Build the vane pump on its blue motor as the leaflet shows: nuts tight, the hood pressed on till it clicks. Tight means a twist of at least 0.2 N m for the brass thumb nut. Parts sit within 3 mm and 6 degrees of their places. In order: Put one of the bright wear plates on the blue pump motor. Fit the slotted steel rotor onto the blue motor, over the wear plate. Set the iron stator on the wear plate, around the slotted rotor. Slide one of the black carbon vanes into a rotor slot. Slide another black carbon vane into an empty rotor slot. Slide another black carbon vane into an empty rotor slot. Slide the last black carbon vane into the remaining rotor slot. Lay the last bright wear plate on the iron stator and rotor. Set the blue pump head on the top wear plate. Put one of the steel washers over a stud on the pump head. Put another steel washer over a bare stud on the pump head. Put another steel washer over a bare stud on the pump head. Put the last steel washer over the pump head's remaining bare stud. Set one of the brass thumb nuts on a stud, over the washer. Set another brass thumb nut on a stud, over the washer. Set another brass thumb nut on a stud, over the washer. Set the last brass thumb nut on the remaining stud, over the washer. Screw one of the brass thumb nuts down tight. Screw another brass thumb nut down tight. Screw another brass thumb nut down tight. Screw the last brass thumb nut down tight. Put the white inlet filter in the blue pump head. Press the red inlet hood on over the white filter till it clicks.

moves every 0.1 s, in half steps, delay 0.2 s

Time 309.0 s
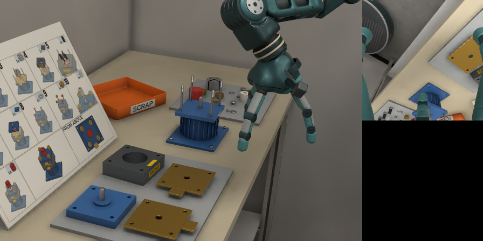C524 R545614494500600500402500518148t500416653i573542653m427542653e582545533

hold
R496494500500512500500t500501500i499500500m501500500
R486486498503534501500
R480480505505554497500
R484478517506568490500
R494486534507574483500
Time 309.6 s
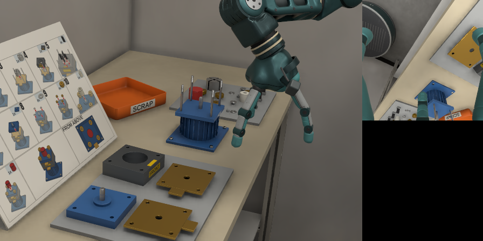C524 R544612493500600501406499534148t500417653i572542653m428542653e582547534

R507498547509576478500
R517508563508574476500
R523512575504572476500
R528514586500566482500
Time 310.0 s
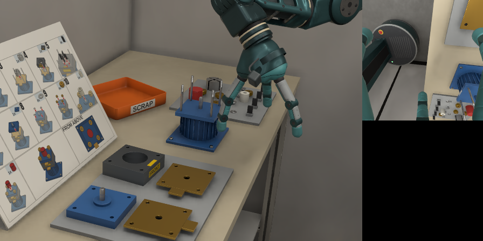C524 R544610501514599504436506577148t500417653i572541653m428541653e582557542

R533514591497558493500
R536514596495550503500
R539514599494540516500
R539516603495532527500
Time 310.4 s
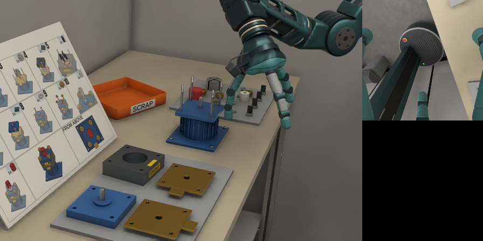C524 R550612518523597493477512597148t500417653i572541653m428541653e589579557

R538518606500520540500
R537520609505510551500
R535522605515496559500
R532522602523486562500
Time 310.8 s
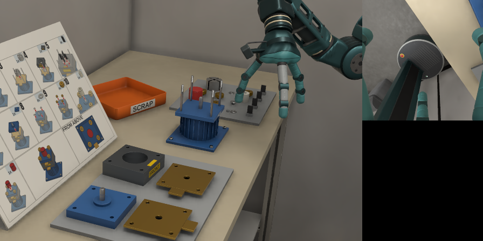C524 R558616543493599488495512599148t500417653i572542653m428541653e613600574

R528520593533476559500
R524518586541468553500
R522516578549462545500
R522516574552458539500
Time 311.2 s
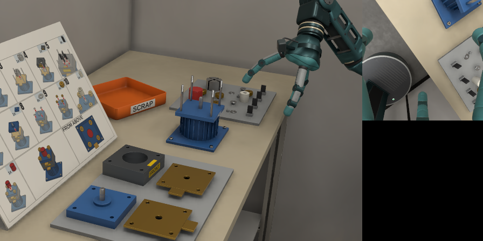C524 R563619560457590501482491598148t500417653i572542653m428541653e632607579

R521516570556454533500
R519514566560452527500
R517514563560450518500
R515514559561450511500
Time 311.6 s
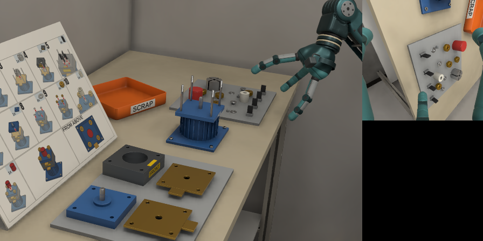C524 R566622576432572513462450578148t500417653i572542653m428541653e651609580

R514512556561450506500
R513508554560448500500
R514508556559448494500
R512510556558448487500
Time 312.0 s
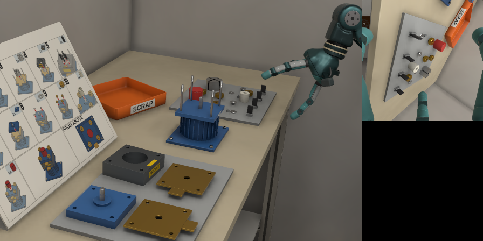C524 R569624588421560514446422532148t500417653i572542653m428541653e662609578

R512512556556448482500
R510510557553446476500
R510508557550446469500
R509508560547448464500
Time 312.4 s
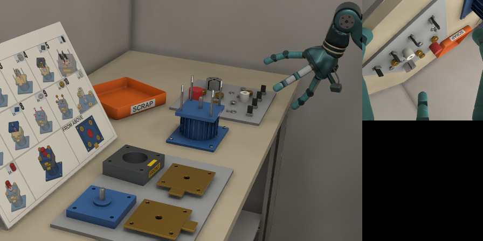C524 R573626600423563507437426477148t500417653i572542653m428541653e662609577

R508510563543448459500
R507510565538448455500
R508508567531448449500
R506508568525448446500
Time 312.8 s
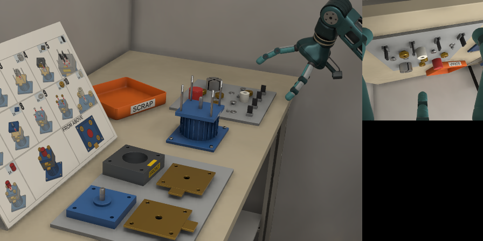C524 R576628612440580503440457433148t500417653i572542653m428541653e654609579

R507508565519448444500
R510508562514450442500
R511506555508456447500
R510506544504464458500
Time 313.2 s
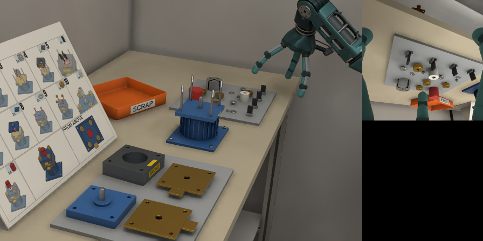C524 R578631626474597500461490409148t500417653i572542653m428542653e639608585

R508504525501478475500
R504500509502492490500
hold
hold
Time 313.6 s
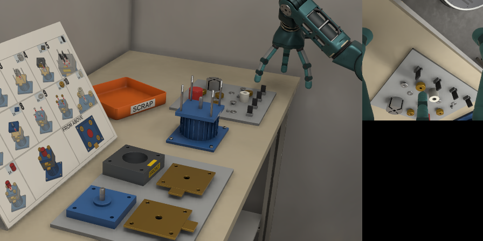C524 R581632634500600499480499402148t500417653i572542653m428542653e629606591

hold
hold
R500498500
R500488500e500488500
R500474500e500472500
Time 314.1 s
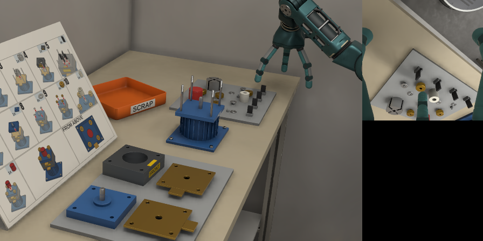C524 R581632634500600500480500402148t500417653i572542653m428542653e629606591

R500460500e500460500
R500450500e496456502
R500446500e495456503
R500452500e496456502
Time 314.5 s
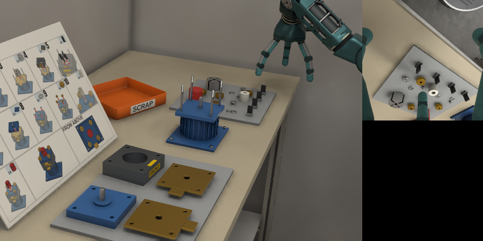C524 R581625634500600500480500402148t500417653i572542653m428542653e629601591

R500458500e500456500
R500460500e500456500
R499456498e500458500
R500458500e500458500
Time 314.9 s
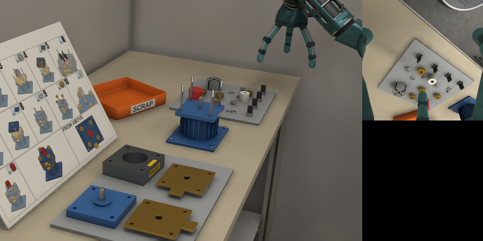C524 R581615634500600500480500402148t500417653i572542653m428542653e629592591

R500458500e500458500
R500460500e500458500
R500458500e500458500
R500464500e502458499
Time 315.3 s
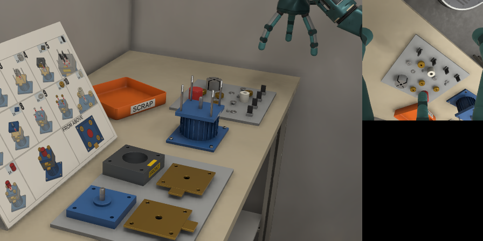C524 R581606633500600500480500402148t500417653i572542653m428542653e629583591

R500476500e505464497
hold
hold
hold
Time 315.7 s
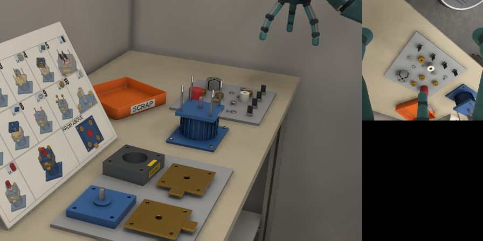C524 R581600634500600500480500402148t500417653i572542653m428542653e629575591

hold
hold
B500500501
B500500508
B500500519
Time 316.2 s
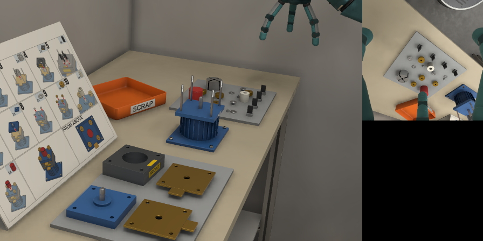C524 R581600634500600500480500402148t500417653i572542653m428542653e629574590

B501500533
R499500498 B501500544
R498500496 B501500554
B501500563
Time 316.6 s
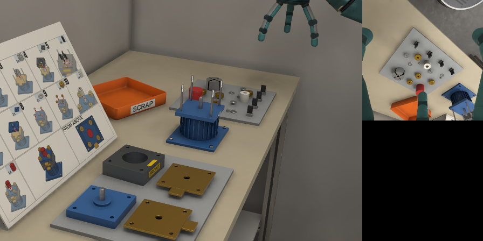C524 R578600629500600500485500401148t500417653i572542653m428542653e629574588

B502500571
B502500576
B502500579
R499500498 B502500580
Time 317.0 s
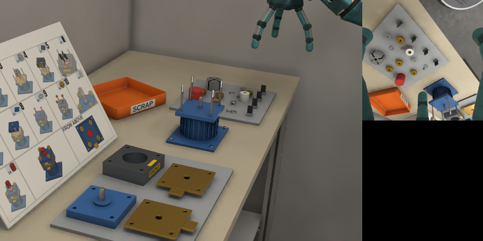C524 R570600612500600500502500400148t500417653i572542653m428542653e627574581

B502500580
B502500578
B501500574
B501500567
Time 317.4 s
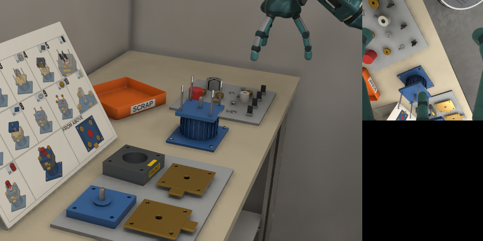C524 R563600588500600500525500403148t500417653i572542653m428542653e626574571

R501498502 B501500558
B501500549
B501500538
B501500526
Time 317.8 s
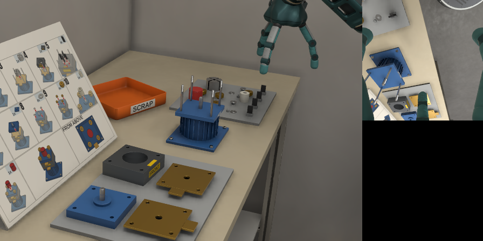C524 R563600564500600500545500411148t500417653i572542653m428542653e628574561

R499500503 B501500513
B504500501
B515500492
B529500484
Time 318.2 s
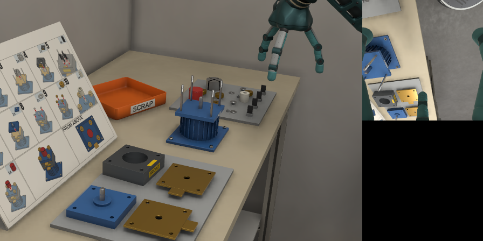C524 R564600557500600500551500414148t500417653i572542653m428542653e628574558

B543499478
R488506494 B553499473
B560498471
B563498469
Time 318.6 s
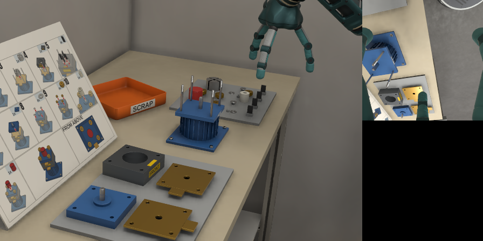C524 R555599557499600500548500412148t500417653i572542653m428542653e619574555

B561498470
B555499474
B545499478
B533499483
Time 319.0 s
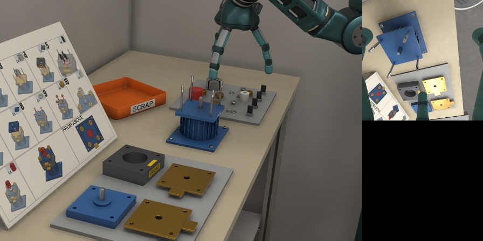C524 R530600554500600500540500408148t500417653i572542653m428542653e595574547

B519500491
hold
hold
hold
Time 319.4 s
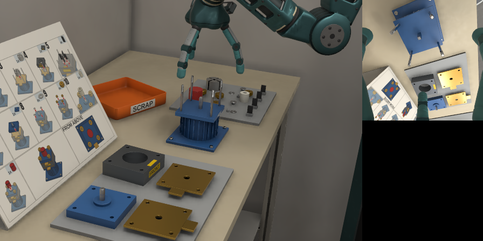C524 R516600553500600500535500406148t500417653i572542653m428542653e580574543

hold
hold
hold
R490500476503496501500
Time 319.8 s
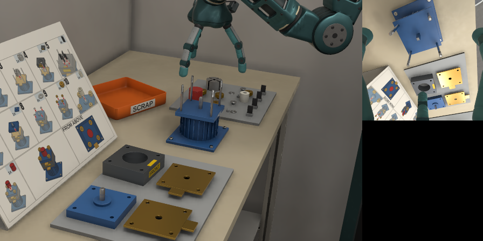C524 R517600554500600500535500406148t500417653i572542653m428542653e581574543

R487502451505488502500
R481516425509478505500
R474534410512468507500
R472544405515460508500
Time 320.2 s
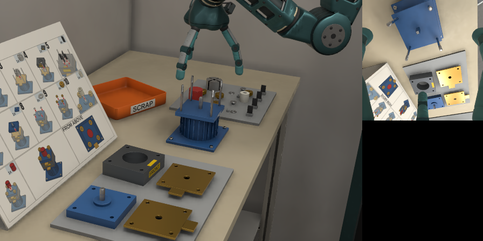C524 R515600549499600502539502408148t500417653i572542653m428542653e580574541

R472544407516456510500
R473542408513454514500
R474542410512452516500
R477542411512452516500
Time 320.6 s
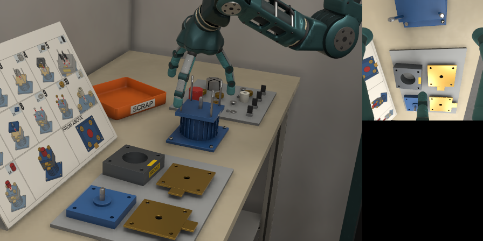C524 R509608530492599512561514422148t500417653i572542653m428542653e582574535

R476544409511454517500
R473546408509458518500
R472548411506462517500
R477552429503472512500
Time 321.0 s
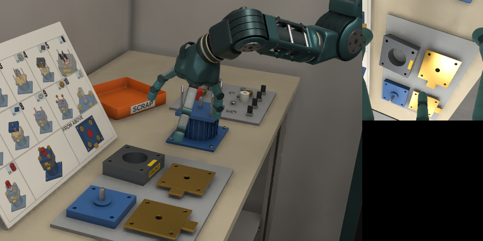C524 R503618509475595516582530452148t500417653i572542653m428542653e585574530

R484550452501484506500
R492534479500492504500
R497512493
hold
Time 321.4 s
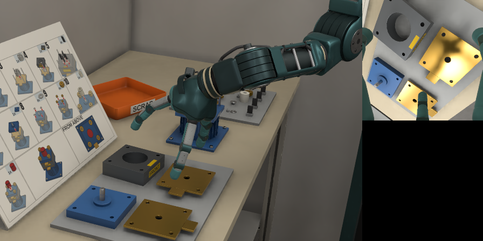C524 R499627497466593514587537467148t500417653i572542653m428542653e583573526

hold
R504518503497500499500
R505534502
R505542502
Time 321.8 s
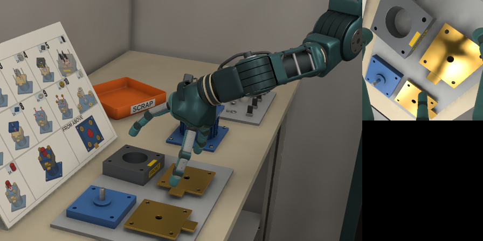C524 R498629496465593513587538468148t500417653i572542653m428542653e583572526

R502536499
R500528500
R500518500
R500508500
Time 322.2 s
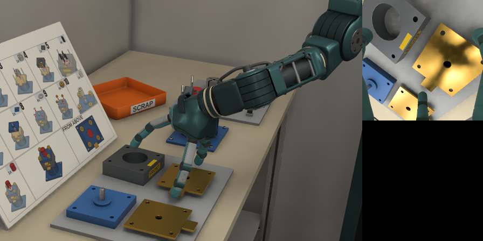C524 R499636496465593513587537468148t500417653i572542653m428542653e582572526

hold
hold
Rt500505500i495497500m505497500
Rt500511500i490494500m509495500
Rt500511500i489494500m510494500
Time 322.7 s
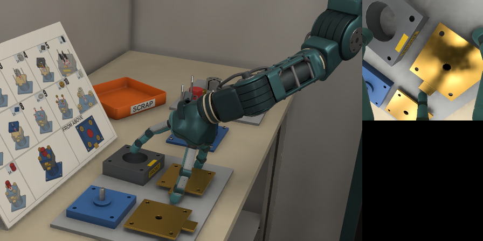C524 R499638496465593513587537468148t500417653i572542652m428542653e582572525

Rt500509500i489494500m510494500
Rt500506499i501500500m499501500
Rt500505500
Rt500505500
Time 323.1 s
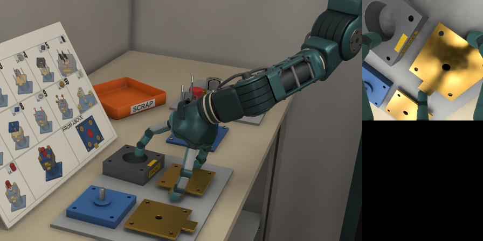C524 R499639496465593513587537468131t500429653i565538652m434538652e582572525

Rt500505500
Rt500505500
Rt500496501i493496502m507496502
Rt500504501i481489503m519489503
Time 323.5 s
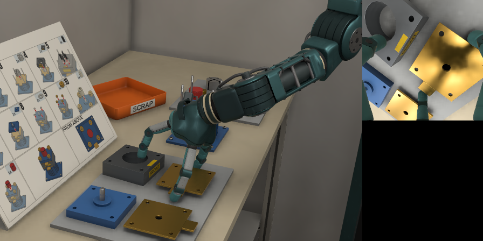C524 R499639496465593513587537468128t500437652i566538652m433539652e582572525

Rt500516501i466481502m533481502
Rt500526499i458476499m542476499
Ri458476498
R498502501
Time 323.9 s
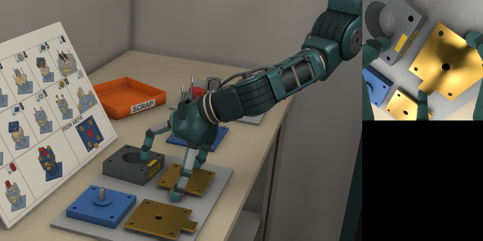C524 R500639496465593513587537468115t500451654i564537653m436537653e582572525

Rt500502500
hold
hold
Rt500479499i487492499m514492499
Rt500480500i485491499m517490499
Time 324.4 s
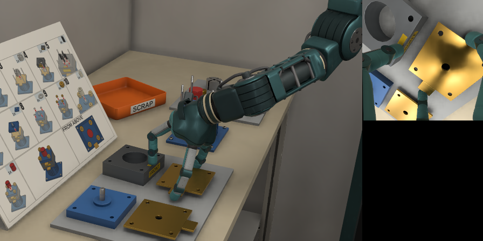C524 R499639496465593513587537468108t500460653i563537653m436537653e582572525

Ri482490499m519489499
Ri480488500m522487500
Ri477487500m524486500
Ri475485501m526485500
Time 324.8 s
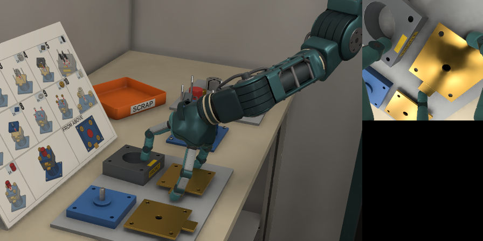C524 R499639496465593513587537468122t500441653i564537650m435537650e582572525

Ri472484501m528484500
Ri470482500m530483499
Ri467481500m532481500
Ri465480500m534480499
Ri463478499m536479499
Ri460477498m538478498
Ri458476498m540477498
Ri456475497m542476497
Ri454474497m544475497
Ri453473496m546473496
Ri452472496m548473496
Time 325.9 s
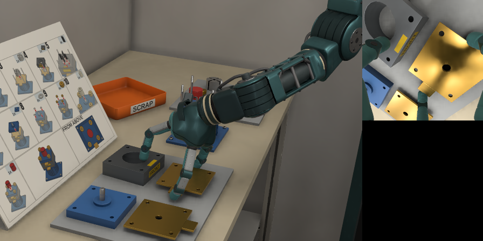C524 R499639496465593513587537468122t500440653i564537650m436537650e582572525

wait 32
R500496500
R500492500
R500486500
R500482500498504501500
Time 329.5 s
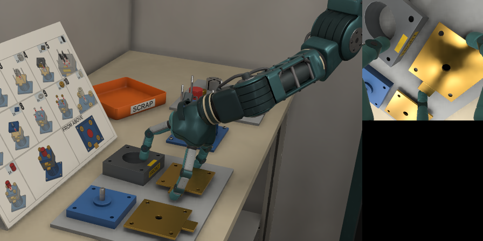C524 R499639496465593513587537468121t500440653i564537651m436537651e582572525

R504474503493520503500
R503466507483538506500
R504466509473552509500
R503472512465562510500
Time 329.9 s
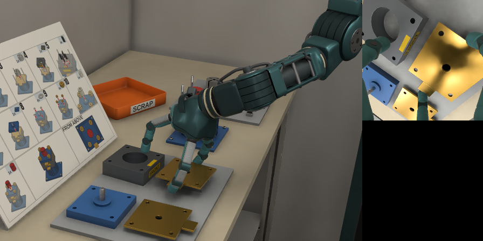C524 R499635496464593512583538458121t500440653i564537651m436537651e582572525

R504478513459566511500
R504480513457568512500
R505482515458566514500
R504482513458566514500
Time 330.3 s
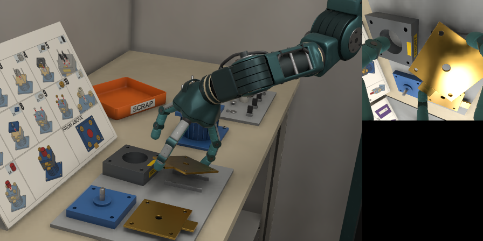C524 R500629499460592504552526419121t500440653i564537651m437537651e581572525

R504484513460566513500
R504486513460566515500
R504486513460566515500
R505486515460568515500
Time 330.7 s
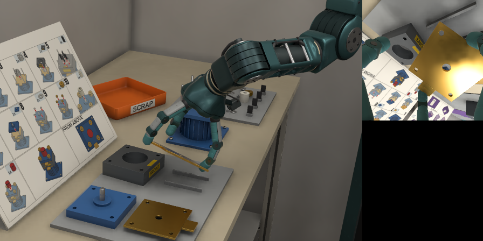C524 R501626501451587498505501400121t500440653i564537651m437536651e581572526

R505486515460568515500i452472495
R505488515462568514500
R504486513462568514500
R502484513463570516500
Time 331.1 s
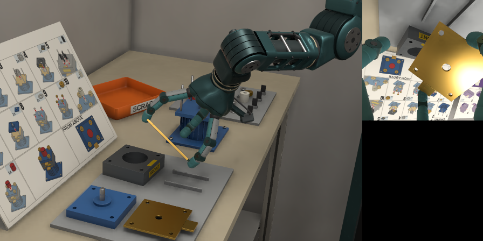C524 R502624504441581501460472413121t500440653i564537651m437536651e581572528

R502484513462570514500
R503484514464570513500
R501484515463570511500
R500484513464570509500
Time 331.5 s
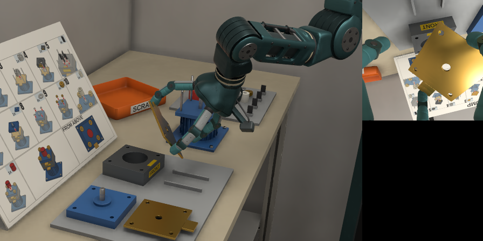C524 R502621507436576512429448453121t500440653i564537651m437536651e581573529

R500484513465570506500
R503484514465572501500
R503484516465572497500
R503482516468572493500
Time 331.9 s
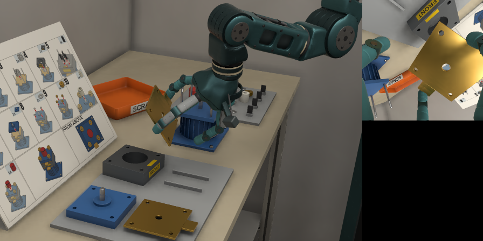C524 R502618510442577524422438507121t500440653i564537651m437536651e579572530

R505482515469572491500
R506482517469572486500
R507480519469570482500
R506476522469568477500
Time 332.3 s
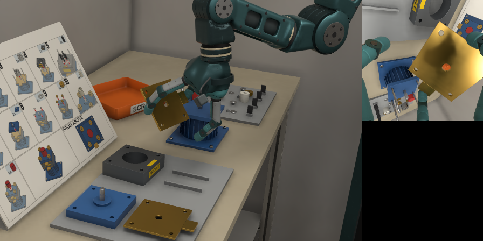C524 R504615514462587531436451559121t500440653i564537651m437537651e574571532

R510476524469568473500
R509474529469566468500
R513472536466562466500
R512468543459558466500
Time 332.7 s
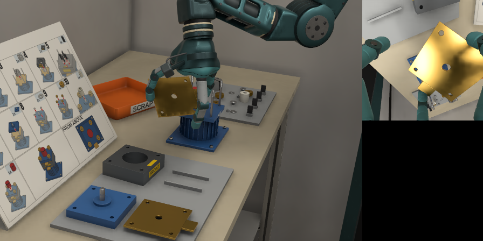C524 R506610519497598519474481595121t500440653i564537651m437537651e566568538

R516468557454554474500
R520470573452550483500
R528480591455544504500
R533490600463538525500
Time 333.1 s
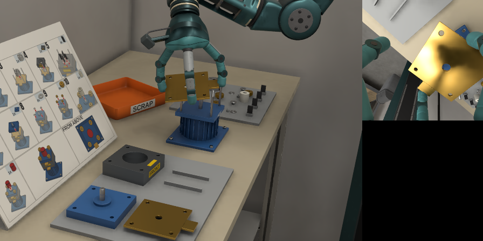C524 R509605527517598488508511599121t500440653i564537651m437536651e564568546

R536508587478532533500
R530520566492528530500
R516518532502516517500
R503508510
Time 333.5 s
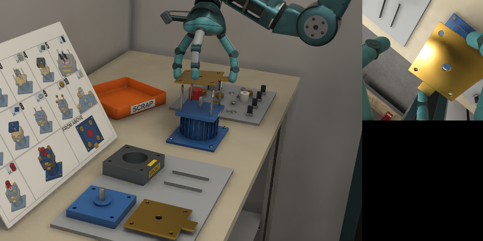C524 R515604545494593463529537588121t500440653i564537651m437537651e580573556

hold
hold
hold
hold
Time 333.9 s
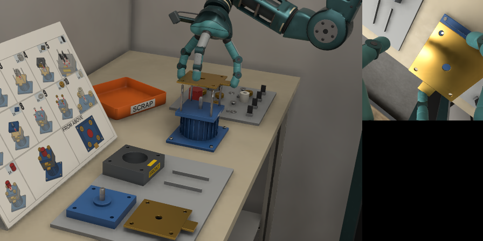C524 R516606548488593464532538587121t500440653i564537651m437537651e586575555

hold
hold
R500498500
hold
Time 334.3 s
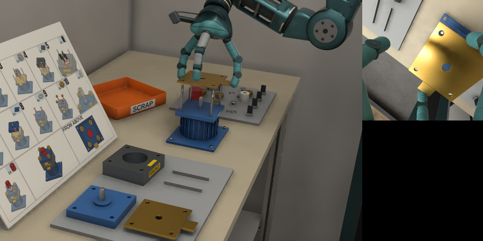C524 R516606548488593465531537587121t500440653i564537651m437537651e586575555

hold
hold
hold
hold
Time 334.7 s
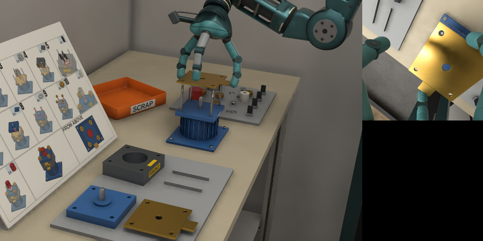C524 R516606548488593465531537587121t500440653i564537651m437537651e586575555

hold
hold
R502502499504500503500
R503506501
R503508501504500503500
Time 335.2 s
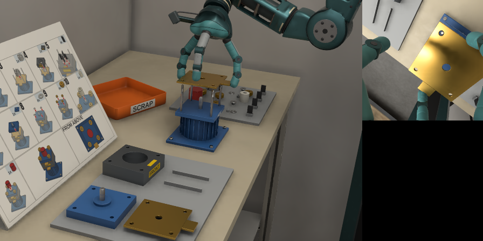C524 R516606548488593465531537587121t500440653i564537651m437537651e586575555

R502508499
R502508499
R500508500
hold
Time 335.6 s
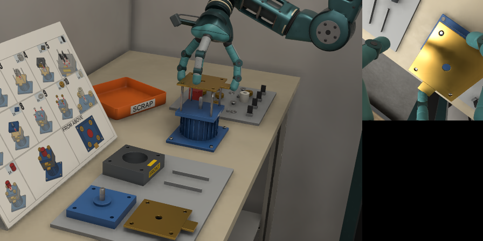C524 R516608548487593466531536588121t500440653i564537651m437537651e587575554

hold
hold
hold
hold
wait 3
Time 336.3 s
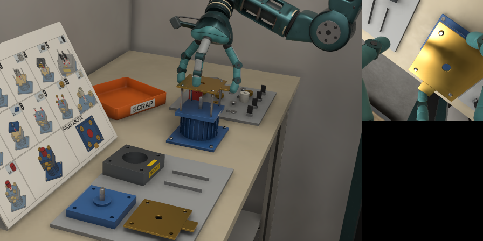C524 R516609548487593466531536588121t500440653i564537651m437537651e587575554

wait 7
R502518499
R502536499
R502546499
R501544502
R501544502
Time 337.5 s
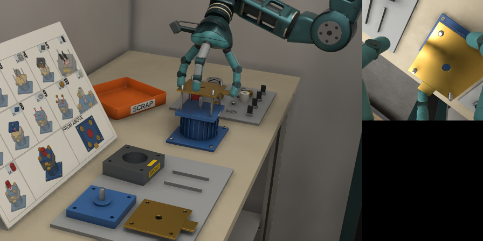C524 R516613548487593466531536588121t500440653i564537651m437537651e588576554

R501542502
R500528500
R500514500
hold
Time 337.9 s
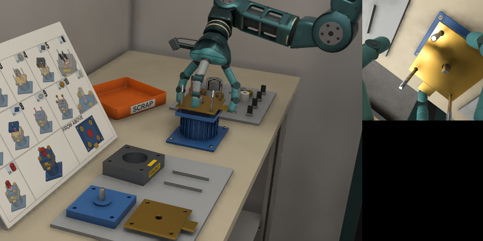C524 R516623548487593466531536588121t500440653i564537651m437537651e589576553

hold
hold
hold
hold
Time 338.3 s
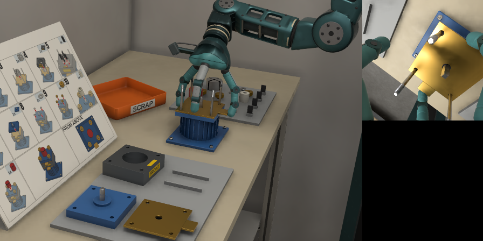C524 R516624548487593467531536588121t500440653i564537651m437537651e589576553

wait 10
Rt500486499i462478501m537478501
R500498500t500484500i467481505m532481505
Rt500482500i473484509m526485509
Ri476486509m523487509
Rt500494500i478487507m521488507
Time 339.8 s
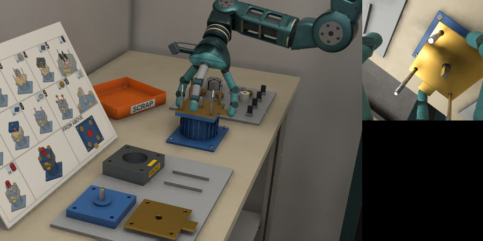C524 R516624548487593467531536588131t500427653i565537653m436537653e589576553

Rt500495499i479488505m519489505
Ri481489504m517490504
Rt500498500i483490504m516491504
Ri485491503m514492503
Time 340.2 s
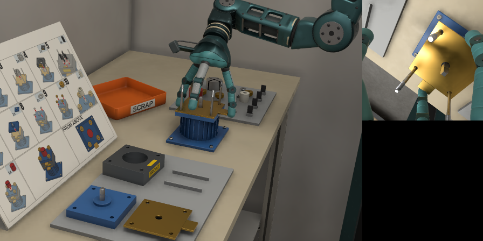C524 R516623548487594467531535588138t500417652i565537657m436537657e589576553

Ri487492503m512493503
Ri488493502m511494502
Ri490494502m509495502
Ri492495502m507496501
Ri493496502m506497501
Ri495497501m504497500
Ri496498500m503498500
Ri498499500m502499500
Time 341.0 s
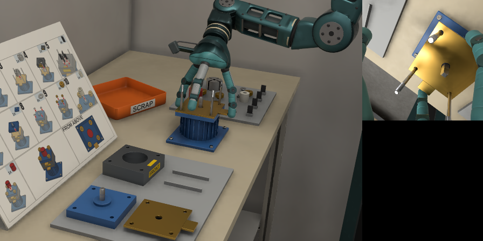C524 R516624548487594467531535588140t500416653i565538656m435538656e589576553

R502496499t500504500i503502499m498501499
R502468499t500510500i506503498m495503498
R501434502t500514500i506503498m494503498
R502408519500504500500t500512500m495503498
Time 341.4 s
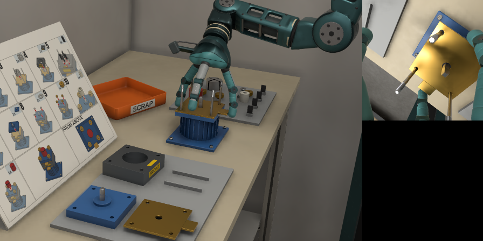C524 R517623548487593467531536588141t500418653i568539655m434538655e589576553

R507404541502512499500t500509500
R512434574505526496500t500506499
R517472603508540494500t500504500
R518494616509550491500
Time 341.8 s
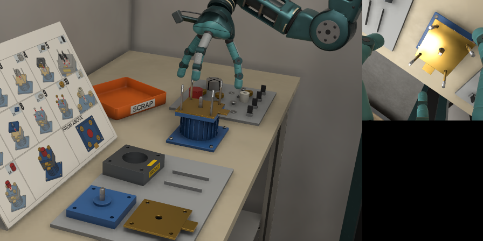C524 R517605554485594469536535587139t500433653i572542653m428541653e588575555

R518500616511556490500t500502500
R517508612511558490500
R516518606510560488500
R515528604509562487500t500501500
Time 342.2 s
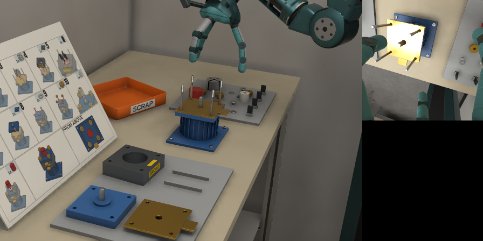C524 R522604581481597483571526566137t500437652i572542653m428542652e590575559

R514536602509562487500t500501500
R514542602508562485500
R514544602506562484500t500492501i497498501m504498502
R515544604504562485500t500502502i484491505m517490505
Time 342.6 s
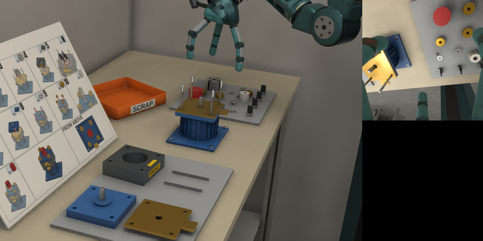C524 R524609600485599493592517535136t500438652i572542653m428542652e591575561

R516544606504558485500t500496500i497498499m504498500
R516546610502554486500t500504499i496498498m505497498
R515550608501548488500i498499497m502499497
R511554588503534492500i494496498m506497498
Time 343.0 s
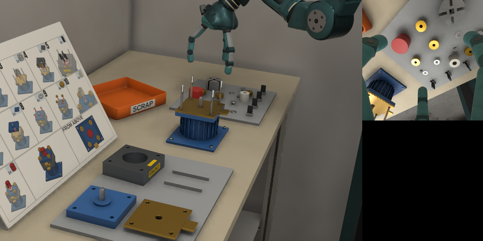C524 R528618621495600499600505493124t500435653i564537655m437536655e588573567

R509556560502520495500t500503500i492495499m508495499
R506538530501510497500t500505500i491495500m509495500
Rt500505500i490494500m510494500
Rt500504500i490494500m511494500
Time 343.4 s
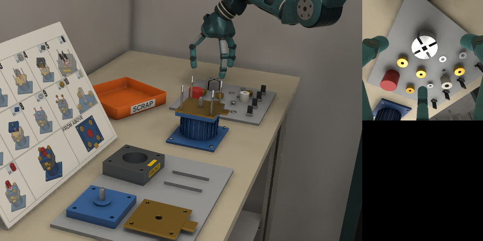C524 R531630638500600498596500471109t500440653i556532652m445532652e583568578

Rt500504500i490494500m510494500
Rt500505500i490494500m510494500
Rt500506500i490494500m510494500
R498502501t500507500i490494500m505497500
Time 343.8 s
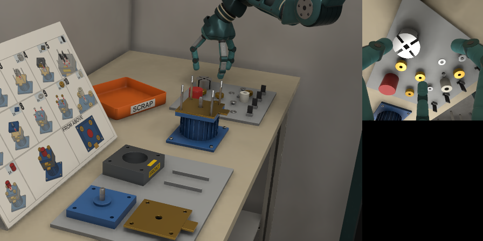C524 R531630638500600499596500471089t500445653i545526653m456525653e583568578

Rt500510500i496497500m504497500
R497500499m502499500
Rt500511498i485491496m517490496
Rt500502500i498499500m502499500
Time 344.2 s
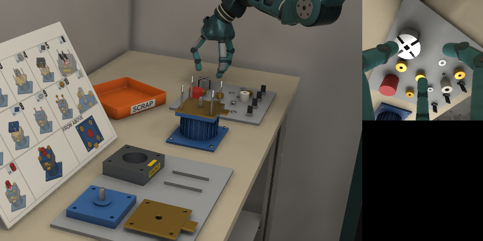C524 R530630638500600499596500471070t500454653i536521653m463521653e583568578

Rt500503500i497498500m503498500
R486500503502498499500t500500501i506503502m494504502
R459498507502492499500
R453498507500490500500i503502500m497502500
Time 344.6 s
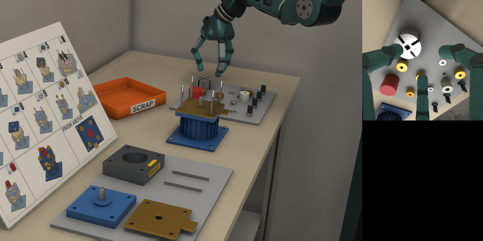C524 R529630638500600500596500471058t500460652i531518652m469518652e583568578

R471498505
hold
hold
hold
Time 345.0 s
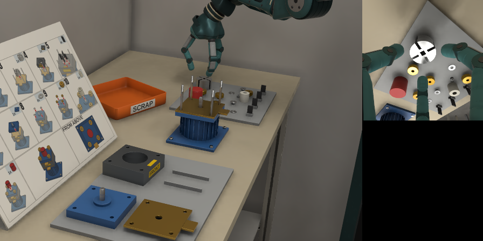C524 R523630639500600499597499475062t500461653i534520652m466520652e578565582

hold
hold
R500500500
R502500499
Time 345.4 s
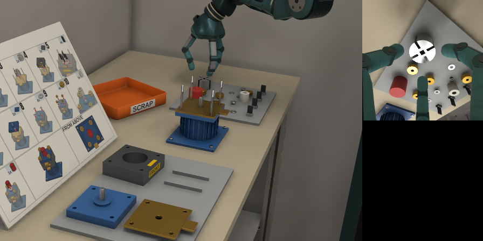C524 R523630639500600500597500475062t500461653i534520652m466520652e578565582

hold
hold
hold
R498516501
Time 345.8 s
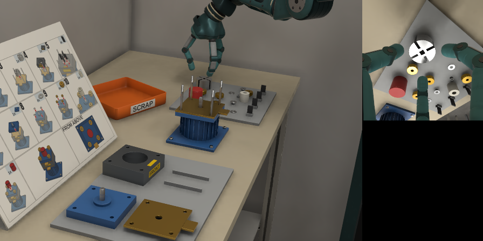C524 R523630639500600500597500475062t500461653i534520652m466520652e579565582

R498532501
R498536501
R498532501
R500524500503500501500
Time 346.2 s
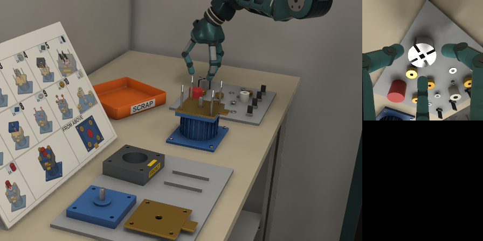C524 R523634639500600499597499475062t500461653i534520652m466520652e578565582

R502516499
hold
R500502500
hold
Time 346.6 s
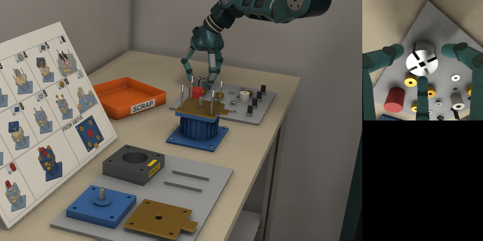C524 R523639639500600500597500475062t500461653i534520652m466520652e578564583

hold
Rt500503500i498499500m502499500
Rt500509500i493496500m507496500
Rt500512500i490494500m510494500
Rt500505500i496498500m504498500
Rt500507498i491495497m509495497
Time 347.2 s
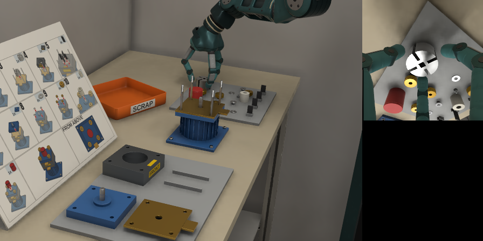C524 R523639639500600500597500475057t500464653i532519652m468519652e578564583

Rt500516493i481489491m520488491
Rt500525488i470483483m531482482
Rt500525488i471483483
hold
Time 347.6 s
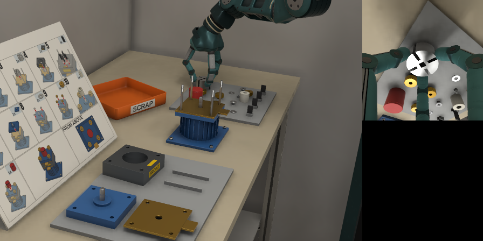C524 R523639639500600500597500475042t500471652i525514651m474515652e578564583

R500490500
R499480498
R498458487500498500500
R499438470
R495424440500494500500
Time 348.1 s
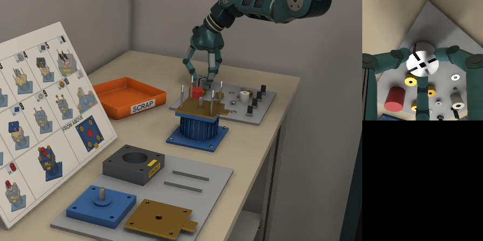C524 R523637639500600500597500475040t500472651i524514651m475514651e578565582

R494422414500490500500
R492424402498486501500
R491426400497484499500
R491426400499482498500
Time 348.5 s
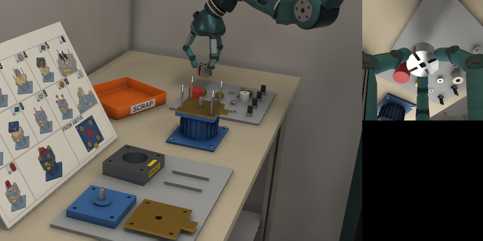C524 R522621626500600501598501481040t500472651i524514651m475514651e583571570

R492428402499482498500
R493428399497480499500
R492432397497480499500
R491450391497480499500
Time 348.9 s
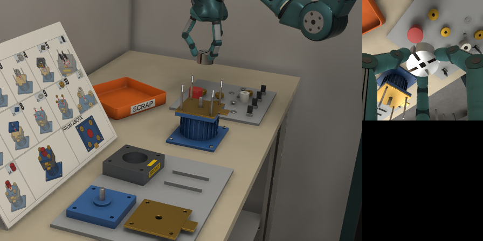C524 R521608608500600501600500492040t500472651i524514651m475514651e584573564

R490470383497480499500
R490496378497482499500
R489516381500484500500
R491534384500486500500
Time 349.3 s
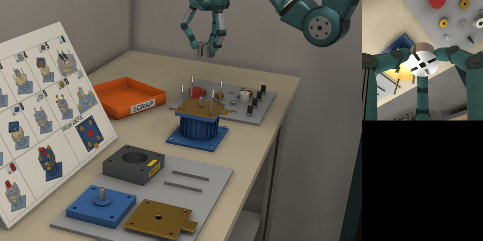C524 R519598585500600500600500506040t500472651i524514651m475514651e585575557

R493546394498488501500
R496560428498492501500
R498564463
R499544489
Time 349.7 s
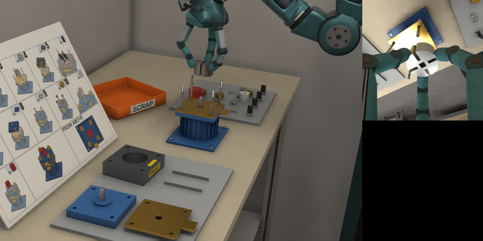C524 R517604561500600501599500516040t500472651i524514651m475514651e591576549

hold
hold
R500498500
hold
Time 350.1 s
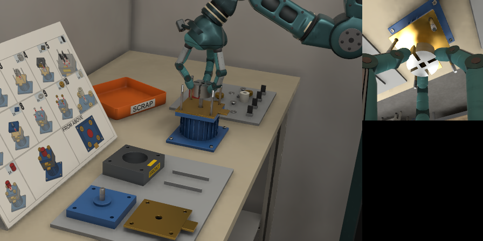C524 R516613556500600500598500518040t500472651i524514651m475514651e595577547

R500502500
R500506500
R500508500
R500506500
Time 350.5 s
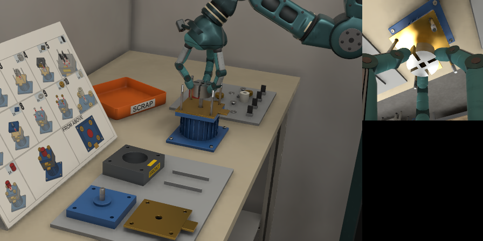C524 R516613556500600500598500518040t500472651i524514651m475514651e595577547

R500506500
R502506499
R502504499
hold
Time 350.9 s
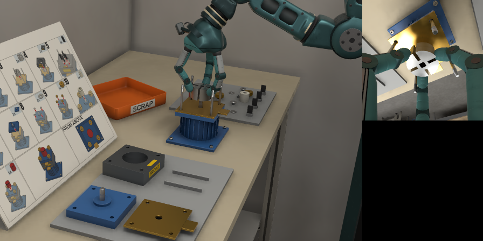C524 R516615557500600500598500518040t500472651i524514651m475514651e596577547

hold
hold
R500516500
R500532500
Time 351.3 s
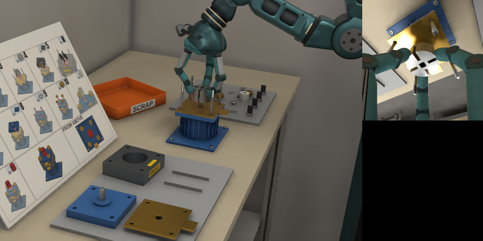C524 R516616557500600500598500518040t500472651i524514651m475514651e596577547

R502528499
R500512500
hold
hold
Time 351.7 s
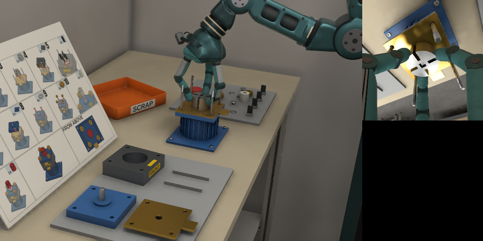C524 R516621556500600500598500518040t500472651i524514651m475514651e597577547

R500502500t500518492i478486488m523486488
Rt500506498i492495497m508495497
Rt500499500i500500501m499500500
Rt500499500i501501500
Rt500499500i501501500m499501500
Rt500498500i502501500m499501500
Rt500497500i502501500m498501500
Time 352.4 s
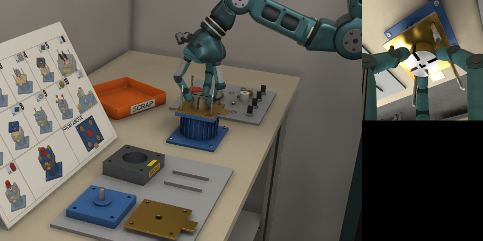C524 R516621556500600500598500518045t500469652i526515651m473516652e597577547

Rm498501500
Ri502501500
Rt500498500i502501500m498501500
Ri502501501
Rt500498501i502501501m498501501
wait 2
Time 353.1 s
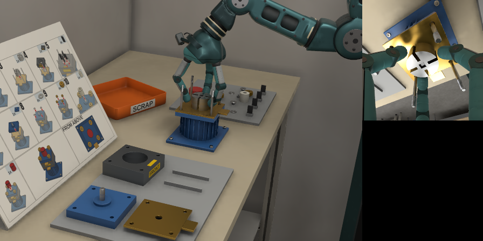C524 R516621557500600500598500518054t500465652i530517652m469518652e597577547

R500468500t500494500i506503500m495503500
R499432498t500489500i510506500m490506500
R497402495500498500500t500484500i514508500m486508500
R492394484499494498500t500483500i516509500m485509500
R474416450499490498500t500482500i517510500m484509500
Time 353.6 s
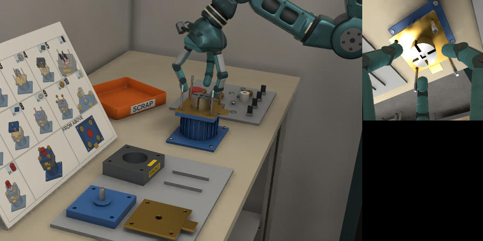C524 R516612556499600500598501518069t500457653i537521653m463522653e596577547

R455450417499484498500t500482500i517510500m484509500
R444488398499480498500t500485500i514508500m486508500
R442512395500478500500m491505499
R447540399500476500500
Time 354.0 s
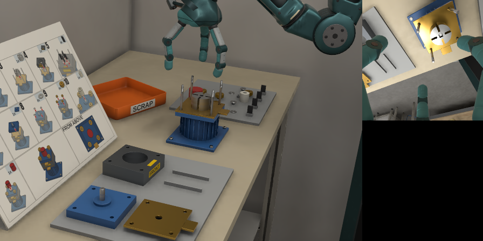C524 R510597544500600500596500526115t500434653i557533653m444533653e585575547

R450560406500476500500
R453572412498476501500
R453574412498476501500
R454578414498478501500
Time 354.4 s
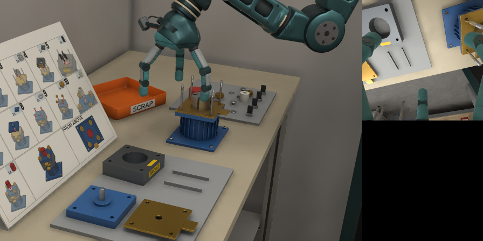C524 R499607524501600501591499542128t500428653i563536653m437536652e576573541

R455578417499482503500
R466576434497488504500
R477568458497492504500
R489544483
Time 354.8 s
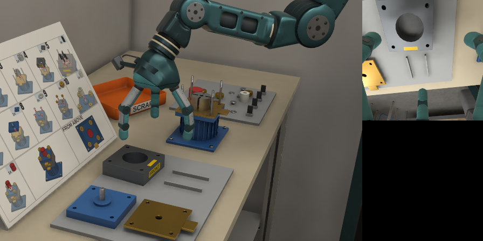C524 R489622506501600501583498555128t500428653i563536653m437536652e568569535

hold
R501502502
hold
hold
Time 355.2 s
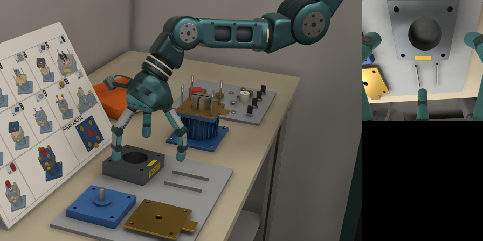C524 R487629502500600500582500557128t500428653i563536653m437536652e564567533

hold
R498518501
R498536501
R498542501
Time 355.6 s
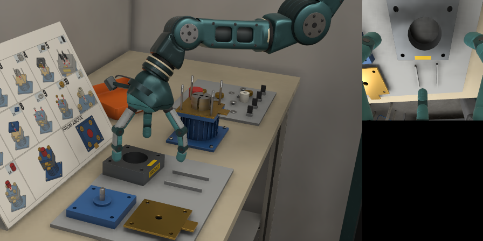C524 R487630502500600500582500557128t500428653i563536653m437536652e565567533

R500538500
R500528500
R500520500
hold
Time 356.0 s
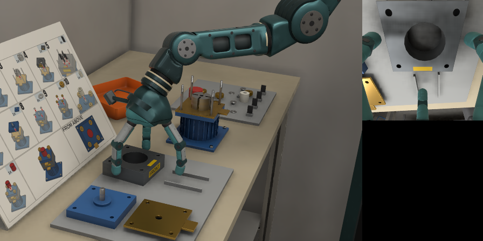C524 R487638502500600500582500557128t500428653i563536653m437536652e563566532

hold
hold
Rt500506499i496498499m506497500
Rt500512499i492495499m510494500
Rt500512500i491495500m511494501
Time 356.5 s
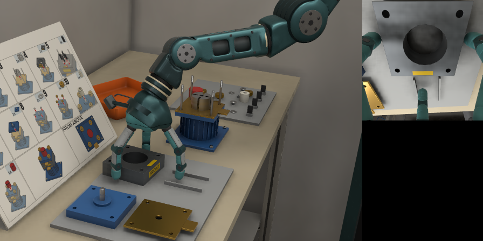C524 R487640502500600500582500557128t500428653i563536653m437536652e563566532

Ri489494500m511494500
Rt500493500i495497500m511494500
Ri500500501m510494500
Rt500502501i493496501m505497500
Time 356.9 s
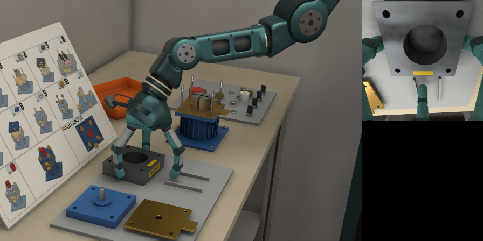C524 R487640502500600500582500557107t500437652i555532652m448530653e563566532

Rt500518501i478487499m516491498
Rt500530499i464479494m528484493
Rt500530497i461477491m529483490
R500500496500498500500t500533495i456475487m524486489
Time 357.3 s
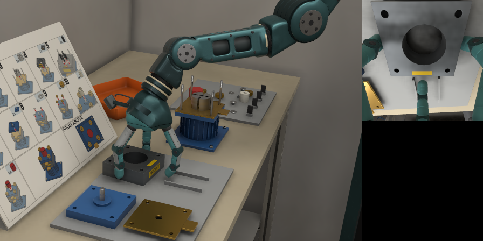C524 R487640503500600500582500557098t500436653i553531653m459523652e563566532

Rt500536494i456474487m513493494
Ri456475487m511494495
R501500497
hold
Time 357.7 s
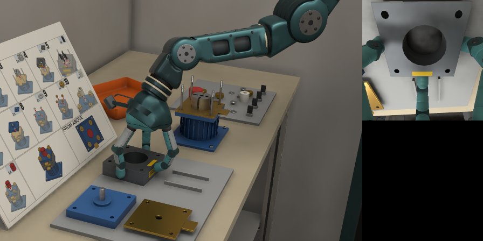C524 R487640503500600500582500557081t500438652i552530653m479512647e563565532

R501498497
R501496497
R501494497
R501490497
R501486497500500500500
R499480498
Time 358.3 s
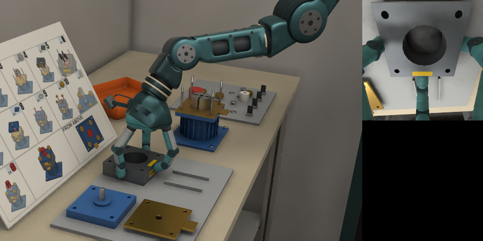C524 R487640503500600500582500557081t500438652i552530653m479512647e563566532

R500464504t500535495i457474487m512494495
R504442513
R516424528500498504500i457474487m512495495
R532408547i457474487m512495495
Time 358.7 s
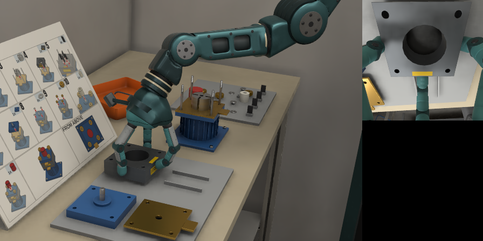C524 R488637503502600500582499557081t500438652i552530653m479512647e563566532

R545410560501498502500i457474487m512495495
R545412565502496504500i457474487m512495495
R548420566501494502500i457474487m512495495
R546422567i457474487m512495495
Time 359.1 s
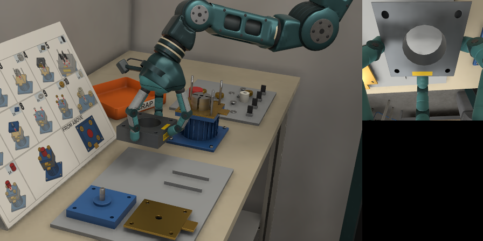C524 R495621512501600499581499558081t500438652i552530653m479512648e571571537

R547426569501496502500i457474487m512495495
R549428569501494502500i457474487m512495495
R554438574i457474487m512496495
R556452579504496503500i457473487m512496495
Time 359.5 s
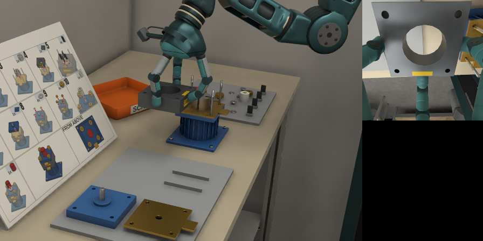C524 R504607526501600499579500561081t500438652i552530653m479512648e579574543

R560470582503496501500i457473487m512496495
R561482584501496502500i457473487m512496495
R555498578501496502500i458473487m512496495
R543512561i458473487m512496495
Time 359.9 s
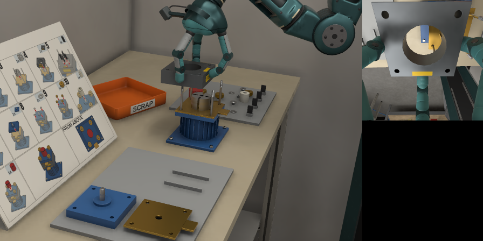C524 R516600543501600499577500564081t500438652i552530653m479512648e585575547

R527514538i458473487m512496495
R511506514i458473487m512496495
Ri458473487m512496495
Ri458473487m512497495
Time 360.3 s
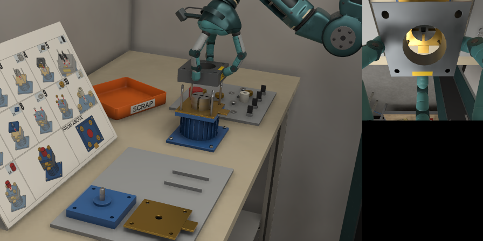C524 R524604554502600499576500565081t500438652i552530653m479512648e592577549

Ri458473487m512497495
R503490501503500505500i458473487m512497495
Ri458473487m512497495
R504498503502500508500i458473488m512497496
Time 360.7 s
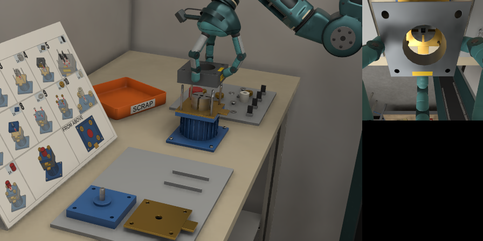C524 R523604554502600499576499565081t500438652i552530653m479512648e593577549

R504506503502502508500i458473488m512497496
R503506501i458473488m512497496
R500500500i458473487m512497495
R502498499i458473487m512497495
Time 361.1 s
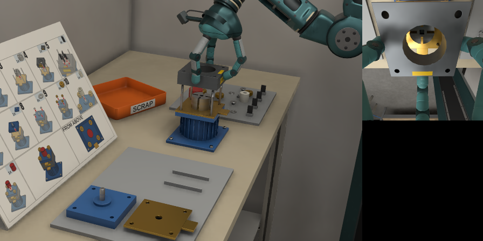C524 R524606554499600500577501564081t500438652i552530653m479512648e595577548

R503500501i458473487m512497495
Ri458473487m512497495
Ri458473487m512498495
Ri458473487m512498495
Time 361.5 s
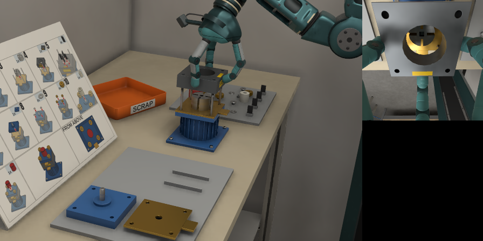C524 R523608554499600500577501564081t500438652i552530653m479512648e596577548

Ri458473488m512498496
Rt501535495i458473487m512498496
Rt501535495i458473487m512498496
R504490498t501535495i458472487m512498495
R504490500t501535495i458472487m512498495
Rt501535495i458472487m512498495
Rt501535495i458472487m512498496
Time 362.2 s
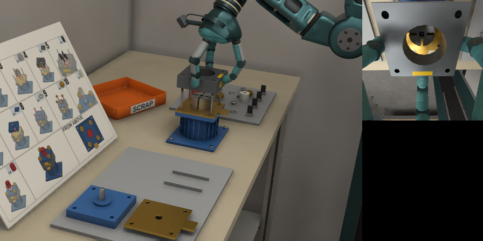C524 R524608554499600500577501564081t500438652i552530653m479512648e596577548

Rt501535495i458472487m511498496
Rt501535495i458472487m511499496
R503500501t501535495i458472487m511499496
R503516501t501535495i458472487m511499496
R504530500t501535495i458472487m511499496
R502534499t501535495i458472487m511499496
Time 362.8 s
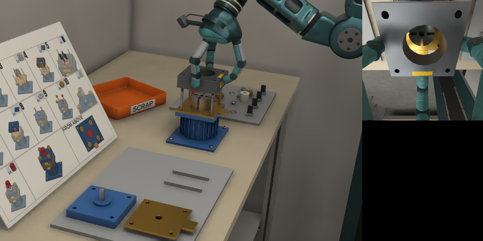C524 R524609554498600500577501564081t500438652i552530653m479512648e596577548

R502536499t501535495i458472487m511499496
R503536501t501535495i458472487m511499496
R504534500502500504500t501534495i458472487m511499496
R503514501t501534495i458472487m511499496
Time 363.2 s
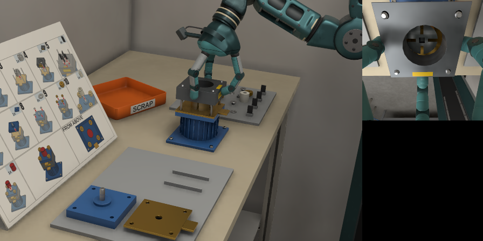C524 R524616554498600500577501564081t500439652i552530653m479512648e599577547

R503500501t501534495i458472487m511499496
Rt501534495i458472487m511500496
Rt501534495i458472487m511500496
Rt501534495i458472487m511500496
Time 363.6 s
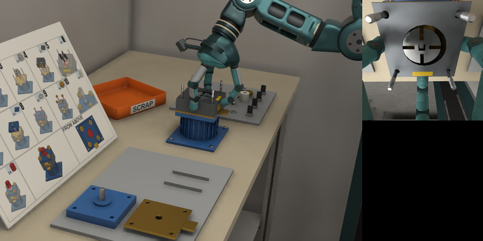C524 R524622554498600501577501564081t500439652i552530653m479512648e601578547

Rt501534495i458472487m511500496
R502500499498500501500t501518499i478485497m506500498
Rt500499500i500500501m501500500
R503498501i501500500m499500500
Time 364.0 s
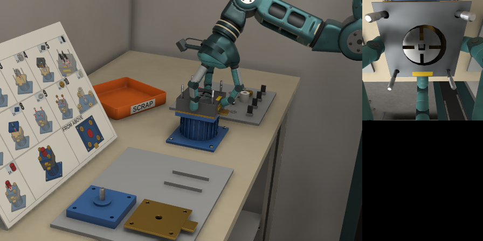C524 R524622554498600501577501564081t500438652i552530653m479512648e601578547

Rt500499500i501501500m498501500
Rt500499500i501500500m498501500
Rt500498500i501501500m497501500
Rt500493500i507504500m487508503
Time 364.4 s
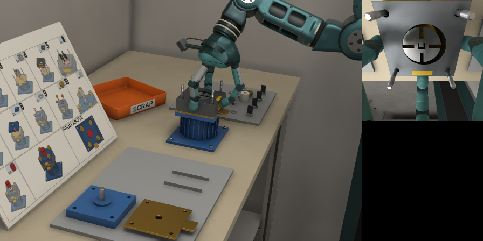C524 R524622554498600500577502564085t500436652i555532653m478513648e601577547

Rt500488500i512507500m475514504
Rt500487500i515509500m467519504
Rt500487500i512507499m466520502
Rm475514500
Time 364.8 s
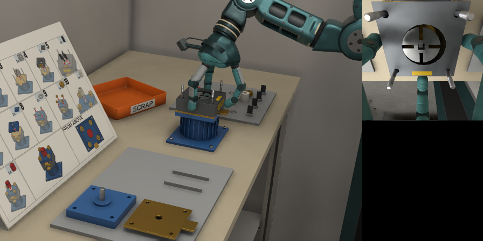C524 R524622554497600500577502564104t500429652i561535653m466519651e601578547

Rt500497501i502501500m483510499
Rt500499500
R499500498
hold
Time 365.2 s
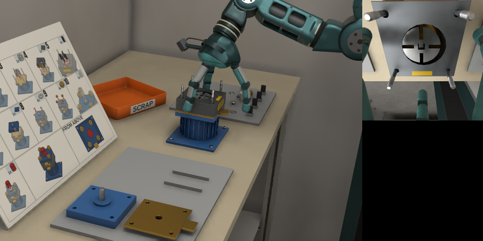C524 R524622554497600500577502564148t500416653i573542652m431540653e601578547

hold
hold
R500488500t500507500i495497500m505497500
R500474500t500513500i491495500m510494500
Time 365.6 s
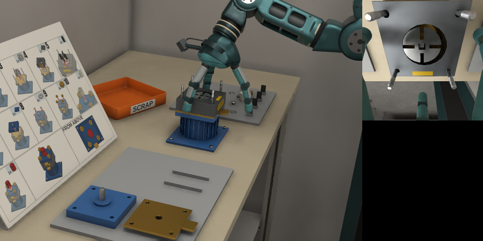C524 R524622554497600500577502564148t500415652i573542653m427542653e601578547

R501462502t500512500i490494500m510494500
R501456502t500509500i491495500m509495500
R503454505t500506500i491495500m509495500
R508458512499502498500t500504500i491495500m510494500
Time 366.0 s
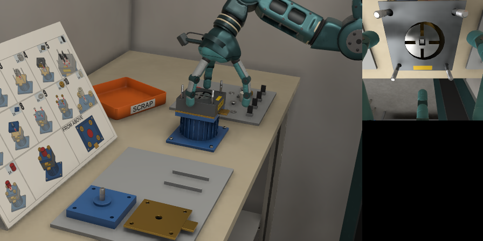C524 R524617554497600500577502564128t500428653i563536653m437536653e599577547

R516464519499504498500t500505500i491495500m509495500
R522472527502508499500t500506500i491495500m510495500
R526482532502510499500t500508500i491495500m510494500
R528492535499510498500t500508500i490494500m510494500
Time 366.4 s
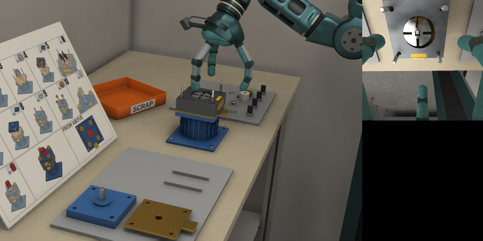C524 R526609556498600500577502563110t500434653i554531653m447531653e598577548

R530498534499512498500t500508500i490494500m510494500
R528500535500512500500t500508500i490494500m510494500
R528500535502514499500t500508500i490494500m511494500
R529500537501514497500t500509500i489494500m511494500
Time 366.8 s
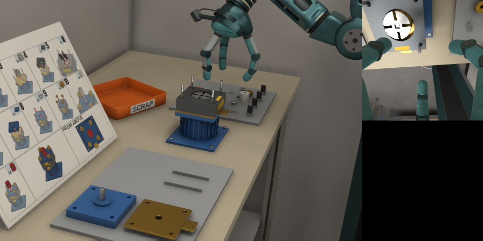C524 R532607564498600500583502556083t500445653i541524653m460523653e602578547

R531500536499514498500t500512500i489494500m511494500
R528500535500514500500t500512500i489493500m511493500
R528504535502516499500t500512500i489493500m511493500
R527510533501516497500t500513500i490494500m505497500
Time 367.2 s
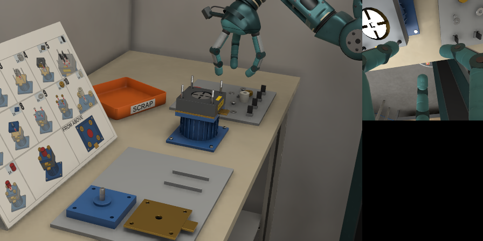C524 R538607571499600500587501549059t500455653i530517653m471517653e603578546

R526516532499516498500t500513499i494497499m506497499
R524522531500514500500t500513499i496498499
R522528527502514499500t500503499i494497498m506497498
R520534523501514497500t500508496i485491492m515491492
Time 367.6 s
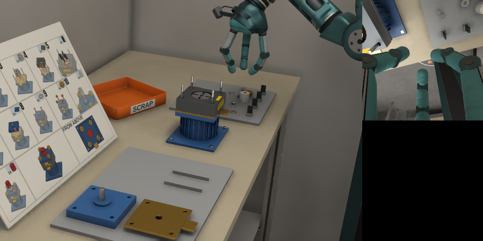C524 R543608578499600500592501538032t500471653i519511653m480511653e605578545

R519536520499514498500t500503500i500500501m500500501
R516538519500514500500t500502501i504502502m496502502
R515540517502512499500
R515542517502512499500t500503499i495497498m505497498
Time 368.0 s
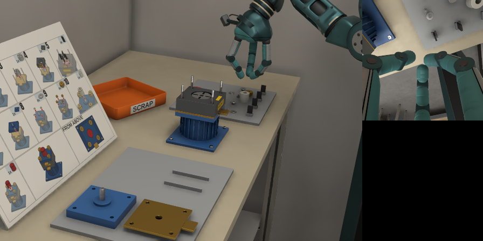C524 R548615583500600499596500529011t500480650i509505649m491505649e607578542

R512542516500510500500t500501500i501501500m499501500
R511542513500508500500t500501501
R506538508
R504530505m498501501
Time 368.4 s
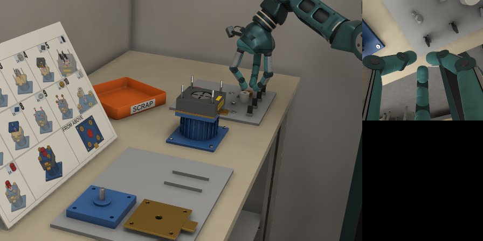C524 R551624587500600500598500520015t500481651i512507651m487507651e609577540

R501518502
hold
R500500500500502500500
hold
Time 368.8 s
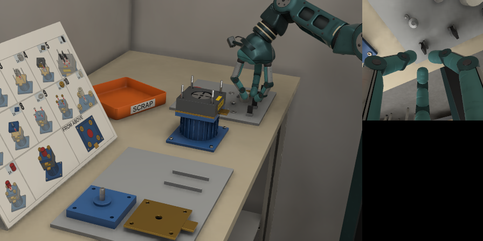C524 R552630588500600500598500519022t500481653i516509652m483510652e609577539

hold
R499512498
R499526498500502500500
R499530498
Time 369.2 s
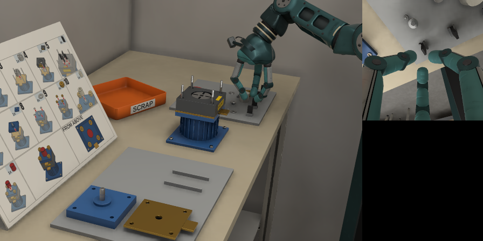C524 R552630588500600500598500518022t500481653i516509652m483510652e609577539

R500528500
R498520501
R500514500
hold
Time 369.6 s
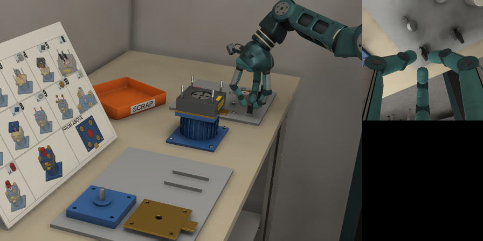C524 R552636588500600499599500517022t500481653i516509652m483510652e609577539

R500502500
hold
hold
hold
Rt500503500i498499500m502499500
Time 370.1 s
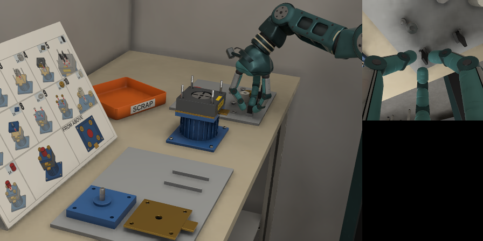C524 R551638588500600500599500517022t500481653i516509652m483510652e609577539

Rt500505500i497498500m504497500
Rt500505500i496498500
Rt500505500i496498500m505497500
Rt500505500i496498500m505497500
Rt500505500i496498500m505497500
Rt500505500i496498500m505497500
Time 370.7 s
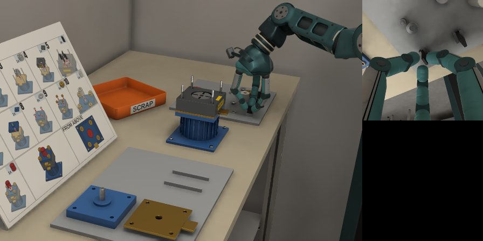C524 R551638588500600500599500517012t500486653i513507652m487507653e609577539

Rt500501499i499499499m502499499
Rt500507496i490494494m510494494
Rt500514491i481489487m518490487
Rt500519489i476486483m523487483
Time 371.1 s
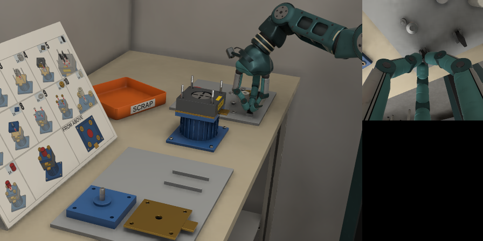C524 R551638588500600500599500517005t500490653i511506653m491505653e609577539

R500492500t500517490i476486483m520489485
R499480498t500516490i477487484m520488484
R492458493501500502500
R481438483499500503500
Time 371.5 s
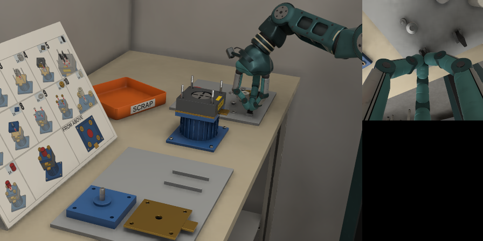C524 R551637588500600500599500517000t500493651i510506652m494503651e609577539

R460422468496500506500
R442414455494500512500
R432412446494498514500
R430414443492498515500
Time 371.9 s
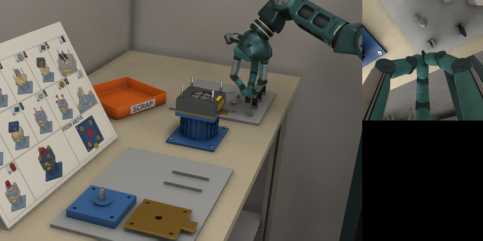C524 R547625585498600499599502517000t500493651i510506652m494503651e610577540

R426422440492500515500
R420436436492500515500
R412466429492500515500
R412496429493500512500
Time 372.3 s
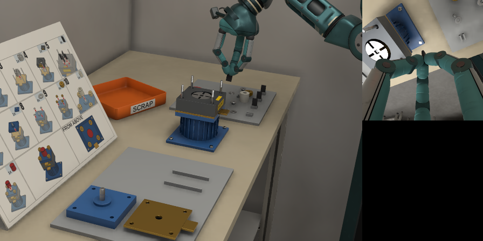C524 R532607573488599495598513517000t500493651i510506652m494503651e607578544

R434532447495500509500
R461554470496500506500
R488544488
R499518498
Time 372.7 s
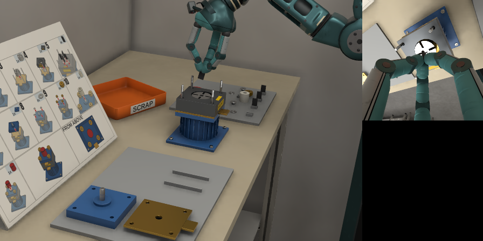C524 R515605559480597491596522516000t500493651i510506652m494503651e601578547

R501502502501500502500
hold
R500502500
R500506500
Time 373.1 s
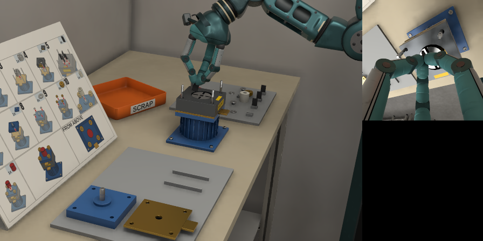C524 R513611558478597490596523516000t500493651i510506652m494503651e603578546

R497510499
R498512501
R500510500
R504508503
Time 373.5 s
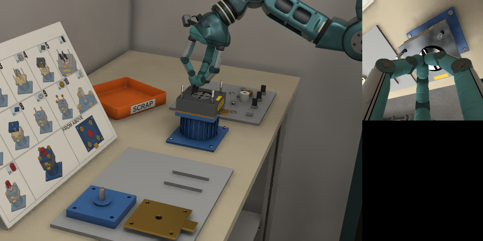C524 R513612557478597490596523516000t500493651i510506652m494503651e603578546

R506506504
R509506505
R511506504
R505504502503500496500
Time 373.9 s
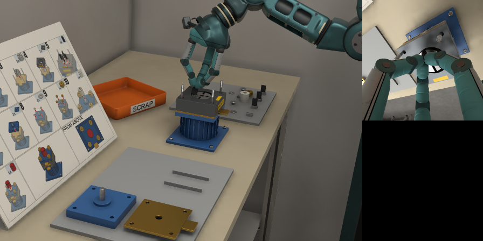C524 R513613558478597490596524516000t500493651i510506652m494503651e604578546

R500504500506500490500
R494508496511500481500
R490510494515500475500
R488510493517500472500
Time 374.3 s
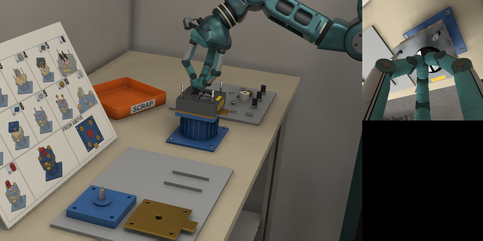C524 R514614558480598492596521517000t500493651i510506652m494503651e603578546

R488508493516500472500
R491504495510500484500
hold
hold
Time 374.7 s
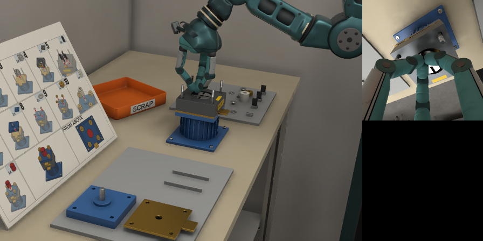C524 R512616557499600502598501518000t500493651i510506652m494503651e593577548

R502498499
R499500498499500498500
R496506500496500491500
R494508501494500483500
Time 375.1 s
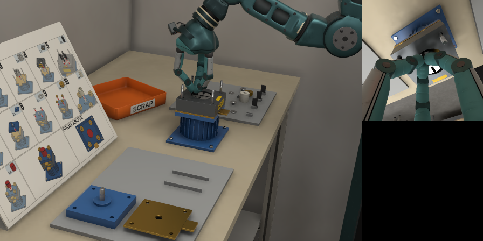C524 R512616557501600504598498518000t500493651i510506652m494503651e591577548

R495506503496500487500
R496502502497500495500t500511494i483490489m514492490
Rt500510494i484491490m514492491
hold
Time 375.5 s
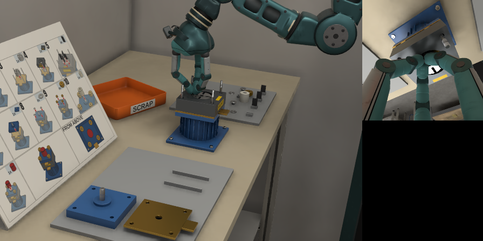C524 R511617557509600501598491518000t500493651i510506652m494503651e586576549

Rm513492491
Rt500506496i488493493m509495494
Rt500498500i496498498m500500499
Rt500493501i502501500m493504501
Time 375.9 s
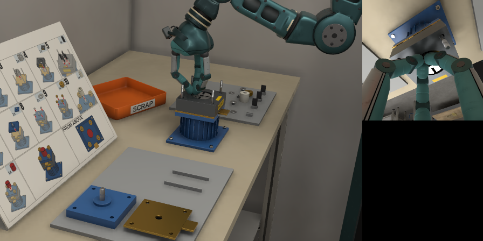C524 R512617557509600501598491518001t500493651i510506652m494503651e586576549

Rt500492502i503502501m492504502
Rt500493501m492504502
Rt500496501i502501500m496502501
Rm499500500
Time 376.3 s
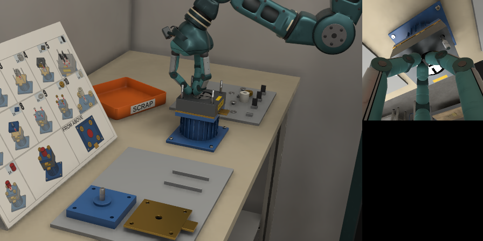C524 R511617557509600501598491518010t500487652i512507652m489506652e586576549

Ri500500499
hold
hold
R505472506t500494501i503502501m497502500
R516446515t500493501
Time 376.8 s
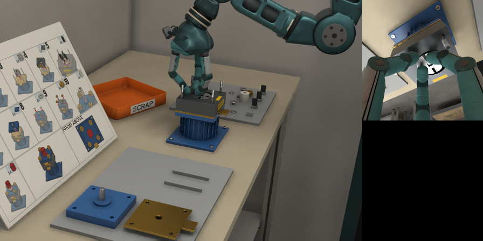C524 R511617557509600501598491518015t500485652i513508652m486508653e586576549

R540446541501500502500t500497500
R565466566
R581488581499498503500t500502499
R585506583500498504500
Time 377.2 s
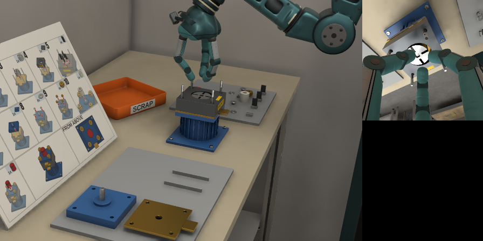C524 R517608563508600501598492518023t500479653i516509653m483510653e587576550

R584526582500500504500t500501500
R578540578500500504500
R574550575500500504500
R574554575500500504500
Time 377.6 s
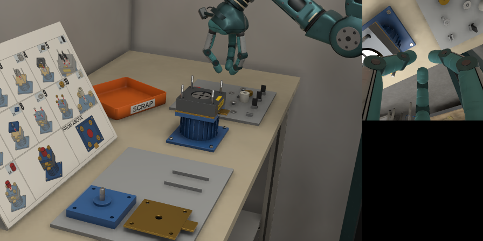C524 R536611582504600500598496519022t500481653i516509653m483510653e600577549

R576554574
R572554572501498502500
R557558557501498502500
R536556538
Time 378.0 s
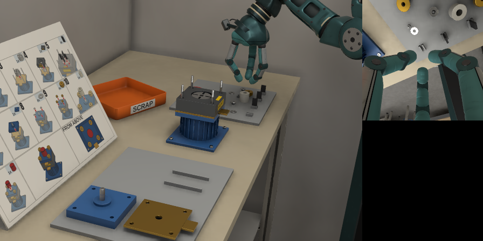C524 R552623597501600499598499519022t500481653i516509653m483510653e604578547

R518536518
hold
hold
hold
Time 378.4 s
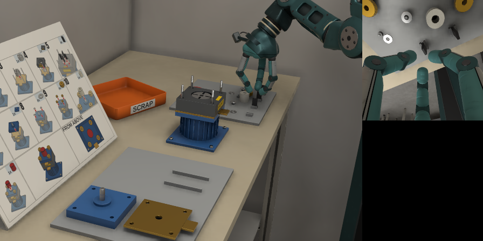C524 R557630602500600499598500520022t500481653i516509653m483510653e604578547

hold
R498512501501502502500
R498526501
R499532498
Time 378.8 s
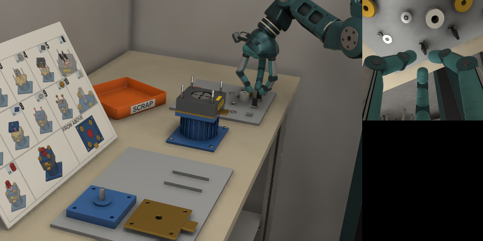C524 R557630602500600500598500519022t500481653i516509653m483510653e604578547

R499528498
R500520500
R500514500
hold
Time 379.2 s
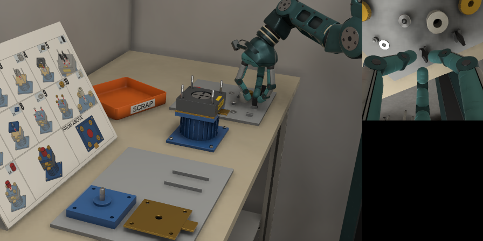C524 R556637602500600500598500519022t500481653i516509653m483510653e604578547

hold
hold
Rt500505500i495497500m505497500
hold
Rt500505500i495497500
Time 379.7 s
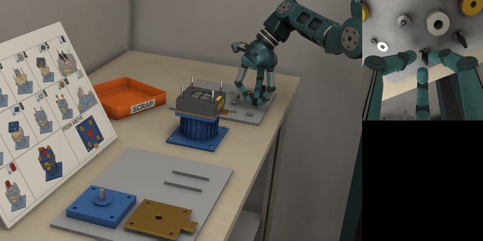C524 R556638602500600500598500519022t500481653i516509653m483510653e604578547

Rt500505500i494497500m505497500
Rt500505500i495497500m505497500
Rt500505500i494497500m505497500
Rt500504498i494497496m505497497
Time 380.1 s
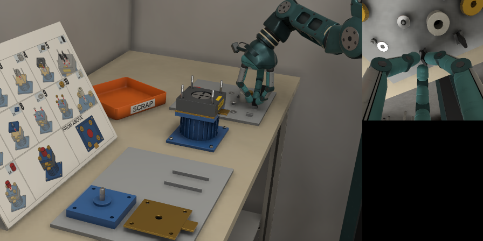C524 R556638602500600500598500519008t500488653i510506653m489507653e604578547

Rt500510494i485491490m514492491
Rt500517489i477487482m522488484
Rt500518489i475485481m523487483
R500496500i474485480m520489485
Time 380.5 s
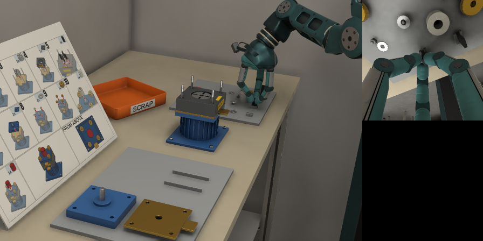C524 R556638602500600500598500519003t500490652i509505653m492505652e604578547

R500488500i475485481
R497470493t500515491m519490486
R489444486m519490486
R476424469496500497500
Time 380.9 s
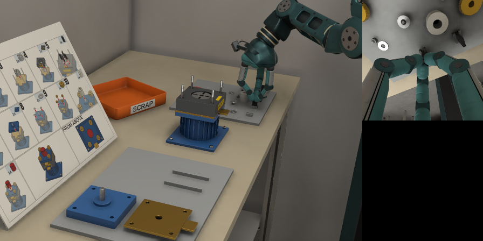C524 R556636602500600500598500519001t500492651i509505653m494504651e604578547

R459414449492500497500
R446410435488500494500i475485481m519491487
R442408430488500493500i475485481m519491487
R442408430486500494500i475485481m519491487
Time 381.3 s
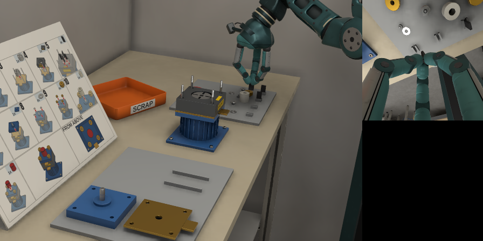C524 R550620594501600497598499519001t500492651i509505653m494504651e604578546

R443410428486500494500t501515491i475485480m519491487
R436428422486500494500t501515491i475484480m519491487
R429456414486500494500t501515491i475484480m519491487
R424492408486500494500t501515491i475484480m519492487
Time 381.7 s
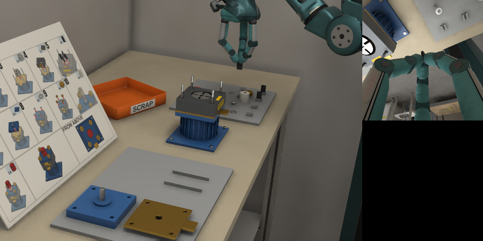C524 R538601579506599489598496519001t500492651i509505653m494504651e597577552

R423524406487502495500t501515491i475484480m519492487
R437552421490502498500t501515491i475484480m519492487
R461568452496500500500t501515491i475484480m519492487
R482560477t501515491i475484480m519492487
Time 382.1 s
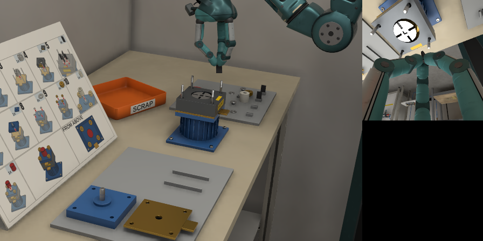C524 R523601560511597480598493519001t500492651i509505653m494504651e588576553

R495532494t501515491i475484480m519492487
R500510500t501515491i475484479m519493487
Rt501515491i474483479m519493487
R500502500498500501500t501515491i475483479m519493487
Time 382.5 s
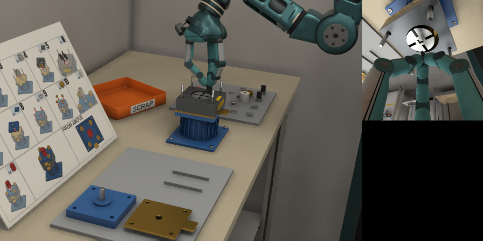C524 R520611555511597479598493519001t500492651i509505653m494504651e589576551

Rt501515492i474483480m519493488
Rt501515491i474483479m519493488
R501502502t501515491i474483479m519494488
R499506503t502515491i474483479m519494488
R497510504t502515491i474483479m519494488
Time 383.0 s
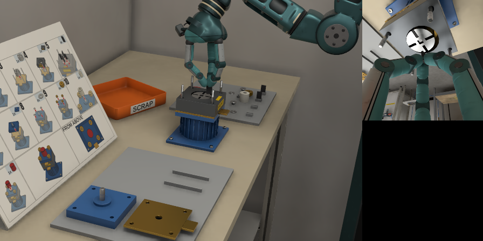C524 R520611555511597478598494519001t500492651i509505653m494504651e589576551

R496512502t502515491i474483479m518494488
R497510504t502515491i474483479m518494488
R498506505t502514492i474483479m518494489
R499504507t502514492i474483479m518495489
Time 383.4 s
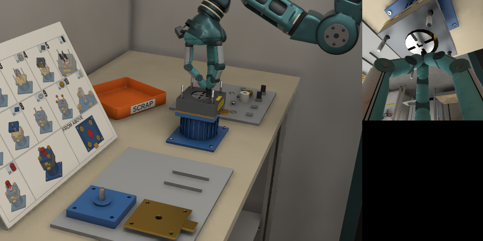C524 R519613556511597478598494519001t500492651i509505653m494504651e589576551

R497504508t502514492i474483479m518495489
R496504506503500501500t502514491i474483478m518495489
R499504503508500503500t502514491i474483478m518495489
R501504497516500506500t502514491i474483478m518495489
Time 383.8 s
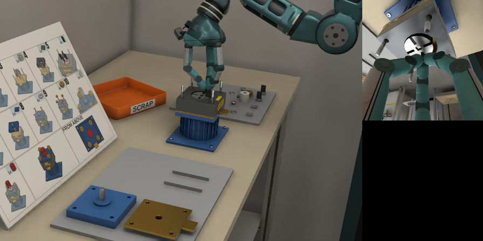C524 R519614557511597478598494519001t500492651i509505653m494504651e589576551

R503506492524500508500t502514492i474482478m518495489
R506510488529500510500t502514492i474482478m518496489
R506512486530500512500t502513492i473482478m518496490
R506510488524500508500t502513492i473482478m518496490
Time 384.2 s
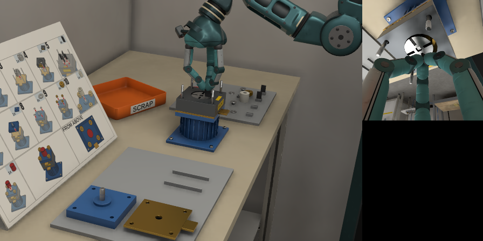C524 R519614556507599487598495519001t500492651i509505653m494504651e592577549

Rt502513492i473482478m517496490
Rt502514492i473482478m517496490
Rt502514493i473482478m517497491
Rt502513493i473482478m517497491
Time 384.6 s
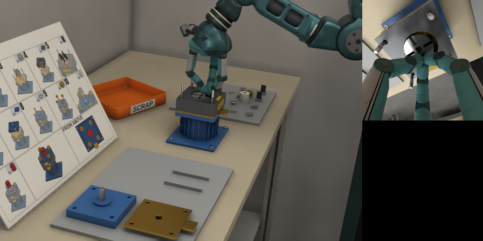C524 R520616555502600503598498518001t500492651i509505652m494504651e598577546

R502504499503498505500t502514492i473482478m517497491
R505508497505498515500t502514492i473482478m517497491
R507508497505500515500t502514492i473482478m517497491
Rt502514492i473482477m517498491
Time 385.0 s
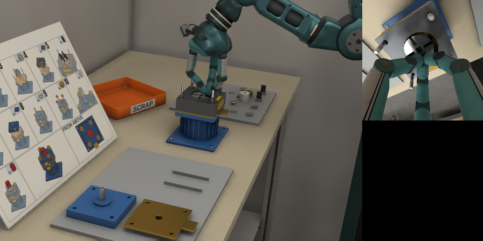C524 R520616555500600504598499518001t500492651i509505653m494504651e599577546

Rt502514492i473482477m516498491
Rt502513492i473482477m516498491
R498502501t502513492i473482477m516498491
Rt501507496i485490490m508499496
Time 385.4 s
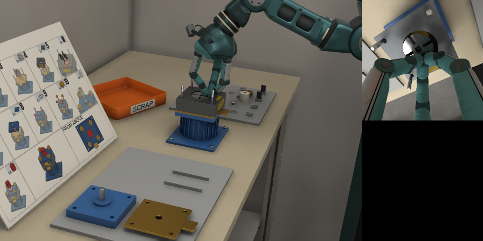C524 R521617554493600506598505518001t500492651i509505652m494504651e604578545

Rt500500501i499500500m500500501
R500500500501500502500t500499500i501500500m499500500
R500500500t500499500i501501500m499501500
Rt500498499i501501499m498501499
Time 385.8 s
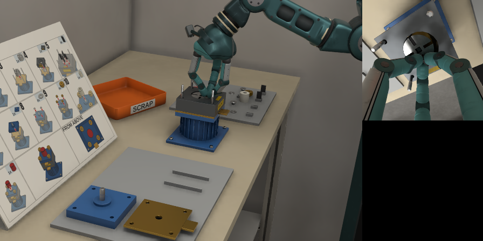C524 R520617554494600506598505518002t500491651i510506653m493504651e604578545

Rt500497499i501501499m497502499
Rm497502500
Rt500499500i501501500
hold
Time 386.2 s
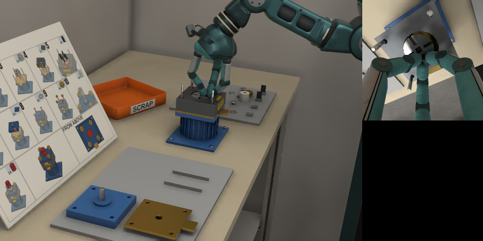C524 R520617554493600507598506518007t500489651i512507653m491505651e605578545

Rt500499501m498501501
Rt500498501
Rt500498501m498501501
Rm498501501
R502482504t500495501i504502500m494504502
R507452510m493504502
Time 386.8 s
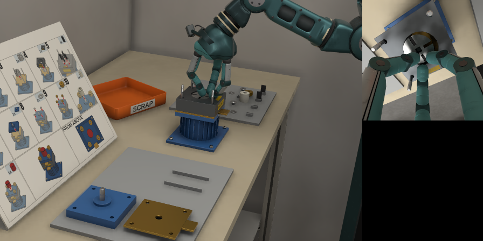C524 R520617554493600507598506518012t500486652i513508653m489507651e605578545

R520434532499508498500t500496500m496503501
R542438564499520498500m499501500
R558452587496532497500
R566466599496542497500
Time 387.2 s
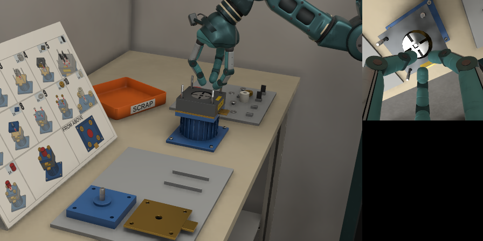C524 R522609557493600507598506517022t500481653i516509652m483510653e604578546

R567484601497548495500
R566510599497550495500
R562532596496552497500
R558550592496554497500
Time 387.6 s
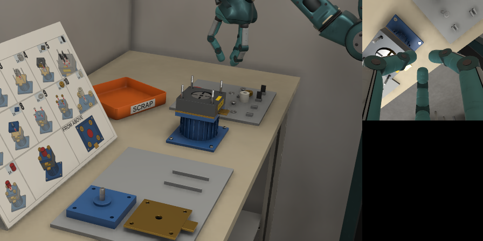C524 R537601579497600505599504485022t500481652i517510653m483510653e606578545

R559560589496554497500
R559564589496552497500
R560566591497548499500
R558566592499544498500
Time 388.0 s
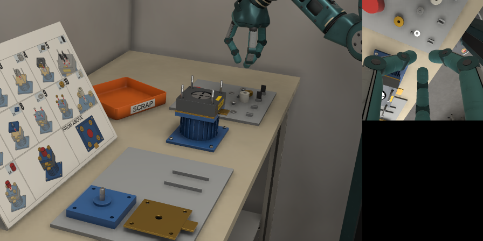C524 R547610596499600502588502453022t500481652i517510653m483510653e607578543

R552568579499536498500
R540568559500524500500
R524554535502512499500
R511528514
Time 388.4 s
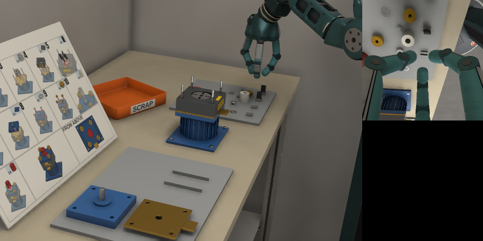C524 R559623614500600499570499428022t500481652i517510653m483510653e604578545

hold
hold
hold
hold
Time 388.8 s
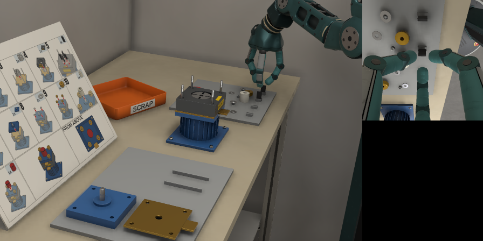C524 R563630618500600499566500425022t500481652i517510653m483510653e604578547

hold
R498502501
hold
hold
hold
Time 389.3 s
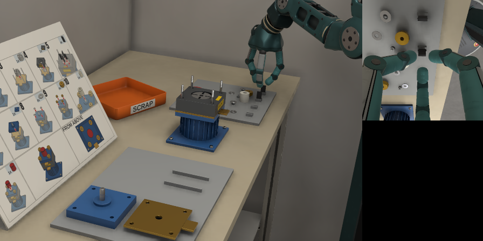C524 R562630618500600500566500425022t500481652i517510653m483510653e604578546

R500512500
R500524500
R500530500
R500526500
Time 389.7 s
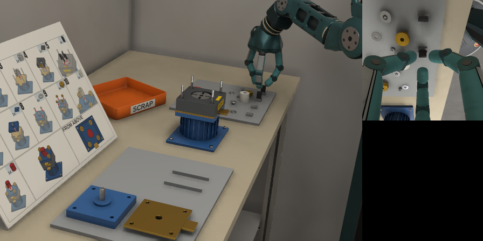C524 R562632618500600500566500425022t500481652i517510653m483510653e604578547

R500520500
R500514500
hold
hold
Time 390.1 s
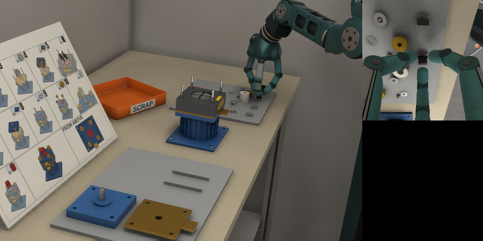C524 R562637618500600500566500425022t500481652i517510653m483510653e604578547

hold
Rt500505500i495497500m505497500
hold
Rm505497500
Rt500505500i495497499m505497499
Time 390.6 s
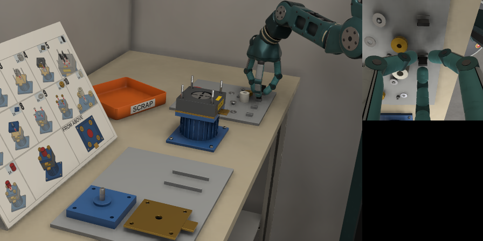C524 R562638619500600500566500425018t500483652i515509653m485509653e604578547

Ri495497500m505497500
Rt500505500m505497500
Rt500501499i499499499m502499499
Rt500507496i490494494m510494493
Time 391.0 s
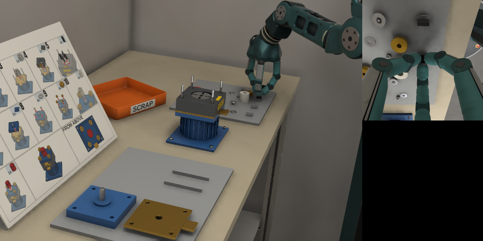C524 R562638618500600500566500425007t500488653i510506653m490506653e604578547

Rt500514492i482490487m519489486
Rt500518489i477487483m524486482
R500496500t500516490i480489485m524486482
R500488500t500515491
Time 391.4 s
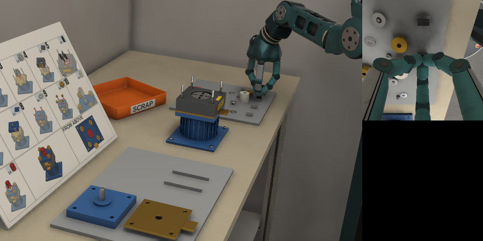C524 R562638618500600500566500425002t500491651i507504651m490505652e604578547

R494472492500498500500i482490487
R483452479502492499500t500514492i482490487
R466444457503478496500i482490487
R446446430504458494500
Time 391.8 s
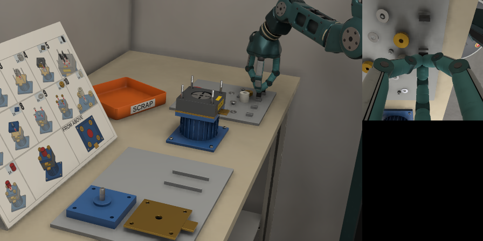C524 R561634617500600500567500426001t500492650i506503650m490506652e604578546

R437454415504442494500
R437458415505434493500
R438462419505430493500i482491487
R440464422508428494500i482491487
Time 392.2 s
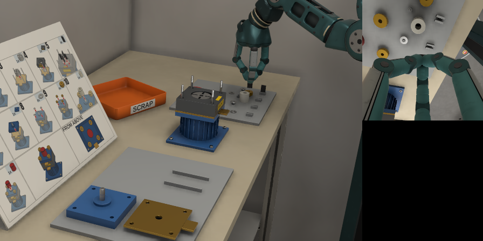C524 R549622601504600505590499456001t500492650i506503650m490506652e607578543

R441464424509426496500i482491487
R443464423508426498500t499514492i482492487
R442464421508428498500t499514492i482492487
R438464419509428500500t499514492i482492487m524485481
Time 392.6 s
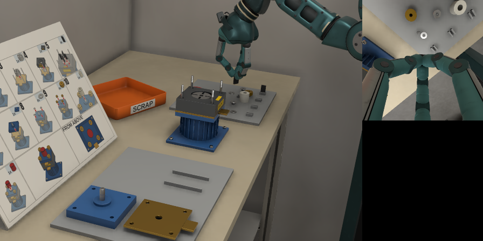C524 R538615587504599514600496500001t500492650i506503650m490505652e606578544

R435462416510430502500t499514492i482492487m524485481
R433462412508436503500t499513492i482492487m524485481
R440484422505450502500t499513492i482492487m524485481
R457524443503470501500t499513492i482493488m524485481
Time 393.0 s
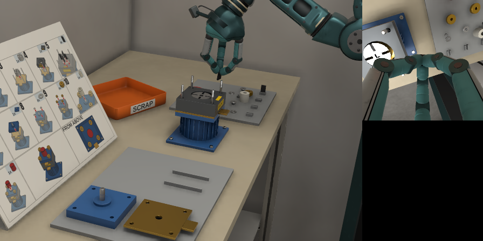C524 R525607570495598522588494548001t500492650i506503650m491505652e602578547

R475540468500486500500t499513492i482493488m524485481
R491526486498494501500t499513492i482493488m524485481
Rt499513492i481493488m524485481
Rt499513492i481493488m524485481
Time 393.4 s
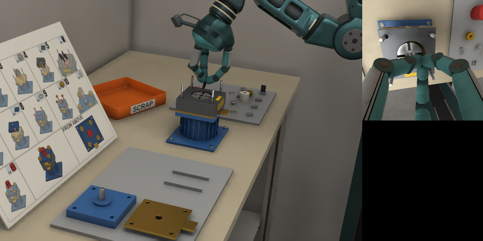C524 R517611560491597523577492564001t500492650i506503650m491505652e597577547

Rt499513492i481493488m524485481
R498502501500498500500t499513493i481494488m524485481
R497506499500494500500t499513493i481494488m524485481
R497510499500492500500t499513492i481494488m525484480
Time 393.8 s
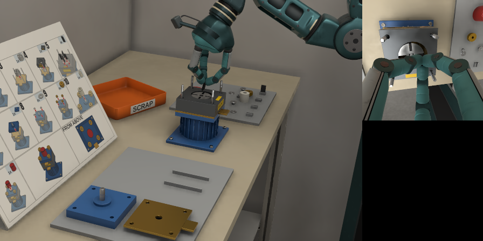C524 R517611560490597522576494564001t500492650i506503650m491505652e597577547

R500510500t499513492i482494488m525484480
R502508499t499513492i482494488m525484480
R503506496t499513492i482494488m525484480
R505506493t499513493i482494489m525484480
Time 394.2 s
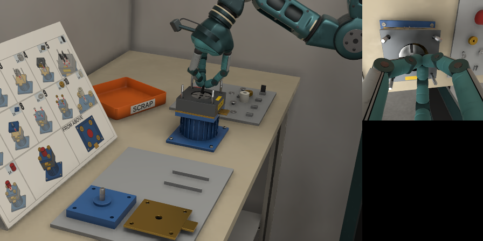C524 R517613560489597521574493567001t500492650i506504650m491505652e597577547

R506506490t499513493i482495489m525484480
R505506491497500499500t498513493i482495489m525484480
R501506497494500496500t498513493i482495489m525484480
R497504504487500491500t498513493i482495489m525484480
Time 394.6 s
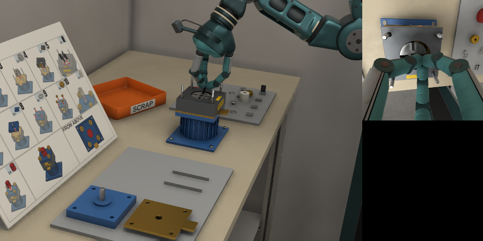C524 R518613559489597521574494567001t500492651i506504650m491505652e599577547

R494506510480500485500t498513492i482495489m525484479
R491508513473500482500t498513492i482495489m525484479
R491508513473500482500t498513492i482495489m525484479
R492504511480500487500t498512493i482496490m525484480
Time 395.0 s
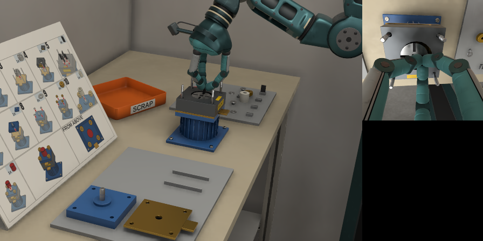C524 R517614559496599511573496568001t500492651i506504650m490505652e595577548

R495500507490500494500t498512493i482496490m525484480
Rt498512493i482496490m525484480
Rt498512493i483496490m525484480
Rt498512493i483496490m525484479
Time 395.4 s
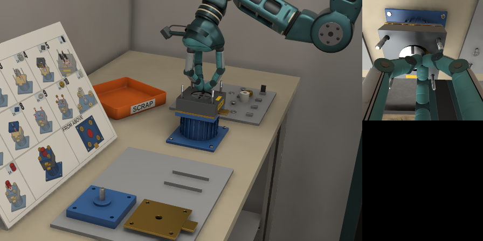C524 R516615561504600498573498568001t500492651i506503650m490505652e587575552

R501504502495500503500t498512493i483496490m525484479
R500510504487500504500t498512493i483497490m525484479
R501510506485500505500t498512493i483497490m525484479
R500506504491500504500t498512493i483497490m526484479
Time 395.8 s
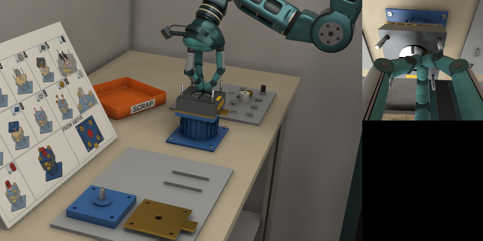C524 R517616561503600496573500568001t500492651i506504650m491505652e587576552

Rt498512493i483497490m526483479
Rt498512493i483497491m526483479
Rt498512493i483497491m526483479
Rt499506497i491499496m514491491
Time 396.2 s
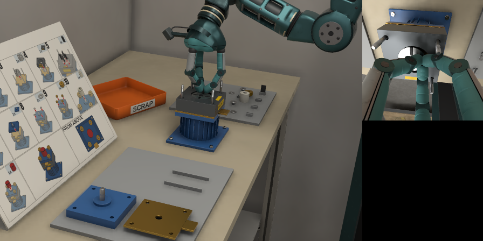C524 R517617561501600490573506568001t500492651i506503650m491505652e588576553

Rt500500499i499500500m501500500
Rt500499500i501500500m499500500
Rt500499500i501501500m499500500
Rt500498500i502501499m499500499
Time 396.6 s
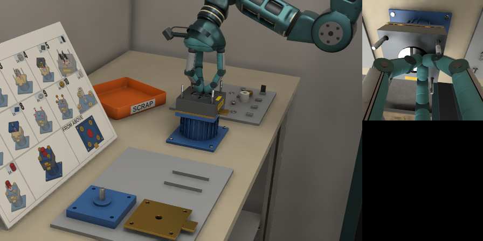C524 R517617562501600490573506568003t500491651i507504651m489506653e588576553

hold
Ri502501500
hold
hold
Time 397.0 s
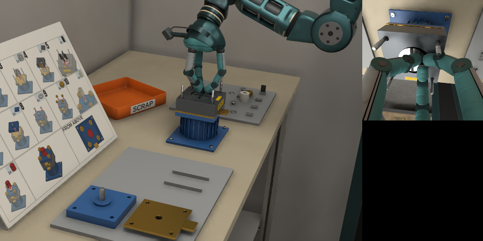C524 R516617562501600490573506568007t500489651i508505650m487507652e588576553

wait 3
R502500499
hold
hold
Rt500499500i501501500
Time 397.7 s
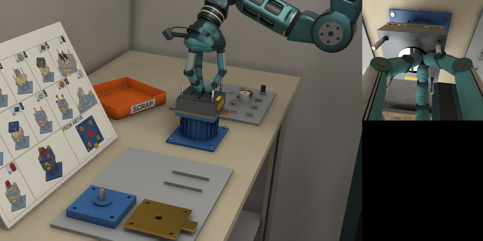C524 R517617561501600490573506568008t500489651i509505651m488507652e588576553

hold
Rt500498501i502501501
Rt500498501i502501501m499500500
R500494500t500495501i505503501m497502500
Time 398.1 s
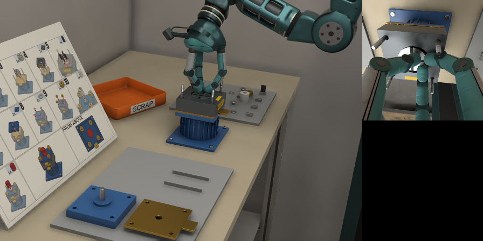C524 R517617561501600490573506568009t500488651i510506651m488507652e588576553

R505468506t500494501i506504502m496502501
R514442520500504500500i505503501
R536446551502520499500
R557468581502538499500
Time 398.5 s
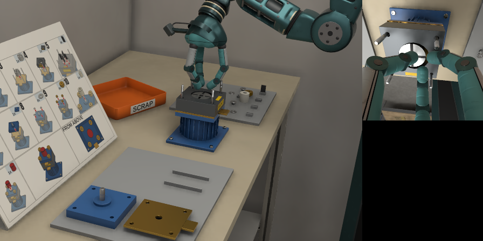C524 R517613562501600491573506568019t500482652i515509652m485509652e588576553

R570488593502550499500
R570498595504558498500
R567506592505562497500
R562514588505566496500
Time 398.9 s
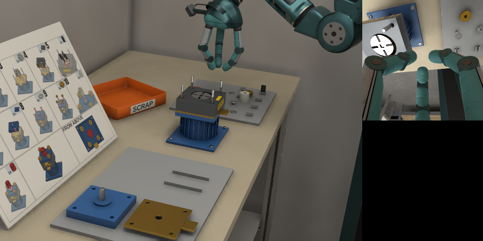C524 R529606579498600492589506545021t500481653i517510652m484509653e592576554

R561524584505568496500
R560532582505568496500
R560536582505568496500
R558538583505568496500
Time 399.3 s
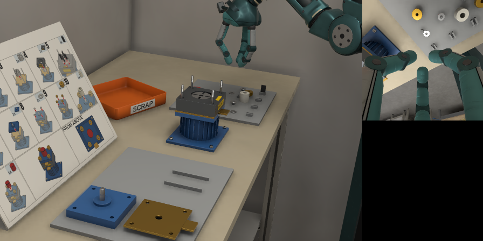C524 R542610597497600495600503499021t500481653i517510652m484509653e599577552

R559540585505568496500
R562542586505566496500
R563544589505560496500
R562546588502554495500
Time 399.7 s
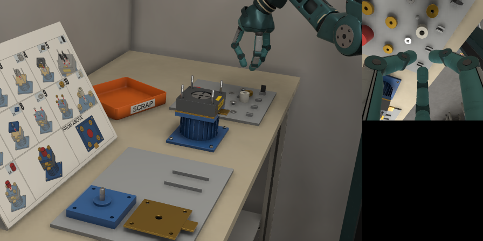C524 R554617614497600498588501453021t500481653i517510652m484509653e601577551

R551550573503540496500
R536552551503526496500
R519536526
R506516508502504499500
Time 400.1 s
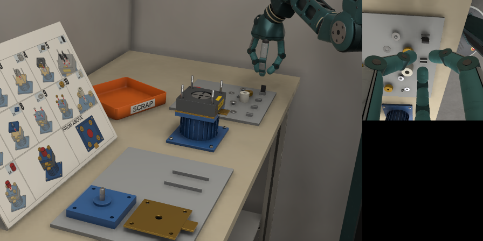C524 R566627630499600499567500426021t500481653i517510652m484509653e601577556

hold
hold
R500512500
R500526500
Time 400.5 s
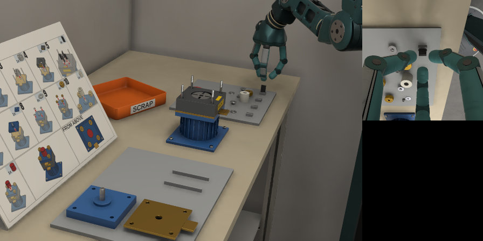C524 R567630632500600499565500424021t500481653i517510652m484509653e600577557

R500532500
R500528500502500499500
R500520500
R499514498
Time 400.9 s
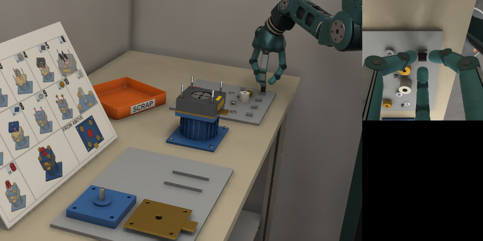C524 R567635632500600500565500424021t500481653i517510652m484509653e600577557

hold
R500502500
hold
hold
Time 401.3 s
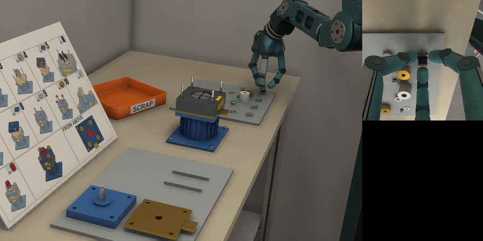C524 R567638632500600500565500424021t500481653i517510652m484509653e600577557

Rt500503500i498499500m503498500
Rt500505500i496497500m505497500
Rt500505500
Rt500505500i495497500m505497500
Rt500505500i495497500m505497500
Rt500505500i495497500m505497500
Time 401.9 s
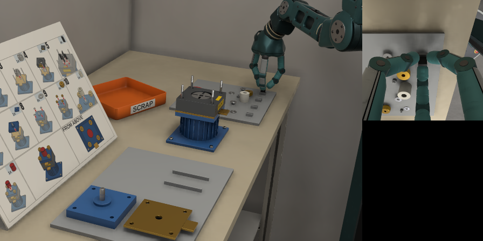C524 R567638632500600500565500424012t500486653i513508653m488507653e601577557

Rt500501500i495497500m501499499
Rt500505497i494497496m507496495
Rt500512493i486492490m517490489
Rt500518489i479488483m525486482
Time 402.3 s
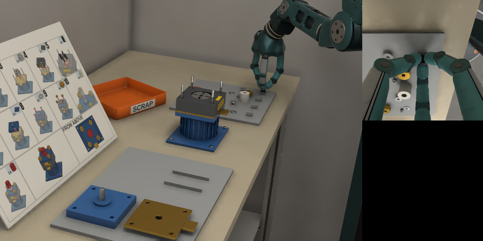C524 R567638632500600500565500424007t500489653i510506654m490506654e601577557

Rt500518490i479488485m526485481
R500492500t500516490i481489486m526485480
R499482498500498500500i482490488m525485482
R491464486500496500500
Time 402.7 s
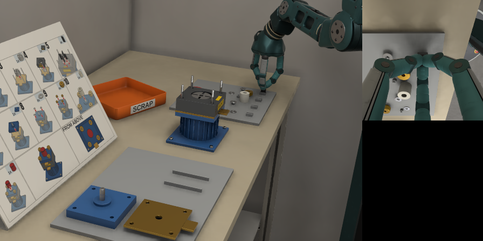C524 R567638632500600500565500424001t500492651i506503650m490506653e601577557

R481450469498490501500i482491488
R461450443497478504500
R446458422494464505500
R441466411492454506500i482491487m525484481
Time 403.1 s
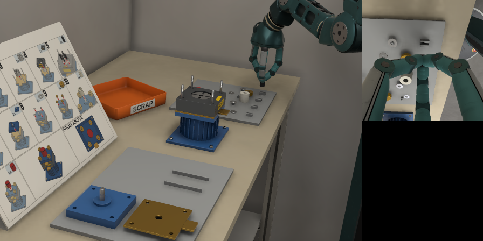C524 R564630628500600500569500427000t500492651i506503650m490506653e601577555

R440468413492448506500t499515491i482491488m525484481
R441470415489444505500t499515491i482492488m525484481
R442470417487442506500t499515491i482492488m525484481
R441472420487440506500t499515491i482492488m525484481
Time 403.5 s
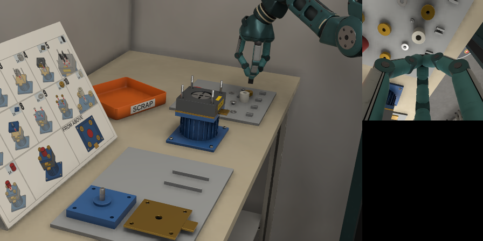C524 R552622610497600495589501454000t500492651i506503650m490506653e602578549

R442472421487440504500t499515491i482492488m525484481
R442470421487438502500t499515491i482492488m525484481
R443470419487440502500t499515491i482493488m525484480
R440470418487440500500t499515491i482493488m526484480
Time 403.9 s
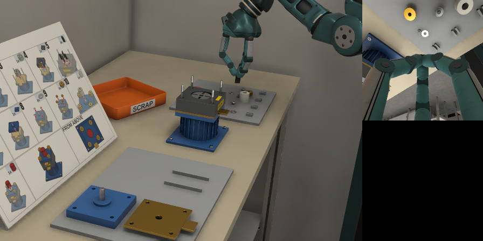C524 R540616593499599486600501495000t500492651i506503650m490506653e600577551

R440470418486440498500t499515491i482493488m526483480
R439470416486442498500t499515491i482493488m526483480
R436470413488446497500t499515491i482493488m526483480
R434472410489452496500t499515491i482494488m526483480
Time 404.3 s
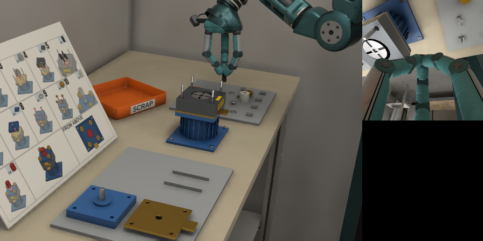C524 R529610575507597479593501538000t500492651i506503650m490505653e592576556

R437482411491458495500t498515491i482494489m526483480
R452512432493472499500t498515491i482494489m526483480
R471540459496486500500t498515491i482494489m526483480
R489536483t498515491i482494489m526483479
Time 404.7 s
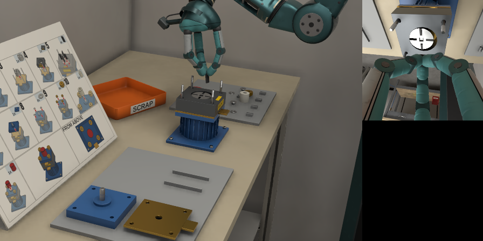C524 R516606557518596477575501566000t500492651i506503650m490505653e578572558

Rt498515491i482495489m526483479
Rt498515491i482495489m526483479
Rt498515491i483495489m526483479
Rt498515491i483495489m526482479
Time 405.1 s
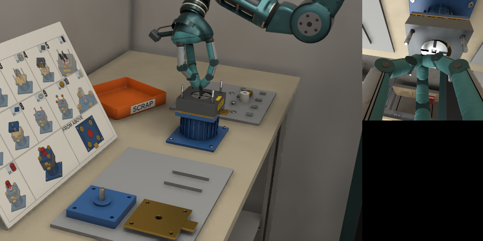C524 R514611554519595477573502568000t500492651i506503650m491505653e576572556

R497504499500504500500t498515491i483495490m526482479
R498508501499506503500t498515491i483496490m526482479
R498512501t498515491i483496490m526482479
R499510503500502500500t498515491i483496490m526482478
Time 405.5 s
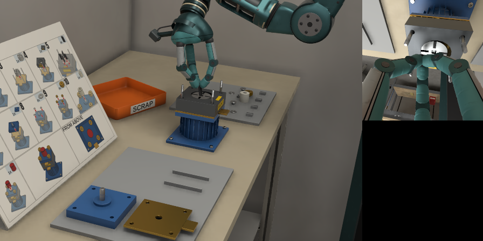C524 R513612554518595476574503567000t500492651i506503650m491505653e576572556

R499508503t498515491i483496490m526482478
R495504504t498515492i483496491m526482479
R495504507t498515492i484497491m526482479
R495504509t498515492i483497491m526482479
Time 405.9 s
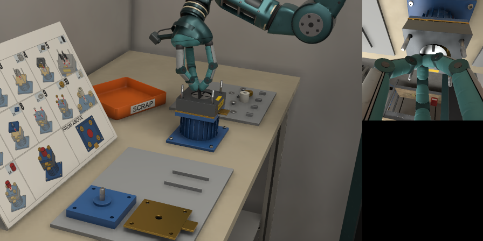C524 R513613554517595476575503566000t500492651i506503650m491505652e577572556

R498502505504500503500t498515491i483497491m526482479
R500502500510500506500t498515491i483497491m526482478
R504504494519500511500t498515491i483497491m526482478
R506506490526500516500t498514491i484497491m526482478
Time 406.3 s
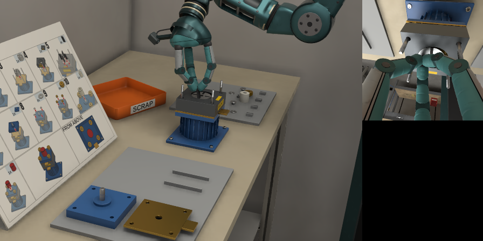C524 R513614555517596477575503566001t500492651i506504651m491505652e576572557

R508508489528500517500t498514491i484497491m526482478
R508508489526500516500t498514491i484497491m526482478
R505504493516500510500t498514491i484498491m526482478
Rt498514491i484498491m526482478
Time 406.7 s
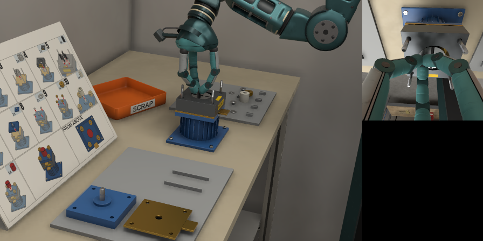C524 R514615553505600496575499566001t500492651i506504651m491505652e585575551

Rt498514491i484498491m526482478
Rt498514492i484498492m526482478
R500502500502500499500t498514492i484498492m526481478
R499506498504500500500t497514492i485499492m526481478
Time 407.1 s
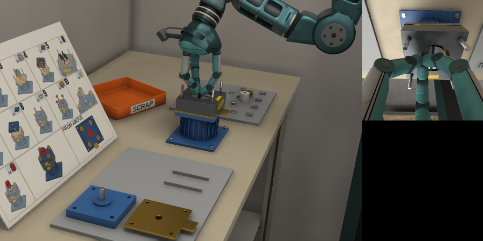C524 R514615553503600498575499566001t500492651i506504651m491505652e587576550

R499510498508500498500t497514492i485499492m526481478
R499508498t497514492i485499493m526481478
R500504500t497514492i485499493m526481478
Rt497514492i485499493m526481478
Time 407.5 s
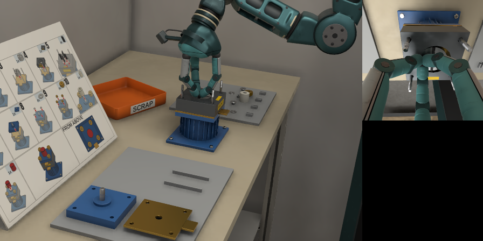C524 R514617553504600502575496566001t500492651i506504651m491505652e587576550

Rt497514492i484499493m526481478
Rt498511494i489498495m521485484
Rt499504498i496500498m508494495
Rt500499500i501500500m499500500
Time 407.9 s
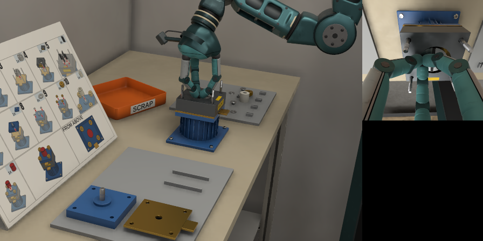C524 R514617553504600502575496566001t500492651i506504651m491505652e587576549

Rt500499500i501501500
Rt500498500i502501500m499500500
R500500500t500498500i502501500m499501500
Rt500497500i503502500m499501499
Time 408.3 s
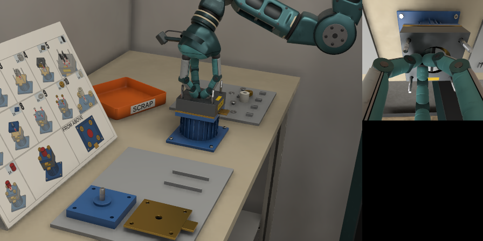C524 R514617553504600502575496566005t500490651i508504651m488507653e587576549

hold
Rt500499500
hold
hold
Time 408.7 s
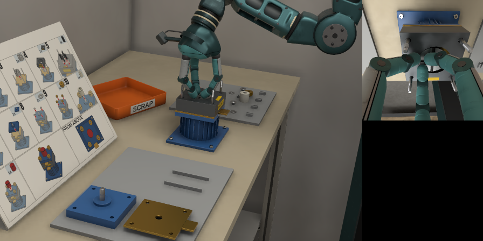C524 R514617553504600502575495566009t500487651i510506651m487507652e587576549

hold
R500476500497500504500
R500458500495500509500t500499500i501500500
R502466499i501501501
R503488501t500498501i502501501
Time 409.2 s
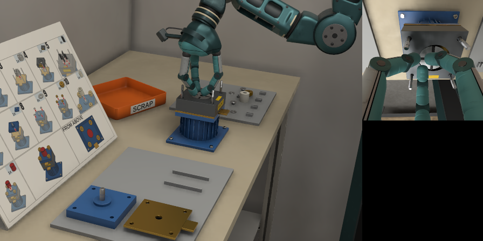C524 R514614553502600501575498566010t500487651i511506651m487507652e587576550

hold
hold
Rt500499500
hold
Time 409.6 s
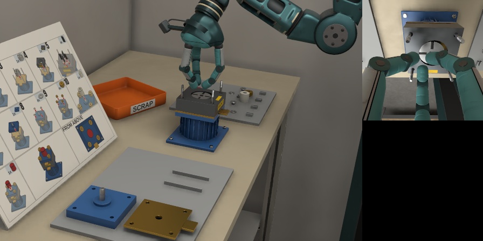C524 R514611553500600500575500566013t500485652i512507652m487507652e587576550

R500488500501492502500t500494500i505503500m495503500
R500470504504476505500t500489500i510506500m490506500
R501460506512458507500t500484500i514508500m486508500
R503466505520440515500t500483500i516509500m484509500
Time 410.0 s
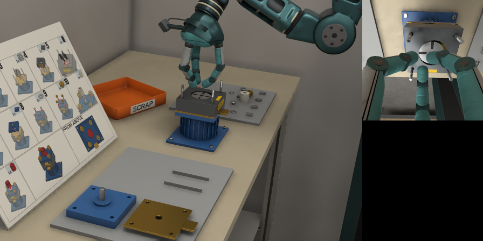C524 R514609553499600501572500569018t500482652i515508652m485509652e587576550

R502476504527432518500t500482500i517510500m484509500
R503482505531430523500t500482500i517510500m483510500
R503484505534432524500t500482500i517510500m483510500
R503486505536432525500t500483500i516509500m483510500
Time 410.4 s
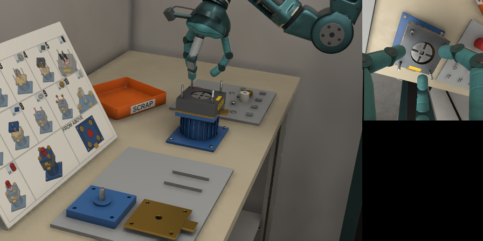C524 R514603555485598514538493592061t500460652i533519652m467519652e586575550

R501486506538434524500t500483500i516509500m484509500
R501488506541436525500t500482500i516509500m484509500
R501490506543436524500t500486500i512507500m488507500
R501490506544436521500
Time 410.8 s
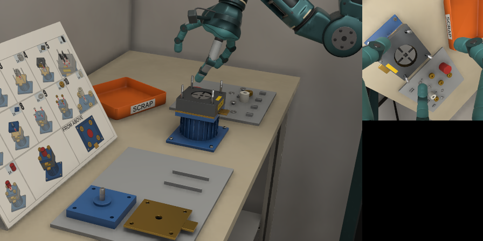C524 R513599557455586526489466594112t500435653i555532653m445532653e594577548

R499490507545436518500i503502500
R499490507547436515500
R501490506548438512500
R503492505548438508500
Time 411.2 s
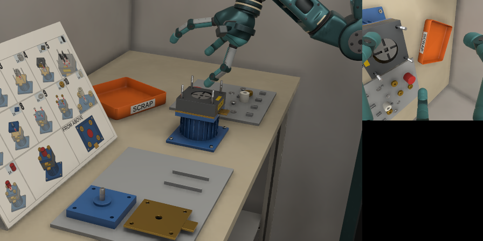C524 R513597558434571525461440570128t500427653i562536653m438536653e600577546

R501492506551436504500
R497488508551436500500
R497488508551438495500
R499492507549440492500
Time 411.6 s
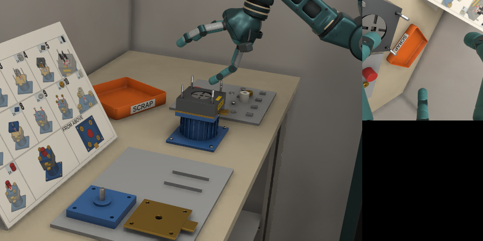C524 R513594559421560513442420515128t500427653i562536653m438536653e605578545

R499494507550438489500
R496492511548438485500
R494492512549440481500
R494494512547440477500
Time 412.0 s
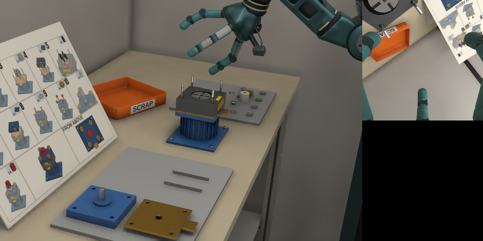C524 R512593561422562501441427466128t500427653i562536653m438536653e604578546

R496498511544440472500
R498504510542440467500
R499508507537440462500
R498512505534440461500
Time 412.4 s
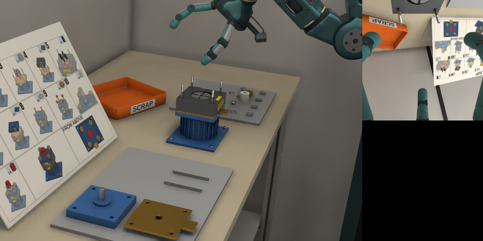C524 R512592563436576492455455423128t500427653i562536653m438536653e596577547

R498514505532438460500
R497516504529436459500
R496518500527434460500
R496520500524434462500
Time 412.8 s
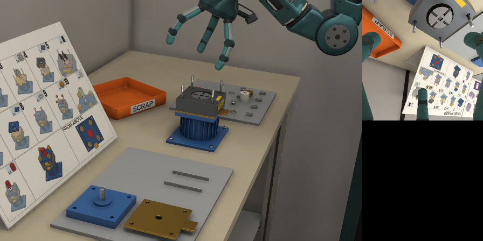C524 R512595564465593490487485402128t500427653i562536653m438536653e586576547

R497518499519438466500
R497516499516446472500
R497512499512462483500
R498504501505482493500
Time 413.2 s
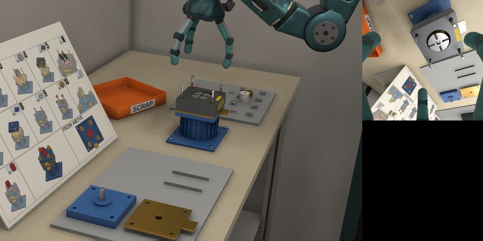C524 R512600564494600496530498405128t500427653i562536653m438536653e579574547

R500500500
hold
hold
R500488500t500507500i495497500m504497500
R502480499t500512500i491495500m509495500
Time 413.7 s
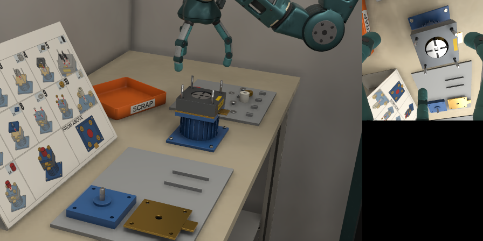C524 R512601565500600500542500409128t500427653i562536653m438536653e578573546

R507486501500498500500t500512500i490494500m510494500
R516502501500496500500i490494500m510494500
R523512502500492500500t500504500i490494500m510494500
R526514503500488500500t500503500i490494500m510494500
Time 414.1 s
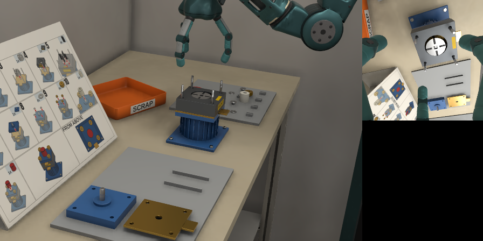C524 R513598565500600500542500409110t500438653i555532653m445532653e578573547

R526516503500486500500t500505500i496498500m504498500
R524518504500486500500t500508500i496498500m504498500
R522518505500486500500t500509500
R521520503500484500500t500503500i490494499m510494499
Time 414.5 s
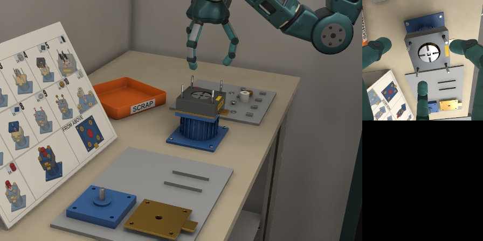C524 R518601565500600500549500413090t500443653i544526653m456526653e584575547

R521522503500484500500t500501500i499499500m502499500
R521524501500486500500t500506499i494497499m506497499
R517526503500488500500t500502500i503502500m497502500
R514528502500490500500
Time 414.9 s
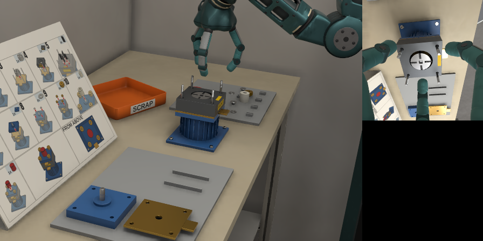C524 R522605566500600500558500419076t500449653i538522652m461522652e592577547

R510530502500492500500
R507532501
R504528500
R502522499
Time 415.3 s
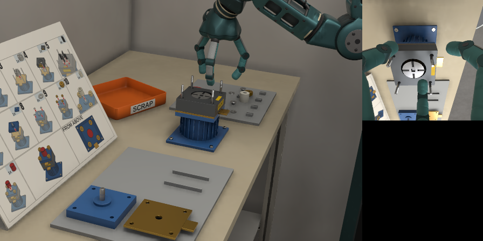C524 R525611566500600500564500424078t500452653i541524652m459524652e598577546

R500512500
hold
hold
hold
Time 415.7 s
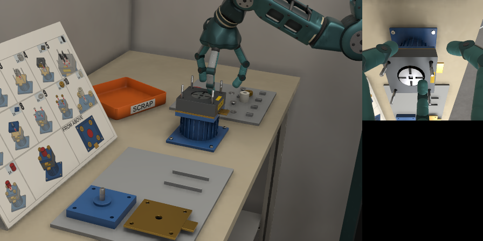C524 R526615566500600500565500424079t500452653i541524652m459524652e600577546

R500504500
R500508500
R500510500
R500510500
R498506501
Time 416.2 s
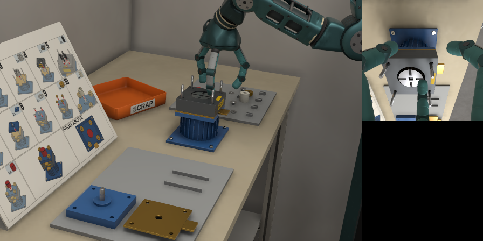C524 R526616566500600500565500424079t500452653i541524652m459524652e600578546

R496504502
R493502503
R493502503
R493502503m499501501
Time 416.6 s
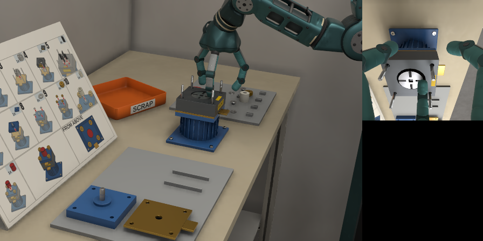C524 R526617566500600499565500424079t500452653i541524652m459524652e600577546

R492502502
R492502502
R492502502
R495498503
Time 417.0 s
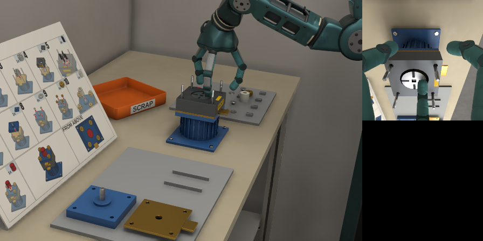C524 R524617567500600499565500424079t500452653i541524652m458524652e599577546

R498492501
R507478497
R516466492
R515476495
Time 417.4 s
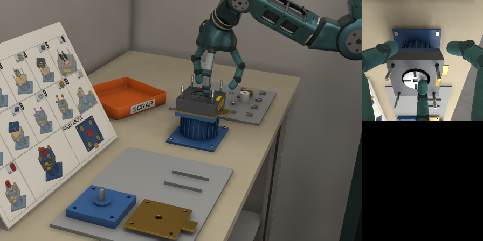C524 R524617567500600499565500424080t500452653i541524652m458524653e598577546

R508490498
hold
hold
hold
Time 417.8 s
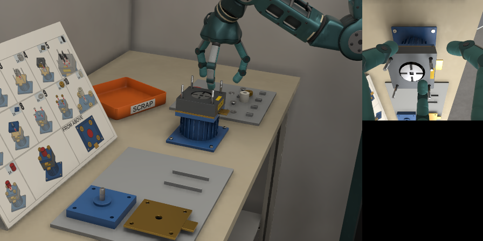C524 R526612566500600500565500424080t500452653i541524652m458524653e599577546

hold
R498484501t500494500i505503501m496502500
R496466500500504500500t500489500i510506501m491505500
R488456503500516500500t500484500i514508500m487508500
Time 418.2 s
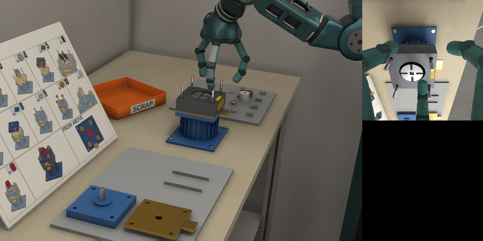C524 R526612566500600500565500424080t500452653i541524652m458524653e599577546

R483460506500528500500t500483500i516509500m484509500
R478466506500530500500t500486499i513507499m487507499
R480472505500524500500
R488484503500514500500t500497500
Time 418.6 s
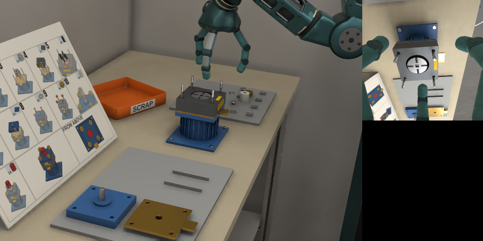C524 R524604567499600500556500417111t500435653i555532653m445532653e592577547

hold
hold
hold
B500500501
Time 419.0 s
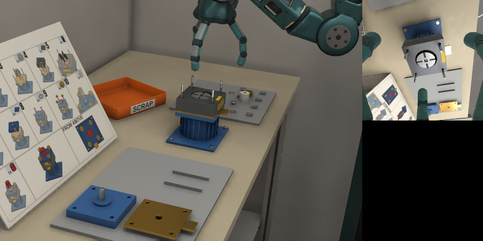C524 R521601568499600500546500411128t500428652i562536652m438536652e587576547

R498500501 B500500506
B500500515
B500500527
B500500538
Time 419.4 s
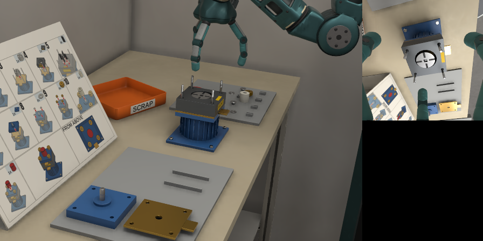C524 R521601567499600500547500412128t500428653i562536652m438536652e587576547

R501498497 B500500548
B500500557
R501500497 B500500565
B500500571
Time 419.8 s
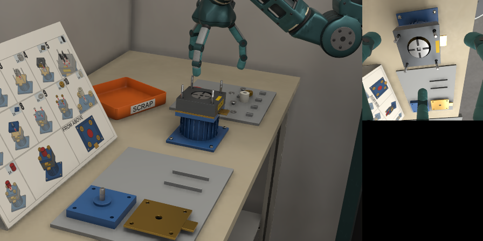C524 R520601555499600500557500418128t500428653i562536652m438536652e588576542

B500500576
B499500580
B499500582
R500500500 B499500583
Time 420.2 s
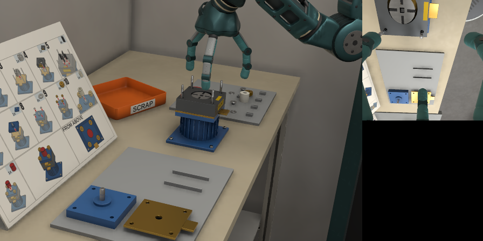C524 R521601536499600500571500430128t500428653i562536652m438536652e590576536

B500500582
B500500579
B500500574
B499500568
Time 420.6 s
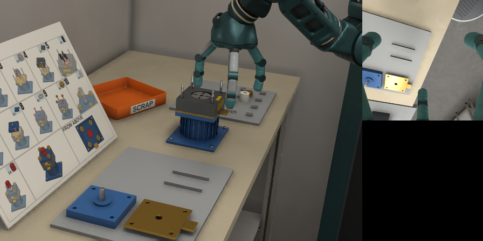C524 R528601512500600500586500449128t500428653i562536652m438536652e595576529

B499500562
B500500553
B500500544
B500500533
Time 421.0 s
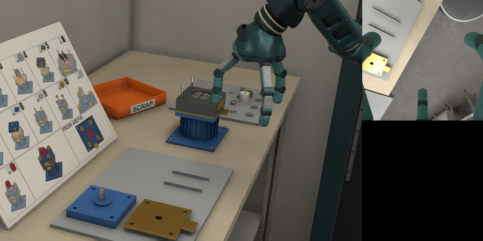C524 R538601494500600500594500467128t500428653i562536652m438536652e600576524

R498500501 B500500522
B500500511
R499500503 B505500503
B517500500
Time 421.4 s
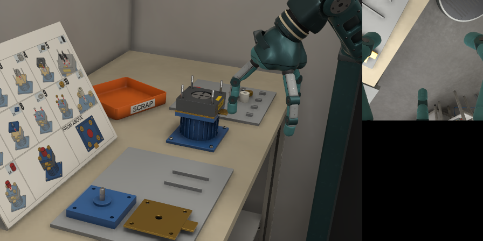C524 R545601486500600500597500477128t500428653i562536652m438536652e604576522

R499500498502500499500 B533500499
B546500498
B555500499
B559500499
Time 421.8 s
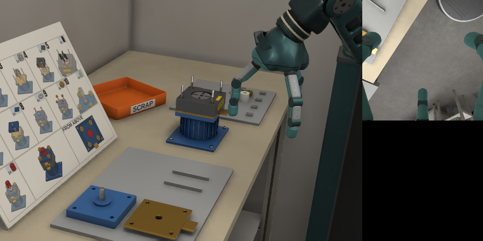C524 R544600481500600499598500478128t500428653i562536652m438536652e602576515

B557500500
B549500500
B537500501
B521500500
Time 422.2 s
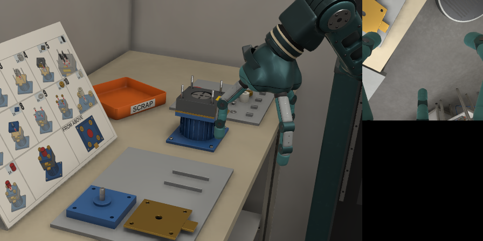C524 R536601455500600501598500478128t500428653i562536652m438536652e594576493

hold
hold
hold
hold
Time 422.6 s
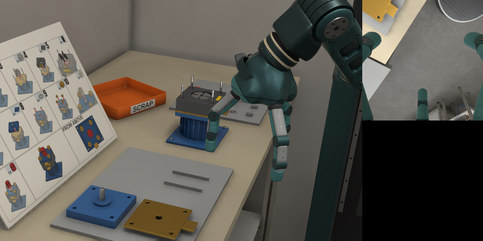C524 R532601446500600501597500478128t500428653i562536652m438536652e590576483

R498502496
hold
hold
hold
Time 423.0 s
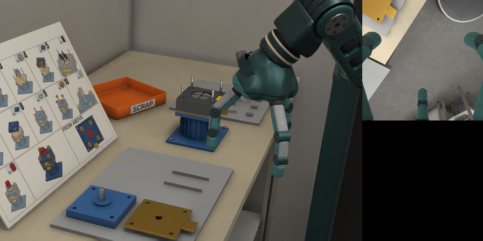C524 R533601447500600500598500478128t500428653i562536652m438536652e591576483

hold
hold
R501500497 B500500499
hold
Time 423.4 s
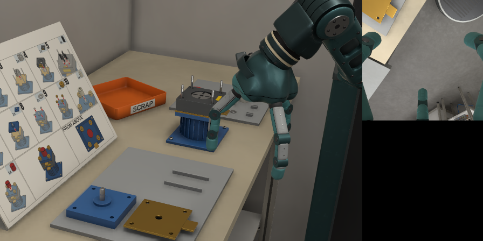C524 R533601447500600500598500478128t500428653i562536652m438536652e591576483

R501500497 B500500497
R502500499 B500500496
R502500499500498500500 B500500495
R504500498 B500500495
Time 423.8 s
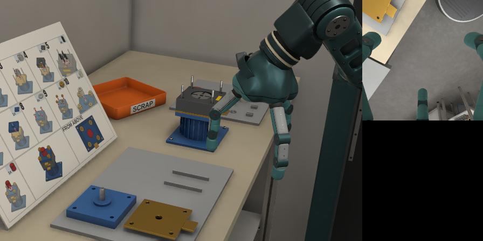C524 R533601447500600500598500478128t500428653i562536652m438536652e591576483

R505500496500498500500 B500500494
R504500494 B500500493
R504500494500498500500 B500500492
R505500493 B500500492
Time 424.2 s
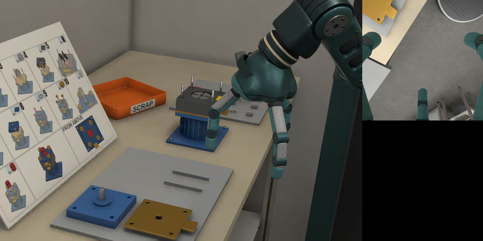C524 R532601447500600500597500477128t500428653i562536652m438536652e590576483

R507500492500496500500 B500500491
R507500492 B500500490
R509500491500496500500 B500500489
R509500491500496500500 B500500489
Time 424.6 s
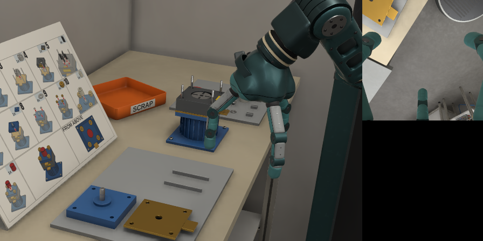C524 R532601448500600500597500477128t500428653i562536652m438536652e590576483

R510500488500496500500 B500500488
R510500488500496500500 B500500487
R512500488500496500500 B500500486
R512500488500494500500 B500500486
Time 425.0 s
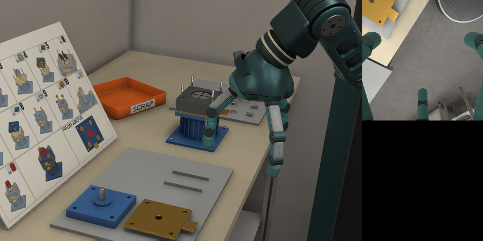C524 R531601448500600500597500476128t500428653i562536652m438536652e590576484

R513500485499494498500 B500500485
R513500485499494498500 B500500484
R515500484500494500500 B500500483
R515500484500494500500 B500500483
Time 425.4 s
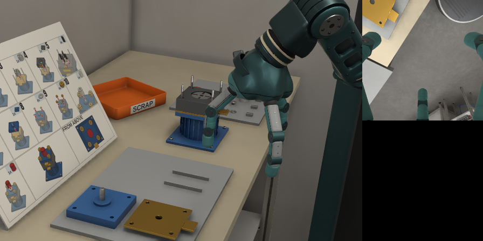C524 R531601449500600500597500476128t500428653i562536652m438536652e589576484

R515500481500494500500 B500500482
R515500481500494500500 B500500482
R515500481500494500500 B500500481
R517500481500492500500 B500500481
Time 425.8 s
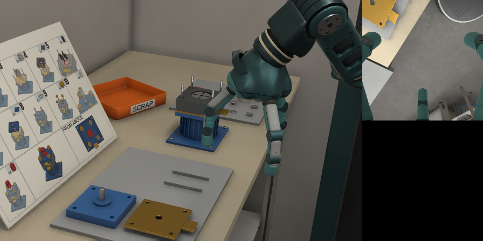C524 R531601449500600500597500475128t500428653i562536652m438536652e588576485

R517500481500492500500 B500500480
R517500481500492500500 B500500479
R517500481499494498500 B500500478
R518500478499492498500 B500500478
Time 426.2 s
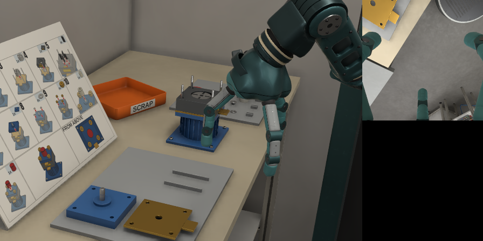C524 R531601449500600501597500475128t500428653i562536652m438536652e588576486

R520500477500492500500 B500500478
R520500477500492500500 B500500478
R520500477498492501500 B500500477
R521500474498490501500 B500500476
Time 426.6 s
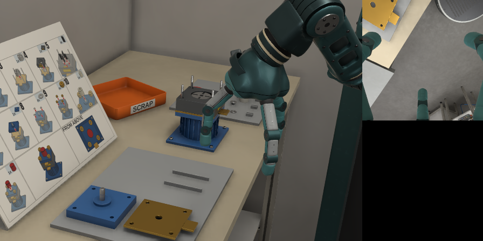C524 R530601450500600501597500474128t500428653i562536652m438536652e587576486

R521500474500490500500 B500500476
R521500474500490500500 B500500476
R521500474499490498500 B500500476
R521500474499490498500 B500500475
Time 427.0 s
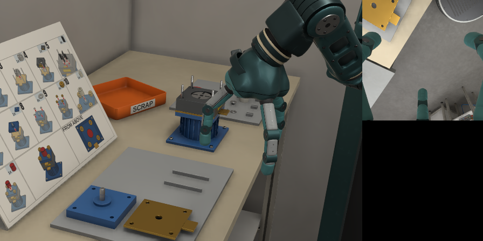C524 R530601450500600500597500474128t500428653i562536652m438536652e586576487

R523498473500492500500 B500500475
R523500473500492500500 B500500474
R523500473500490500500 B500500474
R523500473500490500500 B500500474
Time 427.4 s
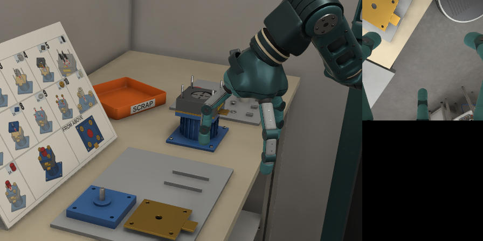C524 R530601450500600500596500474128t500428653i562536652m438536652e585576488

R523500473499490498500 B500500474
R524500473499490498500 B500500474
R524500473500490500500 B500500474
R524500471500490500500 B500500474
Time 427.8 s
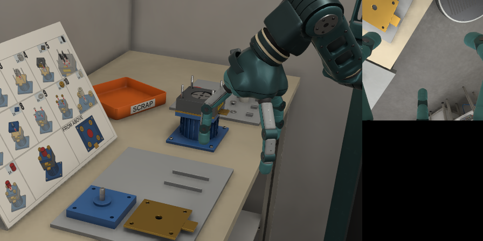C524 R529601451500600500596500473128t500428653i562536652m438536652e584576489

R524500471500490500500 B500500473
R522500472500490500500 B500500473
R523500473500490500500 B501500473
R524500471499488498500 B501500474
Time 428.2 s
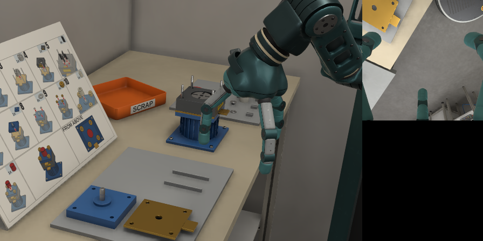C524 R529601451500600501596500473128t500428653i562536652m438536652e583576489

R524500471499488498500 B500500474
R524500471500490500500 B499500474
R524500473498490501500 B500500473
R524498473498490501500 B500500474
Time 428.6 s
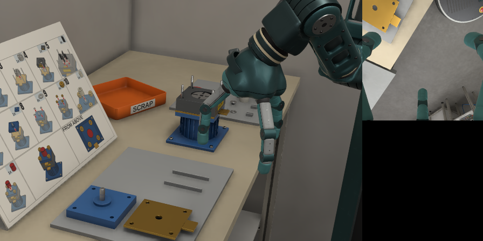C524 R529601451500600501596500473128t500428653i562536652m438536652e582576490

R524500473499490498500 B500500474
R524500471499490498500 B500500474
R524500471500490500500 B500500474
R522500472500490500500 B500500475
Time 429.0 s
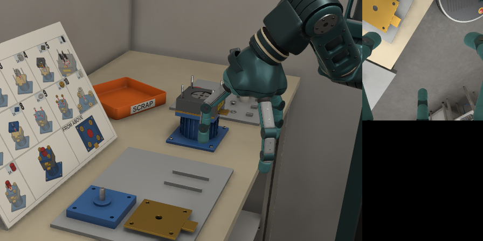C524 R529601451500600500596500473128t500428653i562536652m438536652e582576491

R522500472500490500500 B500500475
R523500473500490500500 B500500475
R523500473500490500500 B500500475
R523500473499490498500 B500500476
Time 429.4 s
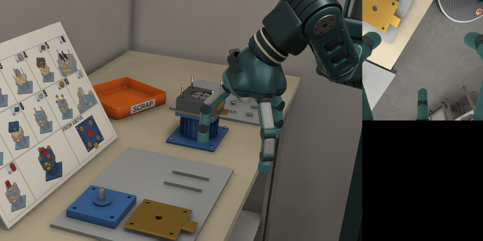C524 R529601451500600500596500473128t500428653i562536652m438536652e581576492

R522500472499490498500 B500500476
R522500472500490500500 B500500477
R521500474500490500500 B500500477
R522500476500490500500 B500500477
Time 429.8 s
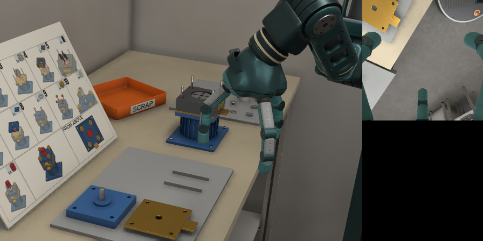C524 R529601451500600500596500473128t500428653i562536652m438536652e580575492

R522500476500492500500 B500500478
R521500474499492498500 B500500478
R519500475497492499500 B500500479
R518500478498490501500 B500500479
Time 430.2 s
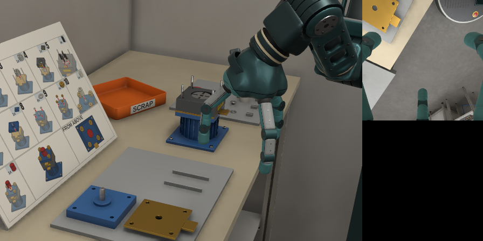C524 R529601451500600501596501473128t500428653i562536652m438536652e580575493

R520500477500490500500 B500500480
R518498478500492500500 B500500480
R518498478500492500500 B500500481
R518500478500492500500 B500500482
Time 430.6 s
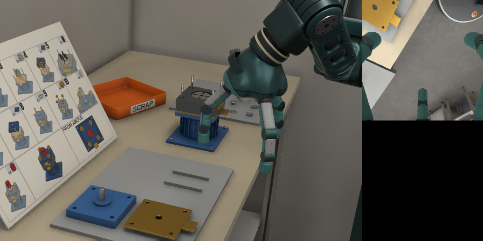C524 R529601451500600500596500474128t500428653i562536652m438536652e579575493

R518500478499492498500 B500500483
R517500481499494498500 B500500483
R515500481500494500500 B500500483
R514500482500494500500 B500500484
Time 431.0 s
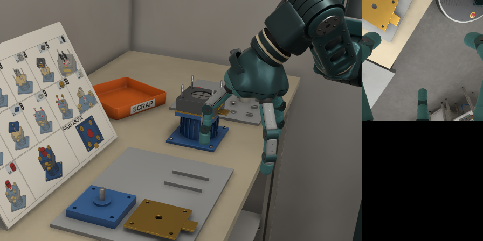C524 R530601450500600500597500474128t500428653i562536652m438536652e579575494

R514500482500494500500 B500500485
R516500483500494500500 B500500486
R515500484500494500500 B500500486
R513500485500494500500 B500500487
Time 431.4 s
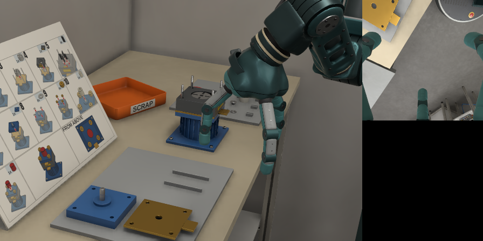C524 R530601450500600500596500474128t500428653i562536652m438536652e578575494

R513500485500494500500 B500500488
R511500486500494500500 B500500489
R511500486 B500500489
R510500488499496498500 B500500490
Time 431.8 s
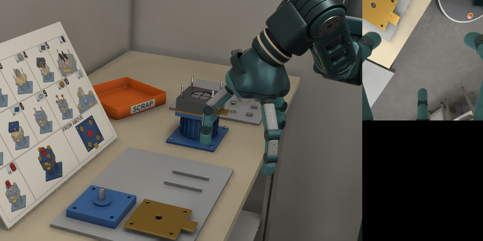C524 R530601450500600501597500474128t500428653i562536652m438536652e578575494

R510500488499496498500 B500500491
R508500489500494500500 B500500492
R508500489 B500500493
R509500491500496500500 B500500493
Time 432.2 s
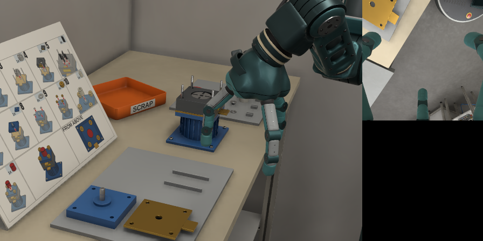C524 R530601449500600500597500474128t500428653i562536652m438536652e578575494

R507500492 B500500494
R505500493 B500500495
R505500493500498500500 B500500496
R505500496 B500500497
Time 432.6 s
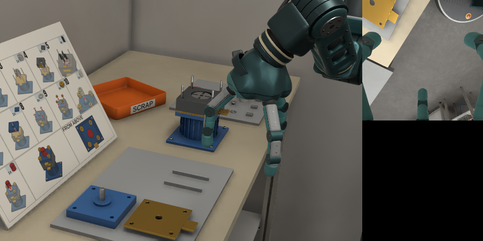C524 R531601449500600501597500475128t500428653i562536652m438536652e578574494

R503500496500498500500 B500500498
R503500496
R503498496500498500500
hold
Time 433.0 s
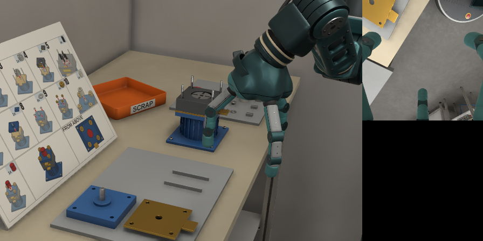C524 R531601449500600501597500475128t500428653i562536652m438536652e578574494

R502500499
R502500499
hold
hold
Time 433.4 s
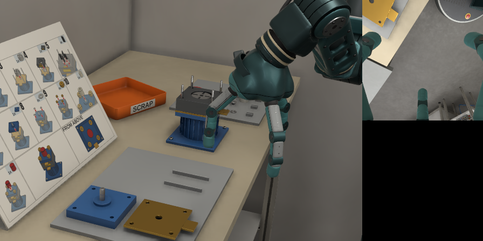C524 R532601448500600501597500476128t500428653i562536652m438536652e578574494

hold
R480504505502512499500
R459512511503526496500
R444530514505542493500
R440548514506554490500
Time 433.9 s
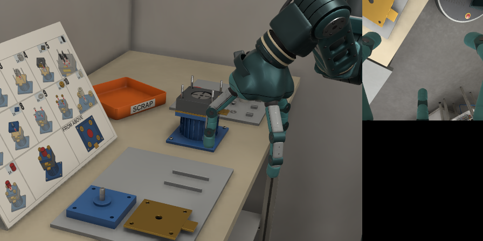C524 R531601448500600501596500474128t500428653i562536652m438536652e577574493

R440554514506562488500
R442552513503564488500
R446548513501564488500
R447548515501564488500
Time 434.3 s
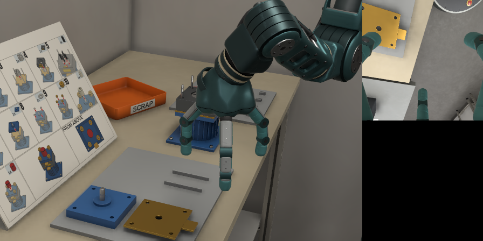C524 R519610451508600503580495441128t500428653i562536652m438536652e568571488

R447550515500564491500
R450552515500562491500
R461556512501550493500
R472554507501536497500
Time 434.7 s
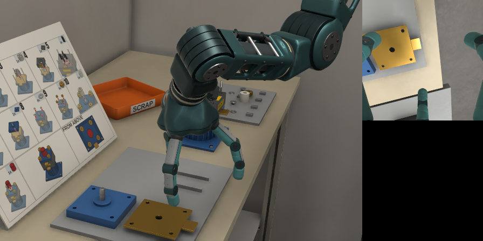C524 R508620454517598498544490411128t500428653i562536652m438536652e555564483

R488534503502518499500
R496512502500506500500
hold
hold
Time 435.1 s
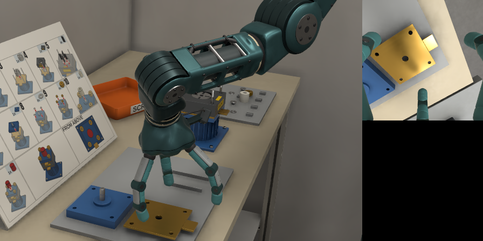C524 R501630456520598493518490402128t500428653i562536652m438536652e545557480

hold
hold
R500518500
R502536499
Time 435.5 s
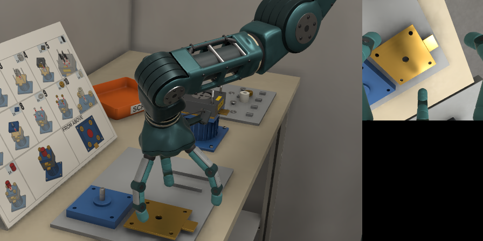C524 R502630456520598493518489402128t500428653i562536652m438536652e545557481

R502542499500502500500
R500538500
R498530501501500502500
R498520501
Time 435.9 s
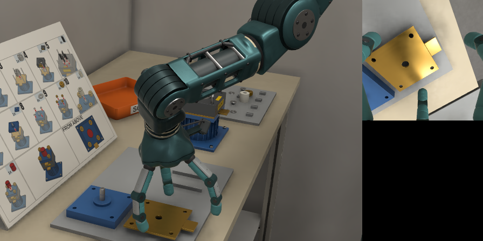C524 R502636456520598493517489402128t500428653i562536652m438536652e543554479

R500510500
hold
hold
Rt500504500i497498501m503498501
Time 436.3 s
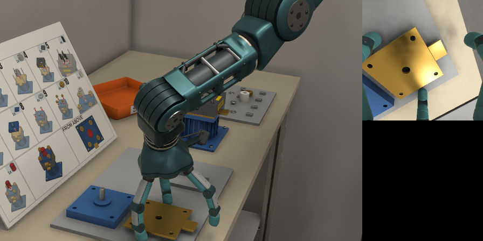C524 R501640456519598493517490402128t500428653i562536652m438536652e540551477

Rt500509500i492495501m509495501
Rt500512500i489494500m511493500
Rt500510500i491495500m511494500
Rt500502500i491495499m511494500
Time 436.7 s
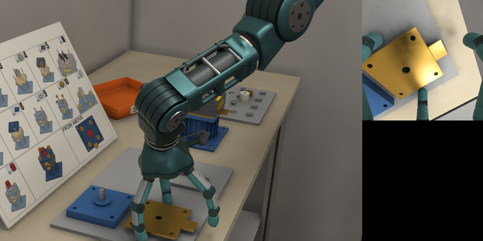C524 R501640456519598493517490402123t500431653i560534653m439535652e540551477

Rt500493500i490494500m500500501
Rt500493500i490494500
Ri489494500
Ri490494500
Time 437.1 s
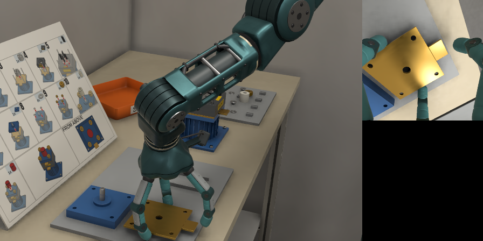C524 R501641456519598493517490402105t500435652i548527652m446531652e540551477

Ri490494500
Rt500512500i495497499m506496500
Rt500524500i485491495m521488499
Rt500533497i474485488m535480494
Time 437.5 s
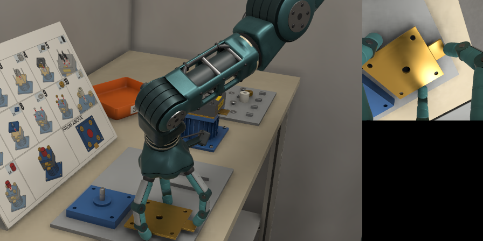C524 R501641456518598493517490402099t500430652i536520653m446531653e540551477

Rt500532496i473485487m539477491
Rt500536495i480488490m544475489
Ri492495497m543476489
Rt500534495i499499502m543476489
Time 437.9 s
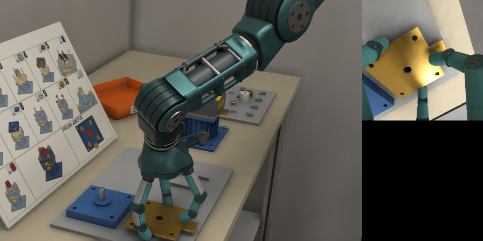C524 R501641455518598493517490402074t500439652i512507643m447531652e540551477

Rm543476489
hold
Ri499500500m543477489
R503498501m543477489
R503494501m544477489
R503488501m544477489
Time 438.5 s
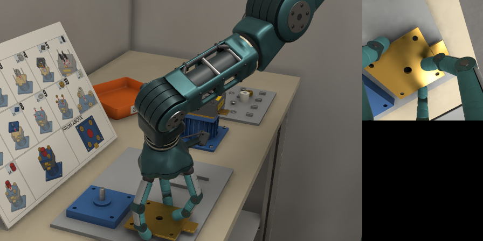C524 R501641455518598493517489402068t500439652i505503642m447531652e540551477

R500480504m544477489
R502460517500492496500m544478489
R501440535500484491500m544478489
R509436560498480492500m544478489
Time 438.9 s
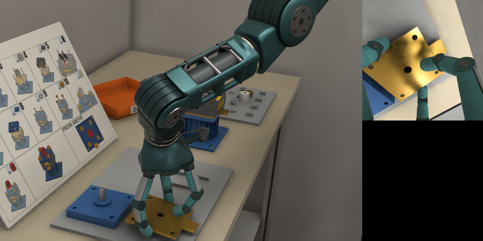C524 R502638456520598493518490402068t500439652i504503641m447531652e542553478

R518444583497480495500m544478489
R527450596495480498500m544478489
R524446604491478504500m544478489
R525444612493478508500m545479489
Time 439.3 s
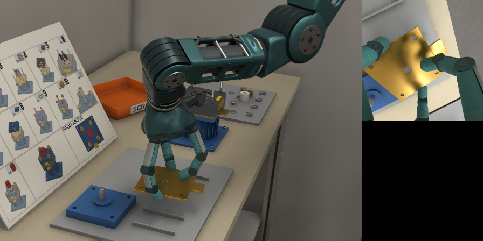C524 R504626470525597495531487406068t500439652i504503641m447531652e550563489

R526442614495480509500m545479489
R526442614498486510500m545479489
R525444615498490510500m545479489
R525450615501498506500m545479489
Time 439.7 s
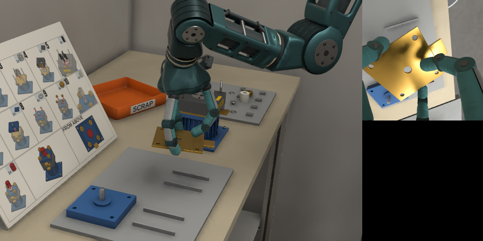C524 R510613496520598493546485412068t500439652i504503641m447531652e566574505

R524458617504506503500m545480489
R524470622506516499500m545480489
R524484624507522497500m545480489
R525492626507528497500m545480489
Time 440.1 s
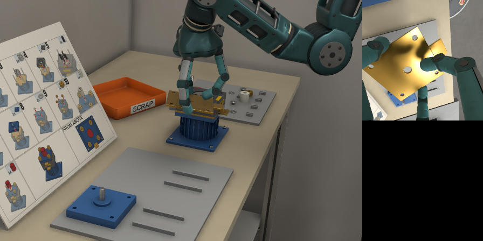C524 R516605521517598493543486411068t500439652i504503641m447531652e572576513

R524498626507530497500m546480489
R520506615505528497500m546481489
R517518594504522498500m546481489
R512522561504514498500m546481489
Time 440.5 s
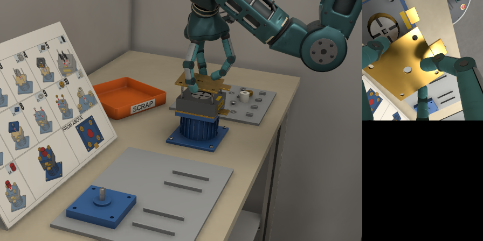C524 R521604543519598493526488404068t500439652i504503641m447531652e572576517

R504512527m546481489
R498502505m546481489
Rm546482489
Rt499534495m546482489
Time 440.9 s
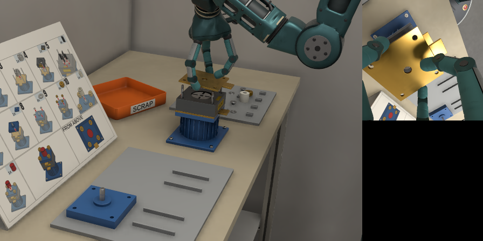C524 R524608554520598493517489402068t500439652i504503641m447531652e572575520

Rt499534495m546482489
Rt499534495m547482489
R499498503t499534495m547482489
Rt499534495m547483489
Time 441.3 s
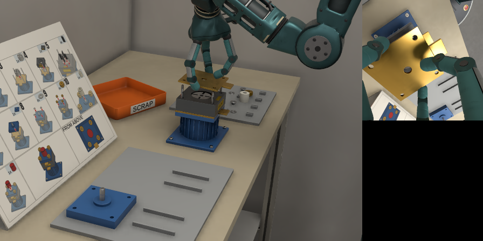C524 R523608554520598493517490402068t500439652i504503641m447531652e572575520

R498496501t499534495m547483489
Rt499534495m547483489
Rt499534495m547483489
Rt499534495m547483489
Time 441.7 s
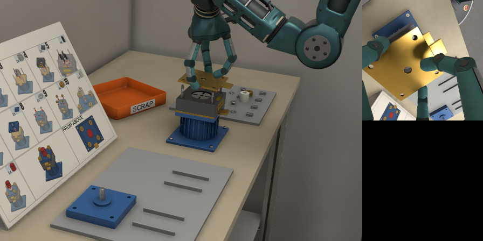C524 R523608554520598493517490402068t500439652i504503641m447531652e572575520

R496500502497498493500t499534495m547484489
R495502503493498486500t499534495m547484489
R495504503493498490500t499534495m547484489
R498506501t499533495m548484489
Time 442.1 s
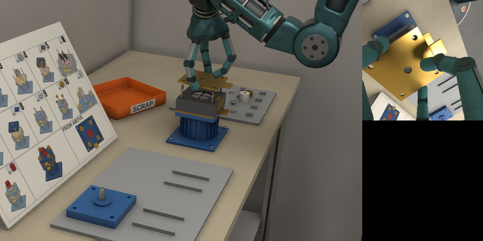C524 R523608555523597492518487402068t500439652i504503641m447531652e571575521

R500506500500500500500t499533495m548484489
R502506499t499533495m548484488
Rt499533495m548484488
R500500500t499533496m548485489
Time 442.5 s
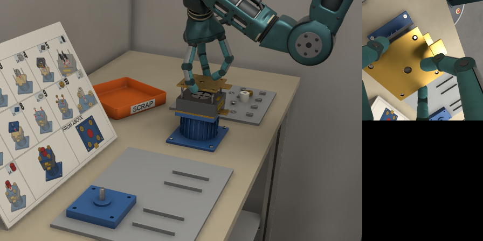C524 R522609555527596490518484403068t500439652i504503641m447531652e568574522

Rt499533496m548485489
Rt499533496m548485489
R500500500t499533495m548485488
R502510499t499533495m548485488
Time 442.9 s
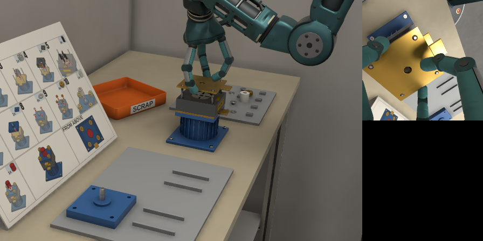C524 R522610555527596490518485403068t500439652i504503641m447531652e568574522

R502520499t499533496m548485489
R500526500t499532496m548485489
R500526500t499532496m548486489
R500520500t499532496m548486489
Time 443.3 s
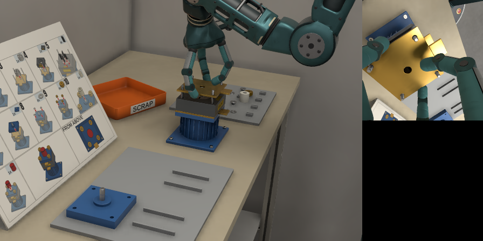C524 R522613555527596490518485403068t500439652i504503641m447531652e569575522

R500510500t499532496m549486489
R500502500t499532496m549486489
Rt499532496m549486489
Rt499532496m549486489
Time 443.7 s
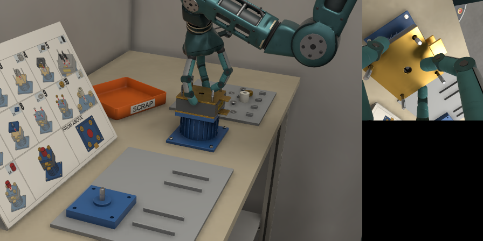C524 R522617555527596490518485403068t500439652i504503641m447531652e570575521

Rt499532496m549487489
R500502500t499524498m538485494
Rt499508500m513496500
R500500500t500499500m499500500
R500498500t500499500i501501500
Rt500499500i502501500m499501500
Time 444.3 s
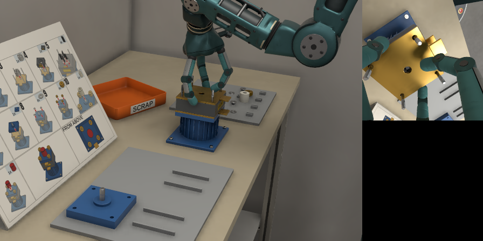C524 R522617555526596490518485403069t500439652i504503641m447531652e570575521

Rt500498500i503502501m499501500
Rt500495500i509505503m496502500
Rt500490500i524514508m490506500
Rt500487500i535520509m487508500
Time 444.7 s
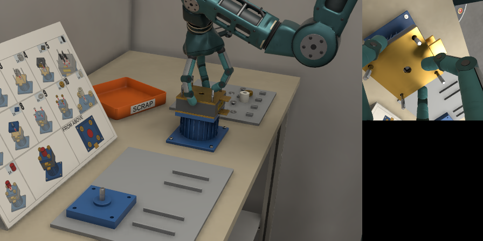C524 R522617555527596490518485403075t500436652i507504642m444532652e570575521

Rt500486500i541524508m486508500
Rt500489500i540523504
Ri530517501
Ri521512499
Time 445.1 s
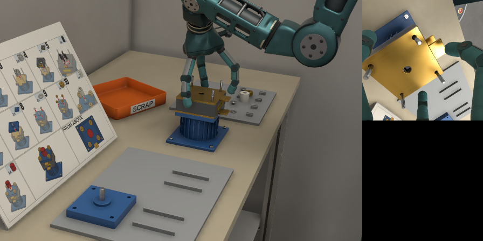C524 R522616555526596490518485403127t500420652i545526653m429541652e570575521

hold
hold
hold
R499466498t500506500i498499500m503498500
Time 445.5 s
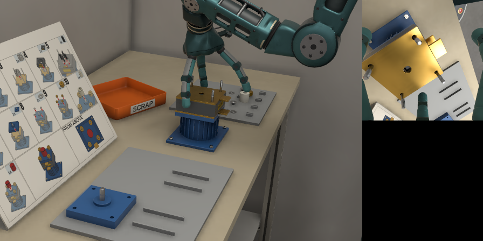C524 R522616555526596490518485403148t500416652i572542653m427542652e570575521

R495432494501498502500t500509500i493496500m508496500
R477416467500490509500t500509501i494497501m506496501
R460426435498480514500t500507502i490494503m510494503
R446452406494472514500t500498500i500500499m501499500
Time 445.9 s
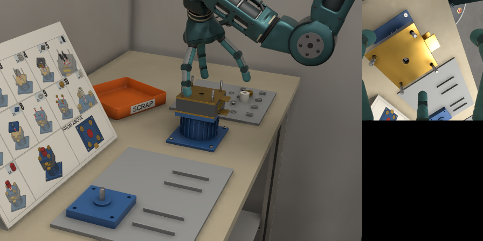C524 R522608554525596491519485403139t500423652i568539653m432539653e569574522

R440482391491470513500t500499499i499499499m502499499
R436498387489474514500t500500499
R434504387488478517500t500504500i498499499m501499499
R432512388488482517500t500512502i485492502m514492502
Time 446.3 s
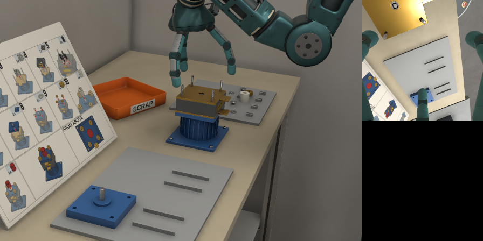C524 R508599531515598490541485410132t500425653i564537653m437537653e563573516

R435522389486486518500t500502500i499500500m501500500
R435532389486488518500t500506500i492495501m509495501
R436540391488490517500t500495499i506504499m494504499
R434544392488492517500i505503499m495503499
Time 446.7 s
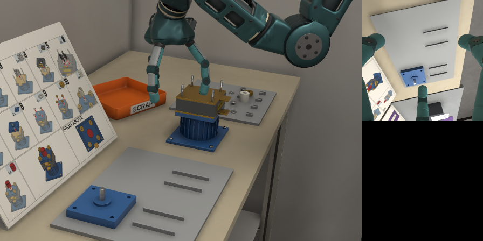C524 R496602511507599485552483416118t500431653i558533654m443533654e560572511

R435544394485492516500
R435546394485494516500
R435546394487494515500
R433544395487494515500
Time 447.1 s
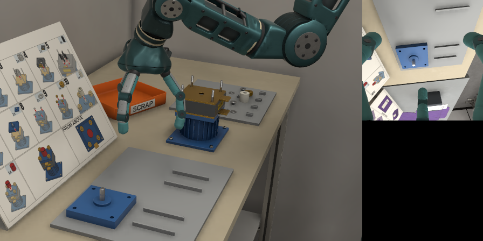C524 R482611488498597477559483421127t500428653i562536653m438536653e556570505

R436546400485494516500
R449552418486494513500
R468556442491496509500
R483538470
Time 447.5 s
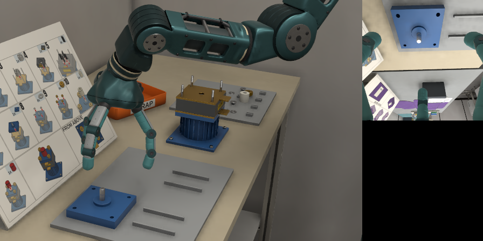C524 R469620466490594468565482426128t500428653i563536653m438536653e548565497

hold
hold
hold
R501500502498500501500
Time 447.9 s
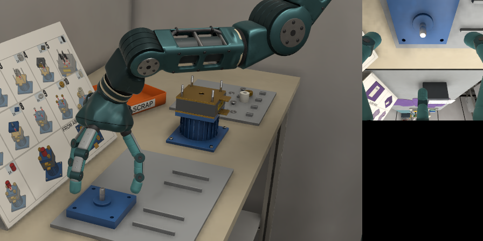C524 R466627460488593465566482427128t500428653i563536653m438536653e545562494

R500504500
R500524500
R501542502
R501550502
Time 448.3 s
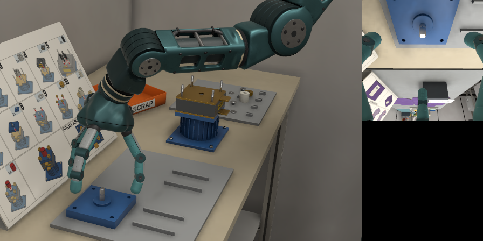C524 R466627461487593465566481428128t500428653i563536653m438536653e545562494

R498546501
R500534500
R501524502
R500512500
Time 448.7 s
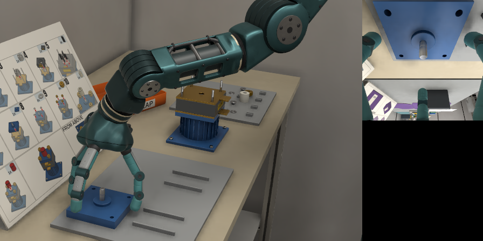C524 R466637461488593465566481428128t500428653i563536653m438536653e543560493

hold
Ri499499500
hold
Rt500504500i498499500m502499500
Rt500510500i493496500m507496500
Rt500511500i489493501m510494500
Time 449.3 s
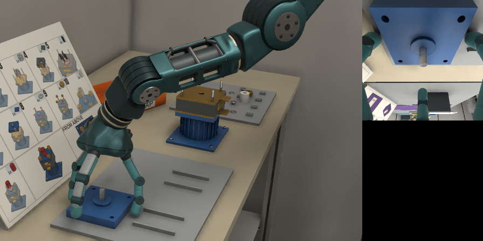C524 R466639461488593464566481428129t500428653i563537652m438536653e541559493

Rt500499500i488493501m510494500
Ri489493501m510494500
Rt500497500i501500500m510494500
Ri502501500m510494500
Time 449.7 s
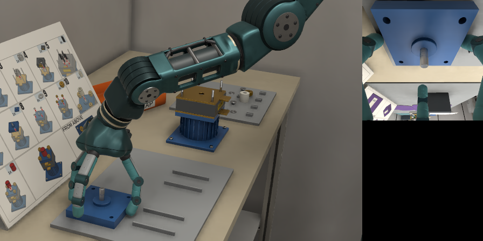C524 R466639461488593465566481428113t500430653i556532652m448530653e541559493

Rt500508500i493496500m505497499
Rt500523500i475486497m518489496
Rt500534498i461477492m530483491
Rt500536497i463478490m530483489
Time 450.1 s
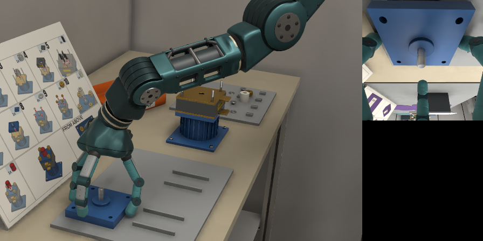C524 R466639461488593465566481428098t500431652i549528652m461523652e542559493

Rm518489493
Rm505497499
Rm498501503
hold
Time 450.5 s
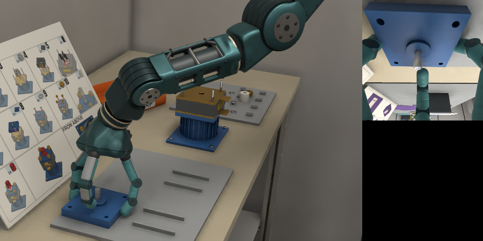C524 R465639461487593465566481428074t500433652i548527652m488507643e542560493

Rm499500501
R505496497
R504492498
R504486498
R504476500
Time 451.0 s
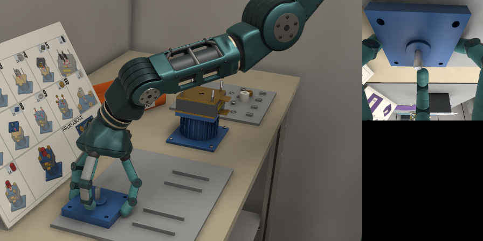C524 R466639461487593465567481428075t500433652i547527652m486508645e542560493

R509456514
R518438533
R533430564
R546430591
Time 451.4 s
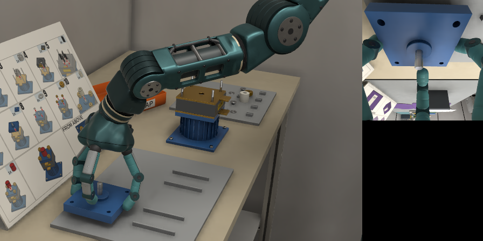C524 R467633463487593465566481428075t500434652i548528652m486508645e547564496

R555434604
R556436606500500500500
R555438604
R555440604
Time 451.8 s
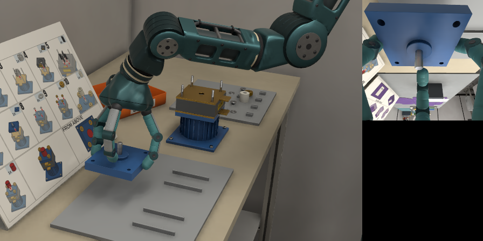C524 R475621478487593464566481427075t500434652i548528652m486508645e558571504

R555440604
R556442606
R558450610
R559460613
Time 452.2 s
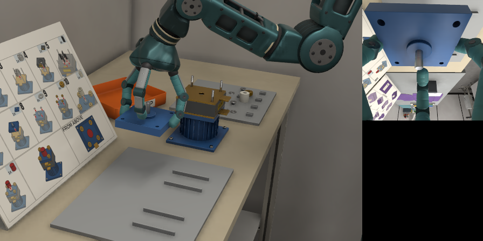C524 R488607502487592464566481427075t500434652i548528652m486508645e570575514

R560476615
R561490617
R564498618
R559500613
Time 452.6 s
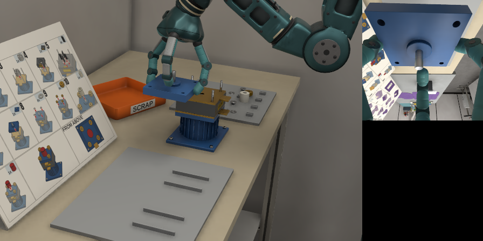C524 R499600523487592464566481427075t500434652i548528652m486508645e575576518

R551512595
R537522571
R520518537
R506506513
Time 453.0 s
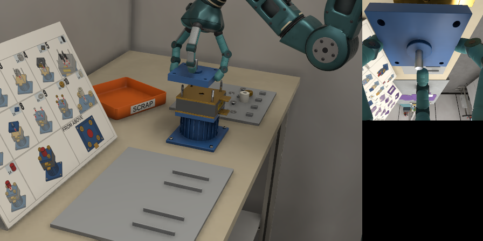C524 R511601546487592464566481427075t500434652i548528652m486508645e579577521

hold
hold
R502496499502500499500
hold
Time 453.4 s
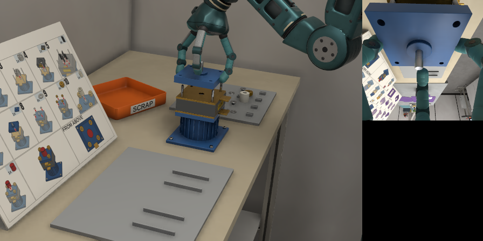C524 R514604550487592464566481427075t500434652i548528652m486508645e580577522

R503500501
R508504503500496500500
R510506502500494500500
R507506501
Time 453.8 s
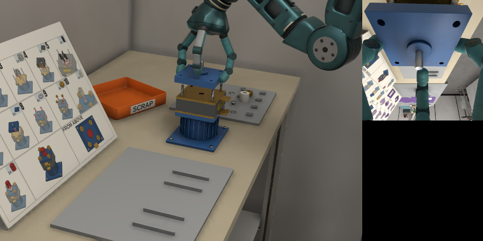C524 R514604551487593465566481427075t500434652i548528652m486508645e580577522

R502508499
R500508500
R500506500
hold
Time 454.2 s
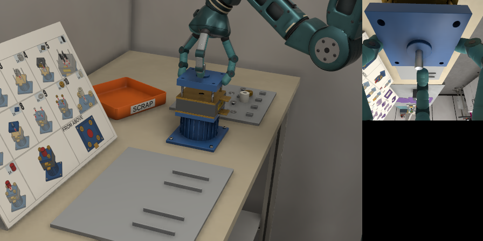C524 R515606551488593464568481429075t500434652i548528652m486508645e581577521

R500498500500500500500
hold
hold
Ri463480490
Ri463480490
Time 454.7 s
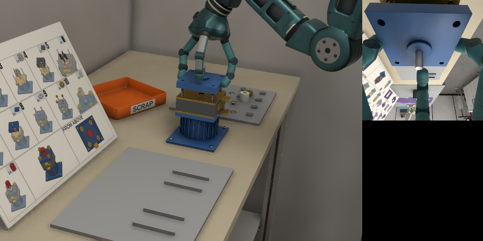C524 R515607551488592464568481429075t500434652i548528652m486508645e581577521

R502496499i463480490
Ri463480490
Ri463480490
Ri463480490
Ri463480490
R503502501i463480490
R503518501i463480490
R502534499i462480490
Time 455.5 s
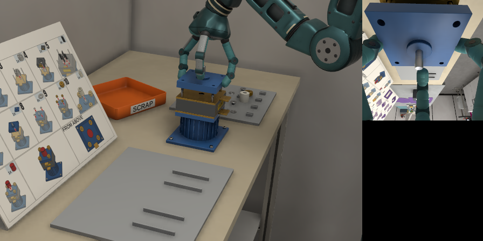C524 R516607551488592464568481429075t500434652i548528652m486508645e581577521

R500528500i462480490
R500514500i462481490
Ri462481490
Ri462481490
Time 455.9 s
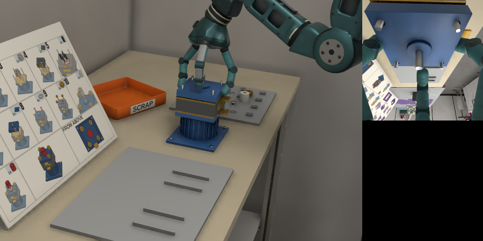C524 R516613551489592464568481429075t500434652i548528653m486508645e583577520

Ri462481490
Ri462481490
R500500500500500500500t500524500i471485494
R500498500t500508501i490495500
Rt500499500i501500500
Rt500499500m499501500
Rt500499500i501501500m498501500
Rt500499500i501501500m497502501
Rt500496500i504502500m492505502
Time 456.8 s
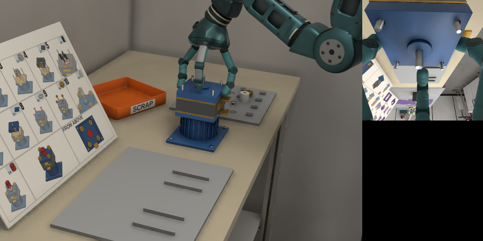C524 R516613550489592463568480429079t500432652i551529652m486508645e583577520

Rt500492500i510506500m478512506
Rt500489500i514508500m468518506
Rt500488500i516509499m463522504
Rt500494501i519511498m466520502
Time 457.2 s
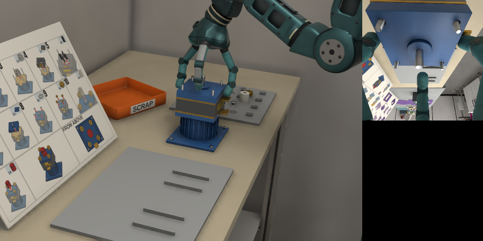C524 R516613551488592464568481429098t500425652i556533653m472516650e583577520

Rt500496501i517510497m476514501
Rt500497500i506503499m484509499
Ri498499501m492505499
Rt500499500i495497502
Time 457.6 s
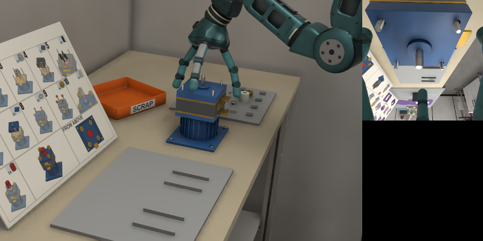C524 R516613551489592464568481429148t500415653i578545651m431540653e583577520

R500498500t500502500
R500480500
R501456502
R507438514507502497500
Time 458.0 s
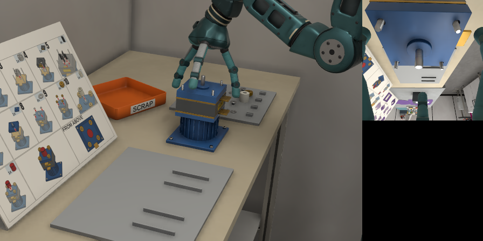C524 R516612551489592464568481429148t500415652i573542652m427542652e583577520

R513432531517504494500
R519444544529506491500
R524466553540506485500
R524482555541506484500
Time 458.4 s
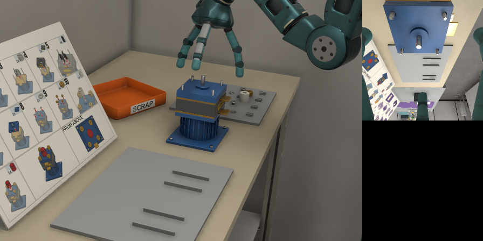C524 R518600555490595472566485426148t500416652i573542653m427542652e580577522

R523488551535506485500
R515492535522504491500
hold
R502500504
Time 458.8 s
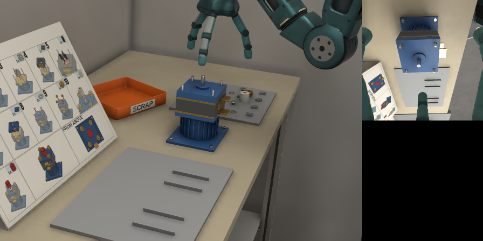C524 R523596567499600498562499421148t500416652i573542653m427542652e578576523

hold
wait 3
R499502498
hold
hold
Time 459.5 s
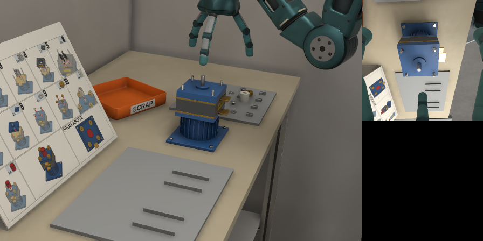C524 R523596568500600500562500421148t500416652i573542653m427542652e578576522

hold
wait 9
R503498516501506502500t500504500i497498500m503498500
R509498531504512503500t500510500i492495500m508495500
R516506543503516501500t500512500i490494500m510494500
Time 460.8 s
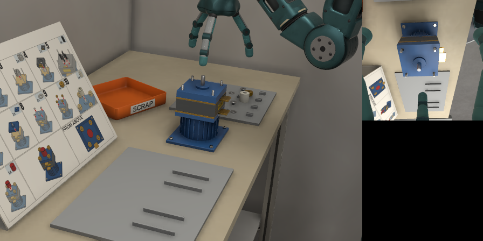C524 R523596568500600500561500421148t500416652i573542653m427542652e578576522

R523518547499516498500t500510500i491495500m510494500
R524526550499518498500t500507500i491495500m509495500
R524528550499518498500t500505500i491495500m510494500
R523528551499516498500t500505500i491495500m510494500
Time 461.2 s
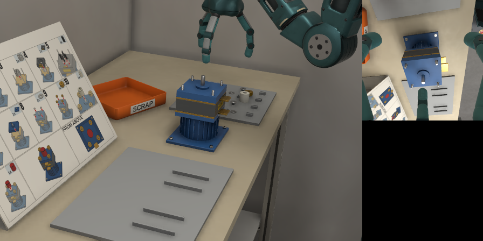C524 R527598577499600500552501415125t500430653i562536653m439535653e578576524

R523528551499516498500t500506500i491495500m510494500
R522530549500516500500t500507500i491495500m510494500
R522528549502516499500t500508500i491495500m510494500
R523528551502514499500t500508500i490494500m510494499
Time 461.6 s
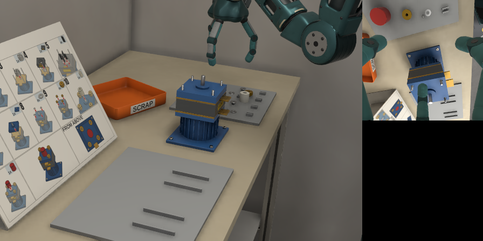C524 R532604588501600499541499409103t500437653i551529653m451528653e578576527

R523528551502514499500t500508500i490494498m510494494
R523530551500514500500t500508500i490494493m510494489
R520528550500514500500t500508500i490494488m511494486
R520528550502514499500t500511495i490494486m510494489
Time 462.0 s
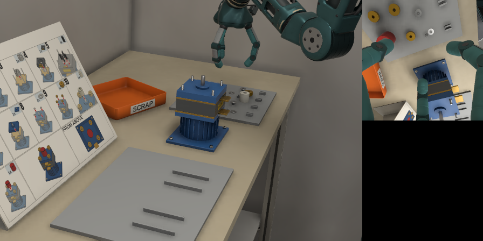C524 R536611598501600499531499405077t500447653i539522652m464521649e578575531

R521528552502514499500t500512491i491495490m509495494
R523528551502512499500t500511488i491495495m509495498
R523528551501512502500t500512488i491495498m505497499
R523528551501510502500t500510493i495497500m505497500
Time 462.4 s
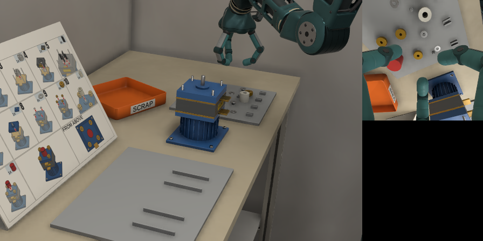C524 R541617609501600499522498402048t500461646i526515637m476514637e577574536

R523528551502510499500t500508496i496497500
R522528549502510499500t500506499
R522528549502510499500t500505500i498499500
R521528552502508499500t500504500
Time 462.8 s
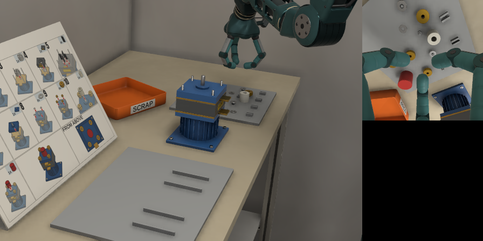C524 R546623620501600499514499401031t500473637i519511637m482511637e576571543

R521528552503508501500i499499499m502499499
R521532548503506501500t500505498i495497497m506497497
R518536542503504501500t500501500i499499500m501500500
R515536531503504501500t500503498i496498498m503498498
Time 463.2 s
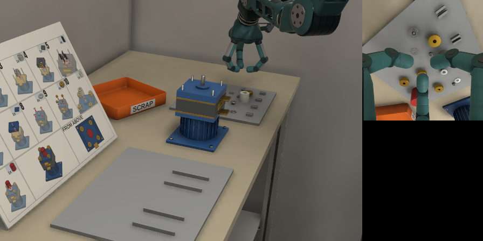C524 R550629631500600499508499400025t500477637i518510636m483510636e575568551

R510534520t500500501i502501502m497502502
R506522508i502501501
hold
hold
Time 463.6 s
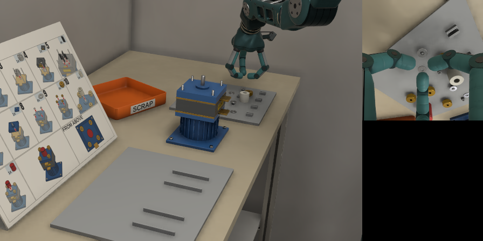C524 R553636637500600500506500400021t500480636i515509636m485509636e575564558

hold
R499514498
R497530499
R497534499
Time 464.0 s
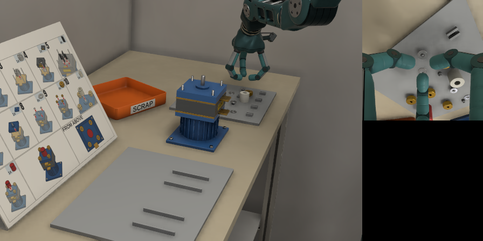C524 R553637637500600500506500400024t500480637i517510636m483510637e575564558

R498530501
R500522500
R502516499
hold
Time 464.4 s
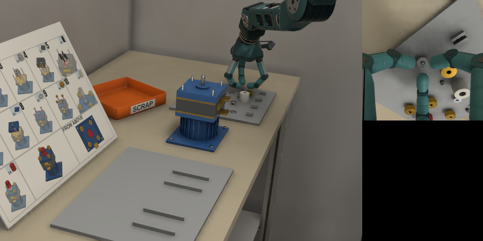C524 R553644636500600500506500400024t500480637i517510636m483510637e574562560

R500502500
hold
hold
Rt500503500i498499500m503498500
Rt500506500i496498500m505497500
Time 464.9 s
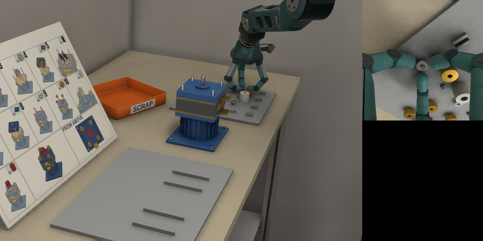C524 R553645636500600500506500400024t500480637i517510636m483510637e574561561

hold
Rt500505500i496498500m505497500
Rt500504500i496498500m505497500
Rt500499500i496498500m501500499
Rt500501498i496498497m504498496
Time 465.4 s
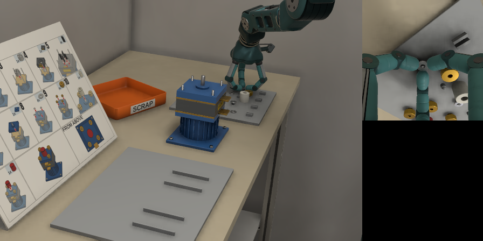C524 R553645636500600500506500400013t500486637i514508636m487507637e574561561

Rt500502497i496497496m505497495
R500500500m504497497
R500492500
R499482498
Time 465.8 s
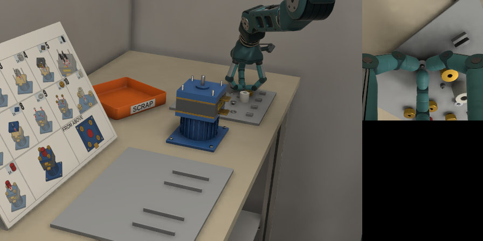C524 R553645636500600500506500400012t500485636i512507636m488507636e574562561

R496464487500498500500
R491450467498496501500
R480446436498492501500
R471452412500486500500
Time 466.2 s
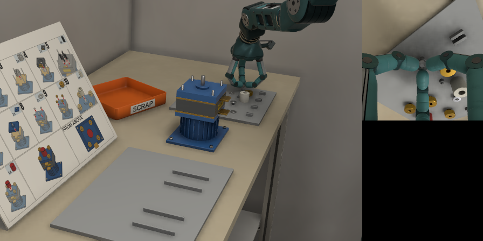C524 R552641636500600500506500400012t500485636i512507636m488507636e574564558

R465458397499482498500
R465460395499480498500
R465460395498478501500
R465460397498476501500
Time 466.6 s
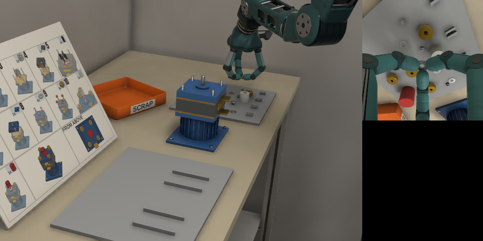C524 R547631619500600501515501401012t500485636i512507636m488507636e577572542

R465460397497474499500
R465462397497474499500
R465462397498476501500
R465460395498478501500
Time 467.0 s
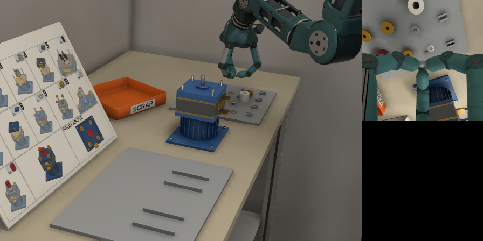C524 R540622598500600501531501405012t500485636i512507636m488507636e582576527

R465460395497480499500
R466464399497482499500
R472482414498486501500m503497498
R477498434498492501500m503497498
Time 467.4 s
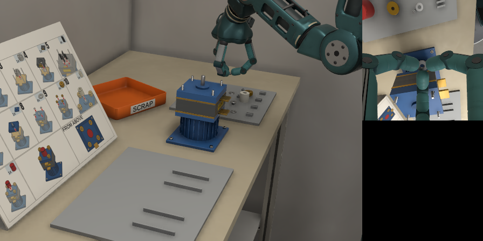C524 R533614576500600501546501411012t500485636i512507636m488507636e586577517

R487506464m503497498
R494504487i497497497m503497497
Ri497497497m503497497
Ri497497497m503497498
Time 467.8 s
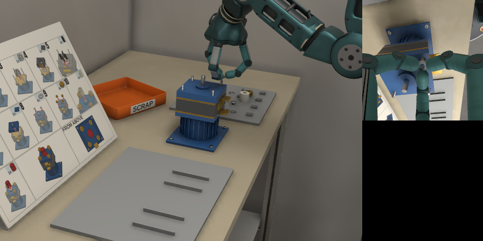C524 R528612562500600501552501414012t500485636i512507636m488507636e590578514

Ri497497497m503497498
R502502499498498501500i497497497m503496498
R502506499i497497497m503496498
R502508499i497497498m503496498
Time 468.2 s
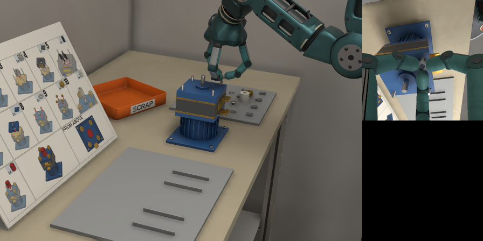C524 R528612562500600500552500414012t500485636i512507636m488507636e590578514

R500508500i497497498m503496498
R500508500i497497498m503496498
R500508500t500503498i497497497m503496497
Ri497497498m503496498
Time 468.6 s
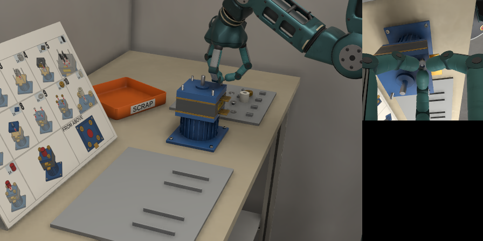C524 R528613562500600500552500415012t500485636i512507636m488507637e590578514

Ri497497497m503496497
Ri497497498m503496498
Ri497497497m503496497
Ri498497497m503496497
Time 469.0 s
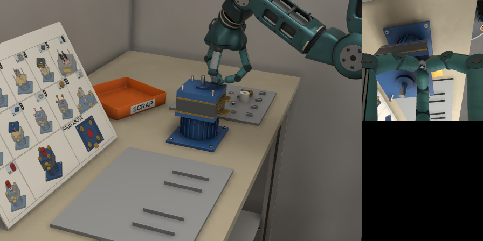C524 R528614562500600500552500415012t500485636i512507636m488507637e591578514

Ri498497497m503496497
R501500502i498497498m503496498
Ri498497498m503496498
R501498502i498497498m503496498
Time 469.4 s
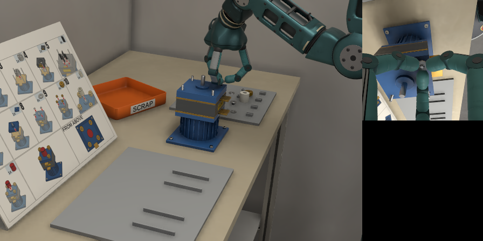C524 R528614562500600500552500415012t500485636i512507635m488507636e591578514

Ri498497498m503496497
Ri498497498m503496497
Ri498497498m503496497
R501504502t500504498i498497498m503496497
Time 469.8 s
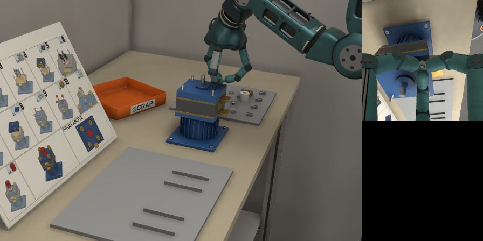C524 R528614562500600500552500415012t500485636i512507635m488507637e590578514

R501512502i498497498m503496497
R501514502i498497498m503496497
Ri498497499m503496498
Ri498497499m503496498
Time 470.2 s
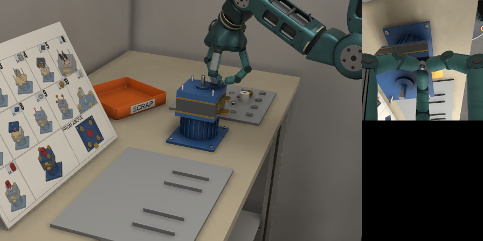C524 R528616562500600500552500415012t500486636i512507635m488507636e591578513

Ri498497499m503496498
Ri498497498m503496497
Rt500502499i499498499m501498499
Rt500500499i500500499m501500500
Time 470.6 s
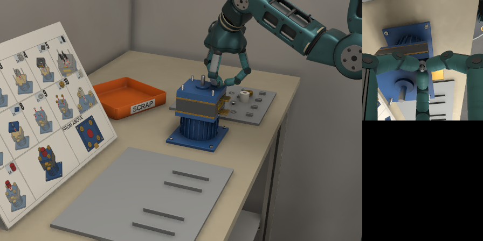C524 R528616562500600500552500415012t500486636i512507636m488507637e591578513

Rt500499500i501501500m499501500
Rt500498500i502501500m498501500
Rt500497500i503502500
Rt500496500i503502500m497502500
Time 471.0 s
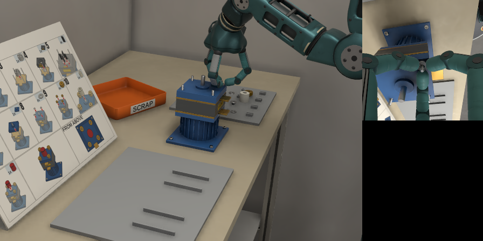C524 R528616562500600500552500415013t500485636i513507636m487507637e591578513

hold
hold
hold
hold
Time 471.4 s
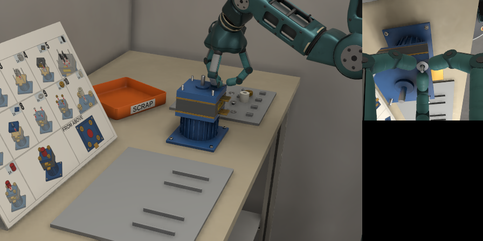C524 R528616562500600500552500415020t500481636i516509636m485509637e591578513

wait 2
R503474512t500499500i501501500m498501500
R509456527500502500500
R517476558500506500500i501501501
R526514585499512498500
R531536601499516498500
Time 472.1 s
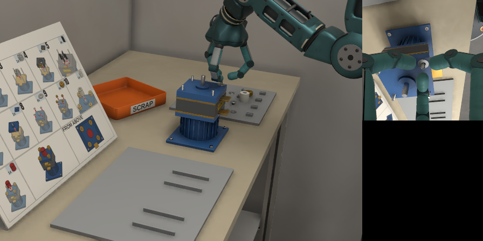C524 R529611565499600500552500415023t500480636i517510636m483510637e589578515

R532544602502518499500
R531546601502520499500
R530546599502522499500
R530552594503520501500
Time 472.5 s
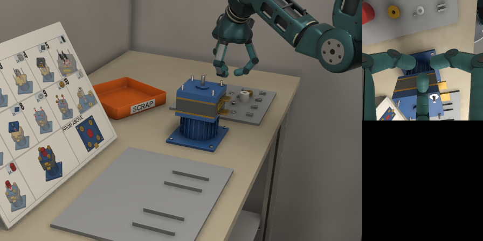C524 R536618587500600499541499409024t500480636i518510637m482510637e583577523

R527558587503518501500
R519564562502512499500
R510562535502508499500
R503542512
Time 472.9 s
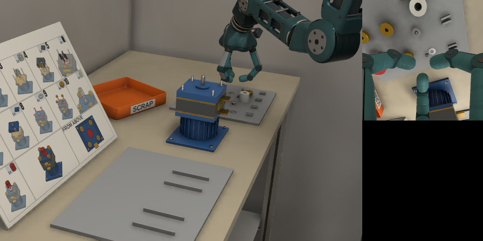C524 R541628604500600499530499405024t500480636i518510637m482510637e580575531

R501516502
hold
hold
R499516498
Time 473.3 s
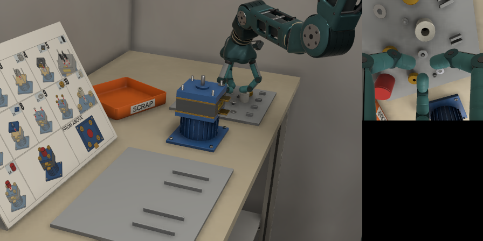C524 R543636609500600499526499404024t500480636i518510637m482510637e579574534

R499530498502500499500
R499536498
R500532500
R500524500
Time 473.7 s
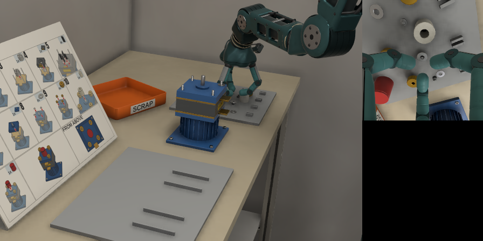C524 R543639608500600500526500404024t500480636i518510637m482510637e579575534

R500514500
R500506500
hold
hold
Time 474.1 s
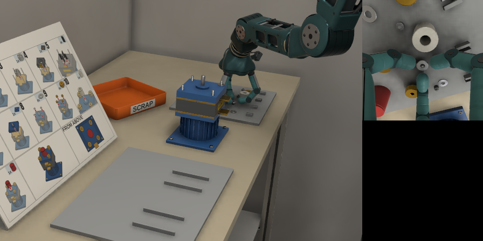C524 R543645608501600500526500404024t500480636i518510637m482510637e579574534

Rt500505501i496497500m505497500
hold
Rt500505500i495497500
Rt500504500i495497500m505497500
Rt500504500i495497500m505497500
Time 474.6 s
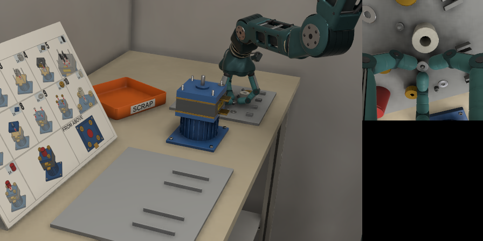C524 R543645608500600500526500404017t500484637i515509637m485508637e579574534

Rt500500499i499499499m501499499
Rt500502497i495497496m505497495
hold
R500498500
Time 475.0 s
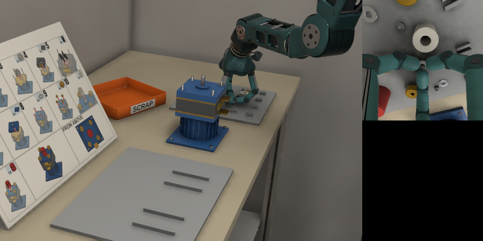C524 R543645608500600500526500404011t500486638i512507638m488507638e579574534

R500490500m504497497
R496472495500498500500
R489446487
R476428469500494500500
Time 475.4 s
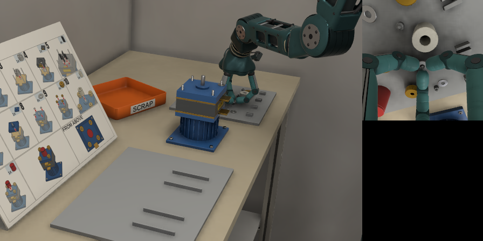C524 R543644608500600500526500403012t500486636i512507637m488507637e579574534

R460418450500488500500
R450414438500482500500
R444414431498478501500
R443418428497476499500
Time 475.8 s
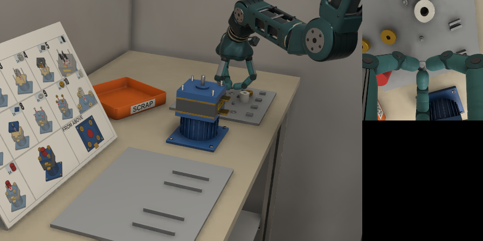C524 R538630602500600501531501405012t500486636i512507637m488507637e580575530

R439424425497474499500
R435440421497476499500
R429462412498478501500
R432490415498484501500
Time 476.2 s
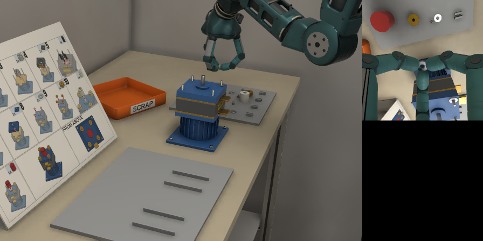C524 R526613588500600501546501411012t500486636i512507637m488507637e578576526

R444516431498488501500
R465522455
R484514481
hold
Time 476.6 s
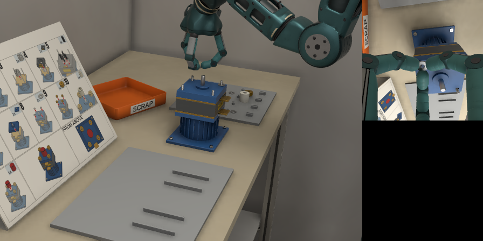C524 R513610571500600501557501418012t500486636i512507637m488507637e575576523

hold
hold
R499504498500498500500
R501508497
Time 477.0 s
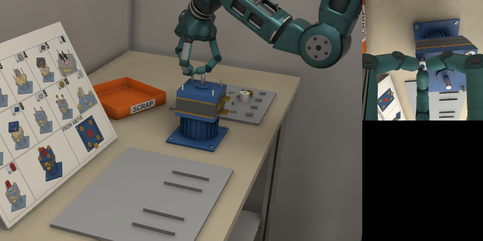C524 R511612569500600500557500418012t500486636i512507637m488507637e575576523

R501510497
R500508500
R500508500
R500508500
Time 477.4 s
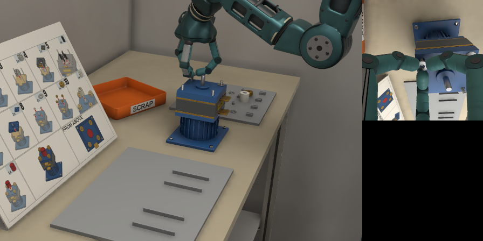C524 R511613568500600500558500419012t500486636i512507637m488507637e576576522

hold
hold
hold
R500508500
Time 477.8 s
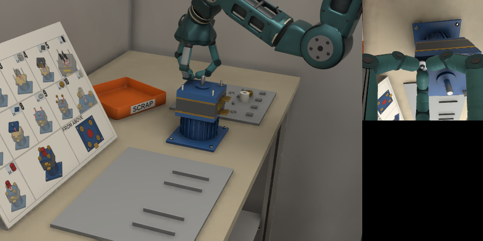C524 R511614568500600500558500419012t500486636i512507637m488507637e576576522

R500514500
R502512499
R500504500t500502499i495496496m504497497
hold
hold
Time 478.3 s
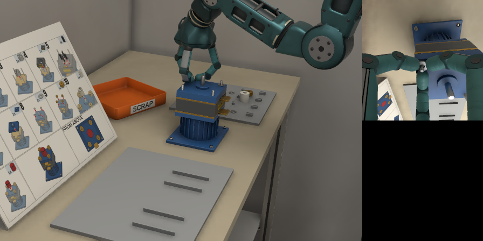C524 R511616568500600500558500419012t500486636i512507637m488507637e576576522

Rt500501499i498498498m502498499
Rt500500499i499500500m501500500
Rt500499500i501500500m499501500
Rt500498500i502501500m498501500
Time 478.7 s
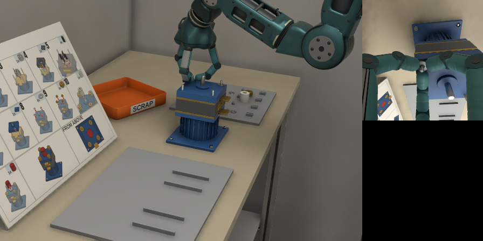C524 R511616568500600500558500419012t500486636i512507636m488507637e576576522

Rt500497500i503502500m497502500
Rt500497500i504502500m496502500
Rt500497500i504502501m496503501
Ri504502501m496502501
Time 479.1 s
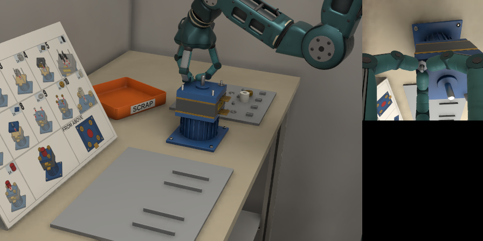C524 R511616568500600500558500419015t500484636i513508636m487508636e576576522

Rm497502501
hold
Ri502501501m498501501
hold
hold
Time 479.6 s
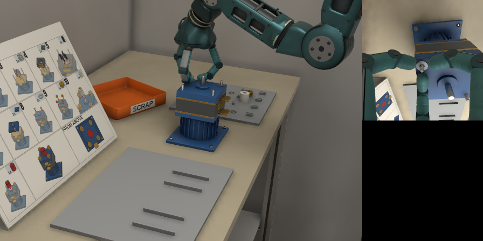C524 R511616568500600500558500419023t500481636i517510636m483510636e576576522

R508470507499504498500t500499500i502501501m498501501
R519444515499510498500
R535448532500534500500i501500500m499500500
R550476543500560500500i499500499m501500499
R553498545500576500500
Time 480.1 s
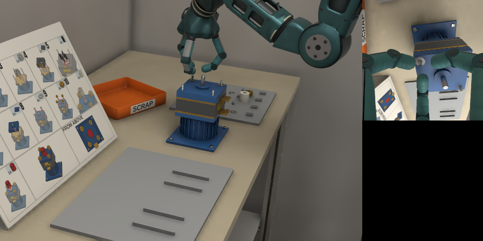C524 R513609570500600500553500415026t500480636i519511637m481511637e575576523

R546514540500580500500
R539526534499580498500
R535534530501580497500
R530536525501580497500
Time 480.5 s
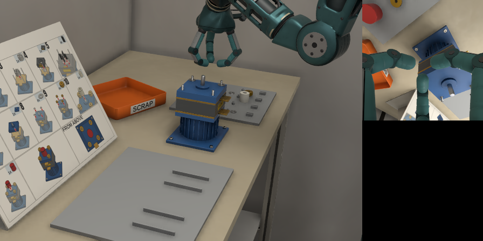C524 R524609579499600499502499400025t500480636i518511636m482510636e575575525

R527538524502580499500
R527538523500580500500
R527540524500580500500
R527540524499580498500
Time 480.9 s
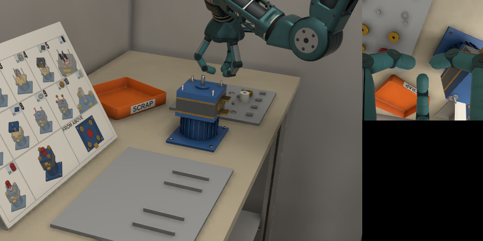C524 R530617585500600500447499415025t500480636i518510636m482510636e572574529

R527542524501580497500
R528548526502580499500
R531554527500576500500
R529558524500560500500
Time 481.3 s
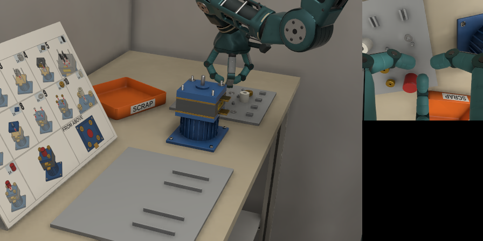C524 R536626590500600500409500459025t500480636i518510636m482510636e568572535

R522556518500542500500
R512536510500522500500
hold
hold
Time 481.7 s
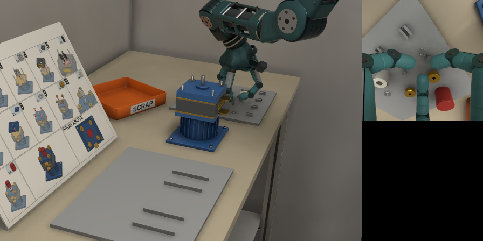C524 R542638594500600499400500497025t500480636i518510636m482510636e566569543

R499500498
hold
R500502500
R500514500
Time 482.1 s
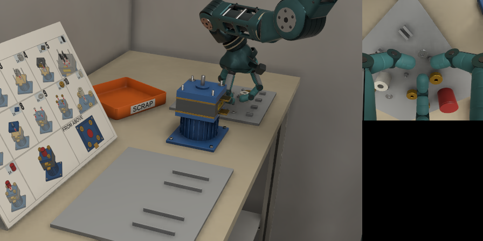C524 R542638594500600500400500498025t500480636i518510636m482510636e565568544

R499528498
R499534498
R499532498
R500524500
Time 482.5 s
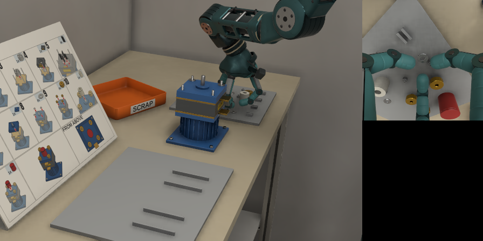C524 R541643594500600499400500498025t500480636i518510636m482510636e564568545

R500516500
hold
hold
Rt500502501i498499501m502499501
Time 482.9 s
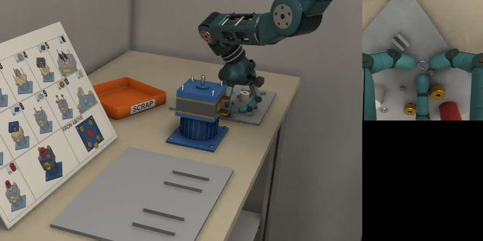C524 R541647594500600500400500498025t500480636i518510636m482510636e564567546

Rt500504501i496498501m504498501
hold
Rt500504500i496497500m504498500
Rt500504500i495497500m504497500
Rt500504500m504497500
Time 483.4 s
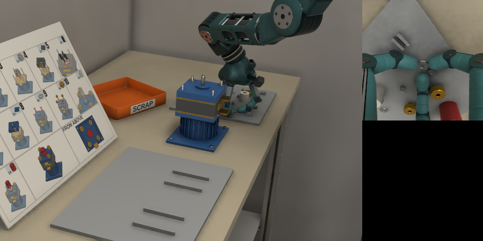C524 R541646594500600500400500498018t500483636i515509637m485509637e564567546

Rt500504500i496498500m504498500
Rt500501499i497498498m503498498
Rt500504496i493496494m507496494
Rt500507494i490494491m510494491
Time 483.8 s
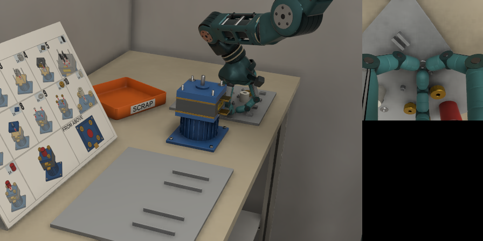C524 R541646594500600500400500498012t500486637i512507638m488507638e564567546

hold
R502496499
R501484497502498499500
R497460493502490499500
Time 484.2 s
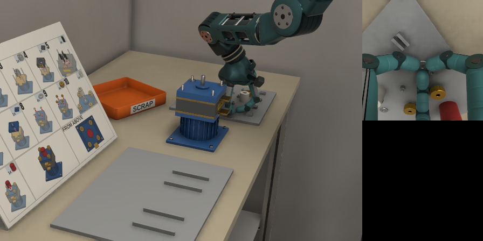C524 R541646594500600500400500498012t500486636i512507637m487507636e564567546

R491440482500478500500
R485430465499462503500
R483428451499446503500
R479430443500438500500
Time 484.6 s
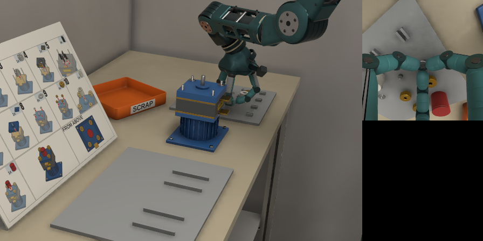C524 R540637592500600500401500487012t500486636i512507637m487507636e566569541

R478432442502436499500
R478432442502434499500
R477430440502434499500
R477430438502436499500
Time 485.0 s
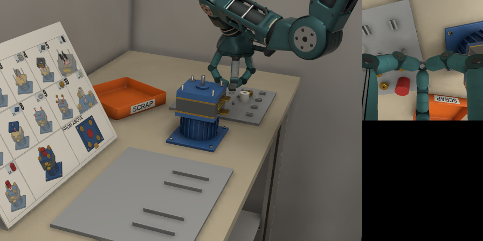C524 R536623580499600501416499446012t500486636i512507637m487507636e571574530

R475434434502438499500
R470444425500440500500
R467458418498440501500
R463480411498440501500
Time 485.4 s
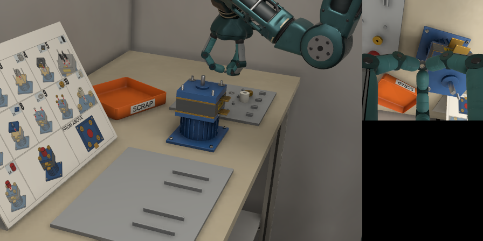C524 R530607565499600502452501412012t500486636i512507637m487507636e576576521

R463504411496442502500
R473530431496454497500
R484544454498466496500
R491534478498480496500
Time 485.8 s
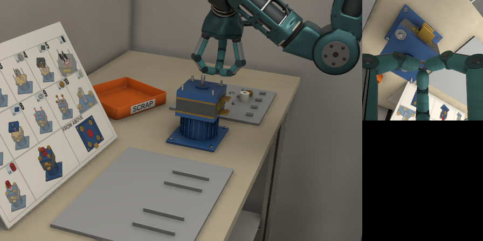C524 R524606549498600501487500401012t500486636i512507637m487507636e579577517

hold
R500502500
hold
R500502500
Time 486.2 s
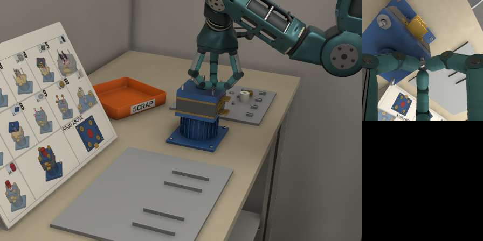C524 R522611545501600500499500400012t500486636i512507637m487507636e582577515

R498504501
R498508501501500502500
R498510501
R500510500
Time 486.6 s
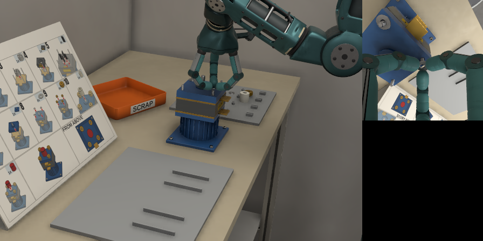C524 R522612545500600500499500400012t500486636i512507637m487507636e582577515

R500508500
R500508500
hold
hold
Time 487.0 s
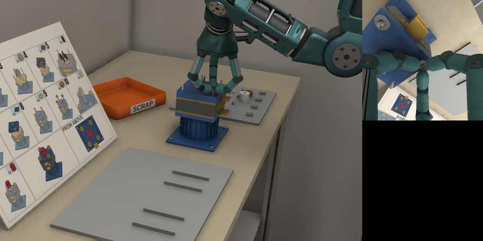C524 R522614545500600500499500400012t500486636i512507636m487507636e583577515

hold
R500508500
R500514500
R500512500
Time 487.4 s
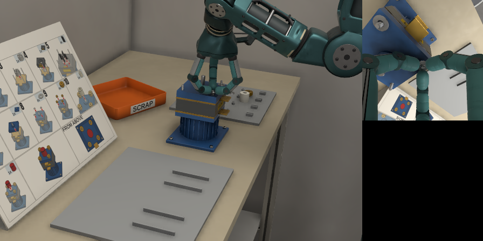C524 R522614545500600500499500400012t500486636i512507636m487507636e584577515

hold
hold
Rt500505496i492495494m508495494
Rt500502499i497498498m503498498
Rt500499500i501500500m499500500
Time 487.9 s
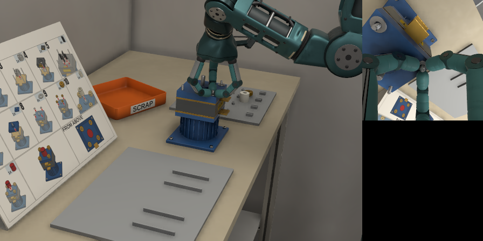C524 R522616545500600500499500400012t500486636i512507636m487507636e584577515

Rt500498500i501501500m499501500
Rt500497500i502501500m498501500
Rt500497500i503502500m497502500
Rt500496500i504502500m496503500
Rt500496500
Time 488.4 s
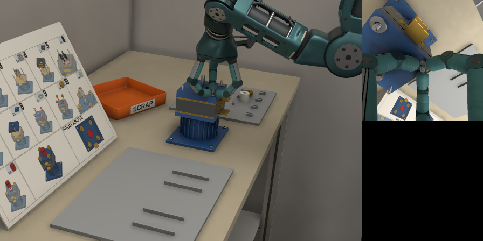C524 R522616545500600500499500400014t500485636i513508636m487508636e584577515

hold
Rt500498501
hold
hold
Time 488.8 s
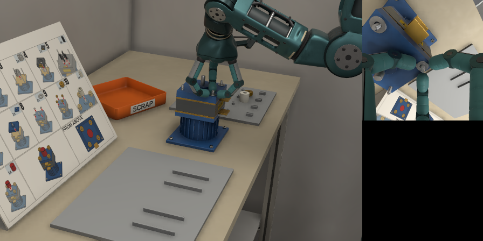C524 R522616545500600500499500400023t500480636i517510636m483510636e584577515

R503472510t500498501i501501500
R506446526500502500500
R514448560500504500500t500499500
R523470593500506500500t500501499
R528488613500508500500
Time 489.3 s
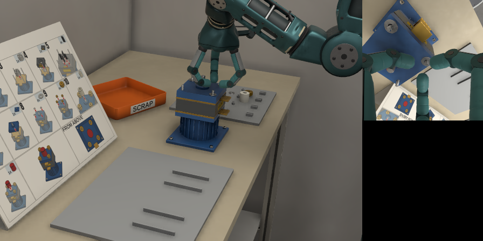C524 R523609548499600500498500400025t500478637i518510636m483510636e583577516

R530498617500510500500t500501500
R529508615500510500500
R528518613502512499500
R527534611502512499500
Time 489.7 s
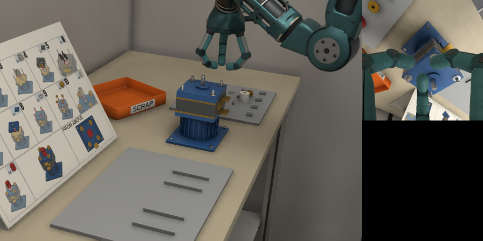C524 R529607571499600499492499400024t500479636i518510636m483510636e579577521

R526546608502512499500
R525552606502512499500
R524554604503512501500
R526556603503512501500
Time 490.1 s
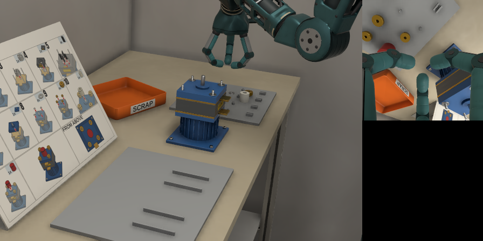C524 R535616597500600499483499402024t500479637i518510636m483510636e574574532

R526556603503512501500
R524556604502510499500
R523558598502510499500
R518560578
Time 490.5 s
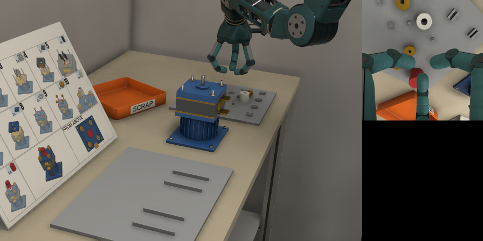C524 R540626616500600499475499403024t500479637i518510636m483510636e572571542

R512556552503504501500
R505536524
R501514506
hold
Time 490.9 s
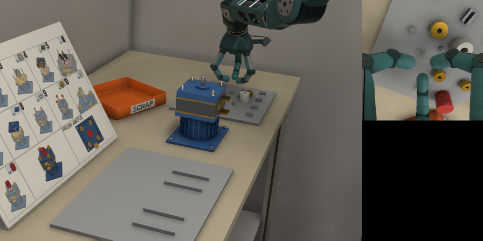C524 R544638631500600498471498404024t500479637i518510636m483510636e568563557

hold
hold
hold
R498502501
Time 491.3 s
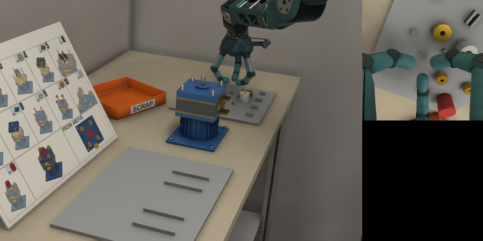C524 R544638631500600499471499404024t500479637i518510636m483510636e568562558

R497502499
hold
hold
hold
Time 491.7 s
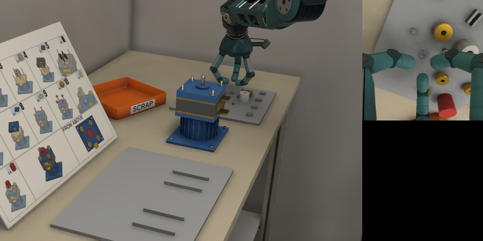C524 R544639631500600499471499404024t500479637i518510636m483510636e567562558

hold
R502514499
R502528499
R500532500
R500530500
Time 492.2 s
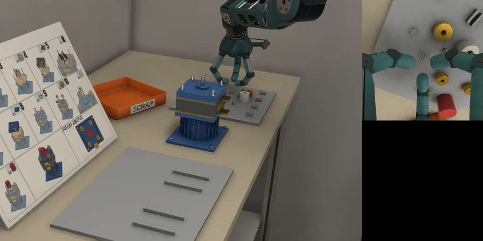C524 R544640631500600499471499404024t500479637i518510636m483510636e567562558

R500524500
R500514500
R500506500
hold
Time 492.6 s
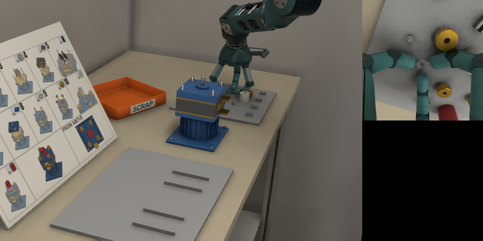C524 R544646631500600499471499404024t500479637i518510636m483510636e566559561

hold
Rt500502500i498499500m502499500
Rt500505500i496498500m504498500
hold
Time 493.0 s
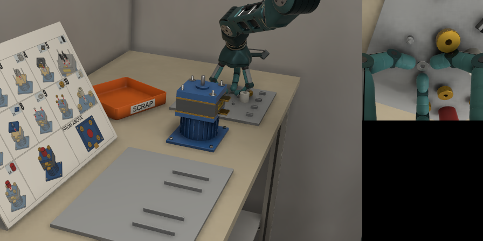C524 R544647631500600500471500404024t500480636i518510636m483510636e566559562

Rt500504500i496498500m504498500
Rt500504500i496498500m504498500
Ri496498500m504498500
Rt500504500i496498500m504498500
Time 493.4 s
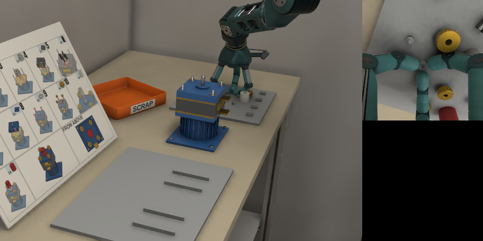C524 R544647631500600499471499404014t500485636i514508636m487508636e566559562

Rt500501498i496498497m503498497
Rt500504496i493496494m507496494
Rt500507494i489494491m511494491
Ri490494492
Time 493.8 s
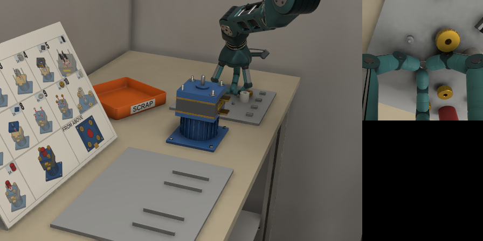C524 R544646631500600499471499404012t500486637i513507637m488507637e566559562

R500494500t500507495m510494492
R499482498502500499500
R493460490502498499500
R487440473500494500500
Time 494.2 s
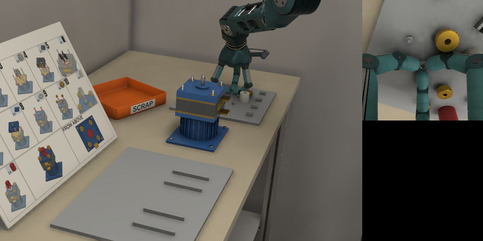C524 R544645631500600500471500404012t500486636i513507636m488507636e566560560

R474428446500490500500
R464424422500484500500
R456426410500478500500
R455428408498476501500
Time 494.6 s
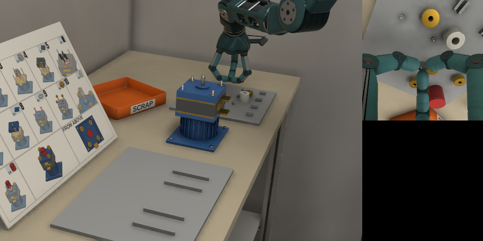C524 R540633623500600501476501403012t500486636i513507636m488507636e569566551

R456428410497474499500
R455428411497470499500
R455428411497470499500
R455430408497470499500
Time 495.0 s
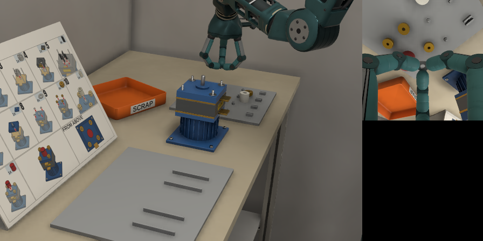C524 R531618604500600501494501400012t500486636i513507636m488507636e571572537

R453440403497470499500
R448454398497470499500
R447482395497470499500
R446506393498472501500
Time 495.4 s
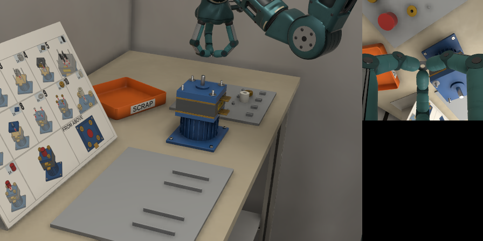C524 R521604585500600501515501401012t500486636i513507636m488507636e571574530

R445522391498476501500
R448528392498480501500
R457534412498486501500
R468538438498490501500
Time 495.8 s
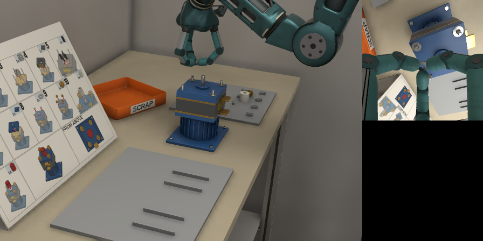C524 R510606562500600501534500406012t500486636i513507636m488507636e571575523

R484528468
hold
R500500500
hold
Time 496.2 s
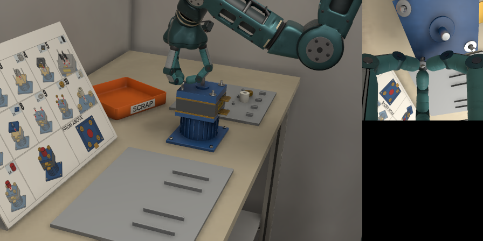C524 R505612551500600500539500408012t500486636i513507636m488507636e572575519

hold
hold
R500504500
R500508500
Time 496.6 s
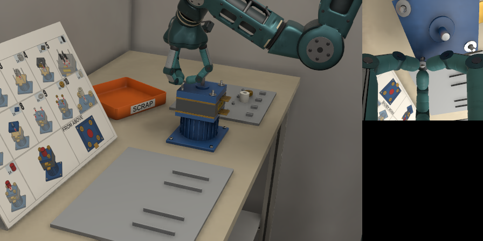C524 R505612551500600500539500408012t500486636i513507636m488507636e572575519

R501510502
R500508500
R500508500
R500508500
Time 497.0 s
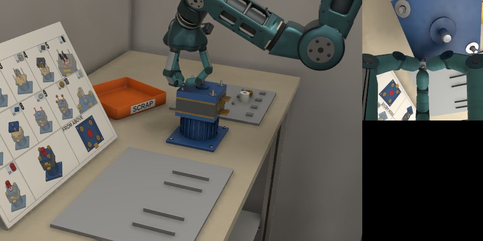C524 R505613551500600500539500408012t500486636i513507636m488507636e572576519

hold
hold
hold
R500508500
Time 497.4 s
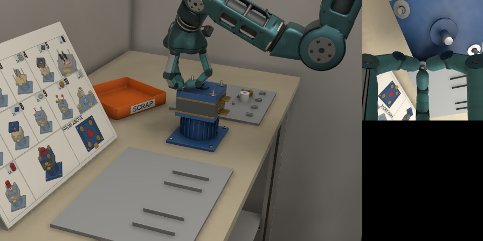C524 R505614551500600500539500408012t500486636i513507636m488507636e573576519

R500514500
R500512500
hold
hold
Rt500503498i495497496m505497496
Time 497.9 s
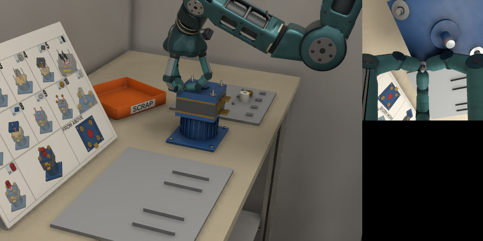C524 R505616551500600500539500408012t500486636i513507636m488507636e573576518

Rt500501500i499500500m501500500
Rt500499500i501500500m499500500
Rt500498500i502501500m498501500
Rt500497500i503502500m497502500
Rt500496500m497502500
Rt500496500i504502500m497502500
Rt500496500
Rt500499500i503502501
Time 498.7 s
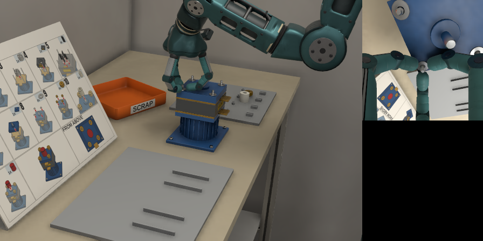C524 R505616551500600500539500408017t500483636i515508636m485508636e573576518

Ri501501501
hold
hold
R504468509
R511438523
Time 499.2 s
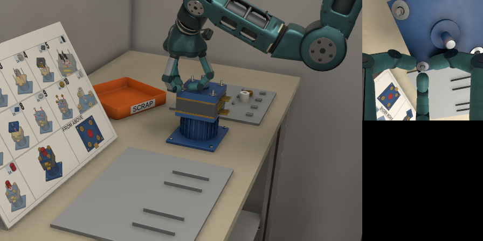C524 R505616551500600500539500408022t500481636i517510636m483510636e573576518

R520434546i499500500
R528456558
R522478541
R508492516
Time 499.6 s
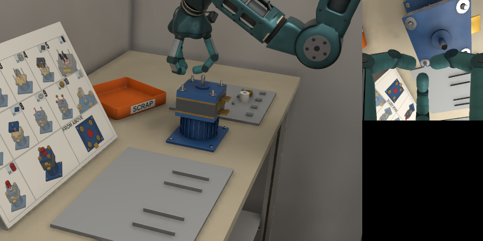C524 R508606558500600500539500408022t500481636i517510637m483510636e571575520

hold
hold
hold
hold
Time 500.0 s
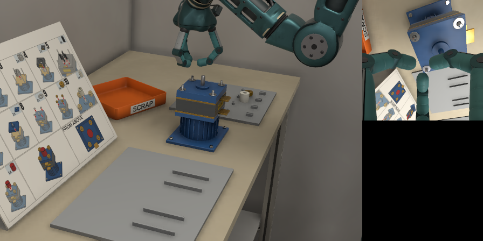C524 R510604561500600500539500408022t500481636i517510636m483510636e571575522

Rt500497503i502501503m498501503
Rt500485512i514508512m486508512
Rt500461518i534520518m466520518
Rt500449514i548528513m452528513
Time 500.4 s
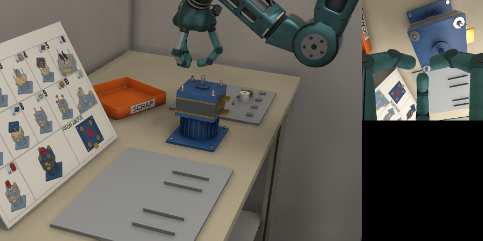C524 R510604561500600500539500408025t500479638i518510638m482510638e571575522

Rt500453504i543525504m457525504
Rt500471498
hold
hold
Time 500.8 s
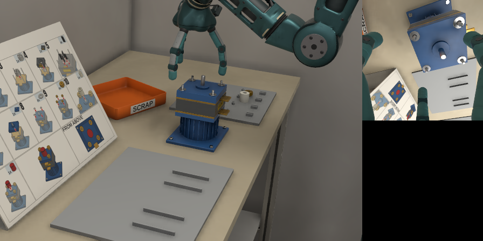C524 R509604561500600500539500408138t500424654i567539654m433539654e571575522

hold
hold
R503492505t500510500i495497500m505497500
R507484514t500513500i490494500m510494500
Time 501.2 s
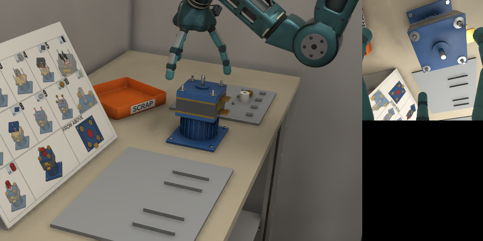C524 R509604561500600500539500408148t500416652i573542653m427542653e571575522

R512484525t500511500m510494500
R518490533500502500500t500507499i492495499m509495499
R521496539500504500500t500505499i492495499m509495499
R519498540t500504500i491495500m509495500
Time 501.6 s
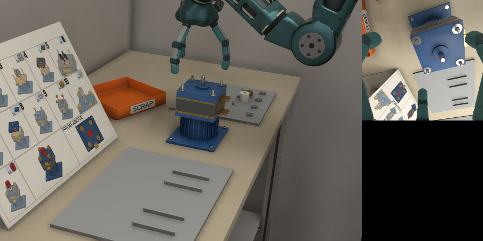C524 R511602565500600500539500408128t500429653i563537653m437536653e571575523

R519504540500504500500t500505500i490494500m510494500
R519508540500504500500t500507500i490494500m511494500
R518512538502506499500t500508500i490494500m510494500
R517516536502506499500t500508500i490494500m510494500
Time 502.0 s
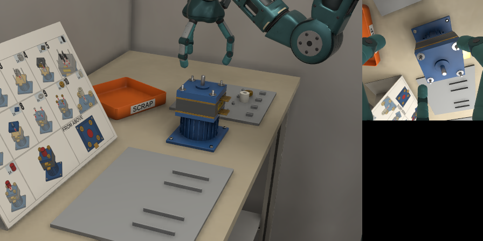C524 R515602573500600500536500407107t500435652i552530653m449530653e571575525

R517522534500506500500t500508500i490494500m510494500
R518526532500506500500t500508500i490494500m510494500
R516530528500506500500t500508500i489494500m510494500
R513532527500506500500t500510500i489494500m510494500
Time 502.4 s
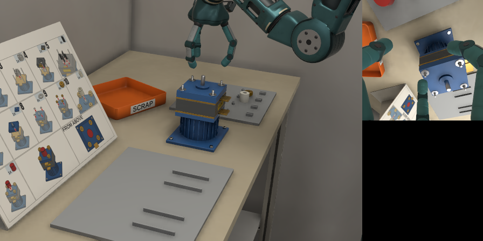C524 R519606581500600499533499405081t500445652i540523653m461523652e572575527

R513532527502506499500t500512500i489494500m511494500
R513532527502506499500t500512500i489494500m510494500
R515532526500506500500t500512500i495497500m505497500
R513532527t500512500i496497500m504498500
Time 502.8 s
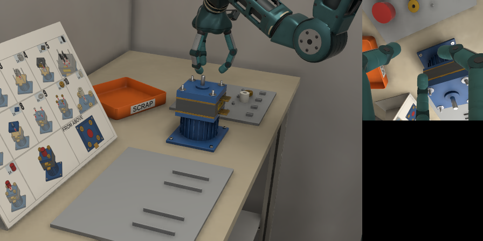C524 R522612586500600500529500404054t500458652i528516653m473516653e574575528

R513530527501504502500t500511500
R513532527503506501500t500505498i490494496m510494496
R515532526502506499500t500501500i499499500m501500500
R513532527500504500500t500503500i497498499m503498499
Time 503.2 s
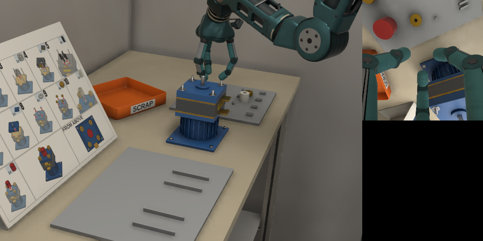C524 R525619592500600499525499403036t500472652i522513653m478513653e575575529

R512532525500504500500t500511497i490494495m509495495
R512534525500504500500t500502501i503502501m497502501
R511534523502504499500t500498501
R510536520503504501500
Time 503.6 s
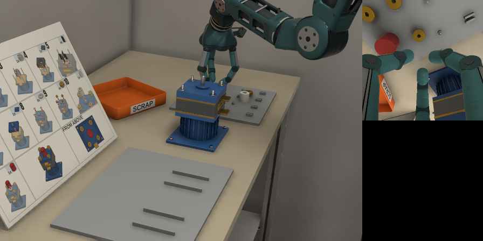C524 R528626597501600499522499402019t500479650i514508649m486508649e575574531

R506534513
R504528505
R503516501500500500500
hold
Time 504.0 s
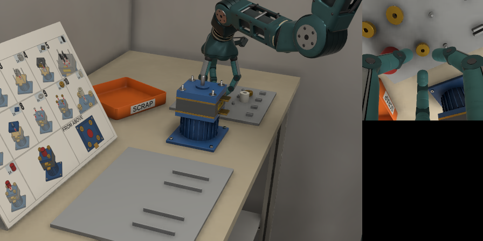C524 R529633601500600500520500402034t500475652i522513653m478513652e575574533

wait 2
R500500500
R500502500
R500512500
R501524502
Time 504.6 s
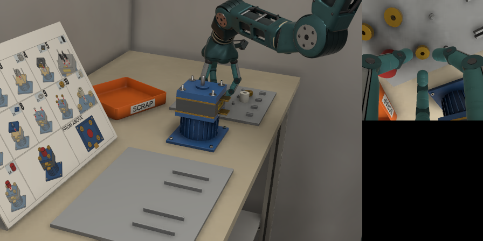C524 R530635601500600500520500402034t500475652i522513653m478513652e575574533

R501530502
R500528500
R500522500
R500514500
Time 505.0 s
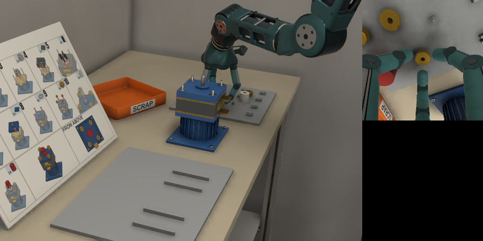C524 R530639601500600500520500402034t500475652i522513653m478513652e574574533

R500506500
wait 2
Rt500505500i495497500m504498500
hold
Rt500505500i495497500m504498500
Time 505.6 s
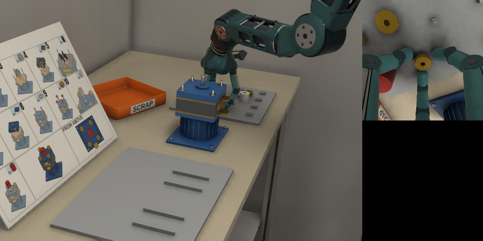C524 R530642601500600500520500402034t500475652i522513653m478513652e574574534

Rt500505500i495497500m504497500
Rt500505500i495497500m504498500
Rt500505500i497498500m505497500
Rt500502499i495497498m504498498
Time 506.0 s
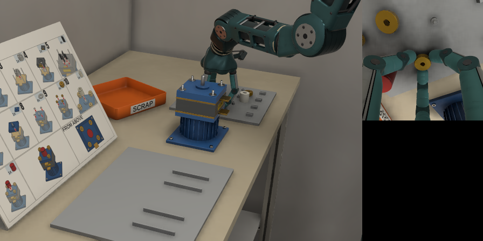C524 R530642601500600500520500402023t500481652i517510653m482510653e574574534

Rt500506496i490494494m509495495
Rt500510494i485491491m514492492
Rt500511495
R500496500
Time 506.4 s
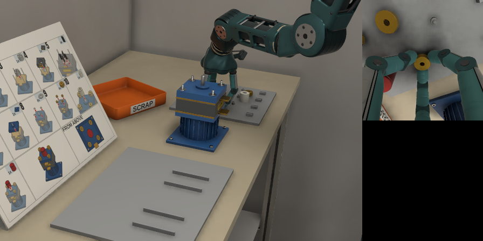C524 R530642601500600500520500402019t500482652i515509653m484509652e574574534

R500488500i487492493
R497468495500498500500
R493442486500496500500
R483418470500488500500
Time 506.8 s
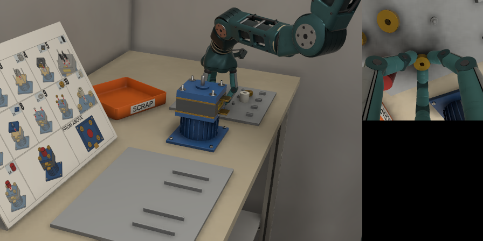C524 R530640601500600500520500402019t500482652i515508652m484509652e574574533

R472402451500476500500
R463396438500466500500
R461396432497460499500
R456406423497458499500
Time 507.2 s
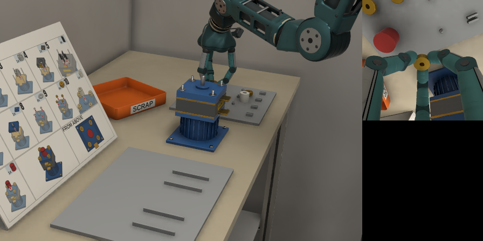C524 R525623594500600501531501405019t500482652i515508652m484509652e576575530

R448424412497460499500
R450460411499466498500
R456498423499476498500
R470518448497488499500
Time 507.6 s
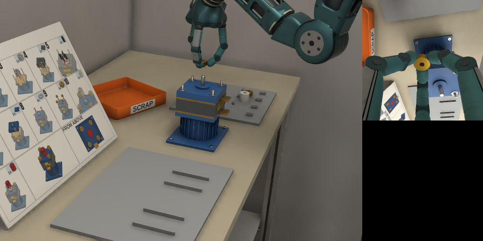C524 R516605577500600501557500418019t500482652i515508652m484509652e574575527

R485514474
R497504495498498501500
hold
hold
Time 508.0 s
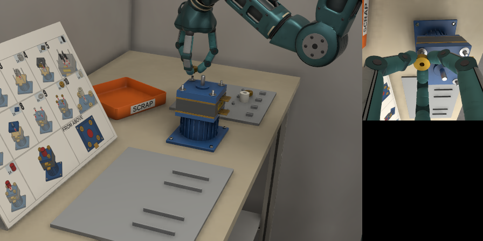C524 R511607568501600500563500423019t500482652i515508652m484509652e574575524

R500504500
R500508500499500503500i488492493m512492493
R502510499i488492493m512492493
R502510499t500511495i488492493m512492493
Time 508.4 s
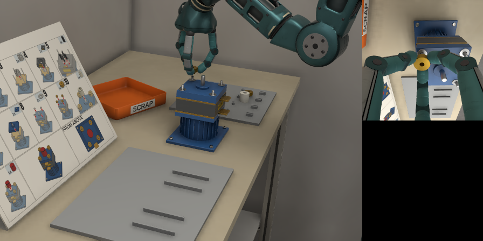C524 R511608568500600500564500423019t500482652i515508652m484509652e574575524

R500510500i488491493m511492494
R498510501502506499500i488491493m511492494
R500508500502534499500t500509496i490493494m509493495
R500504500500564500500i490493495m509493495
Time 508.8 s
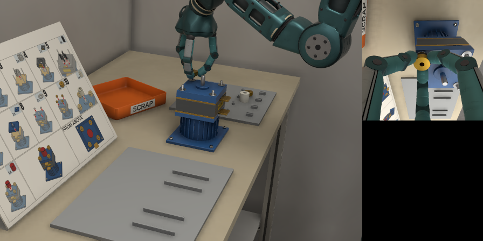C524 R511610568499600500563500423019t500482652i515508652m484509652e575576523

R500500500500578500500t500507497i492494496m508494496
R500500500500582500500t500508496i492493495m508493495
R500500500500582500500t500509495i490492494m510492494
R498500501499582498500t500510495i489492493m511491493
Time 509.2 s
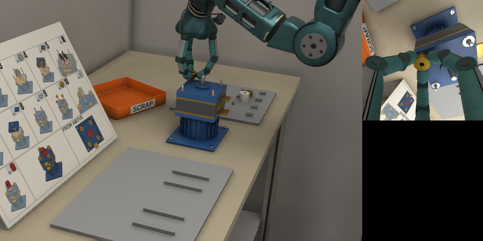C524 R511610568499600500524500403019t500482652i515508652m484509652e572575523

R498500501499582498500t500511495i488491493m512491493
R498498501500576500500i488491493m512491493
R500498500500548500500i488491494m511491494
R500498500500520500500i488491493m511491493
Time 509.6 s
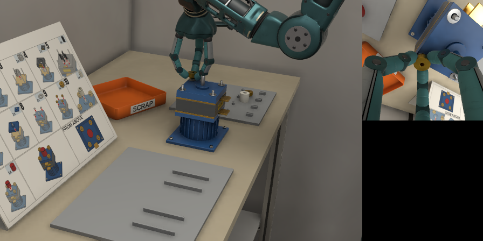C524 R511610568500600500465500406019t500482652i515508652m484509652e564573526

Ri488491493m511491493
Ri488491493m511491494
R500500500t500508497i491493495m508493496
Rt500503499i497498499m503498499
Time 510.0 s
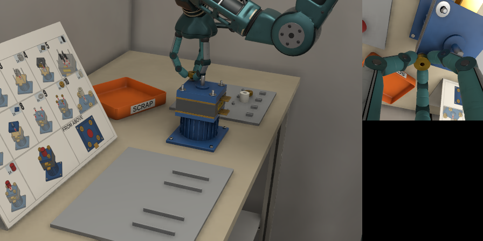C524 R511610568499600500452500413019t500482652i515508652m484509652e561571527

Rt500499500i501500500m499500500
Rt500499500i501501500
Rt500498500i501501500m499501500
Rt500498500i502501500m498501500
Rt500496499i503502499m496502499
Rt500498500
R500500500t500498500i504502500m498501500
hold
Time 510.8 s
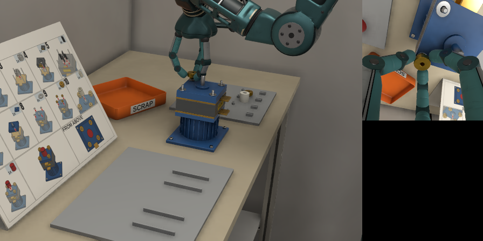C524 R511610568499600500452500412026t500478652i518510652m481511652e561571527

Rt500499500i504502501
Ri504502501
hold
Ri504502501
hold
R502494499500498500500t500499500i505503501m499500500
R503468505502492499500
R507446519503488501500i505503501
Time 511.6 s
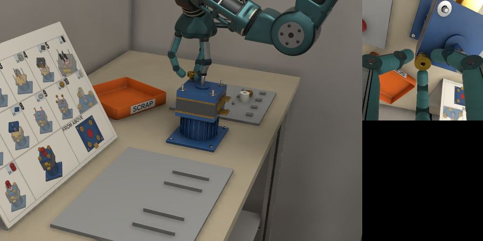C524 R511610568500600500452500412031t500476652i520512652m479512652e560571527

R524470555502490499500i501500500
R541514589499494498500i498499500
R550548607
R548562608499500498500
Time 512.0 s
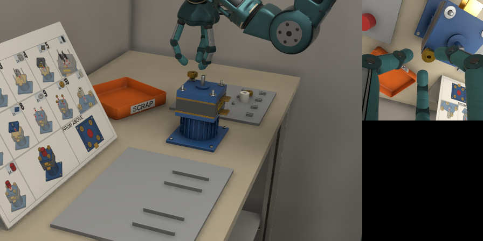C524 R513604573500600501458501409035t500475652i525514653m479512652e560571529

R547568606
R545566603500498500500
R545566603503496501500
R544566601504494500500
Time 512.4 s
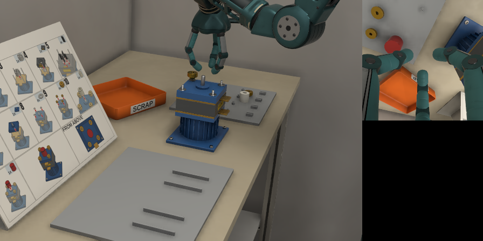C524 R523615595501600499458500409034t500475652i522513653m479512652e564570537

R537568580503492501500
R524564555502490504500
R510542526
hold
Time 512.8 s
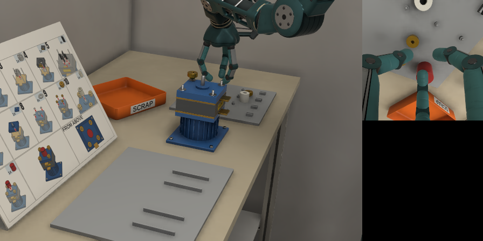C524 R532629615502600499462500407034t500475652i522513653m479512652e565567547

hold
hold
R500514500
R501526502
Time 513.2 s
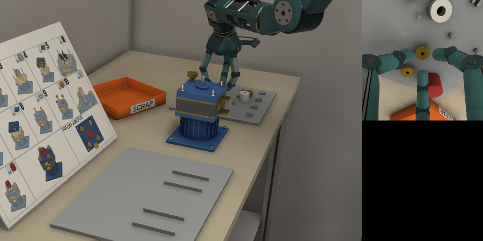C524 R534634619500600500465500406034t500475652i522513653m479512652e565566549

R500530500
R500528500
R499522498
R500514500
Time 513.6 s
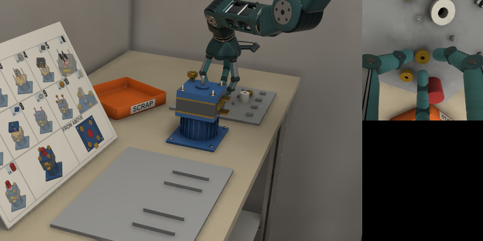C524 R534639619500600500465500406034t500475652i522513653m479512652e565565550

hold
hold
hold
hold
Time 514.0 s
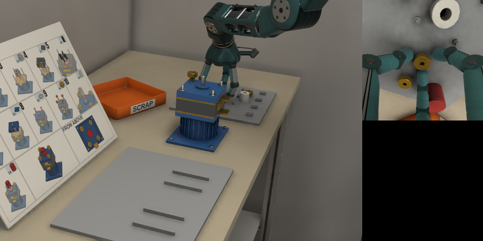C524 R534642618500600500465500406034t500475652i522513653m479512652e564565551

Rt500502501i497498500m502499501
Rt500504501i495497500m504498501
Rt500504500m504498500
Rt500506500i495497500m505497500
Rt500506500i495497500m505497500
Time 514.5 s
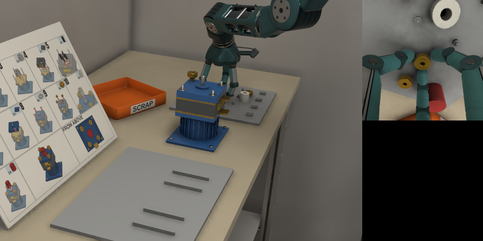C524 R534642619500600500465500406028t500478653i519511653m481511653e564565551

Rt500505500i495497500m505497500
Rt500503498i496498498m503498498
Rt500506496i491495495m509495495
Rt500510495i486492492m513492492
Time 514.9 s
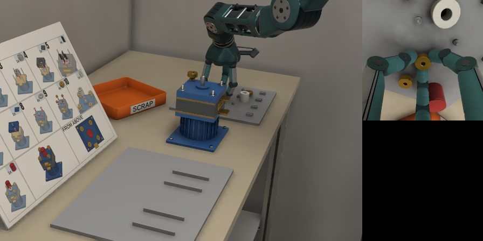C524 R534642619500600500465500406021t500482653i516509654m484509654e564565551

Rt500511495i486492492m514492492
R500498500i486492492
R500492500
R501482497
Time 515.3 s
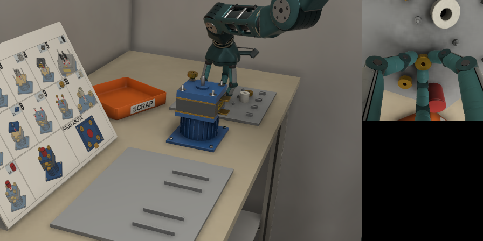C524 R534642619500600500465500406019t500483652i516509653m485509652e564565551

R499460494500498500500
R498438483500494500500
R495428458500482500500
R495432429500468500500
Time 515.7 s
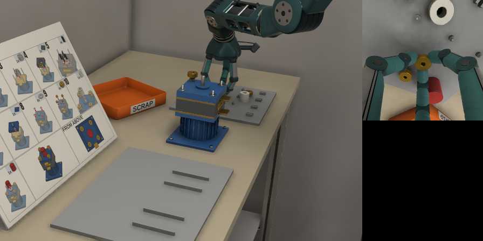C524 R533636618500600500466500406019t500483652i515509653m485509652e565566549

R492442410500456500500
R491450404497448499500
R491456404497444499500
R491458409497444499500
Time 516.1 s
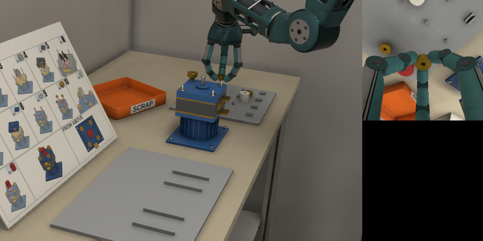C524 R532622603500600501490501401019t500483652i515509653m485509652e571572537

R491460409497444499500
R492458406498444501500
R490456402500448500500
R490458402500454500500
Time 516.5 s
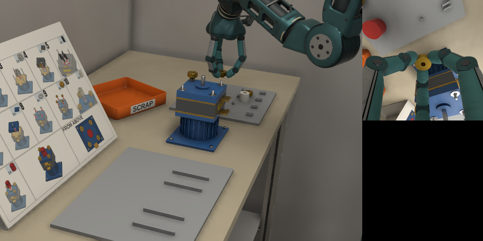C524 R530613584500600500529500404019t500483652i515509653m485509652e579576524

R492476415497466499500
R493494435497478499500
R495502462497488499500
hold
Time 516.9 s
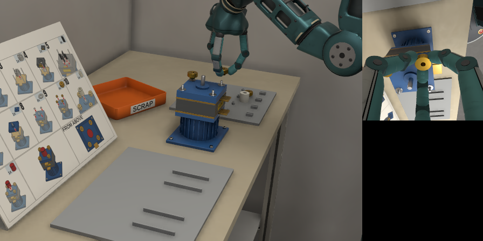C524 R529607565500600501555501417019t500483652i515509653m485509652e586577516

R499502498498500501500
hold
R500500500
hold
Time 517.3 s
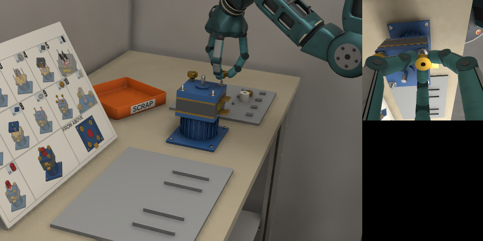C524 R528607562500600500558500419019t500483652i515509653m485509652e588578515

R498504501
R498508501
R498510501
R500510500
R500510500
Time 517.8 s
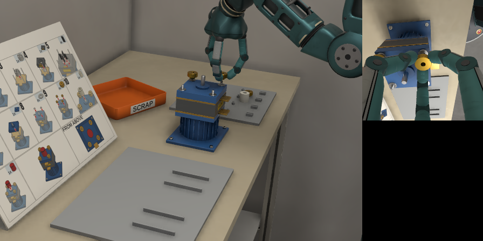C524 R528608562500600500558500419019t500483652i515509653m485509652e589578515

R500510500500506500500
R500508500500538500500
R502504499500574500500
R500500500500594500500
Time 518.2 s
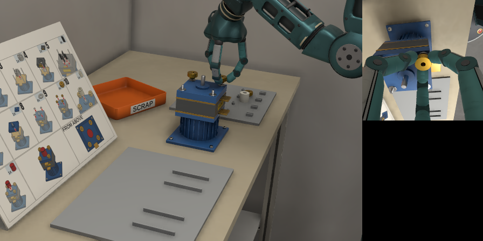C524 R528610562500600500554500416019t500483652i515509652m485509652e589578515

R500500500500598500500
R500500500500596500500
R500498500500590500500
R500498500500558500500
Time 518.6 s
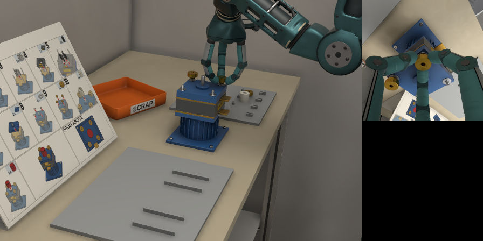C524 R528610562500600500491500400019t500483652i515509652m485509652e583577517

hold
hold
R500500500500500500500
hold
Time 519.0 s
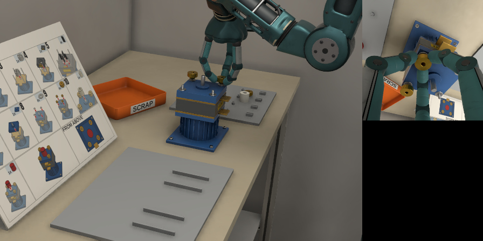C524 R528610562500600500458500409019t500483652i515509652m485509652e577576520

hold
Rt500508497i489493494m510495495
Rt500503499i496498498m503498498
Rt500499500i501500500m499500500
Rt500499500m499501500
Rt500498500i501501500m499501500
R500500500t500498500i502501500m498501500
Rt500495500i505503500m496502500
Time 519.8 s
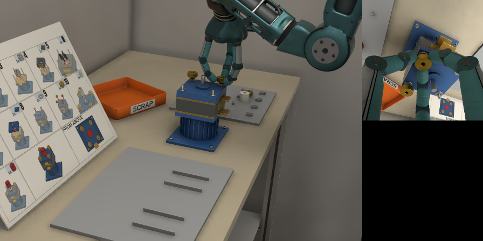C524 R528610562500600500458500409023t500481653i517510653m483510653e577576520

hold
Ri503502500
hold
hold
hold
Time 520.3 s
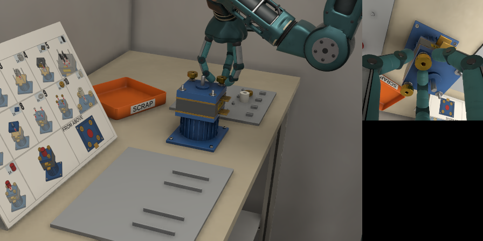C524 R528610562500600500458500409032t500476653i522513653m479512653e577576520

R497470508501496502500t500499500m499501500
R494448521502490504500
R493464554503488501500
R494500588502486495500
R490532607499486494500
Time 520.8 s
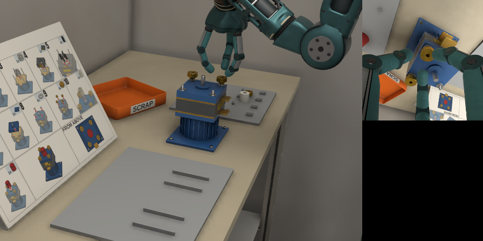C524 R527604565498600501462500407034t500475653i522513653m478512653e575576521

R487548611498486496500
R488554608497486499500
R489554605500486500500
R489554605501484502500
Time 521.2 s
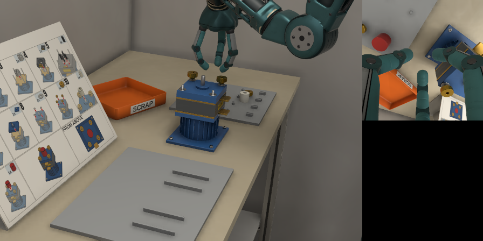C524 R526611587502600499472500404034t500475653i522513653m478513653e569574530

R487556606501482502500
R487556606503480501500
R487558602505478502500
R490558580504478503500
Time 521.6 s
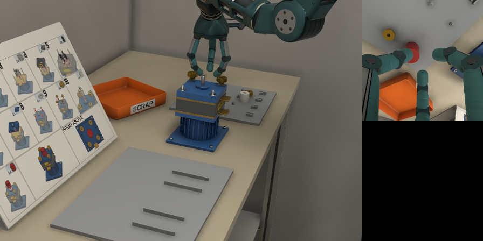C524 R523622609502600498484498401034t500475653i522513653m478513653e564569542

R493556554502480504500
R497538526502488504500
hold
hold
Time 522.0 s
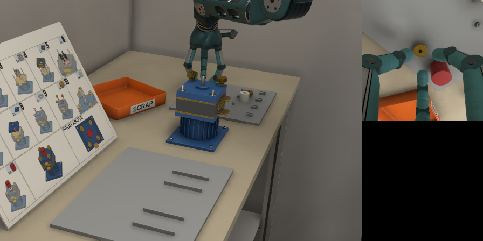C524 R522634624501600499498499400034t500475653i522513653m478513653e559561555

hold
hold
R500514500500498500500
R500526500
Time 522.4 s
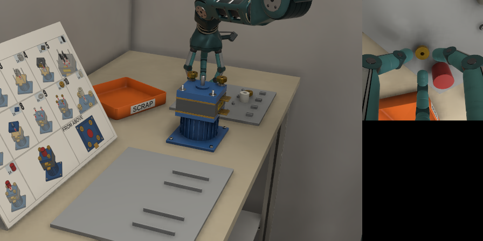C524 R522634624500600500499500400034t500475653i522513653m478513653e559560556

R500530500
R498528501501500502500
R500522500
R500514500
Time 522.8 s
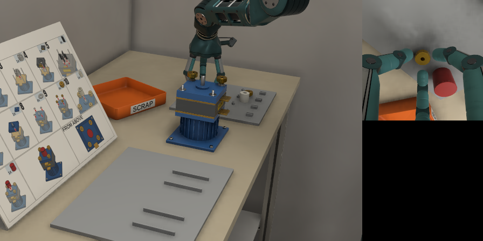C524 R521640624500600500500500400034t500475653i522513653m478513653e558558557

hold
hold
hold
hold
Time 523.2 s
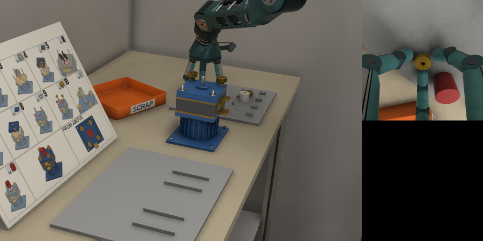C524 R521642625500600500500500400034t500475653i522513653m478513653e557557558

hold
Rt500503500i497498500m503498500
Rt500505500i495497500m505497500
Rt500505500
Rt500505500i495497500m505497500
Rt500505500i495497500m505497500
Rt500505500i497498500m505497500
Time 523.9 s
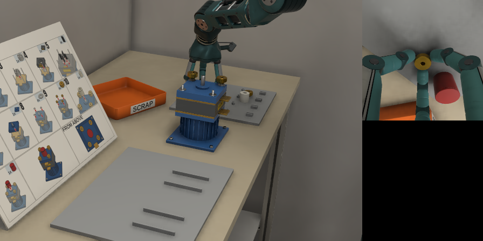C524 R521642624500600500500500400025t500479653i518510653m482510653e557558558

Rt500503499i496497498m504498498
Rt500507497i490494495m509495495
Rt500510494i486492492m513493492
Rt500508496i489494494m510494494
hold
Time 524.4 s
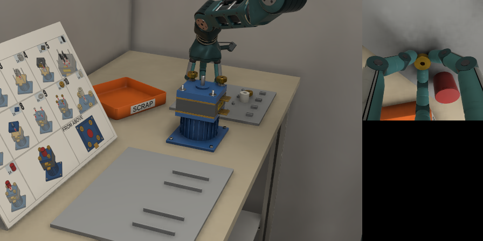C524 R521642624500600500500500400020t500482653i516509653m485509653e557558558

R500492500
R501480497
R500458487500498500500
R499436471500494500500
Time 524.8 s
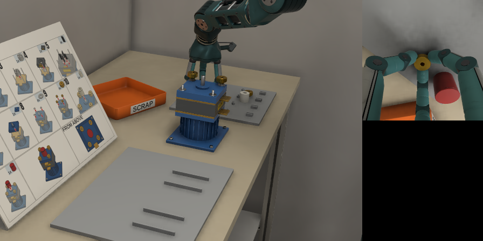C524 R521642624500600500500500400019t500482652i515509653m485509652e557558558

R500426445500486500500
R502424421500478500500t500509496i488493494m512493494
R503424405499470498500t500511495i486492492m513492493
R501422402499464498500
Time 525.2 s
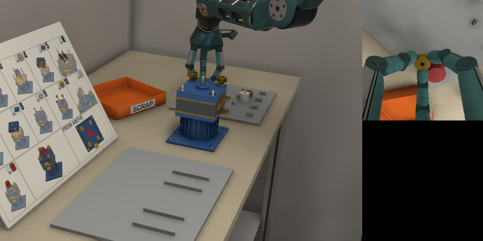C524 R521630619500600501504501400019t500482652i515509653m485509652e563565549

R500420400497458499500
R500420400497456499500
R501422397497456499500
R502426394497456499500
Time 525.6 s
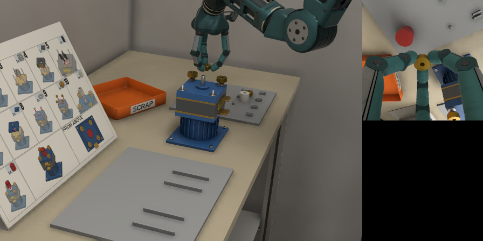C524 R522613599500600501529501404019t500482652i515509652m485509652e571573535

R500450386497456499500
R501480377497458499500
R501506373497460499500
R501522373499464498500
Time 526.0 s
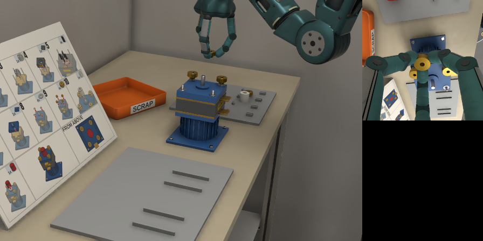C524 R522599577500600501557501418019t500482652i515509652m485509652e576576525

R500534391497474499500
R501544415497482499500
R500536449
R499518480498496501500
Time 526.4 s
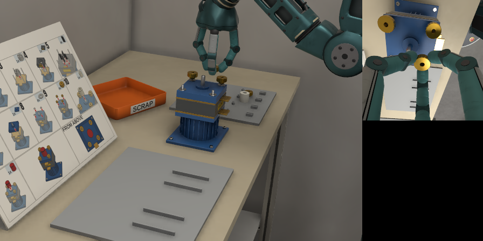C524 R522602551500600501576501434019t500482652i515509652m485509652e587578515

hold
hold
R500504500
R502508499
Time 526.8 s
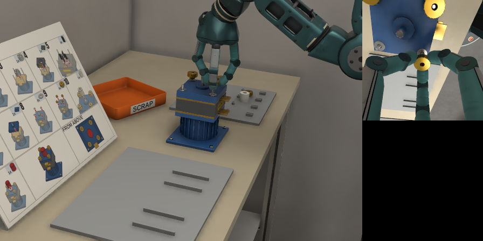C524 R522607545500600500578500438019t500482652i515509652m485509652e592578513

R502510499
R500510500
R500510500
R500510500500508500500
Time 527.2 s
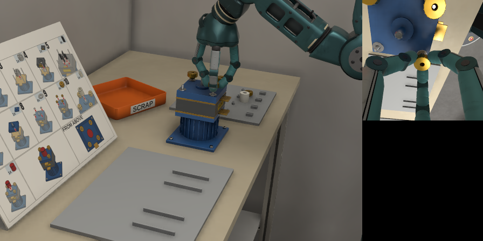C524 R522609545500600500578500438019t500482652i515509652m485509652e593578513

R500506500500540500500
R500502500500574500500
R500500500500592500500
R500500500500596500500
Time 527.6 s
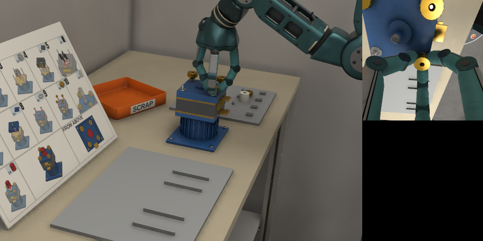C524 R522610545500600500571500429019t500482652i515509652m485509652e593578513

R500500500500598500500
R500500500500590500500
R500498500499558498500
hold
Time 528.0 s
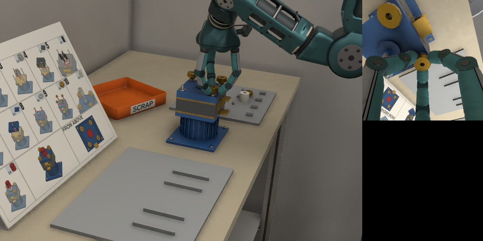C524 R522610545499600500511500401019t500482652i515509652m485509652e584577515

hold
R500498500500500500500
hold
hold
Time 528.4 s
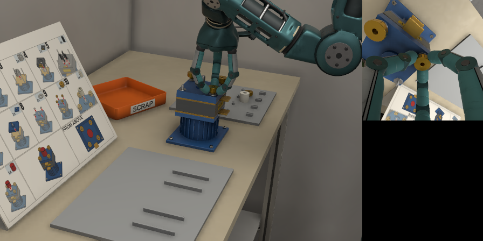C524 R522610545500600500485500401019t500482652i515509652m485509652e580577516

R500500500t500508496i490494495m510493495
Rt500503499i497498499m503498499
Rt500499500i501500500m499500500
Rt500499500m499501500
Rt500498500i501501500m499501500
Rt500498500i502501500m498501500
Rt500495500i505503500m496503500
hold
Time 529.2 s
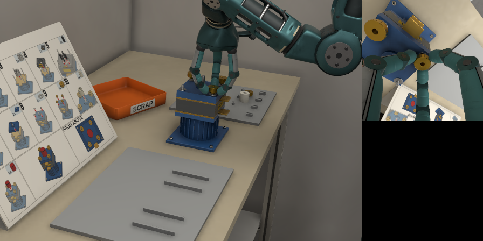C524 R522610545500600500485500401023t500480653i517510653m483510653e580577516

Ri503502500
hold
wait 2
R501468506501494502500t500499500
R502440519502492504500
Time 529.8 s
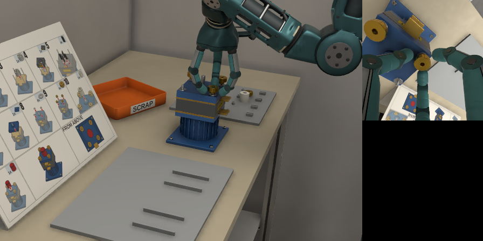C524 R522610545500600500485500401033t500475653i522512653m479512653e580577516

R518436551504500503500m499500500
R537454582504514500500
R546474604504526498500
R548494612503534496500
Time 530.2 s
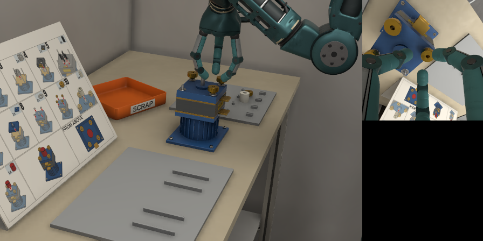C524 R523601549498600501487501401034t500475653i522512653m479512653e578577517

R547510615501538497500
R543522612499538498500
R542540609498536496500
R542554604498532496500
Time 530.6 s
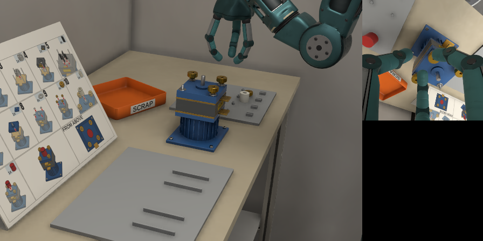C524 R533599572500600502466502406034t500474653i522512653m478513653e575576524

R541562602499530498500
R541564602499528498500
R540566601502524499500
R539566599502520499500
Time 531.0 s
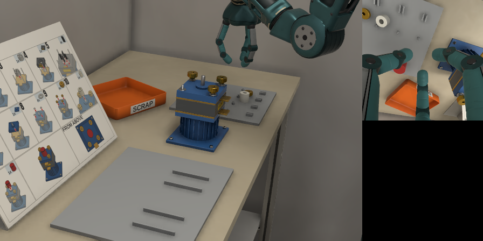C524 R542609594502600499445500417034t500474653i522512653m478513653e573574533

R539566599504516500500
R537566595505514502500
R530568576
R522564549502504504500
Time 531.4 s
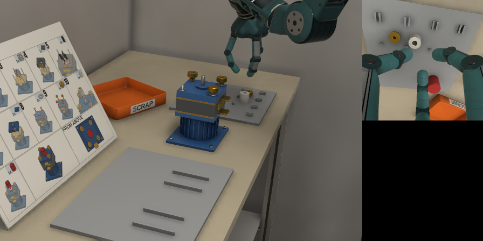C524 R551622615502600498433500426034t500474653i522512653m478513653e571569546

R511542523
hold
R497502499
hold
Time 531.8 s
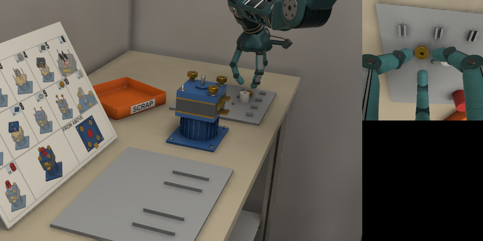C524 R556634626500600498430499429034t500474653i522512653m478513653e571564555

R499502498
R500514500
R500526500
R498530501
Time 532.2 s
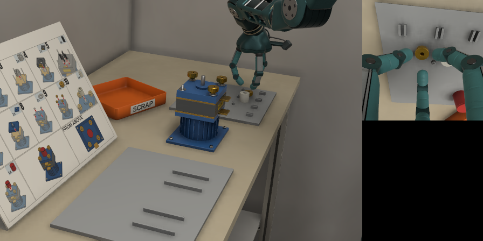C524 R556634626500600500430500429034t500474653i522512653m478513653e571565555

R500526500
R500520500
R500514500
hold
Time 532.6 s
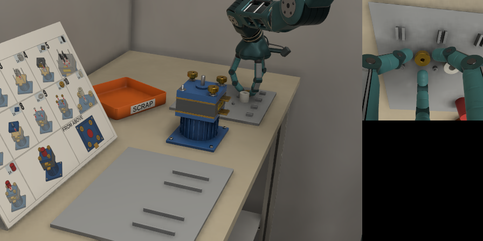C524 R555640626500600499430500429034t500474653i522512653m478513653e570563557

R500502500
R500500500
hold
Rt500503500i497498500m503498500
Rt500505500i495497500m505497500
Rt500505500
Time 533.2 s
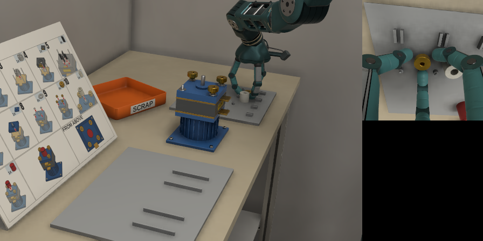C524 R556642626500600500430500429034t500475653i522512653m478513653e570563557

Rt500505500i495497500m505497500
Rt500505500i495497500m505497500
Rt500505500i495497500m505497500
Rt500503498i495497497m504497497
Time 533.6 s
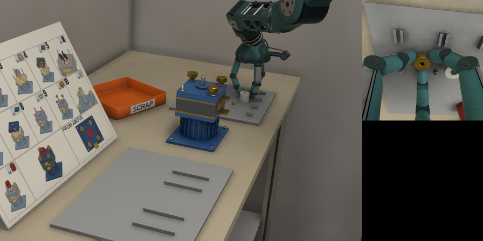C524 R556642626500600500430500429022t500481653i516509653m483510653e570563557

Rt500507496i490494494m510495494
Rt500511494i486492491m514492491
Ri486492492m514492492
R500498500
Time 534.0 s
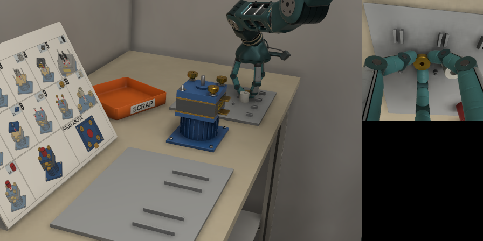C524 R556642626500600500430500429019t500481652i515509653m485509652e570563557

R500492500
R498480496m513492493
R492458488502496499500
R482438473502490499500
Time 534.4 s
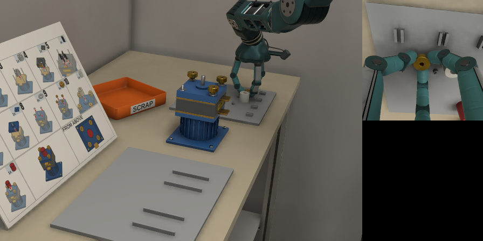C524 R556641626500600500430500429018t500482652i515508652m485509652e570563557

R465426446500480500500
R450424424498468501500
R442426413498458501500
R442428413498454501500
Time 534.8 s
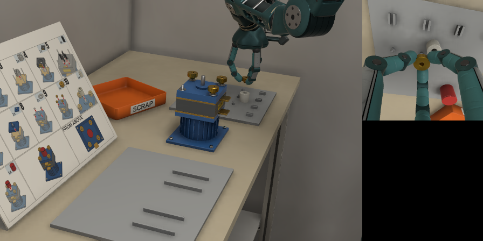C524 R550628619500600501438501422018t500482652i515508652m485509652e571568549

R443428414497450499500
R444430416497446499500
R444430416498444501500
R444432416498442501500
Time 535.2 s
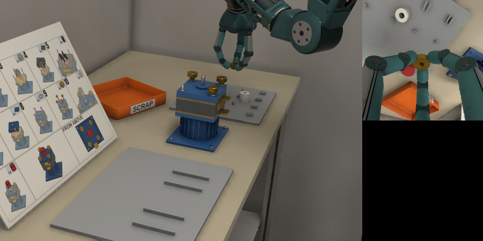C524 R538612601500600501467501406018t500482652i515508652m485509652e573573536

R440442413497444499500
R435456407497444499500
R432482402498446501500
R431506398498448501500
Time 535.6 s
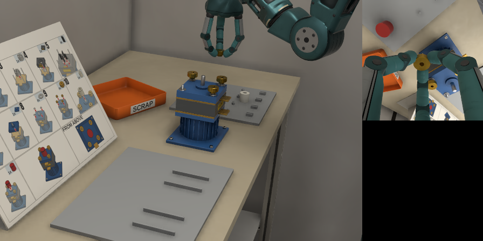C524 R526599583500600501507501400018t500482652i515508652m485509652e572574529

R429522394498452501500t500511495i487492493m512492494
R431528398498460501500i488492493m512492494
R443536414498470501500i488491493m512492494
R459540438498480501500i488491493m512491493
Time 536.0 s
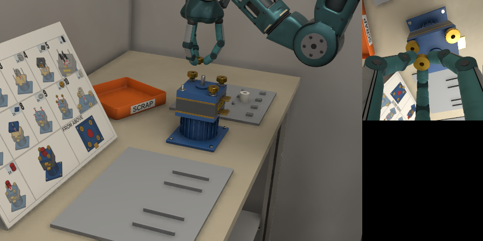C524 R512601562500600501542500409019t500482652i515508652m485509652e572575523

R477528467i488491493m512491493
Ri488491493m512491493
Ri488491493m512491493
Ri488491493m512491493
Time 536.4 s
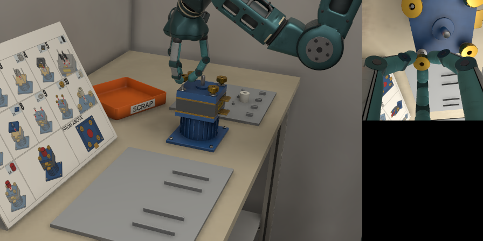C524 R505607551501600500552500415019t500482652i515508652m485509652e572576519

Ri488491493m512491493
Ri488491493m512491493
R500502500i488491493m512491493
R502508499i488491493m512491493
R502510499i488491493m512491493
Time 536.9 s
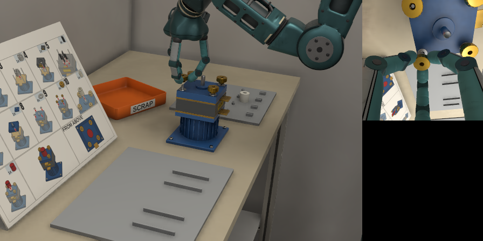C524 R505607551500600500552500415018t500482652i515508652m485509652e572576519

R502510499i488491493m512491493
R500510500i488491493m512491493
R500512500i488491493m512491493
R500510500500516500500i488491493m512491493
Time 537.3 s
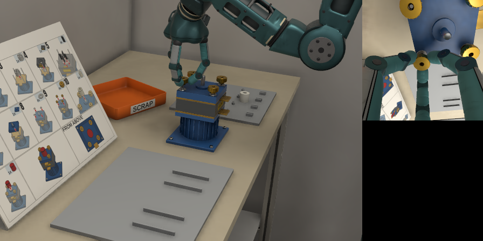C524 R505609551500600500552500415018t500482652i515508652m485509652e573576519

R500504500500546500500i488491493m512491493
R500500500500568500500i488491493m512491493
R500500500502576499500i488491493m512491493
R500500500501578497500i488491493m512490493
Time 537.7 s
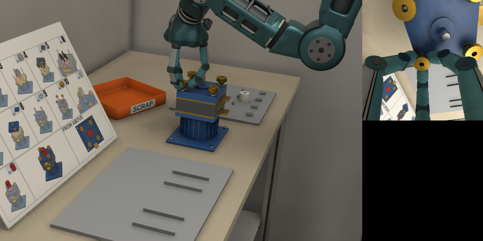C524 R505610551500600500533500406018t500482652i515508652m485509652e570575519

R500500500499578498500i488491493m512490493
R500500500500560500500i488491493m512490493
R500500500500530500500i488491493m511490493
Ri488491493m511490493
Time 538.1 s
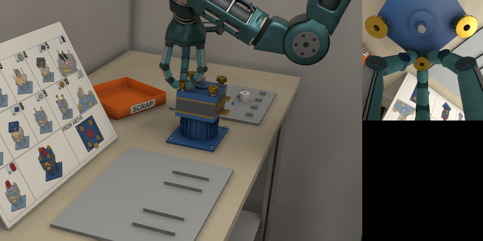C524 R505610551500600500485500401018t500482652i515508652m485509652e563573520

Ri488491493m511490493
Ri488491493m511490493
Rt500506498i494495497m506495497
Rt500501500i499500500m501500500
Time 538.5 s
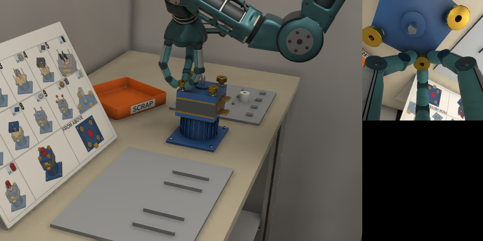C524 R505610551500600500472500404020t500481653i515509653m484509653e561572520

Rt500499500i501500500m499500500
Rt500498500i501501500m499501500
Rt500498499i502501499m498501499
Rt500497499i502501499m498501499
Rt500495500i505503500m495503500
Rt500497500m496502500
hold
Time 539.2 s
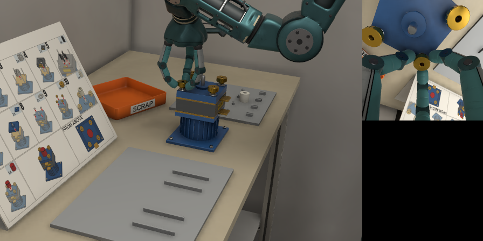C524 R505611551500600500472500404026t500478652i517510652m482510652e561572520

hold
hold
hold
R500462500500478500500t500501500i497498499m502499500
R500428500500458500500t500505499i492496497m507496498
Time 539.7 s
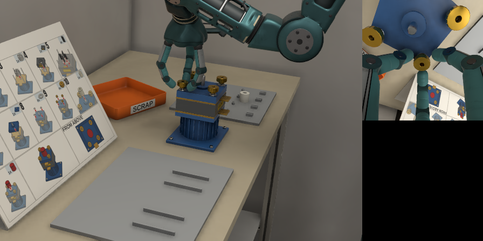C524 R505611551500600500472500404033t500476652i521512653m479512652e561572520

R500442500500466500500t500501500i498499499m501499500
R502478499500486500500t500499501i502501501m499501501
R500498500
hold
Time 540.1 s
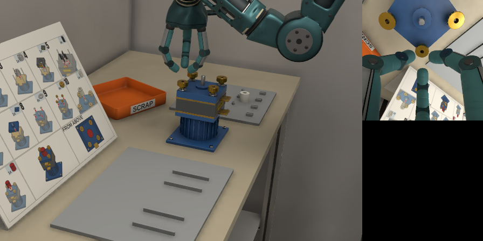C524 R505600551500600500492500400027t500478652i518510651m481511652e561572520

B499500500
B493500498
B481500495
B466500491
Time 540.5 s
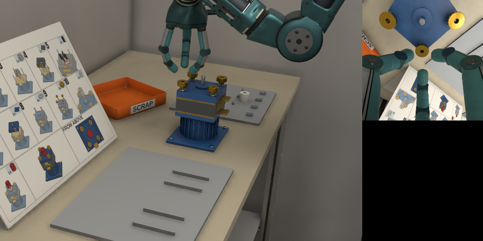C524 R505601551500600500492500400031t500476653i520512653m480512653e561572520

B453501487
B444501485
B438501484
B436501485
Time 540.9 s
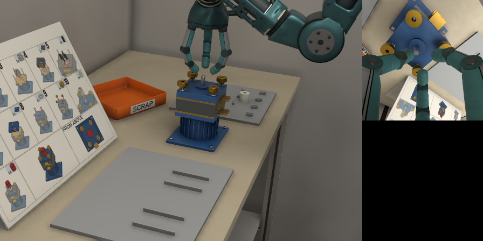C524 R521601554501600500489500401031t500476653i520512653m480512653e574572522

B439501484
B444501486
B453501488
B464500491
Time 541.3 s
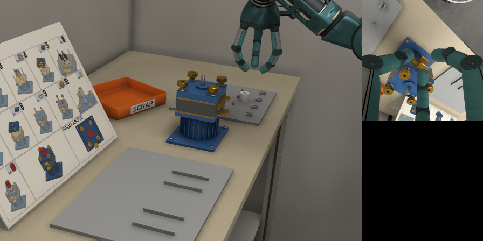C524 R549600559500600500484500401031t500476653i520512653m480512653e600572524

B478500495
hold
hold
hold
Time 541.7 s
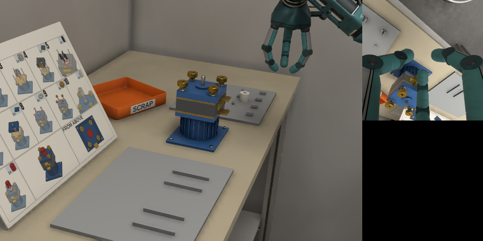C524 R565600561499600500482500402031t500476653i520512653m480512653e616572525

hold
hold
hold
hold
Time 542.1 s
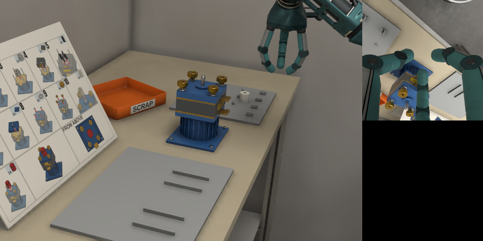C524 R562601561500600500482500402031t500476653i520512653m480512653e616572525

hold
hold
R472486502500488500500t500497500i502501500m498501500
R450474502500474500500
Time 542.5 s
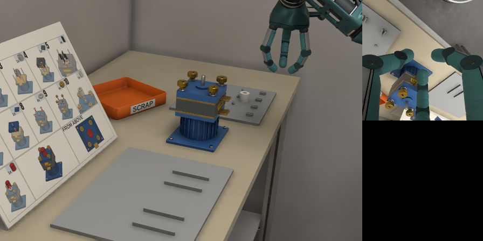C524 R563600561500600500482500402031t500476653i520512653m480512653e616572525

R426478503500448500500i502501500m498501500
R411492503500426500500
R406502503500412500500
R409510504501408502500
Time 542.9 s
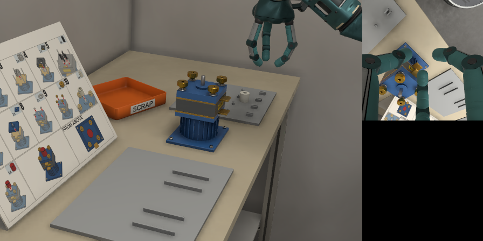C524 R552597561501600500509500400035t500474653i522513653m478513653e610570526

R416526505499408503500
R425544505499414503500
R448560503500434504500
R474566501500456504500
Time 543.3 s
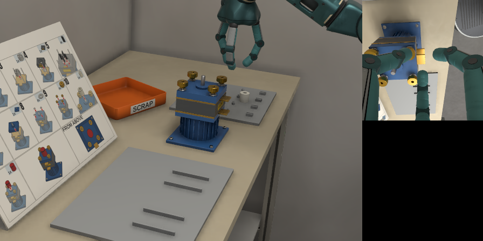C524 R533601562502600500567499426036t500473653i523513653m477513653e604566529

R491546500499478503500
hold
R500502500
hold
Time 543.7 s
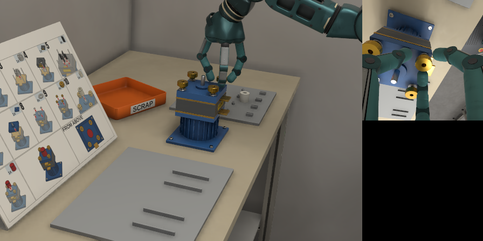C524 R528611562501600500585499447036t500473653i523513653m477513653e603565531

Rt500504500i497498500m503498500
Rt500506500i495497500m505497500
hold
Rt500506500i495497500m505497500
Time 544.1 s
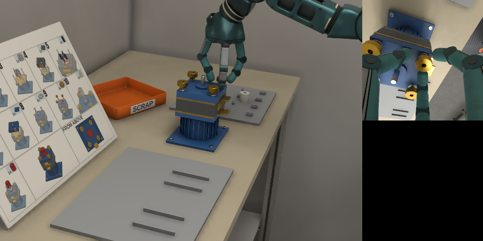C524 R528611562500600500585500447033t500475653i521512653m479512653e603566531

Rt500506500i495497500m505497500
Rt500506500i499499500m505497500
Rt500501499i498499499m502499499
Rt500510494i485492492m514492492
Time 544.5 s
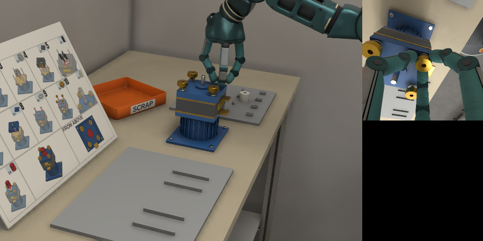C524 R528611562500600500585500447021t500482653i517510653m484509653e604566531

Rt500518490i475486485m523487485
Rt500519490i475486484m524486484
R500500500500508500500
R501500497500544500500
R501498497500586500500t500517491
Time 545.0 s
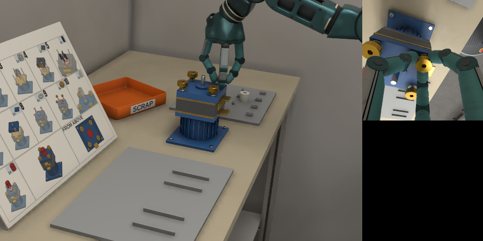C524 R528611562500600500585500447018t500484652i516509652m485509652e604566531

R499500498500608500500t500519490i475486484m525486483
R499500498502614499500t500521488i472484481m528484480
R498498496502614499500t500523487i470483478m530483478
R498498496502614499500t500524485i468482476m531482476
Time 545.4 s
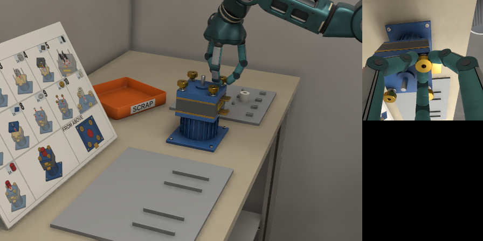C524 R528611563500600499549499413018t500484652i516509652m485509652e599563529

R496498497500614500500
R496498497500614500500
R496498497500608500500
R494498496499600498500
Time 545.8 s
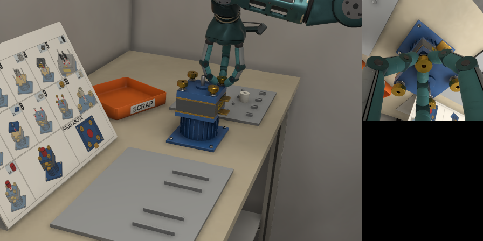C524 R528612563500600500470500405017t500484651i515509652m485508652e587554530

R495498498499572498500
R495496498500534500500
hold
hold
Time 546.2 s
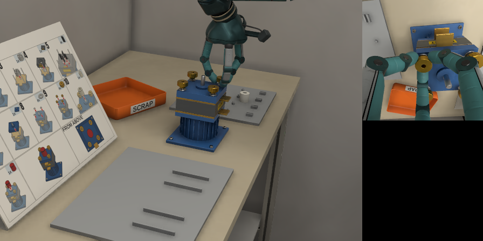C524 R528612562500600500417500445017t500484651i515509652m485508652e575538535

Rt500517491i477487485m523487485
Rt500505498i493496497m507496497
Rt500499500i501500500m499500500
R495498498t500499500
Rt500499499i501501499m499501499
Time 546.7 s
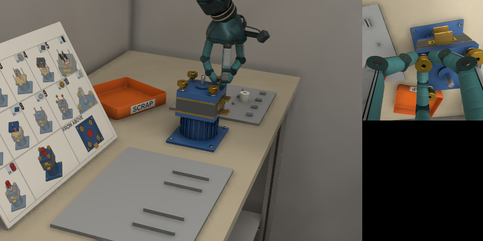C524 R528611562500600500415500448018t500483652i516509652m485509652e574537536

Rt500499499i501501499m498501499
Rt500495499i505503500m494503500
Rt500494500
Rt500493500
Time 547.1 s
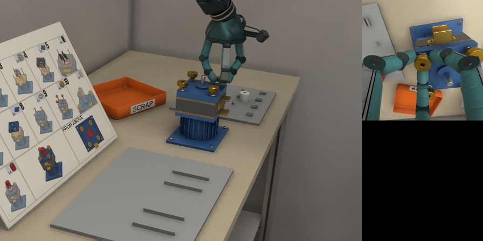C524 R528611562500600500415500448024t500480652i518510652m483510652e574537536

Rt500497500i502501500m498501500
R500498500500494500500
R500492500500468500500t500501500
R502486499500442500500
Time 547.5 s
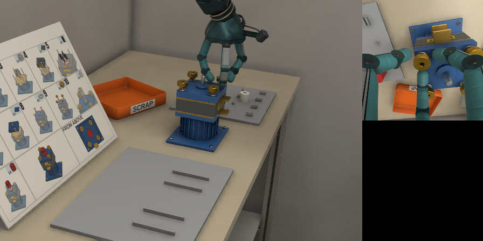C524 R528611562500600500415500448036t500473652i522513652m478513652e574537536

R504484498500428500500
R504490498500412500500
R502496499500396500500
R502500499502388499500
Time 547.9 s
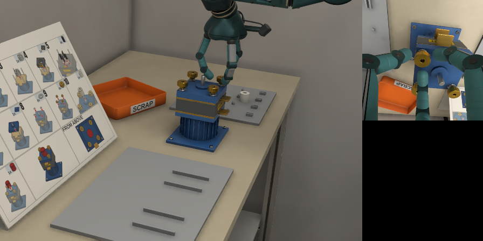C524 R528608562500600499444499417036t500474652i523513652m478513652e583550531

R500500500502386499500
R502502499500386500500
R503502501500388500500
R503512501501388502500
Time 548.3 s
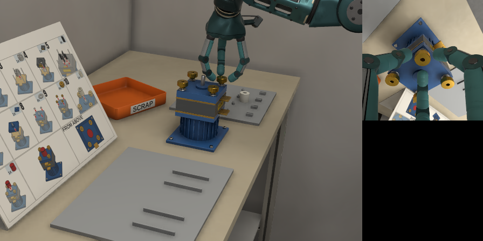C524 R528608562501600500510500401036t500474652i523513652m478513652e593559528

R501520502499394503500
R499518503499432503500
hold
R500502500500496500500
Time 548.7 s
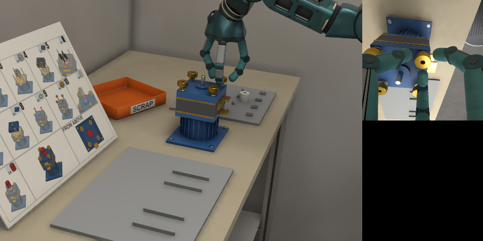C524 R528610562500600500578500438036t500474652i523513652m478513652e603565530

hold
R502500499
Rt500501500i498499500m502499500
Rt500504500i496498500m504498500
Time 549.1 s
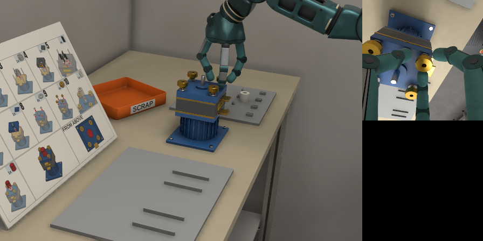C524 R528611562500600501585501448036t500474652i523513652m478513652e604566530

hold
Rt500504500i496498500m504498500
Rt500504500i496498500m504498500
Ri496498500m504498500
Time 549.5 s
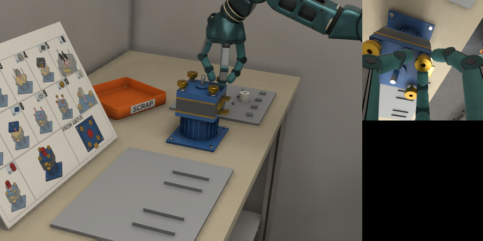C524 R528611562500600501585501447029t500477652i520511652m481511652e604566530

Rt500504501i498499500m504498500
Rt500504501i500500499m499500500
Rt500504501
Rt500504498i492496497m507496497
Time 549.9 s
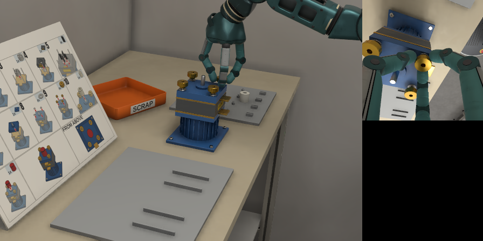C524 R528611562500600500585501447022t500481653i518510653m483510653e604566530

Rt500513492i479488489m521488488
Rt500517489i474486485m526485484
R500500500500508500500m524486485
R500500500499546498500t500517491i477487486
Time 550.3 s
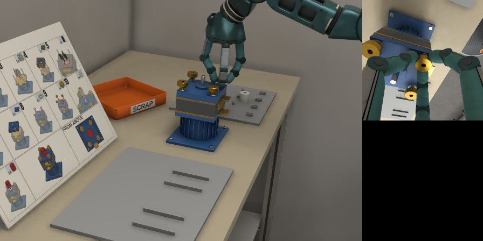C524 R528611562500600500585500447019t500483652i516509652m484509652e604566530

R500500500499586498500
R499500498500608500500t500519490i476487485m524486484
R499500498502612499500t500521488i474485482m527485481
R499500498500614500500t500523486i471484479m530483478
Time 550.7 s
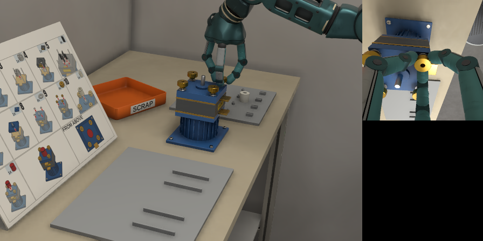C524 R528611562501600500565499424018t500483652i515509652m485509652e601565529

R499500498500614500500t500525485i470483478m531482477
R499498498500614500500i470483478
R497498499501612497500
R497498499499608498500
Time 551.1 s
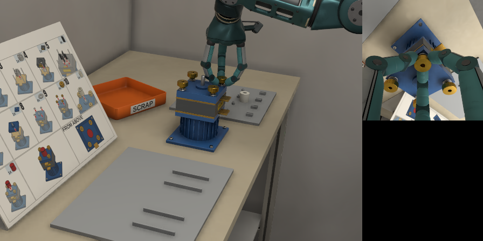C524 R528612562500600499489499401017t500483651i515509651m486508652e590557529

R497498499500600500500
R499498498500572500500
hold
R499498498498508501500t500524486i471483479m529483478
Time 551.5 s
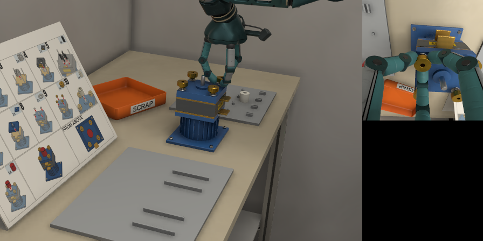C524 R528612562500600500423500436017t500483652i515509651m486508652e577541534

Rt500518490i477487486m523487485
Ri478487486
Rt500516492i480489489m520488488
Rt500508497i491495496m509494496
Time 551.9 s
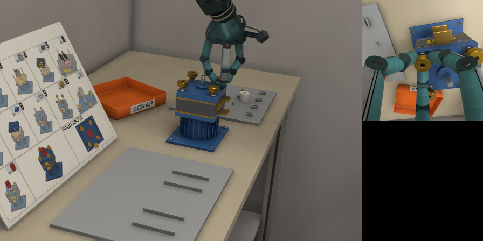C524 R528612562500600500414500448017t500483652i515509652m486508652e574537535

Rt500501500i499500500m501500500
Rt500499500i501500500m499500500
Rt500499499i501501499m499501499
Rt500499499i501501499m499501499
R500500500t500497499i503502499m497502499
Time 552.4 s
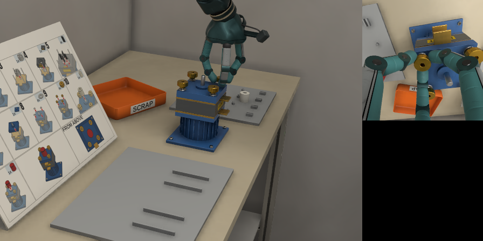C524 R528611562500600500414500448021t500481653i516510653m484509653e574537535

Rt500494500i505503500m494503500
Rt500493501i505503501
Rt500496501
hold
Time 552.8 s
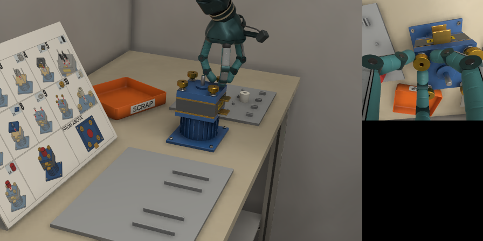C524 R528611562500600500415500448028t500477652i519511651m481511652e574537535

R500496500500478500500t500501500
R500488500500446500500
R502482499500426500500
R502486499500412500500
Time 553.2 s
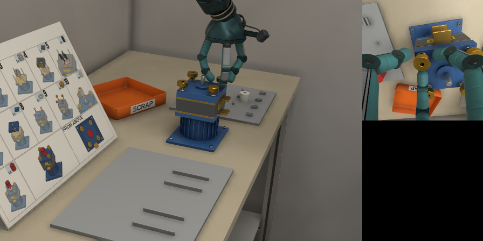C524 R528611562500600500417500444036t500473653i522513652m478513652e575539535

R502494499500398500500
R502500499502390499500
R502500499502386499500
R502500499500386500500
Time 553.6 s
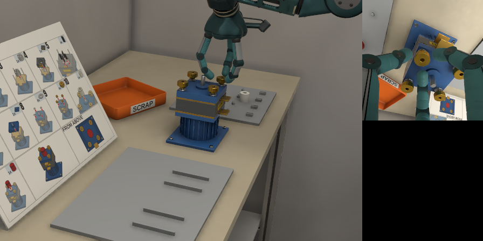C524 R528608562500600499466499406035t500474653i522513652m478513652e586553530

R503502501500386500500
R503510501501388502500
R501520502501392502500
R501518502499424503500
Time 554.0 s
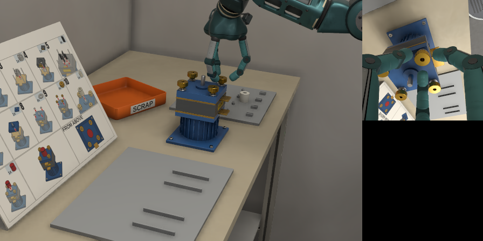C524 R528608562501600500546499411035t500474653i522513652m478513652e598563529

R499508503498466501500
hold
hold
hold
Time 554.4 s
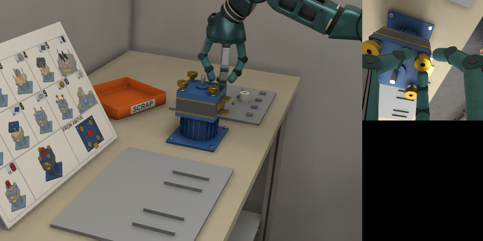C524 R528611562500600500585500448035t500474653i522513652m478513652e604566530

hold
R502500499
R504500498
hold
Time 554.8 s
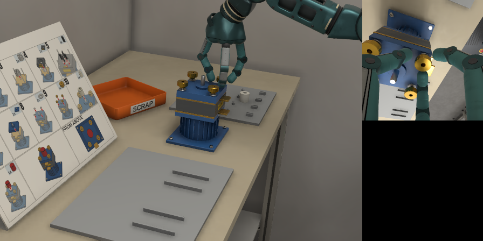C524 R528611562500600500585500448035t500474653i522513652m478513652e604566530

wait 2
Rt500505500i496498500m503498500
hold
Rt500505500i496498500m503498500
Rt500505500i496498500m504498500
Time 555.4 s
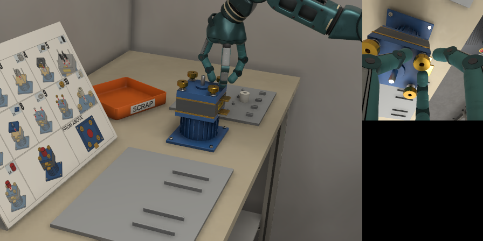C524 R528611562500600500585500447034t500475653i522513652m478513652e604566530

Rt500501500i496498500
Ri496498500m504498500
Ri496497500m504498500
Ri500500499
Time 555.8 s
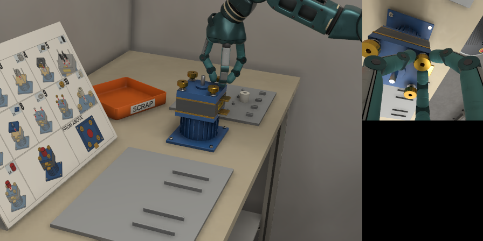C524 R528611562500600500585500447024t500480653i517510653m482510652e604566530

Rt500504499i496498498m503498499
Rt500515493i484490490m515491491
Rt500521490i476486485m523487485
Rt500519490
R502500499500518500500m521488486
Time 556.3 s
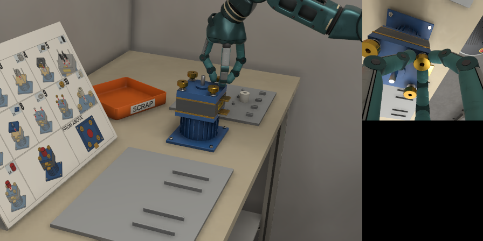C524 R528611562500600500585500447020t500480653i515509652m485509652e604566530

R502500499500558500500
R502500499500594500500t500519490i475486484m522487485
R502500499502612499500t500521488i473484481m525486483
R502500499502616499500t500524487i470482478m527484480
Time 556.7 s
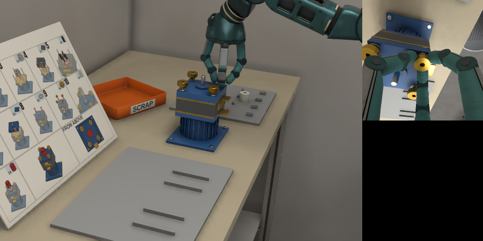C524 R528611562500600500575500434018t500482652i515509652m486508651e603566529

R502500499500614500500t500525485i469482476m529484478
R502498499499614498500
R502498499499614498500t500524486
R504498498501612497500
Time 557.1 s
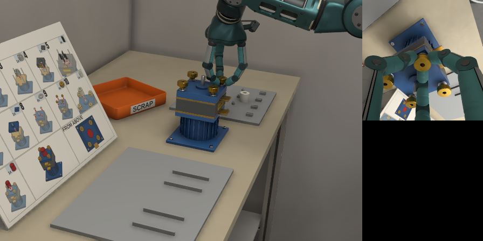C524 R528612562499600500504500400017t500482652i515508652m486508651e593559528

R504498498499608498500
R504498498499596498500
R504498498499558498500
hold
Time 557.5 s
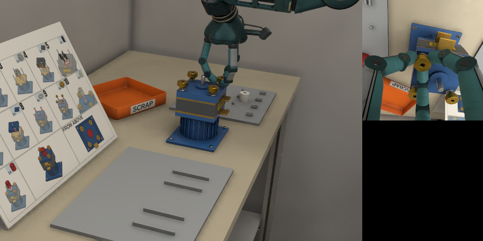C524 R528612562500600500424500435017t500482651i515508652m486508651e577541534

R503498496500502500500
hold
hold
Rt500517491i477487485m522488486
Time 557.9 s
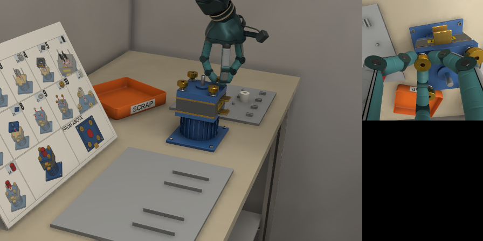C524 R528612562500600500414500448017t500482651i515508652m486508651e575537535

Rt500505498i493496497m507496497
Rt500499500i501500500m499500500
Rt500499500
Rt500499499i501501499m499500499
R502500499t500498499i502501499m500500499
Rt500494500i506503500m496502499
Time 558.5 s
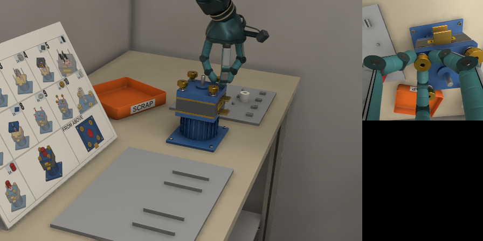C524 R528611562501600500414501449022t500480652i516509652m483510652e575537535

Rm495503500
Rt500496501m494503500
Ri502501501m497502501
R498498501500492500500
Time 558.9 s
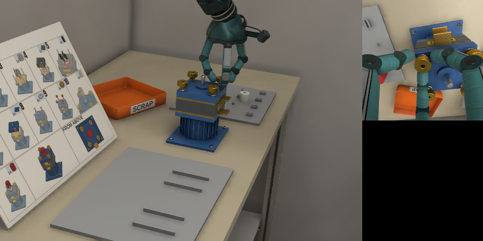C524 R529611562501600500415500448031t500475652i520512652m480512652e575538535

R497490499498462501500
R499482498498432501500i501500500
R502484499500410500500
R502492499503396501500
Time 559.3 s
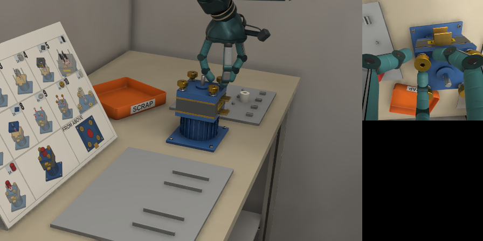C524 R528610562500600499421500439036t500474652i522513653m477514652e577541534

R502498499501390502500
R503500501500388500500
R501500502500386500500
R501502502501386502500
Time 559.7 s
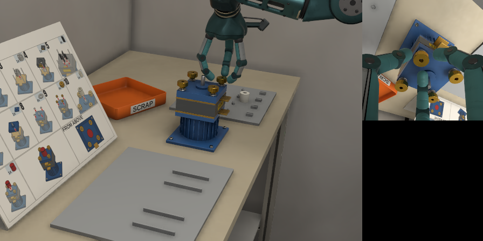C524 R528608562500600499480499402036t500474652i523513653m477514653e588555529

R503506501501386502500
R503518501501388502500
R500520500501412502500
R498512501501456502500
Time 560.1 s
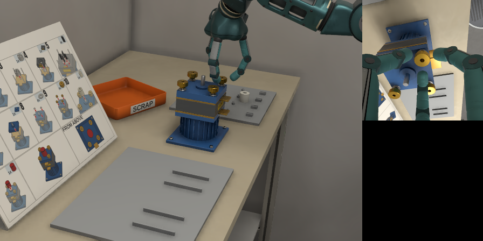C524 R528609562501600500558499418036t500474652i523513653m477514653e600564529

R498502501500488500500
R500500500
hold
Rt500505500i496497500m504497500
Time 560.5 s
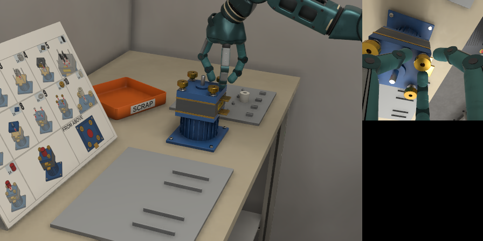C524 R528611562500600501585500447036t500474652i523513653m477514653e604566530

hold
Rt500505500i496497500m505497500
Rt500505500i495497500m505497500
Rt500505500i495497500m505497500
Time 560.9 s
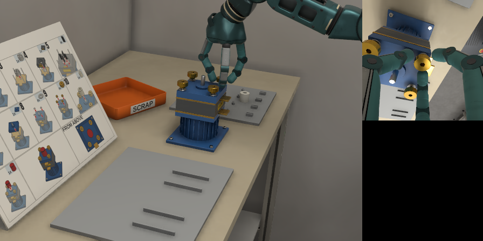C524 R528611562500600501585500447030t500478652i520512653m479512653e604566530

Rt500499500i495497500m505497500
Rt500499500i500500499m505497500
Rt500507497i492495496m507496496
Rt500518492i480488487m519489487
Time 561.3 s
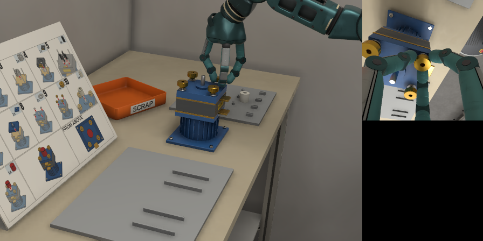C524 R528611562500600501585500447022t500481653i517510653m484509653e604566530

Rt500521490i475486484m523487484
R500500500500524500500
R502500499500566500500i477487485
R502500499500600500500
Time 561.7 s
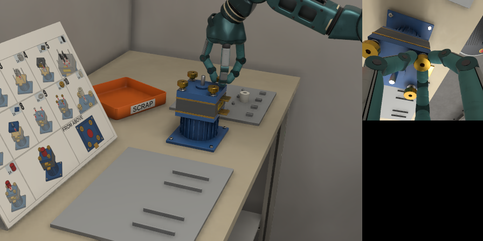C524 R528611562500600500585500447018t500482652i515509652m486508652e604566530

R500500500500612500500t500520489i476486484m524487484
R500500500500614500500t500523487i473485481m526485481
R500500500500614500500t500525486i470483479m529483479
R500500500499614498500t500526485i469483477m530483477
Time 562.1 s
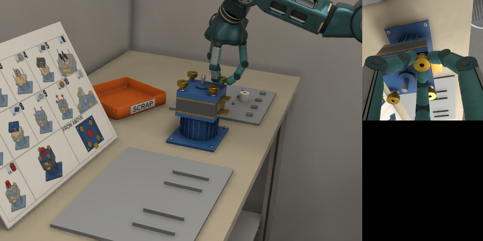C524 R528611562500600500539500408018t500482652i515508652m486508652e598563528

R500500500499614498500
R500498500499612498500
R502498499500606500500
R502498499500588500500
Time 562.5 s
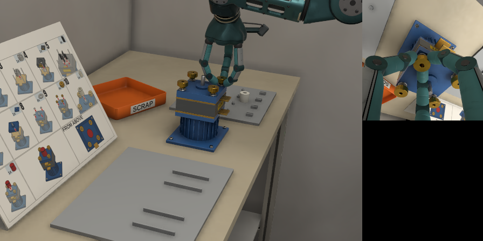C524 R528612562500600500459499409017t500482652i514508652m486508652e585552530

R503498501499550498500
Rt500525485i471484479m529483478
Rt500520490i476487485m524487485
Rt500522488i473486482m526485482
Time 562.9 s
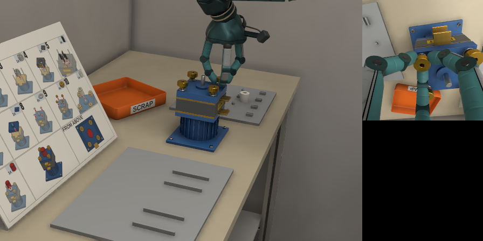C524 R528612562500600500415500448017t500483652i514508652m486508652e575538535

Rt500514493i483491490m517490490
Rt500502499i497498499m503498499
Rt500499500i501500500m499500500
Rt500499500
Rt500498499i501501499m499500499
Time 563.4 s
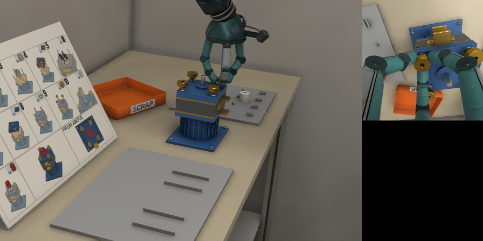C524 R528611562500600499414500449020t500482652i516509652m484509653e575537536

Rt500498499i501501499m499501499
Rt500494500i506503500m494503499
Rm494504500
Rt500496501
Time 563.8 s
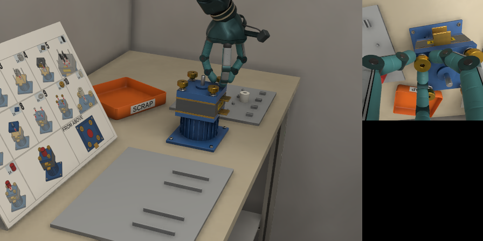C524 R528611562500600499414500448025t500479651i517510652m482510652e575538536

Rm498501500
R499498498500488500500
R499490498500454500500t500499500
R500482500501426502500
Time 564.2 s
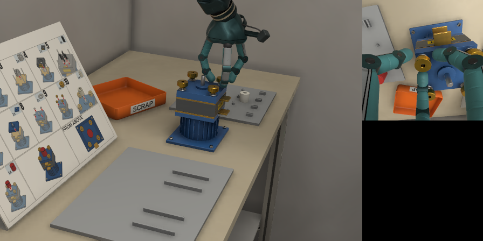C524 R528611562500600499415500448036t500474652i522513652m477513652e575538536

R502484499501408502500
R502492499500396500500
R502498499502388499500
R501500502501386502500
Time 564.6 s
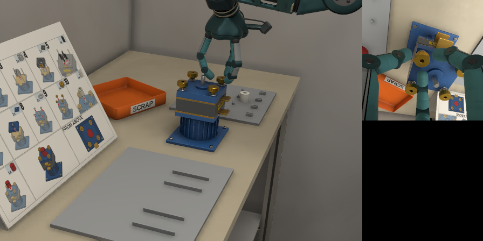C524 R528608562500600499455499411036t500474652i522513652m477513652e583549531

R501500502500386500500
R503500501500388500500
R503508501501388502500
R503520501501388502500
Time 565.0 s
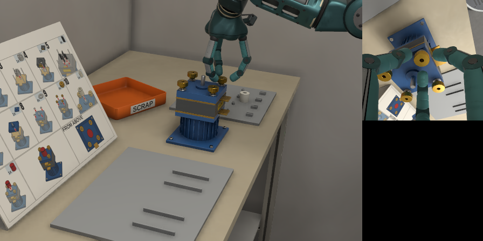C524 R528608562501600500534499406036t500473652i522513652m477513652e595561528

R501520502501420502500
R498510501499464503500
hold
hold
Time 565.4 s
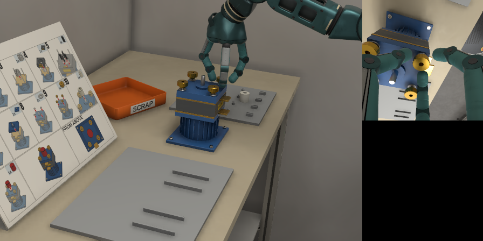C524 R529611562500600501584500446036t500473652i522513652m477513652e604566530

R502500499500500500500t500501500i499500500
Rt500505500i496498500m503498500
hold
Rt500505500i496498500m503498500
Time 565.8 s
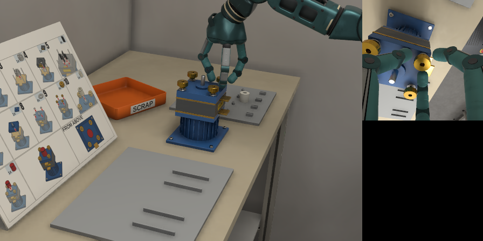C524 R528611562500600500585501448034t500475652i521512652m477513652e605566530

Rt500505500i496498500m504498500
Rt500505500i496498500
Rt500499500i496498500m504498500
Ri496498500m504498500
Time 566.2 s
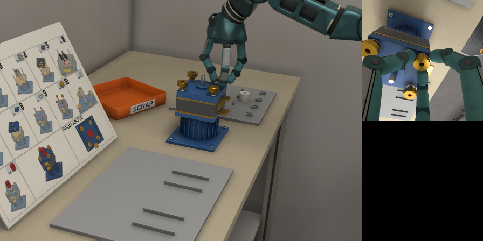C524 R528611562499600500585501447025t500480653i517510652m481511652e605566530

Ri500500499
R500500500t500503499i497498498m502499499
Rt500514494i485491491m514492492
Rt500521490i476486485m523487485
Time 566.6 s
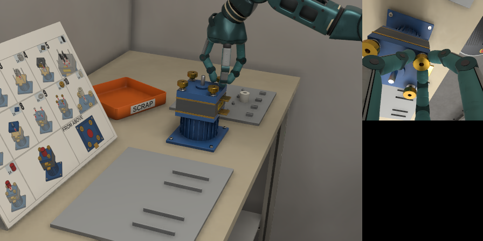C524 R529611562500600500585501447022t500478653i516509652m484509653e605566530

R498500501500502500500
R500500500499532498500t500518491
R500500500499576498500t500520490i476486484m523487485
R500500500500604500500t500518491i478488486m521488487
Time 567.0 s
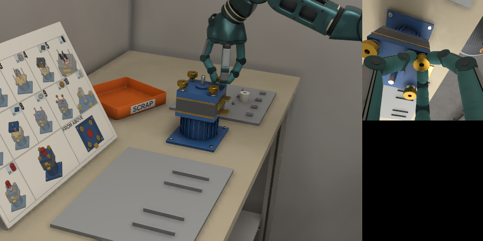C524 R529611562500600500584500445018t500481652i514508651m485508651e605566530

R500500500502612499500t500520489i476487484m523487485
R500500500502614499500t500523487i474485481m526485482
R501498502500614500500t500525486i471484478m528484479
R501498502500614500500i471483478m529484479
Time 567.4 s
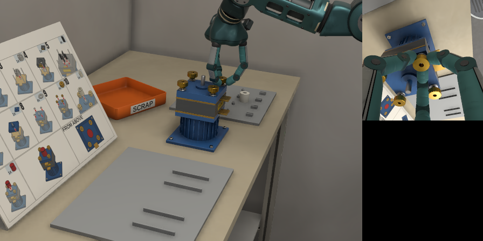C524 R528612562500600500526500403017t500481652i513508651m486508651e598563528

R501498502499614498500
R501498502499610498500
R504498503499606498500
R504498503500582500500
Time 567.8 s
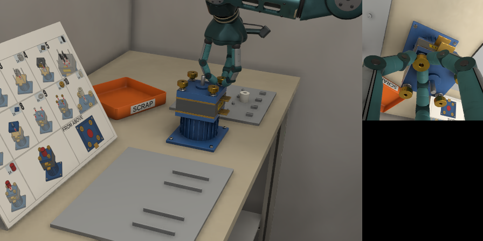C524 R528612562500600500439500421017t500481652i513508651m486508651e581548532

R505498502500542500500
hold
hold
Rt500520490i477487485m522487486
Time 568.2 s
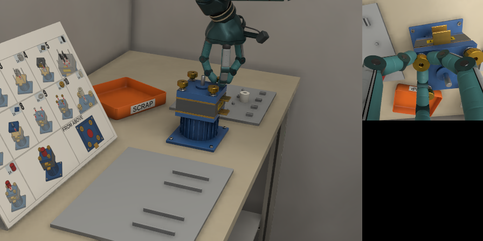C524 R528612562500600501415500448017t500481652i513508651m486508651e575539535

Rt500507497i492495496m508495496
Rt500499500i501500500m499500500
Rt500499500
Rt500498500i501500499m499500499
Rt500497500i501500499m500500499
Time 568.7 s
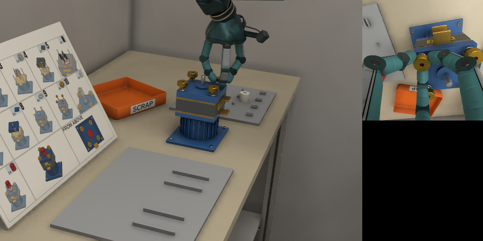C524 R528611562500600501414500448021t500480652i515509652m483510652e575538535

Rt500494500i505503499m497502499
Ri507504500m496502499
Rm495503500
Rm497502501
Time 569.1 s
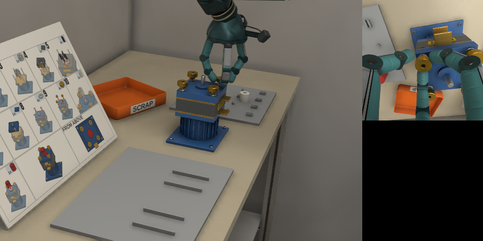C524 R529611562500600500414500448029t500476652i518511651m480511652e575539535

R497498499500494500500i501501501
R497492499498464501500m500500501
R499484498498430501500
R502484499500408500500
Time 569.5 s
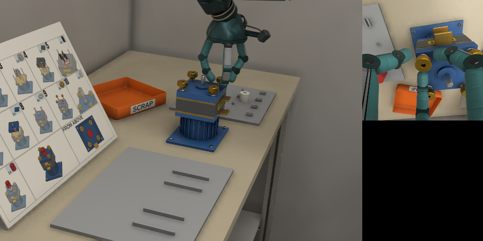C524 R528611562500600500420500440037t500474652i523513652m477514652e577541534

R503490501502396499500
R502498499502390499500
R502500499500386500500
R501500502501386502500
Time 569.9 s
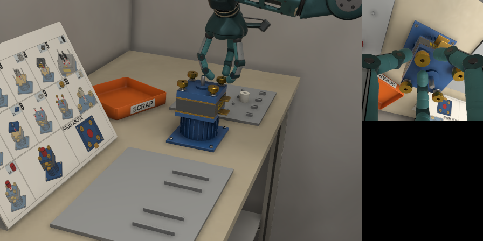C524 R528608562501600499470500405036t500474652i523513653m477513653e585552530

R501500502501386502500
R503506501500388500500
R503518501500388500500
R501520502501412502500
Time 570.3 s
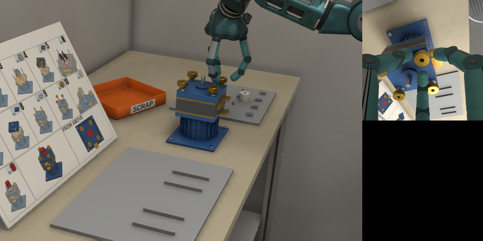C524 R528608562501600500549500413036t500474652i523513653m477513653e598563528

R498512501499454503500
hold
hold
hold
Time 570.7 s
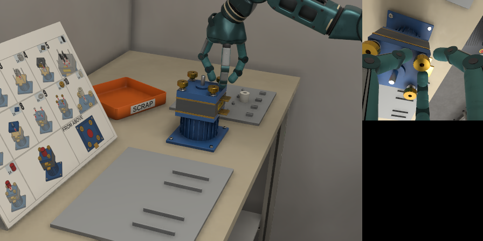C524 R528611562500600500585500448036t500474652i523513653m477513653e604566530

Rt500504501i495497500m505497500
hold
Rt500504501i495497500m505497500
Rt500506500i495497500m505497500
Rt500506500i495497500m505497500
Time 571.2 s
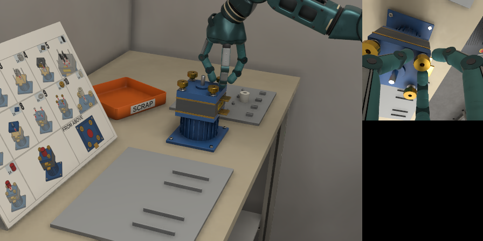C524 R528611562500600500585500448030t500477653i520512653m480512653e604566530

Rt500502500i495497500m505497500
Rt500503499i499499499m502499499
Rt500512494i487492492m514492492
Rt500522488i476486483m525485483
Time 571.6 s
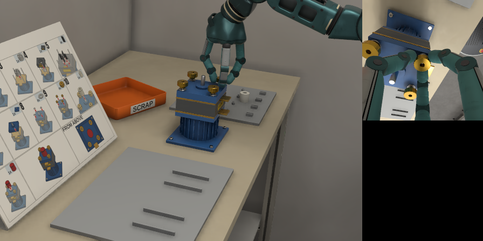C524 R528611562500600500585500447021t500480654i516509654m484509654e604566530

Rt500529483i468482476m532481475
R502498499500524500500
R504498498500568500500
R501498497500600500500t500526485i471483478m532481475
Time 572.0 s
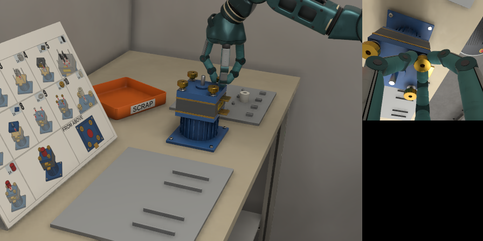C524 R528612562500600500584500446017t500483652i514508652m485509652e604566530

R501498497502612499500
R501498497501614497500
R499498498501614497500
R500498500502614499500
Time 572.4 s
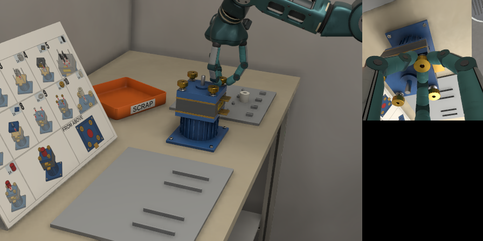C524 R528612562500600499520499402017t500483652i514508651m485509652e596561528

R500498500502614499500
R500498500500612500500
R500498500499608498500
R500498500499590498500
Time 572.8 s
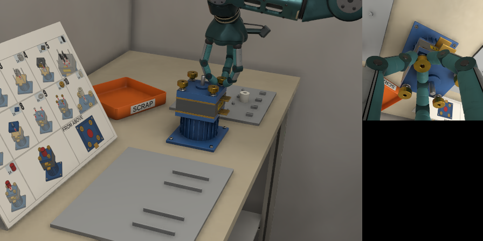C524 R528612562500600500451500413017t500483652i514508651m485509652e586553530

R501496502499550498500
hold
hold
Rt500522488i474486482m528483480
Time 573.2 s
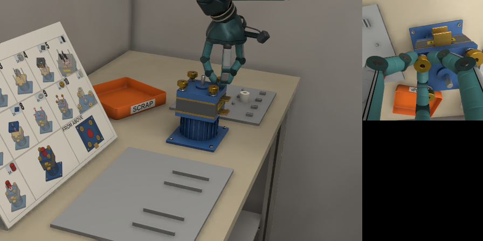C524 R528612562500600500414500448017t500483652i514508652m485509652e575538535

Rt500510496i488494494m513492493
Rt500499500i500500501m500500501
Rt500499500i501500500m499500500
Rt500499499i501500499m499501499
Rt500499499i501501499m499501499
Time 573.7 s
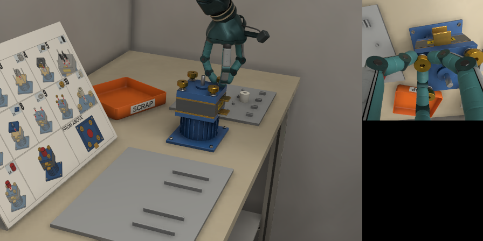C524 R528611562500600499415500448019t500482653i515509652m484509653e575538535

Rt500496499i503502499m496502499
Rt500493500i506504499m494504499
Ri506503500m495503500
hold
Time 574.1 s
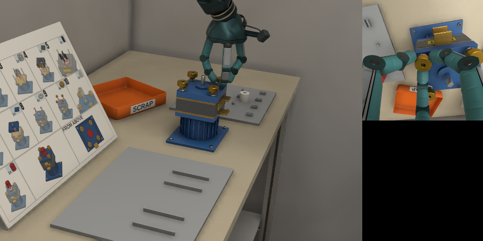C524 R529611562500600500415500448025t500480652i517510652m482511653e575538536

R499500498500498500500
R499494498500470500500
R500484500500436500500
R502482499500412500500
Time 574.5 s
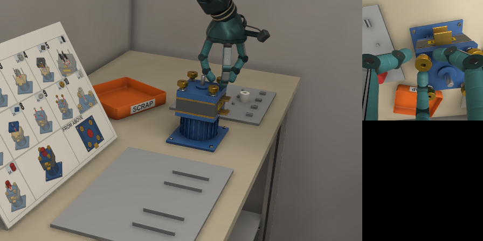C524 R528611562500600499416500446036t500474652i523513652m477513652e576540535

R502488499501398502500
R502498499501390502500
R503500501500388500500
R501500502502388499500
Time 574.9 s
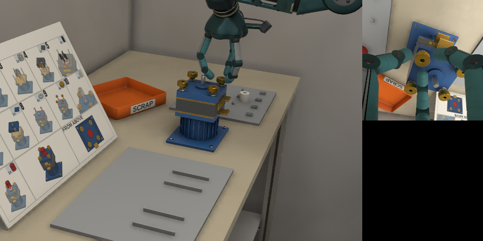C524 R528608562500600499457499410036t500474652i523513652m477513652e585551531

R501500502501386502500
R502506499501386502500
R503516501500388500500
R501520502500406500500
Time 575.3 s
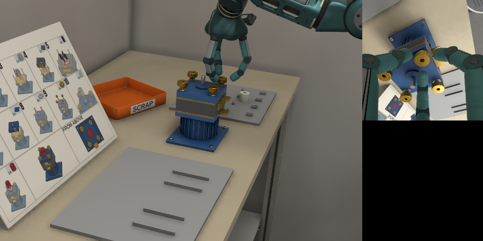C524 R528608562501600500536499407036t500474652i523513652m477513652e597562529

R499512503499446503500
hold
hold
hold
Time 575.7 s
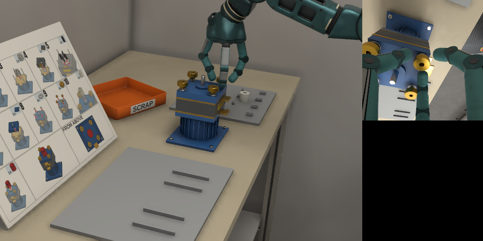C524 R528611562500600501585500447036t500474652i523513652m477513652e604566530

Rt500504500i497498500m504498500
hold
Rt500504500i496498500m504497500
Rt500504500i496498500m504497500
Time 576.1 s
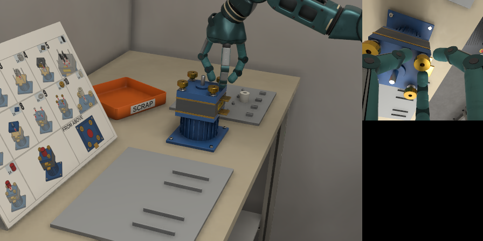C524 R528611562500600500585500447035t500474652i523513652m477513653e604566530

Rt500504500i496498500m504497500
Rt500504500i496498500m505497500
Rt500504500i496498500m502499500
Rt500499500i496498500m500500499
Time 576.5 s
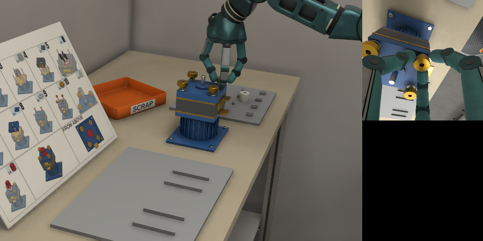C524 R528611562500600500585500447024t500480652i518510652m482510653e604566530

Rt500503499i497498499m505497498
R500502500t500513494i485492491m518490490
Rt500520490i478487485m526485484
hold
R500500500500516500500m523486485
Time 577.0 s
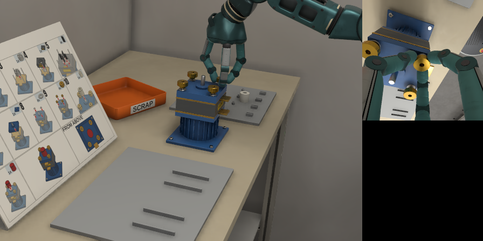C524 R528611562500600500585500447018t500482652i514508652m485509652e604566530

R500500500500558500500i480488487
R500500500499596498500
R500500500501612497500t500520489i479488486m524486484
R500500500502614499500t500522487i476486483m527484481
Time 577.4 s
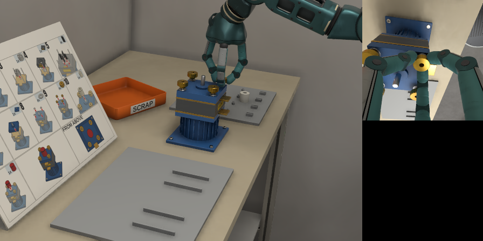C524 R529611562500600500568500427018t500482652i514508651m485508652e603566530

R500500500502612499500t500525486i473484480m530482478
R501500502500612500500t500525485i472483479m531481477
R501500502500614500500m531481477
R501498502499612498500t500525485m531481477
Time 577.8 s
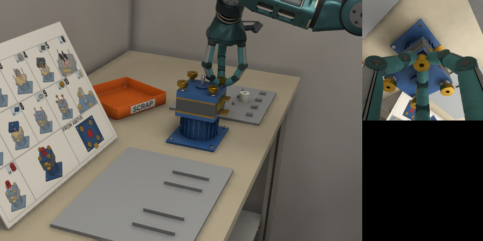C524 R528612562500600500493500400017t500482652i514508651m485508652e593559528

R501498502499608498500
R501498502499596498500
R504498503499558498500m530481477
hold
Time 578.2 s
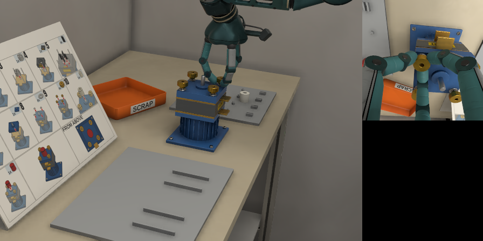C524 R528612562500600500425500434017t500482652i514508651m486508652e580545533

R504498503498504501500
Ri472483479m530481477
Ri472483479m530481477
Rt500518490i479488486m522486485
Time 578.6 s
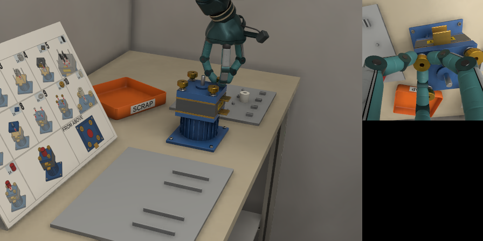C524 R528612562500600500414500449017t500483652i514508651m485508652e575538535

Rt500505498i494496497m507495497
Rt500499500i501500500m499500500
Rt500499500
Rt500498500i501500500m499501500
Rt500498499i501500499m499500499
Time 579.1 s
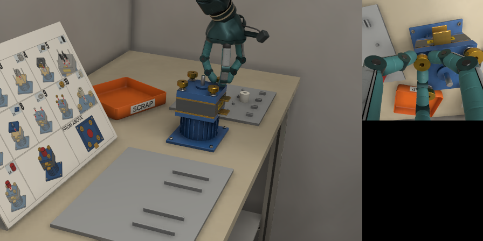C524 R528611562500600500414500449021t500481652i516509652m484510653e575538535

Rt500494500i505503499m495503499
Ri506503499m494503499
Rt500496501i506503501
Ri503502501m498501500
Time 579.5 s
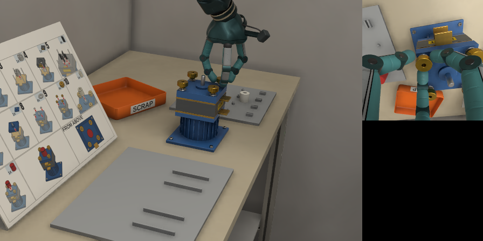C524 R529611562500600500414500449029t500477652i519511651m480511652e575538536

R499498498500490500500i501500501
R497492499500460500500t500499500
R499484498500430500500
R502484499500412500500
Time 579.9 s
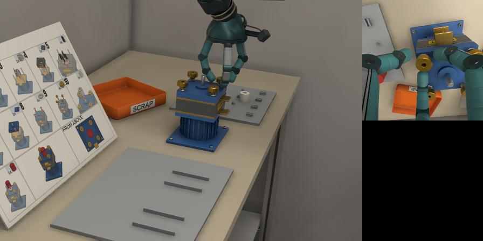C524 R529611562500600500417500444036t500474652i523513652m477513652e575539535

R502490499501398502500
R502498499501390502500
R502500499500388500500
R501500502500386500500
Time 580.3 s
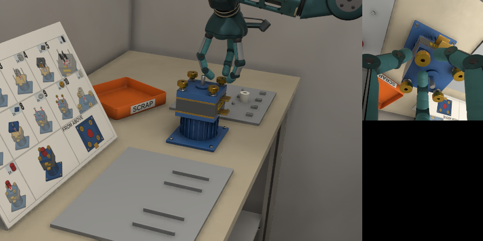C524 R528608562500600499470499405036t500474652i523513652m477513652e585552530

R501500502500386500500
R503508501501388502500
R503518501501388502500
R501520502501412502500
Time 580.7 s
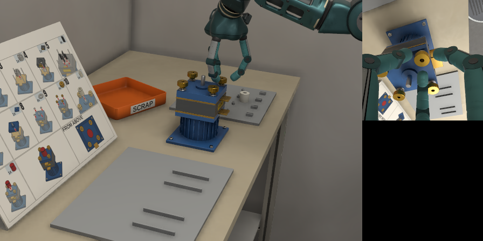C524 R528608562501600500549499413036t500474652i523513652m477513652e598562529

R498510501501454502500
hold
hold
hold
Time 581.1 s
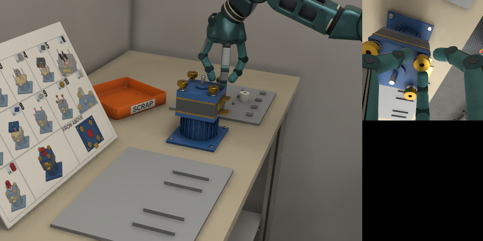C524 R528611562500600501585501448036t500474652i523513652m477513652e604566530

Rt500505500i496498500m503498500
hold
Ri496498500m503498500
Rt500505500i496497500m503498500
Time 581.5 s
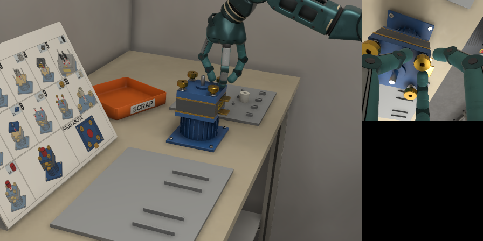C524 R528611562500600501585500447033t500476652i522512653m478513652e604566530

Ri496498500m503498500
Rt500505500i496497500m503498500
Rt500499500i495497500m504498501
hold
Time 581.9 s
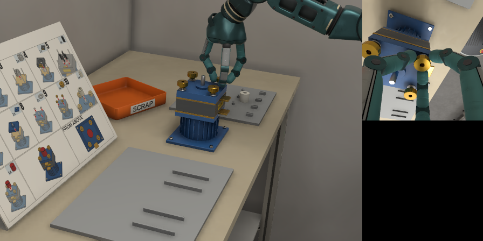C524 R528611562500600501585501447023t500481653i517510653m482510652e604566530

Rt500507497i494496496m506497497
Rt500518492i482489488m518490488
R500502500t500526486i471484478m528484479
Rt500527484i469482476m530483477
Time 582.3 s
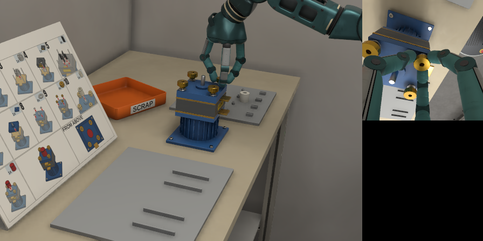C524 R528611562500600501585501447020t500481652i515508653m483510653e604566530

R502500499500524500500t500526485
R504500498499568498500
R503500496499600498500i470483477m530483478
R501500497500612500500m530483478
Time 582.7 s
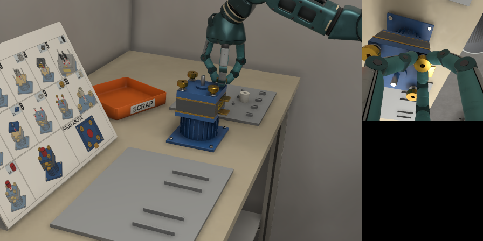C524 R528612562500600500578500437017t500483652i513508651m484509651e604566530

R501498497500614500500
R499498498500614500500
R497500499502614499500
R497498499501614497500i471484478m530483479
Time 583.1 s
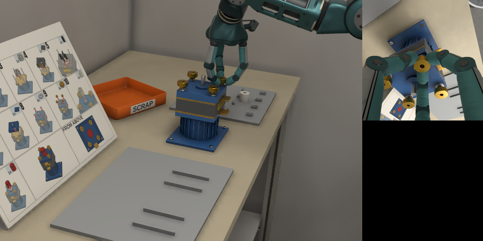C524 R529612562500600499510499400017t500484652i513507651m484509652e596561528

R497498499499612498500
R498498501499608498500i471485478m530483478
R499498503500590500500i471485478m531483478
R499498503500550500500i471485478m531483478
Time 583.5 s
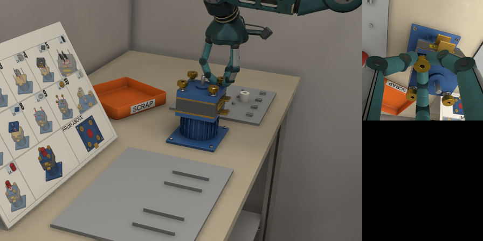C524 R529612562500600500435500424017t500484652i513507651m484509652e582549531

Ri470485478m531483478
Ri470485478m531483478
Ri470485478m531484478
Rt500515492i481491488m520489488
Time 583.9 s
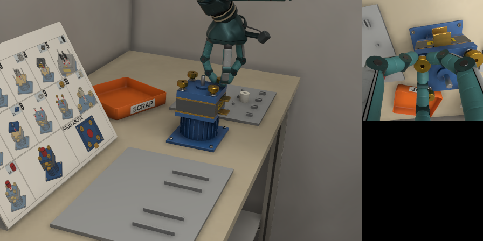C524 R529612562500600500415500448017t500484652i513507651m484509652e575539535

Rt500503499i496498499m504498499
R499498503500502500500t500499500i501500500m499500500
Rt500499500i501500500
Rt500498499i501500499m499501499
Rt500498499i501501499m498501499
Rt500493500i506504499m494503500
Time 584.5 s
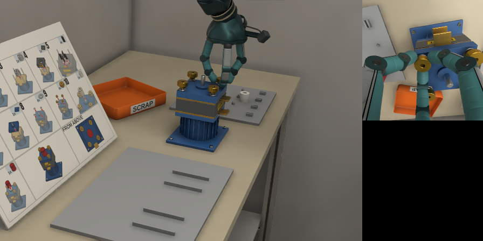C524 R529611562500600500414500448022t500482652i515509652m482510652e575538535

Ri507504500m495503501
R500500500i507504501m497502501
Ri503502501
R500496500500486500500
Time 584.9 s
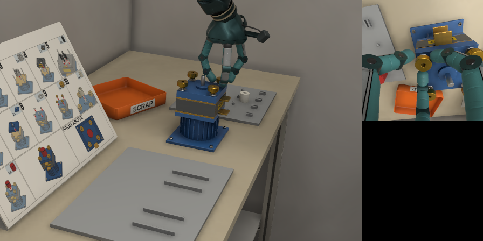C524 R528611562500600500414500449032t500476652i520512652m478513652e575538535

R500488500500452500500
R499482498500422500500
R502486499500404500500
R502494499500394500500
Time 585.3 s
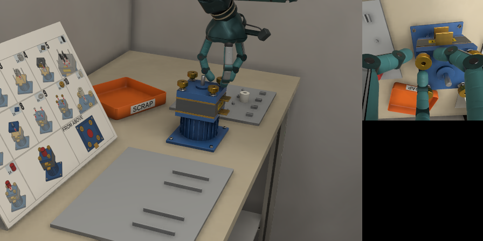C524 R528610562500600500423500437036t500474652i523514652m477513652e578542534

R502500499500388500500
R500500500500386500500
R503500501500386500500
R503502501501388502500
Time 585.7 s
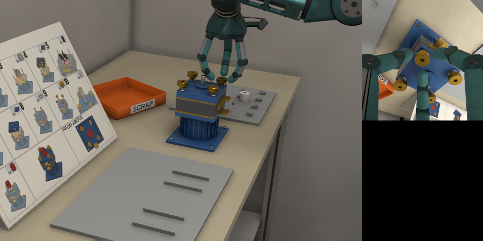C524 R528608562500600499486499401036t500474652i523514652m477513652e589556529

R503510501501388502500
R501520502501390502500
R501518502501424502500
R498510501501468502500
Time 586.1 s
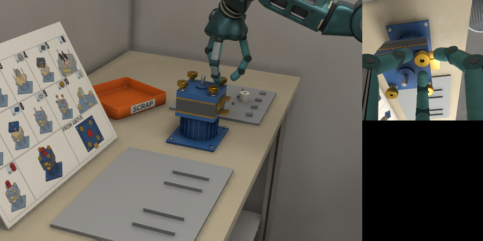C524 R528609562501600500562499422036t500474652i523514652m477513652e601564529

R500502500
hold
Ri499499500m501499500
Rt500504501i496497500m504498500
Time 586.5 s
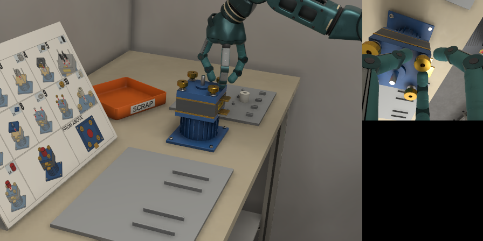C524 R528611562500600501585501447036t500474652i523514652m477513652e604566530

hold
Rt500504500i496497500m504497500
Rt500506500i496497500m504497500
Rt500506500i496497500m504497500
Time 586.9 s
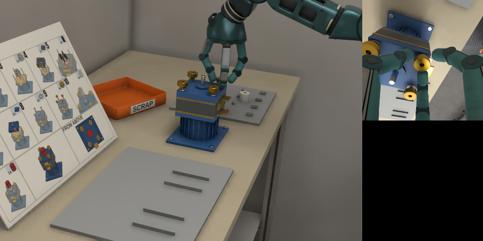C524 R528611562500600501585501447030t500477653i521512653m479512653e604566530

Rt500505500i495497500m505497500
Rt500500499i495497500m501500500
Rt500505498i496498498m505497498
Rt500515493i484491490m517490490
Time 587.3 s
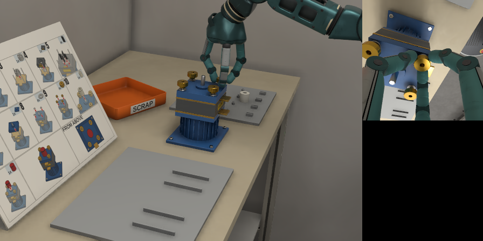C524 R528611562500600501585501447021t500482653i516509653m483510653e604566530

Rt500522489i477487484m525485484
Rm524486484
R500500500500502500500m523486485
R500500500499536498500i479488486
R499500498499580498500
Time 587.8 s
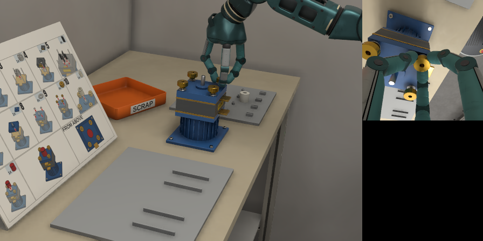C524 R528611562500600501585500447018t500483652i514508652m484509652e604566530

R499500498500606500500t500521489i478487485m524485484
R499500498500612500500t500523487i475485482m527484481
R500500500500614500500t500526485i472484479m530482478
R498500501502614499500t500527484i471483478m531481477
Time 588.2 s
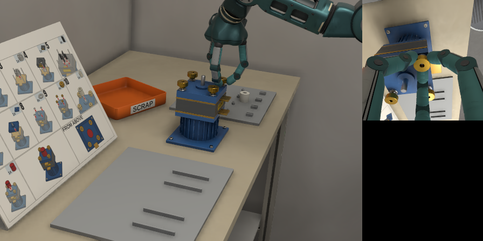C524 R529612562500600500543500410018t500483652i514508652m484509652e600564529

R498500501501614497500m531481476
R498498501499614498500
R499498503499610498500
R499500503499606498500
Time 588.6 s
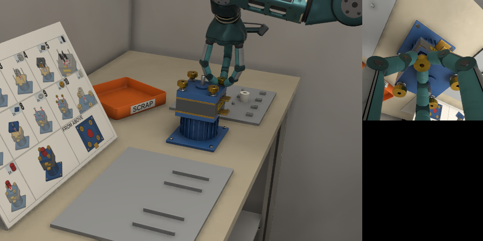C524 R528612562500600500464500407017t500483652i514508652m485509652e588555529

R499498503500578500500m530481477
R502498504500538500500
hold
R502498504497502499500
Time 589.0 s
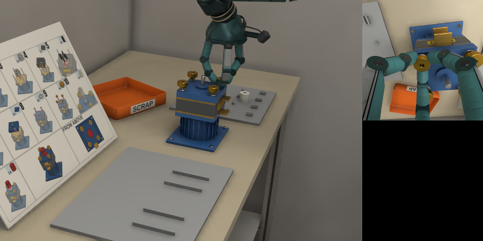C524 R528612562500600501416500446017t500483652i514508652m485509652e576539535

hold
Rm530481477
Rt500525485i472483479m529482478
Rt500513494i486491492m515490492
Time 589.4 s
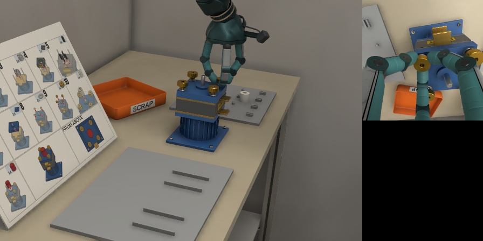C524 R528612562501600500414500448017t500483652i514508652m485509652e575537535

Rt500499500i499500500m501500500
Ri501500500m499500500
Rt500498500i501500500m499501500
Ri501500499m499501499
Rt500497500i501501499m498501499
Rt500493500i505503499m494504499
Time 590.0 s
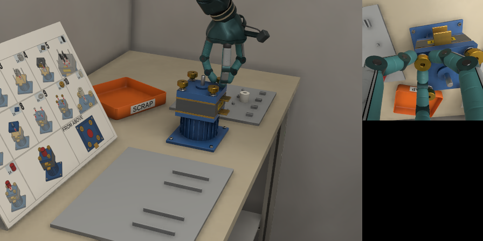C524 R528611562500600500414500448022t500481653i517510653m483510653e575537536

Ri506503499m495503500
Ri505503500
R499500498i502501501
R499496498500478500500
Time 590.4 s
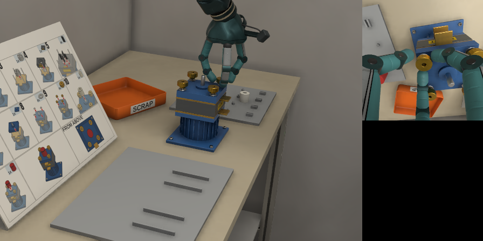C524 R529611563500600500414500448033t500475653i521512652m478513652e575537536

R497486499500446500500
R502482499500424500500
R502486499501406502500
R504496498500394500500
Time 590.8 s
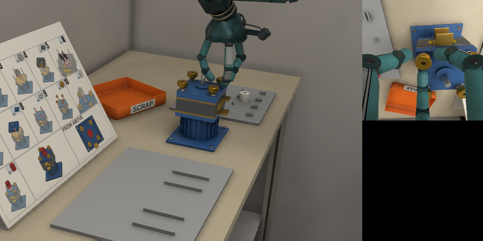C524 R528610562500600499425500434036t500474653i523513653m477513652e578542534

R502500499500388500500
R501500502500388500500
R501500502501388502500
R500502500501386502500
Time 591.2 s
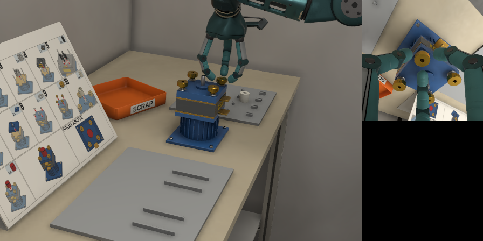C524 R528608562501600499488499401036t500474653i523513653m477513652e590556529

R502512499501386502500
R503520501500392500500
R501518502501430502500
R499508503499472503500
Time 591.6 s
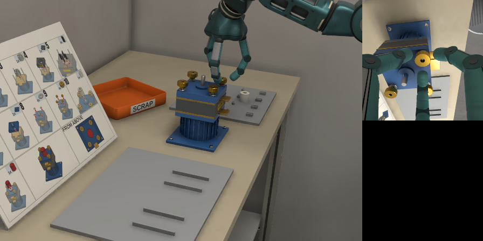C524 R528609562501600500564500423036t500474653i523513653m477513652e601565529

hold
hold
Rt500502500i498499500m501499501
Rt500505500i495497500m503498501
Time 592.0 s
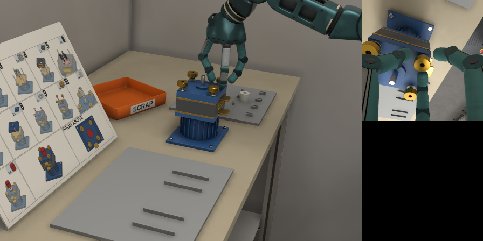C524 R528611562500600500585500447036t500474653i523513653m477513652e604566530

Rt500505500m504498500
Rt500505500i495497500m505497500
Rt500505500i495497500m505497500
Rt500505500i495497500m505497500
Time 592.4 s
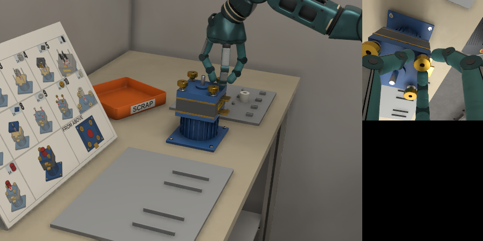C524 R528611562500600500585500447029t500478653i520511653m479512653e604566530

Rt500500499i495497500m501499500
Rt500502499i498499499m503498499
Rt500511495i487493493m514492493
Rt500520490i478487485m524486485
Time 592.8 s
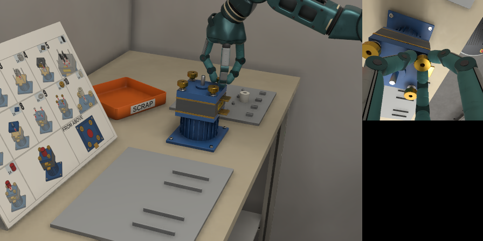C524 R528611562500600500585500447022t500480653i515509654m482510654e604566530

R500500500502504499500t500520490i477487484m525485484
R502500499499540498500
R502500499499582498500m524486485
R502500499500608500500t500520490i476486484m525485483
R501498497502614499500t500522488i474485481m528483480
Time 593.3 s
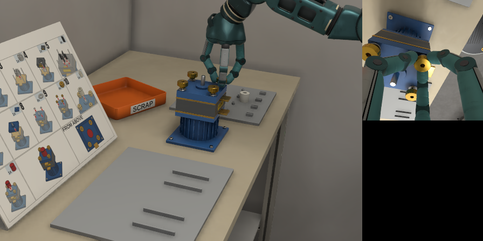C524 R528612562500600500579500438018t500483652i514508652m484509653e603566530

R499498498502614499500t500525486i471483478m531482477
R499498498502614499500t500526485i470482477m532481476
R499498498500614500500
R500498500500612500500
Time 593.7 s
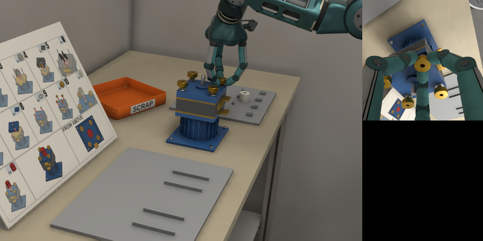C524 R528612562500600500512500401017t500483652i514508652m484509652e594560529

R498498501499608498500
R498498501499604498500
R498498501500574500500
R499498503500536500500
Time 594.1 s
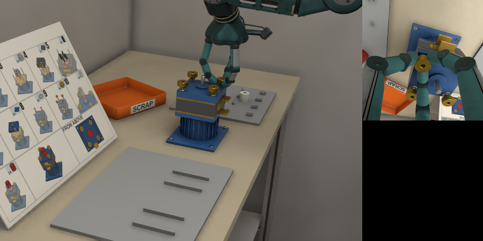C524 R529612562500600500437500423017t500484652i514508652m484509652e581547532

hold
hold
Rt500523487i471483479m529483479
Rt500511495i486492492m514492492
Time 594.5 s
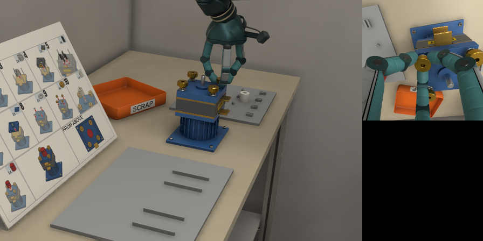C524 R528612562501600501414501449017t500484652i514508652m484509652e575537535

Rt500499500i500500501m500500501
Ri501500500m499500500
Rt500499500i501500500m499501500
R500500500t500498500i501500499m499501499
Rt500496500i502501499m497502500
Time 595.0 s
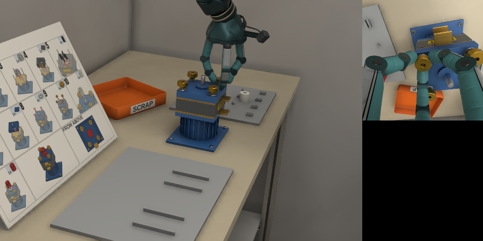C524 R528611562501600500414501449021t500482652i516509653m483510653e574537536

Rt500493500i506504499m495503500
Ri507504499
Ri504502500
R500500500500498500500
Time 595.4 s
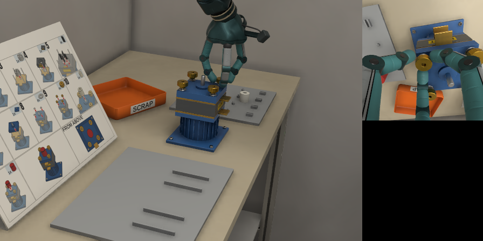C524 R528611562500600500414500449028t500478652i519511652m480511653e575538536

R497494499498474501500
R497486499498442501500
R502482499500418500500
R502488499502402499500
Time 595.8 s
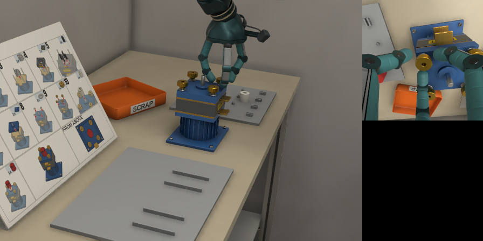C524 R528611562500600500418500443036t500474652i523513652m478513653e576540535

R502496499502392499500
R502500499500388500500
R503500501500386500500
R501500502501386502500
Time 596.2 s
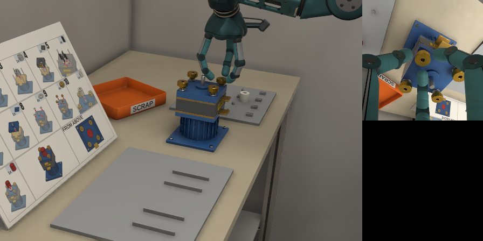C524 R528609562501600500472500404036t500474652i523513652m477513653e587554530

R501504502501388502500
R503514501500388500500
R500520500500398500500
R500514500499436503500
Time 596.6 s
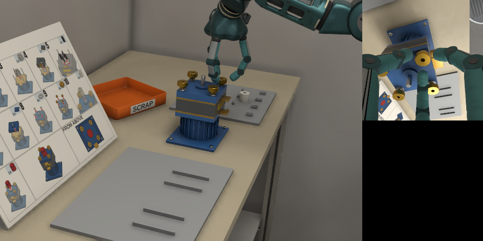C524 R528609562501600500551500414036t500474652i523513652m477513653e599563529

R501506502
hold
hold
Rt500503500i497499500m504498500
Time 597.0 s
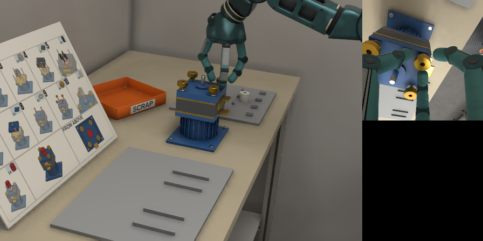C524 R528611562500600500585500448036t500474652i523513652m477513653e604566530

R500500500t500505500i496498500m505497499
Ri496498500
Rt500505500i496498500m505497500
Rt500505500i496498500
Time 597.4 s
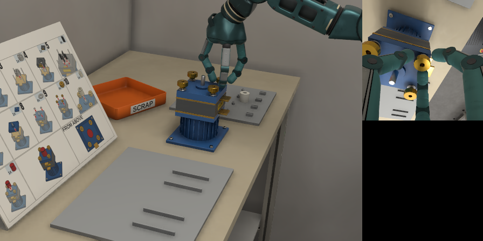C524 R528611562500600500585500447029t500478652i520512652m481511652e604566530

Ri496498500m504498500
Rt500499500i496498500m499500500
Rt500501500i499499500m502499499
Rt500512495i487492493m515491492
Rt500520490i478487485m524486485
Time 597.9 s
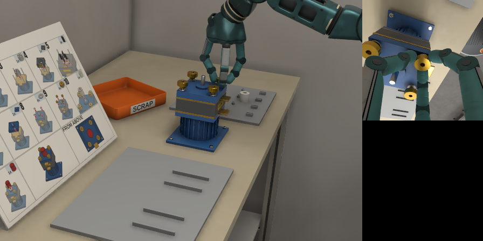C524 R528611562500600500585500447022t500481653i516509653m483510653e604566530

R500500500502510499500t500519490i477487485m525486484
R502500499499550498500
R501500497499588498500
R499500498500608500500t500519490i478487485m526485483
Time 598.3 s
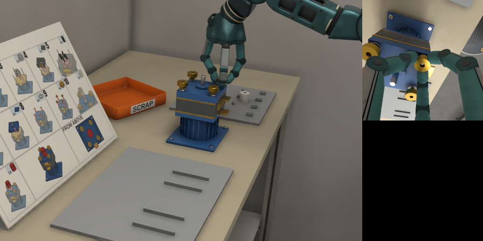C524 R528612562500600500581500442018t500484652i514508651m484509652e604566530

R499500498502614499500t500521488i475486482m529484480
R499500498502614499500t500523486i472484479m531482477
R499500498502614499500t500524485i471484478m533481475
R497498499500614500500
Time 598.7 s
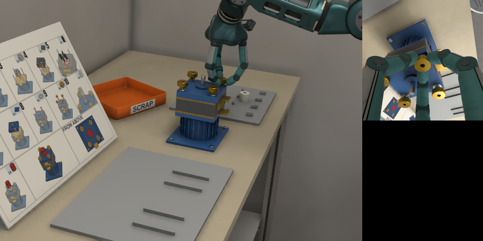C524 R528612562500600499518499402017t500484652i514508651m484509652e597562529

R497498499499614498500t500524486i471484479
R497498499499610498500
R496498502499602498500
R498498501499566498500
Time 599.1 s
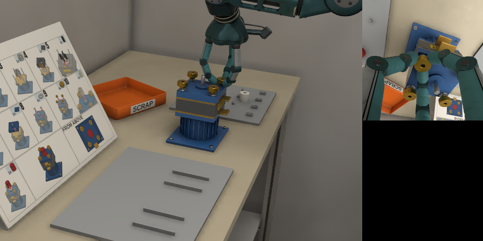C524 R529612562499600500441499419017t500484651i514508651m484509652e584550531

R498498501499528498500
hold
hold
Rt500519489i476487484m527485481
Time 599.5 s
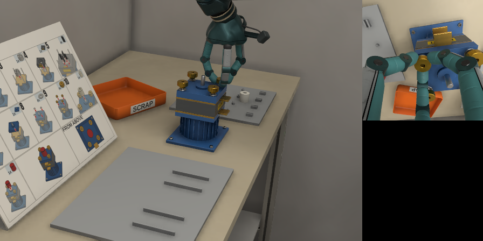C524 R528612562501600500414500448017t500484651i514508651m485509652e575538535

Rt500508496i490495495m511494494
Rt500499500i501500500m500500501
Rt500499500m499500500
Rt500499500i501501500m499501500
Rt500499499i501501499m498501499
Rt500496500i503502500m495503500
Rt500492500i506503500m495503500
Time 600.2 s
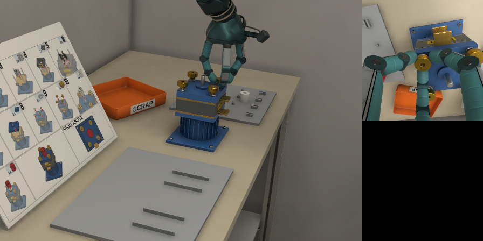C524 R528612562500600500414500448022t500481652i517510652m483510653e574537536

hold
Rt500496500
R500498500500496500500
R500492500500470500500
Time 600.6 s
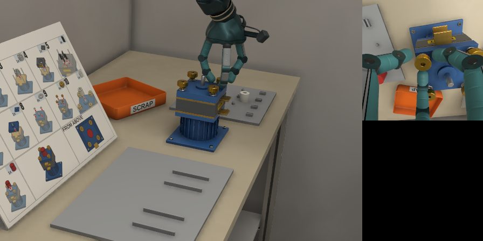C524 R528612562500600499415500448035t500474652i522513652m478513653e574537536

R500484500500438500500t500500501
R502484499500418500500
R502490499501402502500
R502496499501392502500
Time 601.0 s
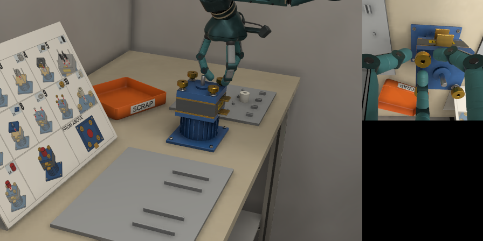C524 R528609562500600499433500426036t500473652i523513652m478513653e578543533

R502500499500388500500
R502500499502388499500
R503502501500386500500
R503504501501386502500
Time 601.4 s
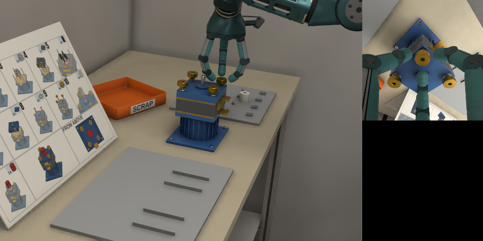C524 R528608562501600499504499400036t500473653i523513652m478513653e590557529

R501514502501388502500
R500520500501402502500
R501514502500442500500
R501506502
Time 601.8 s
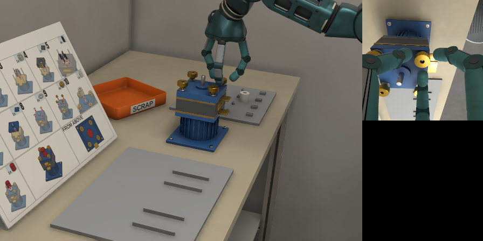C524 R528611562500600501580500440036t500473653i523513652m478513653e603566530

R500502500498496501500
hold
hold
Rt500505500i498499501m504498500
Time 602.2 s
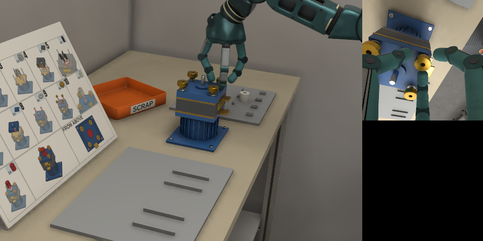C524 R528612562500600500585500448036t500473653i523513652m478513653e604566530

Rt500506500i497498501
Rt500506500i496498500m504497500
Rt500506500i495497500m505497500
Rt500506500i495497500
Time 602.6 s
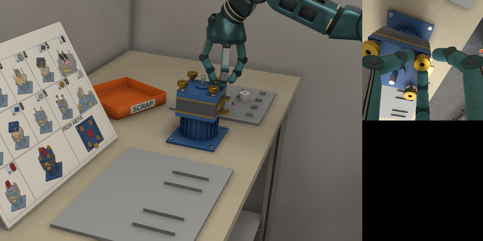C524 R528611562500600500585500448029t500478653i521512653m480511653e604566530

Rt500504500i495497500m505497500
R500500500t500500499i495497499m500500499
Rt500504498i497498498m504498498
Rt500515493i485491492m516491491
Rt500523489i477486485m526485484
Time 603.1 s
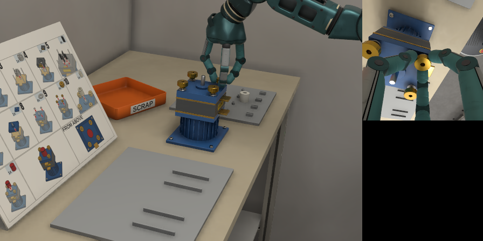C524 R528611562500600500585500448022t500481653i516509653m483510653e604566530

R500500500500514500500
R502500499500554500500
R502500499499592498500m524486485
R502500499499610498500t500521489i477486485
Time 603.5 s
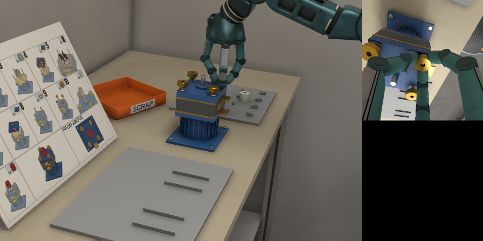C524 R528612562500600500581500441018t500484653i515509652m484509652e604566530

R502500499502614499500t500523487i474485482m527484482
R502500499502614499500t500526485i471483478m530482478
R502498499502614499500t500527483i469482476m532481476
R499498498499614498500t500527484
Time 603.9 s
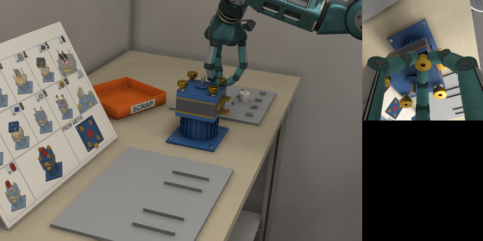C524 R528612562500600500516500401018t500484653i515509652m485509652e596562528

R499498498499612498500i469482477
R500498500500608500500m531482477
R499498498500598500500
R499498498500562500500
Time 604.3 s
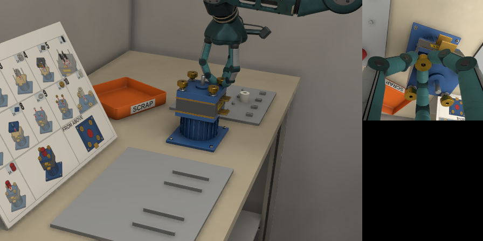C524 R528612562500600500432500427017t500484652i515509652m485509652e580545533

hold
Rt500521488i474485483m525485483
R500498500500500500500t500520489i475486484m524486484
Rt500523487i473484481m527484481
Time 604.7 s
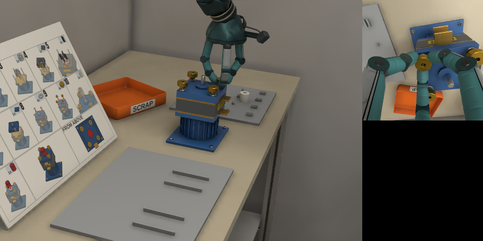C524 R528612562500600500414500448017t500484652i515509652m485509652e575538535

Rt500522488i474485482m526485483
Rt500521489i475485483m524486484
Rt500523487i472484480m527484481
R499498498t500522488i474484482m526485483
R497496499t500519490i477486485m523487486
hold
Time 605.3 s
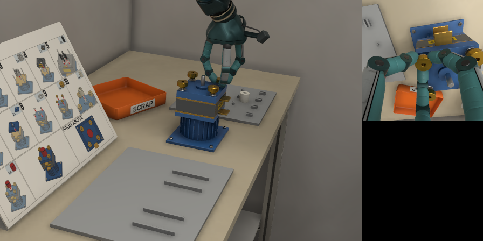C524 R528612562500600500415500448017t500484652i515509652m485509652e575537536

Rt500522488i474485482m526485483
Rt500525486i471483479m529483480
Rt500527484i468481476m531482477
Rt500514493i483490490m517490490
Rt500499500i499500500m500500501
Rt500499500i501500500m499501500
Rt500499500i501501500m499501500
Rt500499499i501501499m499501499
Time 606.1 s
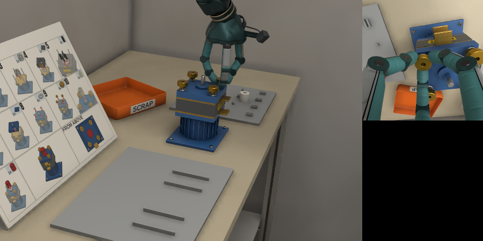C524 R528612562500600500415500448019t500483653i516509653m484509653e574537536

Rt500499499i502501499m498501499
Rt500492499i507504500m494504500
Rt500491499i506503500
Rt500495500i504502500
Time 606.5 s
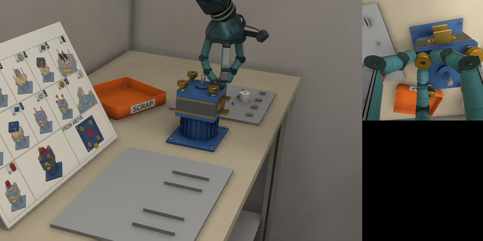C524 R528611562500600500415500448025t500480653i518510652m482510652e574537536

hold
R500496500500482500500
R500488500500452500500
R501484497500428500500
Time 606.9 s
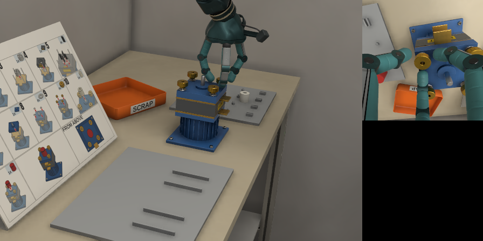C524 R528611562500600500415500447037t500473652i523513652m477513653e574537536

R502486499500412500500
R502494499500398500500
R502500499500390500500
R502500499500386500500
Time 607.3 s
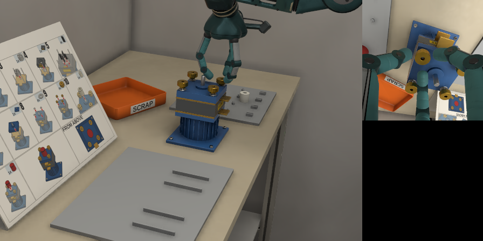C524 R528608562500600500455500411037t500473652i523513652m477513653e582549531

R503500501500386500500
R503500501501388502500
R503510501501388502500
R501520502501388502500
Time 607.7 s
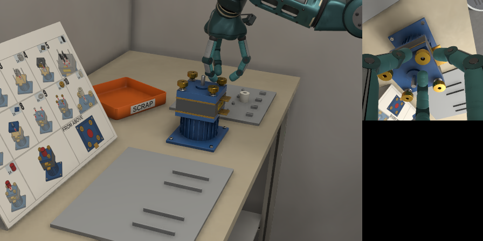C524 R528608562501600499534499406037t500473652i523513652m477513653e595561529

R499518503501420502500
R498508501501464502500
hold
hold
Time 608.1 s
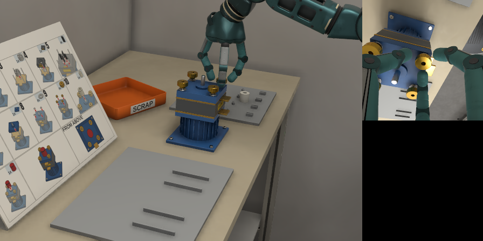C524 R528611562500600501584501446037t500473652i523513652m477513653e604566530

hold
hold
R503502501
R503502501499498498500
hold
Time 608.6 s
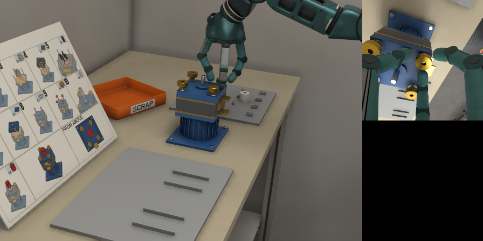C524 R528611562500600501585501447037t500473652i523513652m477513653e604566530

R500500500500500500500
hold
hold
Rt500504500i497498500m504498500
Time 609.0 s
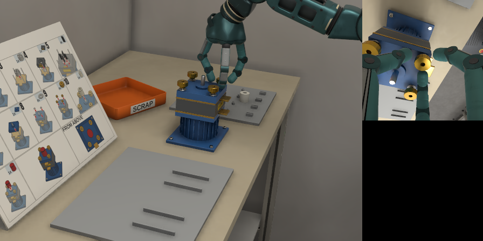C524 R528611562500600500585500447037t500473652i523513652m477513653e604566530

Rt500505500i496498500m505497500
Rt500505500m505497500
Rt500505500i496498500m505497499
Rt500505500i496498500m505497499
Rt500505500i496498500m505497500
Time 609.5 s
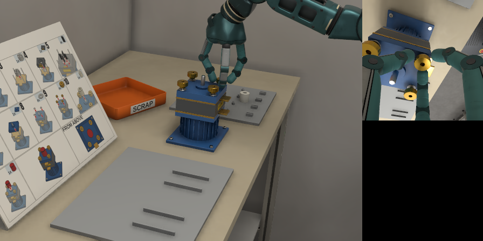C524 R528611562500600500585500447028t500478652i520511652m481511653e604566530

Rt500500499i496498500m500500501
Rt500502499i498499499m502499499
Rt500513494i486492492m515491491
Rt500521490i477487485m525485483
R500500500500514500500m524486484
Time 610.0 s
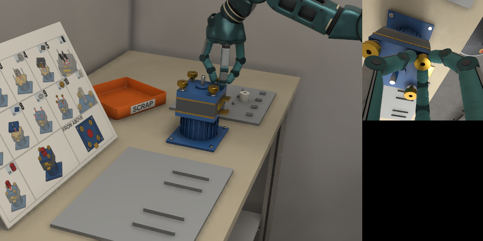C524 R528611562500600500585500447022t500481653i516510653m483510653e604566530

R502500499500554500500i479488487
R501500497500592500500
R501500497500610500500m524486484
R499500498500614500500t500521489i476486484m527484481
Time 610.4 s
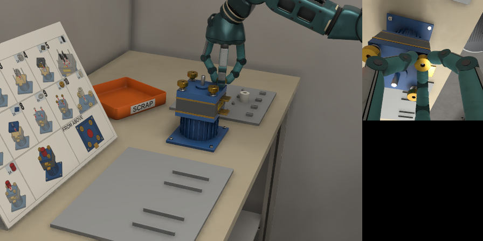C524 R528612562500600500576500434018t500483652i515508651m485509652e603566530

R499500498499614498500t500524487i473485481m530482478
R499498498499614498500t500525485i471484479m532481476
R499498498501614497500
R497498499501614497500
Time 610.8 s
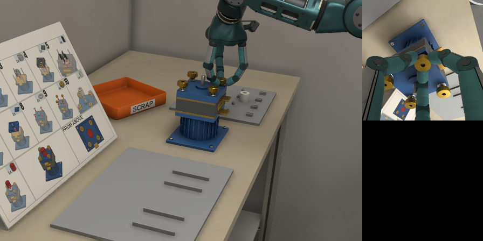C524 R528612562500600499506499400017t500484652i515508651m485509652e593559529

R497498499500608500500
R497498499500598500500
R498498501499566498500
R498498501499530498500
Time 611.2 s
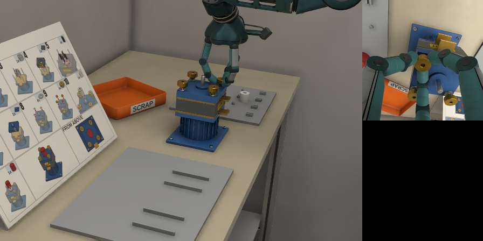C524 R528612562499600500427500432017t500484652i515508651m485509652e577542534

hold
hold
Rt500520489i476487484m526485482
Rt500508496i490495495m511494494
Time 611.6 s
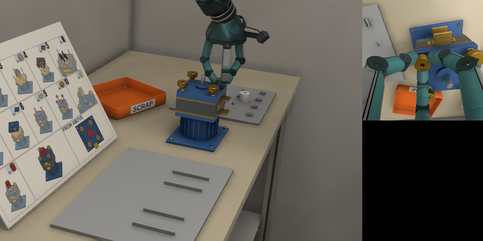C524 R528612562501600500415501448017t500484652i515508651m485509652e574537535

Rt500499500i501500500m500500501
Rt500499500m499500500
Rt500499500i501501500m499501500
Rt500499499i501501499m498501499
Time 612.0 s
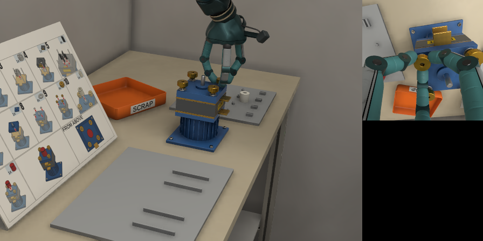C524 R528612562500600500415500448021t500481652i517510652m484509653e574537536

Rt500495499i503502499m495503499
Rt500493500i506503500m494503500
hold
Ri503502501
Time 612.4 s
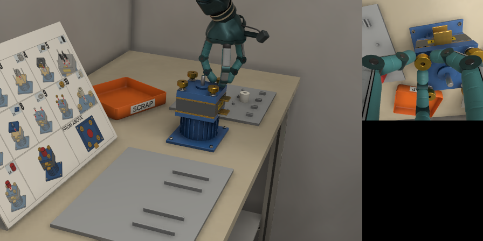C524 R528612562500600500414500448027t500478652i519511651m481511652e574537536

R500498500500496500500
R500492500500470500500
R500486500500440500500
R502484499500420500500
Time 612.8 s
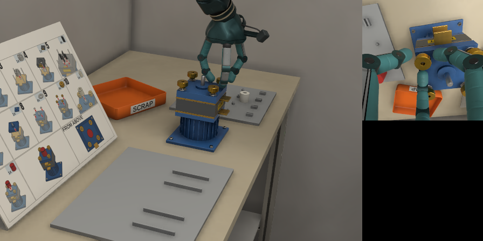C524 R528611562500600500416500446036t500474652i523513652m477513652e574537536

R502488499500406500500
R502496499500396500500
R502500499500390500500
R502502499501390502500
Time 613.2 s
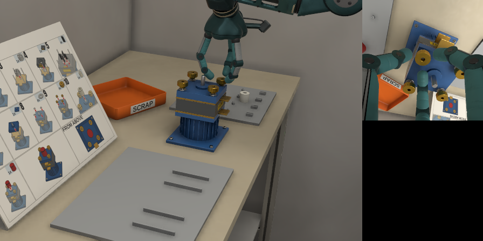C524 R528608562500600499462500408036t500474652i523513652m477513652e584550531

R502502499501390502500
R503504501500390500500
R501514502500390500500
R501520502501404502500
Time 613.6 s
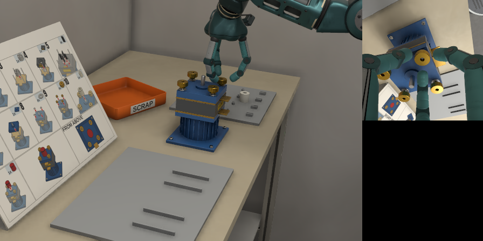C524 R528609562500600500540500408036t500474652i523513652m477513652e596562528

R501514502501444502500
hold
R500502500
hold
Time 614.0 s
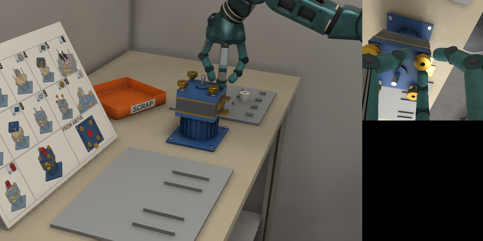C524 R528611562500600501582500442036t500474652i523513652m477513652e604566530

Rt500503500i497498500m503498500
Rt500504500i496498500m504498500
Rt500504500m504498500
Rt500504500i496498500m504498500
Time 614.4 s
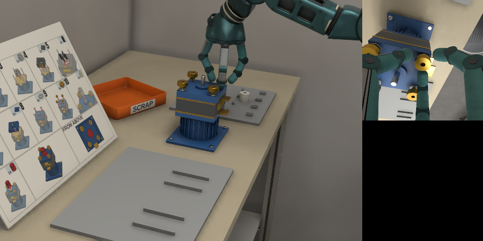C524 R528612562500600501582500442032t500476652i521512652m479512652e604566530

Rt500504500i496498500m504498500
Rt500504500i496498500m504498500
Rt500504500i496498500m504497500
Rt500499500i496498500m500500499
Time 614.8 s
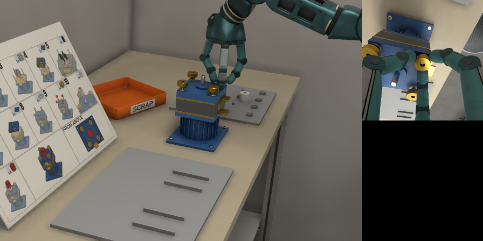C524 R528612562500600500581500442023t500480652i517510652m483510653e604566530

Rt500506497i492495496m509495495
Rt500516492i480489488m521488487
Rt500519490i478487485m524486485
hold
R500498500500512500500t500517491
R502498499500552500500m522487486
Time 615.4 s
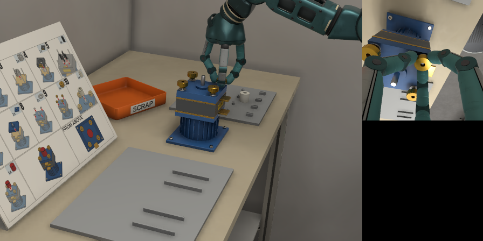C524 R528612562500600500581500442018t500483652i515509652m485509652e604566530

R502498499500590500500t500518491i477487485
R502500499500608500500t500520489i475485482m526485482
R496498497500612500500t500522488i473485480m530483479
R497498499502612499500t500524486i472484478m532481476
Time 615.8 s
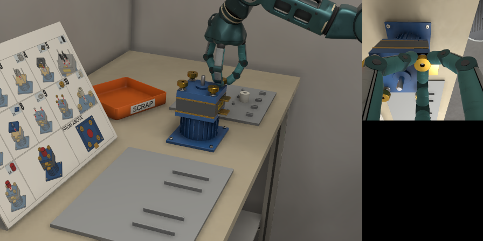C524 R529612562501600500558500419017t500483651i514508651m484509652e601564529

R497498504502612499500i473484479m529483478
R499500503500614500500i473484480
R500498504500612500500m528483479
R502498504499606498500
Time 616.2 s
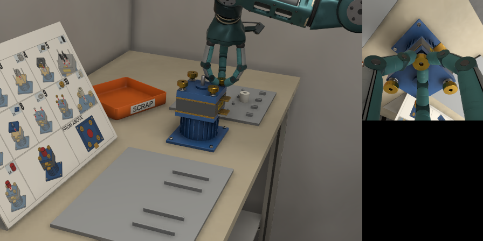C524 R528612562500600500484500401017t500481652i513508651m486508651e590556529

R501500497499596498500i469482477m527483479
R497500499500566500500t500522487i470482477m530482478
R501500502499530498500
Rt500525486i472483479m528483479
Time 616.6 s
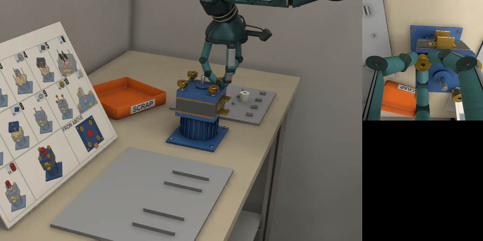C524 R528612562499600500422500438017t500483651i515508651m485509652e577541534

hold
Rt500521489i477486484m522486485
R504500500t500508496i490494495m509494495
Rt500499500i500500501m501500500
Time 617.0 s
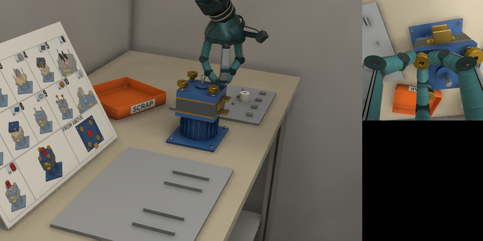C524 R528612562500600500415500447017t500481652i514508651m487508651e574537535

Rt500499500i501501500m499500500
Rt500499500i501501500m499501500
Rt500498500i501501499m499500499
Rt500495500i504503499m496502499
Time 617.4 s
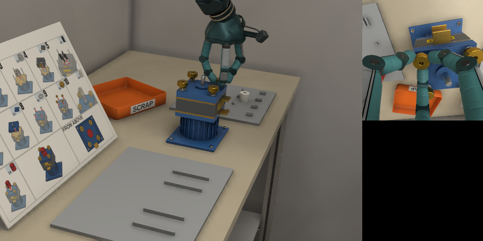C524 R528611562500600500415500448021t500479652i515509652m485509652e574537535

Ri506504500m494504499
Ri506504501m493504500
Ri504502501m496502501
R500498500500496500500t500499500
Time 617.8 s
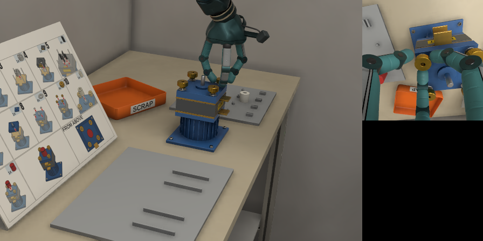C524 R528612562500600500414500448032t500475652i520512651m480512651e574537536

R500492500500470500500
R500486500500442500500
R502482499500424500500
R502488499500408500500
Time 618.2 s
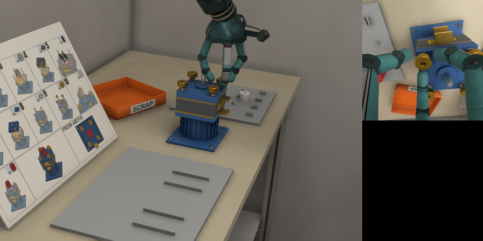C524 R528611562500600500419500442036t500474652i523513652m477513652e576540535

R501496497500394500500
R502500499500386500500
R501502502501392502500
R501512502501432502500
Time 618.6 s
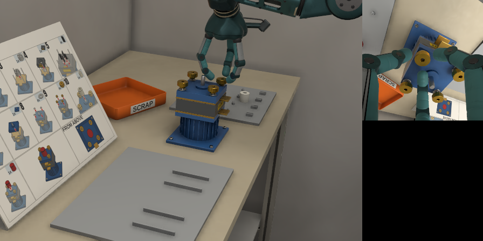C524 R528609562501600499470499405036t500474652i523513652m477513652e587553530

R502520499501474502500
R500518500500496500500
hold
hold
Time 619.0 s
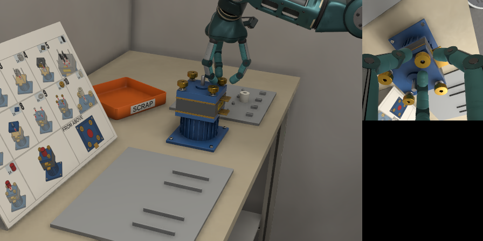C524 R528610562500600500521500402036t500474652i523513652m477513652e595561528

hold
Rt500502500i498499500m502499500
R502500499t500504500i496498500m504498500
Rt500504500m504498500
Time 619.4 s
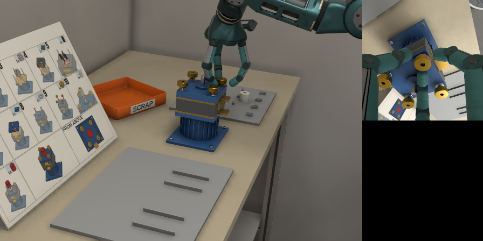C524 R528612562500600500521500402036t500474652i523513652m477513652e595561528

Rt500504500i496498500m504497500
Rt500504500i496498500m504497500
Rt500504500i496498500m504497500
Rt500504500i496498500m505497500
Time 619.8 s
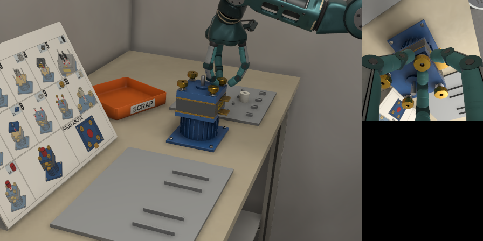C524 R528612562500600500521500402025t500479652i518510652m482510653e595561528

Rt500499500i496498500m501500500
Rt500501500i499500500m502499499
Rt500511495i488493493m514492492
R500500500t500520490i477487485m525485484
Rt500519490
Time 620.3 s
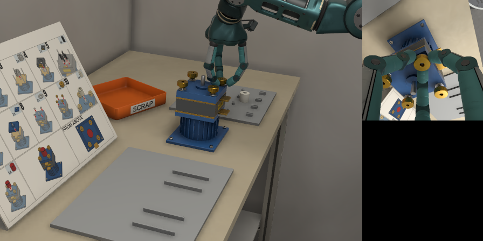C524 R528612562500600500521500402022t500480653i516509653m483510653e595561528

R500498500500508500500
R499498498500546500500
R499498498500586500500
R497498499500610500500t500518490i478487485m525485483
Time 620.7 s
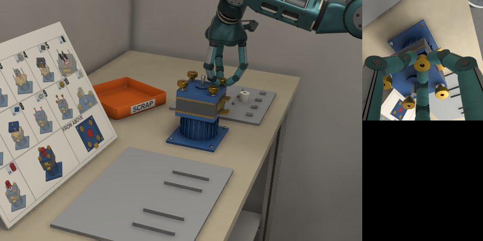C524 R529612562500600500508499400018t500483652i514508651m484509652e593560528

R498498501502614499500t500522488i476486483m528484481
R502498504501612497500t500526486i474485481m528483479
R503500501499606498500t500526485i470482477m528483478
R501498502500574500500m530482477
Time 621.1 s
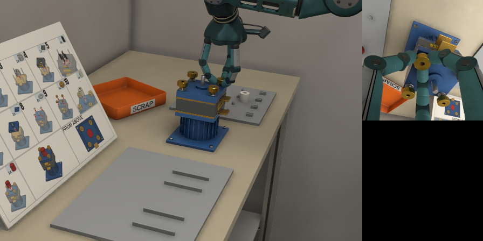C524 R528612562500600500444500417018t500482652i515509652m486508652e584550531

R503498501
hold
Ri471483478m529483478
Rt500522488i475485483m525485483
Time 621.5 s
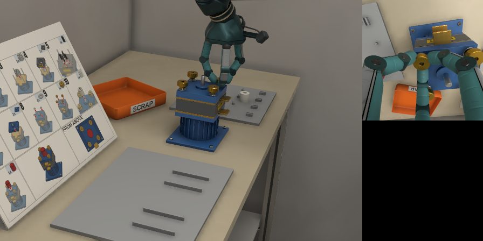C524 R528612562500600500415500447017t500481652i514508651m487508651e575538535

Rt500510496i489493494m511493494
R505498502500504500500t500499500i500500501m501500500
Rt500499500i501500500m499500500
R505500502t500498499i501501499m499500499
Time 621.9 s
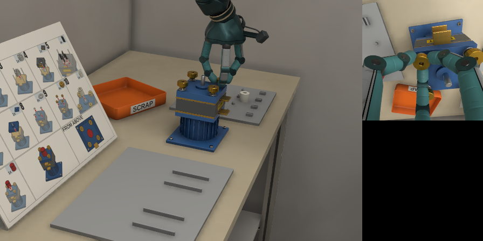C524 R528612562500600500415500447018t500481652i514508651m486508652e575537535

Rt500498500i501501499m500500499
Rt500496500i503502499m498501499
Rt500496500i506503500m494503499
Rt500496500i507504500m493504499
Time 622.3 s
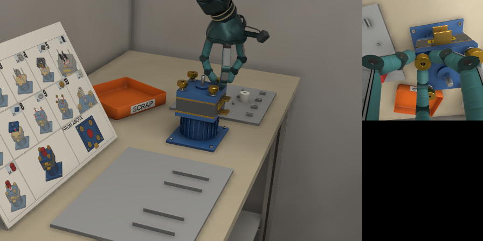C524 R528611562500600500414500449024t500478652i517510652m483510652e575537535

Ri504502501m495503500
Rm498501501
hold
hold
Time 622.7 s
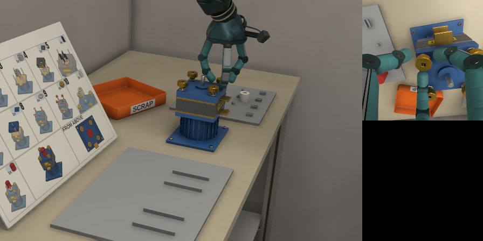C524 R528612562500600500414500448037t500474652i523513652m477513652e575538536

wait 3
R499500498
hold
hold
R498498501
hold
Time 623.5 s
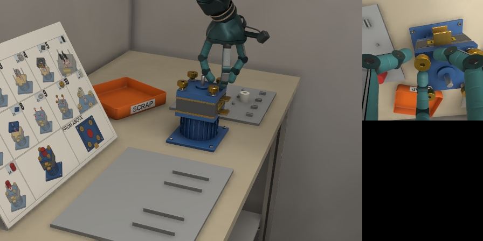C524 R528612562500600500414500448036t500474652i523513652m477513652e575537535

R500498500
R496480495497492495500
R489454487495480489500
R484446477491454491500
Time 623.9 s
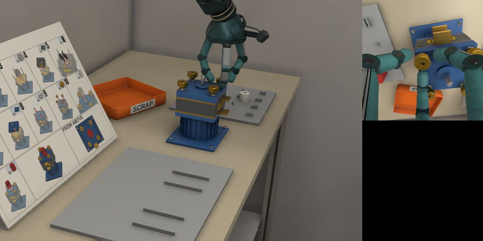C524 R528611562500600500415500448036t500474652i523513652m477513652e574537535

R488460466489428492500
R490476461488410497500
R491484462488400503500
R491492464490398507500
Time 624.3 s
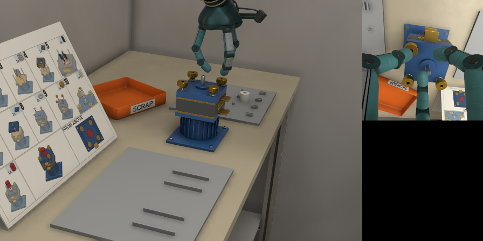C524 R525602557508600495441501419036t500474652i523513652m477513652e574538532

R491498469494396510500
R492506470495396509500
R493514472497396508500
R493522477500398509500
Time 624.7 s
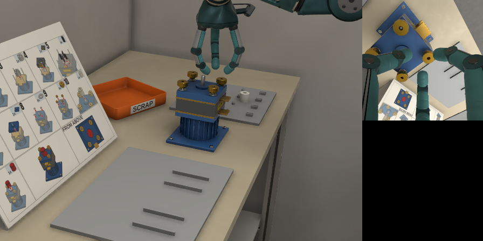C524 R523600549507600494511493401036t500474652i523513652m477513652e584552525

R496530482503398510500
R499538489503408510500
R502544495502422508500
R503536501501448506500
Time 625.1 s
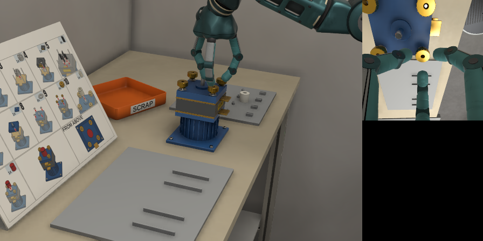C524 R522605545504600499575497434036t500474652i523513652m477513652e595561523

R501518502
hold
R500502500498500501500
hold
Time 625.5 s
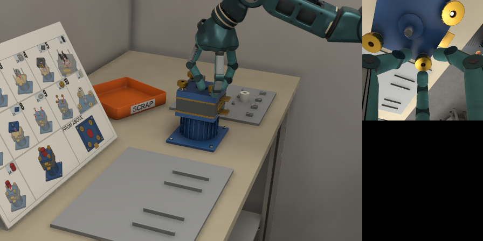C524 R522611545500600501592500460036t500474652i523513652m477513652e601565524

hold
hold
hold
Rt500502500i497498500m503498500
Rt500504500i496498500m504498500
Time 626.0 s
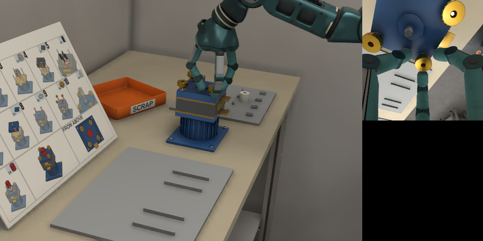C524 R522611545500600500592500460036t500474652i523513652m477513652e602566524

Ri496498500m504498500
Rt500504500i496498500m504497500
Rt500504500i496498500m504498500
Rt500504500i496498500m504497500
Rt500504500i496497500m505497500
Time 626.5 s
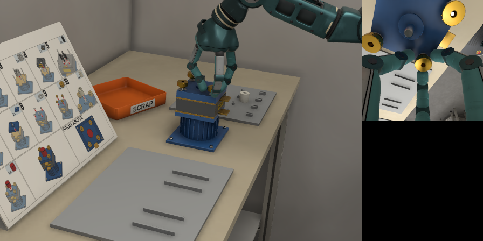C524 R522611545500600500592500460027t500478652i519511652m481511652e602566524

Rt500504501i500500499m500500499
Rt500499500i498499499m502499499
Rt500510495i485491492m515491492
Rt500519489i473485483m527485483
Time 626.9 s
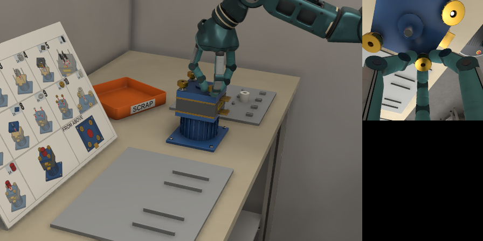C524 R522611545500600500592500460022t500482653i517510653m483510653e602566524

Rt500525485i467481476m533481476
R500498500500510500500i468482476
R500498500500550500500m531482477
R500498500500590500500
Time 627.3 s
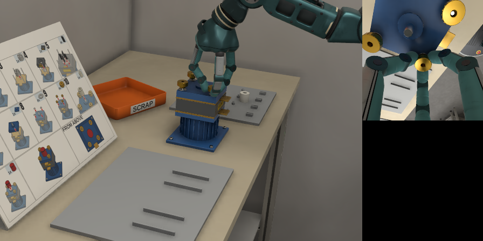C524 R522611545500600500592500460017t500484651i515509652m485508652e602566524

R500498500502610499500t500523486
R500498500502614499500
R500498500500616500500
R501498497500614500500
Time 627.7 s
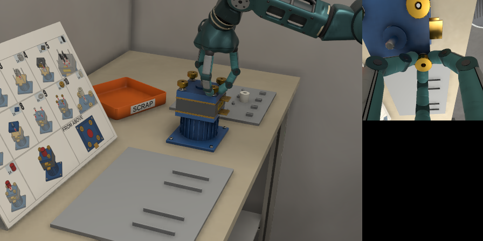C524 R522611545500600500550500413017t500484651i515509652m486508652e597563522

R501498497500614500500
R499498498502610499500
R499498498499600498500
R499498498500586500500
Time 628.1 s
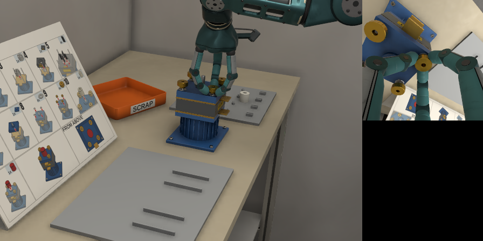C524 R522611545500600500470500404017t500484651i515509652m486508652e584553521

R499498498500570500500
R499496498500542500500
hold
hold
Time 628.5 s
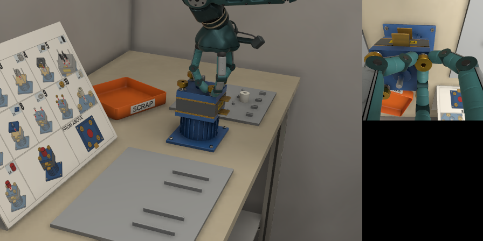C524 R522611545500600500423500436017t500484651i516509652m486508652e572537525

Rt500521488i471483479m528485480
Rt500510496i486492493m514493493
R498498496t500499500i500500501m501500500
Ri501500500m499500500
Rt500499499i501501499m499501499
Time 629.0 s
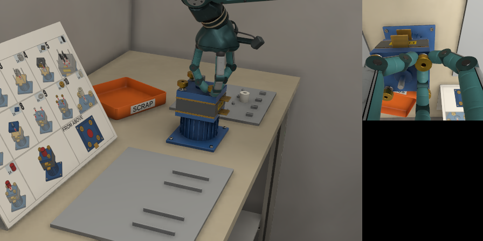C524 R522611545500600500422500438018t500484651i516509652m485508652e571534525

Rt500499499i502501499m499501499
Rt500498499i503502499m497501499
Rt500494500i505503500m494504500
Rt500492500
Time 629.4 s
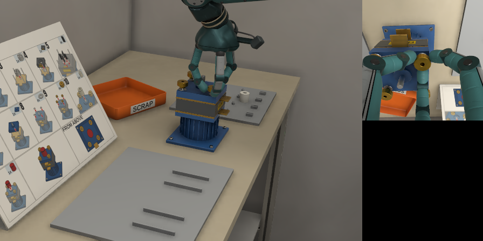C524 R522611545500600500422500438023t500480652i517510652m483510652e570534525

Rt500495501
Rt500499501
R501500502500478500500
R500500500500448500500
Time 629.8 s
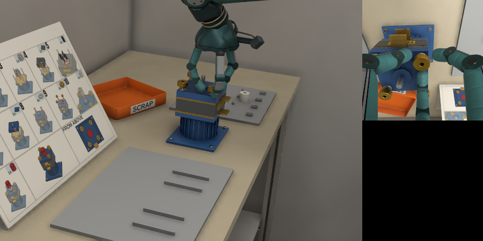C524 R522611544500600500422500438036t500473652i522513652m478513652e570534525

R504502498500430500500
R504500498500414500500
R504500498500398500500
R502500499500388500500
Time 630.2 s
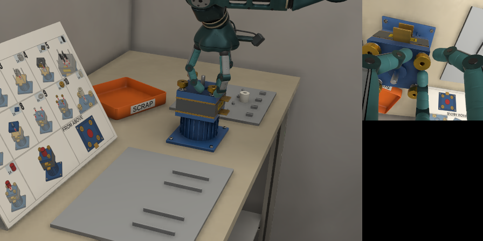C524 R521611545500600500444500417036t500474652i522513652m477513652e577544523

R501502502500386500500
R501502502500386500500
R503500501501386502500
R503500501501386502500
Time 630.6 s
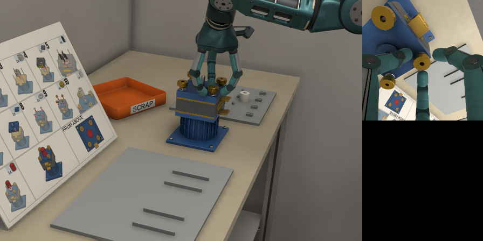C524 R522611544501600499518499402036t500474652i522513652m477513652e590558521

R500500500501388502500
R499500503501420502500
R499500503501464502500
hold
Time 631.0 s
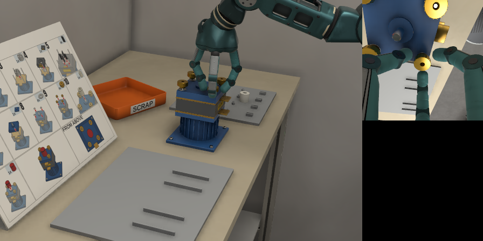C524 R522611544501600500584500446036t500474652i522513652m477513652e600565523

hold
Rt500501500
Rt500505500i496498500m504498500
hold
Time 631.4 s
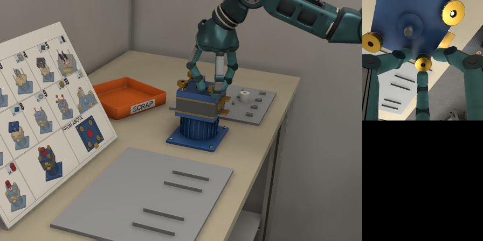C524 R522611545500600501592501460036t500474652i522513652m477513652e602566524

Rt500505500
Rt500505500i496498500m504498500
Rt500505500i496498500m504498500
Rt500503500i496498500m504498500
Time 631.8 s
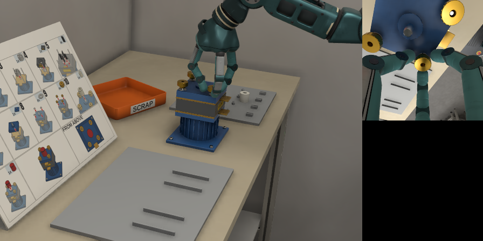C524 R522611545500600501592501460027t500479653i519511652m481511652e602566524

Rt500500499i501500500m504498500
Rt500502499i498499499m501499500
Rt500513494i486492492m513492493
Rt500521490i476486486m521488486
R502500499499532498500i477486486m522487486
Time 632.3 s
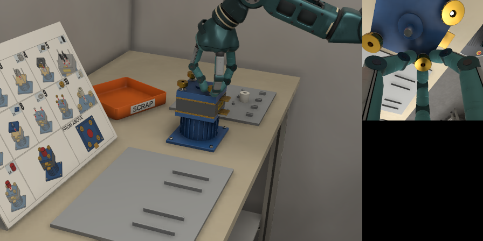C524 R522611545500600501592501460022t500481653i517510652m484509653e602566524

R502498499497576499500
R501498497500606500500t500521489i476486484m524486484
R501498497500614500500t500523487i473484482m527484481
R500498496502616499500t500526485i471483479m530483478
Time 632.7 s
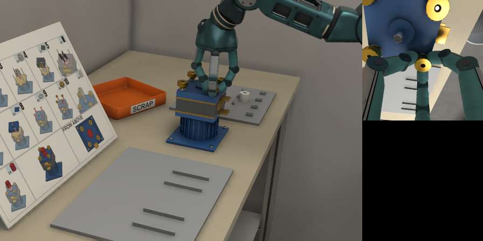C524 R522611545500600499573499431018t500483652i515509652m485509652e600565523

R500498496502616499500i471483478m530482477
R498498496502616499500
R498498496500616500500
R498498496500606500500
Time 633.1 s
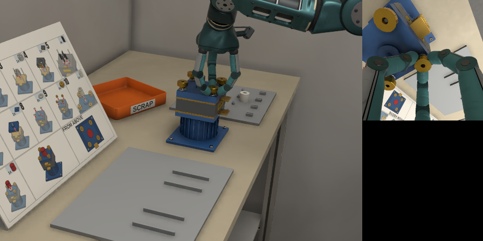C524 R522611545500600500499500400017t500484652i514508651m485509652e589557521

R496498497499596498500
R496498497499584498500
R499496498499552498500
hold
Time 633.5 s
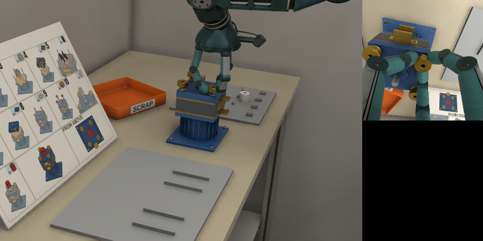C524 R522611545500600500432500427017t500484652i515508651m485509652e576543523

hold
Rt500522488i475485483m527484481
Rt500511495i487492493m514492492
Rt500499500i499500500m501500500
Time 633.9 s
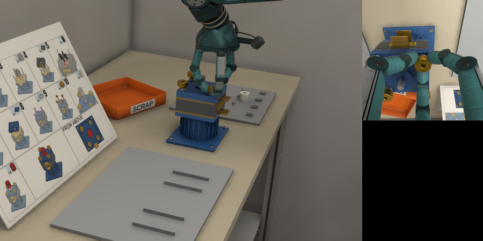C524 R522611545501600500422500438017t500484652i514508651m485509652e571535525

Ri501500500m499500500
Rt500499500i501501500m499501500
R499500498t500499499i501501499m499501499
Rt500498499i502501499m498501499
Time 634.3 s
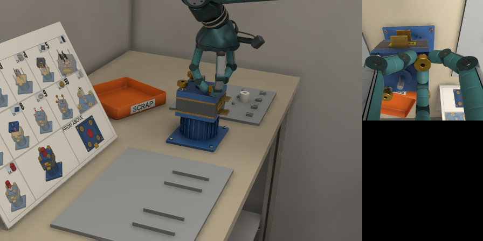C524 R522611545501600500422500437022t500481653i516509652m483510653e571535525

Rt500493499i506503500m495503500
Rt500492500
Rt500495501
hold
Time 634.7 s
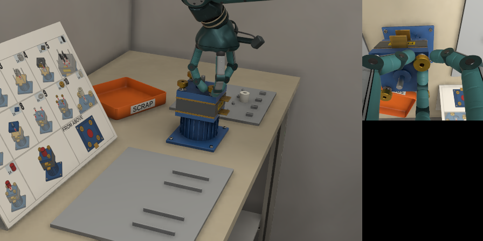C524 R522611544500600499422500437030t500476652i520511652m480512652e571534525

R500500500500478500500t500501500
R500500500500444500500
R502502499500418500500
R502500499501402502500
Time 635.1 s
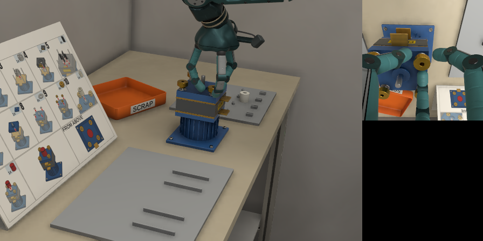C524 R522611545501600499429500429036t500473653i522513652m478513652e572536525

R502500499501394502500
R503500501500388500500
R501500502500386500500
R501500502501386502500
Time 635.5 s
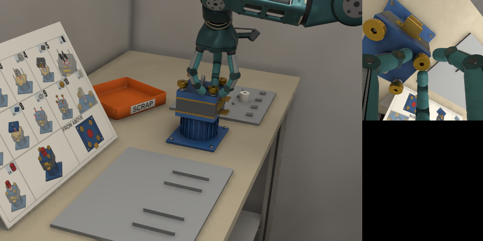C524 R522611544500600499493499400035t500474652i522513652m478513652e584553521

R500502500501386502500
R502500499500386500500
R501500502500394500500
R499500503501432502500
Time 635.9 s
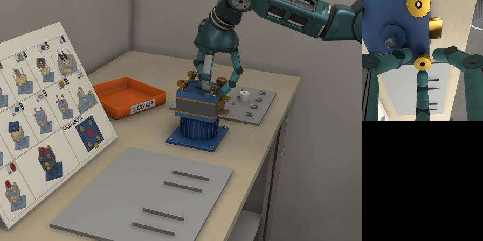C524 R522611544501600500568500427035t500474652i522513652m478513652e597563522

R499500503499472503500
hold
hold
hold
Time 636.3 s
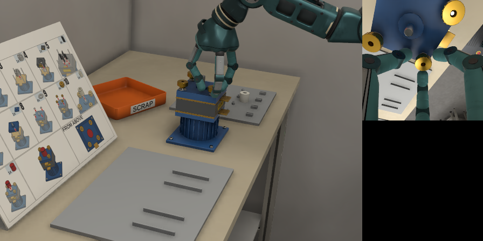C524 R522611545500600500592500461035t500474652i522513652m478513652e602566524

hold
R503502501
hold
hold
hold
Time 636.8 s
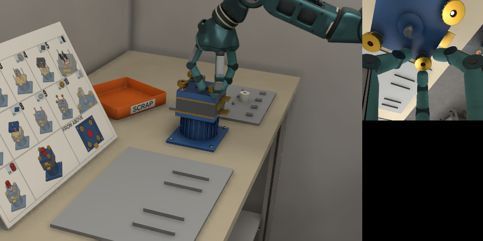C524 R522611545500600500592500460035t500474652i522513652m478513652e602566524

Rt500505500i496498500m504498500
hold
Rt500505500m504498500
Rt500505500i496498500m504498500
Rt500505500i496498500m504498500
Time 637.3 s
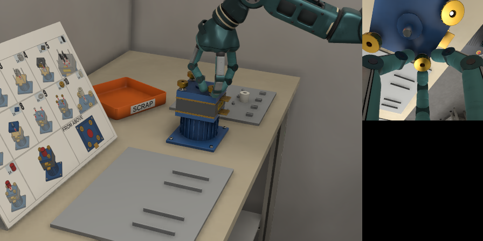C524 R522611545500600500592500460027t500479652i519511652m481511652e602566524

Rt500505500i496498500m504498500
Rt500499500i496498500m504497500
R502500499t500509495i489494494m512493494
Rt500519489i477487485m523487484
Rt500527484i470482477m531482476
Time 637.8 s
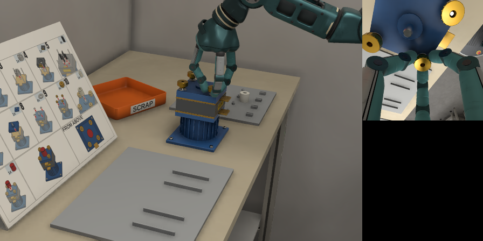C524 R522611545500600500592500460021t500481653i517510653m484510653e602566524

R500498500500524500500i471483478m529483477
R500498500500568500500m528483478
R500498500499602498500
R500498500502614499500i472483479
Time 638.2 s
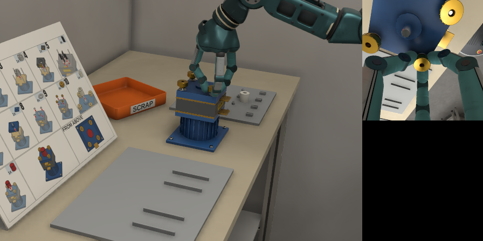C524 R522611545500600500589500455017t500482652i514508651m486508651e602566524

R500498500502614499500
R500498500500614500500
R500498500500614500500
R500498500500614500500
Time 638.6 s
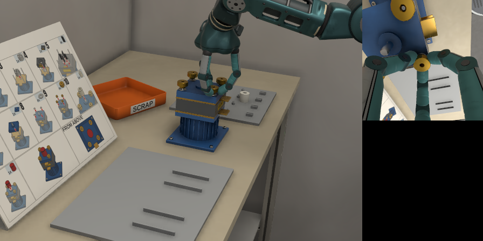C524 R522611544500600500523500403017t500482652i514508651m486508651e590558521

R501498502499610498500
R501498502499602498500
R503498501499588498500i473483479m528482478
R503496501500556500500i473483479m528482478
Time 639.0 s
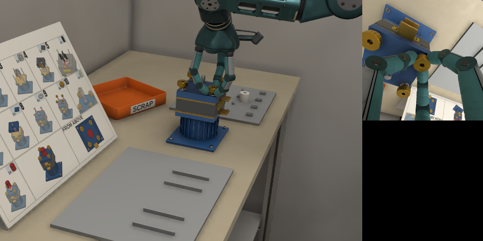C524 R522611545500600499446499416017t500482652i514508651m486508651e576543523

Ri473483479m528482478
Ri473483479m528482478
Ri473482479m528482478
Rt500520489i479486485m522486485
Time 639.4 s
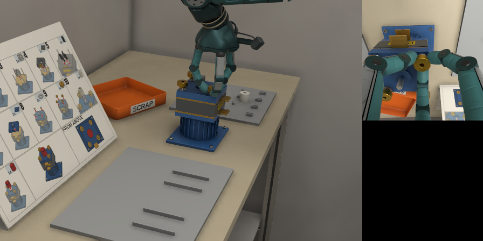C524 R522611545500600500422500438017t500482652i514508651m486508651e572536525

Rt500507497i492495496m508495496
Rt500499500i501500500m499500500
Rt500499500
Rt500498500i501501500m499500500
Rt500498499i501501499m499500499
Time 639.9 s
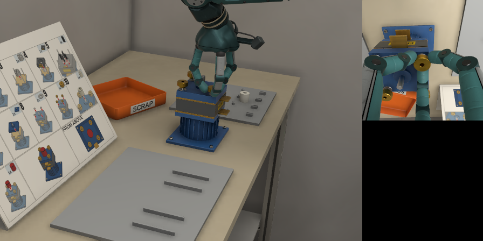C524 R522611545500600500422500438021t500481652i516509652m484509652e571536525

Rt500494500i505503500m496503499
Ri506503500m494503499
hold
Rm497502501
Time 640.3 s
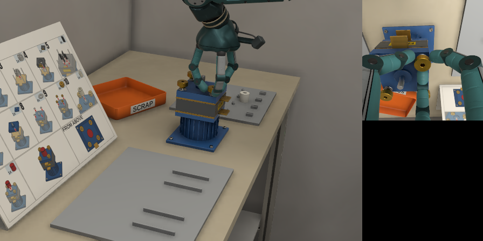C524 R522611545500600500422500438028t500477652i519511652m481511652e572536525

R500500500500494500500
R499502498500464500500i501500501m500500501
R499502498500430500500t500499500
R502502499500406500500
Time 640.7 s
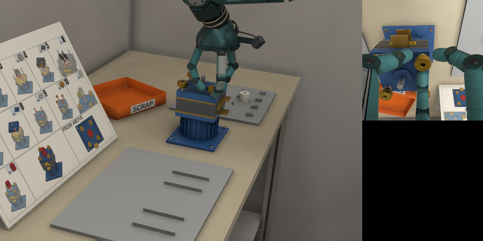C524 R522611545500600500424500435036t500474652i522513652m477513652e572536525

R502500499500396500500
R504500500502388499500
R503500501501386502500
R501500502501386502500
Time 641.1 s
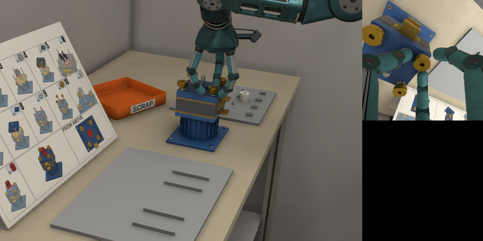C524 R522611545501600499483499402037t500474652i523513653m477513653e583551522

R501500502500386500500
R502500499500386500500
R500500500500386500500
R499500503501410502500
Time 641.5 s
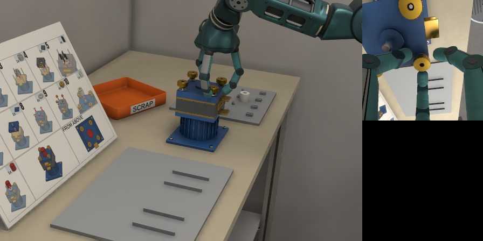C524 R522611545501600500561499421036t500474652i523513653m477513653e596562522

R499500503499454503500
hold
hold
hold
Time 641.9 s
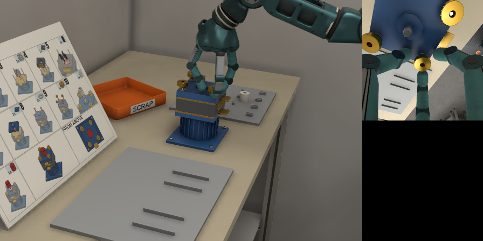C524 R522611545500600500592500461036t500474652i523513653m477513653e602566524

Rt500504501i495497500m505497500
hold
Rt500505500i495497500m505497500
Rt500506500i495497500m505497500
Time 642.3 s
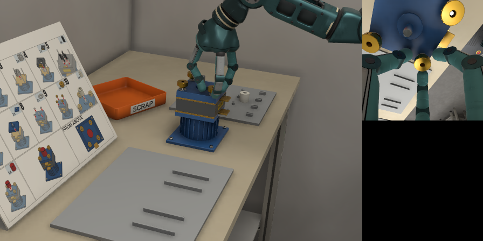C524 R522611545500600500592500460032t500475653i521512653m479512653e602566524

Rt500506500i495497500m505497500
Rt500506500i495497500m505497500
Rt500502499i498499499m502499499
Rt500512494i486492492m514492492
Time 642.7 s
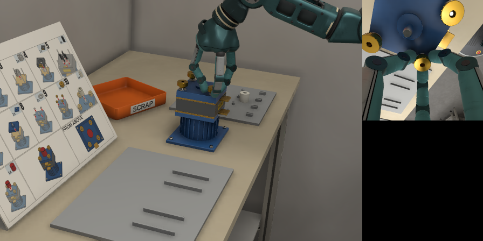C524 R522611545500600500592500460021t500481654i516509654m484509654e602566524

Rt500521488i474485482m526485482
Rt500528483i468481474m533481474
R502498499500524500500i468482475m532482475
R503498501500568500500t500526485m531482476
R503498501500602500500
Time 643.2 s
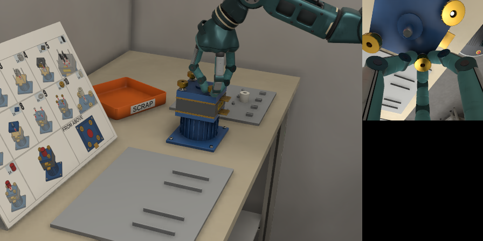C524 R522611545500600500592500460017t500483652i515509652m486508652e602566524

R502498499502614499500
R502498499502616499500
R502498499502616499500
R502498499499614498500
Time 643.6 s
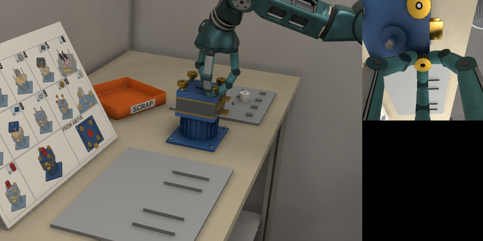C524 R522612545500600499552500415017t500483652i515508652m486508652e596562522

R502498499499614498500
R502498499500610500500
R502498499502600499500
R502498499499588498500
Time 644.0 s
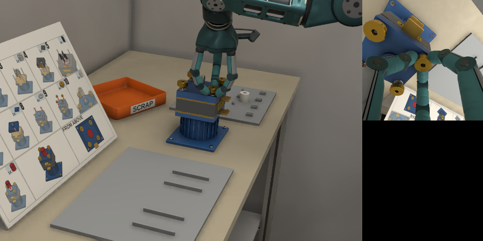C524 R522612545500600499472499404017t500483652i515509652m486508652e583551522

R502496499499554498500
R502496499500522500500
hold
hold
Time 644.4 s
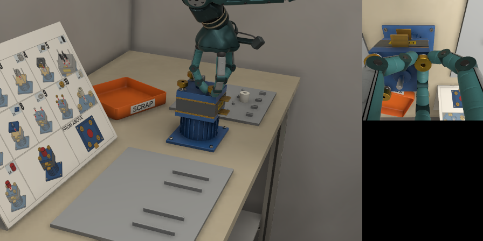C524 R522612545500600500423500436017t500483652i515509652m486508652e571536525

Rt500519490i475485483m524487484
Rt500507497i491495496m509495496
Rt500499500i501500500m499500500
Rt500499500
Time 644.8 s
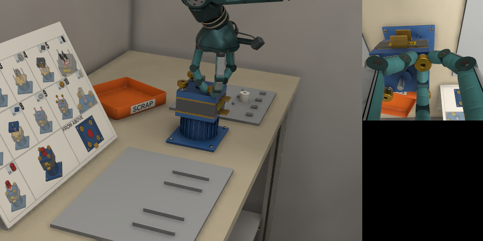C524 R522611545500600500421500438017t500483652i515509652m486508652e571536525

Rt500499499i501501499m499501499
Rt500498499i501501499m499501499
Rt500495499i505503499m496502499
Rt500493500i506503500m494504499
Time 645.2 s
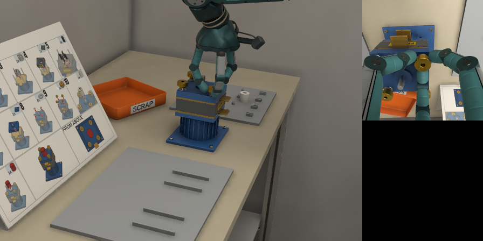C524 R522611545500600500422500438023t500480652i517510652m483510653e571536525

Rm495503500
Rt500498501
R500500500500494500500
R500500500500462500500
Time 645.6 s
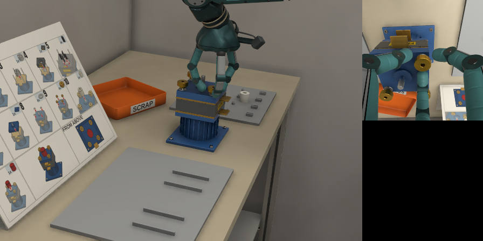C524 R522611545500600500422500438035t500474652i522513652m477513652e571536525

R500500500500430500500
R502502499500408500500
R501500497500396500500
R504500498500388500500
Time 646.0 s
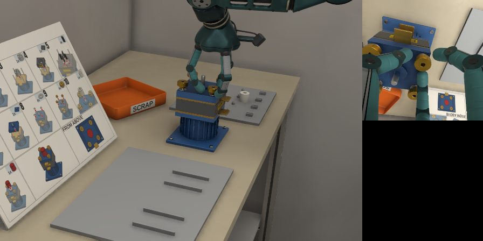C524 R522611545500600499446499416036t500474653i523513652m477513652e576543523

R503500501501386502500
R501502502501386502500
R501500502501386502500
R503500501500386500500
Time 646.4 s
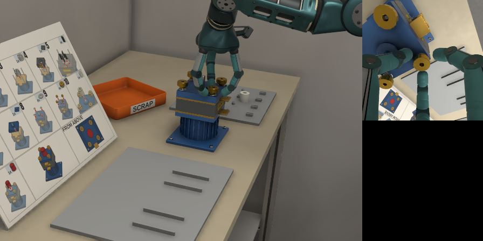C524 R522611545500600499524499403036t500474653i523513652m477513652e590558521

R503500501500386500500
R498500501501410502500
R498500501501454502500
hold
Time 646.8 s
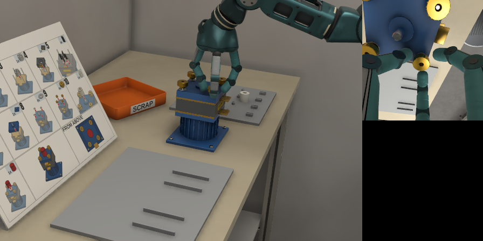C524 R522611545501600500587499450036t500474653i523513652m477513652e600565523

hold
Rt500503500i498499500m501499500
Rt500505500i496498500m503498500
Rt500505500
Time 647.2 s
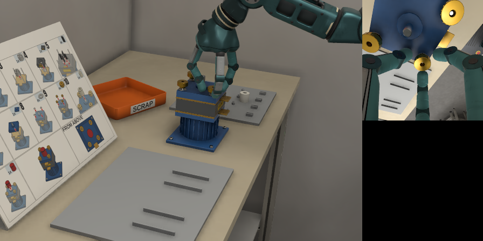C524 R522611545500600501592500460036t500474653i523513652m477513652e602566524

Rt500505500i496498500m503498500
Rt500505500i496498500m503498500
Rt500501499i496498500m503498500
Rt500500499i496498500m503498500
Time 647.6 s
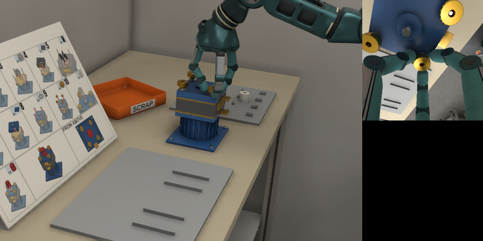C524 R522611545500600500592500460026t500480653i518511652m480511652e602566524

Ri499500500m504498500
hold
Rm504498500
Rt500506498i492495496m506497497
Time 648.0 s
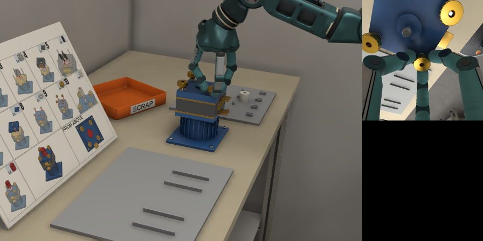C524 R522611545500600501592500460022t500480652i517510653m484509652e602566524

Rt500516493i479488488m518490489
Rt500524486i470482478m528484479
Rt500523487i471483479m527485480
R500498500500506500500t500517491i478487485m521488486
R500498500500544500500i478487486
R500498500500586500500
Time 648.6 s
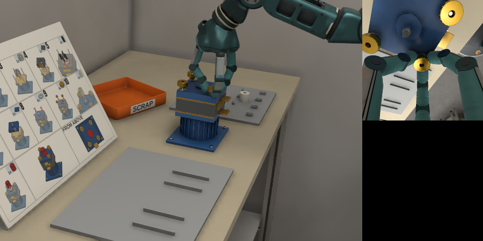C524 R522611545501600500592500460017t500482651i514508652m486508651e602566524

R500498500500610500500t500518491i477486485m522487485
R500498500500616500500t500521489i474485482m525486482
R500498500502616499500t500523487i471483479m528484479
R500498500502614499500t500524486i470482477m529483478
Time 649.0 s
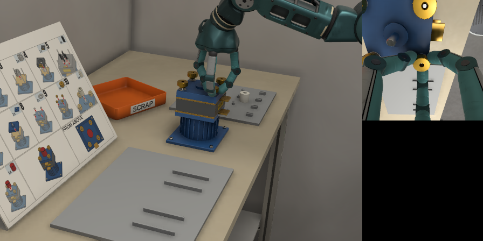C524 R522611545501600499561499420018t500482652i514508652m486508651e597563522

R500498500500614500500
R500498500500612500500
R501498502502604499500
R501498502500596500500
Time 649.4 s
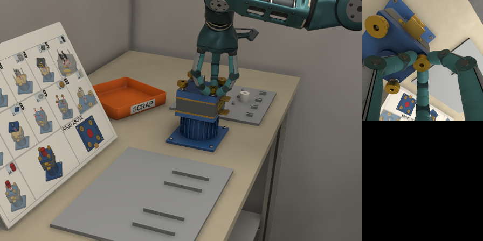C524 R522611544500600499482499402017t500482651i514508651m486508651e585553521

R501498502500574500500
R503498501499538498500
hold
hold
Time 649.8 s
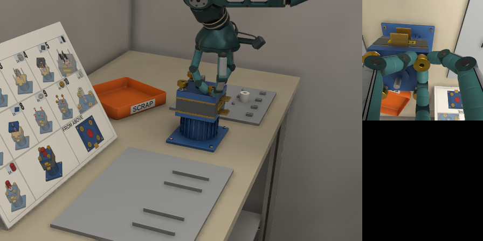C524 R522612544500600500425500434017t500482651i514508652m486508651e573538525

hold
R503498501t500512494i484490491m516491491
Rt500499500i499500500m501500500
Ri501500500m499500500
Rt500499500i501501500m499500500
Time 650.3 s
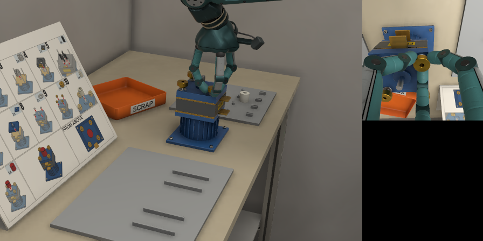C524 R522611544501600500422500438018t500482651i514508652m485509652e571535525

Rt500498500i501501499m499500499
Rt500497500i502501499m499501499
Rt500495500i506503499m495503499
Ri506503501m494503500
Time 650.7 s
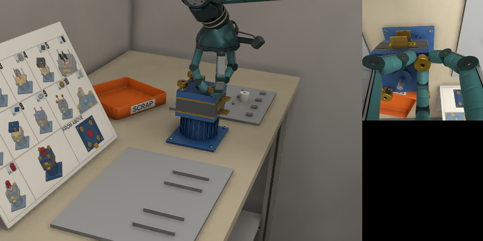C524 R522611545501600500422500438024t500480652i517510652m482510652e571535525

Rt500497501
Rt500498501i502501501m498501501
R498500501501480502500
R498500501500446500500
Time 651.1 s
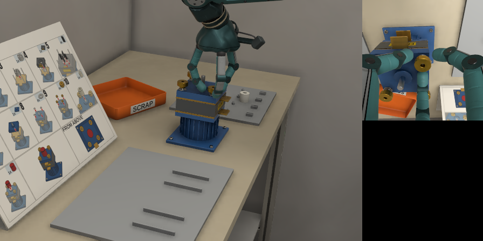C524 R522611545501600500422500438035t500475652i522513653m477513652e571535525

R502500499500418500500
R502500499500400500500
R504500498500390500500
R502500499501386502500
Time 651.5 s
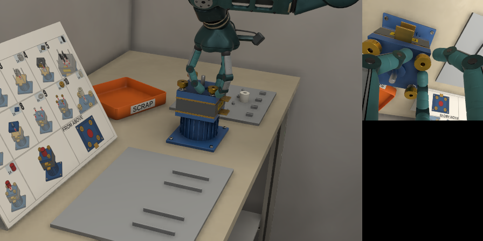C524 R522611545500600499454500411036t500474652i522513653m477513653e577545523

R503500501501386502500
R501500502500386500500
R501500502500386500500
R501502502501386502500
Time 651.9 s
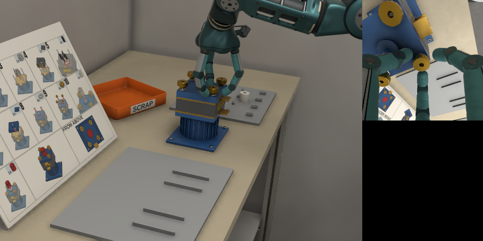C524 R522611545501600500534499406036t500474652i522513653m477513653e592559521

R501502502501394502500
R500500500501432502500
hold
R500500500498496501500
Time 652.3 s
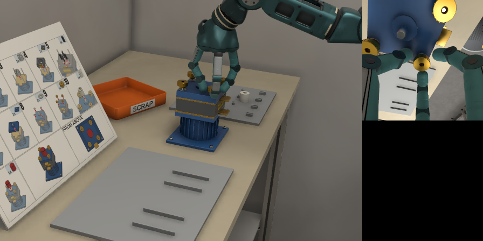C524 R522611545500600501590500456036t500474652i522513653m477513653e601565524

hold
hold
Rt500503500i497498500m503499500
Rt500505500i495497500m504497500
Rt500505500m505497500
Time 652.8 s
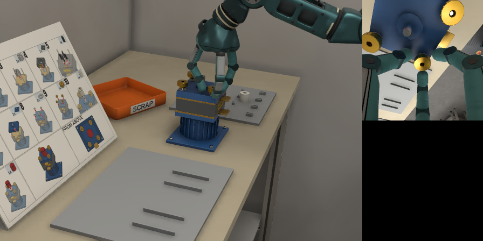C524 R522611545500600500592500460036t500474652i522513653m477513653e602566524

Rt500505500i495497500m505497500
Rt500505500i495497500m505497500
Rt500505500i495497500m505497500
Rt500501499i499499499m501499499
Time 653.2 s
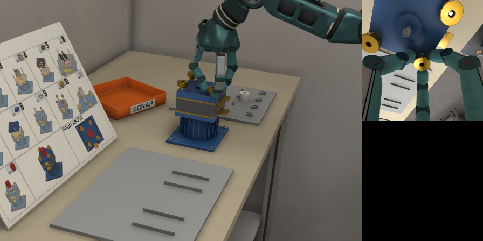C524 R522611545500600500592500460025t500480653i517510653m482511653e602566524

Rt500510495i487492493m513492493
Rt500520489i476486483m525486483
Rt500527484i468482475m532482476
R500500500500508500500
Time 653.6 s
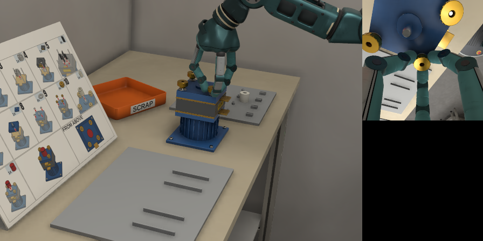C524 R522611545500600500592500460019t500482652i515508652m484509652e602566524

R500498500499546498500i470483477m530483478
R500498500499586498500
R500500500502608499500t500526485i471483478
R500498500502614499500
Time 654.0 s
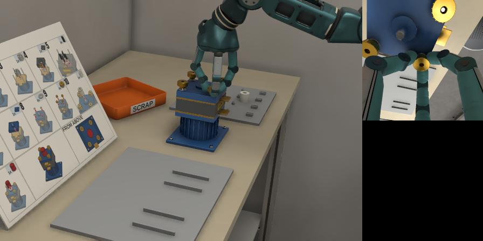C524 R522611545501600499581499441017t500482652i513508651m485508652e601565524

R500498500500616500500
R500498500500616500500
R501498502500614500500
R501498502502612499500
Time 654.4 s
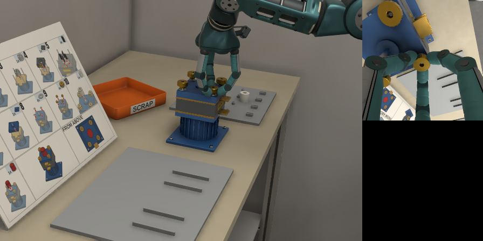C524 R522611544500600499512499401017t500482652i513508651m485508652e592559521

R501498502501604497500
R501498502499596498500
R502498504498572501500
R504498503498538501500
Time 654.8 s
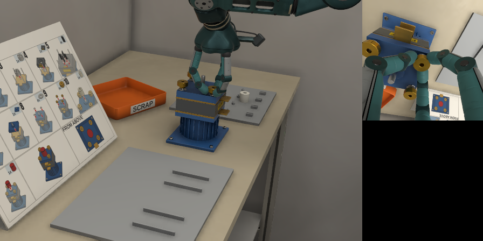C524 R522611544500600500440500420017t500482652i513508652m485508652e578545523

hold
hold
hold
Rt500514494i484490491m516490491
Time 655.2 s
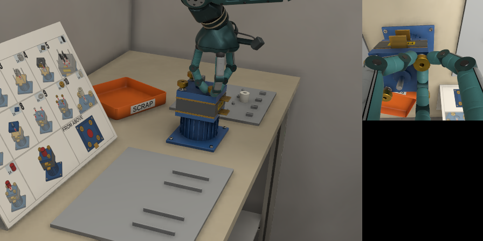C524 R522611544500600500422500438017t500482652i514508652m485508652e571536525

Rt500499500i499500500m501500500
Ri501500500m499500500
Rt500498499i501500499m499500499
Rt500498500i501500499m499500499
Rt500497500i501501499m499500499
Rt500494501i506504500m496503500
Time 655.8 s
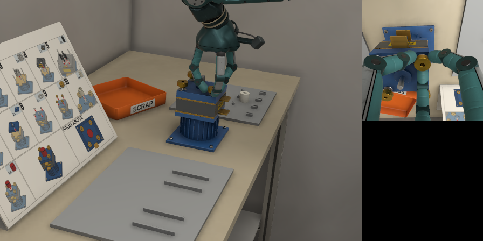C524 R522611545500600500421500438022t500481652i516509653m482510653e571536525

Ri507504500m495503500
hold
Ri502501500m498501500
R497500499500480500500
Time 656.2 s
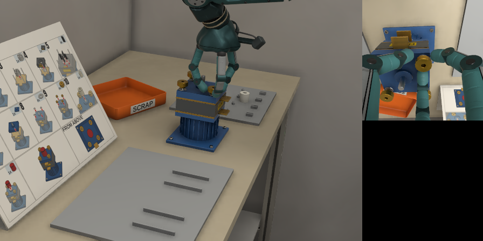C524 R522611545500600500422500438032t500475653i521512652m479512652e572536525

R497500499500444500500
R502500499500416500500
R504500498500400500500
R502500499500392500500
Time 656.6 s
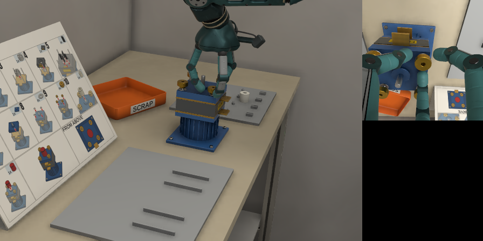C524 R522611545500600499434500425036t500474653i523513652m477513652e575541524

R502500499501388502500
R502502499501386502500
R503502501500386500500
R501500502500386500500
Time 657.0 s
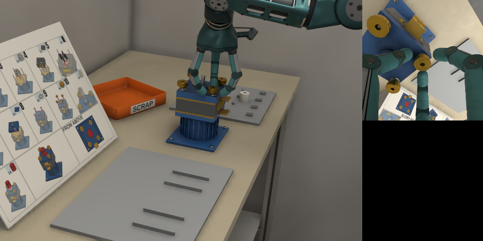C524 R522611545500600499503499400036t500474653i523513652m477513652e588556521

R501500502501386502500
R501500502501394502500
R501500502501432502500
hold
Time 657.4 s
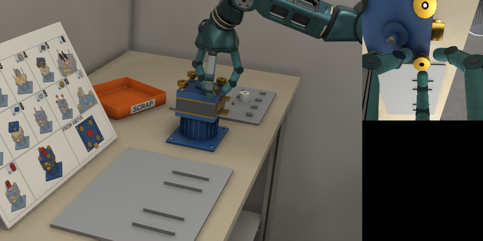C524 R522611545501600500576499435036t500474653i523513652m477513652e599564523

hold
hold
R500500500t500503500i498499500m502499500
Rt500506500i497498500m504498500
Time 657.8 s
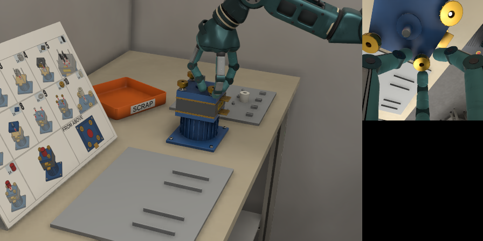C524 R522611545500600501592500460036t500474653i523513652m477513652e602566524

Ri497498500
Rt500506500i496498500m504498500
Rt500506499i496498500m504498500
Rt500500499m504498500
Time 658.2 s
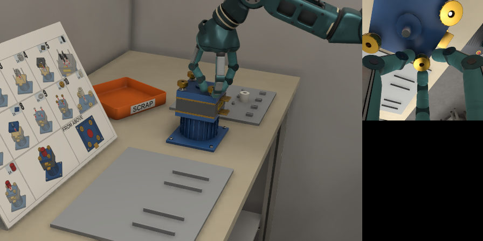C524 R522611545500600501592500460029t500479653i521512652m480512652e602566524

Ri496498500m504498500
Rm501500500
Ri496498500
Ri499500500m502499499
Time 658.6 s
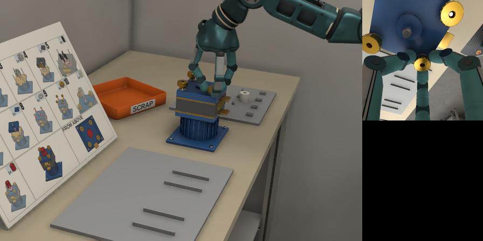C524 R522611545500600501592500460023t500480652i517510652m483510653e602566524

Rt500511495i488493493m514492492
Rt500519491i478488486m524486485
R500500500500506500500i478488486m524486485
R500498500500544500500
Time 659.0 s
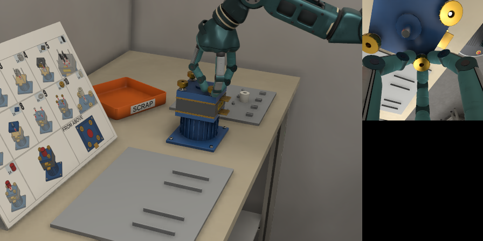C524 R522611545500600501592500460019t500481652i514508652m484509652e602566524

R502498499500586500500
R499498498500610500500t500518491i479488485m524486484
R499498498500614500500t500520489i476486483m527484481
R499498498500614500500t500522487i473485480m530482478
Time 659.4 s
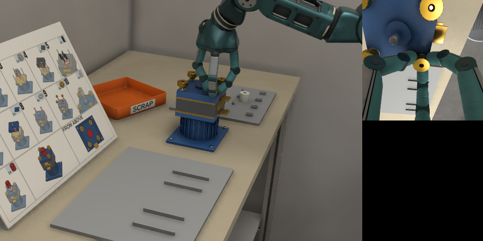C524 R522611545500600500568500427018t500482651i513508651m485509652e600565523

R500498500500616500500t500523487i472484479m531481477
R498498501502616499500
R498498501501612497500
R498498501500604500500
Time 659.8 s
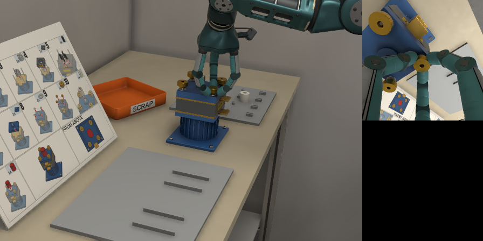C524 R522612545500600499492499400017t500483651i513508651m485509652e589557521

R498498501500598500500
R499498503499574498500
R501496502499536498500
R501496502498510501500
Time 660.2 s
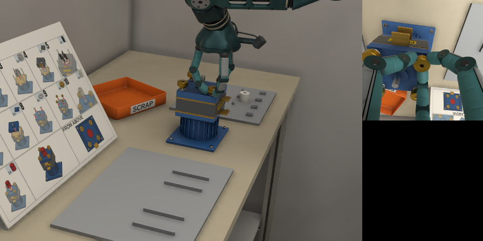C524 R522612544500600500428500431017t500483651i513508651m485509652e575541524

hold
hold
hold
Rt500512495i484492491m517490490
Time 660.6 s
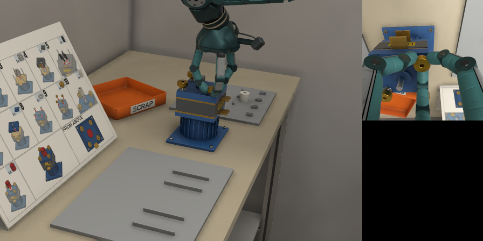C524 R522612544500600500422500438017t500483651i513508651m485509652e572536525

Rt500499500i499500500m501500500
Ri501500500m499500500
Rt500499500i501501500m499501500
Rt500499499i501501499m499501499
Rt500497499i501501499m499501499
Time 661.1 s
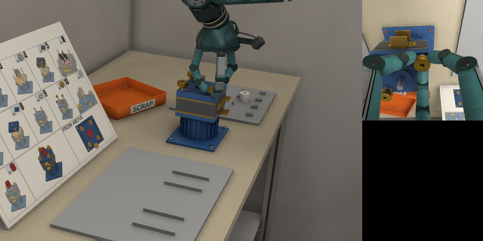C524 R522611545500600500422500438022t500481651i515509652m482510653e572536525

Rt500494501i506503500m495503500
Ri507504500
hold
R500500500i502501500
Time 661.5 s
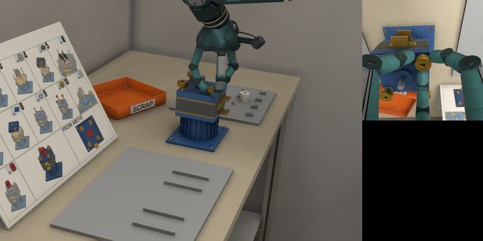C524 R522611545500600500422500438029t500477651i519511652m480512652e572536525

R500502500500480500500t500499500
R498502501500446500500i500500501
R500502500500418500500
R502500499500400500500
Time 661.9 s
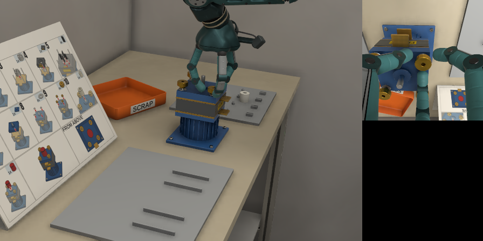C524 R522611545500600499434499425036t500474652i523513652m477513652e575541524

R504500498500390500500
R503500501502386499500
R503500501501386502500
R500500500501386502500
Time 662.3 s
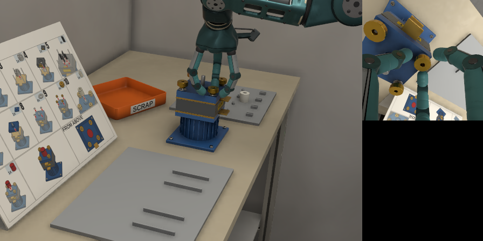C524 R522611545501600499504499400036t500474652i523513653m477513652e588556521

R500500500500386500500
R501500502500386500500
R501500502501394502500
R501500502499432503500
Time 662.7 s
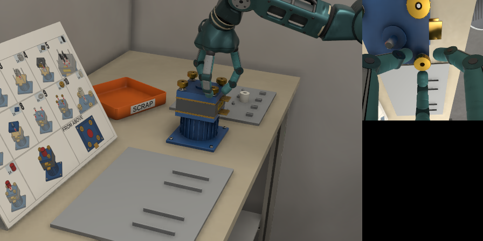C524 R522611545501600500569499427036t500474652i523513653m477513652e597563522

hold
hold
R500500500500500500500
hold
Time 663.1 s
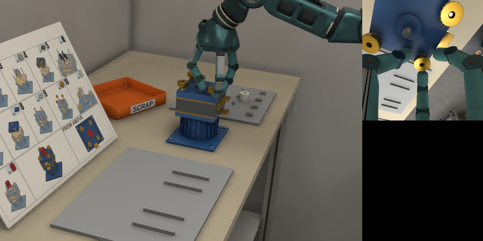C524 R522611545500600500592500460036t500474652i523513653m477513652e602566524

R500500500
Rt500502500i497498500m502499500
Rt500504500i495497500m504498500
Rm504498500
Rt500504501i495497500m504497500
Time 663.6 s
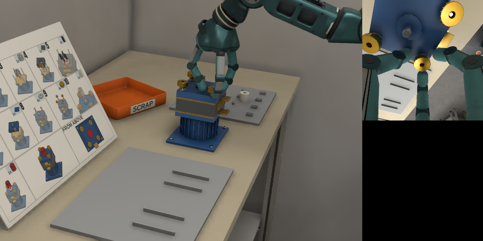C524 R522611545500600500592500460034t500475652i522513653m478513652e602566524

Rt500504501i495497500m504497500
Rt500505500i495497500m504497500
Rt500506500i497498500m504497500
Rt500502499i498499499m501499499
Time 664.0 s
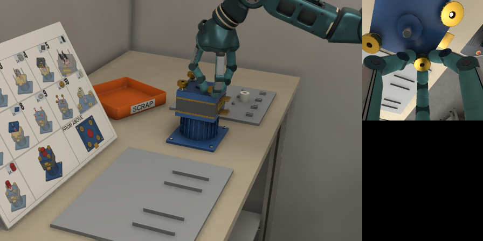C524 R522611545500600500592500460023t500480653i516509653m482510653e602566524

Rt500511495i485492492m513492493
Rt500520488i474485482m525486483
R500500500500508500500t500526484i467481474m532482476
R502500499500546500500i468482475
R502500499500588500500i469482476
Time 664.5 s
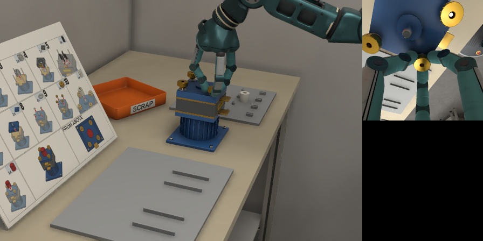C524 R522611545500600500592500460018t500483652i514508653m484509652e602566524

R499498498500610500500t500523487i472484480m528484481
R499498498500614500500t500526485i470483477m530483478
R498498501500614500500
R498498501500614500500
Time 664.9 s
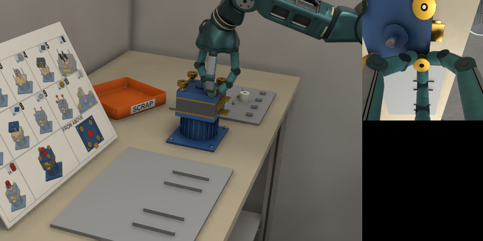C524 R522611545500600500560500420017t500483652i514508652m485509652e598563522

R498498501501614497500
R498498501501612497500
R499498503500604500500
R499498503498594501500
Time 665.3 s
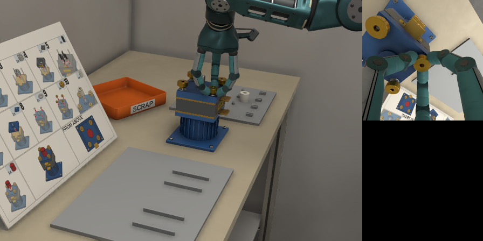C524 R522611545500600500482500402017t500483652i514508652m485509652e585553521

R500498504498574501500
R502498504499540498500
hold
hold
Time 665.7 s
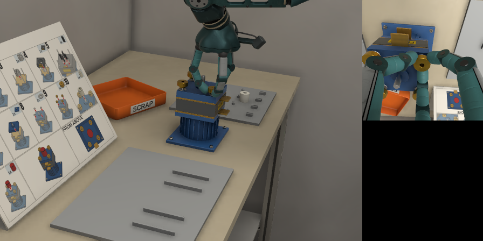C524 R522612544500600500426500433017t500483652i514508652m485509652e573538525

R502498504498500501500
Rt500515493i482489489m518490490
Rt500501499i498499499m502499499
Rt500499500i501500500m499500500
Rt500498500i501500500m499501500
Ri501500499m499501499
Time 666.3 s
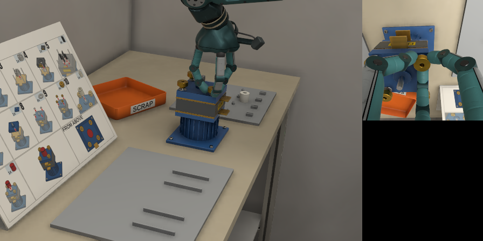C524 R522611545501600500422501438020t500482652i515509653m484509652e571535525

Rt500497500i501500499m499501499
Rt500494500i506503499m494503500
Rt500494500i506504499m494504500
Rm496502501
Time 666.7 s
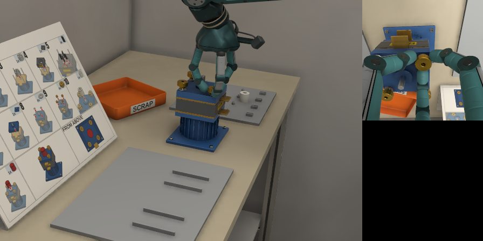C524 R522611545501600500422500438024t500480652i518510653m482510652e571535525

Rt500498500i502501500
R499500498500484500500
R499500498500450500500
R500500500500424500500
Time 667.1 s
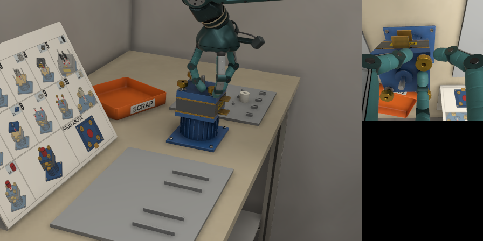C524 R522611545500600500422500438037t500474652i523514652m477513653e571535526

R502500499500406500500
R502500499501394502500
R502502499501386502500
R502500499500386500500
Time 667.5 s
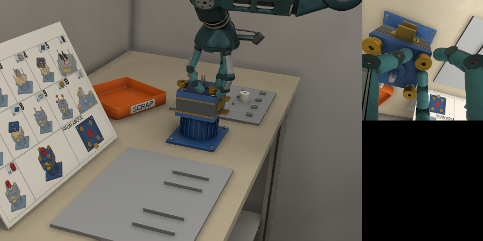C524 R522611545501600499459500409037t500474652i523513652m477513653e580548522

R501500502500386500500
R501500502500386500500
R501500502500386500500
R500500500501390502500
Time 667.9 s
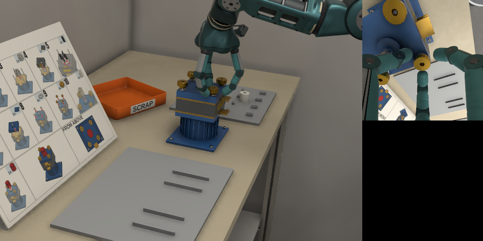C524 R522611545501600500539499408037t500474652i523513652m477513653e594561521

R501500502499424503500
R501500502499466503500
hold
hold
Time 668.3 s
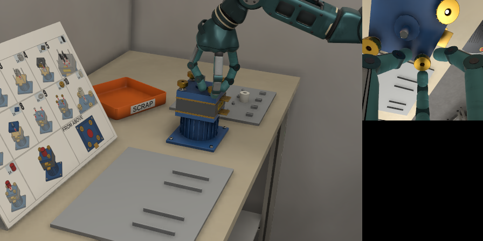C524 R522611545500600501590500457037t500474652i523513652m477513653e602566524

Rt500501500m502499500
Rt500505500i497498501m505497500
hold
Rt500505500i496498500m505497500
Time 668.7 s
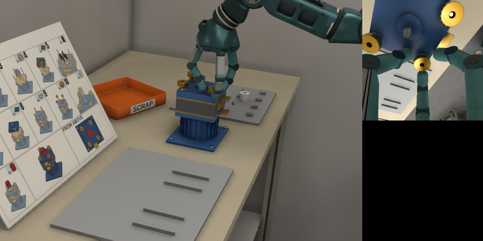C524 R522611545500600500592501460036t500474652i523513652m478513653e602566524

Rt500505500i495497500m505497500
Rt500505500i495497500m505497500
Rt500499500i495497500m501500499
Rt500499500i495497500
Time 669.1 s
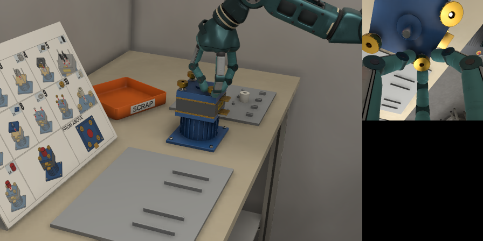C524 R522611545500600500592500460025t500480653i519511653m482510653e602566524

Ri495497500
Rt500509497i491495495m512493495
Rt500517492i483490488m521488489
Rt500515493i484491489m519489490
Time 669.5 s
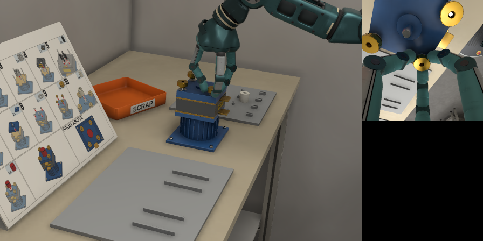C524 R522611545500600500592500460023t500479653i515509653m482510653e602566524

R498500501500504500500t500517492i481489488m521488488
R500500500499536498500t500519491i477487485m524486485
R502500499499580498500
R502500499500606500500
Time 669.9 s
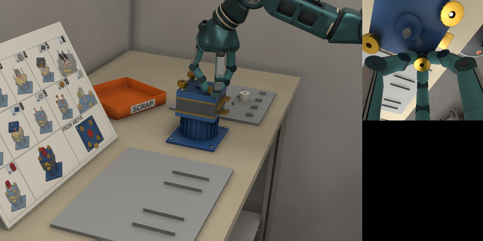C524 R522611545500600500591500459019t500482652i514508652m484509652e602566524

R500500500502614499500t500521489i475486483m527485482
R500500500502616499500t500523487i472484480m530483479
R500498500502616499500t500525485i470483476m533482475
R500498500500614500500
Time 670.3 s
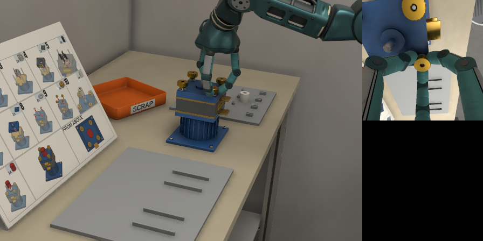C524 R522611545500600499547499412018t500482652i514508652m484509652e595562522

R498498501500614500500i470483477
R498498501500606500500m533482476
R498498501499596498500
R499498503499578498500
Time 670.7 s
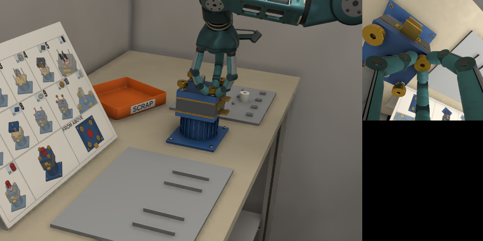C524 R522612545500600500466500406017t500483652i514508652m485509652e582550522

R501498502500546500500m533483476
Ri470483478m533483476
Rm533483476
Ri470483477m533483476
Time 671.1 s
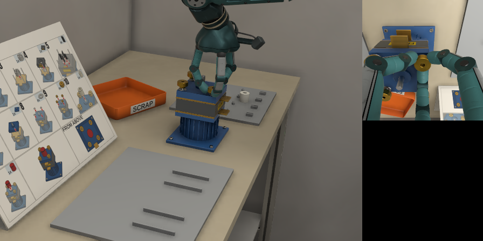C524 R522612545500600500422500437017t500483652i514508652m485509652e571536525

Rt500516492i479488487m523488486
Rt500504499i494497498m506497498
Rt500499500i501500500m499500500
Rt500499500
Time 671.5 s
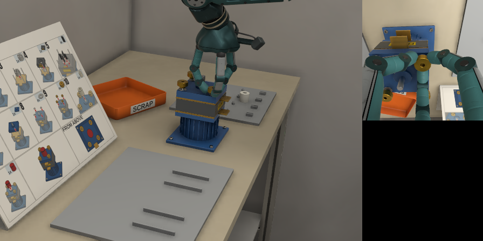C524 R522611545500600500422500438018t500483652i514508652m484509652e571536525

Rt500498499i501501499m499501499
Rt500498499i501501499m499501499
Rt500494500i506504500m495503500
Ri507504500m495503500
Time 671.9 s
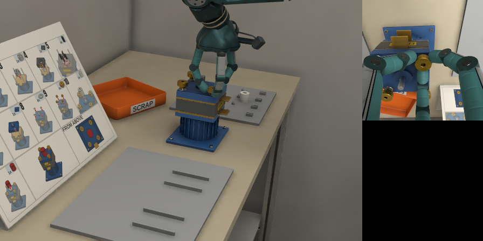C524 R522611545500600500422500438023t500480652i517510653m482510652e571536525

Rt500496501
Ri502501500
R497500499500490500500t500499500
R497500499500458500500t500499500
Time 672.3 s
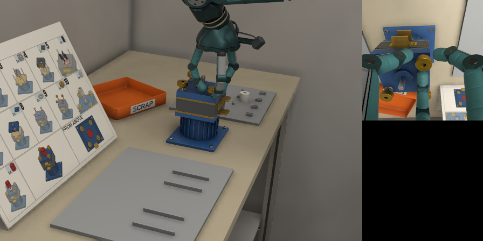C524 R522611545500600500422500438035t500475652i523513652m477513652e572536525

R500500500500428500500
R504502498500408500500
R502500499500396500500
R502500499500388500500
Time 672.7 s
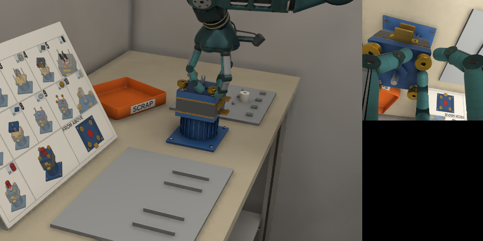C524 R522611545500600499448500414036t500474652i523513652m477513652e576543523

R502500499500386500500
R503500501501386502500
R501500502501386502500
R501502502500386500500
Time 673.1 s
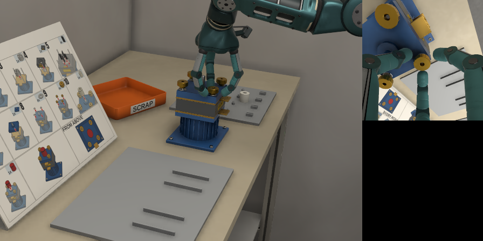C524 R522611545501600499526499403036t500474652i523513652m477513652e590558521

R500500500500386500500
R501500502501416502500
R499500503499458503500
hold
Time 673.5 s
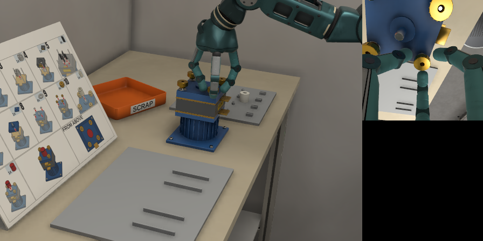C524 R522611545500600501590500456036t500474652i523513652m477513652e601565524

hold
hold
Rt500505500i496498500m504498500
hold
Rt500505500i496497500m504498500
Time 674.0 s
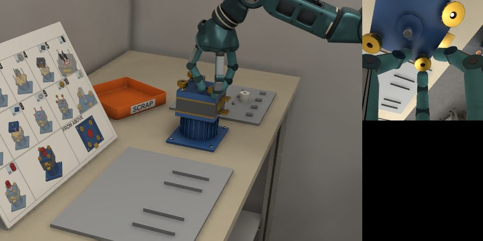C524 R522611545500600500592500461036t500474652i523513652m477513652e602566525

Rt500505500i496497500m504498500
Rt500505500i496497500m504498500
Rt500505500i496497500m504498500
Rt500499500i495497500m504498500
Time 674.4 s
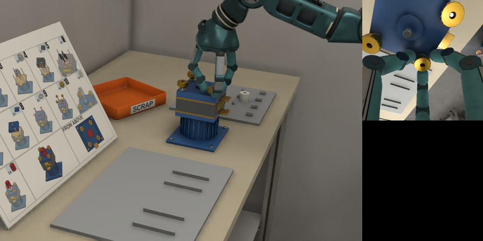C524 R522611545500600500592500460026t500480652i518511653m481511652e602566525

Rt500506497i492496496m507496496
Rt500516491i481489487m519489488
Rt500525485i471483477m529483478
R500500500500528500500t500526485i470483477m531482477
R501498497500574500500
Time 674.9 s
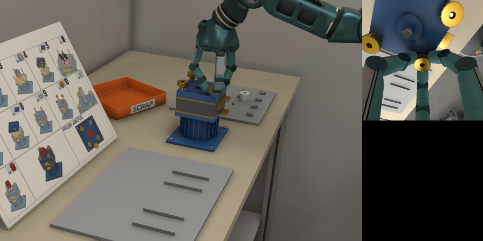C524 R522611545500600500592500460019t500483652i515509652m484509652e602566525

R501498497502604499500t500524486
R501498497502614499500
R499498498502614499500
R499498498500614500500
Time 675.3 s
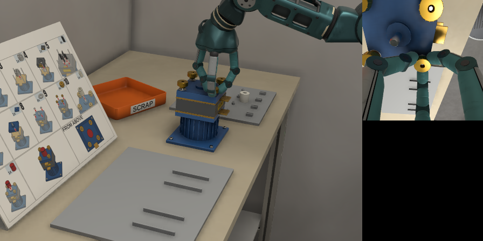C524 R522612545500600500567499425017t500484651i514508651m484509652e598564522

R499498498500616500500
R497498499499616498500
R497498499501608497500
R496496500501596497500
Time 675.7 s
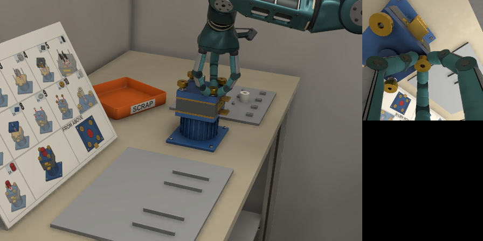C524 R522612545499600499491499400017t500484651i514508651m484509652e587555521

R496496502499584498500
R498496501500556500500
hold
hold
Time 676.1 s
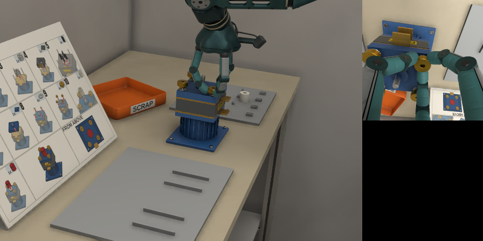C524 R522612545500600500429500430017t500484651i514508651m484509652e573539524

hold
Rt500514493i483490490m518489489
Rt500501499i498499499m502499499
Rt500499500i501500500m499500500
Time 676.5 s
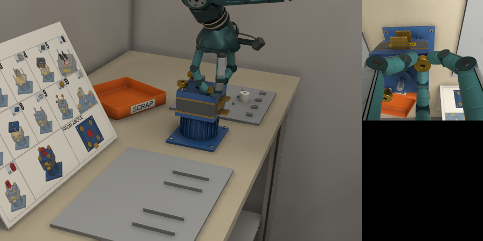C524 R522612545500600500422500437017t500484651i514508651m484509652e571536525

R499498503t500499500i501500500m499501500
Rt500499500i501500500m499501500
Rt500498499i501501499m498501499
Rt500493500i505503499m495503500
Ri506503499
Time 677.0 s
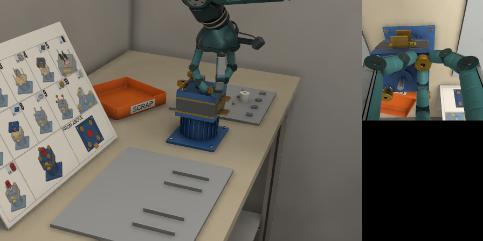C524 R522611545500600500422500437023t500482652i517510652m482510652e571535525

Rt500495501i505503500
hold
R500500500500486500500i501500501
R500500500500454500500
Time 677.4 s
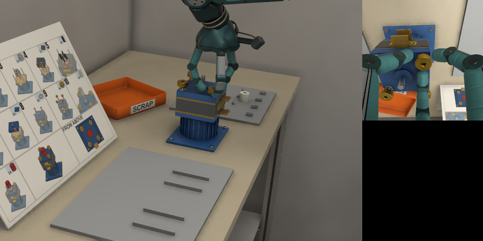C524 R522611545500600500422500437034t500475652i522513651m478513652e571535525

R499500498500426500500
R501502497500408500500t500499500
R502500499500396500500
R503500501500388500500
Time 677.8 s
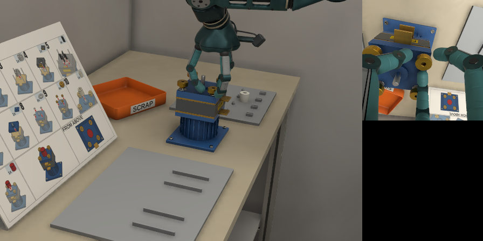C524 R522611545500600500443500418036t500474652i523513652m477513652e577544523

R502500499500386500500
R502502499500386500500
R501500502501386502500
R501500502501386502500
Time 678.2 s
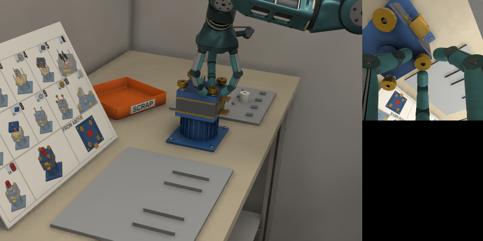C524 R522611545501600499517499402036t500473652i523513652m477513652e590558521

R501500502500388500500
R501500502500418500500
R499500503499462503500
hold
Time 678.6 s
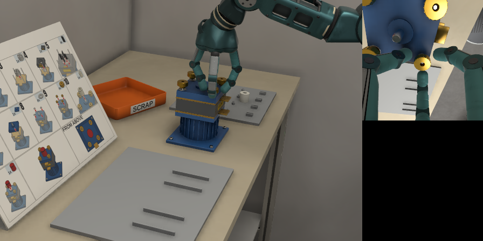C524 R522611545501600500584499446036t500473652i523513652m477513652e600565523

hold
Ri499499500
Rt500504500i496498500m504498500
hold
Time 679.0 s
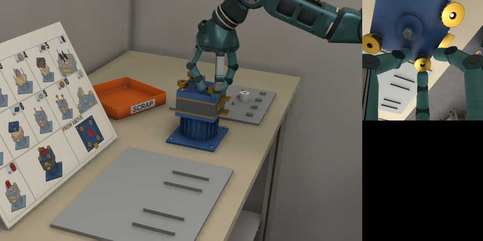C524 R522611545500600500592500461036t500473652i523513652m477513652e602566524

Rt500504500i496498500
Rt500504500i496497500m504498500
Rt500504500i496497500m504498500
Rt500504500i496497500m504498500
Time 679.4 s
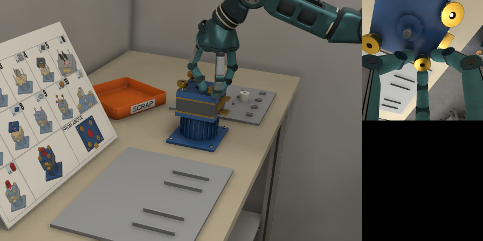C524 R522611545500600500592500460029t500477652i520511652m481511652e602566525

Rt500504500i495497500m499500500
Rt500501500i498499499m502499499
R500500500t500510495i486492492m515491492
R500500500500502500500t500517491i478487485m524486485
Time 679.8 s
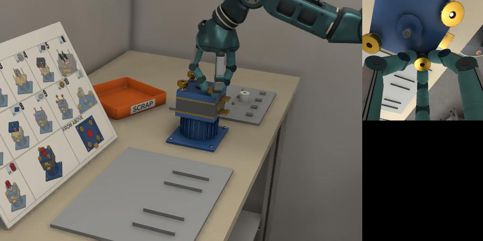C524 R522611545500600500592500460022t500481653i516509653m482510653e602566524

R500500500500532500500t500518490i477487485m524486485
R500498500499576498500t500517491m523487486
R500498500499606498500
R500498500502614499500t500519489i477487484m524486484
R498498501502614499500t500522488i474485481m527484481
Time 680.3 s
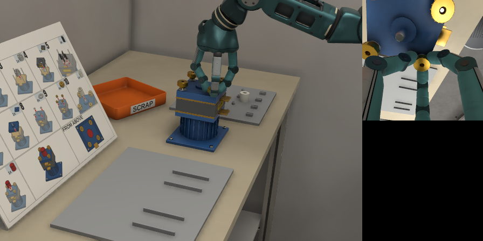C524 R522612545500600499579499439018t500482652i514508652m484509652e600565523

R498498501502614499500t500524486i471483478m530482478
R498498501502616499500
R498498501500614500500
R499498503500606500500
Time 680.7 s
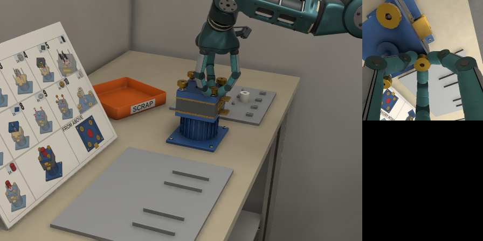C524 R522612545500600499509499400017t500483652i514508652m485509651e589557521

R499498503500594500500
R499498503500582500500
R502496504499552498500
hold
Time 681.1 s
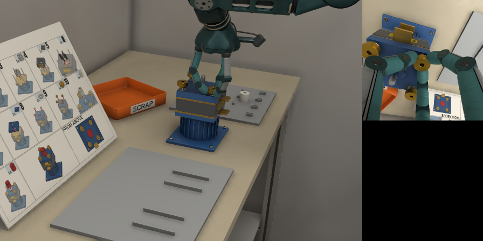C524 R522612544500600500438500421017t500483652i514508652m485509651e576543523

R502498504498504501500
hold
R502496504498500501500
hold
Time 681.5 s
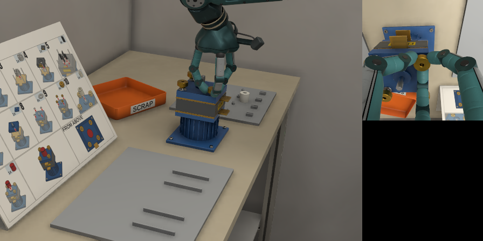C524 R522612544501600500422501438017t500483652i514508652m485509651e571535525

hold
Rt500519490i477486485m523486485
Rt500507497i492495496m508495496
Rt500499500i501500500m499500500
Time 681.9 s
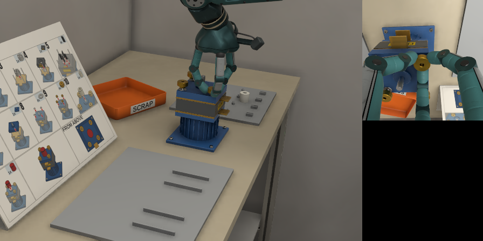C524 R522612544501600500422501438017t500483652i514508652m485509651e571535525

Rt500499500
Rt500498499i501500499m499500499
Rt500498500i500500499m499501500
Rt500494500i504503499m495503500
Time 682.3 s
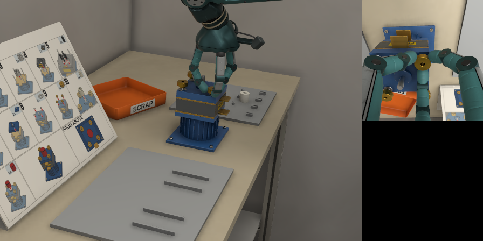C524 R522611545500600500422501438022t500481652i517510653m483510652e571535525

Ri505503499m495503500
Rt500495501i506503500
R499502498i503502501
R499502498500494500500
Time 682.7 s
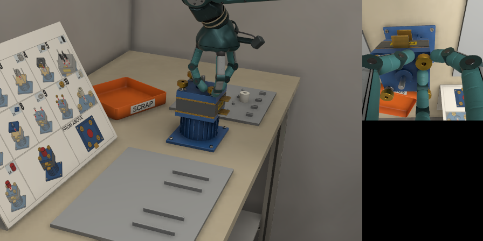C524 R522611545500600500422500438031t500476652i520512652m479512652e571535526

R499500498500466500500
R500500500500434500500m500500501
R502500499500414500500
R501500497500400500500
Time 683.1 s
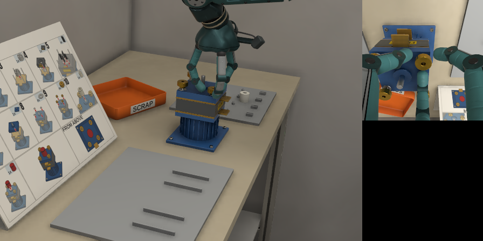C524 R522611545500600500428500431036t500474653i523514653m477513652e573538525

R502500499500392500500
R502500499500388500500
R501500502501386502500
R501502502501384502500
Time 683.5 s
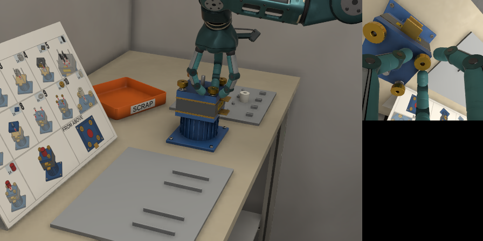C524 R522611545501600500499500400036t500474653i523513653m477513653e589557521

R501502502500386500500
R503500501500386500500
R501498502499402503500
R498500501499444503500
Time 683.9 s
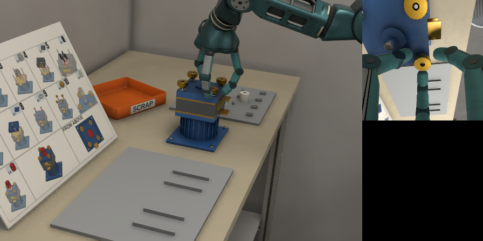C524 R522612545501600500565499424036t500474653i523513653m477513653e598563522

hold
hold
hold
Rt500505500i495497500m505497500
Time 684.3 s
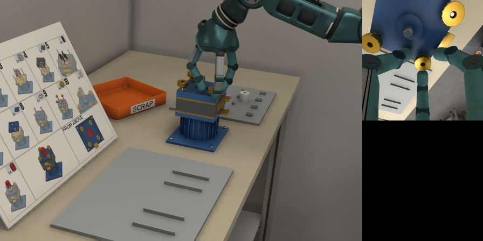C524 R522611545500600500592500461036t500474653i523513653m477513653e602566524

hold
Rt500505500i495497500m505497500
Rt500505500i495497500m505497500
Rt500505500i495497500m505497500
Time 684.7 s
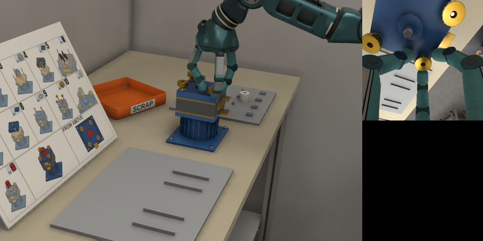C524 R522611545500600500592500460029t500478653i520512653m480511653e602566524

Rt500505500i495497500m501499500
Rt500503499i496498498m505497498
Rt500512493i484491490m517490490
Rt500519489i476486483m526485483
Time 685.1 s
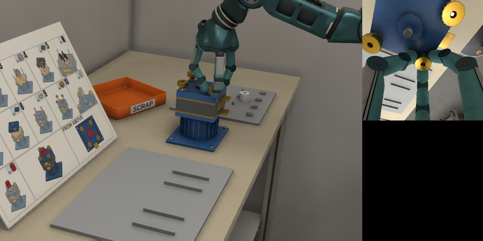C524 R522611545500600500592500460021t500482653i516509654m483510654e602566524

hold
R502498499500516500500i477487485
R502498499500558500500
R502498499499596498500t500519490i476486484m526485483
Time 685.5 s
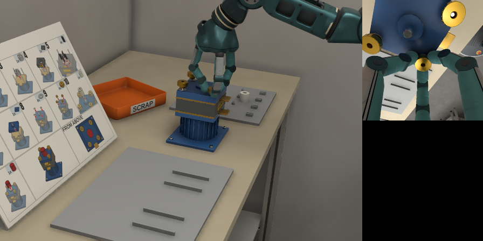C524 R522612545500600500591500459018t500483652i515508652m485509653e602566524

R502498499502612499500t500522488i473485481m529483480
R502498499502616499500t500524486i470483478m531482477
R502498499502616499500t500525485i469482476m532481475
R499498498500616500500
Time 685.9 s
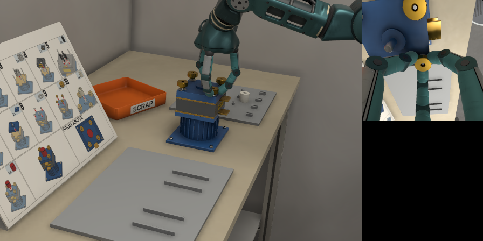C524 R522612545500600500547500412017t500483652i515508652m485509653e597563522

R499498498500614500500
R499498498499610498500
R499498498499598498500
R497498499499588498500
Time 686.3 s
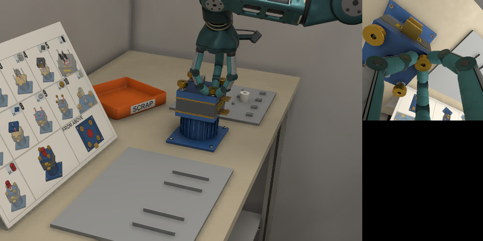C524 R522612545499600500467500406017t500484652i514508652m485509652e584552522

R498498501500564500500
R500496500500532500500
hold
Rt500522488i472484480m529483479
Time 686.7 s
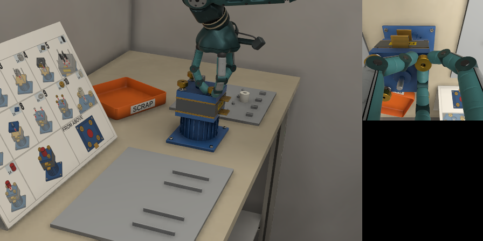C524 R522612545500600500423500437017t500484651i515508652m485509652e572537525

Rt500523487i470483478m531482477
Rt500524486i469483477m532481476
Rm532481475
R497494499
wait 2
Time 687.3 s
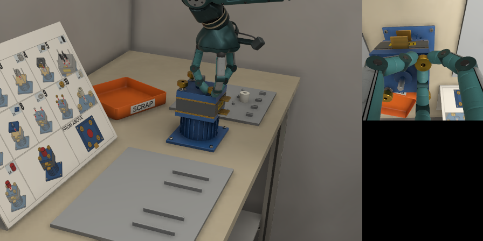C524 R522612545500600500422500438017t500484652i515508652m485509652e571535525

Rt500519490i475486484m525485483
Rt500507497i491495496m509495496
Rt500499500i501500500m499500500
Rt500499500
R498496501t500499499i501501499m499501499
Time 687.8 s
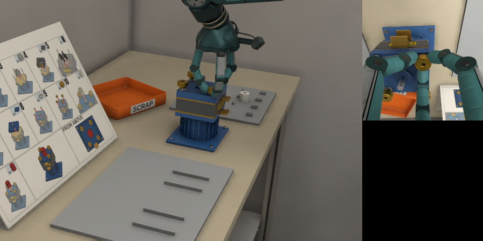C524 R522611545500600500422500438019t500482652i515509653m484509653e571535525

Rt500499499i501501499m498501499
Rt500495499i505503499m495503500
Rt500493500i506504500m494503501
Ri505503500m495503500
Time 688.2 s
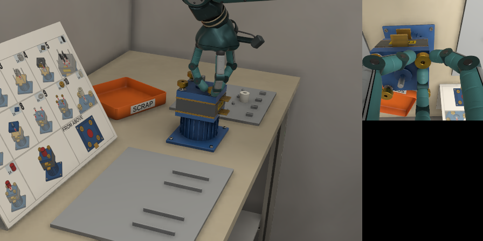C524 R522611545500600500422500438024t500479652i518510652m483510652e571535525

Rt500498501
R500502500500494500500
R500502500500468500500
R499500498500438500500
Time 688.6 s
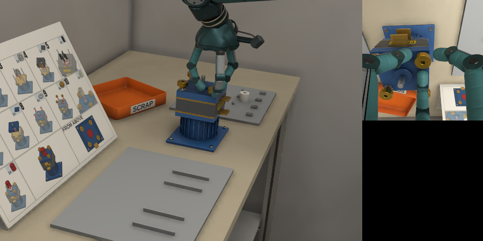C524 R522611545500600500422500437036t500473652i523513652m477513652e571535525

R501500497500418500500
R502500499500402500500
R503502501500392500500
R503500501500386500500
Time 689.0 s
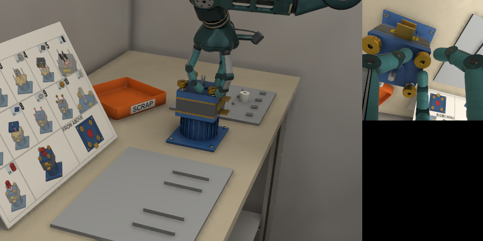C524 R521611545500600499458499409037t500474653i523513652m477513652e578545523

R502500499501386502500
R503500501501386502500
R501500502501386502500
R501500502500386500500
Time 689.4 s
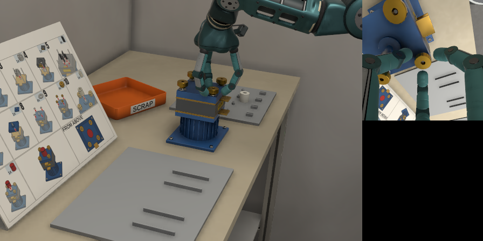C524 R522611545501600499537499407037t500474653i523513652m477513652e592559521

R500500500501400502500
R500500500501442502500
hold
hold
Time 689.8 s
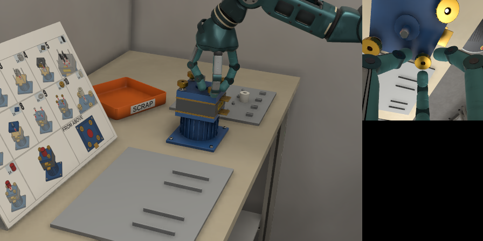C524 R522611545500600501591500459037t500474653i523513652m477513652e601566524

R500500500498500501500
hold
Rt500504500i497498500m503498500
Rt500505500i496498500m504498500
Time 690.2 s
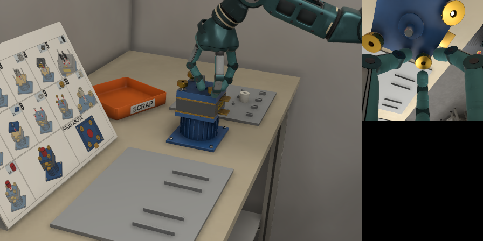C524 R522611545500600500592501460037t500474653i523513652m477513652e602566524

Rt500505500
Rt500505500i496498500m504498500
Rt500505500i496498500m504498500
Rt500505500i496498500m504498500
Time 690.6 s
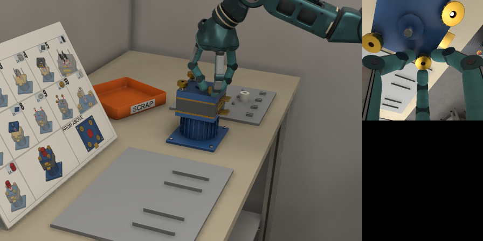C524 R522611545499600500592501460028t500479653i520512652m480511652e602566524

Rt500505500i496498500m504498500
Rt500502499i498499499m502499499
Rt500512494i485491492m515492492
R500502500t500521487i474485482m526485482
R500500500499514498500t500526484i469482477m531482477
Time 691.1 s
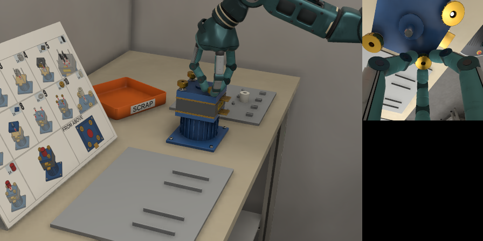C524 R522611545499600500592501460021t500483653i517510653m483510653e602566524

R502500499499554498500
R502500499500592500500
R501500497502612499500i471483479
R501498497502616499500
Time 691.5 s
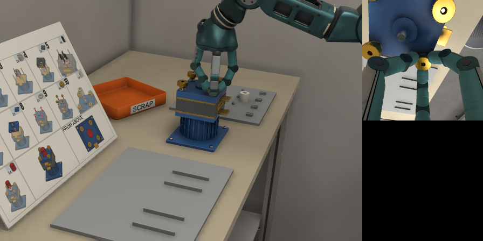C524 R522611545500600499579499439017t500485652i515509651m484509652e600565524

R499498498502616499500
R499498498500614500500
R499498498500616500500
R497498499499612498500
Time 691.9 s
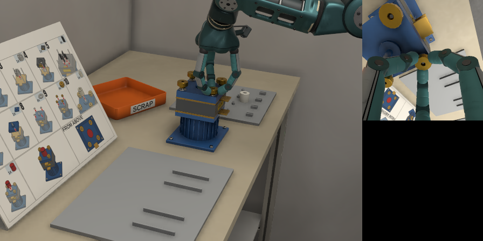C524 R522611545500600500509500400017t500485652i515509651m485509651e591559521

R500498500501600497500
R501498497499588498500i470483478m527484479
R500498496499568498500
R500498496499538498500
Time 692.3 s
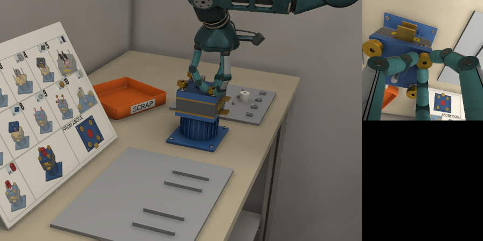C524 R522611545500600500439500421016t500485651i517510652m487507651e577545523

Rm526485481
hold
hold
Rt500513493i481489489m515491491
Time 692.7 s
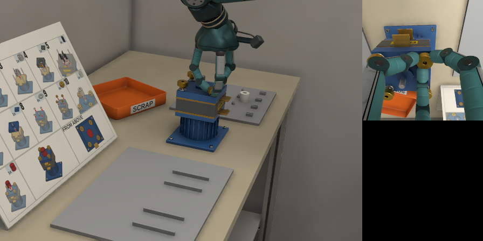C524 R522611546501600500422501437016t500486651i517510652m487507650e570533526

Rt500501499i498499499m502499499
Rt500499500i501500500m499500500
Rt500499500m499501500
Rt500499500i501501500m499501500
Rt500499499i502501499m499501499
Rt500492500i505503500m494504500
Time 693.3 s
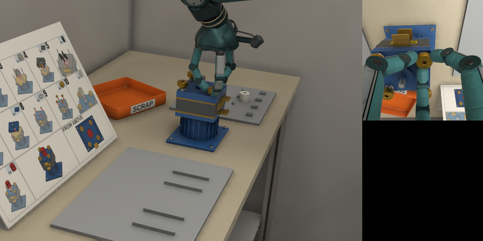C524 R522611545501600500422501438021t500483652i519511652m485509651e570533526

Rt500491500i504502500m493504501
hold
Rt500498500
R500500500501486502500
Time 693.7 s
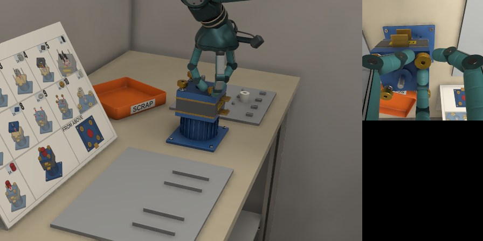C524 R522611545501600500422500437032t500476652i522513652m480511651e570533526

R500500500498456501500
R502502499500432500500
R501500497500416500500
R503500496501408502500
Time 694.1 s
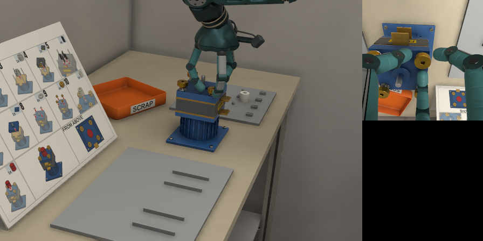C524 R522611545500600499431500428036t500473652i523513652m478513652e573539524

R502500499500404500500
R503500501500404500500
R501500502500404500500
R501502502501402502500
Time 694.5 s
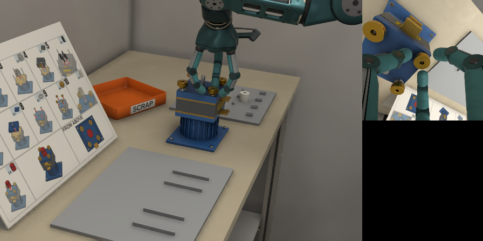C524 R522611544501600499488499401036t500473652i523513652m478513652e585554521

R500500500501402502500
R500500500501408502500
R500500500500440500500
R501500502500474500500
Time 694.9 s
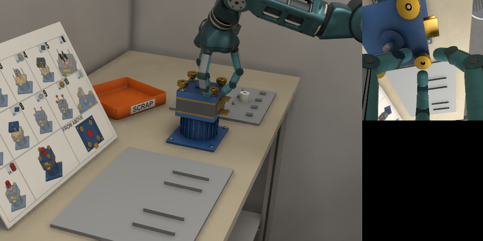C524 R522611545501600500555500417036t500473652i523513652m478513652e596562522

hold
hold
hold
hold
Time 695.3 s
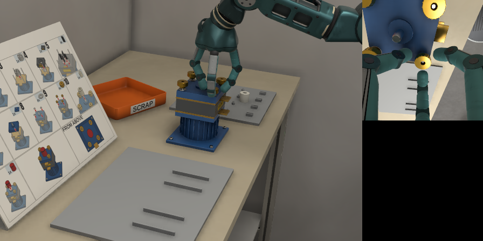C524 R522611545500600500576500435036t500474652i523513652m478513652e599564523

R502502499
hold
R502502499
hold
hold
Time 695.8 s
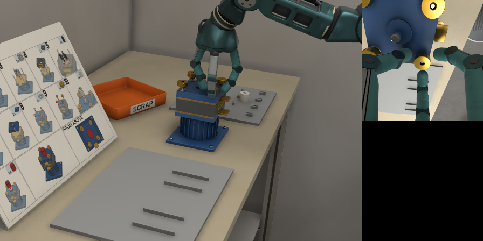C524 R522611545500600500576500435036t500474652i523513652m478513652e600565523

hold
Rt500504500i496498500m503498500
hold
Rt500504500i496498500m503498500
Rt500504500i496498500m504498500
Rt500504500i496498500
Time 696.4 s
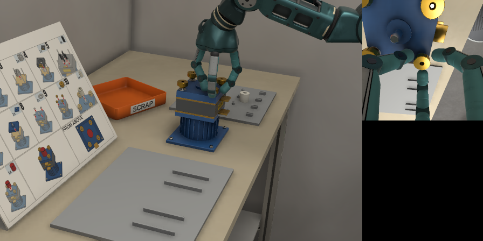C524 R522611545500600500576500435030t500477652i520512652m480512652e600565523

Rt500504500i496498500m504498500
Rt500499500i496498500m504498500
Rt500499500i496498500m504498500
Rt500505499i495497498m505497498
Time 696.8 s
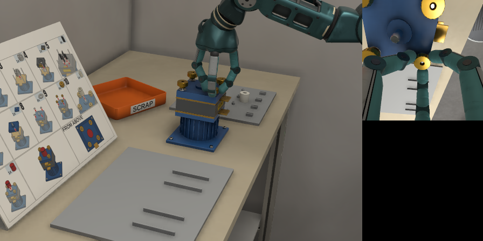C524 R522611545500600500576500435022t500480653i516509653m483510652e600565523

Rt500516494i483490490m517490490
Rt500524487i472484479m527484480
Rt500526484i469482475m530482476
R500500500500522500500t500525485i470483476m530483477
R500500500500568500500i470483477m529483478
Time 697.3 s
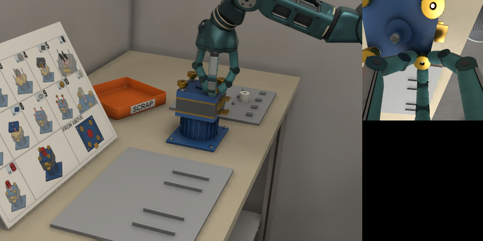C524 R522611544500600500576500435018t500482652i514508652m485508651e600565523

R502500499500606500500
R502500499500622500500m528484479
R504500498500624500500
R501498497500624500500
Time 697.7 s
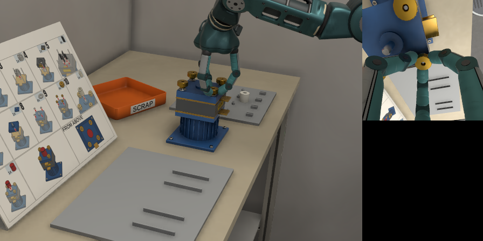C524 R522611545500600500533500406017t500483651i515509652m486508651e595561521

R497498499502618499500
R499500503501606497500i472485479m529484478
R502500504499594498500i472485479m528485479
R505498502497570499500
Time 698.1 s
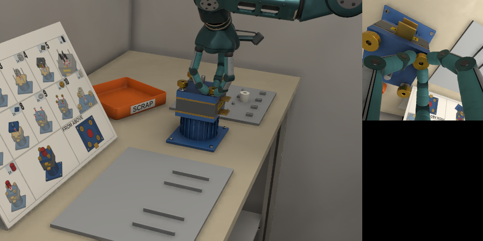C524 R522611544499600500452500412017t500481652i513508651m486508651e581549522

Ri469483478m527486481
R499498498500512500500t500522487i469483477m529484479
Ri470484478m531484479
Ri471484478m531484478
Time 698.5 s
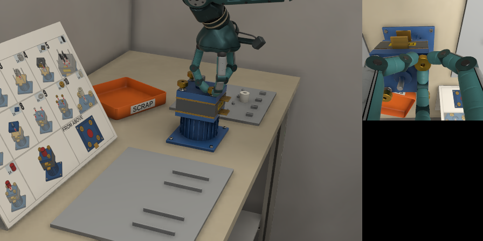C524 R522611545500600500423500437017t500484651i514508651m484509651e572536525

R498500501t500521488i472485480m530485480
Rt500510495i485492492m516492492
Rt500499500i499500500m501500500
Rt500499500i501500500m499500500
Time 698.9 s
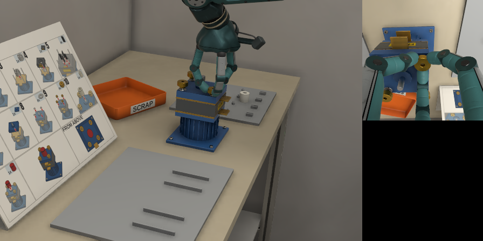C524 R522611545500600500422500437017t500484651i514508651m484509651e571535525

Rt500499500i501501500m499501500
R498500501500500500500t500499499i501501499m499501499
Rt500497499i502501499m498501499
Rt500493500i506503499m495503500
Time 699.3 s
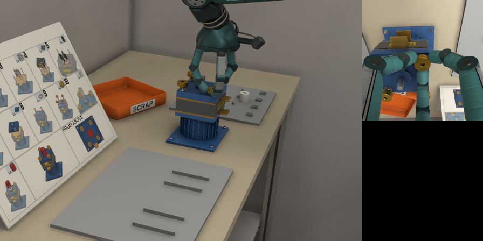C524 R522611545500600500422500438022t500482651i516509652m482510652e571535525

Rt500493501i507504500m496502501
Ri505503501
Rt500498501i502501501m499501501
R500502500500478500500
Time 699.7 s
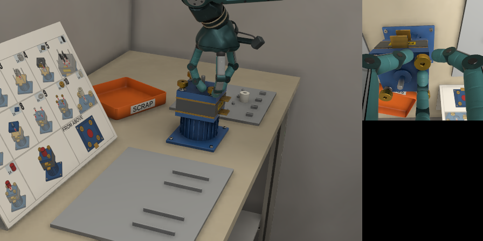C524 R522611545500600500422500438034t500475651i522513651m478513652e571535525

R500502500500444500500
R502502499500420500500
R502498499500412500500
R502498499500412500500
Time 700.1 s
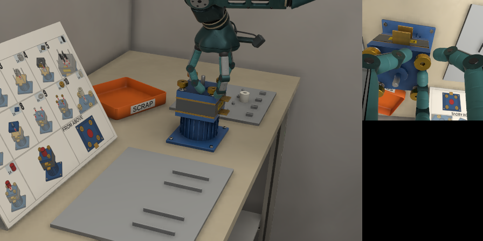C524 R522611545500600499447500415036t500474652i523513652m477513653e577545523

R500500500501412502500
R500502500501434502500
R500502500502468499500
R500500500500492500500
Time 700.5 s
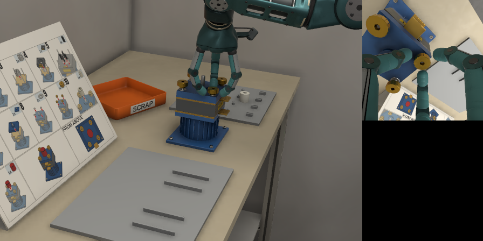C524 R522611545500600500499500400036t500474652i523513652m477513653e586554521

hold
hold
Rm501500500
Rt500504500i496498500m505497500
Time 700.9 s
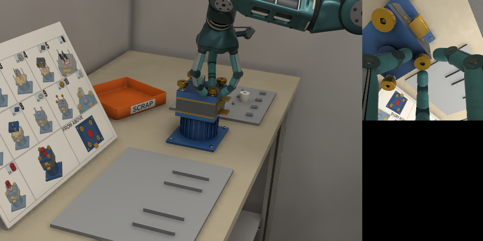C524 R522611545500600500506500400036t500474652i523513652m477513653e589557521

hold
Rt500504500m505497500
Rt500504500i496498500m505497500
Rt500504500i496498500m505497500
Rt500504500i496498500m505497499
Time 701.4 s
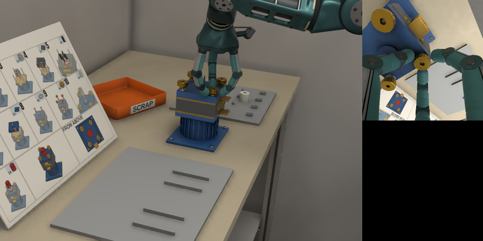C524 R522611545500600500506500400028t500477652i520511652m482510653e589557521

Rt500499500i496498500m500500499
Rt500501499i499499499m503498498
Rt500512494i486492492m516490491
Rt500520490i478487485m526485484
R500500500500522500500t500516493i481489489m522487487
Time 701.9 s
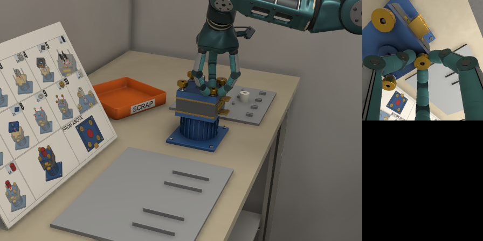C524 R522611545500600500506500400022t500479652i516509653m484509653e589557521

R500500500500556500500t500517491i479488486m524486484
R500500500500580500500t500517492i479488487
R498498501500588500500t500519490i476486484m528484481
R501500502499590498500t500523487i475486482m529484479
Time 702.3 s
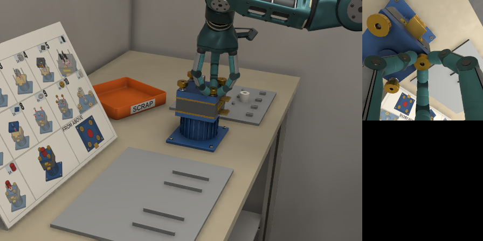C524 R522611545500600500488500401018t500482651i515508651m485508652e586554521

R502500504499588498500t500527485i473484480m530483477
R506498504499570498500m529483478
R508498498499536498500t500525486i470482479m528484479
Ri468481477m525486481
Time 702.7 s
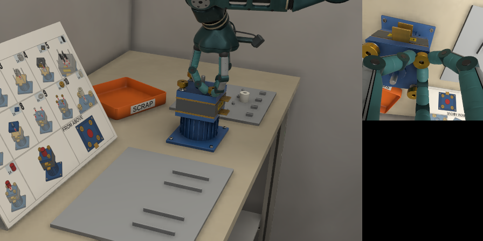C524 R521611545499600500433500426017t500481652i516509651m488507651e574540524

Ri468480476
hold
R513500494499502498500t500514494i482489490m513493492
Rt500501500i499500500m501500500
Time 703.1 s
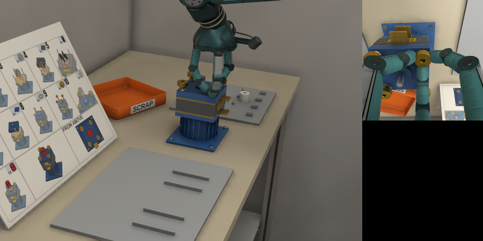C524 R521611545499600500422500437016t500481652i517510652m491505650e571535525

Rt500499500i501500500m499500500
R511500495t500499499i501501499m499500499
Rt500499499i502501500m501500499
Rt500498499i502501500m502499498
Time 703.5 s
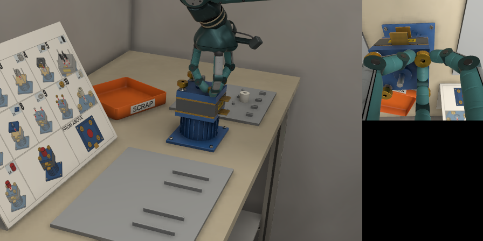C524 R521611545500600500422500438020t500479653i518510652m488507652e571534525

Rt500494500i504503500m494503498
Rt500496501m492505499
Ri503502501m491505500
Rm495503501
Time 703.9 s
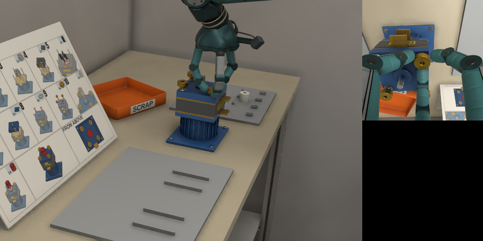C524 R522611545500600500421500438029t500475652i521512652m483510651e571534525

R499500498500482500500m499501501
R499500498500450500500
R502502499500426500500
R504500498500410500500
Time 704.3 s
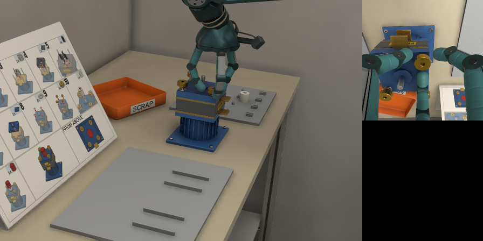C524 R522611545500600500428500431037t500474653i523513653m476514652e574540524

R502500499500398500500
R502500499500388500500
R502500499501386502500
R503500501501386502500
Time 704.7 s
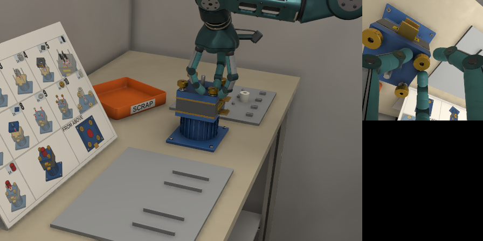C524 R522611544501600499477500403036t500474653i523513653m477513652e583552521

R501500502500386500500
R501500502500386500500
R501500502498388501500
R501500502499420503500
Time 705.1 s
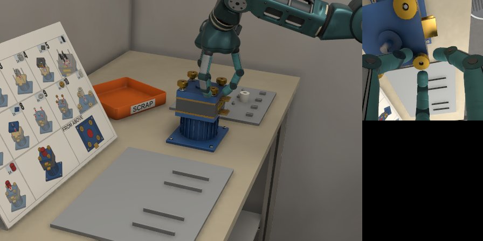C524 R522611544501600500564499423036t500474653i523513653m477513652e599564522

R499500503501462502500
hold
hold
Rt500502500i498499500
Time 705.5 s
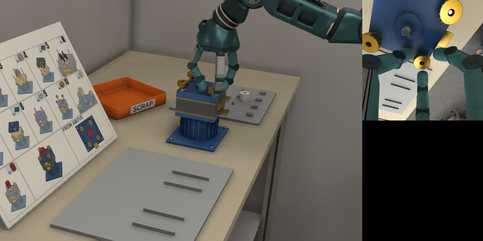C524 R522611545500600501592500460036t500474653i523513653m477513652e602566524

Rt500506500i495497500m504498501
hold
Rt500506500i495497500m504497500
Rt500506500i495497500m506497500
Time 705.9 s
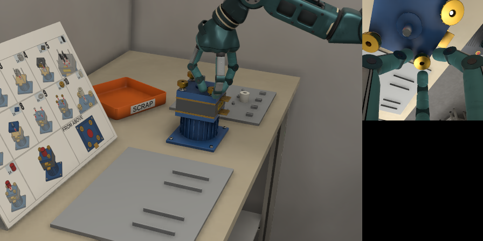C524 R522611545500600501592500461033t500476653i521512653m477513652e602566524

Rt500501499i495497499m506497499
Ri495497499
Rt500505498i496498498m503498498
Rt500516494i484491491m515491491
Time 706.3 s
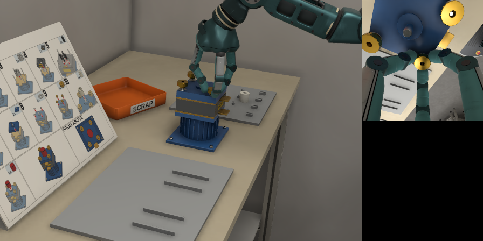C524 R522611545500600501592500460022t500481653i516509653m483510653e602566524

Rt500525488i474485482m526485482
R500500500500502500500t500529483i469482475m531482476
R502500499500534500500i469482476m531482477
R502498499500576500500t500527484m530482478
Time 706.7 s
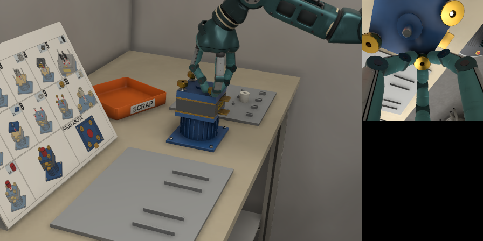C524 R522611545500600501592500460018t500483653i514508652m485509652e602566524

R502498499500606500500
R504500498499616498500i468481476m528483479
R502498495500618500500m531482477
R499498494500618500500
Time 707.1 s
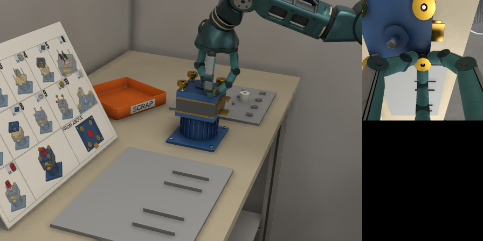C524 R522612545501600500558500418017t500484652i514508652m484509652e598564522

R500500500502618499500i472483478m530482478
R501500497499616498500i470482477m529482478
R497500499500610500500i471483478m531481477
R496500500501602497500
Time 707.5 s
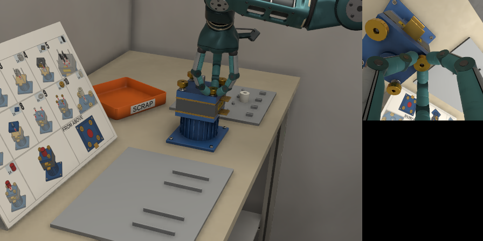C524 R523611544499600499470499405017t500483652i513507651m484509652e583551522

R500500500501586497500
R503500496499550498500i469481476m529482478
R501498497498520501500
Rt500525485i471482477m532481476
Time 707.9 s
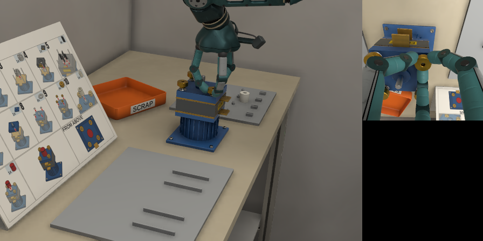C524 R522611545500600500424501435017t500484652i514508652m484509652e573538524

hold
Rt500517491i480488487m523486486
Rt500504499i495497498m506496498
Rt500499500i501500500m499500500
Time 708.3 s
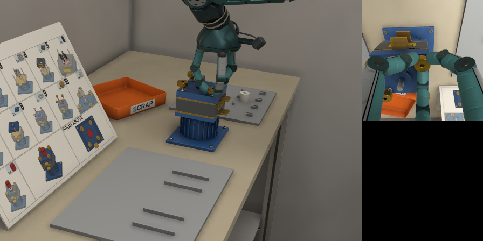C524 R523611544500600500422500437016t500485652i513507651m483510652e572536525

Rt500499500
Rt500499499i501501499m499501499
R498502501500500500500t500498499i501501499m498501499
Rt500493500i506504500m494503500
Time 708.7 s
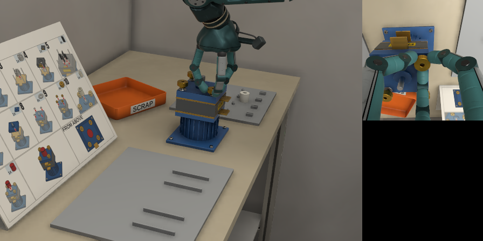C524 R523611544500600500422500438021t500482653i515509652m481511653e572536525

Rt500491500i508505500m495503500
Rt500494500m497502500
Rt500498500i503502500
R500500500500488500500
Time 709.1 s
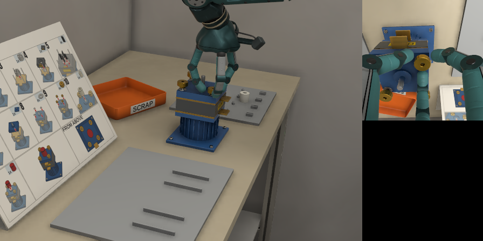C524 R522611545500600500422500438035t500475652i521512652m477513652e571536525

R500500500500454500500m501500500
R500500500500422500500
R502500499500402500500
R502500499500392500500
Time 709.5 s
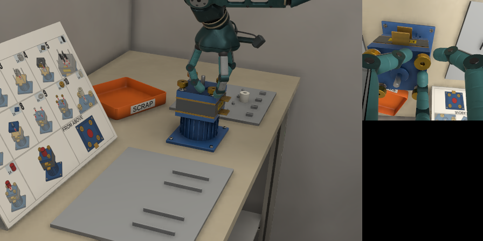C524 R522611545500600499437500422036t500474652i523513652m477513652e574540524

R502500499500388500500
R502500499501386502500
R501500502501386502500
R503502501501386502500
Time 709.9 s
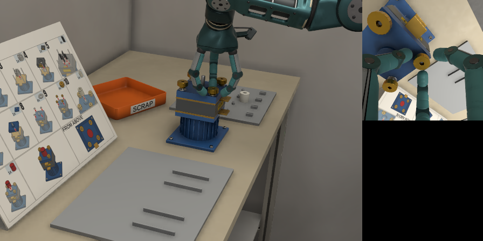C524 R522611544501600499509499400036t500474652i523513652m477513652e587555521

R501500502500386500500
R501500502500388500500
R499500503501424502500
R501500502501468502500
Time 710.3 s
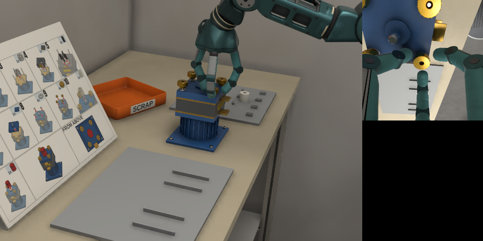C524 R522611544501600500579499439036t500474652i523513652m477513652e599564522

hold
R500502500498500501500
hold
R500500500
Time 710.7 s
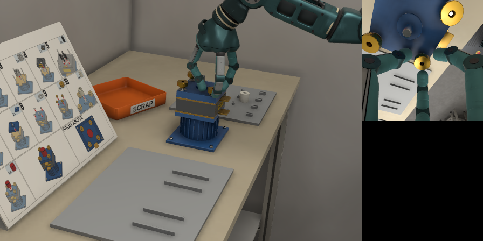C524 R522611545500600501592500460036t500474652i523513652m477513652e602566524

Rt500501500m501499500
Rt500504500i497498500m504498500
hold
Rt500504500m504498500
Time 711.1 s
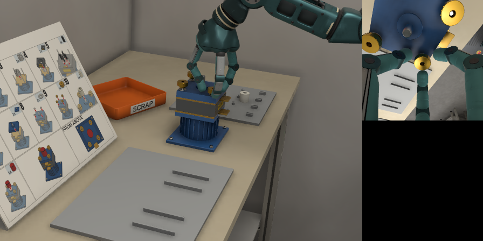C524 R522611545500600500592500460035t500475652i523513652m478513652e602566524

Rt500504500i497498500m504498500
Rt500504500m504498500
Rt500504500i497498500m504498500
Rt500502500i497498500m504498500
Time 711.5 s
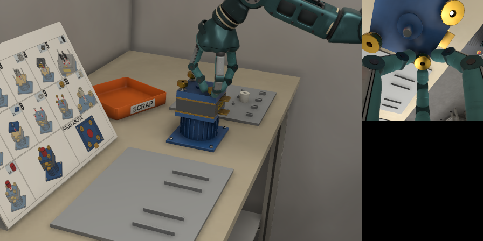C524 R522611545500600500592500460025t500480652i519511652m482510652e602566524

Rt500499500i497498501m500500499
Ri497498501
Rt500504498i497498498m506497497
Rt500514494i486492491m517490491
R500500500500502500500t500518492i481489488m522487488
R500500500500536500500t500519490i479488486m524486485
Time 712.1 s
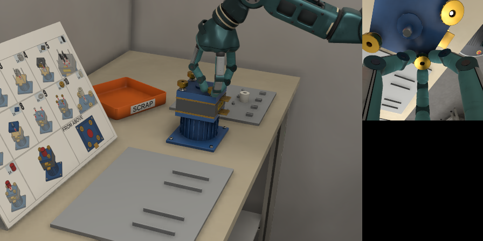C524 R522611545500600500592500460022t500480652i516509653m483510652e602566524

R502500499499580498500t500518491
R503500501499608498500t500519490i478487485m524486484
R504500500501614497500t500522489i474485482m526486483
R504500498502616499500t500524487i471483479m529484479
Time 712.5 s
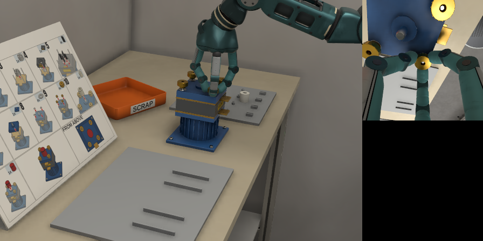C524 R522611544500600500578500437018t500483652i516509652m487508651e600565523

R500500500502616499500t500526485m531483477
R500500504502618499500t500528483i474485481m530483478
R503500501499616498500i472483480
R501500497499608498500t500524485m532482476
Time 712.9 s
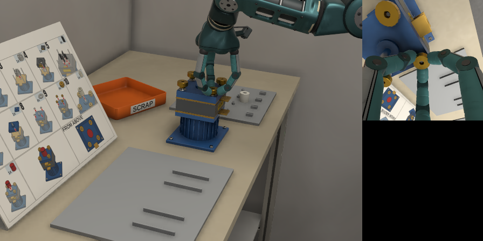C524 R522611544499600500508500400017t500482653i515509651m487508651e589557521

R500500500499598498500
R504500498499582498500
R505498496499550498500t500524486m529484477
Rt500523487m528485479
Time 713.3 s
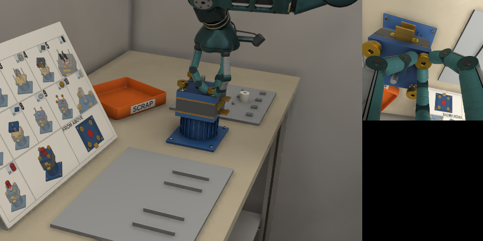C524 R522611545499600500437500422017t500484651i516510651m487507651e576542524

Ri469481478m529485478
Rm529485478
Rt500515492i478487488m520490487
Rt500504498i494497498m505497498
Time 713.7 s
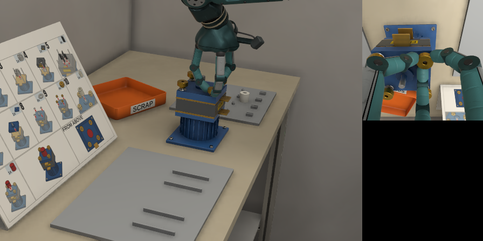C524 R522611546500600501423501437017t500485651i518510652m488507651e571535525

R503500492t500499500i501500500m499500500
Rt500499500
Rt500499499i502501500m500500499
Rt500499499i503502500m500500499
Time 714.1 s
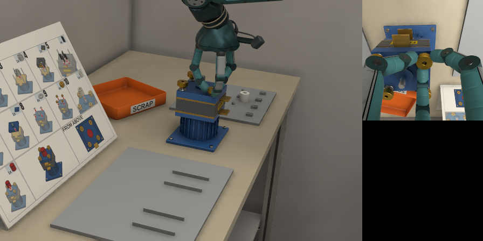C524 R522611545500600501422501437021t500483652i519511652m485509652e571535525

Rt500494499i505503500m494503499
Rt500492501i503502500m493504500
Rm493504500
Rt500497501m497502501
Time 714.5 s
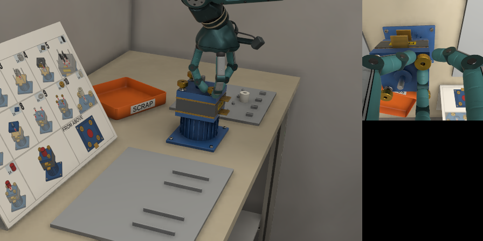C524 R522611545500600500422500438029t500478651i522513652m482511652e571535525

R500500500498490501500
R500500500498460501500
R502500499500430500500
R503500496500412500500
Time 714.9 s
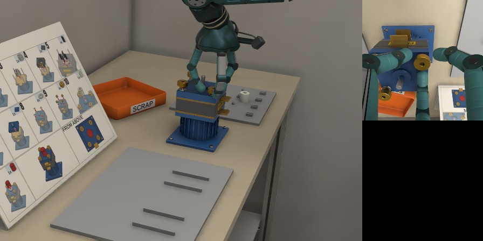C524 R522611545500600499430499429036t500474652i523513652m477513652e574539524

R501500497500398500500
R502500499500390500500
R503500501501386502500
R501500502501386502500
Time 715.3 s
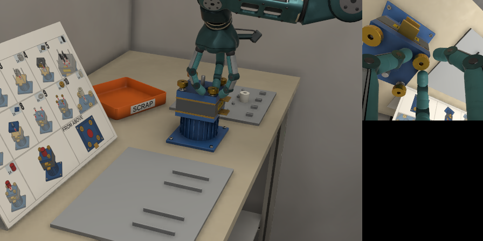C524 R522611544501600499483499402036t500474652i523513652m477513653e583551521

R501500502501386502500
R501500502500386500500
R503502501500386500500
R501500502501410502500
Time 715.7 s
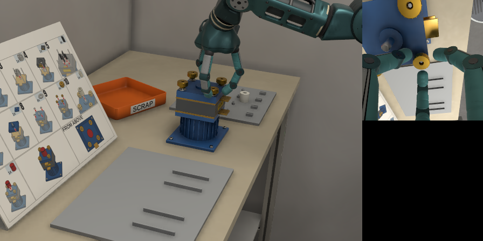C524 R522611544501600500561499420036t500474652i523513652m477513653e596562521

R498500501499454503500
hold
R500500500500500500500
hold
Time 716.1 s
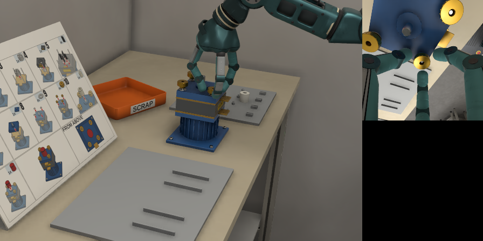C524 R522611544500600500592500461036t500474652i523513652m477513653e602566524

hold
Rt500504500i496498500m504497500
hold
Rt500504500i496498500m505497500
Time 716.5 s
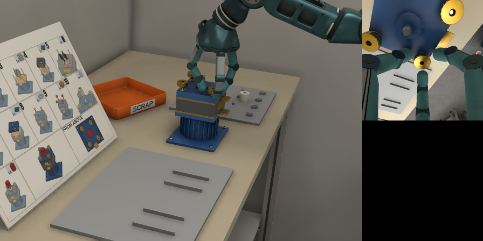C524 R522611544500600501592500460036t500474652i523513652m477513653e602566524

Rt500504500i496498500m505497500
Rt500504500i496498500m505497500
Rt500504500i496498500m505497500
Rt500499500i496497500m505497500
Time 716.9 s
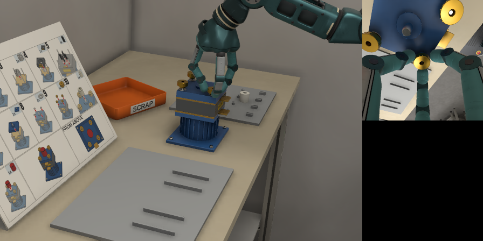C524 R522611544500600501592500460024t500479652i518510652m483510653e602566524

Rt500501500i499500500m502499499
Rt500511495i488493493m513492492
Rt500521490i477486484m524486483
Rt500527484i469482476m532482475
Rt500524486i473484480m528484479
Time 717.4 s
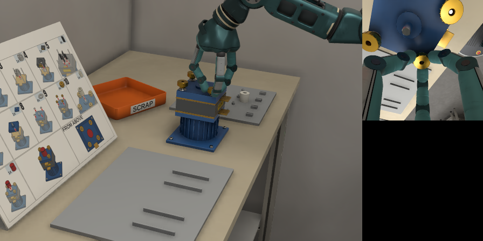C524 R522611544500600501592500460019t500481652i515509652m486508652e602566524

R500500500500524500500t500518491i479488487m522487486
R500500500500568500500t500521489i477486484m524486483
R500500500499602498500t500523487i474484481m527484480
R501500502499614498500t500526485i471483478m530482477
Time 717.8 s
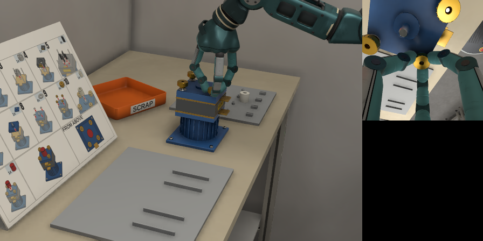C524 R522611544500600500582500442018t500481652i515508652m487508652e601565523

R504500500500616500500i469481477m529483478
R502500499502616499500i470482478m530482477
R501500502501618497500i473483480m529483478
R502500504501618497500
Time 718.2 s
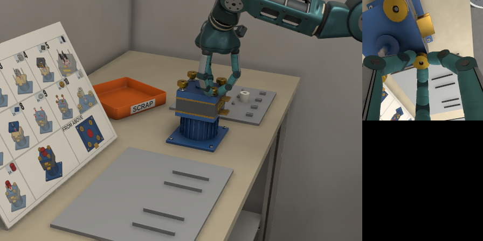C524 R522611544499600499525499403016t500480652i513507651m487507651e594561521

R504500505501614497500i474484480m527483478
R507500501499604498500i470481477m526483480
R515500499498592496500i469480476m521486483
R516498497498560496500i469480476m521486484
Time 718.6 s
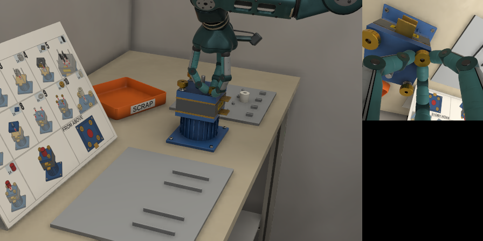C524 R520611545499600500448500415016t500480652i516509652m491505650e579547522

Ri471480477m524485482
Ri470480477m526483480
R509500496497502499500i470479476m526483480
Ri470479476m526483480
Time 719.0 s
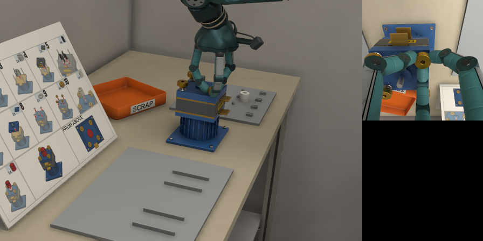C524 R521611545500600501422500437017t500482652i516509652m488507651e571535525

Ri470479476m526483480
Rt500519489i476483483m520487486
Rt500507497i491494496m507495496
Rt500499500i500500501m499500500
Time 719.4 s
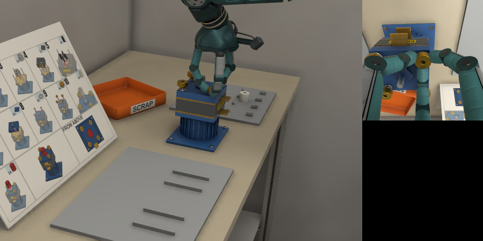C524 R521611545499600501422500437017t500482652i516509652m488507651e572536525

Rt500499500i501500500
Rt500498500i501501500m499500500
Rt500498500i502501499m500500499
Rt500494500i505503500m496502499
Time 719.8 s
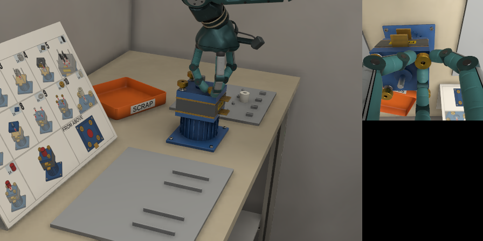C524 R522611545500600501422500438022t500480652i517510653m485509652e572536525

Rm494504499
Rm493504500
hold
R499500498500494500500m498501501
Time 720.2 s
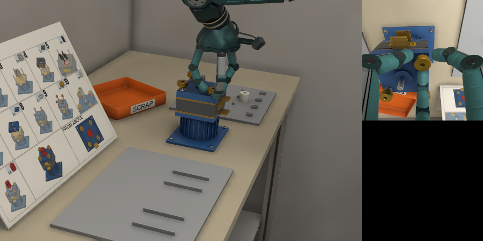C524 R522611545500600500422500438033t500475652i522512653m480512651e572536525

R497500499500462500500
R500500500500426500500
R502500499500404500500
R502500499500394500500
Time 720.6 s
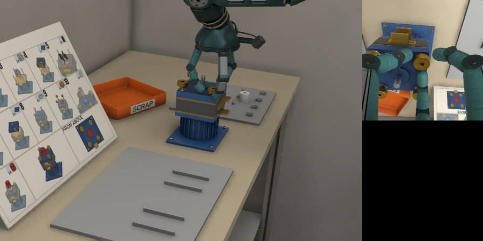C524 R522611544500600500434500425036t500474652i522513653m476514652e573539524

R502500499500388500500
R502500499500386500500
R503500501500386500500
R501500502501386502500
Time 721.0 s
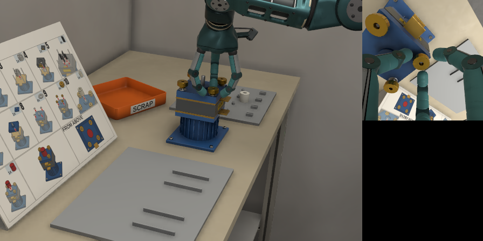C524 R522611544501600499505499400036t500474652i522513653m477514652e587555521

R501502502501386502500
R501500502501386502500
R501500502501414502500
R501500502499458503500
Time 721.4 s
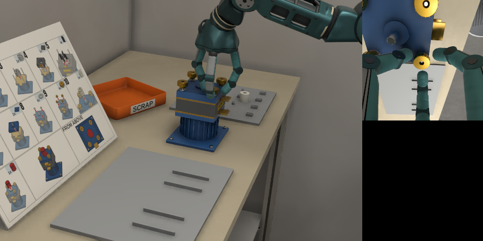C524 R522611544501600500577500436036t500474652i522513653m477514652e599564522

R500502500
hold
hold
hold
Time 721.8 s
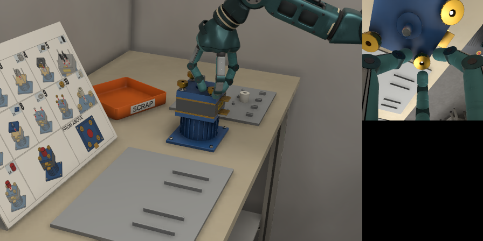C524 R522611544499600500592501461036t500474652i522513653m477514652e602566524

Rt500502501i496498500m503498500
Rt500504501i495497500m504497500
Rt500504500i495497499
Rt500506500i495497500m504497500
Rt500506500i495497500m504497500
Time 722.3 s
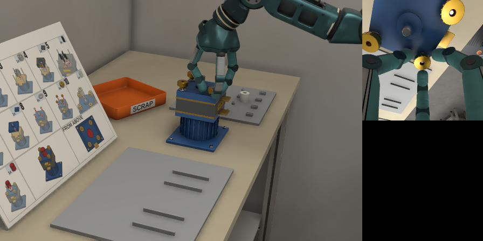C524 R522611544499600500592501460031t500476653i520512653m479512653e602566524

Rt500505500i498499500m504497500
Rt500500499i500500499m505497500
Rt500499499m505497500
Rt500508497i491495496m507496497
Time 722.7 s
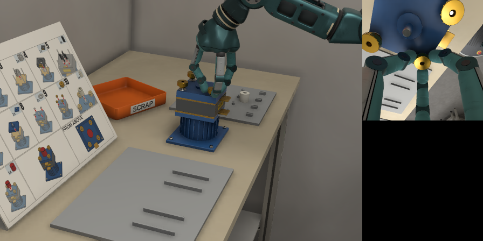C524 R522611545499600500592501460022t500481653i517510654m483510653e602566524

Rt500518493i479488489m517490490
R500500500502510499500t500522489i474485484m522487484
R502500499499550498500
R502500499499590498500i477486485
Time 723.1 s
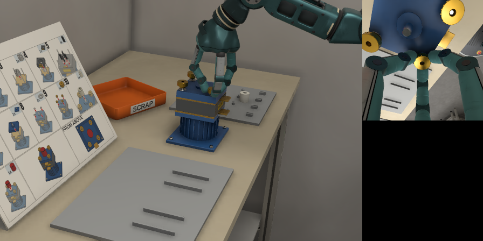C524 R522611544500600500591501460018t500482653i515509652m486508653e602566524

R500500500500610500500t500522488i476486484m522487484
R498498501502614499500t500526486i475485483m525485482
R503500501501616497500t500528484i471482479m527484480
R501498497500618500500t500527484i469481477m530482477
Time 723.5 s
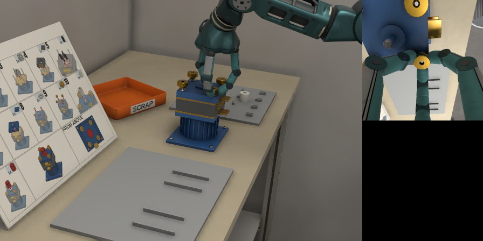C524 R522612544500600500551500414018t500481653i515509652m487508651e597563522

R500498500500618500500i471482478
R501500502501614497500i472483479
R504500498499606498500i470481477m529482477
R497500499500598500500i471482478m531481476
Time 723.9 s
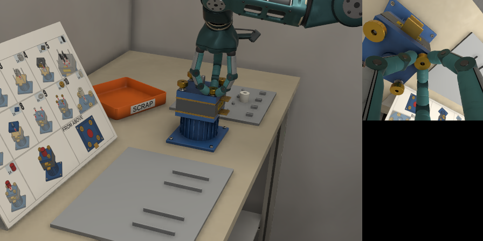C524 R522611545500600500462500408017t500484652i514508652m484509652e581549522

R498500501500572500500i472482478m532480475
R503500501499538498500
Rt500526485i469481476m530481476
Rt500524486i468480476m529482477
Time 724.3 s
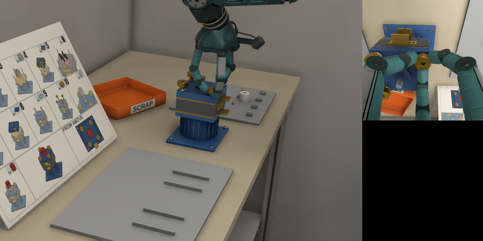C524 R522611545500600501423501436017t500484651i515509652m486508651e572537525

Rt500523487i469481477m528482478
Rt500511495i484490492m515491492
Rt500499500i500500501m501500500
Ri501500500m499500500
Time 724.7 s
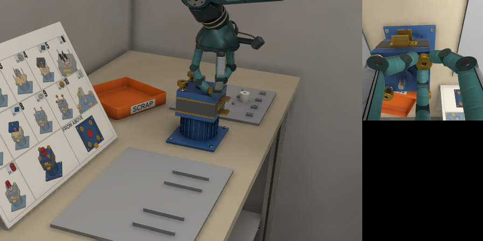C524 R522611545500600501422501437017t500485651i516509653m486508651e571535525

Rt500499499i501501499m499501499
Rt500499499i501501499m499500499
Rt500498499i503502499m499501499
Rt500493500i506503500m495503500
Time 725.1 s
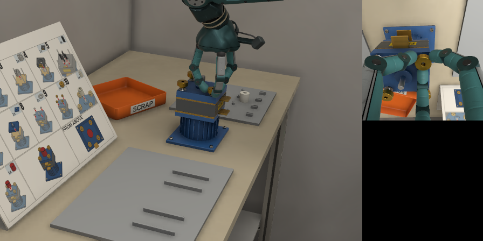C524 R522611545500600500422500438022t500482652i517510653m483510652e571535525

Rt500491500m494504500
Rt500494501
Rt500498501m498501501
hold
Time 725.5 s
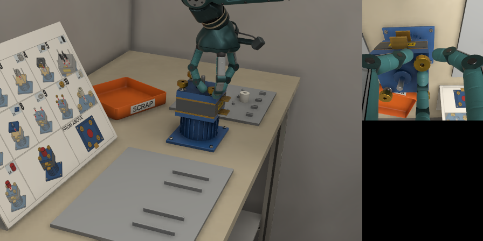C524 R522611544500600500422500438036t500473652i523513652m477513652e571535525

Rt500501500
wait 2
R498474505498494496500t500503500i498499500m502499500
R498452510496484491500t500505498i493496497m508496497
R500454513492460493500t500501500i498499500m502499500
R504474513487438495500t500505498i493496497m507496497
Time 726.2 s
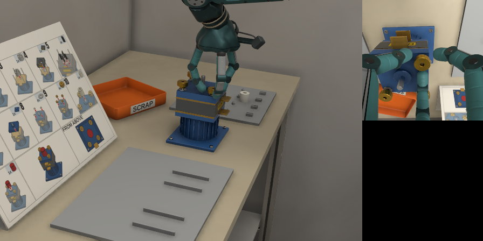C524 R522610545501600500423501437036t500474652i523513653m477513653e571535525

R506488513486424498500t500511496i487492494m513492494
R503490510486422503500t500501500i498499500m502499500
R504494509488422503500t500495503i506503503m494504503
R504496509490422507500
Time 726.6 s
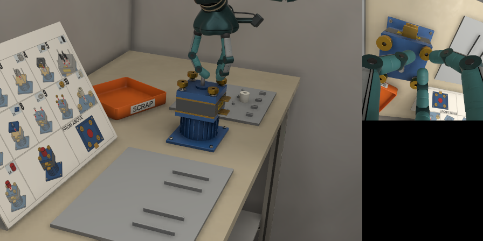C524 R522603547506600493453497412018t500481650i515508649m486508650e576542526

R504496509493420508500
R504496509495420507500t500499500
R503496507497420508500
R505496506500422509500
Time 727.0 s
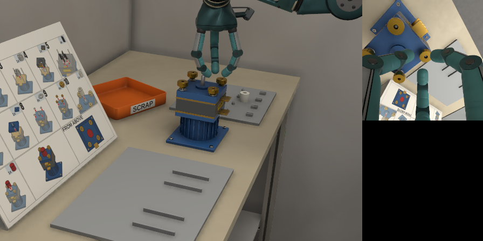C524 R523602549508599489508489401029t500477653i520511652m480511652e585552526

R505496506503422512500
R506498508506424513500
R503498507508434512500
R503498505508448512500
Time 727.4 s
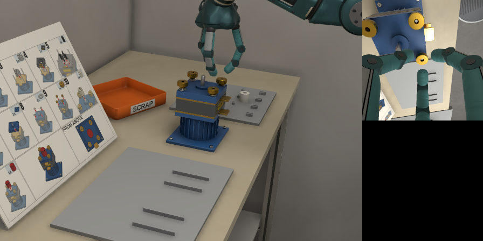C524 R524601551506600493561491421030t500476652i520512652m480512652e593560527

R502500504505470506500
R501500502502488504500
R500500500500498500500
hold
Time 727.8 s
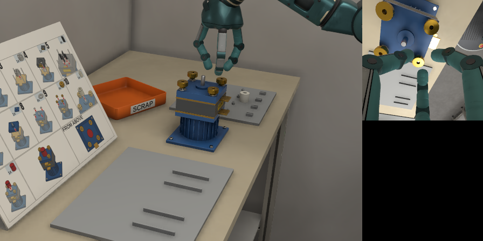C524 R524600552500600500587500450030t500476652i520512652m480512652e600564527

B501500499
R500500500 B510500492
B525500481
B538499471
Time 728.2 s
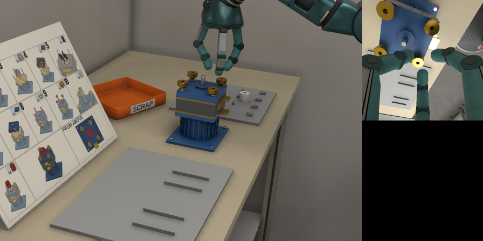C524 R524600552500600500587500450030t500476652i520512652m480512652e600564527

R487508504 B543499468
B537499473
B522500485
R512494497
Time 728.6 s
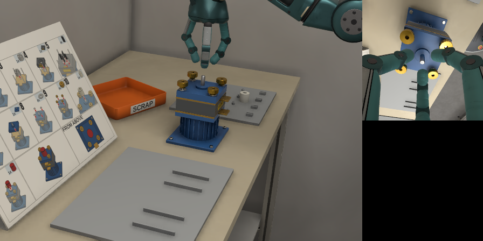C524 R515600564500600500583500444030t500476652i520512652m480512652e588564533

hold
hold
hold
hold
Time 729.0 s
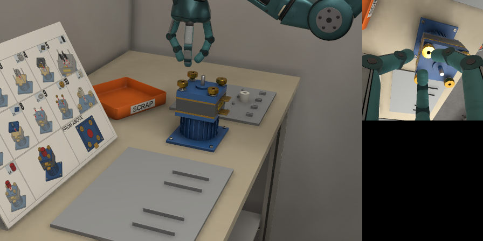C524 R509601568501600500581499442030t500476652i520512652m480512652e582564536

hold
hold
hold
hold
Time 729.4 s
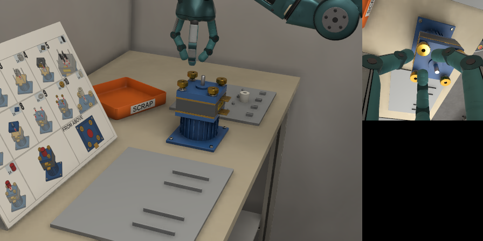C524 R510601568501600500581500442030t500476652i520512652m480512652e583564536

hold
R503542501500494500500t500497500i503502500m498501500
R503578501500490500500
R505564502i502501500m498501500
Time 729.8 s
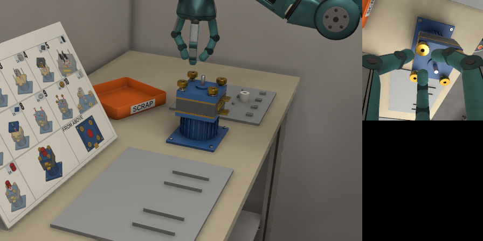C524 R511600568500600500581500442030t500476652i520512652m480512652e583564536

R504522500
hold
hold
hold
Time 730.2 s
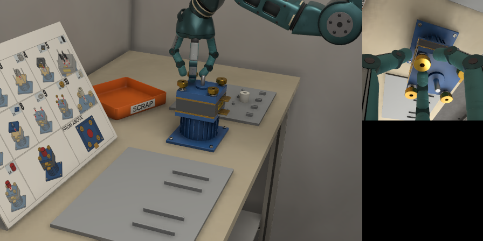C524 R511611568500600500584500445036t500474652i523513652m478513653e586566535

hold
R496502502
R496500502
R498500501
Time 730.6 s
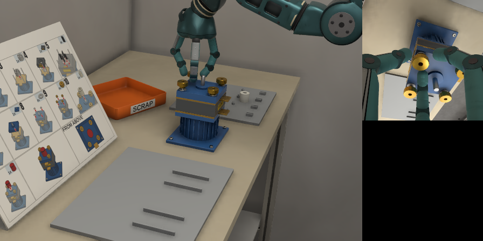C524 R511611568500600500584500445036t500474652i523513652m478513653e586566535

hold
hold
Rt500503500i498499500m503498500
Rt500505500i496498500m505497500
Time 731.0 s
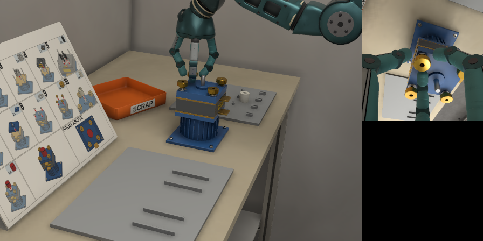C524 R511611568500600500584500445036t500474652i523513652m478513653e586566535

Rt500505500
Rt500505500i496498500m505497500
Rt500505500i496498500m505497500
Rt500505500i496498500m505497500
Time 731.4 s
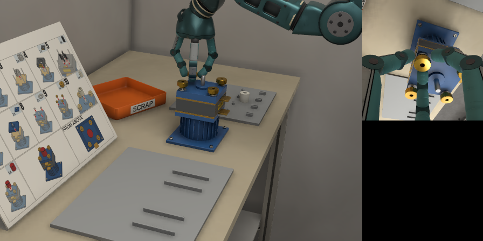C524 R511611568500600500584500445027t500478652i519511652m482511653e586566535

Rt500500499i496498500m500500499
Rt500499500i496497500m500500499
Rt500507497i493496496m509495495
Rt500517492i483490489m522487488
R500500500500506500500t500521490i477487485m526485484
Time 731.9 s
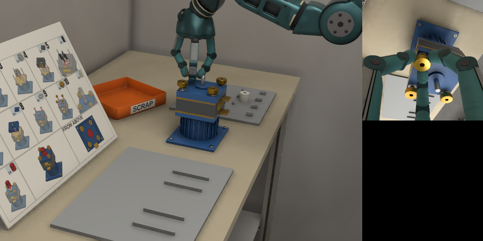C524 R511611568500600500584500445022t500480653i516509653m483510653e586566535

R500498500500544500500
R500498500500584500500i479488486m524486485
R498498501500606500500t500521489i478487485m525486484
R498498501500610500500t500524487i475485482m528484480
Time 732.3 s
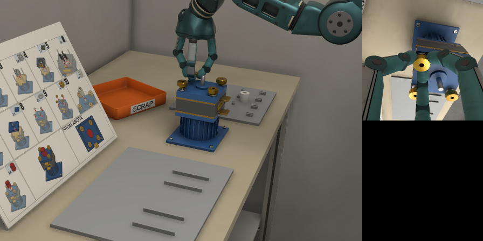C524 R511611568500600500571500429018t500482652i514508652m485508652e585566535

R498498501500610500500t500526485i472484479m531482477
R498498501502610499500t500527484i471483478m532482476
R500498500502610499500
R501498502500610500500
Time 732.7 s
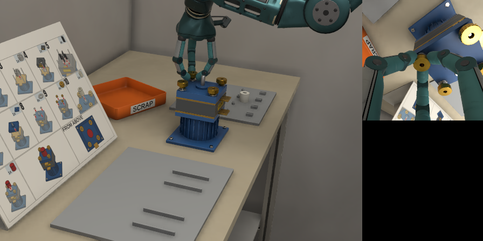C524 R511611568500600499500499400017t500482652i514508651m486508652e576560533

R501498502500610500500
R501498502499604498500
R503496501499568498500
hold
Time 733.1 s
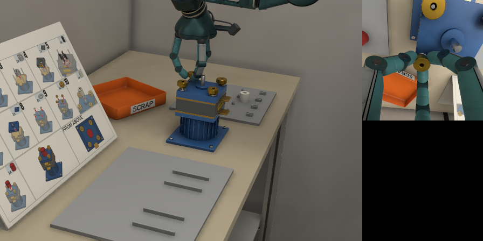C524 R511611568500600501429500430017t500482652i514508651m486508652e563548537

hold
hold
Rt500514493i485491491m518490490
Rt500499500i499500500m501500500
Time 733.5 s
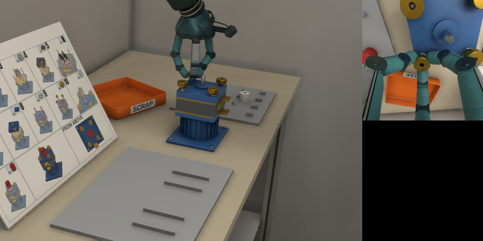C524 R511611568500600500416500446017t500482652i514508651m486508652e558540540

Ri501500500m499500500
R503498501t500499500i501501500
Rt500498500i501501499m499500499
Rt500497500i501501499m499500499
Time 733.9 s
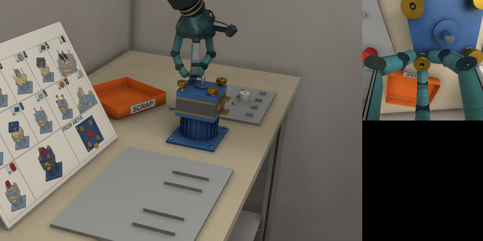C524 R511611568500600500416500446022t500480652i516509652m483510653e558540540

Rt500494500i506503500m494503499
Ri507504500m494504499
Ri505503501
Rm498501500
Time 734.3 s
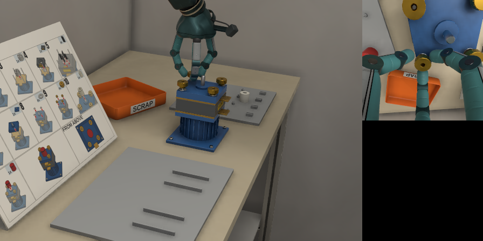C524 R511611568500600500416500446032t500475652i521512652m479512652e558540540

R500494500
R502484499
R502482499500476500500
R500490500500434500500
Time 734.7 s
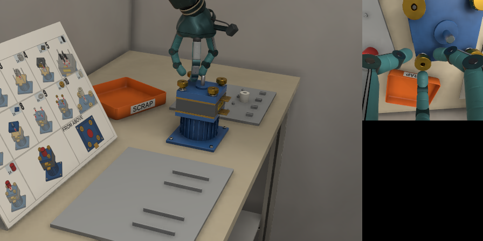C524 R511609568500600500416500445037t500474652i523513653m477513652e559541540

R500498500500402500500
R502500499500392500500
R502500499500390500500
R502500499500390500500
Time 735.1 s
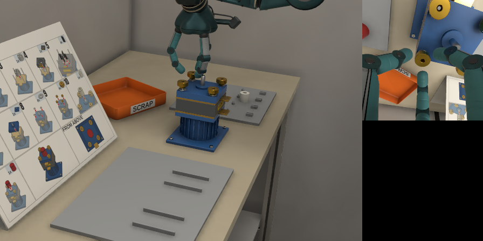C524 R511608568500600500453500412036t500474652i523513653m477513652e565549536

R503500501501390502500
R503500501501390502500
R503506501500390500500
R501518502500390500500
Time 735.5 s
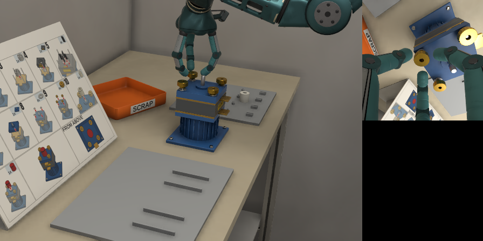C524 R511608568500600500530500405036t500474652i523513653m477513652e577561533

R501520502501414502500
R501512502501456502500
R500504500
hold
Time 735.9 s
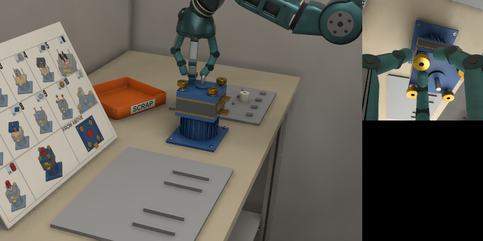C524 R511611568500600501583500444036t500474652i523513653m477513652e586566535

hold
hold
hold
R504500500
hold
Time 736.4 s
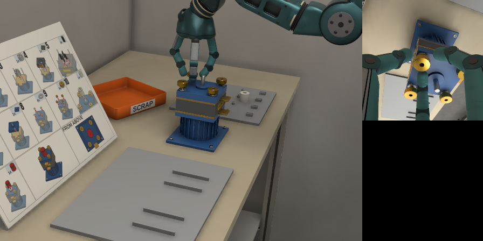C524 R511611568500600501584500446036t500474652i523513653m477513652e586566535

hold
hold
Rt500505500i495497500m503498501
hold
Rt500505500i495497500m504498500
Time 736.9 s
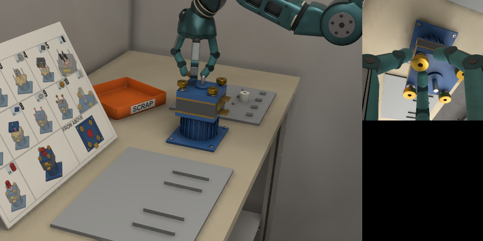C524 R512611568500600500584500446036t500474652i523513653m477513652e587567535

Rt500500499i495497500m505497500
Rt500499500i495497500m505497500
Ri495497500m505497500
Ri495497499m505497499
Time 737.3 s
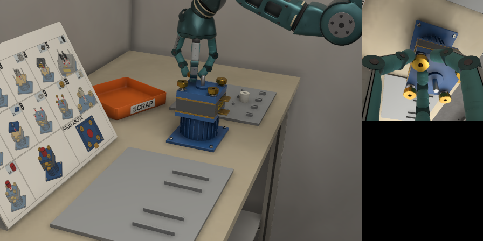C524 R512611568500600500584500446027t500478653i518510653m481511653e587567535

Ri495497499m501500499
Rt500510496i488493493m513493493
Rt500520490i476486483m524486484
Rt500520490i475486482m526485483
Rt500517492i478487485m524486485
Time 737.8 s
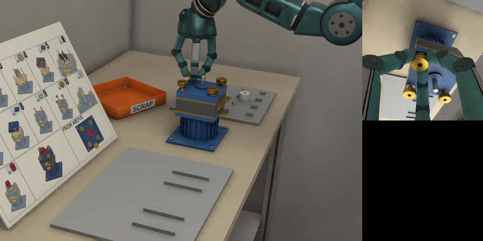C524 R512611568500600500584500446021t500478652i513507653m484509653e587567535

R499496498500524500500
R499498498500566500500
R499498498500598500500
R500498500500608500500t500518491i477487483m526486483
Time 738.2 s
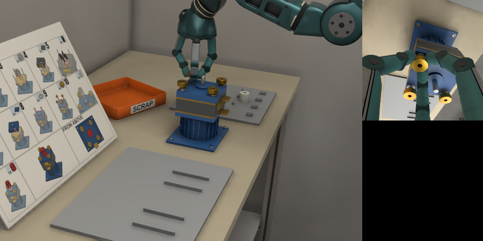C524 R512611568500600500580500441018t500480651i512507652m485509652e586566535

R498498501500610500500t500520490i474485481m529484480
R499498503502612499500t500522488i471484478m531482477
R501496502502612499500t500523487i470483476m533482475
R502496504500610500500i470483476
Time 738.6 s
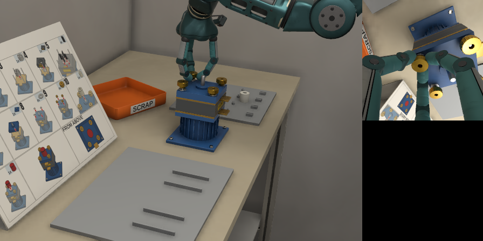C524 R512611568500600499520499402017t500480651i512507652m485509652e578562533

R502498504500610500500t500522488i470484476
R503496505499610498500
R504496505499588498500
R507496505499546498500i469484476m533482475
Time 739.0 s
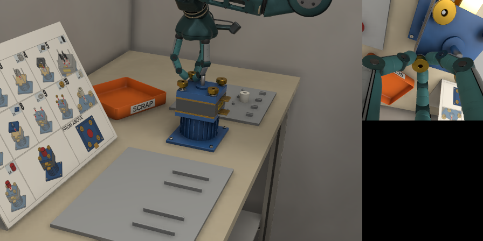C524 R511611568499600500444499417017t500481651i512507652m485509652e566551536

R507496505i469484476m533482475
Ri469484476m533482475
Ri469484476m533482475
Rt500511495i483491490m518490490
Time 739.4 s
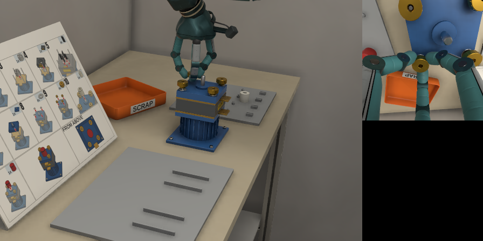C524 R511611568500600500416500446017t500481651i512507652m485509652e559542539

Rt500499500i499500500m501500500
Ri501500500m499500500
Rt500498500i501500500m499500500
Rt500498500i500500499m499500499
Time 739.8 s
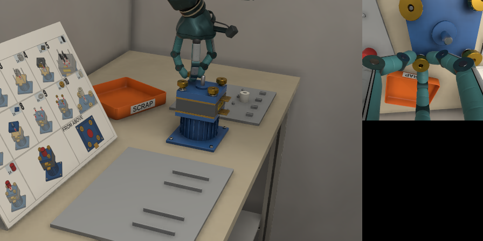C524 R511611568500600500416500446020t500480651i514508653m483510653e559541540

Rt500497500i500500499m499500499
Rt500495501i507504499m496502499
Ri508505499m495503499
Rm496502500
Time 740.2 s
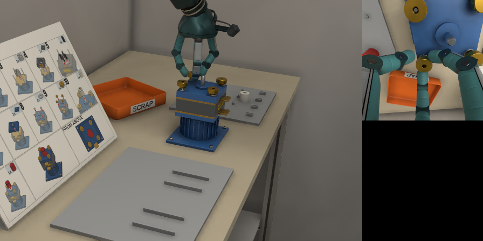C524 R512611569500600500416500446027t500477651i517510653m480511653e559541540

Ri503502500m499501500
R500494500
R498482501i499500500
R498480501500476500500
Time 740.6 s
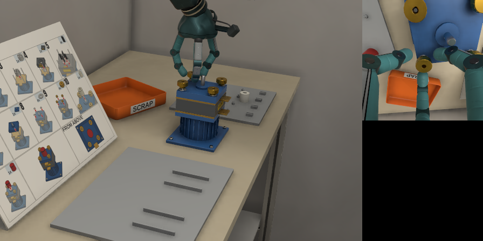C524 R512611568500600500416500446037t500474652i524514652m477513652e559542540

R498490501500434500500
R501500497500402500500
R501500497500392500500
R502498499501390502500
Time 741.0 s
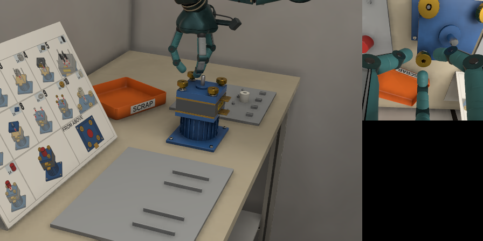C524 R511608569500600499436500423036t500474652i523513652m477513652e562546538

R503500501501390502500
R503502501502390499500
R501500502502390499500
R501506502500390500500
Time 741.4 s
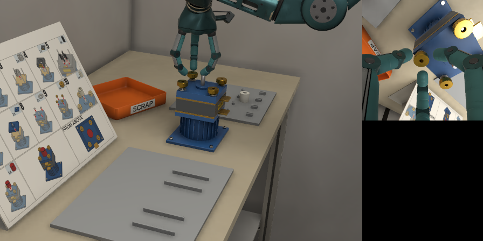C524 R511608568500600499510499401036t500474652i523513652m477513652e574559534

R503518501498390501500
R503520501499414503500
R501510502501456502500
hold
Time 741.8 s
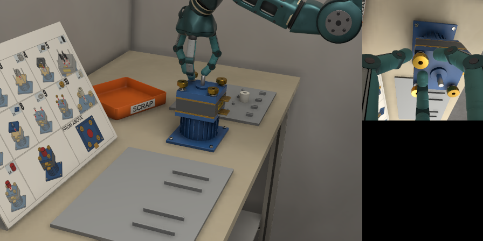C524 R512610568501600500577499436036t500474652i523513652m477513652e584565534

R499502498
R499502498498500501500
hold
hold
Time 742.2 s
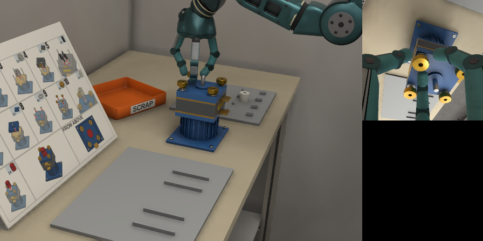C524 R511611568500600501584500445036t500474652i523513652m477513652e586566535

hold
Rt500504500i496498500m504498500
hold
Rt500504500i496498500m504498500
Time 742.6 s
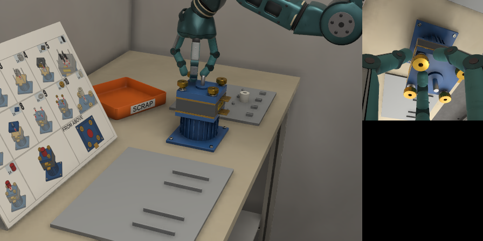C524 R511611568500600500584500446036t500474652i523513652m477513652e587566535

Rt500504500i496498500m504498500
Rt500504500i496498500m504498500
Rt500499500i496498500m504498500
Ri496498500m504498500
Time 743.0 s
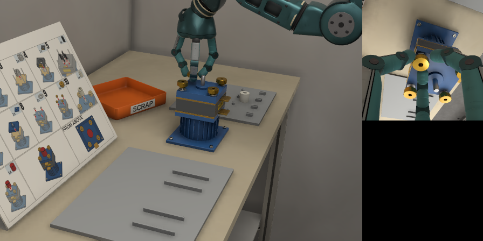C524 R511611568500600500584500446025t500479652i518510652m482510652e587566535

Ri496498500m500500499
Ri496498500
Rt500501500i499499499m502499499
Rt500510496i488493493m514492494
Rt500516493i482490488m521488489
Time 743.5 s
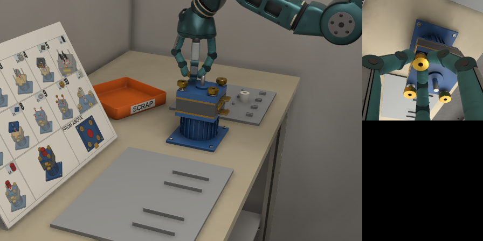C524 R512611568500600500584500446022t500478652i514508653m483510652e587566535

R500500500500524500500t500513494i484491490m518490490
R500500500500566500500t500515493i482489488m519489488
R500500500500598500500t500518491i479488486m522487486
R499498503502610499500t500519490i478487485m524486484
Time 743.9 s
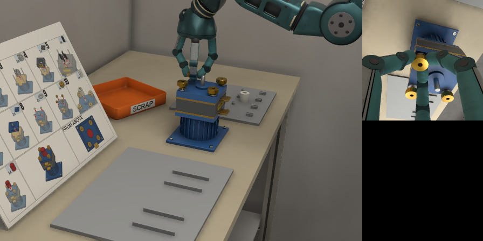C524 R512611568500600500577500436018t500480652i512507651m486508652e586566535

R499498503502612499500t500521488i476486482m527485481
R500498504502610499500t500524487i473484479m530483478
R500498504500610500500i472484478m530482477
R503498505499612498500t500524487
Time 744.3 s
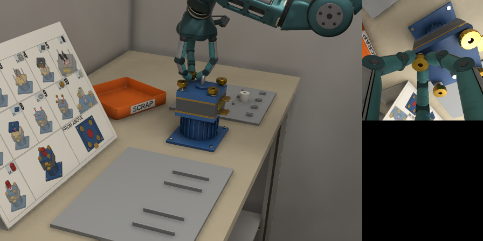C524 R511611568500600500510500400017t500480651i512507651m486508651e578562533

R503498505499610498500
R503498507499610498500
R505498506499588498500
R508496507499546498500
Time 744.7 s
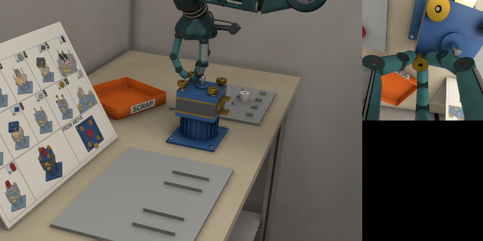C524 R511611568499600500436500423016t500480651i512507651m486508651e565550536

R510496506499514498500
hold
hold
Rt500512494i485491491m517490490
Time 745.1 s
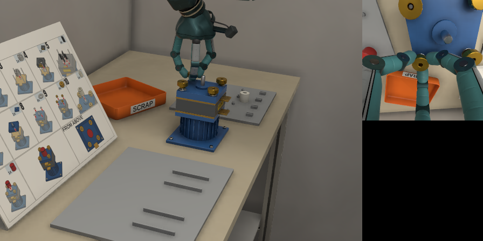C524 R510611568500600501416500446017t500481651i512507651m486508651e559541540

Rt500499500i499500500m501500500
Ri501500500m499500500
Rt500498500i501500500m499500500
Rt500498500i500500499m500500499
R505502502t500497500i500500499m500500499
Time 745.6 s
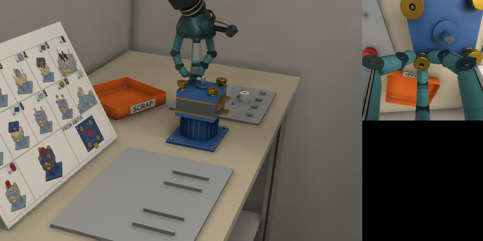C524 R511611568500600501416500446022t500480651i515509653m483510653e559541540

Rt500495501i505503499m496502499
Rt500497501i506503499m495503499
Rt500498501i506504499m495503499
Ri503502500m498501500
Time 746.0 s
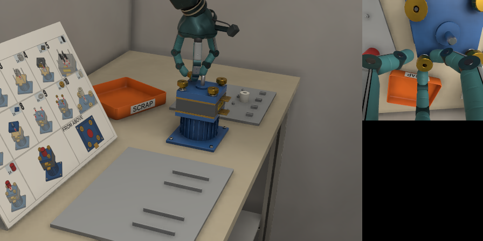C524 R512611569500600501416501446030t500475652i519511652m480512652e559541540

R499494498t500499500
R499484498i499500501
R500482500500476500500
R498490501500434500500
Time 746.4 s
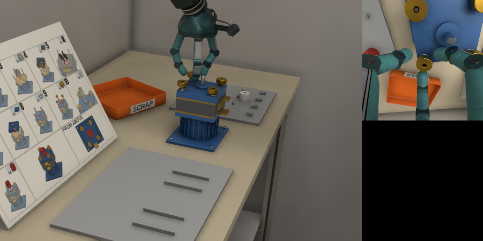C524 R512610569500600500416500446037t500474652i524514652m477513652e559542540

R500498500500402500500
R502498499500390500500
R502500499500390500500
R502500499500390500500
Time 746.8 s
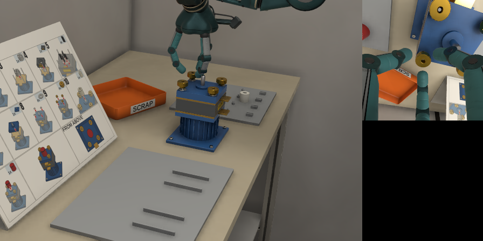C524 R511608569500600500452500412036t500474652i523513653m477513652e565550536

R503500501500390500500
R503500501501390502500
R501508502501390502500
R500518500500390500500
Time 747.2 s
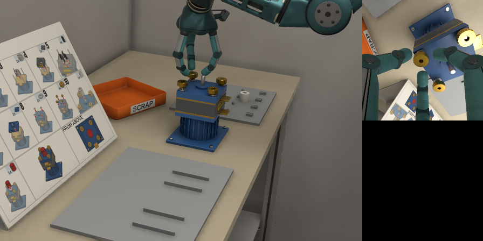C524 R512608568501600500530499405036t500474652i523513653m477513652e577561534

R501520502500414500500
R501512502499456503500
hold
hold
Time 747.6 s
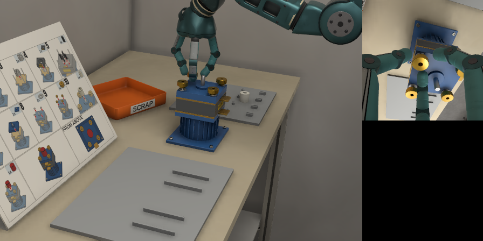C524 R512611569501600500583500444036t500474652i523513653m477513652e586566535

hold
Rt500505500i495497500m503498501
hold
R500500500i495497500m504498500
Rt500505500i495497500m505497500
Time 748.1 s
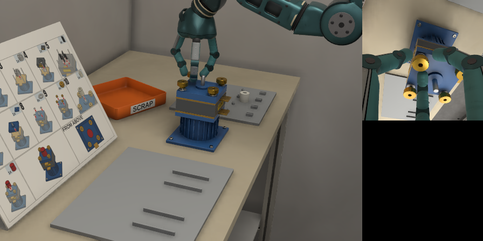C524 R512611569500600500584500446032t500476652i521512653m478513653e587566535

Ri495497500m505497500
Rt500499500i495497500m505497500
Rt500499500i495497500m501500500
Rt500502499i499499499m502499499
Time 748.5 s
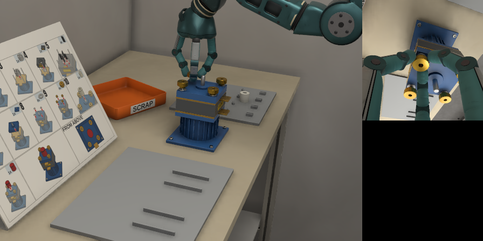C524 R511611569500600500584500446022t500480653i515509653m482510653e587566535

Rt500513495i488493492m514492492
Rt500520490i479488485m524486485
R500500500500524500500t500520490i477487485m525485484
R501500497500566500500
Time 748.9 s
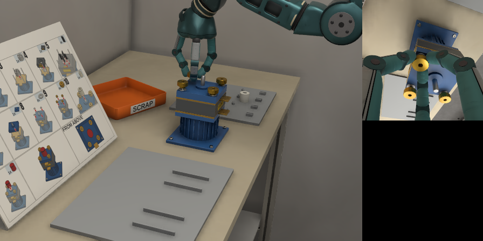C524 R511611569500600500584500446018t500481652i512507652m484509652e587566535

R501498497502598499500
R499498498501608497500t500519490i478487484m526485483
R500498500500610500500t500522488i475485481m529483480
R500498500500612500500t500524487i472484479m531481477
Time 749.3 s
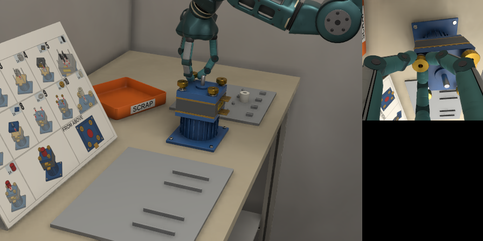C524 R512611568500600500548500412017t500482652i512507652m484509652e583565534

R501498502502612499500t500525486i471483477m533480475
R499498503501610497500m533480475
R500498504500610500500m533480475
R500498504500610500500
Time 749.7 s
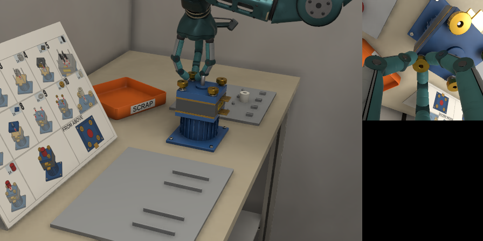C524 R511611568500600500470500405017t500483651i512507651m484510652e572557534

R503498505499586498500
R503496507499546498500
hold
R505498506
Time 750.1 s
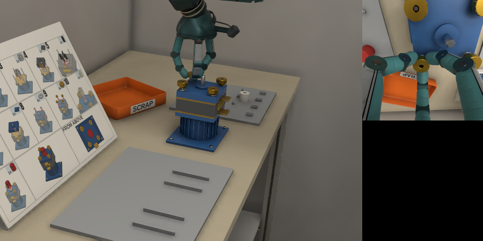C524 R511611568500600500417500444017t500483651i512507652m484509652e560543539

hold
Rt500512494i483491490m518489490
Rt500499500i499500500m501500500
Ri501500500m499500500
Rt500498500i501500500m499501500
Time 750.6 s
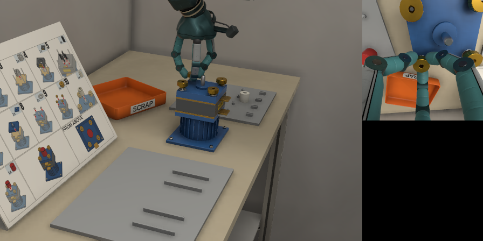C524 R511611568500600500416500446018t500483651i512507652m483510653e559541540

Rt500498500i500500499m499500499
Rt500497500i500500498m499501499
Rt500494500i506504498m496502499
Rt500495501i508504499m495503500
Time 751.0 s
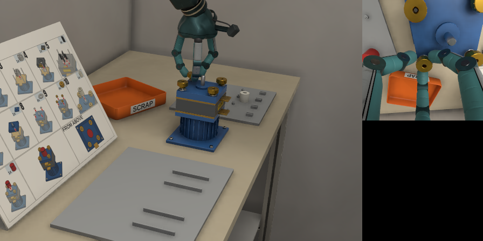C524 R512611569500600500416500446024t500481652i516509653m481511653e559541540

Rt500496501m497502500
Ri503502501m499500500
R500494500t500499500i500500501
R498482501t500499500
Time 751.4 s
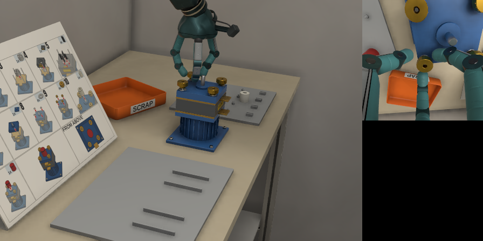C524 R512611569500600500416500446036t500475652i523513652m476514652e559541540

R497480499500476500500
R497490499500434500500
R501498497500402500500
R502500499500390500500
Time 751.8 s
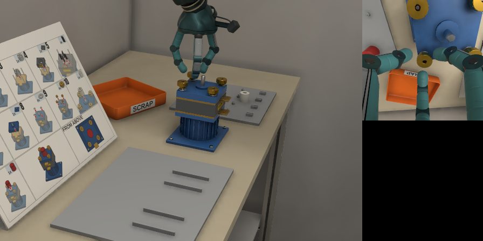C524 R511608569500600500419500441036t500474652i523513653m477513652e560543540

R503500501501390502500
R503500501501390502500
R503500501500390500500
R501500502502390499500
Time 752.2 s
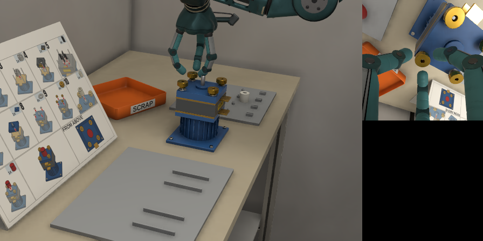C524 R511608568500600499481499402036t500474652i523513653m477513652e571556534

R500508500501390502500
R502518499501390502500
R503520501501414502500
R501512502501456502500
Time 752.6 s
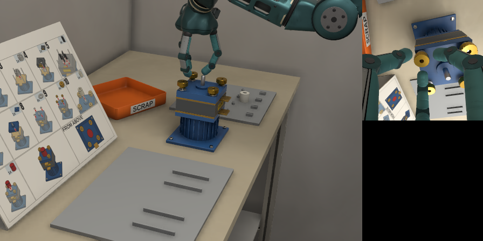C524 R511609568500600500564500424036t500474652i523513653m477513652e585566534

hold
hold
hold
Rt500505500i495497500m504498500
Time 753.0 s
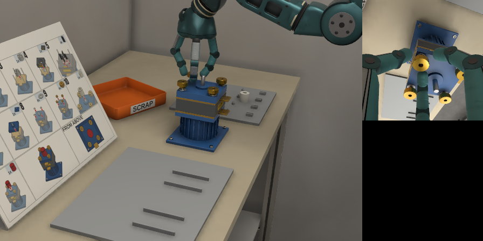C524 R511611569499600501584501446036t500474652i523513653m477513652e587567535

hold
Rt500505500i495497500m504498500
R500500500t500505500i495497500m504498500
Rt500505500i495497500m504498500
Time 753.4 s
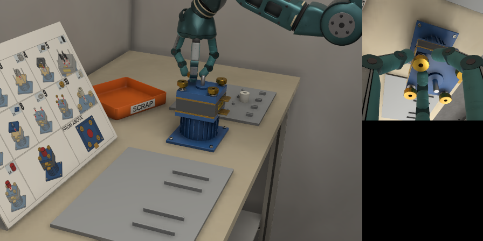C524 R511611569499600501584501445030t500478652i520511653m479512652e587567535

Rt500499500i495497500m504498500
Ri495497500m501500500
Rt500503499i498499499m502499499
Rt500514495i487492492m514492493
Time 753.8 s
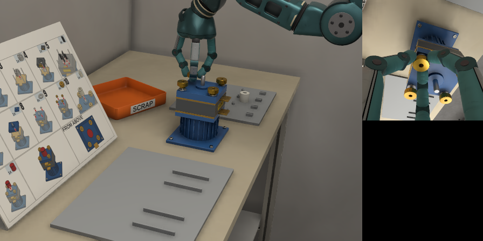C524 R511611569500600501584501445022t500480653i515508653m482510653e587567535

Rt500521490i478487484m523487485
R500500500499524498500t500521490i477487484m524486485
R502498499499566498500m523487486
R500498500500596500500t500520490
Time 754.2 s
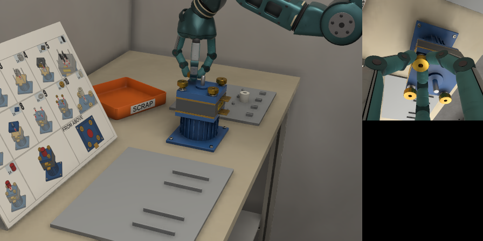C524 R512611569500600500584501445018t500481653i512507652m484509652e587567535

R500498500500608500500t500521489i477487484m524486485
R500498500500610500500t500524487i474485481m527485482
R499498503500610500500t500526485i472484478m529483479
R499498503502610499500t500527484i471483477m531483477
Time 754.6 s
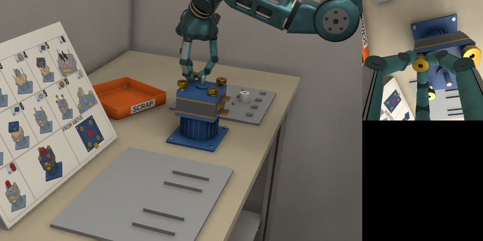C524 R512611568500600499539499408017t500481653i512507652m484509652e581564533

R500498504502612499500
R500498504499612498500
R501498506499610498500
R503496507499586498500
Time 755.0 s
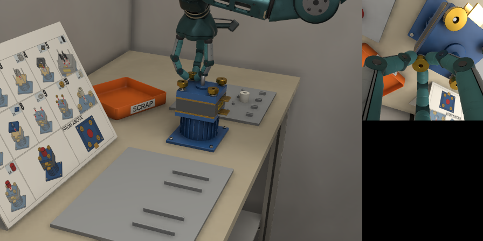C524 R511611568499600500461500408017t500482652i512507652m484509652e569554535

R506496508500546500500
hold
hold
Rt500521489i476487484m524487484
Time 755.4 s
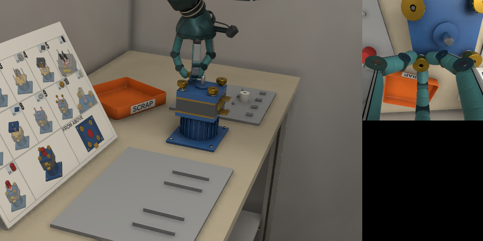C524 R511611568500600500417501445017t500482652i512507652m484509652e559541539

Rt500507497i491495496m509495496
Rt500499500i501500500m499500500
Rt500499500
Rt500498500i501500499m499500500
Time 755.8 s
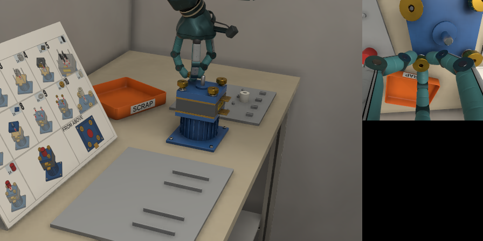C524 R511611568500600500416500446018t500482652i513507652m484509652e559541540

Rt500497500i499500498m499500499
R501502502t500494500i503502498m497502499
Ri505503498m495503499
Rt500496500i506503499m495503500
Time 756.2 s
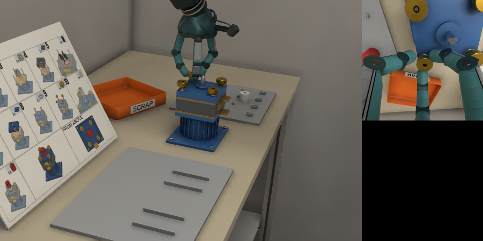C524 R512611569500600501416501446026t500480652i518510653m481511653e559541540

R498500496m498501500
R499498498i501501501
R499490498
R500480500500492500500
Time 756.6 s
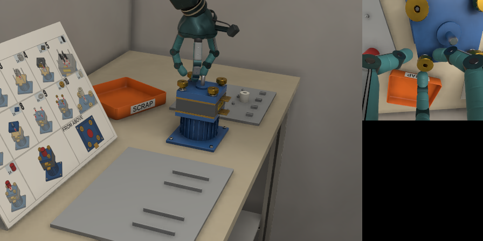C524 R512611569500600500416500446037t500474652i523514652m476514652e559541540

R500484500500456500500
R500494500500416500500
R502500499500394500500
R502500499500390500500
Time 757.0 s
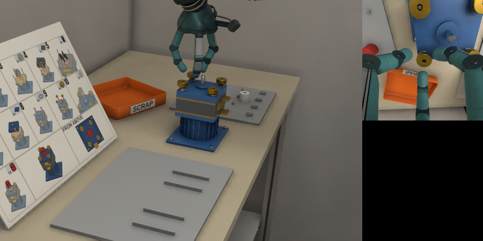C524 R511608569500600500423500436036t500474652i523513653m477514652e561545539

R502500499500390500500
R500500500500390500500
R501502502500390500500
R503504501501390502500
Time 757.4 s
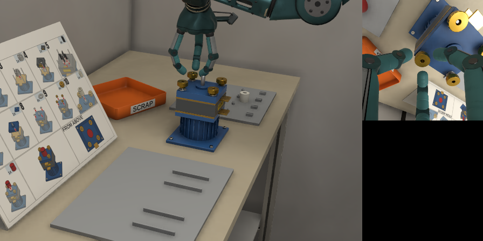C524 R511608568500600499490499400036t500474652i523513653m477513652e573558534

R503512501501390502500
R501520502501398502500
R501516502501434502500
hold
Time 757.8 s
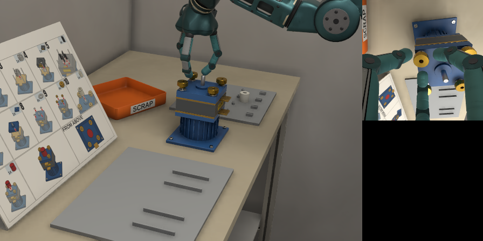C524 R512609569500600500564500424036t500474652i523513653m477513652e584565534

hold
hold
Rt500504500i496497500m503498500
hold
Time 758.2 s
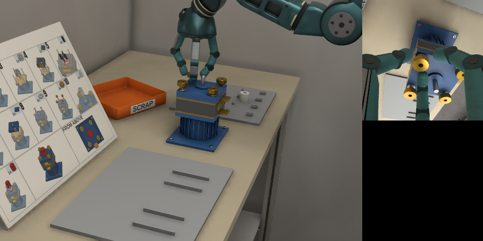C524 R511611569499600500584501445036t500474652i523513653m477513652e587567535

R500500500t500504501i495497500m503498501
Rt500504501i495497500m503498501
Rt500505500i495497500m504498500
Rt500506500i495497500m505497500
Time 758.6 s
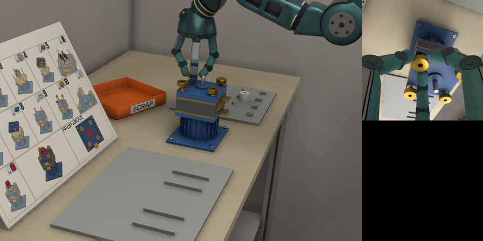C524 R512611569500600500584501445029t500478652i519511653m479512652e587567535

Rt500501499i495497500m505497500
Ri495497500m501500500
Rt500508496i493496496m508496496
Rt500519492i482490488m520489488
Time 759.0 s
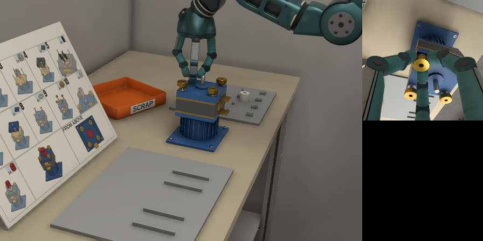C524 R511611569500600500584501445021t500481654i514508653m482510653e587566535

Rt500527486i473484479m529483479
Rt500522489i477486483m526485483
R501500497499522498500t500522488i476486482m527484482
R503500496499564498500m527484482
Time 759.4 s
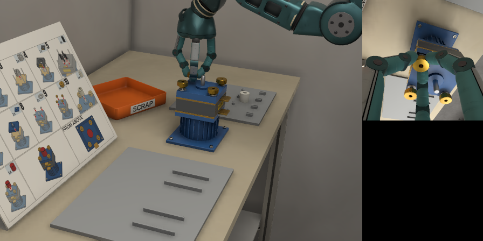C524 R511611569500600500583500445017t500483652i512507652m483510652e587566535

R501500497500596500500t500523487i475485481m529483480
R501500497500610500500t500526485i472484478m531481477
R499498498502612499500t500527485i471483477m533481476
R500498500502612499500
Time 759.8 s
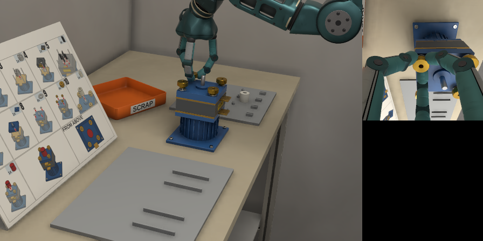C524 R512611569500600499557499418017t500483652i512507652m483510652e583565534

R498498501502610499500t500526485
R498498501499610498500m532481476
R499498503499612498500
R498498505500612500500m533480475
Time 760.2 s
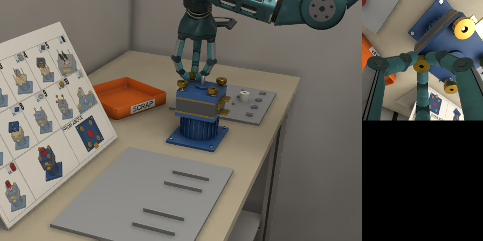C524 R512611568499600500480500402016t500484652i512507652m483510652e572557534

R501498506502586499500
R501498506499546498500
R502498508499514498500
hold
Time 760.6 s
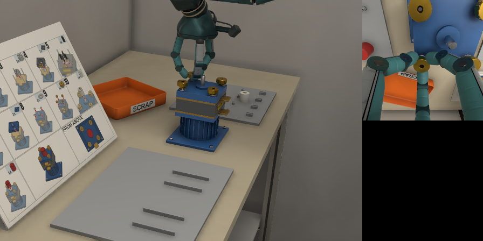C524 R511611568500600500420500440016t500484652i512507652m483510652e560543539

hold
Rt500513494i483491490m518489490
Rt500499500i499500500m501500500
Ri501500500m499500500
Rt500499500i501500500m499501500
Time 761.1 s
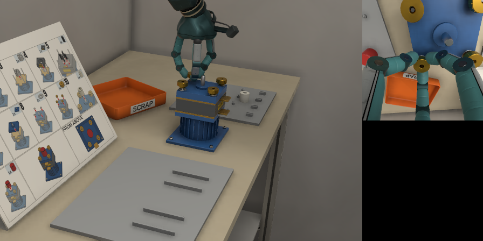C524 R511611568500600500416500446017t500484652i512507652m483510652e559541540

Rt500498500i500500499m499501500
Rt500497500i500500499m498501500
Rt500492500i506504498m494503499
R500500500i507504498m495503499
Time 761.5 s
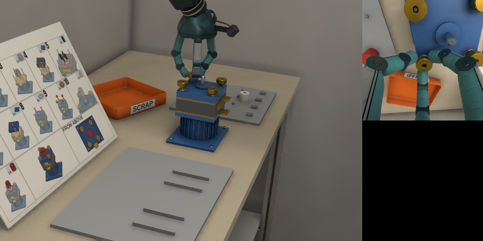C524 R512611569500600500416501446023t500482652i516509653m481511653e559541540

Ri507504499m498501500
Rt500498500i503502500
R499494498i500500501
R497482499
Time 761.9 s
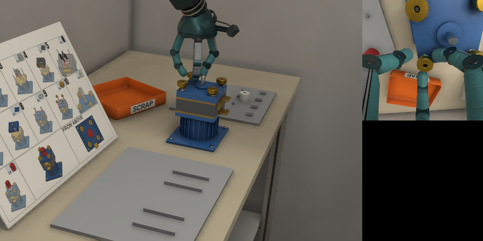C524 R512611569500600500416500446036t500475652i523513651m476514652e559541540

R497480499500476500500
R498490501498434501500
R502500499500402500500
R502500499500392500500
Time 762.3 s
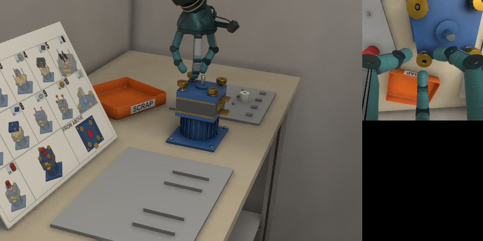C524 R511608569500600500419500441036t500474652i523513652m477513653e560543539

R502500499500390500500
R503500501501390502500
R503500501501390502500
R503500501500390500500
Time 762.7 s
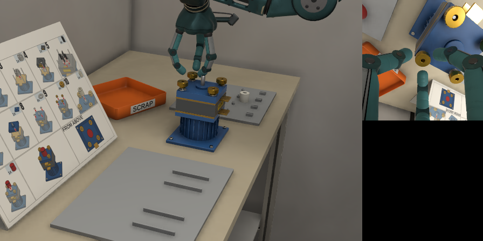C524 R511608569500600499480499402036t500474652i523513652m477513653e571556535

R501506502500390500500
R500518500501390502500
R500520500501414502500
R501512502501456502500
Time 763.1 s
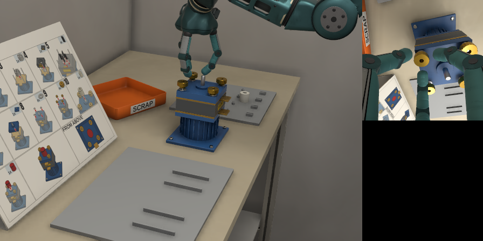C524 R511608569501600499557499418036t500474652i523513652m477513653e582564534

hold
hold
hold
Rt500505500i496498500m505497500
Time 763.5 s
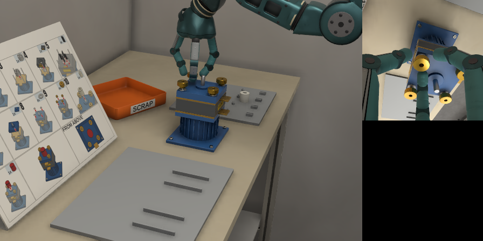C524 R511611569500600501584501446036t500474652i523513652m477513653e586566535

hold
Rt500505500i496498500m505497500
Rt500505500i496497500m505497500
Rt500505500i496497500m503499500
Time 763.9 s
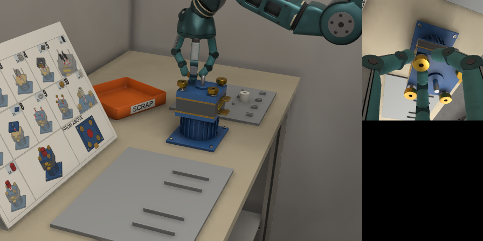C524 R511611569500600500584500445028t500478652i520511652m481511653e586566535

Rt500501500i496497500m501500499
Rt500499500i495497500
Ri495497500
Rt500502499i499500499
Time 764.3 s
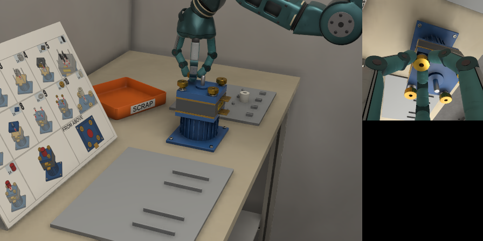C524 R511611569500600500584500445022t500480653i515509653m482511653e586566535

Rt500512495i488493493m514492494
Rt500521489i477487483m525485484
Rt500527484i469482475m532481476
R500500500500524500500t500521489i476486483m525486484
R500498500500566500500t500519491i479488487m522487487
R499498498500596500500
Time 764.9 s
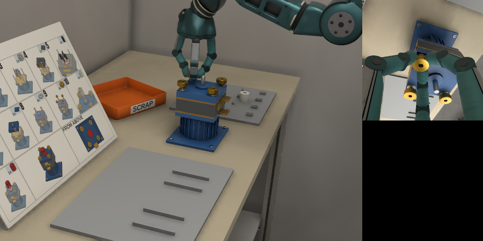C524 R511611569500600500584500445017t500482652i512507651m484509652e587566535

R498500501500608500500t500520490i478487485m524486485
R498500501500610500500t500523488i475485482m527485482
R498498501500612500500t500525486i472484479m529483479
R497498504499612498500t500526485i471483477m531483477
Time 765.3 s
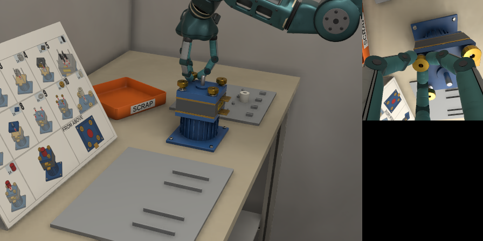C524 R512611568500600500530500404017t500482652i512507652m484509652e578562533

R498498505499612498500
R498498505501610497500
R501498506500610500500
R502498508500588500500
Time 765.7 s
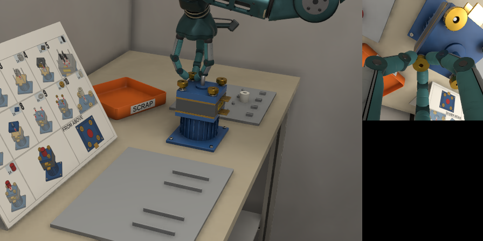C524 R511611568500600499461499408017t500482652i512507651m484509652e568554535

R503498507499546498500
hold
hold
Rt500520489i477487484m524487484
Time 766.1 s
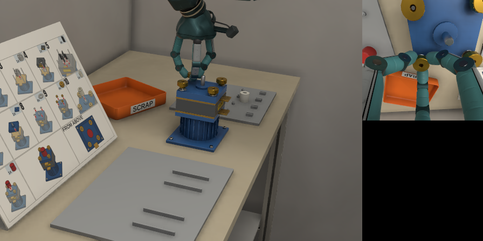C524 R511611568500600501417500445017t500482652i512507651m484509652e559541540

Rt500507497i492495496m509495496
Rt500499500i501500500m499500500
Rt500499500
Rt500498500i501500500m499501500
Rt500497500i500500499m499501499
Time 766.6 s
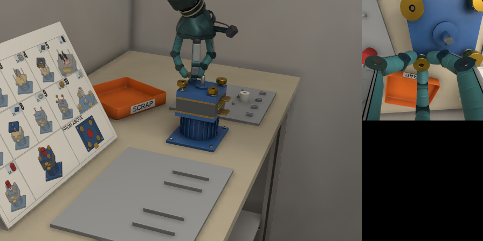C524 R511611568500600500416500445020t500481652i514508652m483510652e558541540

Rt500494500i504502499m496502500
Ri506503499m495503500
Rt500496500i506503499
Ri504502500m498501500
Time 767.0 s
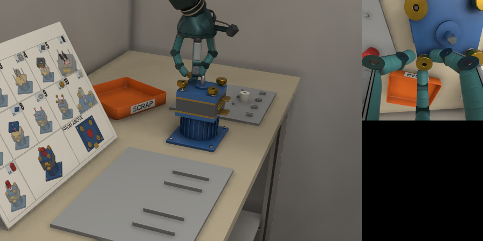C524 R511611569500600501416501446027t500478652i518511653m481511652e558541540

R499498498i501501500
R499488498
R500480500500494500500
R498484501500456500500
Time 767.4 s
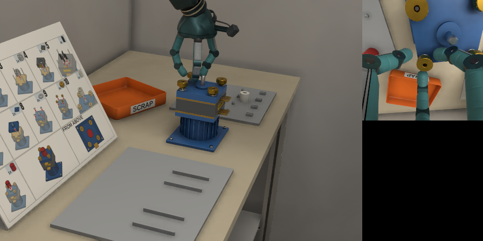C524 R512611569500600500416500446036t500474652i523513652m477513652e559541540

R500494500498416501500
R501500497500394500500
R502500499501390502500
R502500499500390500500
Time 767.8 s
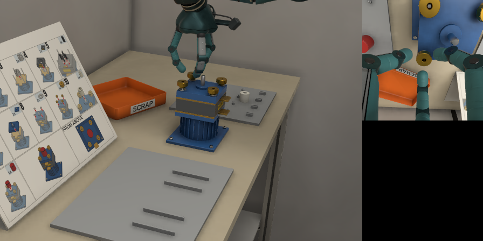C524 R511608569500600499436499423036t500474652i523513652m477513652e563548537

R503500501500390500500
R503502501501390502500
R503504501501390502500
R500512500500390500500
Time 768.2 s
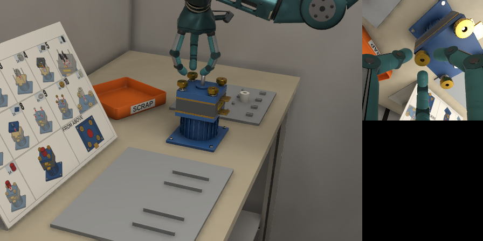C524 R511608568501600499510499401036t500474652i523513652m477513652e575560534

R501520502501396502500
R501516502501434502500
hold
R498500501500496500500
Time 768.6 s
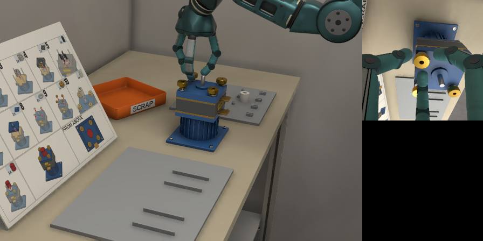C524 R511610569500600500577500437036t500474652i523513652m477513652e585566535

R500502500
hold
Rt500502500i498499500m502499500
Rt500504500i497498500m504498500
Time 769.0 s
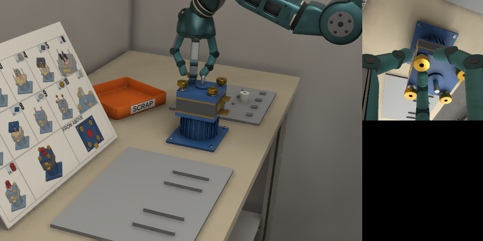C524 R511611569500600501584500446036t500474652i523513652m477513652e586566535

Rt500504500i497498500
Rt500504500i496498500m504498500
Rt500504500i496498500m504498500
Rt500504500m504498500
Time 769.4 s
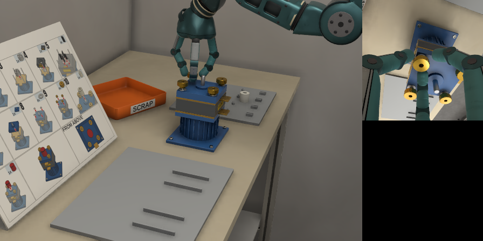C524 R511611569500600500584500446030t500477652i521512652m480512652e586566535

Rt500504500i496498500m499500500
Rt500499500i496498500m499500500
hold
Ri496498501
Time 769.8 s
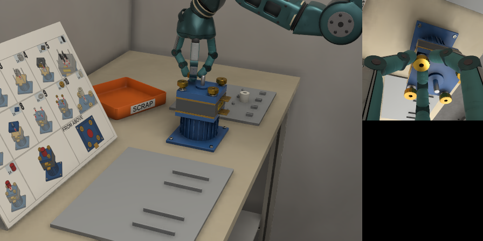C524 R511611569500600500584500446023t500481653i517510652m482510653e586566535

Ri496498500
Ri498499500
Rt500508497i491495494m510494495
Rt500513494i485491490m517490491
R499500498500508500500t500513494i484491490m518490491
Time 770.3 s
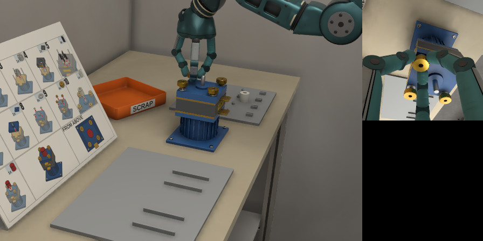C524 R511611569500600500584500445022t500479652i513508653m481511653e586566535

R499498498500544500500t500514493i481489488m520489489
R499498498498584501500t500517491i479488485m523487486
R499498498500606500500t500518491i477487484m524486485
R499498498500610500500t500520489i475485481m527485482
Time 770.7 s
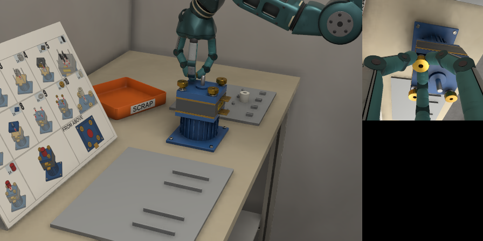C524 R512611569500600500571500429018t500482651i512507652m483510652e586566535

R497498499502612499500t500522488i472484479m530483479
R496498502502612499500t500523487i471484477m531482478
R496498502502612499500
R497498504502612499500t500522487
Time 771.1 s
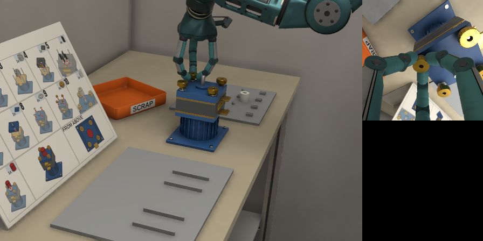C524 R512611568500600499500499400017t500483651i511507651m483510652e577561534

R497498504500612500500
R498496505499604498500
R499496507501568497500
hold
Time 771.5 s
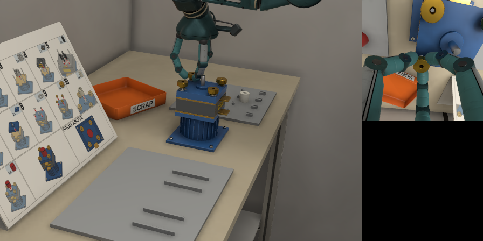C524 R511611568499600500429499430016t500484651i512507651m483510652e564548537

R502496508500506500500
hold
Ri471484477m532483477
Rt500517491i477488484m525487484
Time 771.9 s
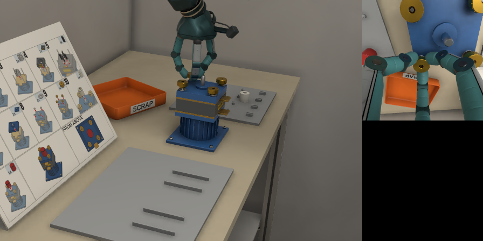C524 R511611568500600500416500446016t500484651i512507651m483510652e558541540

Rt500506498i491495496m509495496
Rt500499500i501500500m499500500
Rt500499500
Rt500498499i501500499m499501500
Rt500498500i500500499m498501500
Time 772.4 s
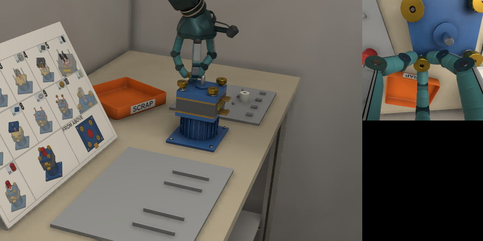C524 R511611568500600500416500446020t500482652i514508653m482511652e558541540

Rt500494500i504502499m495503500
Rt500494501i506504499
Rt500495501i507504499m498501500
Ri504503500
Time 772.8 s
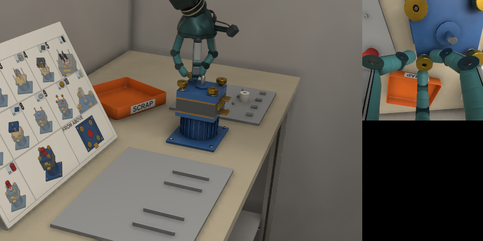C524 R511611569500600500416500446029t500478651i518511652m479512652e558541540

R500498500t500498501
R499488498
R497480499500492500500
R497484499500456500500i499500501
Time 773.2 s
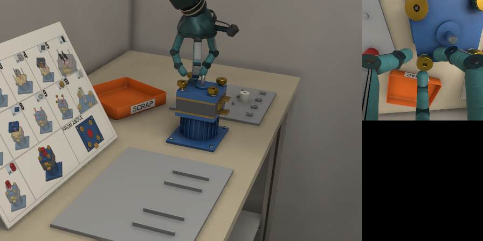C524 R511610569500600500416500446036t500474653i523514652m478513652e559541540

R500494500500416500500
R504500498500394500500m499500500
R504500498500390500500
R502502499500390500500
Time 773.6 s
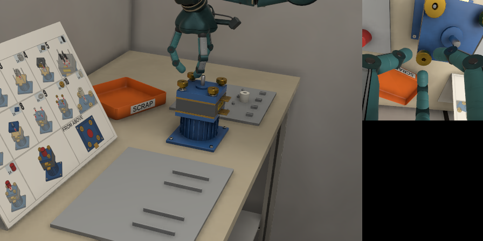C524 R511608569500600500444500417036t500474653i523513653m478513652e563547537

R501502502500390500500
R501500502501390502500
R503502501501390502500
R502512499500390500500
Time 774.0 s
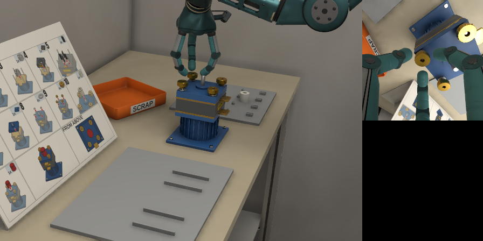C524 R511608569501600499520499402036t500474653i523513653m477513652e575560534

R501520502500398500500
R501516502501434502500
R500508500499474503500
hold
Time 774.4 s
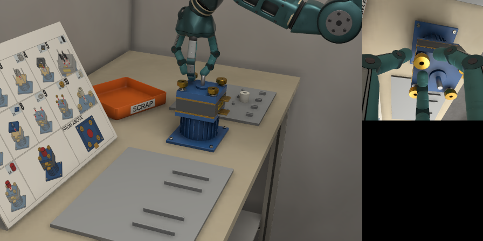C524 R511610569501600500581500441036t500474653i523513653m477513652e585566535

hold
Rt500503500i497498500m502499501
Rt500505500i495497500m504498501
Rt500506500i495497500m504498500
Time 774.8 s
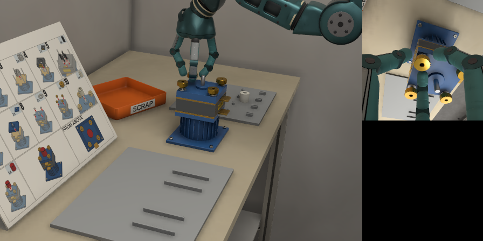C524 R511611569500600500584500446036t500474653i523513653m477513652e586566535

Rt500505500i495497500m505497500
Rt500505500i495497500m505497500
R500500500t500505500i495497500m505497500
Rt500500499i494497499m501500499
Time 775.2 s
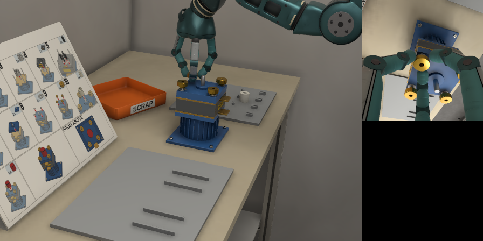C524 R511611569500600500584500445024t500480653i517510653m481511653e586566535

Rt500506497i493496496m508496496
Rt500516492i481489488m520488488
Rt500521489i477486483m526485484
R500500500500508500500i478487485m524486485
R500498500500544500500t500520490
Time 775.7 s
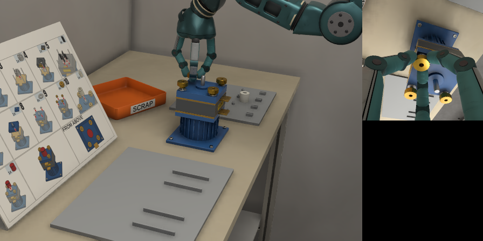C524 R511611569500600500584500445019t500482652i513508652m483510652e586566535

R500498500501584497500
R500500500502606499500t500521489i477486484m525485484
R500498500502610499500t500523487i474485481m528483481
R499498503500610500500t500526485i471483478m530482478
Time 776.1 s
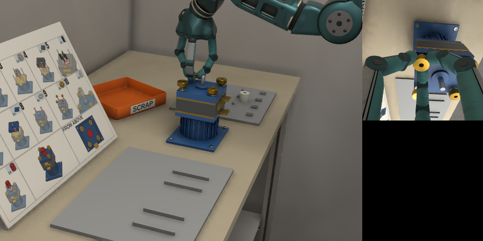C524 R511611569500600499564499423018t500482652i513508652m484509652e584565534

R499498503500610500500t500527484i470483476m531481476
R499498503500612500500i470482477m531481477
R500498504502612499500m531481477
R500498504499610498500
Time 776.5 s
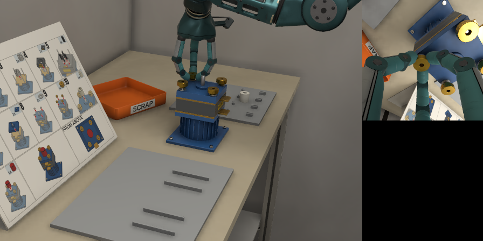C524 R511611568500600499490499400017t500483652i513507652m484509652e573558534

R501498506499602498500
R503498505499566498500
R503496505500528500500
hold
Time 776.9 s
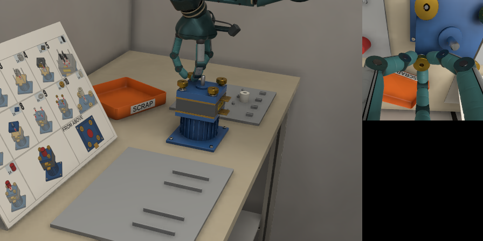C524 R511611568500600500423500436017t500483652i513508652m485509652e560544539

Ri470482476m530481477
Rt500521489i476486483m524485484
R503498507t500507497i491495496m509494496
Rt500499500i501500500m499500500
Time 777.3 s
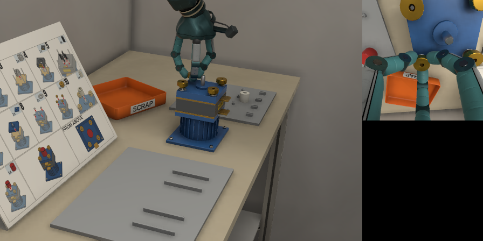C524 R511611568500600500416500446017t500483652i513508652m484509652e558541540

Rt500499500
Rt500498499i501500499m499501499
Rt500497500i500500499m499501499
Rt500494500i504502498m496502499
Rt500494500i505503498m495503500
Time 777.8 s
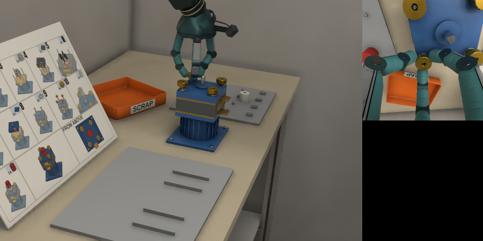C524 R511611569500600501416500446023t500481652i517510653m482510653e558540540

Ri505503499
Rt500498500
R499498498i501501501
R499488498
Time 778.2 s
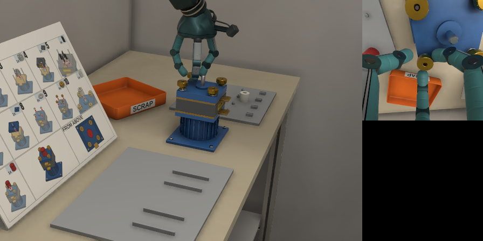C524 R511611569500600500416500446034t500475652i522513652m478513652e558540540

R499480498500492500500
R499484498500456500500
R502496499500416500500
R502500499500394500500
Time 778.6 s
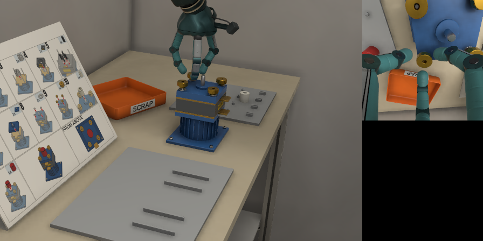C524 R511609569500600500417500444036t500474652i524514653m477513652e559542540

R502500499500390500500
R502500499500390500500
R503502501500390500500
R503500501500390500500
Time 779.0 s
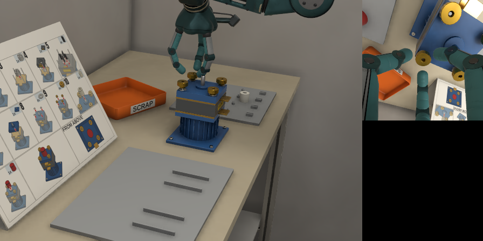C524 R511608569500600499471499404036t500474652i523514653m477513652e569555535

R501502502501390502500
R500512500501390502500
R503520501501398502500
R501516502501434502500
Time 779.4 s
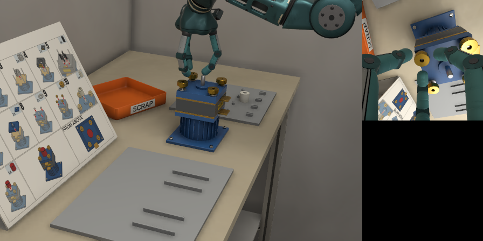C524 R511608569501600499548499412036t500474652i523514653m477513652e581563534

hold
R500502500500496500500
hold
Rt500501501i497498500m502499500
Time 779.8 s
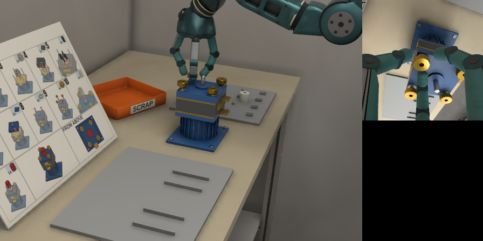C524 R511611569500600501584501445036t500474652i523514653m477513652e586566535

Rt500504501i495497500m504498500
R500500500
Rt500506500i495497500m504498500
Rt500506500i495497500m504498500
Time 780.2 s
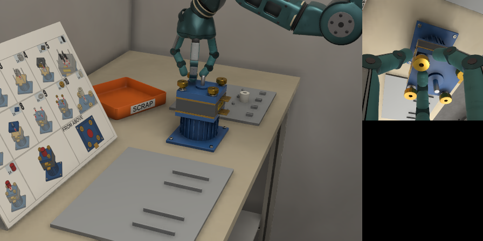C524 R511611569500600501584500445033t500475653i521512653m479512652e586566535

Rt500506500i495497500m504498500
Rt500501500i495497500m500500501
Rt500500499i495497500
Rt500507497i494496497m507496497
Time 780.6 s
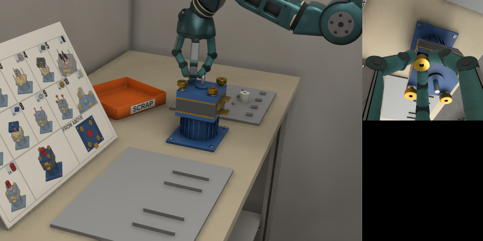C524 R511611569500600501584500445022t500481653i515509653m482510653e586566535

Rt500517492i483490489m519489489
R499500498498506501500t500522489i477487484m525485484
R501500497498544501500
R501500497499584498500i479488485
R501500497501606497500t500522488i476486483m527484482
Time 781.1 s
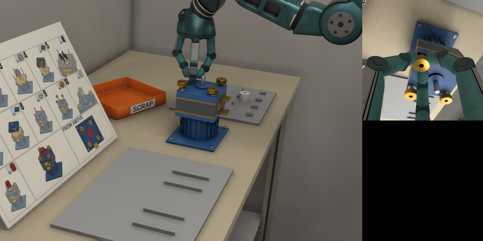C524 R511611569500600500583500444017t500483652i512507652m483510652e586566535

R499498498502610499500t500524487i473485480m530482479
R499498498502612499500t500526485i471483477m532481476
R497498499500612500500m532481476
R498498501500612500500m532481476
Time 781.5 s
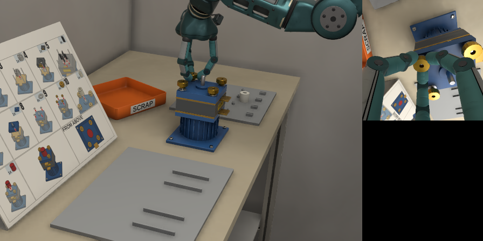C524 R512611569500600499520499402016t500484652i512507652m483510652e577561534

R496498502502612499500m532481476
R497498504502612499500
R497498504502604499500
R498498505499568498500
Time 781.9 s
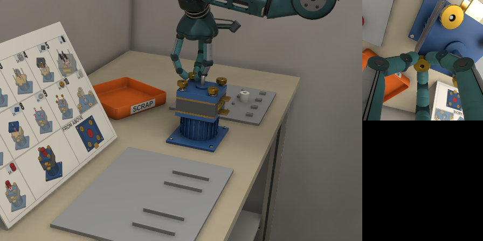C524 R512611568499600499452499412016t500484652i512507652m483510652e567552536

R499496507499528498500
hold
hold
Rt500519490i477487484m526484483
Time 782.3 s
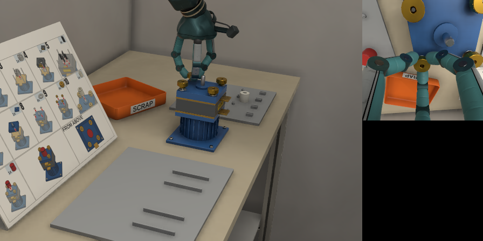C524 R511611568500600500416500445016t500484652i512507652m483510652e558541540

Rt500507497i491495496m509494496
Rt500499500i501500500m499500500
R501498506t500499500
Rt500498499i501500499m499501499
Ri500500499m498501500
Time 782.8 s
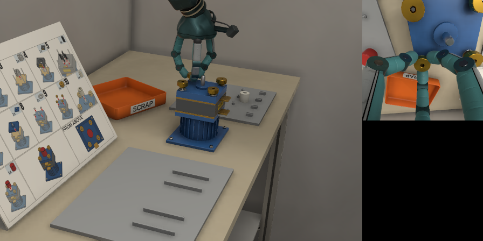C524 R511611568500600500416500446020t500483653i514508653m482511653e558540540

Rt500494500i504503499m495503500
Rt500492500i507504499m494503500
Rt500494501i508504499m497502500
Rt500497500i504503500
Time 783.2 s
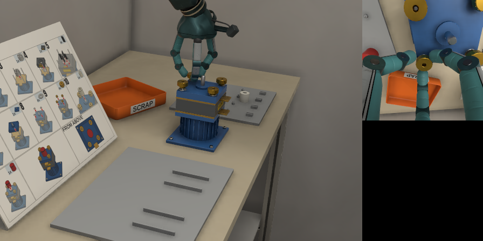C524 R511611569500600500416500446028t500479652i518510652m479512652e558541540

R500498500
R500488500t500499500
R499480498500492500500i499500500m501500500
R497484499500456500500
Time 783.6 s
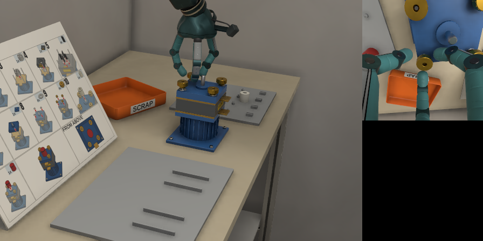C524 R511611569500600500416500446037t500474652i524514652m476514652e558541540

R499496498500416500500
R502500499500394500500
R502500499500390500500
R502500499500390500500
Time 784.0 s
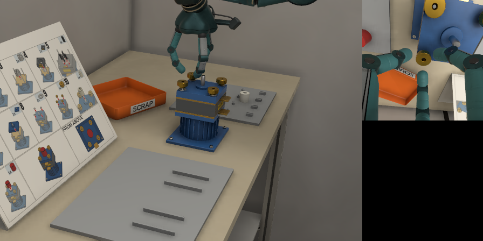C524 R511608569500600499444500417036t500474652i523513652m477513652e563547537

R502500499500390500500
R503500501501390502500
R503502501501390502500
R503514501500390500500
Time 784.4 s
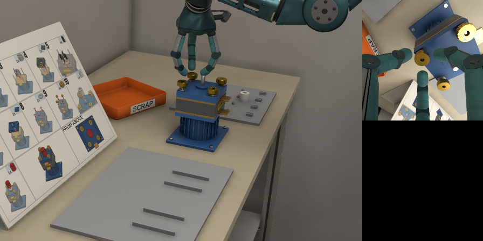C524 R511608568501600499520499402036t500474652i523513652m477513652e575560534

R501520502500396500500
R499516503501434502500
R500508500499474503500
R500502500
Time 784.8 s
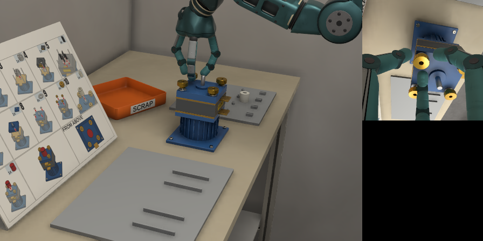C524 R511611569501600500581500442036t500474652i523513652m477513652e585566535

hold
Rt500502500i499499500m502499500
Rt500505500i497498500m504498500
hold
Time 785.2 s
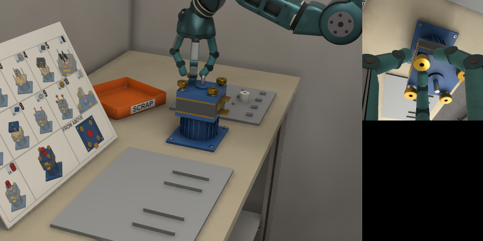C524 R511611569500600500584500446036t500474652i523513652m477513652e586566535

Rt500505500i497498500m504498500
Rt500505500i497498500m504498500
Ri497498500m504498500
Rt500499500i497498500m500500499
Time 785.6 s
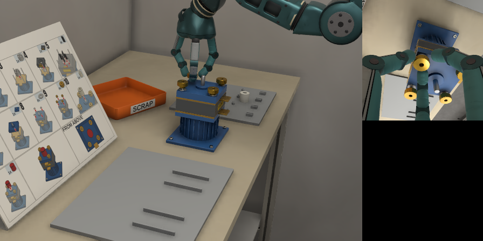C524 R511611569500600500584500446027t500480652i520511652m481511652e586566535

Rt500499500i497498501m499500500
Ri497498501
Ri496498500
Ri495497500
Ri497498500
Rt500508496i490494494m510494495
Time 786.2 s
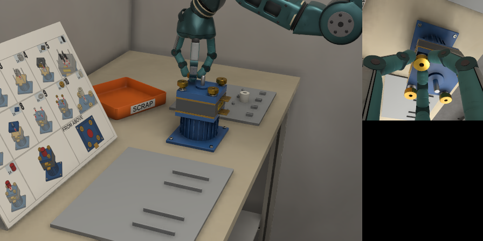C524 R511611569500600500584500446023t500480653i514508653m481511653e586566535

Rt500514494i484491489m517490491
R499500498500508500500
R499500498500544500500t500515494i482490489m517490491
R499498498500584500500t500517492i479488487m520489489
R500498500502606499500t500519490i477486484m523487486
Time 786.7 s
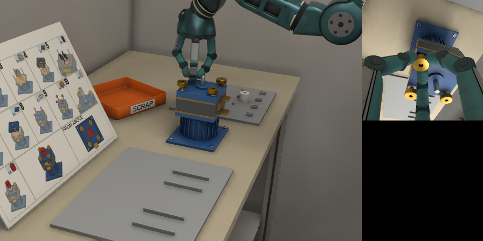C524 R511611569500600500581500441018t500481652i513507652m483510652e586566535

R498500501502612499500t500522488i474485481m525485483
R498498501502612499500t500524486i472483478m528484480
R497498504500610500500t500525486i471483477m529483479
R497498504499610498500t500525485
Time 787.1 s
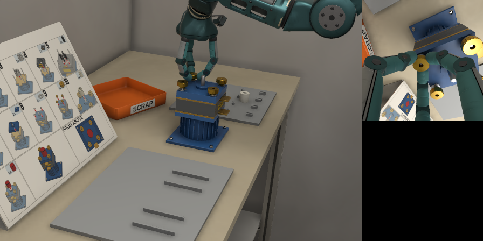C524 R511611568500600500520500402017t500482652i512507652m484509651e579563533

R498498505499612498500
R498498505502612499500
R501498506502604499500
R501496506499568498500
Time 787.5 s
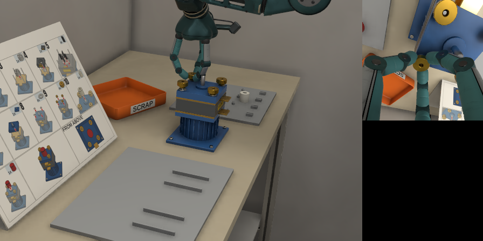C524 R511611568499600499444499417017t500482652i512507652m484509651e567552536

R503496507
hold
R503496507500500500500
Rt500519490i477486484m523487486
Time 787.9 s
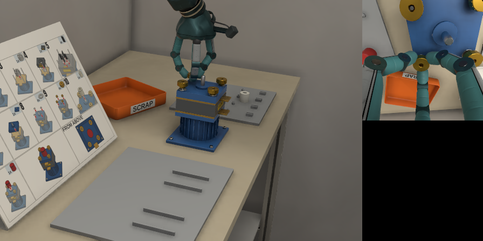C524 R511611568500600500416500445017t500482651i512507652m484509651e558541540

Rt500507497i491495495m508495496
Rt500499500i501500500m499500500
R503498507t500499500
Rt500498500i501500500m499501500
Rt500498500i500500499m499501500
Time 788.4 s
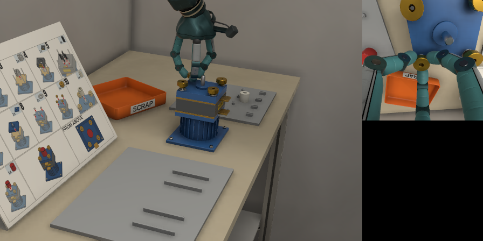C524 R511611568500600500416500445020t500481652i514508652m483510652e558540540

Rt500494500i504502499m495503500
Ri506504498m495503500
Ri507504498m497502500
Rt500498501i504502500
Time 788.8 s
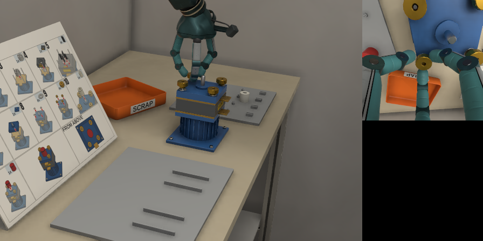C524 R511611569500600500416500446027t500478652i518510653m481511652e558540540

R500498500
R499488498i499500501
R499480498500492500500
R499484498500456500500
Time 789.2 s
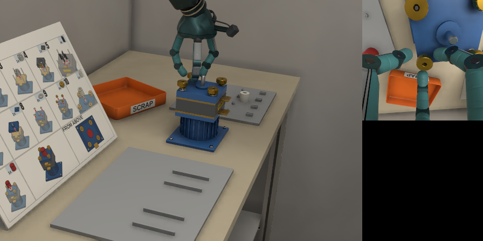C524 R511611569500600500416500446036t500474653i524514652m478513652e558541540

R500494500500416500500
R502500499500394500500
R502500499500390500500
R502500499500390500500
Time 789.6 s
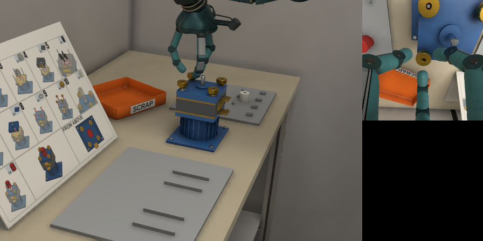C524 R511608569500600500436500423036t500474653i523513652m478513652e563548537

R503502501500390500500
R503502501501390502500
R503502501501390502500
R502512499500390500500
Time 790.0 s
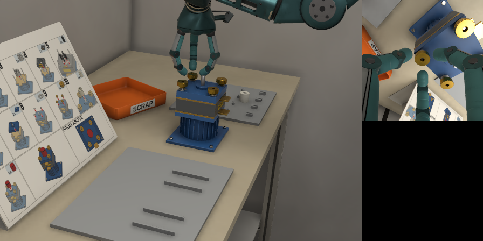C524 R511608568501600499510499401036t500474653i523513652m478513652e575560534

R501520502500398500500
R499516503501434502500
hold
R500502500
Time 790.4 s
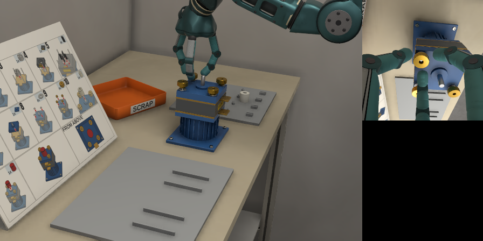C524 R511610568501600500577499436036t500474653i523513652m478513652e585566535

hold
R502500499500500500500
hold
R500500500t500506499i496498500m503498500
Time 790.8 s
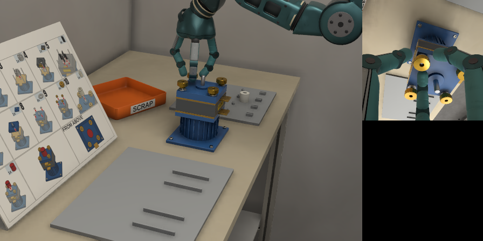C524 R511611569500600500584500445036t500474653i523513652m478513652e586566535

hold
Rt500505500i496498500m503498500
Rt500504500i496498500m503498500
Rt500504500i496498500m503498500
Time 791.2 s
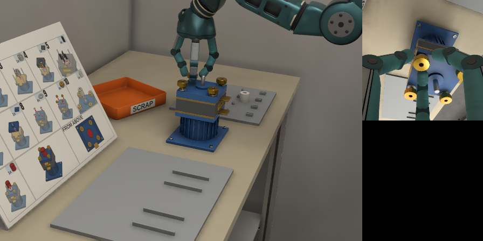C524 R511611569500600500584500445030t500478652i520512652m480512652e586566535

Rt500502500i496498500m503498500
Rt500499500i496498500m504498500
Ri496498500m499500500
Ri496497500
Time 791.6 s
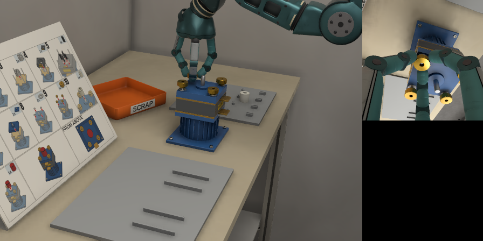C524 R511611569500600501584500445022t500481653i516509652m482510652e586566535

Rt500511496i489494494m512493494
Rt500519491i480488486m522487487
Rt500517492m521488488
R500500500500524500500t500518491i479488485m524486486
R501500497500566500500
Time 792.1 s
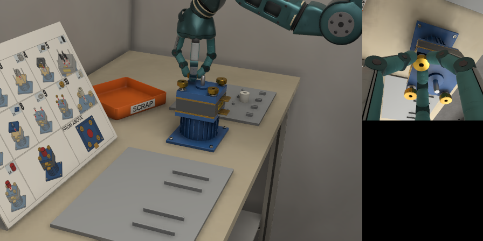C524 R511611569500600500584500445018t500482652i513507652m483510652e586566535

R501500497500596500500
R499500498500608500500t500519490i478488485m525486484
R499500498500610500500t500521488i475486482m528484481
R498498501500612500500t500523487i472484479m531483478
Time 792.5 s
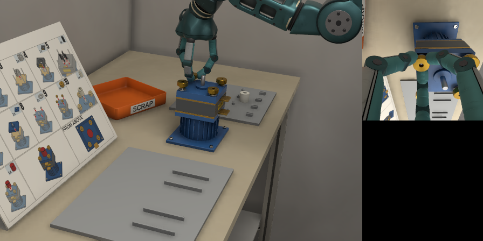C524 R511611569500600500556500417017t500483652i512507651m483510652e583565534

R498498501499612498500t500524486i471484478m532482477
R496498502499610498500m532482476
R497498504501610497500m532482476
R497498504499612498500
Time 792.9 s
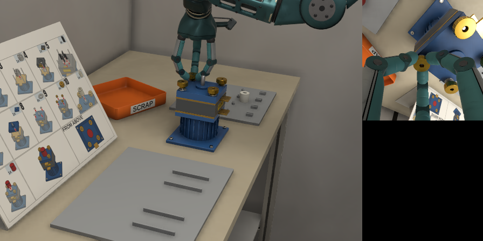C524 R511611568499600499480499402017t500484651i512507651m483510652e572557534

R500498504499588498500
R501498506499546498500
hold
R501498506500502500500
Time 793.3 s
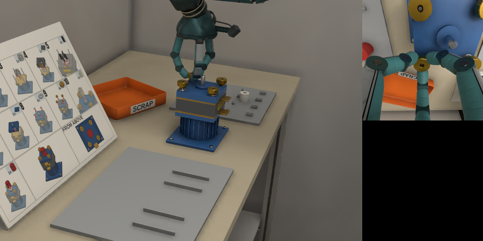C524 R511611568500600500419500441017t500484651i512507651m484509652e559542539

hold
Ri471484477m532483476
R501498506t500512494i484491490m518491490
Rt500501500i499500500m501500500
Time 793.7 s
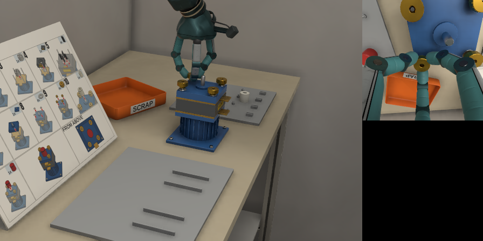C524 R511611568500600500416500446017t500484651i512507651m484509652e558540540

Rt500499500i501500500m499500500
Rt500498500i501500500m499501500
Rt500498499i500500499m499501499
Rt500497500i500500499m498501500
Rt500494500i506503499m495503500
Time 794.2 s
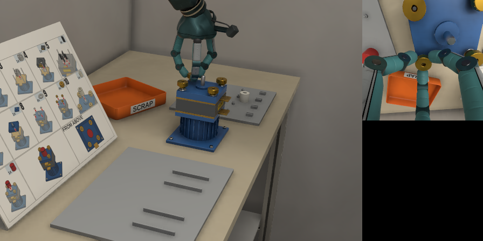C524 R511611569500600500416500446022t500482652i516509653m482511652e558540540

Rt500494501i507504499
Rm497501501
Ri503502500
R500494500t500499500i500500501
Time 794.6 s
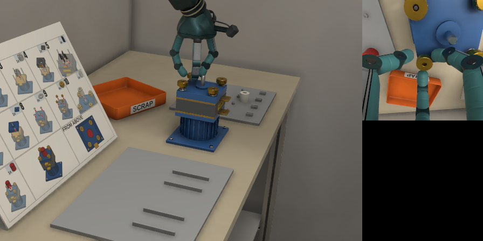C524 R511611569500600500416500446034t500476652i522513652m478513652e558540540

R499482498t500499500
R499480498500476500500
R499490498500434500500
R502500499500402500500
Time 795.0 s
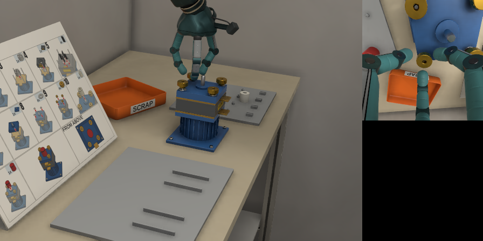C524 R511609569500600500417500445036t500474652i523513653m477513653e559541540

R502500499500390500500
R503500501500390500500
R503500501500390500500
R501500502500390500500
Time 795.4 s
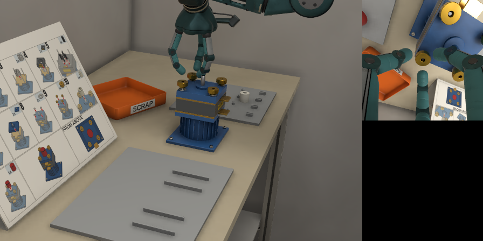C524 R511608569500600499471500404036t500474652i523513653m477513653e568553535

R500500500501390502500
R502506499501390502500
R502518499500390500500
R501520502501414502500
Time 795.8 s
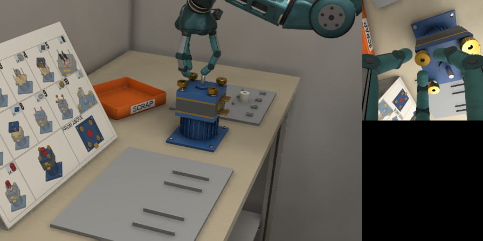C524 R511608569500600500548500412036t500474652i523513653m477513653e580563534

R499512503499456503500
hold
hold
hold
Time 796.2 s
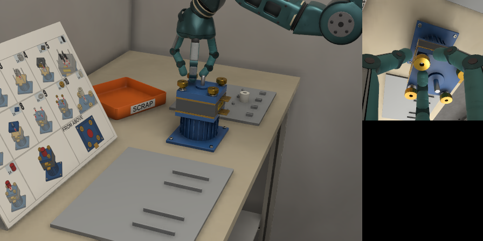C524 R511611569500600500584500446036t500474652i523513653m477513653e586566535

R502500499t500505501i495497500m505497500
Rt500505501
Rt500505500i495497500m506497500
Rt500507499i495497499m506497499
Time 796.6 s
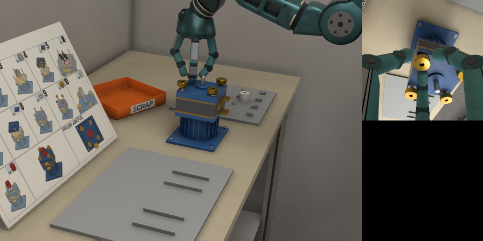C524 R511611569500600500584500445029t500477653i520511653m480511653e586566535

Rt500506499i495497499m503498499
Rt500501500i495497500m501499499
Ri499499500
Rt500511495i489494494m514492493
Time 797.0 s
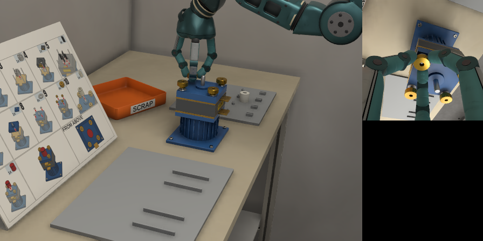C524 R511611569500600500584500445021t500481653i515509653m482510653e586566535

Rt500520490i480489487m524486486
Rt500521489i479488485m525485484
R500500500502524499500i479488486m524486485
R500500500500566500500
R500500500500596500500i480488487
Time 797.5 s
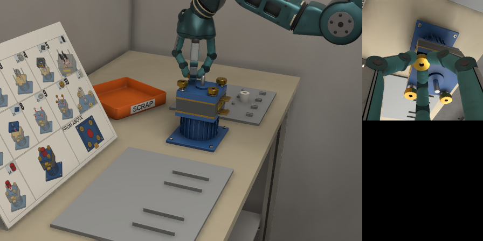C524 R511611569500600500583500444018t500482652i513508651m484509652e586566535

R500500500500608500500t500521489i479487486m525485484
R498500501501610497500t500523487i476486483m527483481
R499498503499612498500t500526485i473484480m530482478
R499498503500612500500t500527484i472483478m531481476
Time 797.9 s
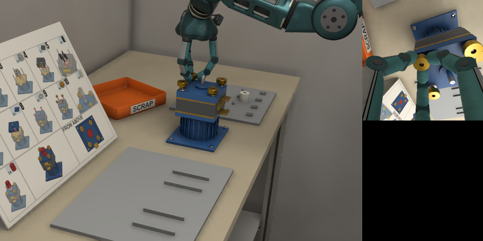C524 R511611568500600500530500405018t500482652i513508651m484509652e581563533

R499498503502610499500
R500498504501610497500m531481477
R500498504499612498500
R503498505500588500500
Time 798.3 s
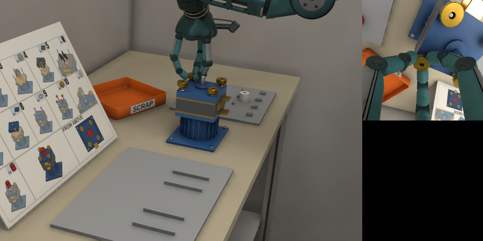C524 R511611568500600500453500412017t500483652i513508651m485509652e568554535

R503498505500546500500
hold
hold
Rm530481477
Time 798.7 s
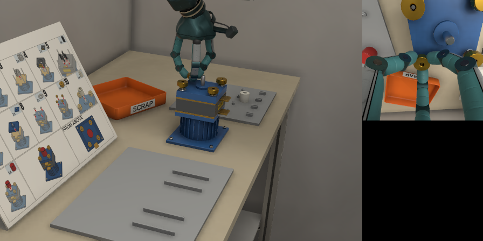C524 R511611568500600501416501445017t500483652i513508651m485509652e559541540

Rt500514493i485491491m517489490
Rt500499500i499500500m501500500
Ri501500500m499500500
Rt500498500i501500500m499500500
Rt500498500i500500499m499500499
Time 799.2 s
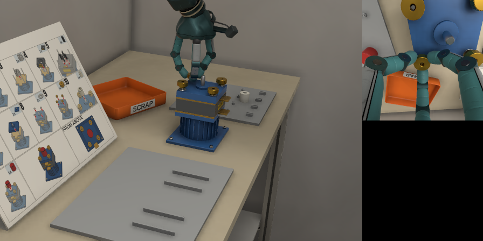C524 R511611568500600501416501445020t500482652i515509652m483510653e558540540

Rt500497500i500500499m499501499
Rt500494500i504503499m495503499
Ri505503499m495503500
Rt500496500i506503499
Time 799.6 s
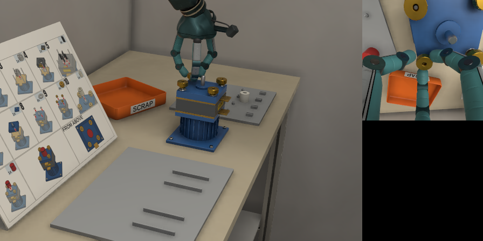C524 R511611569500600501416501446027t500478652i519511652m481511652e558540540

Ri503502500
R500494500i501500501
R500482500
R499480498500476500500
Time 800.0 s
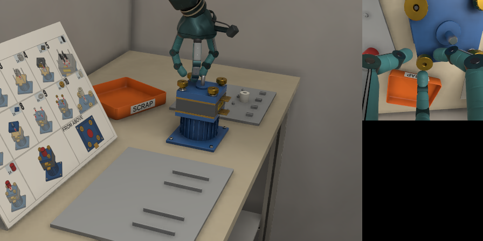C524 R511611569500600500416500446036t500474652i523514651m477513652e558540540

R499490498498434501500
R501500497500402500500
R502500499500390500500
R503500501502390499500
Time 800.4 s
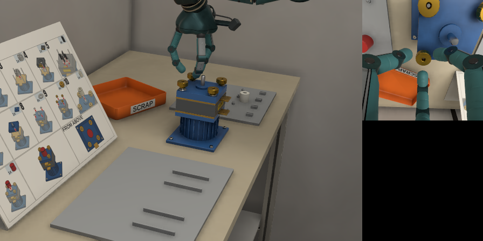C524 R511608569500600499436499423036t500474652i523513652m477513652e562546538

R503500501502390499500
R502500499500390500500
R503500501500390500500
R501508502500390500500
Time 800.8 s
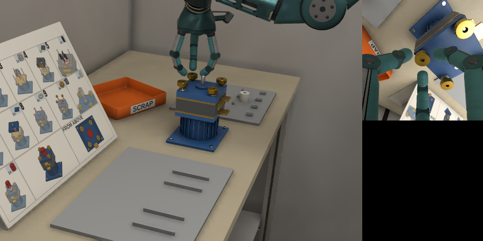C524 R511608568501600500510500401036t500474652i523513652m477513652e574559534

R500518500501390502500
R501520502499414503500
R501512502499456503500
hold
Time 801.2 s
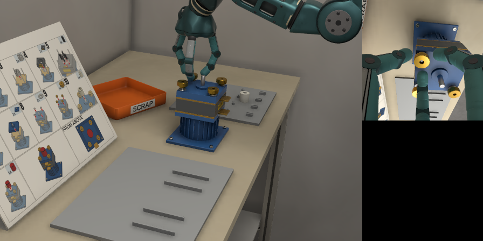C524 R511610569500600501577500437036t500474652i523513652m477513652e584565534

hold
Rt500502500i498499500m502499500
Rt500505500i496498500m504498500
Ri496498500
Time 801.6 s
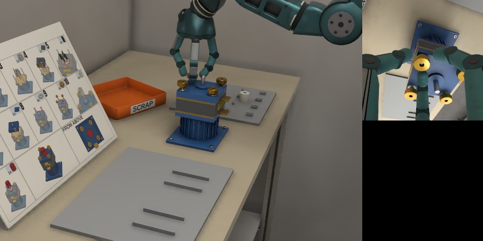C524 R511611569500600500584500446036t500474652i523513652m477513652e586566535

Rt500505500i496498500m504498500
Rt500505500i496498500m504498500
Ri496498500m504498500
Rt500499500i496498500m504498500
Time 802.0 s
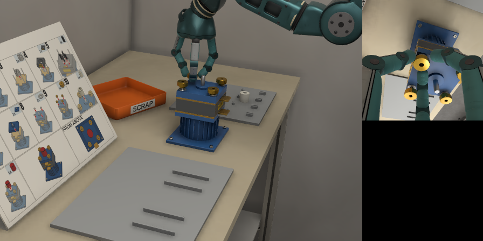C524 R511611569500600500584500445026t500480652i519511652m481511652e586566535

Rt500499500i496497500m499500500
Ri496497500
Rt500502499i499499499m502499499
Rt500511495i488493493m514492493
Rt500518491i480488486m523487487
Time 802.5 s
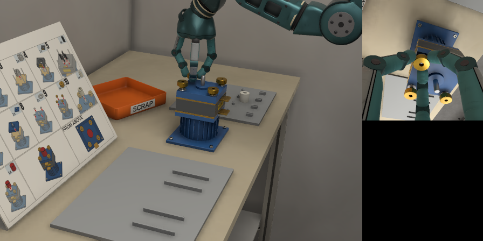C524 R511611569500600500584500445022t500480653i514508653m482511653e586566535

R500498500500506500500t500519491i478487485m524486485
R500498500500544500500t500517491
R501498497499584498500
R499498498500606500500t500518491i478487485m525486484
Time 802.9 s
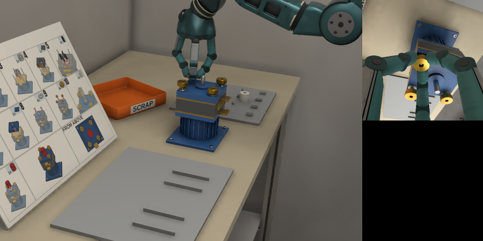C524 R511611569500600500581500441017t500483652i513507651m484509652e586566535

R497498499502612499500t500520489i475486482m528484481
R497498499502612499500t500523487i472484479m531482478
R496498502502612499500t500524486i471484478m532482476
R498498505502614499500m530483477
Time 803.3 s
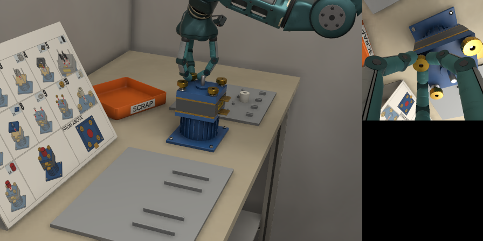C524 R511611568500600499521499402017t500482652i512507651m484509652e580563533

R501498506499614498500m530483478
R501498506499614498500
R503498507499608498500
R504498503502570499500
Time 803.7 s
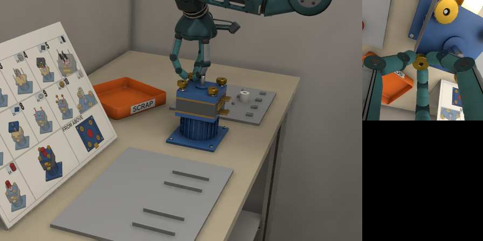C524 R511611568499600500445499416018t500481652i513508651m485509651e567552535

R500498504502530499500m532482476
Rt500520488
R498498505
Rt500516492i477487485m527485483
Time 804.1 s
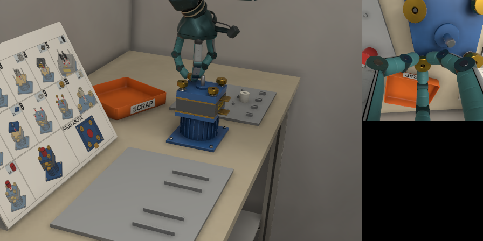C524 R512611568500600500417500444017t500485650i513507651m482510653e559541540

Rt500505498i492495496m510495496
Rt500499500i501500500m500500501
Rt500499500m499500500
Rt500498499i501501499m499500499
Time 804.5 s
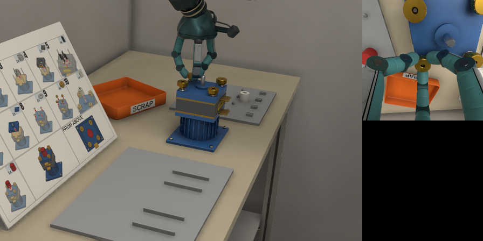C524 R512611568500600500417500444018t500485651i514508652m482511653e559541540

Rt500498500i500500499m499501499
Rt500494500i504503499m496502499
Rt500493501i506504499
Rt500493502i507504500m498501500
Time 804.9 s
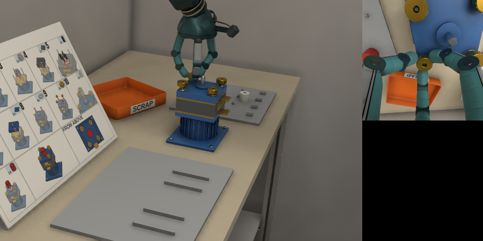C524 R512611569500600501416501446024t500482651i517510652m480512653e559541540

Ri504502500
Ri501501501
Rt500499500
Rt500499500
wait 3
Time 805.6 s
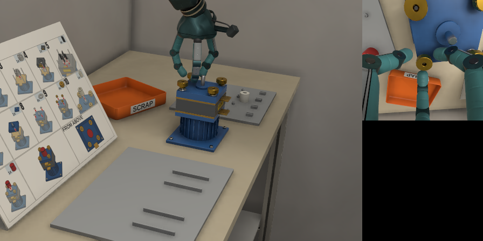C524 R511611569500600500416500446036t500474652i523514653m477513653e558541540

hold
R498500501
R497500499
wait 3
R497476499498486496500
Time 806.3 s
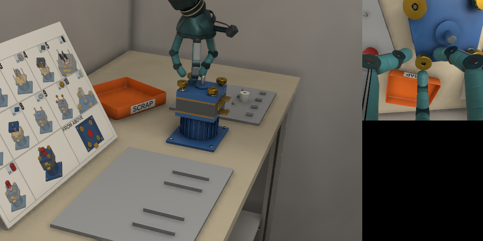C524 R511611569500600500416500445036t500474652i523513653m477513653e558540540

R491454495497466493500
R487454477495440494500
R490472461494420496500
R491488453494410501500
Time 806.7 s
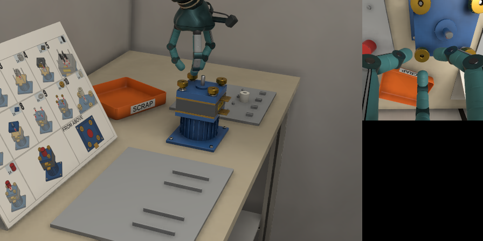C524 R510605568503600499426501433036t500474652i523513653m477513653e558540539

R490496456495408504500
R489502459496408506500
R489506463499408507500
R490514465501406506500
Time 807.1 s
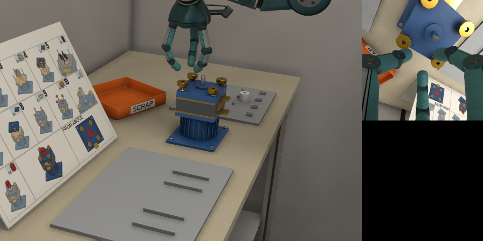C524 R507603559504600497481498402036t500474652i523513653m477513653e565551532

R491524469502408504500
R494536478502422504500
R497540488502440504500
R500528496502466504500
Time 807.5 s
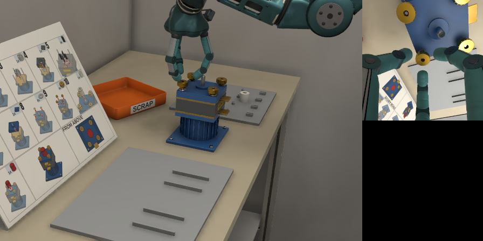C524 R505606552502600499546499411036t500474652i523513653m477513653e575560527

hold
hold
hold
Rt500503500i497498500m503498500
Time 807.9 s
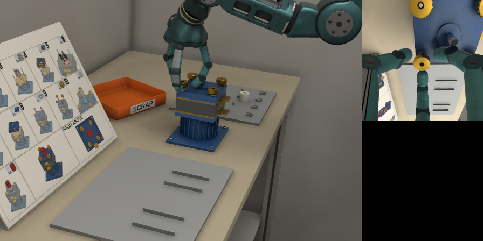C524 R505611551500600501564500423036t500474652i523513653m477513653e580564527

Rt500505500i495497500m505497500
Rt500505500
Rt500505500i495497500m505497500
Rt500505500i495497500m505497500
Rt500505500i495497500m505497500
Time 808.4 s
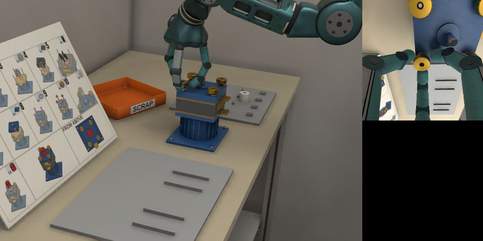C524 R505611551500600501563500423027t500479652i519511653m482511653e580564527

Rt500500499i495497500m501499500
Rt500506497i493496496m508495496
Rt500516492i481489488m520488488
Rt500521490i477487484m525486484
R500500500500508500500
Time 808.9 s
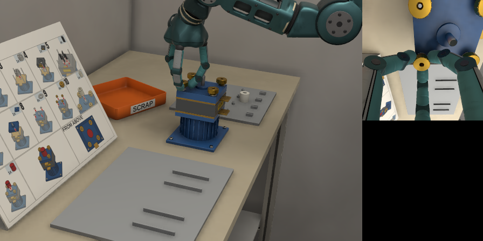C524 R505611551500600500563500423020t500481652i515509653m485509653e580564527

R500500500498546501500
R500500500497588499500m524486484
R500500500499610498500
R499500498502616499500t500521488i476486483m527484481
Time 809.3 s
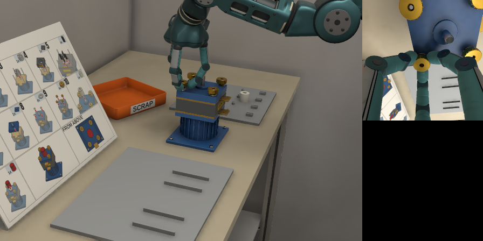C524 R505611551500600499545500411018t500482652i514508652m485509653e579563526

R500500500502616499500t500524487i473484480m530482478
R500498500500616500500t500526485i470483477m532481475
R500498500499608498500m532481475
R498500501499600498500m532481475
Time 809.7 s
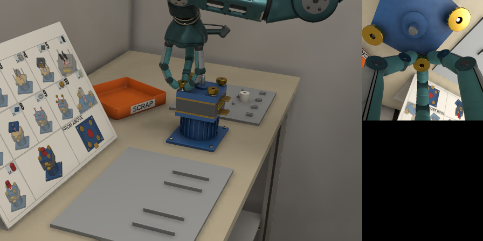C524 R505611551499600500465500406017t500483652i514508652m485509653e566553526

R501498502499572498500t500525485m532481475
R501498502500536500500
hold
hold
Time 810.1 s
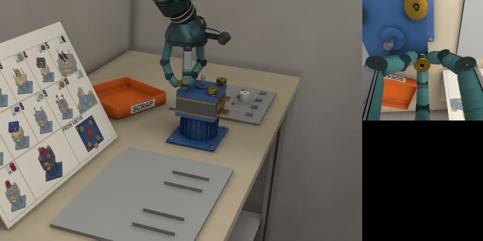C524 R505611551500600500417500444017t500483652i514508652m485509652e554537531

Rt500524487i472484479m530482477
Rt500512495i485492492m516490491
Rt500499500i499500500m501500500
Ri501500500m499500500
Rt500499500i501501500m499501500
R503500501t500499499i501501499m499501499
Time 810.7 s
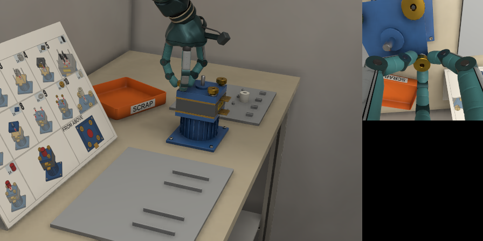C524 R505611551500600500417500445020t500481652i515509653m484509653e553535531

Rt500497499i502501499m498501499
Rt500493500i506504499m494504499
Ri506503500m493504499
Rm496502500
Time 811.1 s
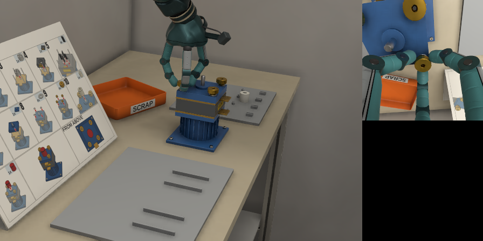C524 R505611551500600500416500445025t500479652i517510652m481511653e553536531

Ri502501501
R498500501500476500500
R498500501500438500500
R502502499500410500500
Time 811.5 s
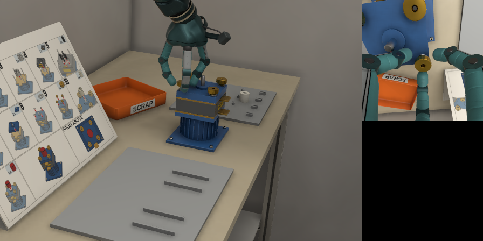C524 R505611551500600500417500444037t500474652i523513652m477514652e553536531

R504500498500394500500
R504500498500388500500
R503500501500384500500
R501500502501384502500
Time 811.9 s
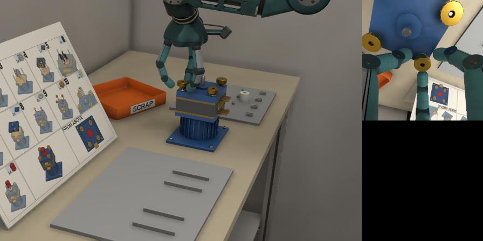C524 R505611551500600499470499405037t500474652i523513653m477513652e563550527

R501500502501384502500
R503500501501398502500
R501500502501440502500
hold
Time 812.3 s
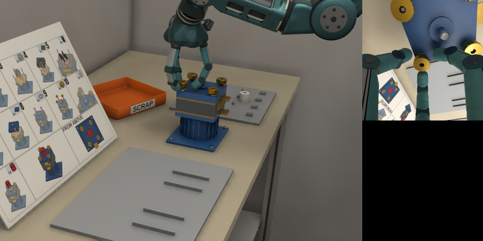C524 R505611551500600500550499413037t500474652i523513653m477513652e577562526

hold
hold
hold
Rt500503500i496498500m503498500
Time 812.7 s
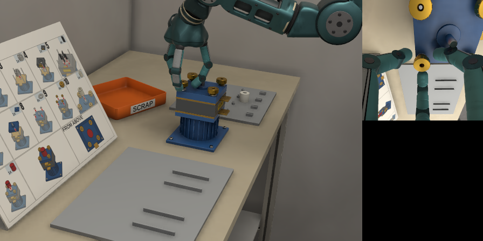C524 R505611551500600500564500423037t500474652i523513653m477513652e580564527

R502500499t500505500i495497500m504498500
Rm504498500
Rt500504500i495497500m504498500
Rt500504500i495497500m504498500
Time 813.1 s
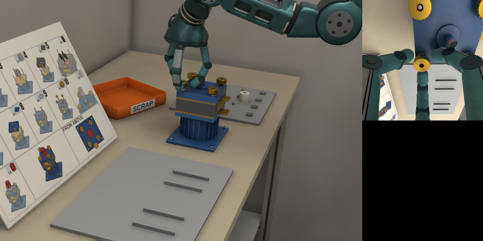C524 R505611551500600500563500423030t500477652i520511653m479512652e581564527

Rt500504500i495497500m504498500
Rt500499500i495497500m504498500
Rt500502499i497498498m502499499
Rt500512495i485491491m515491492
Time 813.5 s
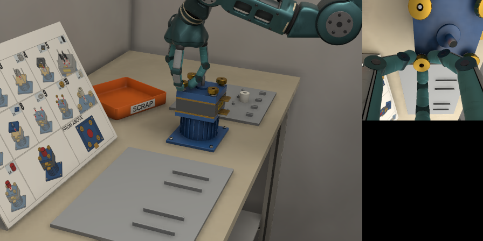C524 R505611551500600500563500423021t500480653i515509653m483510653e581564527

Rt500523488i474485481m526485482
R500500500500514500500t500526485i469482476m531482477
R499500498500556500500
R499498498499594498500i471483477m531482477
R499498498500612500500
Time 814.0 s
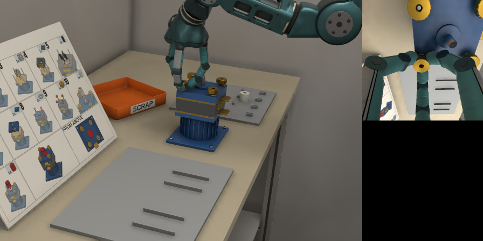C524 R505611551500600500561500420017t500483651i513507652m484509652e580564527

R497498499502616499500
R497498499502616499500
R498498501499616498500
R499498503499610498500
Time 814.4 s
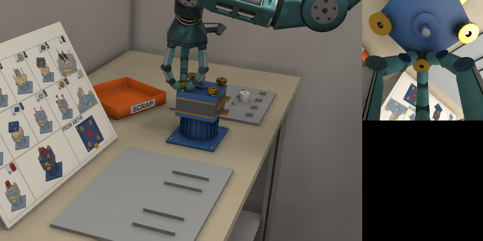C524 R505611551500600499492499400017t500483651i512507652m484509652e569556526

R499498503499600498500
R500498504502566499500
R500498504500528500500
hold
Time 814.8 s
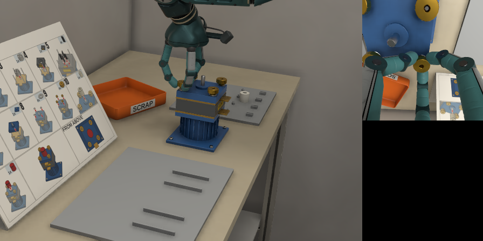C524 R505611550500600500424500435017t500483651i512507652m484509652e556540530

hold
Rt500519490i475486483m526485482
Rt500507497i490494495m511494495
Rt500499500i501500500m500500501
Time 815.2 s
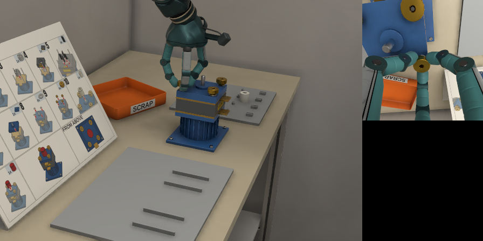C524 R505611550500600500416500445017t500483651i513507652m484509652e553536531

R502498504t500499500m499501500
Rt500499499i501500499m499501499
Rt500498499i501500499m499501499
Rt500495500i504502499m496502499
Rt500494501i507504499m495503500
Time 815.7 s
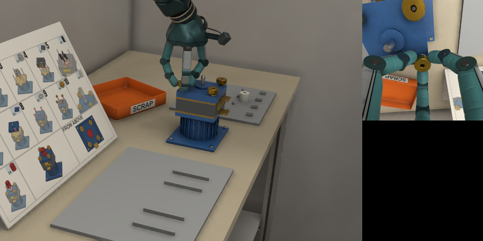C524 R505611551500600500416500445022t500481651i516509653m482511652e554537531

Ri508504500m496502500
Rt500497501i505503501m498501501
R500500500500494500500i501501501
R498500501500462500500
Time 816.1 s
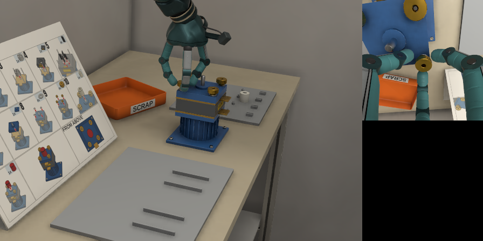C524 R505611551500600500416500445033t500476652i521512652m478513652e554537531

R500500500500426500500
R501502497500402500500
R502500499500390500500
R502500499502386499500
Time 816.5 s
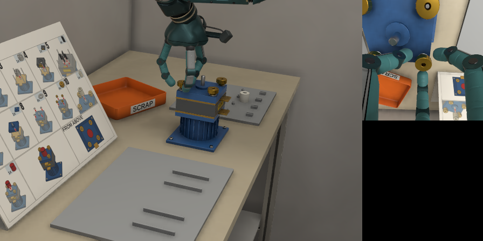C524 R505611551500600499434499425036t500474652i523513653m477513653e558543529

R503500501502384499500
R503500501500384500500
R501500502501384502500
R501500502501414502500
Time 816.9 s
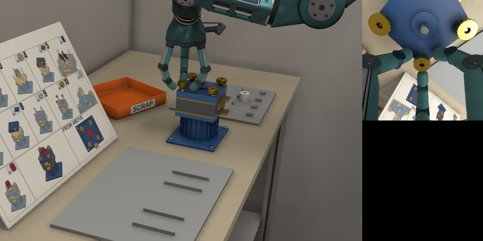C524 R505611551501600500508500400036t500474652i523513653m477513653e571558526

R501500502501458502500
hold
hold
Ri499500500m501499500
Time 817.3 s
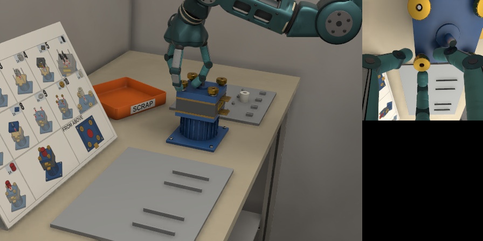C524 R505611551500600501563500423036t500474652i523513653m477513653e580564527

Rt500505500i495497500m505497500
hold
Rt500505500i495497500m505497500
Rt500505500i495497500m505497500
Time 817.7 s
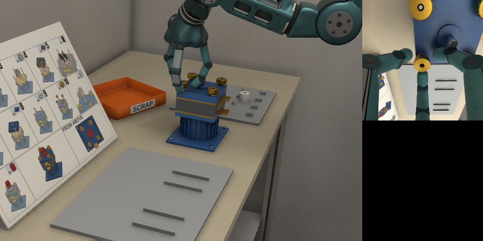C524 R505611551500600500564500423033t500475652i522513653m478512653e581564527

Rt500505500i495497500m502499500
Rt500499500i495497500m500500499
Rt500499500i495497500m500500499
Rt500508497i492495496m511494495
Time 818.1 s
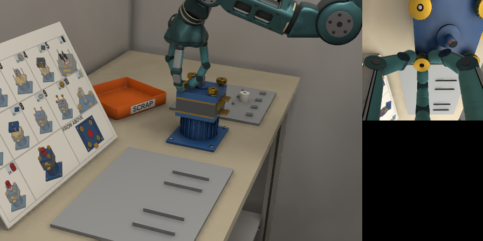C524 R505611551500600500563500423022t500481653i515509653m482510653e581564527

Rt500518492i481489487m522487488
hold
R499500498500528500500t500518491i479488485m524486486
R499500498499574498500t500518491i478487485m525486485
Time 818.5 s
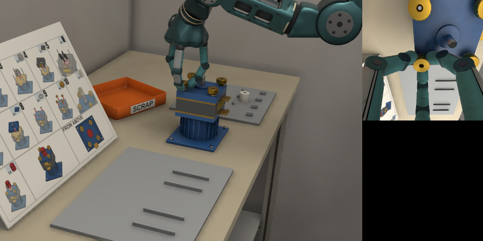C524 R505611551500600500563500423018t500482652i513507652m483510652e581564527

R499500498500606500500
R499500498500616500500t500521489i476486483m528484482
R497500499500616500500t500523487i473485479m531482478
R498500501499618498500t500525485i470483476m534481475
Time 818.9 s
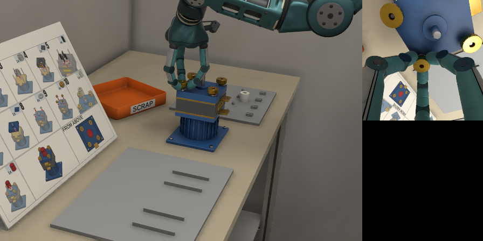C524 R505611551500600500514500401017t500483652i512507652m483510652e575560526

R498498501501614497500m533481475
R496498502501606497500
R497498504500588500500m534481475
R500498504500552500500
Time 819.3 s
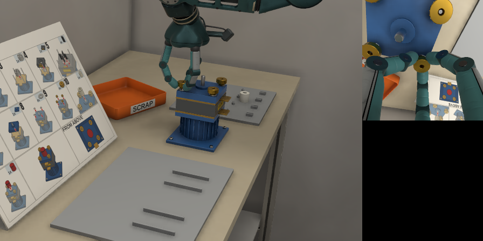C524 R505611551500600500438500422017t500484652i512507652m483510652e561547528

hold
R500498504i470484477m534482476
hold
Rt500516492i479489487m524487486
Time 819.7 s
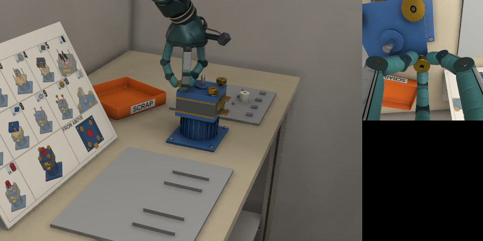C524 R505611550500600500417500445017t500484652i512507652m483510652e553536531

Rt500504499i495497498m506497498
Rt500499500i501500500m499500500
Rt500499500
Rt500498499i501500499m499501499
Rt500498499i501500499m498501499
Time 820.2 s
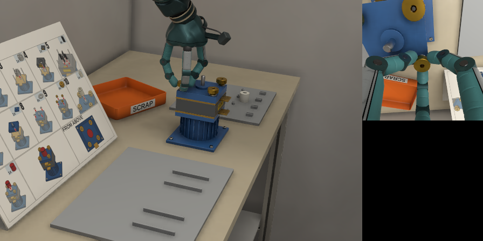C524 R505611551500600500417500445021t500482652i514508653m482510653e553536531

Rt500493500i507504499m494503500
Ri508505499m495503500
Rm497502501
Ri503502500
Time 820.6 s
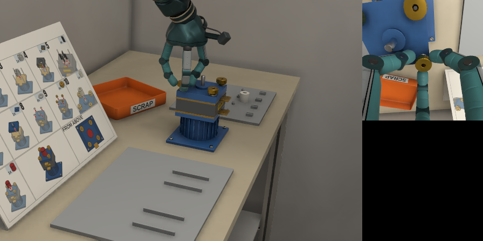C524 R505611551500600500417500445030t500477652i519511652m479512652e553536531

R500500500500488500500i500500501
R499500498500452500500m501500500
R499500498500418500500t500499500
R502502499500396500500
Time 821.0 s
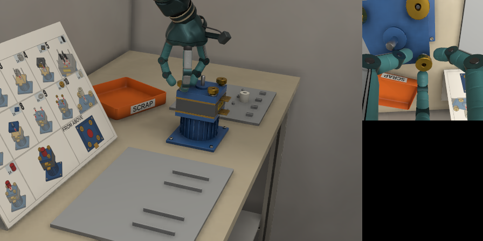C524 R505611551500600500421500439037t500474652i523513652m477513653e554536531

R502500499500388500500
R504500498500384500500
R503500501501384502500
R501502502501384502500
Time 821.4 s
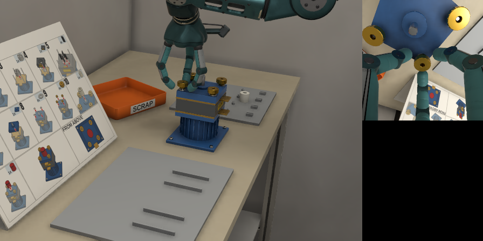C524 R505611551500600499483499401036t500474652i523513653m477513653e565552527

R501500502501390502500
R501500502501426502500
R501500502501470502500
R500500500500494500500
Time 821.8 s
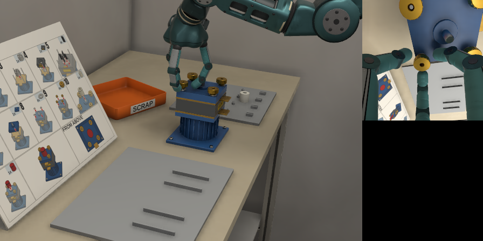C524 R505611551500600500559500419036t500474652i523513653m477513653e578563527

hold
hold
Rt500501500i498499500m503498499
Rt500504500i496497500m505497499
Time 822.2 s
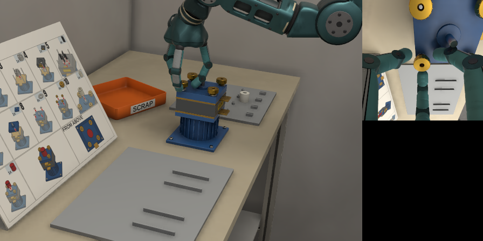C524 R505611551500600500564500423036t500474652i523513653m477513653e580564527

Rm505497500
Rt500504500i495497500m504498500
Rt500504500i495497500m504498500
Rt500504501i495497500m505497500
Rt500504501i495497500m500500499
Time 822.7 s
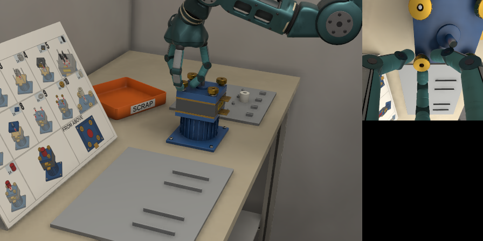C524 R505611551500600500564500423027t500477652i519511653m482511653e580564527

Rt500499500i495497500
Rt500509496i489493494m513493494
Rt500517491i480488486m523486487
R500502500500506500500t500520490i478487484m526485485
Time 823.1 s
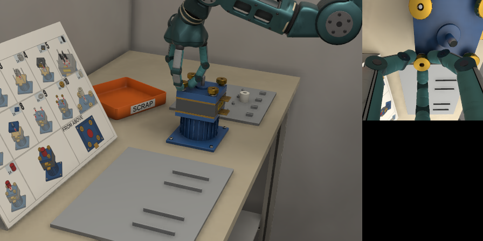C524 R505611551500600500564500423022t500480653i514508654m482510652e580564527

R500500500500542500500
R499500498500584500500t500517491
R499500498500610500500t500518490i478487484m526485483
R497500499500616500500t500521488i475486481m529483480
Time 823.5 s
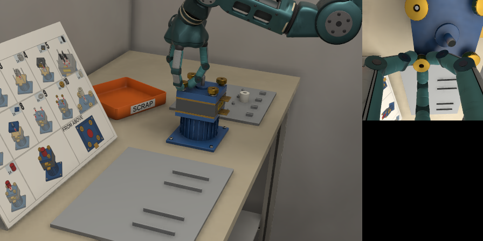C524 R505611551500600500554500416018t500482652i513507652m484509652e579563527

R498500501499616498500t500523487i472484479m531482478
R498498501499616498500t500524486i471484477m533481476
R498498501501610497500i471484477
R497500504501602497500i471484477
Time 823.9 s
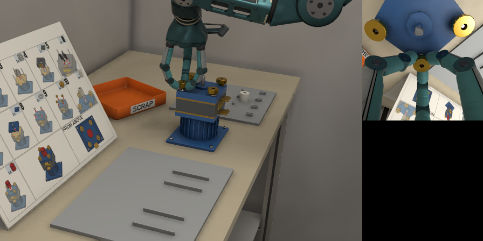C524 R505611551499600499477499403017t500483651i513507652m484509652e567554526

R499498503500578500500
R500498504500540500500
Ri470484477m532481477
hold
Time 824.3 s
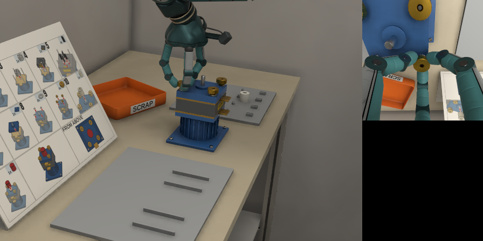C524 R505611550500600500419500441017t500483651i513507652m484509652e554537530

hold
Rt500512494i484491490m518489490
Rt500499500i499500500m501500500
Ri501500500m499500500
Rt500499500i501500500m499501500
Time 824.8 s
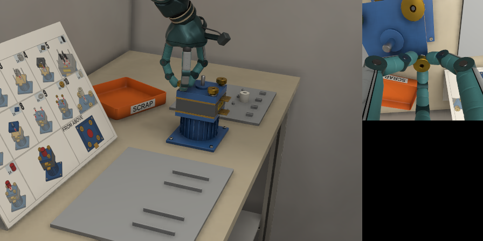C524 R505611550500600500417500445017t500483651i513507652m484509652e553535531

Rt500499499i501500499m499501499
R501500502t500497500i501500499m498501500
Rt500493500i507504499m495503500
Rt500495501i507504499
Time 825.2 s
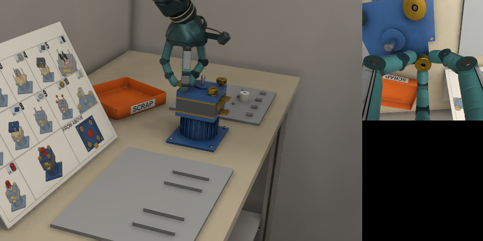C524 R505611551500600500416500445023t500481651i516509653m482510652e553535531

Rt500496501
Ri502501501
R499500498500480500500i500500501
R499500498500442500500
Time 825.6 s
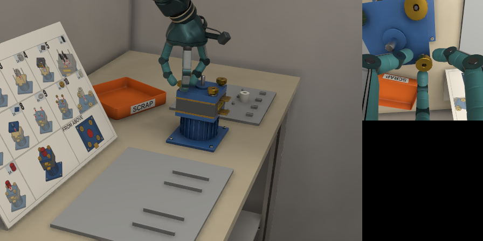C524 R505611551500600500417500445035t500475652i523513652m478513652e553535531

R499502498498412501500
R502500499500396500500
R502500499500388500500
R503500501500384500500
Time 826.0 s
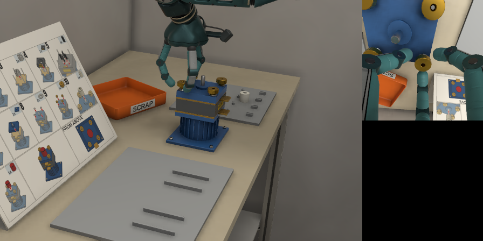C524 R505611551500600499441499419036t500474652i523513653m477513652e559545528

R501500502501384502500
R501500502501384502500
R503500501501394502500
R501500502501436502500
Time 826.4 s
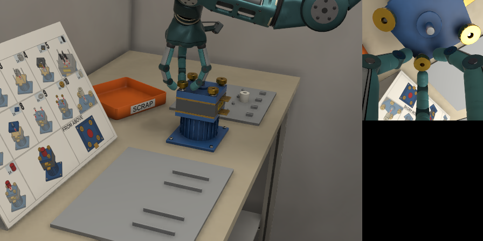C524 R505611551500600499519499402036t500474652i523513653m477513652e573559526

R500500500501476502500
hold
hold
Rt500503500i497498500m503498500
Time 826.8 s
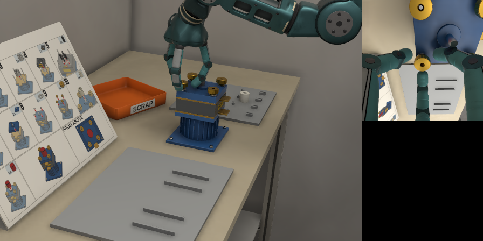C524 R505611551500600500564500423036t500474652i523513653m477513652e580564527

Rt500505500i495497500m504498500
R501500502t500505500m504498500
Rt500505500i495497500m504497500
Rt500505500i495497500m504497500
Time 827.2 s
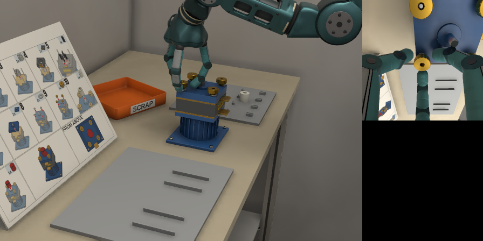C524 R505611551500600500564500423031t500477652i521512653m479512652e581564527

Rt500505500i495497500m504497500
Rt500500499i495497500m500500499
Rt500506497i493496496m508496496
Rt500516492i481489488m520488488
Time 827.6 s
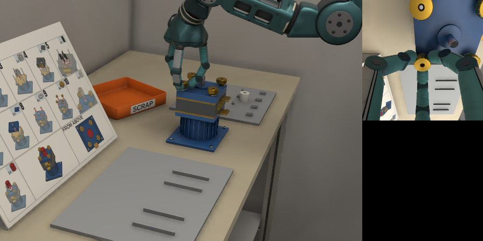C524 R505611551500600500564500423022t500481653i516509653m482510653e580564527

Rt500521490i477487484m525486485
R499500498500512500500t500519490
R501500497499552498500
R501500497499592498500
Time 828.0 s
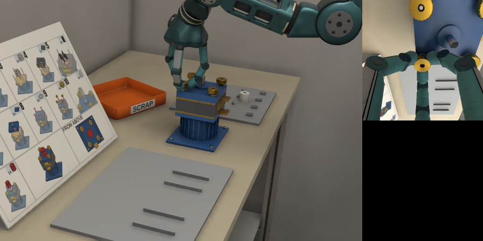C524 R505611551500600500563500422018t500483652i513508652m483510652e581564527

R499500498500612500500t500520489i476486483m527484483
R499500498500616500500t500523488i473485480m529483480
R499498498500618500500t500525486i470483477m532481477
R497498499501616497500
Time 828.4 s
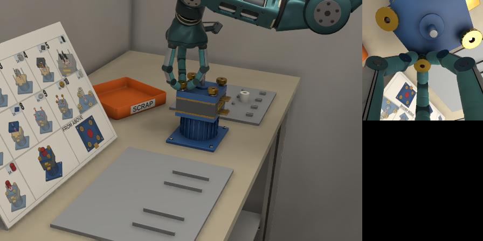C524 R505611551500600499504499400017t500483652i513508652m484510652e573559526

R498498501501608497500
R496498502500600500500
R499498503500572500500
R499498503499534498500
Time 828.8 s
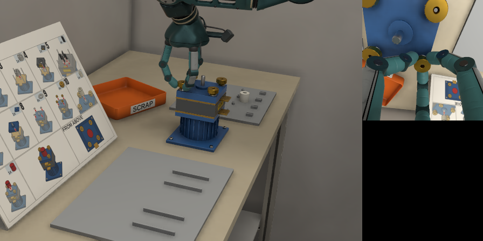C524 R505611551500600500432500427017t500484652i513507652m484510652e559545528

hold
R499498503500502500500
hold
hold
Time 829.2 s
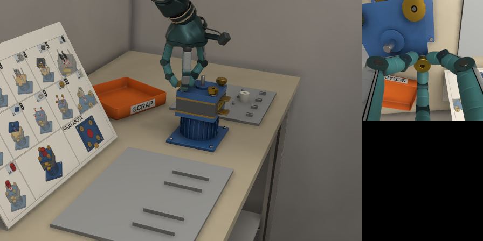C524 R505611551500600500417500445017t500484652i513507652m484510652e553535531

Rt500522487i473485480m529482479
Rt500510495i487493493m514491493
Rt500499500i500500501m500500501
Ri501500500m499500500
Rt500499500i501501500m499501500
R499500503t500499500i501500499m499501499
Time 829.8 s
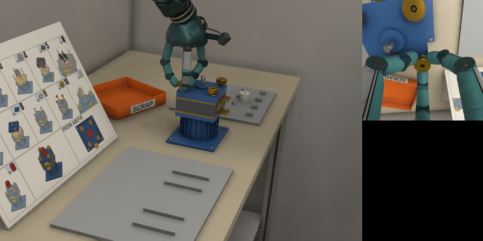C524 R505611551500600500417500445019t500483652i514508652m483510653e553536531

Rt500497500i502501499m497502500
Rt500493500i507504499m495503500
Ri508504499m496502500
hold
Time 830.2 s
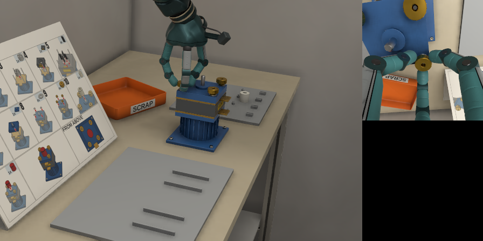C524 R505611551500600500416500445024t500480652i517510653m481511652e553535531

R502500499500498500500i502501500
R500500500500472500500t500499500i500500501
R500502500500434500500
R499502498500408500500
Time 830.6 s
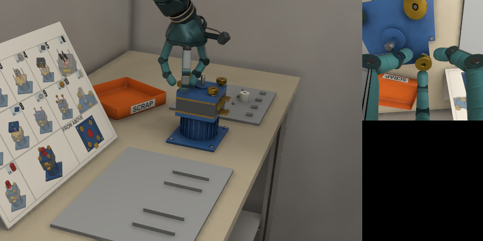C524 R505611551500600500417500445036t500474652i524514652m477513652e553536531

R502500499500394500500
R502498499500388500500
R503500501500384500500
R503500501501384502500
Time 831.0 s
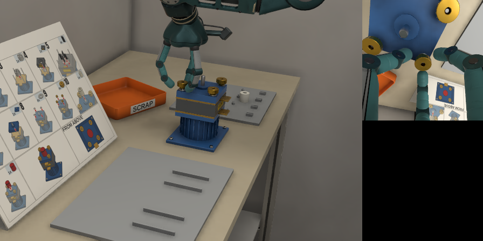C524 R504611551500600499461499408037t500474652i523513653m477513652e563550527

R503502501501384502500
R501500502501402502500
R498500501501444502500
R500500500
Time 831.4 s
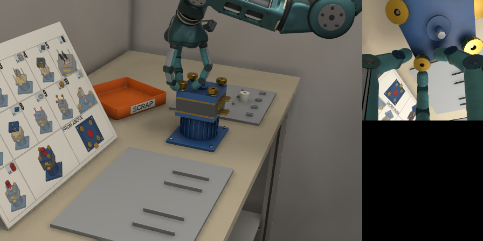C524 R505611551500600499543499410037t500474652i523513653m477513652e577562526

R502502499500498500500
hold
R500500500
Rt500504500i496498500m504498500
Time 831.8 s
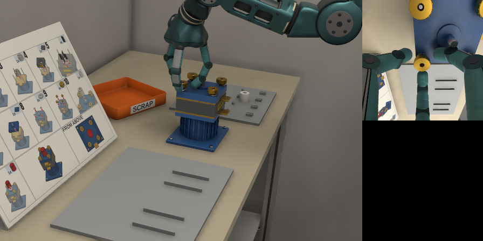C524 R505611551500600500564500423037t500474652i523513653m477513652e581564527

Ri495497500
Rt500504500m504498500
Rt500504500i495497500m504498500
Rt500504500i495497500m504498500
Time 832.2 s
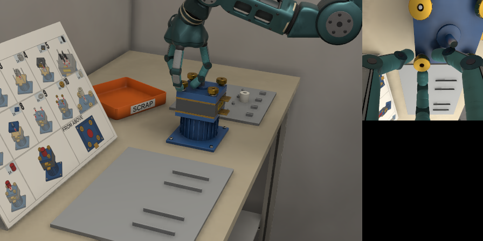C524 R505611551500600500564500423029t500477652i520511653m480512652e581564527

Rt500504500i495497500m504498500
Rt500499500i495497500m500500499
Rt500502499i496498498m504498498
Rt500513494i484491490m517490491
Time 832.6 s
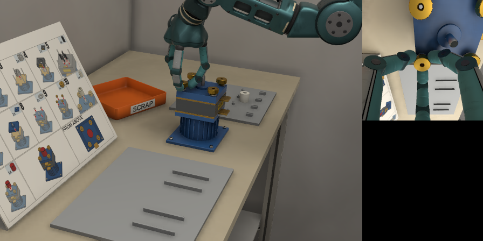C524 R505611551500600500563500423022t500480653i515509653m482510653e580564527

Rt500520490i477487484m525485485
R500500500500518500500
R500500500499560498500
R499498498499596498500
R499498498500614500500t500518490i477487484m525485484
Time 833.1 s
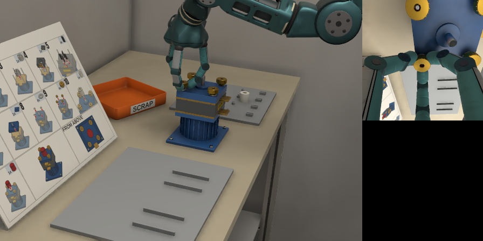C524 R505611551500600500556500417018t500482652i513508652m484509652e580564527

R499498498502616499500t500521489i474485482m527484482
R498498501502616499500t500523487i472484478m530482478
R498498501500612500500t500524486i470483477m531481477
R498498501500604500500
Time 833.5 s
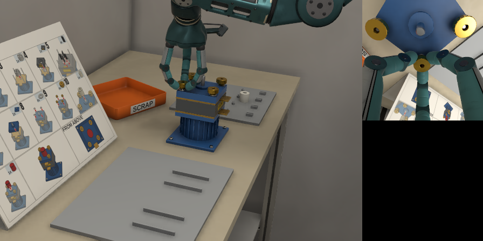C524 R505611551500600500479500402018t500483651i513507652m484509652e569555526

R497498504500596500500
R499498503499564498500
R500496504499528498500
hold
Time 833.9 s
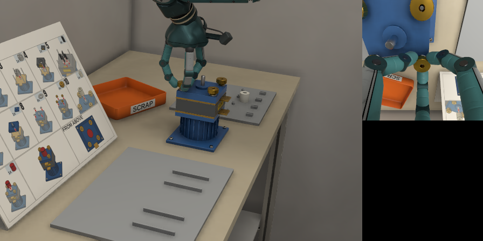C524 R505611551500600500420500440017t500483651i513507652m484509652e555540530

R500498504
hold
hold
Rt500520489i474486481m528483481
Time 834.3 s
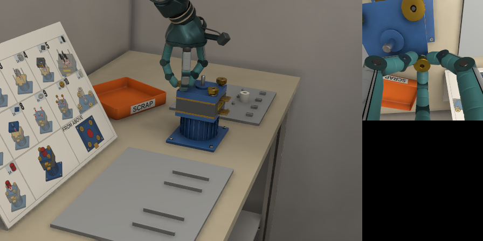C524 R505611551501600500416501445017t500483651i513507652m484509652e552534531

Rt500509496i488494494m513492494
Rt500499500i500500501m500500501
Rt500499500i501500500m499500500
Rt500499499i501500499m499501499
Rt500498500i500500499m498501499
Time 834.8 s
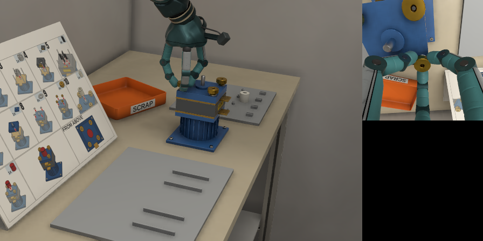C524 R505611551501600500416501445019t500482652i514508653m483510653e552534531

Rt500496500i502501499m496502500
Rt500494501i506504499m496503500
Ri507504499
Rt500497501m498501500
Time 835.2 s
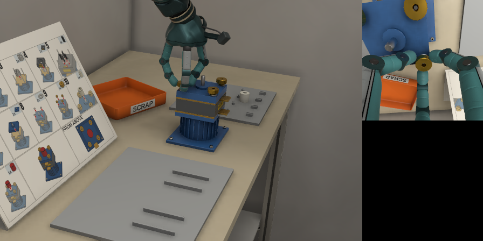C524 R505611551501600500416501445027t500479651i518510652m480512652e552534531

R499500498499498503500i502501500
R499500498499470503500t500499500
R500500500500434500500t500499500i499500501
R502500499500410500500
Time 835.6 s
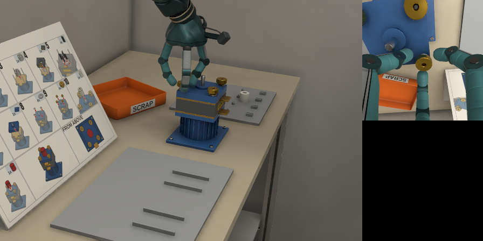C524 R505611551500600500417500445036t500475652i523514652m478513652e553535531

R502500499500396500500
R502502499502388499500
R502500499502384499500
R502500499500384500500
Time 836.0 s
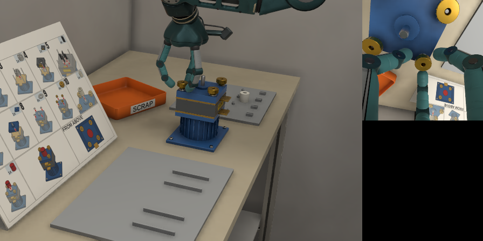C524 R505611551500600499461499408036t500474652i523513653m478513652e563550527

R501500502501384502500
R501500502501402502500
R501500502501444502500
hold
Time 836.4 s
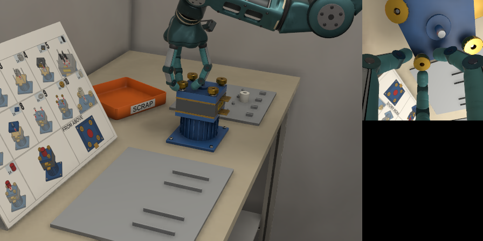C524 R505611551501600500543500409036t500474652i523513653m478513652e577562526

hold
hold
hold
Rt500504500i496498500m503498500
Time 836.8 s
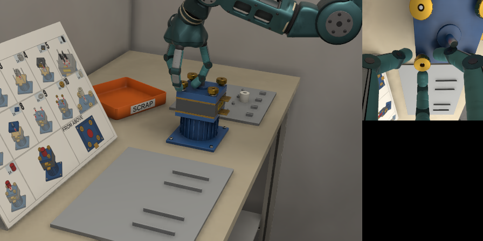C524 R505611551500600500563500423036t500474652i523513653m478513652e580564527

Ri495497500m504498500
Rt500505500
Rt500505500i495497500m504498500
Rt500505500i495497500m504498500
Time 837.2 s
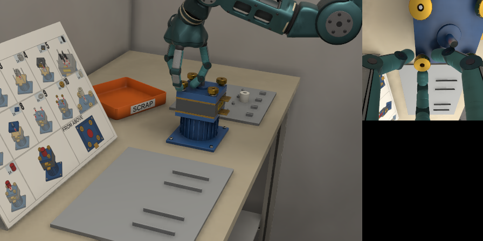C524 R505611551500600500563500423029t500477652i519511653m480511652e580564527

Rt500505500i495497500m504498500
Rt500499500i495497500m499500500
Rt500507496i490494494m510494495
Rt500517491i479488486m522488487
Rt500520490i477487484m524486485
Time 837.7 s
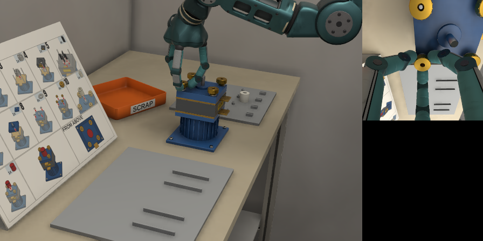C524 R505611551500600500563500422022t500481653i515509654m482510653e580564527

R500500500500516500500
R502500499499558498500t500518491
R501500497499598498500
R499500498500614500500t500520489i476486483m526485483
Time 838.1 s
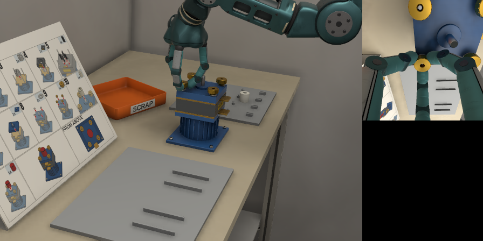C524 R505611551500600500560500420018t500483652i513508652m484510652e580564527

R499498498500616500500t500522488i473484480m529483480
R497498499500616500500t500525485i470483476m531482477
R498498501502614499500
R498498501501604497500t500524486i470483477
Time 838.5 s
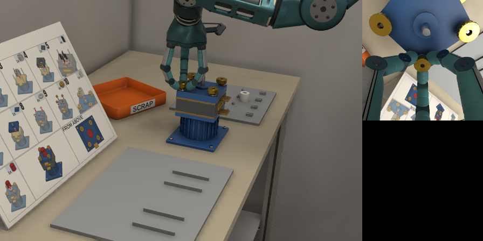C524 R505611551500600499489499401018t500483652i513508652m484509652e569556526

R496498502499594498500
R499498503500564500500
R499498503500530500500
hold
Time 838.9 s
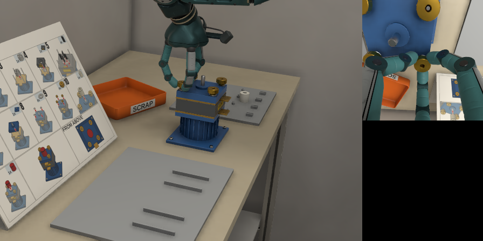C524 R505611551500600500424500435017t500483651i513508652m484509652e555539530

R499498503498500501500
hold
hold
Rt500521489i474485482m527484482
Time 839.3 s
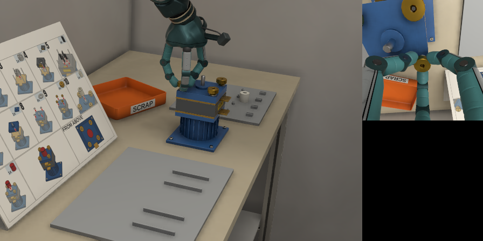C524 R505611551500600500416500445017t500483651i513508652m484509652e553535531

Rt500509496i488493494m512493494
Rt500499500i500500501m500500501
Rt500499500i501500500m499500500
Rt500499499i501500499m499501499
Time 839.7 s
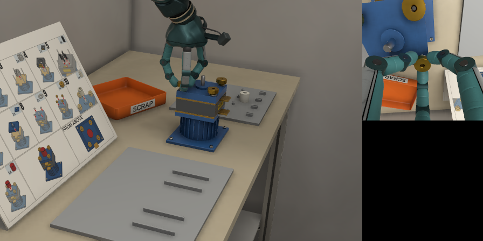C524 R505611551500600500417500445019t500483652i514508652m483510652e553535531

Rt500498499i501500498m498501499
Rt500496500i503502499m496502500
Rt500494500i507504499m495503500
Rt500495501i508504500m497502501
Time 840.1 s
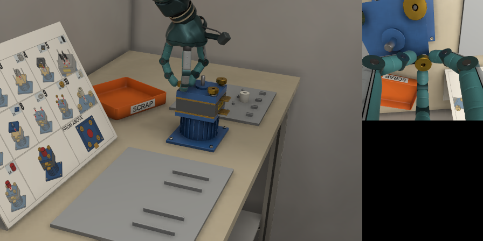C524 R505611551500600500417500445025t500479651i517510652m481511652e553535531

Ri504503500
R500500500500498500500
R500500500500470500500
R500500500500434500500
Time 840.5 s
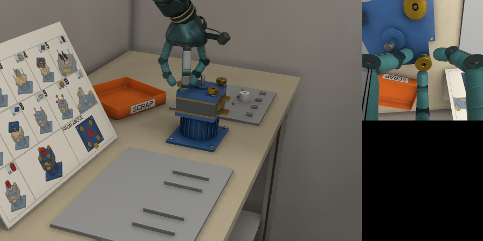C524 R505611551500600500417500445036t500475652i523514652m477513653e553535531

R502500499500410500500t500499500
R502500499500396500500
R502500499500388500500
R502500499500384500500
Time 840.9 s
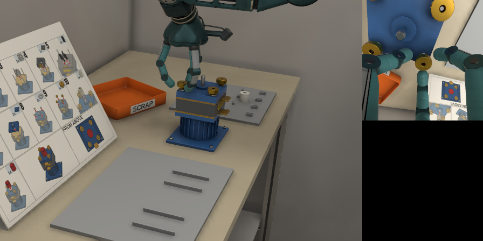C524 R505611551500600499452499412036t500474652i523514652m478513653e560546528

R502500499501384502500
R503502501501384502500
R501500502501402502500
R499500503501444502500
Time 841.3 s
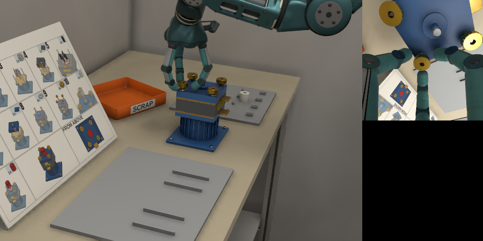C524 R505611551500600499533499406036t500474652i523514652m478513653e574560526

hold
R500502500500498500500
hold
hold
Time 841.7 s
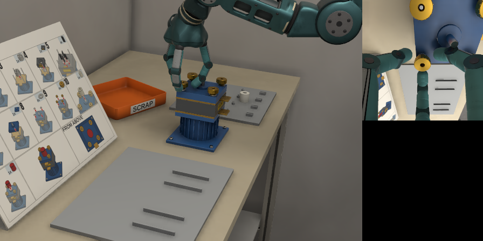C524 R505611551500600500564500423036t500474652i523514652m478513653e580564527

Rt500504501i497498501m505497500
Rt500504500
Rt500505500i496498500m505497499
Rt500506500i495497500m505497500
Ri495497500m501499500
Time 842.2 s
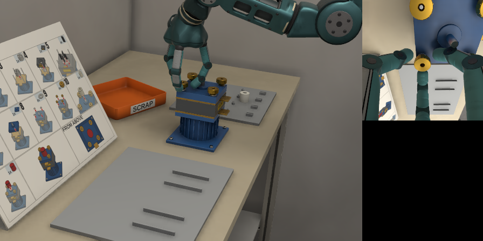C524 R505611551500600500564500423031t500476653i522513653m481511653e580564527

Rt500505500i495497500
Rt500500499i495497499
Rt500500499i495497499
Rt500509496i490494495m512493494
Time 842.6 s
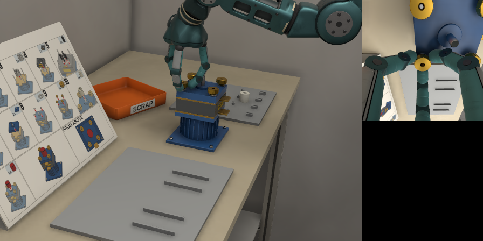C524 R505611551500600500564500423022t500481653i517510653m482510653e580564527

Rt500519492i481489488m523487487
R500500500500518500500t500521490i478487485m525485484
R502500499499560498500
R502500499499598498500
R502498499500614500500t500521488i475485482m526484482
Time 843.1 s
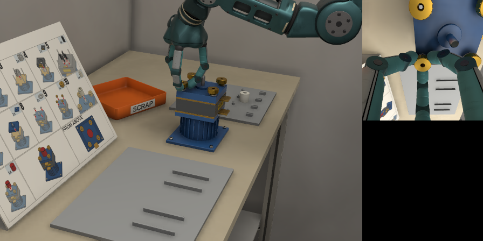C524 R505611551500600500560500420018t500483652i514508652m484509652e580564527

R501498497502616499500t500523487i472484479m529483479
R499498498500616500500t500526485i469482476m532481476
R500498500500612500500m531481476
R500498500500604500500m531482477
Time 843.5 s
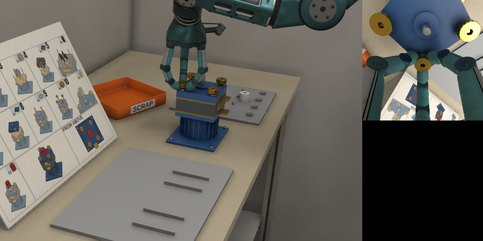C524 R505611551500600500489500401018t500483652i514508652m484509652e569555526

R500498500499594498500t500525485
R500498500499564498500
hold
R500498500500506500500
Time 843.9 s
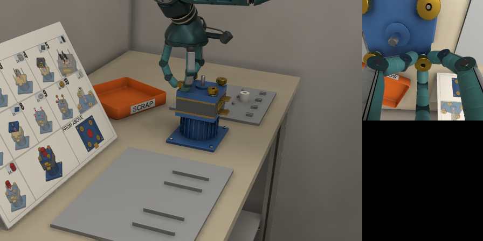C524 R505611551500600500420500440017t500484652i514508652m485509652e553536531

hold
hold
hold
hold
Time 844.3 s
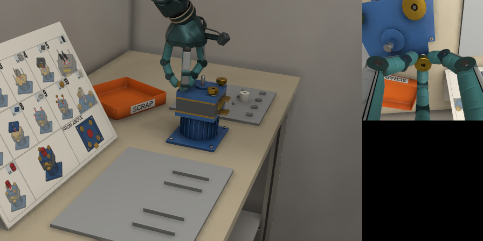C524 R505611551500600500416500445017t500484652i514508652m485509652e552534531

R500496500
R501496502
hold
hold
Rt500516492i480488487m520488488
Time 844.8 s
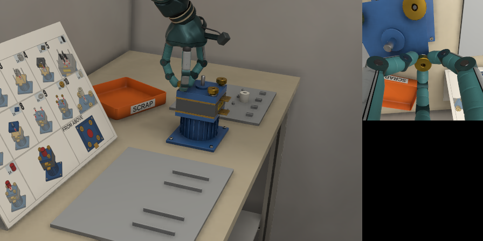C524 R505611551500600500416500445017t500484652i514508652m485509652e553535531

Rt500503499i496498499m504498499
Rt500499500i501500500m499500500
Rt500499500i501500500m499501500
Rt500498499i501500499m499501499
Rt500498499i501500499m498501499
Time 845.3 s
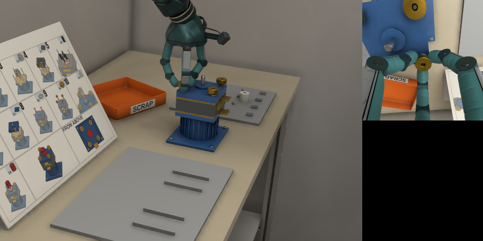C524 R505611551500600500416500445021t500482653i517510653m483510653e553535531

Rt500493500i506503499m494503500
Ri506504499m495503500
Rt500495501
Ri502501500
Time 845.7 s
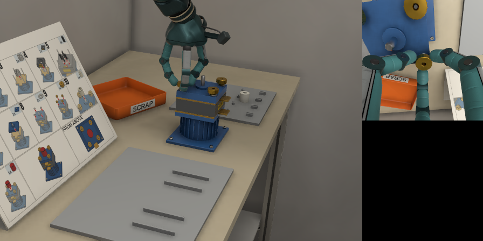C524 R505611551500600500416500445027t500479652i519511652m481511652e553535532

R499500498500484500500
R499500498500450500500t500499500
R501500497500418500500
R504500498500398500500
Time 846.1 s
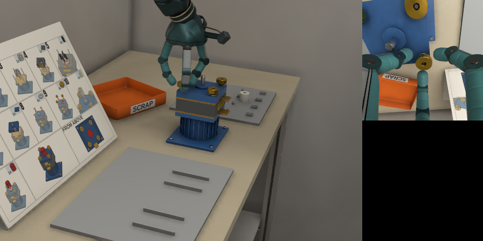C524 R505611551500600500419500442036t500474653i523513652m477513652e553536531

R502500499500388500500
R503502501501384502500
R503500501501384502500
R503500501500384500500
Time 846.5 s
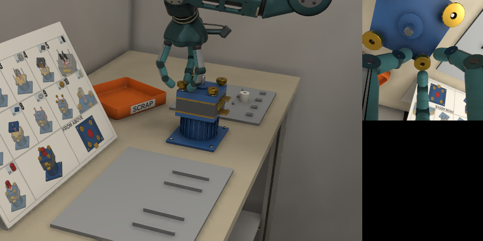C524 R505611551500600499473499404036t500474653i523513652m477513652e565552527

R501500502500390500500
R501500502501426502500
R500500500501470502500
hold
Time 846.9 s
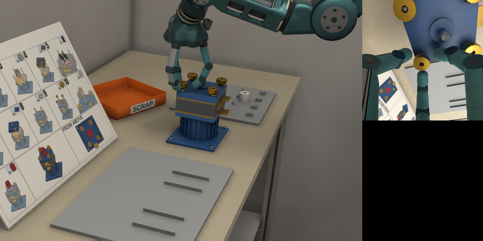C524 R505611551501600500553499415036t500474653i523513652m477513652e578563527

R500502500
hold
hold
hold
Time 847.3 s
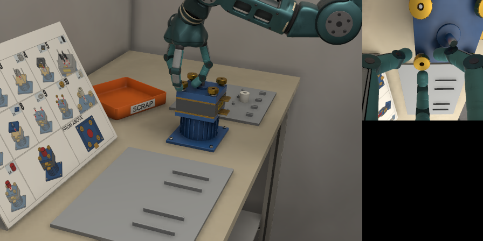C524 R505611551500600500564500423036t500474653i523513652m477513652e580564527

R502502499
hold
hold
hold
Rt500505500i496498500m504498500
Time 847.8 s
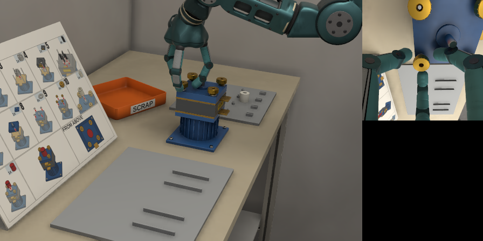C524 R505611551500600500563500423036t500474653i523513652m477513652e580564527

hold
Rt500505500m504498500
Rt500505500i496498500m504498500
Rt500505500i496498500m504498500
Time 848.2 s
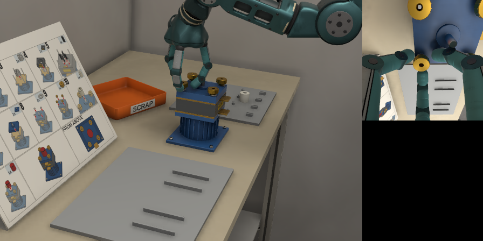C524 R505611551500600500563500423029t500478653i520512652m480511652e580564527

Rt500501500i496498500m504498500
Ri496498500m499500500
Rt500499499i496498500
Ri496498500
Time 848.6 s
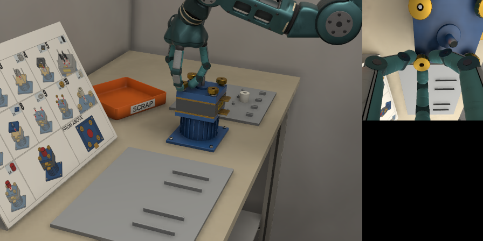C524 R505611551500600500563500423023t500480653i516509652m482510653e580564527

Rt500501500i499500500m501499500
Rt500509496i492495495m511494495
Rt500514494i485491491m517490491
R500500500500520500500t500515493i484491490m517490490
R500500500500564500500t500516492i481489488m519489489
R500500500500600500500t500519491i479488486m522487487
R498498501500616500500t500520489i478487484m523487485
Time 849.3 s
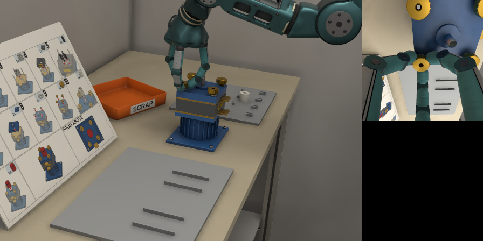C524 R505611551500600500560500420019t500481652i513507652m484509652e580564527

R499498503500618500500t500523488i475486482m526485482
R499498503500616500500t500525486i473484479m529484480
R500498504502612499500i472483478m530483479
R500498504499606498500
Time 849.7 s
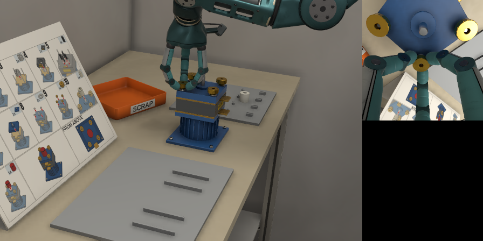C524 R505611551500600499487499401017t500482652i512507651m484509651e569555526

R501498506499594498500
R503498505499560498500
hold
hold
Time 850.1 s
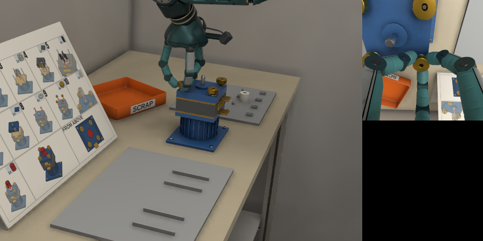C524 R505611550500600500423500437017t500482652i512507651m485509651e555539530

hold
Rt500513494i484491491m516491491
Rt500499500i499500500m501500500
Ri501500500m499500500
Rt500498500i501500500m499500500
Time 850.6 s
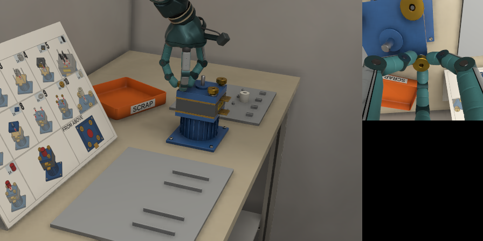C524 R505611550500600500417500445017t500482652i513507651m484509652e553535531

Rt500498500i500500499m499500499
Rt500497500i500500499m499501499
Rt500495500i505503499m496503499
Ri507504499m495503500
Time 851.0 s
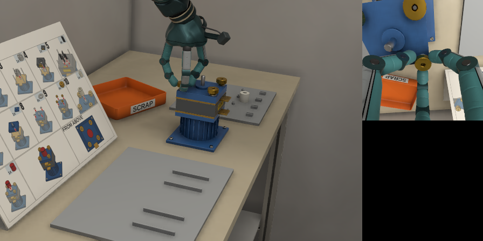C524 R505611551500600500416500445024t500480652i517510653m482511652e553535531

R500500500i507504500m496502501
Ri503502501
R499500498498480501500t500499501m500500501
R499500498500442500500
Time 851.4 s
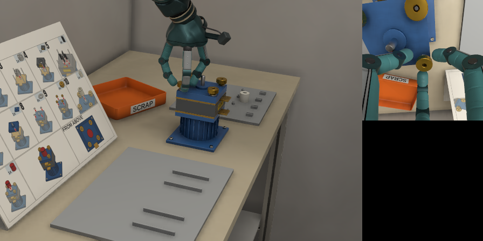C524 R505611551500600500417500445035t500475652i523513652m477513652e553535531

R501502497500412500500t500499500
R502500499501396502500
R502500499501388502500
R503500501500384500500
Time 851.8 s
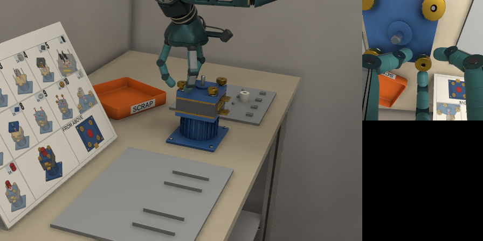C524 R505611551500600499441500419037t500474653i523513653m477513653e559545528

R501500502500384500500
R501500502500384500500
R501500502501394502500
R500500500501436502500
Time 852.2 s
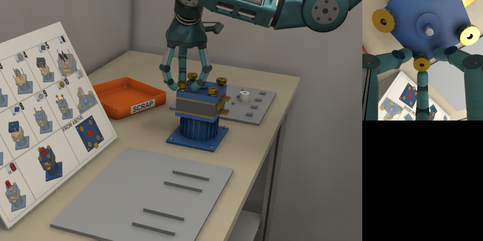C524 R505611551501600499519499402037t500473652i523513653m477513653e573559526

R500500500501478502500
hold
R500502500500500500500
hold
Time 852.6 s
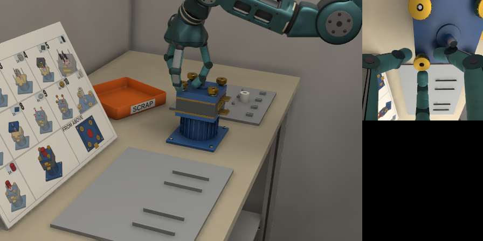C524 R505611551500600500563500423037t500473652i523513653m477513653e580564527

hold
Rt500503501i497498500m504498500
Rt500504501i495497500m505497500
Rt500505500m505497500
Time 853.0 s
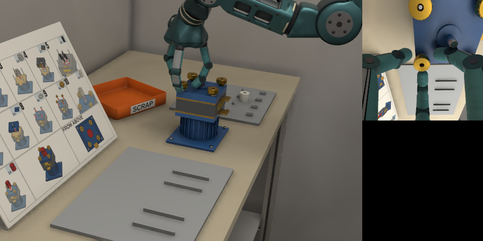C524 R505611551500600500564500423037t500473652i523513653m477513653e581564527

Rt500506500i495497500m505497500
Rt500506500i495497500m505497500
Rt500506500i495497500m501499500
Rt500501499i495497499m500500499
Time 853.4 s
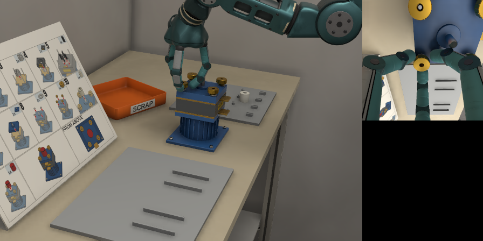C524 R505611551500600500563500423024t500480653i518510653m482510653e581564527

Rt500503499i498499499m504498498
Rt500513494i486492492m518490491
Rt500521489i477487485m526485484
R500500500500510500500t500521489i477487485m526485484
R503500501500550500500
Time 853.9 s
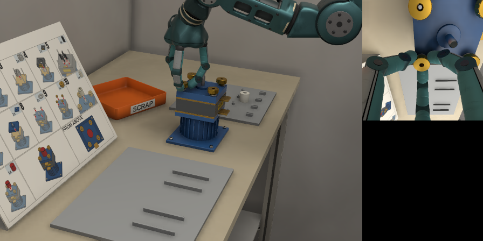C524 R505611551500600500563500423019t500482653i514508652m484509653e580564527

R503500501499592498500
R500500500499614498500m524486485
R500500500500616500500t500523487i476486483m527484481
R501498502500616500500t500525486i473484480m530482479
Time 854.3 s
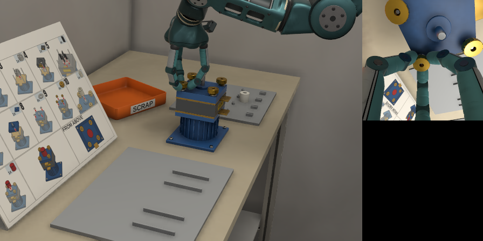C524 R505611551500600499524499403017t500482653i513508652m484509653e576561526

R501498502500614500500t500528484i470483477m532481476
R502498504501610497500m532481476
R502498504499602498500m532481476
R502498504499570498500t500527484m532481476
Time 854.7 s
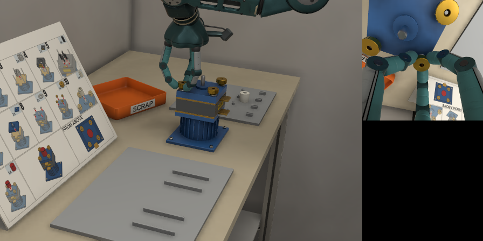C524 R505611551499600500445499416017t500483653i513508652m485509652e563549527

R504498505500530500500
R504498505
hold
Rt500524486i474485481m528483480
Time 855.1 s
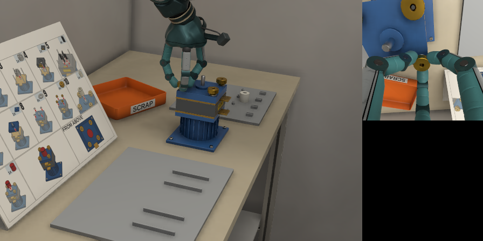C524 R505611551500600500417500445017t500483652i513508652m485509652e553536531

Rt500510496i488493494m513492494
Rt500499500i500500501m500500501
Rt500499500i501500500m499500500
Rt500498500i501500499m499500499
Rt500498500i501500499m499500499
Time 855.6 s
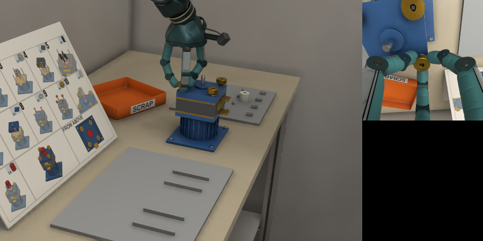C524 R505611551500600500416500445019t500482653i515508653m484509653e553536531

Rt500495500i503502499m498501499
Rt500493500i506504499m495503499
Ri507504499m495503499
Ri504502500m497502500
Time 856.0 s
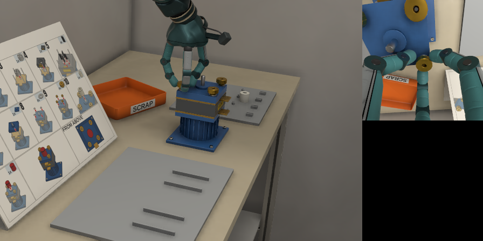C524 R505611551500600500416500445026t500479653i518510653m481511653e553536531

R499500498500498500500
R497500499498468501500m501500500
R499500498498432501500
R502502499500406500500
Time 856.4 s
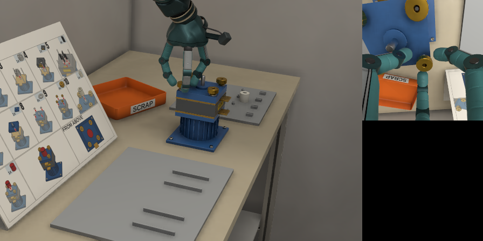C524 R505611551500600500417500445037t500474653i523514652m476514653e554536531

R502500499502394499500
R502500499500386500500
R502500499500384500500
R503500501501384502500
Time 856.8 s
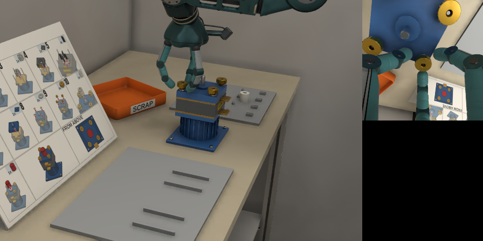C524 R505611551500600499463499407037t500474653i523513652m477513653e564550527

R501500502501384502500
R501500502501406502500
R501500502501448502500
hold
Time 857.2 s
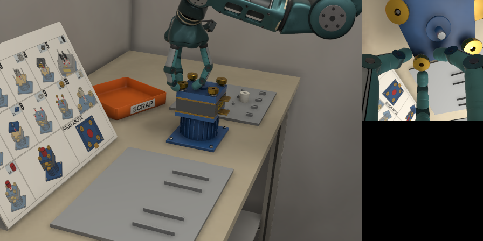C524 R505611551501600499544499410037t500474653i523513652m477513653e577562526

hold
hold
hold
Rt500503500i499499500m502499500
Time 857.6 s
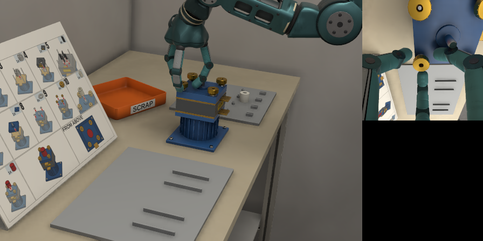C524 R505611551500600500564500423037t500474653i523513652m477513653e581564527

Rt500506500i496498500m505497500
hold
Rt500506500i496498500m505497500
Rt500506500i496498500m505497500
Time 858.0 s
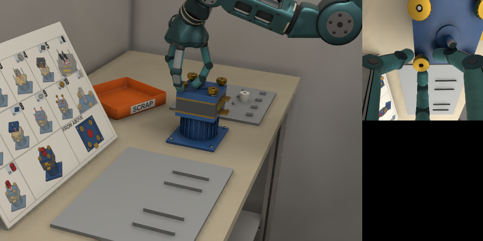C524 R505611551500600500563500423031t500478653i521512652m480512653e581564527

Rt500506500i496498500m505497500
Rt500500499i496498500m500500499
Rt500500499i496498500m500500499
Ri496498500
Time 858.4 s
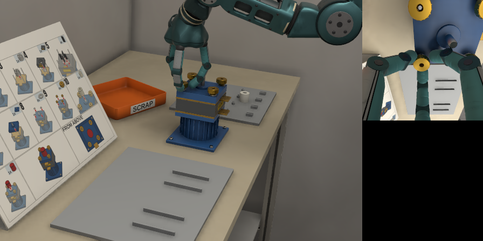C524 R505611551500600500563500423022t500482654i517510652m483510654e581564527

Ri496498500
Rt500506497i495497497m506496497
Rt500516493i483490490m519489490
Rt500521489i478487484m525486484
Rm524486485
R500498500500506500500t500519490
R499498498500542500500
R499498498500584500500i478487486m524486485
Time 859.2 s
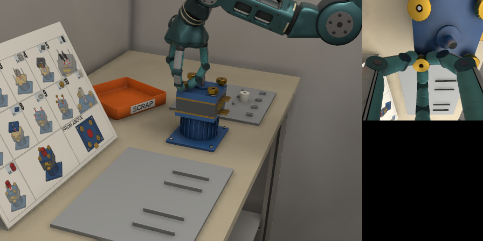C524 R505611551500600500563500423017t500483652i513507651m484509652e581564527

R499498498500610500500t500521489i477487484m525485483
R498498501500616500500t500523487i474485481m528483480
R498498501499618498500t500525485i471484478m531482477
R498498501501618497500t500525485
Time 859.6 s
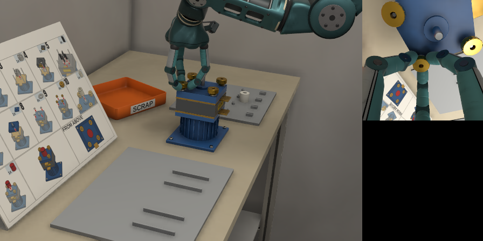C524 R505611551500600499519499402017t500483652i513507651m484509652e574560526

R499498503501612497500
R497498504500604500500
R500498504500576500500
R501496506499538498500
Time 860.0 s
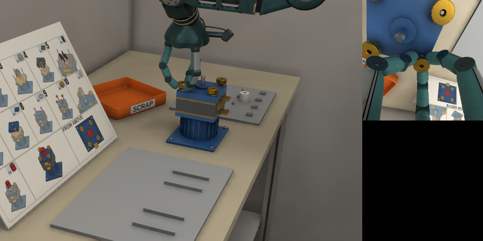C524 R505611550500600500440500420017t500484652i513507651m484509652e560546528

R501496506499512498500
hold
Rt500523487i472484479m530482478
Rt500511495i485492492m516491492
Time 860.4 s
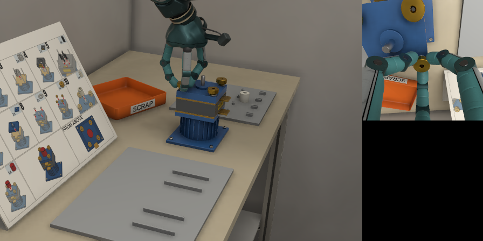C524 R505611550500600500417500445017t500484651i513507651m484509652e553536531

Rt500499500i500500501m501500500
Ri501500500m499500500
Rt500499499i501500499m499501499
Rt500499499i500500498m499501499
Rt500497500i501500499m498501500
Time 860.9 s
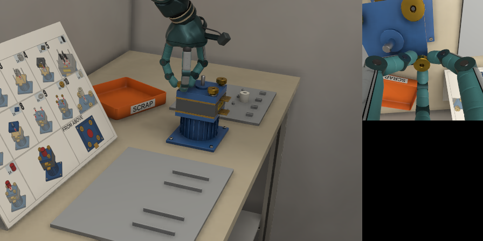C524 R505611551500600500416500445021t500482652i515509653m482510653e553535531

Rt500493501i506503499m495503500
Ri507504500
Rt500495501m497502501
Ri502501500m499500500
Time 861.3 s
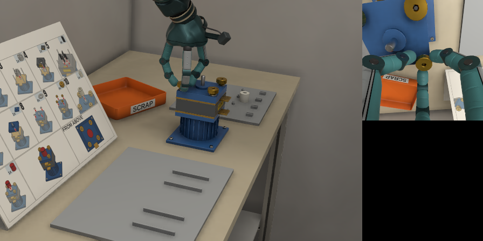C524 R505611551500600500416500445027t500479652i518511652m480512652e553535531

R499502498500474500500
R500502500500436500500i499500500
R502500499500406500500
R502500499500392500500
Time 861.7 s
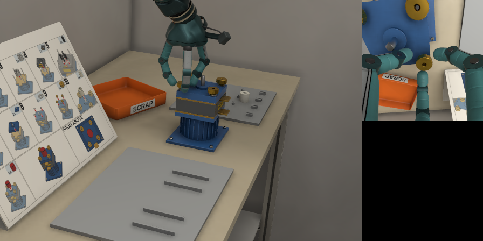C524 R505611551500600500424500435036t500474653i523513652m477513652e557541530

R502500499500386500500
R502500499500384500500
R501500502501384502500
R501500502501384502500
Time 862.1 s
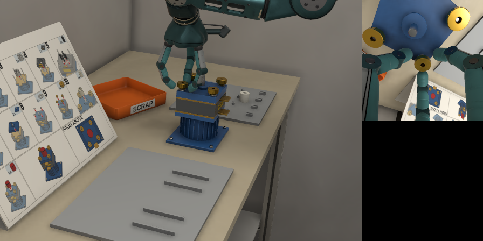C524 R505611551501600499481499402036t500474653i523513652m477513652e567554526

R501500502501402502500
R500500500501444502500
hold
hold
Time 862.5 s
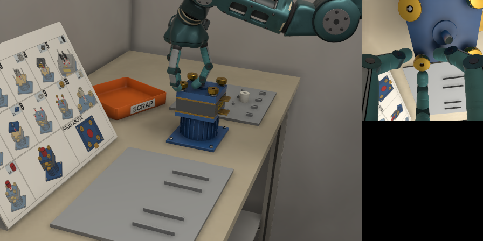C524 R505611551500600500561500421036t500474653i523513652m477513652e580564527

hold
hold
Rt500502500
Rt500505500i496498501m503498501
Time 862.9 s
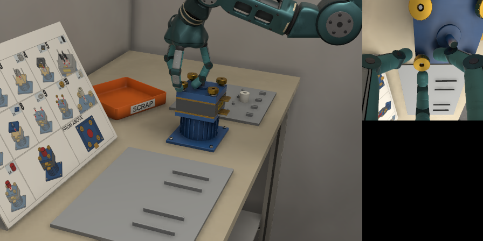C524 R505611551500600500564500423036t500474653i523513652m477513652e581564527

Rt500506500
Rt500506500i496498500m504498500
R500500500t500505500i495497500m505497500
Rt500505500i495497500m505497500
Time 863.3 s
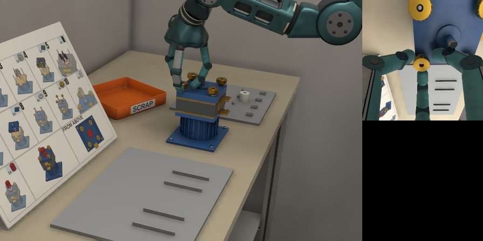C524 R505611551500600500563500423029t500479653i520512653m480512653e581564527

Rt500500499i495497500m505497500
Ri494497499m501500499
Ri494497499
Rt500511496i490494494m512493494
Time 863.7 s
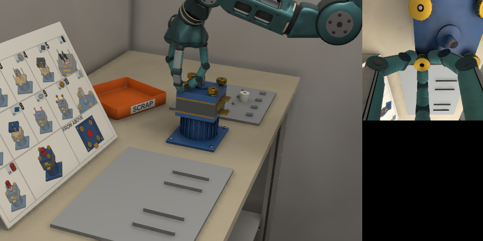C524 R505611551500600500563500423021t500481653i515509653m483510654e581564527

Rt500519492i481489487m523487487
Rt500521490i478487484m526485484
R500498500500502500500
R499498498499538498500m525485484
R499500498499582498500i479488486m525485484
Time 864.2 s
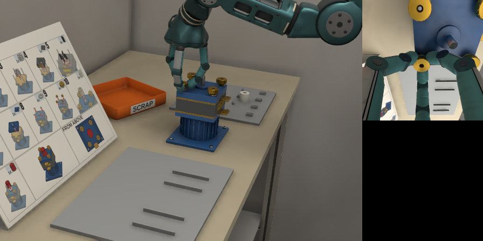C524 R505611551500600500563500423017t500483652i513507652m483510652e581564527

R499500498500608500500t500520490i477487485m527484483
R499498498500616500500t500522488i474485482m530482480
R498498501502618499500t500524486i472484478m532481476
R498498501502616499500t500525485i470483477m533480475
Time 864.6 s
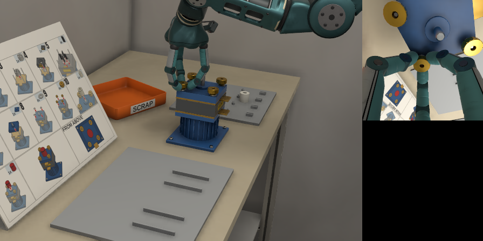C524 R505611551500600499521499402017t500484652i513507652m483510652e574560526

R499498503500610500500m533480475
R497498504499604498500i470483477m533480475
R498498505499582498500
R500498504500544500500
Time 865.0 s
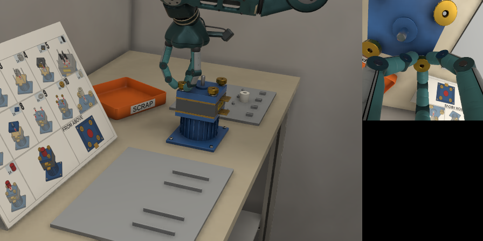C524 R505611551499600500443499418016t500484652i513507652m484510652e561547528

R500498504500516500500
hold
hold
hold
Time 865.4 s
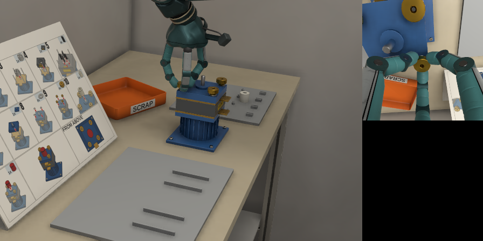C524 R505611550500600500417500445016t500484652i513507652m484510652e554536531

R501498506t500514493i482490489m520488489
Rt500501499i498499499m502499499
Rt500499500i501500500m499500500
Rt500499500i501500500m499501500
Rt500498500i501500500m499501500
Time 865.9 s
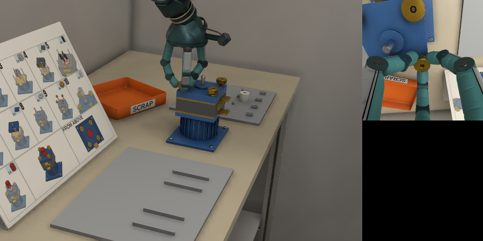C524 R505611550500600500416500445018t500483652i513508652m483510653e553536531

Rt500497500i501500499m498501500
Rt500493500i506504499m495503499
Ri507504498
Rt500495500i507504499m497502499
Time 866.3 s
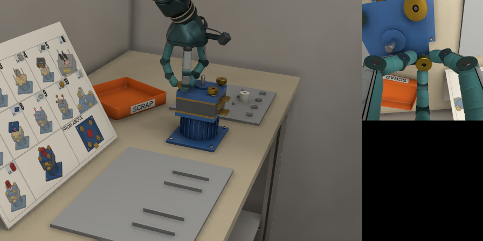C524 R505611551500600500416500445024t500481652i517510653m481511653e553536531

Ri503502500m499501500
R499500498500480500500i500500501
R499500498500442500500
R501502497500412500500
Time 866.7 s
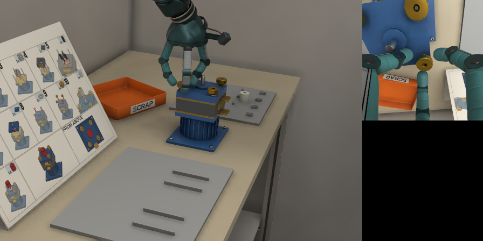C524 R505611551500600500416500445037t500474652i524514652m477513652e553536531

R502500499500396500500
R502500499500388500500
R503500501500384500500
R503500501500384500500
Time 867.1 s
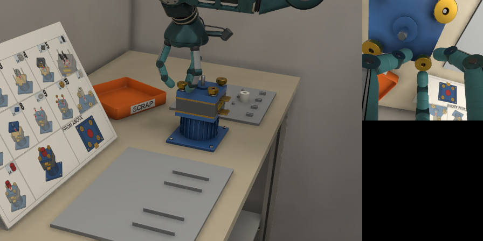C524 R505611551500600499457499410036t500474652i523513652m477513652e563549527

R501500502501384502500
R501500502501394502500
R501500502501434502500
hold
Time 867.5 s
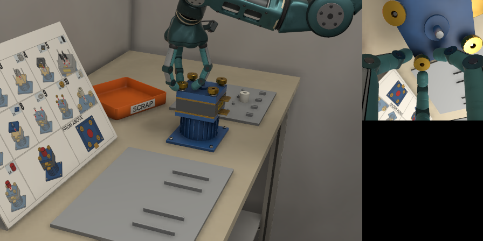C524 R505611551501600499539499408036t500474652i523513652m477513652e576561526

hold
R499502498500500500500
Rt500502500i497498500m502499500
Rt500504500i496498500m504498500
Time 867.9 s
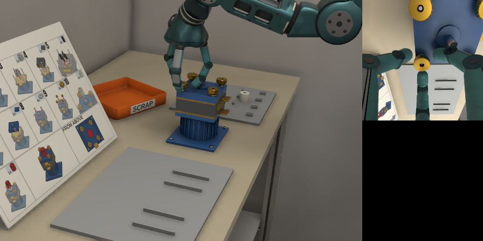C524 R505611551500600500564500423036t500474652i523513652m477513652e580564527

Ri496498500
Rt500504500i496497500m504498500
Rt500504500i496497500m504498500
Ri496497500m504498500
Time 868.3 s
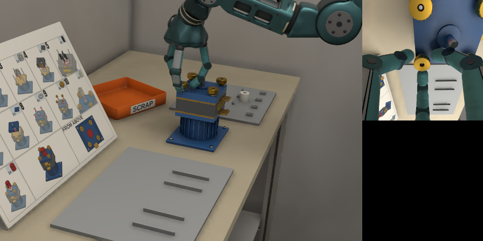C524 R505611551500600500564500423029t500477652i520511652m480512652e580564527

Rt500504501i495497500m504498500
Rt500499500i495497500m499500500
Rt500501500i498499499m502499499
Rt500511494i486492491m515491492
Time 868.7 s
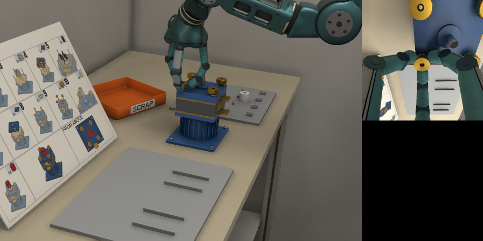C524 R505611551500600500564500423021t500481653i515509653m483510653e580564527

Rt500519490i477487484m524486485
R500500500t500515492i481489487m521488488
R500498500500510500500t500516492i478488486m523487486
R500498500500552500500
R500500500500592500500
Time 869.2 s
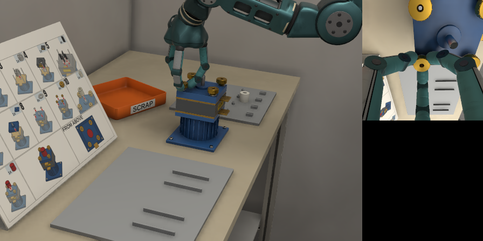C524 R505611551500600500564500423018t500483651i513507652m484509652e581564527

R499500498500612500500t500517491i478487485m525486484
R500498500502616499500t500520489i475486482m528484481
R498498501501616497500t500522488i472484479m530483478
R498498501499614498500t500523487i471483478m532482477
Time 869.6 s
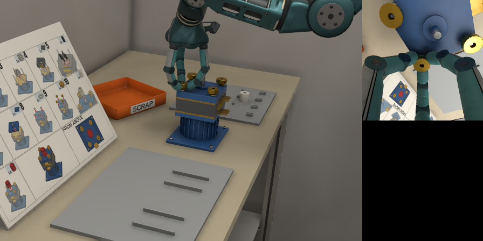C524 R505611551500600499514499401017t500483651i513507652m484509652e573559526

R499498503500608500500
R497498504500600500500
R500498504499570498500
R500498504499534498500
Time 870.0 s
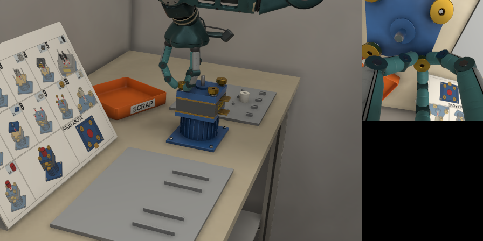C524 R505611551499600500438499421017t500484651i513507651m484509652e559545528

hold
hold
Rt500520489i473485481m529484480
Rt500509496i487493493m514492493
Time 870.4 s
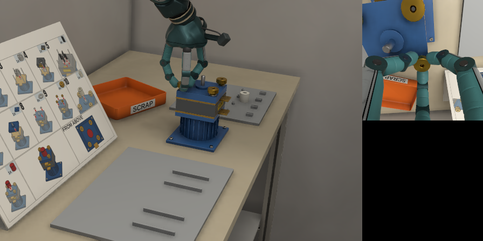C524 R505611550500600500416500445017t500484651i513507651m484509652e553535531

Rt500499500i500500501m501500500
Rt500499500i501500500m499500500
Rt500499499i501500499m499501499
Rt500498500i501500499m499501500
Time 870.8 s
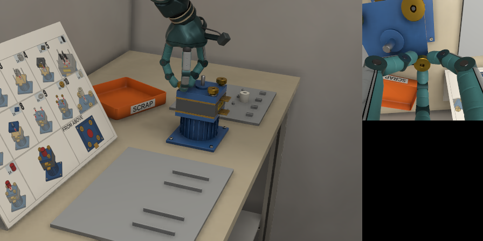C524 R505611551500600500416500445021t500482652i515509653m482510652e553535531

Rt500496500i502501499m497502500
Rt500494501i506504499m495503500
Rt500495501i507504499m496502500
Rt500496501i506503500
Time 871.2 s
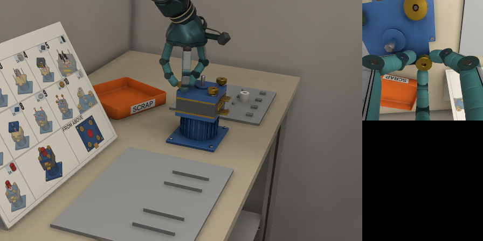C524 R505611551500600500416500445026t500479651i518510652m480511652e553535531

R500500500500498500500i502501501
R500500500500472500500
R499500498500434500500
R501500497500408500500
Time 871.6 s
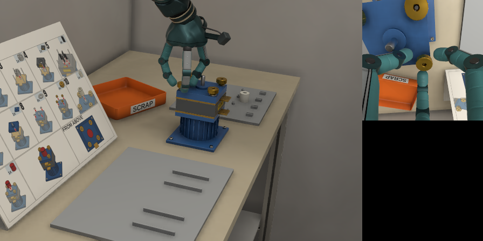C524 R505611551500600500418500443036t500474652i524514652m478513652e553535531

R502500499500394500500
R502500499500386500500
R503500501500384500500
R501500502501384502500
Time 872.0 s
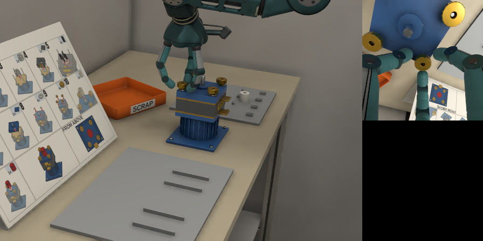C524 R505611551501600500471500404036t500474652i523513653m478513652e563550527

R501502502501384502500
R501500502501402502500
R500500500501444502500
R500500500
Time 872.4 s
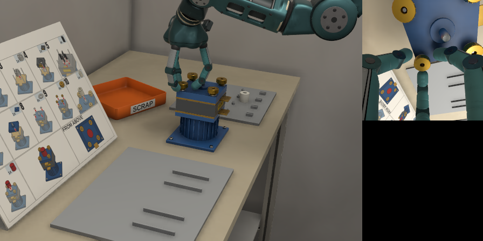C524 R505611551500600500551500414036t500474652i523513653m478513652e577562526

hold
hold
Rt500504500i496498500m503498500
Rt500505500i495497500
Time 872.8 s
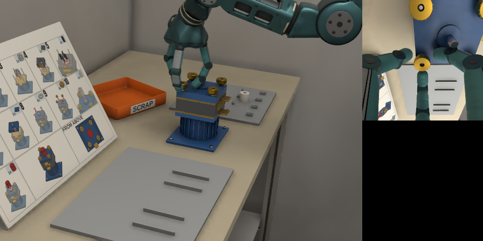C524 R505611551500600500564500423036t500474652i523513653m478513652e581564527

Rt500505500m504498500
Rt500505500i495497500m504498500
Rt500505500i495497500m504498500
Rt500505500i495497500m504498500
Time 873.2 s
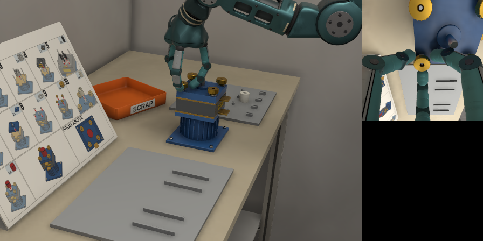C524 R505611551500600500564500423026t500479652i519511653m481511652e581564527

Rt500499500i495497500m499500500
Rt500504498i496498498m503498498
Rt500514493i484491490m516490491
Rt500522489i477487484m525486485
R500500500499518498500t500520490
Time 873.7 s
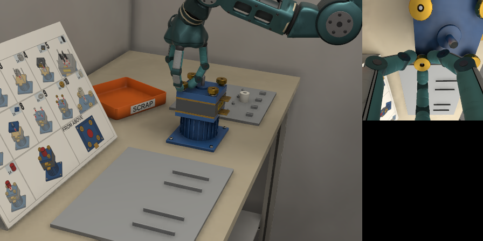C524 R505611551500600500563500423021t500481653i514508653m482511653e581564527

R501498497499560498500
R501498497500596500500
R499500498500614500500t500521489i476486483m526484483
R499498498500618500500t500523487i473485480m529483480
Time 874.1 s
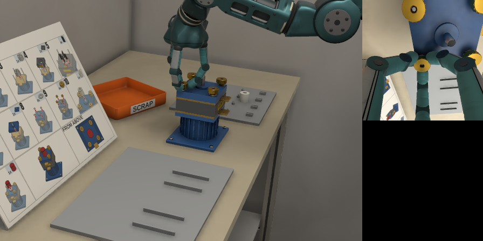C524 R505611551500600500548499413017t500484652i513507652m483510652e578563527

R497498499500618500500t500525485i470483477m531481477
R498498501501614497500
R496498502499604498500
R496498502500594500500
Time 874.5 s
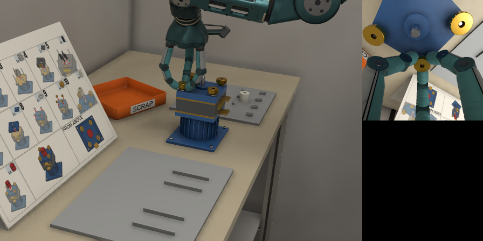C524 R505612551499600499469499405017t500484652i513507652m483510652e565552527

R497498504500564500500
R498496505500530500500
hold
hold
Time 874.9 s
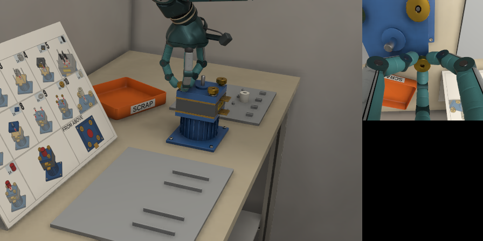C524 R505612551500600500418500442017t500484652i513507652m483510652e554537531

Rt500521488i474486481m527484481
Rt500509496i488494494m512493494
Rt500499500i500500501m500500501
Rt500499500i501500500m499500500
Rt500499499i501500499m499501499
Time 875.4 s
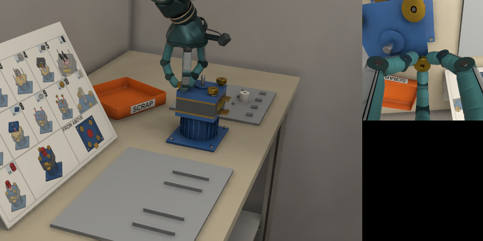C524 R505611551500600500416500445017t500484652i513508652m483510652e553536531

R499500503t500499499i501500498m498501499
Rt500495500i503501499m496502500
Rt500492500i506504499m495503500
Rt500494501i507504500m497502501
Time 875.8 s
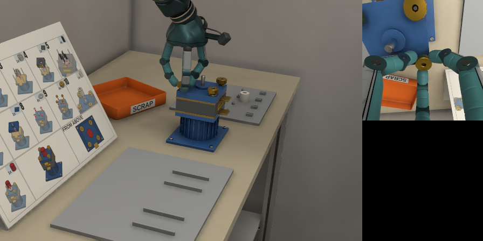C524 R505611551500600500416500445024t500481651i517510652m481511652e553536531

Ri505503500
R500500500500496500500t500499501i502501501
R500500500500470500500t500499500
R500500500499434498500
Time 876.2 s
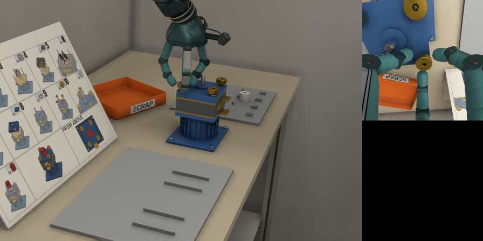C524 R505611551500600500416500445036t500475652i523513652m477513652e553536531

R502502499499410498500
R502500499500396500500
R502502499501388502500
R502500499501384502500
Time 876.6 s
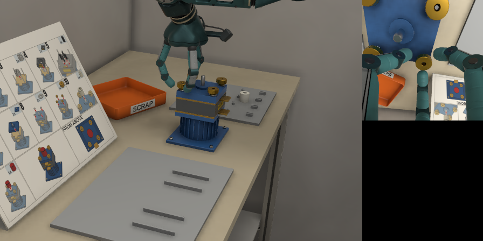C524 R505611551500600499444499417037t500474652i523513653m477513653e560546528

R502500499500384500500
R503500501500384500500
R501500502501402502500
R499500503501444502500
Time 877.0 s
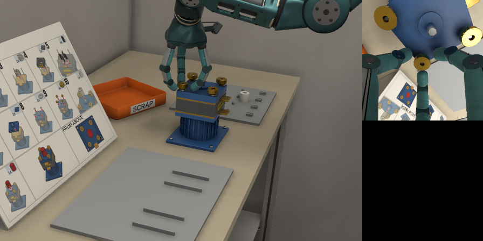C524 R505611551501600499523499403037t500474652i523513653m477513653e574560526

R499500503501482502500
hold
hold
hold
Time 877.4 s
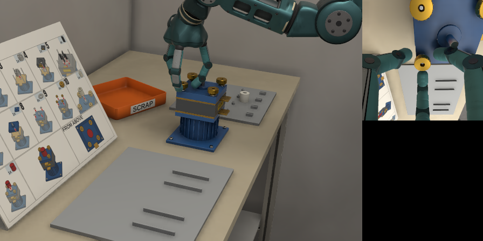C524 R505611551500600500564500423037t500474652i523513653m477513653e580564527

R502500499t500504500i496497500m504498500
Rt500505500i495497500m505497500
Rt500505500i495497500
Rt500505500i495497500m505497500
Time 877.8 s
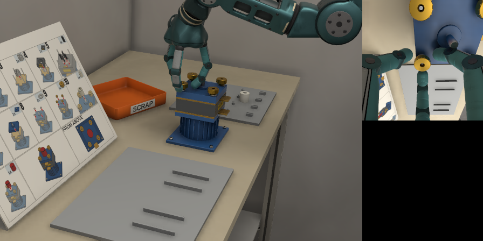C524 R505611551500600500563500423033t500476652i522512653m479512653e580564527

Rt500505500i495497500m505497500
Rt500505500i495497499m501500499
Rt500499500i495497500m500500499
Rt500504498i495497498m507496497
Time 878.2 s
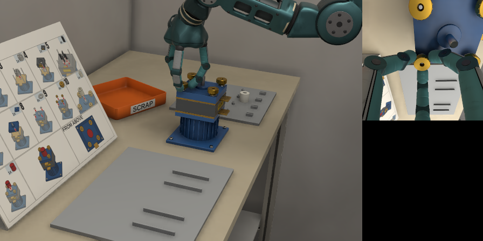C524 R505611551500600500563500423022t500481653i516509653m483510654e581564527

Rt500514493i484491490m520489490
Rt500521490i477487484m527484484
R500500500500518500500
R500500500499560498500
R499500498499596498500
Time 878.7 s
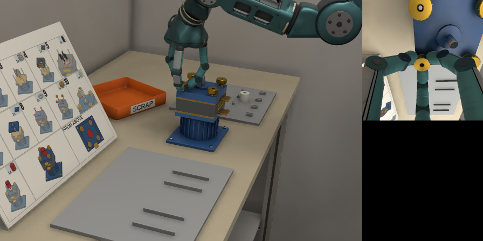C524 R505611551500600500563500422018t500483652i513508652m484510653e581564527

R499500498500612500500t500519490i477487485m527484483
R497500499502616499500t500521488i474485481m530482480
R498500501500618500500t500524486i471484478m532481477
R498498501500614500500t500525485i470483477m533480475
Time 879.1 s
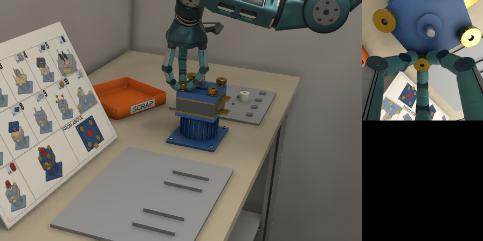C524 R505611551500600499489499401017t500483652i513507652m484509652e569555526

R496498502500604500500i470483477
R497498504499594498500i470483477
R499498503499564498500
hold
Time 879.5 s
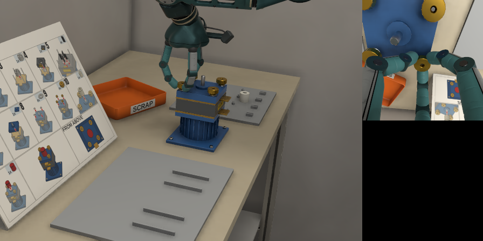C524 R505611551500600500429500429017t500484652i513507652m484509652e559544529

R500498504
hold
Rt500521488i474486481m529483480
Rt500509496i488494494m513492494
Rt500499500i500500501m500500501
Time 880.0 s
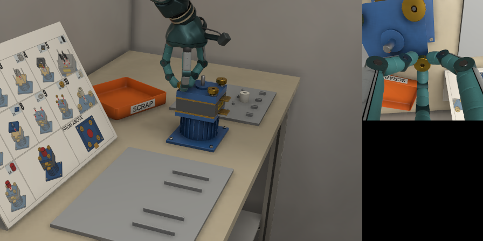C524 R505611551500600500417500445017t500484652i513507652m484509652e553535531

Rt500499500i501500500m499500500
Rt500499499i501501499m499501499
Rt500498500i501500499m499501499
Rt500496500i503501499m497502499
Rt500493501i507504499m495503500
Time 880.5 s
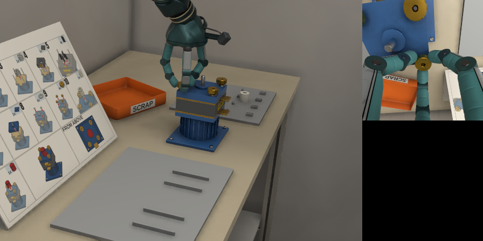C524 R505611551500600500417500445022t500482652i516509653m482510653e553535531

Ri507504499m496502500
Ri505503500
Ri501501501
R499500498500470500500t500499500
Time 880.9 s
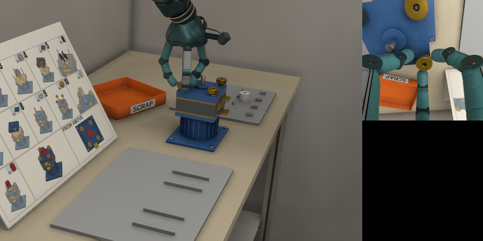C524 R505611551500600500417500445034t500475652i522512652m478513652e553535531

R499500498500434500500
R501502497500410500500
R500500500501396502500
R502500499501388502500
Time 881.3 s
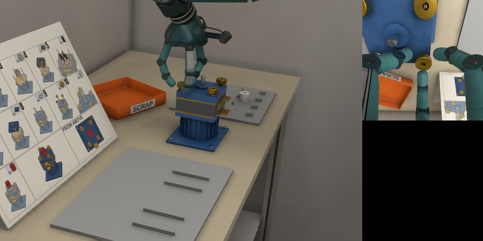C524 R505611551500600499431500428036t500474653i523513653m477513653e557542529

R503500501500384500500
R503500501500384500500
R501500502500384500500
R501500502501400502500
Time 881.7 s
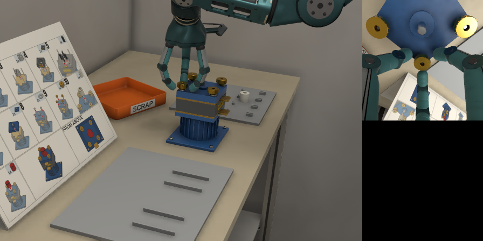C524 R505611551500600499502499400036t500474653i523513653m477513653e570557526

R501500502501444502500
R500500500501482502500
hold
hold
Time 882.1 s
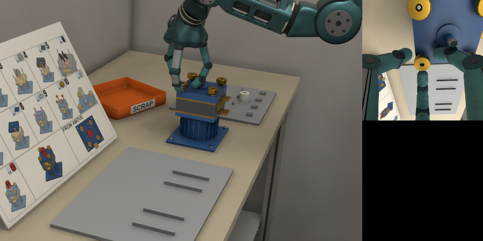C524 R505611551500600500563500422036t500474653i523513653m477513653e580564527

hold
Rt500502500i498499500m502499500
Rt500505500i495497500m504497500
Rt500505500
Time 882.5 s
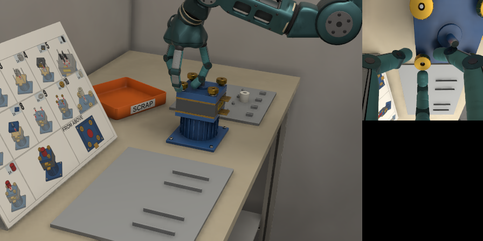C524 R505611551500600500564500423036t500474653i523513653m477513653e580564527

Rt500505500i495497500m505497500
Rt500505500i495497500m505497500
Rt500505500i495497500m505497500
Rt500501500i495497500m501500500
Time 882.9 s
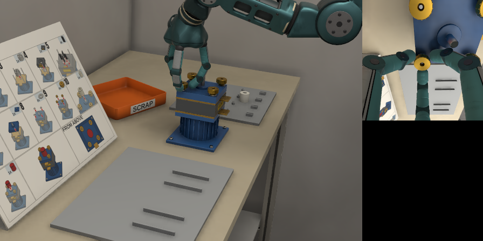C524 R505611551500600500564500423025t500480653i518510653m482510653e580564527

Rt500504499i495497498m505497498
Rt500514493i483490490m518490490
R500502500t500521489i476486483m526485483
R500502500500504500500
R502500499499538498500t500519490m524486484
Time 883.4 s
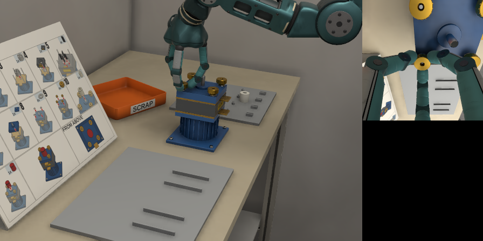C524 R505611551500600500564500423019t500482653i514508653m484509653e580564527

R502500499499582498500m524486485
R500500500500608500500t500520489i476486483m525485483
R500500500500616500500t500522488i474485481m528483480
R500500500502616499500t500524486i471483478m531482477
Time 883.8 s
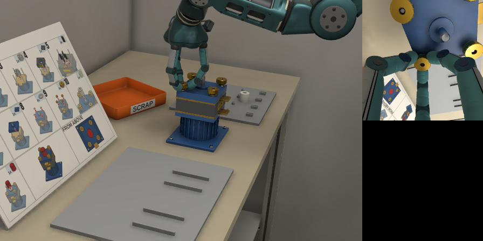C524 R505611551500600499530499405018t500483652i514508652m484509652e577562526

R500500500501616497500t500525485i470483476m532481475
R498498501499608498500
R498498501500598500500i470483477
R499498503500580500500
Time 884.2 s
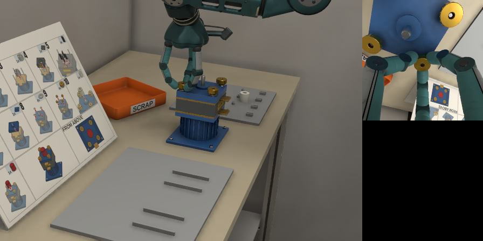C524 R505611551500600500450500413017t500483652i513508652m484509652e563550527

R499498503500546500500
hold
R499498503500504500500
hold
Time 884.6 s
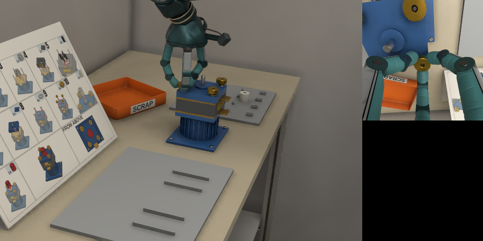C524 R505611551500600500417500444017t500484651i513508652m484509652e553536531

hold
Rt500516492i479489487m522487486
Rt500504499i495497498m506497498
Rt500499500i501500500m499500500
Rt500499500i501501500
Rt500498499i501501499m499501499
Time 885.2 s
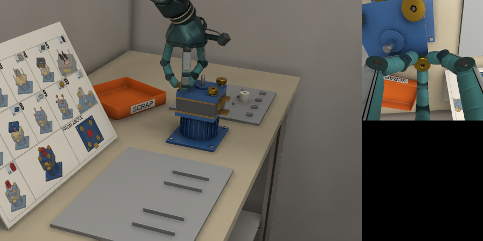C524 R505611551500600500416500445018t500483652i514508652m483510653e553535531

Rt500498499i501501499m499501499
Rt500493500i506504499m495503500
Ri507504500
Rt500495501
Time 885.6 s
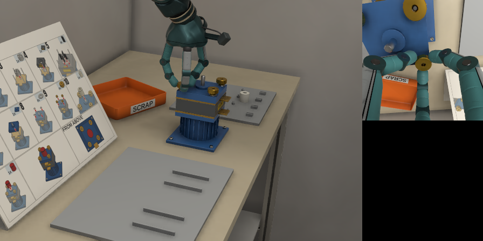C524 R505611551500600500416500445024t500480651i517510652m481511652e553535531

R500500500
R500500500500488500500i501500500
R500500500500456500500t500499500
R500500500500426500500
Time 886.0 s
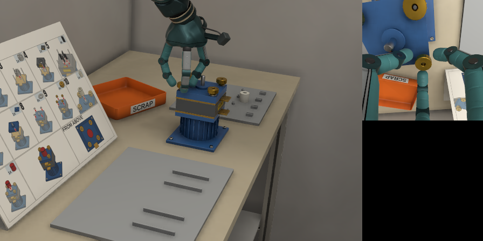C524 R505611551500600500416500445036t500475652i523513652m477513653e553535531

R502500499500406500500
R502500499500394500500
R502502499500388500500
R502500499500384500500
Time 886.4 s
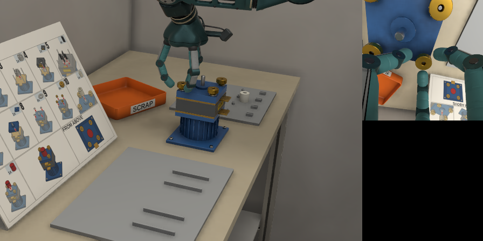C524 R505611551500600499449500414037t500474652i523513652m477513653e561547528

R503500501500384500500
R501500502501384502500
R501500502501414502500
R501500502501458502500
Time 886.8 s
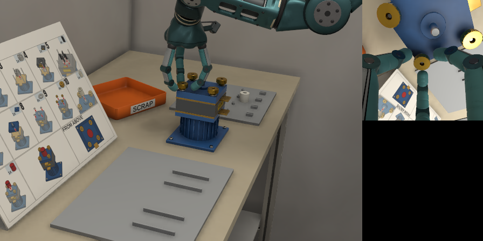C524 R505611551501600499529499404037t500474652i523513652m477513653e575560526

hold
hold
hold
hold
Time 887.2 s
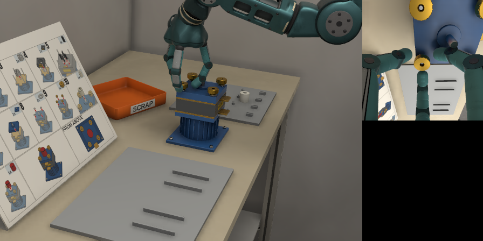C524 R505611551500600500564500423037t500474652i523513652m477513653e580564527

Rt500503500i497499500m504498499
Rt500504500i496498500m505497499
Rt500504500i496498500m505497500
Rt500504500i496498500m504498500
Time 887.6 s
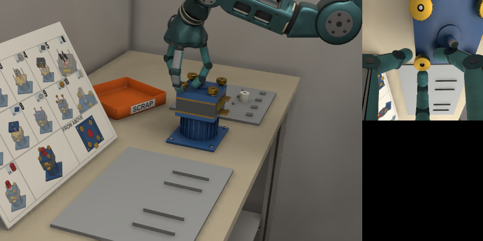C524 R505611551500600500563500423034t500475652i522513652m478513652e580564527

Rt500504500i496498500m504498500
Rt500504500i496498500m504497500
Rt500504500i496498500m500500499
Rt500499500i496498500m499500500
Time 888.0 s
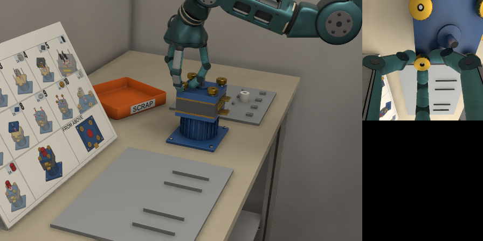C524 R505611551500600500563500423024t500480652i518510652m482510653e580564527

Ri496498500
Rt500506498i494496497m508496497
Rt500516493i483490489m519489489
Rt500517492i482490488m520488488
R499500498500510500500t500517491i480488486m522487486
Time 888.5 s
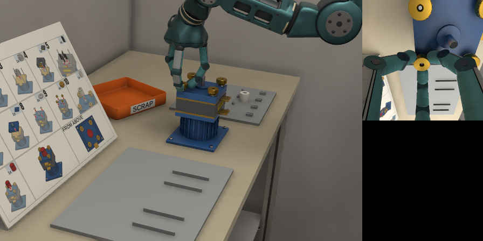C524 R505611551500600500563500423020t500481652i514508652m483510653e580564527

R499500498500550500500t500519490i477487484m525486484
R499498498500592500500t500521489i475486482m528484482
R499498498500612500500t500523487i472484479m530483478
R497498499500618500500t500524486i472484478m532482477
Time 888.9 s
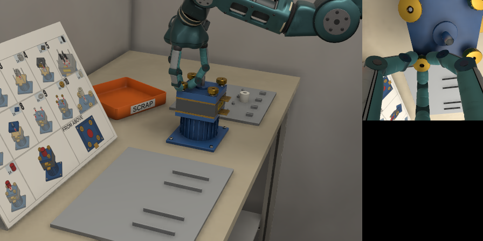C524 R505612551500600500544500410017t500483651i513507651m483510652e579563527

R496498500500618500500i472484478
R496498500502616499500
R495498503502608499500
R495498503500600500500
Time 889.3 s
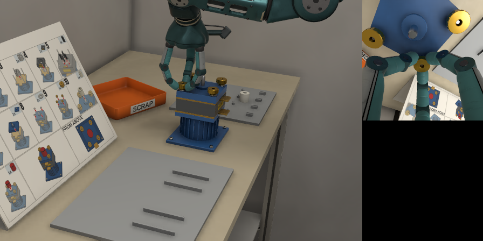C524 R505612551500600499464499407016t500484651i512507651m483510652e566553527

R495498504500576500500
R500498504499540498500i472485479m531483477
R504498505499514498500t500527484i472485479m529484478
hold
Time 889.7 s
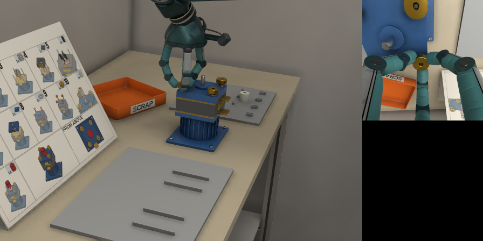C524 R504612550500600500418500442017t500481652i513507651m485509652e554537530

R504498503
hold
hold
Rt500513494i483491491m516491491
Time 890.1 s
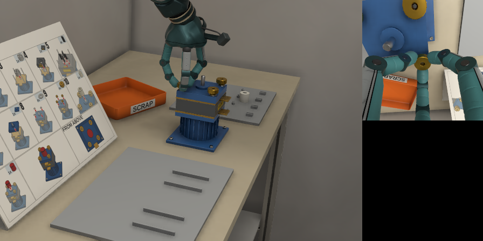C524 R505611551500600500417500444017t500483651i514508652m485508651e553535531

Rt500499500i499500500m500500501
Rt500498500i499500500m499501500
Rt500498500i500500499m499501500
Rt500498500i501500499m499501499
Rt500498500i501501499m499501499
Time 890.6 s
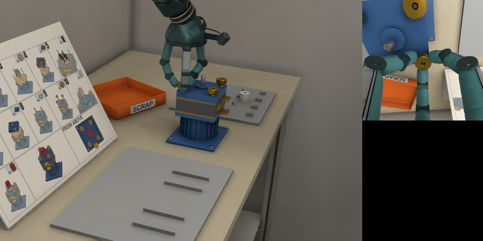C524 R505611551500600500417500445021t500481652i516509652m484509652e553535531

Rt500494500i506503500m495503500
Ri507504500
Rt500496501i505503501
hold
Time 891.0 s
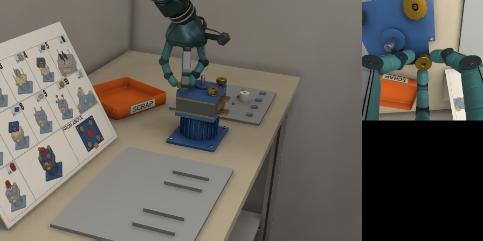C524 R505611551500600500417500445029t500477652i520511652m480511652e553535531

R500500500500480500500
R500500500500448500500
R501502497500422500500
R502500499500412500500
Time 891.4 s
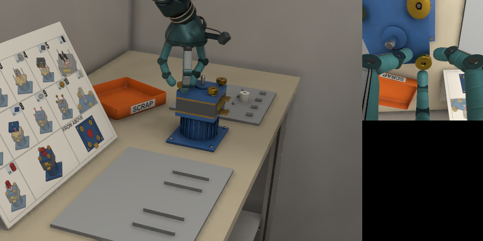C524 R505611551500600500422500437036t500474653i523514653m478513652e554537531

R502500499500410500500
R502500499500412500500
R503500501502432499500
R501500502503464501500
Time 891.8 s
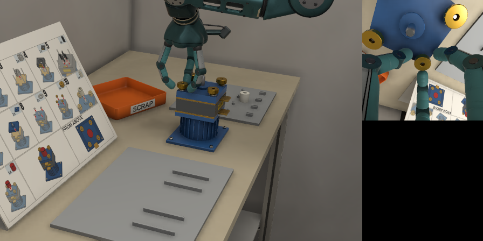C524 R505611551500600499474499403036t500474653i523514653m478513652e564551527

R498500501501490502500
hold
hold
hold
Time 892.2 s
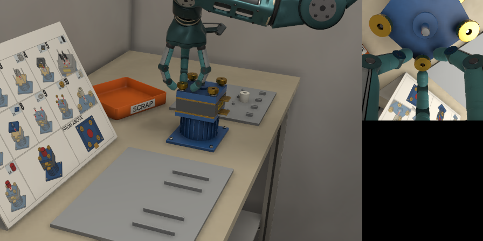C524 R505611551500600500498500400036t500474653i523514653m478513652e570557526

Rt500503500i497498500m502499500
Rt500505500i495497500m504498500
Rt500505500
Rt500505500i495497500m504498500
Rt500505500i495497500m504498500
Rt500505500i495497500m504498500
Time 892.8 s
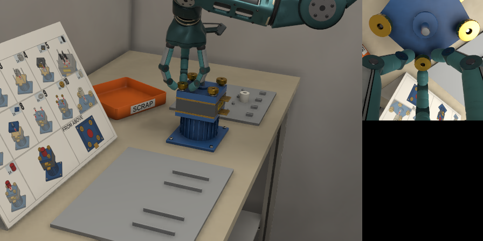C524 R505611551500600500497500400028t500478653i520511653m480511652e570556526

Rt500506500i495497500m499500500
Rt500506497i493496496m507496496
Rt500515492i481489488m520489489
Rt500519488i476486483m525485484
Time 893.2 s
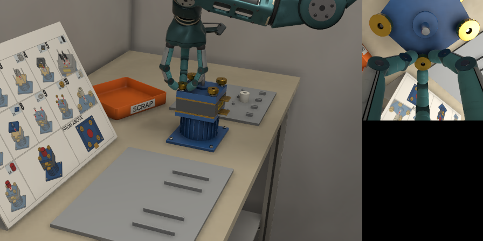C524 R505611551500600500497500400021t500483654i516509654m482511653e570556526

R502500499500506500500t500518490i477487485m524486486
R502500499500536500500m523487486
R502500499500568500500
R502500499499586498500t500520489i475486483m525486484
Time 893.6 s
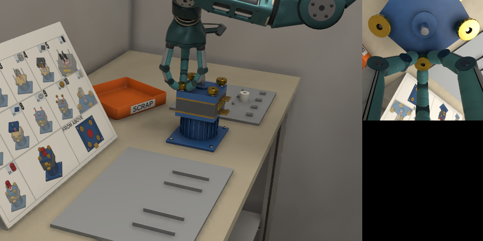C524 R505611551500600500493500400018t500484652i515508652m484509652e570556526

R501498497499590498500t500522487i471484479m527484481
R497498499500590500500t500524486i470483477m531482478
R496498502500584500500m532482477
R497498504500556500500i472484478
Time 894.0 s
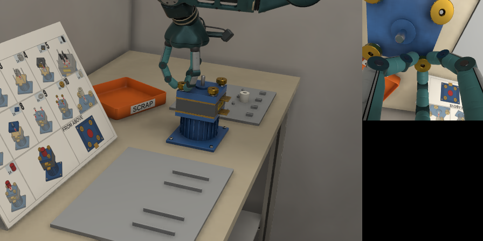C524 R505612551500600500439500421017t500485651i513507651m483510652e560546528

Rt500526484i472484479m530482478
R503498501500508500500
Ri470483478m529483479
hold
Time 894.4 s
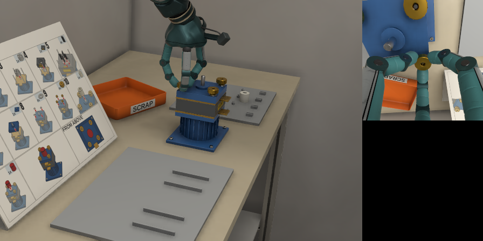C524 R505611551500600500417500444017t500484652i515509652m485509651e553535531

Rt500519490i475486484m523487485
Rt500507497i491495496m508495496
Rt500499500i500500501m499500500
Rt500499500i501500500
Rt500498500i501501500m499501500
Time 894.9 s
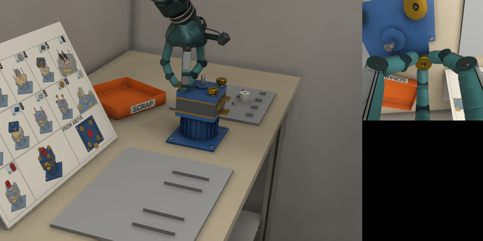C524 R505611551500600500417500445018t500484652i515509652m485509652e553535531

Rt500498499i502501499m499501499
Rt500495499i505503499m496502499
Rt500493500i505503500m494503500
hold
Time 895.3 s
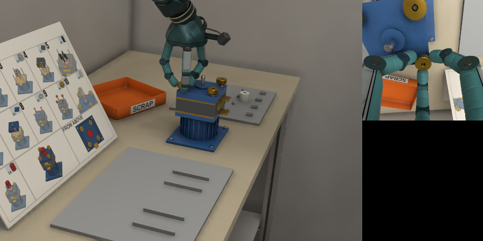C524 R505611551500600500416500445025t500480651i518511652m481511652e553535531

Rm498501501
R500500500500494500500i501501500
R500500500500464500500
R500502500500432500500
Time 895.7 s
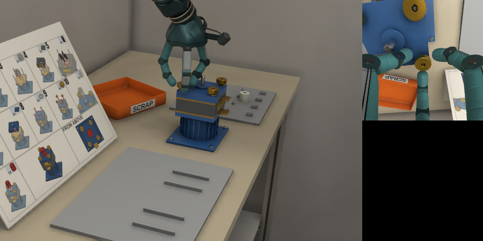C524 R505611551500600500417500445035t500474652i522513652m477513652e553535531

R502502499500410500500
R502500499500396500500
R502500499500386500500
R503500501501384502500
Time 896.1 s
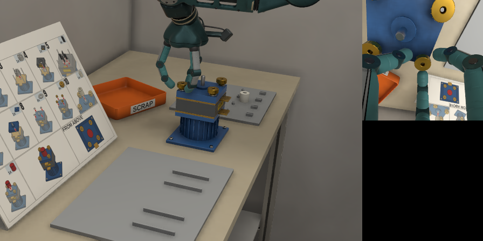C524 R505611551500600499454500411035t500474652i523513652m477513652e560546528

R501500502501384502500
R501500502500384500500
R501500502501406502500
R500500500501450502500
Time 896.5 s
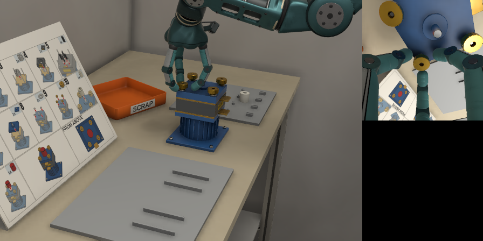C524 R505611551500600500535499406035t500474652i523513652m477513652e574560526

R500500500
R500500500500498500500
hold
R500500500
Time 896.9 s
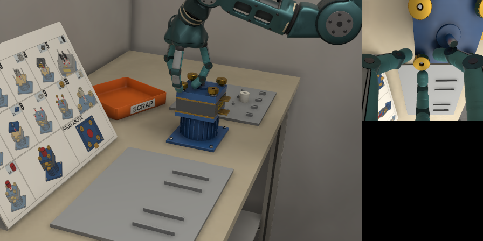C524 R505611551500600500563500423035t500474652i523513652m477513652e580564527

Rt500504500i496498500m504497500
hold
Ri496498500m504497500
Rt500504500i496498500m505497500
Ri496498500
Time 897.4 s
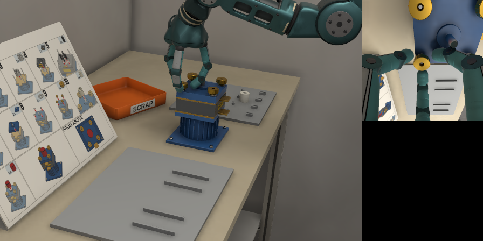C524 R505611551500600500564500423029t500478652i520511652m481511653e580564527

Rt500504500i496498500m501500499
Rt500499500i496498500m500500499
Ri496498500
Rt500504499i496497498m506497498
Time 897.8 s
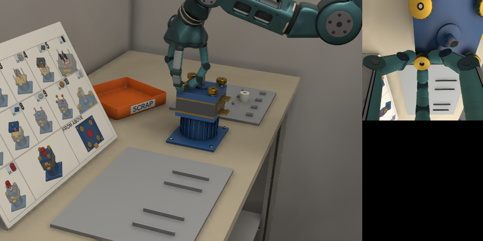C524 R505611551500600500564500423022t500480652i516509652m483510653e580564527

Rt500514494i484491490m518490491
Rt500517492i481489487m521488488
Rt500517492i480488487m522487487
R500500500500522500500t500518491i479488486m523487486
R500500500500564500500t500520489i476486483m525486483
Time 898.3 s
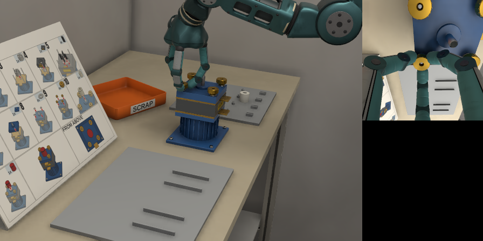C524 R505611551500600500564500423018t500482652i513508652m484509652e581564527

R500500500499600498500t500523487i473485480m528484480
R500500500499616498500t500525485i471483477m531482477
R498498496500618500500t500523487i472484478m532482476
R496498497502618499500t500522488i472484479m532482477
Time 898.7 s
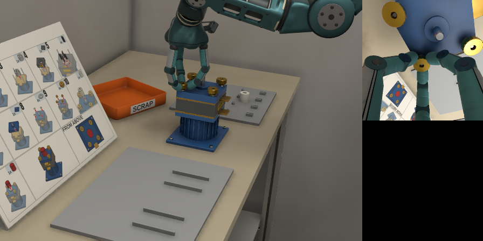C524 R505612551501600499519499402017t500484651i512507651m483510652e575561526

R499500503501616497500t500525486
R500498504500606500500
R497498504500594500500
R497498504500562500500
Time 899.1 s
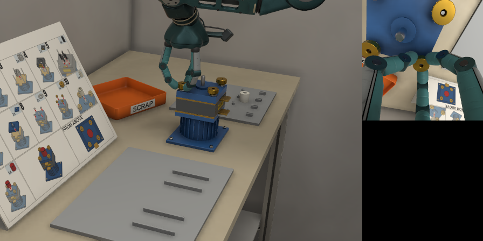C524 R505612550500600500442500419017t500484651i512507651m483510652e561548528

R500498504499528498500
R504498505i473485480
hold
R506498504500504500500
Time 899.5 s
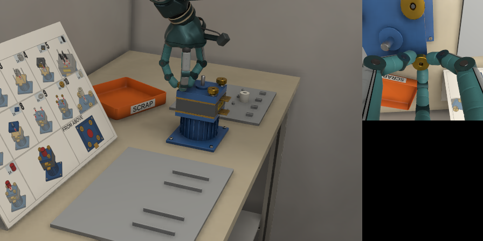C524 R504611550500600500418500443017t500481652i512507651m485508652e553536531

hold
hold
Rt500521489i478487485m525486483
Rt500509496i491495495m510494495
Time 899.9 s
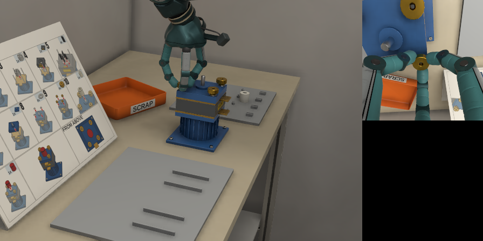C524 R504611550500600500417500444017t500481652i512507651m485509652e553536531

Rt500499500i500500501m499500500
Rt500499500i501500500
Rt500498500i500500499m499500499
Rt500497500i500500499m500500499
R501502502t500494500i504502499m496502499
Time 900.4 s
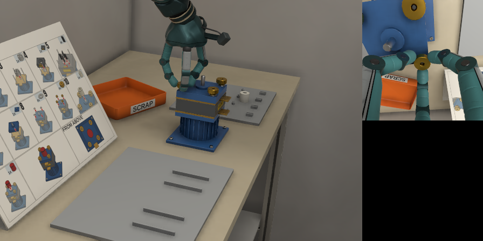C524 R505611551500600500417500445022t500480652i515509652m482510653e553536531

Rt500496500i507504500m495503500
Ri508504500
Ri505503501
Rt500499501i501501501
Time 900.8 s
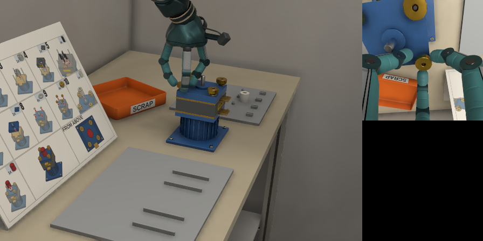C524 R505611551500600500416500445032t500475652i520512652m479512652e553535531

hold
hold
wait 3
R500476509497486495500t500499500i501501500
R502454519495470489500
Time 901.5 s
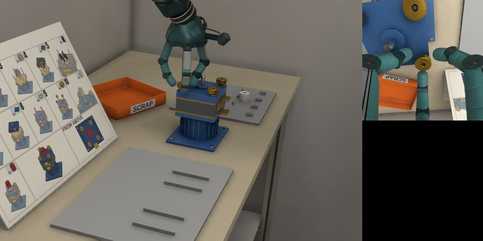C524 R505611551500600500416500445036t500474653i523513653m477513652e553535531

R517454540491456482500
R541470562491450478500
R559484580492454484500
R571492586496466491500
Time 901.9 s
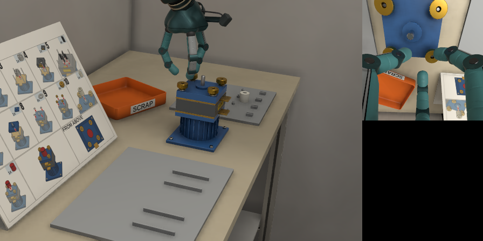C524 R508604557510599497432504427038t500473653i524514653m477513652e553536533

R579496590500482500500
R582496591503498510500
R581498590503512516500
R579498590506520517500
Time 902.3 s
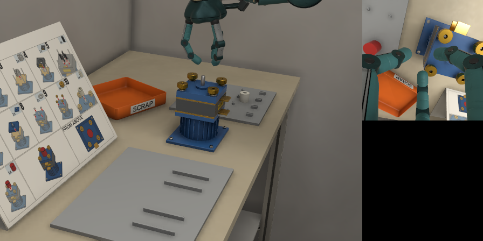C524 R522602575514599497448505415038t500473653i524514653m477513652e565549539

R578498593506524513500
R577496594504524509500
R572496594503524505500
R570498590502520504500
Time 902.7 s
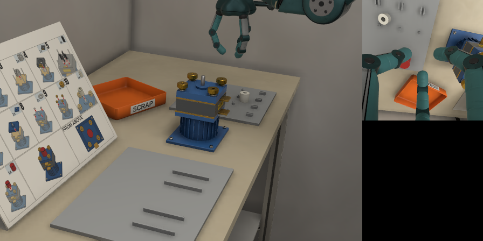C524 R539601594503600499436501423038t500473653i524514653m477513652e579559547

R563498580501516502500
R551498564503512501500
R529498537
R511498513502502499500
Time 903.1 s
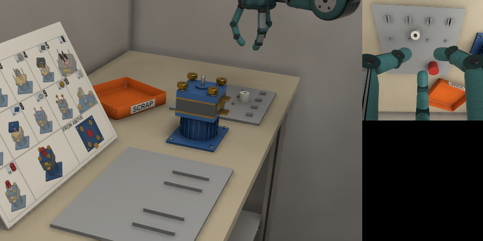C524 R553601612500600499426499433038t500473653i524514653m477513652e586559556

hold
hold
hold
hold
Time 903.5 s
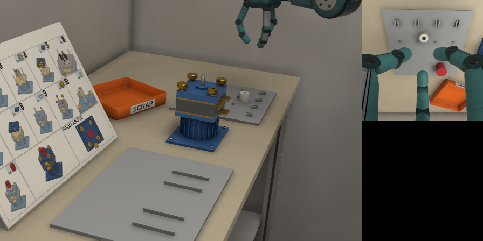C524 R556600615500600500425500434038t500473653i524514653m477513652e588558558

hold
R497500499
hold
hold
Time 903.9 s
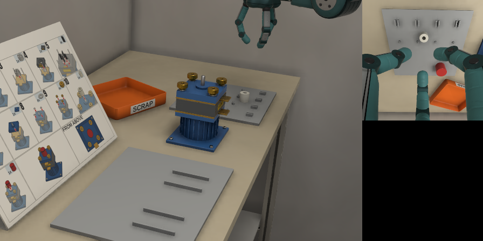C524 R555600615500600500425500434038t500473653i524514653m477513652e588558558

hold
hold
B503500500
B509500500
B513500499
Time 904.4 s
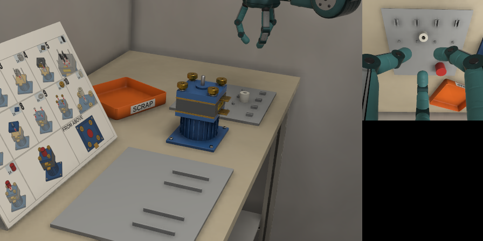C524 R555601615500600500425500434038t500473653i524514653m477513652e587558558

B510500498
hold
hold
hold
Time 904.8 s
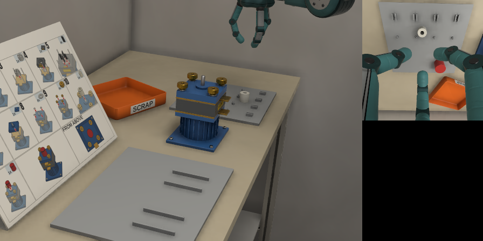C524 R551601616500600500425500434038t500473653i524514653m477513652e583558559

hold
hold
hold
hold
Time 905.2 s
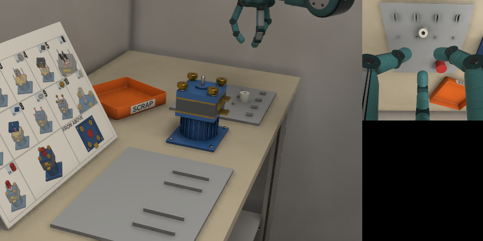C524 R552600616500600500425500434038t500473653i524514653m477513652e583558559

hold
hold
R504524500500494500500
R502550499500484500500
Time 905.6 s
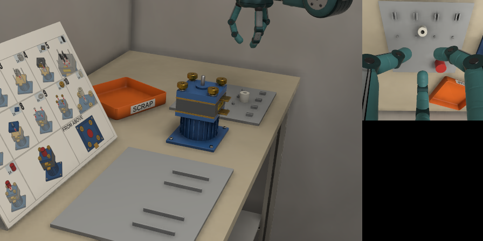C524 R551601616500600500425500434038t500473653i524514653m477513652e583558559

R501574497500474500500
R499584498500464500500
R502590499500460500500
R503588501501460502500
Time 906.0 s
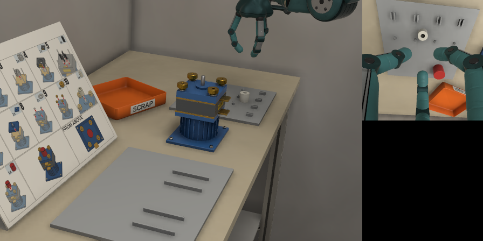C524 R551609616500600500432500426038t500473653i524514653m477513652e586560557

R502578499501468502500
R502564499501478502500
R500538500
hold
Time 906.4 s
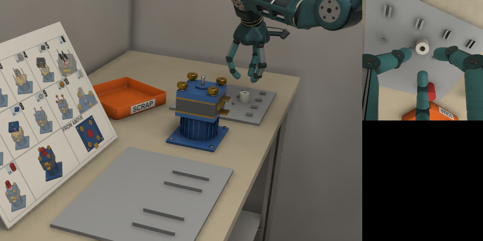C524 R552627616500600499454500411038t500473653i524514653m477513652e589564553

hold
hold
hold
hold
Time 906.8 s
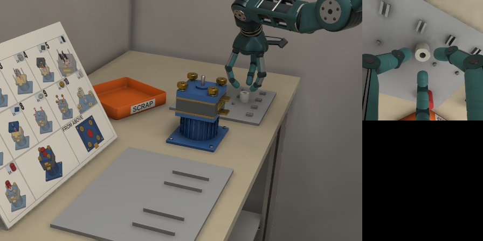C524 R552632616500600500458500409038t500473653i524514653m477513652e590564553

R498512501
R497526499
R497530499
R500528500
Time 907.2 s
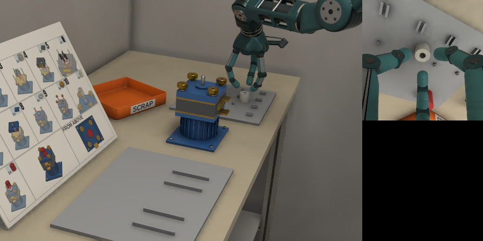C524 R552633616500600500458500409038t500473653i524514653m477513652e590564553

R500520500
R500514500
hold
R500502500
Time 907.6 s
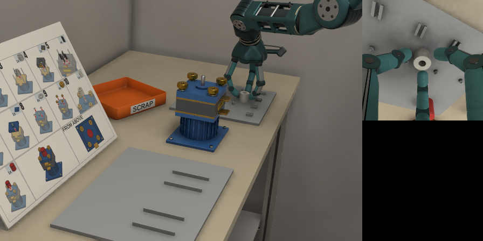C524 R551639616500600499458500409038t500473653i524514653m477513652e589563554

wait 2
Rt500506500i495497500m504498501
hold
Rt500506500i495497500m504498500
Rt500506500i495497500m505497500
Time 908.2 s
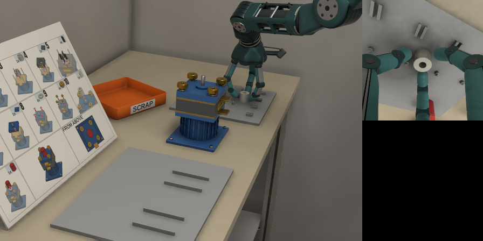C524 R551640616500600500458500409036t500474653i523513653m477513652e588563555

Rt500506500i495497500m505497500
Rt500506500i495497500m505497500
Rt500504498i496498498m504497498
Rt500508495i490494494m511494494
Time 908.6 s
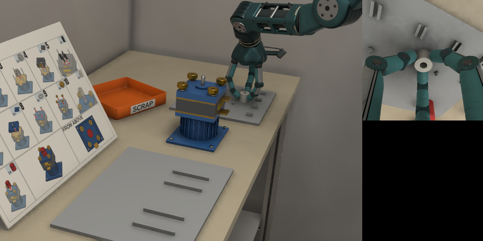C524 R551640616500600500458500409023t500481653i517510653m482510653e588563555

Rt500513493i484491490m517490490
Rt500514493i483490490m518490490
R500496500t500513494
R500488500
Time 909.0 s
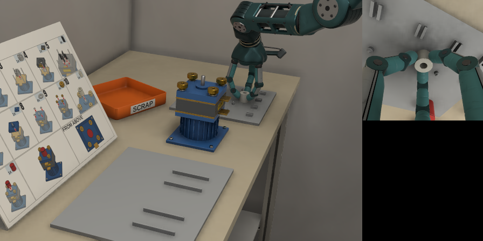C524 R551640616500600500458500409020t500483652i516509652m483510653e588563555

R498468496500498500500
R495444489
R483428470500496500500
R466428439500492500500
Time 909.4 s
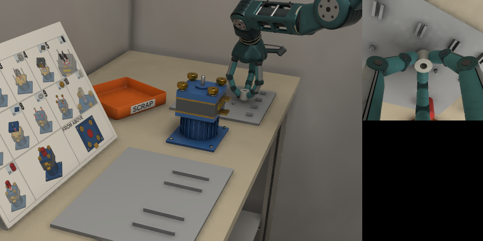C524 R551637615500600500459500409020t500483652i516509652m483510653e589564554

R450432415499486498500
R444440403499482498500
R442446399499480498500
R441450397498480501500
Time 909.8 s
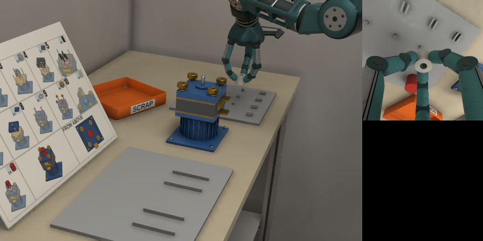C524 R545622605500600500464500407020t500483652i516509652m483510653e590567546

R441450397498480501500
R442448399497480499500
R440448400499480498500i484492492m518490490
R439448398498482501500
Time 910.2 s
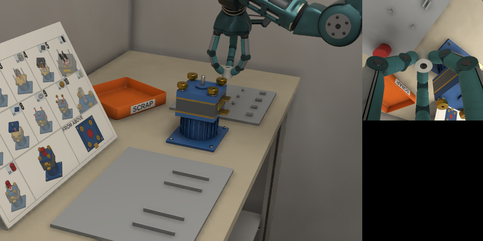C524 R533611583499600501478500403020t500483652i516509652m483510653e587568537

R446460406498486501500
R456482423497492499500
R471496450499496498500
R488500479
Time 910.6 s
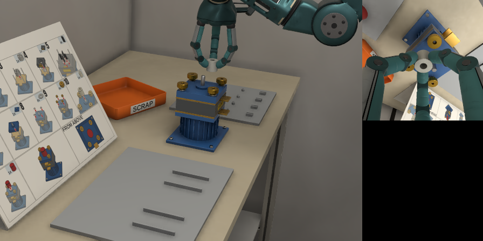C524 R520600561500600500491500400020t500483652i516509652m483510653e578565529

R498500496
R501500502498500501500
hold
hold
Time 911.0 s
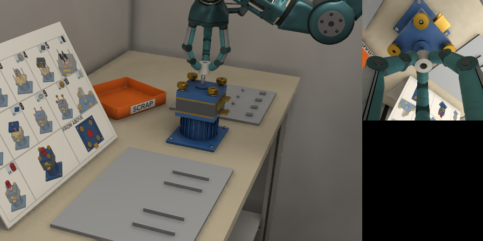C524 R517600556500600500492500400020t500483652i516509652m483510653e577564528

R498504501
R496510502
R497510504
R499508503
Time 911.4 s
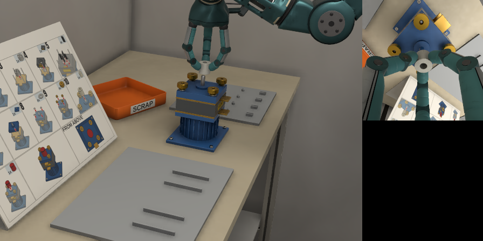C524 R517601556500600500492500400020t500483652i516509652m483510653e577564528

R498510501
R500510500t500512494i484492492m518490489
R500506500i484492492
Ri484492491
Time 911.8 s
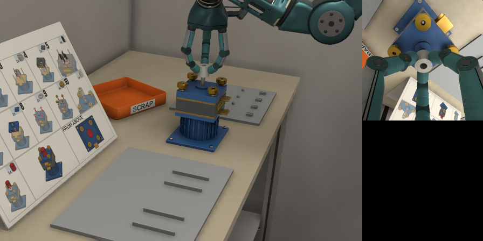C524 R517603557500600500492500400020t500483652i516509652m483510653e577564528

Ri484492492
Ri484492492
R500502500i484492492
R500516500i484492492
R500528500i484492492
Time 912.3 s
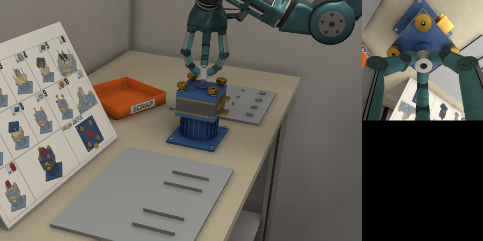C524 R517604557500600500492500400020t500483652i516509652m483510652e577565528

R500526500i484493492
R500514500i484493492
Ri484493492
Ri484493492
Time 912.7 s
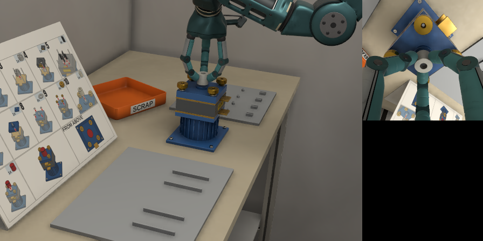C524 R517608557500600500492500400020t500483652i516509652m483510652e578565528

Ri484493492
Ri484493492
Rt500509496i488494494m514492493
Rt500503499i496498498m505497498
Rt500499500i501500500m499500500
Rt500499500
Rt500498500i501501500m499501500
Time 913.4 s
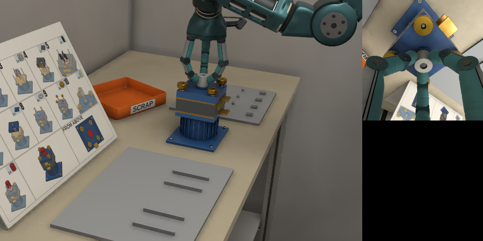C524 R517608557500600500492500400023t500482653i517510652m482510653e578565528

Rt500498500i502501500m498501500
Rt500494500i505503500m495503500
Rt500494500i505503500
Rm497502500
hold
Rt500499500
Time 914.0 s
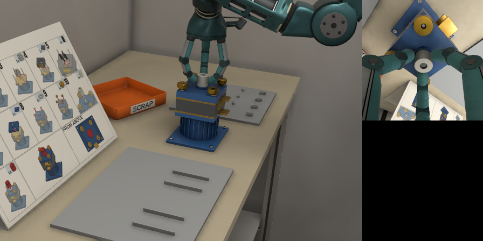C524 R517608557500600500492500400033t500476653i521512652m478513653e578565528

hold
hold
R501478515500498500500t500495500i504502500m496502500
R500458536500494500500t500492500i507504500m493504500
R498462570501484502500
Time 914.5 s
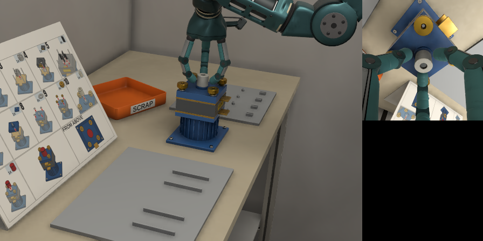C524 R517608557500600500492500400037t500474653i523513653m477513653e578565528

R500482596500474500500
R500496609500466500500
R499500612500460500500
R500506609501456502500
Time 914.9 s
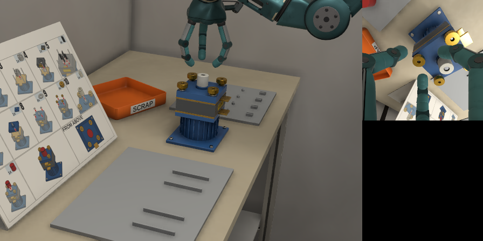C524 R517602573500600499506499400052t500466653i530517653m470517653e577564534

R499516603501454502500
R499542589501456502500
R500566578501456502500
R500588564501460502500
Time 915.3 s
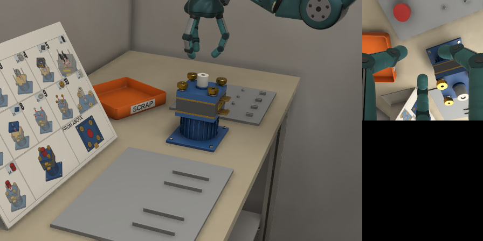C524 R516604595500600499537499407052t500466653i530517653m470517653e578561545

R498594555501464502500
R499588538501476502500
R500572522502486504500
R500544509
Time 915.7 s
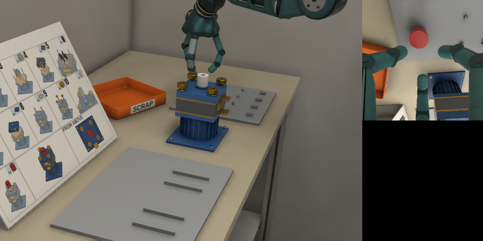C524 R516622608501600499560498420053t500466653i530517653m470517653e578558553

R500516500501498502500
hold
hold
R499516498502498499500
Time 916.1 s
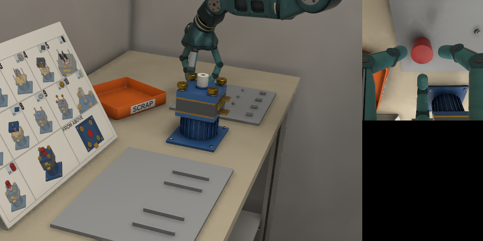C524 R516629610500600499563499423053t500466653i530517653m470517653e577555557

R497528499
R497534499
R496528502
R500522500
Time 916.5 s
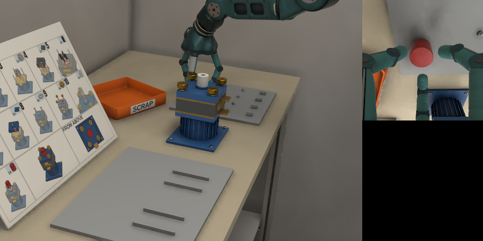C524 R516633610500600500564500423053t500466653i530517653m470517653e576554557

R500512500
R502508499
hold
hold
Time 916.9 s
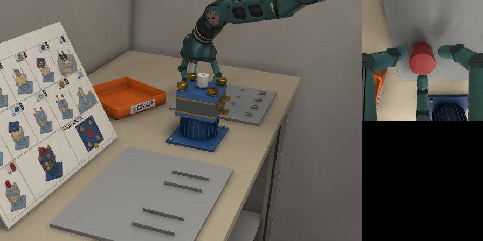C524 R516637610500600500564500423053t500466653i530517653m470517653e574551559

hold
Rt500506500i495497500m506497500
Rt500511500i490494500m510494500
Rt500507498i491495497m509495497
Rt500502500i499499500m502499500
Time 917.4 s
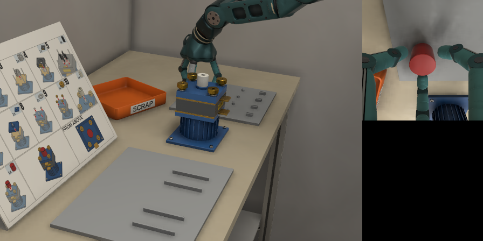C524 R516637610500600500564500423043t500471653i526515653m474515653e574551559

Rt500504499i496498499m505497498
Rt500514495i484491493m516490493
Rt500523489i472484484m528484484
Rt500526487i468482480m532482480
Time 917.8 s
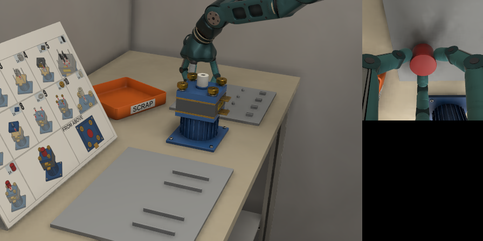C524 R516637610500600500564500423036t500475652i523513652m477513652e574551559

R500496500t500524488i471483482m531482481
R500488500m530483481
R500472496500502500500t500523489i473484484m529483482
R500450487t500522489m528484483
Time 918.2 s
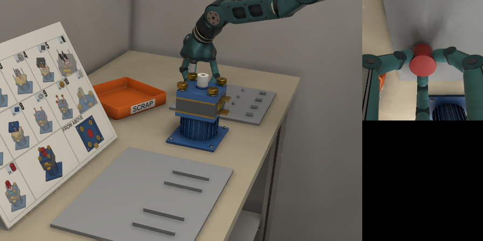C524 R516637610500600500564500423032t500476652i521512651m479512652e574551559

R500432467500508500500i474485484
R500418445500516500500
R501414428500522500500
R503414423500528500500
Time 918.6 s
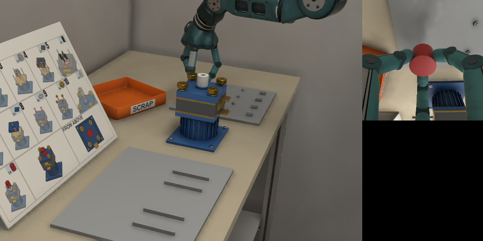C524 R516626606500600501561501421032t500476652i521512651m479512652e578558554

R501416424499532498500
R499416425499532498500
R499422420497532499500
R501432411497532499500
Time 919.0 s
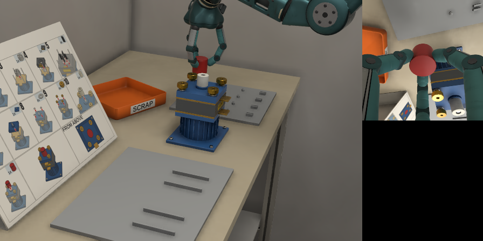C524 R516607590499600501544501410032t500476652i521512651m479512652e581564543

R501450402498532496500
R499472394498528496500
R499496398499522498500
R500518418499516498500
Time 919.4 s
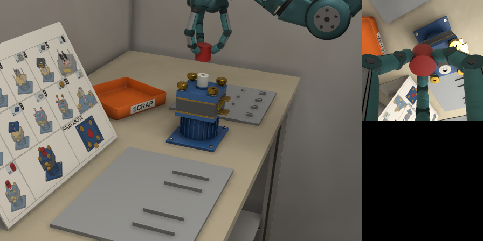C524 R517595571499600501523501403032t500476652i521512651m479512652e579564536

R500522449
R500514478
hold
hold
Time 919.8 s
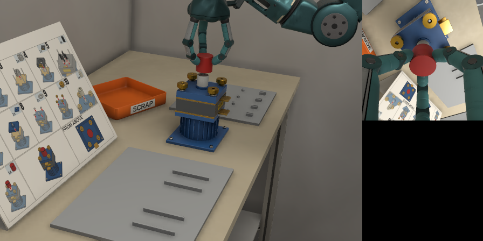C524 R517597556500600501514501401032t500476652i521512651m479512652e579566528

hold
R499502503500502500500
R500508504
R500512504
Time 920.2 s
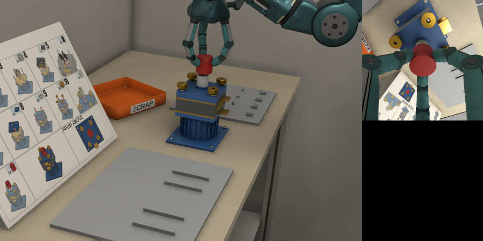C524 R517598556500600500514500401032t500476652i521512651m479512652e579566528

R501518502
R501524502
R500530500
R500528500
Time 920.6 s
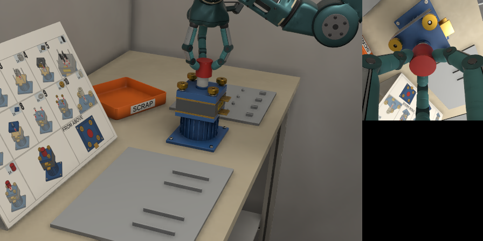C524 R517601557500600500513500401032t500476652i521512651m479512652e579566528

R499522498
R500512500
hold
hold
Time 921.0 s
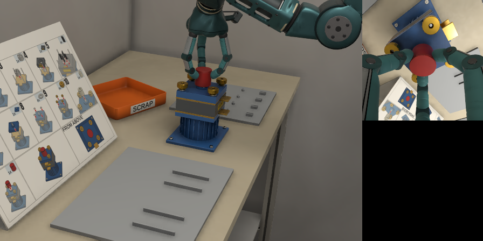C524 R517606557500600500513500401032t500476652i521512651m479512652e581567528

hold
R500506500
R500512500
R502518499
R502524499i473485485m528483483
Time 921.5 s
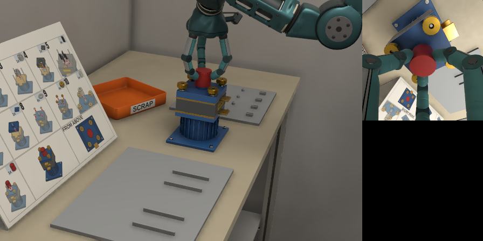C524 R517606557500600500513500401032t500476652i521512651m479512652e581567528

R501530497t500523488i473485484m528482482
R501536497499500498500t500524488i472484483m529483482
R501536497i471483482
Rt500526487m530483482
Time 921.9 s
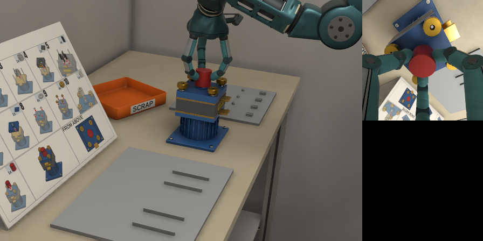C524 R517607557499600501513501401032t500475652i521512650m479512650e581567528

R500522496
R500510496i471483482
R498504496
R501498497
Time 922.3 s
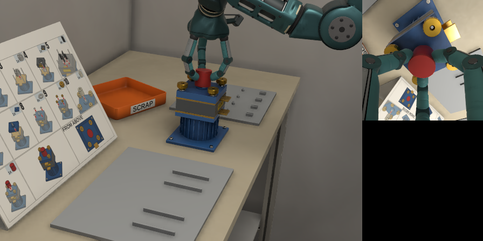C524 R517607557498600500513501401032t500475652i520512650m479512650e582567528

R501496497
Ri470483481m531482480
hold
hold
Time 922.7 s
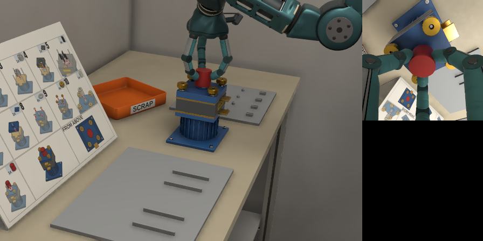C524 R517607557500600500513500401032t500476652i521512650m479512651e582567528

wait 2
R500504500
R500510500
R500514500
R500514500
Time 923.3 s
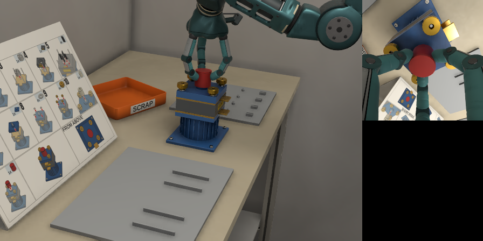C524 R517607557500600500513500401032t500476652i521512650m479512651e582567528

R500524500
R500532500
R501530502
R501526502
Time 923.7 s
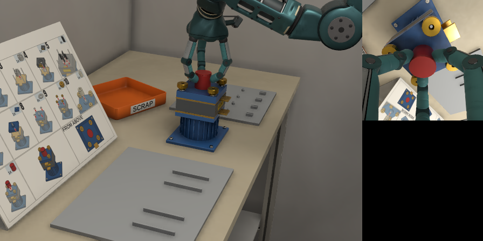C524 R517608557499600501513501401032t500476651i521512650m479512651e582567528

R501516502
R501502502
R501494502
R501488502
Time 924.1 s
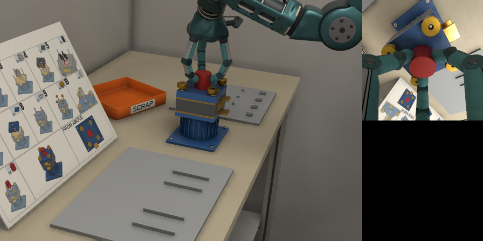C524 R517608557499600501513501401032t500476651i521512650m479512651e582567528

hold
hold
R501492502t500520491i476486487m525486486
R501494502t500507498i491495497m509495497
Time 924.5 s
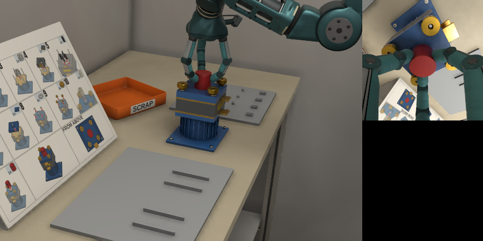C524 R517608557500600500513500401032t500476651i521512651m478512651e582567528

Rt500499500i501500500m499500500
R501496502t500499500
Rt500498499i501501499m499501499
Rt500498499i501501499m499501499
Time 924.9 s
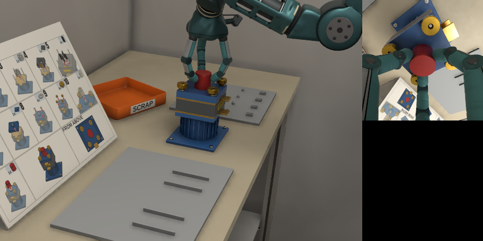C524 R517607557500600500513500401036t500474652i522513652m477513652e582567528

Rt500494500i504503500m496502500
Rt500493501i507504500m494504500
Rt500494501i506503501
Rt500496501
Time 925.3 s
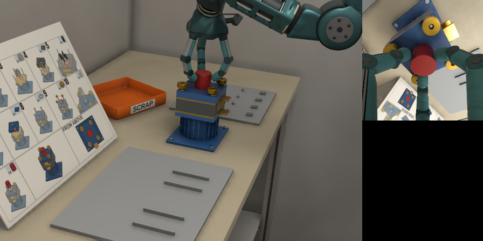C524 R517607557500600500513500401043t500470651i525515651m474515652e582567528

hold
hold
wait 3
R508474498t500494500i505503500m496503501
R520450495500498500500t500488500i510506500m491505501
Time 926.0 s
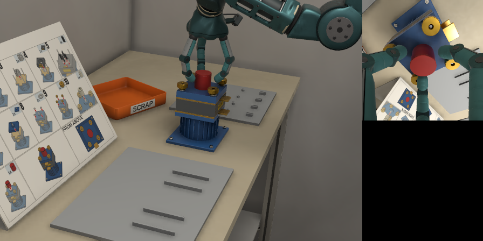C524 R517607557500600500513500401053t500465653i530517652m469518652e582567528

R548446484500490500500t500490500
R575460472499480498500
R595474467499472498500
R597482466499470498500
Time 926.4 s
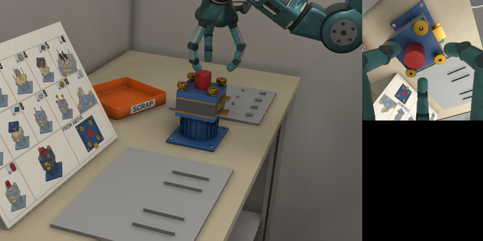C524 R523598555499600500517500402073t500455653i538522652m462522653e584568527

R587490469499474498500
R568492476499482498500
R538496486
R512500497
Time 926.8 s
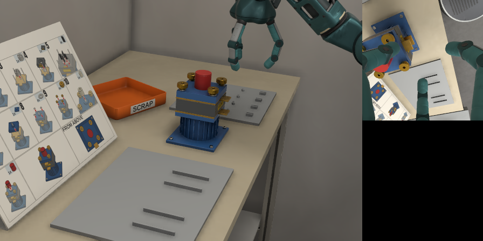C524 R542595548500600500536500407075t500454653i540523652m461523653e600575524

hold
R498502501500500500500
R500500500
hold
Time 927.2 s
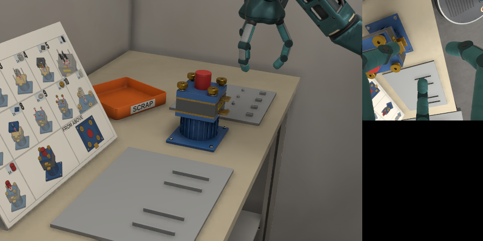C524 R545594547500600500538500407075t500454653i540523652m461523653e604576523

hold
hold
hold
hold
hold
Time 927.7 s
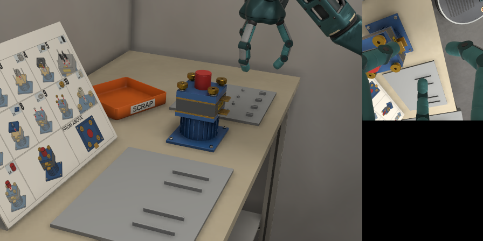C524 R545594547500600500538500407075t500454653i540523652m461523653e605576523

hold
hold
hold
hold
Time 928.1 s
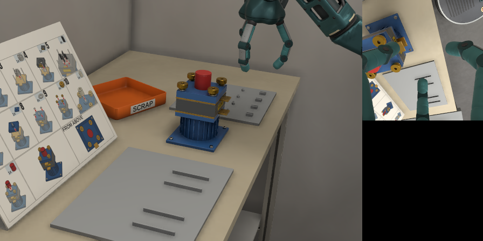C524 R545594547500600500538500407075t500454653i540523652m461523653e605576523

hold
hold
hold
hold
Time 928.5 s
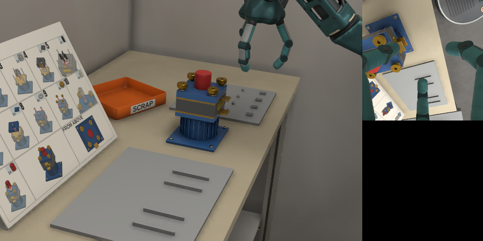C524 R545594547500600500538500407075t500454653i540523652m461523653e605576523

done
